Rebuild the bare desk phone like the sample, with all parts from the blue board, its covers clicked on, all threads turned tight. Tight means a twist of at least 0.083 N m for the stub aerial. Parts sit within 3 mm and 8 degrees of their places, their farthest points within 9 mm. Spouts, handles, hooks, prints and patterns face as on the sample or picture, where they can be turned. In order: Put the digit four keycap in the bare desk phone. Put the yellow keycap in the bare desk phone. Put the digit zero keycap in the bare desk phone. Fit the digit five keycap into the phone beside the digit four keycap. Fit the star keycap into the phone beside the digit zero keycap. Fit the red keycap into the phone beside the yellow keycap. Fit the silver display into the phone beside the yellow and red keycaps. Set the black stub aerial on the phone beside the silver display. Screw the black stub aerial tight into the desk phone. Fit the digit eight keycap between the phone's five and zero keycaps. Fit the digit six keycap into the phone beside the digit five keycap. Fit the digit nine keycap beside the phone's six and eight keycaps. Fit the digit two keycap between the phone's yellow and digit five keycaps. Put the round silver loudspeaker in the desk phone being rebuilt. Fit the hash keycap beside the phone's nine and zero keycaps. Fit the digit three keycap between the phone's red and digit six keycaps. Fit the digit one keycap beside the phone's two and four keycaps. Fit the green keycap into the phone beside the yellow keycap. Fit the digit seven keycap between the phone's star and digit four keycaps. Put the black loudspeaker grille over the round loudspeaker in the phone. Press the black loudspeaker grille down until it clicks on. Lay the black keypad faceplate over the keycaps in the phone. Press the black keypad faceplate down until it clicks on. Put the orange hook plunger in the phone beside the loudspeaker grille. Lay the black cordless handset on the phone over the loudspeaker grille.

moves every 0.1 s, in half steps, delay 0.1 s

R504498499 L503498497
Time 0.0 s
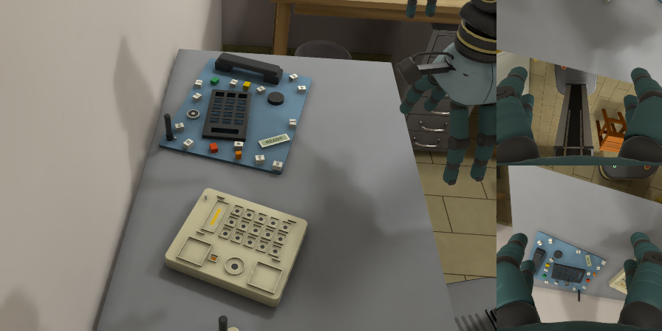C547 R575602457500600500520500402112t519434631i519566631m481566631r481434631e638564497 L567606364500600500480500598112t519566631i519434631m481434631r481566631e611562302

B500499503
B498496512
B497491524
R503500500 L503500500 B496486535
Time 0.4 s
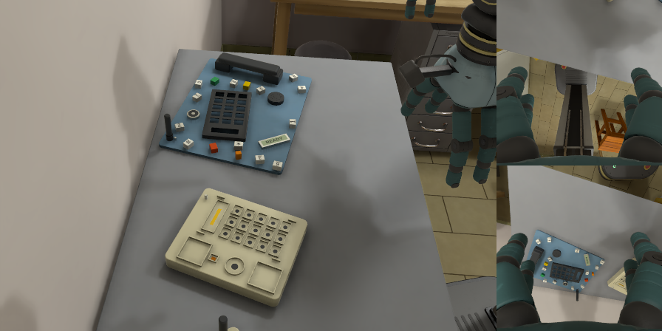C547 R573602455500600500523500403112t519434631i519566631m481566631r481434631e634564498 L568606361500600500477500597112t519566631i519434631m481434631r481566631e614562302

B495482545
L501500501 B493478555
B493475563
R504498499 B492473569
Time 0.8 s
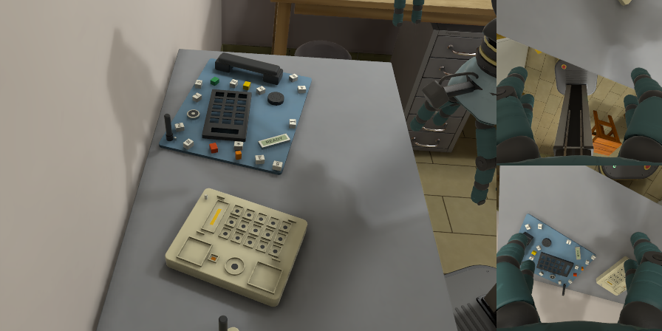C547 R562602447500600500538500408112t519434631i519566631m481566631r481434631e616564499 L573606354500600500462500592112t519566631i519434631m481434631r481566631e627562302

B492472574
B492470577
B492469578
B492470578
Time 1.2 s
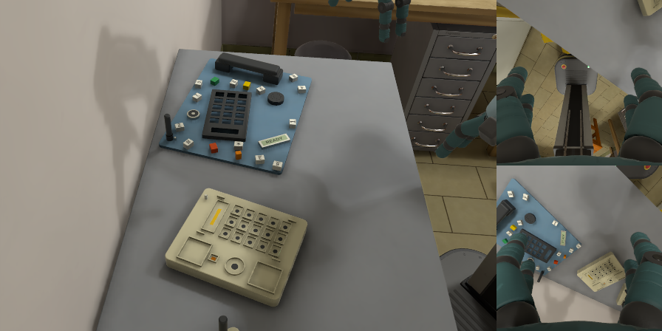C547 R550602432500600500559500419112t519434631i519566631m481566631r481434631e591564495 L581606344500600500441500581112t519566631i519434631m481434631r481566631e647562306

B492471575
B492473571
B493475564
B494478557
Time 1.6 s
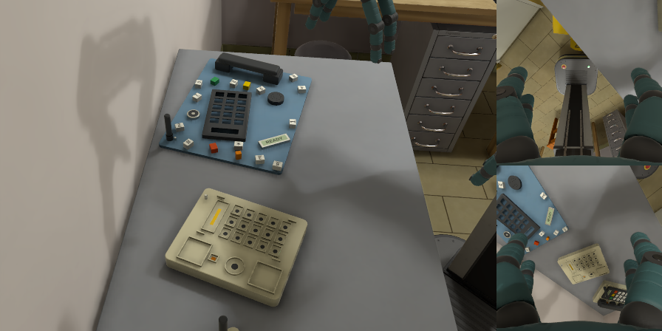C547 R542602416500600500575500433112t519434631i519566631m481566631r481434631e569564486 L592606336500600500425500567112t519566631i519434631m481434631r481566631e664562313

B494481548
B495486537
B497490526
B498495515
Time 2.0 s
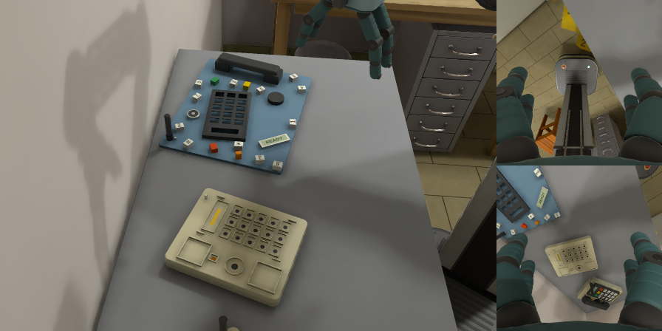C547 R539602407500600500582500443112t519434631i519566631m481566631r481434631e557564479 L598606334500600500418500557112t519566631i519434631m481434631r481566631e672562319

hold
hold
hold
hold
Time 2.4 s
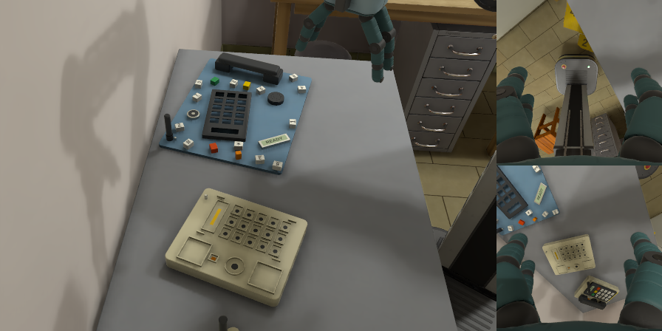C547 R540602406500600500582500443112t519434631i519566631m481566631r481434631e557564478 L599606333500600500418500557112t519566631i519434631m481434631r481566631e673562319

hold
hold
hold
hold
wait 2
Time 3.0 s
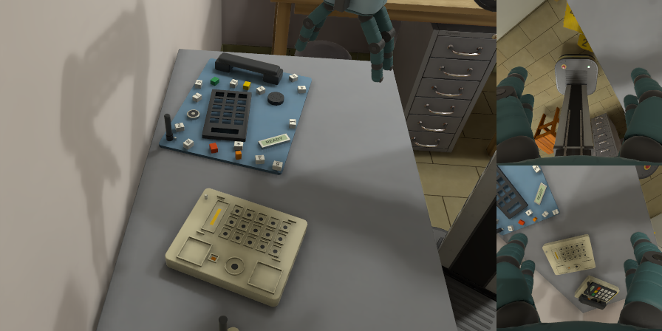C547 R539602406500600500582500443112t519434631i519566631m481566631r481434631e557564478 L599606333500600500418500557112t519566631i519434631m481434631r481566631e673562319

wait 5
R498498507501498501500
R490498519501494504500e508498509
R478498535504488507500e517496519
R467498556505484509500e528494531
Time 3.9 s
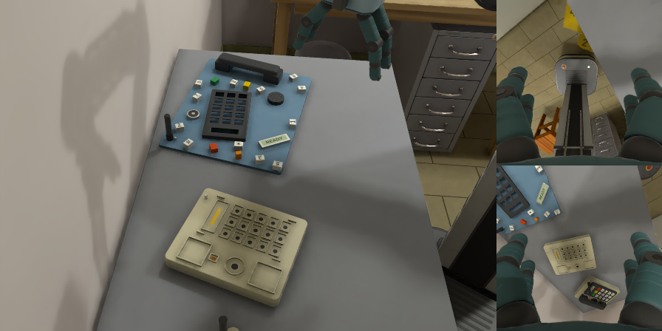C547 R538602408499600501584502446112t519434631i519566631m481566631r481434631e558564480 L599606333500600500418500557112t519566631i519434631m481434631r481566631e673562319

R460500575508480509500e536496540
R456504592507478507500e542506551
R457512605507476505500e547516557
R460522612504476502500e549530558
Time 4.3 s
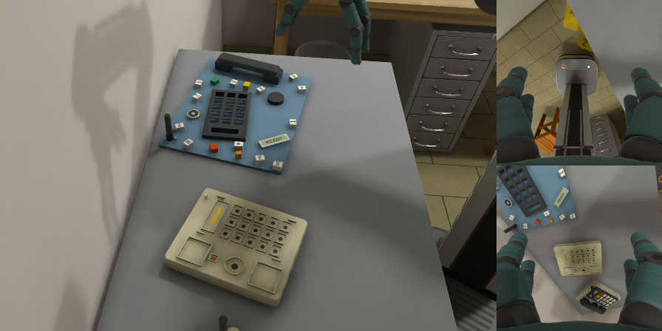C547 R531603421495600503589506456112t519434631i519566631m481566631r481434631e564564487 L599606333500600500418500557112t519566631i519434631m481434631r481566631e673562319

R469532613503474497500e549542558
R481540605500474494500e545554554
R490546591499476493500e538560546
R497546572496478493500e532556536
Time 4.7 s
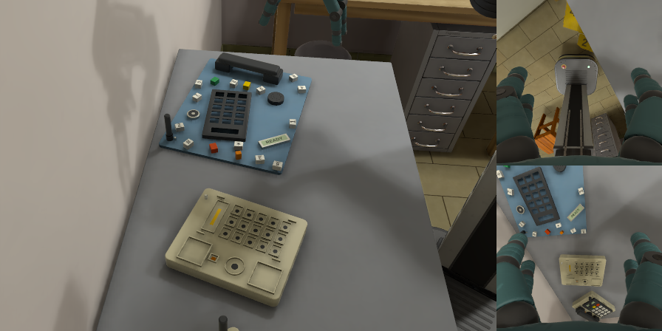C547 R526609438496600502595504468112t519434631i519566631m481566631r481434631e572572496 L599606333500600500418500557112t519566631i519434631m481434631r481566631e673562319

R501540552496482493500e522548525
R504528531498486494500
R505516517
hold
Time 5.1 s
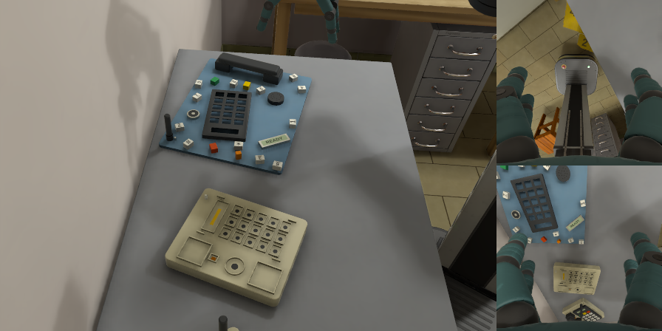C547 R526614444500600500597500476112t519434631i519566631m481566631r481434631e576577500 L599606333500600500418500557112t519566631i519434631m481434631r481566631e673562319

hold
hold
R503498500
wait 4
R506496500
hold
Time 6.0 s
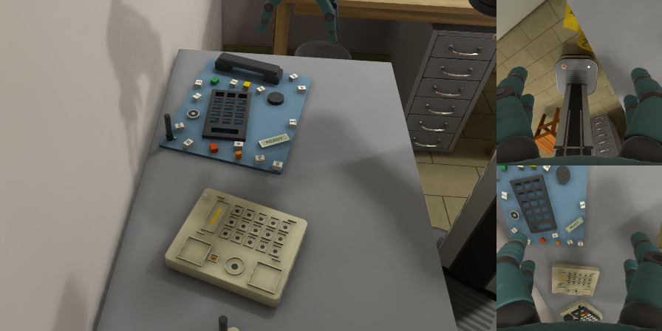C547 R526614445500600500597500477112t519434631i519566631m481566631r481434631e576578500 L599606333500600500418500557112t519566631i519434631m481434631r481566631e673562319

hold
hold
hold
R505508509500498500500t500512500i500488500m500488500r500512500e510488502
R507522517503496500500e518482505
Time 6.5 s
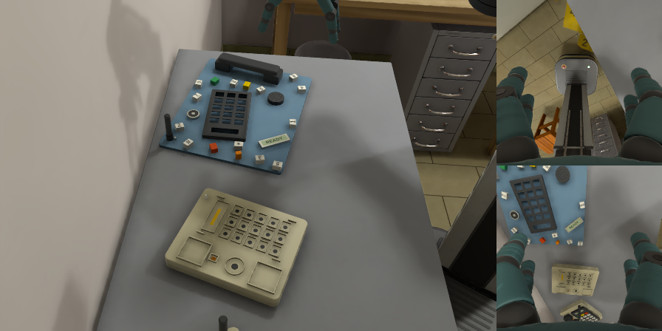C547 R526614445500600500597500477111t519436632i519564631m481564631r481436632e576577500 L599606333500600500418500557112t519566631i519434631m481434631r481566631e673562319

R512546535507492499500t500511500i500489500m500489500r500511500e531478510
R515568548511488498500t500510499i500490499m500490499r500510499e537482515
R519586564514484498500t500511500i500490500m500490500r500510500e541488517
R522598574517482498500t500511500i500489500m500489500r500511500e543490515
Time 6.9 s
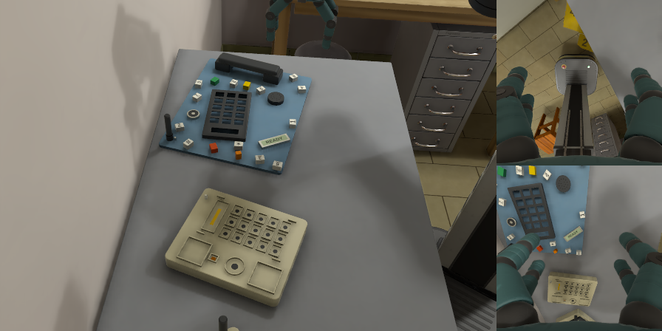C547 R528624451501600506598500483081t519452631i519550631m481550631r481450631e582574502 L599606333500600500418500557112t519566631i519434631m481434631r481566631e673562319

R525600582520478498500t500512500i500489500m500489500r500511500e543492515
R528598590523476499500t500512500i500489500m500489500r500511500e544490514
R531588598526474499500t500512500i500489500m500489500r500511500
R533580604527472500500t500512500i500489500m500489500r500511500
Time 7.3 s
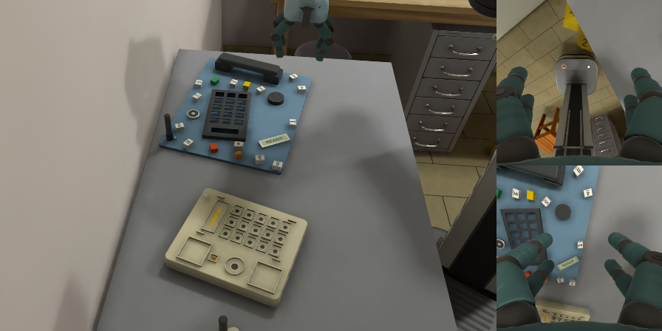C547 R532640465501599517600500495055t519466631i519537631m481537631r481463631e589573505 L599606333500600500418500557112t519566631i519434631m481434631r481566631e673562319

R532562605527472500500t500512500i500488500m500488500r500512500
R531548598525474502500t500506500i500488500m500488500r500512500
R526534578520480501500t500506500i500493500m500493500r500507500e535484504
R519526555514486501500i500494500m500494500r500506500e524492503
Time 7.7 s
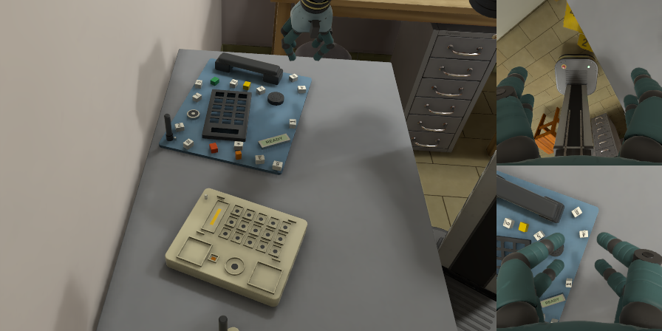C547 R536649481497595530600500509032t519477631i519525632m481525632r481475632e596569505 L599606333500600500418500557112t519566631i519434631m481434631r481566631e673562319

R512518532508492501500t500505499i500494498m500494498r500506498
Rt500510497i500484495m500484495r500516495
Rt500500499i500498500m500498500r500502500
Rt500498501
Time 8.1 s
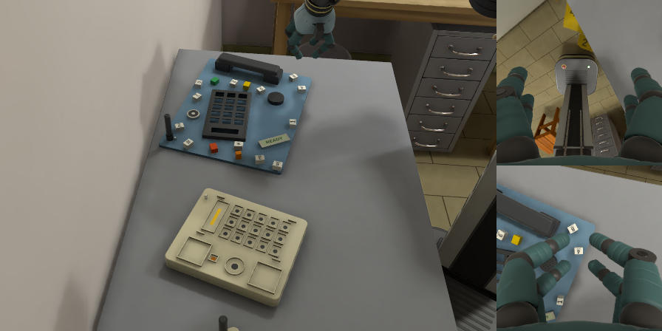C547 R537652485496594533599500513014t519485629i519515629m481515629r481485629e598568506 L599606333500600500418500557112t519566631i519434631m481434631r481566631e673562319

R503498500
Rt500498501
hold
hold
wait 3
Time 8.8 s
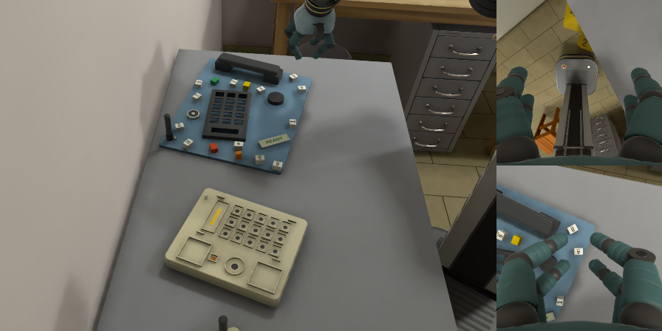C547 R537652485496594533599500513024t519480631i519520631m481520631r481480631e598568506 L599606333500600500418500557112t519566631i519434631m481434631r481566631e673562319

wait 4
R503502500 L503504500
R503514500e500516500 L503514500e499514501
R503526500e500530500 L503526500e499528501
R503530500e501536501 L503530500e499534501
R503522500e501526501 L503522500
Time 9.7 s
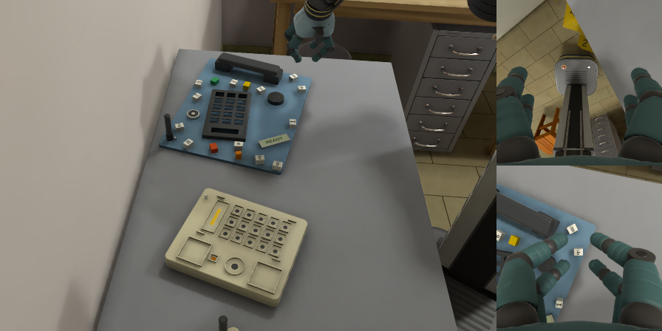C547 R537655485496594533599500513024t519480631i519520631m481520631r481480631e598572506 L599609333500600500418500557112t519566631i519434631m481434631r481566631e673565319

L504512502
hold
hold
hold
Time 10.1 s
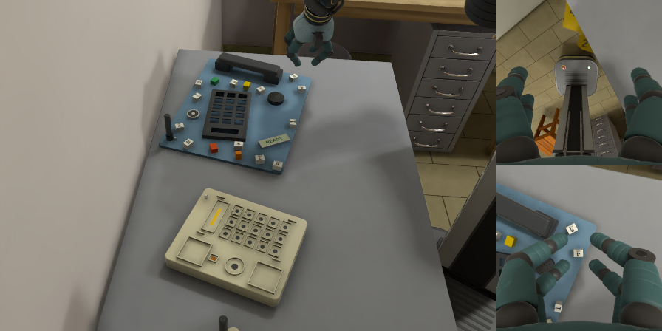C547 R537656485496594533599500513024t519480631i519520631m481520631r481480631e598573506 L599611333500600500418500557112t519566631i519434631m481434631r481566631e673567319

R503496500500504500500
R503492500500512500500
R504490502500524500500
R506492500501534501500
R506494500501544501500
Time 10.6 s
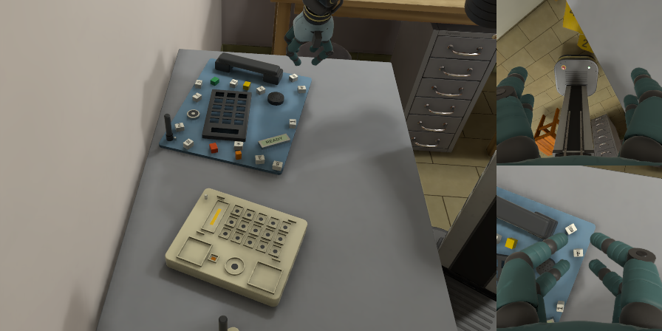C547 R538656485499594534600500505024t519480631i519520631m481520631r481480631e597574505 L599611333500600500418500557112t519566631i519434631m481434631r481566631e673567319

R507496499500548500500
R507496499500552500500e484510500
R507496499500548500500
R506500500
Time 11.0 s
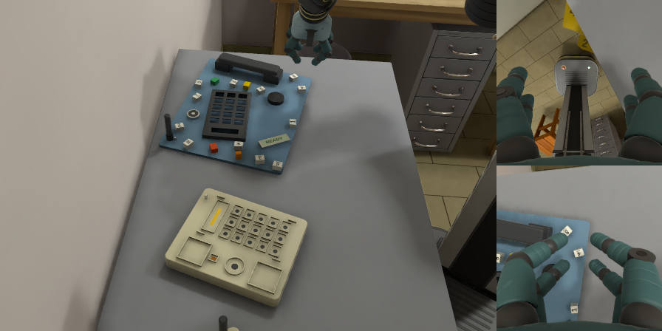C547 R538655485507594533598500479024t519480631i519520631m481520631r481480631e594575505 L599611333500600500418500557112t519566631i519434631m481434631r481566631e673567319

R503504500500510500500
R500512500500484500500
R497518500500466500500
R496524501501454501500
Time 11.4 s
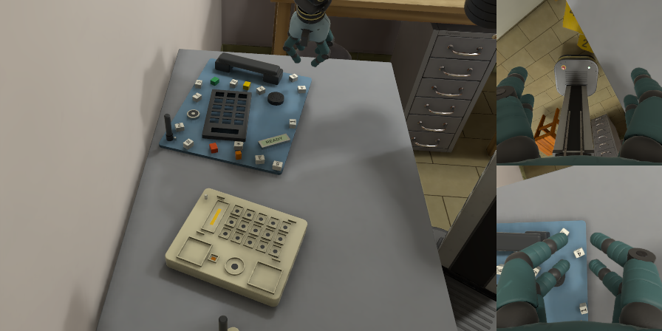C547 R538656485509594533597500475024t519480631i519520631m481520631r481480631e593575505 L599611333500600500418500557112t519566631i519434631m481434631r481566631e673567319

R497530500501450501500e504502502
R497536500501450501500
R497544500500454500500
R499548501499466501500
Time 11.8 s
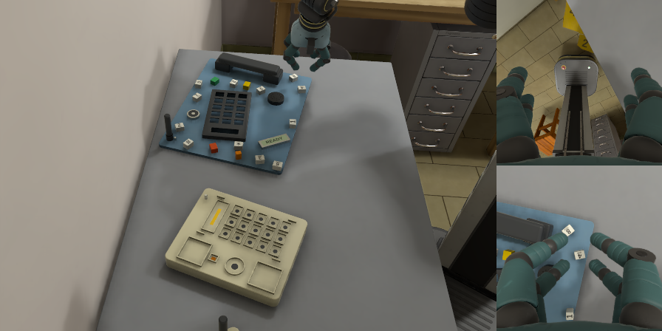C547 R537661485500594535600500501024t519480631i519520631m481520631r481480631e593575505 L599611333500600500418500557112t519566631i519434631m481434631r481566631e673567319

R500548500499478501500
R503536500
R503520500
R503506500500498500500
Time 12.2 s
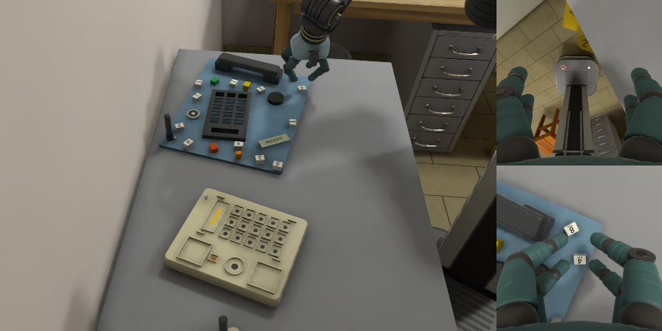C547 R537669485495594534599500513024t519480631i519520631m481520631r481480631e591576505 L599611333500600500418500557112t519566631i519434631m481434631r481566631e673567319

R503500500
hold
hold
R503504500
R503510500
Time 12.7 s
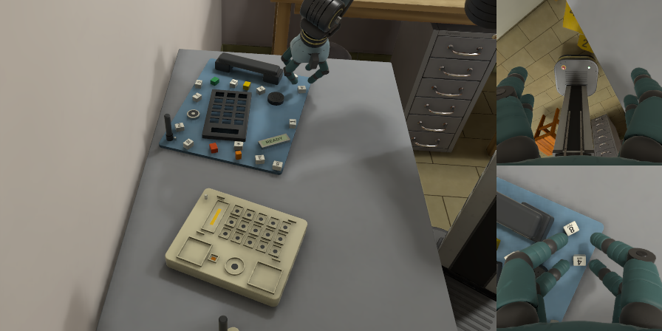C547 R537669485495594534599500514024t519480631i519520631m481520631r481480631e591576505 L599611333500600500418500557112t519566631i519434631m481434631r481566631e673567319

R503516500
R503522500
R503520500e489514499
R503516500
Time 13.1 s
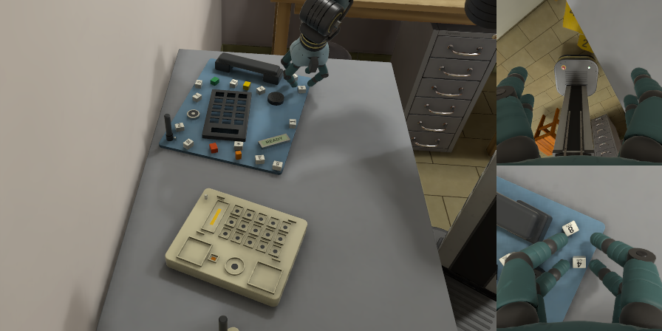C547 R537673485495594534599500514024t519480631i519520631m481520631r481480631e589577504 L599611333500600500418500557112t519566631i519434631m481434631r481566631e673567319

hold
R503504500
hold
hold
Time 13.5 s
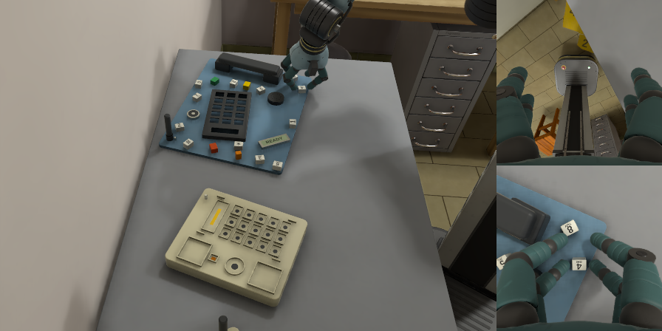C547 R537674485495594534599500514024t519480631i519520631m481520631r481480631e589578505 L599611333500600500418500557112t519566631i519434631m481434631r481566631e673567319

hold
Rt500505500i500495500m500495500r500505500
hold
Rt500505500i500495500m500495500r500505500
Rt500505500i500495500m500495500r500505500
Rt500505500i500495500m500499500r500501500
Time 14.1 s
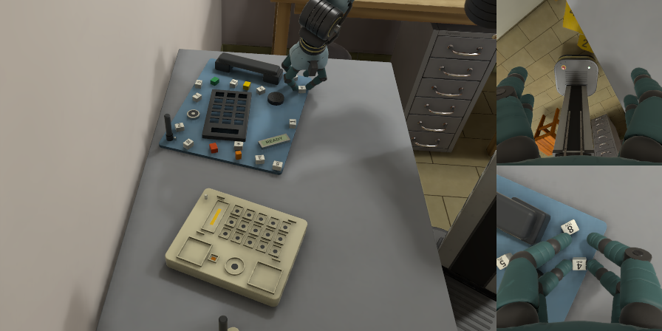C547 R537674485495594534599500514014t519485631i519515631m481516631r481484631e589578505 L599611333500600500418500557112t519566631i519434631m481434631r481566631e673567319

Rt500505500i500495500
Rt500505500i500495500
Rt500505500i500495500
Rt500505500i500495500
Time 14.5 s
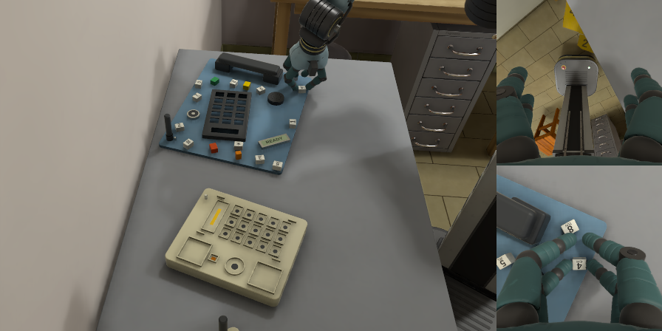C547 R537674485495594534599500514003t519491631i519510631m481516632r481484632e589578505 L599611333500600500418500557112t519566631i519434631m481434631r481566631e673567319

Rt500501499i500499499m500497499r500503499
Rt500503498i500495497m500492497r500508497
Rt500505497i500490495m500487495r500513495
R501490501t500507496i500488494m500485494r500515494
R501474501t500501499i500497499m500494498r500506498
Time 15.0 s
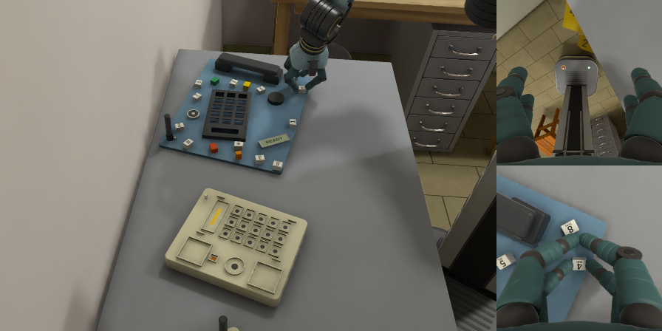C547 R537674485495594534599500514000t519494630i519506630m481515631r481485631e589578505 L599611333500600500418500557112t519566631i519434631m481434631r481566631e673567319

R499450490500506500500t500501500
R498428470500516500500t500501500i500498499
R490420440500532500500
R483428408500548500500e440524484
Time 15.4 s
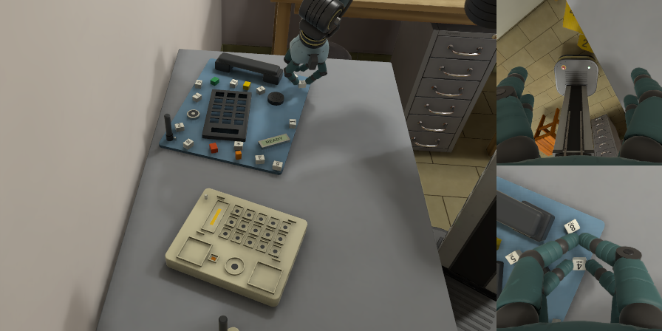C547 R536666482497594534600500509000t519493630i519507630m481515631r481485631e590576504 L599611333500600500418500557112t519566631i519434631m481434631r481566631e673567319

R478448381500562500500
R474468365500570500500i500497499
R474484355500574500500
R474492352500574500500
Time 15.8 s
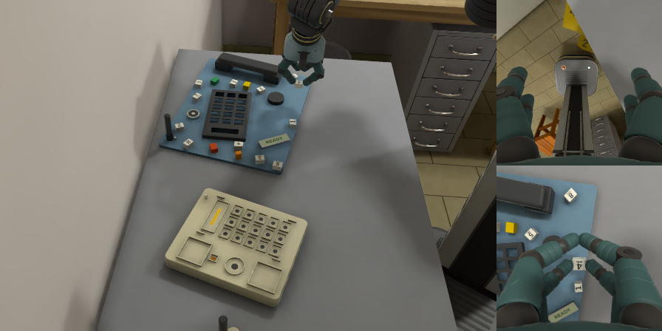C547 R532658465508594533597501476000t519493630i519507630m481515631r481485631e574582499 L599611333500600500418500557112t519566631i519434631m481434631r481566631e673567319

R474496352500574500500
R474498352500574500500
R472498354500574500500
R472500354497572500500
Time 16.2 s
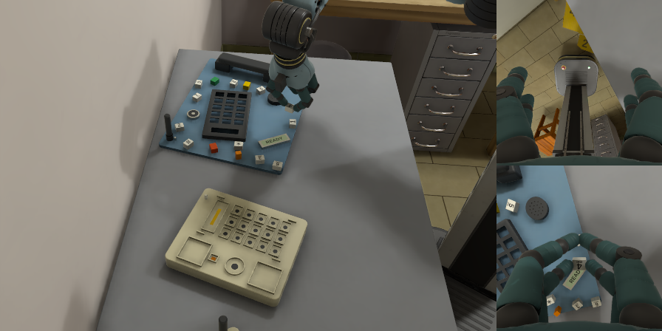C547 R528657441521594528580501440000t519493630i519507630m481515631r481485631e557589485 L599611333500600500418500557112t519566631i519434631m481434631r481566631e673567319

R471498355499572501500
R471498355499572501500
R471498355499572501500
R471500355499572501500
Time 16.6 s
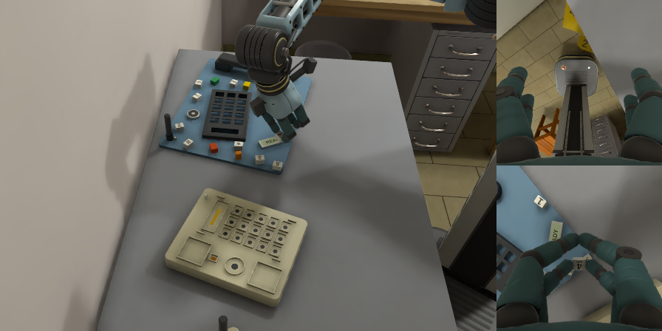C547 R523657418530594518550501414000t519493630i519507630m481515631r481485631e547595469 L599611333500600500418500557112t519566631i519434631m481434631r481566631e673567319

R469500356499572501500e467522396
R468500358499572501500
R468498358500572503500
R465500358500570503500
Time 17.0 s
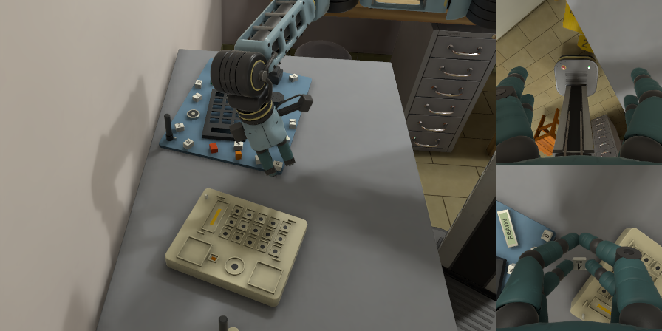C547 R517658395535593505513501401000t519493630i519507630m481515631r481485631e542599452 L599611333500600500418500557112t519566631i519434631m481434631r481566631e673567319

R466506362498568504500
R467516372498564504500
R474528395498554504500
R482536428498538504500
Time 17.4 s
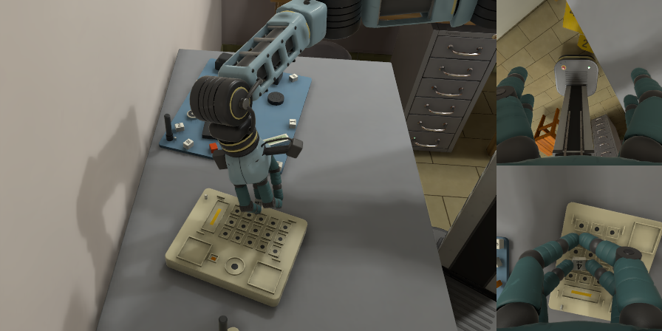C547 R512659373535594493477501403000t519493630i519507630m481515631r481485631e541601434 L599611333500600500418500557112t519566631i519434631m481434631r481566631e673567319

R490534461498522504500
hold
hold
R500502500499502501500
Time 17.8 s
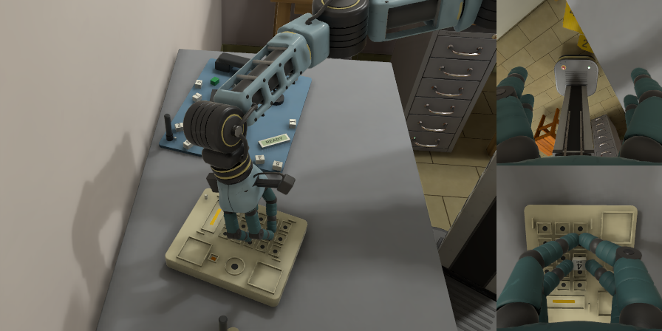C547 R510664365532594488465501406000t519493630i519507630m481515631r481485631e542603430 L599611333500600500418500557112t519566631i519434631m481434631r481566631e673567319

R501500501
hold
hold
hold
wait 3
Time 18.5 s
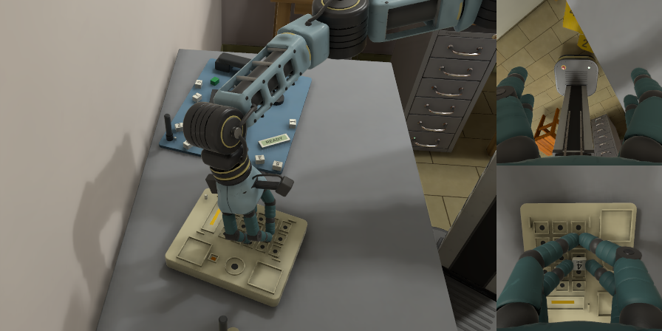C547 R509664365532594488464500407000t519493630i519507630m481515631r481485631e542603430 L599611333500600500418500557112t519566631i519434631m481434631r481566631e673567319

R505500503501500501500
R508502503
R507504502
R506506500501500501500
R504512502
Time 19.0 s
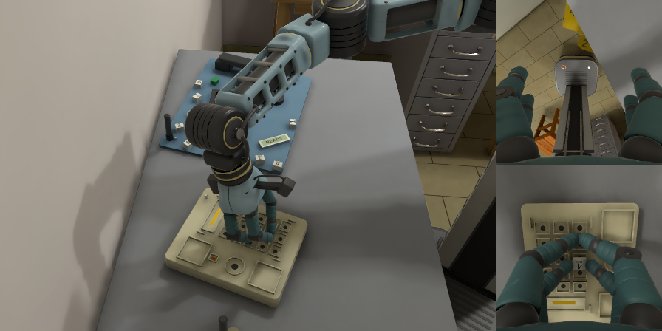C547 R510665365532594488464500407000t519493630i519507630m481515631r481485631e542603430 L599611333500600500418500557112t519566631i519434631m481434631r481566631e673567319

R504518502
R504518502
R503516500
hold
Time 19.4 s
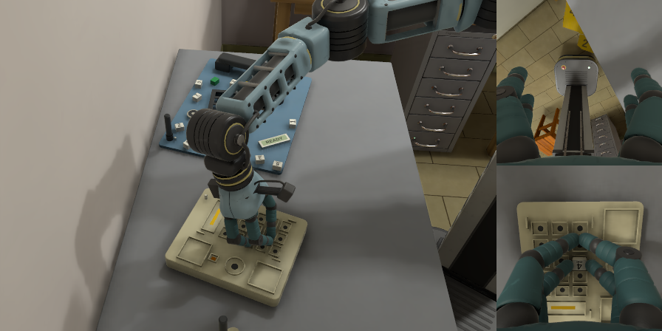C547 R510668365531594489464501407000t519493630i519507630m481515631r481485631e542605430 L599611333500600500418500557112t519566631i519434631m481434631r481566631e673567319

hold
R504500502
hold
hold
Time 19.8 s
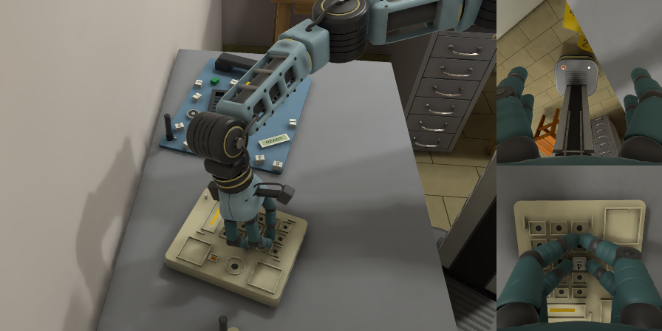C547 R510669365531594489464501407000t519493630i519507630m481515631r481485631e542605429 L599611333500600500418500557112t519566631i519434631m481434631r481566631e673567319

hold
Rt500501499i500498499m500495498r500505498
Rt500495500i500504500m500499499r500501499
Rt500489501i500511501m500503500r500497500
Rt500488501i500512501m500504500r500496500
Rm500504500r500496500
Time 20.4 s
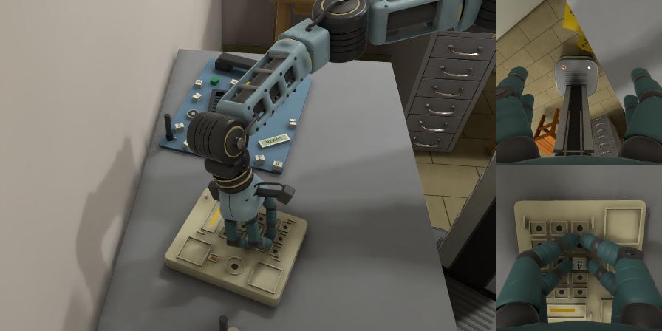C547 R510669366531594489464501407009t519487631i519512631m481517631r481483631e542605430 L599611333500600500418500557112t519566631i519434631m481434631r481566631e673567319

hold
Rm500501500
Ri500501500
R503488503
R502472506
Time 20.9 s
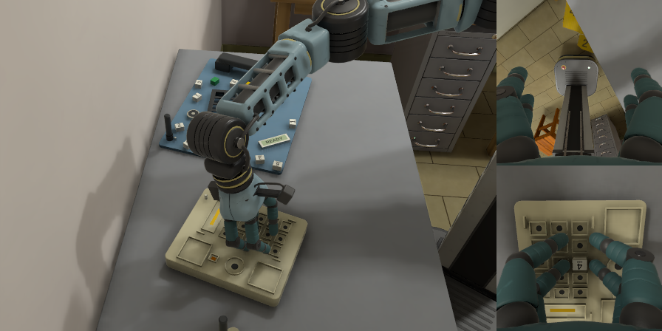C547 R510669366531594489464501407022t519481631i519519631m481520631r481480631e542605430 L599611333500600500418500557112t519566631i519434631m481434631r481566631e673567319

R503458527
R502452562
R501458598
R499470626
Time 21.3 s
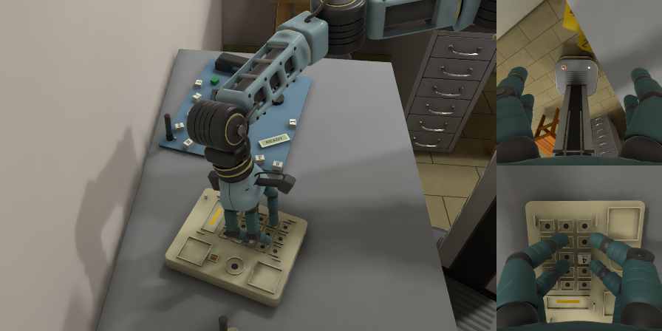C547 R510663371531594489464501407023t519480631i519519631m481520631r481480631e541602439 L599611333500600500418500557112t519566631i519434631m481434631r481566631e673567319

R500482642500498500500
R501490649
R500494652
R500496652500498497500
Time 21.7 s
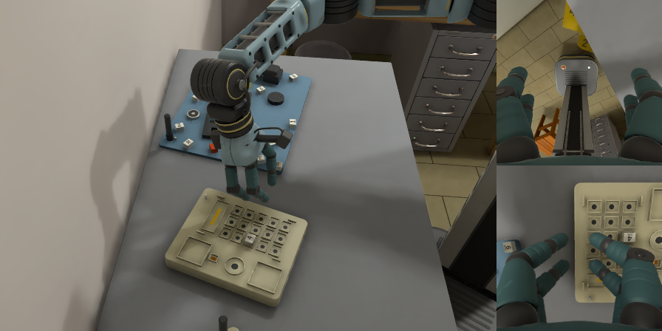C547 R509660392530595488465500406023t519480631i519519631m481520631r481480631e543599459 L599611333500600500418500557112t519566631i519434631m481434631r481566631e673567319

R499498653
R499498653
R499498653501498499500
R499498653
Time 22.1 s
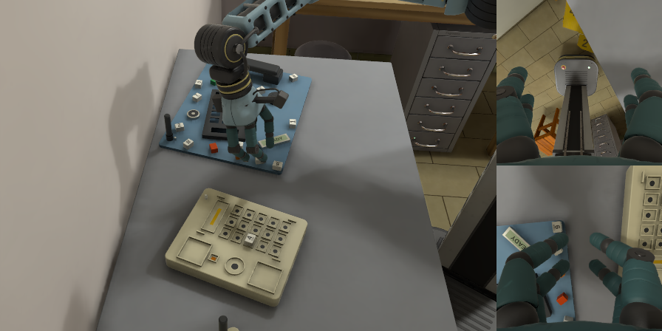C547 R509660416531594488465500406023t519480631i519519631m481520631r481480631e549594475 L599611333500600500418500557112t519566631i519434631m481434631r481566631e673567319

R499498650
R498498651500498500500e540478558
R498498651
R498498651
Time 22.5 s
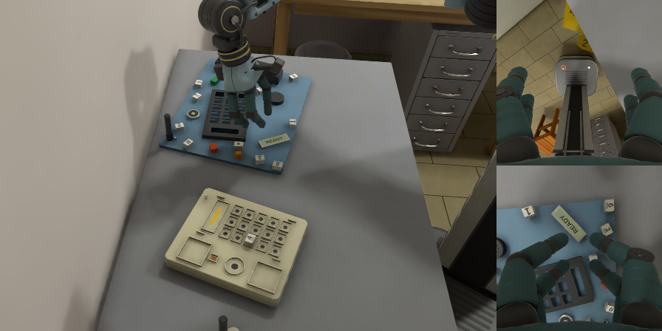C547 R508660440532594489466500406023t519480631i519519631m481520631r481480631e557589485 L599611333500600500418500557112t519566631i519434631m481434631r481566631e673567319

R500500652501498499500
R500502652
R499512644
R500526633
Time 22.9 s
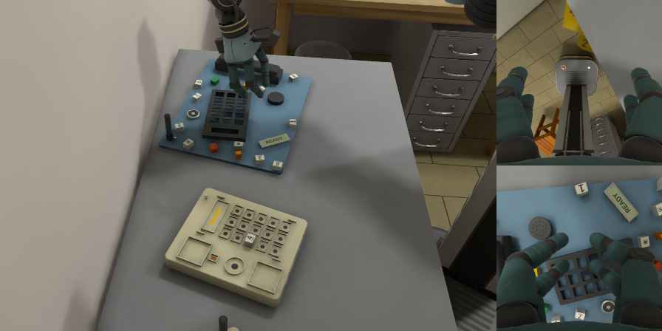C547 R508661464532594488467500406023t519480631i519519631m481520631r481480631e562586490 L599611333500600500418500557112t519566631i519434631m481434631r481566631e673567319

R500538606501498501500
R500544572
R500538540
R502524517
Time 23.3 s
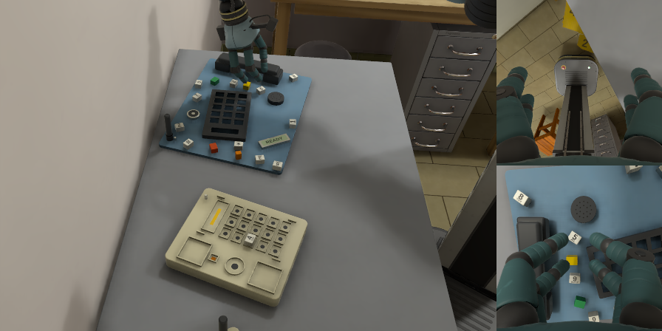C547 R507667480532594488468500405023t519480631i519519631m481520631r481480631e561587490 L599611333500600500418500557112t519566631i519434631m481434631r481566631e673567319

hold
hold
hold
hold
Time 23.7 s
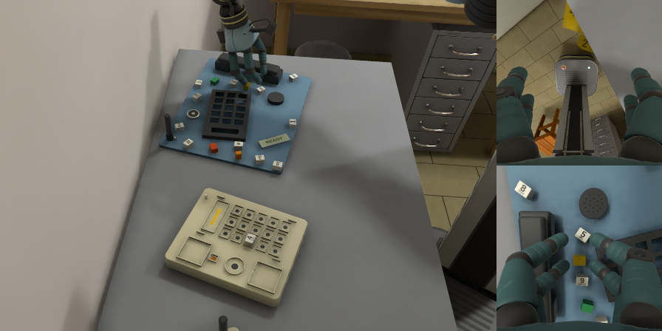C547 R507669482532594489468500405023t519480631i519519631m481520631r481480631e561588489 L599611333500600500418500557112t519566631i519434631m481434631r481566631e673567319

hold
hold
R501500499
hold
hold
R504498499
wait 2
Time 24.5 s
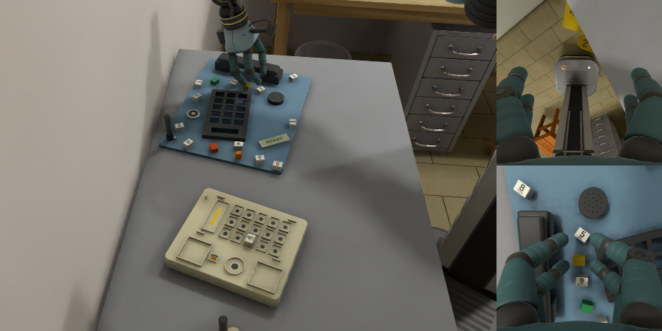C547 R507669481532594489468500405023t519480631i519519631m481520631r481480631e561588489 L599611333500600500418500557112t519566631i519434631m481434631r481566631e673567319

R503498500
hold
R503502500
R500508500
R501516501
R501522501
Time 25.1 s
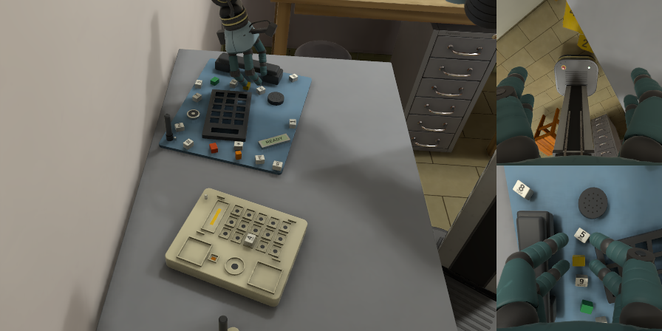C547 R507670481532594489468500405023t519480631i519519631m481520631r481480631e560588489 L599611333500600500418500557112t519566631i519434631m481434631r481566631e673567319

R503520500
R503516500
R503508500500500500500
R503504500
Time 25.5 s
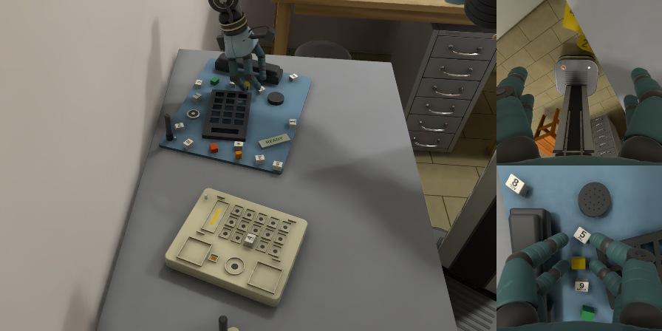C547 R507673481532594489468500405023t519480631i519519631m481520631r481480631e559589488 L599611333500600500418500557112t519566631i519434631m481434631r481566631e673567319

hold
hold
hold
hold
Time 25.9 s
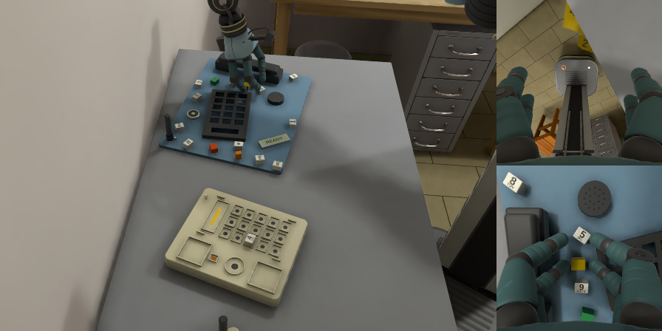C547 R507674481532594489468500405023t519480631i519519631m481520631r481480631e559589487 L599611333500600500418500557112t519566631i519434631m481434631r481566631e673567319

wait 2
Rt500505500i500494500m500495500r500504500
hold
Rt500505500i500494500m500495500r500504500
Rt500506500i500494500m500495500r500504500
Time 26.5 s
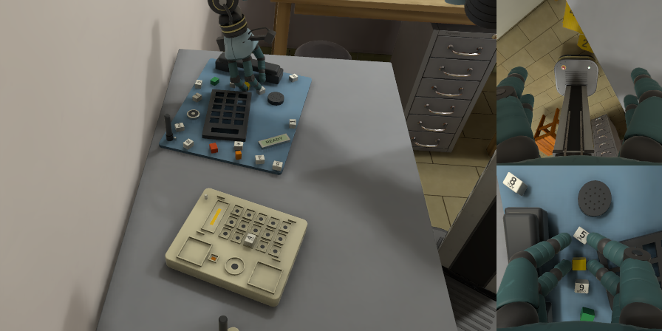C547 R507674481532594489468500405013t519485631i519514631m481516631r481483631e559589487 L599611333500600500418500557112t519566631i519434631m481434631r481566631e673567319

Rt500505500i500494500m500499500r500499500
Rt500506500i500494500r500499500
Rt500506500i500494500
Rt500506500i500495500
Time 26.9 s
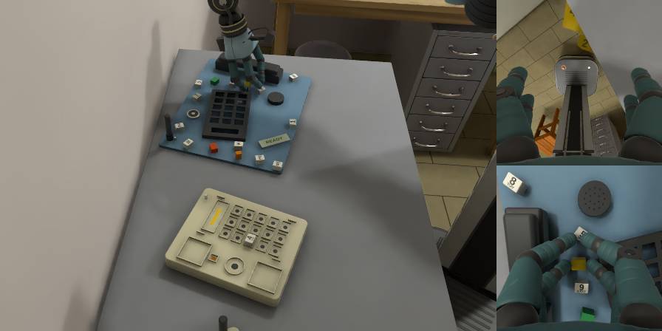C547 R507674481532594489468500405000t519492631i519508631m481516632r481482631e559589487 L599611333500600500418500557112t519566631i519434631m481434631r481566631e673567319

Rt500502499i500497498m500495498r500504499
Rt500503497i500492496m500490497r500509497
R503490500t500501498i500496497m500494498r500506498
R503474500e508502509
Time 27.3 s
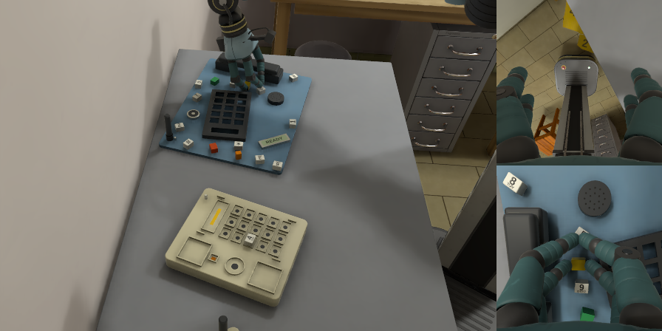C547 R507673481532594489468500405000t519493630i519506631m481514631r481483631e559589488 L599611333500600500418500557112t519566631i519434631m481434631r481566631e673567319

R502452490
R503428473
R502420445
R500426415
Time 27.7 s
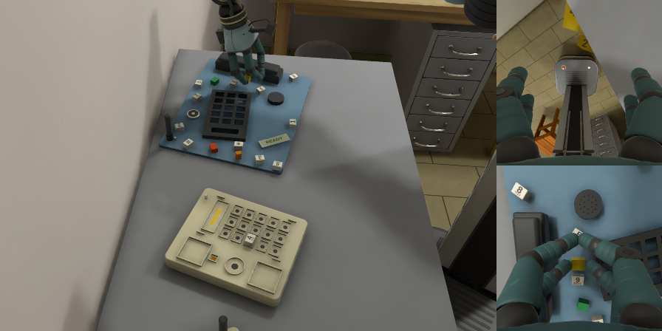C547 R507665478532594489468500405000t519493630i519506630m481514631r481483631e562587490 L599611333500600500418500557112t519566631i519434631m481434631r481566631e673567319

R497444388
R497466369499502499500
R496482359
R496492357499502499500
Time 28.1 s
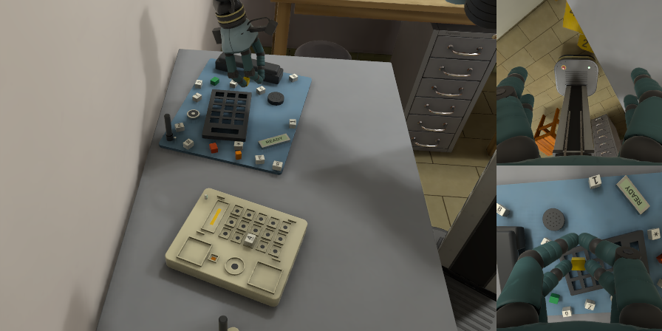C547 R506658459532594489467501405000t519493630i519506630m481514631r481483631e559587488 L599611333500600500418500557112t519566631i519434631m481434631r481566631e673567319

R498496355
R498498355500502500500
R498498355
R495498355499504501500
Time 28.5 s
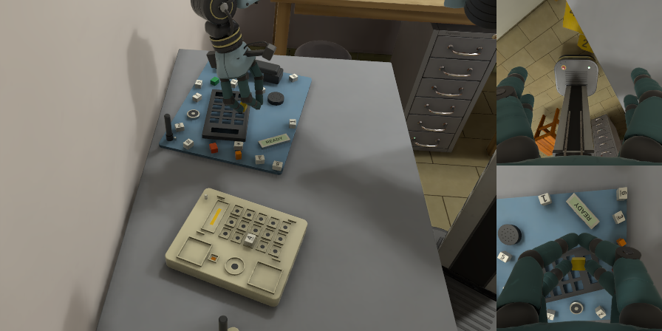C547 R505658436533594490467501406000t519493630i519506630m481514631r481483631e552591479 L599611333500600500418500557112t519566631i519434631m481434631r481566631e673567319

R495498355
R496498357
R496498357
R498498355499502501500e464524396
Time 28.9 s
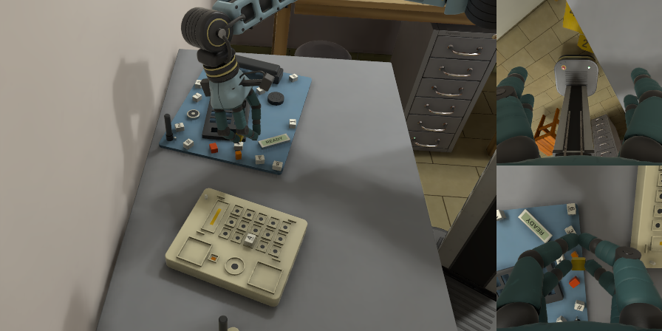C547 R503658413533594489465501406000t519493630i519506630m481514631r481483631e546597466 L599611333500600500418500557112t519566631i519434631m481434631r481566631e673567319

R498498355
R496500357
R496506362500502500500
R497516372
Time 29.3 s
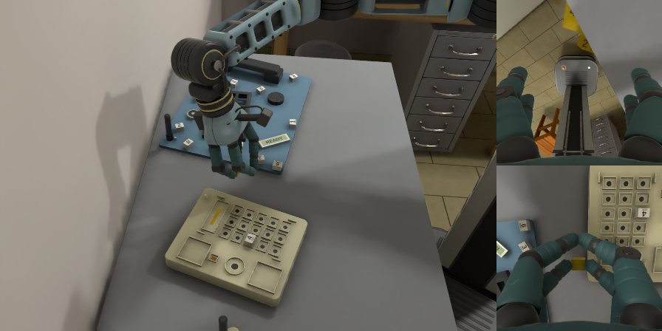C547 R502658390533594489465501406000t519493630i519506630m481514631r481483631e541600448 L599611333500600500418500557112t519566631i519434631m481434631r481566631e673567319

R499526397
R502534429500502503500
R502532460
R502522485
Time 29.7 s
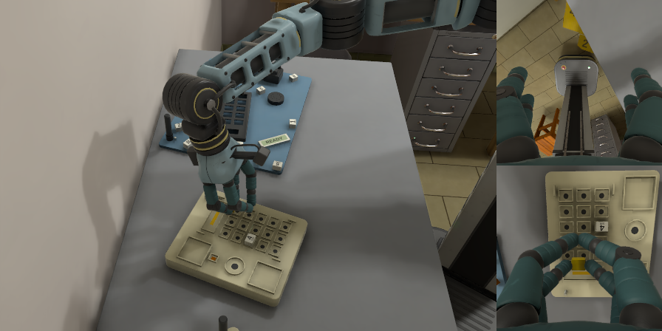C547 R501663376533594488464501407000t519493630i519506630m481514631r481483631e542603433 L599611333500600500418500557112t519566631i519434631m481434631r481566631e673567319

hold
hold
hold
hold
hold
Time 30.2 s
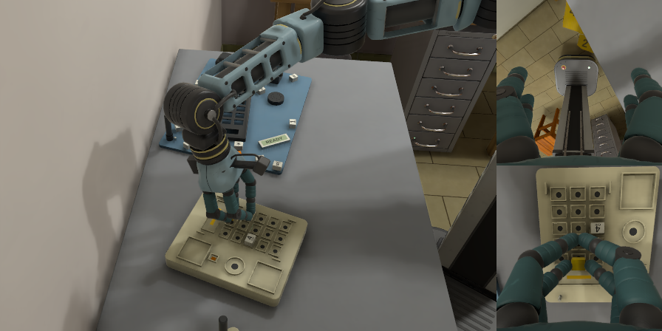C547 R501665376532594488464501407000t519493630i519506630m481514631r481483631e542603432 L599611333500600500418500557112t519566631i519434631m481434631r481566631e673567319

hold
hold
R505496503
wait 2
R504498502
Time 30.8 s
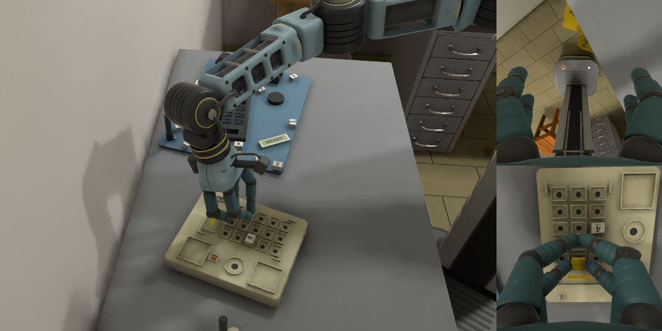C547 R501664376532594488464501407000t519493630i519506630m481514631r481483631e542603432 L599611333500600500418500557112t519566631i519434631m481434631r481566631e673567319

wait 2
R503500500503500500500
R504502499
R504504499
R503506500
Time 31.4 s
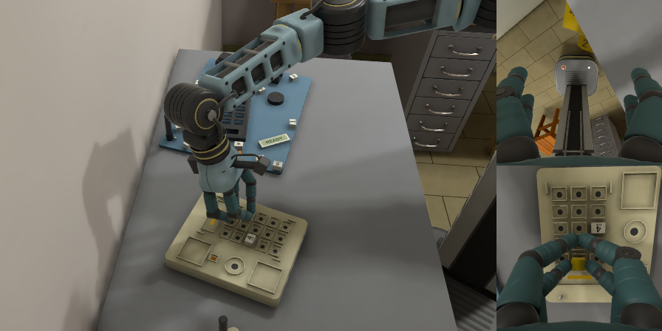C547 R501665376532594489464502407000t519493630i519506630m481514631r481483631e542603431 L599611333500600500418500557112t519566631i519434631m481434631r481566631e673567319

R503514500
R503518500
R504520502
R504516502
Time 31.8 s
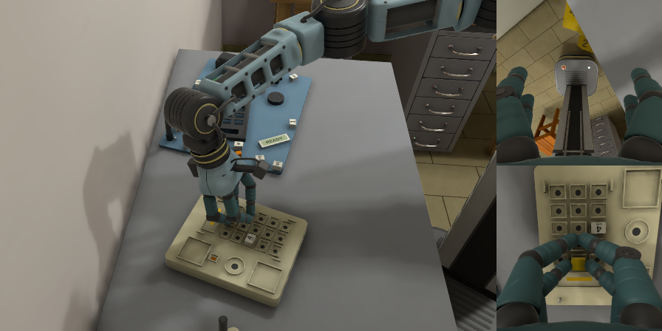C547 R501667376532594489464502407000t519493630i519506630m481514631r481483631e542604430 L599611333500600500418500557112t519566631i519434631m481434631r481566631e673567319

hold
hold
hold
hold
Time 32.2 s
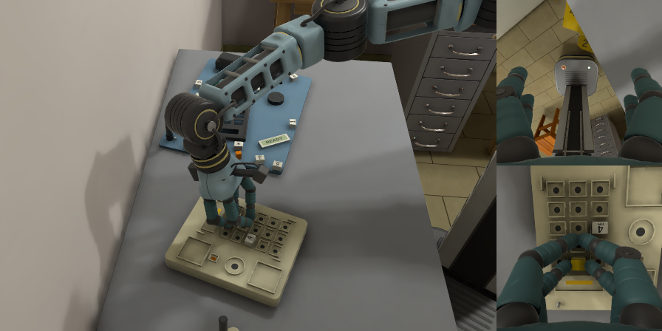C547 R501669376532594489464502407000t519493630i519506630m481514631r481483631e542605430 L599611333500600500418500557112t519566631i519434631m481434631r481566631e673567319

R503500500501498499500
R503498500
R503496500
R506496500500500500500
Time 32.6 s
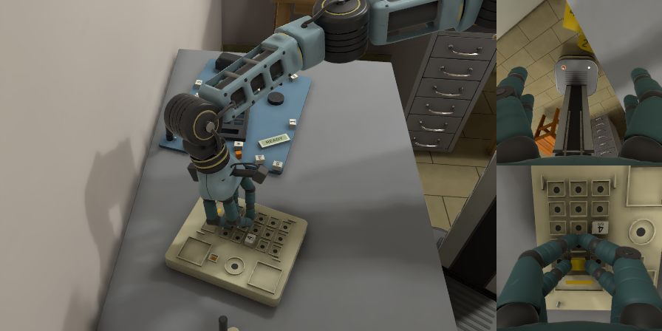C547 R501669376533594490464503407000t519493630i519506630m481514631r481483631e543605429 L599611333500600500418500557112t519566631i519434631m481434631r481566631e673567319

hold
R504496502
hold
hold
hold
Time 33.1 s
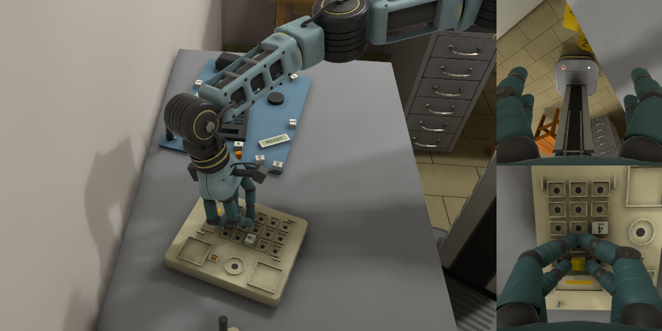C547 R501669376533594490464503407000t519493630i519506630m481514631r481483631e542605429 L599611333500600500418500557112t519566631i519434631m481434631r481566631e673567319

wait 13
Rt500497500i500502500m500499499r500503499
Rt500491501i500509501m500503500r500499500
Rt500488501i500513501m500505500r500498500
Rm500505500r500497500
Rm500503500
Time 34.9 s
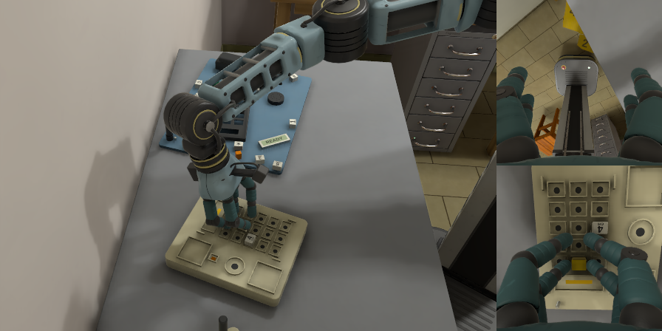C547 R501669376533594490464503407018t519482631i519516631m481518631r481481631e542605429 L599611333500600500418500557112t519566631i519434631m481434631r481566631e673567319

Rr500499500
hold
R504492502
R504476504
R502462517500492500500
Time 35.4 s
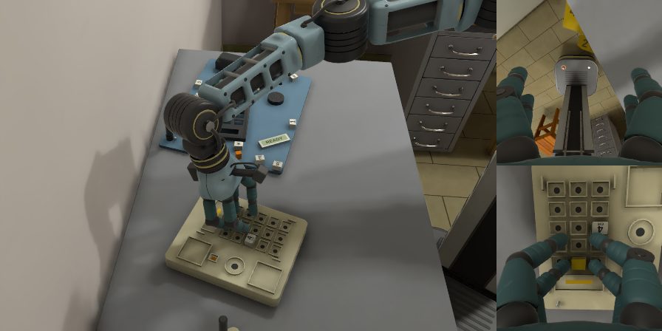C547 R501668376533594490464503407023t519480631i519519631m481520631r481480631e542604429 L599611333500600500418500557112t519566631i519434631m481434631r481566631e673567319

R494454548500478500500
R488456583499462501500
R480466614499450501500
R478478632500440500500
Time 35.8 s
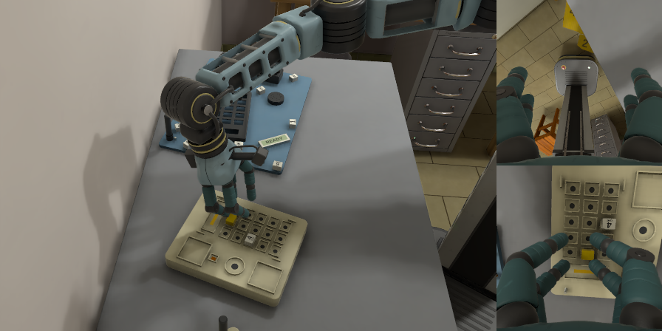C547 R500662384533594494476502403023t519480631i519519631m481520631r481480631e541601437 L599611333500600500418500557112t519566631i519434631m481434631r481566631e673567319

R474488640500436500500
R474494643500434500500
R473496644500434500500
R473498644501434499500
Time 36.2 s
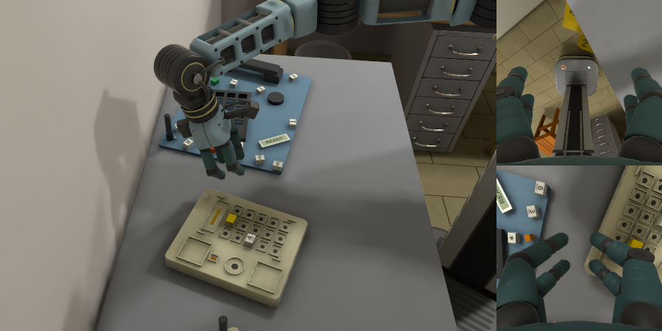C547 R495660406533594504511501401023t519480631i519519631m481520631r481480631e541600447 L599611333500600500418500557112t519566631i519434631m481434631r481566631e673567319

R471498646501434499500
R471498646501434499500
R471498646500434500500
R470498644500432500500
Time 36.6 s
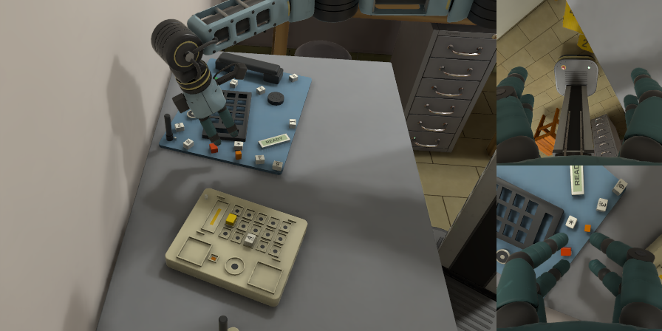C547 R490660429530594516545501411023t519480631i519519631m481520631r481480631e542598455 L599611333500600500418500557112t519566631i519434631m481434631r481566631e673567319

R470498644500432500500
R467498644501432501500
R467498644501432501500
R467498644503432500500
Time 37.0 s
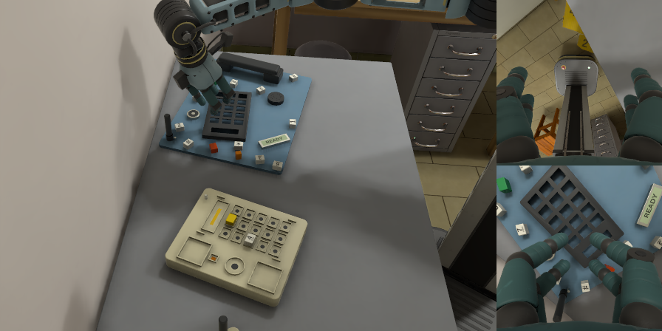C547 R484660452523594525574500433023t519480631i519519631m481520631r481480631e545597464 L599611333500600500418500557112t519566631i519434631m481434631r481566631e673567319

R464502644503432500500
R466508640500434500500
R468522630500440500500
R472534610501448501500
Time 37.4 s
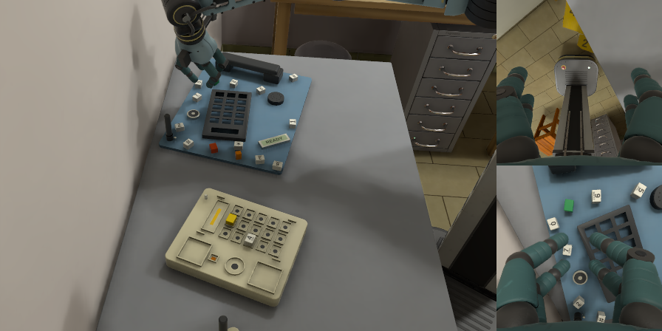C547 R478661474513594531593499464023t519480631i519519631m481520631r481480631e547596469 L599611333500600500418500557112t519566631i519434631m481434631r481566631e673567319

R481544578501462501500
R490542546
R496530520
hold
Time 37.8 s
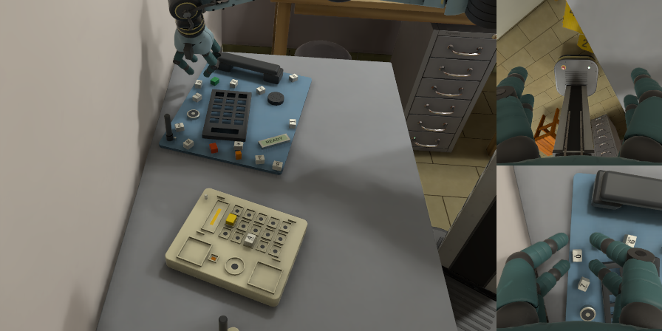C547 R475668487507594533599499483023t519480631i519519631m481520631r481480631e546598468 L599611333500600500418500557112t519566631i519434631m481434631r481566631e673567319

hold
hold
hold
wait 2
R504498499
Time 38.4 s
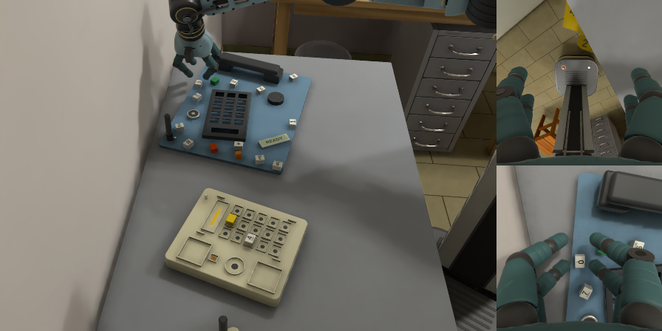C547 R475669487506594534599500484023t519480631i519519631m481520631r481480631e546599468 L599611333500600500418500557112t519566631i519434631m481434631r481566631e673567319

hold
R504498499
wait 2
R506502498
R506508498
R506516498
R504520499
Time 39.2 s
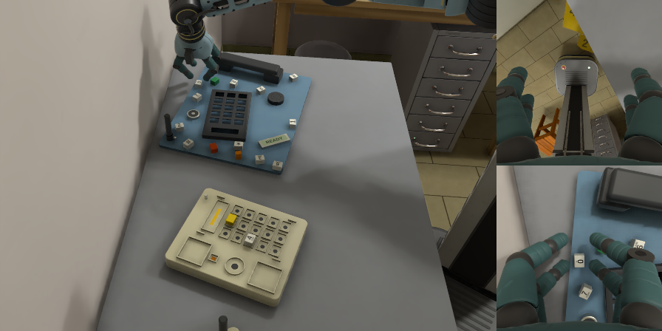C547 R475671487506594534599500484023t519480631i519519631m481520631r481480631e546599467 L599611333500600500418500557112t519566631i519434631m481434631r481566631e673567319

R506520500
R504516499
hold
hold
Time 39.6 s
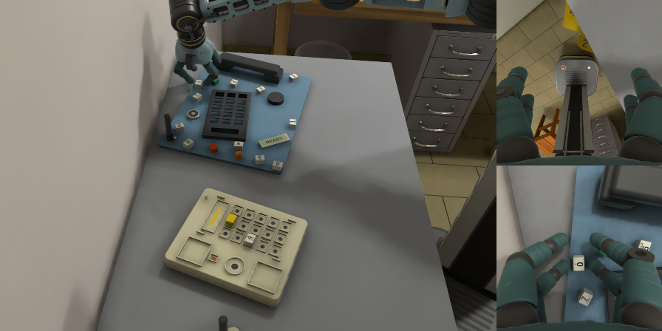C547 R475674486506594534599499484023t519480631i519519631m481520631r481480631e546601466 L599611333500600500418500557112t519566631i519434631m481434631r481566631e673567319

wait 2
Rt500506500i500494500m500495500r500505500
hold
Rt500506500i500494500r500505500
Rt500506500i500494500m500495500r500505500
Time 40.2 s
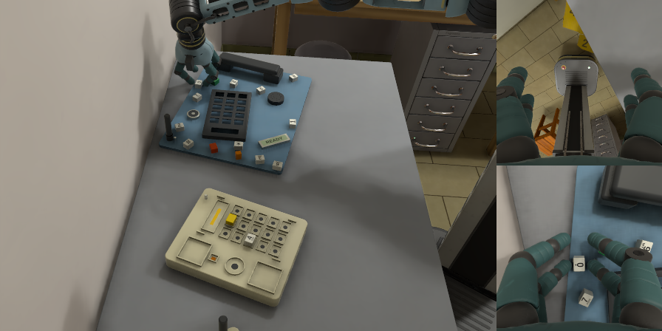C547 R475674487506594534599500484014t519485631i519515631m481516631r481484631e546601466 L599611333500600500418500557112t519566631i519434631m481434631r481566631e673567319

Rt500506500i500494500m500495500r500505500
Rt500506500i500494500m500498500r500502500
Rt500506500i500494500m500501500r500500499
Rt500501499i500498499m500498499r500503499
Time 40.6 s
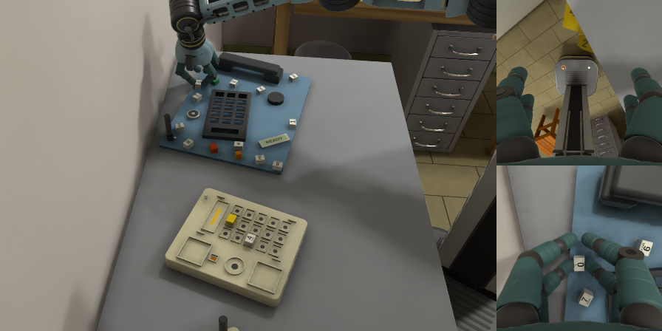C547 R475674486506594534599500484000t519492631i519509631m481514632r481486632e546601466 L599611333500600500418500557112t519566631i519434631m481434631r481566631e673567319

R504488502t500503498i500495497m500492497r500508497
R504474502t500506496i500490494m500487495r500513495
R508450491501492501500t500508496i500488494m500485494r500515494
R513426472501478501500t500502499i500497499m500494498r500506498
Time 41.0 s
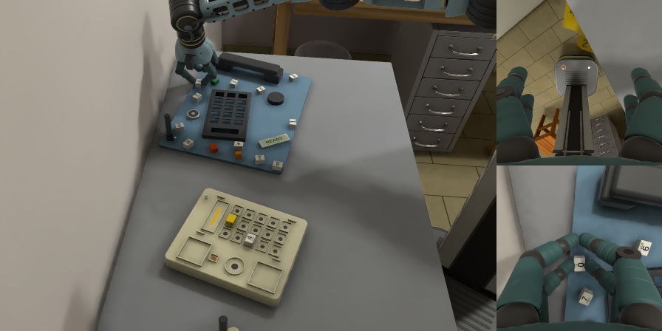C547 R475672487506594534599500484000t519494630i519506630m481513631r481487631e546599468 L599611333500600500418500557112t519566631i519434631m481434631r481566631e673567319

R523418448500460500500i500498499
R532426421499442501500t500501500i500498499
R536444402499428501500i500498499
R539466391500420500500e531482547
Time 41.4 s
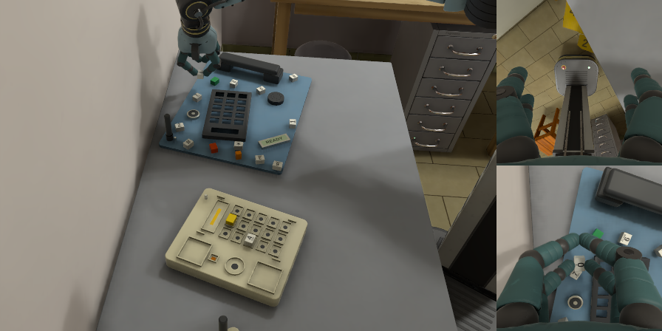C547 R477661478498594534600500506000t519493630i519507630m481514631r481487631e552592479 L599611333500600500418500557112t519566631i519434631m481434631r481566631e673567319

R541484384500416500500t500501499e523490533
R541494381499414499500e517496522
R543498379499414499500e510500515
R543498379499414499500t500502499i500497499e505500506
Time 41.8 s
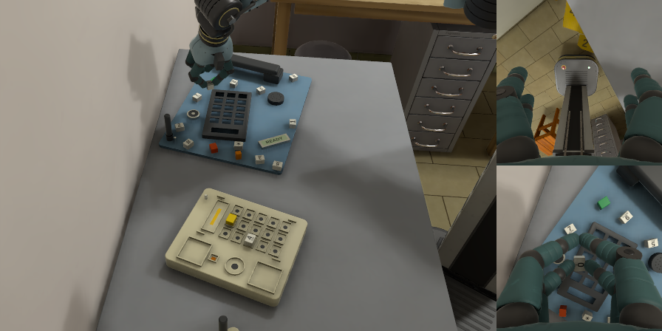C547 R483658460482594530587501549000t519493630i519507630m481514631r481487631e556590484 L599611333500600500418500557112t519566631i519434631m481434631r481566631e673567319

R544498378499414499500
R546498377499414499500
R546500377499414499500
R546500377499414499500
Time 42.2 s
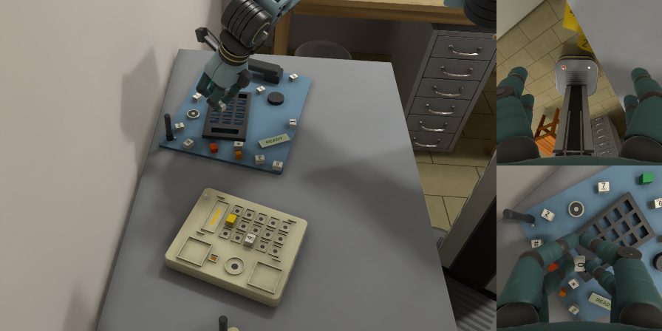C547 R490657438470594517550500586000t519493630i519507630m481514631r481487631e556590484 L599611333500600500418500557112t519566631i519434631m481434631r481566631e673567319

R549500377499414499500
R549500377499414499500
R549498377500414500500
R550500376500414500500
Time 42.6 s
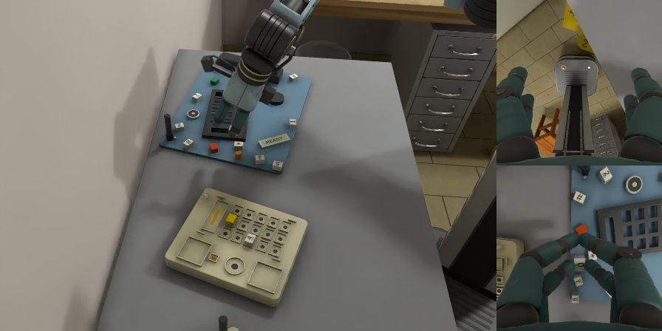C547 R495658420466594504512500599000t519493630i519507630m481514631r481487631e554591481 L599611333500600500418500557112t519566631i519434631m481434631r481566631e673567319

R552498377500414500500
R552498377499414499500
R553498379497414500500
R554498377497414500500
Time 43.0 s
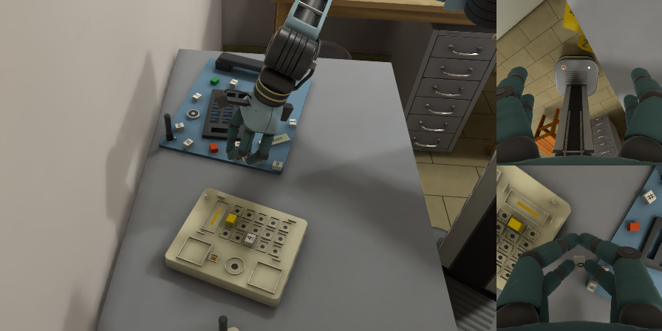C547 R503658400468594489465499594000t519493630i519507630m481514631r481487631e550593475 L599611333500600500418500557112t519566631i519434631m481434631r481566631e673567319

R556498379499414501500
R556500379500416500500
R555508384500418500500
R554516391497422500500e475518426
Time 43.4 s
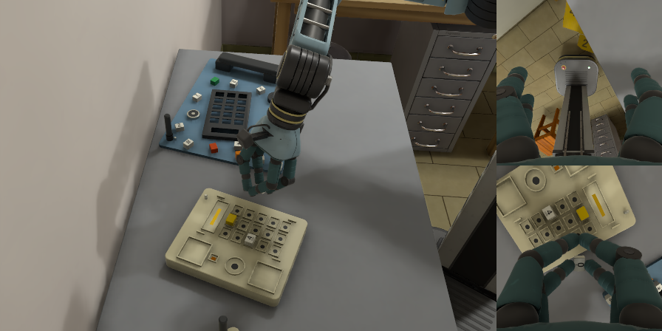C547 R511658380477594476426499568000t519493630i519507630m481514631r481487631e545597465 L599611333500600500418500557112t519566631i519434631m481434631r481566631e673567319

R544526411497434500500
R531534438497454500500
R519532464499472501500
hold
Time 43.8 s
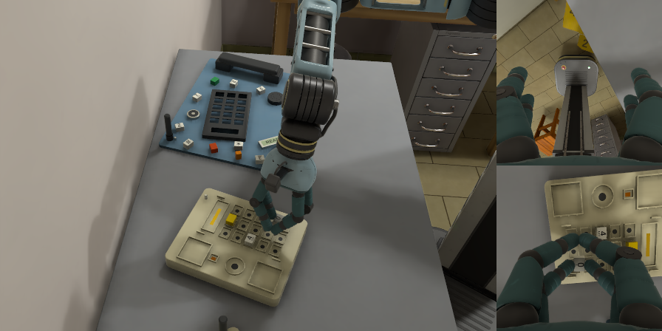C547 R518662366487594469408500539000t519493630i519507630m481514631r481487631e543599457 L599611333500600500418500557112t519566631i519434631m481434631r481566631e673567319

hold
hold
R504500502500500500500
hold
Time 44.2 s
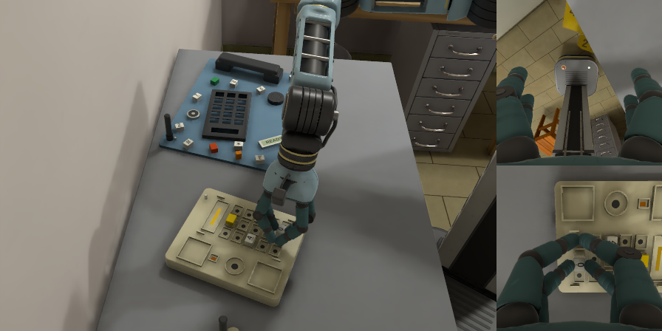C547 R518665365488594468407500536000t519493630i519507630m481514631r481487631e543599456 L599611333500600500418500557112t519566631i519434631m481434631r481566631e673567319

hold
R503498500
hold
R503504500501502501500
R503512500504502502500
R504518502
R503518500
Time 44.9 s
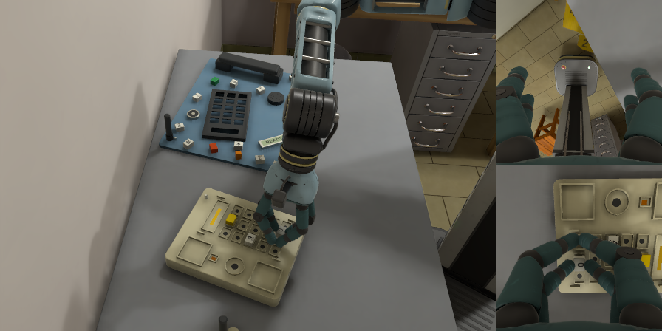C547 R519666365487594470407499536000t519493630i519507630m481514631r481487631e542600456 L599611333500600500418500557112t519566631i519434631m481434631r481566631e673567319

R501514501
R501510501
hold
hold
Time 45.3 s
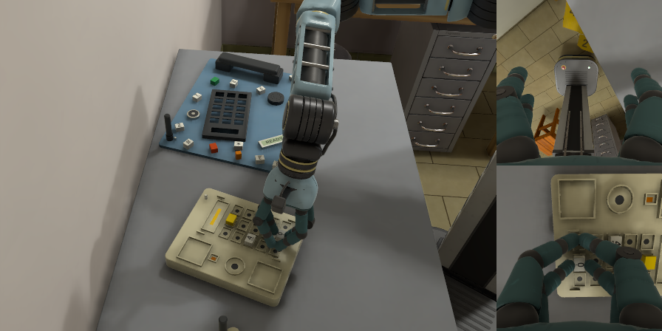C547 R518668365487594470407499536000t519493630i519507630m481514631r481487631e542600455 L599611333500600500418500557112t519566631i519434631m481434631r481566631e673567319

R503500500
hold
hold
hold
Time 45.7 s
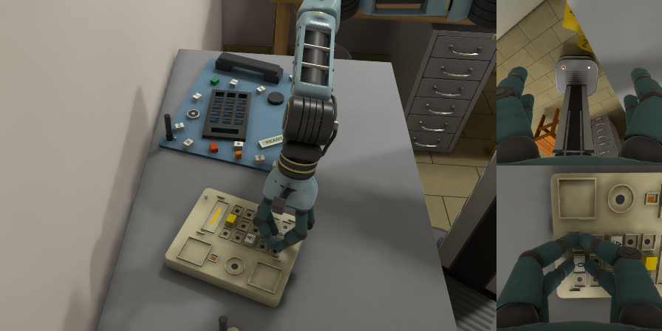C547 R518669365487594470407499536000t519493630i519507630m481514631r481487631e542601455 L599611333500600500418500557112t519566631i519434631m481434631r481566631e673567319

Rt500501500i500498499m500495498r500505498
Rt500496500i500503500m500499499r500501499
Rt500491501i500509501m500503500r500497500
Rt500490501i500511501m500504500r500496500
Rr500496500
hold
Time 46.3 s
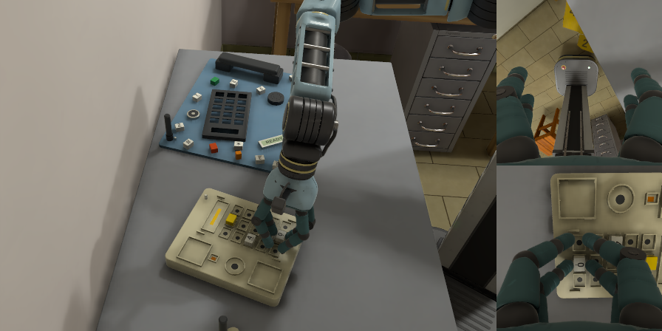C547 R519669365487594470407499536014t519484631i519515631m481517631r481484631e542601455 L599611333500600500418500557112t519566631i519434631m481434631r481566631e673567319

Ri500502500r500499500
hold
R503488503
R502472506
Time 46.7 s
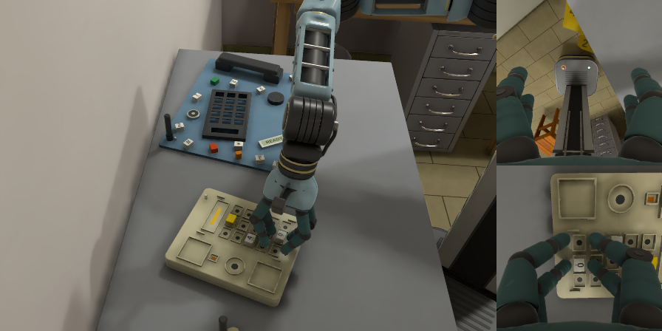C547 R519669365487594470407499536019t519482631i519518631m481518631r481482631e542600455 L599611333500600500418500557112t519566631i519434631m481434631r481566631e673567319

R500458524500504500500
R498454555500508500500
R496460589500514500500
R493470619500518500500
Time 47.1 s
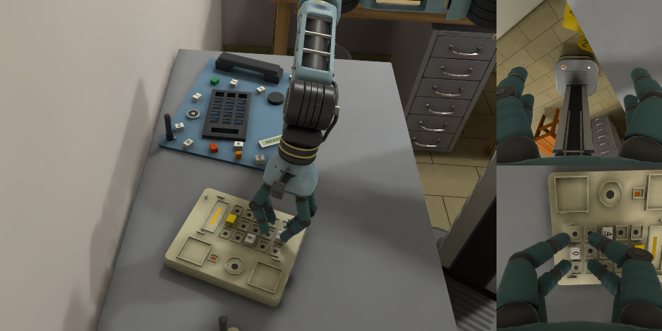C547 R518662372486594470408499540019t519482631i519518631m481518631r481482631e544598462 L599611333500600500418500557112t519566631i519434631m481434631r481566631e673567319

R492482636500520500500
R490490642500520500500
R491496644500520500500
R490498645500522500500e571466595
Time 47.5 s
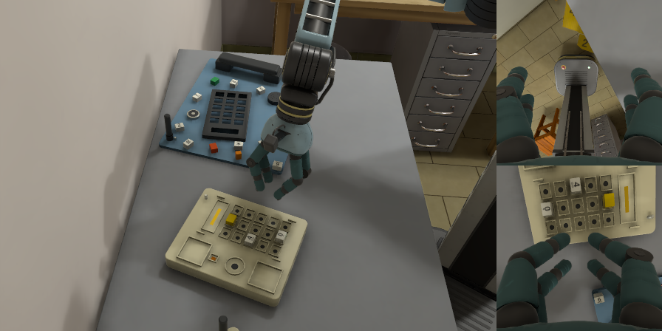C547 R516660394482594471413499549019t519482631i519518631m481518631r481482631e552592480 L599611333500600500418500557112t519566631i519434631m481434631r481566631e673567319

R490500645500522497500
R490500645500522497500
R491498644499522499500
R492498645500522500500
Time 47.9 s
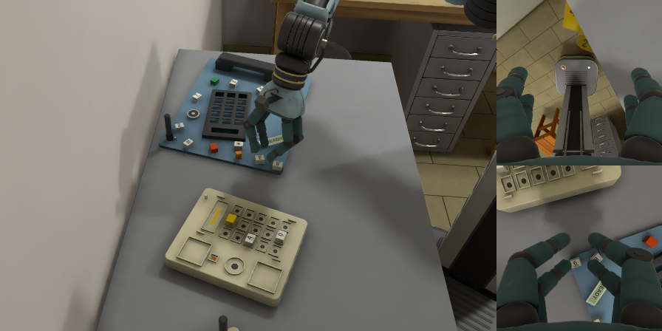C547 R514660417480594473420500559019t519482631i519518631m481518631r481482631e565586493 L599611333500600500418500557112t519566631i519434631m481434631r481566631e673567319

R492498645500522500500e582478553
R490498645500522500500e582482548
R490498645500520500500e578488540
R490498645500520500500e570492531
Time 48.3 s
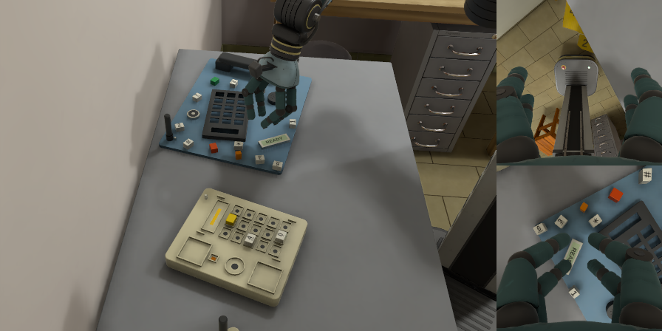C547 R512660440476594475427500569019t519482631i519518631m481518631r481482631e579582502 L599611333500600500418500557112t519566631i519434631m481434631r481566631e673567319

R491502644501520499500e566494527
R491504644500522500500e558496521
R493514637500520500500e550504517
R494528626500520500500e536514514
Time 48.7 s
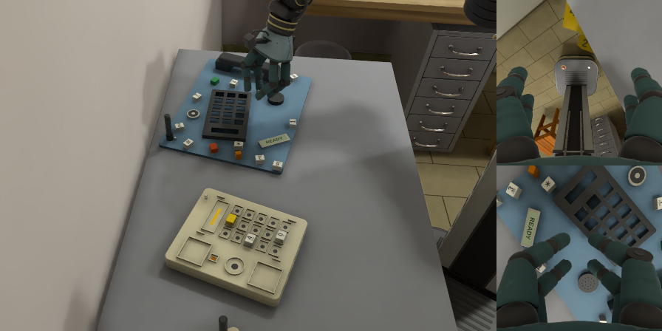C547 R510661462474594477435501576019t519482631i519518631m481518631r481482631e589582506 L599611333500600500418500557112t519566631i519434631m481434631r481566631e673567319

R495540600501516501500
R497546566
R499540535
hold
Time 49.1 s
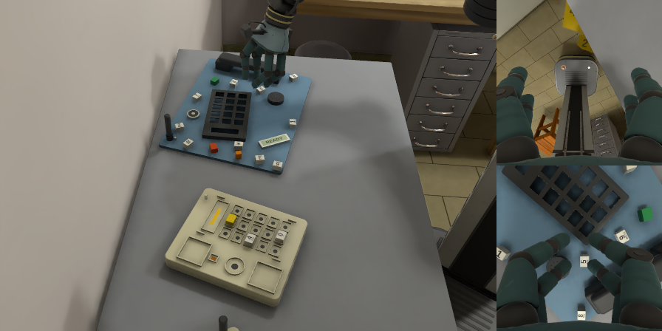C547 R509668475472594479441501580019t519482631i519518631m481518631r481482631e592585507 L599611333500600500418500557112t519566631i519434631m481434631r481566631e673567319

hold
hold
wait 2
R504502502
R504504502
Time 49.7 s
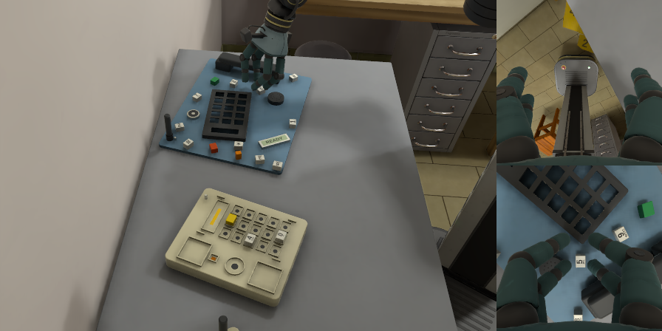C547 R509669476472594480441500581019t519482631i519518631m481518631r481482631e591585507 L599611333500600500418500557112t519566631i519434631m481434631r481566631e673567319

R504506502
R503508503
R503514503
R503520500
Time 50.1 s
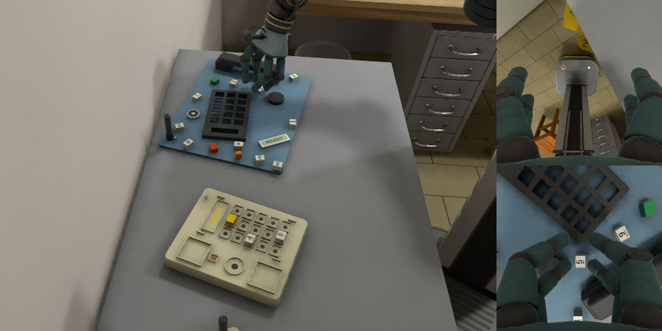C547 R509671476472594480441500580019t519482631i519518631m481518631r481482631e591585506 L599611333500600500418500557112t519566631i519434631m481434631r481566631e673567319

R503520500
R503514500
R503508500
hold
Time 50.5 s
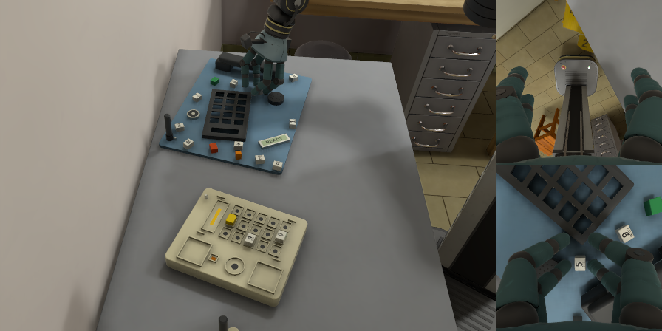C547 R509674476472594480441500580019t519482631i519518631m481518631r481482631e590586506 L599611333500600500418500557112t519566631i519434631m481434631r481566631e673567319

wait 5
R501498501
hold
hold
hold
Rt500506500i500495500m500495500r500505500
hold
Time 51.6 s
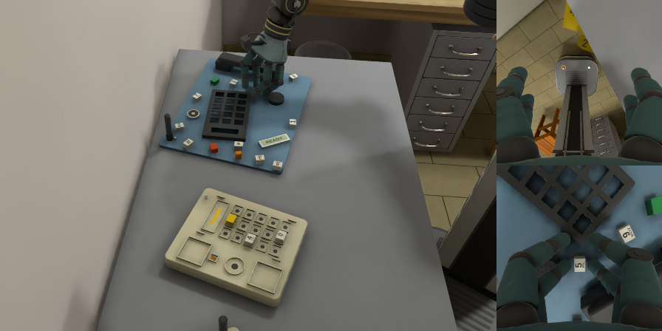C547 R509674476472594480441500581019t519483631i519518631m481518631r481482631e590586506 L599611333500600500418500557112t519566631i519434631m481434631r481566631e673567319

Rt500506500i500495500m500495500r500505500
Rt500506500i500495500m500495500r500505500
Rt500506500i500495500m500500499r500500499
Rt500506500i500495500r500500499
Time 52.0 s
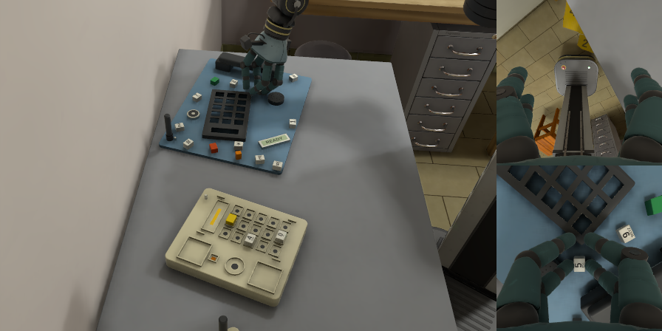C547 R509674476472594480441500581005t519490631i519512631m481514632r481486632e590586506 L599611333500600500418500557112t519566631i519434631m481434631r481566631e673567319

Ri500495500
Ri500495500m500499500
R503490500t500503498i500495498m500494499r500505499
R503472500t500506496i500491495m500489496r500510496
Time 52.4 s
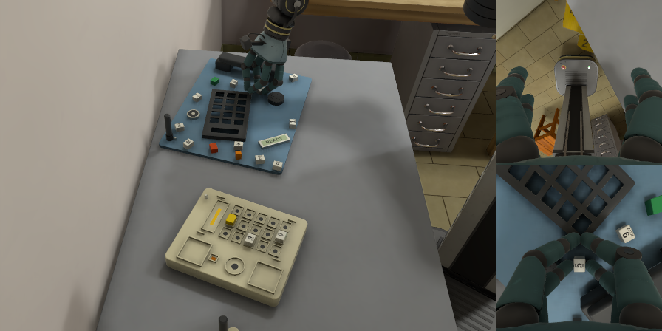C547 R509674476472594480441500581000t519494632i519508632m481515631r481485631e590586506 L599611333500600500418500557112t519566631i519434631m481434631r481566631e673567319

R501448489500510500500t500503498i500496497m500495498r500505498
R499424469500524500500e509466498
R499418442500544500500e494454490
R498428416500562500500r500505499e474456483
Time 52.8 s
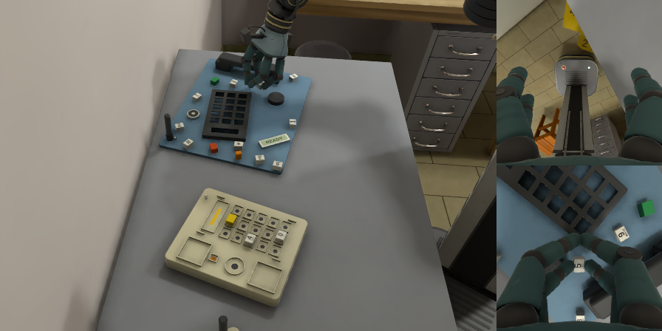C547 R509666474471594482447500585000t519495631i519508631m481514631r481486630e591581506 L599611333500600500418500557112t519566631i519434631m481434631r481566631e673567319

R498450398500576500500e452464476
R497472388500584500500i500497499e431480470
R497486385499588501500e413502462
R499494384499590501500t500502499e401518454
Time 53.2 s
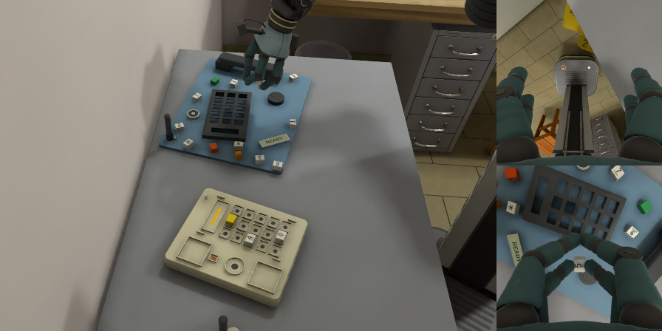C547 R508658459467594495484499599000t519495631i519508631m481514631r481486631e582577502 L599611333500600500418500557112t519566631i519434631m481434631r481566631e673567319

R499496384497590503500i500497498e394538447
R500498385499590501500
R502496384500590503500
R503498383500590503500
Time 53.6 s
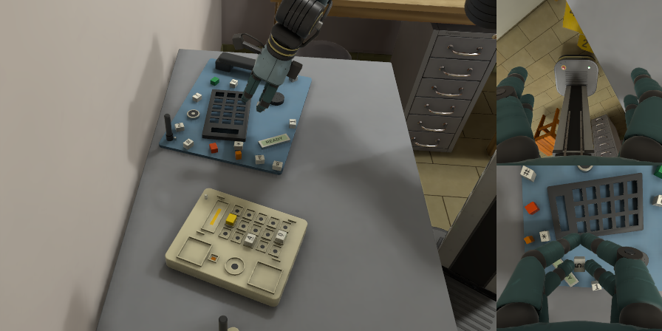C547 R507658441469594511532500595000t519495630i519508630m481514631r481486631e565583492 L599611333500600500418500557112t519566631i519434631m481434631r481566631e673567319

R506498383500590503500
R506498383499588501500
R507498381500588500500
R509498380500588500500
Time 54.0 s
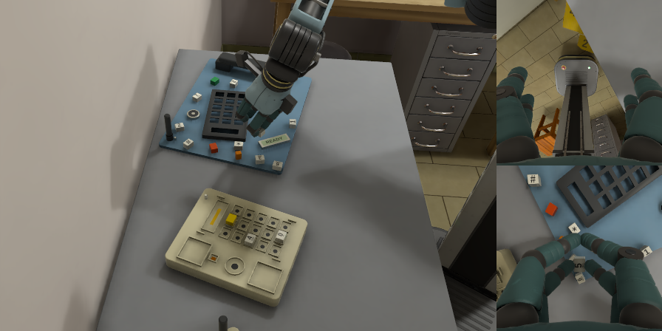C547 R507658422477594525573500569000t519495630i519508630m481514631r481486631e550593475 L599611333500600500418500557112t519566631i519434631m481434631r481566631e673567319

R510498379501588501500
R510498379501588501500
R510498379501588501500
R511500376500588500500
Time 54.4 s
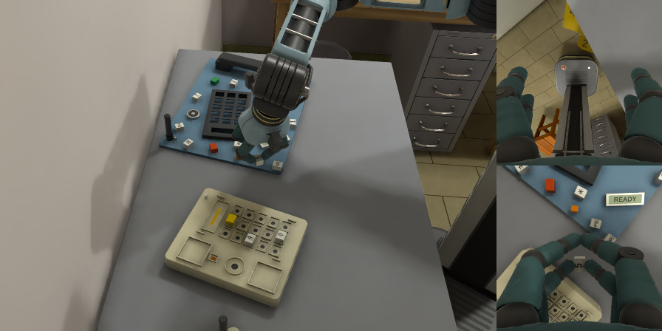C547 R508658403492594533596499526000t519495630i519508630m481514631r481486631e542601453 L599611333500600500418500557112t519566631i519434631m481434631r481566631e673567319

R510506379499586501500
R512516383499580501500
R510526403500568503500
R509536431500548503500
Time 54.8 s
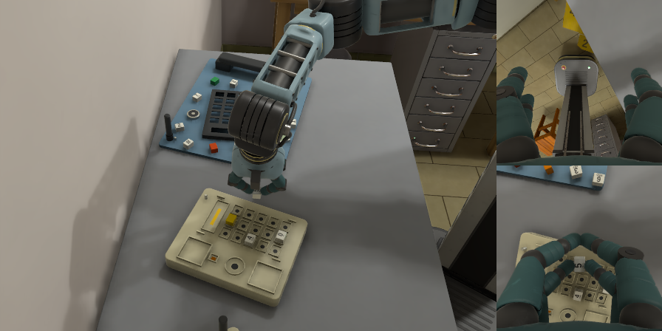C547 R509659384508594534598499480000t519495630i519508630m481514631r481486631e542606431 L599611333500600500418500557112t519566631i519434631m481434631r481566631e673567319

R505534461500528503500
R503522482499514501500
hold
hold
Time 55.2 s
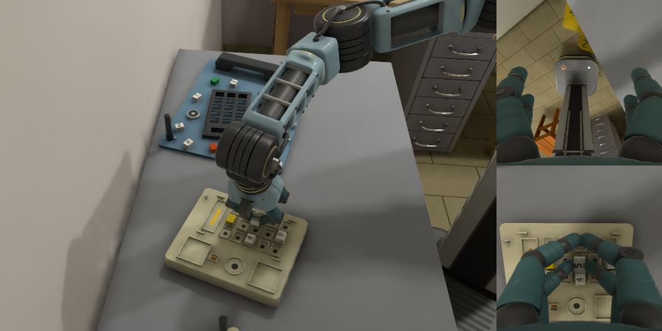C547 R510664377513594532593500464000t519495630i519508630m481514631r481486631e544607425 L599611333500600500418500557112t519566631i519434631m481434631r481566631e673567319

hold
hold
R506500500500500506500
R506502500499500508500
R506508500
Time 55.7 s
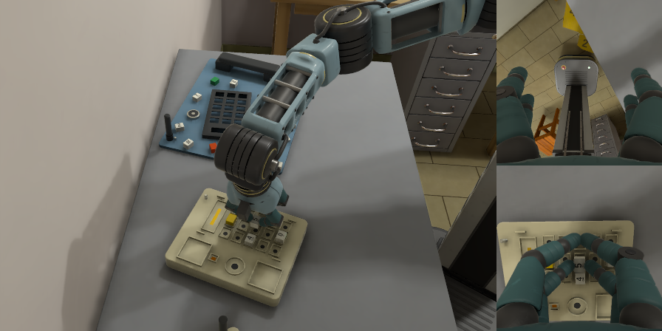C547 R510665377512594532593501464000t519495630i519508630m481514631r481486631e544608425 L599611333500600500418500557112t519566631i519434631m481434631r481566631e673567319

R504512499
R503516500
R503516500
R503514500
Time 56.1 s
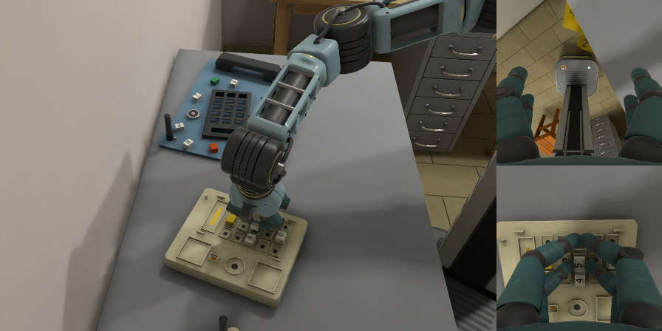C547 R510667377509594532593503463000t519495630i519508630m481514631r481486631e544609426 L599611333500600500418500557112t519566631i519434631m481434631r481566631e673567319

hold
R503504500
hold
R504500502
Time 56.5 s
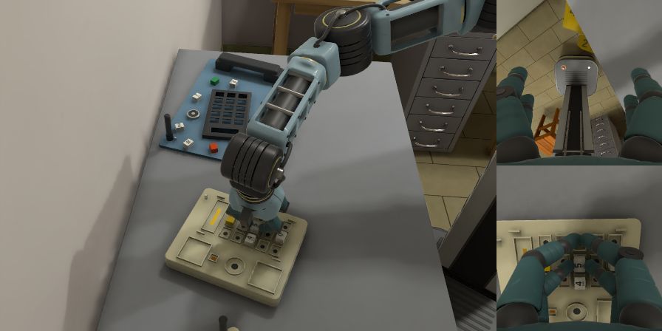C547 R510669377509594532593503464000t519495630i519508630m481514631r481486631e544609425 L599611333500600500418500557112t519566631i519434631m481434631r481566631e673567319

hold
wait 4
Rt500498500i500500499m500498499r500502499
Rt500491501i500506501m500502500r500498500
Rt500487501i500510501m500505500r500495500
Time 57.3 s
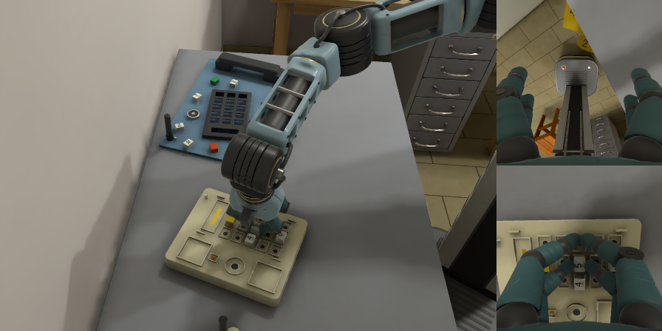C547 R510669377509594532593503464001t519492631i519509630m481515631r481486631e544609425 L599611333500600500418500557112t519566631i519434631m481434631r481566631e673567319

Rt500489500i500510501r500495500
hold
Rt500497500
hold
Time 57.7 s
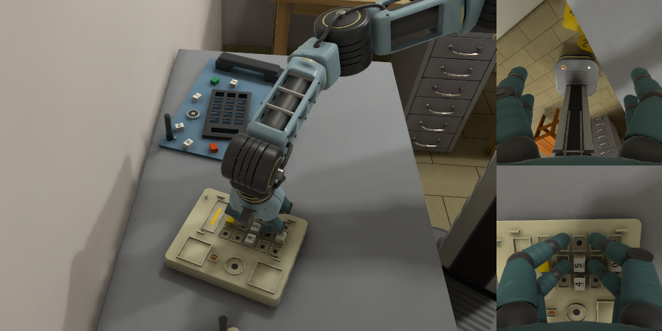C547 R510669377509594532593503464022t519481631i519519631m481519631r481481631e544609425 L599611333500600500418500557112t519566631i519434631m481434631r481566631e673567319

R503496500
R503482503
R501468507500498500500
R497456532500494500500
R492454563500490500500
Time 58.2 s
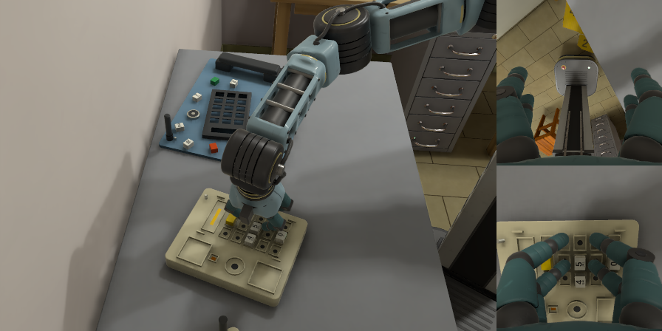C547 R510665378509594532593503465022t519481631i519519631m481519631r481481631e543608427 L599611333500600500418500557112t519566631i519434631m481434631r481566631e673567319

R487462594501486499500
R483474617500484497500
R481484626500482497500
R480492632500482497500
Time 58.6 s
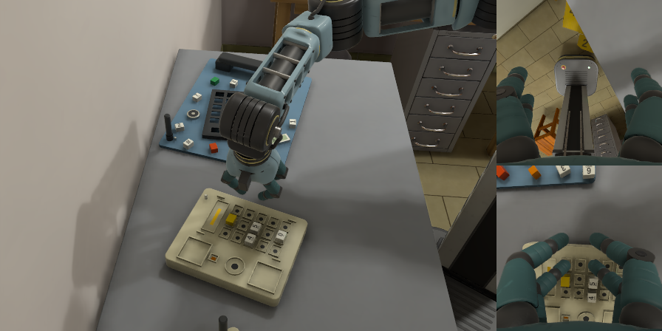C547 R507661394507594532596502472022t519481631i519519631m481519631r481481631e542605443 L599611333500600500418500557112t519566631i519434631m481434631r481566631e673567319

R480496632501482499500
R479498633503482497500
R479502633503480497500
R479508630503480497500
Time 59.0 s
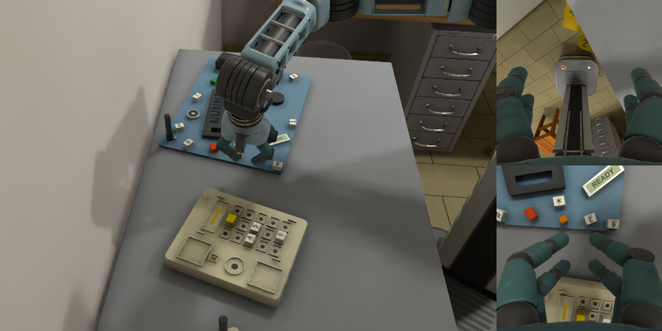C547 R503661415505594533598501483022t519481631i519519631m481519631r481481631e544600460 L599611333500600500418500557112t519566631i519434631m481434631r481566631e673567319

R481522618501482499500
R485536601501486499500
R491542569
R496540541500494500500
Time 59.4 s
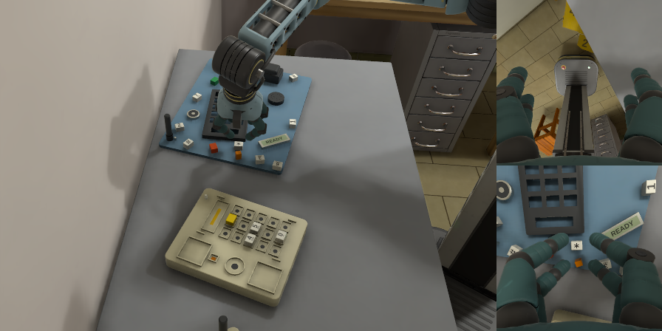C547 R500665432503594534600500491022t519481631i519519631m481519631r481481631e547596470 L599611333500600500418500557112t519566631i519434631m481434631r481566631e673567319

R500528518
hold
hold
hold
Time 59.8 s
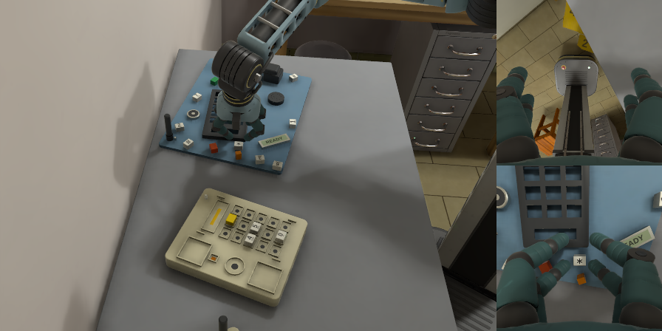C547 R500669434502594534600500492022t519481631i519519631m481519631r481481631e548596471 L599611333500600500418500557112t519566631i519434631m481434631r481566631e673567319

hold
R503504500t500499500i500501500m500501500r500499500
R501510499
R501518499t500499500
R503522500m500501500
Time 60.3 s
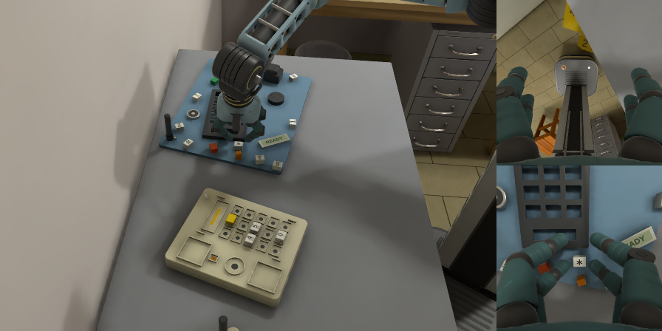C547 R500671434502594534600500492024t519480631i519520631m481520631r481480631e548597471 L599611333500600500418500557112t519566631i519434631m481434631r481566631e673567319

R503520500
R503516500
hold
hold
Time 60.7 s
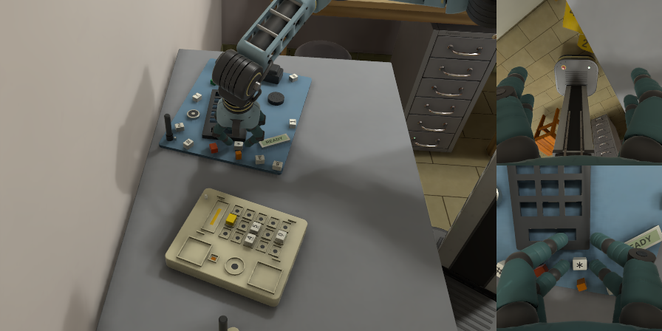C547 R500674434502594534600500492024t519480631i519520631m481520631r481480631e547598470 L599611333500600500418500557112t519566631i519434631m481434631r481566631e673567319

hold
hold
Rt500505500i500495500m500496500r500505500
hold
Rt500505500i500495500m500496500r500505500
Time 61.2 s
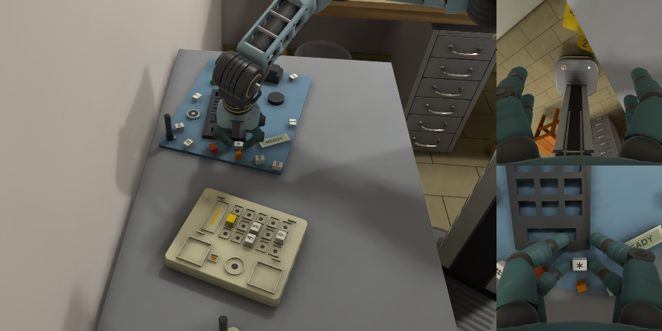C547 R500674434502594534600500492018t519483631i519517631m481518631r481483631e547598470 L599611333500600500418500557112t519566631i519434631m481434631r481566631e673567319

Rt500505500i500495500m500496500r500505500
Rt500505500i500495500m500501500r500501500
Rt500505500i500495500m500501500
Rt500506500i500495500
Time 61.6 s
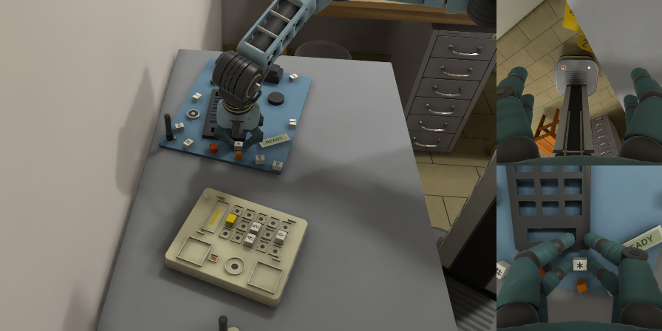C547 R500674434502594534600500492007t519489631i519512631m481518631r481484632e547598470 L599611333500600500418500557112t519566631i519434631m481434631r481566631e673567319

Rt500505500i500495500
Rt500505500i500495500
Rt500502500i500497500m500499500r500502500
R503496500t500503498i500495498m500494498r500507498
R504484502t500506496i500491495m500489496r500511496
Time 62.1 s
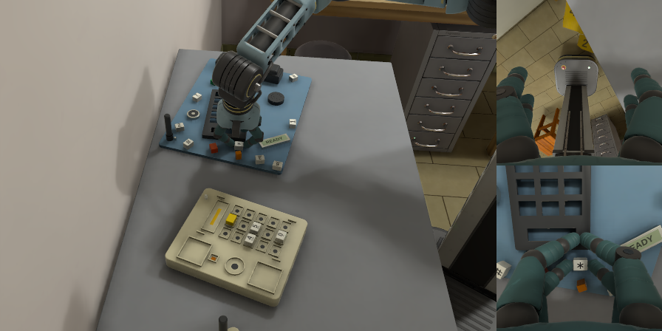C547 R500674434502594534600500492000t519494632i519508632m481518631r481485631e547598470 L599611333500600500418500557112t519566631i519434631m481434631r481566631e673567319

R505472503t500505497i500492496m500491497r500509496
R517462519500490500500t500502499i500497498m500495499r500505498
R529462539500478500500
R542470556500468500500
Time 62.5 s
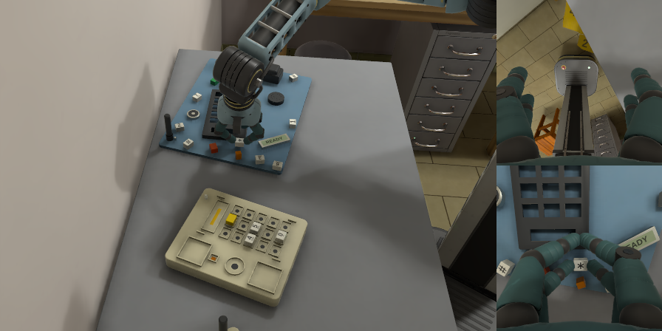C547 R501670435501594534600501495000t519494630i519507631m481517631r481486631e549595474 L599611333500600500418500557112t519566631i519434631m481434631r481566631e673567319

R550482568500460500500e544452568
R551496570500460500500e547454562
R547506565500462497500e545462554
R535518546500474497500t500501499
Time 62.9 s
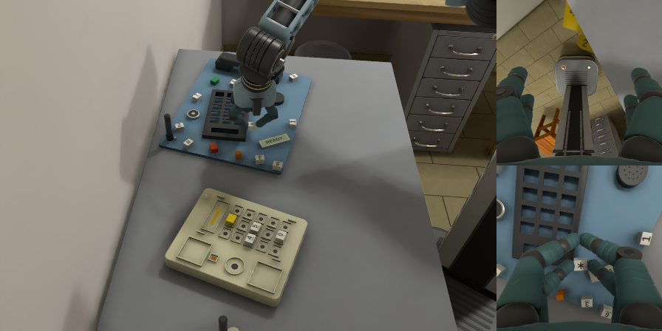C547 R508668446494594533599501516000t519494630i519507631m481518631r481486631e556587484 L599611333500600500418500557112t519566631i519434631m481434631r481566631e673567319

R522526528500484497500
R512522513
hold
Rt500502500
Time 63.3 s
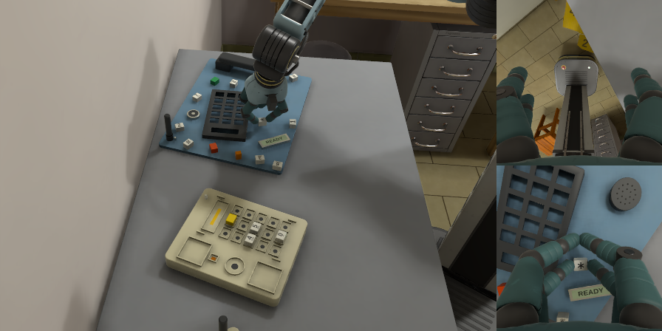C547 R511671450492594533597500525000t519494630i519507630m481518631r481486631e558585486 L599611333500600500418500557112t519566631i519434631m481434631r481566631e673567319

R504500502
hold
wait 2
R503504500500500503500
R503508500
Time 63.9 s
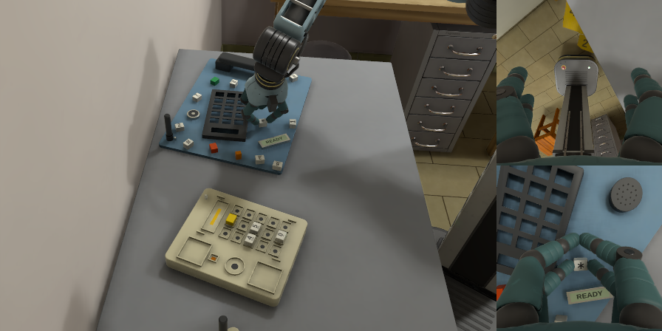C547 R511672450492594533597500525000t519494631i519507630m481518631r481486631e558585486 L599611333500600500418500557112t519566631i519434631m481434631r481566631e673567319

R503510500
R501508499
hold
R503502500
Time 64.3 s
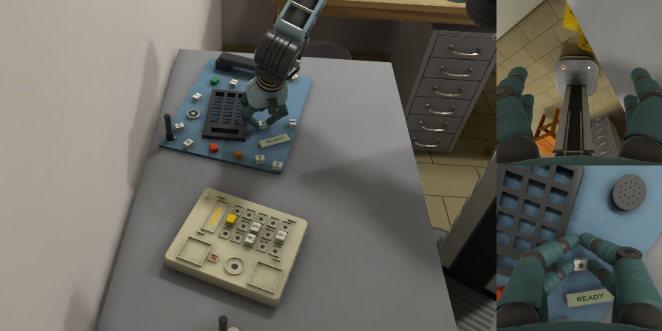C547 R511674450491594533597501525000t519494631i519507630m481518631r481486631e558586486 L599611333500600500418500557112t519566631i519434631m481434631r481566631e673567319

hold
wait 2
Rt500501499i500498499m500496499r500503499
Rt500495500i500504500m500498499r500500499
Rt500489500i500510500m500501499r500496500
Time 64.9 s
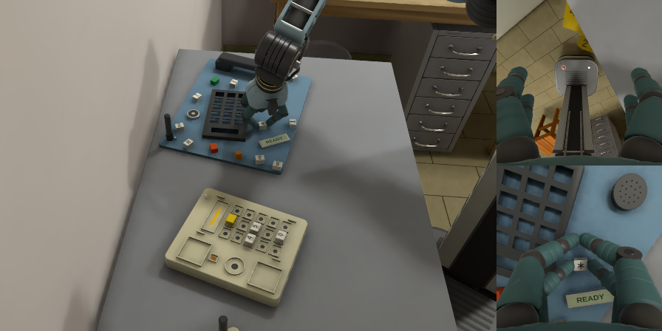C547 R511674450491594533597501525000t519493631i519508630m481518631r481486631e558586486 L599611333500600500418500557112t519566631i519434631m481434631r481566631e673567319

Rt500487501i500512501m500502500r500495500
Rr500495500
hold
Rr500499500
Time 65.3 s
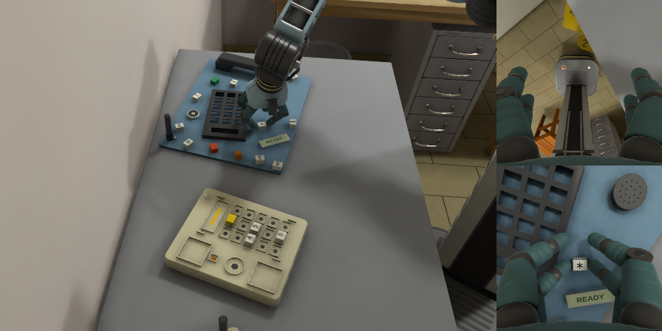C547 R511674450491594533597501525022t519480631i519519631m481519631r481480631e558586486 L599611333500600500418500557112t519566631i519434631m481434631r481566631e673567319

hold
R501490501
R503476500500504500500
R503466500500516500500
R506466500500536500500
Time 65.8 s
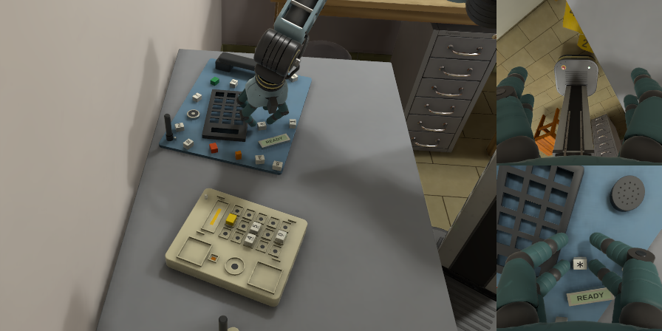C547 R511671450492594533597501523023t519480631i519519631m481519631r481480631e558585486 L599611333500600500418500557112t519566631i519434631m481434631r481566631e673567319

R508474501500554500500
R510480499500568500500
R511486501500576500500
R510490499501580499500
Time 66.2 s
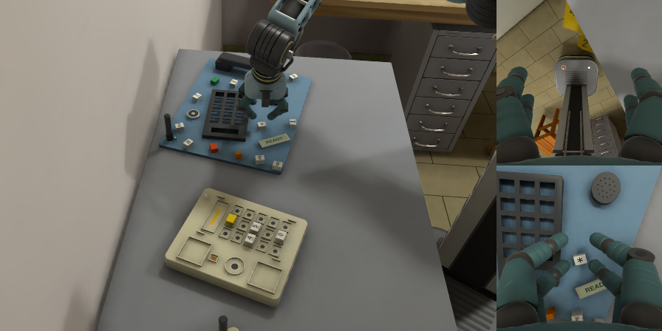C547 R513668450504594533599501484023t519480631i519519631m481519631r481481631e557586485 L599611333500600500418500557112t519566631i519434631m481434631r481566631e673567319

R511492498501582499500
R510496496500582500500
R510498496500582500500
R509498495500582500500
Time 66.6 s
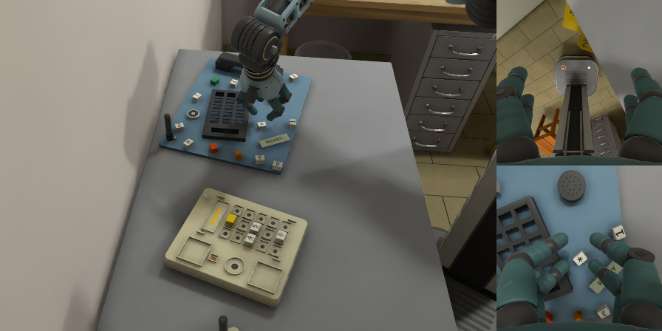C547 R514667450517594529585501447023t519480631i519519631m481519631r481481631e556587484 L599611333500600500418500557112t519566631i519434631m481434631r481566631e673567319

R509498495500582500500
R509498495500580500500
R507500493500578500500
R507502493500574500500e501510504
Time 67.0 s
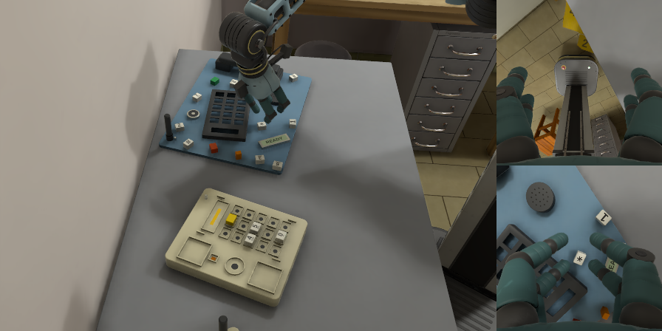C547 R516667448529594518549501413023t519480631i519520631m481519631r481481631e556587483 L599611333500600500418500557112t519566631i519434631m481434631r481566631e673567319

R506504495500562500500e503506503
R504510496500546500500e500504500
R503510497500528500500e499504499
R504508499
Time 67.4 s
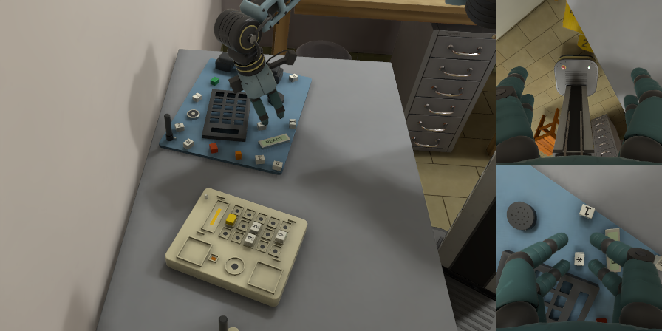C547 R516669448533594510527501404023t519480631i519520631m481519631r481481631e556588484 L599611333500600500418500557112t519566631i519434631m481434631r481566631e673567319

hold
R503500500
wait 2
R501504501
R501510501497500500500
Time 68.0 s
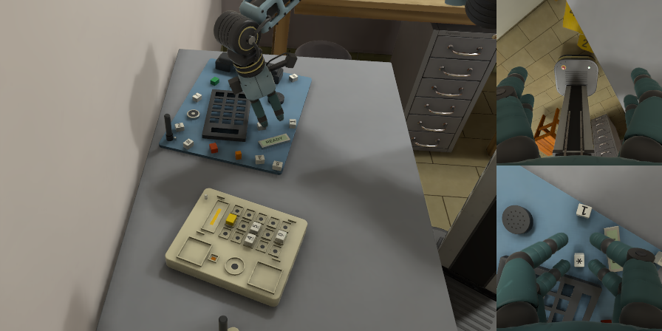C547 R516669447533594509525501403023t519480631i519520631m481519631r481481631e556588484 L599611333500600500418500557112t519566631i519434631m481434631r481566631e673567319

R501518501
R503522500
R504520502
R503516500
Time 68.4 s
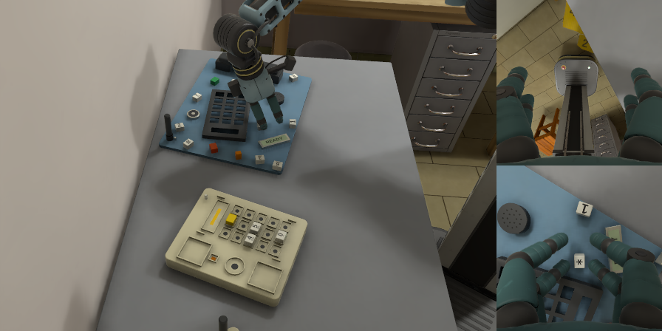C547 R516672448533594508525500403023t519480631i519520631m481519631r481481631e555589483 L599611333500600500418500557112t519566631i519434631m481434631r481566631e673567319

hold
R503504500
hold
hold
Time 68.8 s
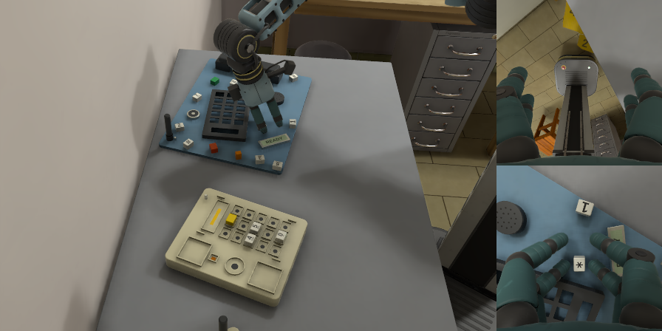C547 R516674448533594508525500403023t519480631i519520631m481519631r481481631e555589483 L599611333500600500418500557112t519566631i519434631m481434631r481566631e673567319

hold
Rt500506500i500494500m500495500r500504500
hold
Rt500506500m500495500r500504500
Rt500506500i500494500m500495500r500504500
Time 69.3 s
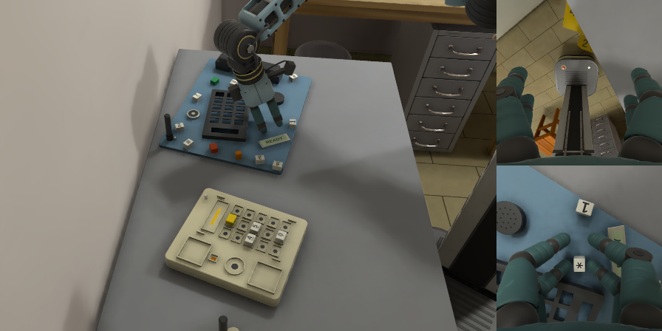C547 R516674448533594508525500403014t519485632i519515631m481516631r481483631e555589483 L599611333500600500418500557112t519566631i519434631m481434631r481566631e673567319

Rt500506500i500494500m500495500r500504500
Rt500506500i500494500m500495500r500505500
Rt500506500i500494500m500500499r500499500
Rt500505500i500494500
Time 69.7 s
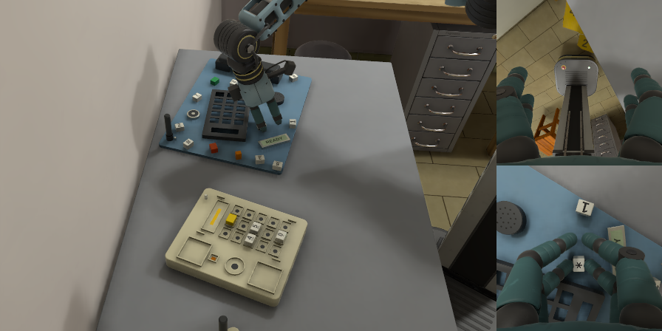C547 R516674448533594508525500403001t519492632i519509631m481513632r481485632e555589483 L599611333500600500418500557112t519566631i519434631m481434631r481566631e673567319

R503496500t500503498i500496498m500493497r500506498
R503482500t500505496i500492495m500487496r500512496
R503464497t500502498i500496497m500493498r500507498
R504440483500494500500i500497498
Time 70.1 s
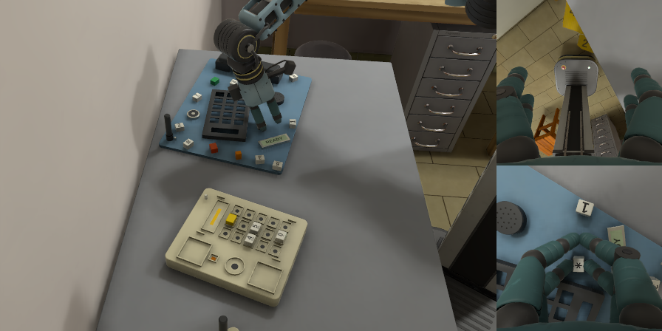C547 R516673448533594508525500403000t519494630i519507631m481512631r481486631e555589483 L599611333500600500418500557112t519566631i519434631m481434631r481566631e673567319

R505422463500488500500m500494498
R506422431500478500500
R507432403500468500500
R509454377500460500500
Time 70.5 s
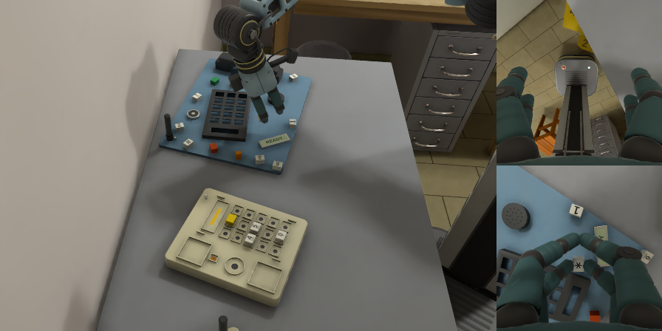C547 R516662441532594511532500405000t519494631i519507630m481512631r481485631e554589482 L599611333500600500418500557112t519566631i519434631m481434631r481566631e673567319

R511474365501454499500
R510488358500452500500
R510494355500452500500
R510498355500452500500e459544381
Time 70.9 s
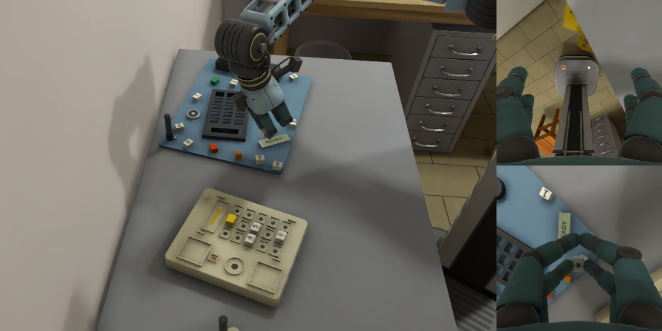C547 R517658420529594519554500416000t519494631i519507630m481512631r481485631e546597468 L599611333500600500418500557112t519566631i519434631m481434631r481566631e673567319

R512498356499452501500
R510498358499452501500
R509498356499452501500
R509500356499452501500
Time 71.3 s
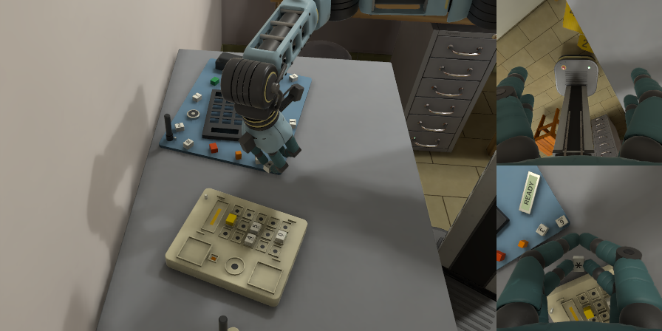C547 R518658397524594526574499433000t519494631i519507630m481512631r481485631e541602448 L599611333500600500418500557112t519566631i519434631m481434631r481566631e673567319

R509502359499454501500
R508512367500456503500
R509522383500460503500
R507530414500470503500
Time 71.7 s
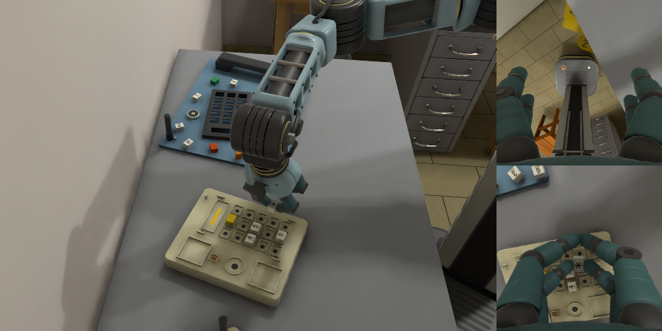C547 R518659375517594531589499454000t519494631i519507630m481512631r481485631e543605425 L599611333500600500418500557112t519566631i519434631m481434631r481566631e673567319

R506536447499482501500
R502528475
R503516492499496501500
hold
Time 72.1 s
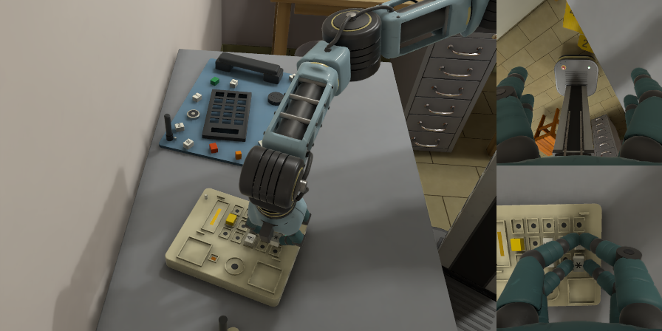C547 R519664366514594532593499463000t519494631i519507630m481512631r481485631e546606417 L599611333500600500418500557112t519566631i519434631m481434631r481566631e673567319

R503500500
hold
hold
R506500500500500506500
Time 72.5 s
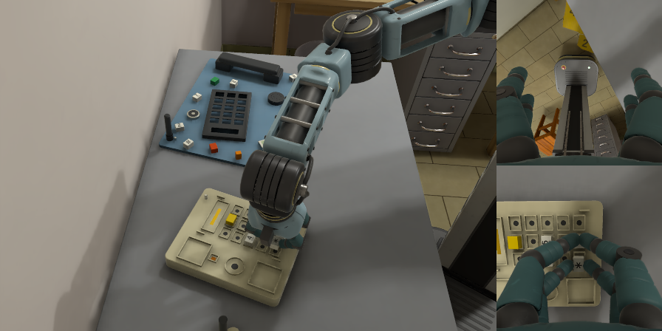C547 R518664366513594532593500464000t519494631i519507630m481512631r481485631e546606417 L599611333500600500418500557112t519566631i519434631m481434631r481566631e673567319

R507502502499500511500
R507508502
R507512502
R506516500
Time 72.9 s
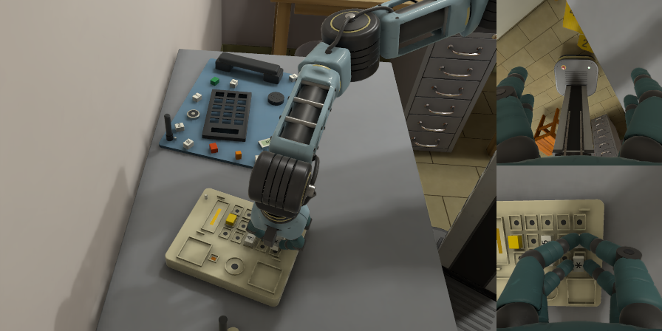C547 R519666366508594532593504464000t519494631i519507630m481512631r481485631e546606418 L599611333500600500418500557112t519566631i519434631m481434631r481566631e673567319

R503516500
R503514500
R503510500
hold
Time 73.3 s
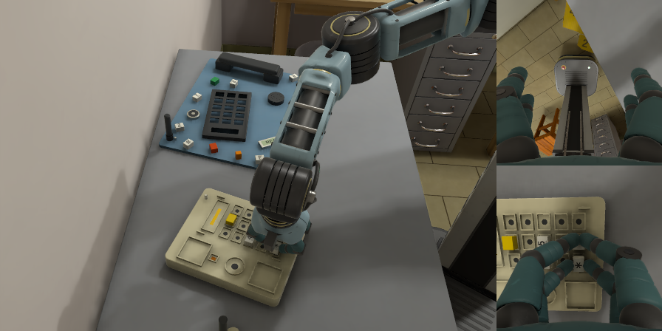C547 R519668366508594532593504464000t519494631i519507630m481512631r481485631e546607418 L599611333500600500418500557112t519566631i519434631m481434631r481566631e673567319

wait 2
R503498503
hold
Rt500498500i500500499m500497499r500504499
Rt500492500i500507500m500502499r500500499
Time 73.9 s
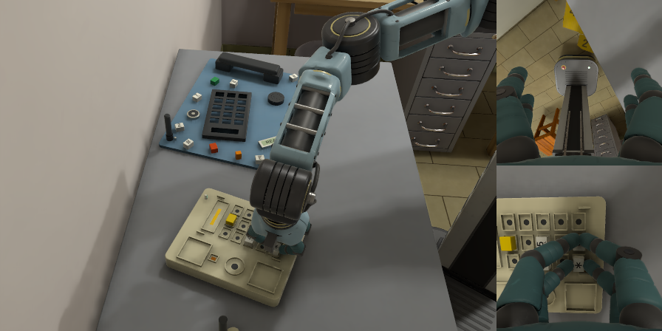C547 R519669366508594532593504464000t519494631i519507630m481512631r481485631e546608418 L599611333500600500418500557112t519566631i519434631m481434631r481566631e673567319

Rt500489501i500511501m500506500r500497500
Rt500490501r500496500
R503498500t500494500m500505500
Ri500503500m500502500r500498500
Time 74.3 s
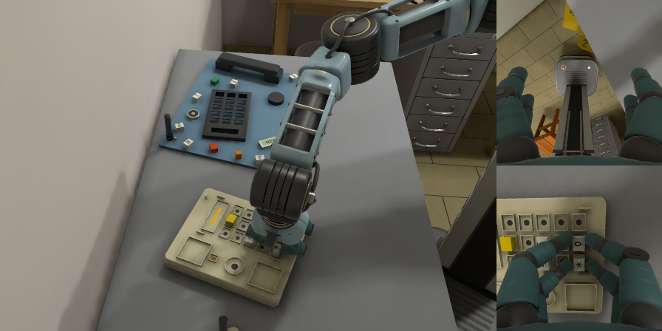C547 R519669366508594532593504464017t519483631i519516631m481517631r481483631e546608418 L599611333500600500418500557112t519566631i519434631m481434631r481566631e673567319

hold
R504496502
R503482503500498500500
R498466510500496500500
R487454533500490500500
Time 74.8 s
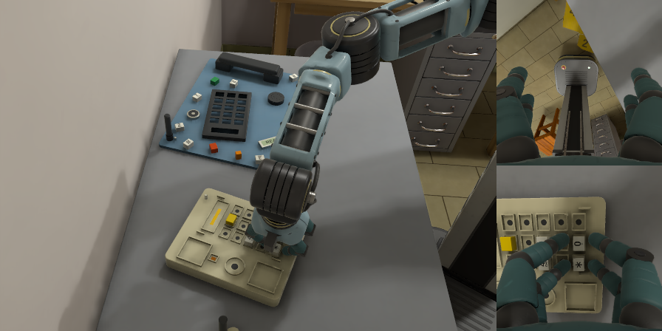C547 R519668366508594532593504464020t519482631i519518631m481519631r481481631e546607419 L599611333500600500418500557112t519566631i519434631m481434631r481566631e673567319

R472454562500482500500
R457464594500474500500
R448476613500468497500
R443486623500464497500
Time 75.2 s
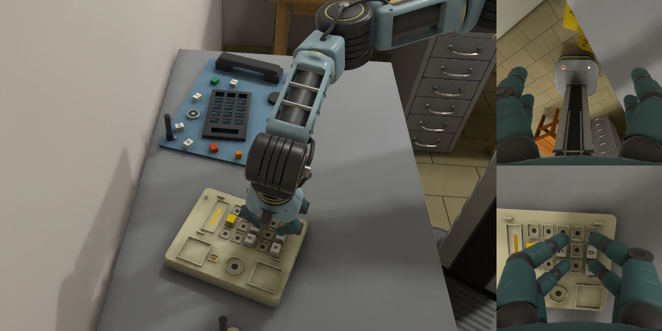C547 R514661376505595532596504474021t519482631i519518631m481519631r481481631e542604430 L599611333500600500418500557112t519566631i519434631m481434631r481566631e673567319

R440492625503462497500
R438496627503462497500
R438498627501462499500
R438498627501462499500
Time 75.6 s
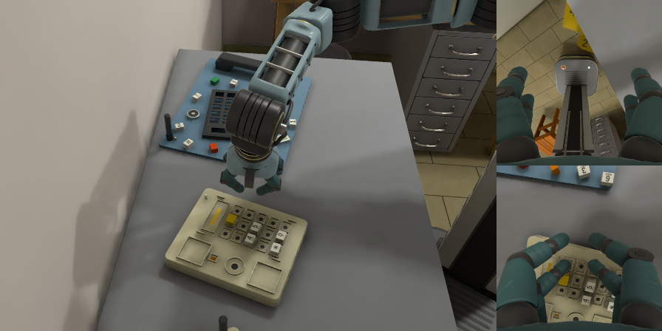C547 R504660395500594533600502494021t519481631i519518631m481519631r481481631e541601446 L599611333500600500418500557112t519566631i519434631m481434631r481566631e673567319

R438498627501462499500
R438502627501462499500
R440508625501462499500
R446520614501464499500
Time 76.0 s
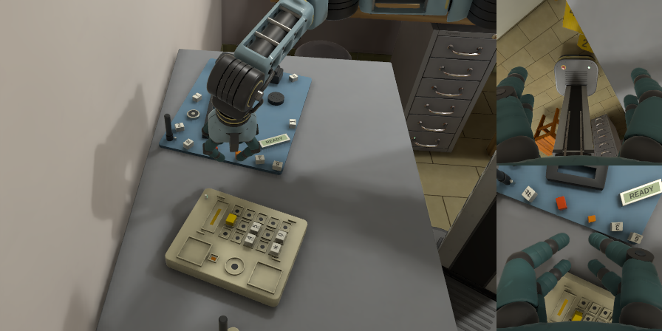C547 R493661415494594533599501515021t519481631i519518631m481519631r481481631e543599460 L599611333500600500418500557112t519566631i519434631m481434631r481566631e673567319

R454534599503470500500
R469542570503478500500
R482542543
R493530519
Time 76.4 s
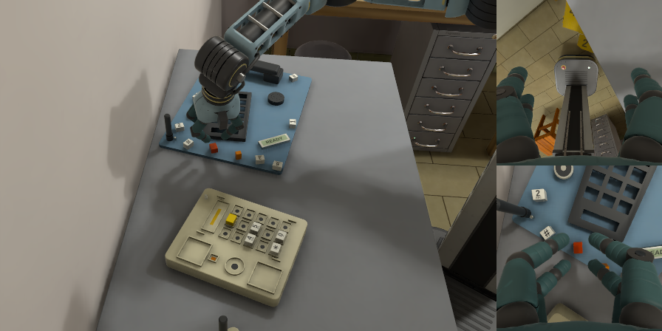C547 R486666430490594532595500531021t519481631i519518631m481519631r481481631e545598465 L599611333500600500418500557112t519566631i519434631m481434631r481566631e673567319

hold
hold
R501500501
hold
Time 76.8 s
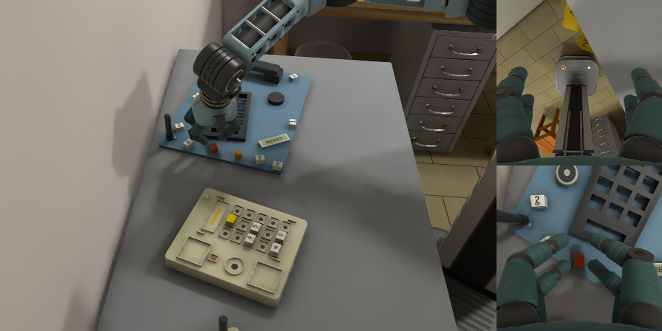C547 R485669432489594532595500532021t519481631i519518631m481519631r481481631e545598465 L599611333500600500418500557112t519566631i519434631m481434631r481566631e673567319

hold
R504504499
R504508499
R504516499
R503520500
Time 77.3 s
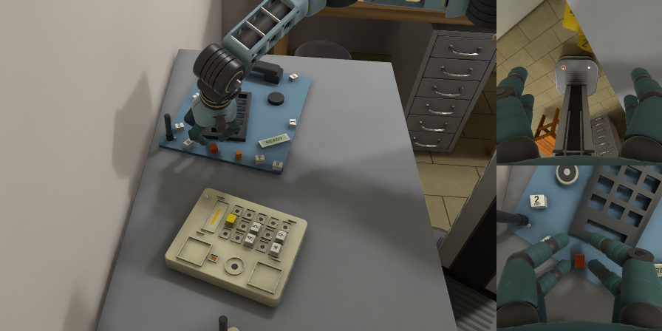C547 R485670432489594532595500532021t519481631i519518631m481519631r481481631e545599465 L599611333500600500418500557112t519566631i519434631m481434631r481566631e673567319

R503520500
R503516500
hold
R503504500
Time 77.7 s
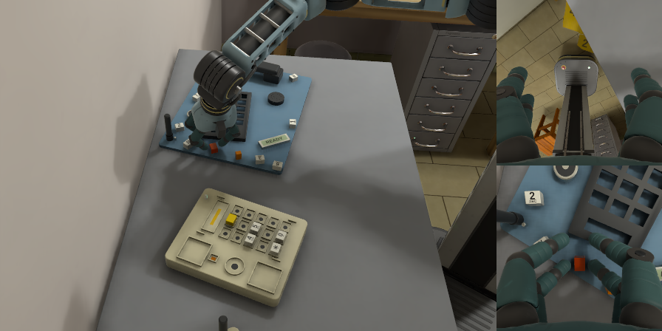C547 R485674432489594533595500532021t519481631i519518631m481519631r481481631e545600464 L599611333500600500418500557112t519566631i519434631m481434631r481566631e673567319

hold
hold
hold
Rt500504500i500495500m500495500r500505500
hold
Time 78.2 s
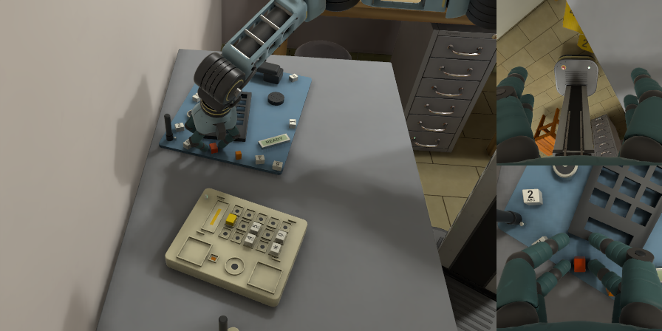C547 R485674432489594532595500532020t519482631i519518631m481519631r481481631e545600464 L599611333500600500418500557112t519566631i519434631m481434631r481566631e673567319

R503496500t500505500i500495500m500495500r500505500
Rt500505500i500495500m500495500r500505500
Rt500505500i500495500m500499500r500501500
Rt500505500i500495500
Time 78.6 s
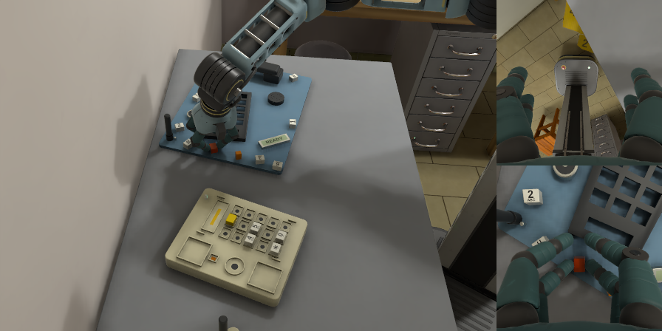C547 R485674432489594532595500532008t519488631i519512631m481514632r481486632e545600464 L599611333500600500418500557112t519566631i519434631m481434631r481566631e673567319

Rt500505500i500495500
Rt500505500i500495500
Rt500505500i500495500
Rt500502499i500496498m500493498r500507498
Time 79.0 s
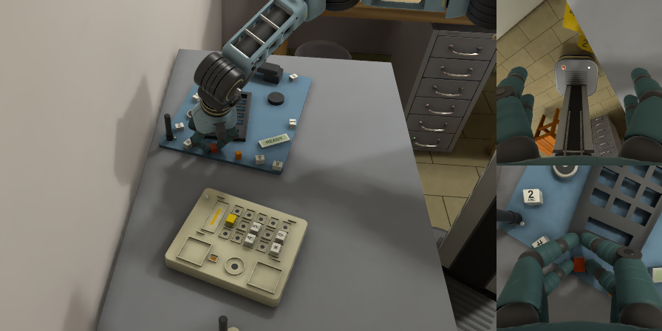C547 R485674432489594532595500532000t519493631i519507632m481515632r481485632e545600464 L599611333500600500418500557112t519566631i519434631m481434631r481566631e673567319

R503496500
R503484500
R504468499m500494498r500506498
R508446488500506500500
R515430471500514500500
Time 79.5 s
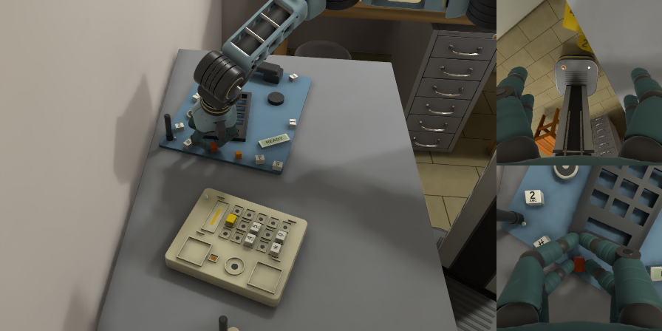C547 R485671431489594532595500532000t519493631i519507631m481514631r481486632e545599465 L599611333500600500418500557112t519566631i519434631m481434631r481566631e673567319

R523428445500526500500
R530436423500536500500
R536454407500542500500
R540472400500546500500e482508422
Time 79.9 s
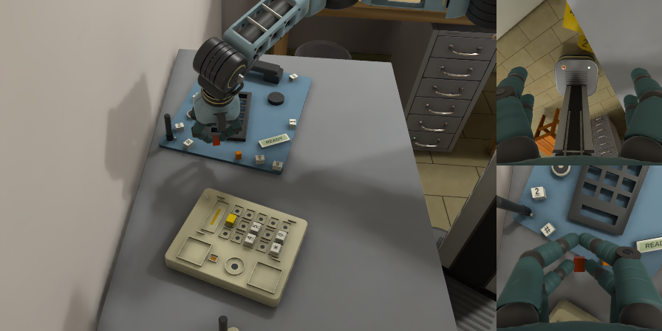C547 R489661423494594533598500518000t519493631i519507631m481514631r481486632e543599459 L599611333500600500418500557112t519566631i519434631m481434631r481566631e673567319

R540484398500546500500
R540492398500546500500
R542498396500548500500
R540504398500546500500
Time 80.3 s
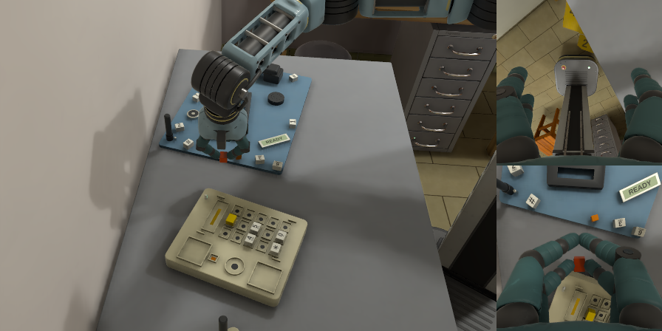C547 R494659406502594534600500493000t519493631i519507631m481514631r481486632e541601446 L599611333500600500418500557112t519566631i519434631m481434631r481566631e673567319

R540512403500544500500
R535518413500538500500
R527526436500530500500
R520528459
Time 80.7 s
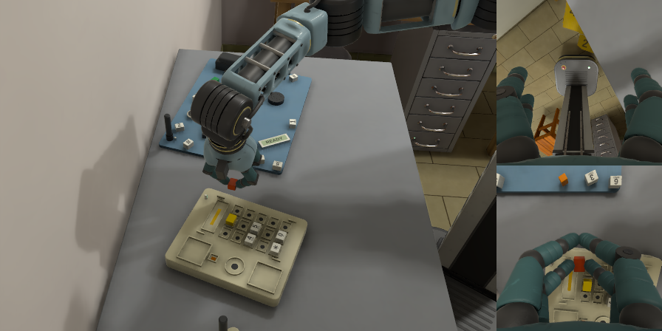C547 R500661391510594533595500470000t519493631i519507631m481514631r481486632e542603433 L599611333500600500418500557112t519566631i519434631m481434631r481566631e673567319

R513522481500510500500
R506512492
hold
hold
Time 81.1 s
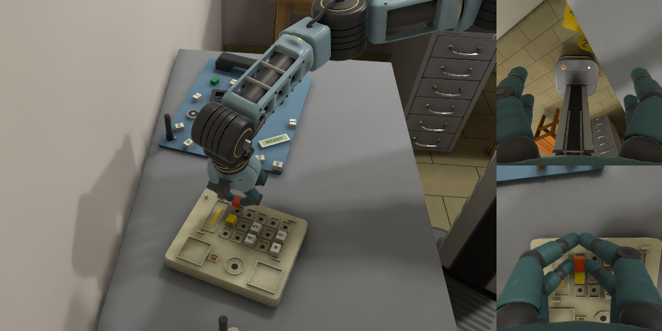C547 R502664387513594532593500464000t519493631i519507631m481514631r481486632e542604430 L599611333500600500418500557112t519566631i519434631m481434631r481566631e673567319

hold
R504498502
hold
hold
R504506502499500501500
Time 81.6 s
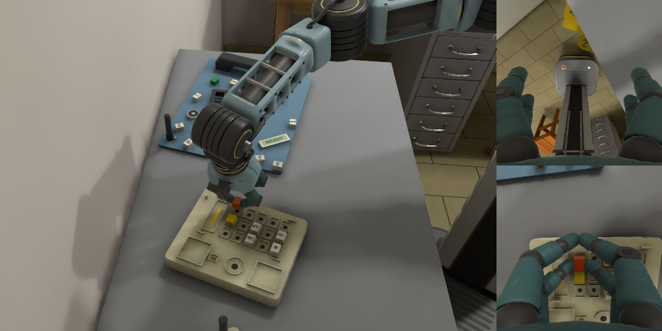C547 R502665387512594532593500464000t519493631i519507631m481514631r481486632e542604430 L599611333500600500418500557112t519566631i519434631m481434631r481566631e673567319

R504512502
R504518502497498500500
R504518502
R504514502499500501500
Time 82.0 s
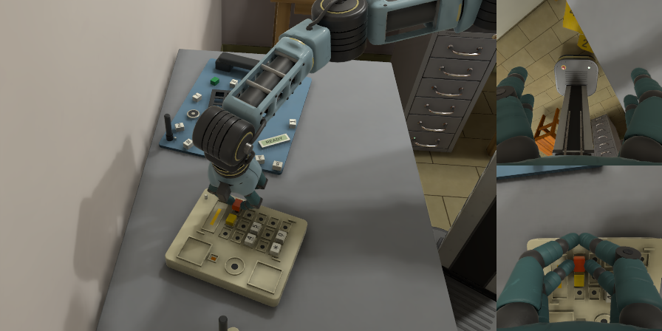C547 R502667387512594531593500464000t519493631i519507631m481514631r481486632e542605430 L599611333500600500418500557112t519566631i519434631m481434631r481566631e673567319

R504510502
hold
hold
hold
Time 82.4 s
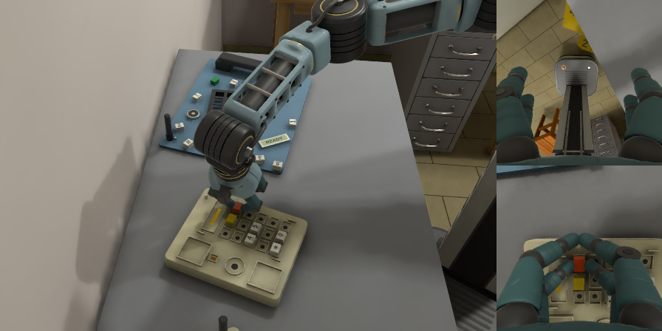C547 R502669387512594531593500464000t519493631i519507631m481514631r481486632e542606430 L599611333500600500418500557112t519566631i519434631m481434631r481566631e673567319

hold
Rt500500499i500498499m500495498r500505498
Rt500496500i500503500m500499499r500501499
Rt500491500i500509500m500503499r500497499
Rt500490501i500511501m500504500r500496500
Rr500496500
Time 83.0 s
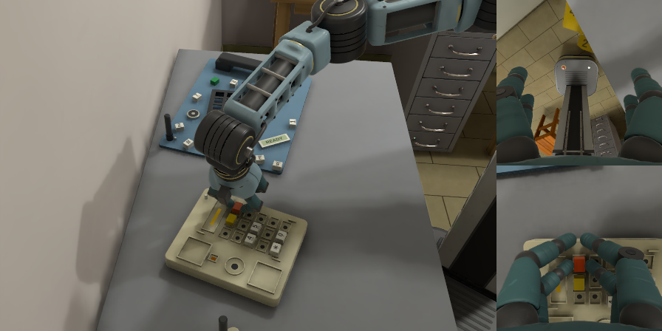C547 R502669387512594531593500464011t519486631i519513631m481516631r481484631e542606431 L599611333500600500418500557112t519566631i519434631m481434631r481566631e673567319

Rr500498500
Rt500499500i500502500
hold
R503494500
R503488500
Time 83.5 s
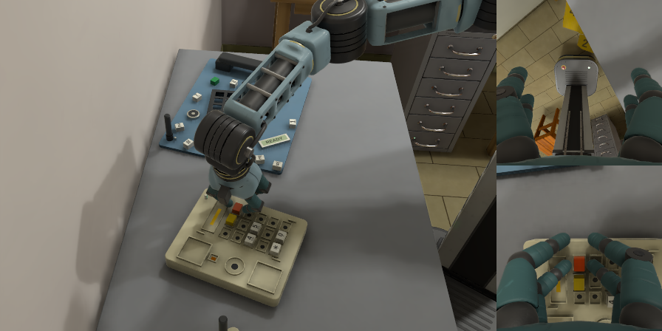C547 R502669387512594531593500464019t519482631i519517631m481517631r481482631e542606430 L599611333500600500418500557112t519566631i519434631m481434631r481566631e673567319

R503478500
R503468503
R503468503
hold
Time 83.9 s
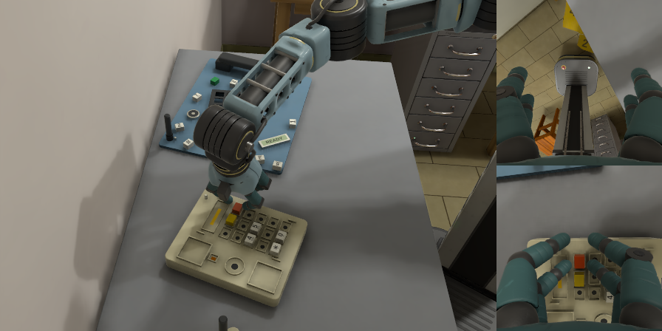C547 R502665387512594531593500464019t519482631i519517631m481517631r481482631e542605431 L599611333500600500418500557112t519566631i519434631m481434631r481566631e673567319

hold
hold
hold
R506484510501494499500t500494500i500506500m500506500r500494500
R511472522506490498500t500482500i500518500m500518500r500482500
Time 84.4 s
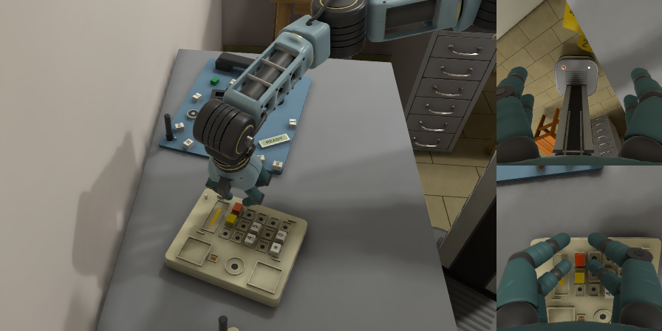C547 R502664388512594531593500464019t519482631i519518631m481518631r481482631e542604432 L599611333500600500418500557112t519566631i519434631m481434631r481566631e673567319

R518464545510480496500t500473500i500527500m500527500r500473500
R526466565517470495500
R532474584522462494500
R537482593524456494500
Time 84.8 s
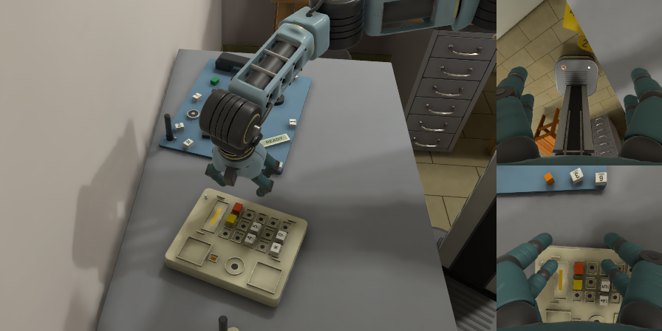C547 R504659395509592538597500475068t519457631i519541632m481541632r481459631e541602440 L599611333500600500418500557112t519566631i519434631m481434631r481566631e673567319

R539488599526454496500
R541492600527454497500
R541494600528454499500
R541498600530454500500
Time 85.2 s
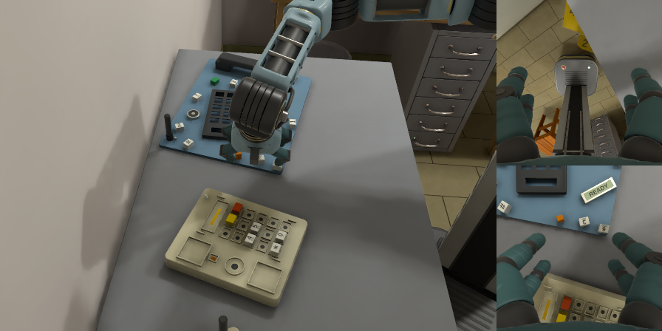C547 R510657410499586551600501500074t519455631i519545631m481545631r481455631e542600453 L599611333500600500418500557112t519566631i519434631m481434631r481566631e673567319

R542506602530454503500
R543516600528454505500
R541536595525456504500
R537554582522462504500
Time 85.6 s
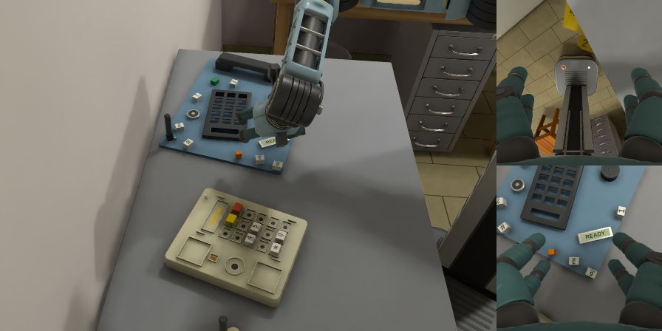C547 R515658426483577561597501525074t519455631i519545631m481545631r481455631e545598466 L599611333500600500418500557112t519566631i519434631m481434631r481566631e673567319

R528560558517472504500
R518558535
R509540516
hold
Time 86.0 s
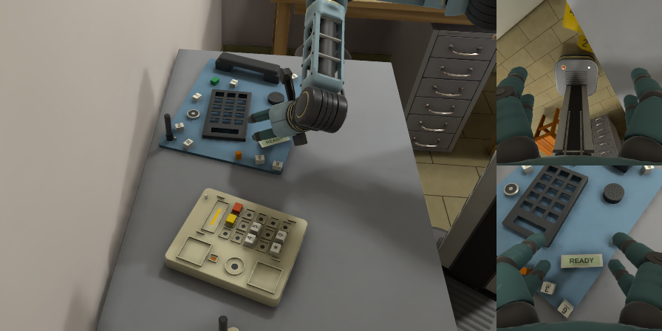C547 R519667435472571565592500540074t519455631i519545631m481545631r481455631e547599469 L599611333500600500418500557112t519566631i519434631m481434631r481566631e673567319

hold
hold
hold
R503504500
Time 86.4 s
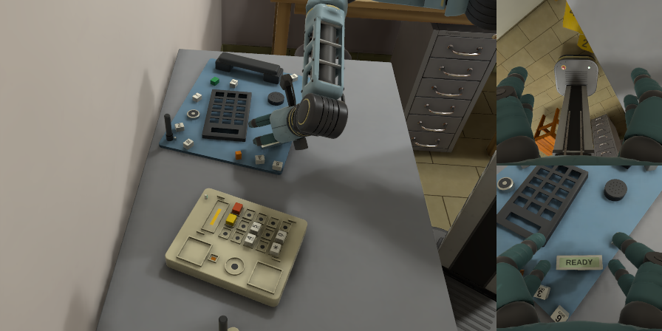C547 R519669436472571565592500540074t519455631i519545631m481545631r481455631e547599469 L599611333500600500418500557112t519566631i519434631m481434631r481566631e673567319

R503510500
R503518500
R503522500
R503520500
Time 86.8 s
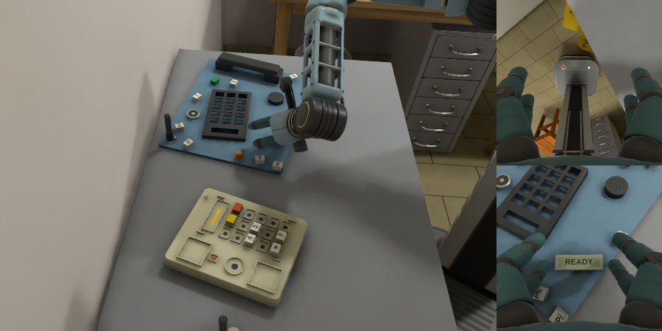C547 R519672436472571565592500540074t519455631i519545631m481545631r481455631e547600468 L599611333500600500418500557112t519566631i519434631m481434631r481566631e673567319

R503516500
hold
hold
hold
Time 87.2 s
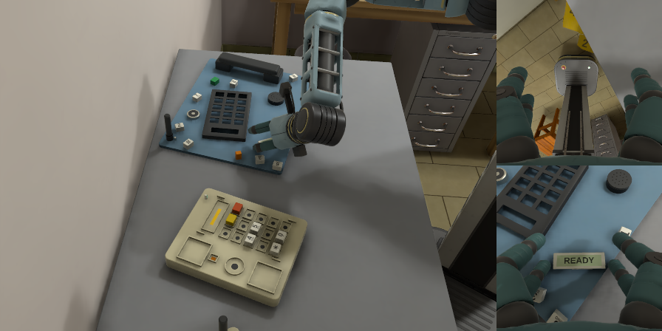C547 R519674436472571565592500540074t519455631i519545631m481545631r481455631e546600468 L599611333500600500418500557112t519566631i519434631m481434631r481566631e673567319

Rt500505500i500495500m500496500r500505500
hold
Rt500505500m500496500
Rt500502500i500497500m500497500
R504500502t500505500i500492500m500491500r500511500
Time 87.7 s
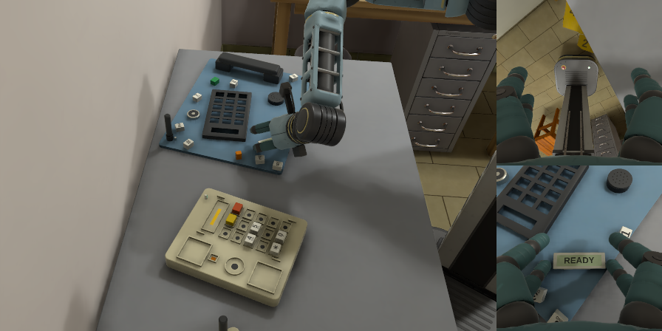C547 R519674436472571564592501540065t519460631i519540631m481541631r481456631e546600468 L599611333500600500418500557112t519566631i519434631m481434631r481566631e673567319

Rt500509499i500486499m500486499r500517499
Rt500506499i500490499m500490499r500514499
Rt500497500i500505500m500500499r500502500
R501498501r500502500
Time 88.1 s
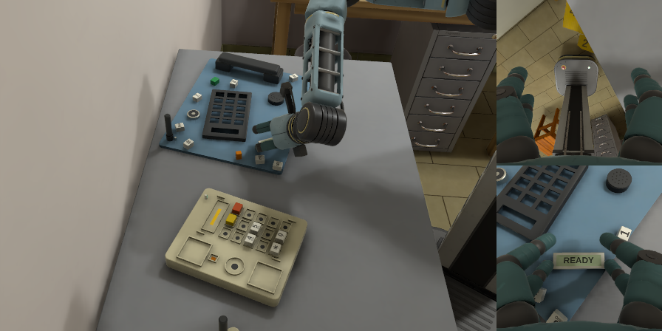C547 R519674436472571564592501540049t519466630i519531631m481540631r481459631e546600468 L599611333500600500418500557112t519566631i519434631m481434631r481566631e673567319

R501484501
R500464497501498499500
R493436483500492500500t500499500m500498500
R483418462500484500500r500503501
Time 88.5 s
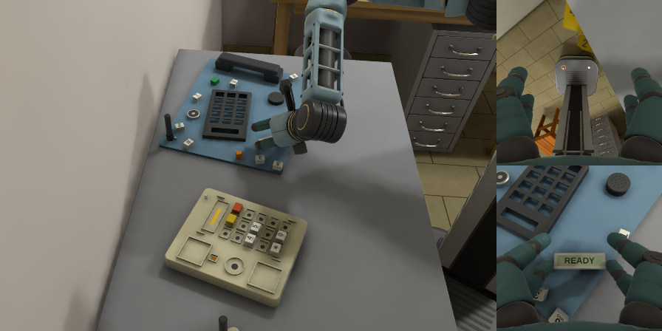C547 R519670435471571564591500541062t519461631i519539631m481542631r481459631e547599469 L599611333500600500418500557112t519566631i519434631m481434631r481566631e673567319

R467418433500472500500m500497501
R455432406501460501500e482502452
R445456386501454501500m500496501r500503500e477508435
R440476377501450501500r500504500
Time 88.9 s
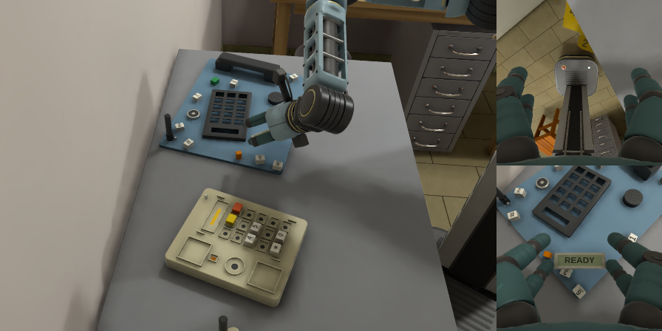C547 R512659422460571558582500557063t519460631i519540631m481541631r481459632e545599463 L599611333500600500418500557112t519566631i519434631m481434631r481566631e673567319

R437490374500448500500m500496500
R438494373499446501500
R438498373499446501500m500496500
R438502373499446501500r500504499
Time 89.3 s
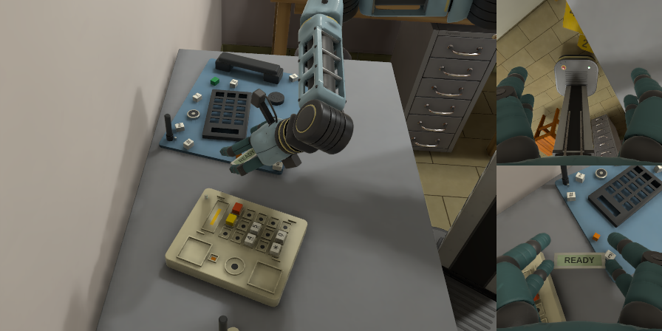C547 R501658402446571545564499577063t519460631i519540631m481541631r481459632e542601451 L599611333500600500418500557112t519566631i519434631m481434631r481566631e673567319

R441512379499448501500m500495499
R447522389499452501500
R461532417497464503500r500505500
R476536446497476503500r500505500
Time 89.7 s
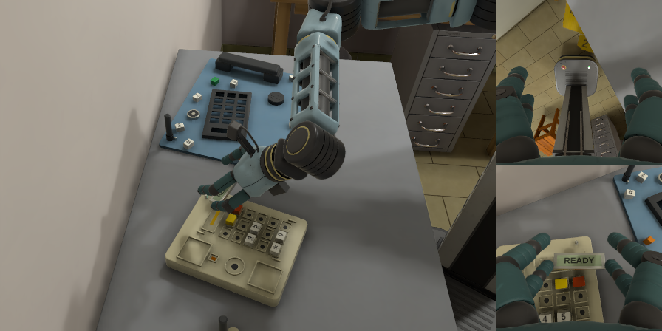C547 R492660384437572530542499591063t519460631i519540631m481540631r481459631e541604441 L599611333500600500418500557112t519566631i519434631m481434631r481566631e673567319

R490528474m500495500
R496516490499492501500
Rr500506500
hold
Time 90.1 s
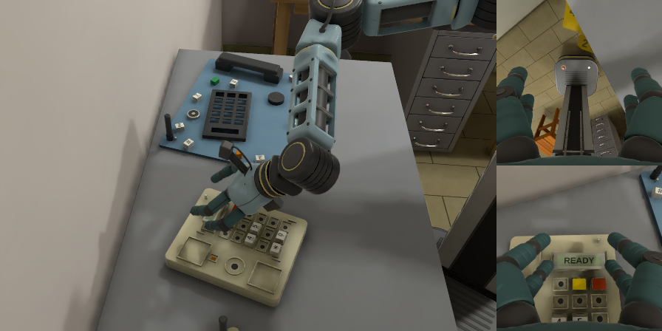C547 R490664380435571526537500593063t519460631i519540631m481540631r481459631e541605439 L599611333500600500418500557112t519566631i519434631m481434631r481566631e673567319

hold
Rm500494500r500506500
hold
R504500502501500504500
R506502500502498509500
R506506500502498509500r500507500
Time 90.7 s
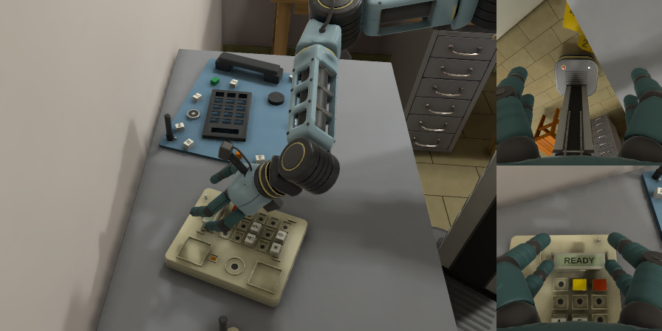C547 R490664381434571526536500593063t519460631i519540631m481541631r481459631e542605439 L599611333500600500418500557112t519566631i519434631m481434631r481566631e673567319

R504510499
R503514500
R503514500m500493500
R503512500
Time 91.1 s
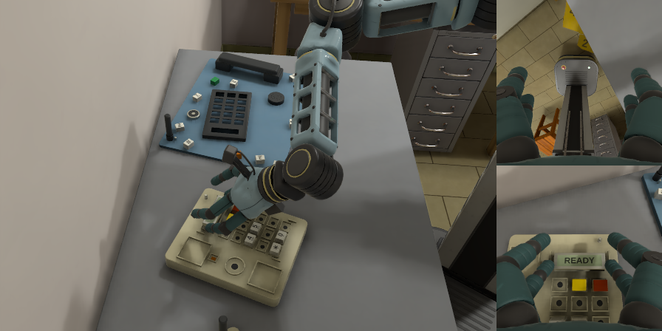C547 R490666380432568526536500593063t519460631i519540631m481541631r481460631e542606438 L599611333500600500418500557112t519566631i519434631m481434631r481566631e673567319

R503508500
hold
Rr500507500
hold
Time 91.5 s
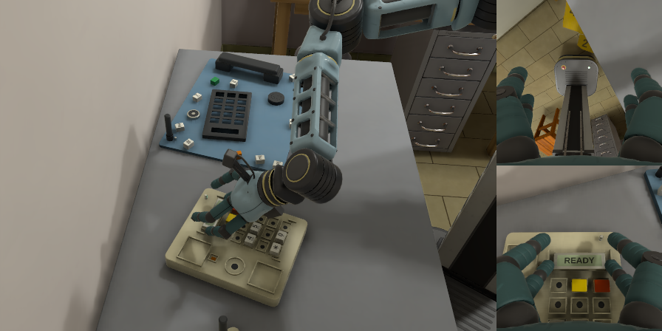C547 R490668380432568526536500593063t519460631i519540631m481540631r481460631e542607438 L599611333500600500418500557112t519566631i519434631m481434631r481566631e673567319

hold
Rt500495500i500505500m500498501r500502500
Rm500499501r500501500
R503496500m500499501r500501500
Rm500499500r500499500
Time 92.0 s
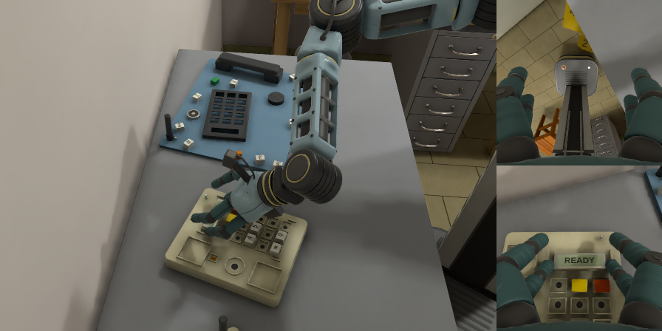C547 R490668380432568526536500593071t519456631i519543631m481542632r481459631e542607438 L599611333500600500418500557112t519566631i519434631m481434631r481566631e673567319

Rm500499500
Rm500501500r500498500
R501492501
R501486501r500498500
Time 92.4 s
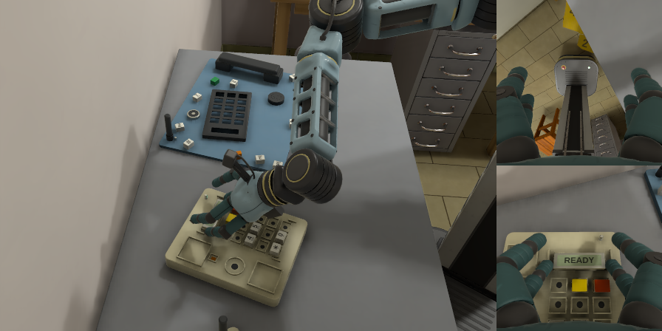C547 R490668380432568526536500593072t519456631i519544631m481542632r481458631e542607438 L599611333500600500418500557112t519566631i519434631m481434631r481566631e673567319

R503476503m500502499r500498500
R504468502m500502499r500498500
R503472500
R503482500
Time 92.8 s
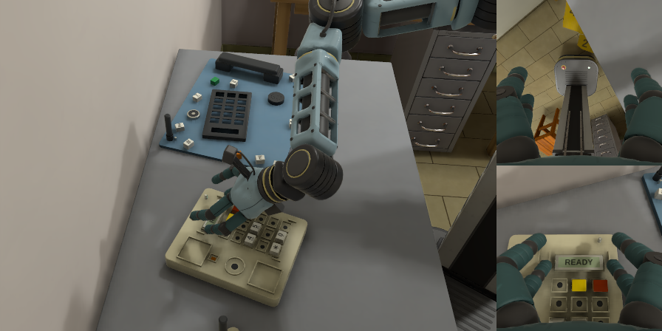C547 R490664380432568526536501593072t519456631i519544631m481544631r481456631e542605439 L599611333500600500418500557112t519566631i519434631m481434631r481566631e673567319

Rm500501500
hold
hold
R501484507t500506500i500495500m500494500r500506500
R496470517499498499500t500512500i500488500m500488500r500512500
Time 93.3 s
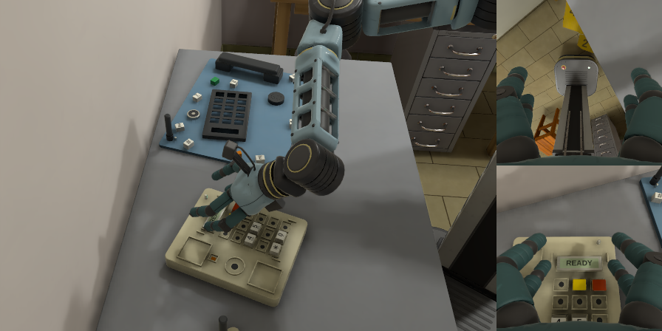C547 R490663380432568526536500593072t519456631i519544631m481544631r481456631e541605439 L599611333500600500418500557112t519566631i519434631m481434631r481566631e673567319

R486458539496496493500t500512500m500488500
R475454562495492486500t500512500i500488500m500488500r500512500
R466460586493490480500t500512500i500488500m500488500r500512500
R460470602493488477500t500512500i500488500m500488500r500512500
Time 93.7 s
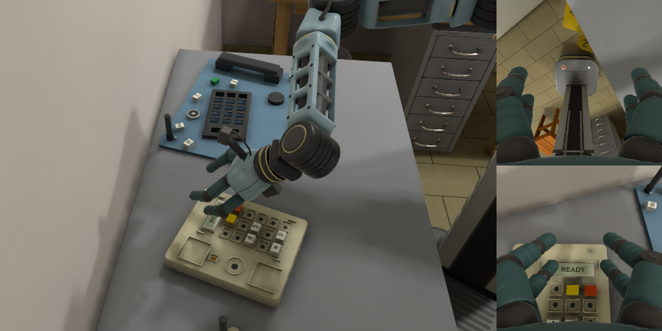C547 R487657387434572523533500594046t519470631i519532631m481532631r481468631e541601449 L599611333500600500418500557112t519566631i519434631m481434631r481566631e673567319

R455480612492488475500t500508500
R453486616493488474500t500504499i500493498m500494498r500507498
R450488619493486474500t500503500i500495500m500496500r500505500
R450490619493486474500t500503499i500496499m500496499r500504499
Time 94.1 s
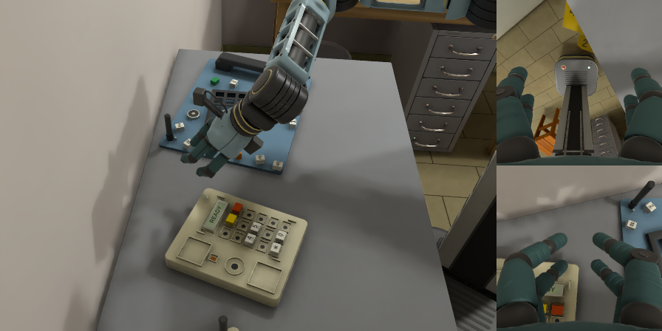C547 R480655404444581516527500596025t519480631i519521631m481521630r481479631e545597465 L599611333500600500418500557112t519566631i519434631m481434631r481566631e673567319

R449492620493486474500t500505499i500492498m500492498r500508498
R450496619495488473500t500501500i500499500m500499500r500501500
R453504613494488476500t500503500i500495499m500496499r500505499
R458516601496488477500t500498501i500502501m500502501r500498501
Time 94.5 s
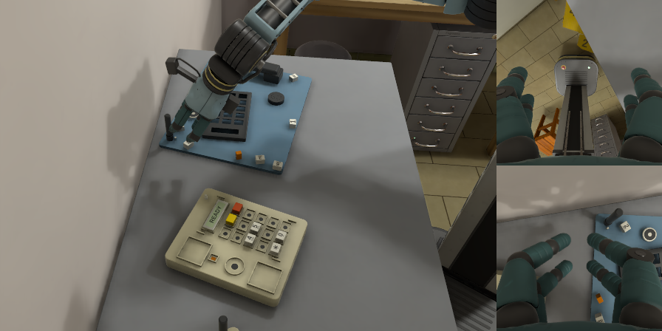C547 R472654423456589509520500598017t519483630i519516630m481517630r481484630e549594474 L599611333500600500418500557112t519566631i519434631m481434631r481566631e673567319

R470526575497492484500i500502501m500502501r500498501
R481530548499494490500
R493524525
hold
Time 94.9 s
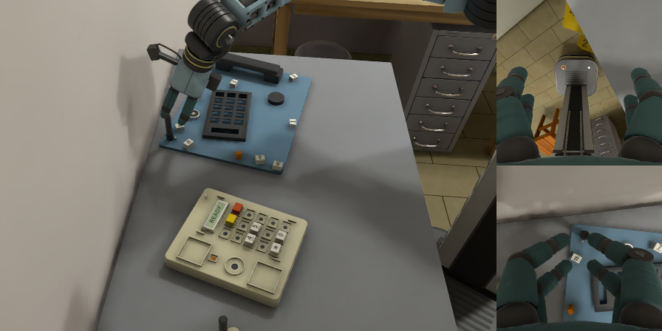C547 R467659434464593505515500599020t519482631i519518631m481518631r481483631e549594474 L599611333500600500418500557112t519566631i519434631m481434631r481566631e673567319

R503504503500500500500
hold
hold
R504500502
R506504500
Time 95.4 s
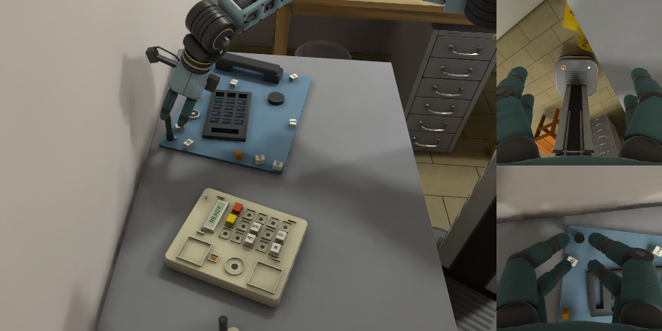C547 R467660435465593505515500599020t519482631i519518631m481518631r481482631e549594474 L599611333500600500418500557112t519566631i519434631m481434631r481566631e673567319

R506508500
R504514502
R504520502
R504524502
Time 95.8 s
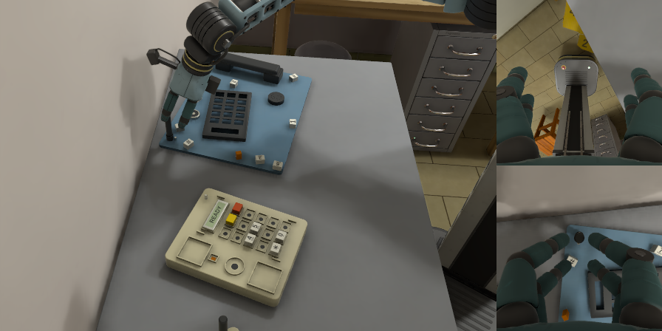C547 R467662435464593505515500599020t519482631i519518631m481518631r481482631e549594474 L599611333500600500418500557112t519566631i519434631m481434631r481566631e673567319

R503522500
R503516500
hold
hold
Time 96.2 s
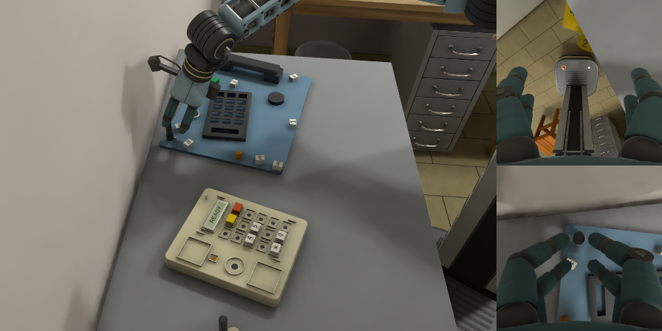C547 R468665435465593505515500599020t519482631i519518631m481518631r481482631e549595474 L599611333500600500418500557112t519566631i519434631m481434631r481566631e673567319

R503500500
hold
hold
Rt500505500i500495500m500496500r500504500
hold
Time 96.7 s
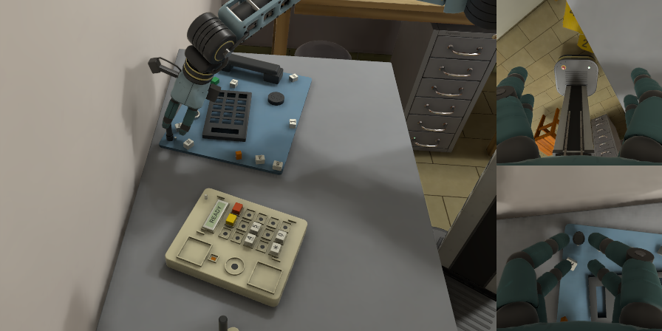C547 R468666435465593505515500599019t519482631i519517631m481518631r481483631e549595474 L599611333500600500418500557112t519566631i519434631m481434631r481566631e673567319

Rt500505500r500505500
Rt500505500i500495500m500496500r500505500
Rt500505500i500495500m500496500r500504500
Rt500500499i500500499m500496500r500505500
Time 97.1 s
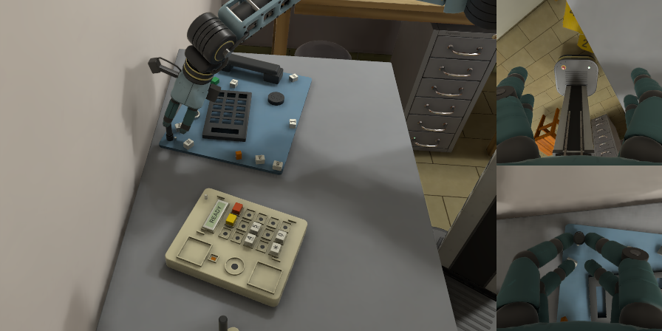C547 R468666435465593505515500599009t519488632i519513632m481513631r481488631e549595474 L599611333500600500418500557112t519566631i519434631m481434631r481566631e673567319

Rt500499499i500500499m500496500r500505500
Rm500496500
Rm500496500r500505500
Rt500499500m500496500
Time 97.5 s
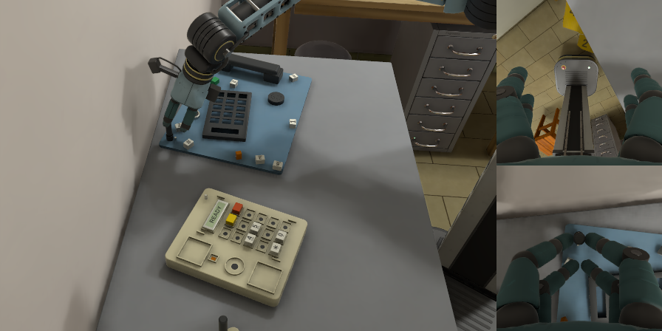C547 R467666435465593505515500599011t519486631i519514631m481509631r481493631e549595474 L599611333500600500418500557112t519566631i519434631m481434631r481566631e673567319

Rm500496500
Rt500502500i500497499m500497499r500503499
Rt500507497i500490496m500490495r500511494
Rt500512495i500483492m500484491r500518490
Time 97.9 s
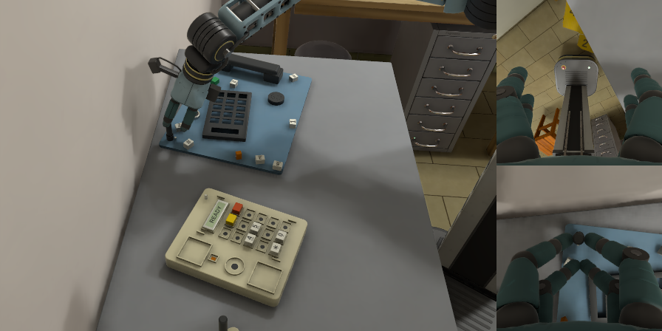C547 R468666435465593505515500599009t519487631i519513630m481507631r481494631e549595474 L599611333500600500418500557112t519566631i519434631m481434631r481566631e673567319

R503488500t500512495i500482492m500482490r500519489
R503472500
R508450491t500510496
R517428474
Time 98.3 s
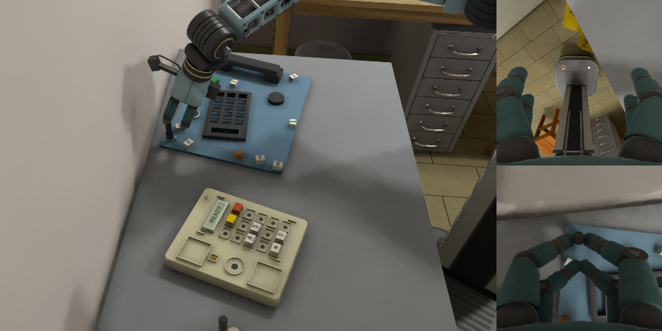C547 R468663435465593505515500599007t519489630i519511630m481506630r481495630e549594474 L599611333500600500418500557112t519566631i519434631m481434631r481566631e673567319

R530420447500502500500
R545428418
R556446394500504500500
R564468379500504500500
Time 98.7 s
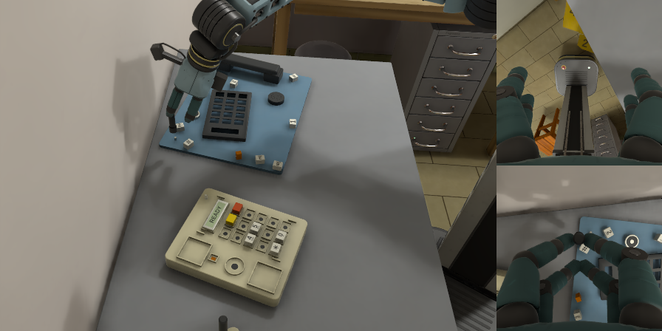C547 R473652424464593506516500599007t519488630i519511630m481506630r481495630e549594473 L599611333500600500418500557112t519566631i519434631m481434631r481566631e673567319

R569486373500504500500e474508446
R569494370500504500500e470506436
R567504374500504500500
R564514382500504500500
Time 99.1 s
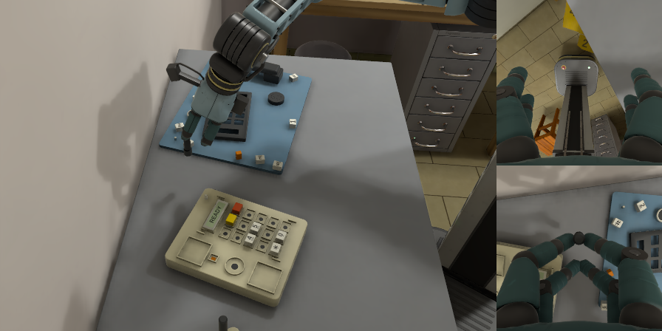C547 R483651403465593507518500598007t519488630i519511630m481506630r481495630e545595464 L599611333500600500418500557112t519566631i519434631m481434631r481566631e673567319

R554524404500504500500
R538532434
R524530463
R512520484
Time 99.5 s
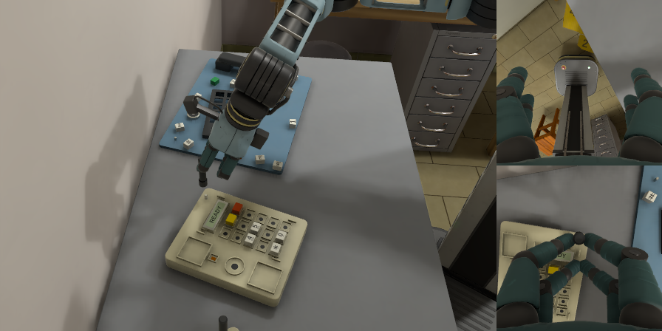C547 R490655391465593508520499598007t519488630i519511630m481506630r481495630e542597456 L599611333500600500418500557112t519566631i519434631m481434631r481566631e673567319

hold
hold
hold
R503498500
hold
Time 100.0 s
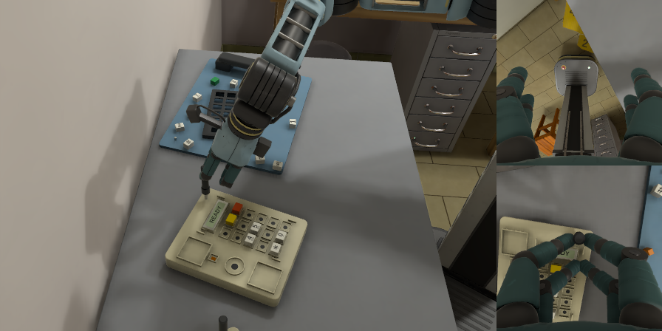C547 R490656390465593507520500598007t519488630i519511630m481506630r481495630e542597455 L599611333500600500418500557112t519566631i519434631m481434631r481566631e673567319

R503502500
R503510500
R501516499
R501518499
R503516500
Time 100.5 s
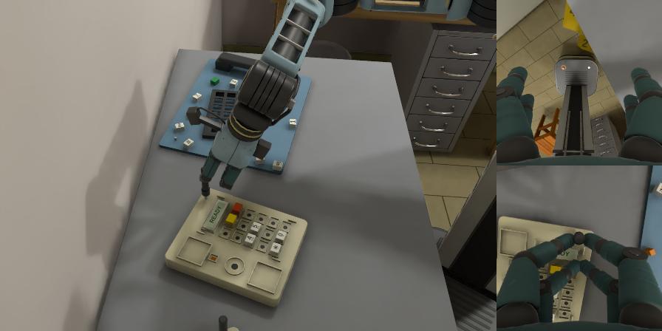C547 R490658390465593507520500598007t519488630i519511630m481506630r481495630e542598454 L599611333500600500418500557112t519566631i519434631m481434631r481566631e673567319

R503512500
R504508502
hold
hold
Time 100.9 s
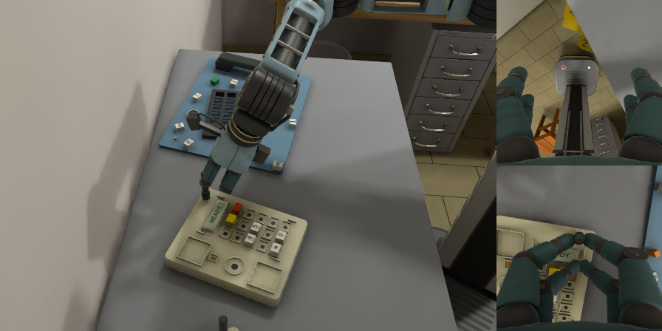C547 R490661390465593507520500598007t519488630i519511630m481506630r481495630e542598454 L599611333500600500418500557112t519566631i519434631m481434631r481566631e673567319

hold
Rt500505498i500491496m500491496r500509495
Rt499500500i500501500m500499500r500500499
Rt500498500i500502500m500502500r500498500
Rt500496500i500504500m500504500r500496500
Rt500494500i500506500m500510500r500489500
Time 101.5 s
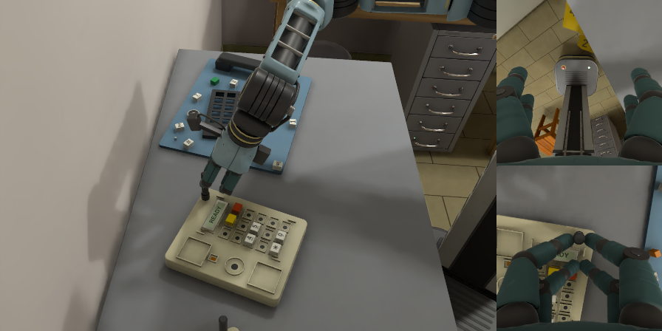C547 R490661390465593507520500598012t518486630i519514630m481508631r481493631e542598454 L599611333500600500418500557112t519566631i519434631m481434631r481566631e673567319

Rt500493500i500506500
Rt500498501i500503501m500508501
Rm500504500r500496500
R501494501498500494500
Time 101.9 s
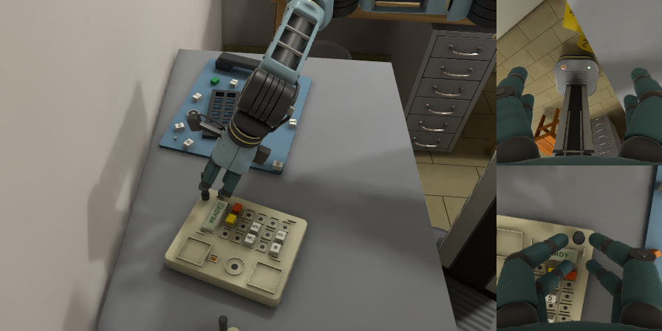C547 R490661390465593507520500598021t518481631i519519631m481517631r481483631e542598454 L599611333500600500418500557112t519566631i519434631m481434631r481566631e673567319

R500490500496500480500m500501500
R498488504495486467500
R498488507495460459500
R498488513500428457500
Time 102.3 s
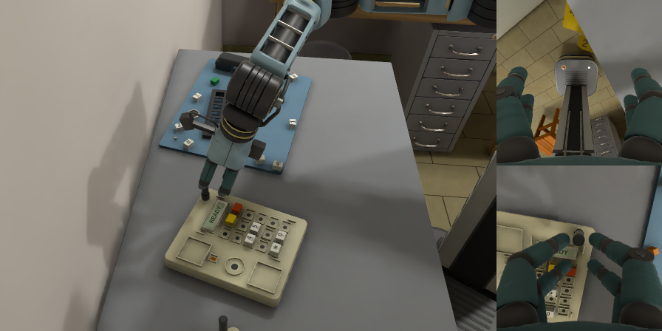C547 R490660390478598504513499599020t518482631i519518631m481518631r481482631e542598453 L599611333500600500418500557112t519566631i519434631m481434631r481566631e673567319

R496488517504398456500
R493490519506376465500
R493494519506364476500
R490496519504358489500
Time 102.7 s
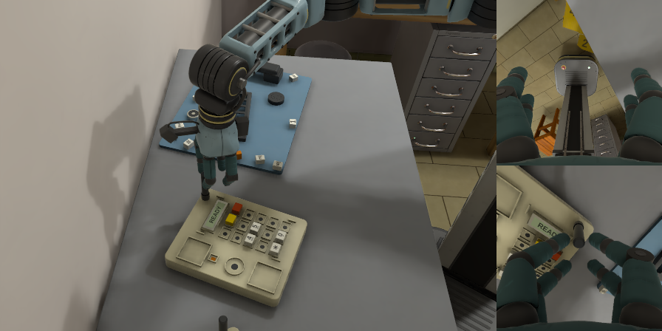C547 R489659393498600500454499589020t518482631i519518631m481518631r481482631e541598450 L599611333500600500418500557112t519566631i519434631m481434631r481566631e673567319

R488496516502356496500
R485498513500356500500
R482498510500356500500
R481498506500356500500
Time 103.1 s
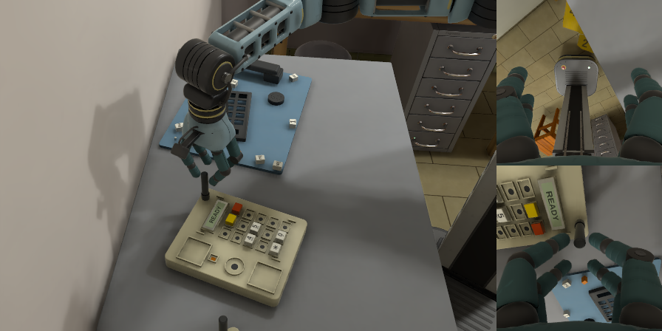C547 R487658395501600500405501531020t518482631i519518631m481518631r481482631e541598449 L599611333500600500418500557112t519566631i519434631m481434631r481566631e673567319

R480498502500356500500
R482498497499364501500
R485498495499382501500e497494473
R490498495500412503500e497490479
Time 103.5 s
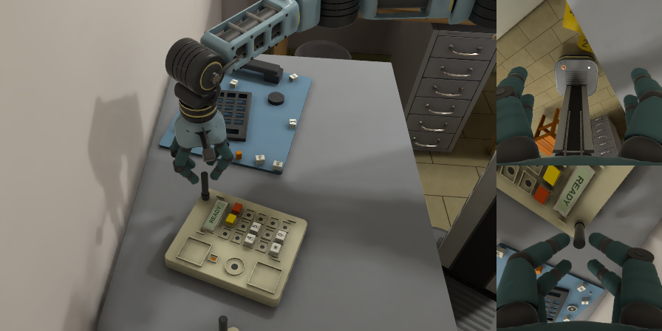C547 R483659395501600500409501458020t518482631i519518631m481518631r481482631e541599445 L599611333500600500418500557112t519566631i519434631m481434631r481566631e673567319

R497496497501446501500
hold
hold
hold
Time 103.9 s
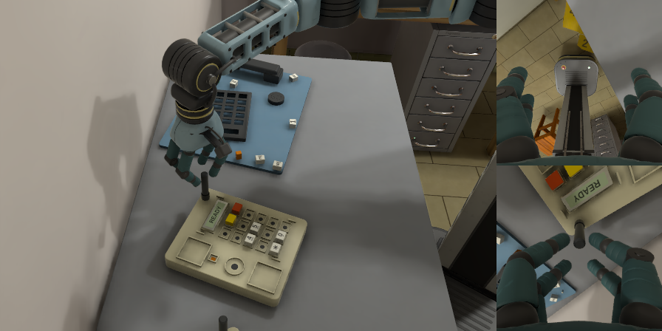C547 R482658394500600501422500438020t518482631i519518631m481518631r481482631e541597444 L599611333500600500418500557112t519566631i519434631m481434631r481566631e673567319

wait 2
Rt500505500i500495500m500495500r500504500
hold
Rt500505500i500495500m500495500r500504500
Rt500505500i500495500m500495500r500504500
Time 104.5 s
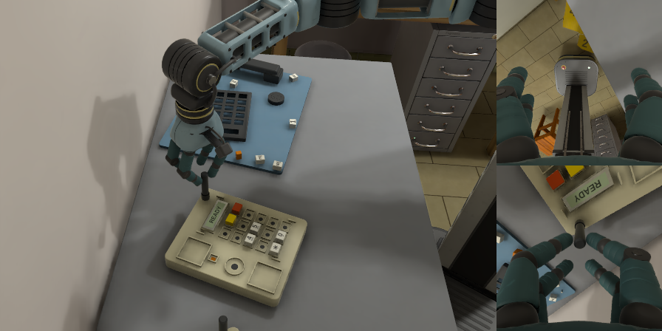C547 R482658394500600501422501438012t518487631i519515631m481514631r481486631e541597444 L599611333500600500418500557112t519566631i519434631m481434631r481566631e673567319

Rt500505500i500497500m500495500r500504500
Rt501500500i500500499m500495500r500504500
Rt500499499i500500499m500495500r500504500
Rm500495500r500504500
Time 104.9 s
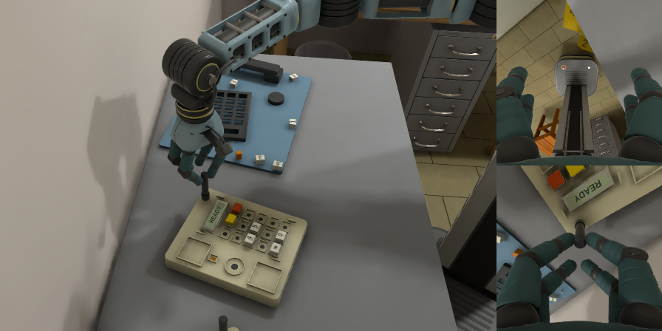C547 R483658394500600501422501438011t519487631i519515631m481508631r481490631e541597444 L599611333500600500418500557112t519566631i519434631m481434631r481566631e673567319

Rm500496500r500504500
Rr500504500
Ri500499500m500498499r500501500
Rt500505498i500491497m500491496r500508496
Rt500510496i500484493m500484491r500514492
Rt500512495i500481491m500481489r500518490
R504498502499514501500
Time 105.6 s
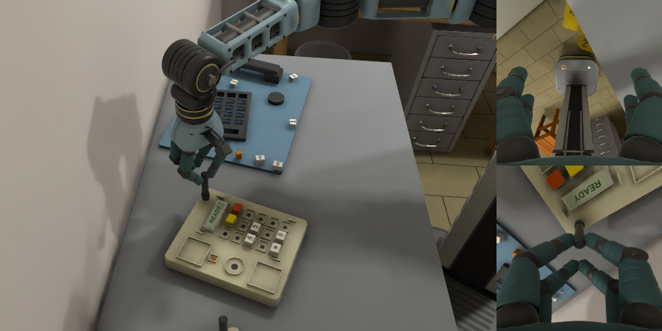C547 R482659394500600501422501438007t518489630i519512630m481504630r481494630e541597444 L599611333500600500418500557112t519566631i519434631m481434631r481566631e673567319

R507498505499538501500
R512498505499572501500
R518498505500602500500
R520496504499624499500
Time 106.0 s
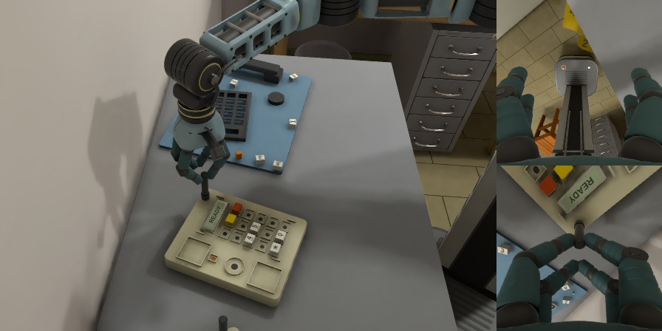C547 R484659395500600500406500465007t518489630i519512630m481504630r481494630e541597446 L599611333500600500418500557112t519566631i519434631m481434631r481566631e673567319

R523496501499634499500
R521498497500638500500
R522498494500640500500
R520498490500642500500
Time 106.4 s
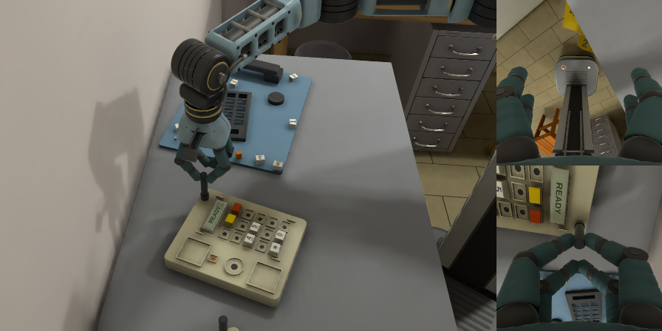C547 R486659394500600500407500537007t518489630i519512630m481504630r481494630e541598449 L599611333500600500418500557112t519566631i519434631m481434631r481566631e673567319

R519498488500642500500
R515498484500642500500
R512498484500642500500
R508498482500642500500
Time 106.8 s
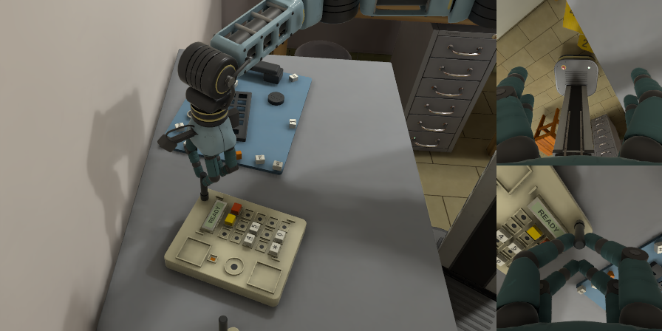C547 R489659392500600500460500592007t518489630i519512630m481504630r481494630e541598448 L599611333500600500418500557112t519566631i519434631m481434631r481566631e673567319

R504498480500642500500e497496476
R500498482500642500500
R497498481500642500500
R494498484501642501500
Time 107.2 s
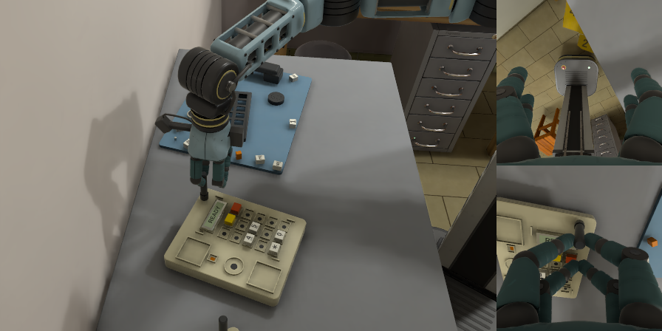C547 R489659389500600500535500594007t518489630i519512630m481504630r481494630e541598445 L599611333500600500418500557112t519566631i519434631m481434631r481566631e673567319

R491498487501642501500
R488498489500642500500
R485498492500642500500
R483498496500642500500
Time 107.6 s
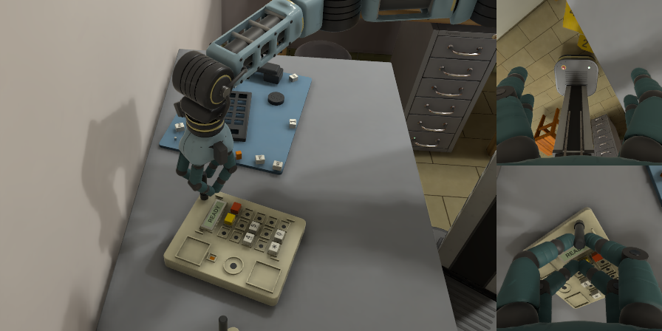C547 R486659387500600500591500542007t518489630i519512630m481504630r481494630e541598441 L599611333500600500418500557112t519566631i519434631m481434631r481566631e673567319

R483498499500640500500
R484498503501640501500
R485498508501642501500
R487498509501642501500
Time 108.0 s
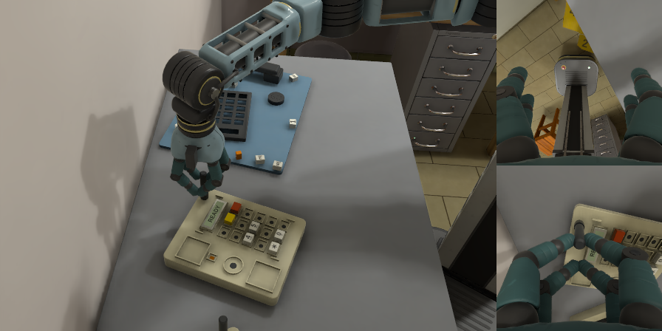C547 R483659387500600500591500458007t518489630i519512630m481504630r481494630e541599438 L599611333500600500418500557112t519566631i519434631m481434631r481566631e673567319

R488498513500642500500
R490498516500642500500
R495498518500642500500
R499498520500642500500
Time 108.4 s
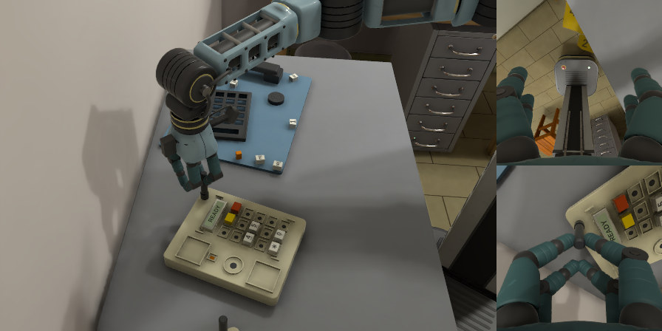C547 R481659389501600500544500410007t518489630i519512630m481504630r481494630e541599437 L599611333500600500418500557112t519566631i519434631m481434631r481566631e673567319

R502498520500640500500
R506498519500632500500
R507498517500616500500e498496515
R508498512500586500500e499494511
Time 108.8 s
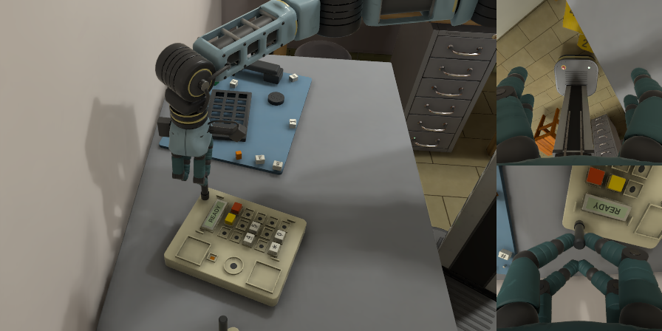C547 R481659392501600500473500404007t518489630i519512630m481504630r481494630e541599440 L599611333500600500418500557112t519566631i519434631m481434631r481566631e673567319

R507498507500552500500
hold
R504498502t500507497i500489495m500488493r500512494
Rt500504499i500494498m500492497r500507497
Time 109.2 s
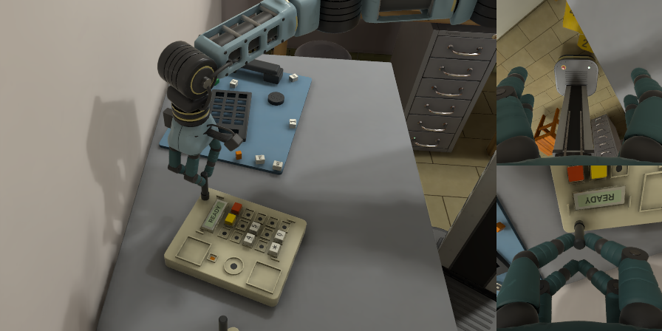C547 R481659393501600500452500412007t518489630i519512630m481504630r481493630e541598441 L599611333500600500418500557112t519566631i519434631m481434631r481566631e673567319

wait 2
Rt500502499i500496499m500496498r500504498
Rt500500499i500499500m500500499r500501500
Rt500498500i500502500m500502500r500498500
Rt500496500i500504500m500504500r500496500
Rt500494501i500507500m500511500r500491500
Rt500494501r500491500
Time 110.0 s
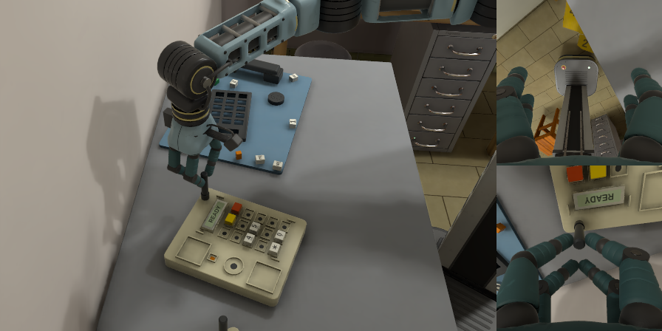C547 R481659393501600500452500412014t518485630i519515631m481508631r481490631e541598441 L599611333500600500418500557112t519566631i519434631m481434631r481566631e673567319

Rt500498500i500502500m500509500
hold
R501496499500486500500
R496496496499460501500
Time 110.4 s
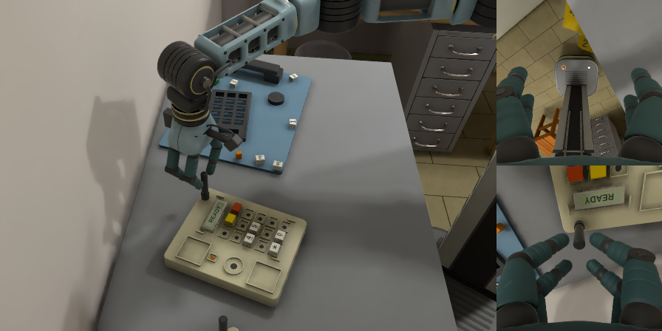C547 R481659393501600500452500412021t518482631i519519631m481518631r481483631e541598441 L599611333500600500418500557112t519566631i519434631m481434631r481566631e673567319

R495496491499426501500
R497498484500394503500
R501498480501372501500
R506498479501360501500
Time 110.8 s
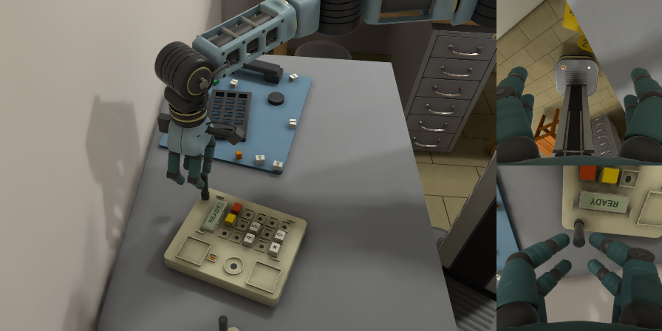C547 R480659391500600500491500400021t518482631i519519631m481518631r481482631e541598438 L599611333500600500418500557112t519566631i519434631m481434631r481566631e673567319

R511498479500356500500
R515496481500354500500
R518496484500354500500
R522498486500352500500
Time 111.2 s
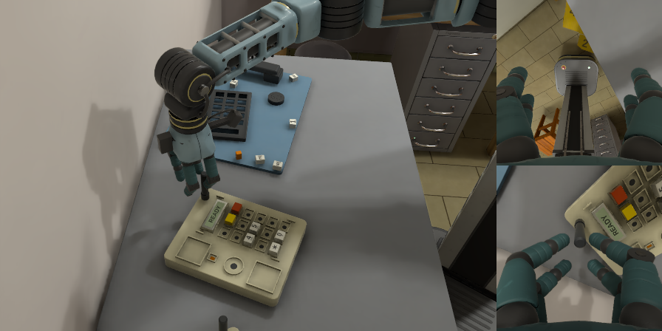C547 R481659388501600500564500423021t518482631i519519631m481518631r481482631e541598436 L599611333500600500418500557112t519566631i519434631m481434631r481566631e673567319

R523498490499352501500
R526498496499352501500
R527498500500352500500
R527498506500354500500
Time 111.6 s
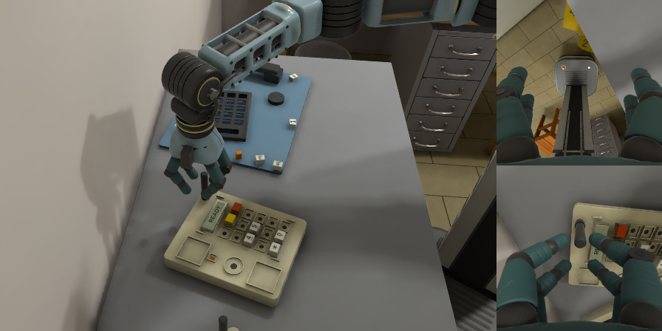C547 R484659386500600500600500494021t518482631i519519631m481518631r481482631e541599439 L599611333500600500418500557112t519566631i519434631m481434631r481566631e673567319

R526498509500354500500
R522498513500354500500
R520498517500352500500
R517496519500352500500
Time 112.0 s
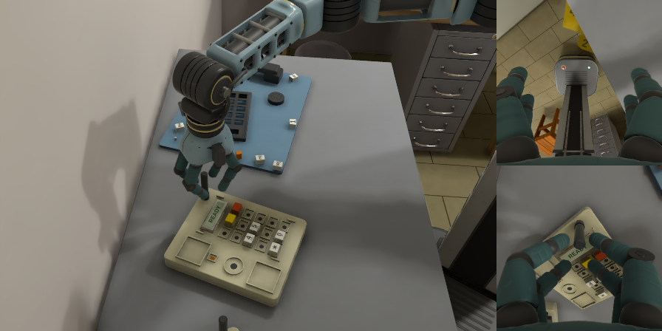C547 R488659388500600500574500567021t518482631i519519631m481518631r481482631e541598444 L599611333500600500418500557112t519566631i519434631m481434631r481566631e673567319

R511496522500352500500
R507498523500354500500
R503498524500354500500
R500498524500352500500e499494511
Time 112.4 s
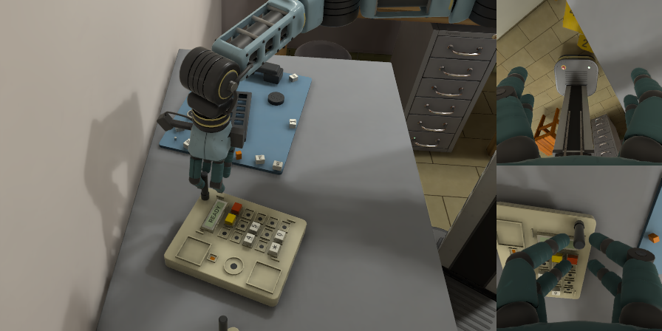C547 R489659391500600500503500600021t518482631i519519631m481518631r481482631e541598448 L599611333500600500418500557112t519566631i519434631m481434631r481566631e673567319

R496498522500352500500e499492508
R492498521500352500500
R486498518500352500500
R482498513500352500500
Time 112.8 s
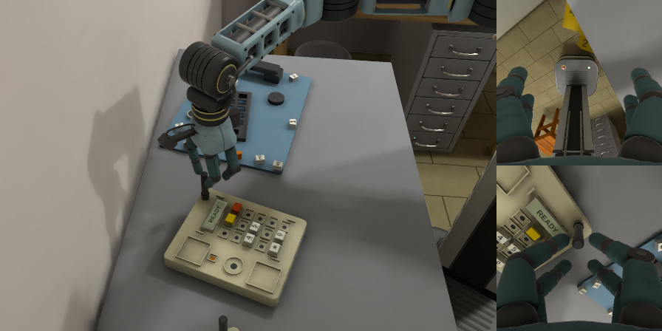C547 R488659394500600500429500571021t518482631i519519631m481518631r481482631e541597450 L599611333500600500418500557112t519566631i519434631m481434631r481566631e673567319

R481498509500352500500
R480498504500354500500
R482498500500362500500
R485498498500380500500
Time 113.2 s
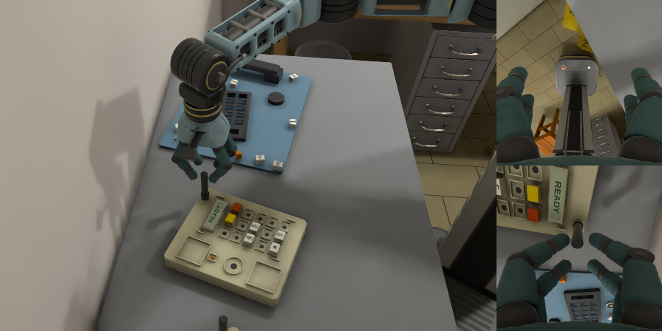C547 R484659395500600500400500498021t518482631i519519631m481518631r481482631e541598447 L599611333500600500418500557112t519566631i519434631m481434631r481566631e673567319

R490498498500410500500
R496498498500446500500
hold
hold
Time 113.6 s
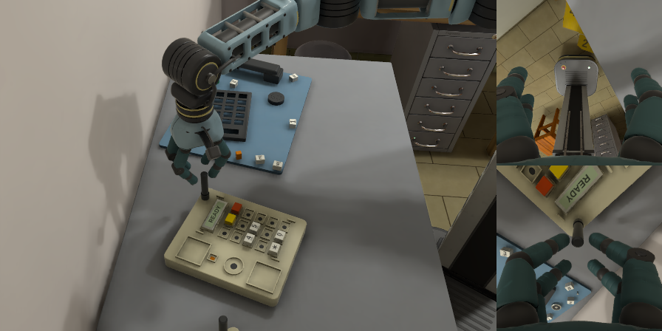C547 R482659395501600500412501453021t518482631i519519631m481518631r481482631e541598445 L599611333500600500418500557112t519566631i519434631m481434631r481566631e673567319

hold
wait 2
Rt500504500i500496500m500495500r500504500
hold
Ri500496500m500495500r500504500
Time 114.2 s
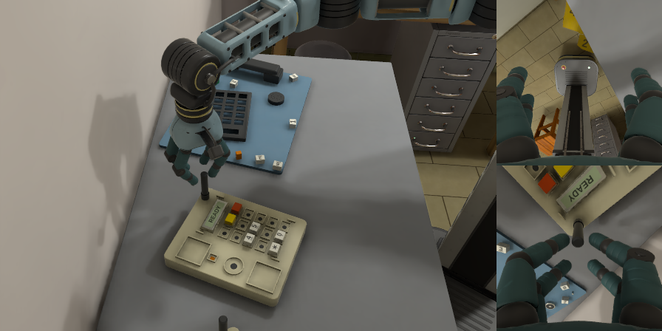C547 R482659395501600500413501451017t518484631i519517631m481517631r481484631e541598445 L599611333500600500418500557112t519566631i519434631m481434631r481566631e673567319

Rt500504500i500496500m500495500r500504500
Rt500502500i500496500m500495500r500504500
Rt500499500i500496500m500495500r500504500
Ri500496500m500495500r500504500
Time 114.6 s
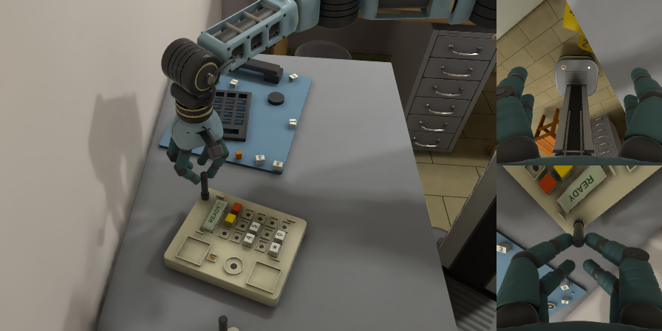C547 R482659395501600500413501451011t518486631i519513631m481511631r481488631e541598445 L599611333500600500418500557112t519566631i519434631m481434631r481566631e673567319

Ri500501500m500495500r500504500
Ri500501500m500495500r500504500
Rr500504500
Rt500501500i500496499m500497499r500502499
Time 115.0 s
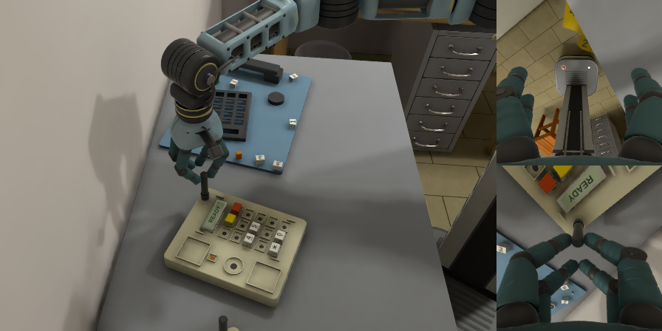C547 R482659395501600500413501451012t518485631i519513631m481506632r481492631e541598445 L599611333500600500418500557112t519566631i519434631m481434631r481566631e673567319

Rt500506498i500488496m500490495r500510496
Rt500511496i500481492m500483490r500516491
Rt500512495i500481491m500481489r500519490
R507496502499512501500
R510496505500536503500i500482491
R515496505500568503500
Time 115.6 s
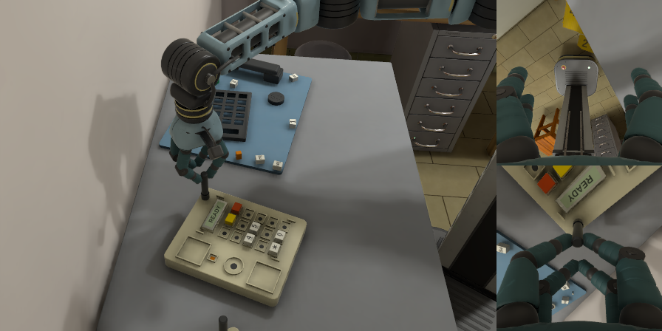C547 R482659395500600500411500454007t518487630i519510631m481504631r481494630e541598446 L599611333500600500418500557112t519566631i519434631m481434631r481566631e673567319

R520496504500598500500
R522496504500620500500
R524496500500632500500
R524498497500636500500
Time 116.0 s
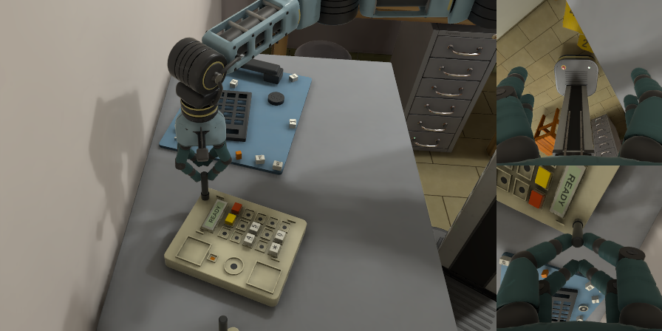C547 R485659396500600500400500504007t518487630i519510631m481504631r481494630e541598449 L599611333500600500418500557112t519566631i519434631m481434631r481566631e673567319

R523498493500638500500e500494503
R522498489500638500500
R519496486500638500500
R517496483500638500500
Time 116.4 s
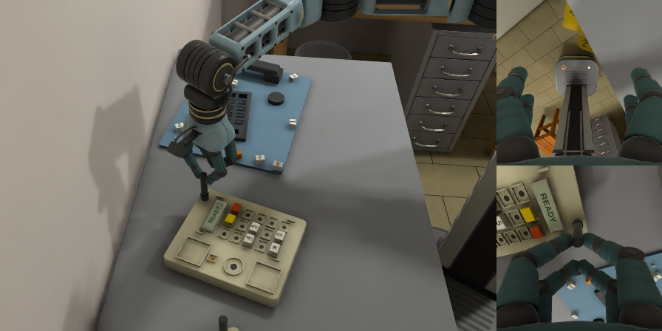C547 R488659394500600501430499571007t518487630i519510631m481504631r481494630e541597449 L599611333500600500418500557112t519566631i519434631m481434631r481566631e673567319

R513496481500638500500
R510498481499638501500
R506498479499638501500
R501498480500638500500
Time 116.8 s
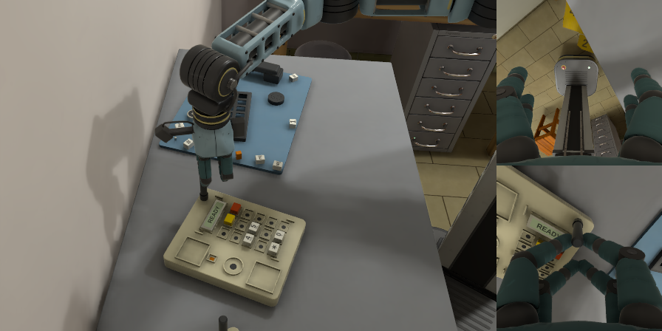C547 R489659391500600500498500600007t518487630i519510631m481504631r481494630e541598448 L599611333500600500418500557112t519566631i519434631m481434631r481566631e673567319

R497496481500638500500
R493496483500638500500
R488498484500638500500
R485498486500638500500
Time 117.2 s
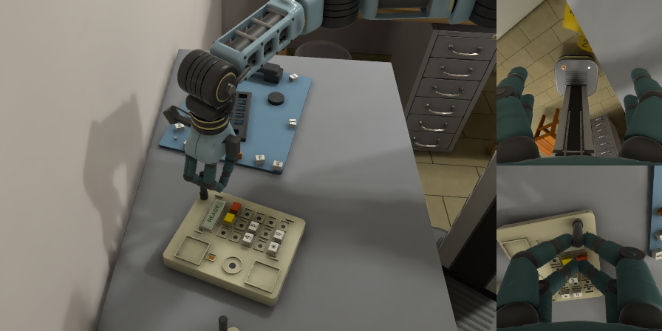C547 R488659388501600500567499574007t518487630i519510631m481504631r481494630e541598443 L599611333500600500418500557112t519566631i519434631m481434631r481566631e673567319

R485498489500638500500
R483498493501638501500
R483498499501638501500
R481496503501638501500e502494475
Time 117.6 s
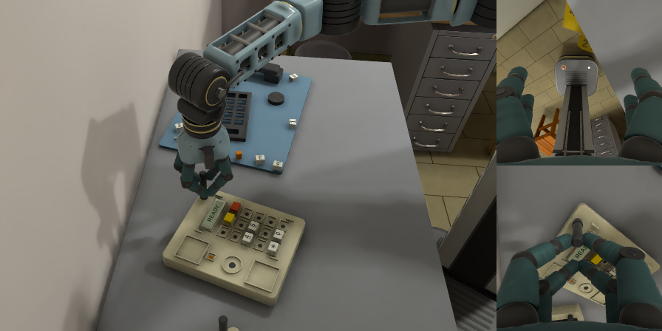C547 R485659386501600500600499508007t518487630i519510631m481504631r481494630e541599439 L599611333500600500418500557112t519566631i519434631m481434631r481566631e673567319

R483498507500638500500
R484496509500638500500
R485496513500638500500
R489498518501638501500
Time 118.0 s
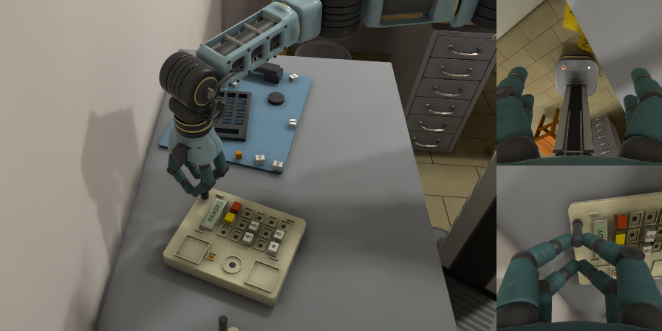C547 R482659387501600500578499438007t518487630i519510631m481504631r481494630e541598437 L599611333500600500418500557112t519566631i519434631m481434631r481566631e673567319

R493498519501638501500
R497498521500638500500
R500498521500638500500
R503498521500628500500
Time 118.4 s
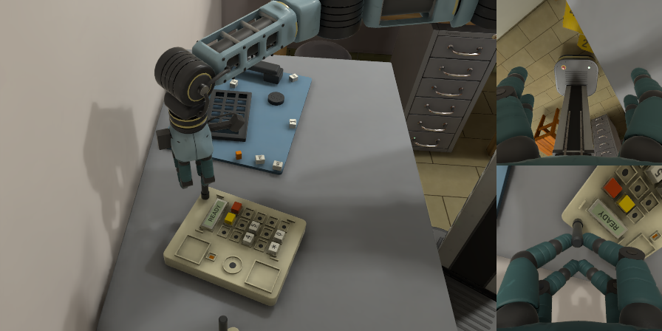C547 R480659390500600500514500401007t518487630i519510631m481504631r481494630e541599438 L599611333500600500418500557112t519566631i519434631m481434631r481566631e673567319

R506498519500612500500
R506498513500584500500
R507498507500552500500
hold
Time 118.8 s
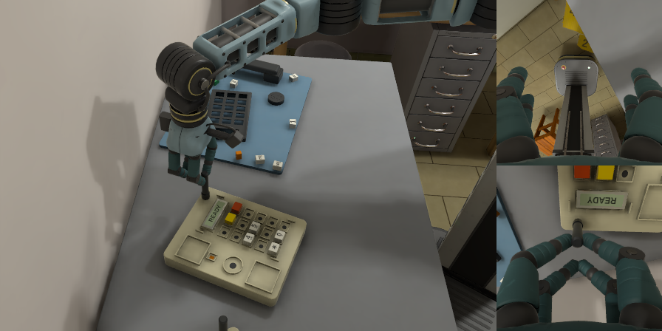C547 R480659393500600500457500410007t518487630i519510631m481504631r481494630e541599441 L599611333500600500418500557112t519566631i519434631m481434631r481566631e673567319

hold
hold
hold
hold
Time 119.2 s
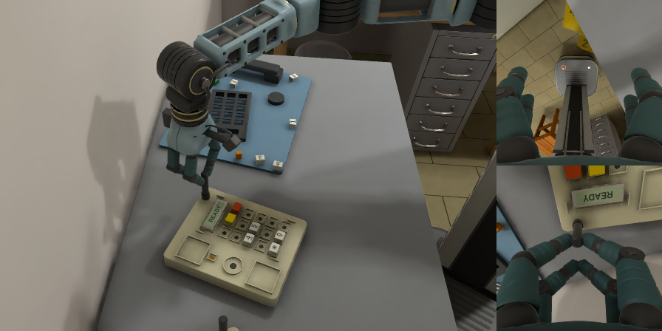C547 R481659393500600500451500413008t518486630i519510631m481505631r481493631e541599441 L599611333500600500418500557112t519566631i519434631m481434631r481566631e673567319

hold
Rt500506498i500491496m500491496r500509496
Rt500499500i500499500m500501500r500501500
Rt500498500i500502500m500502500r500498500
Rt500496500i500504500m500504500r500496500
Rt500494500i500507500m500510500r500490500
Rt501494500i500507500m500511500
Rt501498501i500505500
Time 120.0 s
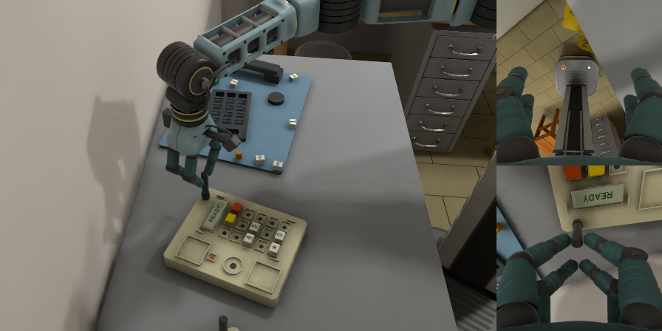C547 R481659393500600500451500413018t518481630i519515631m481511631r481487631e541599441 L599611333500600500418500557112t519566631i519434631m481434631r481566631e673567319

Rt500502501i500502500r500496500
R503496500500486500500
R501496499500460500500t500502500
R501496492499426501500
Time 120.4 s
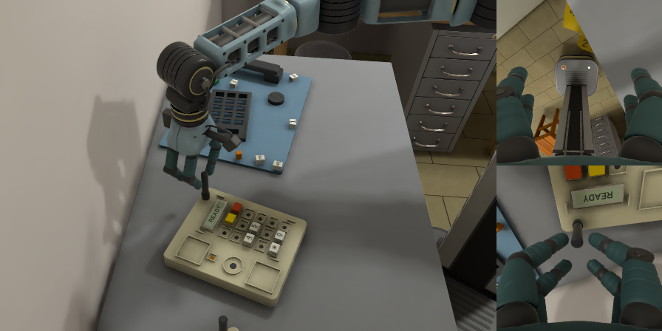C547 R481659393500600500454500411020t518482631i519518631m481518631r481482631e541599441 L599611333500600500418500557112t519566631i519434631m481434631r481566631e673567319

R501496486499394501500
R503496482499372501500
R506496479501360501500
R511498479501354501500
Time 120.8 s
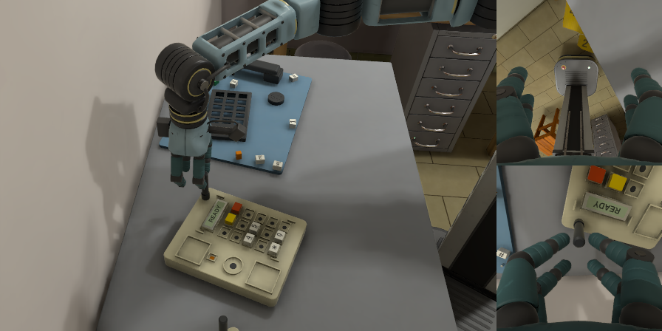C547 R480659391500600499509499400020t519482631i519518631m481518631r481482631e541599438 L599611333500600500418500557112t519566631i519434631m481434631r481566631e673567319

R514498480500352500500
R519498483500352500500
R522498486500352500500
R525498492499354501500
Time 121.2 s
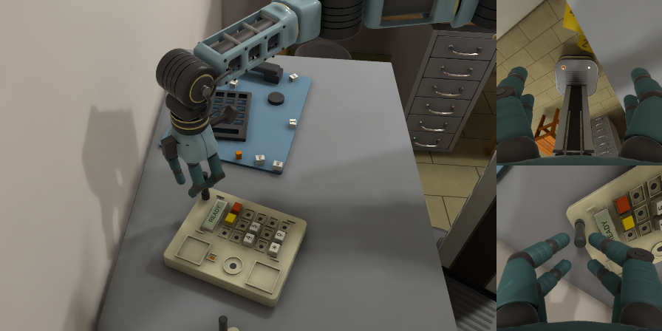C547 R482659387501600500578499438020t519482631i519518631m481518631r481482631e541599437 L599611333500600500418500557112t519566631i519434631m481434631r481566631e673567319

R526498496499354501500
R527498500500354500500
R527498503500352500500e499494517
R525498510500352500500e500492524
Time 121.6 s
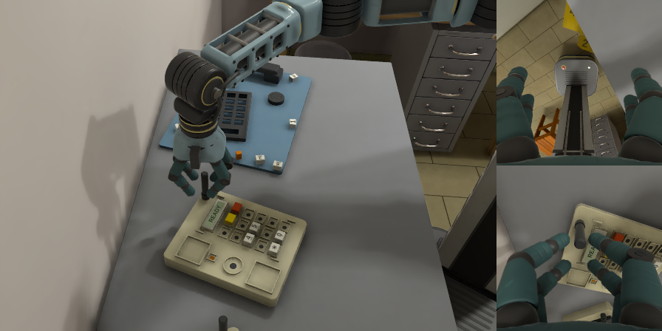C547 R485659387500600500599500513020t519482631i519518631m481518631r481482631e541599441 L599611333500600500418500557112t519566631i519434631m481434631r481566631e673567319

R522498513500352500500
R520496517500352500500
R517496519500352500500
R513498523500354500500
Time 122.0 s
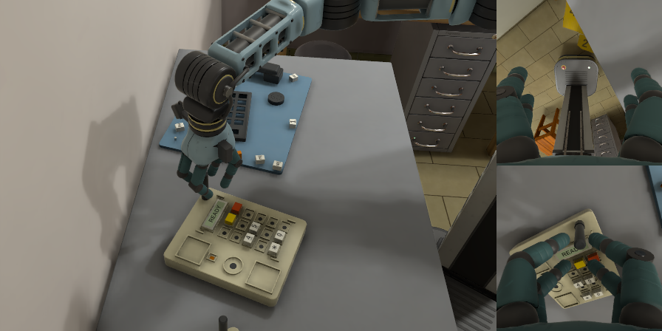C547 R488659388500600500559500581020t519482631i519518631m481518631r481482631e541598445 L599611333500600500418500557112t519566631i519434631m481434631r481566631e673567319

R508498525500354500500
R503498524500354500500
R499498523500352500500
R494498521500352500500
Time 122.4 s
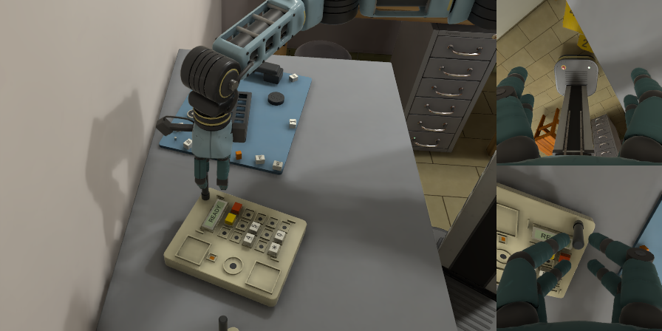C547 R489659392500600500483500599020t519482631i519518631m481518631r481482631e541598449 L599611333500600500418500557112t519566631i519434631m481434631r481566631e673567319

R490498519500352500500
R486498518500352500500
R484498515500352500500
R482498510500352500500e499494487
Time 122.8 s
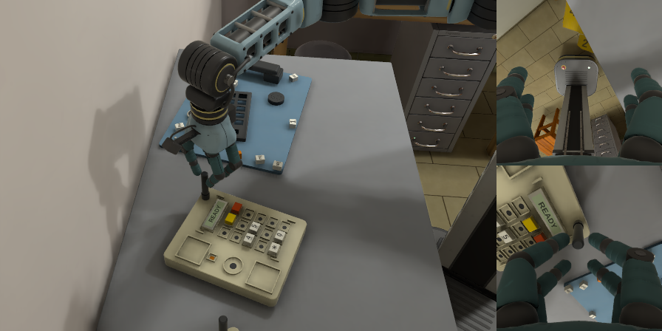C547 R487659395500600500417500556020t519482631i519518631m481518631r481482631e541598450 L599611333500600500418500557112t519566631i519434631m481434631r481566631e673567319

R481498506500352500500
R482496500500362500500
R485498498500380500500
R489498496499410501500
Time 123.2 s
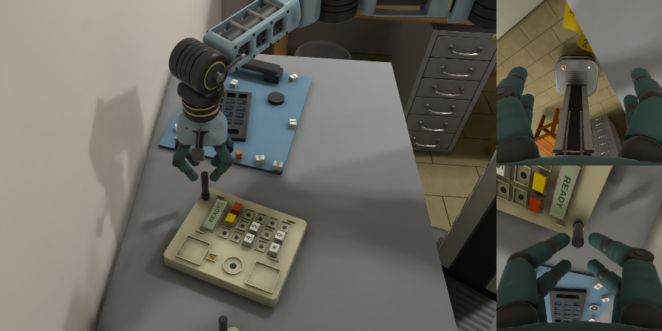C547 R484659396500600500402500481020t519482631i519518631m481518631r481482631e541597447 L599611333500600500418500557112t519566631i519434631m481434631r481566631e673567319

R496498498499446501500
hold
hold
hold
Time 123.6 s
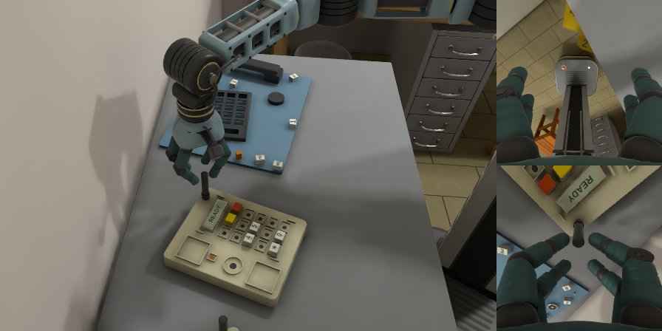C547 R483659395500600499412500452020t519482631i519518631m481518631r481482631e541598446 L599611333500600500418500557112t519566631i519434631m481434631r481566631e673567319

hold
hold
Rt500505500i500495500m500495500r500505500
hold
Rt500505500m500495500
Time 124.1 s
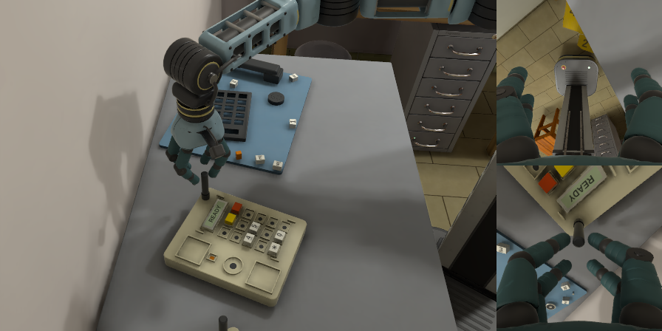C547 R483659395500600500413500451014t519485631i519515631m481515631r481485631e541598446 L599611333500600500418500557112t519566631i519434631m481434631r481566631e673567319

Rt500505500i500495500m500495500r500505500
Rt500501500i500495500m500495500r500505500
Ri500499500m500495500r500505500
Rm500495500r500505500
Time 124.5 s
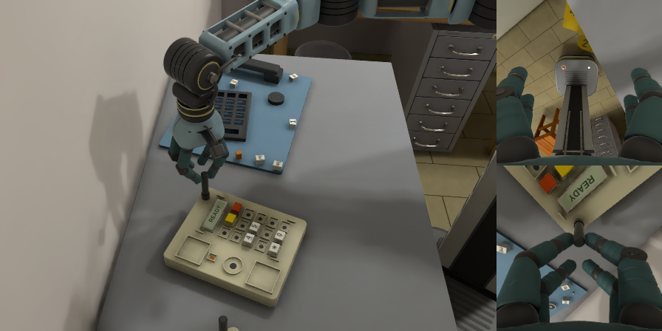C547 R483659395500600499413500451010t519487632i519513632m481510631r481490631e541598446 L599611333500600500418500557112t519566631i519434631m481434631r481566631e673567319

R503498500i500501499m500495500r500505500
Rm500496500r500505500
Rt500506498i500491497m500494497r500506497
Rt500510496i500485495m500489494r500511494
Rt500507498i500490497m500492496r500507496
R504498502501512501500t500507497m500493496
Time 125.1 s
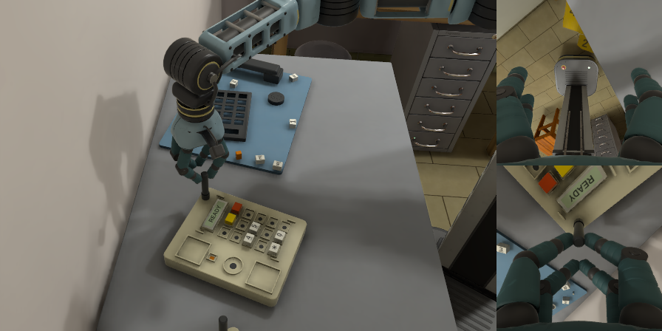C547 R483659395500600500413500451008t519488631i519511631m481506631r481494631e541598446 L599611333500600500418500557112t519566631i519434631m481434631r481566631e673567319

R508496503501536501500i500491496m500493496r500507496
R514498504500568500500i500490496m500492496
R520498504500598500500r500508496
R523498501500618500500t500507497i500489496
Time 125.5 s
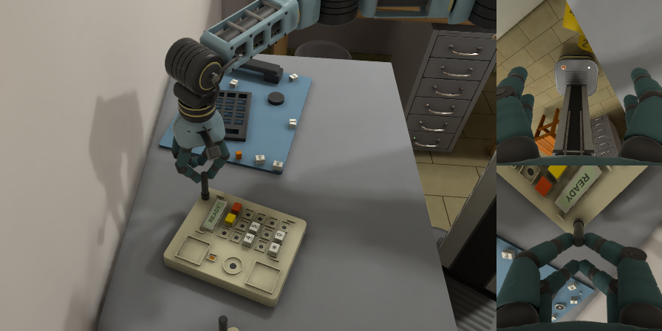C547 R483659396500600500404500472008t518488631i519512631m481506630r481494630e541598448 L599611333500600500418500557112t519566631i519434631m481434631r481566631e673567319

R526498499500630500500t500509497i500487495m500490495r500510495
R526498496500636500500t500510496i500485494m500488494r500512494
R523498493500636500500t500511495i500484492m500486492r500514493
R522498489500636500500t500512495i500482491m500484492r500515492
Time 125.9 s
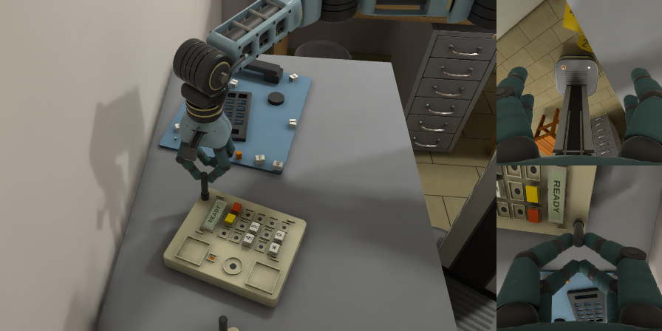C547 R487659396500600500408499540007t518488631i519511631m481505630r481494630e541598450 L599611333500600500418500557112t519566631i519434631m481434631r481566631e673567319

R518498484500636500500t500513494i500481490m500484491r500516491
R515498484500638500500i500481491
R511498482500638500500
R508498479500638500500e500494482
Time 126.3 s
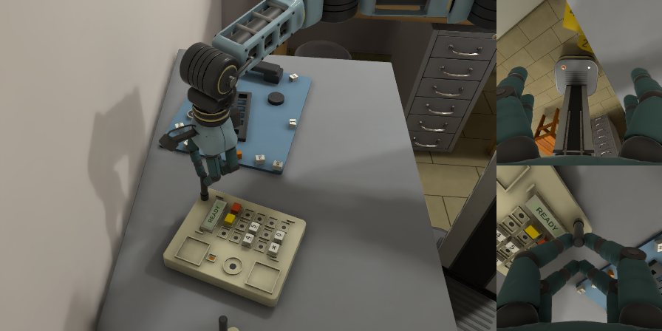C547 R489659393500600501460499592006t518488631i519511631m481505630r481494630e541598449 L599611333500600500418500557112t519566631i519434631m481434631r481566631e673567319

R503498479500638500500e499498474
R500498479500638500500e498498470
R497498481500636500500
R493498483500636500500
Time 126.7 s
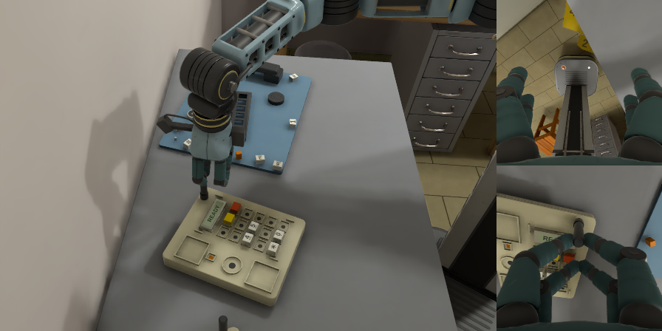C547 R489659390501600501534499594006t518488631i519511631m481505630r481494630e541598445 L599611333500600500418500557112t519566631i519434631m481434631r481566631e673567319

R490498485499636501500
R487498488500638500500
R484498490500638500500
R483498493500638500500
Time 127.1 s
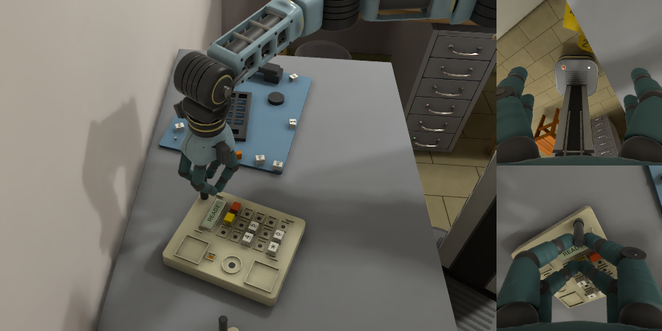C547 R487659387501600500589499546006t518488631i519511631m481505630r481494630e541598441 L599611333500600500418500557112t519566631i519434631m481434631r481566631e673567319

R482498497501636501500
R483498502501636501500
R484498506501636501500
R485498510500636500500
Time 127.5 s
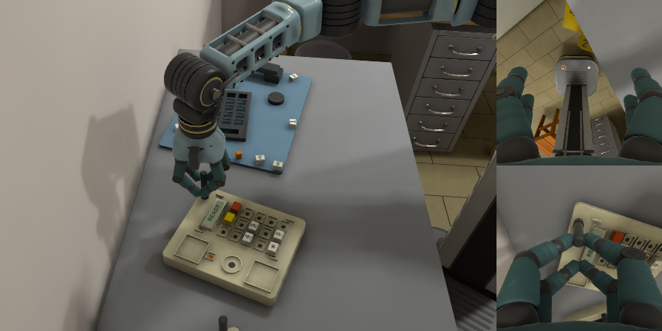C547 R484659387501600500596499473006t518488631i519511631m481505630r481494630e541599438 L599611333500600500418500557112t519566631i519434631m481434631r481566631e673567319

R486498515500636500500
R489498515500628500500t501512495i499481490
R492498515501612501500
R496498511501584501500
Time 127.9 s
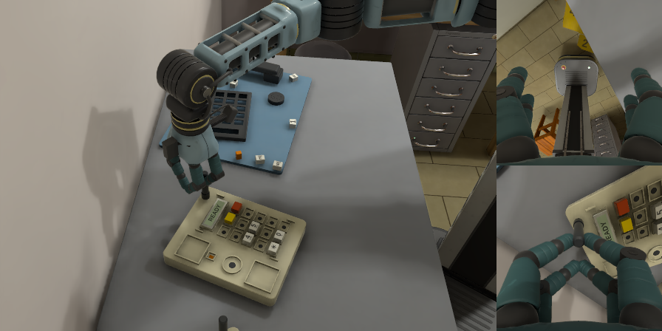C547 R481659389501600500555499416006t518488631i519511631m481505630r481494630e541599437 L599611333500600500418500557112t519566631i519434631m481434631r481566631e673567319

R501498507499552501500
hold
hold
R504498502500502500500
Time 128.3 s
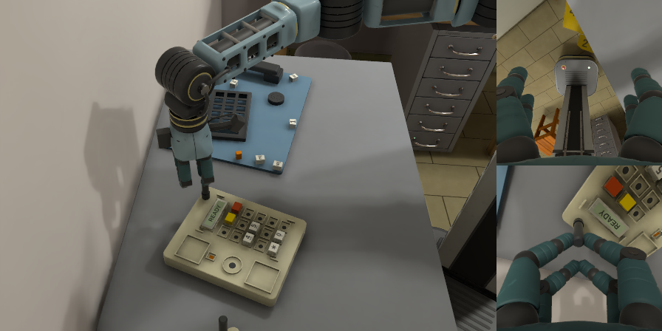C547 R480659390500600499528499404006t519488631i519511630m481505630r481494630e541599438 L599611333500600500418500557112t519566631i519434631m481434631r481566631e673567319

hold
hold
R502498506500540500500t500520490i499470482m500473482r500527483
R502500514500580500500t500529481i499459467m500462467r500538468
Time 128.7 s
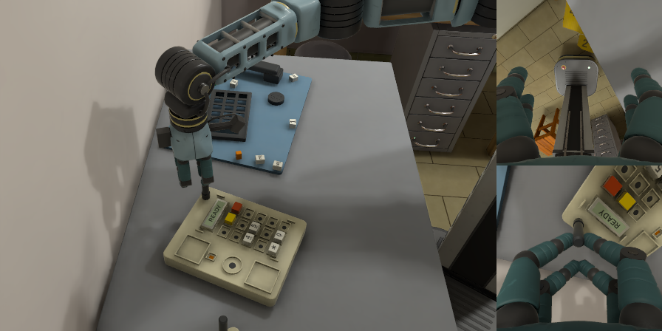C547 R480659390500600500527500404006t519488631i519511630m481505630r481494630e541599438 L599611333500600500418500557112t519566631i519434631m481434631r481566631e673567319

R503500519500612500500t500531480i499458465m500461465r500539465
R504498520500618500500i499458464m500461464
R506498513500590500500i499458464
R505498509i499458464
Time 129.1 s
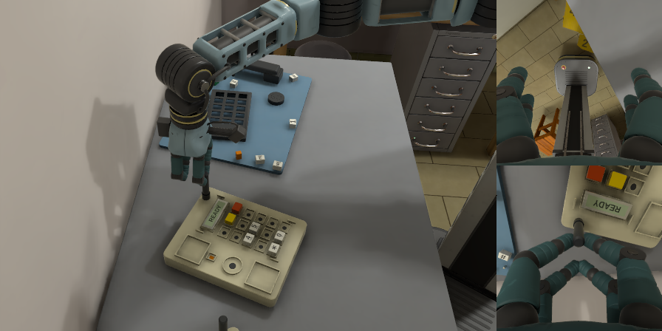C547 R480659393500600500472500404005t518489630i519510630m481504630r481495629e541599441 L599611333500600500418500557112t519566631i519434631m481434631r481566631e673567319

hold
hold
hold
hold
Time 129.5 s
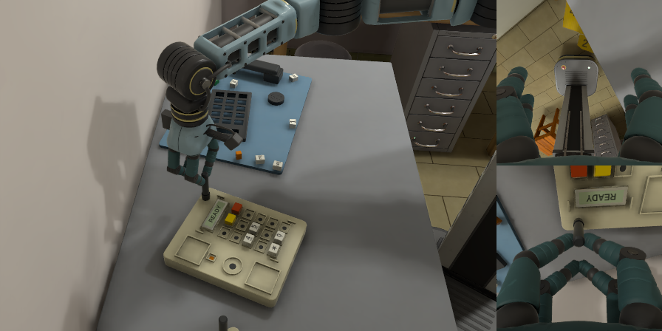C547 R480659393500600500458500409006t518488630i519511630m481505630r481495630e541599441 L599611333500600500418500557112t519566631i519434631m481434631r481566631e673567319

Rt500523487i499465476m500468476r500532476
Rt500508497i500487494m500488494r500512494
Rt500499500i500501500m500501500r500499500
Rt500497500i500503500m500503500r500497500
Rt500495500i500505500m500505500r500495500
Rt500493500i500507500m500510500r500491500
Rr500491501
Rt500498501i500503501m500508501
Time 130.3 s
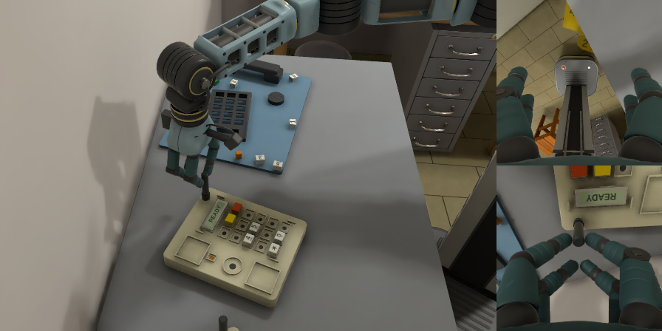C547 R480660393500600500458500409018t518482631i519517631m481512630r481488630e541599441 L599611333500600500418500557112t519566631i519434631m481434631r481566631e673567319

R504498499500496500500r500496501
R504496496500472500500r500497500
R502494490500444500500t500501500r500498500e502492485
R502494485501408501500
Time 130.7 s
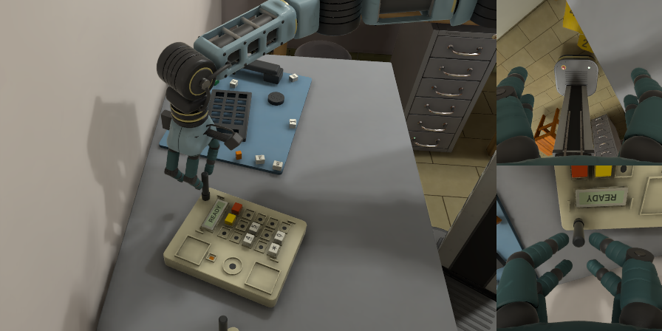C547 R480659393500600500464500407021t518481631i519519632m481518631r481483631e541599440 L599611333500600500418500557112t519566631i519434631m481434631r481566631e673567319

R503496482500380503500
R506496479500362500500
R510496478500354500500
R514498480500350500500
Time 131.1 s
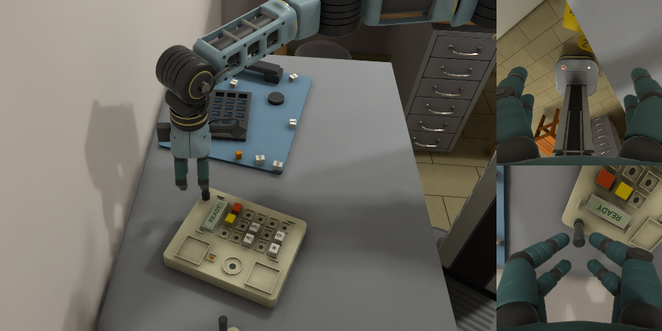C547 R480659390500600500527500404021t518482631i519519632m481518631r481482631e541598437 L599611333500600500418500557112t519566631i519434631m481434631r481566631e673567319

R519498483500350500500
R523498487500350500500
R525498492499350501500
R526498496499348501500
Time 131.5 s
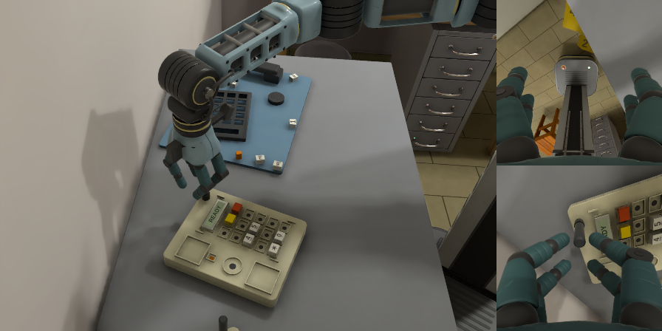C547 R483659387501600500589500454021t518482631i519519632m481518631r481482631e541599438 L599611333500600500418500557112t519566631i519434631m481434631r481566631e673567319

R527498500499348501500
R527498503500348500500
R526496509500350500500
R525498513500350500500
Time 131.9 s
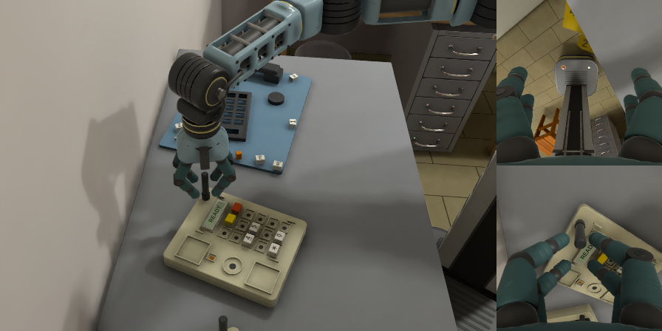C547 R486659387500600500594500535021t518482631i519519632m481518631r481482631e541599442 L599611333500600500418500557112t519566631i519434631m481434631r481566631e673567319

R520498517500350500500
R516498521500350500500
R513498523500350500500
R508498525500350500500e499492517
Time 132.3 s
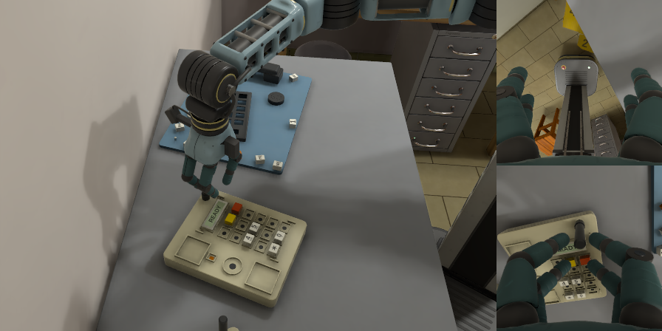C547 R489659389500600500539500592021t518482631i519519632m481518631r481482631e541598447 L599611333500600500418500557112t519566631i519434631m481434631r481566631e673567319

R503498524500350500500
R497496524500348500500
R491498524500348500500
R487498519500348500500
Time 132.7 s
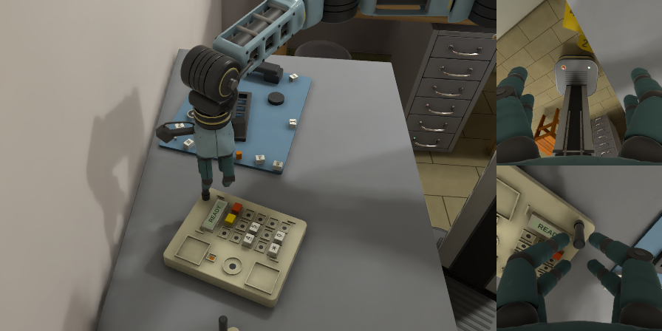C547 R489659393500600500458500591021t518482631i519519632m481518631r481482631e541597449 L599611333500600500418500557112t519566631i519434631m481434631r481566631e673567319

R485498516500352500500
R487498512500368500500
R488498508500390500500
R494498505500426500500
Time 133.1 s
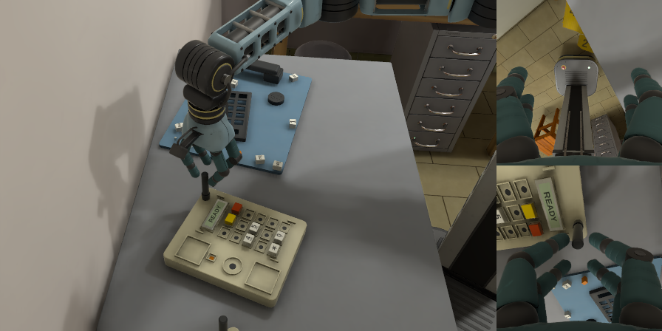C547 R486659395500600500407500536021t518482631i519519632m481518631r481482631e541598449 L599611333500600500418500557112t519566631i519434631m481434631r481566631e673567319

hold
hold
hold
hold
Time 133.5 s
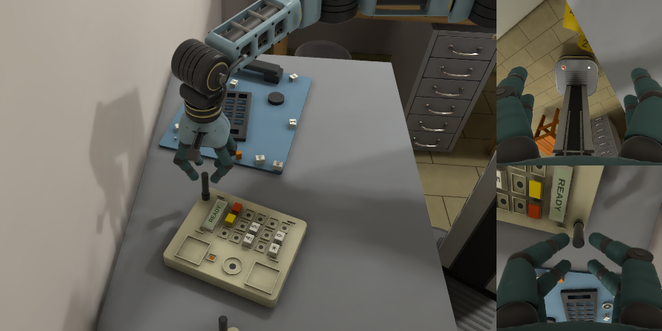C547 R486659396500600500401500512021t518482631i519519632m481518631r481482631e541598449 L599611333500600500418500557112t519566631i519434631m481434631r481566631e673567319

hold
Rt500506500i500494500m500495500r500504500
hold
Rt500506500i500494499m500495500r500504500
Ri500494499m500495500r500504500
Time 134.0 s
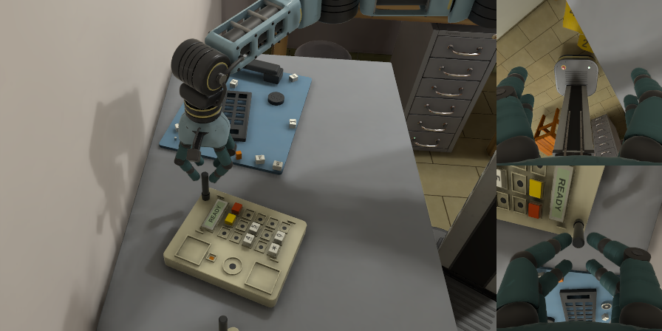C547 R486659396500600500401500512012t518486632i519514632m481514631r481485631e541598449 L599611333500600500418500557112t519566631i519434631m481434631r481566631e673567319

Rt500500499i500494499m500495500r500504500
Ri500499500m500495500r500504500
Rm500495500r500504500
R503498500t500501500m500495500r500504500
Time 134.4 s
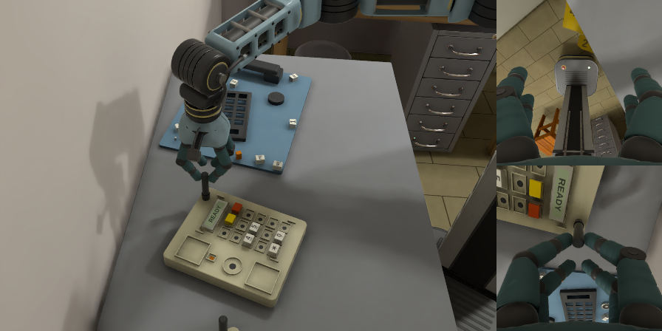C547 R486659396500600500401500512011t518486631i519512632m481509631r481489631e541598449 L599611333500600500418500557112t519566631i519434631m481434631r481566631e673567319

Rt501500500m500496500r500504500
Rr500504500
Rr500505500
Rt500513495i500480491m500482490r500517491
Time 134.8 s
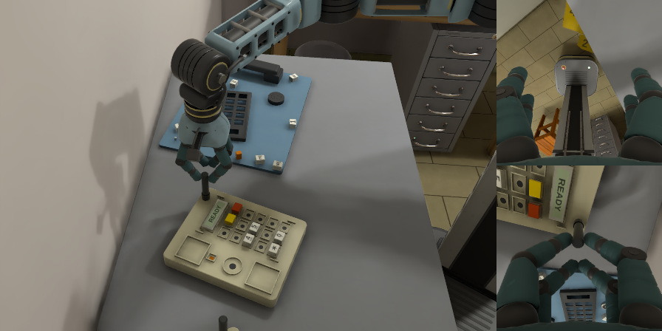C547 R486659396500600500401500512011t519485631i519513632m481506632r481492631e541598449 L599611333500600500418500557112t519566631i519434631m481434631r481566631e673567319

Rt499525487i500464477m500466475r500532476
Rt499532479i500456463m500457460r500541462
R506496500499508501500
R510496499499548501500t500530481r500539464
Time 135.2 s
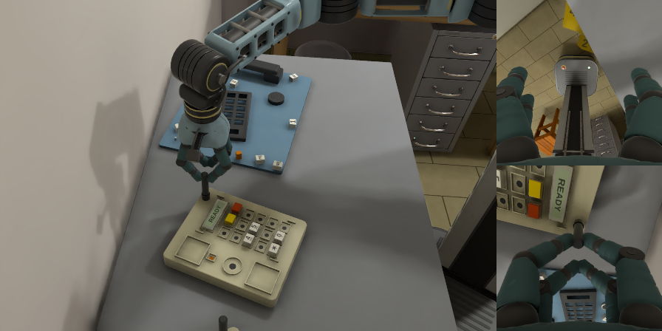C547 R486659396500600500401500513005t518488630i519510631m481504631r481495630e541598449 L599611333500600500418500557112t519566631i519434631m481434631r481566631e673567319

R517496495499594501500
R522498491500630500500
R522498489500640500500
R516498491500608500500
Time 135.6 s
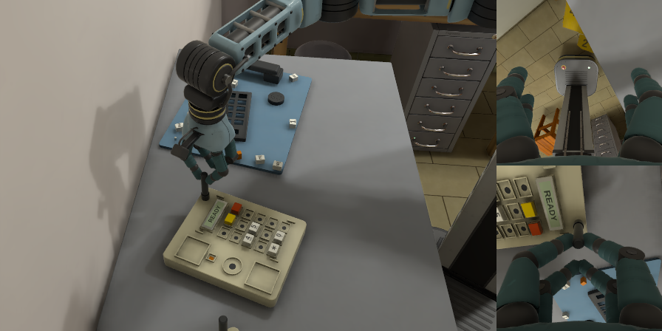C547 R488659395500600500424500565005t518488630i519510631m481504631r481495630e541598450 L599611333500600500418500557112t519566631i519434631m481434631r481566631e673567319

hold
hold
hold
hold
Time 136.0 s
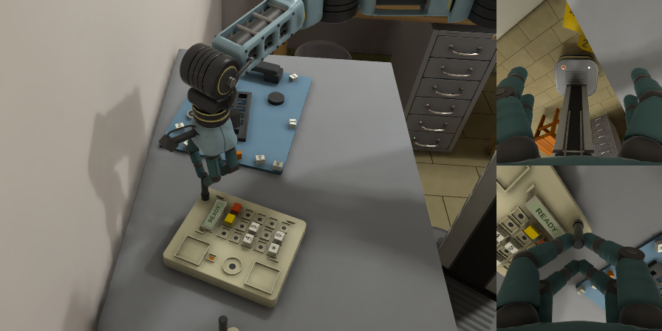C547 R489660394500600501444499583005t518488630i519510631m481504631r481495630e541598450 L599611333500600500418500557112t519566631i519434631m481434631r481566631e673567319

hold
R506498495500538500500
R509498489500578500500e499494490
R510500484500608500500
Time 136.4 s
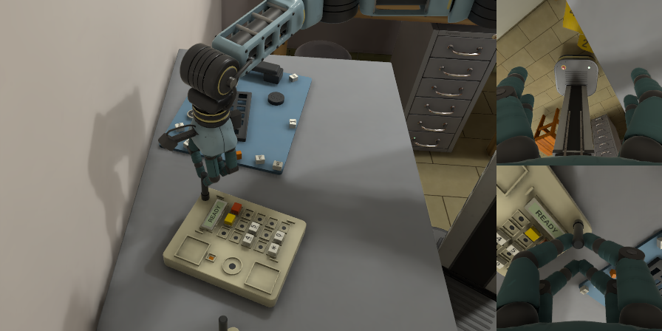C547 R489660393500600501458499591005t518488630i519510631m481504631r481495630e541598449 L599611333500600500418500557112t519566631i519434631m481434631r481566631e673567319

R507500483500614500500
R505500488500586500500
hold
hold
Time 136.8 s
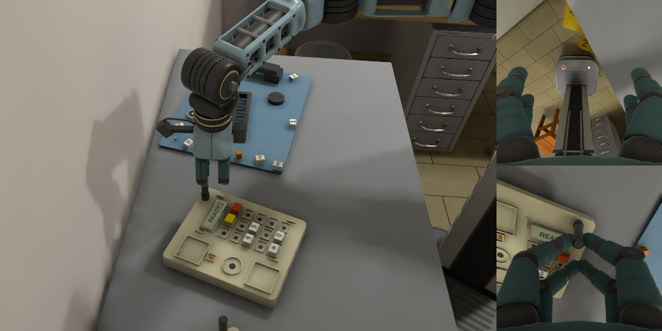C547 R490660391500600501507499600005t518488630i519510631m481504631r481495630e541598448 L599611333500600500418500557112t519566631i519434631m481434631r481566631e673567319

hold
hold
hold
R502498496500538500500
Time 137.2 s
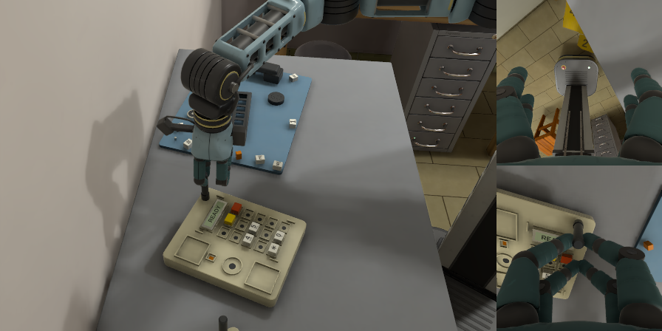C547 R490660391500600501510499599005t518488630i519510631m481504631r481495630e541598447 L599611333500600500418500557112t519566631i519434631m481434631r481566631e673567319

R501498489500576500500i499457463
R497500484500608500500
R497500484499614501500
R496500490499586501500i499457463
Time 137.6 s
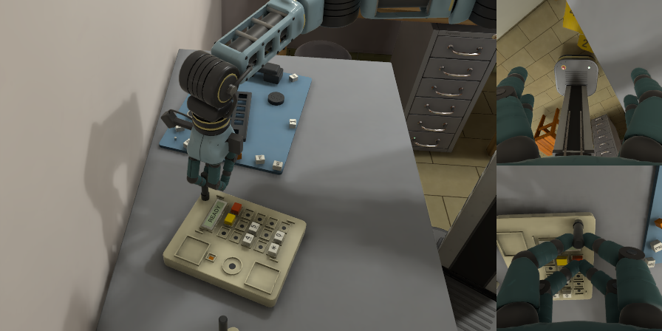C547 R489660389500600501554499584005t518488630i519510631m481504631r481495630e541598445 L599611333500600500418500557112t519566631i519434631m481434631r481566631e673567319

Ri499457463
Ri499457463
R503498500500508500500i499457463
Ri499457463
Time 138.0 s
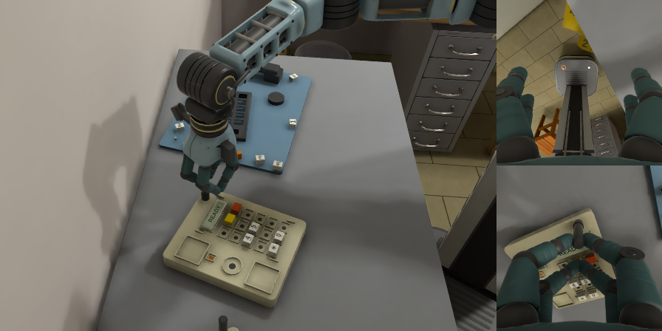C547 R488660388500600500571500570005t518488630i519510631m481504631r481495630e541598444 L599611333500600500418500557112t519566631i519434631m481434631r481566631e673567319

Ri499457463
Ri498457463
R503500500500506500500i498457463
R499500496500538500500i498457463
R495500494500576500500i498457463
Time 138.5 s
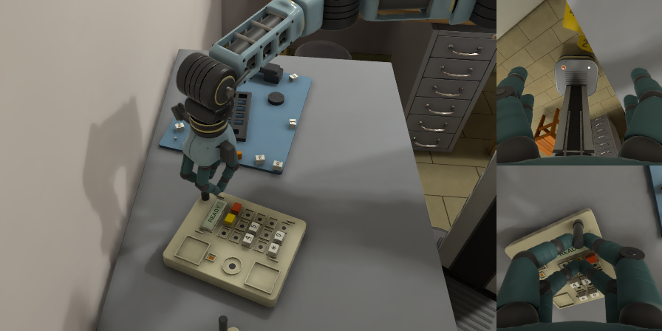C547 R488660388500600500573499569005t518488630i519510631m481504631r481495630e541598443 L599611333500600500418500557112t519566631i519434631m481434631r481566631e673567319

R491500492500604500500i498457463
R488500492500612500500i498457463
R490500495499586501500i498457463
Ri498457462
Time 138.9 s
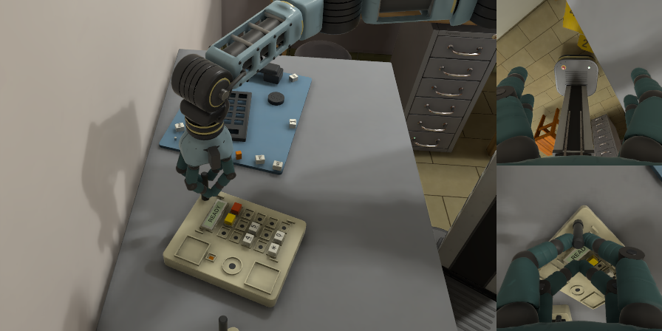C547 R486660387501600501597499523005t518488630i519510631m481504631r481495630e541599440 L599611333500600500418500557112t519566631i519434631m481434631r481566631e673567319

R501500499499522501500i498457462
R503500500i498457462
Ri498457463
Rt501529482i498457463
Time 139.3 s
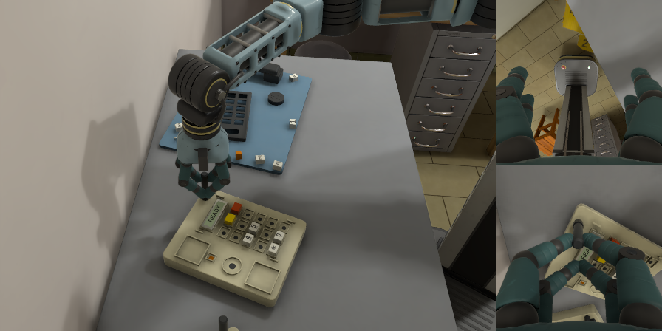C547 R486660386500600500600500508005t518488630i519510631m481504631r481495630e541599440 L599611333500600500418500557112t519566631i519434631m481434631r481566631e673567319

R503500500500506500500i498457463
R497500500500538500500i498457463
R493500501500574500500i498457463
R489500502500602500500i498457462
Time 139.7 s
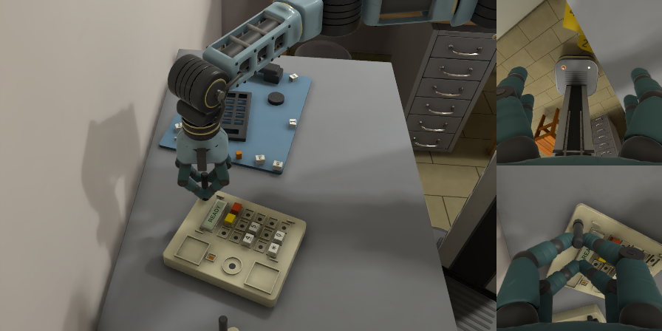C547 R485660386501600500600499498005t519488630i519510631m481504631r481495630e541599439 L599611333500600500418500557112t519566631i519434631m481434631r481566631e673567319

R487500503500610500500i498457462
R493500504500584500500i498457462
R497500503i498457463
R501500501499522501500i498457463
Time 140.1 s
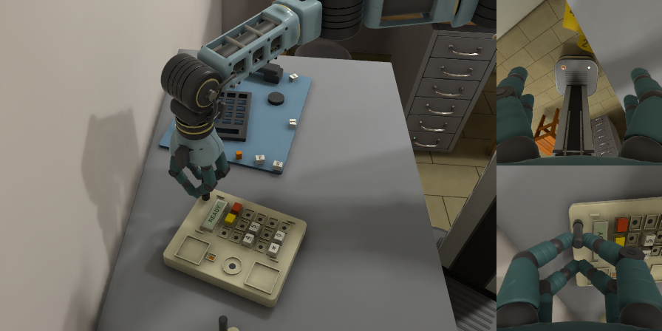C547 R483660387501600500586499448005t519488630i519510631m481504631r481495630e541599437 L599611333500600500418500557112t519566631i519434631m481434631r481566631e673567319

Ri498457462
Ri498457462
Ri498457462
R503500500500506500500i498457462
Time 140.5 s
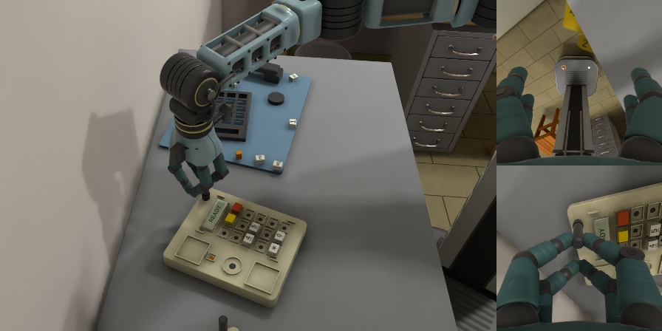C547 R483660387501600500582499443005t519488630i519510631m481504631r481495630e541599437 L599611333500600500418500557112t519566631i519434631m481434631r481566631e673567319

R498500504500542500500i498457462
R494500508500584500500i498457462
R491500514501616501500i498457462
R492500515501626501500i498457462
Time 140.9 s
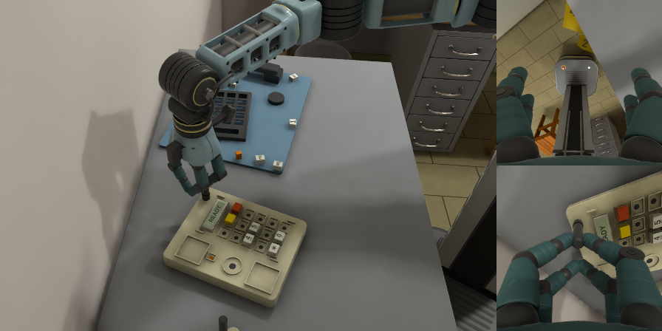C547 R482660388501600500565499424005t519488630i519510631m481504631r481495630e541599437 L599611333500600500418500557112t519566631i519434631m481434631r481566631e673567319

R495500512501596501500i498457462
R500500506500558500500i498457462
Ri498457462
R503500500t499529482i498457462
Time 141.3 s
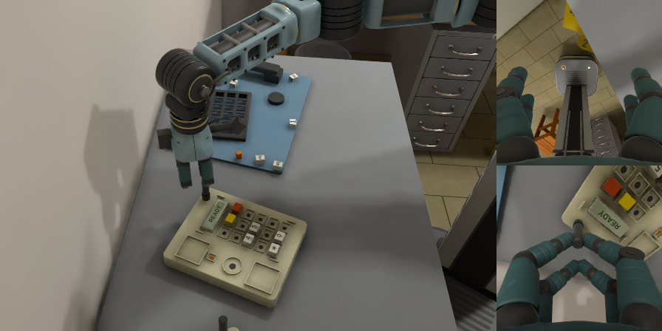C547 R481660390501600500521500402005t520488630i519510631m481504631r481495630e541600437 L599611333500600500418500557112t519566631i519434631m481434631r481566631e673567319

R503500500499502501500i498457462
Ri498457462
Rt500529482i498457462
Ri498457462
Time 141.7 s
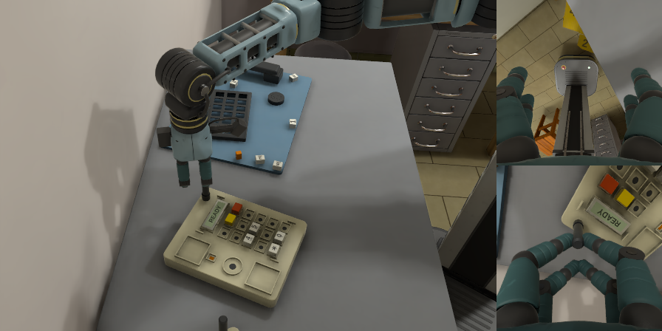C547 R481660390501600500519500402005t519488630i519510631m481504631r481495630e541600437 L599611333500600500418500557112t519566631i519434631m481434631r481566631e673567319

R503500500500506500500i498457462
R501500504500540500500i498457462e500494497
R502500511501580501500i498457462
R503500516501610501500i498457462
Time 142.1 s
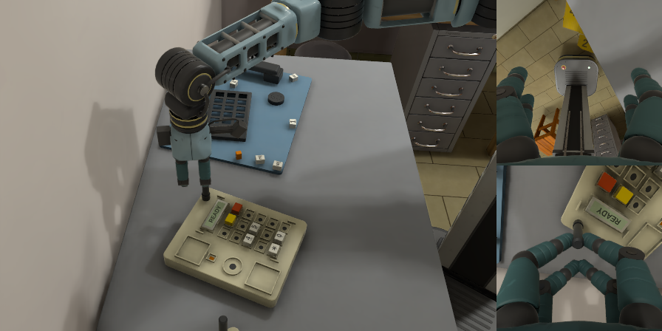C547 R481660390501600500502500400005t519488630i519509631m481504631r481495630e541599438 L599611333500600500418500557112t519566631i519434631m481434631r481566631e673567319

R505500517501618501500i498457462
R506500513499590501500i498457462
R504500507499554501500i498457462
Ri498457462
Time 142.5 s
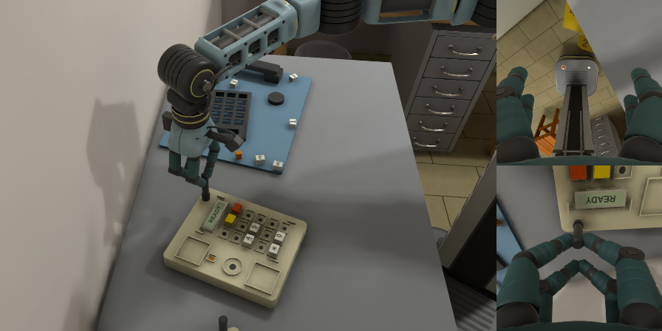C547 R481660393500600500452500412005t518488630i519509630m481504631r481495630e541599441 L599611333500600500418500557112t519566631i519434631m481434631r481566631e673567319

Ri498457462
Ri498457462
Ri498457462
Rt501523488i498465474m500466473r500532475
R503498500t500508497i499486494m500487493r500512494
Rt500499500i500501500m500501500r500499500
Rt500497500i500503500m500503500r500497500
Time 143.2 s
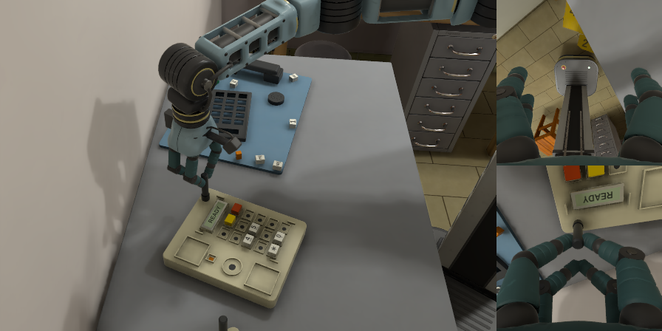C547 R481660393500600499449499414007t518487630i519510631m481505631r481494630e541599441 L599611333500600500418500557112t519566631i519434631m481434631r481566631e673567319

Rt500496500i500505500m500505500r500496500
Rt501493500i500507500m500511500r500491500
R503496500500496500500t501493500m500511500r500491500
R501494499500474500500t501498501
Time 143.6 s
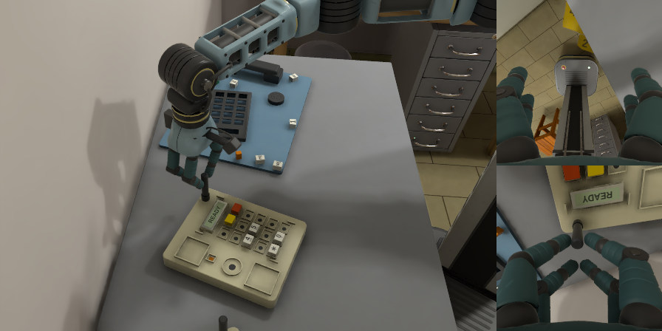C547 R481660393500600500449500414018t518481630i519516631m481512631r481488631e541599441 L599611333500600500418500557112t519566631i519434631m481434631r481566631e673567319

R499494496500448500500t500502501r500496501
R499494490500414500500
R500496484500388500500t500502500r500498500
R503496479500372500500r500499500
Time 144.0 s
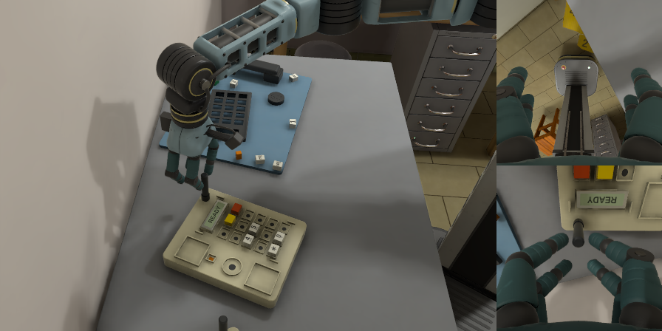C547 R480659392500600499477500403021t518481631i519518631m481518631r481482631e541599439 L599611333500600500418500557112t519566631i519434631m481434631r481566631e673567319

R506498479500368500500
R508498482499378501500
R509498486500398503500
R509498492500432503500
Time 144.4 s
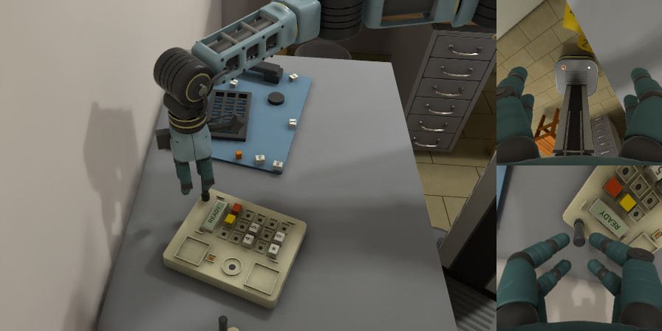C547 R480659389501600500544499410020t518482631i519518631m481518631r481482631e541599436 L599611333500600500418500557112t519566631i519434631m481434631r481566631e673567319

R507498496
R504498499500484500500
hold
hold
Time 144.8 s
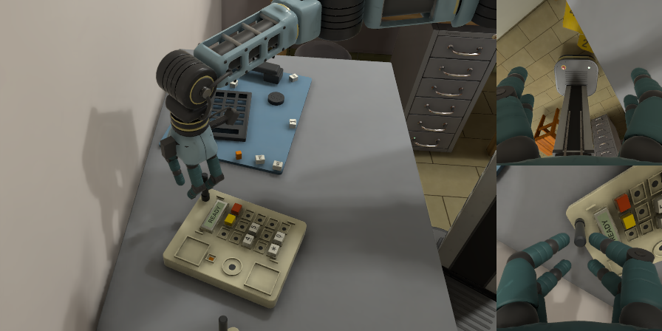C547 R481659388500600500563500422020t518482631i519518631m481518631r481482631e541599436 L599611333500600500418500557112t519566631i519434631m481434631r481566631e673567319

hold
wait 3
R504496502
R505496503
hold
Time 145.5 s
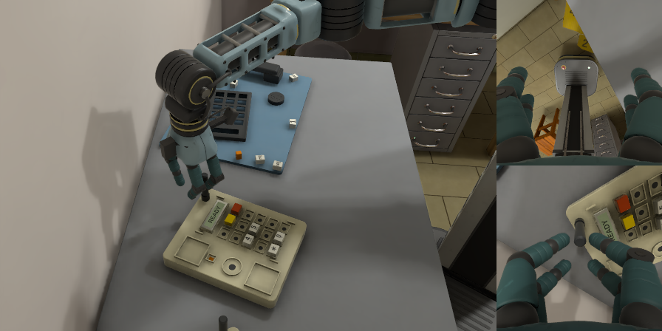C547 R481659388500600500563500423020t518482631i519518631m481518631r481482631e541599436 L599611333500600500418500557112t519566631i519434631m481434631r481566631e673567319

hold
hold
Rt500505500i500495500m500495500r500505500
hold
Rt500505500i500495500m500495500r500505500
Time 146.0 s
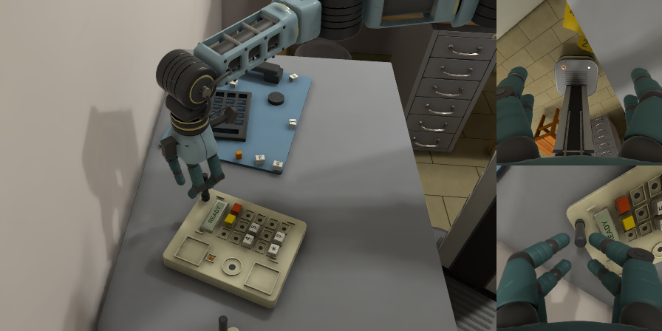C547 R481659388500600500563500423016t518484631i519517631m481517631r481484631e541599437 L599611333500600500418500557112t519566631i519434631m481434631r481566631e673567319

Rt500505500i500495500m500495500r500505500
Rt500505500i500500499m500495500r500505500
Rt500501500m500495500r500505500
Ri500501500m500495500r500505500
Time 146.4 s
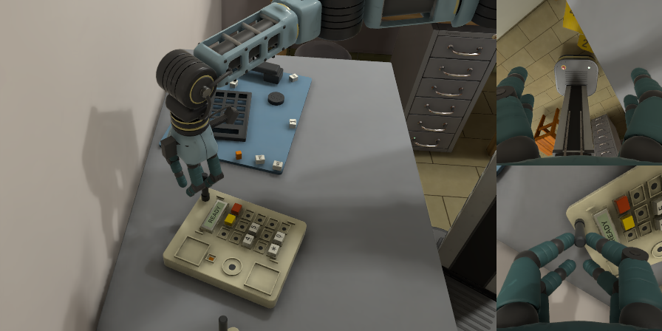C547 R481659388500600500563500423010t518489632i519515631m481511631r481489631e541599437 L599611333500600500418500557112t519566631i519434631m481434631r481566631e673567319

Rm500495500r500505500
Rt500502499m500499499r500501499
Rt500514494i500480491m500482490r500518490
Rt500525485i500464477m500467475r500533475
Rt500531478i500457465m500460463r500540463
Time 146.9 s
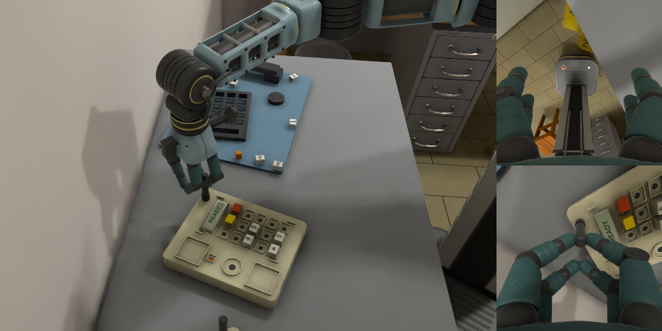C547 R481659388500600500563500423006t518491630i519513631m481505630r481495630e541599437 L599611333500600500418500557112t519566631i519434631m481434631r481566631e673567319

R504498502500508500500t500530479i500458466m500461464r500539464
R502498506500544500500t500529480m500462465r500538465
R499498511500578500500
R499498511501574501500
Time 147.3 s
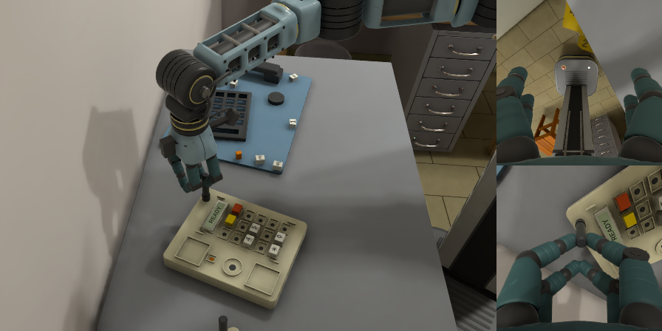C547 R481659389500600500549499413005t518492629i519513630m481505629r481496629e541599437 L599611333500600500418500557112t519566631i519434631m481434631r481566631e673567319

Rt501524485i500463474m500466473r500534473
Rt502523486i500464476m500468475r500532475
R503498503500508500500t502526483i500461471m500464470r500536470
Rt502529481i500458466m500462465r500538465
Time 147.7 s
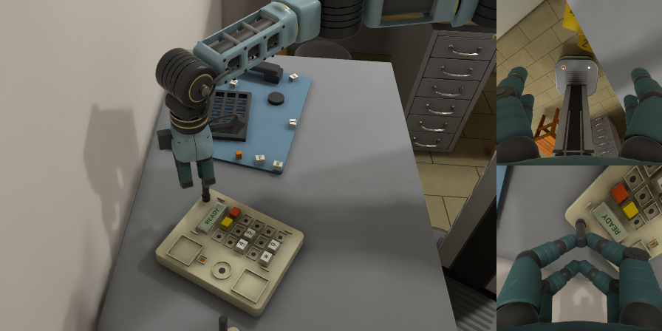C547 R481659389500600500530500405005t517492630i519513630m481505629r481495629e541599437 L599611333500600500418500557112t519566631i519434631m481434631r481566631e673567319

hold
R503498503500506500500
R502500506500528500500
R504502510500550500500
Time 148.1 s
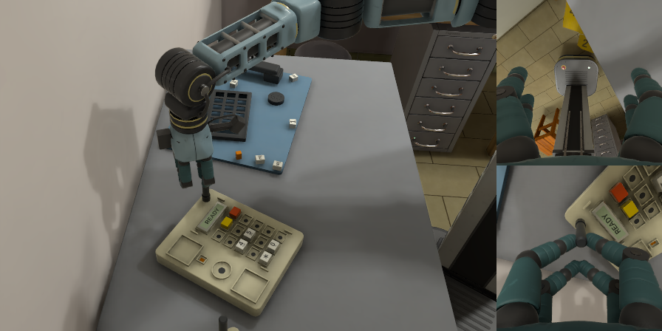C547 R480660390500600500526500404005t518492630i519513630m481505629r481496629e541599437 L599611333500600500418500557112t519566631i519434631m481434631r481566631e673567319

R502502509500548500500
hold
R503502503
hold
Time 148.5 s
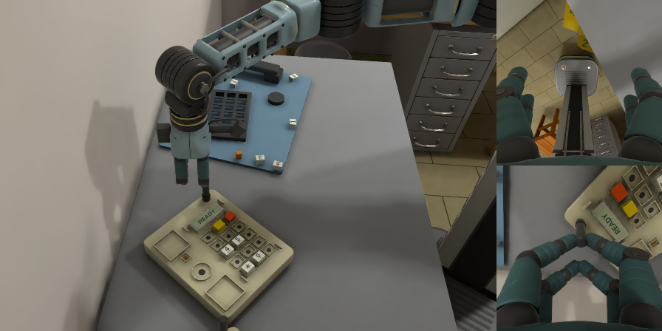C547 R480660391501600499506499400005t518492630i519513630m481505629r481496629e541599438 L599611333500600500418500557112t519566631i519434631m481434631r481566631e673567319

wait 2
R503508500
R503514500501502501500
R504514502501510501500
R503514503501518501500
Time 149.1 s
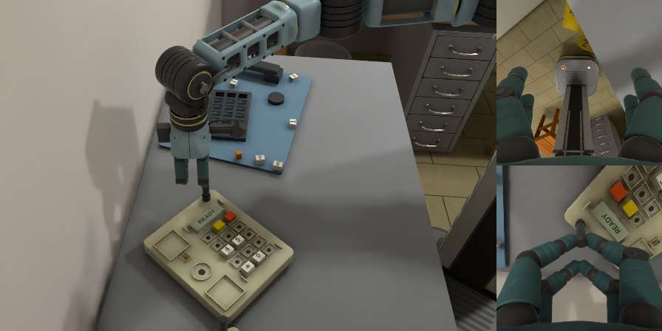C547 R481660391501600499505499400005t518492630i519513630m481505629r481496629e541599438 L599611333500600500418500557112t519566631i519434631m481434631r481566631e673567319

R503514503501518501500
hold
hold
hold
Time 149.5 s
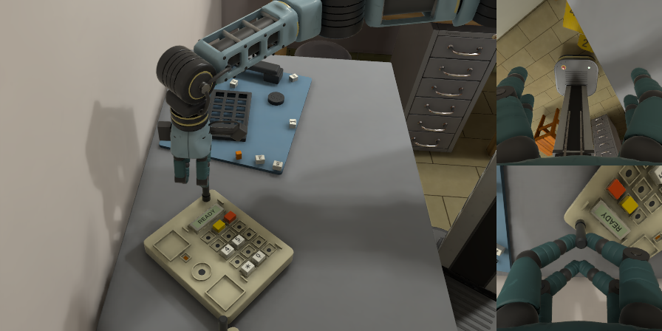C547 R481660391500600499497499400005t518492630i519513630m481505629r481496629e541599438 L599611333500600500418500557112t519566631i519434631m481434631r481566631e673567319

hold
R503512503501520501500
R502512506501536501500
R502512506501536501500
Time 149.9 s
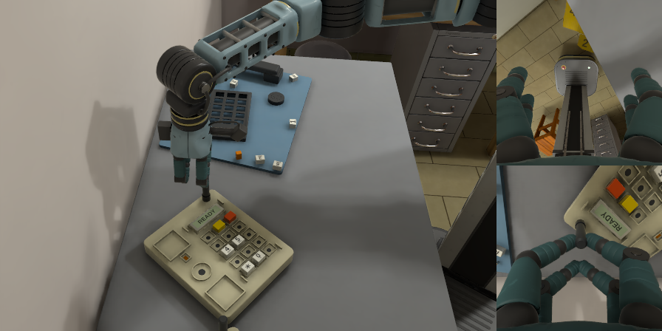C547 R481660391501600499493499400005t517492630i519513630m481505629r481496629e541599439 L599611333500600500418500557112t519566631i519434631m481434631r481566631e673567319

hold
hold
hold
hold
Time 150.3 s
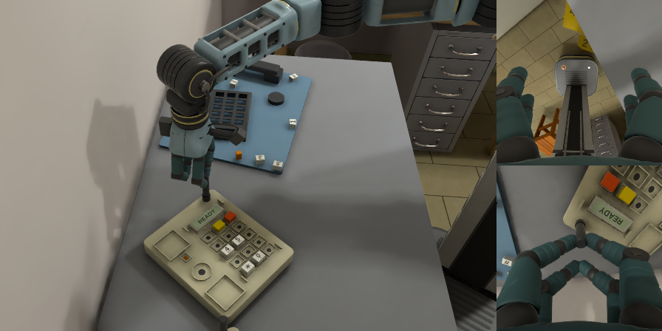C547 R481660392501600499480499402005t517492629i519513630m481505629r481496629e541599439 L599611333500600500418500557112t519566631i519434631m481434631r481566631e673567319

hold
R503512497501482501500t501516492i500476487m500477486r500523486
R502512496501466501500t501500500i500500501m500499500r500499500
R500510494501466501500t500498500i500502500m500502500r500498500
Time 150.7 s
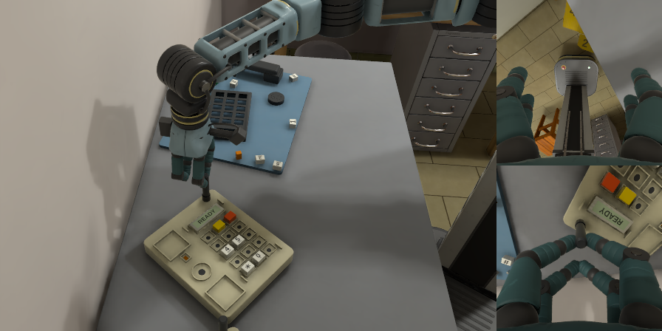C547 R481660392501600499487499401006t517491630i519514630m481505630r481495630e541599439 L599611333500600500418500557112t519566631i519434631m481434631r481566631e673567319

R502506496t500496500i500503500m500504500r500496500
R501500499t501491501i500508500m500511500r500490500
R503486500t501489501i500509500m500511501r500489501
R504468502t501492501i500505501m500510501r500490501
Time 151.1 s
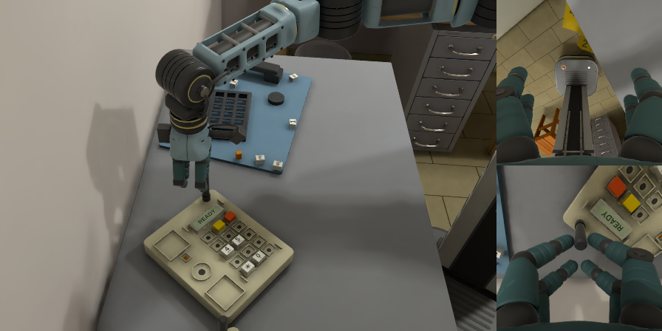C547 R480661391500600500496500400021t517483630i519520630m481514630r481486630e541600439 L598611333501600500418500557112t519566631i519434631m481434631r481566631e673567319

R507456496500498503500t501497501i500499501
R513448472500490506500
R520448445499482511500i500498500m500502500
R531456414499472517500r500499500
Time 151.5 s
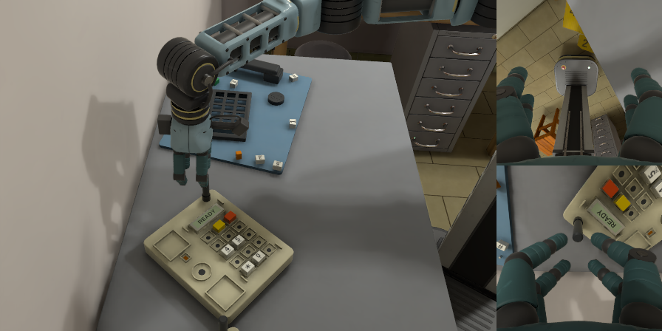C547 R481654388498600500501500400024t518480631i519520631m481519631r481481631e541597439 L599611333500600500418500557112t519566631i519434631m481434631r481566631e673567319

R538468395499464523500e499486463
R543478382497460524500
R543488379494458524500
R544494378493458522500
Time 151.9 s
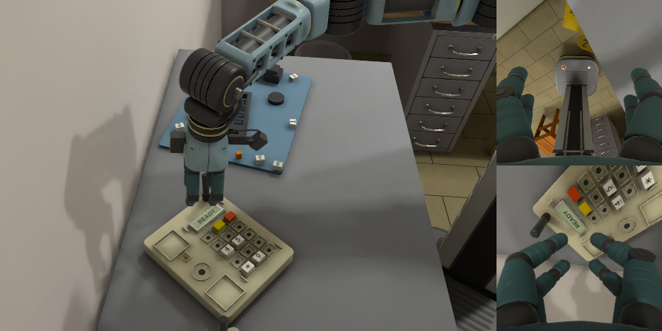C547 R487649370486599497521500402024t518480631i519520631m481520631r481480631e541595433 L599611333500600500418500557112t519566631i519434631m481434631r481566631e673567319

R544500378491458524500
R544518381491460524500
R542538388490462522500
R537562409490468519500
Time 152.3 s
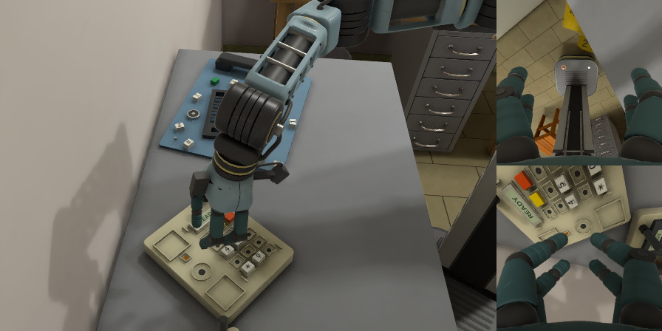C547 R492652351475596489542500409024t518480631i519520631m481520631r481480631e542597425 L599611333500600500418500557112t519566631i519434631m481434631r481566631e673567319

R530576431491474514500
R520574459
R511562479
R506540492
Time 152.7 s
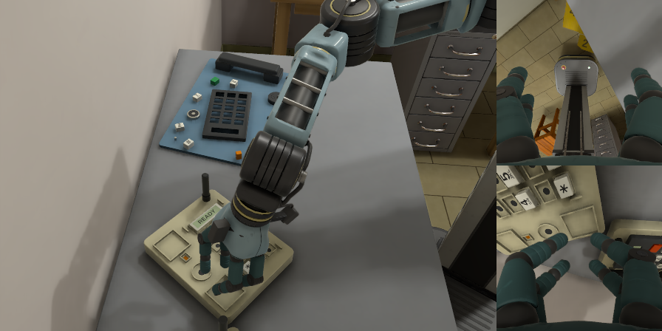C547 R496663342471594483552500414024t518480631i519520631m481520631r481480631e544602420 L599611333500600500418500557112t519566631i519434631m481434631r481566631e673567319

R504520499499498501500
hold
hold
R501498501
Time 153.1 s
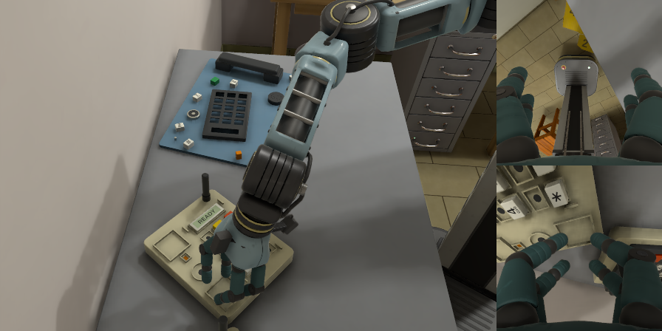C547 R496666341471594482553500415024t518480631i519520631m481520631r481480631e544603420 L599611333500600500418500557112t519566631i519434631m481434631r481566631e673567319

hold
hold
R503502500t500506500i500495500m500496500r500505500
R501508501
R501510501t500506500i500495500m500496500
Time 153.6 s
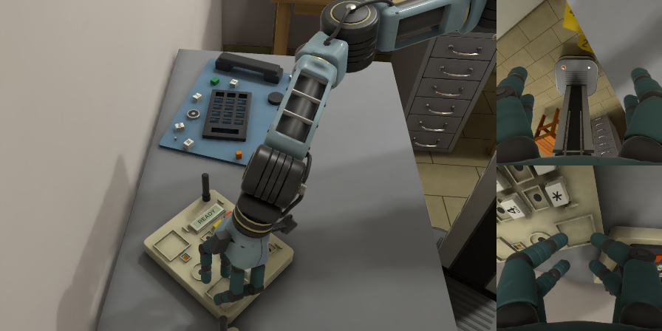C547 R496666341471594482552500415020t518482631i519518631m481519631r481482631e544603420 L599611333500600500418500557112t519566631i519434631m481434631r481566631e673567319

R503512500t500506500i500495500m500496500r500505500
R504510502t500506500i500495500m500496500r500505500
R504510502t500506500i500495500m500496500
R503510503t500506500i500495500m500496500r500505500
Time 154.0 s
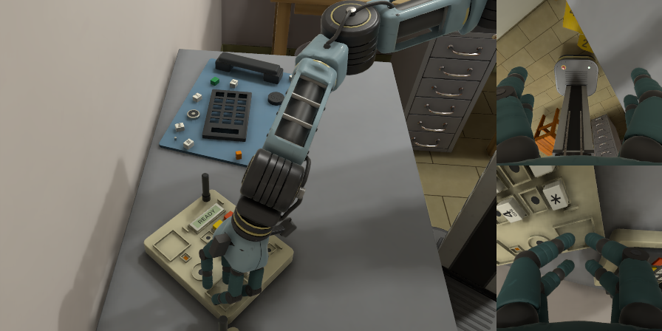C547 R496668341471594482552500415007t518490631i519513631m481514631r481488631e545604420 L599611333500600500418500557112t519566631i519434631m481434631r481566631e673567319

R504510502t500505500i500495500m500496500r500505500
R507506502i500495500m500496500
R511502504i500495500m500496500r500505500
R522500507500496500500m500496500
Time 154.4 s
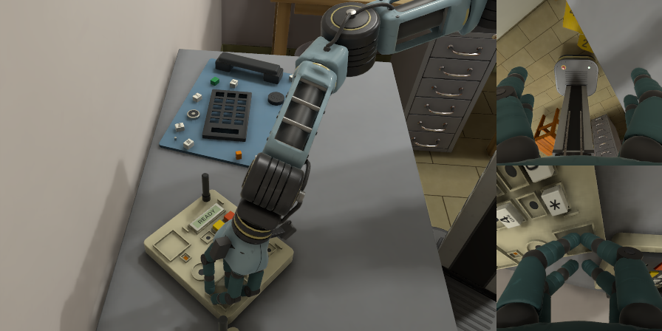C547 R496670341471594482552500415000t518494632i519508632m481510631r481492631e545605420 L599611333500600500418500557112t519566631i519434631m481434631r481566631e673567319

R532500509500492500500m500496500
R542500514500488500500t500507497i500490496m500492497r500508497
R548500519500486500500t501518490i500474484m500476486r500524485
R555500523500484500500t501525483i500464473m500467475r500534474
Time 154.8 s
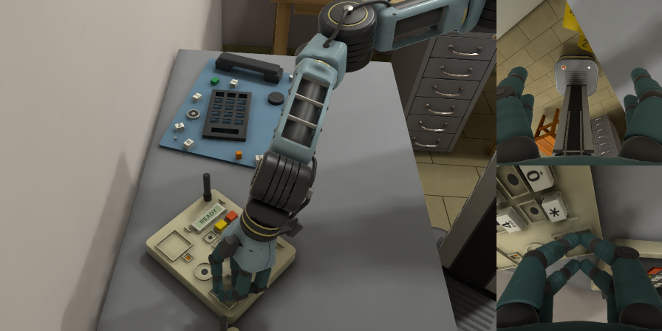C547 R500670342472594481556500417000t518495632i519506632m481507631r481495631e543604425 L599611333500600500418500557112t519566631i519434631m481434631r481566631e673567319

R558500526500482500500t501529479i500459465m500462468r500539467
R556500530500482500500t500530477i500457460m500459463r500541462
R553500530501482499500
R546500528501484499500
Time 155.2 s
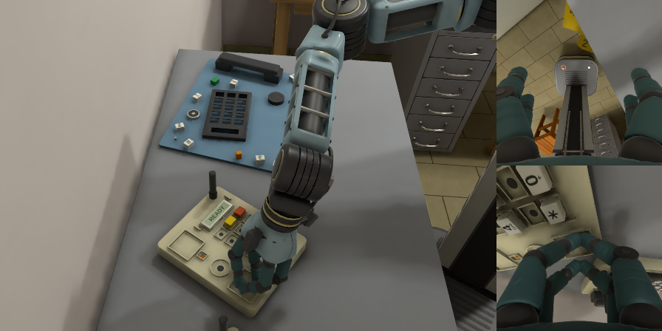C547 R509670346473594478563500423000t518497630i519506631m481506630r481496630e542604433 L599611333500600500418500557112t519566631i519434631m481434631r481566631e673567319

R538500525501488499500r500540462
R526500517500492500500t501529478
hold
hold
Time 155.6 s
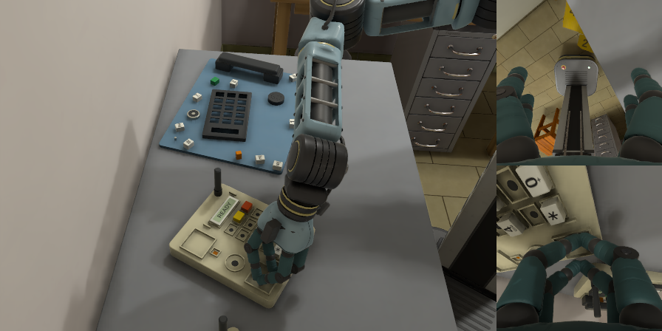C547 R514670350475594476568500427000t518497630i519506631m481505630r481496630e541603437 L599611333500600500418500557112t519566631i519434631m481434631r481566631e673567319

hold
hold
R501494501
R500486500
R500474500e499488499
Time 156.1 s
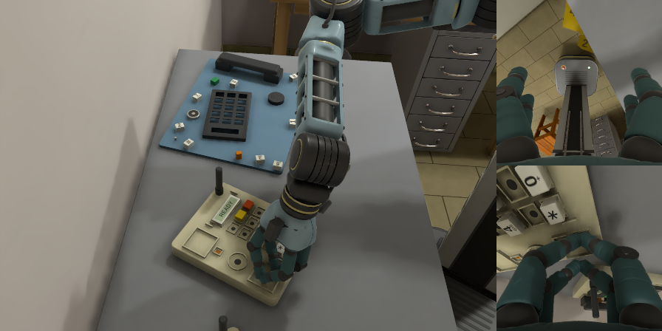C547 R514669350475594476569500427000t518497630i519506631m481505630r481496630e541603437 L599611333500600500418500557112t519566631i519434631m481434631r481566631e673567319

R501466499m500460464e498484494
R503472500
hold
hold
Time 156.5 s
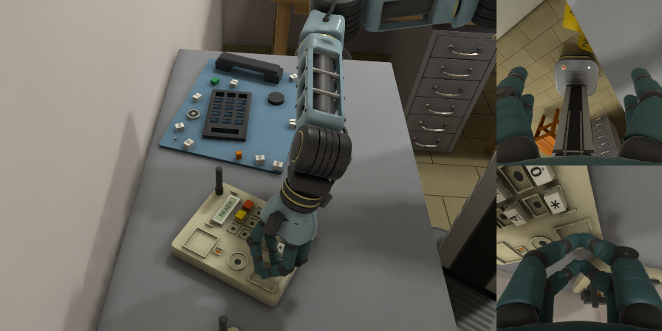C547 R514665350475594476569500427000t518497630i519506631m481506630r481496630e541601438 L599611333500600500418500557112t519566631i519434631m481434631r481566631e673567319

hold
Rt500527480i500459463m500463467r500538466
Rt500521485i500465473m500469476r500531475
R503494503t500518487i500470477m500473480r500527479
R505482512501504499500t500509492i500480485m500483487r500517486
R508470527503508497500t500493499i500501496m500502497r500497497
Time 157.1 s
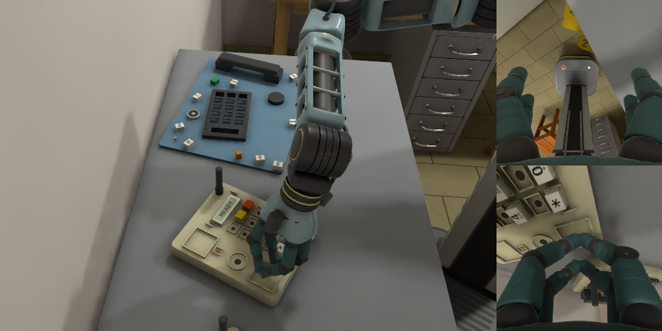C547 R514664350475594477568500427000t518495629i519505630m481506629r481496630e541601438 L599611333500600500418500557112t519566631i519434631m481434631r481566631e673567319

R513464558505518493500t500482501i500517500m500517501r500482501
R520464589508528491500t500482502i500519502m500518502r500480502
R524472618511536485500t500487502i500516503m500515503r500484503
R527482636512542484500t500495501i500507501m500506501r500493501
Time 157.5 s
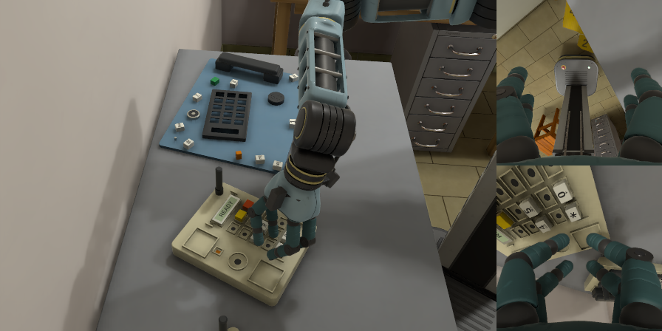C547 R516659362477596482559499419027t518478630i519521631m481521630r481479630e541598447 L599611333500600500418500557112t519566631i519434631m481434631r481566631e673567319

R528490646513546481500t500500501
R529494651511548479500t500501500m500499500r500501500
R529494651510548478500t500502500i500499500
R527494652510548478500
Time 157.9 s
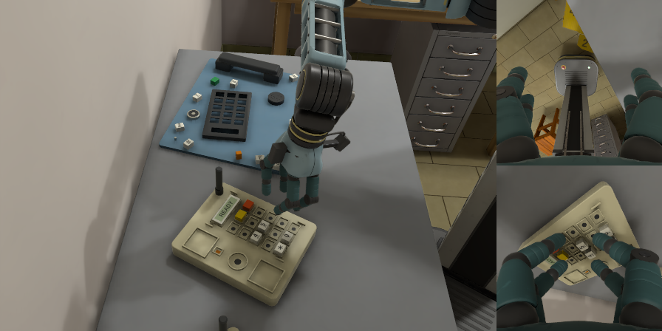C547 R521658388485599493534499406028t518478631i519522631m481522631r481478631e545596464 L599611333500600500418500557112t519566631i519434631m481434631r481566631e673567319

R527494652509548476500m500499500r500501500
R527496652507548478500i500499500
R526494653506548476500t500501500e567478603
R526494653504548478500i500498500m500499500r500501500
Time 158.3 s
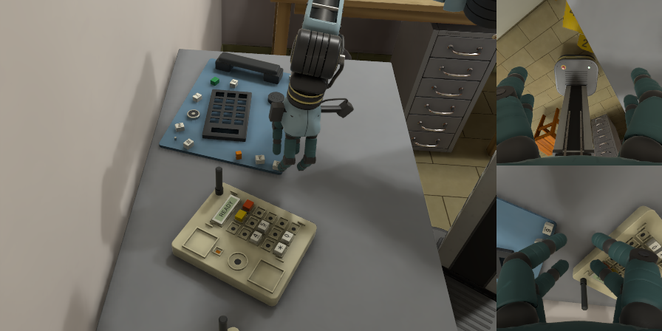C547 R525657409494600499512499401026t518479631i519521631m481521631r481479631e554591481 L599611333500600500418500557112t519566631i519434631m481434631r481566631e673567319

R526494653503550476500i500499500
R526496653500550476500
R524496655497548476500
R523496656497548476500e601482569
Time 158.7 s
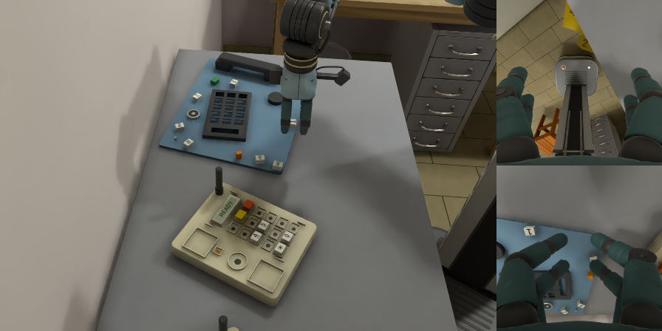C547 R529657433506600498485499401025t518480631i519520631m481521631r481480631e568588496 L599611333500600500418500557112t519566631i519434631m481434631r481566631e673567319

R522496654496548477500e600488559
R522496654494548478500e595492547
R522496654494548478500e586494537
R520498653493548480500e579494529
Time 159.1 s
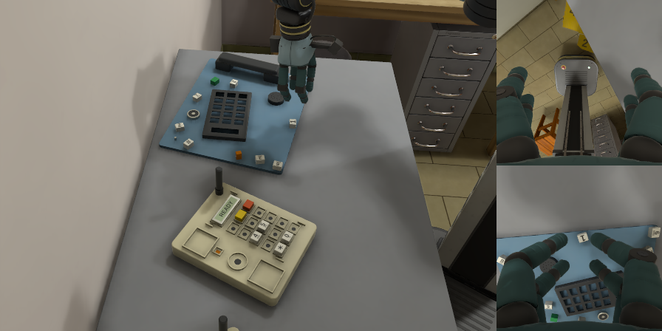C547 R532656457517598492460499408025t518480631i519520631m481521631r481480631e584586504 L599611333500600500418500557112t519566631i519434631m481434631r481566631e673567319

R519504651491546481500e567496521
R519514646490544482500e554506516
R517536631492538485500
R516558609492532488500
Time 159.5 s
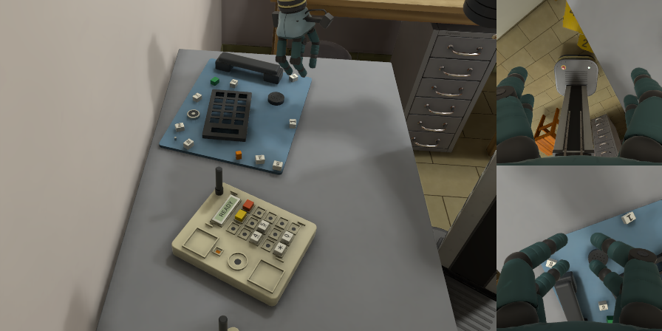C547 R535658480524595481439499421025t518480631i519520631m481521631r481480631e594587507 L599611333500600500418500557112t519566631i519434631m481434631r481566631e673567319

R512566574496522493500
R509562543
R504540520
R504522507500502500500
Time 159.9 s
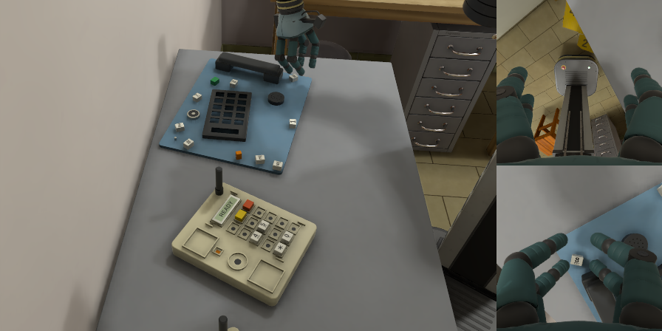C547 R536668489525594477432500427025t518480631i519520631m481521631r481480631e594589508 L599611333500600500418500557112t519566631i519434631m481434631r481566631e673567319

hold
hold
hold
hold
hold
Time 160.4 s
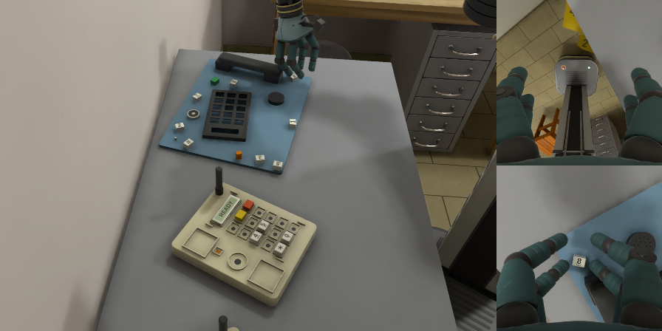C547 R536669489525594476431500427025t518480631i519520631m481521631r481480631e594590508 L599611333500600500418500557112t519566631i519434631m481434631r481566631e673567319

hold
R501498499
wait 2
R500500500
R499504501
R500506503e497510500
R501508501
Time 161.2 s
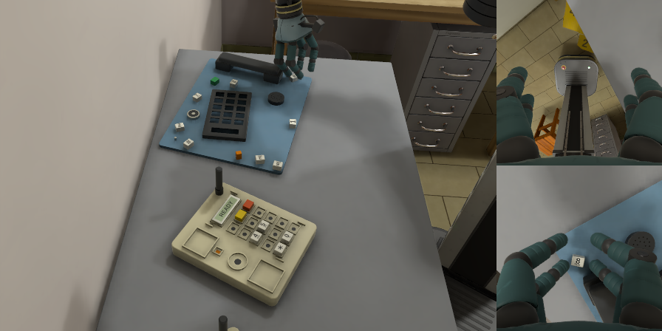C547 R535670489525594476431500427025t518480631i519520631m481521631r481480631e593590507 L599611333500600500418500557112t519566631i519434631m481434631r481566631e673567319

R501514501
R503520500
R503520500
R503516500
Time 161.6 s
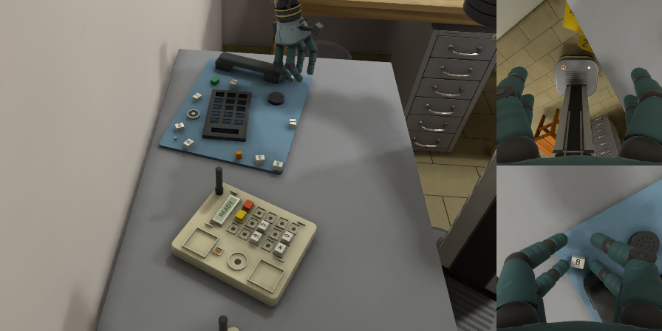C547 R535673489525594476431500427025t518480631i519520631m481521631r481480631e593592507 L599611333500600500418500557112t519566631i519434631m481434631r481566631e673567319

hold
hold
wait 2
Rt500505500i500496500m500496500r500504500
hold
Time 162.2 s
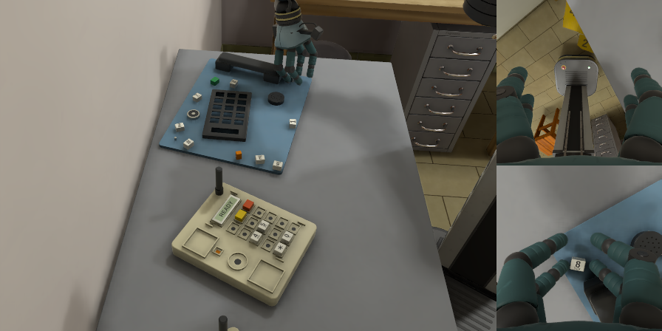C547 R535674489525594476431500427024t518480631i519520631m481520631r481480631e592592507 L599611333500600500418500557112t519566631i519434631m481434631r481566631e673567319

R501500501t500505500i500496500r500504500
Rt500505500i500496500m500496500r500504500
Rt500505500i500496500m500496500r500504500
Rt500505500i500496500m500501500r500499500
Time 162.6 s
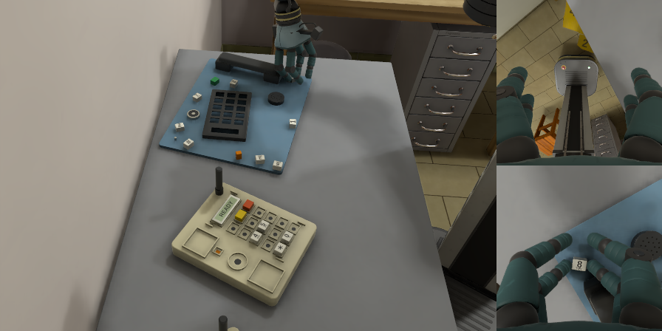C547 R535674490525594476431500427013t518486631i519516631m481517631r481483631e592592507 L599611333500600500418500557112t519566631i519434631m481434631r481566631e673567319

Rt500505500i500496500r500499500
Rt500505500i500496500
Rt500505500i500496500
Rt500504500i500496500
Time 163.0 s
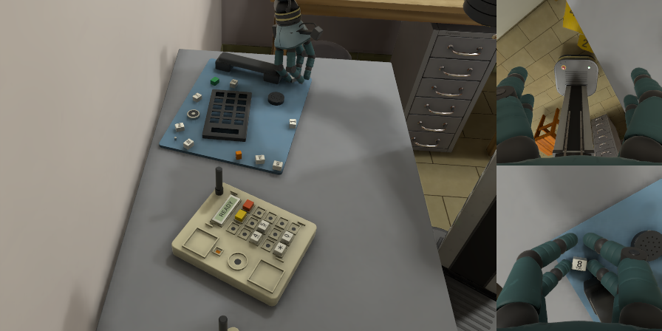C547 R535674490525594476431500427003t518492631i519511631m481518631r481483631e592592507 L599611333500600500418500557112t519566631i519434631m481434631r481566631e673567319

Ri500496500
Ri500495500
Ri500499500r500501500
Rt500505498i500494497m500494498r500507498
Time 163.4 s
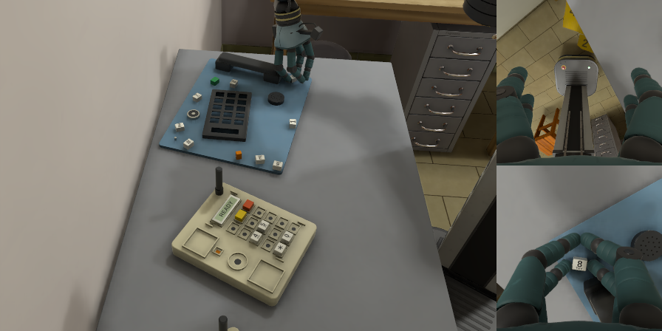C547 R535674490525594476431500427000t518494631i519508632m481518631r481483631e592592507 L599611333500600500418500557112t519566631i519434631m481434631r481566631e673567319

R503490500t500502500i500496500m500496501r500505500
R503474500i500496500m500499501r500502500
R502450490500492500500t500503498i500495498m500497499r500504499e503486500
R502428475500476500500t500504498i500494497m500496498e499478499
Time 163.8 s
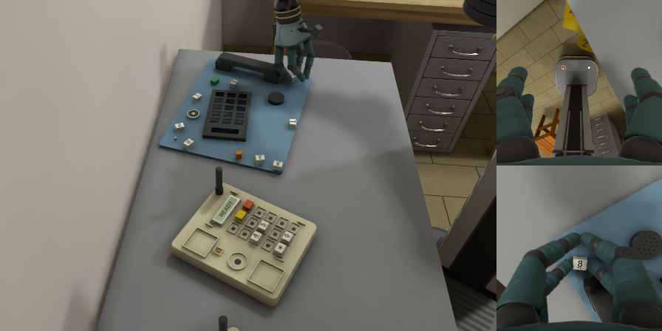C547 R535671489525594476432500427000t518495632i519508632m481517632r481485631e593591507 L599611333500600500418500557112t519566631i519434631m481434631r481566631e673567319

R500422455500458500500t500506498i500493497m500494498r500506498e485478495
R497428433500440500500e471482491
R496448420500426500500e456486486
R495466413500418500500e443494481
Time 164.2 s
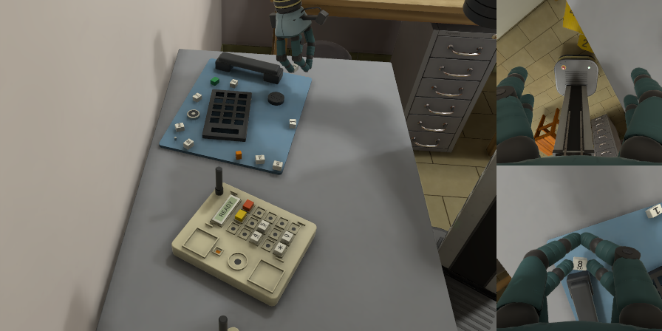C547 R535660481530594485455500411000t518496632i519508632m481517631r481485631e590587506 L599611333500600500418500557112t519566631i519434631m481434631r481566631e673567319

R494482412500416500500t500504498i500493497e436498476
R494490412500416500500e434504473
R491496412500416500500e428504467
R491498412499416499500i500494497e429510464
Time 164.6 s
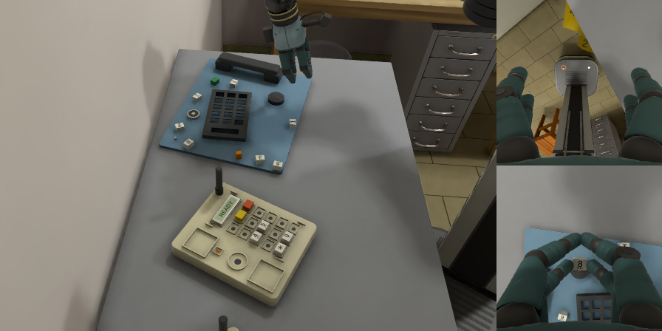C547 R533658467534594500500500400000t518496632i519508632m481517631r481485631e580587503 L599611333500600500418500557112t519566631i519434631m481434631r481566631e673567319

R489498411499418499500
R489498411500418500500t500503498
R487498410500418500500
R487498410500416500500
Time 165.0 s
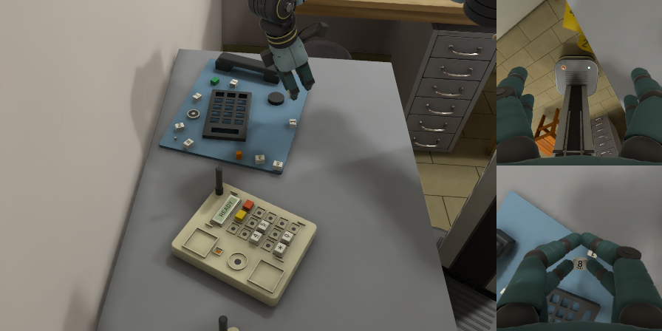C547 R531658453531594515544500410000t518495631i519508631m481517631r481485631e568589496 L599611333500600500418500557112t519566631i519434631m481434631r481566631e673567319

R487500410499416501500i500495497
R486500408499416501500
R486498408499416501500t500503498
R485498407500418500500i500495498
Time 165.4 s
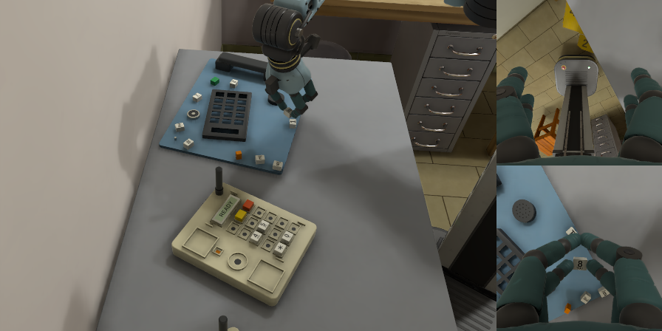C547 R527658439521594528580500439000t518496631i519508631m481517631r481485631e558590486 L599611333500600500418500557112t519566631i519434631m481434631r481566631e673567319

R485498407500418500500
R483498405500418500500
R483498405499416501500t500502499
R482498404499416501500
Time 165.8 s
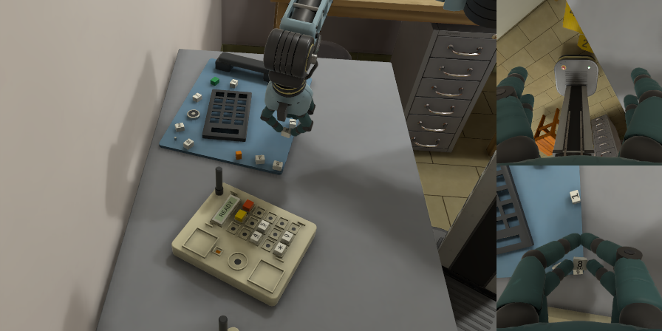C547 R524658424507594534598500481000t518495631i519508631m481517631r481485631e550593475 L599611333500600500418500557112t519566631i519434631m481434631r481566631e673567319

R483498403499416501500i500496498
R482498401499416501500
R482498401499416501500e472508429
R484498400499416501500
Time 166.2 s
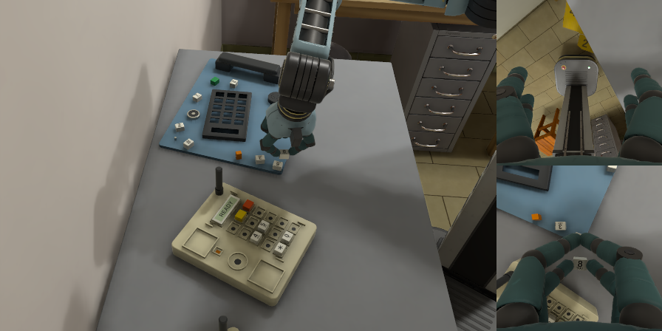C547 R520658409491594533596499527000t518495631i519508631m481517631r481485631e545596464 L599611333500600500418500557112t519566631i519434631m481434631r481566631e673567319

R484498400499416501500
R482498398499416501500
R484500397499416501500
R484502397499416501500
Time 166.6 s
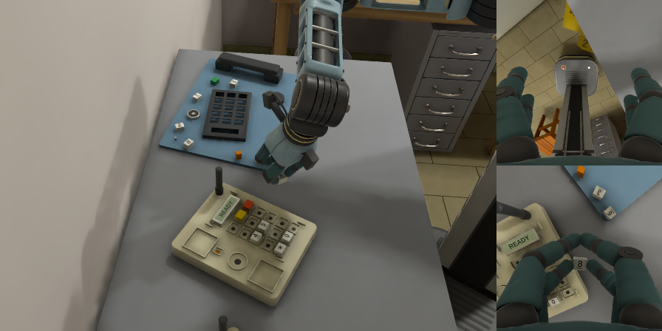C547 R517658392478594526574499567000t518495631i519508631m481517631r481485631e542597453 L599611333500600500418500557112t519566631i519434631m481434631r481566631e673567319

R486510400499420501500
R488516404499424501500
R491526420499436501500t500502499
R494532444499454501500
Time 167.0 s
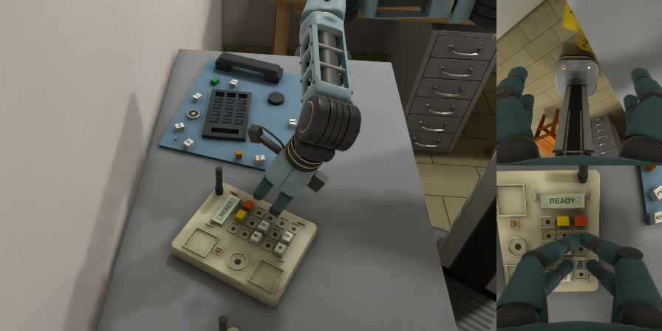C547 R514660376469594514540499591000t518495631i519508631m481517631r481485631e541598444 L599611333500600500418500557112t519566631i519434631m481434631r481566631e673567319

R498530467499472501500
R501520486
hold
hold
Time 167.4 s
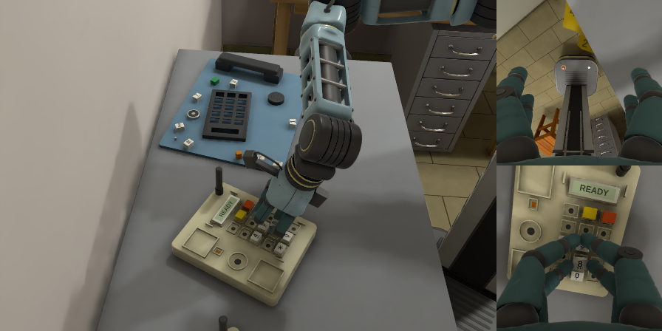C547 R513664372467594510529500596000t518495631i519508631m481517631r481485631e541600442 L599611333500600500418500557112t519566631i519434631m481434631r481566631e673567319

hold
hold
R504500502503514497500i500497498
R505504503506524498500
R507508502506524498500
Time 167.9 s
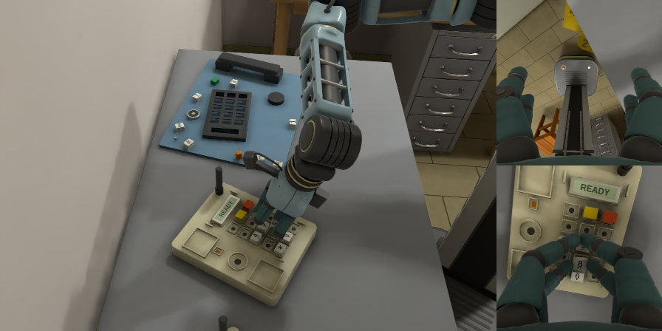C547 R513665372468594512532499595000t518495631i519508630m481517631r481485631e541600440 L599611333500600500418500557112t519566631i519434631m481434631r481566631e673567319

R506512500
R504516502
R504516502
R503514503
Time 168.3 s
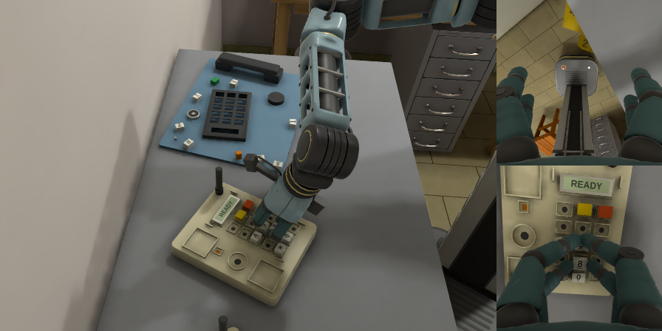C547 R514667372470594516540497592000t518495630i519508630m481517631r481485631e541601438 L599611333500600500418500557112t519566631i519434631m481434631r481566631e673567319

R503510500
hold
hold
hold
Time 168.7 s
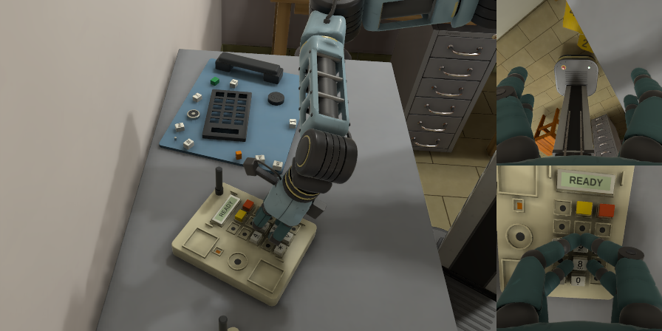C547 R514669372470594516540497592000t518495630i519508630m481517631r481485631e541601438 L599611333500600500418500557112t519566631i519434631m481434631r481566631e673567319

hold
Rt500500499i500498499m500495498r500504498
Rt500492500i500505500m500499499r500500499
Rt500484501i500513501m500502500r500496500
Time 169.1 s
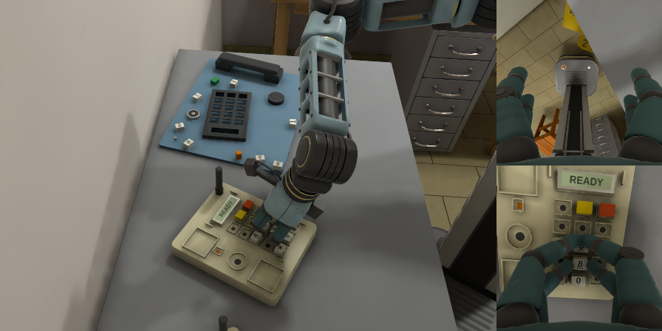C547 R514669372470594516540497592000t518493630i519509630m481517631r481485631e541601438 L599611333500600500418500557112t519566631i519434631m481434631r481566631e673567319

Rt500483501i500514501m500503500r500495500
Rt500489501m500503500r500495501
Rt500496500i500505500m500502500r500497500
R501494501i500501500
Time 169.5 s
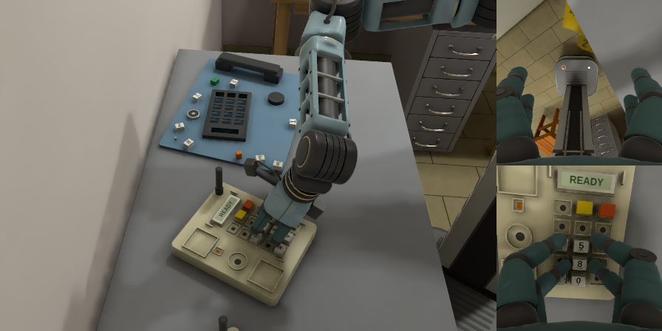C547 R514669372470594516540497592028t518478631i519522631m481520631r481480631e541601438 L599611333500600500418500557112t519566631i519434631m481434631r481566631e673567319

R501488501t500501500
R503478500i500499500
R503470500t500501500
R503470500
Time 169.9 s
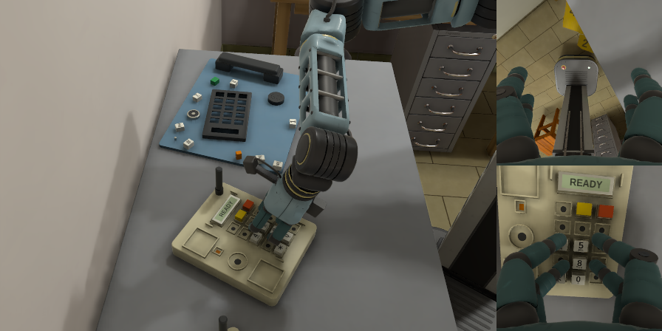C547 R514666372470594516540497592026t518479631i519521631m481520631r481480631e541601438 L599611333500600500418500557112t519566631i519434631m481434631r481566631e673567319

R503478500t500501500i500499500
Ri500499500
R503494500
hold
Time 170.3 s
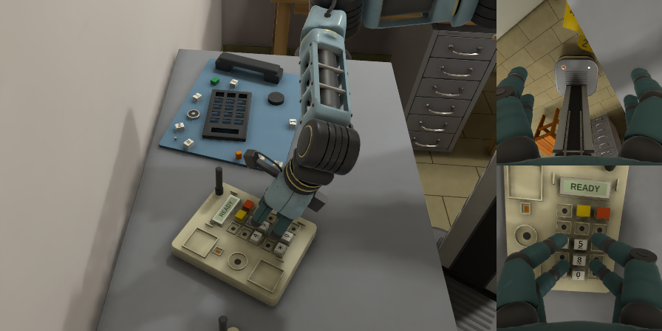C547 R514664372470594516540497592025t518479631i519520631m481520631r481480631e541600439 L599611333500600500418500557112t519566631i519434631m481434631r481566631e673567319

hold
R503486513500498500500t500502499i500497499m500497499r500503499
R504474529t500506498i500492498m500492497r500508498
R506468561499494501500t500502499i500498499m500497499r500502499
R507470593499492501500t500504499i500494498m500494498r500506498
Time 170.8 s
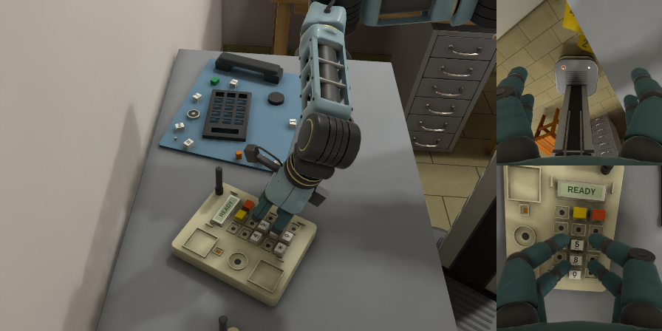C547 R514661376470594516539497592016t518483630i519516630m481515629r481484630e541599443 L599611333500600500418500557112t519566631i519434631m481434631r481566631e673567319

R510480620499488501500t500498501i500503501m500503501r500497501
R511488637497486500500m500503502
R511500645497486500500m500504502
R511510645499486501500i500502501r500498501
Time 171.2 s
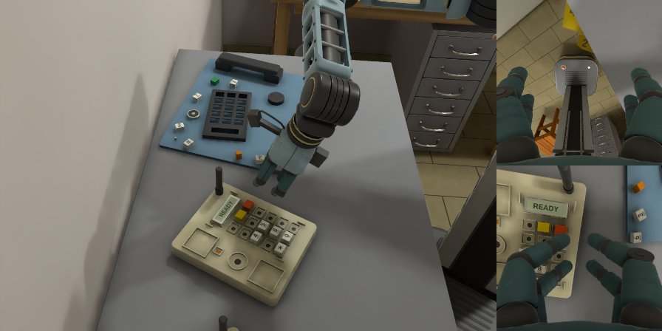C547 R515659396468594511532499595020t518482631i519518630m481518631r481482630e545596464 L599611333500600500418500557112t519566631i519434631m481434631r481566631e673567319

R511528634499488501500
R511542615500490500500
R508550581
R505550549500496500500
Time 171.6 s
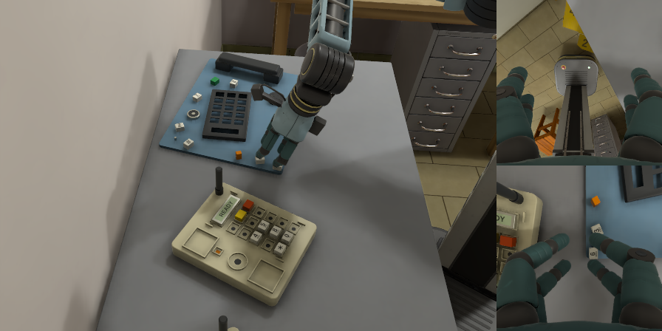C547 R516665415467594509526500596021t518481631i519519631m481518631r481481631e554592481 L599611333500600500418500557112t519566631i519434631m481434631r481566631e673567319

R504536523
hold
hold
hold
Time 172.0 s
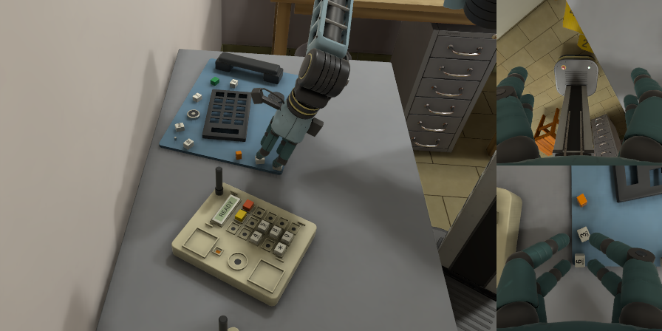C547 R517669417467594508526500597021t518481631i519519631m481518631r481481631e555592482 L599611333500600500418500557112t519566631i519434631m481434631r481566631e673567319

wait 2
R501504499
R503510500
R503516500
R503520500
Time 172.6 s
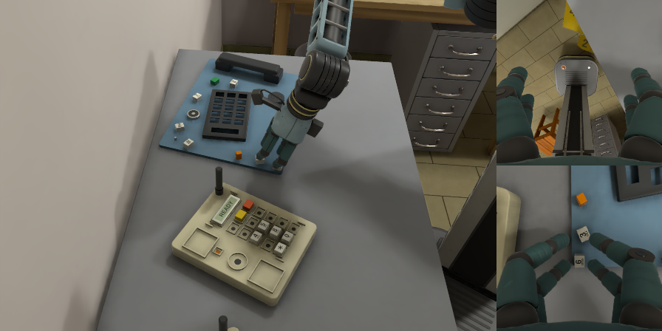C547 R517670417467594508525500597021t518481631i519519631m481518631r481481631e554592482 L599611333500600500418500557112t519566631i519434631m481434631r481566631e673567319

R503520500
R503516500500500500500
R503510500
hold
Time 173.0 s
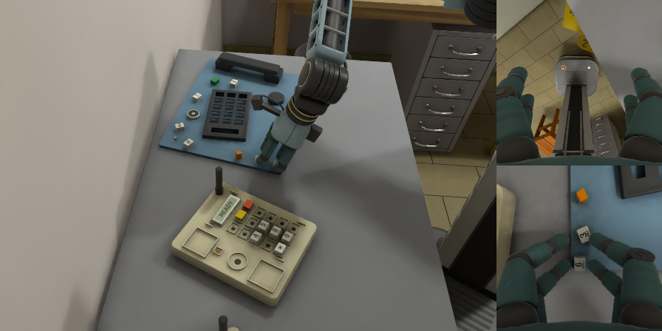C547 R517674417467594509526500597021t518481631i519519631m481518631r481481631e554593481 L599611333500600500418500557112t519566631i519434631m481434631r481566631e673567319

hold
hold
hold
Rt500504500i500495500m500495500r500504500
hold
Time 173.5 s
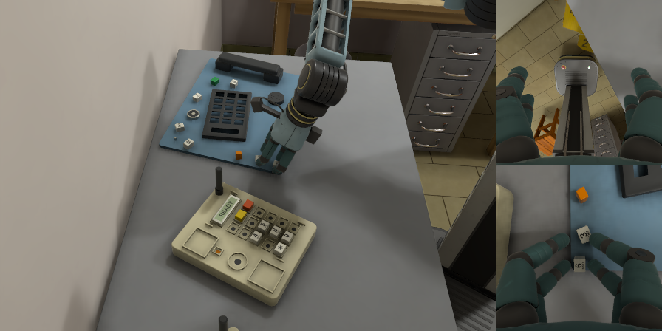C547 R517674417467594509525500597020t518482631i519518631m481518631r481482631e553593481 L599611333500600500418500557112t519566631i519434631m481434631r481566631e673567319

Rt500504500m500495500r500504500
Rt500504500i500495500m500495500r500504500
Rt500504500i500495500m500495500r500505500
Rt500504500m500499500r500499500
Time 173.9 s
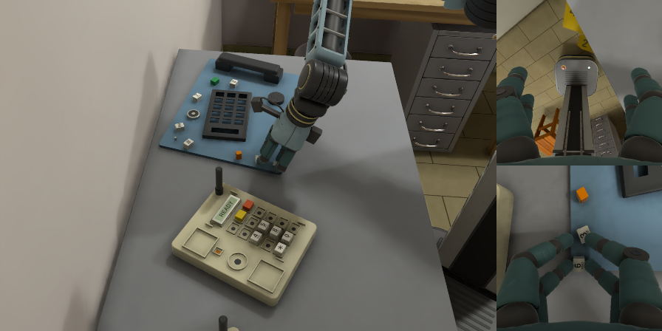C547 R517674417467594509525500597008t518487631i519512631m481513632r481485631e553593481 L599611333500600500418500557112t519566631i519434631m481434631r481566631e673567319

Rt500504500i500495500m500500499r500499500
Rt500504500i500495500
Rt500504500i500495500
Rt500504500i500496500
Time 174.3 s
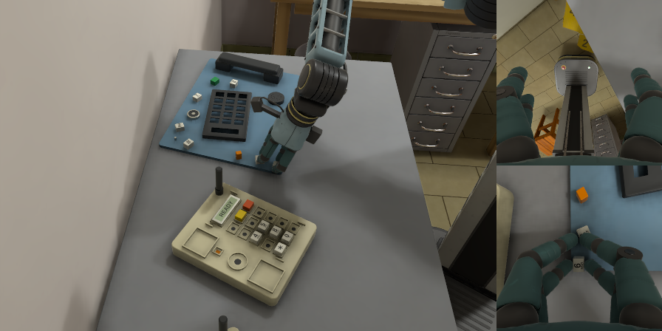C547 R517674417467594509525500597000t518492631i519507631m481514631r481484631e553593481 L599611333500600500418500557112t519566631i519434631m481434631r481566631e673567319

Rt500501500i500498499m500496499r500504499
Rt500503498i500493496m500491497r500509497
R503490500t500502498i500496497m500494498r500506498
R503474500
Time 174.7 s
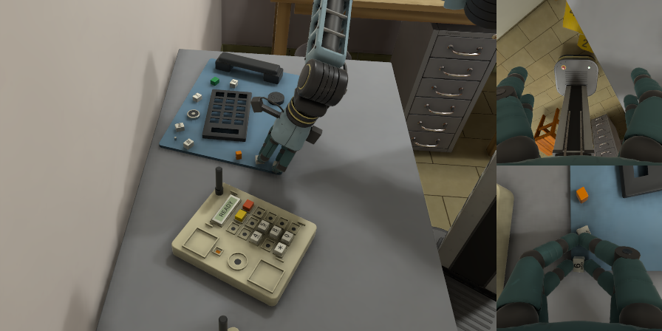C547 R517674417467594509525500597000t518493631i519506630m481512631r481485631e554593481 L599611333500600500418500557112t519566631i519434631m481434631r481566631e673567319

R502456493500512500500
R501440483500530500500i500497499
R500438470500552500500
R500444460500568500500
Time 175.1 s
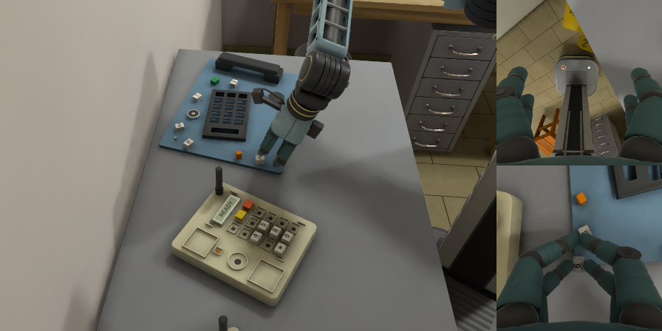C547 R517666415468594512537500593000t518493630i519506630m481513631r481485631e553593480 L599611333500600500418500557112t519566631i519434631m481434631r481566631e673567319

R500458455500578500500
R499468450500582500500
R502478448500584500500e460512412
R503484446501584501500e464508411
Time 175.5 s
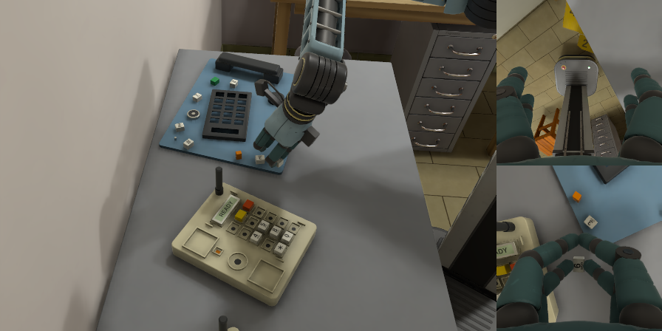C547 R516661408477594524573500568000t518493630i519506630m481513631r481485631e546595468 L599611333500600500418500557112t519566631i519434631m481434631r481566631e673567319

R503490446501584501500
R503494446501584501500
R505496445500584500500
R505500445500584500500
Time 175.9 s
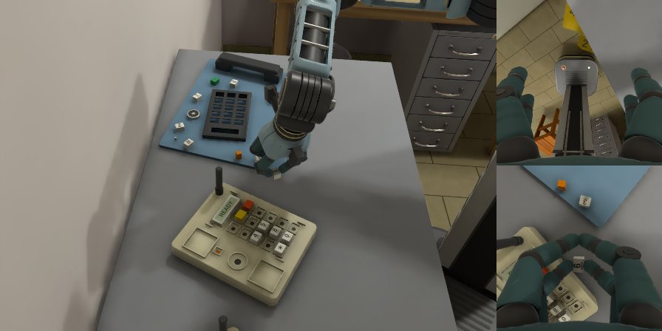C547 R517660400491594533596500528000t518493630i519506630m481513631r481485631e542597455 L599611333500600500418500557112t519566631i519434631m481434631r481566631e673567319

R506502444500584500500
R506504444500584500500
R506508444500580500500
R505510445499576501500
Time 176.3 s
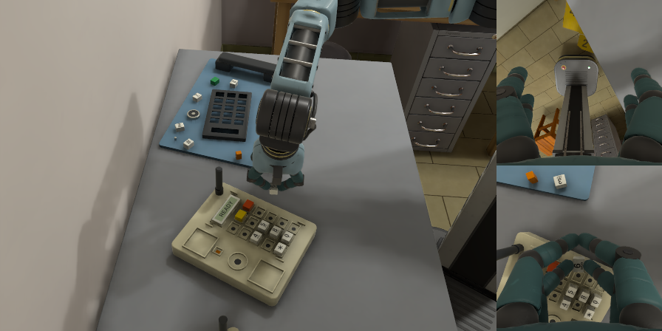C547 R517660391506594534598500482000t518493630i519506630m481513631r481485631e541599443 L599611333500600500418500557112t519566631i519434631m481434631r481566631e673567319

R504516454499564501500
R503522468500548503500
R504520480500530500500
R503514492
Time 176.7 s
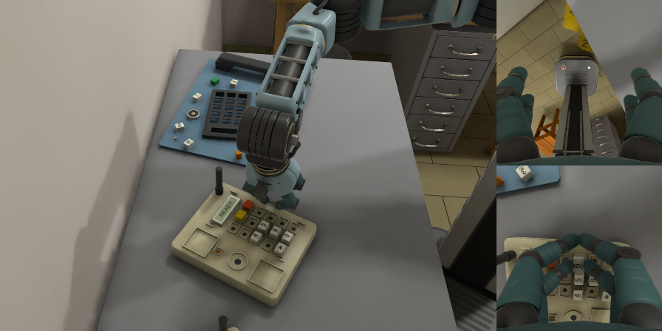C547 R518664384516594530589500454000t518493630i519506630m481513631r481485631e541601437 L599611333500600500418500557112t519566631i519434631m481434631r481566631e673567319

R504506496500506500500
hold
hold
hold
R503500500501498507500
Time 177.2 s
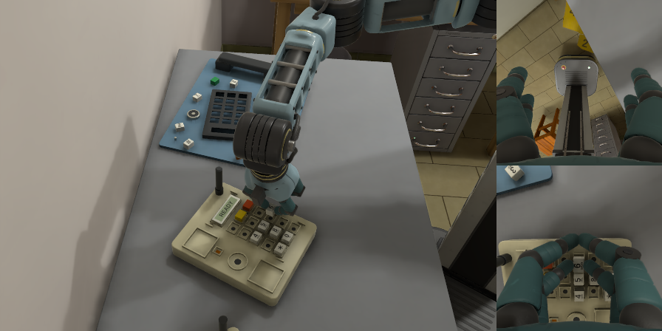C547 R518665384517594530587500451000t518493630i519506630m481513631r481485631e541601436 L599611333500600500418500557112t519566631i519434631m481434631r481566631e673567319

R504502499501496513500
R504506499502496511500
R504512499502498509500
R503516500
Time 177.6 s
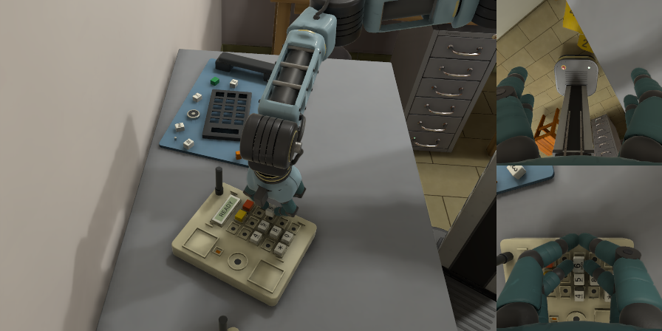C547 R518665383511594531588505453000t518493630i519506630m481513631r481485631e541602436 L599611333500600500418500557112t519566631i519434631m481434631r481566631e673567319

R503516500
R501514501
R503510500
hold
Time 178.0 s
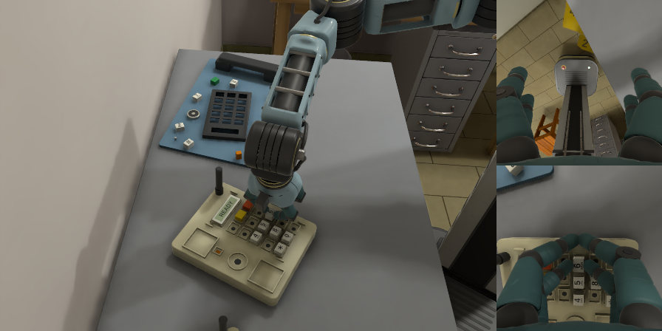C547 R518668383510594532588506453000t518493630i519506630m481513631r481485631e541602436 L599611333500600500418500557112t519566631i519434631m481434631r481566631e673567319

hold
hold
Rt500501500
Rt500498500i500501500m500498499r500503499
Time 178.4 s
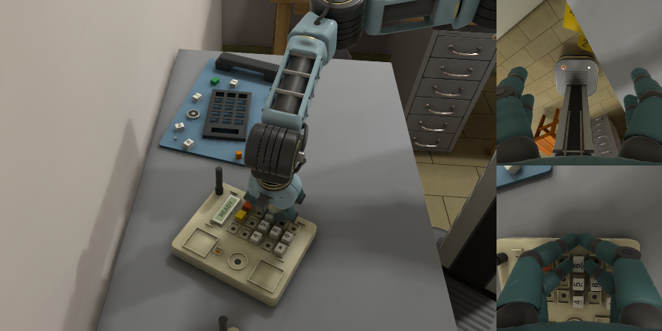C547 R518669383510594532588506453000t518493630i519506630m481512631r481485631e541603436 L599611333500600500418500557112t519566631i519434631m481434631r481566631e673567319

Rt500493501i500507501m500503500r500499500
Rt500489501i500512501m500506500r500496500
Ri500511501m500507501
Ri500508500m500507501r500497500
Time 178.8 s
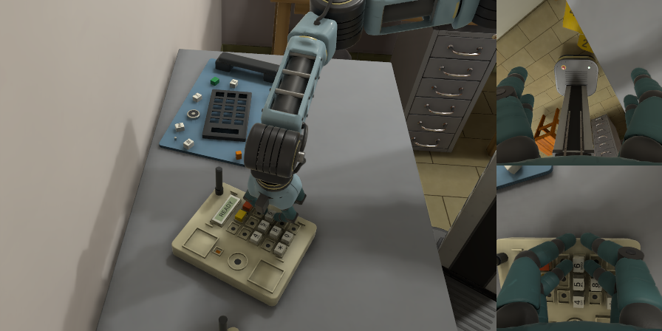C547 R518669383510594532588506453012t518485631i519513631m481515630r481483631e541603436 L599611333500600500418500557112t519566631i519434631m481434631r481566631e673567319

Rm500503501
Rm500501500
R503496503
R502480506
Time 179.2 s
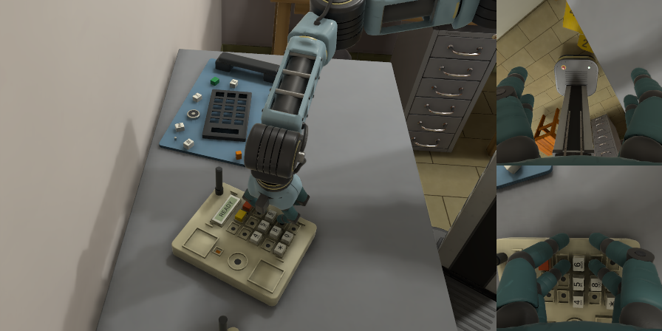C547 R518669383510594532588506453021t518481631i519519631m481519631r481481631e541603436 L599611333500600500418500557112t519566631i519434631m481434631r481566631e673567319

R501462513500504500500
R496452544499518499500
R488452580499534499500
R481466615499548499500
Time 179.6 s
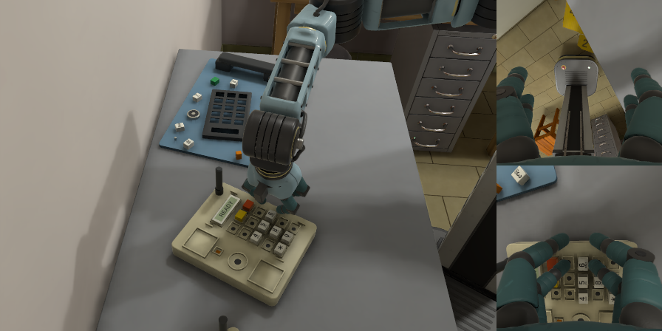C547 R517663389513594530584506446022t518481631i519519631m481519631r481481631e541600442 L599611333500600500418500557112t519566631i519434631m481434631r481566631e673567319

R479478636500556497500
R478488645500562497500
R478494647500562497500
R477496646499562499500
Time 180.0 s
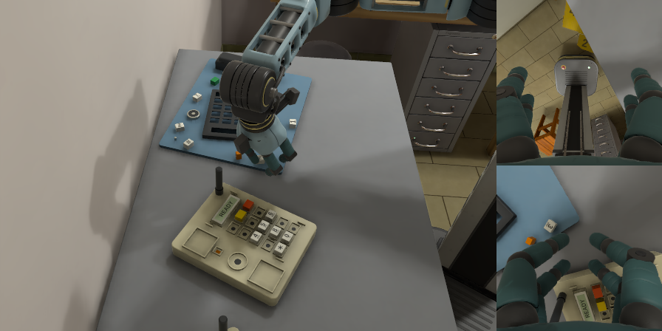C547 R513660410523594524563504423022t518481631i519519631m481519631r481481631e543597460 L599611333500600500418500557112t519566631i519434631m481434631r481566631e673567319

R477498646499562499500
R475496644499562499500
R475498644499562499500
R474498643499562499500
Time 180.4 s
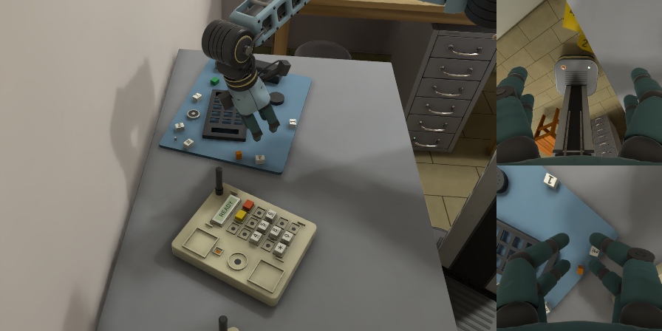C547 R509660433530594513533503406022t518481631i519519631m481519631r481481631e550593475 L599611333500600500418500557112t519566631i519434631m481434631r481566631e673567319

R476498642499560499500e535486557
R476496642499560499500e531492547
R474498643499560499500
R474500643500560500500
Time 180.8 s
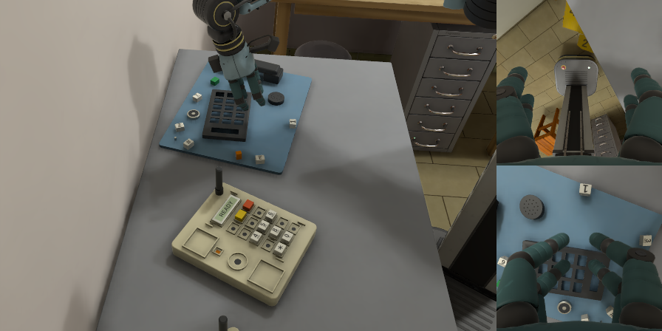C547 R505660455534594501500501400022t518481631i519519631m481519631r481481631e556591484 L599611333500600500418500557112t519566631i519434631m481434631r481566631e673567319

R473506641500560500500
R476518633499556501500
R477532619499550501500
R483542587500536503500
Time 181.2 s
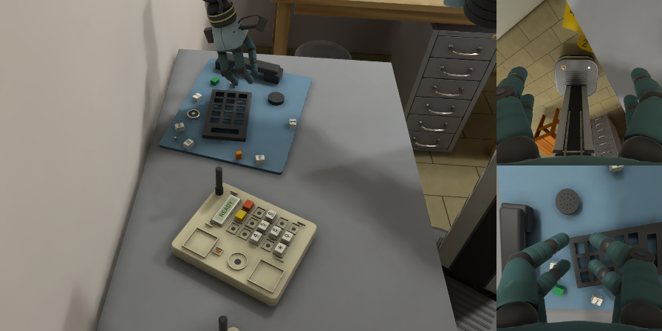C547 R501663476533594489469500405022t518481631i519519631m481519631r481481631e557591485 L599611333500600500418500557112t519566631i519434631m481434631r481566631e673567319

R490544555503522503500
R497532527
hold
R501506504501502501500
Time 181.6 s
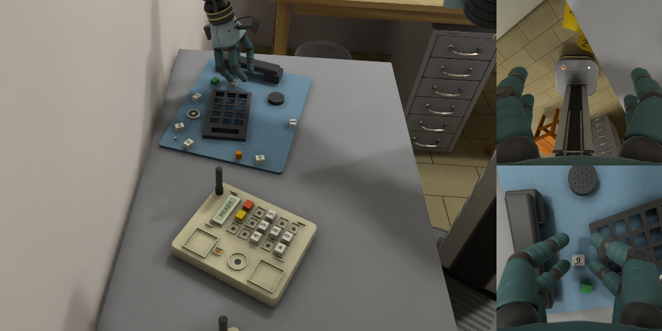C547 R499669483531594487460500408022t518481631i519519631m481519631r481481631e555593483 L599611333500600500418500557112t519566631i519434631m481434631r481566631e673567319

R503500500
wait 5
R504498499
hold
hold
hold
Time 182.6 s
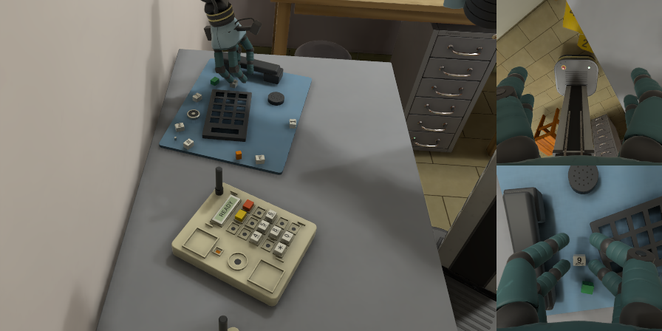C547 R499669483531594487460500408022t518481631i519519631m481519631r481481631e555593483 L599611333500600500418500557112t519566631i519434631m481434631r481566631e673567319

R503502500t500498500i500501500m500501500r500499500
R503508500
R503516500
R504522502
R504520502
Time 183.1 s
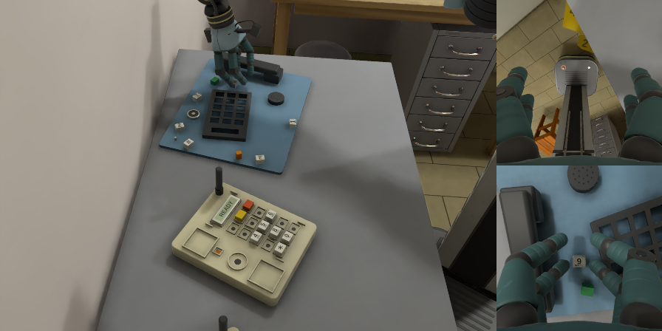C547 R499672483531594487460500408024t518479632i519520631m481520631r481480631e554594482 L599611333500600500418500557112t519566631i519434631m481434631r481566631e673567319

R503516500
R503510500500500500500
hold
hold
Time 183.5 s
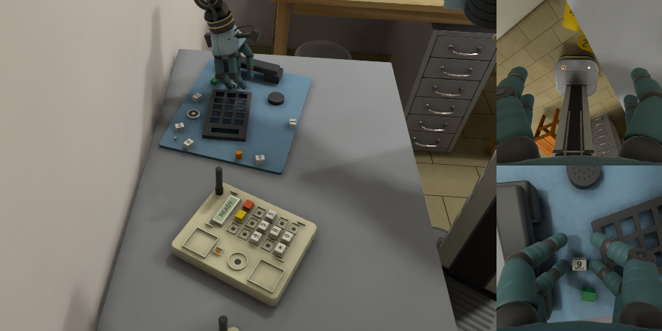C547 R499674483531594486460500408024t518479632i519520631m481520631r481480631e553594481 L599611333500600500418500557112t519566631i519434631m481434631r481566631e673567319

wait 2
Rt500506500i500495500m500494500r500506500
R503496500
Rt500506500i500495500r500506500
Rt500506500i500495500
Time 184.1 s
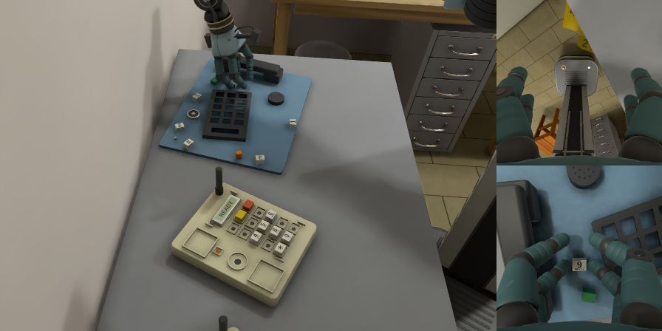C547 R499674483531594487460500408016t518484632i519516631m481516632r481484632e553594481 L599611333500600500418500557112t519566631i519434631m481434631r481566631e673567319

Rt500506499i500495500m500499499r500501499
Rt500506499i500495500
Rt500506500i500495500
Ri500495500
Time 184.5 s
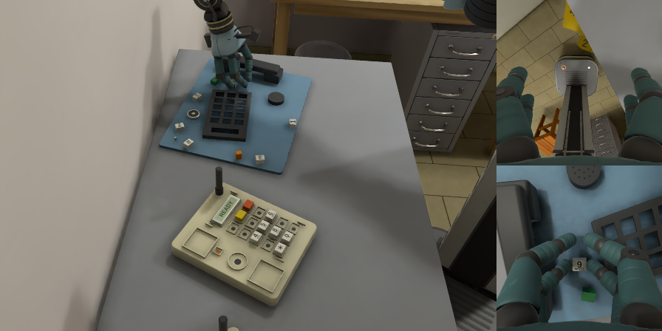C547 R499674483531594487460500408004t518491631i519511631m481517631r481484631e553594481 L599611333500600500418500557112t519566631i519434631m481434631r481566631e673567319

Rt500504500i500495500m500499500
Rt500501500i500499500
R503488500t500504498i500495497m500494498r500507498
R503472500t500507497i500490495m500488496r500512496
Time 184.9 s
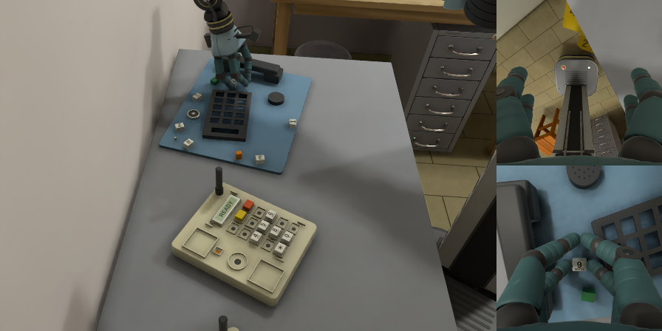C547 R499674483531594487460500408000t518494631i519508632m481517631r481484631e553594481 L599611333500600500418500557112t519566631i519434631m481434631r481566631e673567319

R508450491500490500500t500508496i500487494m500486495r500514495
R513426470501476499500t500502498i500496498m500495498r500505498
R519416449504456499500t500502499
R524424428507436499500t500501499i500497498e514486519
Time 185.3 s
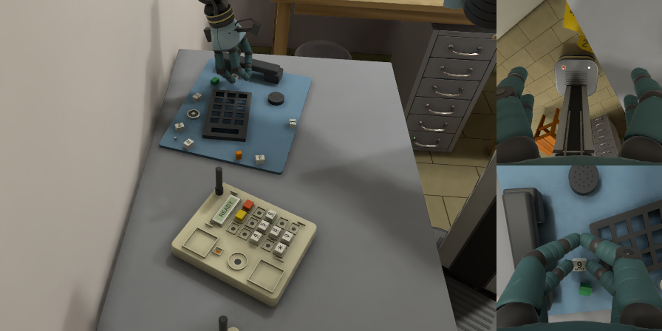C547 R500666481532594489466501406000t518495630i519507631m481516631r481485631e556591485 L599611333500600500418500557112t519566631i519434631m481434631r481566631e673567319

R527444415507422499500e507496507
R529466405507416499500i500497499
R527480404508414501500i500497499
R529490403508412501500
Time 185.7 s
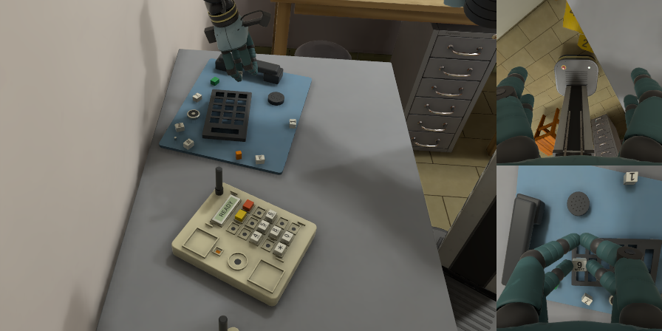C547 R504658468533594507507505400000t518494630i519508630m481516631r481485631e557590486 L599611333500600500418500557112t519566631i519434631m481434631r481566631e673567319

R527496401508412503500
R527498401508412503500
R527498401507414505500
R526498402507414505500
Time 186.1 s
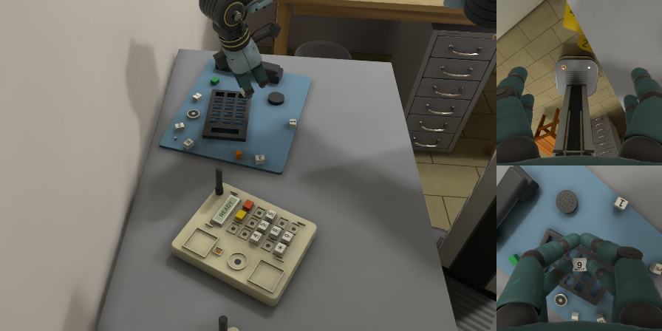C547 R507657453524594526552511415000t518494630i519508630m481516631r481485631e555591482 L599611333500600500418500557112t519566631i519434631m481434631r481566631e673567319

R525498401505414506500
R525498401505412506500
R523498399504412507500
R523498399502412509500
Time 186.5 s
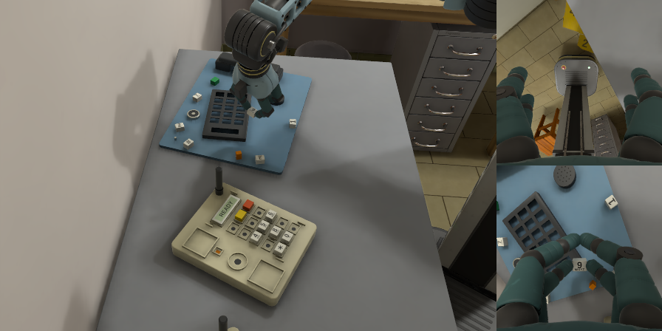C547 R510657437505593537585515450000t518494630i519508630m481516631r481485631e551592477 L599611333500600500418500557112t519566631i519434631m481434631r481566631e673567319

R523498399502414509500
R523498399499414508500
R522498398499414508500
R522500398498412510500
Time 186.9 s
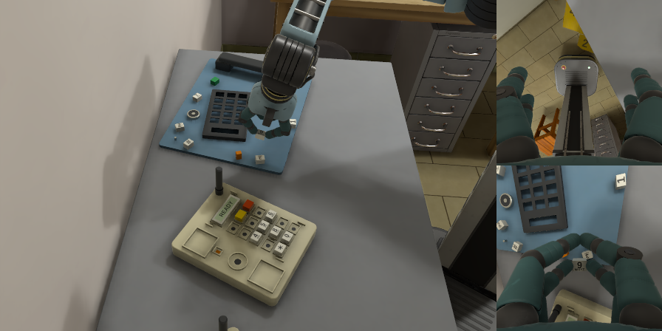C547 R513657421483592535598520495000t518494630i519508630m481516631r481485631e548594472 L599611333500600500418500557112t519566631i519434631m481434631r481566631e673567319

R521500396498412510500
R521500396497412508500
R521500396495414507500
R519502395494414508500e486504469
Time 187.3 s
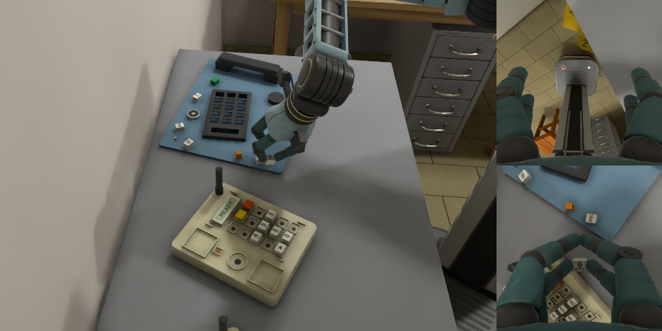C547 R515658404465591522588524541000t518494630i519508630m481516631r481485631e546597467 L599611333500600500418500557112t519566631i519434631m481434631r481566631e673567319

R521508396493416507500
R519514401493418507500
R517524416494430505500i500496499
R514534440494450502500
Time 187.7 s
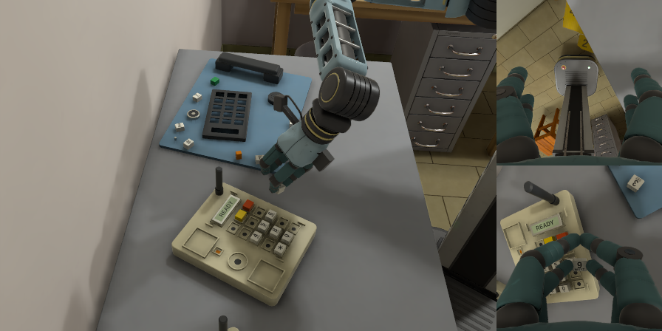C547 R517659387457590501560528574000t518494630i519508630m481516631r481485631e544598462 L599611333500600500418500557112t519566631i519434631m481434631r481566631e673567319

R508532464494470502500
R505522485t500503499
hold
hold
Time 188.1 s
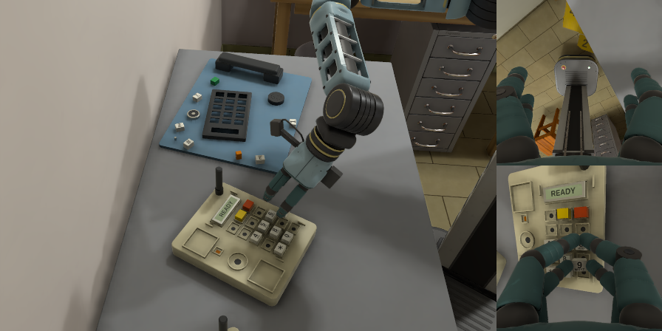C547 R518664381456589491546531583000t518494630i519507631m481516631r481485631e544599461 L599611333500600500418500557112t519566631i519434631m481434631r481566631e673567319

R503500500500500500500t500502499i500497498
hold
hold
hold
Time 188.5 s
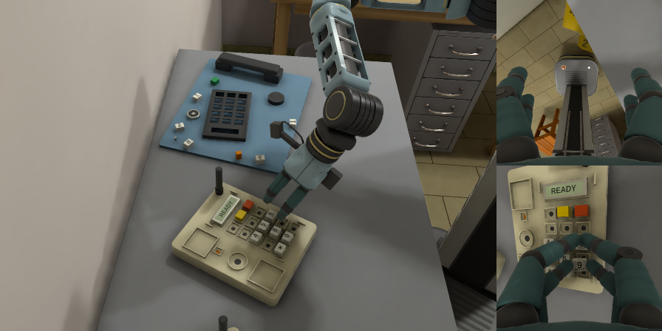C547 R518664381456589491546531583000t518495630i519508630m481516631r481485631e544599461 L599611333500600500418500557112t519566631i519434631m481434631r481566631e673567319

R501500501500500497500
R499502501
R499506501502500496500
R501510501500500497500
R503514500
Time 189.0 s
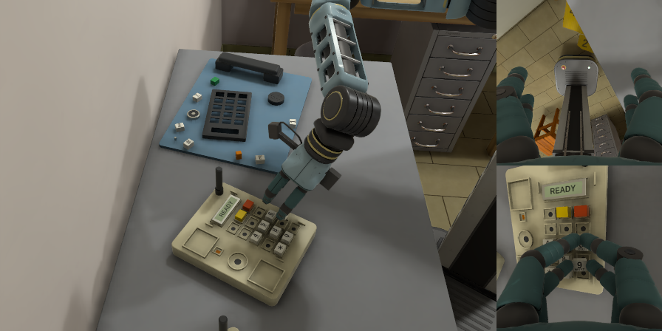C547 R518665381458590491546530583000t518495630i519508630m481516631r481485631e544599460 L599611333500600500418500557112t519566631i519434631m481434631r481566631e673567319

R503516500
R503514500
R503510500
hold
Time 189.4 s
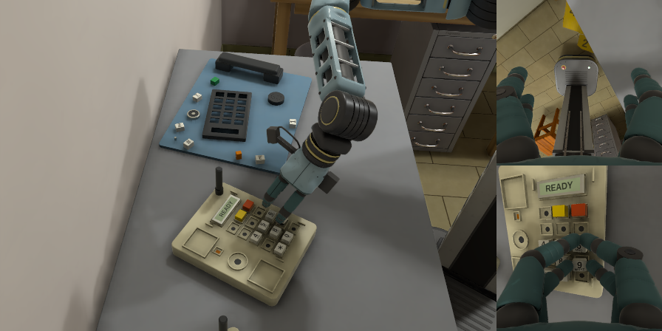C547 R518668381458590491547530583000t518495630i519508630m481516631r481485631e544600460 L599611333500600500418500557112t519566631i519434631m481434631r481566631e673567319

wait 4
R501498501
hold
R500498503
hold
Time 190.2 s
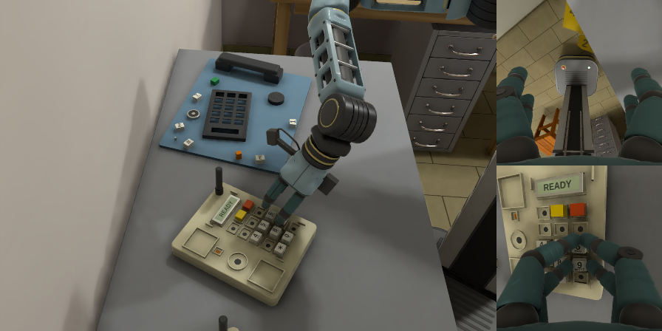C547 R518668381458590491547530583000t518495630i519508630m481516631r481485631e544600460 L599611333500600500418500557112t519566631i519434631m481434631r481566631e673567319

hold
hold
hold
Ri500497499r500505499
Rt500497500i500501500m500497499r500502499
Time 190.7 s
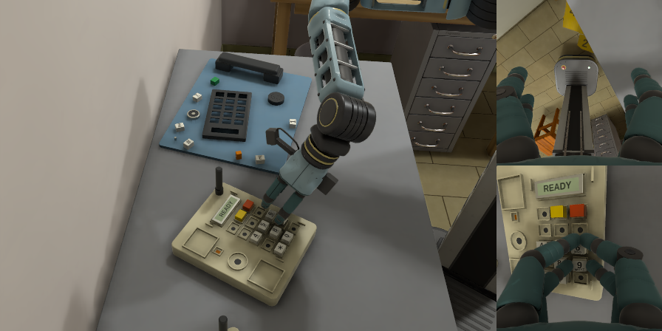C547 R518668381458590491547530583000t518495630i519508630m481516631r481485631e544600460 L599611333500600500418500557112t519566631i519434631m481434631r481566631e673567319

Rt500490501i500508501m500502500r500498500
Rt500486501i500513501m500504500r500496500
Rt500488500m500505500r500496500
Rt500493500i500507500
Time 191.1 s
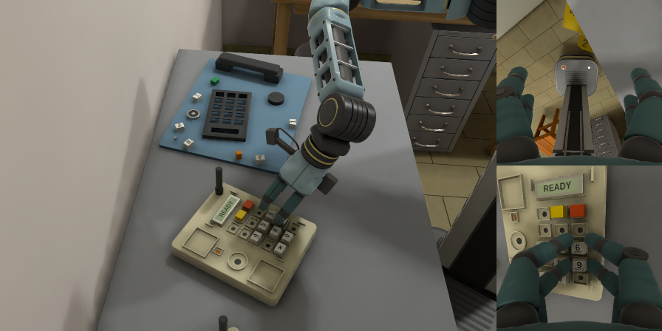C547 R518668381458590491547530583019t518482631i519518631m481519631r481481631e544600460 L599611333500600500418500557112t519566631i519434631m481434631r481566631e673567319

Rm500502500
hold
R503494500
R504480502
R500460506500502500500
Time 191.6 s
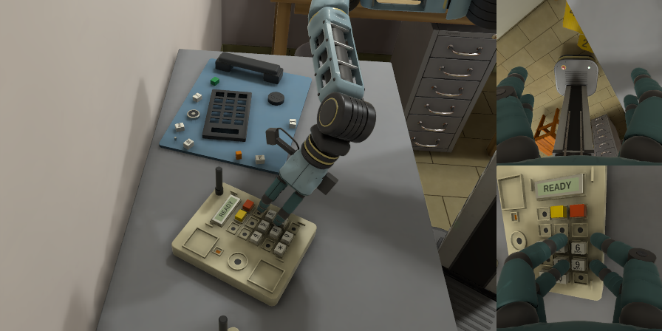C547 R518668381458590491547530583024t518480631i519520631m481521631r481480631e544599460 L599611333500600500418500557112t519566631i519434631m481434631r481566631e673567319

R484440525503508500500
R466428546506514498500
R444436573509522495500
R426452592510528494500
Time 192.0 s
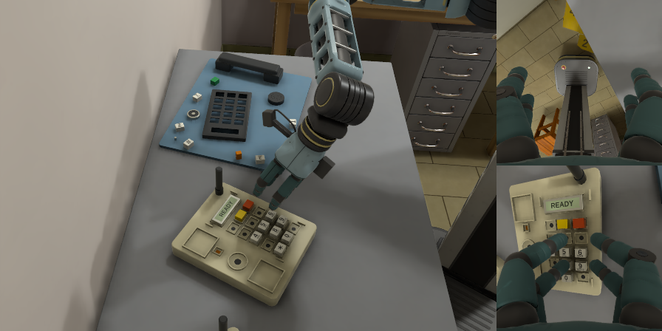C547 R513658387459591495552528581025t518480631i519520631m481521631r481480631e545597465 L599611333500600500418500557112t519566631i519434631m481434631r481566631e673567319

R415472607512532492500
R409486612513536491500
R409492615513536491500
R409496615513536491500
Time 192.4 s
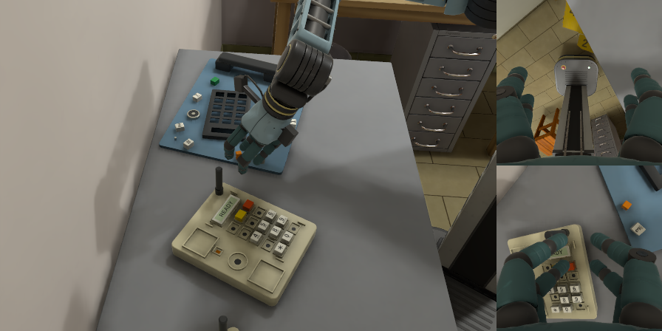C547 R499655404464593509567519571025t518480631i519520631m481521631r481480631e547595470 L599611333500600500418500557112t519566631i519434631m481434631r481566631e673567319

R409496618513536491500
R409496618512536489500
R408498616510536491500
R408500616510536491500
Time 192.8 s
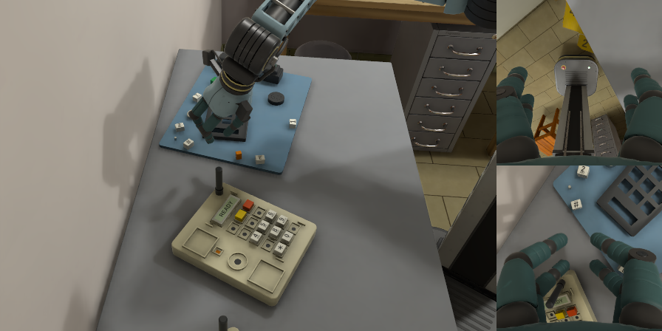C547 R484655423473594521581511558025t518480631i519520631m481521631r481480631e547594471 L599611333500600500418500557112t519566631i519434631m481434631r481566631e673567319

R409510615510536491500
R414522611509536489500
R425546596508530491500
R440566577507524493500
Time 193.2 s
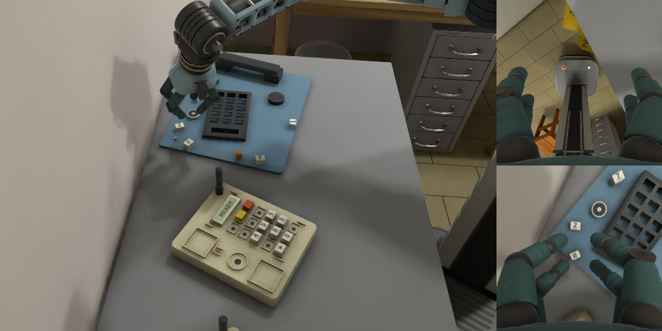C547 R470658441485595529591502541025t518479631i519520631m481521631r481480631e545597464 L599611333500600500418500557112t519566631i519434631m481434631r481566631e673567319

R463572552506516498500
R481562530e490522453
R493542514e496512471
hold
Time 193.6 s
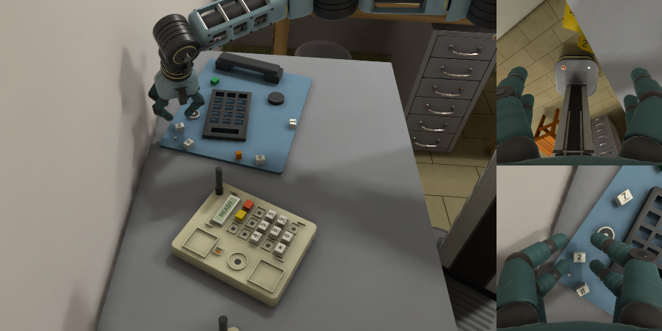C547 R465668447489594532594500535025t518479631i519520631m481521631r481480631e543601456 L599611333500600500418500557112t519566631i519434631m481434631r481566631e673567319

hold
hold
R503498500500500500500
hold
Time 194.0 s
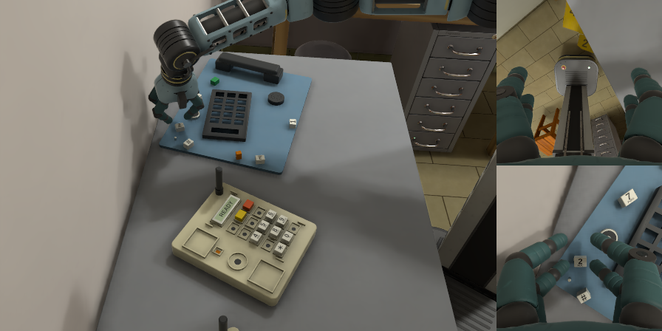C547 R465669447488594532594500535025t518479631i519520631m481521631r481480631e543601455 L599611333500600500418500557112t519566631i519434631m481434631r481566631e673567319

hold
hold
R507500499
R509502498
R507504499
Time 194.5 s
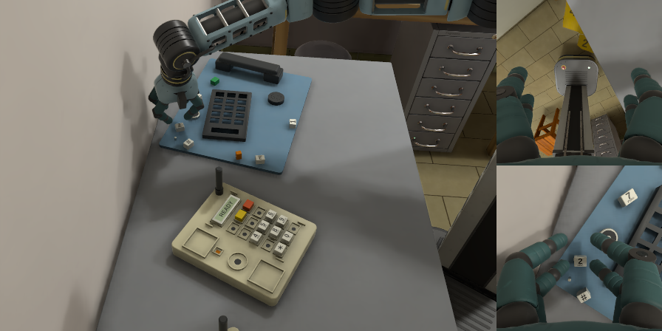C547 R465670447488594532594500535025t518479631i519520631m481521631r481480631e543601455 L599611333500600500418500557112t519566631i519434631m481434631r481566631e673567319

R504506499
R504512499
R504518499
R506520500
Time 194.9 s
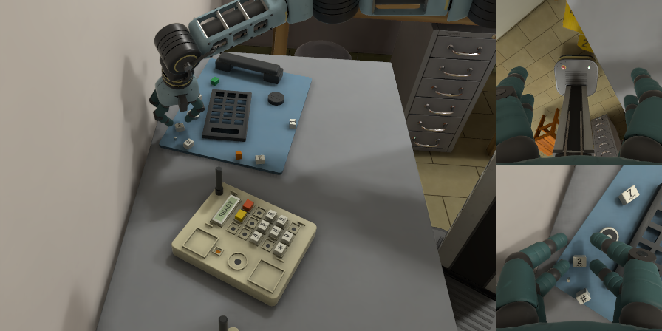C547 R466672447488594532594500535025t518479631i519520631m481521631r481480631e543601455 L599611333500600500418500557112t519566631i519434631m481434631r481566631e673567319

R504516502
R503510500
hold
hold
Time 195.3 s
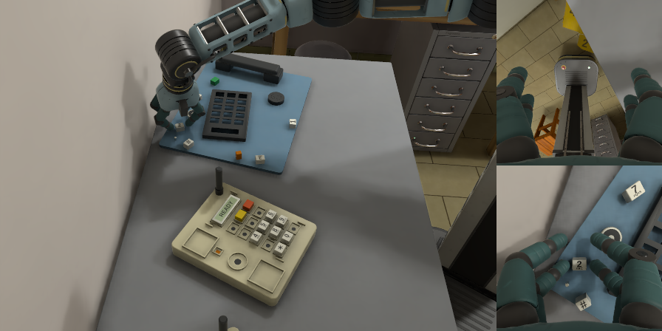C547 R465674447488594532594500535025t518479631i519520631m481521631r481480631e542602454 L599611333500600500418500557112t519566631i519434631m481434631r481566631e673567319

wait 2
Rt500505500i500495500m500496500r500505500
R504496502
Rt500505500i500495500m500496500r500505500
Rt500505500i500495500m500496500r500505500
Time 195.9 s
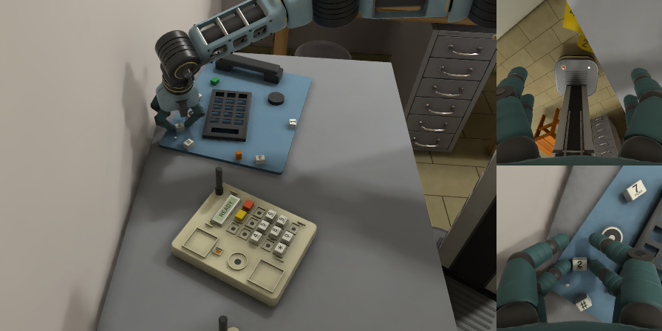C547 R465674447488594532594500535017t518484631i519517631m481518631r481483631e542602454 L599611333500600500418500557112t519566631i519434631m481434631r481566631e673567319

Rt500505500i500495500m500496500r500505500
Rt500505500i500495500m500501500r500500499
Rt500505500i500495500m500501500r500500499
Rt500505500i500495500
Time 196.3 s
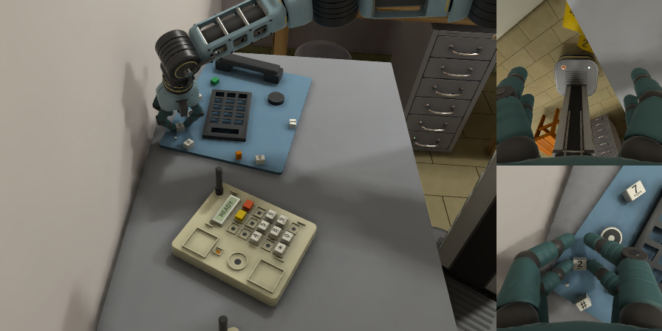C547 R466674447488594532594500535006t518489631i519511631m481518631r481484631e542602454 L599611333500600500418500557112t519566631i519434631m481434631r481566631e673567319

Rt500505500i500495500
Rt500504500i500495500
Rt500502499i500497498m500495498r500504499
Rt500504497i500492496m500490497r500509497
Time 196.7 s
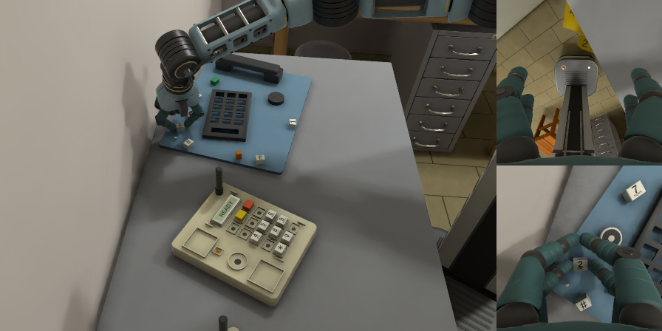C547 R465674447488594532594500535000t518494632i519507632m481518631r481484631e542602454 L599611333500600500418500557112t519566631i519434631m481434631r481566631e673567319

R504488499t500502498i500496497m500494498r500505498
R504474499i500497498r500504499
R506448498500498500500
R509422492500496500500
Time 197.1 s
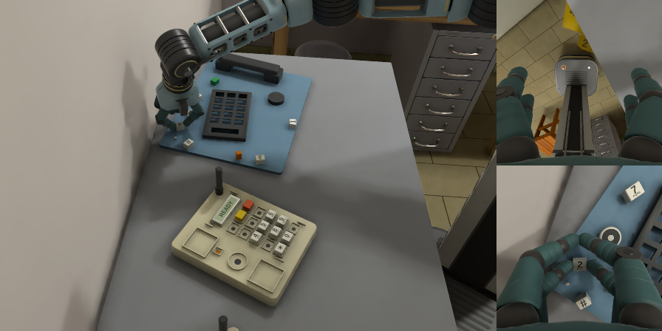C547 R466672447488594532594500535000t518494630i519507630m481516631r481485631e543601455 L599611333500600500418500557112t519566631i519434631m481434631r481566631e673567319

R517400480500494500500i500497499
R527386461500488500500
R539392439500482500500
R552410417500474500500
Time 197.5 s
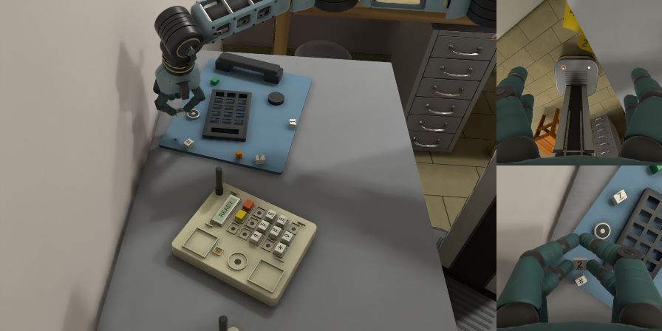C547 R468657443487594531592500539000t518494630i519507630m481516631r481485631e544596461 L599611333500600500418500557112t519566631i519434631m481434631r481566631e673567319

R564438398500470500500
R571464384500466500500
R574484379500464500500
R576494374501462499500
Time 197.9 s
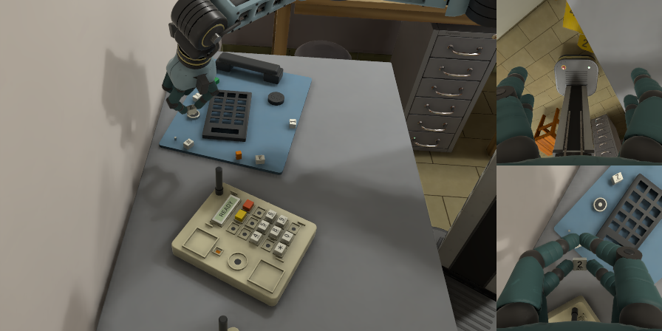C547 R477648427481594529584501554000t518494630i519507630m481516631r481485631e544595462 L599611333500600500418500557112t519566631i519434631m481434631r481566631e673567319

R577498373500462497500
R577498373500462497500
R579498375499462499500
R577500376499462499500e488500447
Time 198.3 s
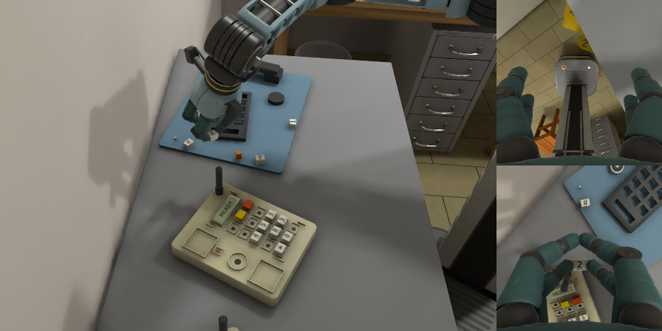C547 R488647407476594525572500570000t518494630i519507630m481516631r481485631e542596457 L599611333500600500418500557112t519566631i519434631m481434631r481566631e673567319

R576510377499462499500e488504436
R573524380499464499500
R564546398500470500500
R549570422500476500500
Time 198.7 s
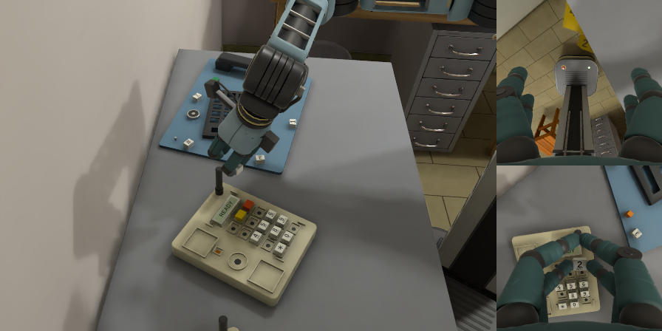C547 R499650387472594520556499583000t518494630i519507630m481516631r481485631e541597447 L599611333500600500418500557112t519566631i519434631m481434631r481566631e673567319

R533582452
R519576476497492500500
R509556492
R506532498
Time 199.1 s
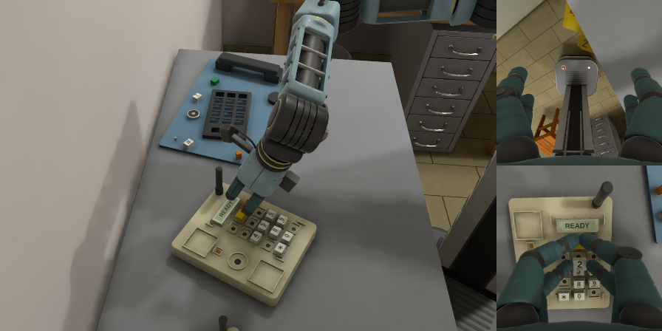C547 R504663379470594517549499587000t518494630i519507630m481516631r481485631e541601443 L599611333500600500418500557112t519566631i519434631m481434631r481566631e673567319

hold
R504502502500500500500
hold
hold
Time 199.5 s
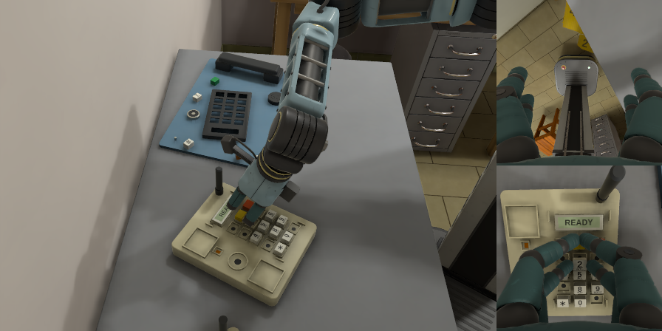C547 R504664379470594517549500587000t518494630i519507630m481516631r481485631e541601443 L599611333500600500418500557112t519566631i519434631m481434631r481566631e673567319

R501500501
R500502500500500497500
R500508500
R500512500
R501516501
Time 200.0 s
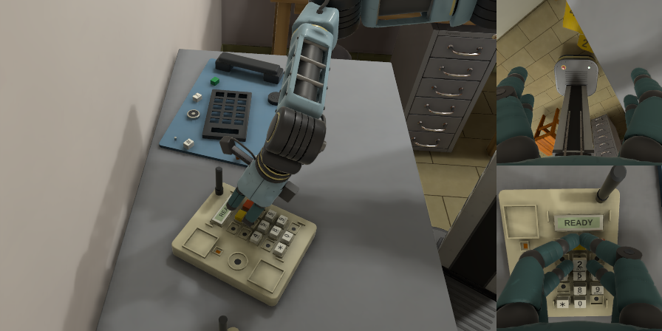C547 R504665379471594517549499587000t518494630i519507630m481516631r481485631e541602442 L599611333500600500418500557112t519566631i519434631m481434631r481566631e673567319

R501516501
R503512500
R503510500
hold
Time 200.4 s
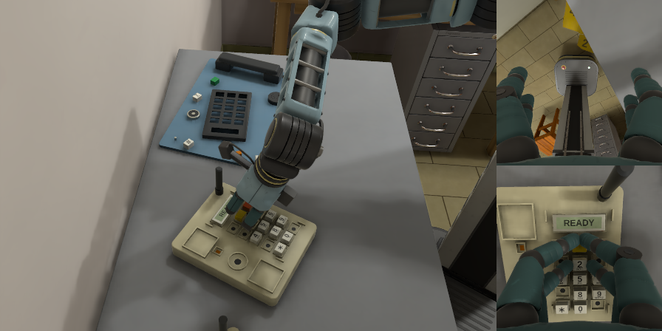C547 R504668379472594517549499587000t518494630i519507630m481516631r481485631e541603442 L599611333500600500418500557112t519566631i519434631m481434631r481566631e673567319

hold
hold
hold
hold
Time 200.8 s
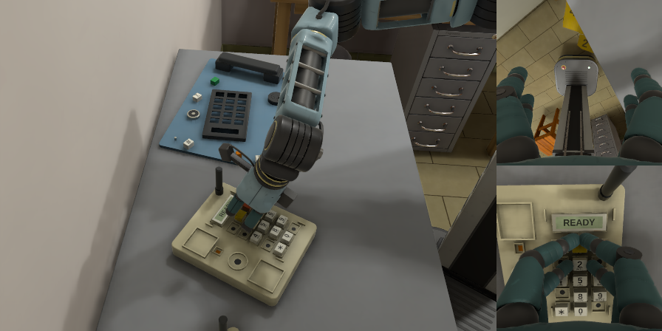C547 R504669379472594517549499587000t518494630i519507630m481516631r481485631e541603442 L599611333500600500418500557112t519566631i519434631m481434631r481566631e673567319

Rt500500499i500498499m500496499r500504499
Rt500495501i500504500m500499500r500500499
Rt500489501i500510501m500502500r500497500
Rt500488501i500512501m500503500r500496500
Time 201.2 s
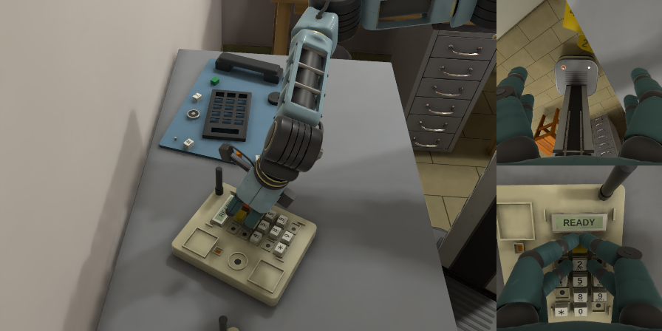C547 R504669379472594517549499587001t518491631i519508630m481517631r481484631e541603442 L599611333500600500418500557112t519566631i519434631m481434631r481566631e673567319

Rm500503500r500496500
hold
Rr500499500
hold
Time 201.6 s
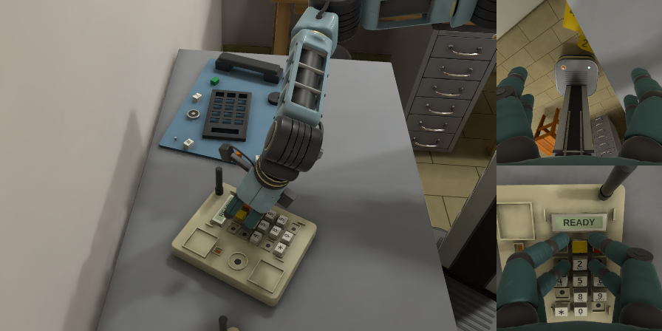C547 R504669379472594517549499587022t518481631i519519631m481520631r481480631e541603442 L599611333500600500418500557112t519566631i519434631m481434631r481566631e673567319

R504494502
R504488502
R503478500
R501468501
R501468501
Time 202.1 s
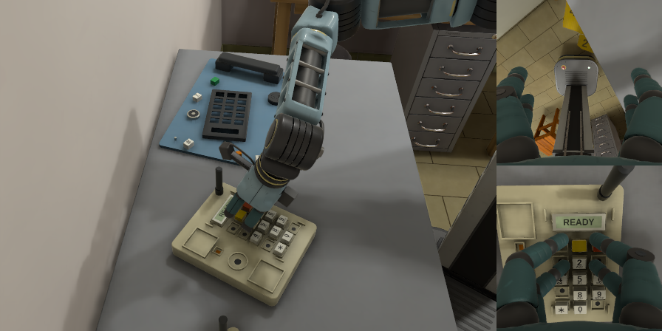C547 R504667379472594517548499587023t518480631i519519631m481520631r481480631e541602442 L599611333500600500418500557112t519566631i519434631m481434631r481566631e673567319

hold
hold
hold
hold
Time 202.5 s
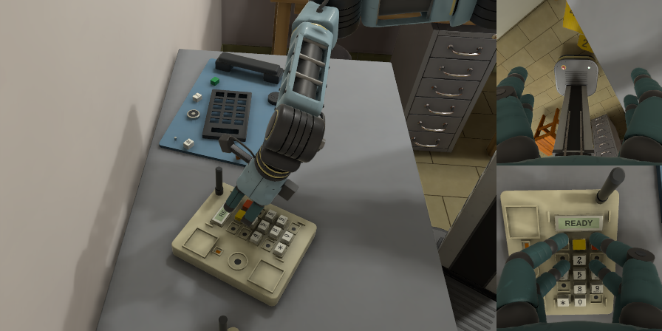C547 R504664379472594517549499587023t518480631i519519631m481520631r481480631e541601443 L599611333500600500418500557112t519566631i519434631m481434631r481566631e673567319

hold
R503480503t500494500i500507500m500506500r500494500
R501460507
R493436525
R483420544
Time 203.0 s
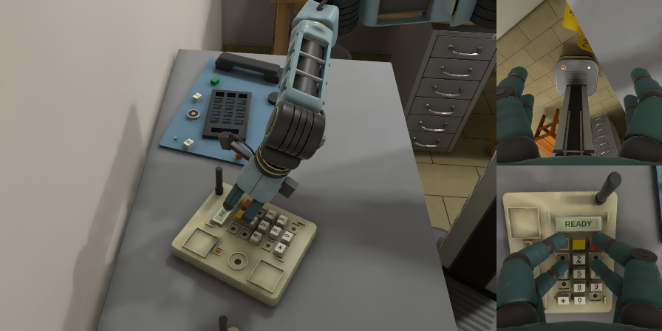C547 R503660379472594517549499587033t518476631i519524631m481524631r481476631e541600444 L599611333500600500418500557112t519566631i519434631m481434631r481566631e673567319

R470424575500502500500i500501500
R461436598
R452458617500504500500
R448476629
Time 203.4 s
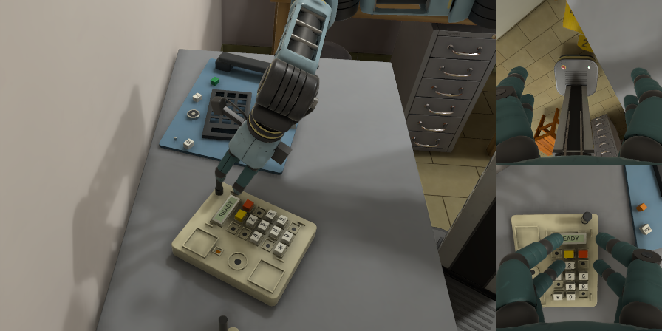C547 R498649391472594517549500587035t518475631i519526631m481526631r481474631e542596455 L599611333500600500418500557112t519566631i519434631m481434631r481566631e673567319

R446490633501504501500
R446496633501504501500
R446498633501504501500
R445496634501504501500
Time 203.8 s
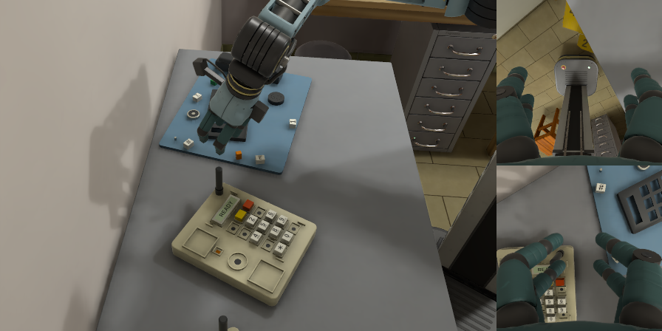C547 R490648412472594517551500586035t518475631i519526631m481526631r481474631e546594469 L599611333500600500418500557112t519566631i519434631m481434631r481566631e673567319

R445498634500504503500
R445498634500504503500
R446502633501504501500
R447512630501504501500
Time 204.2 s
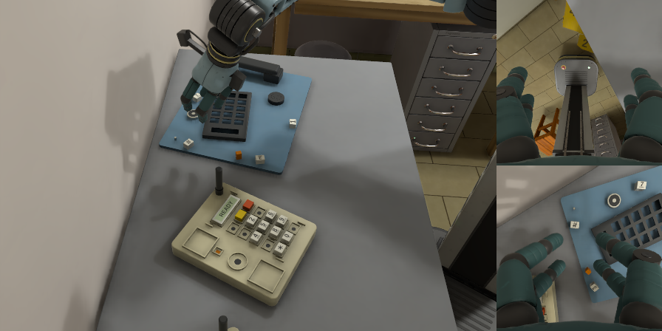C547 R480648433472594517553500585035t518475631i519526631m481526631r481474631e551592478 L599611333500600500418500557112t519566631i519434631m481434631r481566631e673567319

R451536620501504501500
R458562606
R469586583
R479596558500502503500
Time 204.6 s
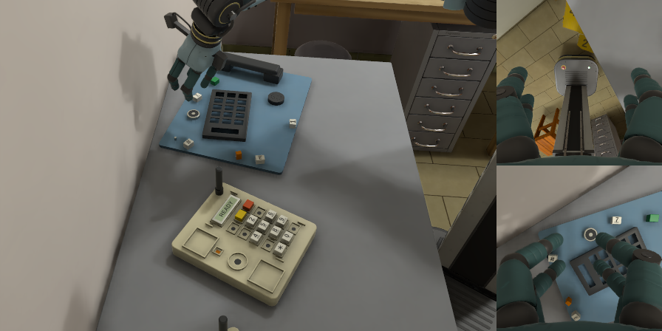C547 R472656453472594518554500584035t518475631i519526631m481526631r481474631e553591480 L599611333500600500418500557112t519566631i519434631m481434631r481566631e673567319

R489588533
R496570517
R501542507
R503520503
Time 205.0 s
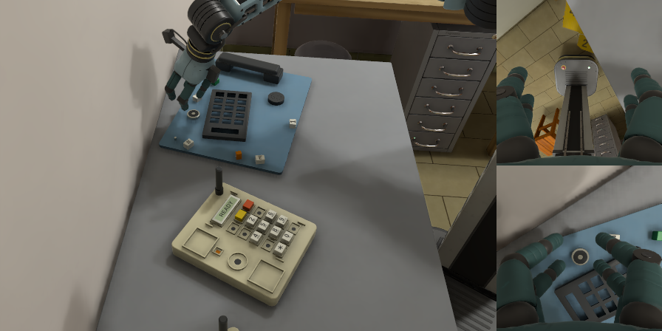C547 R470668457472594518555500584035t518475631i519526631m481526631r481474631e552593479 L599611333500600500418500557112t519566631i519434631m481434631r481566631e673567319

hold
hold
hold
hold
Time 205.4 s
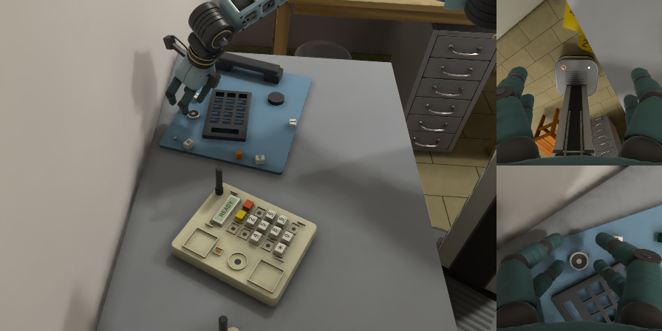C547 R470670457471594518555500584035t518475631i519526631m481526631r481474631e552593479 L599611333500600500418500557112t519566631i519434631m481434631r481566631e673567319

R504500499
R506502498
R506506498
R504508499
R503514500
R503518500
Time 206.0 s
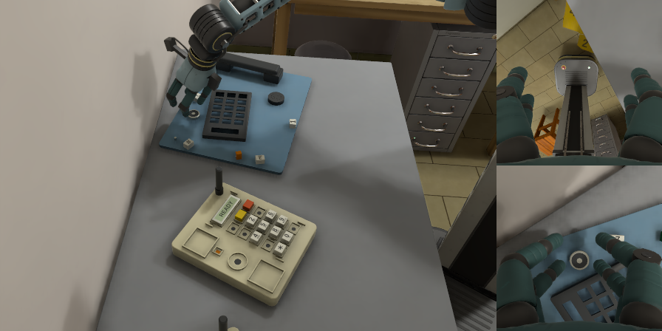C547 R470671457471594518555500584035t518475631i519526631m481526631r481474631e552593478 L599611333500600500418500557112t519566631i519434631m481434631r481566631e673567319

R503520500
R503516500
hold
hold
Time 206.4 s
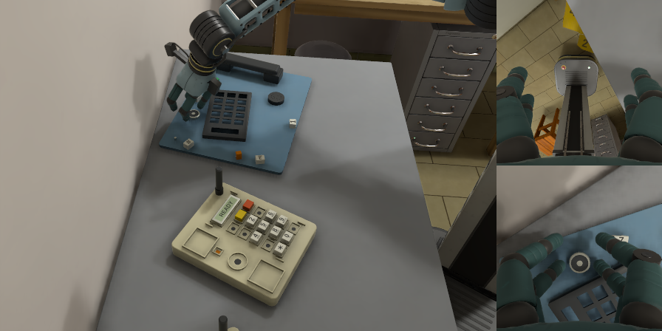C547 R470674457471594518555500584035t518475631i519526631m481526631r481474631e551594477 L599611333500600500418500557112t519566631i519434631m481434631r481566631e673567319

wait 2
R503498500t500502500i500497500m500498500r500502500
Rt500505499i500492498m500493499r500507499
Rt500502500i500498500m500498500r500501500
Rt500505499i500493499m500493499r500506499
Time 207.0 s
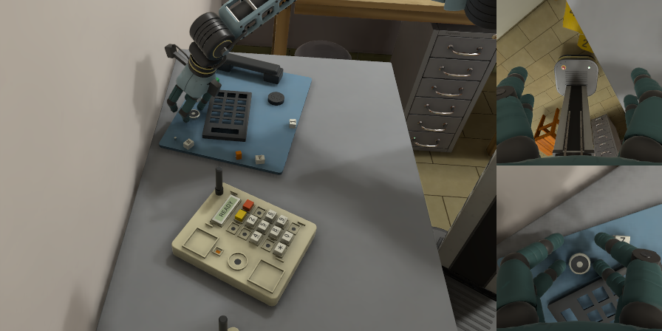C547 R470675457471594518555500584029t518477631i519522631m481523631r481477631e551594477 L599611333500600500418500557112t519566631i519434631m481434631r481566631e673567319

Rt501500500i500501500m500501500r500499500
Rt500503499i500495499m500495499r500505499
Rt500504499i500493498m500493498r500508498
Rt500505499i500492498m500491498r500509498
R499498499t500499501i500503501m500501501r500499501
R493498498
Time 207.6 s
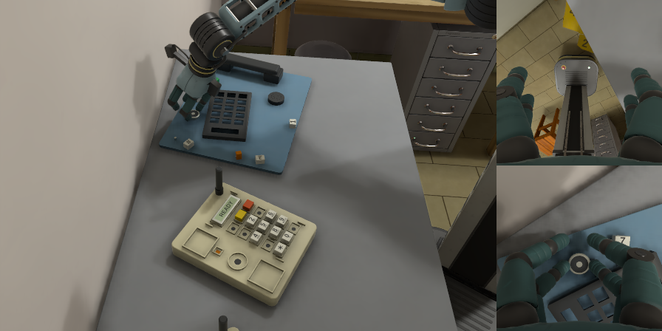C547 R470675457471594518555500584015t519483630i519514629m481519630r481481630e551594477 L599611333500600500418500557112t519566631i519434631m481434631r481566631e673567319

R486498496m500502501
R480498496r500499501
R480498496t500499500
R480498496
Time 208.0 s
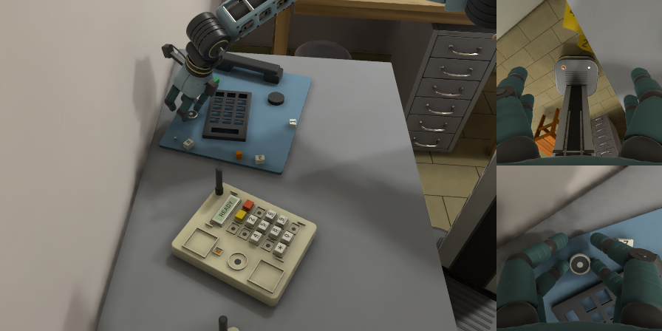C547 R468674456472594518555500584024t519480631i519520631m481522631r481479631e549595474 L599611333500600500418500557112t519566631i519434631m481434631r481566631e673567319

R485498498m500499500
Rr500501499
hold
R500498500
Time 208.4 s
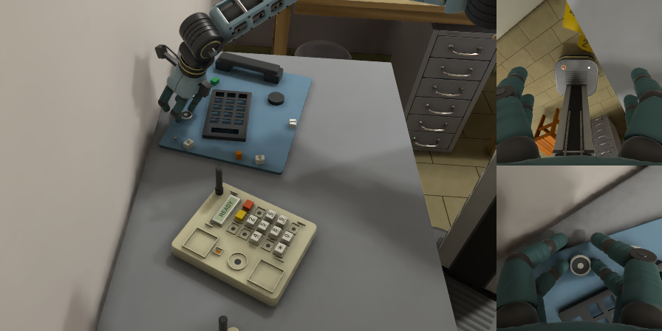C547 R465674456472594518555500584025t519479631i519521631m481522631r481479631e548596472 L599611333500600500418500557112t519566631i519434631m481434631r481566631e673567319

Rm500498499
hold
hold
hold
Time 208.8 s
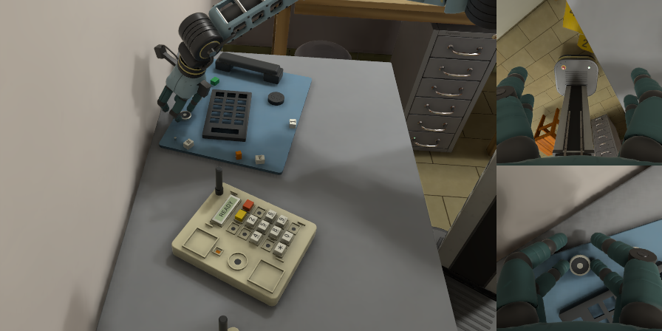C547 R465674456471594518555500584025t519479631i519521631m481521631r481480631e548596472 L599611333500600500418500557112t519566631i519434631m481434631r481566631e673567319

Rt500495500i500505500m500505500r500495500
R503498500
Rm500505500
hold
R503490500501500501500m500501500
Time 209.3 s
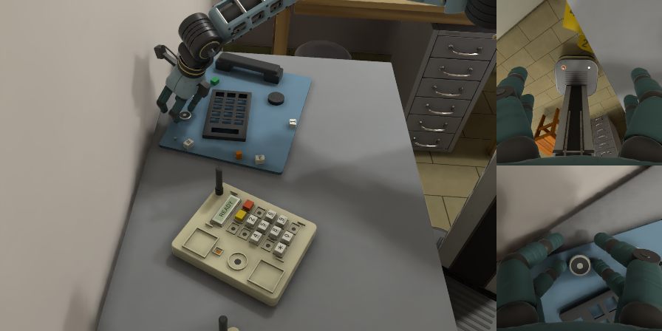C547 R465675456471594518555500584035t519474631i519525631m481526631r481475631e548596472 L599611333500600500418500557112t519566631i519434631m481434631r481566631e673567319

R503476500r500499500
R506466500509504510500
R510464499518508524500
R513468497527512540500
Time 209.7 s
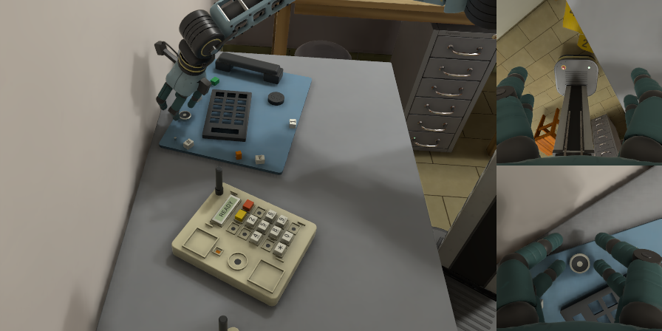C547 R465671456467592523556499583035t519474631i519526631m481526631r481474631e549595474 L599611333500600500418500557112t519566631i519434631m481434631r481566631e673567319

R513476494537514550500
R513484491542514556500
R513490488544514559500
R513496488544514559500
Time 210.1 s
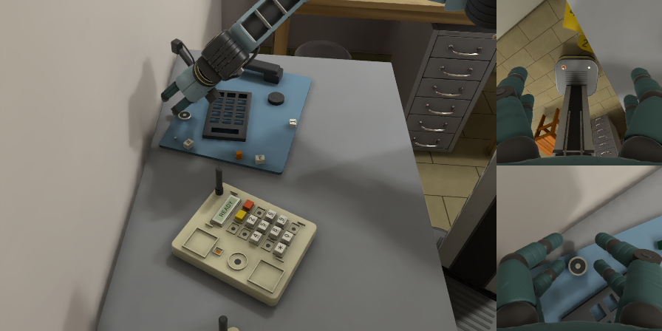C547 R467668456447572544563498578035t519474631i519526631m481526631r481474631e550595475 L599611333500600500418500557112t519566631i519434631m481434631r481566631e673567319

R513500488543514555500
R510504491537512545500
R509510492526508533500
R506510495516504521500
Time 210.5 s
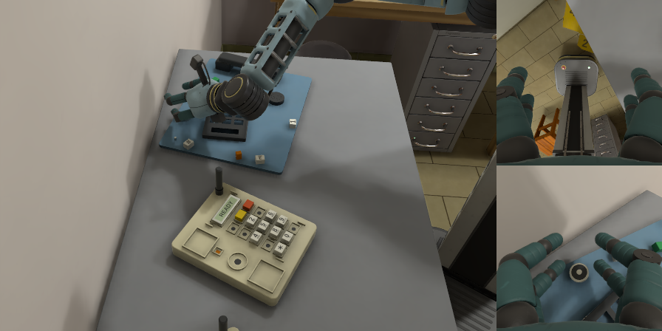C547 R468668454435546561568500573035t519474631i519526631m481526631r481474631e547600469 L599611333500600500418500557112t519566631i519434631m481434631r481566631e673567319

R506508498509502510500
hold
hold
hold
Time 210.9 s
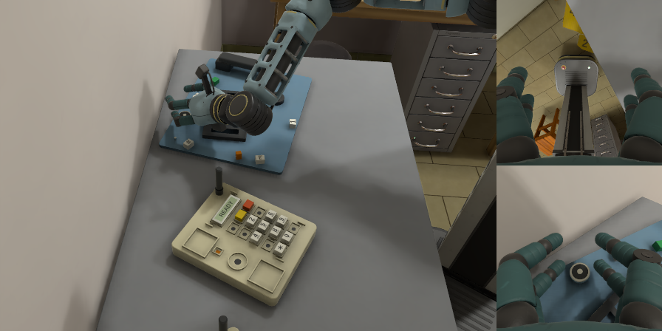C547 R468669454434541563569500573035t519474631i519526631m481526631r481474631e546602467 L599611333500600500418500557112t519566631i519434631m481434631r481566631e673567319

R503504500
R503510500
R503516500
R504522502
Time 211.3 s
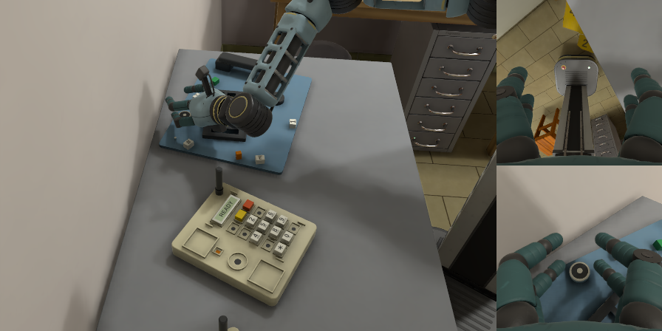C547 R468670454434541563569500573035t519474631i519526631m481526631r481474631e546603466 L599611333500600500418500557112t519566631i519434631m481434631r481566631e673567319

R504520502
R503516503
hold
hold
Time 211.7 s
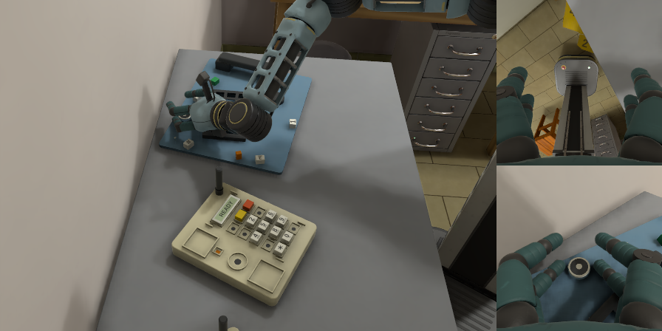C547 R468673454434540563569500573035t519474631i519526631m481526631r481474631e546604465 L599611333500600500418500557112t519566631i519434631m481434631r481566631e673567319

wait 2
Rt500505500i500495500m500495500r500505500
R501500499
Rt500505500
Rt500501500i500499500m500498500r500502500
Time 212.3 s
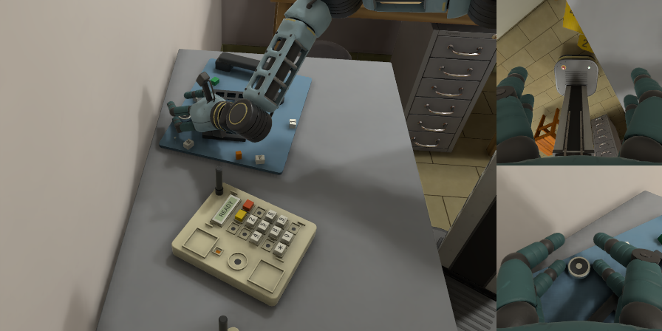C547 R468673454434540563569500573027t519478631i519522631m481524631r481475631e546604465 L599611333500600500418500557112t519566631i519434631m481434631r481566631e673567319

Rt500504499i500494498m500493498r500508498
Rt500507498i500489497m500488497r500513497
Rt500509498i500487496m500486496r500515496
Rt500498501i500503501m500500501r500503500
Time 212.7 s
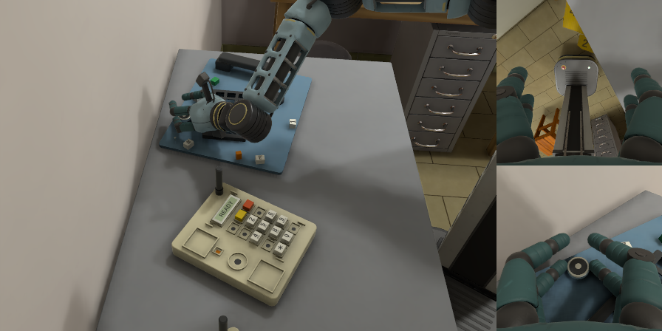C547 R468673454434540563569500573012t519485629i519513629m481519630r481477631e546604465 L599611333500600500418500557112t519566631i519434631m481434631r481566631e673567319

R504498502m500502501
R504484502r500503500
R503462500r500504500
R503430495497498497500t500499500r500504500
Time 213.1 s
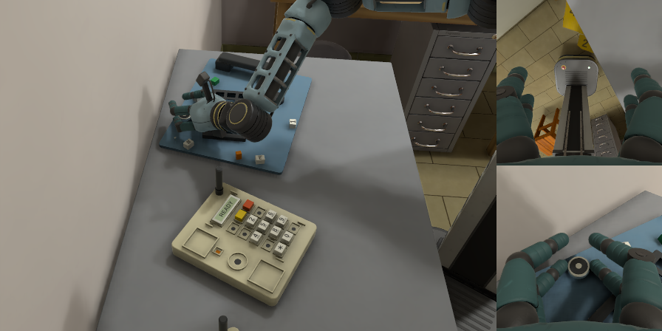C547 R468672454434541563569500573023t519480631i519519631m481521631r481478631e546604466 L598611333500600500418500557112t519566631i519434631m481434631r481566631e673567319

R507402486493498493500r500504499
R513390470485496484500m500499500
R517390456479494476500
R519406440472492469500m500498500r500503499
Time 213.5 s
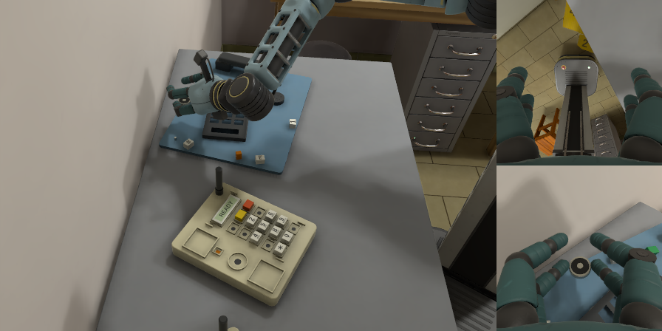C547 R469657450436549559567500574024t519480631i519520631m481523632r481480631e548597472 L599611333500600500418500557112t519566631i519434631m481434631r481566631e673567319

R521428430470490466500m500497500
R527454415472488469500
R532474400478486475500m500496499
R540488382485484484500
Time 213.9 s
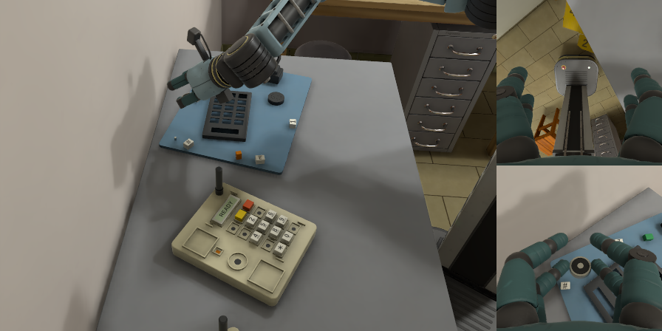C547 R474648435443569545562500578024t519480631i519520631m481522632r481480631e548595473 L599611333500600500418500557112t519566631i519434631m481434631r481566631e673567319

R545494370494484490500m500495498
R550496363496482496500e472518432
R550496360499482499500e472516420
R550498360500482500500m500495499
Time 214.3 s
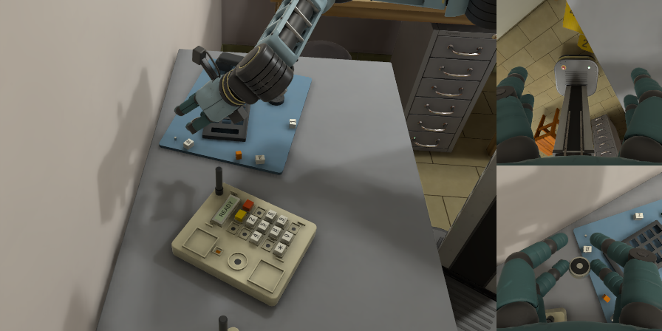C547 R480648416442572539555500583024t519480631i519520631m481521631r481479631e544597463 L599611333500600500418500557112t519566631i519434631m481434631r481566631e673567319

R551498359500482500500
R551498359500482500500
R553498360500482500500
R553498360500482503500m500495499r500504499
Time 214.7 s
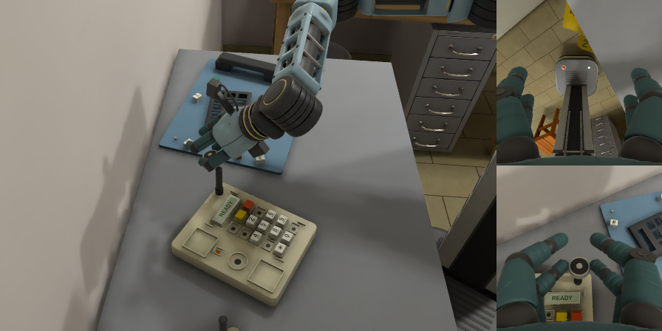C547 R487648393439572533547499588024t519480631i519520631m481521631r481479631e541600448 L599611333500600500418500557112t519566631i519434631m481434631r481566631e673567319

R551498364501482507500
R550502376506484519500
R548508391512486532500e514512395
R546522404514486541500e519508392
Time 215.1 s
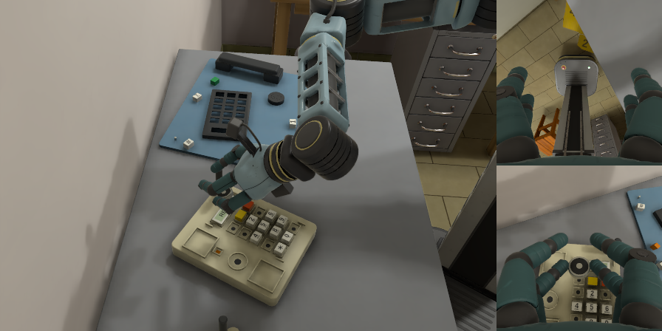C547 R494648372431566530539500592024t519480631i519520631m481521631r481479631e542603432 L599611333500600500418500557112t519566631i519434631m481434631r481566631e673567319

R544536413517488544500r500505499e528508393
R537554427514490541500m500495498e533508396
R531568441512492535500e540516400
R519568462508494525500e536514423
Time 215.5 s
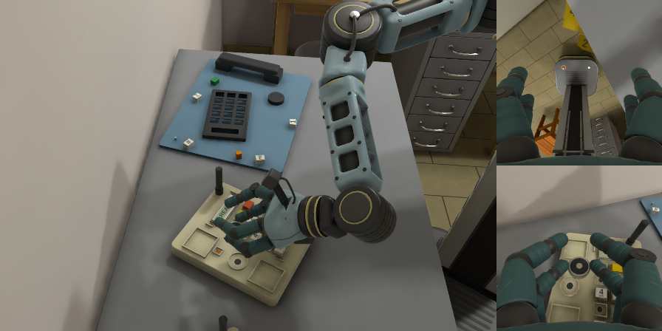C547 R500656360417546531534499594024t519480631i519520631m481520631r481479631e546604415 L599611333500600500418500557112t519566631i519434631m481434631r481566631e673567319

R511558479e529512445
R506538492m500495499e518506469
Rr500506498
hold
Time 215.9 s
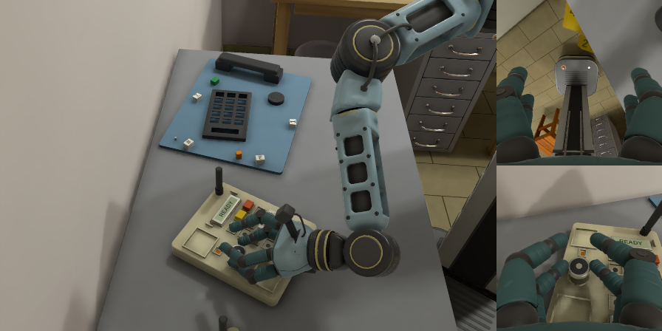C547 R501664357414540530533499594024t519480631i519520631m481520631r481479631e550606409 L599611333500600500418500557112t519566631i519434631m481434631r481566631e673567319

R503500500
hold
R503498500499500501500
hold
Rm500494499r500506499
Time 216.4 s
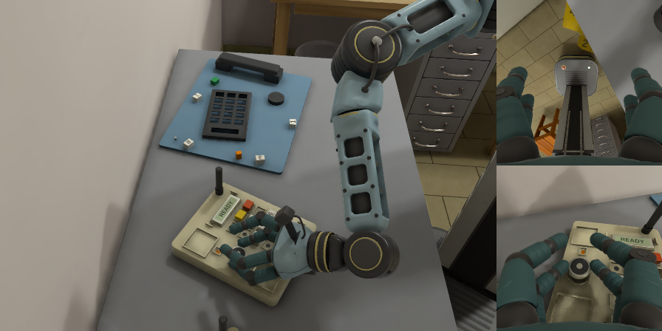C547 R501664357413540530533500595024t519480631i519520631m481521631r481479631e550606408 L599611333500600500418500557112t519566631i519434631m481434631r481566631e673567319

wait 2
R501504501501500501500
R501510501e508502488
R503516500m500494498r500507498e511502479
R503516500501500501500e511500482
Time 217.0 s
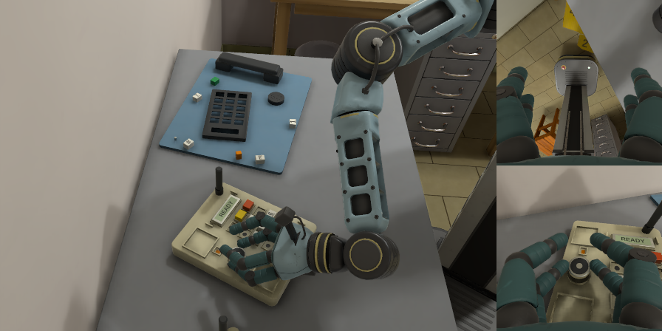C547 R500665357413540530533500595024t519480631i519520631m481521631r481479631e550606407 L599611333500600500418500557112t519566631i519434631m481434631r481566631e673567319

R503514500
R503508500
R501504501
hold
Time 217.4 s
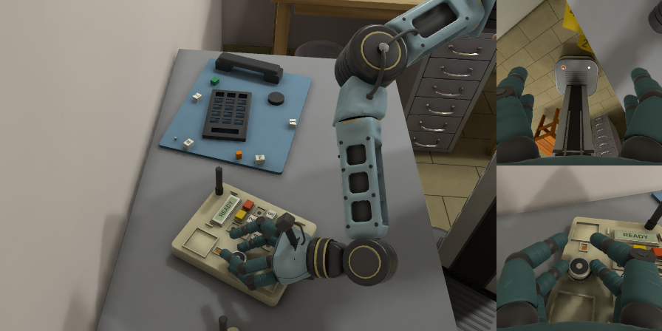C547 R500667357413539530533499594024t519480631i519520631m481521631r481479631e551606406 L599611333500600500418500557112t519566631i519434631m481434631r481566631e673567319

Rr500507497
Rm500493498
hold
Rm500493498
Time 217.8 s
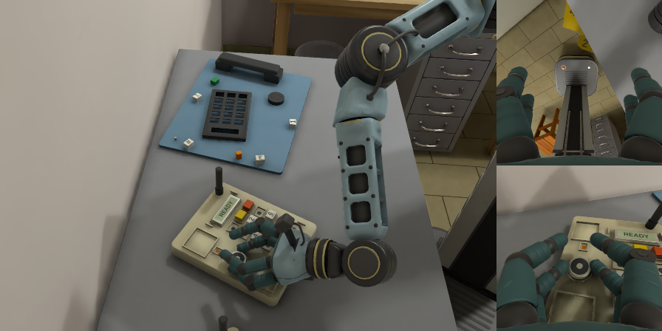C547 R500668357413539530533499594024t519480631i519520631m481521631r481480631e551606406 L599611333500600500418500557112t519566631i519434631m481434631r481566631e673567319

Rt500495500i500505500m500498498r500502498
Rm500499498r500501499
Rr500501499
Rm500500499r500500499
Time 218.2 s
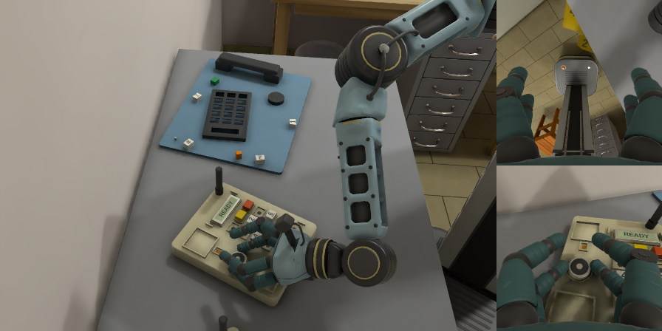C547 R500668357413539530533499594031t519476631i519523631m481521630r481479630e551606406 L599611333500600500418500557112t519566631i519434631m481434631r481566631e673567319

Rr500500499
R504492502m500501500r500499500
R504484502
R501472501m500502501r500498501
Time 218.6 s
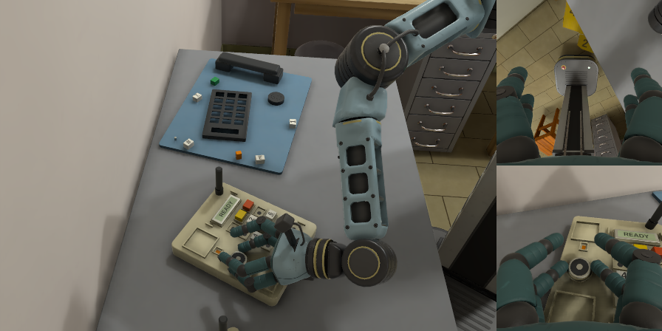C547 R501667357413539530533499595033t519475631i519525631m481522630r481478630e551606406 L599611333500600500418500557112t519566631i519434631m481434631r481566631e673567319

R501466501m500502501r500498501
R501472501m500502501r500498501
hold
hold
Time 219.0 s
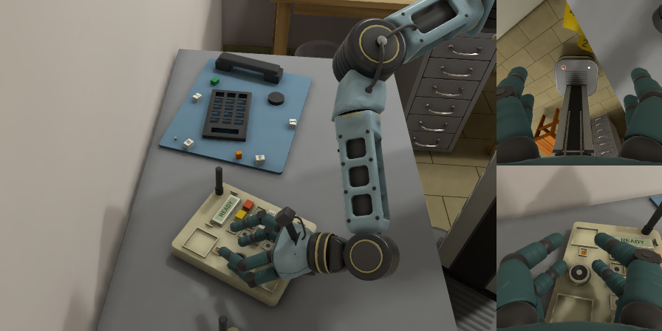C547 R500663357413539530533499595033t519475631i519525631m481524631r481476631e550604407 L599611333500600500418500557112t519566631i519434631m481434631r481566631e673567319

hold
hold
R503482503500498497500t500505500i500496500m500496500r500504500
R501464507498498494500
R493446517495494486500t500505500i500496500m500496500r500505500
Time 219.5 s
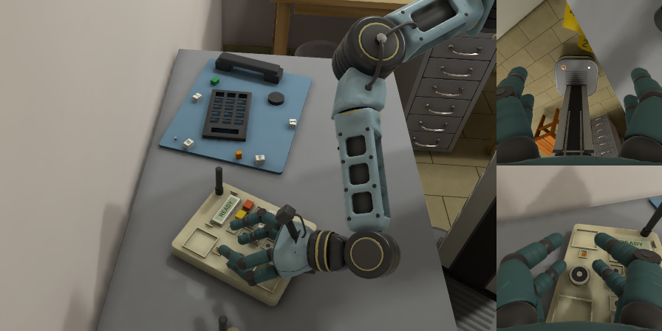C547 R500662357413540530532499595030t519477631i519523631m481523631r481477631e549602408 L599611333500600500418500557112t519566631i519434631m481434631r481566631e673567319

R487436528492490475500t500501500i500499500m500499500r500501500
R481438538489484464500t500504499i500495499m500495499r500505499
R479446545487480455500t500501500i500498500m500498500r500502500
R476456548488478450500t500503499i500496499m500496499r500504499
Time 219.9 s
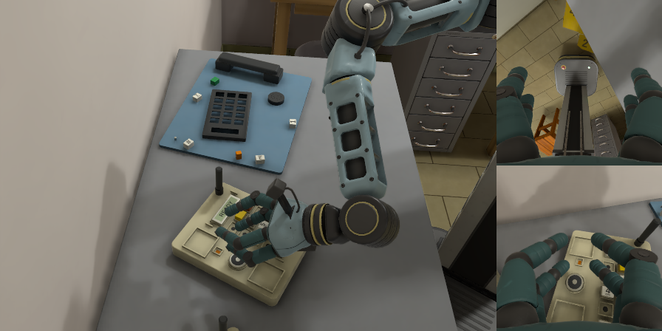C547 R498653361418553523526499596022t519481631i519520630m481519631r481481631e543594422 L599611333500600500418500557112t519566631i519434631m481434631r481566631e673567319

R474464549489478448500t500499501i500501501m500501501r500499501
R473472554490476450500t500503499i500496499m500496499r500504499
R469480559492472451500t500499501i500500501m500501501r500499501
R466488573494464457500
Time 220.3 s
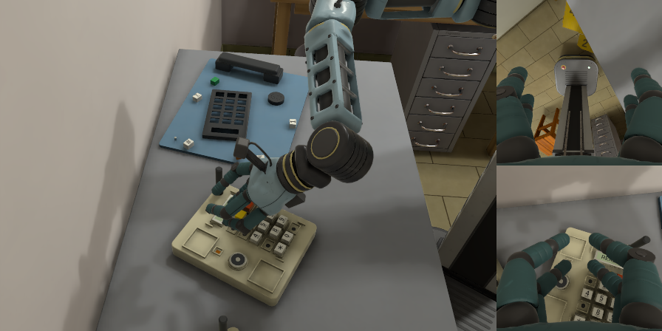C547 R494648369434575510514499599018t519483631i519517630m481517630r481483630e540590440 L599611333500600500418500557112t519566631i519434631m481434631r481566631e673567319

R462494584498458462500
R459496592499454466500
R459498595503452468500
R459500595505452469500
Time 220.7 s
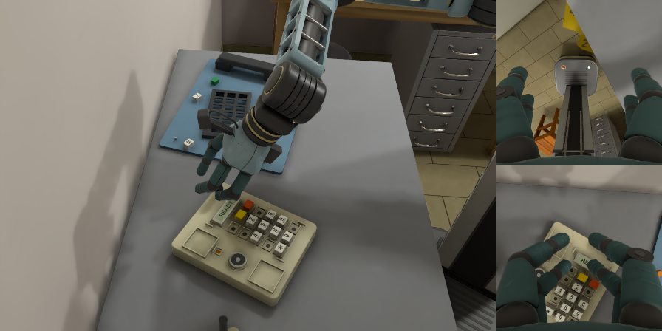C547 R488648382452588496491500600020t519481632i519518631m481518631r481482631e542591457 L599611333500600500418500557112t519566631i519434631m481434631r481566631e673567319

R460500594508452469500
R460500594508450469500
R460500594510450469500
R461502595512450471500
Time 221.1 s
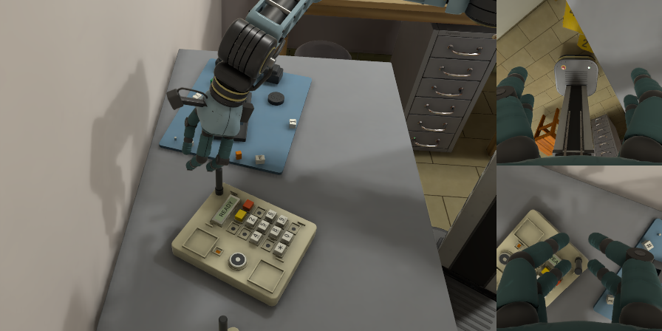C547 R482649396470595489465500594021t519481632i519518631m481518631r481482631e544592464 L599611333500600500418500557112t519566631i519434631m481434631r481566631e673567319

R463502594514450474500
R467506593511450482500
R469514592506452495500
R473530590494454508500
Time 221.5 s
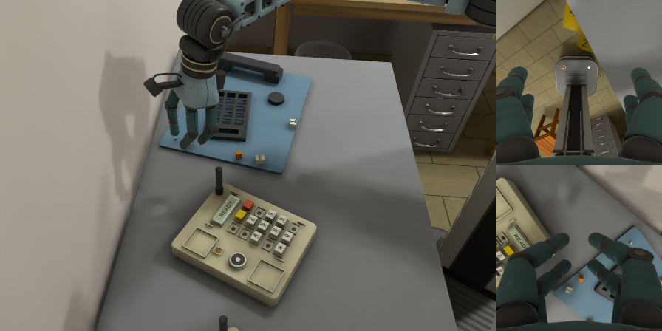C547 R476650411486598489441501581021t519481632i519518631m481518631r481482631e545592464 L599611333500600500418500557112t519566631i519434631m481434631r481566631e673567319

R478550586485458519500
R483572574479466521500
R488584559482474519500
R492580539488482513500
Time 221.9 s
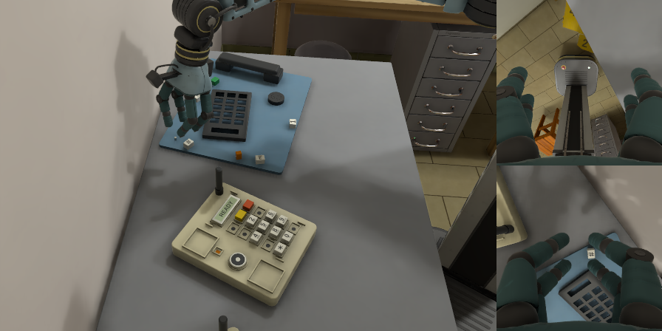C547 R472658424482596478425501566021t519481632i519518631m481518631r481482631e549594473 L599611333500600500418500557112t519566631i519434631m481434631r481566631e673567319

R497568521
R501542510496496504500
hold
R504506502499500501500
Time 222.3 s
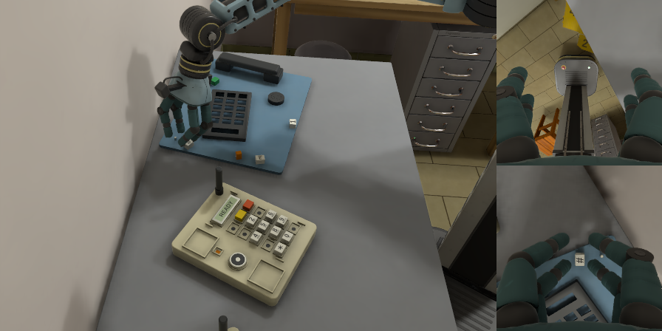C547 R471669427479594473421500561021t519481632i519518631m481518631r481482631e549595474 L599611333500600500418500557112t519566631i519434631m481434631r481566631e673567319

hold
R503498500
hold
R503498500
R503502500
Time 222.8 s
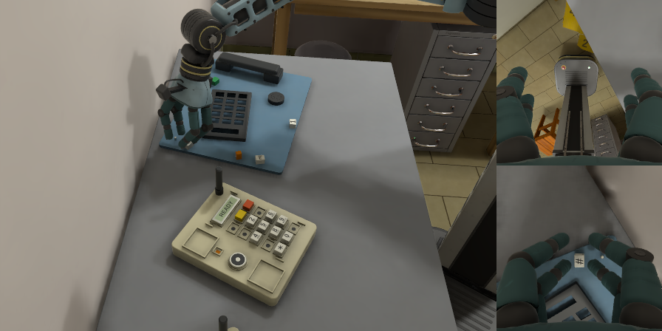C547 R471669427479594473421500561021t519481632i519518631m481518631r481482631e549595474 L599611333500600500418500557112t519566631i519434631m481434631r481566631e673567319

R503508500
R504516502
R504522502
R504520502
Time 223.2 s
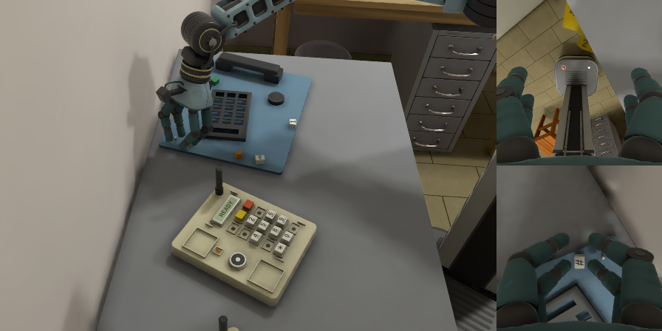C547 R471672427479594473421500561021t519481632i519518631m481518631r481482631e549595473 L599611333500600500418500557112t519566631i519434631m481434631r481566631e673567319

R503516500
hold
hold
hold
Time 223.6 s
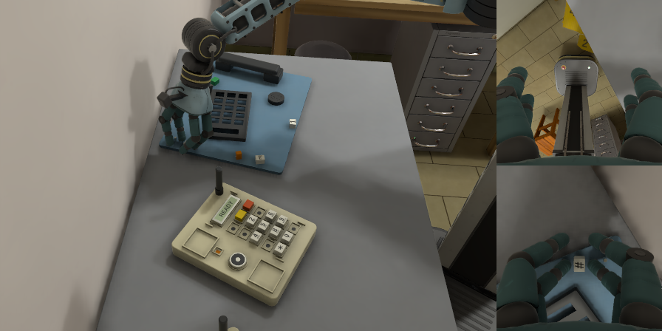C547 R471674427479594473421500562021t519481632i519518631m481518631r481482631e548596472 L599611333500600500418500557112t519566631i519434631m481434631r481566631e673567319

R503498500
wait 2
Rt500506500i500495500m500495500r500505500
hold
Rt500506500i500495500m500494500r500506500
Rt500506500i500495500m500494500r500506500
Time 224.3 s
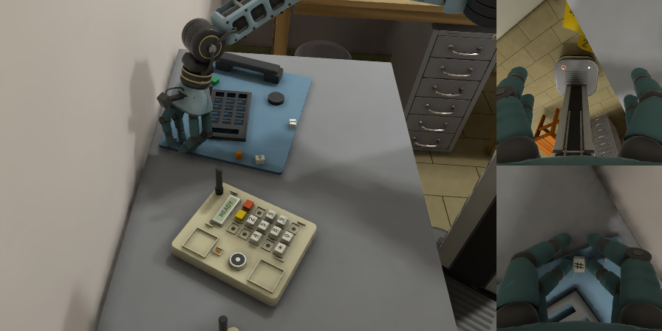C547 R471674427479594473421500561012t519486632i519515631m481515631r481485631e548596472 L599611333500600500418500557112t519566631i519434631m481434631r481566631e673567319

Rt500506500i500495500m500499500r500501500
Rt500506499i500495500
Rt500505499i500495500m500500499
Ri500495500
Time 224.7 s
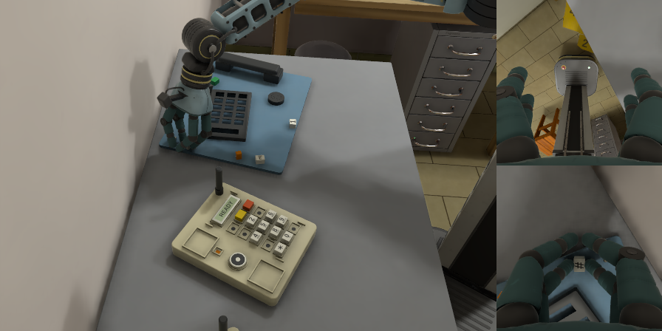C547 R471674427479594473421500561000t519493631i519509631m481515632r481486632e548596472 L599611333500600500418500557112t519566631i519434631m481434631r481566631e673567319

R503488500i500497499m500495498r500506498
R503472500t500504498i500493496m500490496r500511496
R507446496501500501500t500503498i500496497m500492497r500507497
R516418488m500493498
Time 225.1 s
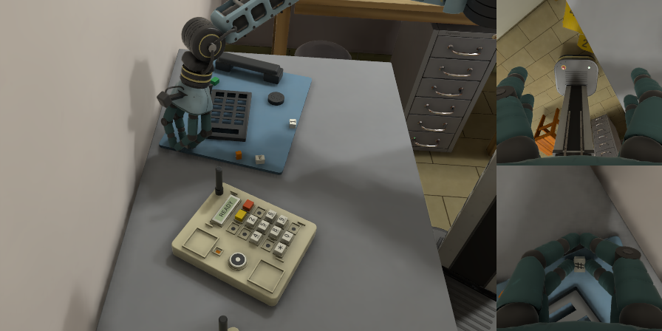C547 R471672427479594473421500561000t519494631i519507631m481514631r481487631e549595473 L599611333500600500418500557112t519566631i519434631m481434631r481566631e673567319

R531402472503498503500t500502499r500506498
R553398451505496506500
R573414428508494509500
R588440412508492512500e512502516
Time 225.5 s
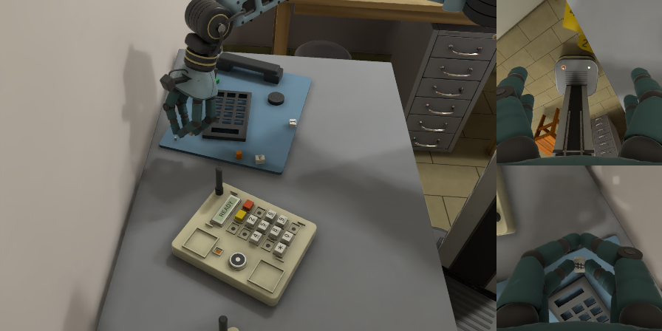C547 R476658422477594474420497560000t519495630i519508630m481514631r481487631e552594479 L599611333500600500418500557112t519566631i519434631m481434631r481566631e673567319

R598466400509492513500
R604484395509492513500
R607492392509492513500
R610496392509492513500
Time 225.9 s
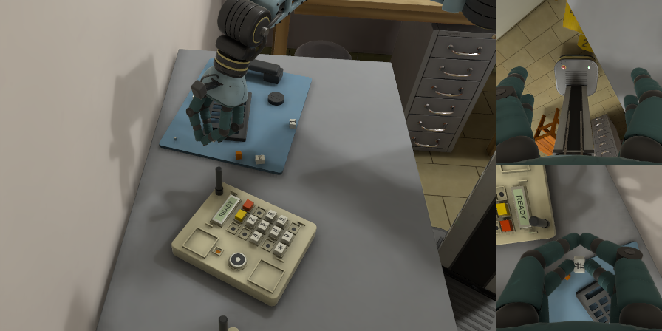C547 R490652407472593479419488557000t519495630i519508630m481514631r481487631e552594479 L599611333500600500418500557112t519566631i519434631m481434631r481566631e673568319

R610498392509490513500
R610498392508490515500e468496443
R609502393506490513500e463492428 Le497496500
R609508393506490513500i500497499e463492413
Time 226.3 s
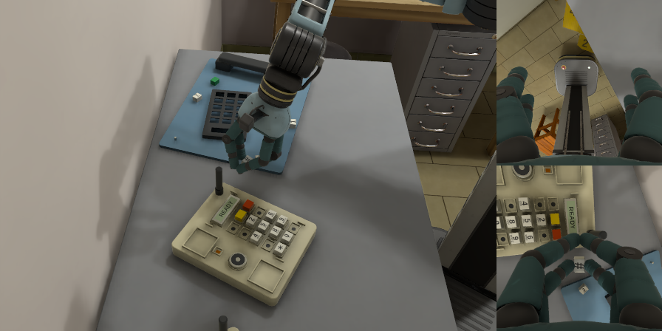C547 R507652389465592482417479552000t519495630i519508630m481514631r481487631e547594471 L599611333500600500418500557112t519566631i519434631m481434631r481566631e673567319

R600522401506492513500e463494404
R589542413506492513500
R569554433
R548558458502496506500
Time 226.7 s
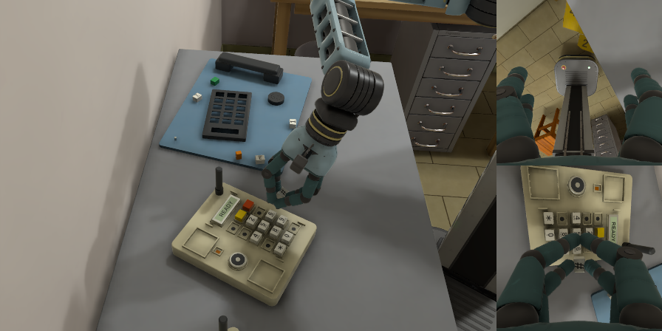C547 R522656374459590484417471547000t519495630i519508631m481514631r481487631e542593456 L599611333500600500418500557112t519566631i519434631m481434631r481566631e673567319

R527548479
hold
hold
hold
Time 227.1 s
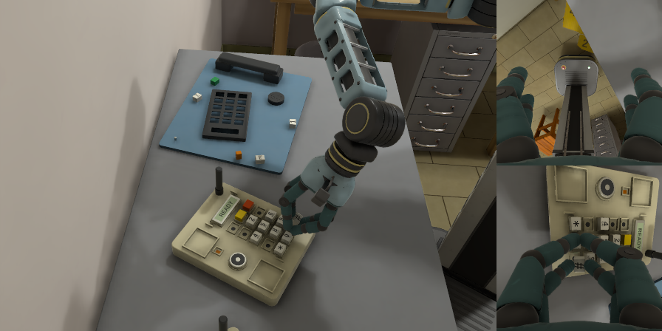C547 R526664370458589484417469546000t519495630i519508631m481514631r481487631e541595452 L599611333500600500418500557112t519566631i519434631m481434631r481566631e673567319

Ri500496499
hold
hold
R500500503500500497500i500496498
R500504503500498494500
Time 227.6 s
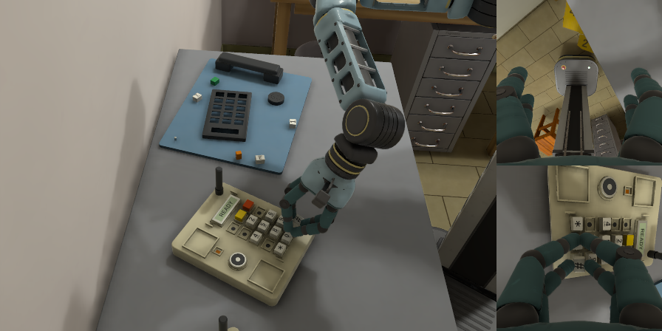C547 R526664370458589484417469546000t519494630i519508631m481514631r481487631e541595452 L599611333500600500418500557112t519566631i519434631m481434631r481566631e673567319

R500508503t500502499i500497498
R501514501502500496500
R503516500
R503516500
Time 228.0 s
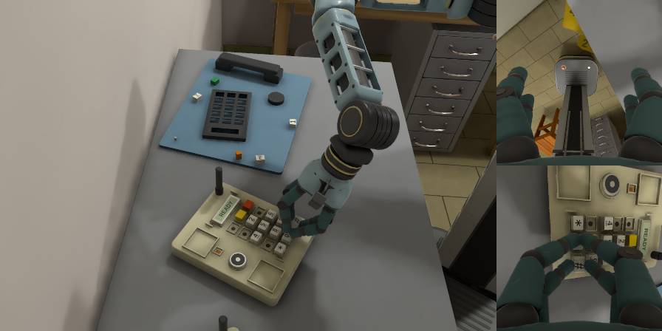C547 R526666370461591485416471545000t519495630i519508630m481514631r481487631e541595452 L599611333500600500418500557112t519566631i519434631m481434631r481566631e673567319

R503514500
R504510502
hold
hold
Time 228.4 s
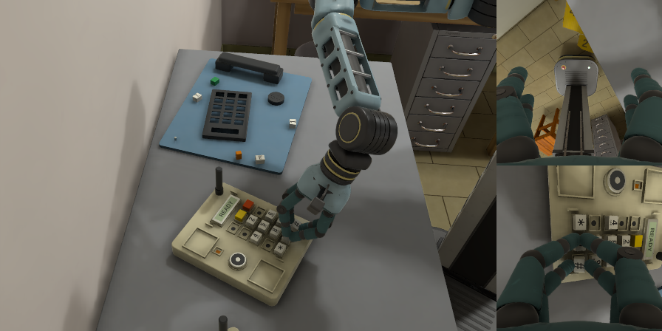C547 R526668370461591485416471546000t519495630i519508630m481514631r481487631e541596452 L599611333500600500418500557112t519566631i519434631m481434631r481566631e673567319

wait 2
Rt500500499i500498499m500495498r500506498
Rt500494501i500503500m500499499r500501499
Rt500489501i500509501m500503500r500497500
Rt500488501i500510501m500504500r500495500
Rm500505500r500495500
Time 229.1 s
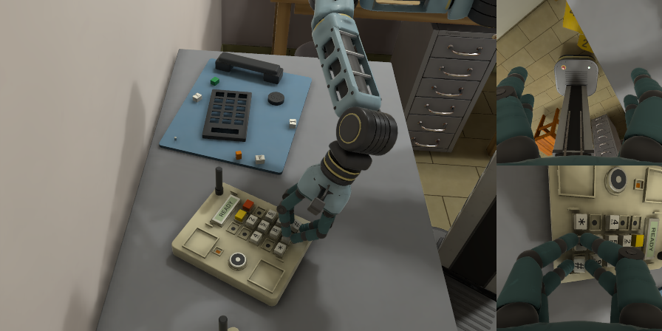C547 R526668370461591485416471546009t519487631i519512631m481515631r481485631e541596452 L599611333500600500418500557112t519566631i519434631m481434631r481566631e673567319

Rm500503500r500497500
Rt500499500i500502500
hold
R501488501
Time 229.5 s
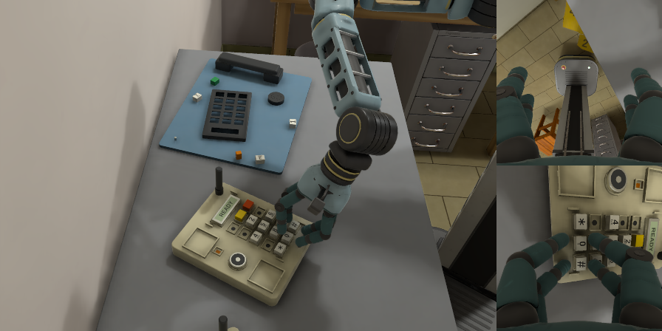C547 R526668370461591485416471546020t519481631i519518631m481519631r481481632e541596452 L599611333500600500418500557112t519566631i519434631m481434631r481566631e673567319

R500472506499498499500
R494460524497490497500
R485456553496480493500
R478462581492468488500
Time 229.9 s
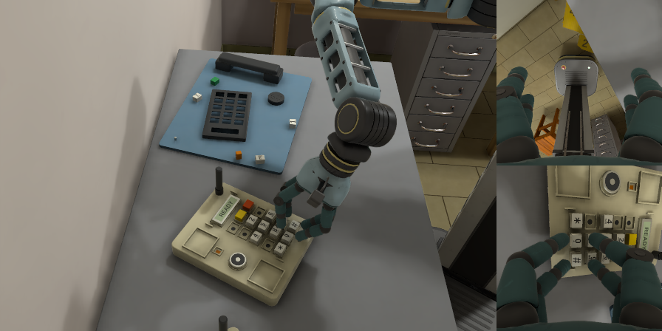C547 R525663373463591482413473542021t519481631i519518631m481519631r481481632e542595457 L599611333500600500418500557112t519566631i519434631m481434631r481566631e673567319

R470472602491460484500
R466484613491456481500
R464490620494454481500
R463496621496452480500e566506593
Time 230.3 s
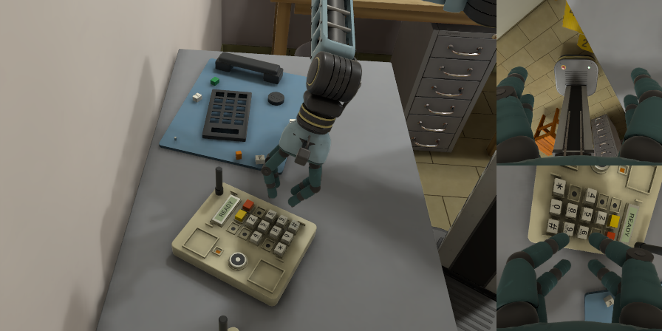C547 R520660390478593472404484522021t519481631i519518631m481519631r481481632e551594478 L599611333500600500418500557112t519566631i519434631m481434631r481566631e673567319

R463500621496452480500e558510574
R463512618496452480500
R466528613498456480500
R474540592500464484500
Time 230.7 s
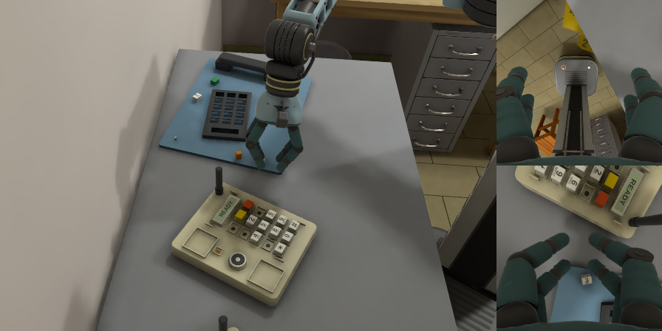C547 R514662408496594466400495497021t519481631i519518631m481519631r481481632e560595488 L599611333500600500418500557112t519566631i519434631m481434631r481566631e673567319

R483548563501474489500
R491540535
R498526515
hold
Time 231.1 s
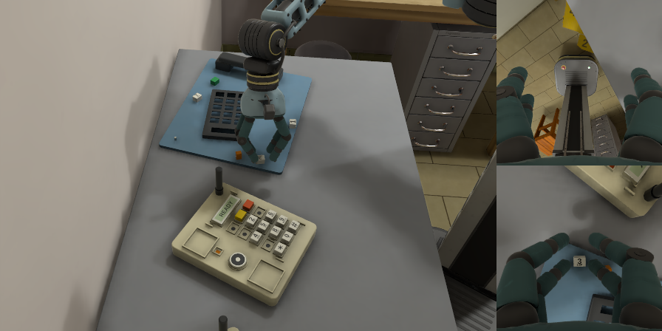C547 R512669416505594466401500486021t519481631i519518631m481519631r481481632e560595489 L599611333500600500418500557112t519566631i519434631m481434631r481566631e673567319

hold
hold
hold
R501504501t500498500i500502500m500502500r500498500
R503508503
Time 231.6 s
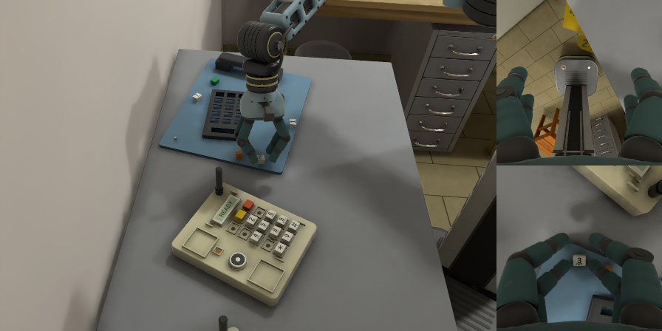C547 R512670417505594466401500486021t519481631i519519631m481519631r481481632e560595488 L599611333500600500418500557112t519566631i519434631m481434631r481566631e673567319

R503516503
R503520500
R503520500
R503516500
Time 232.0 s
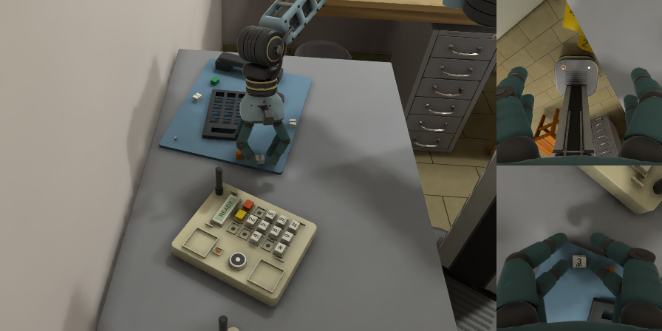C547 R512673417505594466401500486024t519480631i519520631m481521631r481479632e559595488 L599611333500600500418500557112t519566631i519434631m481434631r481566631e673567319

hold
R503504500
hold
hold
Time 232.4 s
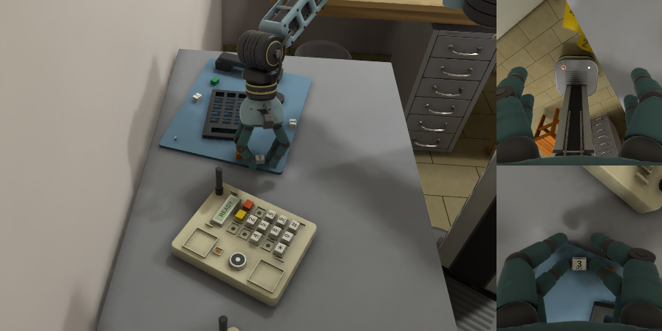C547 R512674417505594466401500486024t519480631i519520631m481521631r481479632e559595487 L599611333500600500418500557112t519566631i519434631m481434631r481566631e673567319

hold
Rt500505500i500494500m500494500r500506500
hold
Rt500505500m500494500r500506500
Rt500505500i500494500m500494500r500506500
Rt500505500i500494500m500499500r500501500
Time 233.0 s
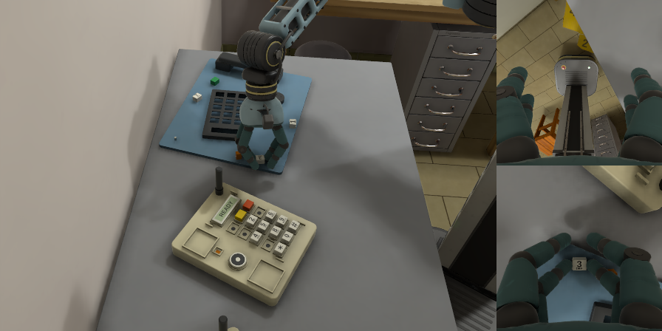C547 R512674417505594466401500486014t519485631i519515631m481516632r481484632e559595487 L599611333500600500418500557112t519566631i519434631m481434631r481566631e673567319

Rt500505500i500494500r500501499
Rt500505500i500494500
Rt500505500i500494500m500499499
Rt500505500
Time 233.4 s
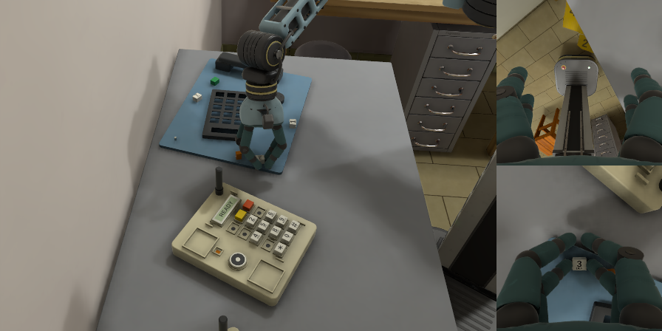C547 R512674417505594466401500486001t519491631i519508631m481517632r481484632e559595487 L599611333500600500418500557112t519566631i519434631m481434631r481566631e673567319

Rt500502499i500497498m500494498r500505498
R503490500t500504498i500493496m500489497r500510497
R503474500t500502498i500496497m500492498r500507498
R500456494499510499500
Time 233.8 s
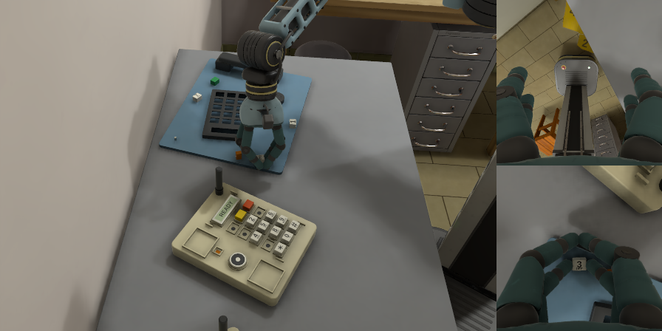C547 R512673417505594466401500486000t519493631i519506631m481515631r481484631e559595488 L599611333500600500418500557112t519566631i519434631m481434631r481566631e673567319

R500442484499528496500
R496438471499548493500
R494446463499566490500e496500496
R493456458499576490500e492502491
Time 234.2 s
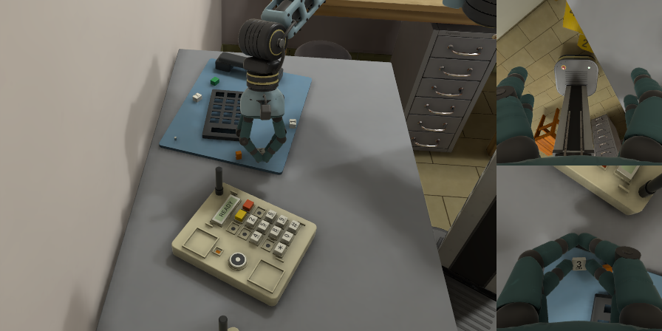C547 R511664413501594466400503507000t519493630i519506630m481515632r481484631e560595488 L599611333500600500418500557112t519566631i519434631m481434631r481566631e673567319

R493466458498580489500e489502488
R493474458496582490500e488500487
R494482460494582490500
R494486460492582491500
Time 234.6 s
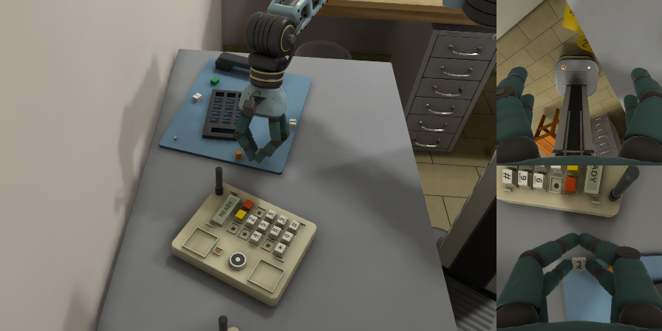C547 R509660407492594466411509544000t519493630i519506630m481515632r481484631e558595487 L599611333500600500418500557112t519566631i519434631m481434631r481566631e673567319

R495490461492582491500
R498494462491582492500
R499496463491582492500
R499498463490582495500
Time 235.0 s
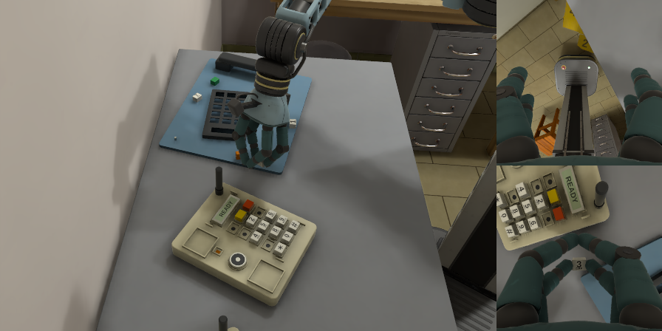C547 R508659401482593468439515578000t519493630i519506630m481515632r481484631e556594484 L599611333500600500418500557112t519566631i519434631m481434631r481566631e673567319

R501498465489584496500
R502500463489584496500
R504502465487584498500
R505504463486582499500
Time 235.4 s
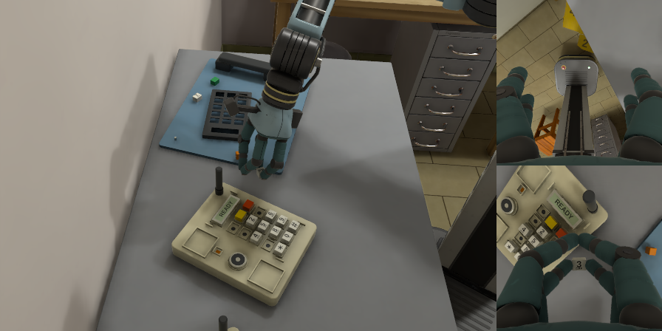C547 R507659396471592474480521596000t519493630i519506630m481515632r481484631e552594479 L599611333500600500418500557112t519566631i519434631m481434631r481566631e673567319

R506506465487582501500
R508506464489580502500
R509510465490576504500
R509514471490564504500
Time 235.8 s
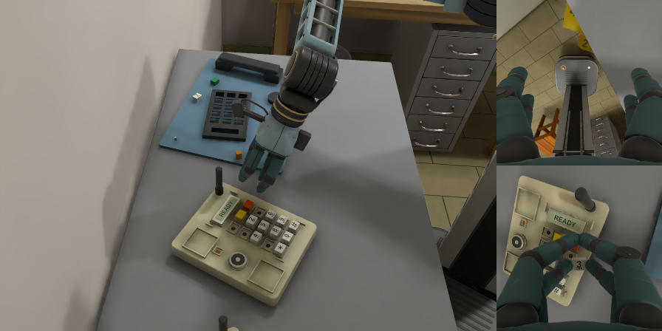C547 R507660390461591483522527594000t519493630i519506630m481515632r481484631e547594471 L599611333500600500418500557112t519566631i519434631m481434631r481566631e673567319

R508520479493546504500
R506520489494530502500
hold
hold
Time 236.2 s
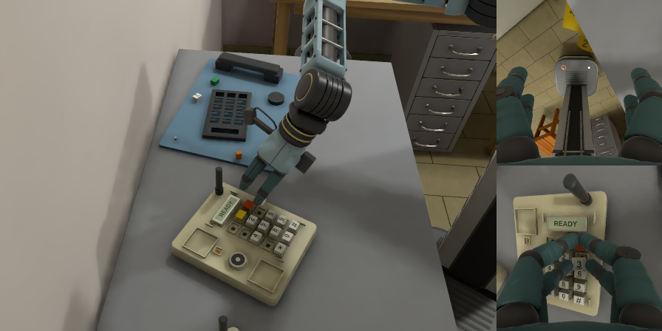C547 R508664387456589490545531584000t519493630i519506630m481515632r481484631e545595465 L599611333500600500418500557112t519566631i519434631m481434631r481566631e673567319

R504500499500502500500
hold
R503498500
hold
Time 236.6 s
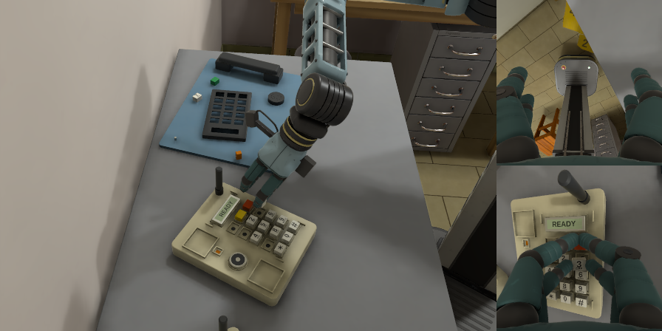C547 R508664387456589491546531583000t519493630i519506630m481515632r481484631e545595465 L599611333500600500418500557112t519566631i519434631m481434631r481566631e673567319

hold
R501500499500500497500
R501504499499500496500
R501510499
R500514500
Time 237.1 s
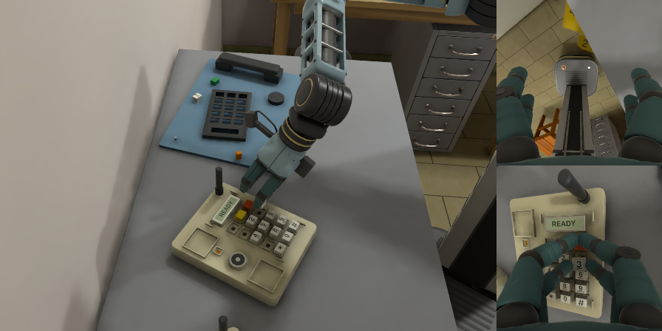C547 R508664387458590491546531583000t519493630i519506630m481515632r481484631e545595465 L599611333500600500418500557112t519566631i519434631m481434631r481566631e673567319

R501516501
R503516500
R503512500
R503508500
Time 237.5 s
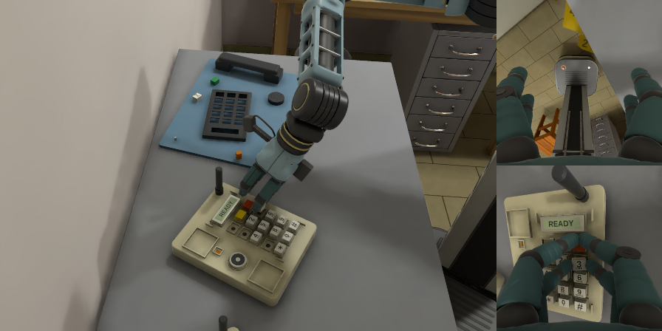C547 R508667387458590490547530583000t519493630i519506630m481515632r481484631e545596464 L599611333500600500418500557112t519566631i519434631m481434631r481566631e673567319

hold
hold
Rt500501500
hold
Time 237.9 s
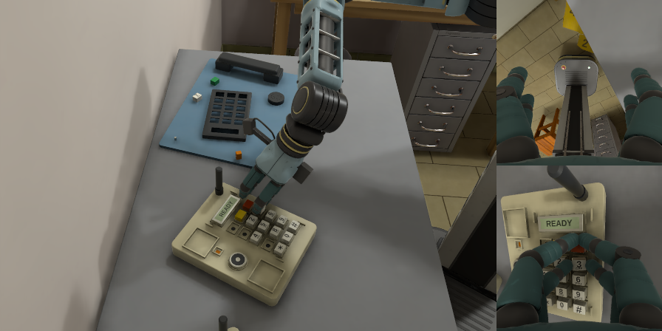C547 R508668387458590490547531583000t519493630i519506630m481515632r481484631e545596464 L599611333500600500418500557112t519566631i519434631m481434631r481566631e673567319

Rt500501499
Rt500502499
Rt500501499i500498499m500495498r500506498
Rt500495500i500505500m500499499r500502499
Rt500489501i500512501m500504500r500497500
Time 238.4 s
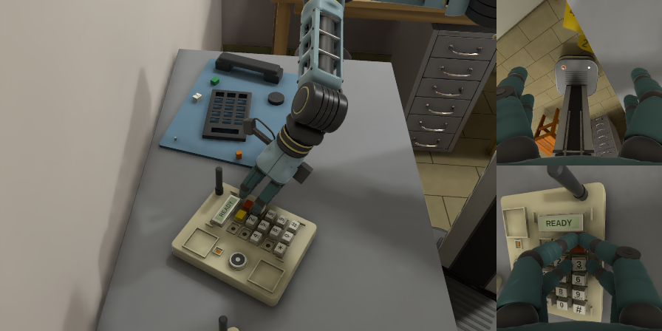C547 R508668387458590490547530583000t519492630i519506630m481516632r481484631e545596464 L599611333500600500418500557112t519566631i519434631m481434631r481566631e673567319

Rt500488501i500514501m500505500r500495500
hold
hold
hold
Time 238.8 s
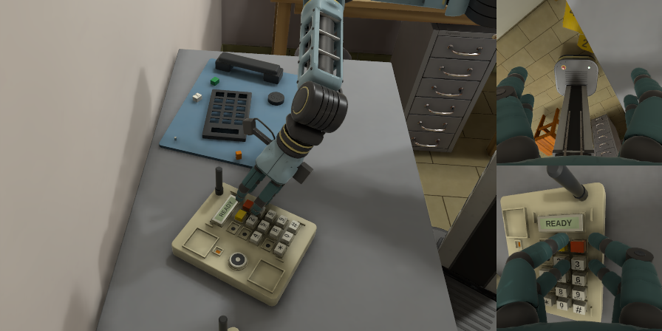C547 R508668387458590490547530583024t519480631i519520631m481520632r481479631e545596464 L599611333500600500418500557112t519566631i519434631m481434631r481566631e673567319

hold
R504488502
R504472504
R508458525503496500500
R516450555509488498500
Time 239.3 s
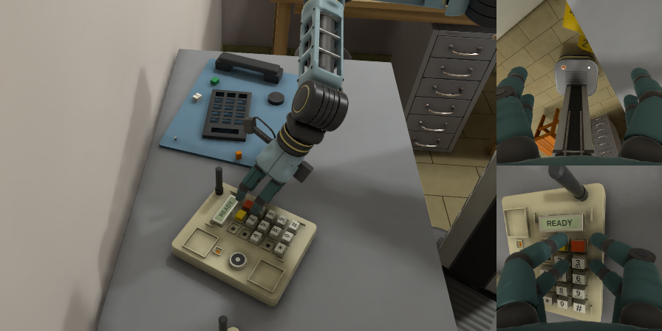C547 R508666387458590490547530583025t519480631i519520631m481520632r481479631e545595466 L599611333500600500418500557112t519566631i519434631m481434631r481566631e673567319

R526456589512482495500
R534470617516476494500e559496600
R537482633519472494500e573502609
R541492640519472494500e585504609
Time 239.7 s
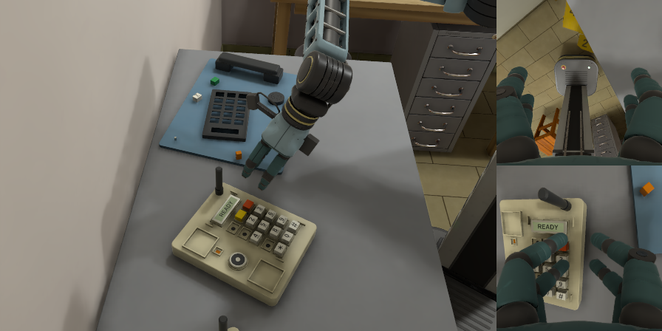C547 R512660401461592492539524589025t519480631i519520631m481520632r481479631e553594480 L599611333500600500418500557112t519566631i519434631m481434631r481566631e673567319

R542496641519470494500e597502604
R545498642520470496500e606496599
R545502642520470496500e614496586
R545506642521470497500
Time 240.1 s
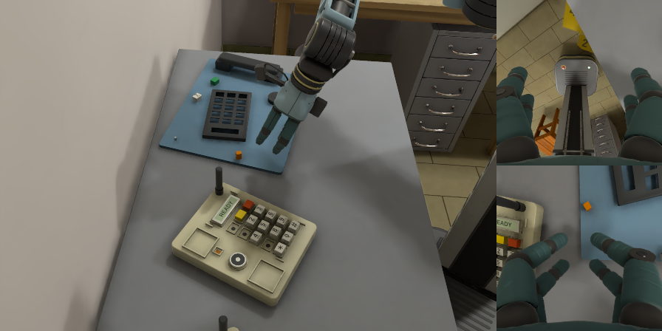C547 R518659423464593495524514596025t519480631i519520631m481521632r481479631e570594497 L599611333500600500418500557112t519566631i519434631m481434631r481566631e673567319

R541516634521472497500
R539532623520476498500
R531544595516480500500e573484529
R522550564
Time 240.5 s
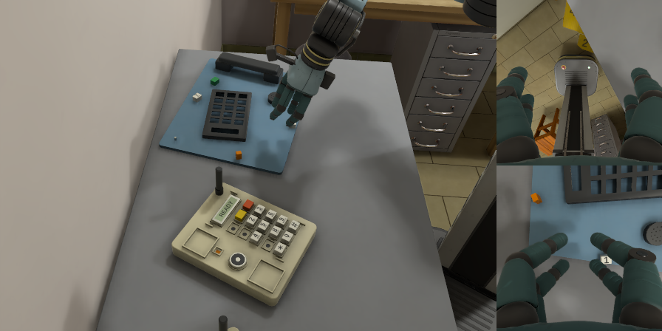C547 R524663444466594500509503600025t519480631i519520631m481521632r481479631e586591505 L599611333500600500418500557112t519566631i519434631m481434631r481566631e673567319

R512542535
hold
R504512504501500499500
hold
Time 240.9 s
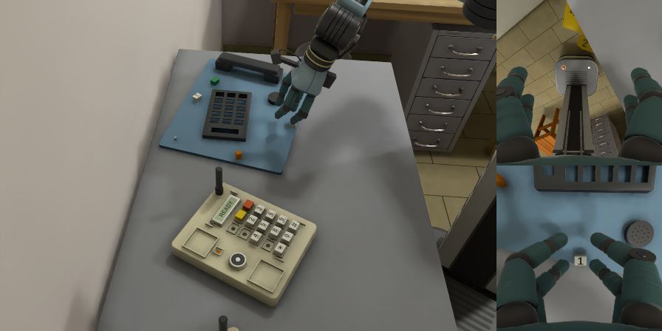C547 R526669450466594501505500600025t519480631i519520631m481521632r481479631e589591506 L599611333500600500418500557112t519566631i519434631m481434631r481566631e673568319

R503500500
hold
hold
R503504500
R503510500500498500500
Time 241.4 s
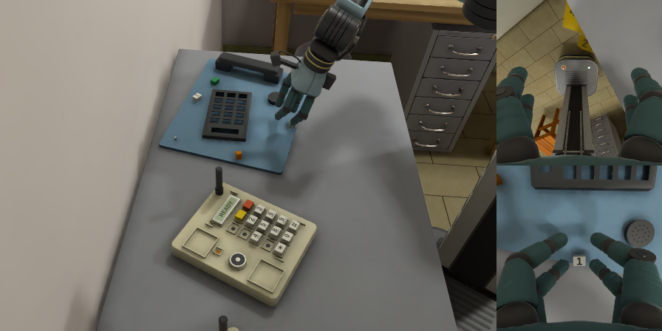C547 R526669450466594502505500600025t519480631i519520631m481521632r481479631e588591506 L599611333500600500418500557112t519566631i519434631m481434631r481566631e673568319

R503516500
R503522500
R503520500
R503516500
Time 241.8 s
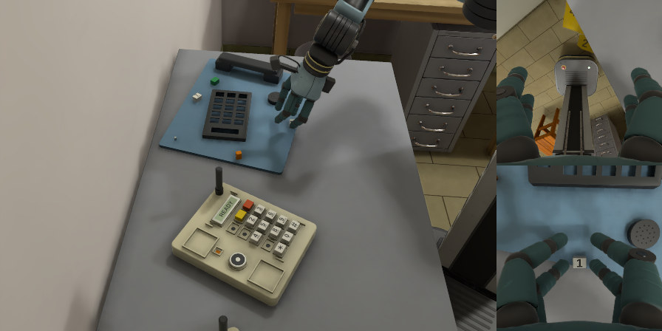C547 R526673450466594501504500600025t519480631i519520631m481521632r481479631e587591505 L599611333500600500418500557112t519566631i519434631m481434631r481566631e673568319

hold
R503504500
hold
hold
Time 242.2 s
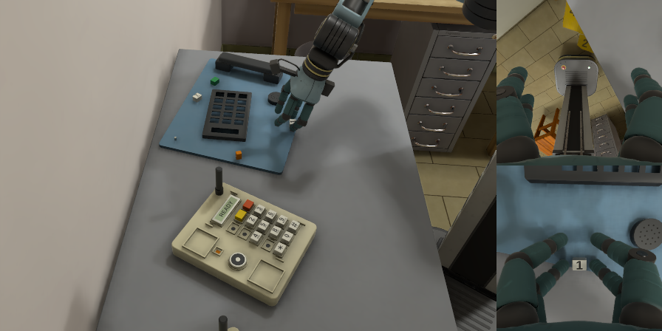C547 R526674450466594501504500600025t519480631i519520631m481521632r481479631e586591505 L599611333500600500418500557112t519566631i519434631m481434631r481566631e673568319

hold
Rt500506500i500495500m500494500r500506500
hold
Rt500506500i500495500m500494500r500506500
Rt500506500i500495500m500493500r500506500
Rt500506500i500495500m500498499r500501499
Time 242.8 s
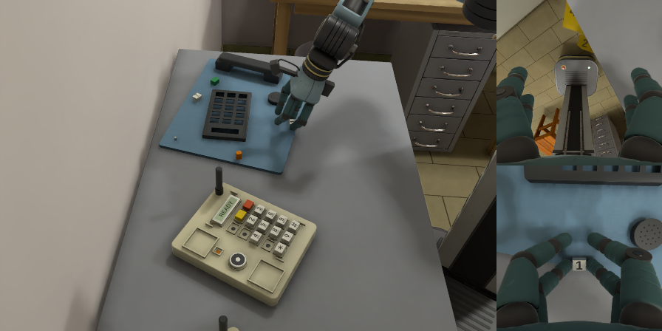C547 R526674450466594501504500600014t519486631i519516631m481516632r481484632e586591505 L599611333500600500418500557112t519566631i519434631m481434631r481566631e673568319

Rt500506500i500495500m500499499r500501499
Rt500506500i500495500
Rt500505500i500495500
Ri500495500
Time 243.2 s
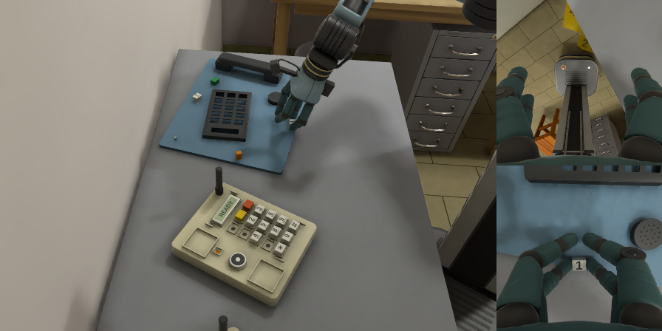C547 R526674450466594501504500600001t519493631i519510631m481516632r481483631e586591505 L599611333500600500418500557112t519566631i519434631m481434631r481566631e673568319

Ri500495500
R503490500t500504498i500495498m500493498r500506498
R503472500
R499448490501502501500i500496497r500506498
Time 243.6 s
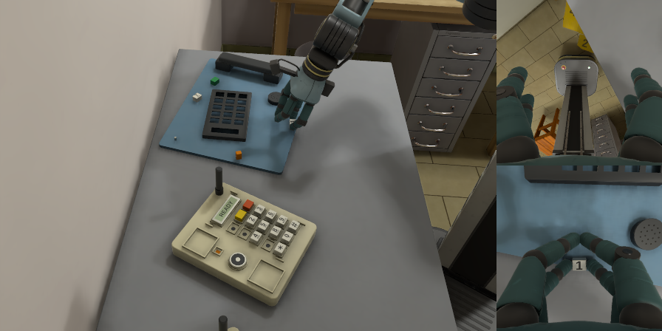C547 R526673449466594501504500600000t519495631i519508632m481515632r481484631e587591505 L599611333500600500418500557112t519566631i519434631m481434631r481566631e673568319

R493424474504506502500m500494498e488504495
R485418449506508500500
R477424422510512499500
R469444402511516498500
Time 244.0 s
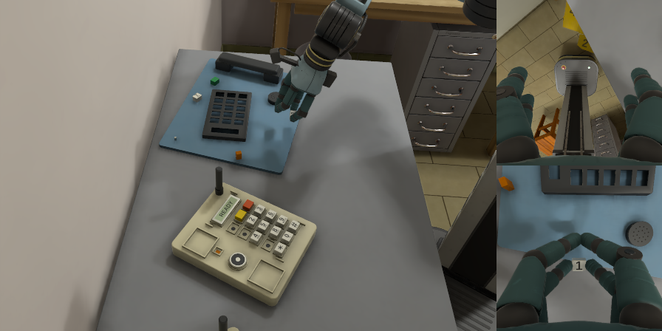C547 R525663445466594504507498600000t519495631i519508631m481515631r481484631e582591504 L599611333500600500418500557112t519566631i519434631m481434631r481566631e673567319

R464466390513518499500
R465482384513518499500
R465492382513520499500
R465496379513520499500t500502499i500496498
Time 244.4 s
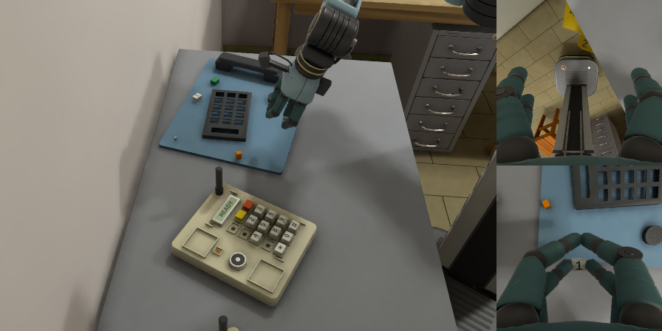C547 R519657428468594514517491598000t519496631i519508631m481515631r481484631e560593489 L598611333500600500418500557112t519566631i519434631m481434631r481566631e673567319

R465496376511520498500
R463498373513520497500
R463498370513520497500e429508338
R461498369513520497500e447506331
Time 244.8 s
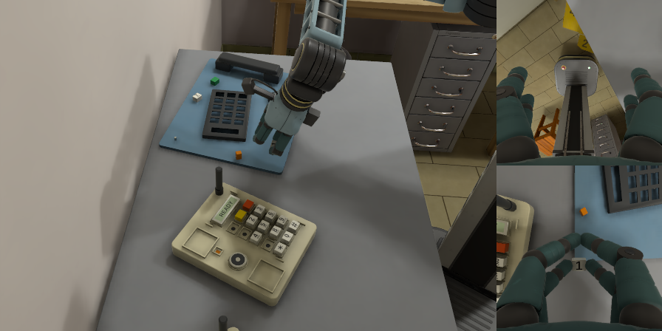C547 R512657409473593525528483595000t519495631i519508631m481515631r481484631e545595465 L599611333500600500418500557112t519566631i519434631m481434631r481566631e673567319

R461498369513520497500e465502331
R463500373511520498500
R461502377511518498500
R465510387511516498500
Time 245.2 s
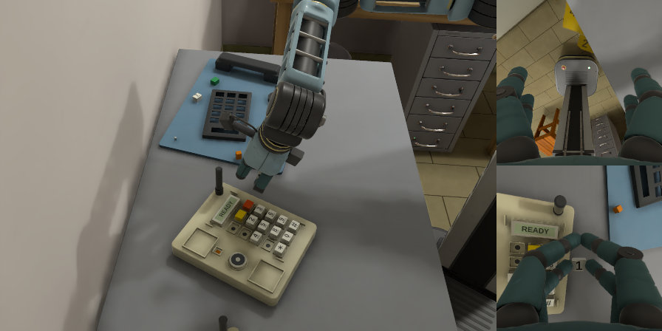C547 R505657389479591535538475589000t519495631i519508631m481515631r481484631e540595438 L599611333500600500418500557112t519566631i519434631m481434631r481566631e673567319

R469518402509514498500t500502499i500497499
R478526424507512499500
R486532451
R493530474501504501500
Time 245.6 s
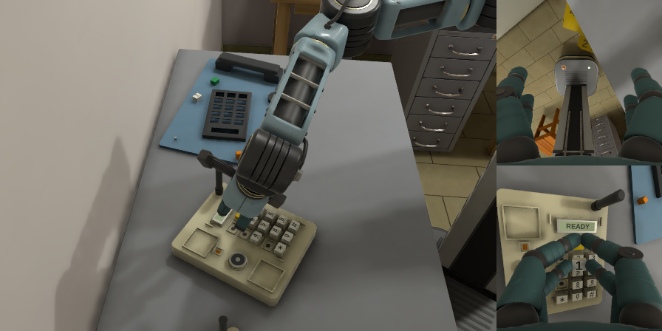C547 R500661373485590542544469584000t519495631i519508631m481515631r481484631e545598416 L599611333500600500418500557112t519566631i519434631m481434631r481566631e673567319

R496520490
hold
hold
hold
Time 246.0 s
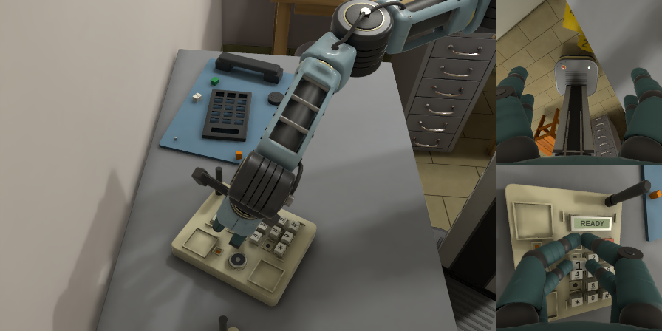C547 R499664371485589542546469583000t519495631i519508631m481515631r481484631e547600413 L599611333500600500418500557112t519566631i519434631m481434631r481566631e673567319

hold
R504500502497500500500
R504502504496500498500
R504506504
R503512503
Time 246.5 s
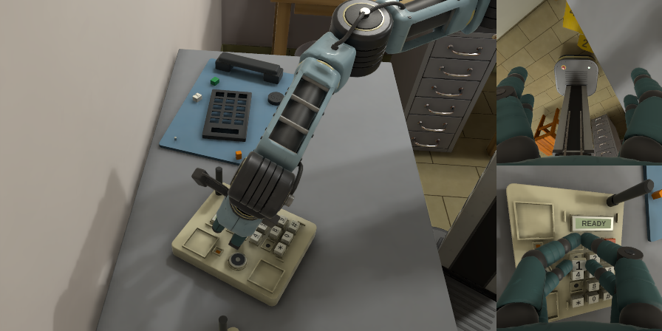C547 R499664371485590541545470584000t519495631i519508631m481515631r481484631e546600414 L599611333500600500418500557112t519566631i519434631m481434631r481566631e673567319

R504514502
R504516502
R504514502i500497498
R504510502
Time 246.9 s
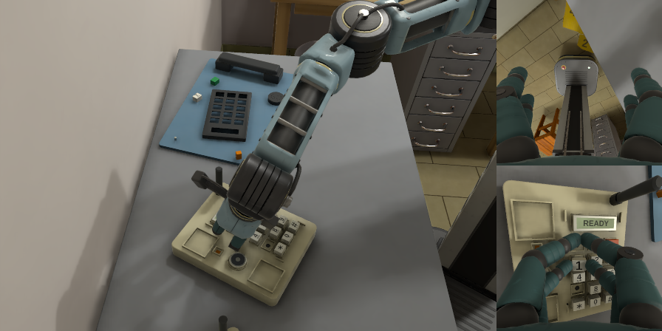C547 R499667371485590541545470584000t519495631i519508631m481515631r481484631e546601414 L599611333500600500418500557112t519566631i519434631m481434631r481566631e673567319

hold
hold
hold
hold
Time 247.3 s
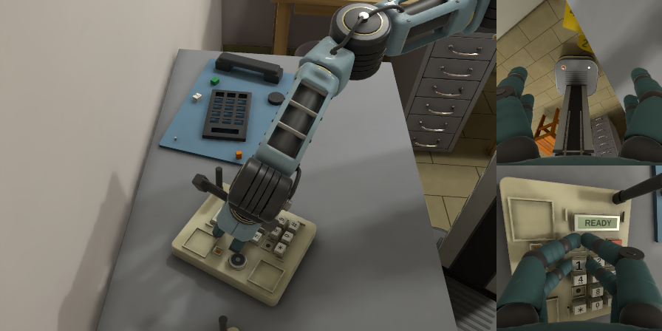C547 R499668371485590540545470584000t519495631i519509630m481515631r481484631e547602413 L599611333500600500418500557112t519566631i519434631m481434631r481566631e673567319

hold
Rt500500499i500498499m500495498r500505498
Rt500493500i500504500m500499499r500501499
Rt500486501i500510501m500504500r500497500
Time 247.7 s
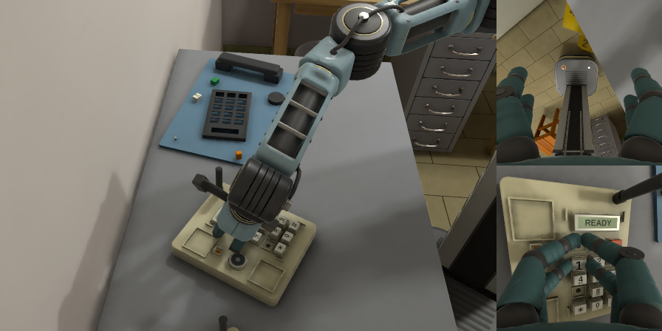C547 R499668371485590540545470584000t519494630i519509630m481515631r481484631e547602413 L599611333500600500418500557112t519566631i519434631m481434631r481566631e673567319

Rt500485501i500512501m500505500r500496500
Rm500505500r500496500
Rm500503500
Rt500499500i500502500r500499500
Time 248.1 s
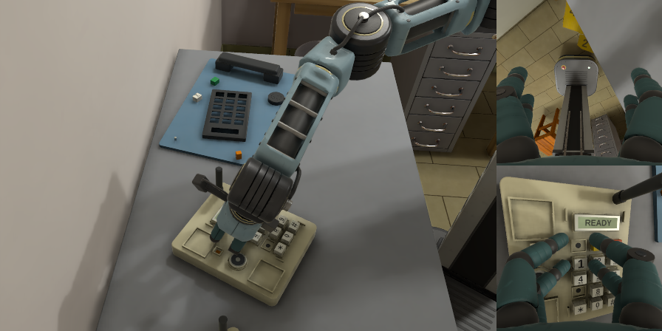C547 R499668371485590540545470584025t519479631i519520631m481520631r481480631e547602413 L599611333500600500418500557112t519566631i519434631m481434631r481566631e673567319

hold
R503488500
R503470503
R501444510
R500418524499502501500
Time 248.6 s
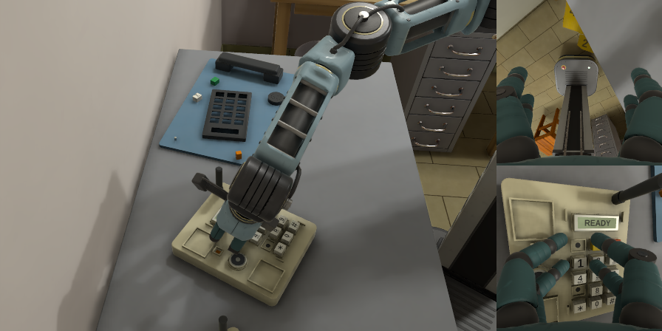C547 R499666371485590540545470584025t519479631i519521631m481521631r481479631e546600415 L599611333500600500418500557112t519566631i519434631m481434631r481566631e673567319

R496404549
R491404577496502501500
R486422605494504502500
R482448628491504505500
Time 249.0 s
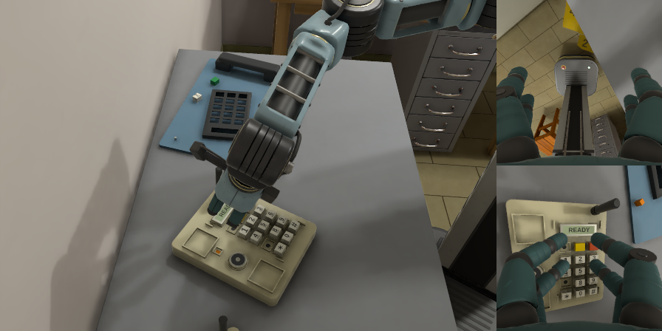C547 R498652379485591539546472584025t519479631i519521631m481521631r481479631e541594428 L599611333500600500418500557112t519566631i519434631m481434631r481566631e673567319

R481470642491504505500
R481486648491504505500
R481494648493506507500
R481496648493506507500
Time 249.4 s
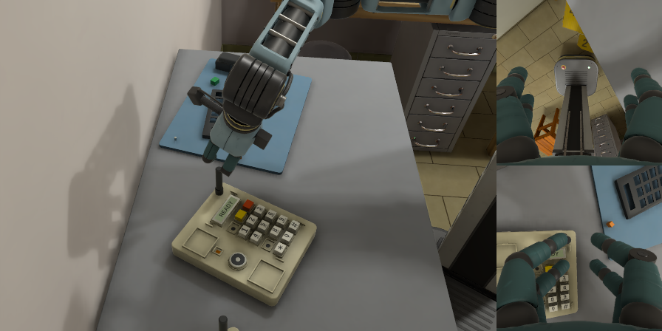C547 R495647401482592534549478585025t519479631i519521631m481521631r481479631e541592452 L599611333500600500418500557112t519566631i519434631m481434631r481566631e673567319

R481498648493504507500
R481498648493504504500
R479498649491504505500
R479496649493504507500
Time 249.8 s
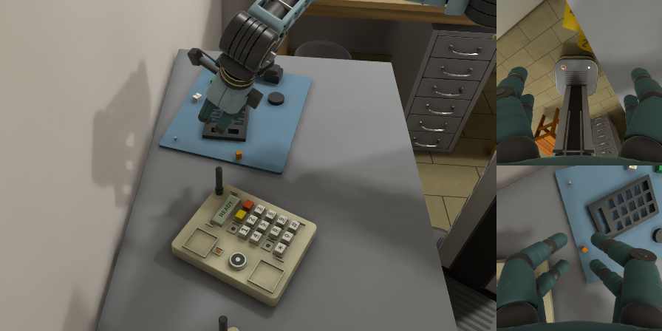C547 R491647424480593530551483584025t519479631i519521631m481521631r481479631e548593472 L599611333500600500418500557112t519566631i519434631m481434631r481566631e673567319

R479496649493504507500
R481498648493504507500e560506580
R481498648493506507500e561508572
R480498646493506507500e560510565
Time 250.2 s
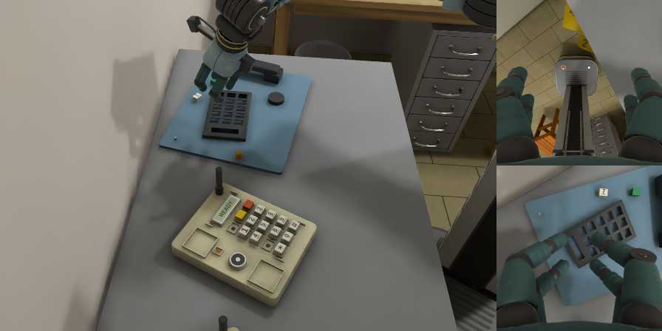C547 R487647447478594526554489584025t519479631i519521631m481521631r481479631e558594486 L599611333500600500418500557112t519566631i519434631m481434631r481566631e673567319

R480500646493504507500e556508555
R480504646493504507500e555510547
R483522641494504508500
R483550629494504508500
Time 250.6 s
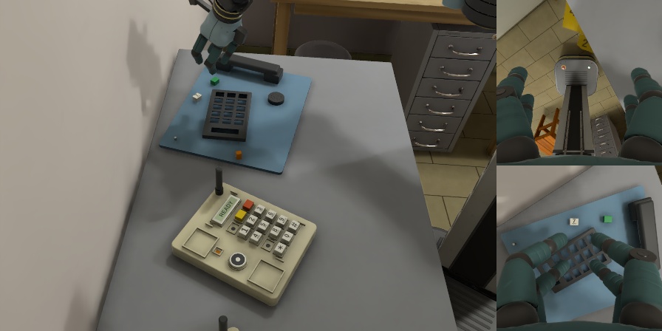C547 R484647470475594522556495583025t519479631i519521631m481521631r481479631e566595494 L599611333500600500418500557112t519566631i519434631m481434631r481566631e673567319

R488578607495504507500
R491596580
R495596552498502504500e499514499
R498582528
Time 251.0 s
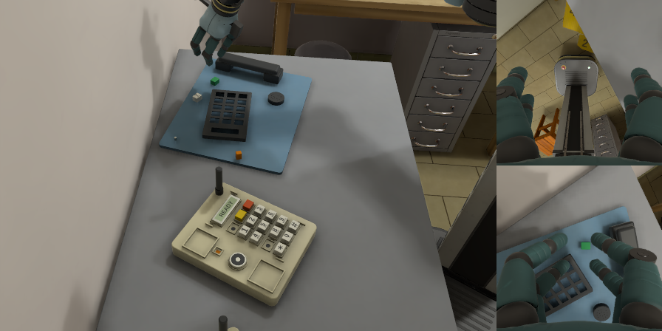C547 R481660487473594520558499582025t519479631i519521631m481521631r481479631e569596496 L599611333500600500418500557112t519566631i519434631m481434631r481566631e673567319

R502556511
R503530503
hold
hold
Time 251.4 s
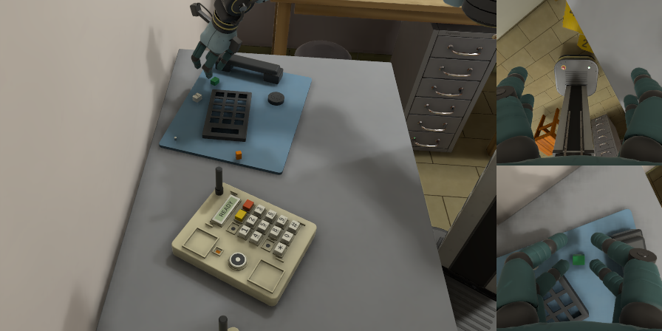C547 R481669489472594520558500582025t519479631i519521631m481521631r481479631e568597496 L599611333500600500418500557112t519566631i519434631m481434631r481566631e673567319

R503500500
hold
hold
R503504500
R504510499
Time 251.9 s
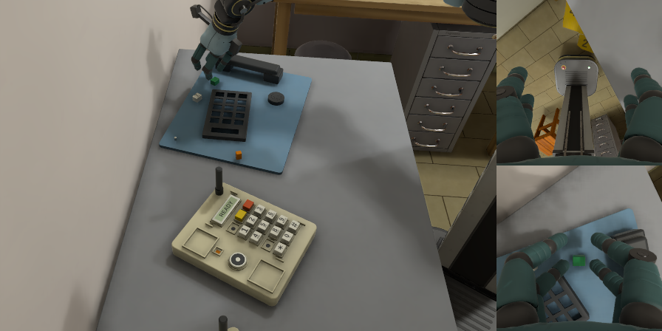C547 R481669489472594520558500582025t519479631i519521631m481521631r481479631e568597496 L599611333500600500418500557112t519566631i519434631m481434631r481566631e673567319

R504516499
R503520500
R503520500
R503516500
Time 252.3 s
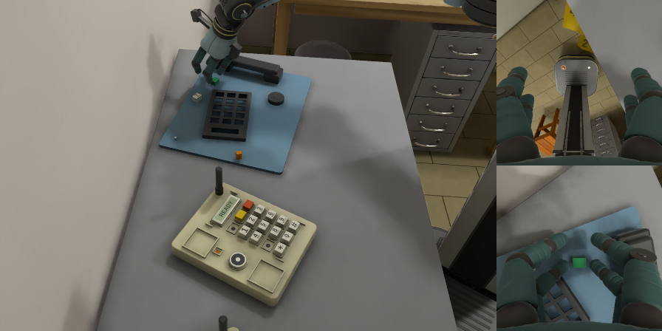C547 R481673489472594520558500582025t519479631i519521631m481521631r481479631e568597495 L599611333500600500418500557112t519566631i519434631m481434631r481566631e673567319

R503510500
hold
hold
R503498500
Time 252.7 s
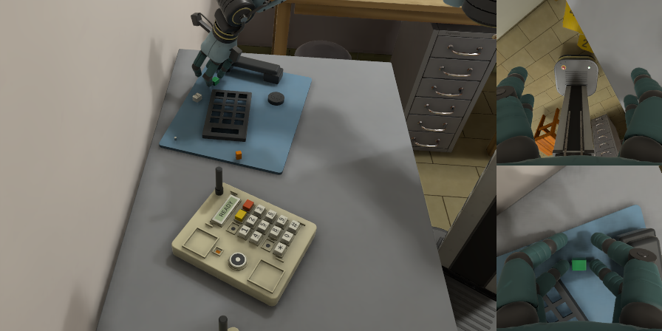C547 R481674489472594520558500582025t519479631i519521631m481521631r481479631e567598495 L599611333500600500418500557112t519566631i519434631m481434631r481566631e673567319

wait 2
Rt500506500i500495500m500494500r500505500
hold
Rt500506500i500495500m500494500r500505500
Rt500506500i500495500m500494500r500505500
Rt500506500i500495500m500499500r500501500
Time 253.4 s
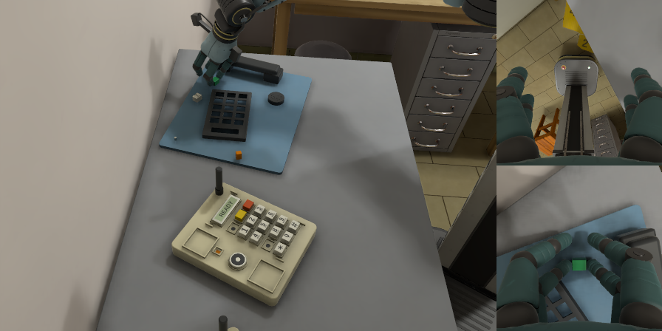C547 R481674489472594520558500582014t519486631i519516631m481516632r481483631e567598495 L599611333500600500418500557112t519566631i519434631m481434631r481566631e673567319

Rt500506500i500495500r500500499
Rt500506500i500495500
Rt500506500i500495500m500499499
Ri500495500
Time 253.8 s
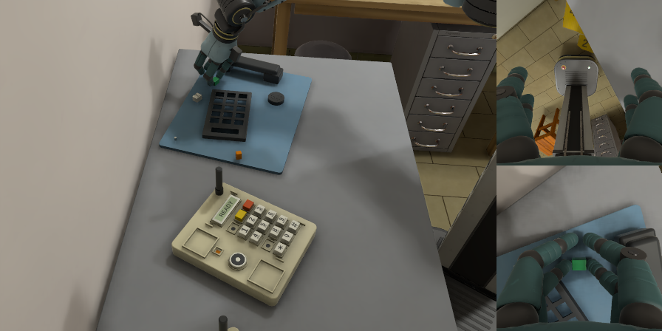C547 R481674489472594520558500582001t519493631i519511631m481516632r481483631e567598495 L599611333500600500418500557112t519566631i519434631m481434631r481566631e673567319

R503496500i500495500r500499500
R503488500t500502499i500497499m500496499r500502500
R503472500t500504498i500495497m500493498r500505499
R503448497
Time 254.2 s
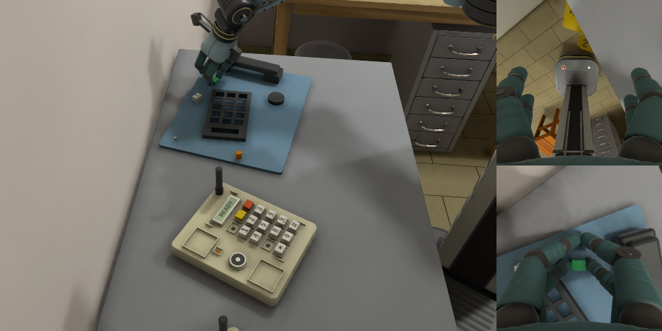C547 R481673489472594520558500582000t519495632i519508632m481515631r481482631e568597495 L599611333500600500418500557112t519566631i519434631m481434631r481566631e673567319

R504418489t500505498i500495497m500494498r500506498e511496509
R506396473501500499500i500495498e512496508
R509384452503498497500
R512390428504498496500
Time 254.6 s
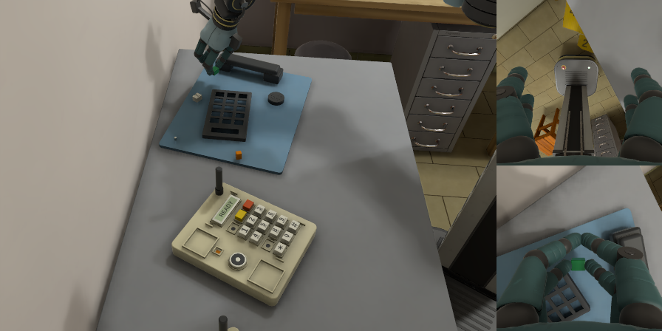C547 R481661486472594520558499582000t519496631i519509631m481514631r481483631e569596497 L599611333500600500418500557112t519566631i519434631m481434631r481566631e673567319

R515410402506498495500
R518438378507496493500t500503498
R519466361509496495500
R520484354510496494500i500495498
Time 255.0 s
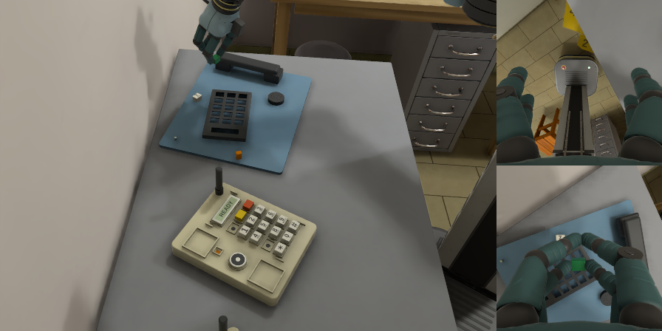C547 R483648471474594523556495583000t519496631i519509631m481514631r481483631e564594493 L599611333500600500418500557112t519566631i519434631m481434631r481566631e673567319

R522494353510496494500t500503499
R522496353509496492500
R522498353509496492500
R522498353507496493500t500503499
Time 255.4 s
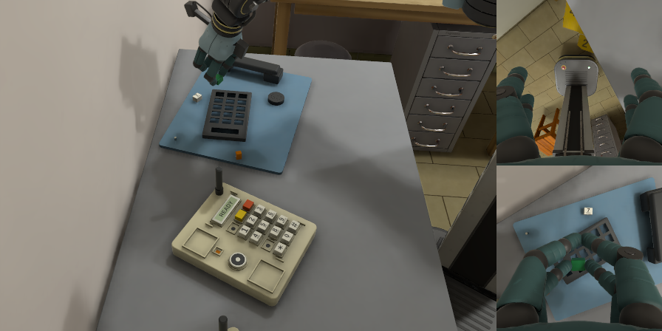C547 R486647448477593528554489583000t519496631i519509631m481514631r481483631e554593482 L599611333500600500418500557112t519566631i519434631m481434631r481566631e673567319

R522500353509496495500
R522498353509496495500t500502498i500496498
R522498353509494495500e449496379 Le496502501
R522498353510494494500e458494371
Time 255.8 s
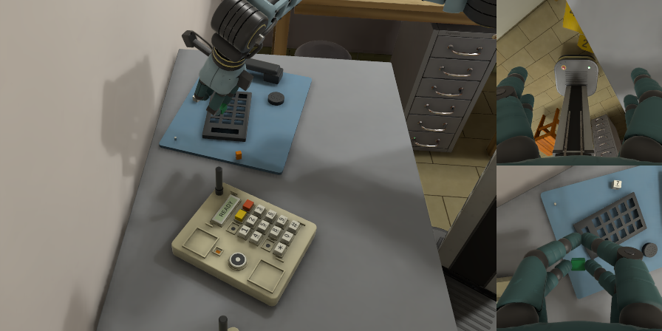C547 R488647424480592532552482584000t519496631i519509631m481514631r481483631e545593465 L599611333500600500418500557112t519566631i519434631m481434631r481566631e673567319

R522498353509496495500e469492362
R522498353509496495500
R523498354509496495500
R523506354509494495500
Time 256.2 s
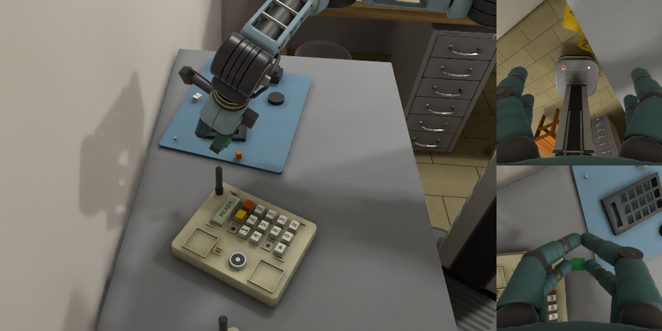C547 R491647401482591537549476584000t519496630i519508631m481514631r481483631e540592443 L599611333500600500418500557112t519566631i519434631m481434631r481566631e673567319

R523522360510494496500
R520546378509496498500
R517572408
R512582441503498500500t500502499
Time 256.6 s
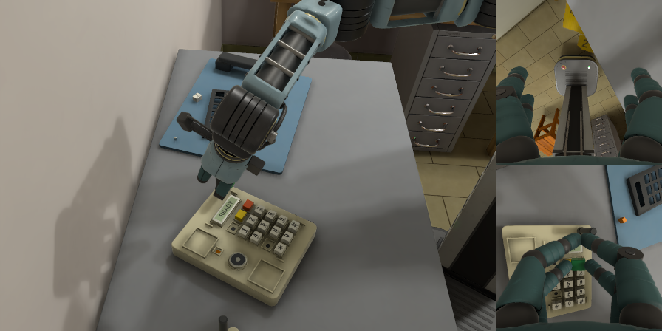C547 R494651379484589542547470583000t519496630i519508631m481514631r481483631e544595419 L599611333500600500418500557112t519566631i519434631m481434631r481566631e673567319

R507578472500498500500
R505558490
R504534499
hold
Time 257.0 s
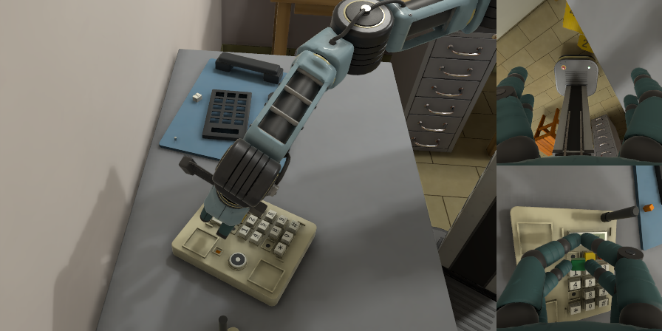C547 R495663374484589542546468583000t519495630i519508630m481514631r481483631e547600413 L599611333500600500418500557112t519566631i519434631m481434631r481566631e673567319

hold
hold
hold
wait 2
Ri500497498
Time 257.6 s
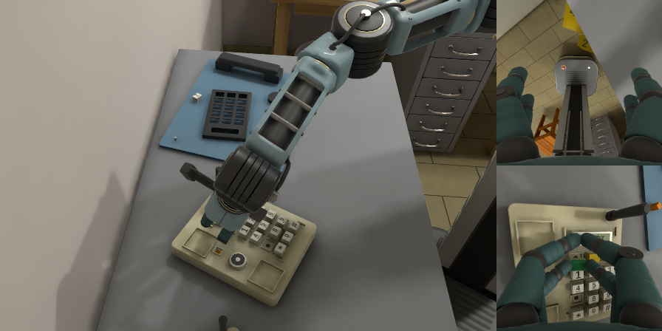C547 R495664374484589542546469583000t519495630i519508630m481514631r481483631e547600413 L599611333500600500418500557112t519566631i519434631m481434631r481566631e673567319

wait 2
R504498504i500497499
R504500507497500500500
R504506507
R504510504
R504514504
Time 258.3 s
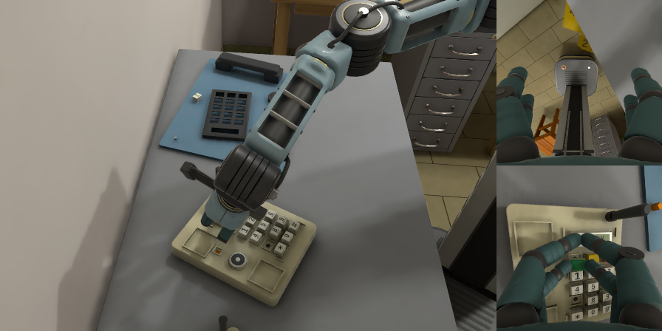C547 R495665374484590541546470584000t519495630i519509630m481514631r481483631e546600414 L599611333500600500418500557112t519566631i519434631m481434631r481566631e673567319

R504514502
R504512502
R504508502
R504504502
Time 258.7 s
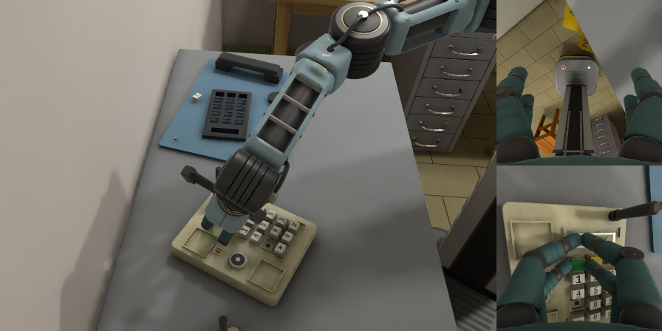C547 R495668375484590541546470584000t519495630i519509630m481514631r481483631e546602414 L599611333500600500418500557112t519566631i519434631m481434631r481566631e673567319

hold
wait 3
Rt500497500i500501500m500497499r500503499
Rt500488501i500508501m500502500r500499500
Rt500483501i500513501m500506500r500497500
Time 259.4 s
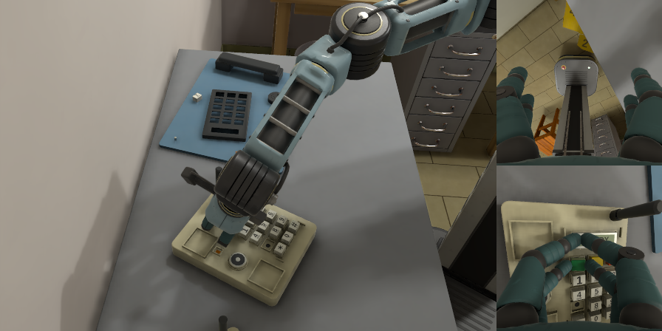C547 R495668375484590541546470584000t519494630i519509630m481514631r481483631e546602414 L599611333500600500418500557112t519566631i519434631m481434631r481566631e673567319

Rm500506500r500497500
hold
Rt500498500
Ri500501500
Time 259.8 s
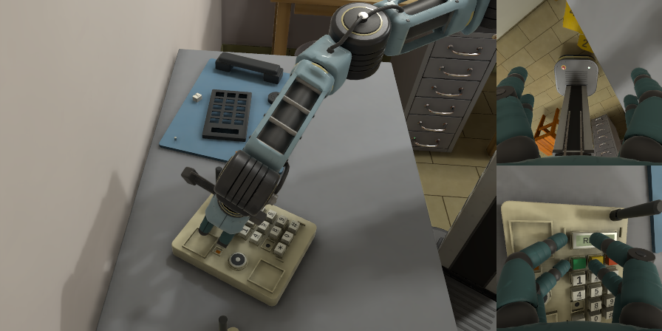C547 R495668375484590541546470584026t519478631i519521631m481520631r481480631e546602414 L599611333500600500418500557112t519566631i519434631m481434631r481566631e673567319

R504494502
R504478502
R503454503t500501500i500499500
R501422510499502501500
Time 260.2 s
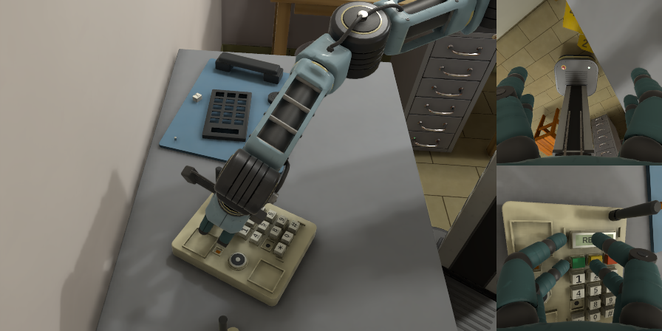C547 R495665374484590541546470584027t519479631i519521631m481521631r481480631e546601415 L599611333500600500418500557112t519566631i519434631m481434631r481566631e673567319

R499402523
R489404557496502504500
R481424597493504504500
R474452627491504505500
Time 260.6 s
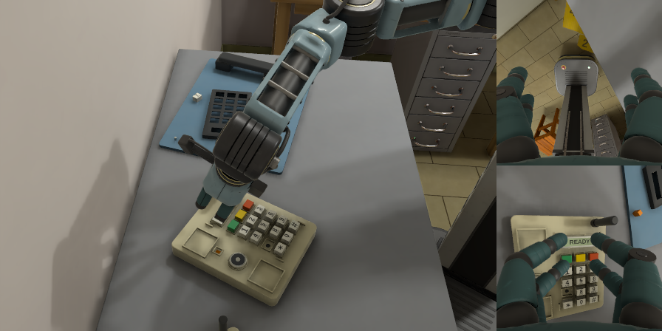C547 R493651381483590539547473584025t519479631i519521631m481521631r481480631e542594426 L599611333500600500418500557112t519566631i519434631m481434631r481566631e673567319

R470474644491506505500
R469488650490506506500
R468494651490506506500
R468496651490504506500
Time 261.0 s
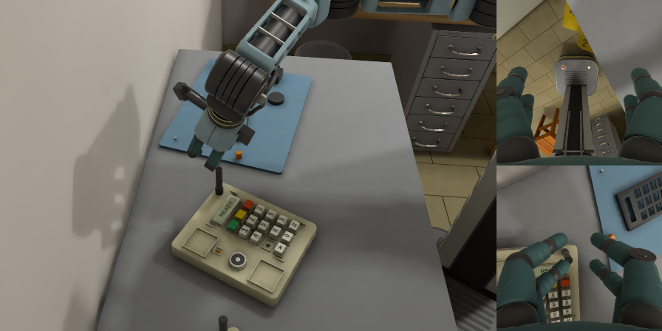C547 R487649404481592534550480584025t519479631i519521631m481521631r481480631e541593449 L599611333500600500418500557112t519566631i519434631m481434631r481566631e673567319

R468496651490504506500
R468498651490506506500
R468498651490506506500
R468498651490506506500
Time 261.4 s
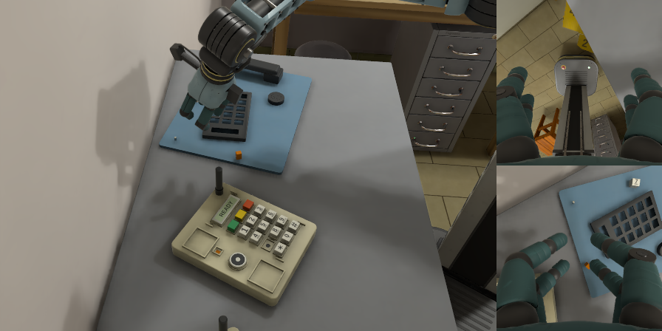C547 R482648428478593529553486584025t519479631i519521631m481521631r481480631e546593468 L599611333500600500418500557112t519566631i519434631m481434631r481566631e673567319

R468496651490506509500
R468498651490504509500
R469504650490504509500
R471526643491504508500e538508552 Le497498503
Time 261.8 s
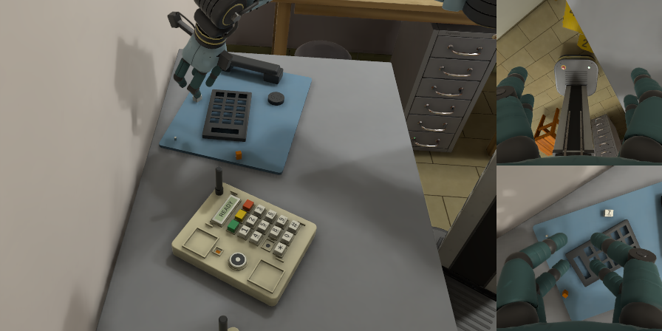C547 R476649452475594523556494583025t519479631i519521631m481521631r481480631e554593481 L599611333500600500418500557112t519566631i519434631m481434631r481566631e673567319

R472550631491504508500
R478578605494504505500
R485596577496504504500
R493590546498502504500
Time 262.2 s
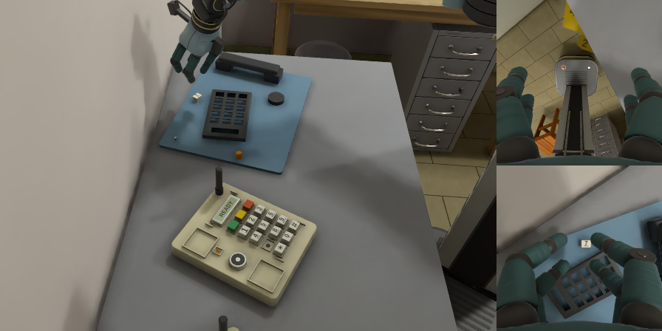C547 R472659470473594520557499582025t519479631i519520631m481521631r481480631e558594486 L599611333500600500418500557112t519566631i519434631m481434631r481566631e673567319

R497574524
R501546510
hold
hold
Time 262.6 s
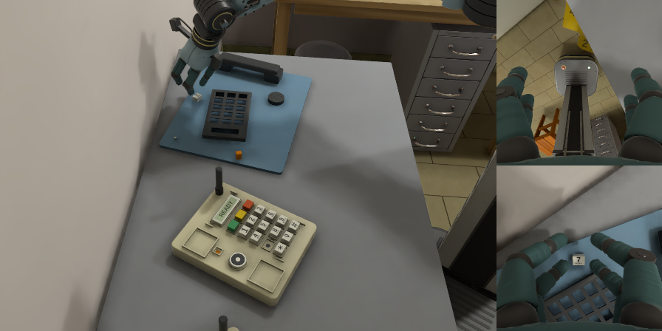C547 R471669473472594520558500582025t519479631i519520631m481521631r481480631e557594485 L599611333500600500418500557112t519566631i519434631m481434631r481566631e673567319

hold
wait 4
R503498497
hold
hold
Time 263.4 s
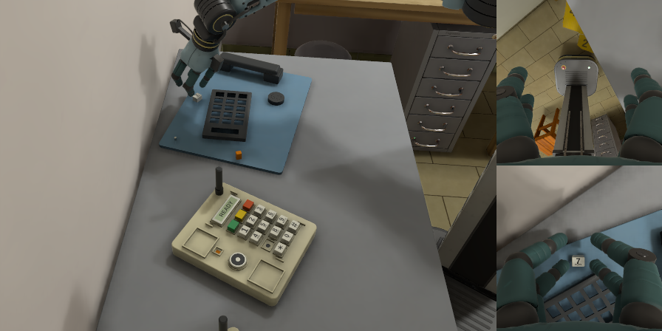C547 R471669473472594520558500582025t519479631i519520631m481521631r481480631e557594485 L599611333500600500418500557112t519566631i519434631m481434631r481566631e673567319

hold
hold
R503502500
R504508499
R504516499
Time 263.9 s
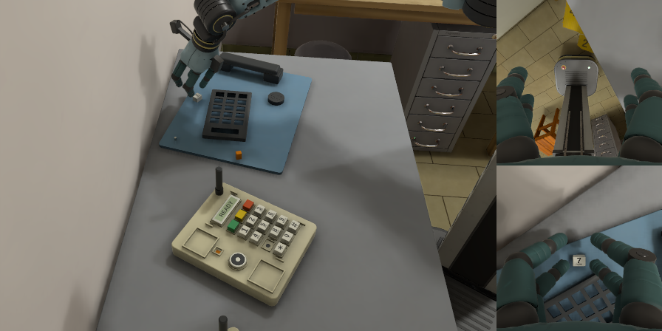C547 R471670472472594520558500582025t519479631i519520631m481521631r481480631e556594485 L599611333500600500418500557112t519566631i519434631m481434631r481566631e673567319

R503520500
R503520500
R503516500
hold
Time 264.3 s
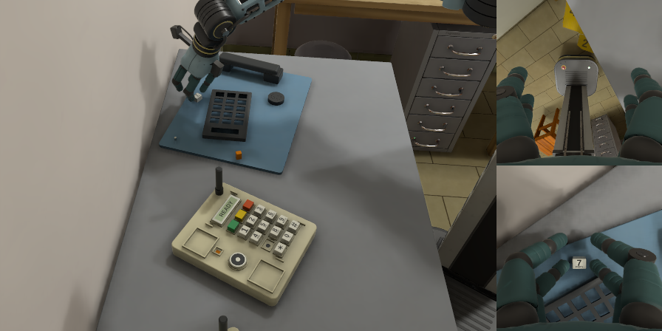C547 R471673472472594520558500582025t519479631i519520631m481521631r481480631e556595484 L599611333500600500418500557112t519566631i519434631m481434631r481566631e673567319

hold
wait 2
R503498500t500506500i500495500m500495500r500505500
hold
Rt500506500i500495500m500495500
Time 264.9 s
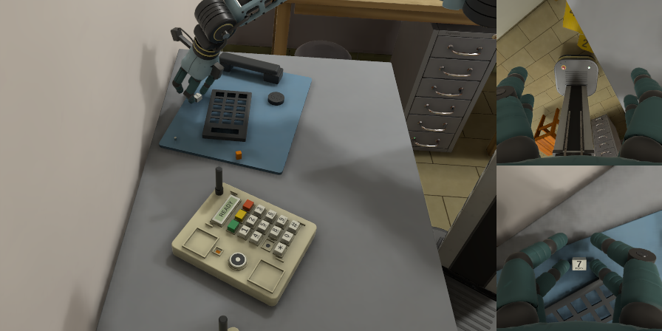C547 R471674472472594520558500582020t519482631i519519631m481519631r481481631e555595483 L599611333500600500418500557112t519566631i519434631m481434631r481566631e673567319

Rt500506500i500494500m500495500r500505500
R503498500t500506500i500495500m500499500r500501500
Rt500506500i500495500r500499500
Rt500506500i500494500r500499500
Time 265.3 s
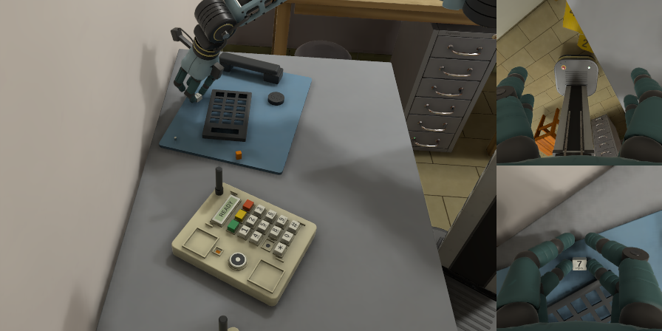C547 R471674472472594520558500582007t519489631i519513631m481516632r481484631e555595483 L599611333500600500418500557112t519566631i519434631m481434631r481566631e673567319

Rt500506500i500495500
Ri500494500r500501500
Rt500502499i500498499m500496499r500504499
R503488500t500504497i500493496m500491497r500509497
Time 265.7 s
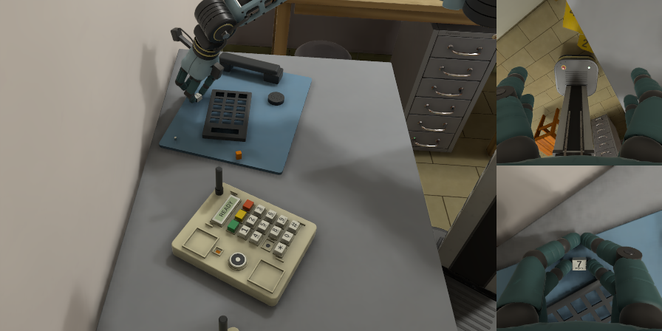C547 R471674472472594520558500582000t519495632i519508632m481517632r481483631e555595483 L599611333500600500418500557112t519566631i519434631m481434631r481566631e673567319

R503472500t500503498i500495497m500493498r500506498
R504444496i500496498
R509416486t500502499
R516396467501500499500e513500512
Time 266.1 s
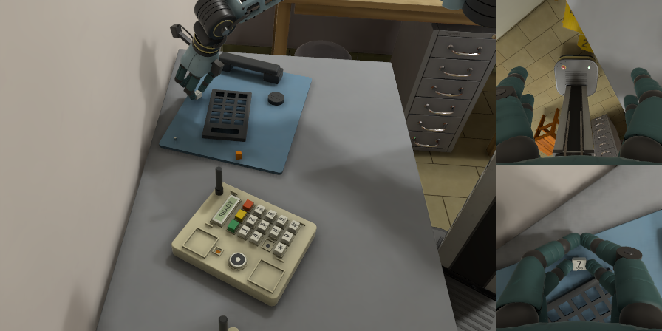C547 R472669472472594520558500582000t519495631i519508631m481515631r481484631e557594485 L599611333500600500418500557112t519566631i519434631m481434631r481566631e673567319

R525390443504498496500
R534402414506498495500
R542428391509496495500
R548456373509496495500
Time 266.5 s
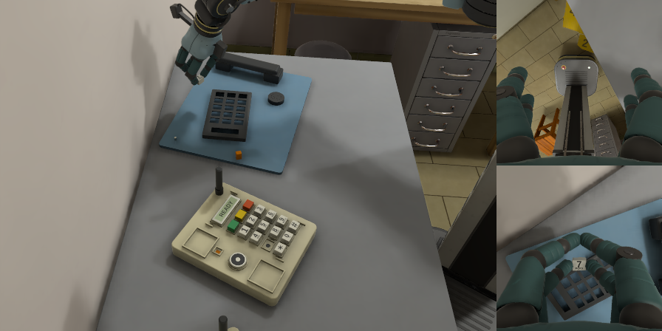C547 R475653462473594521557498582000t519495631i519508631m481515631r481484631e557594486 L599611333500600500418500557112t519566631i519434631m481434631r481566631e673567319

R551478361510496494500
R556492358510496494500
R557496356510496494500
R557498356509496492500
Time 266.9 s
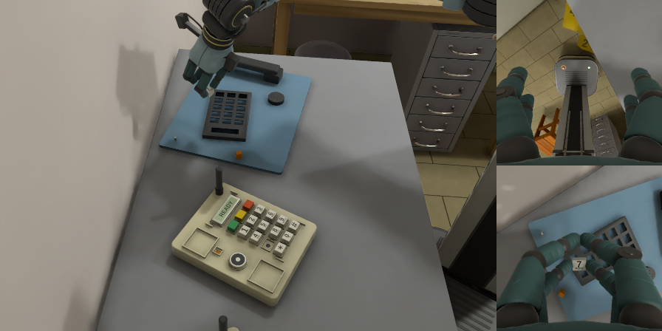C547 R483650441475593526555491583000t519495631i519508631m481515631r481484631e551593478 L599611333500600500418500557112t519566631i519434631m481434631r481566631e673567319

R556498358509496492500t500502499
R556498358509494492500
R556500358510494494500e460496391 Le496502501
R556500358510496494500
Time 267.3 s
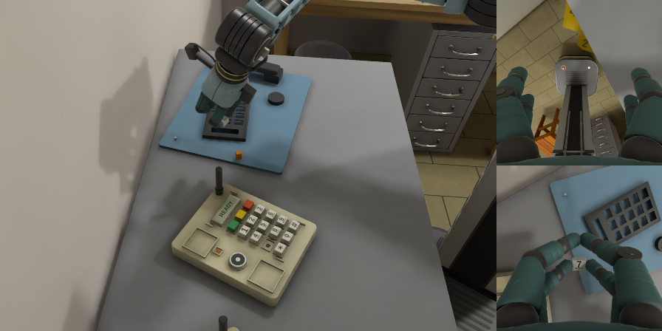C547 R491650418478593531552485584000t519495631i519508631m481515631r481484631e544593463 L599611333500600500418500557112t519566631i519434631m481434631r481566631e673567319

R556498358510496494500i500497498
R556498358510496494500
R557498356510496494500
R557504359510496494500
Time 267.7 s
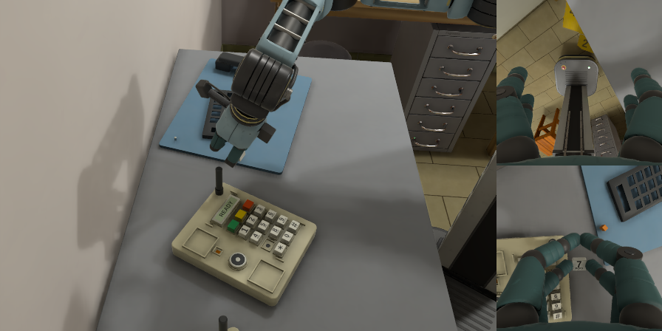C547 R499650395481591536550477584000t519495631i519508630m481515631r481484631e540593443 L599611333500600500418500557112t519566631i519434631m481434631r481566631e673567319

R555514360509494495500
R552532371509494495500
R545556391507496496500
R536568420
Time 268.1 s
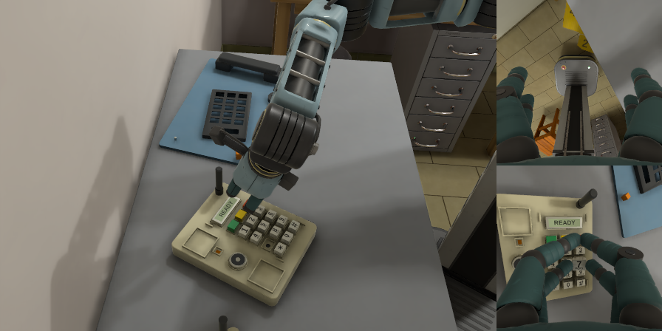C547 R507653374483590541547471583000t519495630i519508630m481515631r481484631e543595420 L599611333500600500418500557112t519566631i519434631m481434631r481566631e673567319

R524568452501498499500
R513552478
R506530492
hold
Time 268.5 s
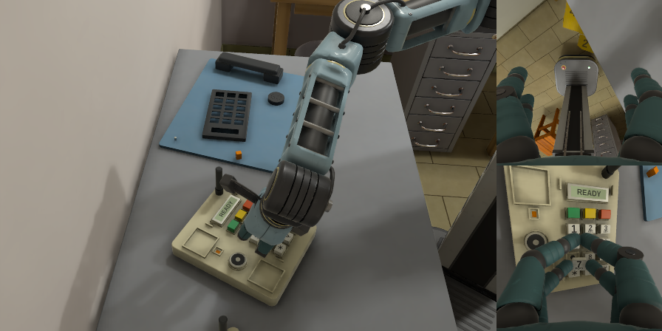C547 R510663365484589542546469583000t519495630i519508630m481515631r481484631e547600413 L599611333500600500418500557112t519566631i519434631m481434631r481566631e673567319

hold
hold
hold
hold
R503498503
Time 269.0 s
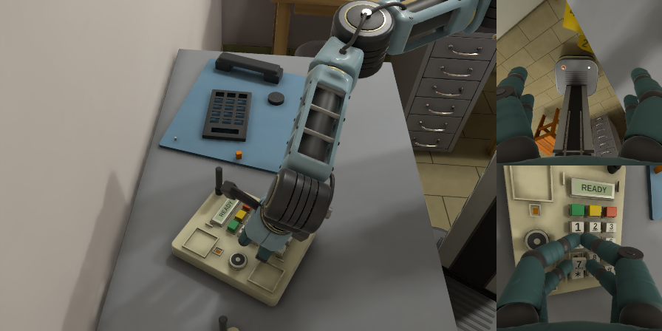C547 R510664365484589542545469584000t519495630i519508630m481515631r481484631e547600412 L599611333500600500418500557112t519566631i519434631m481434631r481566631e673567319

hold
R503498503
R503498503
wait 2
R503506503
R503512503499502499500
R503518503
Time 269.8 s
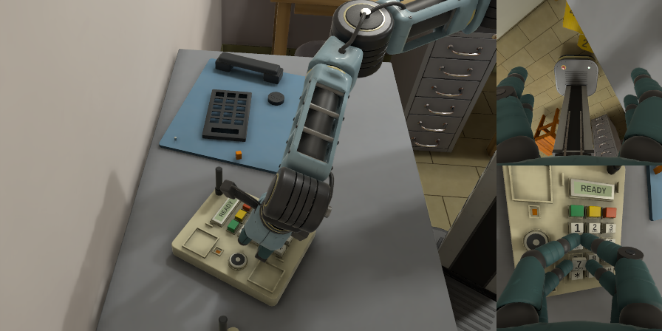C547 R510665366484589542546469584000t519495630i519508630m481515631r481484631e547600413 L599611333500600500418500557112t519566631i519434631m481434631r481566631e673567319

R503518503
R501514501
R503510500
hold
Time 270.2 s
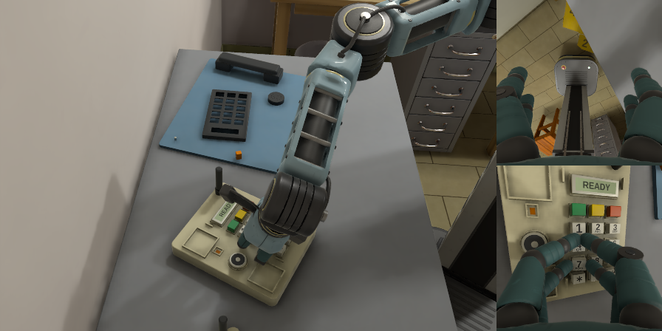C547 R510668366485590541546469583000t519495630i519508630m481515631r481484631e547602412 L599611333500600500418500557112t519566631i519434631m481434631r481566631e673567319

hold
hold
hold
Rt500500499i500498499m500495498r500504498
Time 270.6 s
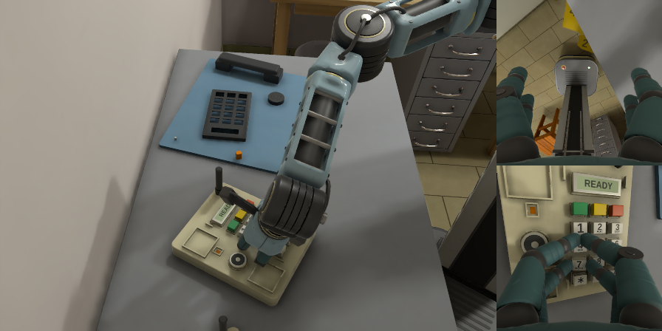C547 R510668366485590541546469583000t519495630i519508630m481515631r481484631e547602412 L599611333500600500418500557112t519566631i519434631m481434631r481566631e673567319

Rt500494500i500504500m500499499r500501499
Rt500488501i500510501m500503500r500497500
Rt500487501i500511501m500504500r500497500
Rm500504500r500497501
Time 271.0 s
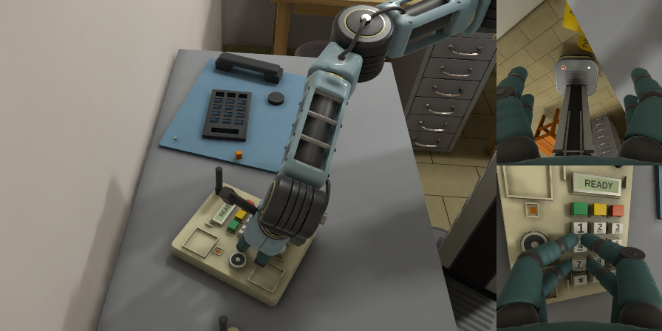C547 R510668366485590541546469583010t519487631i519513631m481517631r481483631e547602412 L599611333500600500418500557112t519566631i519434631m481434631r481566631e673567319

Rr500498500
Rm500501500
hold
R503494503
R503488503
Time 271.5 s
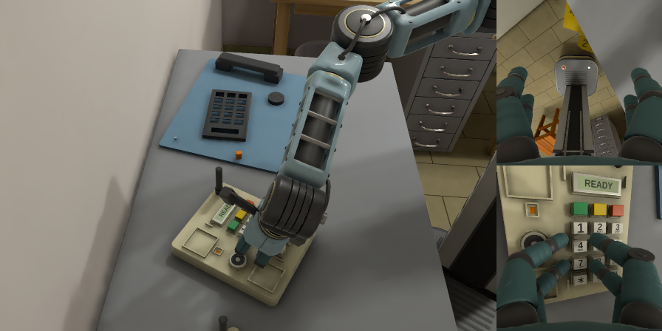C547 R510668366485590541546469583023t519480631i519519631m481520631r481480631e547602412 L599611333500600500418500557112t519566631i519434631m481434631r481566631e673567319

R503478503
R504468502
R504468502
hold
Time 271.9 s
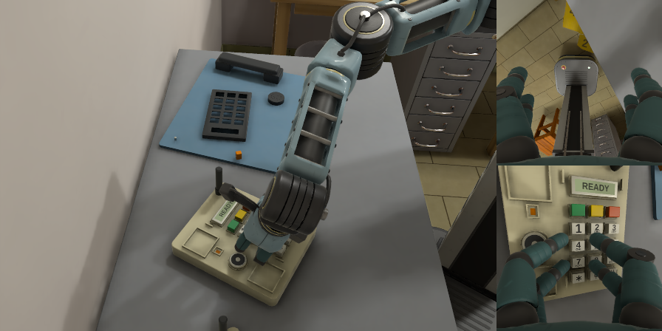C547 R510665366485590541546469583023t519480631i519519631m481520631r481480631e546600413 L599611333500600500418500557112t519566631i519434631m481434631r481566631e673567319

R503488500
hold
hold
hold
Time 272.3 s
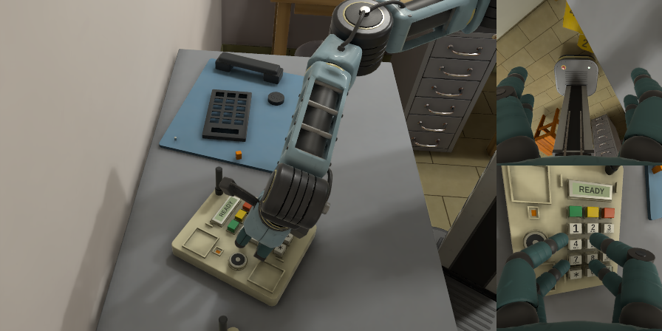C547 R510663366485590541546469583023t519480631i519519631m481520631r481480631e546600413 L599611333500600500418500557112t519566631i519434631m481434631r481566631e673567319

R504488507497502500500t500494500i500506500m500506500r500494500
R505478517492504499500t500489500i500511500m500511500r500489500
R505472533483508499500
R504472550473514497500i500507500
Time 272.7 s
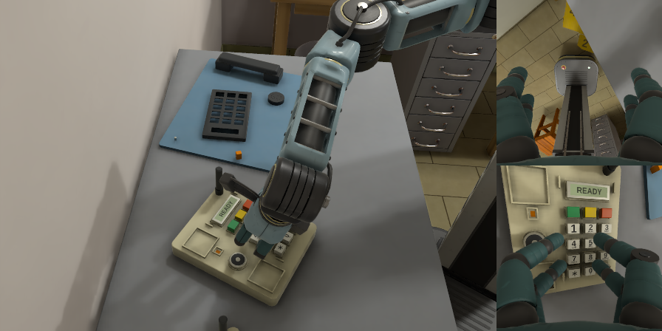C547 R510661367486591538547472584040t519471631i519527631m481528631r481472631e544598418 L599611333500600500418500557112t519566631i519434631m481434631r481566631e673567319

R506478567466518495500
R507482577459522493500
R509488586457522493500
R510492593458524495500
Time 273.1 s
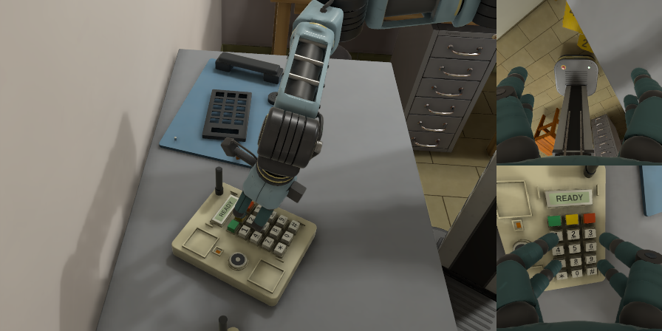C547 R511658378491598520555488582044t519469631i519530631m481531631r481469631e540597439 L599611333500600500418500557112t519566631i519434631m481434631r481566631e673567319

R513494609470526500500
R515496620484528506500
R517496634499532511500
R518496639510534515500
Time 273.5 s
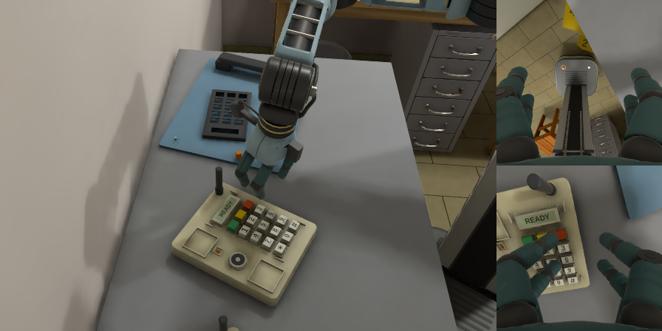C547 R512658396490599509567500574045t519469631i519530631m481531631r481469631e544595463 L599611333500600500418500557112t519566631i519434631m481434631r481566631e673567319

R519496643516534515500
R518496644519534515500
R518494644520536514500
R518496644522536513500e553490578 Le499500501
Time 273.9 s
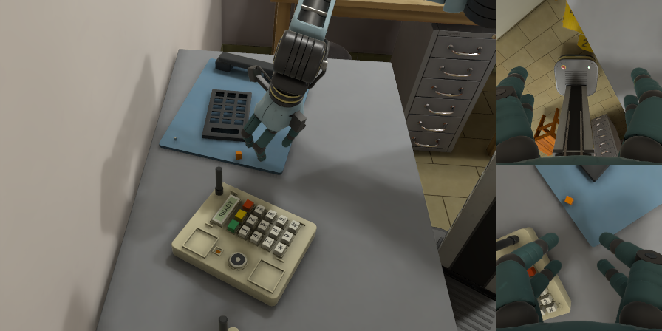C547 R515657418485597519580501561045t519469631i519530631m481531631r481469631e552593478 L599611333500600500418500557112t519566631i519434631m481434631r481566631e673567319

R516496646523536514500
R516496646525536513500
R518496644525536510500
R518496641525536510500
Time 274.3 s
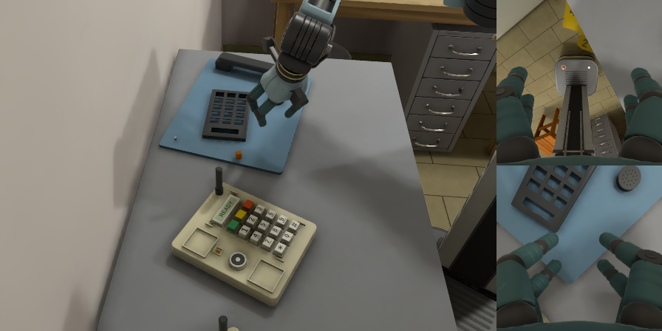C547 R517657441483593534590501544045t519469631i519530631m481531631r481469631e561591490 L599611333500600500418500557112t519566631i519434631m481434631r481566631e673567319

R515496623531530510500
R514496600539526511500e515494514
R512500580545522511500
R510506569547518511500
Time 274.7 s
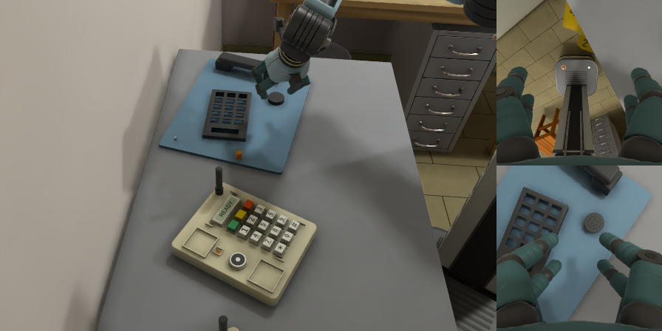C547 R520656460485582555596499529045t519469631i519530631m481531631r481469631e566589494 L599611333500600500418500557112t519566631i519434631m481434631r481566631e673567319

R509516561549516513500
R511526557549516513500
R509538553546514513500
R508550546539512511500
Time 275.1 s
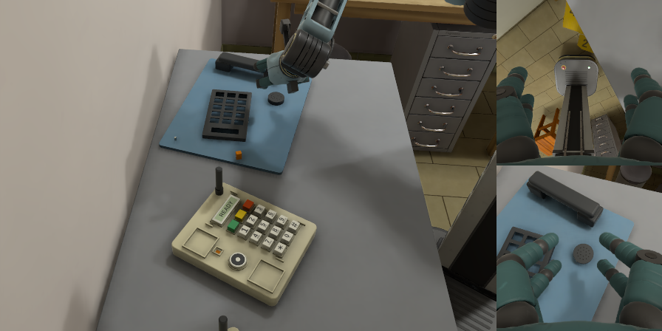C547 R521660469485567573598499521045t519469631i519530631m481531631r481469631e561589490 L599611333500600500418500557112t519566631i519434631m481434631r481566631e673567319

R508554533528508507500
R504550520518506505500
R504534510
R504518504
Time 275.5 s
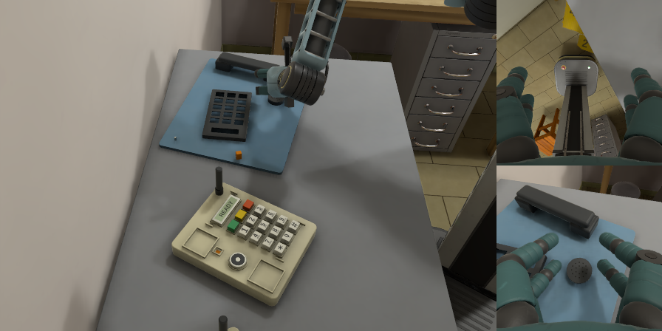C547 R521667473486556582599500517045t519469631i519530631m481531631r481469631e556592484 L599611333500600500418500557112t519566631i519434631m481434631r481566631e673567319

hold
hold
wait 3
R501500499
hold
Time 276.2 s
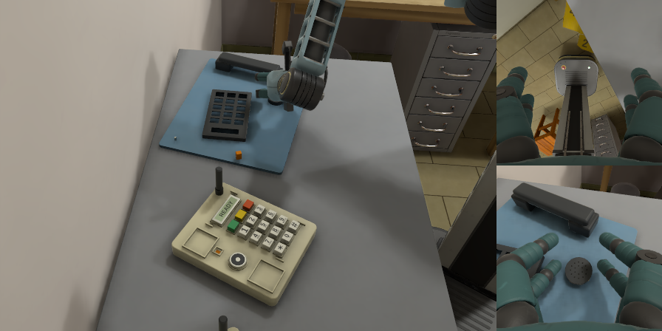C547 R521668473486556582599500517045t519469631i519530631m481531631r481469631e556592484 L599611333500600500418500557112t519566631i519434631m481434631r481566631e673567319

hold
hold
R503502500
R501508499
R501516499500498500500
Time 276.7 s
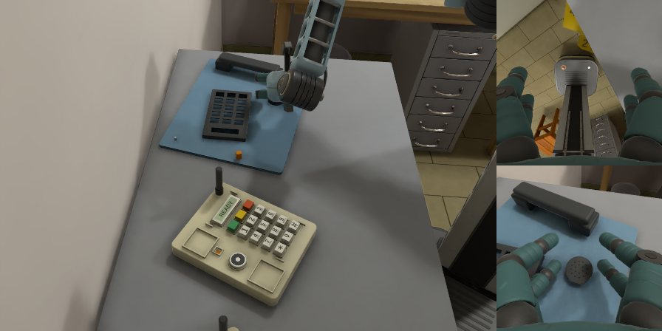C547 R521669473486556582599500516045t519469631i519530631m481531631r481469631e555592483 L599611333500600500418500557112t519566631i519434631m481434631r481566631e673567319

R501522499
R503522500
R501516501
R501510501
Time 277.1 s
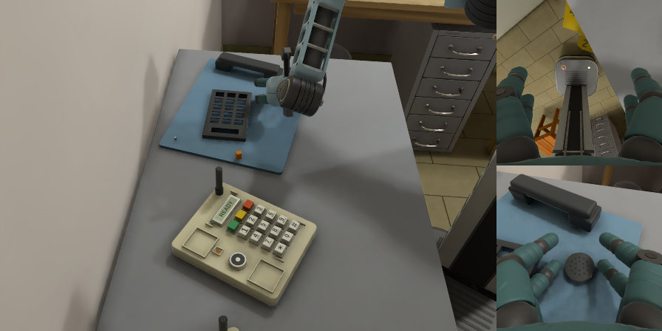C547 R521673473486555582598500517045t519469631i519530631m481531631r481469631e554593482 L599611333500600500418500557112t519566631i519434631m481434631r481566631e673567319

R503504500
hold
hold
Rt500505500i500495500m500495500r500505500
Rt500503499i500495499m500495499r500505499
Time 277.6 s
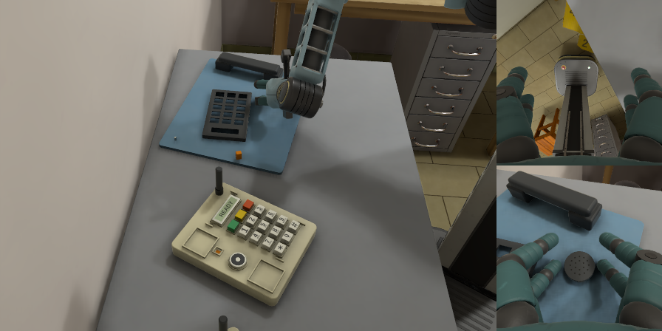C547 R521673473486556582598500517044t519469631i519530631m481531631r481469631e554594481 L599611333500600500418500557112t519566631i519434631m481434631r481566631e673567319

Rt500507499i500489498m500489498r500510498
Rt500509497i500485496m500485496r500515496
R501496501t500508498m500487497r500513497
R503482500t500498501i500505501m500500501r500500501
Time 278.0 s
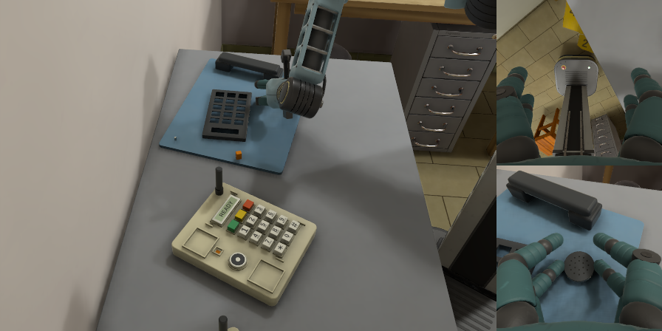C547 R521673473486556582598500517024t519478629i519518629m481525630r481474630e554594481 L599611333500600500418500557112t519566631i519434631m481434631r481566631e673567319

R501462499497500500500m500501501
R499434487492496499500i500510503
R496414474483490496500
R493414456473482494500m500499500e538482543
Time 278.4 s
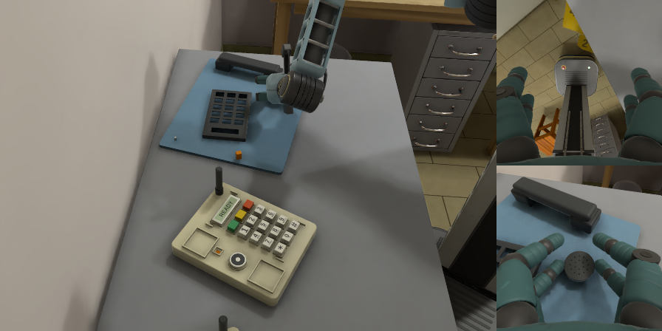C547 R521667472485558580598500518033t519475631i519524631m481527631r481473631e557591485 L599611333500600500418500557112t519566631i519434631m481434631r481566631e673567319

R489424443466476492500r500502500
R486446430461472489500m500498500
R483466424461470486500
R483482414465466488500r500502500
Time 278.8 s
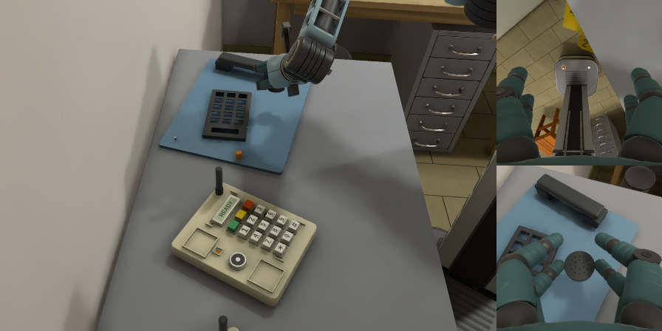C547 R519656462479572566595500531035t519475631i519525631m481527632r481474631e562589490 L599611333500600500418500557112t519566631i519434631m481434631r481566631e673567319

R481490400472462490500m500498499
R479496382482456492500
R477498368490452495500m500497499
R476498358496450498500r500503499
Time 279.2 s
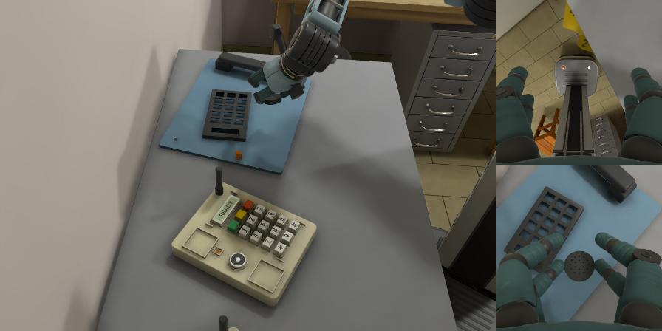C547 R515655446472582550587500550035t519475631i519525631m481526631r481473632e557591486 L599611333500600500418500557112t519566631i519434631m481434631r481566631e673567319

R476498355497450500500
R477498353499448501500
R477498353499448501500
R477498353499448501500
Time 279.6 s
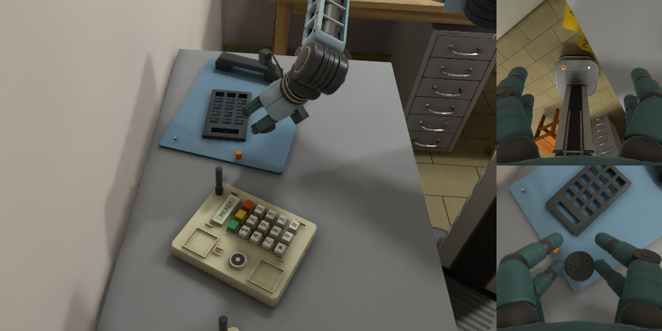C547 R510655423460583539570499572035t519475631i519525631m481526631r481474631e548595472 L599611333500600500418500557112t519566631i519434631m481434631r481566631e673567319

R479498353499448501500e462516406
R479498353499448501500r500503499
R477496353500448503500m500497499
R478498354501448504500
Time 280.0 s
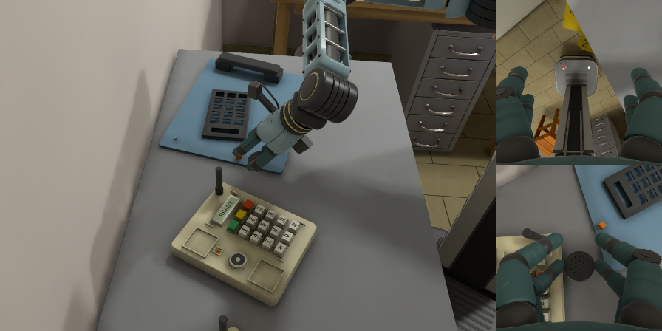C547 R506655399451583527547499588035t519475631i519525631m481526631r481474631e543597457 L599611333500600500418500557112t519566631i519434631m481434631r481566631e673567319

R480498360501450507500
R486498376503456519500m500496500
R490498392504460531500
R495504403505464539500
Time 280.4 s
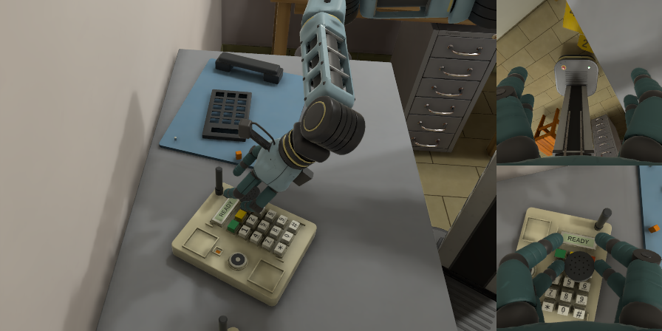C547 R502655377442580514523499597035t519475631i519525631m481526631r481474631e541600443 L599611333500600500418500557112t519566631i519434631m481434631r481566631e673567319

R497510412503468543500r500504499
R498522419503470543500
R500532428500474540500
R501540446501480531500m500496499
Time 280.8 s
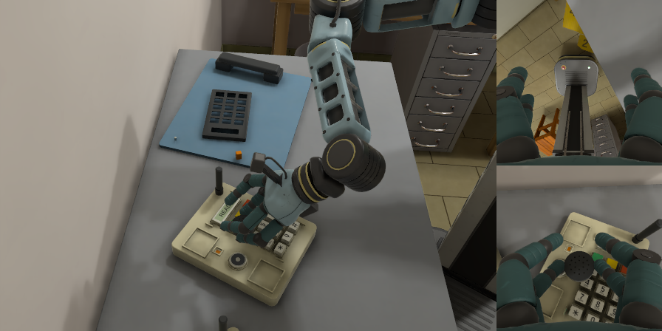C547 R500657363424565505506500600035t519475631i519525631m481526631r481474631e542603433 L599611333500600500418500557112t519566631i519434631m481434631r481566631e673567319

R501544467500486521500
R502534485r500504500
hold
hold
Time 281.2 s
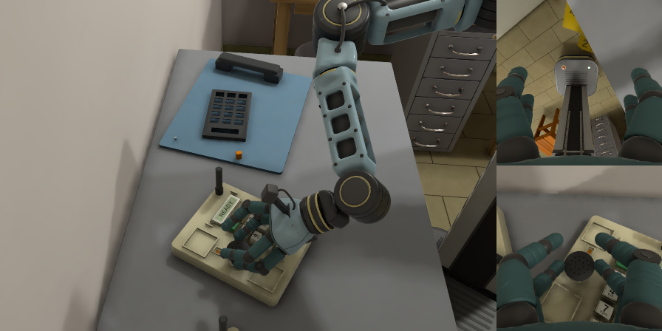C547 R500663357417556499498499600035t519475631i519525631m481526631r481474631e543606429 L599611333500600500418500557112t519566631i519434631m481434631r481566631e673567319

hold
Rm500496499
hold
hold
R503506503500498503500r500505499e500496497
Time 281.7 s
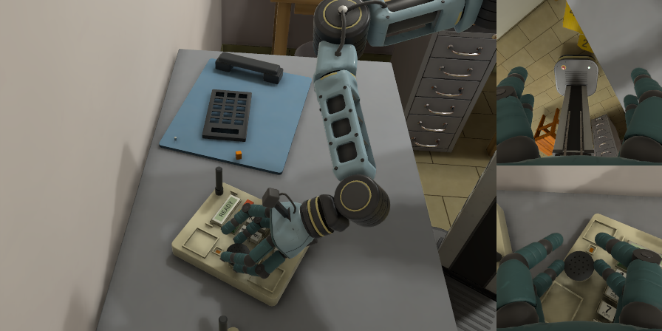C547 R500664357417556498498500600035t519475631i519525631m481526631r481474631e543606429 L599611333500600500418500557112t519566631i519434631m481434631r481566631e673567319

R503512503498494504500
R504516502
R503518503
R503514500
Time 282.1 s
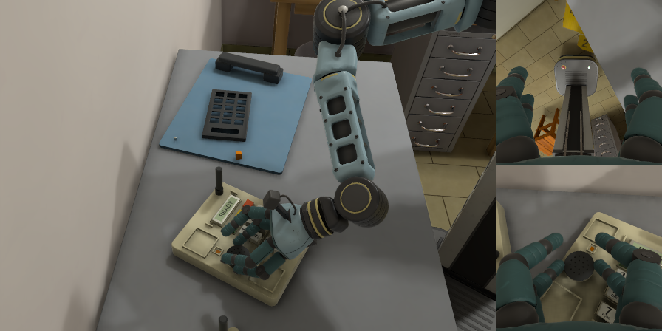C547 R500666357416554496496500600035t519475631i519525631m481526631r481474631e543606430 L599611333500600500418500557112t519566631i519434631m481434631r481566631e673567319

R503510500
Rr500505498
hold
Rm500496498
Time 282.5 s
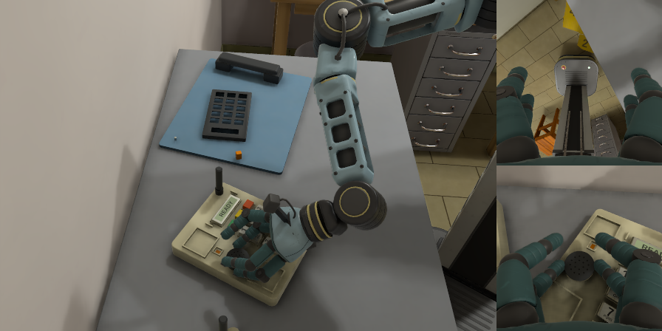C547 R500668357416554496495500600035t519475631i519525631m481526631r481474631e543607429 L599611333500600500418500557112t519566631i519434631m481434631r481566631e673567319

Rr500505499
hold
hold
hold
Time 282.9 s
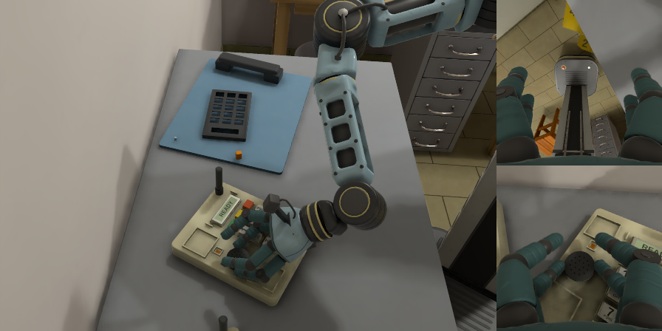C547 R500668357416554496495500600035t519475631i519525631m481526630r481474631e543607429 L599611333500600500418500557112t519566631i519434631m481434631r481566631e673567319

Rt500496500i500504500m500500499r500500499
Rm500501500
Rr500499500
Rm500501501r500499500
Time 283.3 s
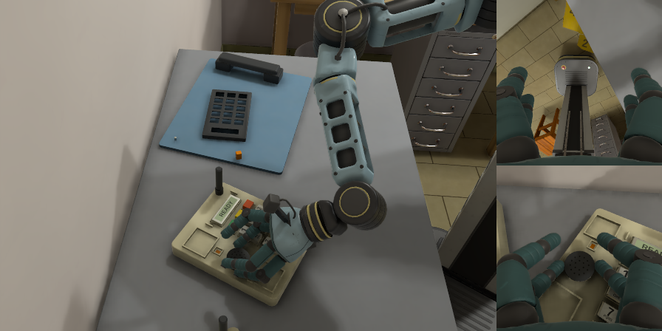C547 R500668357416554496495500600041t519471631i519529631m481527630r481473630e543607429 L599611333500600500418500557112t519566631i519434631m481434631r481566631e673567319

R503494500t500499500m500502501r500499500
R503488500r500498501
R501482501
R501478501m500501500
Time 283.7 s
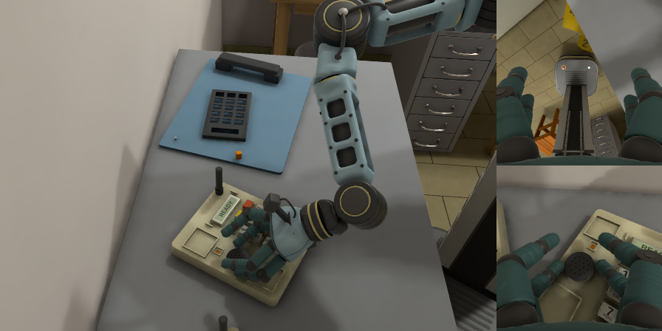C547 R500667357416554496495500600043t519470631i519529631m481529631r481471631e543607430 L599611333500600500418500557112t519566631i519434631m481434631r481566631e673567319

R501480501r500499500
hold
R503492500
hold
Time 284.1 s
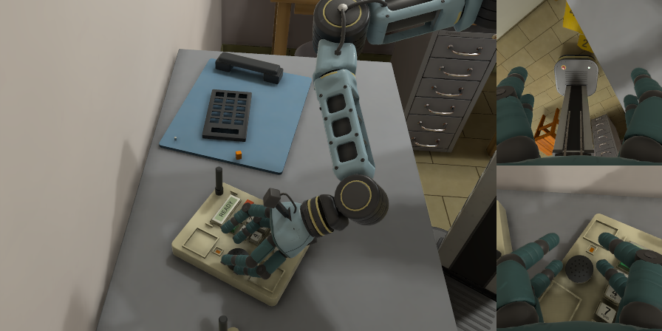C547 R500664357416554496495500600043t519470631i519529631m481529631r481471631e542606430 L599611333500600500418500557112t519566631i519434631m481434631r481566631e673567319

hold
hold
R501498501500500494500t500505500i500495500m500495500r500505500
R499498501501500486500
R496498501502500475500t500505500i500495500m500495500r500505500
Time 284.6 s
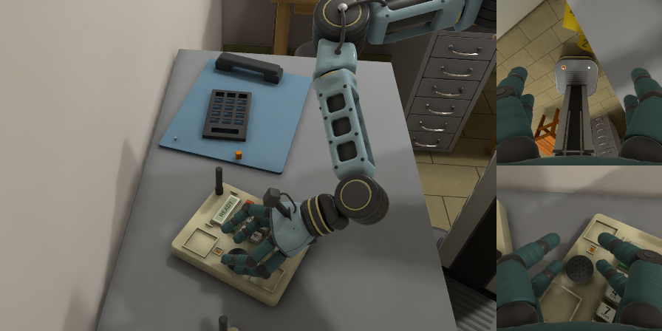C547 R500664357418557496495500600036t519474631i519526631m481527631r481473631e542605430 L599611333500600500418500557112t519566631i519434631m481434631r481566631e673567319

R496498501502500466500t500505500i500495500m500495500r500505500
R494498500502500460500t500505500i500495500m500495500r500505500
R494496500501500456500t500505500i500495500m500495500r500505500
R493498498501500453500t500505500i500495500m500495500r500505500
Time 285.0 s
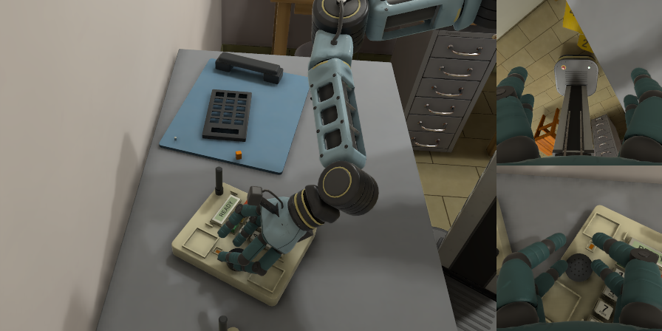C547 R499665357431572497496500600025t519479631i519521631m481521631r481479631e542604432 L599611333500600500418500557112t519566631i519434631m481434631r481566631e673567319

R493498501501500453500t500505500i500495500m500495500r500505500
R493500498503500452500t500505500i500495500m500495500r500505500
R494500500501500453500t500505500i500495500m500495500r500505500
R494500500501500453500t500505500i500495500m500495500r500505500
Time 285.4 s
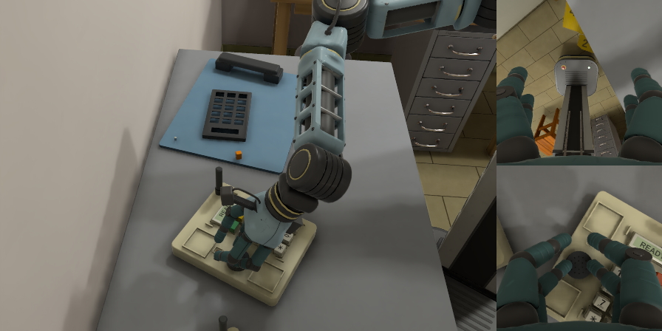C547 R498666357451587499496499600014t519485631i519515631m481516631r481484631e542602431 L599611333500600500418500557112t519566631i519434631m481434631r481566631e673567319

R494500500501500456500t500505500i500495500m500495500r500505500
R496500498499500463500t500505500i500495500m500495500r500505500
R499500499500500470500t500505500i500495500m500495500r500505500
R501502499t500505500i500495500m500495500r500505500
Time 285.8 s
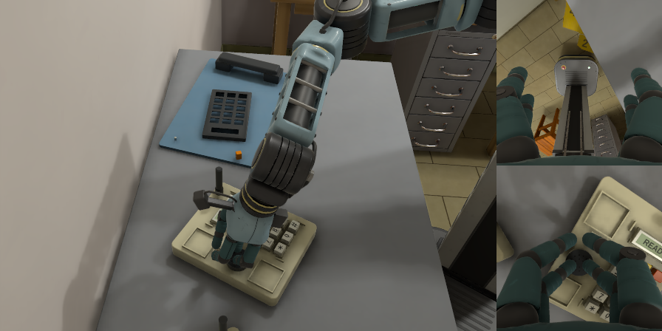C547 R497666356472596499496500600002t519491631i519510631m481510631r481490631e542602427 L599611333500600500418500557112t519566631i519434631m481434631r481566631e673567319

R501506501t500505500i500495500m500495500r500505500
R504512502t500503500i500496500m500495500r500505500
R503516503t500508496i500487494m500488494r500512494
R504522502t500504498i500493497m500494498r500506498
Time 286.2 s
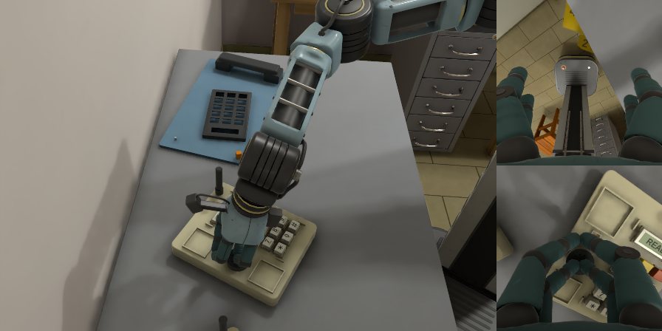C547 R497667356476597499496500600000t519495631i519507632m481506631r481494631e543603426 L599611333500600500418500557112t519566631i519434631m481434631r481566631e673567319

R501528501t500504498i500493497m500495498r500505498
R501532501
R499536501m500496499
R499536501i500494498m500497499r500504499
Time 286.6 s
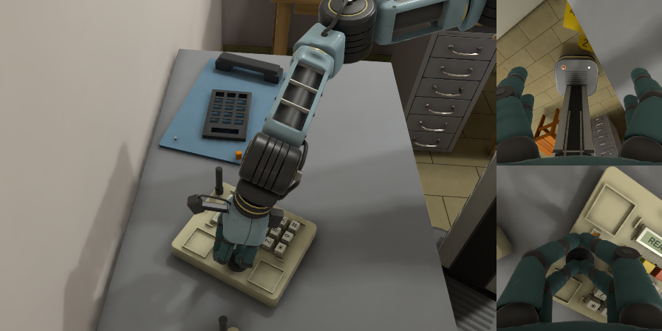C547 R497668356476597498496501600000t519495631i519507632m481506630r481494630e543603425 L599611333500600500418500557112t519566631i519434631m481434631r481566631e673567319

R499532501r500503499
R500522503t500503498i500494497
R500510503i500494497r500502499
R500498503i500495497m500498500
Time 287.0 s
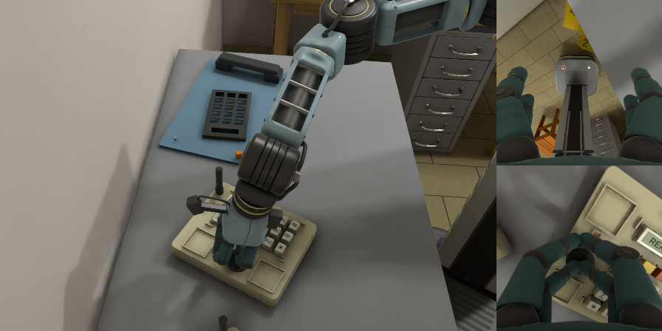C547 R497668356477597499496500600000t519494631i519507631m481506629r481494629e543603425 L599611333500600500418500557112t519566631i519434631m481434631r481566631e673567319

R500488503t500503499
R500480503500500503500
R500474503r500502499
R504476502
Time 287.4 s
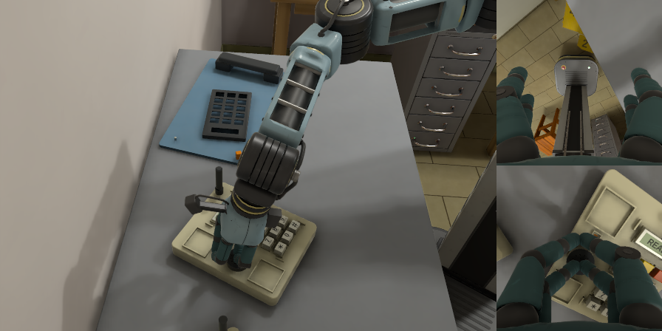C547 R497666356476597499496500600000t519494631i519507631m481507630r481493630e543602426 L598611333500600500418500557112t519566631i519434631m481434631r481566631e673567319

hold
Rr500503499
Rt500502499i500496498
hold
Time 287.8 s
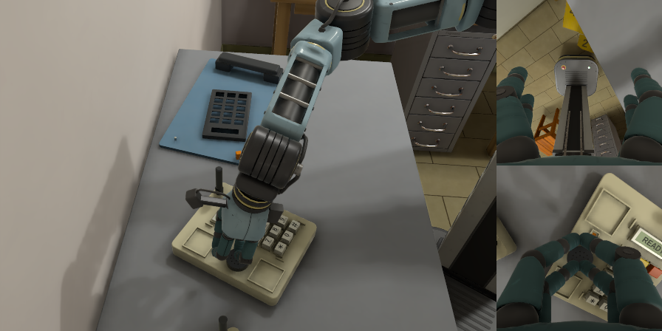C547 R497665356476597499496500600000t519494631i519507631m481507630r481493630e542602426 L599611333500600500418500557112t519566631i519434631m481434631r481566631e673567319

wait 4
R504498502
Rm500497499
hold
hold
R502478506500498500500t500497501i500501500m500502501r500499501
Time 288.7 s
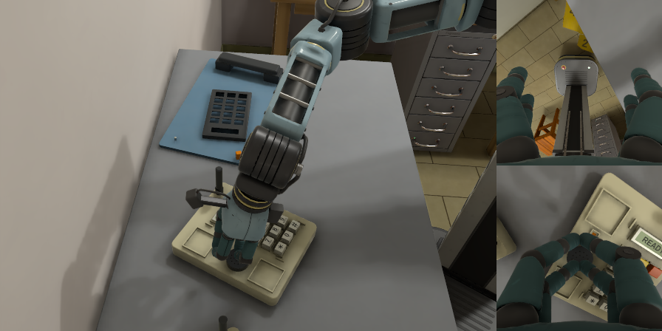C547 R497665357476597499496500600000t519494631i519507631m481507630r481493630e542602427 L599611333500600500418500557112t519566631i519434631m481434631r481566631e673567319

R502458514500494500500t500475505i500523505m500523505r500477505
R500436540500484497500t500455503i500547502m500547503r500454503
R500428569500474494500t500452499i500552499m500551499r500449499
R498436600502462493500t500465495i500538496
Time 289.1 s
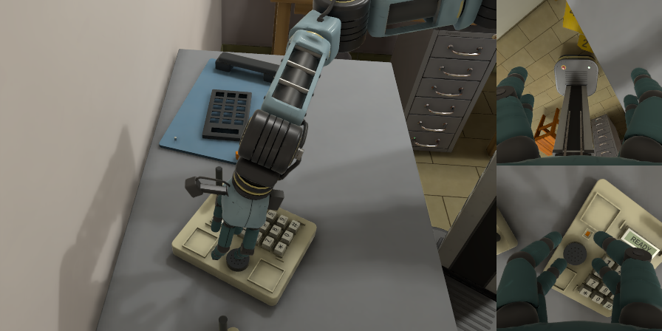C547 R497657361477597497489500599071t519455635i519542635m481542635r481458635e541599433 L599611333500600500418500557112t519566631i519434631m481434631r481566631e673567319

R497452623503452492500t500483496i500519496
R497472639503446492500t500494498
R497486644505442490500i500502499
R497494644505442490500m500501500r500499500
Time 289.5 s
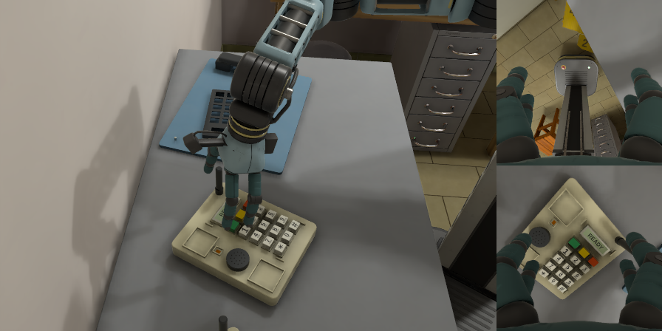C547 R496651381482598493462500593106t519439631i519561631m481561631r481439631e542596453 L599611333500600500418500557112t519566631i519434631m481434631r481566631e673567319

R495498646505440490500
R495498646505442490500t500501500i500499500m500499500r500501500
R495498646508442491500
R497498644508442491500
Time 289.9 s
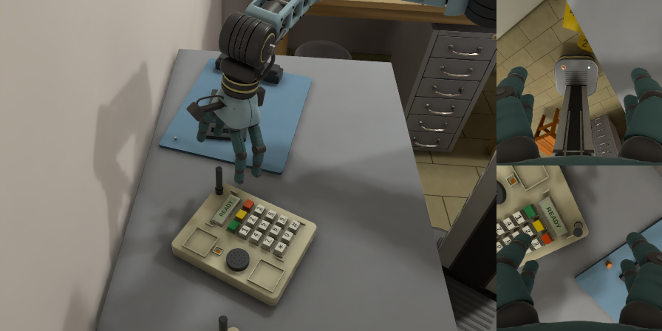C547 R495651404489599491435500576105t519439631i519560631m481560631r481440631e547594471 L599611333500600500418500557112t519566631i519434631m481434631r481566631e673567319

R497498644509442492500
R497498644507442493500
R497498644509442495500e539490559
R498498643510442496500e538496552
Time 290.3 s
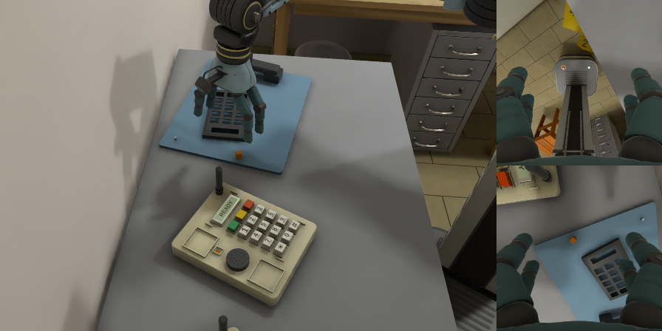C547 R494651427496600493414500551104t519440631i519560631m481560631r481440631e554591482 L599611333500600500418500557112t519566631i519434631m481434631r481566631e673567319

R497504641510442496500
R497526636510444496500
R498552627510448496500
R501580603509456498500
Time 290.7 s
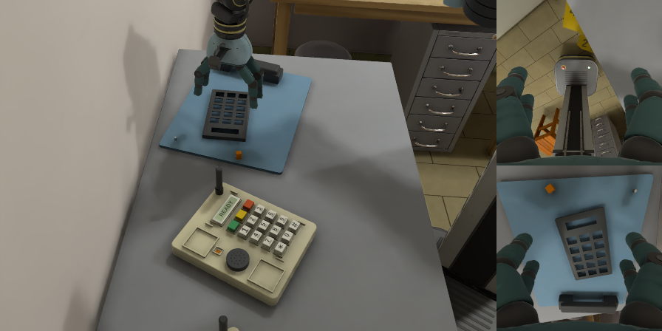C547 R494655449500600497403500523104t519440631i519560631m481560631r481440631e560590489 L599611333500600500418500557112t519566631i519434631m481434631r481566631e673567319

R499596578507468499500
R501590550506480500500
R503572527
R504544510
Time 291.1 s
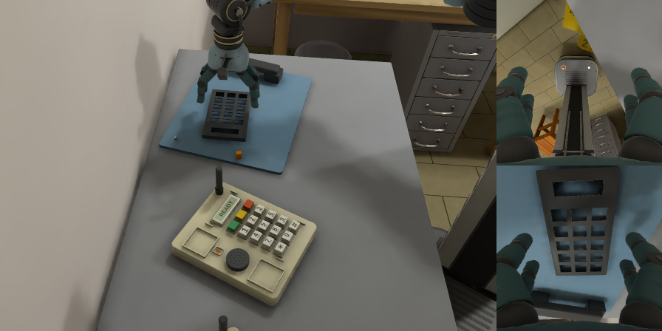C547 R494669459501600500400501509104t519440631i519560631m481560631r481440631e560590489 L599611333500600500418500557112t519566631i519434631m481434631r481566631e673567319

R504522504
hold
hold
hold
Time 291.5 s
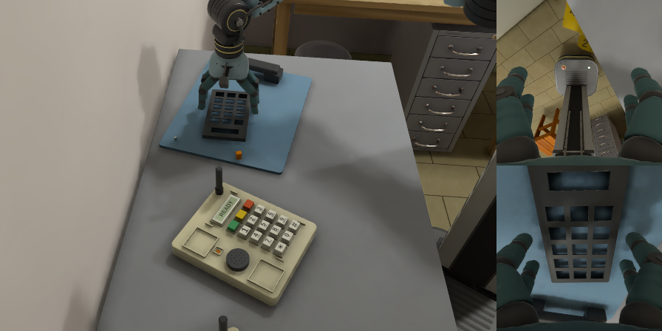C547 R494672459500600500400500508104t519440631i519560631m481560631r481440631e560591488 L599611333500600500418500557112t519566631i519434631m481434631r481566631e673567319

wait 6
R503504500
R501508499499500501500
R501516499
R501520501
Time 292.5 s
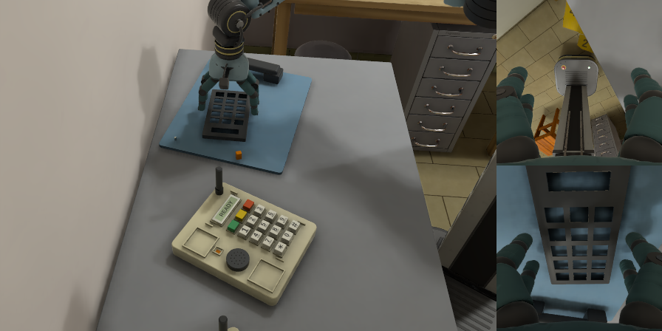C547 R494673459500600500400500508104t519440631i519560631m481560631r481440631e559591488 L599611333500600500418500557112t519566631i519434631m481434631r481566631e673567319

R501520501
R501516501
R503510500
hold
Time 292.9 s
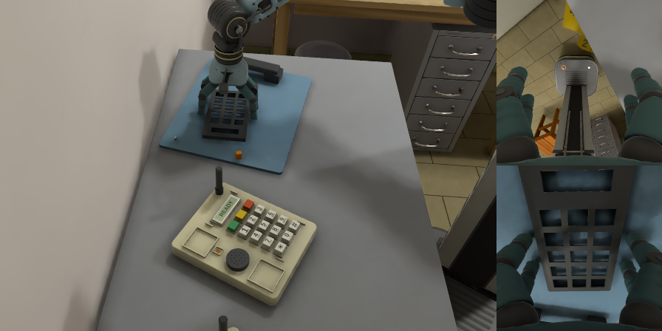C547 R493676459500600500400500508104t519440631i519560631m481560631r481440631e559591487 L599611333500600500418500557112t519566631i519434631m481434631r481566631e673567319

hold
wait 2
Rt500505500i500496500m500495500r500505500
hold
Rt500505500i500496500m500495500r500505500
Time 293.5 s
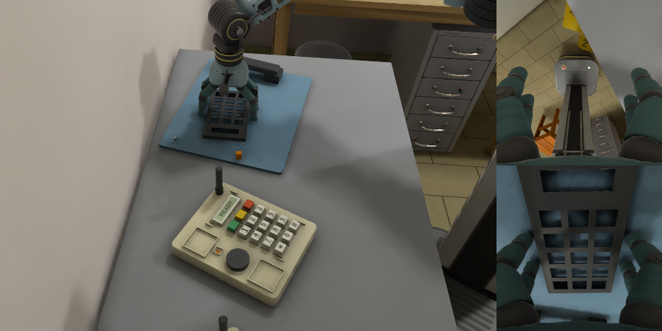C547 R493677459500600500400500508100t519442631i519558631m481558631r481442631e559591487 L599611333500600500418500557112t519566631i519434631m481434631r481566631e673567319

Rt500501500i500499500m500499500r500501500
Rt500504501i500494501m500494501r500507501
Rt500507501i500489502m500488502r500512502
R503488500
R503472500
R504446496500502500500
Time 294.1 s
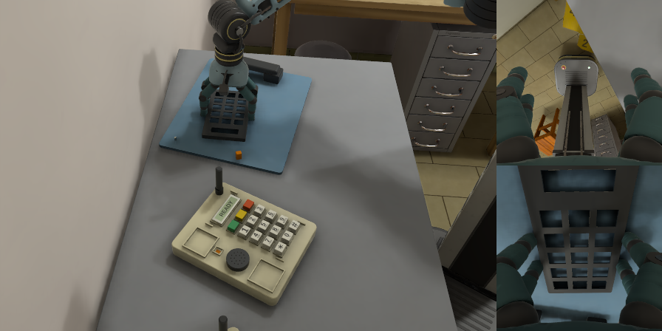C547 R493676459500600500400500508092t519446631i519554632m481554631r481446631e559591488 L599611333500600500418500557112t519566631i519434631m481434631r481566631e673567319

R506416489500508500500e513498515
R510394469500520500500
R515384447500538500500
R520396423500554500500
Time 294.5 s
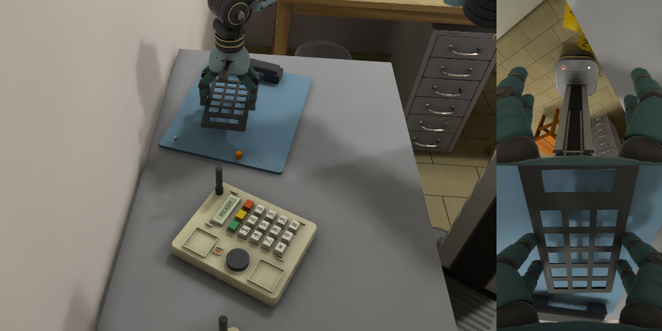C547 R494664456500600500401500514092t519446631i519554632m481554631r481446631e561590490 L599611333500600500418500557112t519566631i519434631m481434631r481566631e673567319

R523422402500566500500
R527450391500574500500
R527474385499578499500
R528488384499580499500
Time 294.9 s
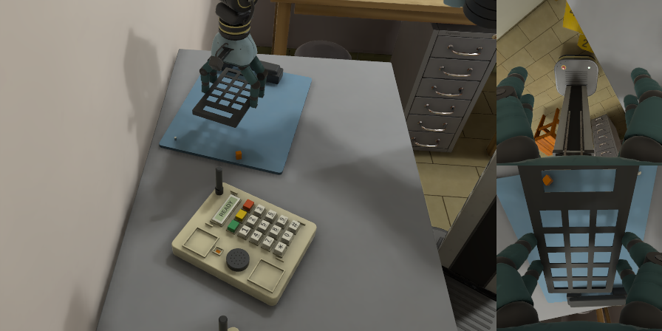C547 R497652441499600500412499548092t519446631i519554632m481554631r481446631e558590487 L599611333500600500418500557112t519566631i519434631m481434631r481566631e673567319

R528496384499580499500
R528498384500580500500
R530498383500580500500
R530498383499580501500
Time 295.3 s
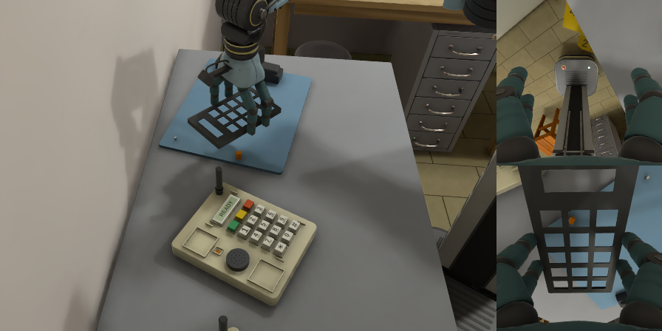C547 R501651423500600500441500581092t519446631i519554632m481554631r481446631e552592478 L599611333500600500418500557112t519566631i519434631m481434631r481566631e673567319

R530498383499580501500
R528496384499580501500
R528498384500580500500e464512420
R528498384500580500500e467508414
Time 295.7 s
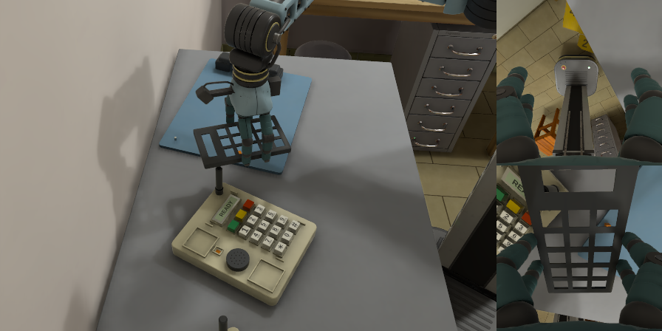C547 R505651404500600501481499598092t519446631i519554632m481554631r481446631e546595467 L599611333500600500418500557112t519566631i519434631m481434631r481566631e673567319

R528498384499582501500
R530498386499582501500
R530500386499580501500
R526522402499568501500
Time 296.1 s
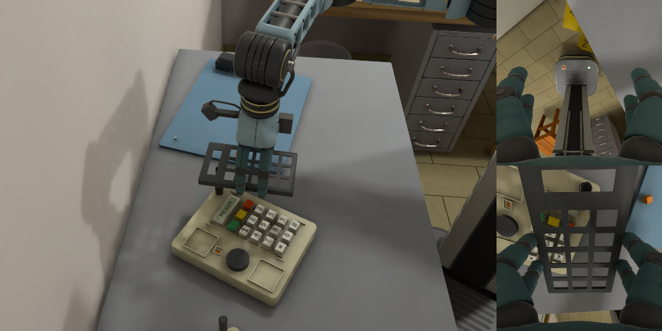C547 R509651386500600501525499597092t519446631i519554632m481554631r481446631e542596453 L599611333500600500418500557112t519566631i519434631m481434631r481566631e673567319

R517560434499544501500
R511584467500524500500
R506584489
R504564499
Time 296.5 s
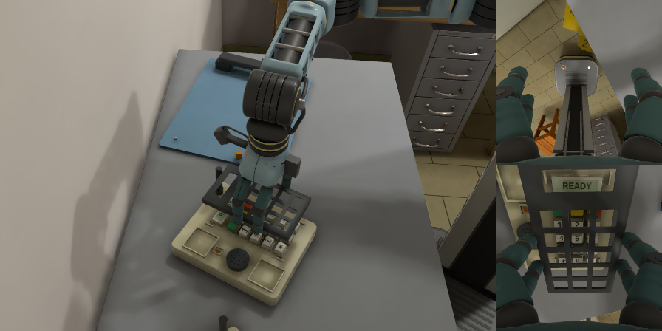C547 R511660375500600501548499588092t519446631i519554632m481554631r481446631e541599445 L599611333500600500418500557112t519566631i519434631m481434631r481566631e673567319

R504536502
R504516502499500501500
hold
hold
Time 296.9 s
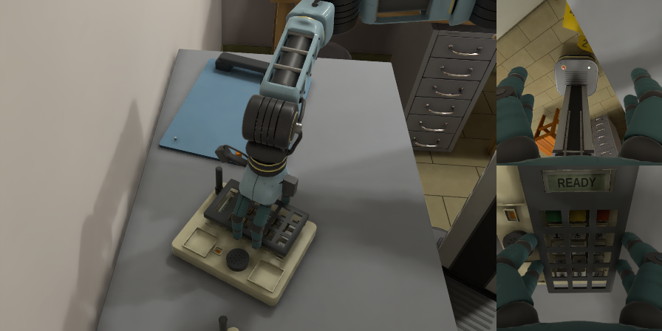C547 R511667375500600501549499587092t519446631i519554632m481554631r481446631e541601445 L599611333500600500418500557112t519566631i519434631m481434631r481566631e673567319

hold
R501508501
R500516500500498500500
R500518500
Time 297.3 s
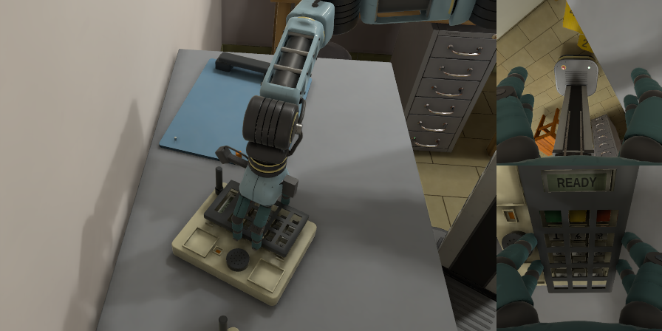C547 R511668375500600500549500587092t519446631i519554632m481554631r481446631e541601445 L599611333500600500418500557112t519566631i519434631m481434631r481566631e673567319

R501514499
R503510500
R503506500
R501504501
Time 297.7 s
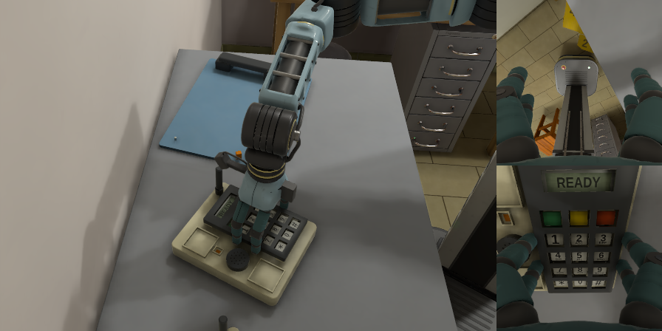C547 R511670375500600500548500588092t519446631i519554632m481554631r481446631e541602444 L599611333500600500418500557112t519566631i519434631m481434631r481566631e673567319

R501504501
hold
hold
hold
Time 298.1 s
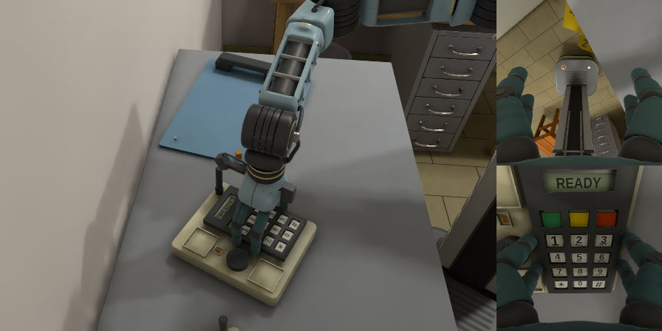C547 R511671375500600500548500588092t519446631i519554632m481554631r481446631e541602444 L599611333500600500418500557112t519566631i519434631m481434631r481566631e673567319

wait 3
R503498500
R503494500
hold
hold
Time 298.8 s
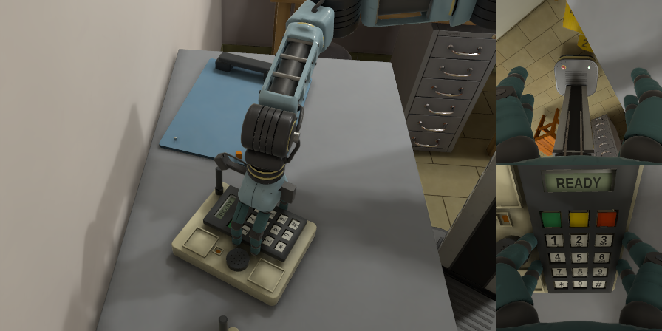C547 R511671375500600501548500588092t519446631i519554632m481554631r481446631e541602444 L599611333500600500418500557112t519566631i519434631m481434631r481566631e673567319

R506496500
R506498500
R504502502
hold
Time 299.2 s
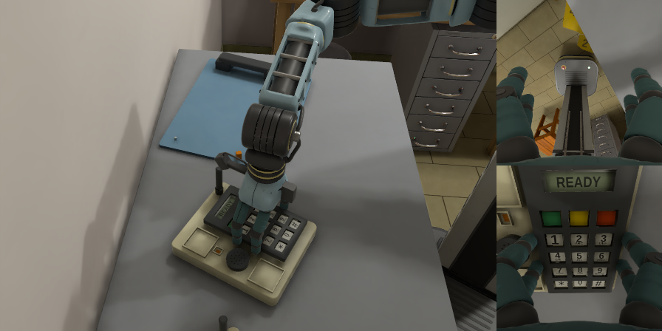C547 R511670375500600500548500588092t519446631i519554632m481554631r481446631e541602444 L599611333500600500418500557112t519566631i519434631m481434631r481566631e673567319

R501502501
hold
R503500500
hold
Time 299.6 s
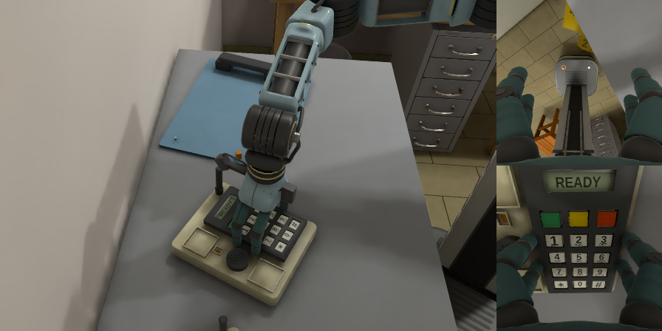C547 R511671375500600500548500588092t519446631i519554632m481554631r481446631e541602444 L599611333500600500418500557112t519566631i519434631m481434631r481566631e673567319

hold
Rt500503501i500496501m500495501r500505501
Rt500499500i500499500m500499500r500499500
Rt500498500i500502500m500502500r500498500
Rt500496500i500504500m500504500r500496500
hold
Ri500502500m500502500
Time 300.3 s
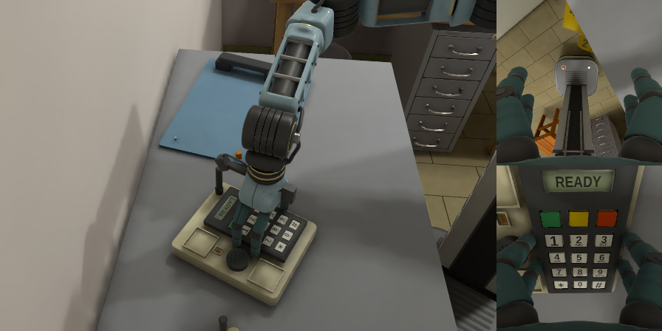C547 R511671375500600500548500588098t519443631i519557632m481557631r481443631e541602444 L599611333500600500418500557112t519566631i519434631m481434631r481566631e673567319

R503494500t500499500
R503488500r500499500
R503482500
R503478500m500501500
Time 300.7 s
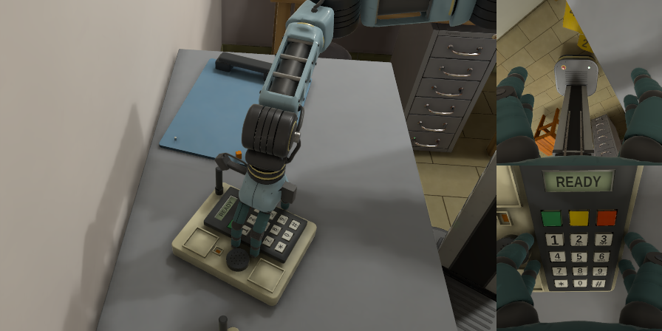C547 R511670375500600500548500588101t519441631i519559632m481559631r481441631e541602444 L599611333500600500418500557112t519566631i519434631m481434631r481566631e673567319

R503482500
hold
hold
Ri500501499
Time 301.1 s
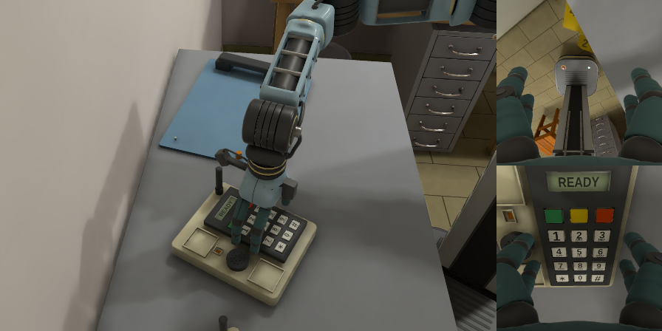C547 R511668375500600500548500588102t519441631i519559631m481560631r481441631e541601444 L599611333500600500418500557112t519566631i519434631m481434631r481566631e673567319

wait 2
R494496508t500511500i500489500m500488500r500511500
R487498512i500488500
R487498512t500511500i500488500m500489500r500511500
Rt500503500i500493501m500494501r500507501
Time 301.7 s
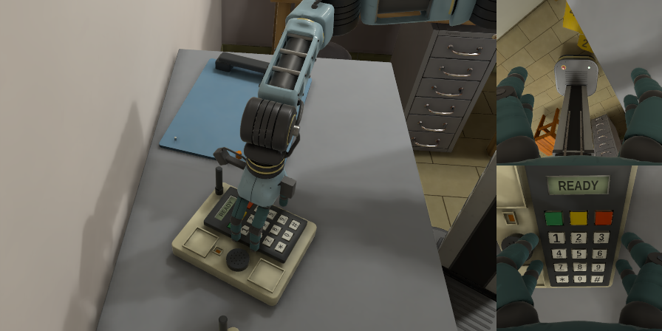C547 R510668376500600500548500588084t519451631i519551631m481551631r481449631e541601445 L599611333500600500418500557112t519566631i519434631m481434631r481566631e673567319

Rt500516500i500475499m500475499r500525499
Rt500504500i500493500m500494500r500506500
Rt500514499i500479498m500479498r500520498
Rt500493499i500511499m500510499r500489499
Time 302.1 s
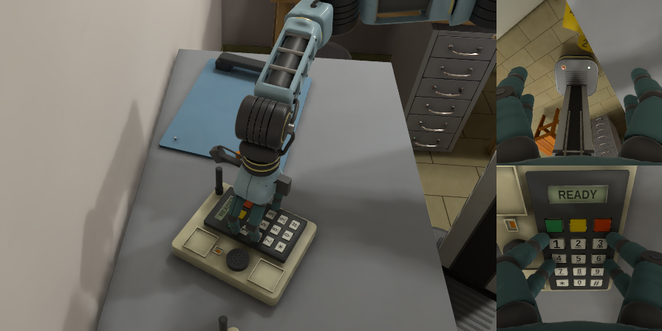C547 R509668376500600500548500588059t519461632i519535631m481536632r481464632e541601445 L599611333500600500418500557112t519566631i519434631m481434631r481566631e673567319

R503500500i500512500
R503504500m500514500
R503510500t500496500
R503514500
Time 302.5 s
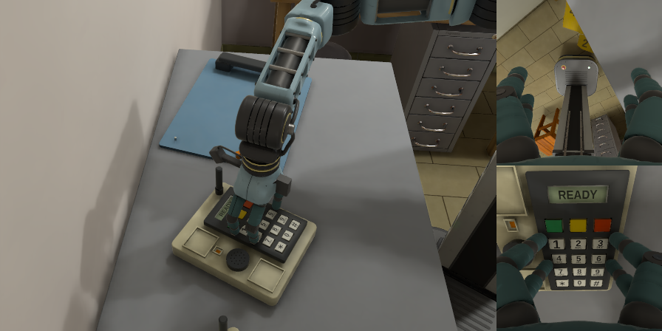C547 R509668376500600500548500588074t519455631i519545631m481544631r481455631e541601445 L599611333500600500418500557112t519566631i519434631m481434631r481566631e673567319

R503516500r500499500
R501518501
R501522501
R501524501500500500500
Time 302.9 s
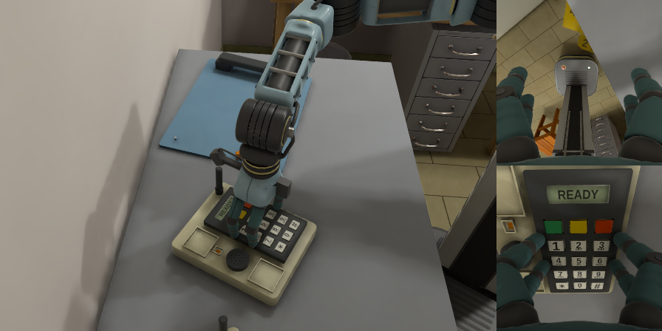C547 R509670376500600500548500588076t519454631i519546631m481546631r481454631e541602444 L599611333500600500418500557112t519566631i519434631m481434631r481566631e673567319

hold
hold
R503514503
R503504503
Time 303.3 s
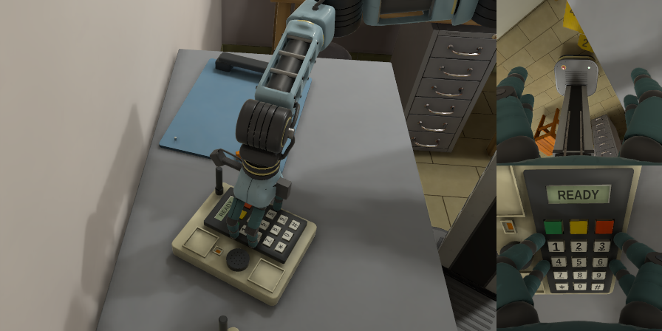C547 R509670376500600500548500588076t519454631i519547631m481546631r481454631e541602444 L599611333500600500418500557112t519566631i519434631m481434631r481566631e673567319

R503494503
R503486503t500499500
R503478503r500499501
R504474502
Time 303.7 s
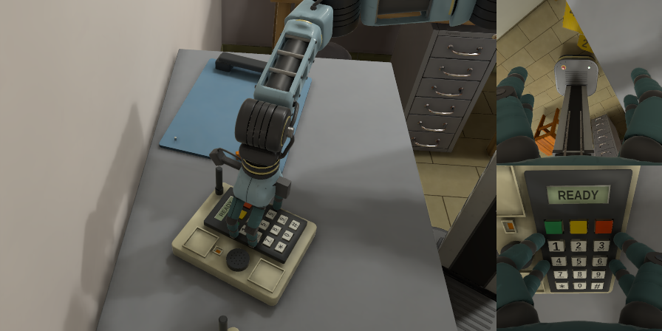C547 R509669376500600500548500588077t519454631i519547631m481546631r481454631e541602445 L598611333500600500418500557112t519566631i519434631m481434631r481566631e673567319

R504478502
R503486500
Rr500501499
hold
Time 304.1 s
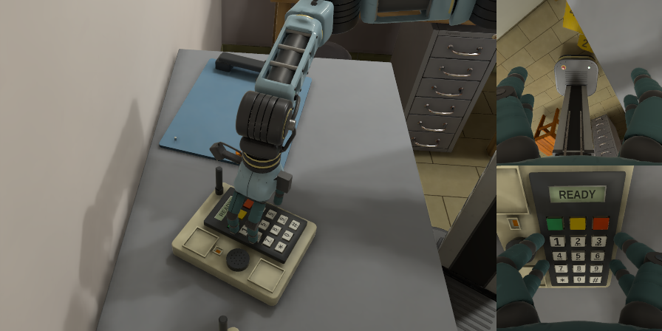C547 R509666376500600500548500588077t519453631i519547631m481546631r481453632e541601445 L599611333500600500418500557112t519566631i519434631m481434631r481566631e673567319

hold
hold
R503482503t500506500i500495500m500494500r500506500
R502464509500496503500t500512500i500489500m500488500r500513500
R496444525502488506500t500512500i500489500r500513500
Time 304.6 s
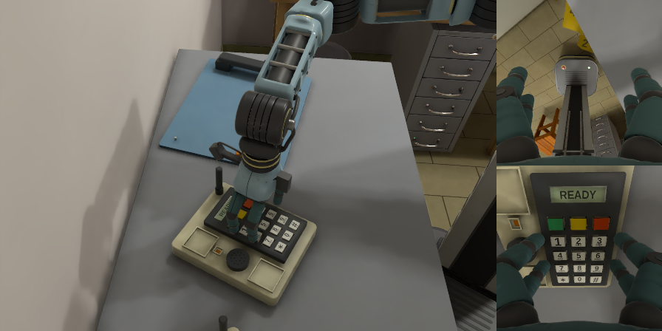C547 R509665376500600500548500588072t519456631i519545631m481544631r481456631e541600446 L599611333500600500418500557112t519566631i519434631m481434631r481566631e673567319

R489434545505478509500t500512500i500489500m500489500r500512500
R483436566506470513500t500512500i500488500m500488500r500512500
R479448579506462516500t500512500i500488500m500488500r500512500
R478466586506460519500t500512500i500488500m500488500r500512500
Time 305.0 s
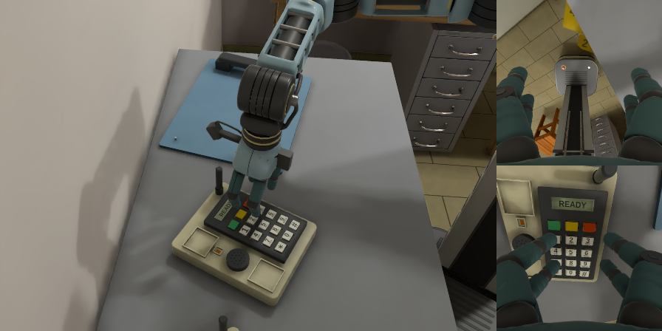C547 R507656384494600502537500593043t519472631i519531631m481530631r481471631e542597454 L599611333500600500418500557112t519566631i519434631m481434631r481566631e673567319

R479480588506458519500t500505500i500487500m500488500r500510500
R479488591506456519500t500505500i500494500m500494500r500505500
R479494591504456520500t500503500i500494500m500495500r500504500
R480498592502456520500t500507498i500491497m500491497r500509497
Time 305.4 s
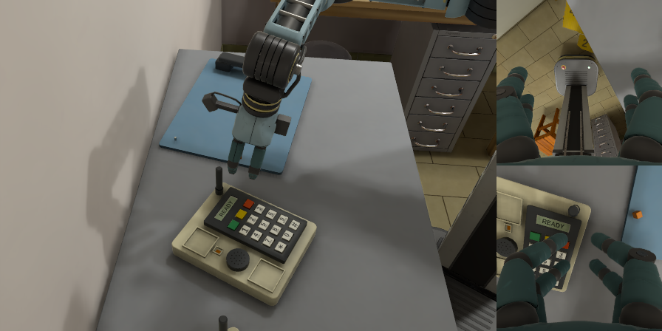C547 R502652397483599502514501599023t519480631i519520632m481519631r481481631e546594467 L599611333500600500418500557112t519566631i519434631m481434631r481566631e673567319

R480504592502456520500t500501500i500498499m500498499r500501500
R481520594499456520500t500500501
R482540591499458520500t500499501i500502501m500503501
R485562577499464517500
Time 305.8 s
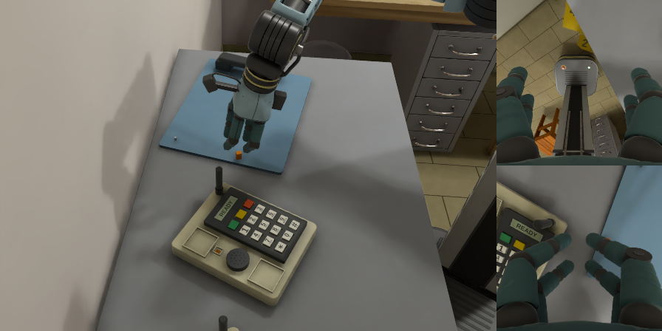C547 R499654412473596497490501599017t519483631i519516630m481516630r481484631e554591481 L599611333500600500418500557112t519566631i519434631m481434631r481566631e673567319

R489576560498472513500m500501501e527496537
R495572539499482508500e513504518
R499560523498490504500
R501538510
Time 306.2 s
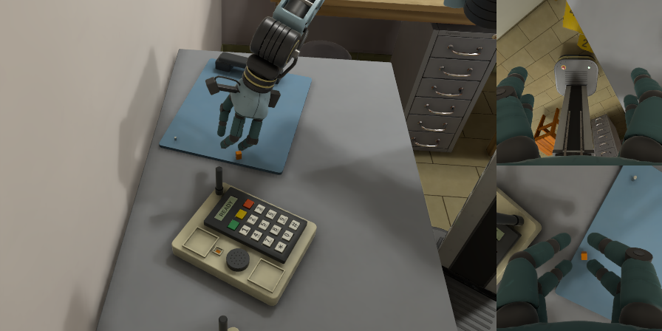C547 R496665421467594492475500597017t519483631i519517631m481517631r481483631e557591485 L599611333500600500418500557112t519566631i519434631m481434631r481566631e673567319

hold
hold
hold
hold
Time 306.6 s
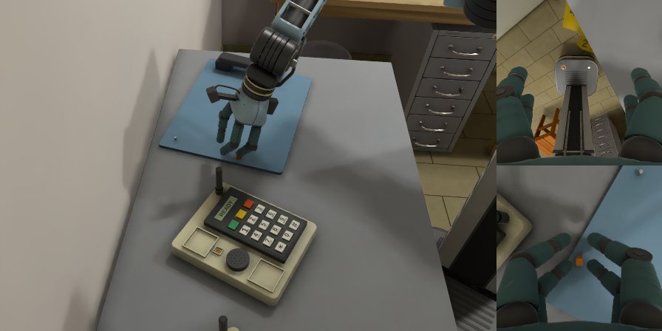C547 R496669422467594491474500597017t519483631i519517631m481517631r481483631e557591485 L599611333500600500418500557112t519566631i519434631m481434631r481566631e673567319

R503504500500502500500
R504510502
R504518502
R503522500500502500500
R503520500
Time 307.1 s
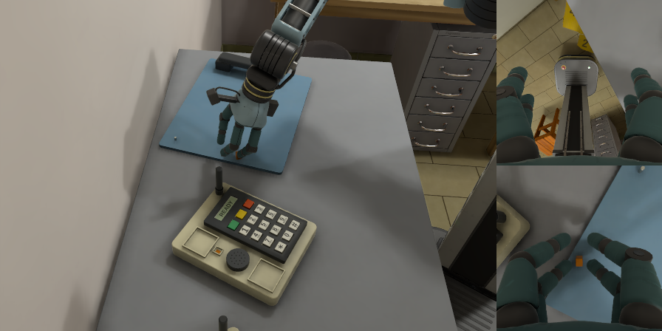C547 R496671422467594491475500597017t519483631i519517631m481517631r481483631e556591485 L599611333500600500418500557112t519566631i519434631m481434631r481566631e673567319

R503514500
R503508500
hold
hold
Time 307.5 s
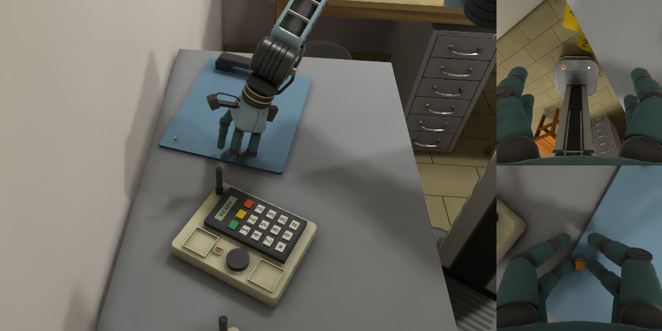C547 R496674422467594491475500597017t519483631i519517631m481517631r481483631e556592484 L599611333500600500418500557112t519566631i519434631m481434631r481566631e673567319

hold
Rt500505500i500495500m500494500r500504500
hold
Rt500505500i500495500m500494500r500504500
Rt500505500i500495500m500494500r500504500
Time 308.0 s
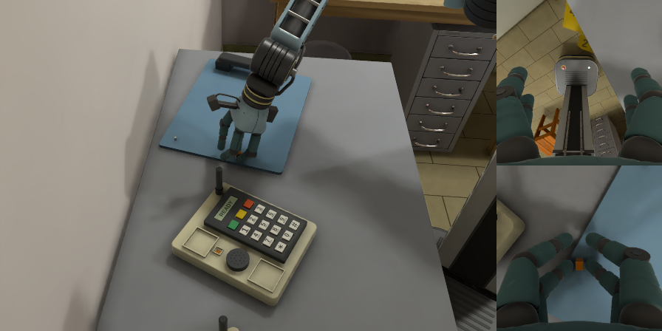C547 R496674422467594491475500597010t519487631i519513631m481513631r481486631e556592484 L599611333500600500418500557112t519566631i519434631m481434631r481566631e673567319

Rt500505500i500495500m500494500r500504500
Rt500505500i500495500m500499500r500499500
Rt500505500i500495500m500500499r500499500
R503500500t500501499i500498499m500495498r500503499
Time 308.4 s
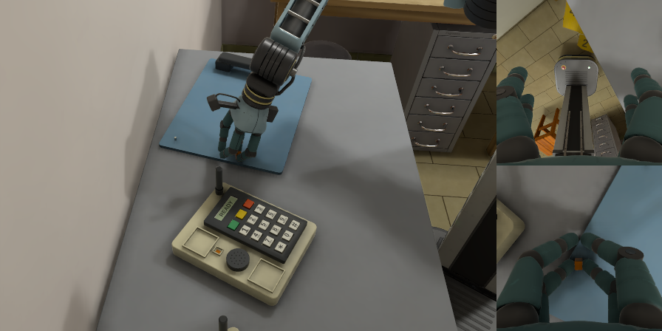C547 R496674422467594491475500597000t519493631i519508631m481511632r481486631e556592484 L599611333500600500418500557112t519566631i519434631m481434631r481566631e673567319

R503496500t500503498i500494497m500490496r500509497
R503482500t500502498i500496497m500491497r500508497
R501460499t500505498i500492496m500489496r500511496
R501430492501504501500t500502499i500497499m500493498r500506498
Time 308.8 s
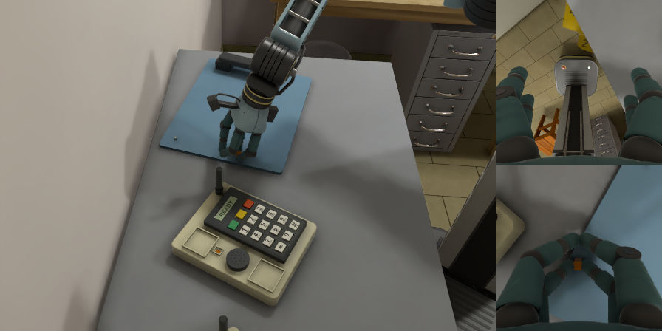C547 R497673422467594491475500597000t519494630i519507630m481509631r481487631e556591485 L599611333500600500418500557112t519566631i519434631m481434631r481566631e673567319

R500402482501508501500
R498386459500516500500
R494384436500524500500
R492406406500534500500
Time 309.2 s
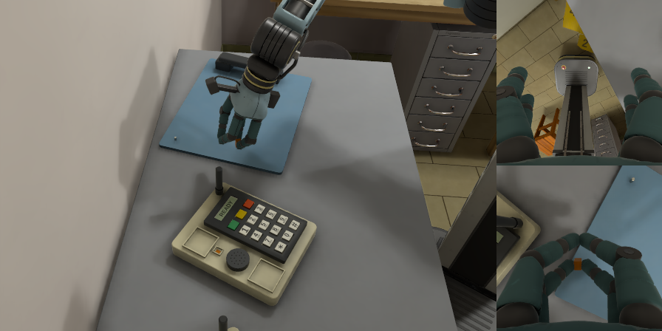C547 R496658418466594493481500598000t519494630i519507631m481509632r481487631e555591483 L599611333500600500418500557112t519566631i519434631m481434631r481566631e673567319

R487434383500542500500
R487462365500548500500
R488482359500552500500
R488492356499552501500e449518337
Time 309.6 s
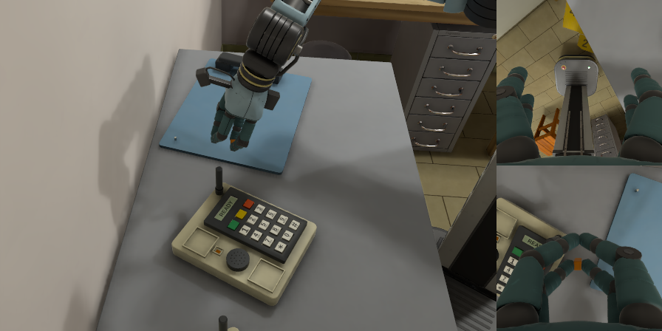C547 R493648400466594501503500600000t519494630i519507631m481509632r481487631e545595465 L599611333500600500418500557112t519566631i519434631m481434631r481566631e673567319

R491498356500552503500
R490512359500550503500
R491530366500548503500
R493556389500540503500
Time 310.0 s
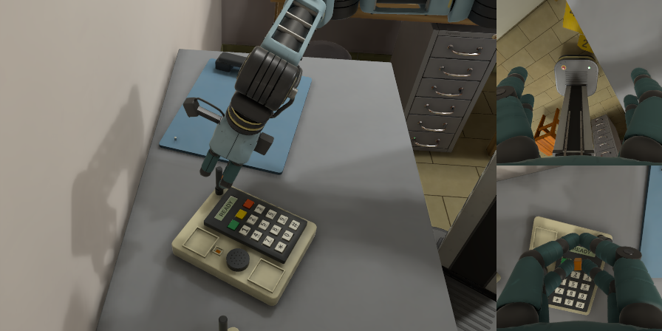C547 R491649378469594511531500595000t519494630i519507631m481509632r481487631e541597438 L599611333500600500418500557112t519566631i519434631m481434631r481566631e673567319

R495576413500532503500
R498580446500520503500
R500570470
R501546489
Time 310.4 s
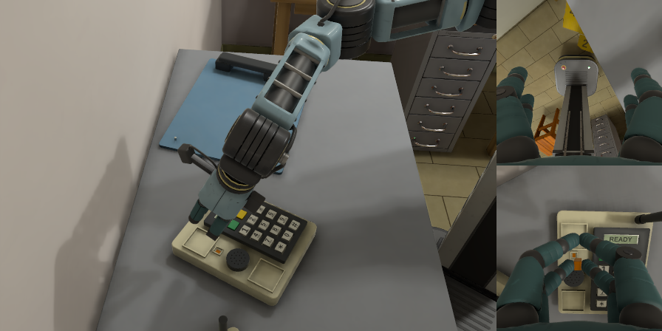C547 R490660364471594517547499588000t519494630i519507631m481509632r481487631e544602421 L599611333500600500418500557112t519566631i519434631m481434631r481566631e673567319

hold
hold
R503500500499500501500
hold
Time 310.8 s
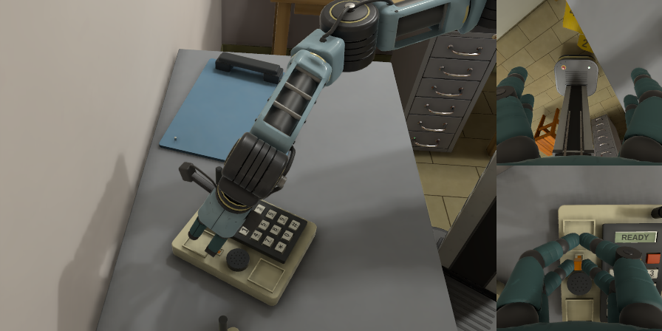C547 R489664363470594516548500588000t519494630i519507631m481509632r481487631e544603420 L599611333500600500418500557112t519566631i519434631m481434631r481566631e673567319

hold
hold
R504500504501500501500
R505504506503502503500
R505508506
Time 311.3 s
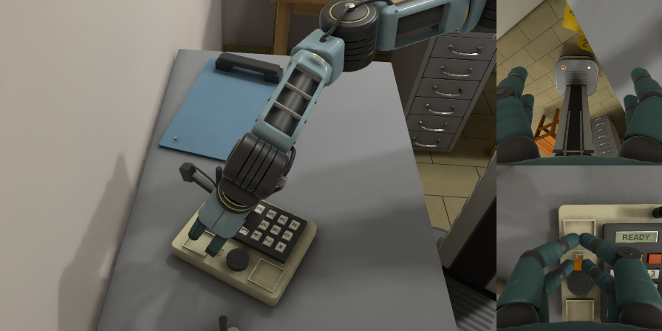C547 R489665363470594517548500588000t519494630i519507631m481509632r481487631e544603421 L599611333500600500418500557112t519566631i519434631m481434631r481566631e673567319

R504514504
R504516502
R504516502
R504514502
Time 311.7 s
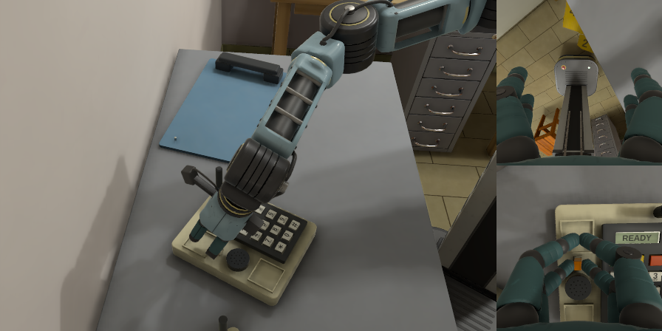C547 R490667364469593518549500587000t519494630i519507631m481509632r481487631e544604420 L599611333500600500418500557112t519566631i519434631m481434631r481566631e673567319

hold
R503504500
hold
hold
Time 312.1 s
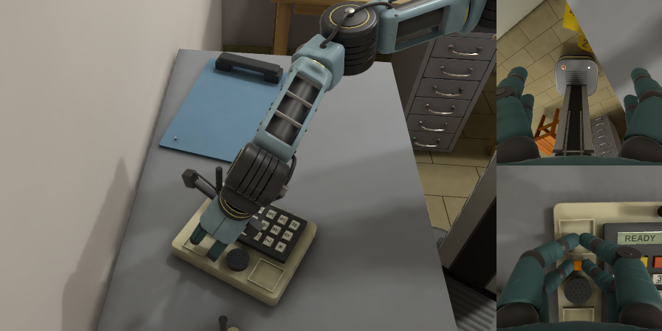C547 R490669364469594518549500587000t519494630i519507631m481509632r481487631e545605420 L599611333500600500418500557112t519566631i519434631m481434631r481566631e673567319

hold
Rm500494497
Rt500499500i500500499m500497498r500504498
Rt500494500i500505500m500503499r500500499
Rt500491501i500509501m500506500r500497500
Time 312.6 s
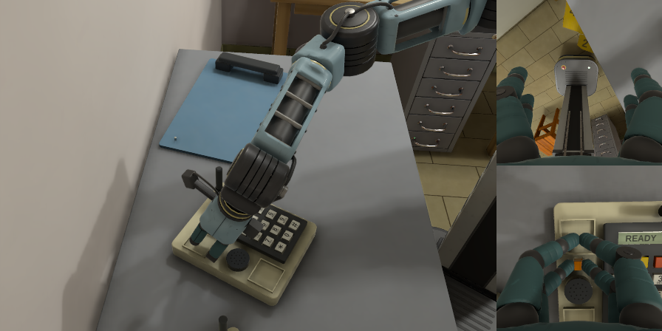C547 R490669364469594517549500587002t519491630i519509630m481511631r481487631e545605420 L599611333500600500418500557112t519566631i519434631m481434631r481566631e673567319

Ri500508501m500506500
hold
Rt500498500
hold
hold
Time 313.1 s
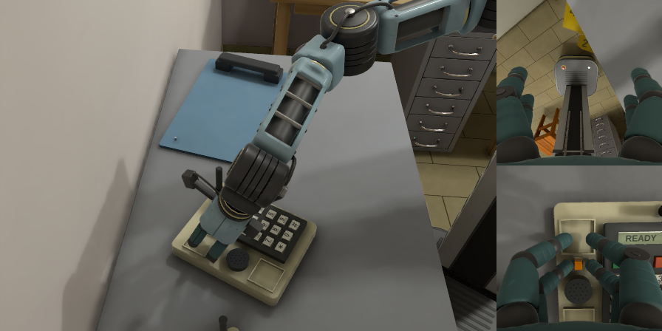C547 R490669364469594517549500587015t519484631i519516631m481516632r481484631e545605420 L599611333500600500418500557112t519566631i519434631m481434631r481566631e673567319

R504492502
R504484502
R504472502
R504466502
R503472500
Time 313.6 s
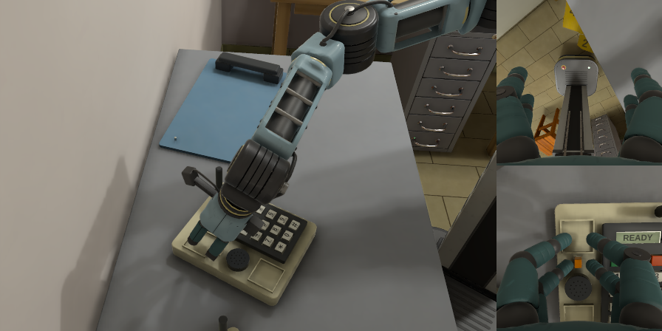C547 R490666364469594517549500587015t519484631i519516631m481516632r481484631e544603421 L599611333500600500418500557112t519566631i519434631m481434631r481566631e673567319

hold
R501492501
hold
hold
hold
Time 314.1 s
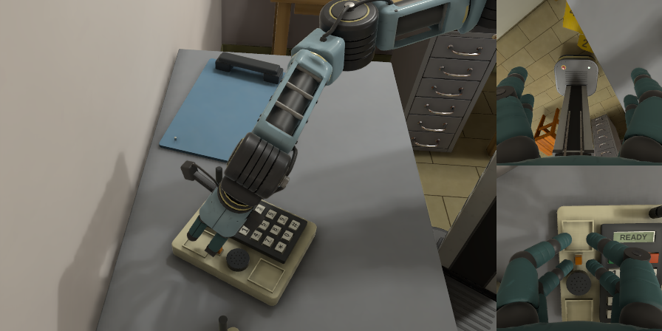C547 R490664364469594517549500587015t519484631i519516631m481516632r481484631e544603421 L599611333500600500418500557112t519566631i519434631m481434631r481566631e673567319

R504480504t500489500i500512500m500511500r500488500
R504460510t500487500i500514500m500513500r500486500
R505434527499498499500r500488500
R507420550
R509422583499496496500t500498500
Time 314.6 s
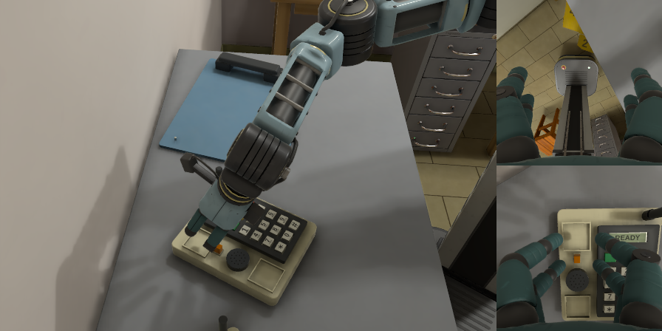C547 R490658366469594517548500588040t519472631i519528632m481527632r481472631e542600426 L599611333500600500418500557112t519566631i519434631m481434631r481566631e673567319

R512436610498496494500
R514458631496496493500
R515478641496496493500
R515490647498496491500
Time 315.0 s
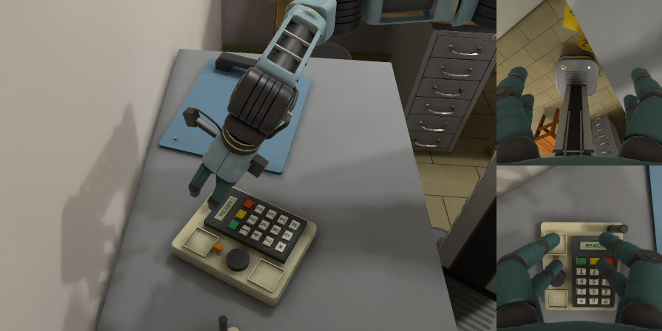C547 R491648382471595514546501589042t519471631i519530631m481529632r481471631e541597447 L599611333500600500418500557112t519566631i519434631m481434631r481566631e673567319

R515496647498496491500
R515498647498496491500
R515498647498496491500
R516498648498496491500
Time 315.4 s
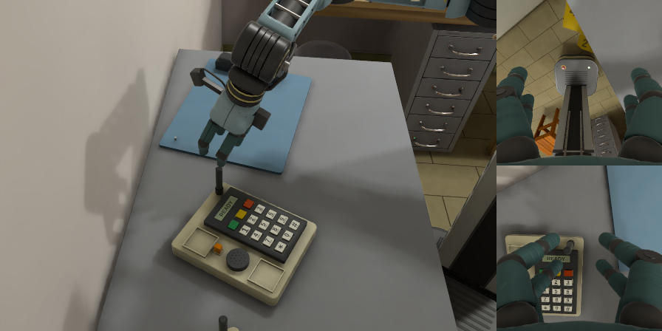C547 R493648405474596512544501590042t519471631i519530631m481529632r481471631e546594468 L599611333500600500418500557112t519566631i519434631m481434631r481566631e673567319

R515496650498496491500
R515498647498496491500e565484600
R515496647496496490500e570484588
R514498645496496490500e570490579
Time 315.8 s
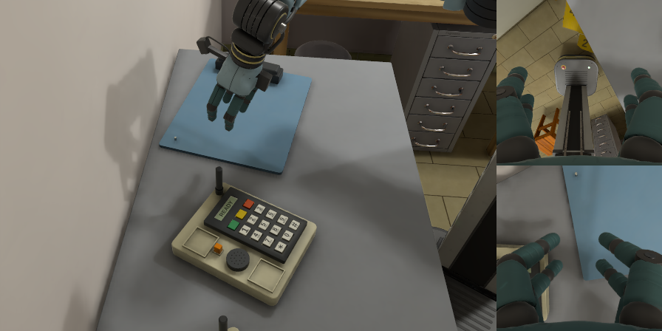C547 R495648429478597510542500591042t519471631i519530631m481529632r481471631e557590485 L599611333500600500418500557112t519566631i519434631m481434631r481566631e673567319

R515500647498496491500
R515498647498496491500
R516498646496496493500
R514498645498496491500
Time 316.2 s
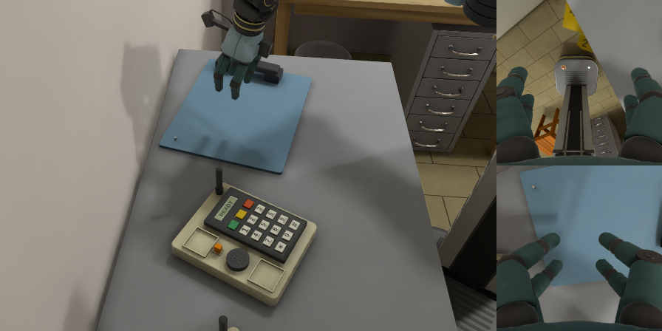C547 R497648452483598507539500592043t519471631i519530631m481529632r481471631e569588496 L599611333500600500418500557112t519566631i519434631m481434631r481566631e673567319

R514498645498496491500
R514498645499496493500e555500532
R514502645498496494500
R514518640498496494500
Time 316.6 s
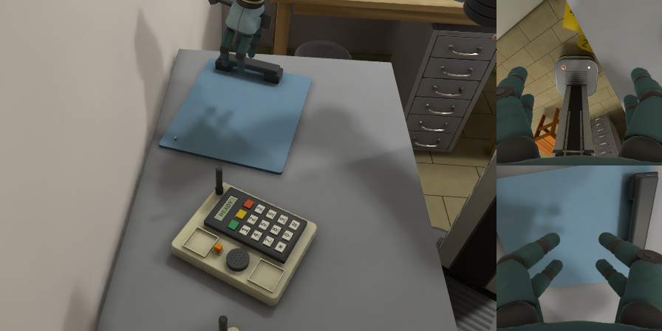C547 R499648475487599505537500593043t519471631i519530631m481529632r481471631e578588502 L599611333500600500418500557112t519566631i519434631m481434631r481566631e673567319

R514540631499496493500
R512564607498496494500
R509580583e503524503
R505578551
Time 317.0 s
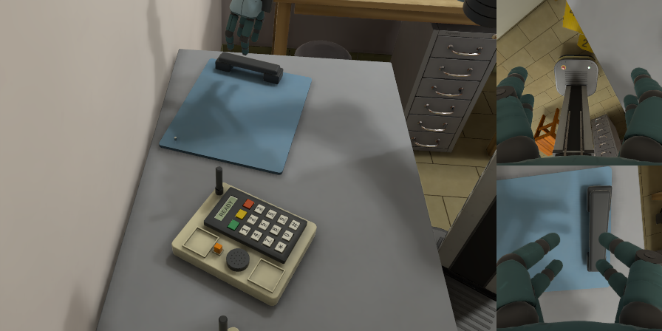C547 R501655494491600503535501594043t519471631i519530631m481529632r481471631e581589503 L599611333500600500418500557112t519566631i519434631m481434631r481566631e673567319

R505564527
R505540512
hold
R504506502
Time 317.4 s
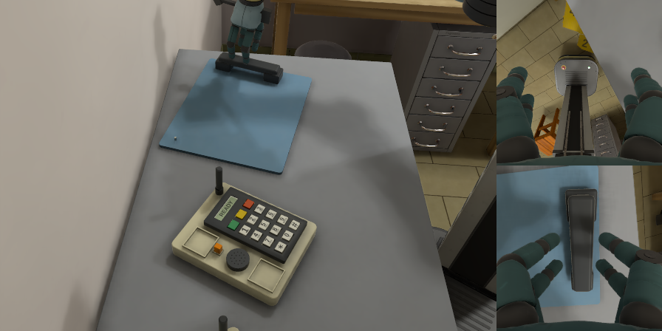C547 R501665499491600502535501594043t519471631i519530631m481529632r481471631e581592503 L599611333500600500418500557112t519566631i519434631m481434631r481566631e673567319

hold
hold
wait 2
R503502503501498499500
R503506503
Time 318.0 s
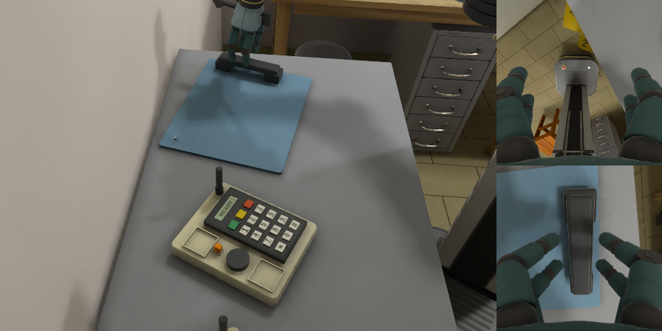C547 R501665499491600503535501594043t519471631i519530631m481529632r481471631e581592503 L599611333500600500418500557112t519566631i519434631m481434631r481566631e673567319

R503512503
R504518502
R503524500
R503526500
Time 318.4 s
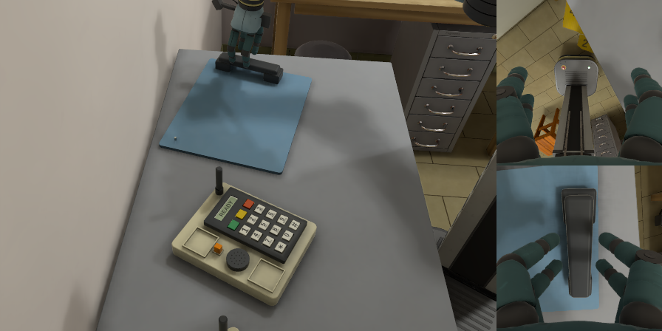C547 R502668500492600503534500594043t519471631i519530631m481529632r481471631e580592503 L599611333500600500418500557112t519566631i519434631m481434631r481566631e673567319

R503522500
R503516500
R503510500
hold
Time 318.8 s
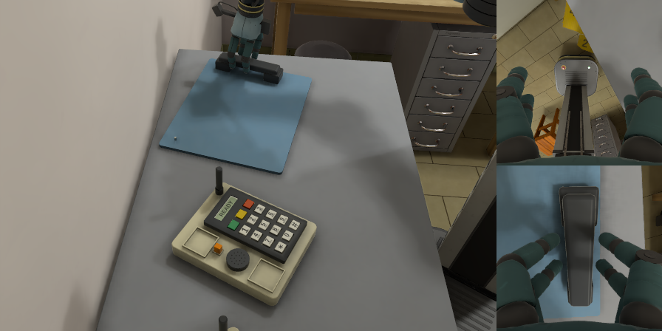C547 R501671500492600503534500594043t519471631i519530631m481529632r481471631e579593502 L599611333500600500418500557112t519566631i519434631m481434631r481566631e673567319

hold
hold
hold
Rt500510500i500489500m500494500r500510500
hold
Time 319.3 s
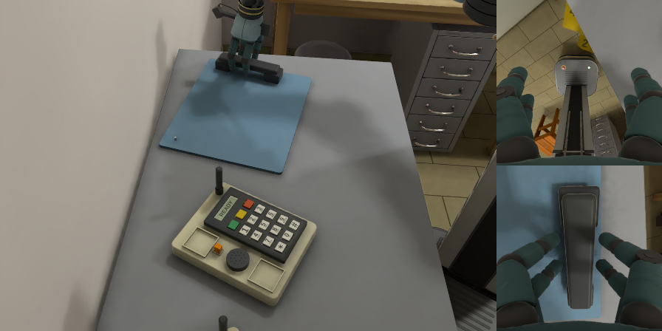C547 R501672500492600503534500594039t519473631i519528631m481528632r481472631e579593502 L599611333500600500418500557112t519566631i519434631m481434631r481566631e673567319

Rt500505500i500494500m500494500r500506500
Ri500499500m500494500
Rt500506498i500490497m500492498r500508498
Rt500515495i500478492m500480493r500521493
Rt500522491i500467485m500470486r500531485
R503496500t500523491i500466484m500468485r500533484
R503488500t500522491r500532484
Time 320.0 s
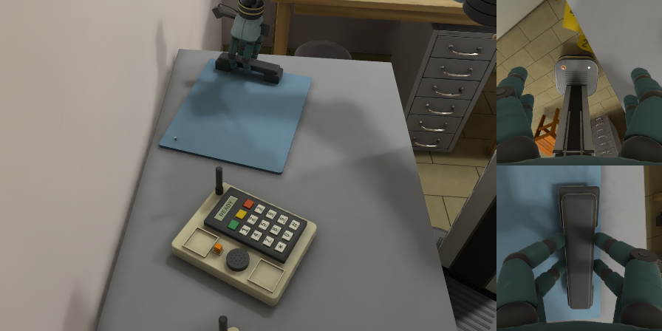C547 R501672500492600503534500594027t519479631i519522631m481523631r481479631e579593502 L599611333500600500418500557112t519566631i519434631m481434631r481566631e673567319

R503472500
R503446497e508492503
R504418489e510486505
R502398472e508482503
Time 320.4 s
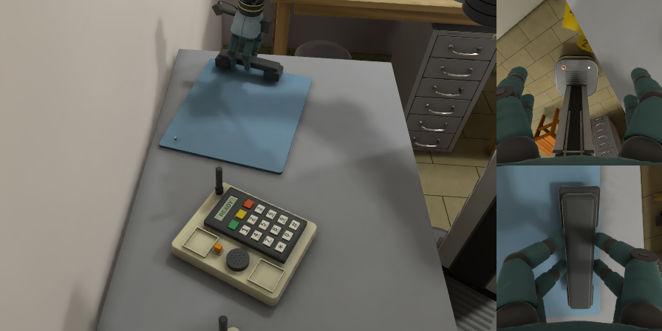C547 R501667500492600503534500594027t519479631i519522631m481522631r481479631e580591503 L599611333500600500418500557112t519566631i519434631m481434631r481566631e673567319

R502384451500502500500e503474500
R501394422e493478495
R500416394499504499500e479484489
R498444374499504499500e466492482
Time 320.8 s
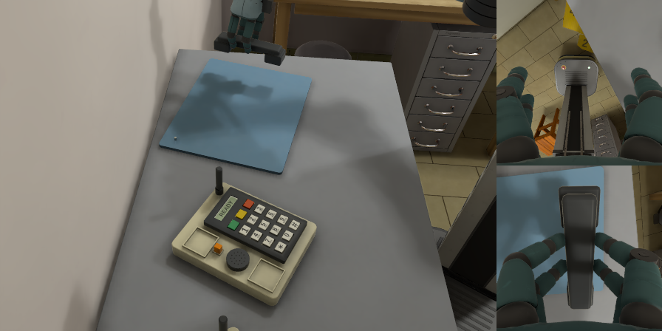C547 R501651491491600504535500594027t519479631i519522631m481522631r481479631e581588503 L599611333500600500418500557112t519566631i519434631m481434631r481566631e673567319

R497468361499504499500e455496476
R499484357500504500500e448502471
R499494354500504500500
R499496354500506500500
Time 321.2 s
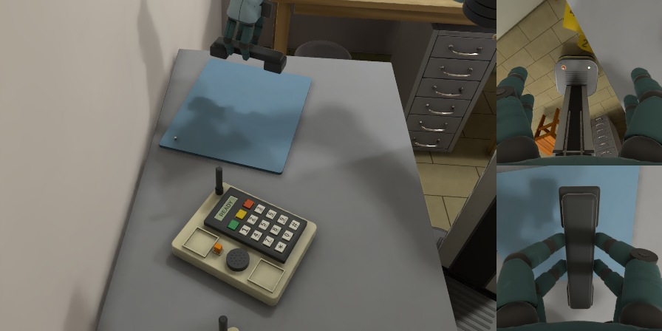C547 R500646470492600504537499593027t519479631i519522631m481522631r481479631e573588499 L599611333500600500418500557112t519566631i519434631m481434631r481566631e673567319

R499496354
R499496354497504500500
R499496354497504500500
R499498354499504501500
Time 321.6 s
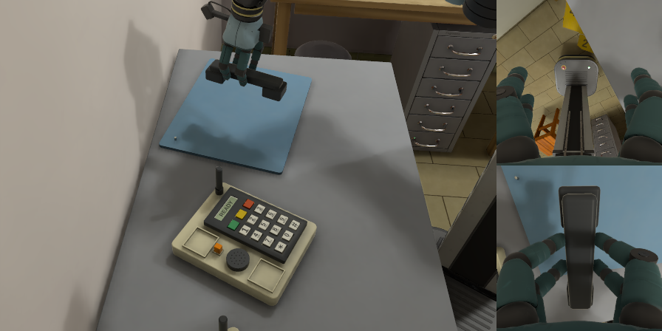C547 R499646446492600504540499592027t519479631i519522631m481522631r481479631e562589491 L599611333500600500418500557112t519566631i519434631m481434631r481566631e673567319

R501496353499504501500
R501496353500504500500
R501496353500506500500
R499496354
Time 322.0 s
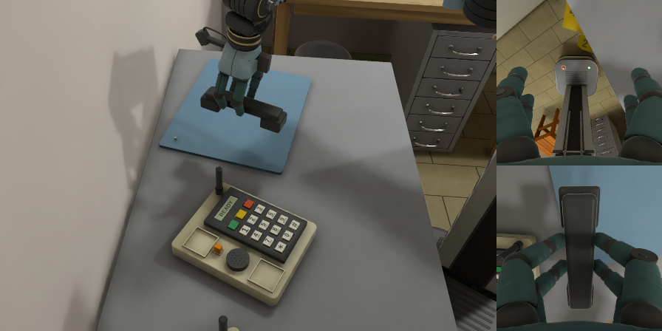C547 R498646423492600505542499591027t519479631i519522631m481522631r481479631e551592477 L599611333500600500418500557112t519566631i519434631m481434631r481566631e673567319

R499496354499504501500
R499496354497504500500e454516381
R499496354499504501500e461512371
R501496356499506501500e471508368
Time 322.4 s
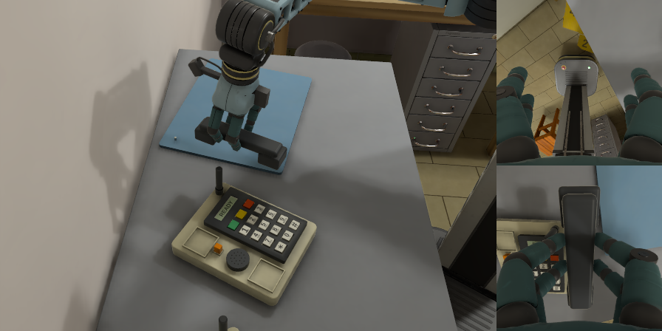C547 R497646400493600505544499590027t519479631i519522631m481522631r481479631e543595459 L599611333500600500418500557112t519566631i519434631m481434631r481566631e673567319

R501496356e480508360
R499504357499504501500e492504355
R500522361499504501500
R501544377
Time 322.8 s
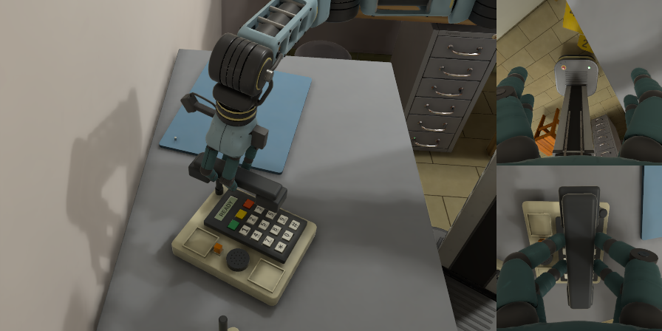C547 R496647377493600505547499588027t519479631i519522631m481522631r481479631e541596437 L599611333500600500418500557112t519566631i519434631m481434631r481566631e673567319

R501566401500504503500
R501576432
R501570462
R501552483
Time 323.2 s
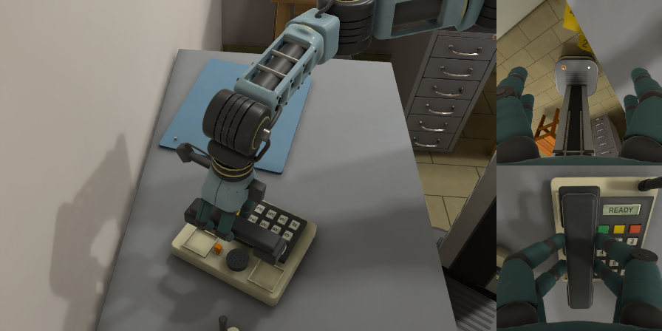C547 R496657361493600505548498587027t519479631i519522631m481522631r481479631e544600421 L599611333500600500418500557112t519566631i519434631m481434631r481566631e673567319

hold
hold
hold
R504498502
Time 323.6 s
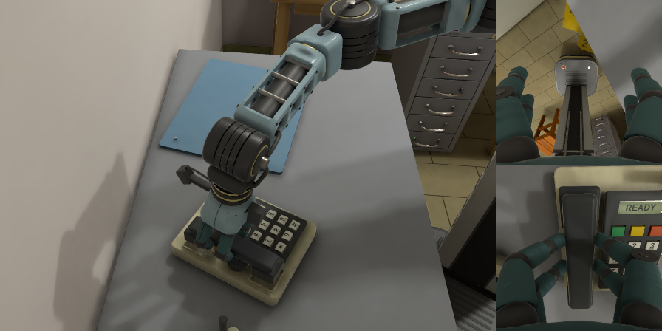C547 R496663359493600505549499587027t519479631i519522631m481522631r481479631e544601419 L599611333500600500418500557112t519566631i519434631m481434631r481566631e673567319

hold
hold
R504502504
R504510504
R505514503
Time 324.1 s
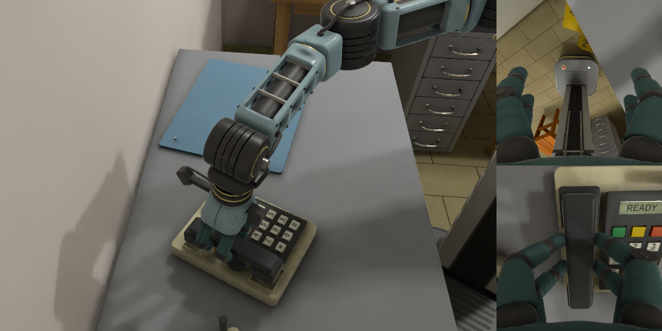C547 R496663360492600505548499587027t519479631i519522631m481522631r481479631e544602420 L599611333500600500418500557112t519566631i519434631m481434631r481566631e673567319

R504514502
R503510500t500520492i500466483m500468484
R503506500497500500500
R504502502
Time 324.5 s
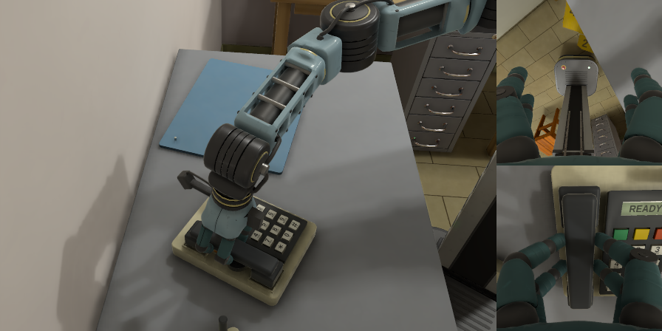C547 R496666360493600505548499587027t519479631i519522631m481522631r481479631e545603419 L599611333500600500418500557112t519566631i519434631m481434631r481566631e673567319

hold
R504498502500500500500
R504496502
hold
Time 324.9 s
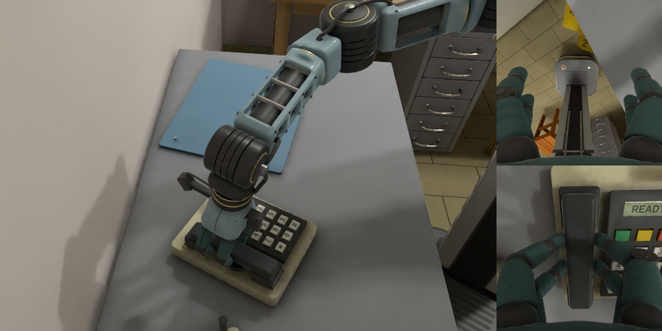C547 R496667360493600504548500587027t519479631i519522631m481522631r481479631e544603420 L599611333500600500418500557112t519566631i519434631m481434631r481566631e673567319

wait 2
R504498502t500516494i500474489m500475489r500525489
Rt500505498i500491497m500491497r500509497
Rt500499500i500501500m500501500r500499500
R504496502t500497500i500503500m500503500r500497500
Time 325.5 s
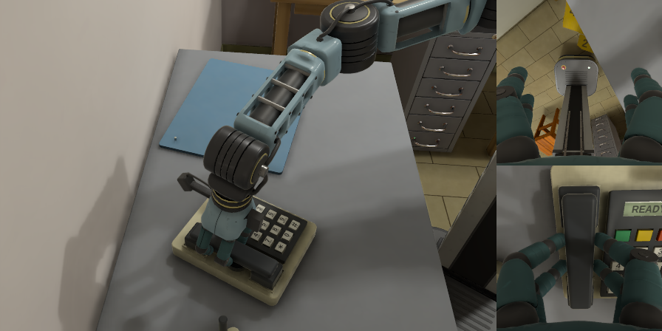C547 R496667360493600504548500587029t519478631i519523631m481523631r481479631e545603420 L599611333500600500418500557112t519566631i519434631m481434631r481566631e673567319

Rt500495500i500505500m500505500r500495500
Rt500493500i500506500m500506500r500493500
Ri500504500m500504500
Rt500497501r500497500
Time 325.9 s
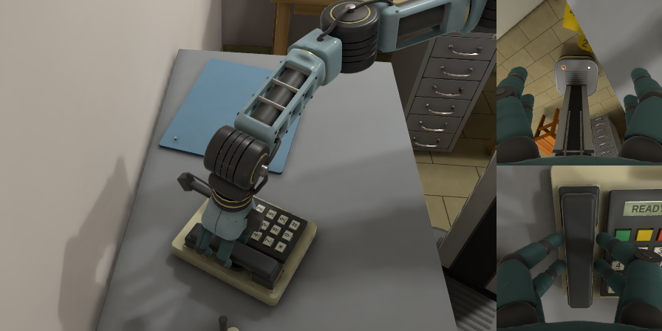C547 R496667360493600504548500587040t519472631i519528631m481528631r481473631e545603420 L599611333500600500418500557112t519566631i519434631m481434631r481566631e673567319

R504496502
R504480502
R503460503t500501500
R504430507
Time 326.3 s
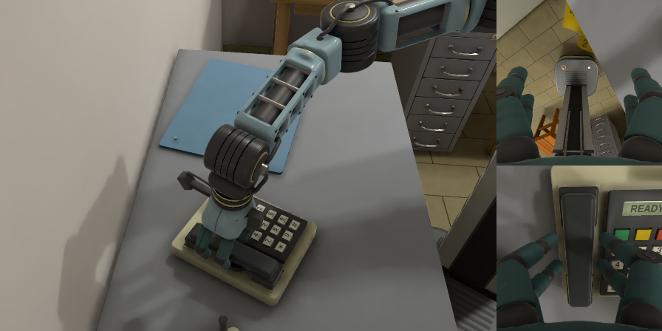C547 R496665360493600504548500587043t519471632i519529631m481529631r481471631e544602420 L599611333500600500418500557112t519566631i519434631m481434631r481566631e673567319

R505406517
R507392542
R509392567499500499500
R511412597499500496500
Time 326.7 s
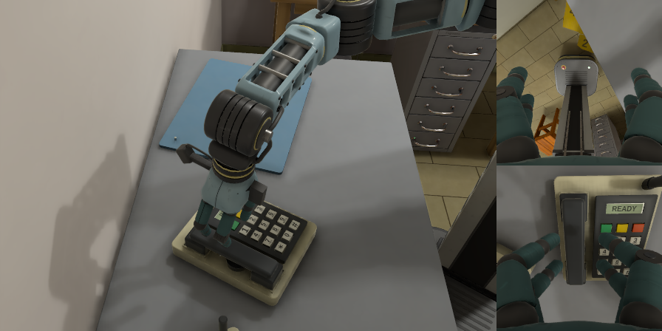C547 R496650365492600504548500587042t519471631i519529631m481529631r481471631e542597428 L599611333500600500418500557112t519566631i519434631m481434631r481566631e673567319

R514438618498500494500
R514464634
R515482641498500494500
R516494646
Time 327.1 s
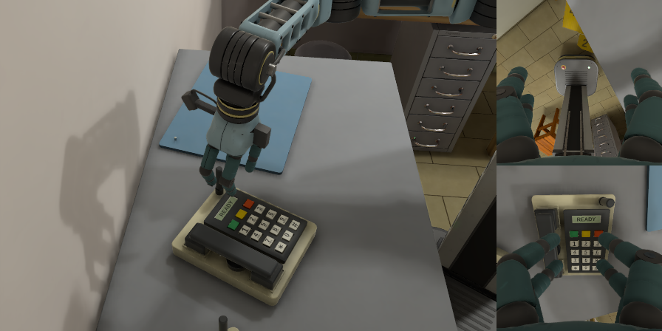C547 R498642384494600502548501588042t519471631i519529631m481529631r481471631e541595448 L599611333500600500418500557112t519566631i519434631m481434631r481566631e673567319

R516496646499500493500
R516498646499500493500
R516498646499500493500
R517500640498500494500
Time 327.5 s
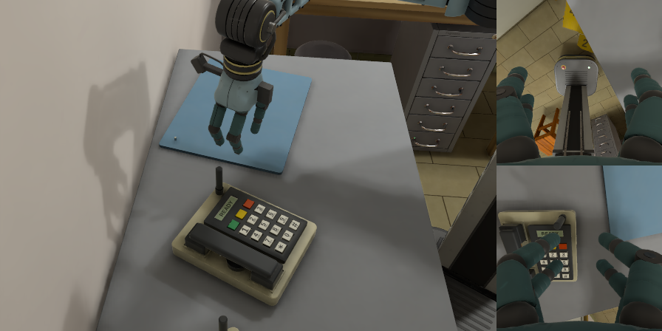C547 R500642407497600501548501588042t519471631i519529631m481529631r481471631e546593468 L599611333500600500418500557112t519566631i519434631m481434631r481566631e673567319

R514502631
R513504609499500496500
R512504586
R508504554500500497500
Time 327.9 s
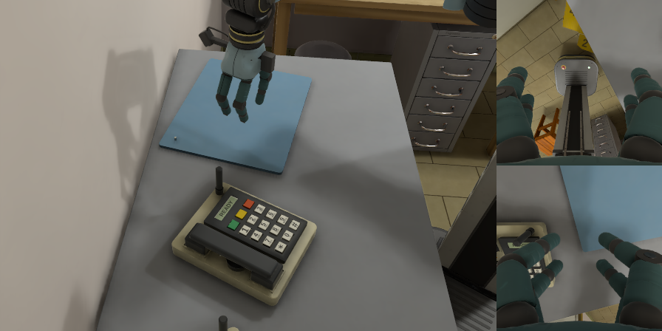C547 R502642425499600500548501588042t519471631i519529631m481529631r481471631e554590482 L599611333500600500418500557112t519566631i519434631m481434631r481566631e673567319

hold
hold
hold
hold
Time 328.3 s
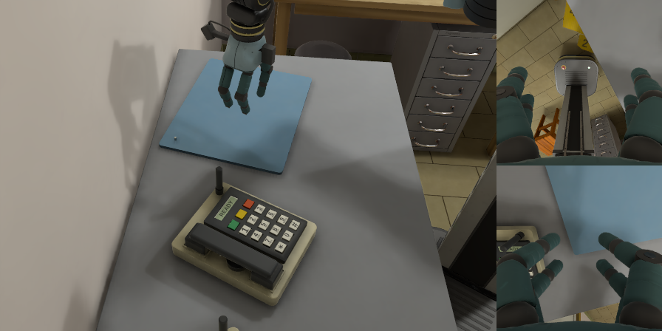C547 R502643428500600500548500588042t519471631i519529631m481529631r481471631e556590484 L599611333500600500418500557112t519566631i519434631m481434631r481566631e673567319

hold
hold
hold
hold
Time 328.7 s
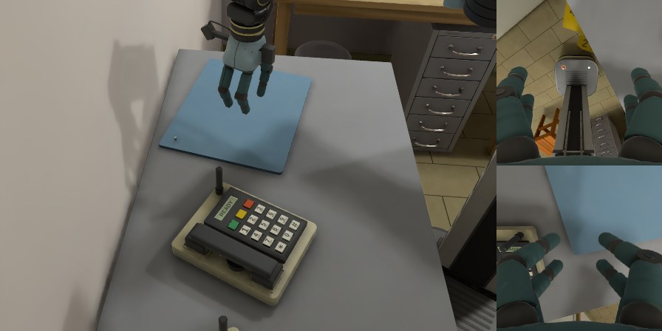C547 R502643428500600500548500588042t519471631i519529631m481529631r481471631e556590484 L599611333500600500418500557112t519566631i519434631m481434631r481566631e673567319

hold
hold
hold
hold
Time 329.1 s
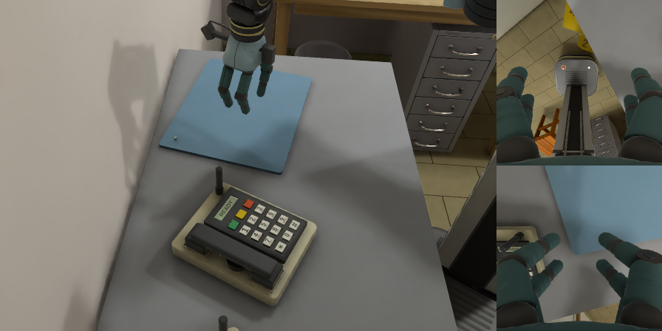C547 R502643428500600500548500588042t519471631i519529631m481529631r481471631e556590484 L599611333500600500418500557112t519566631i519434631m481434631r481566631e673567319

done
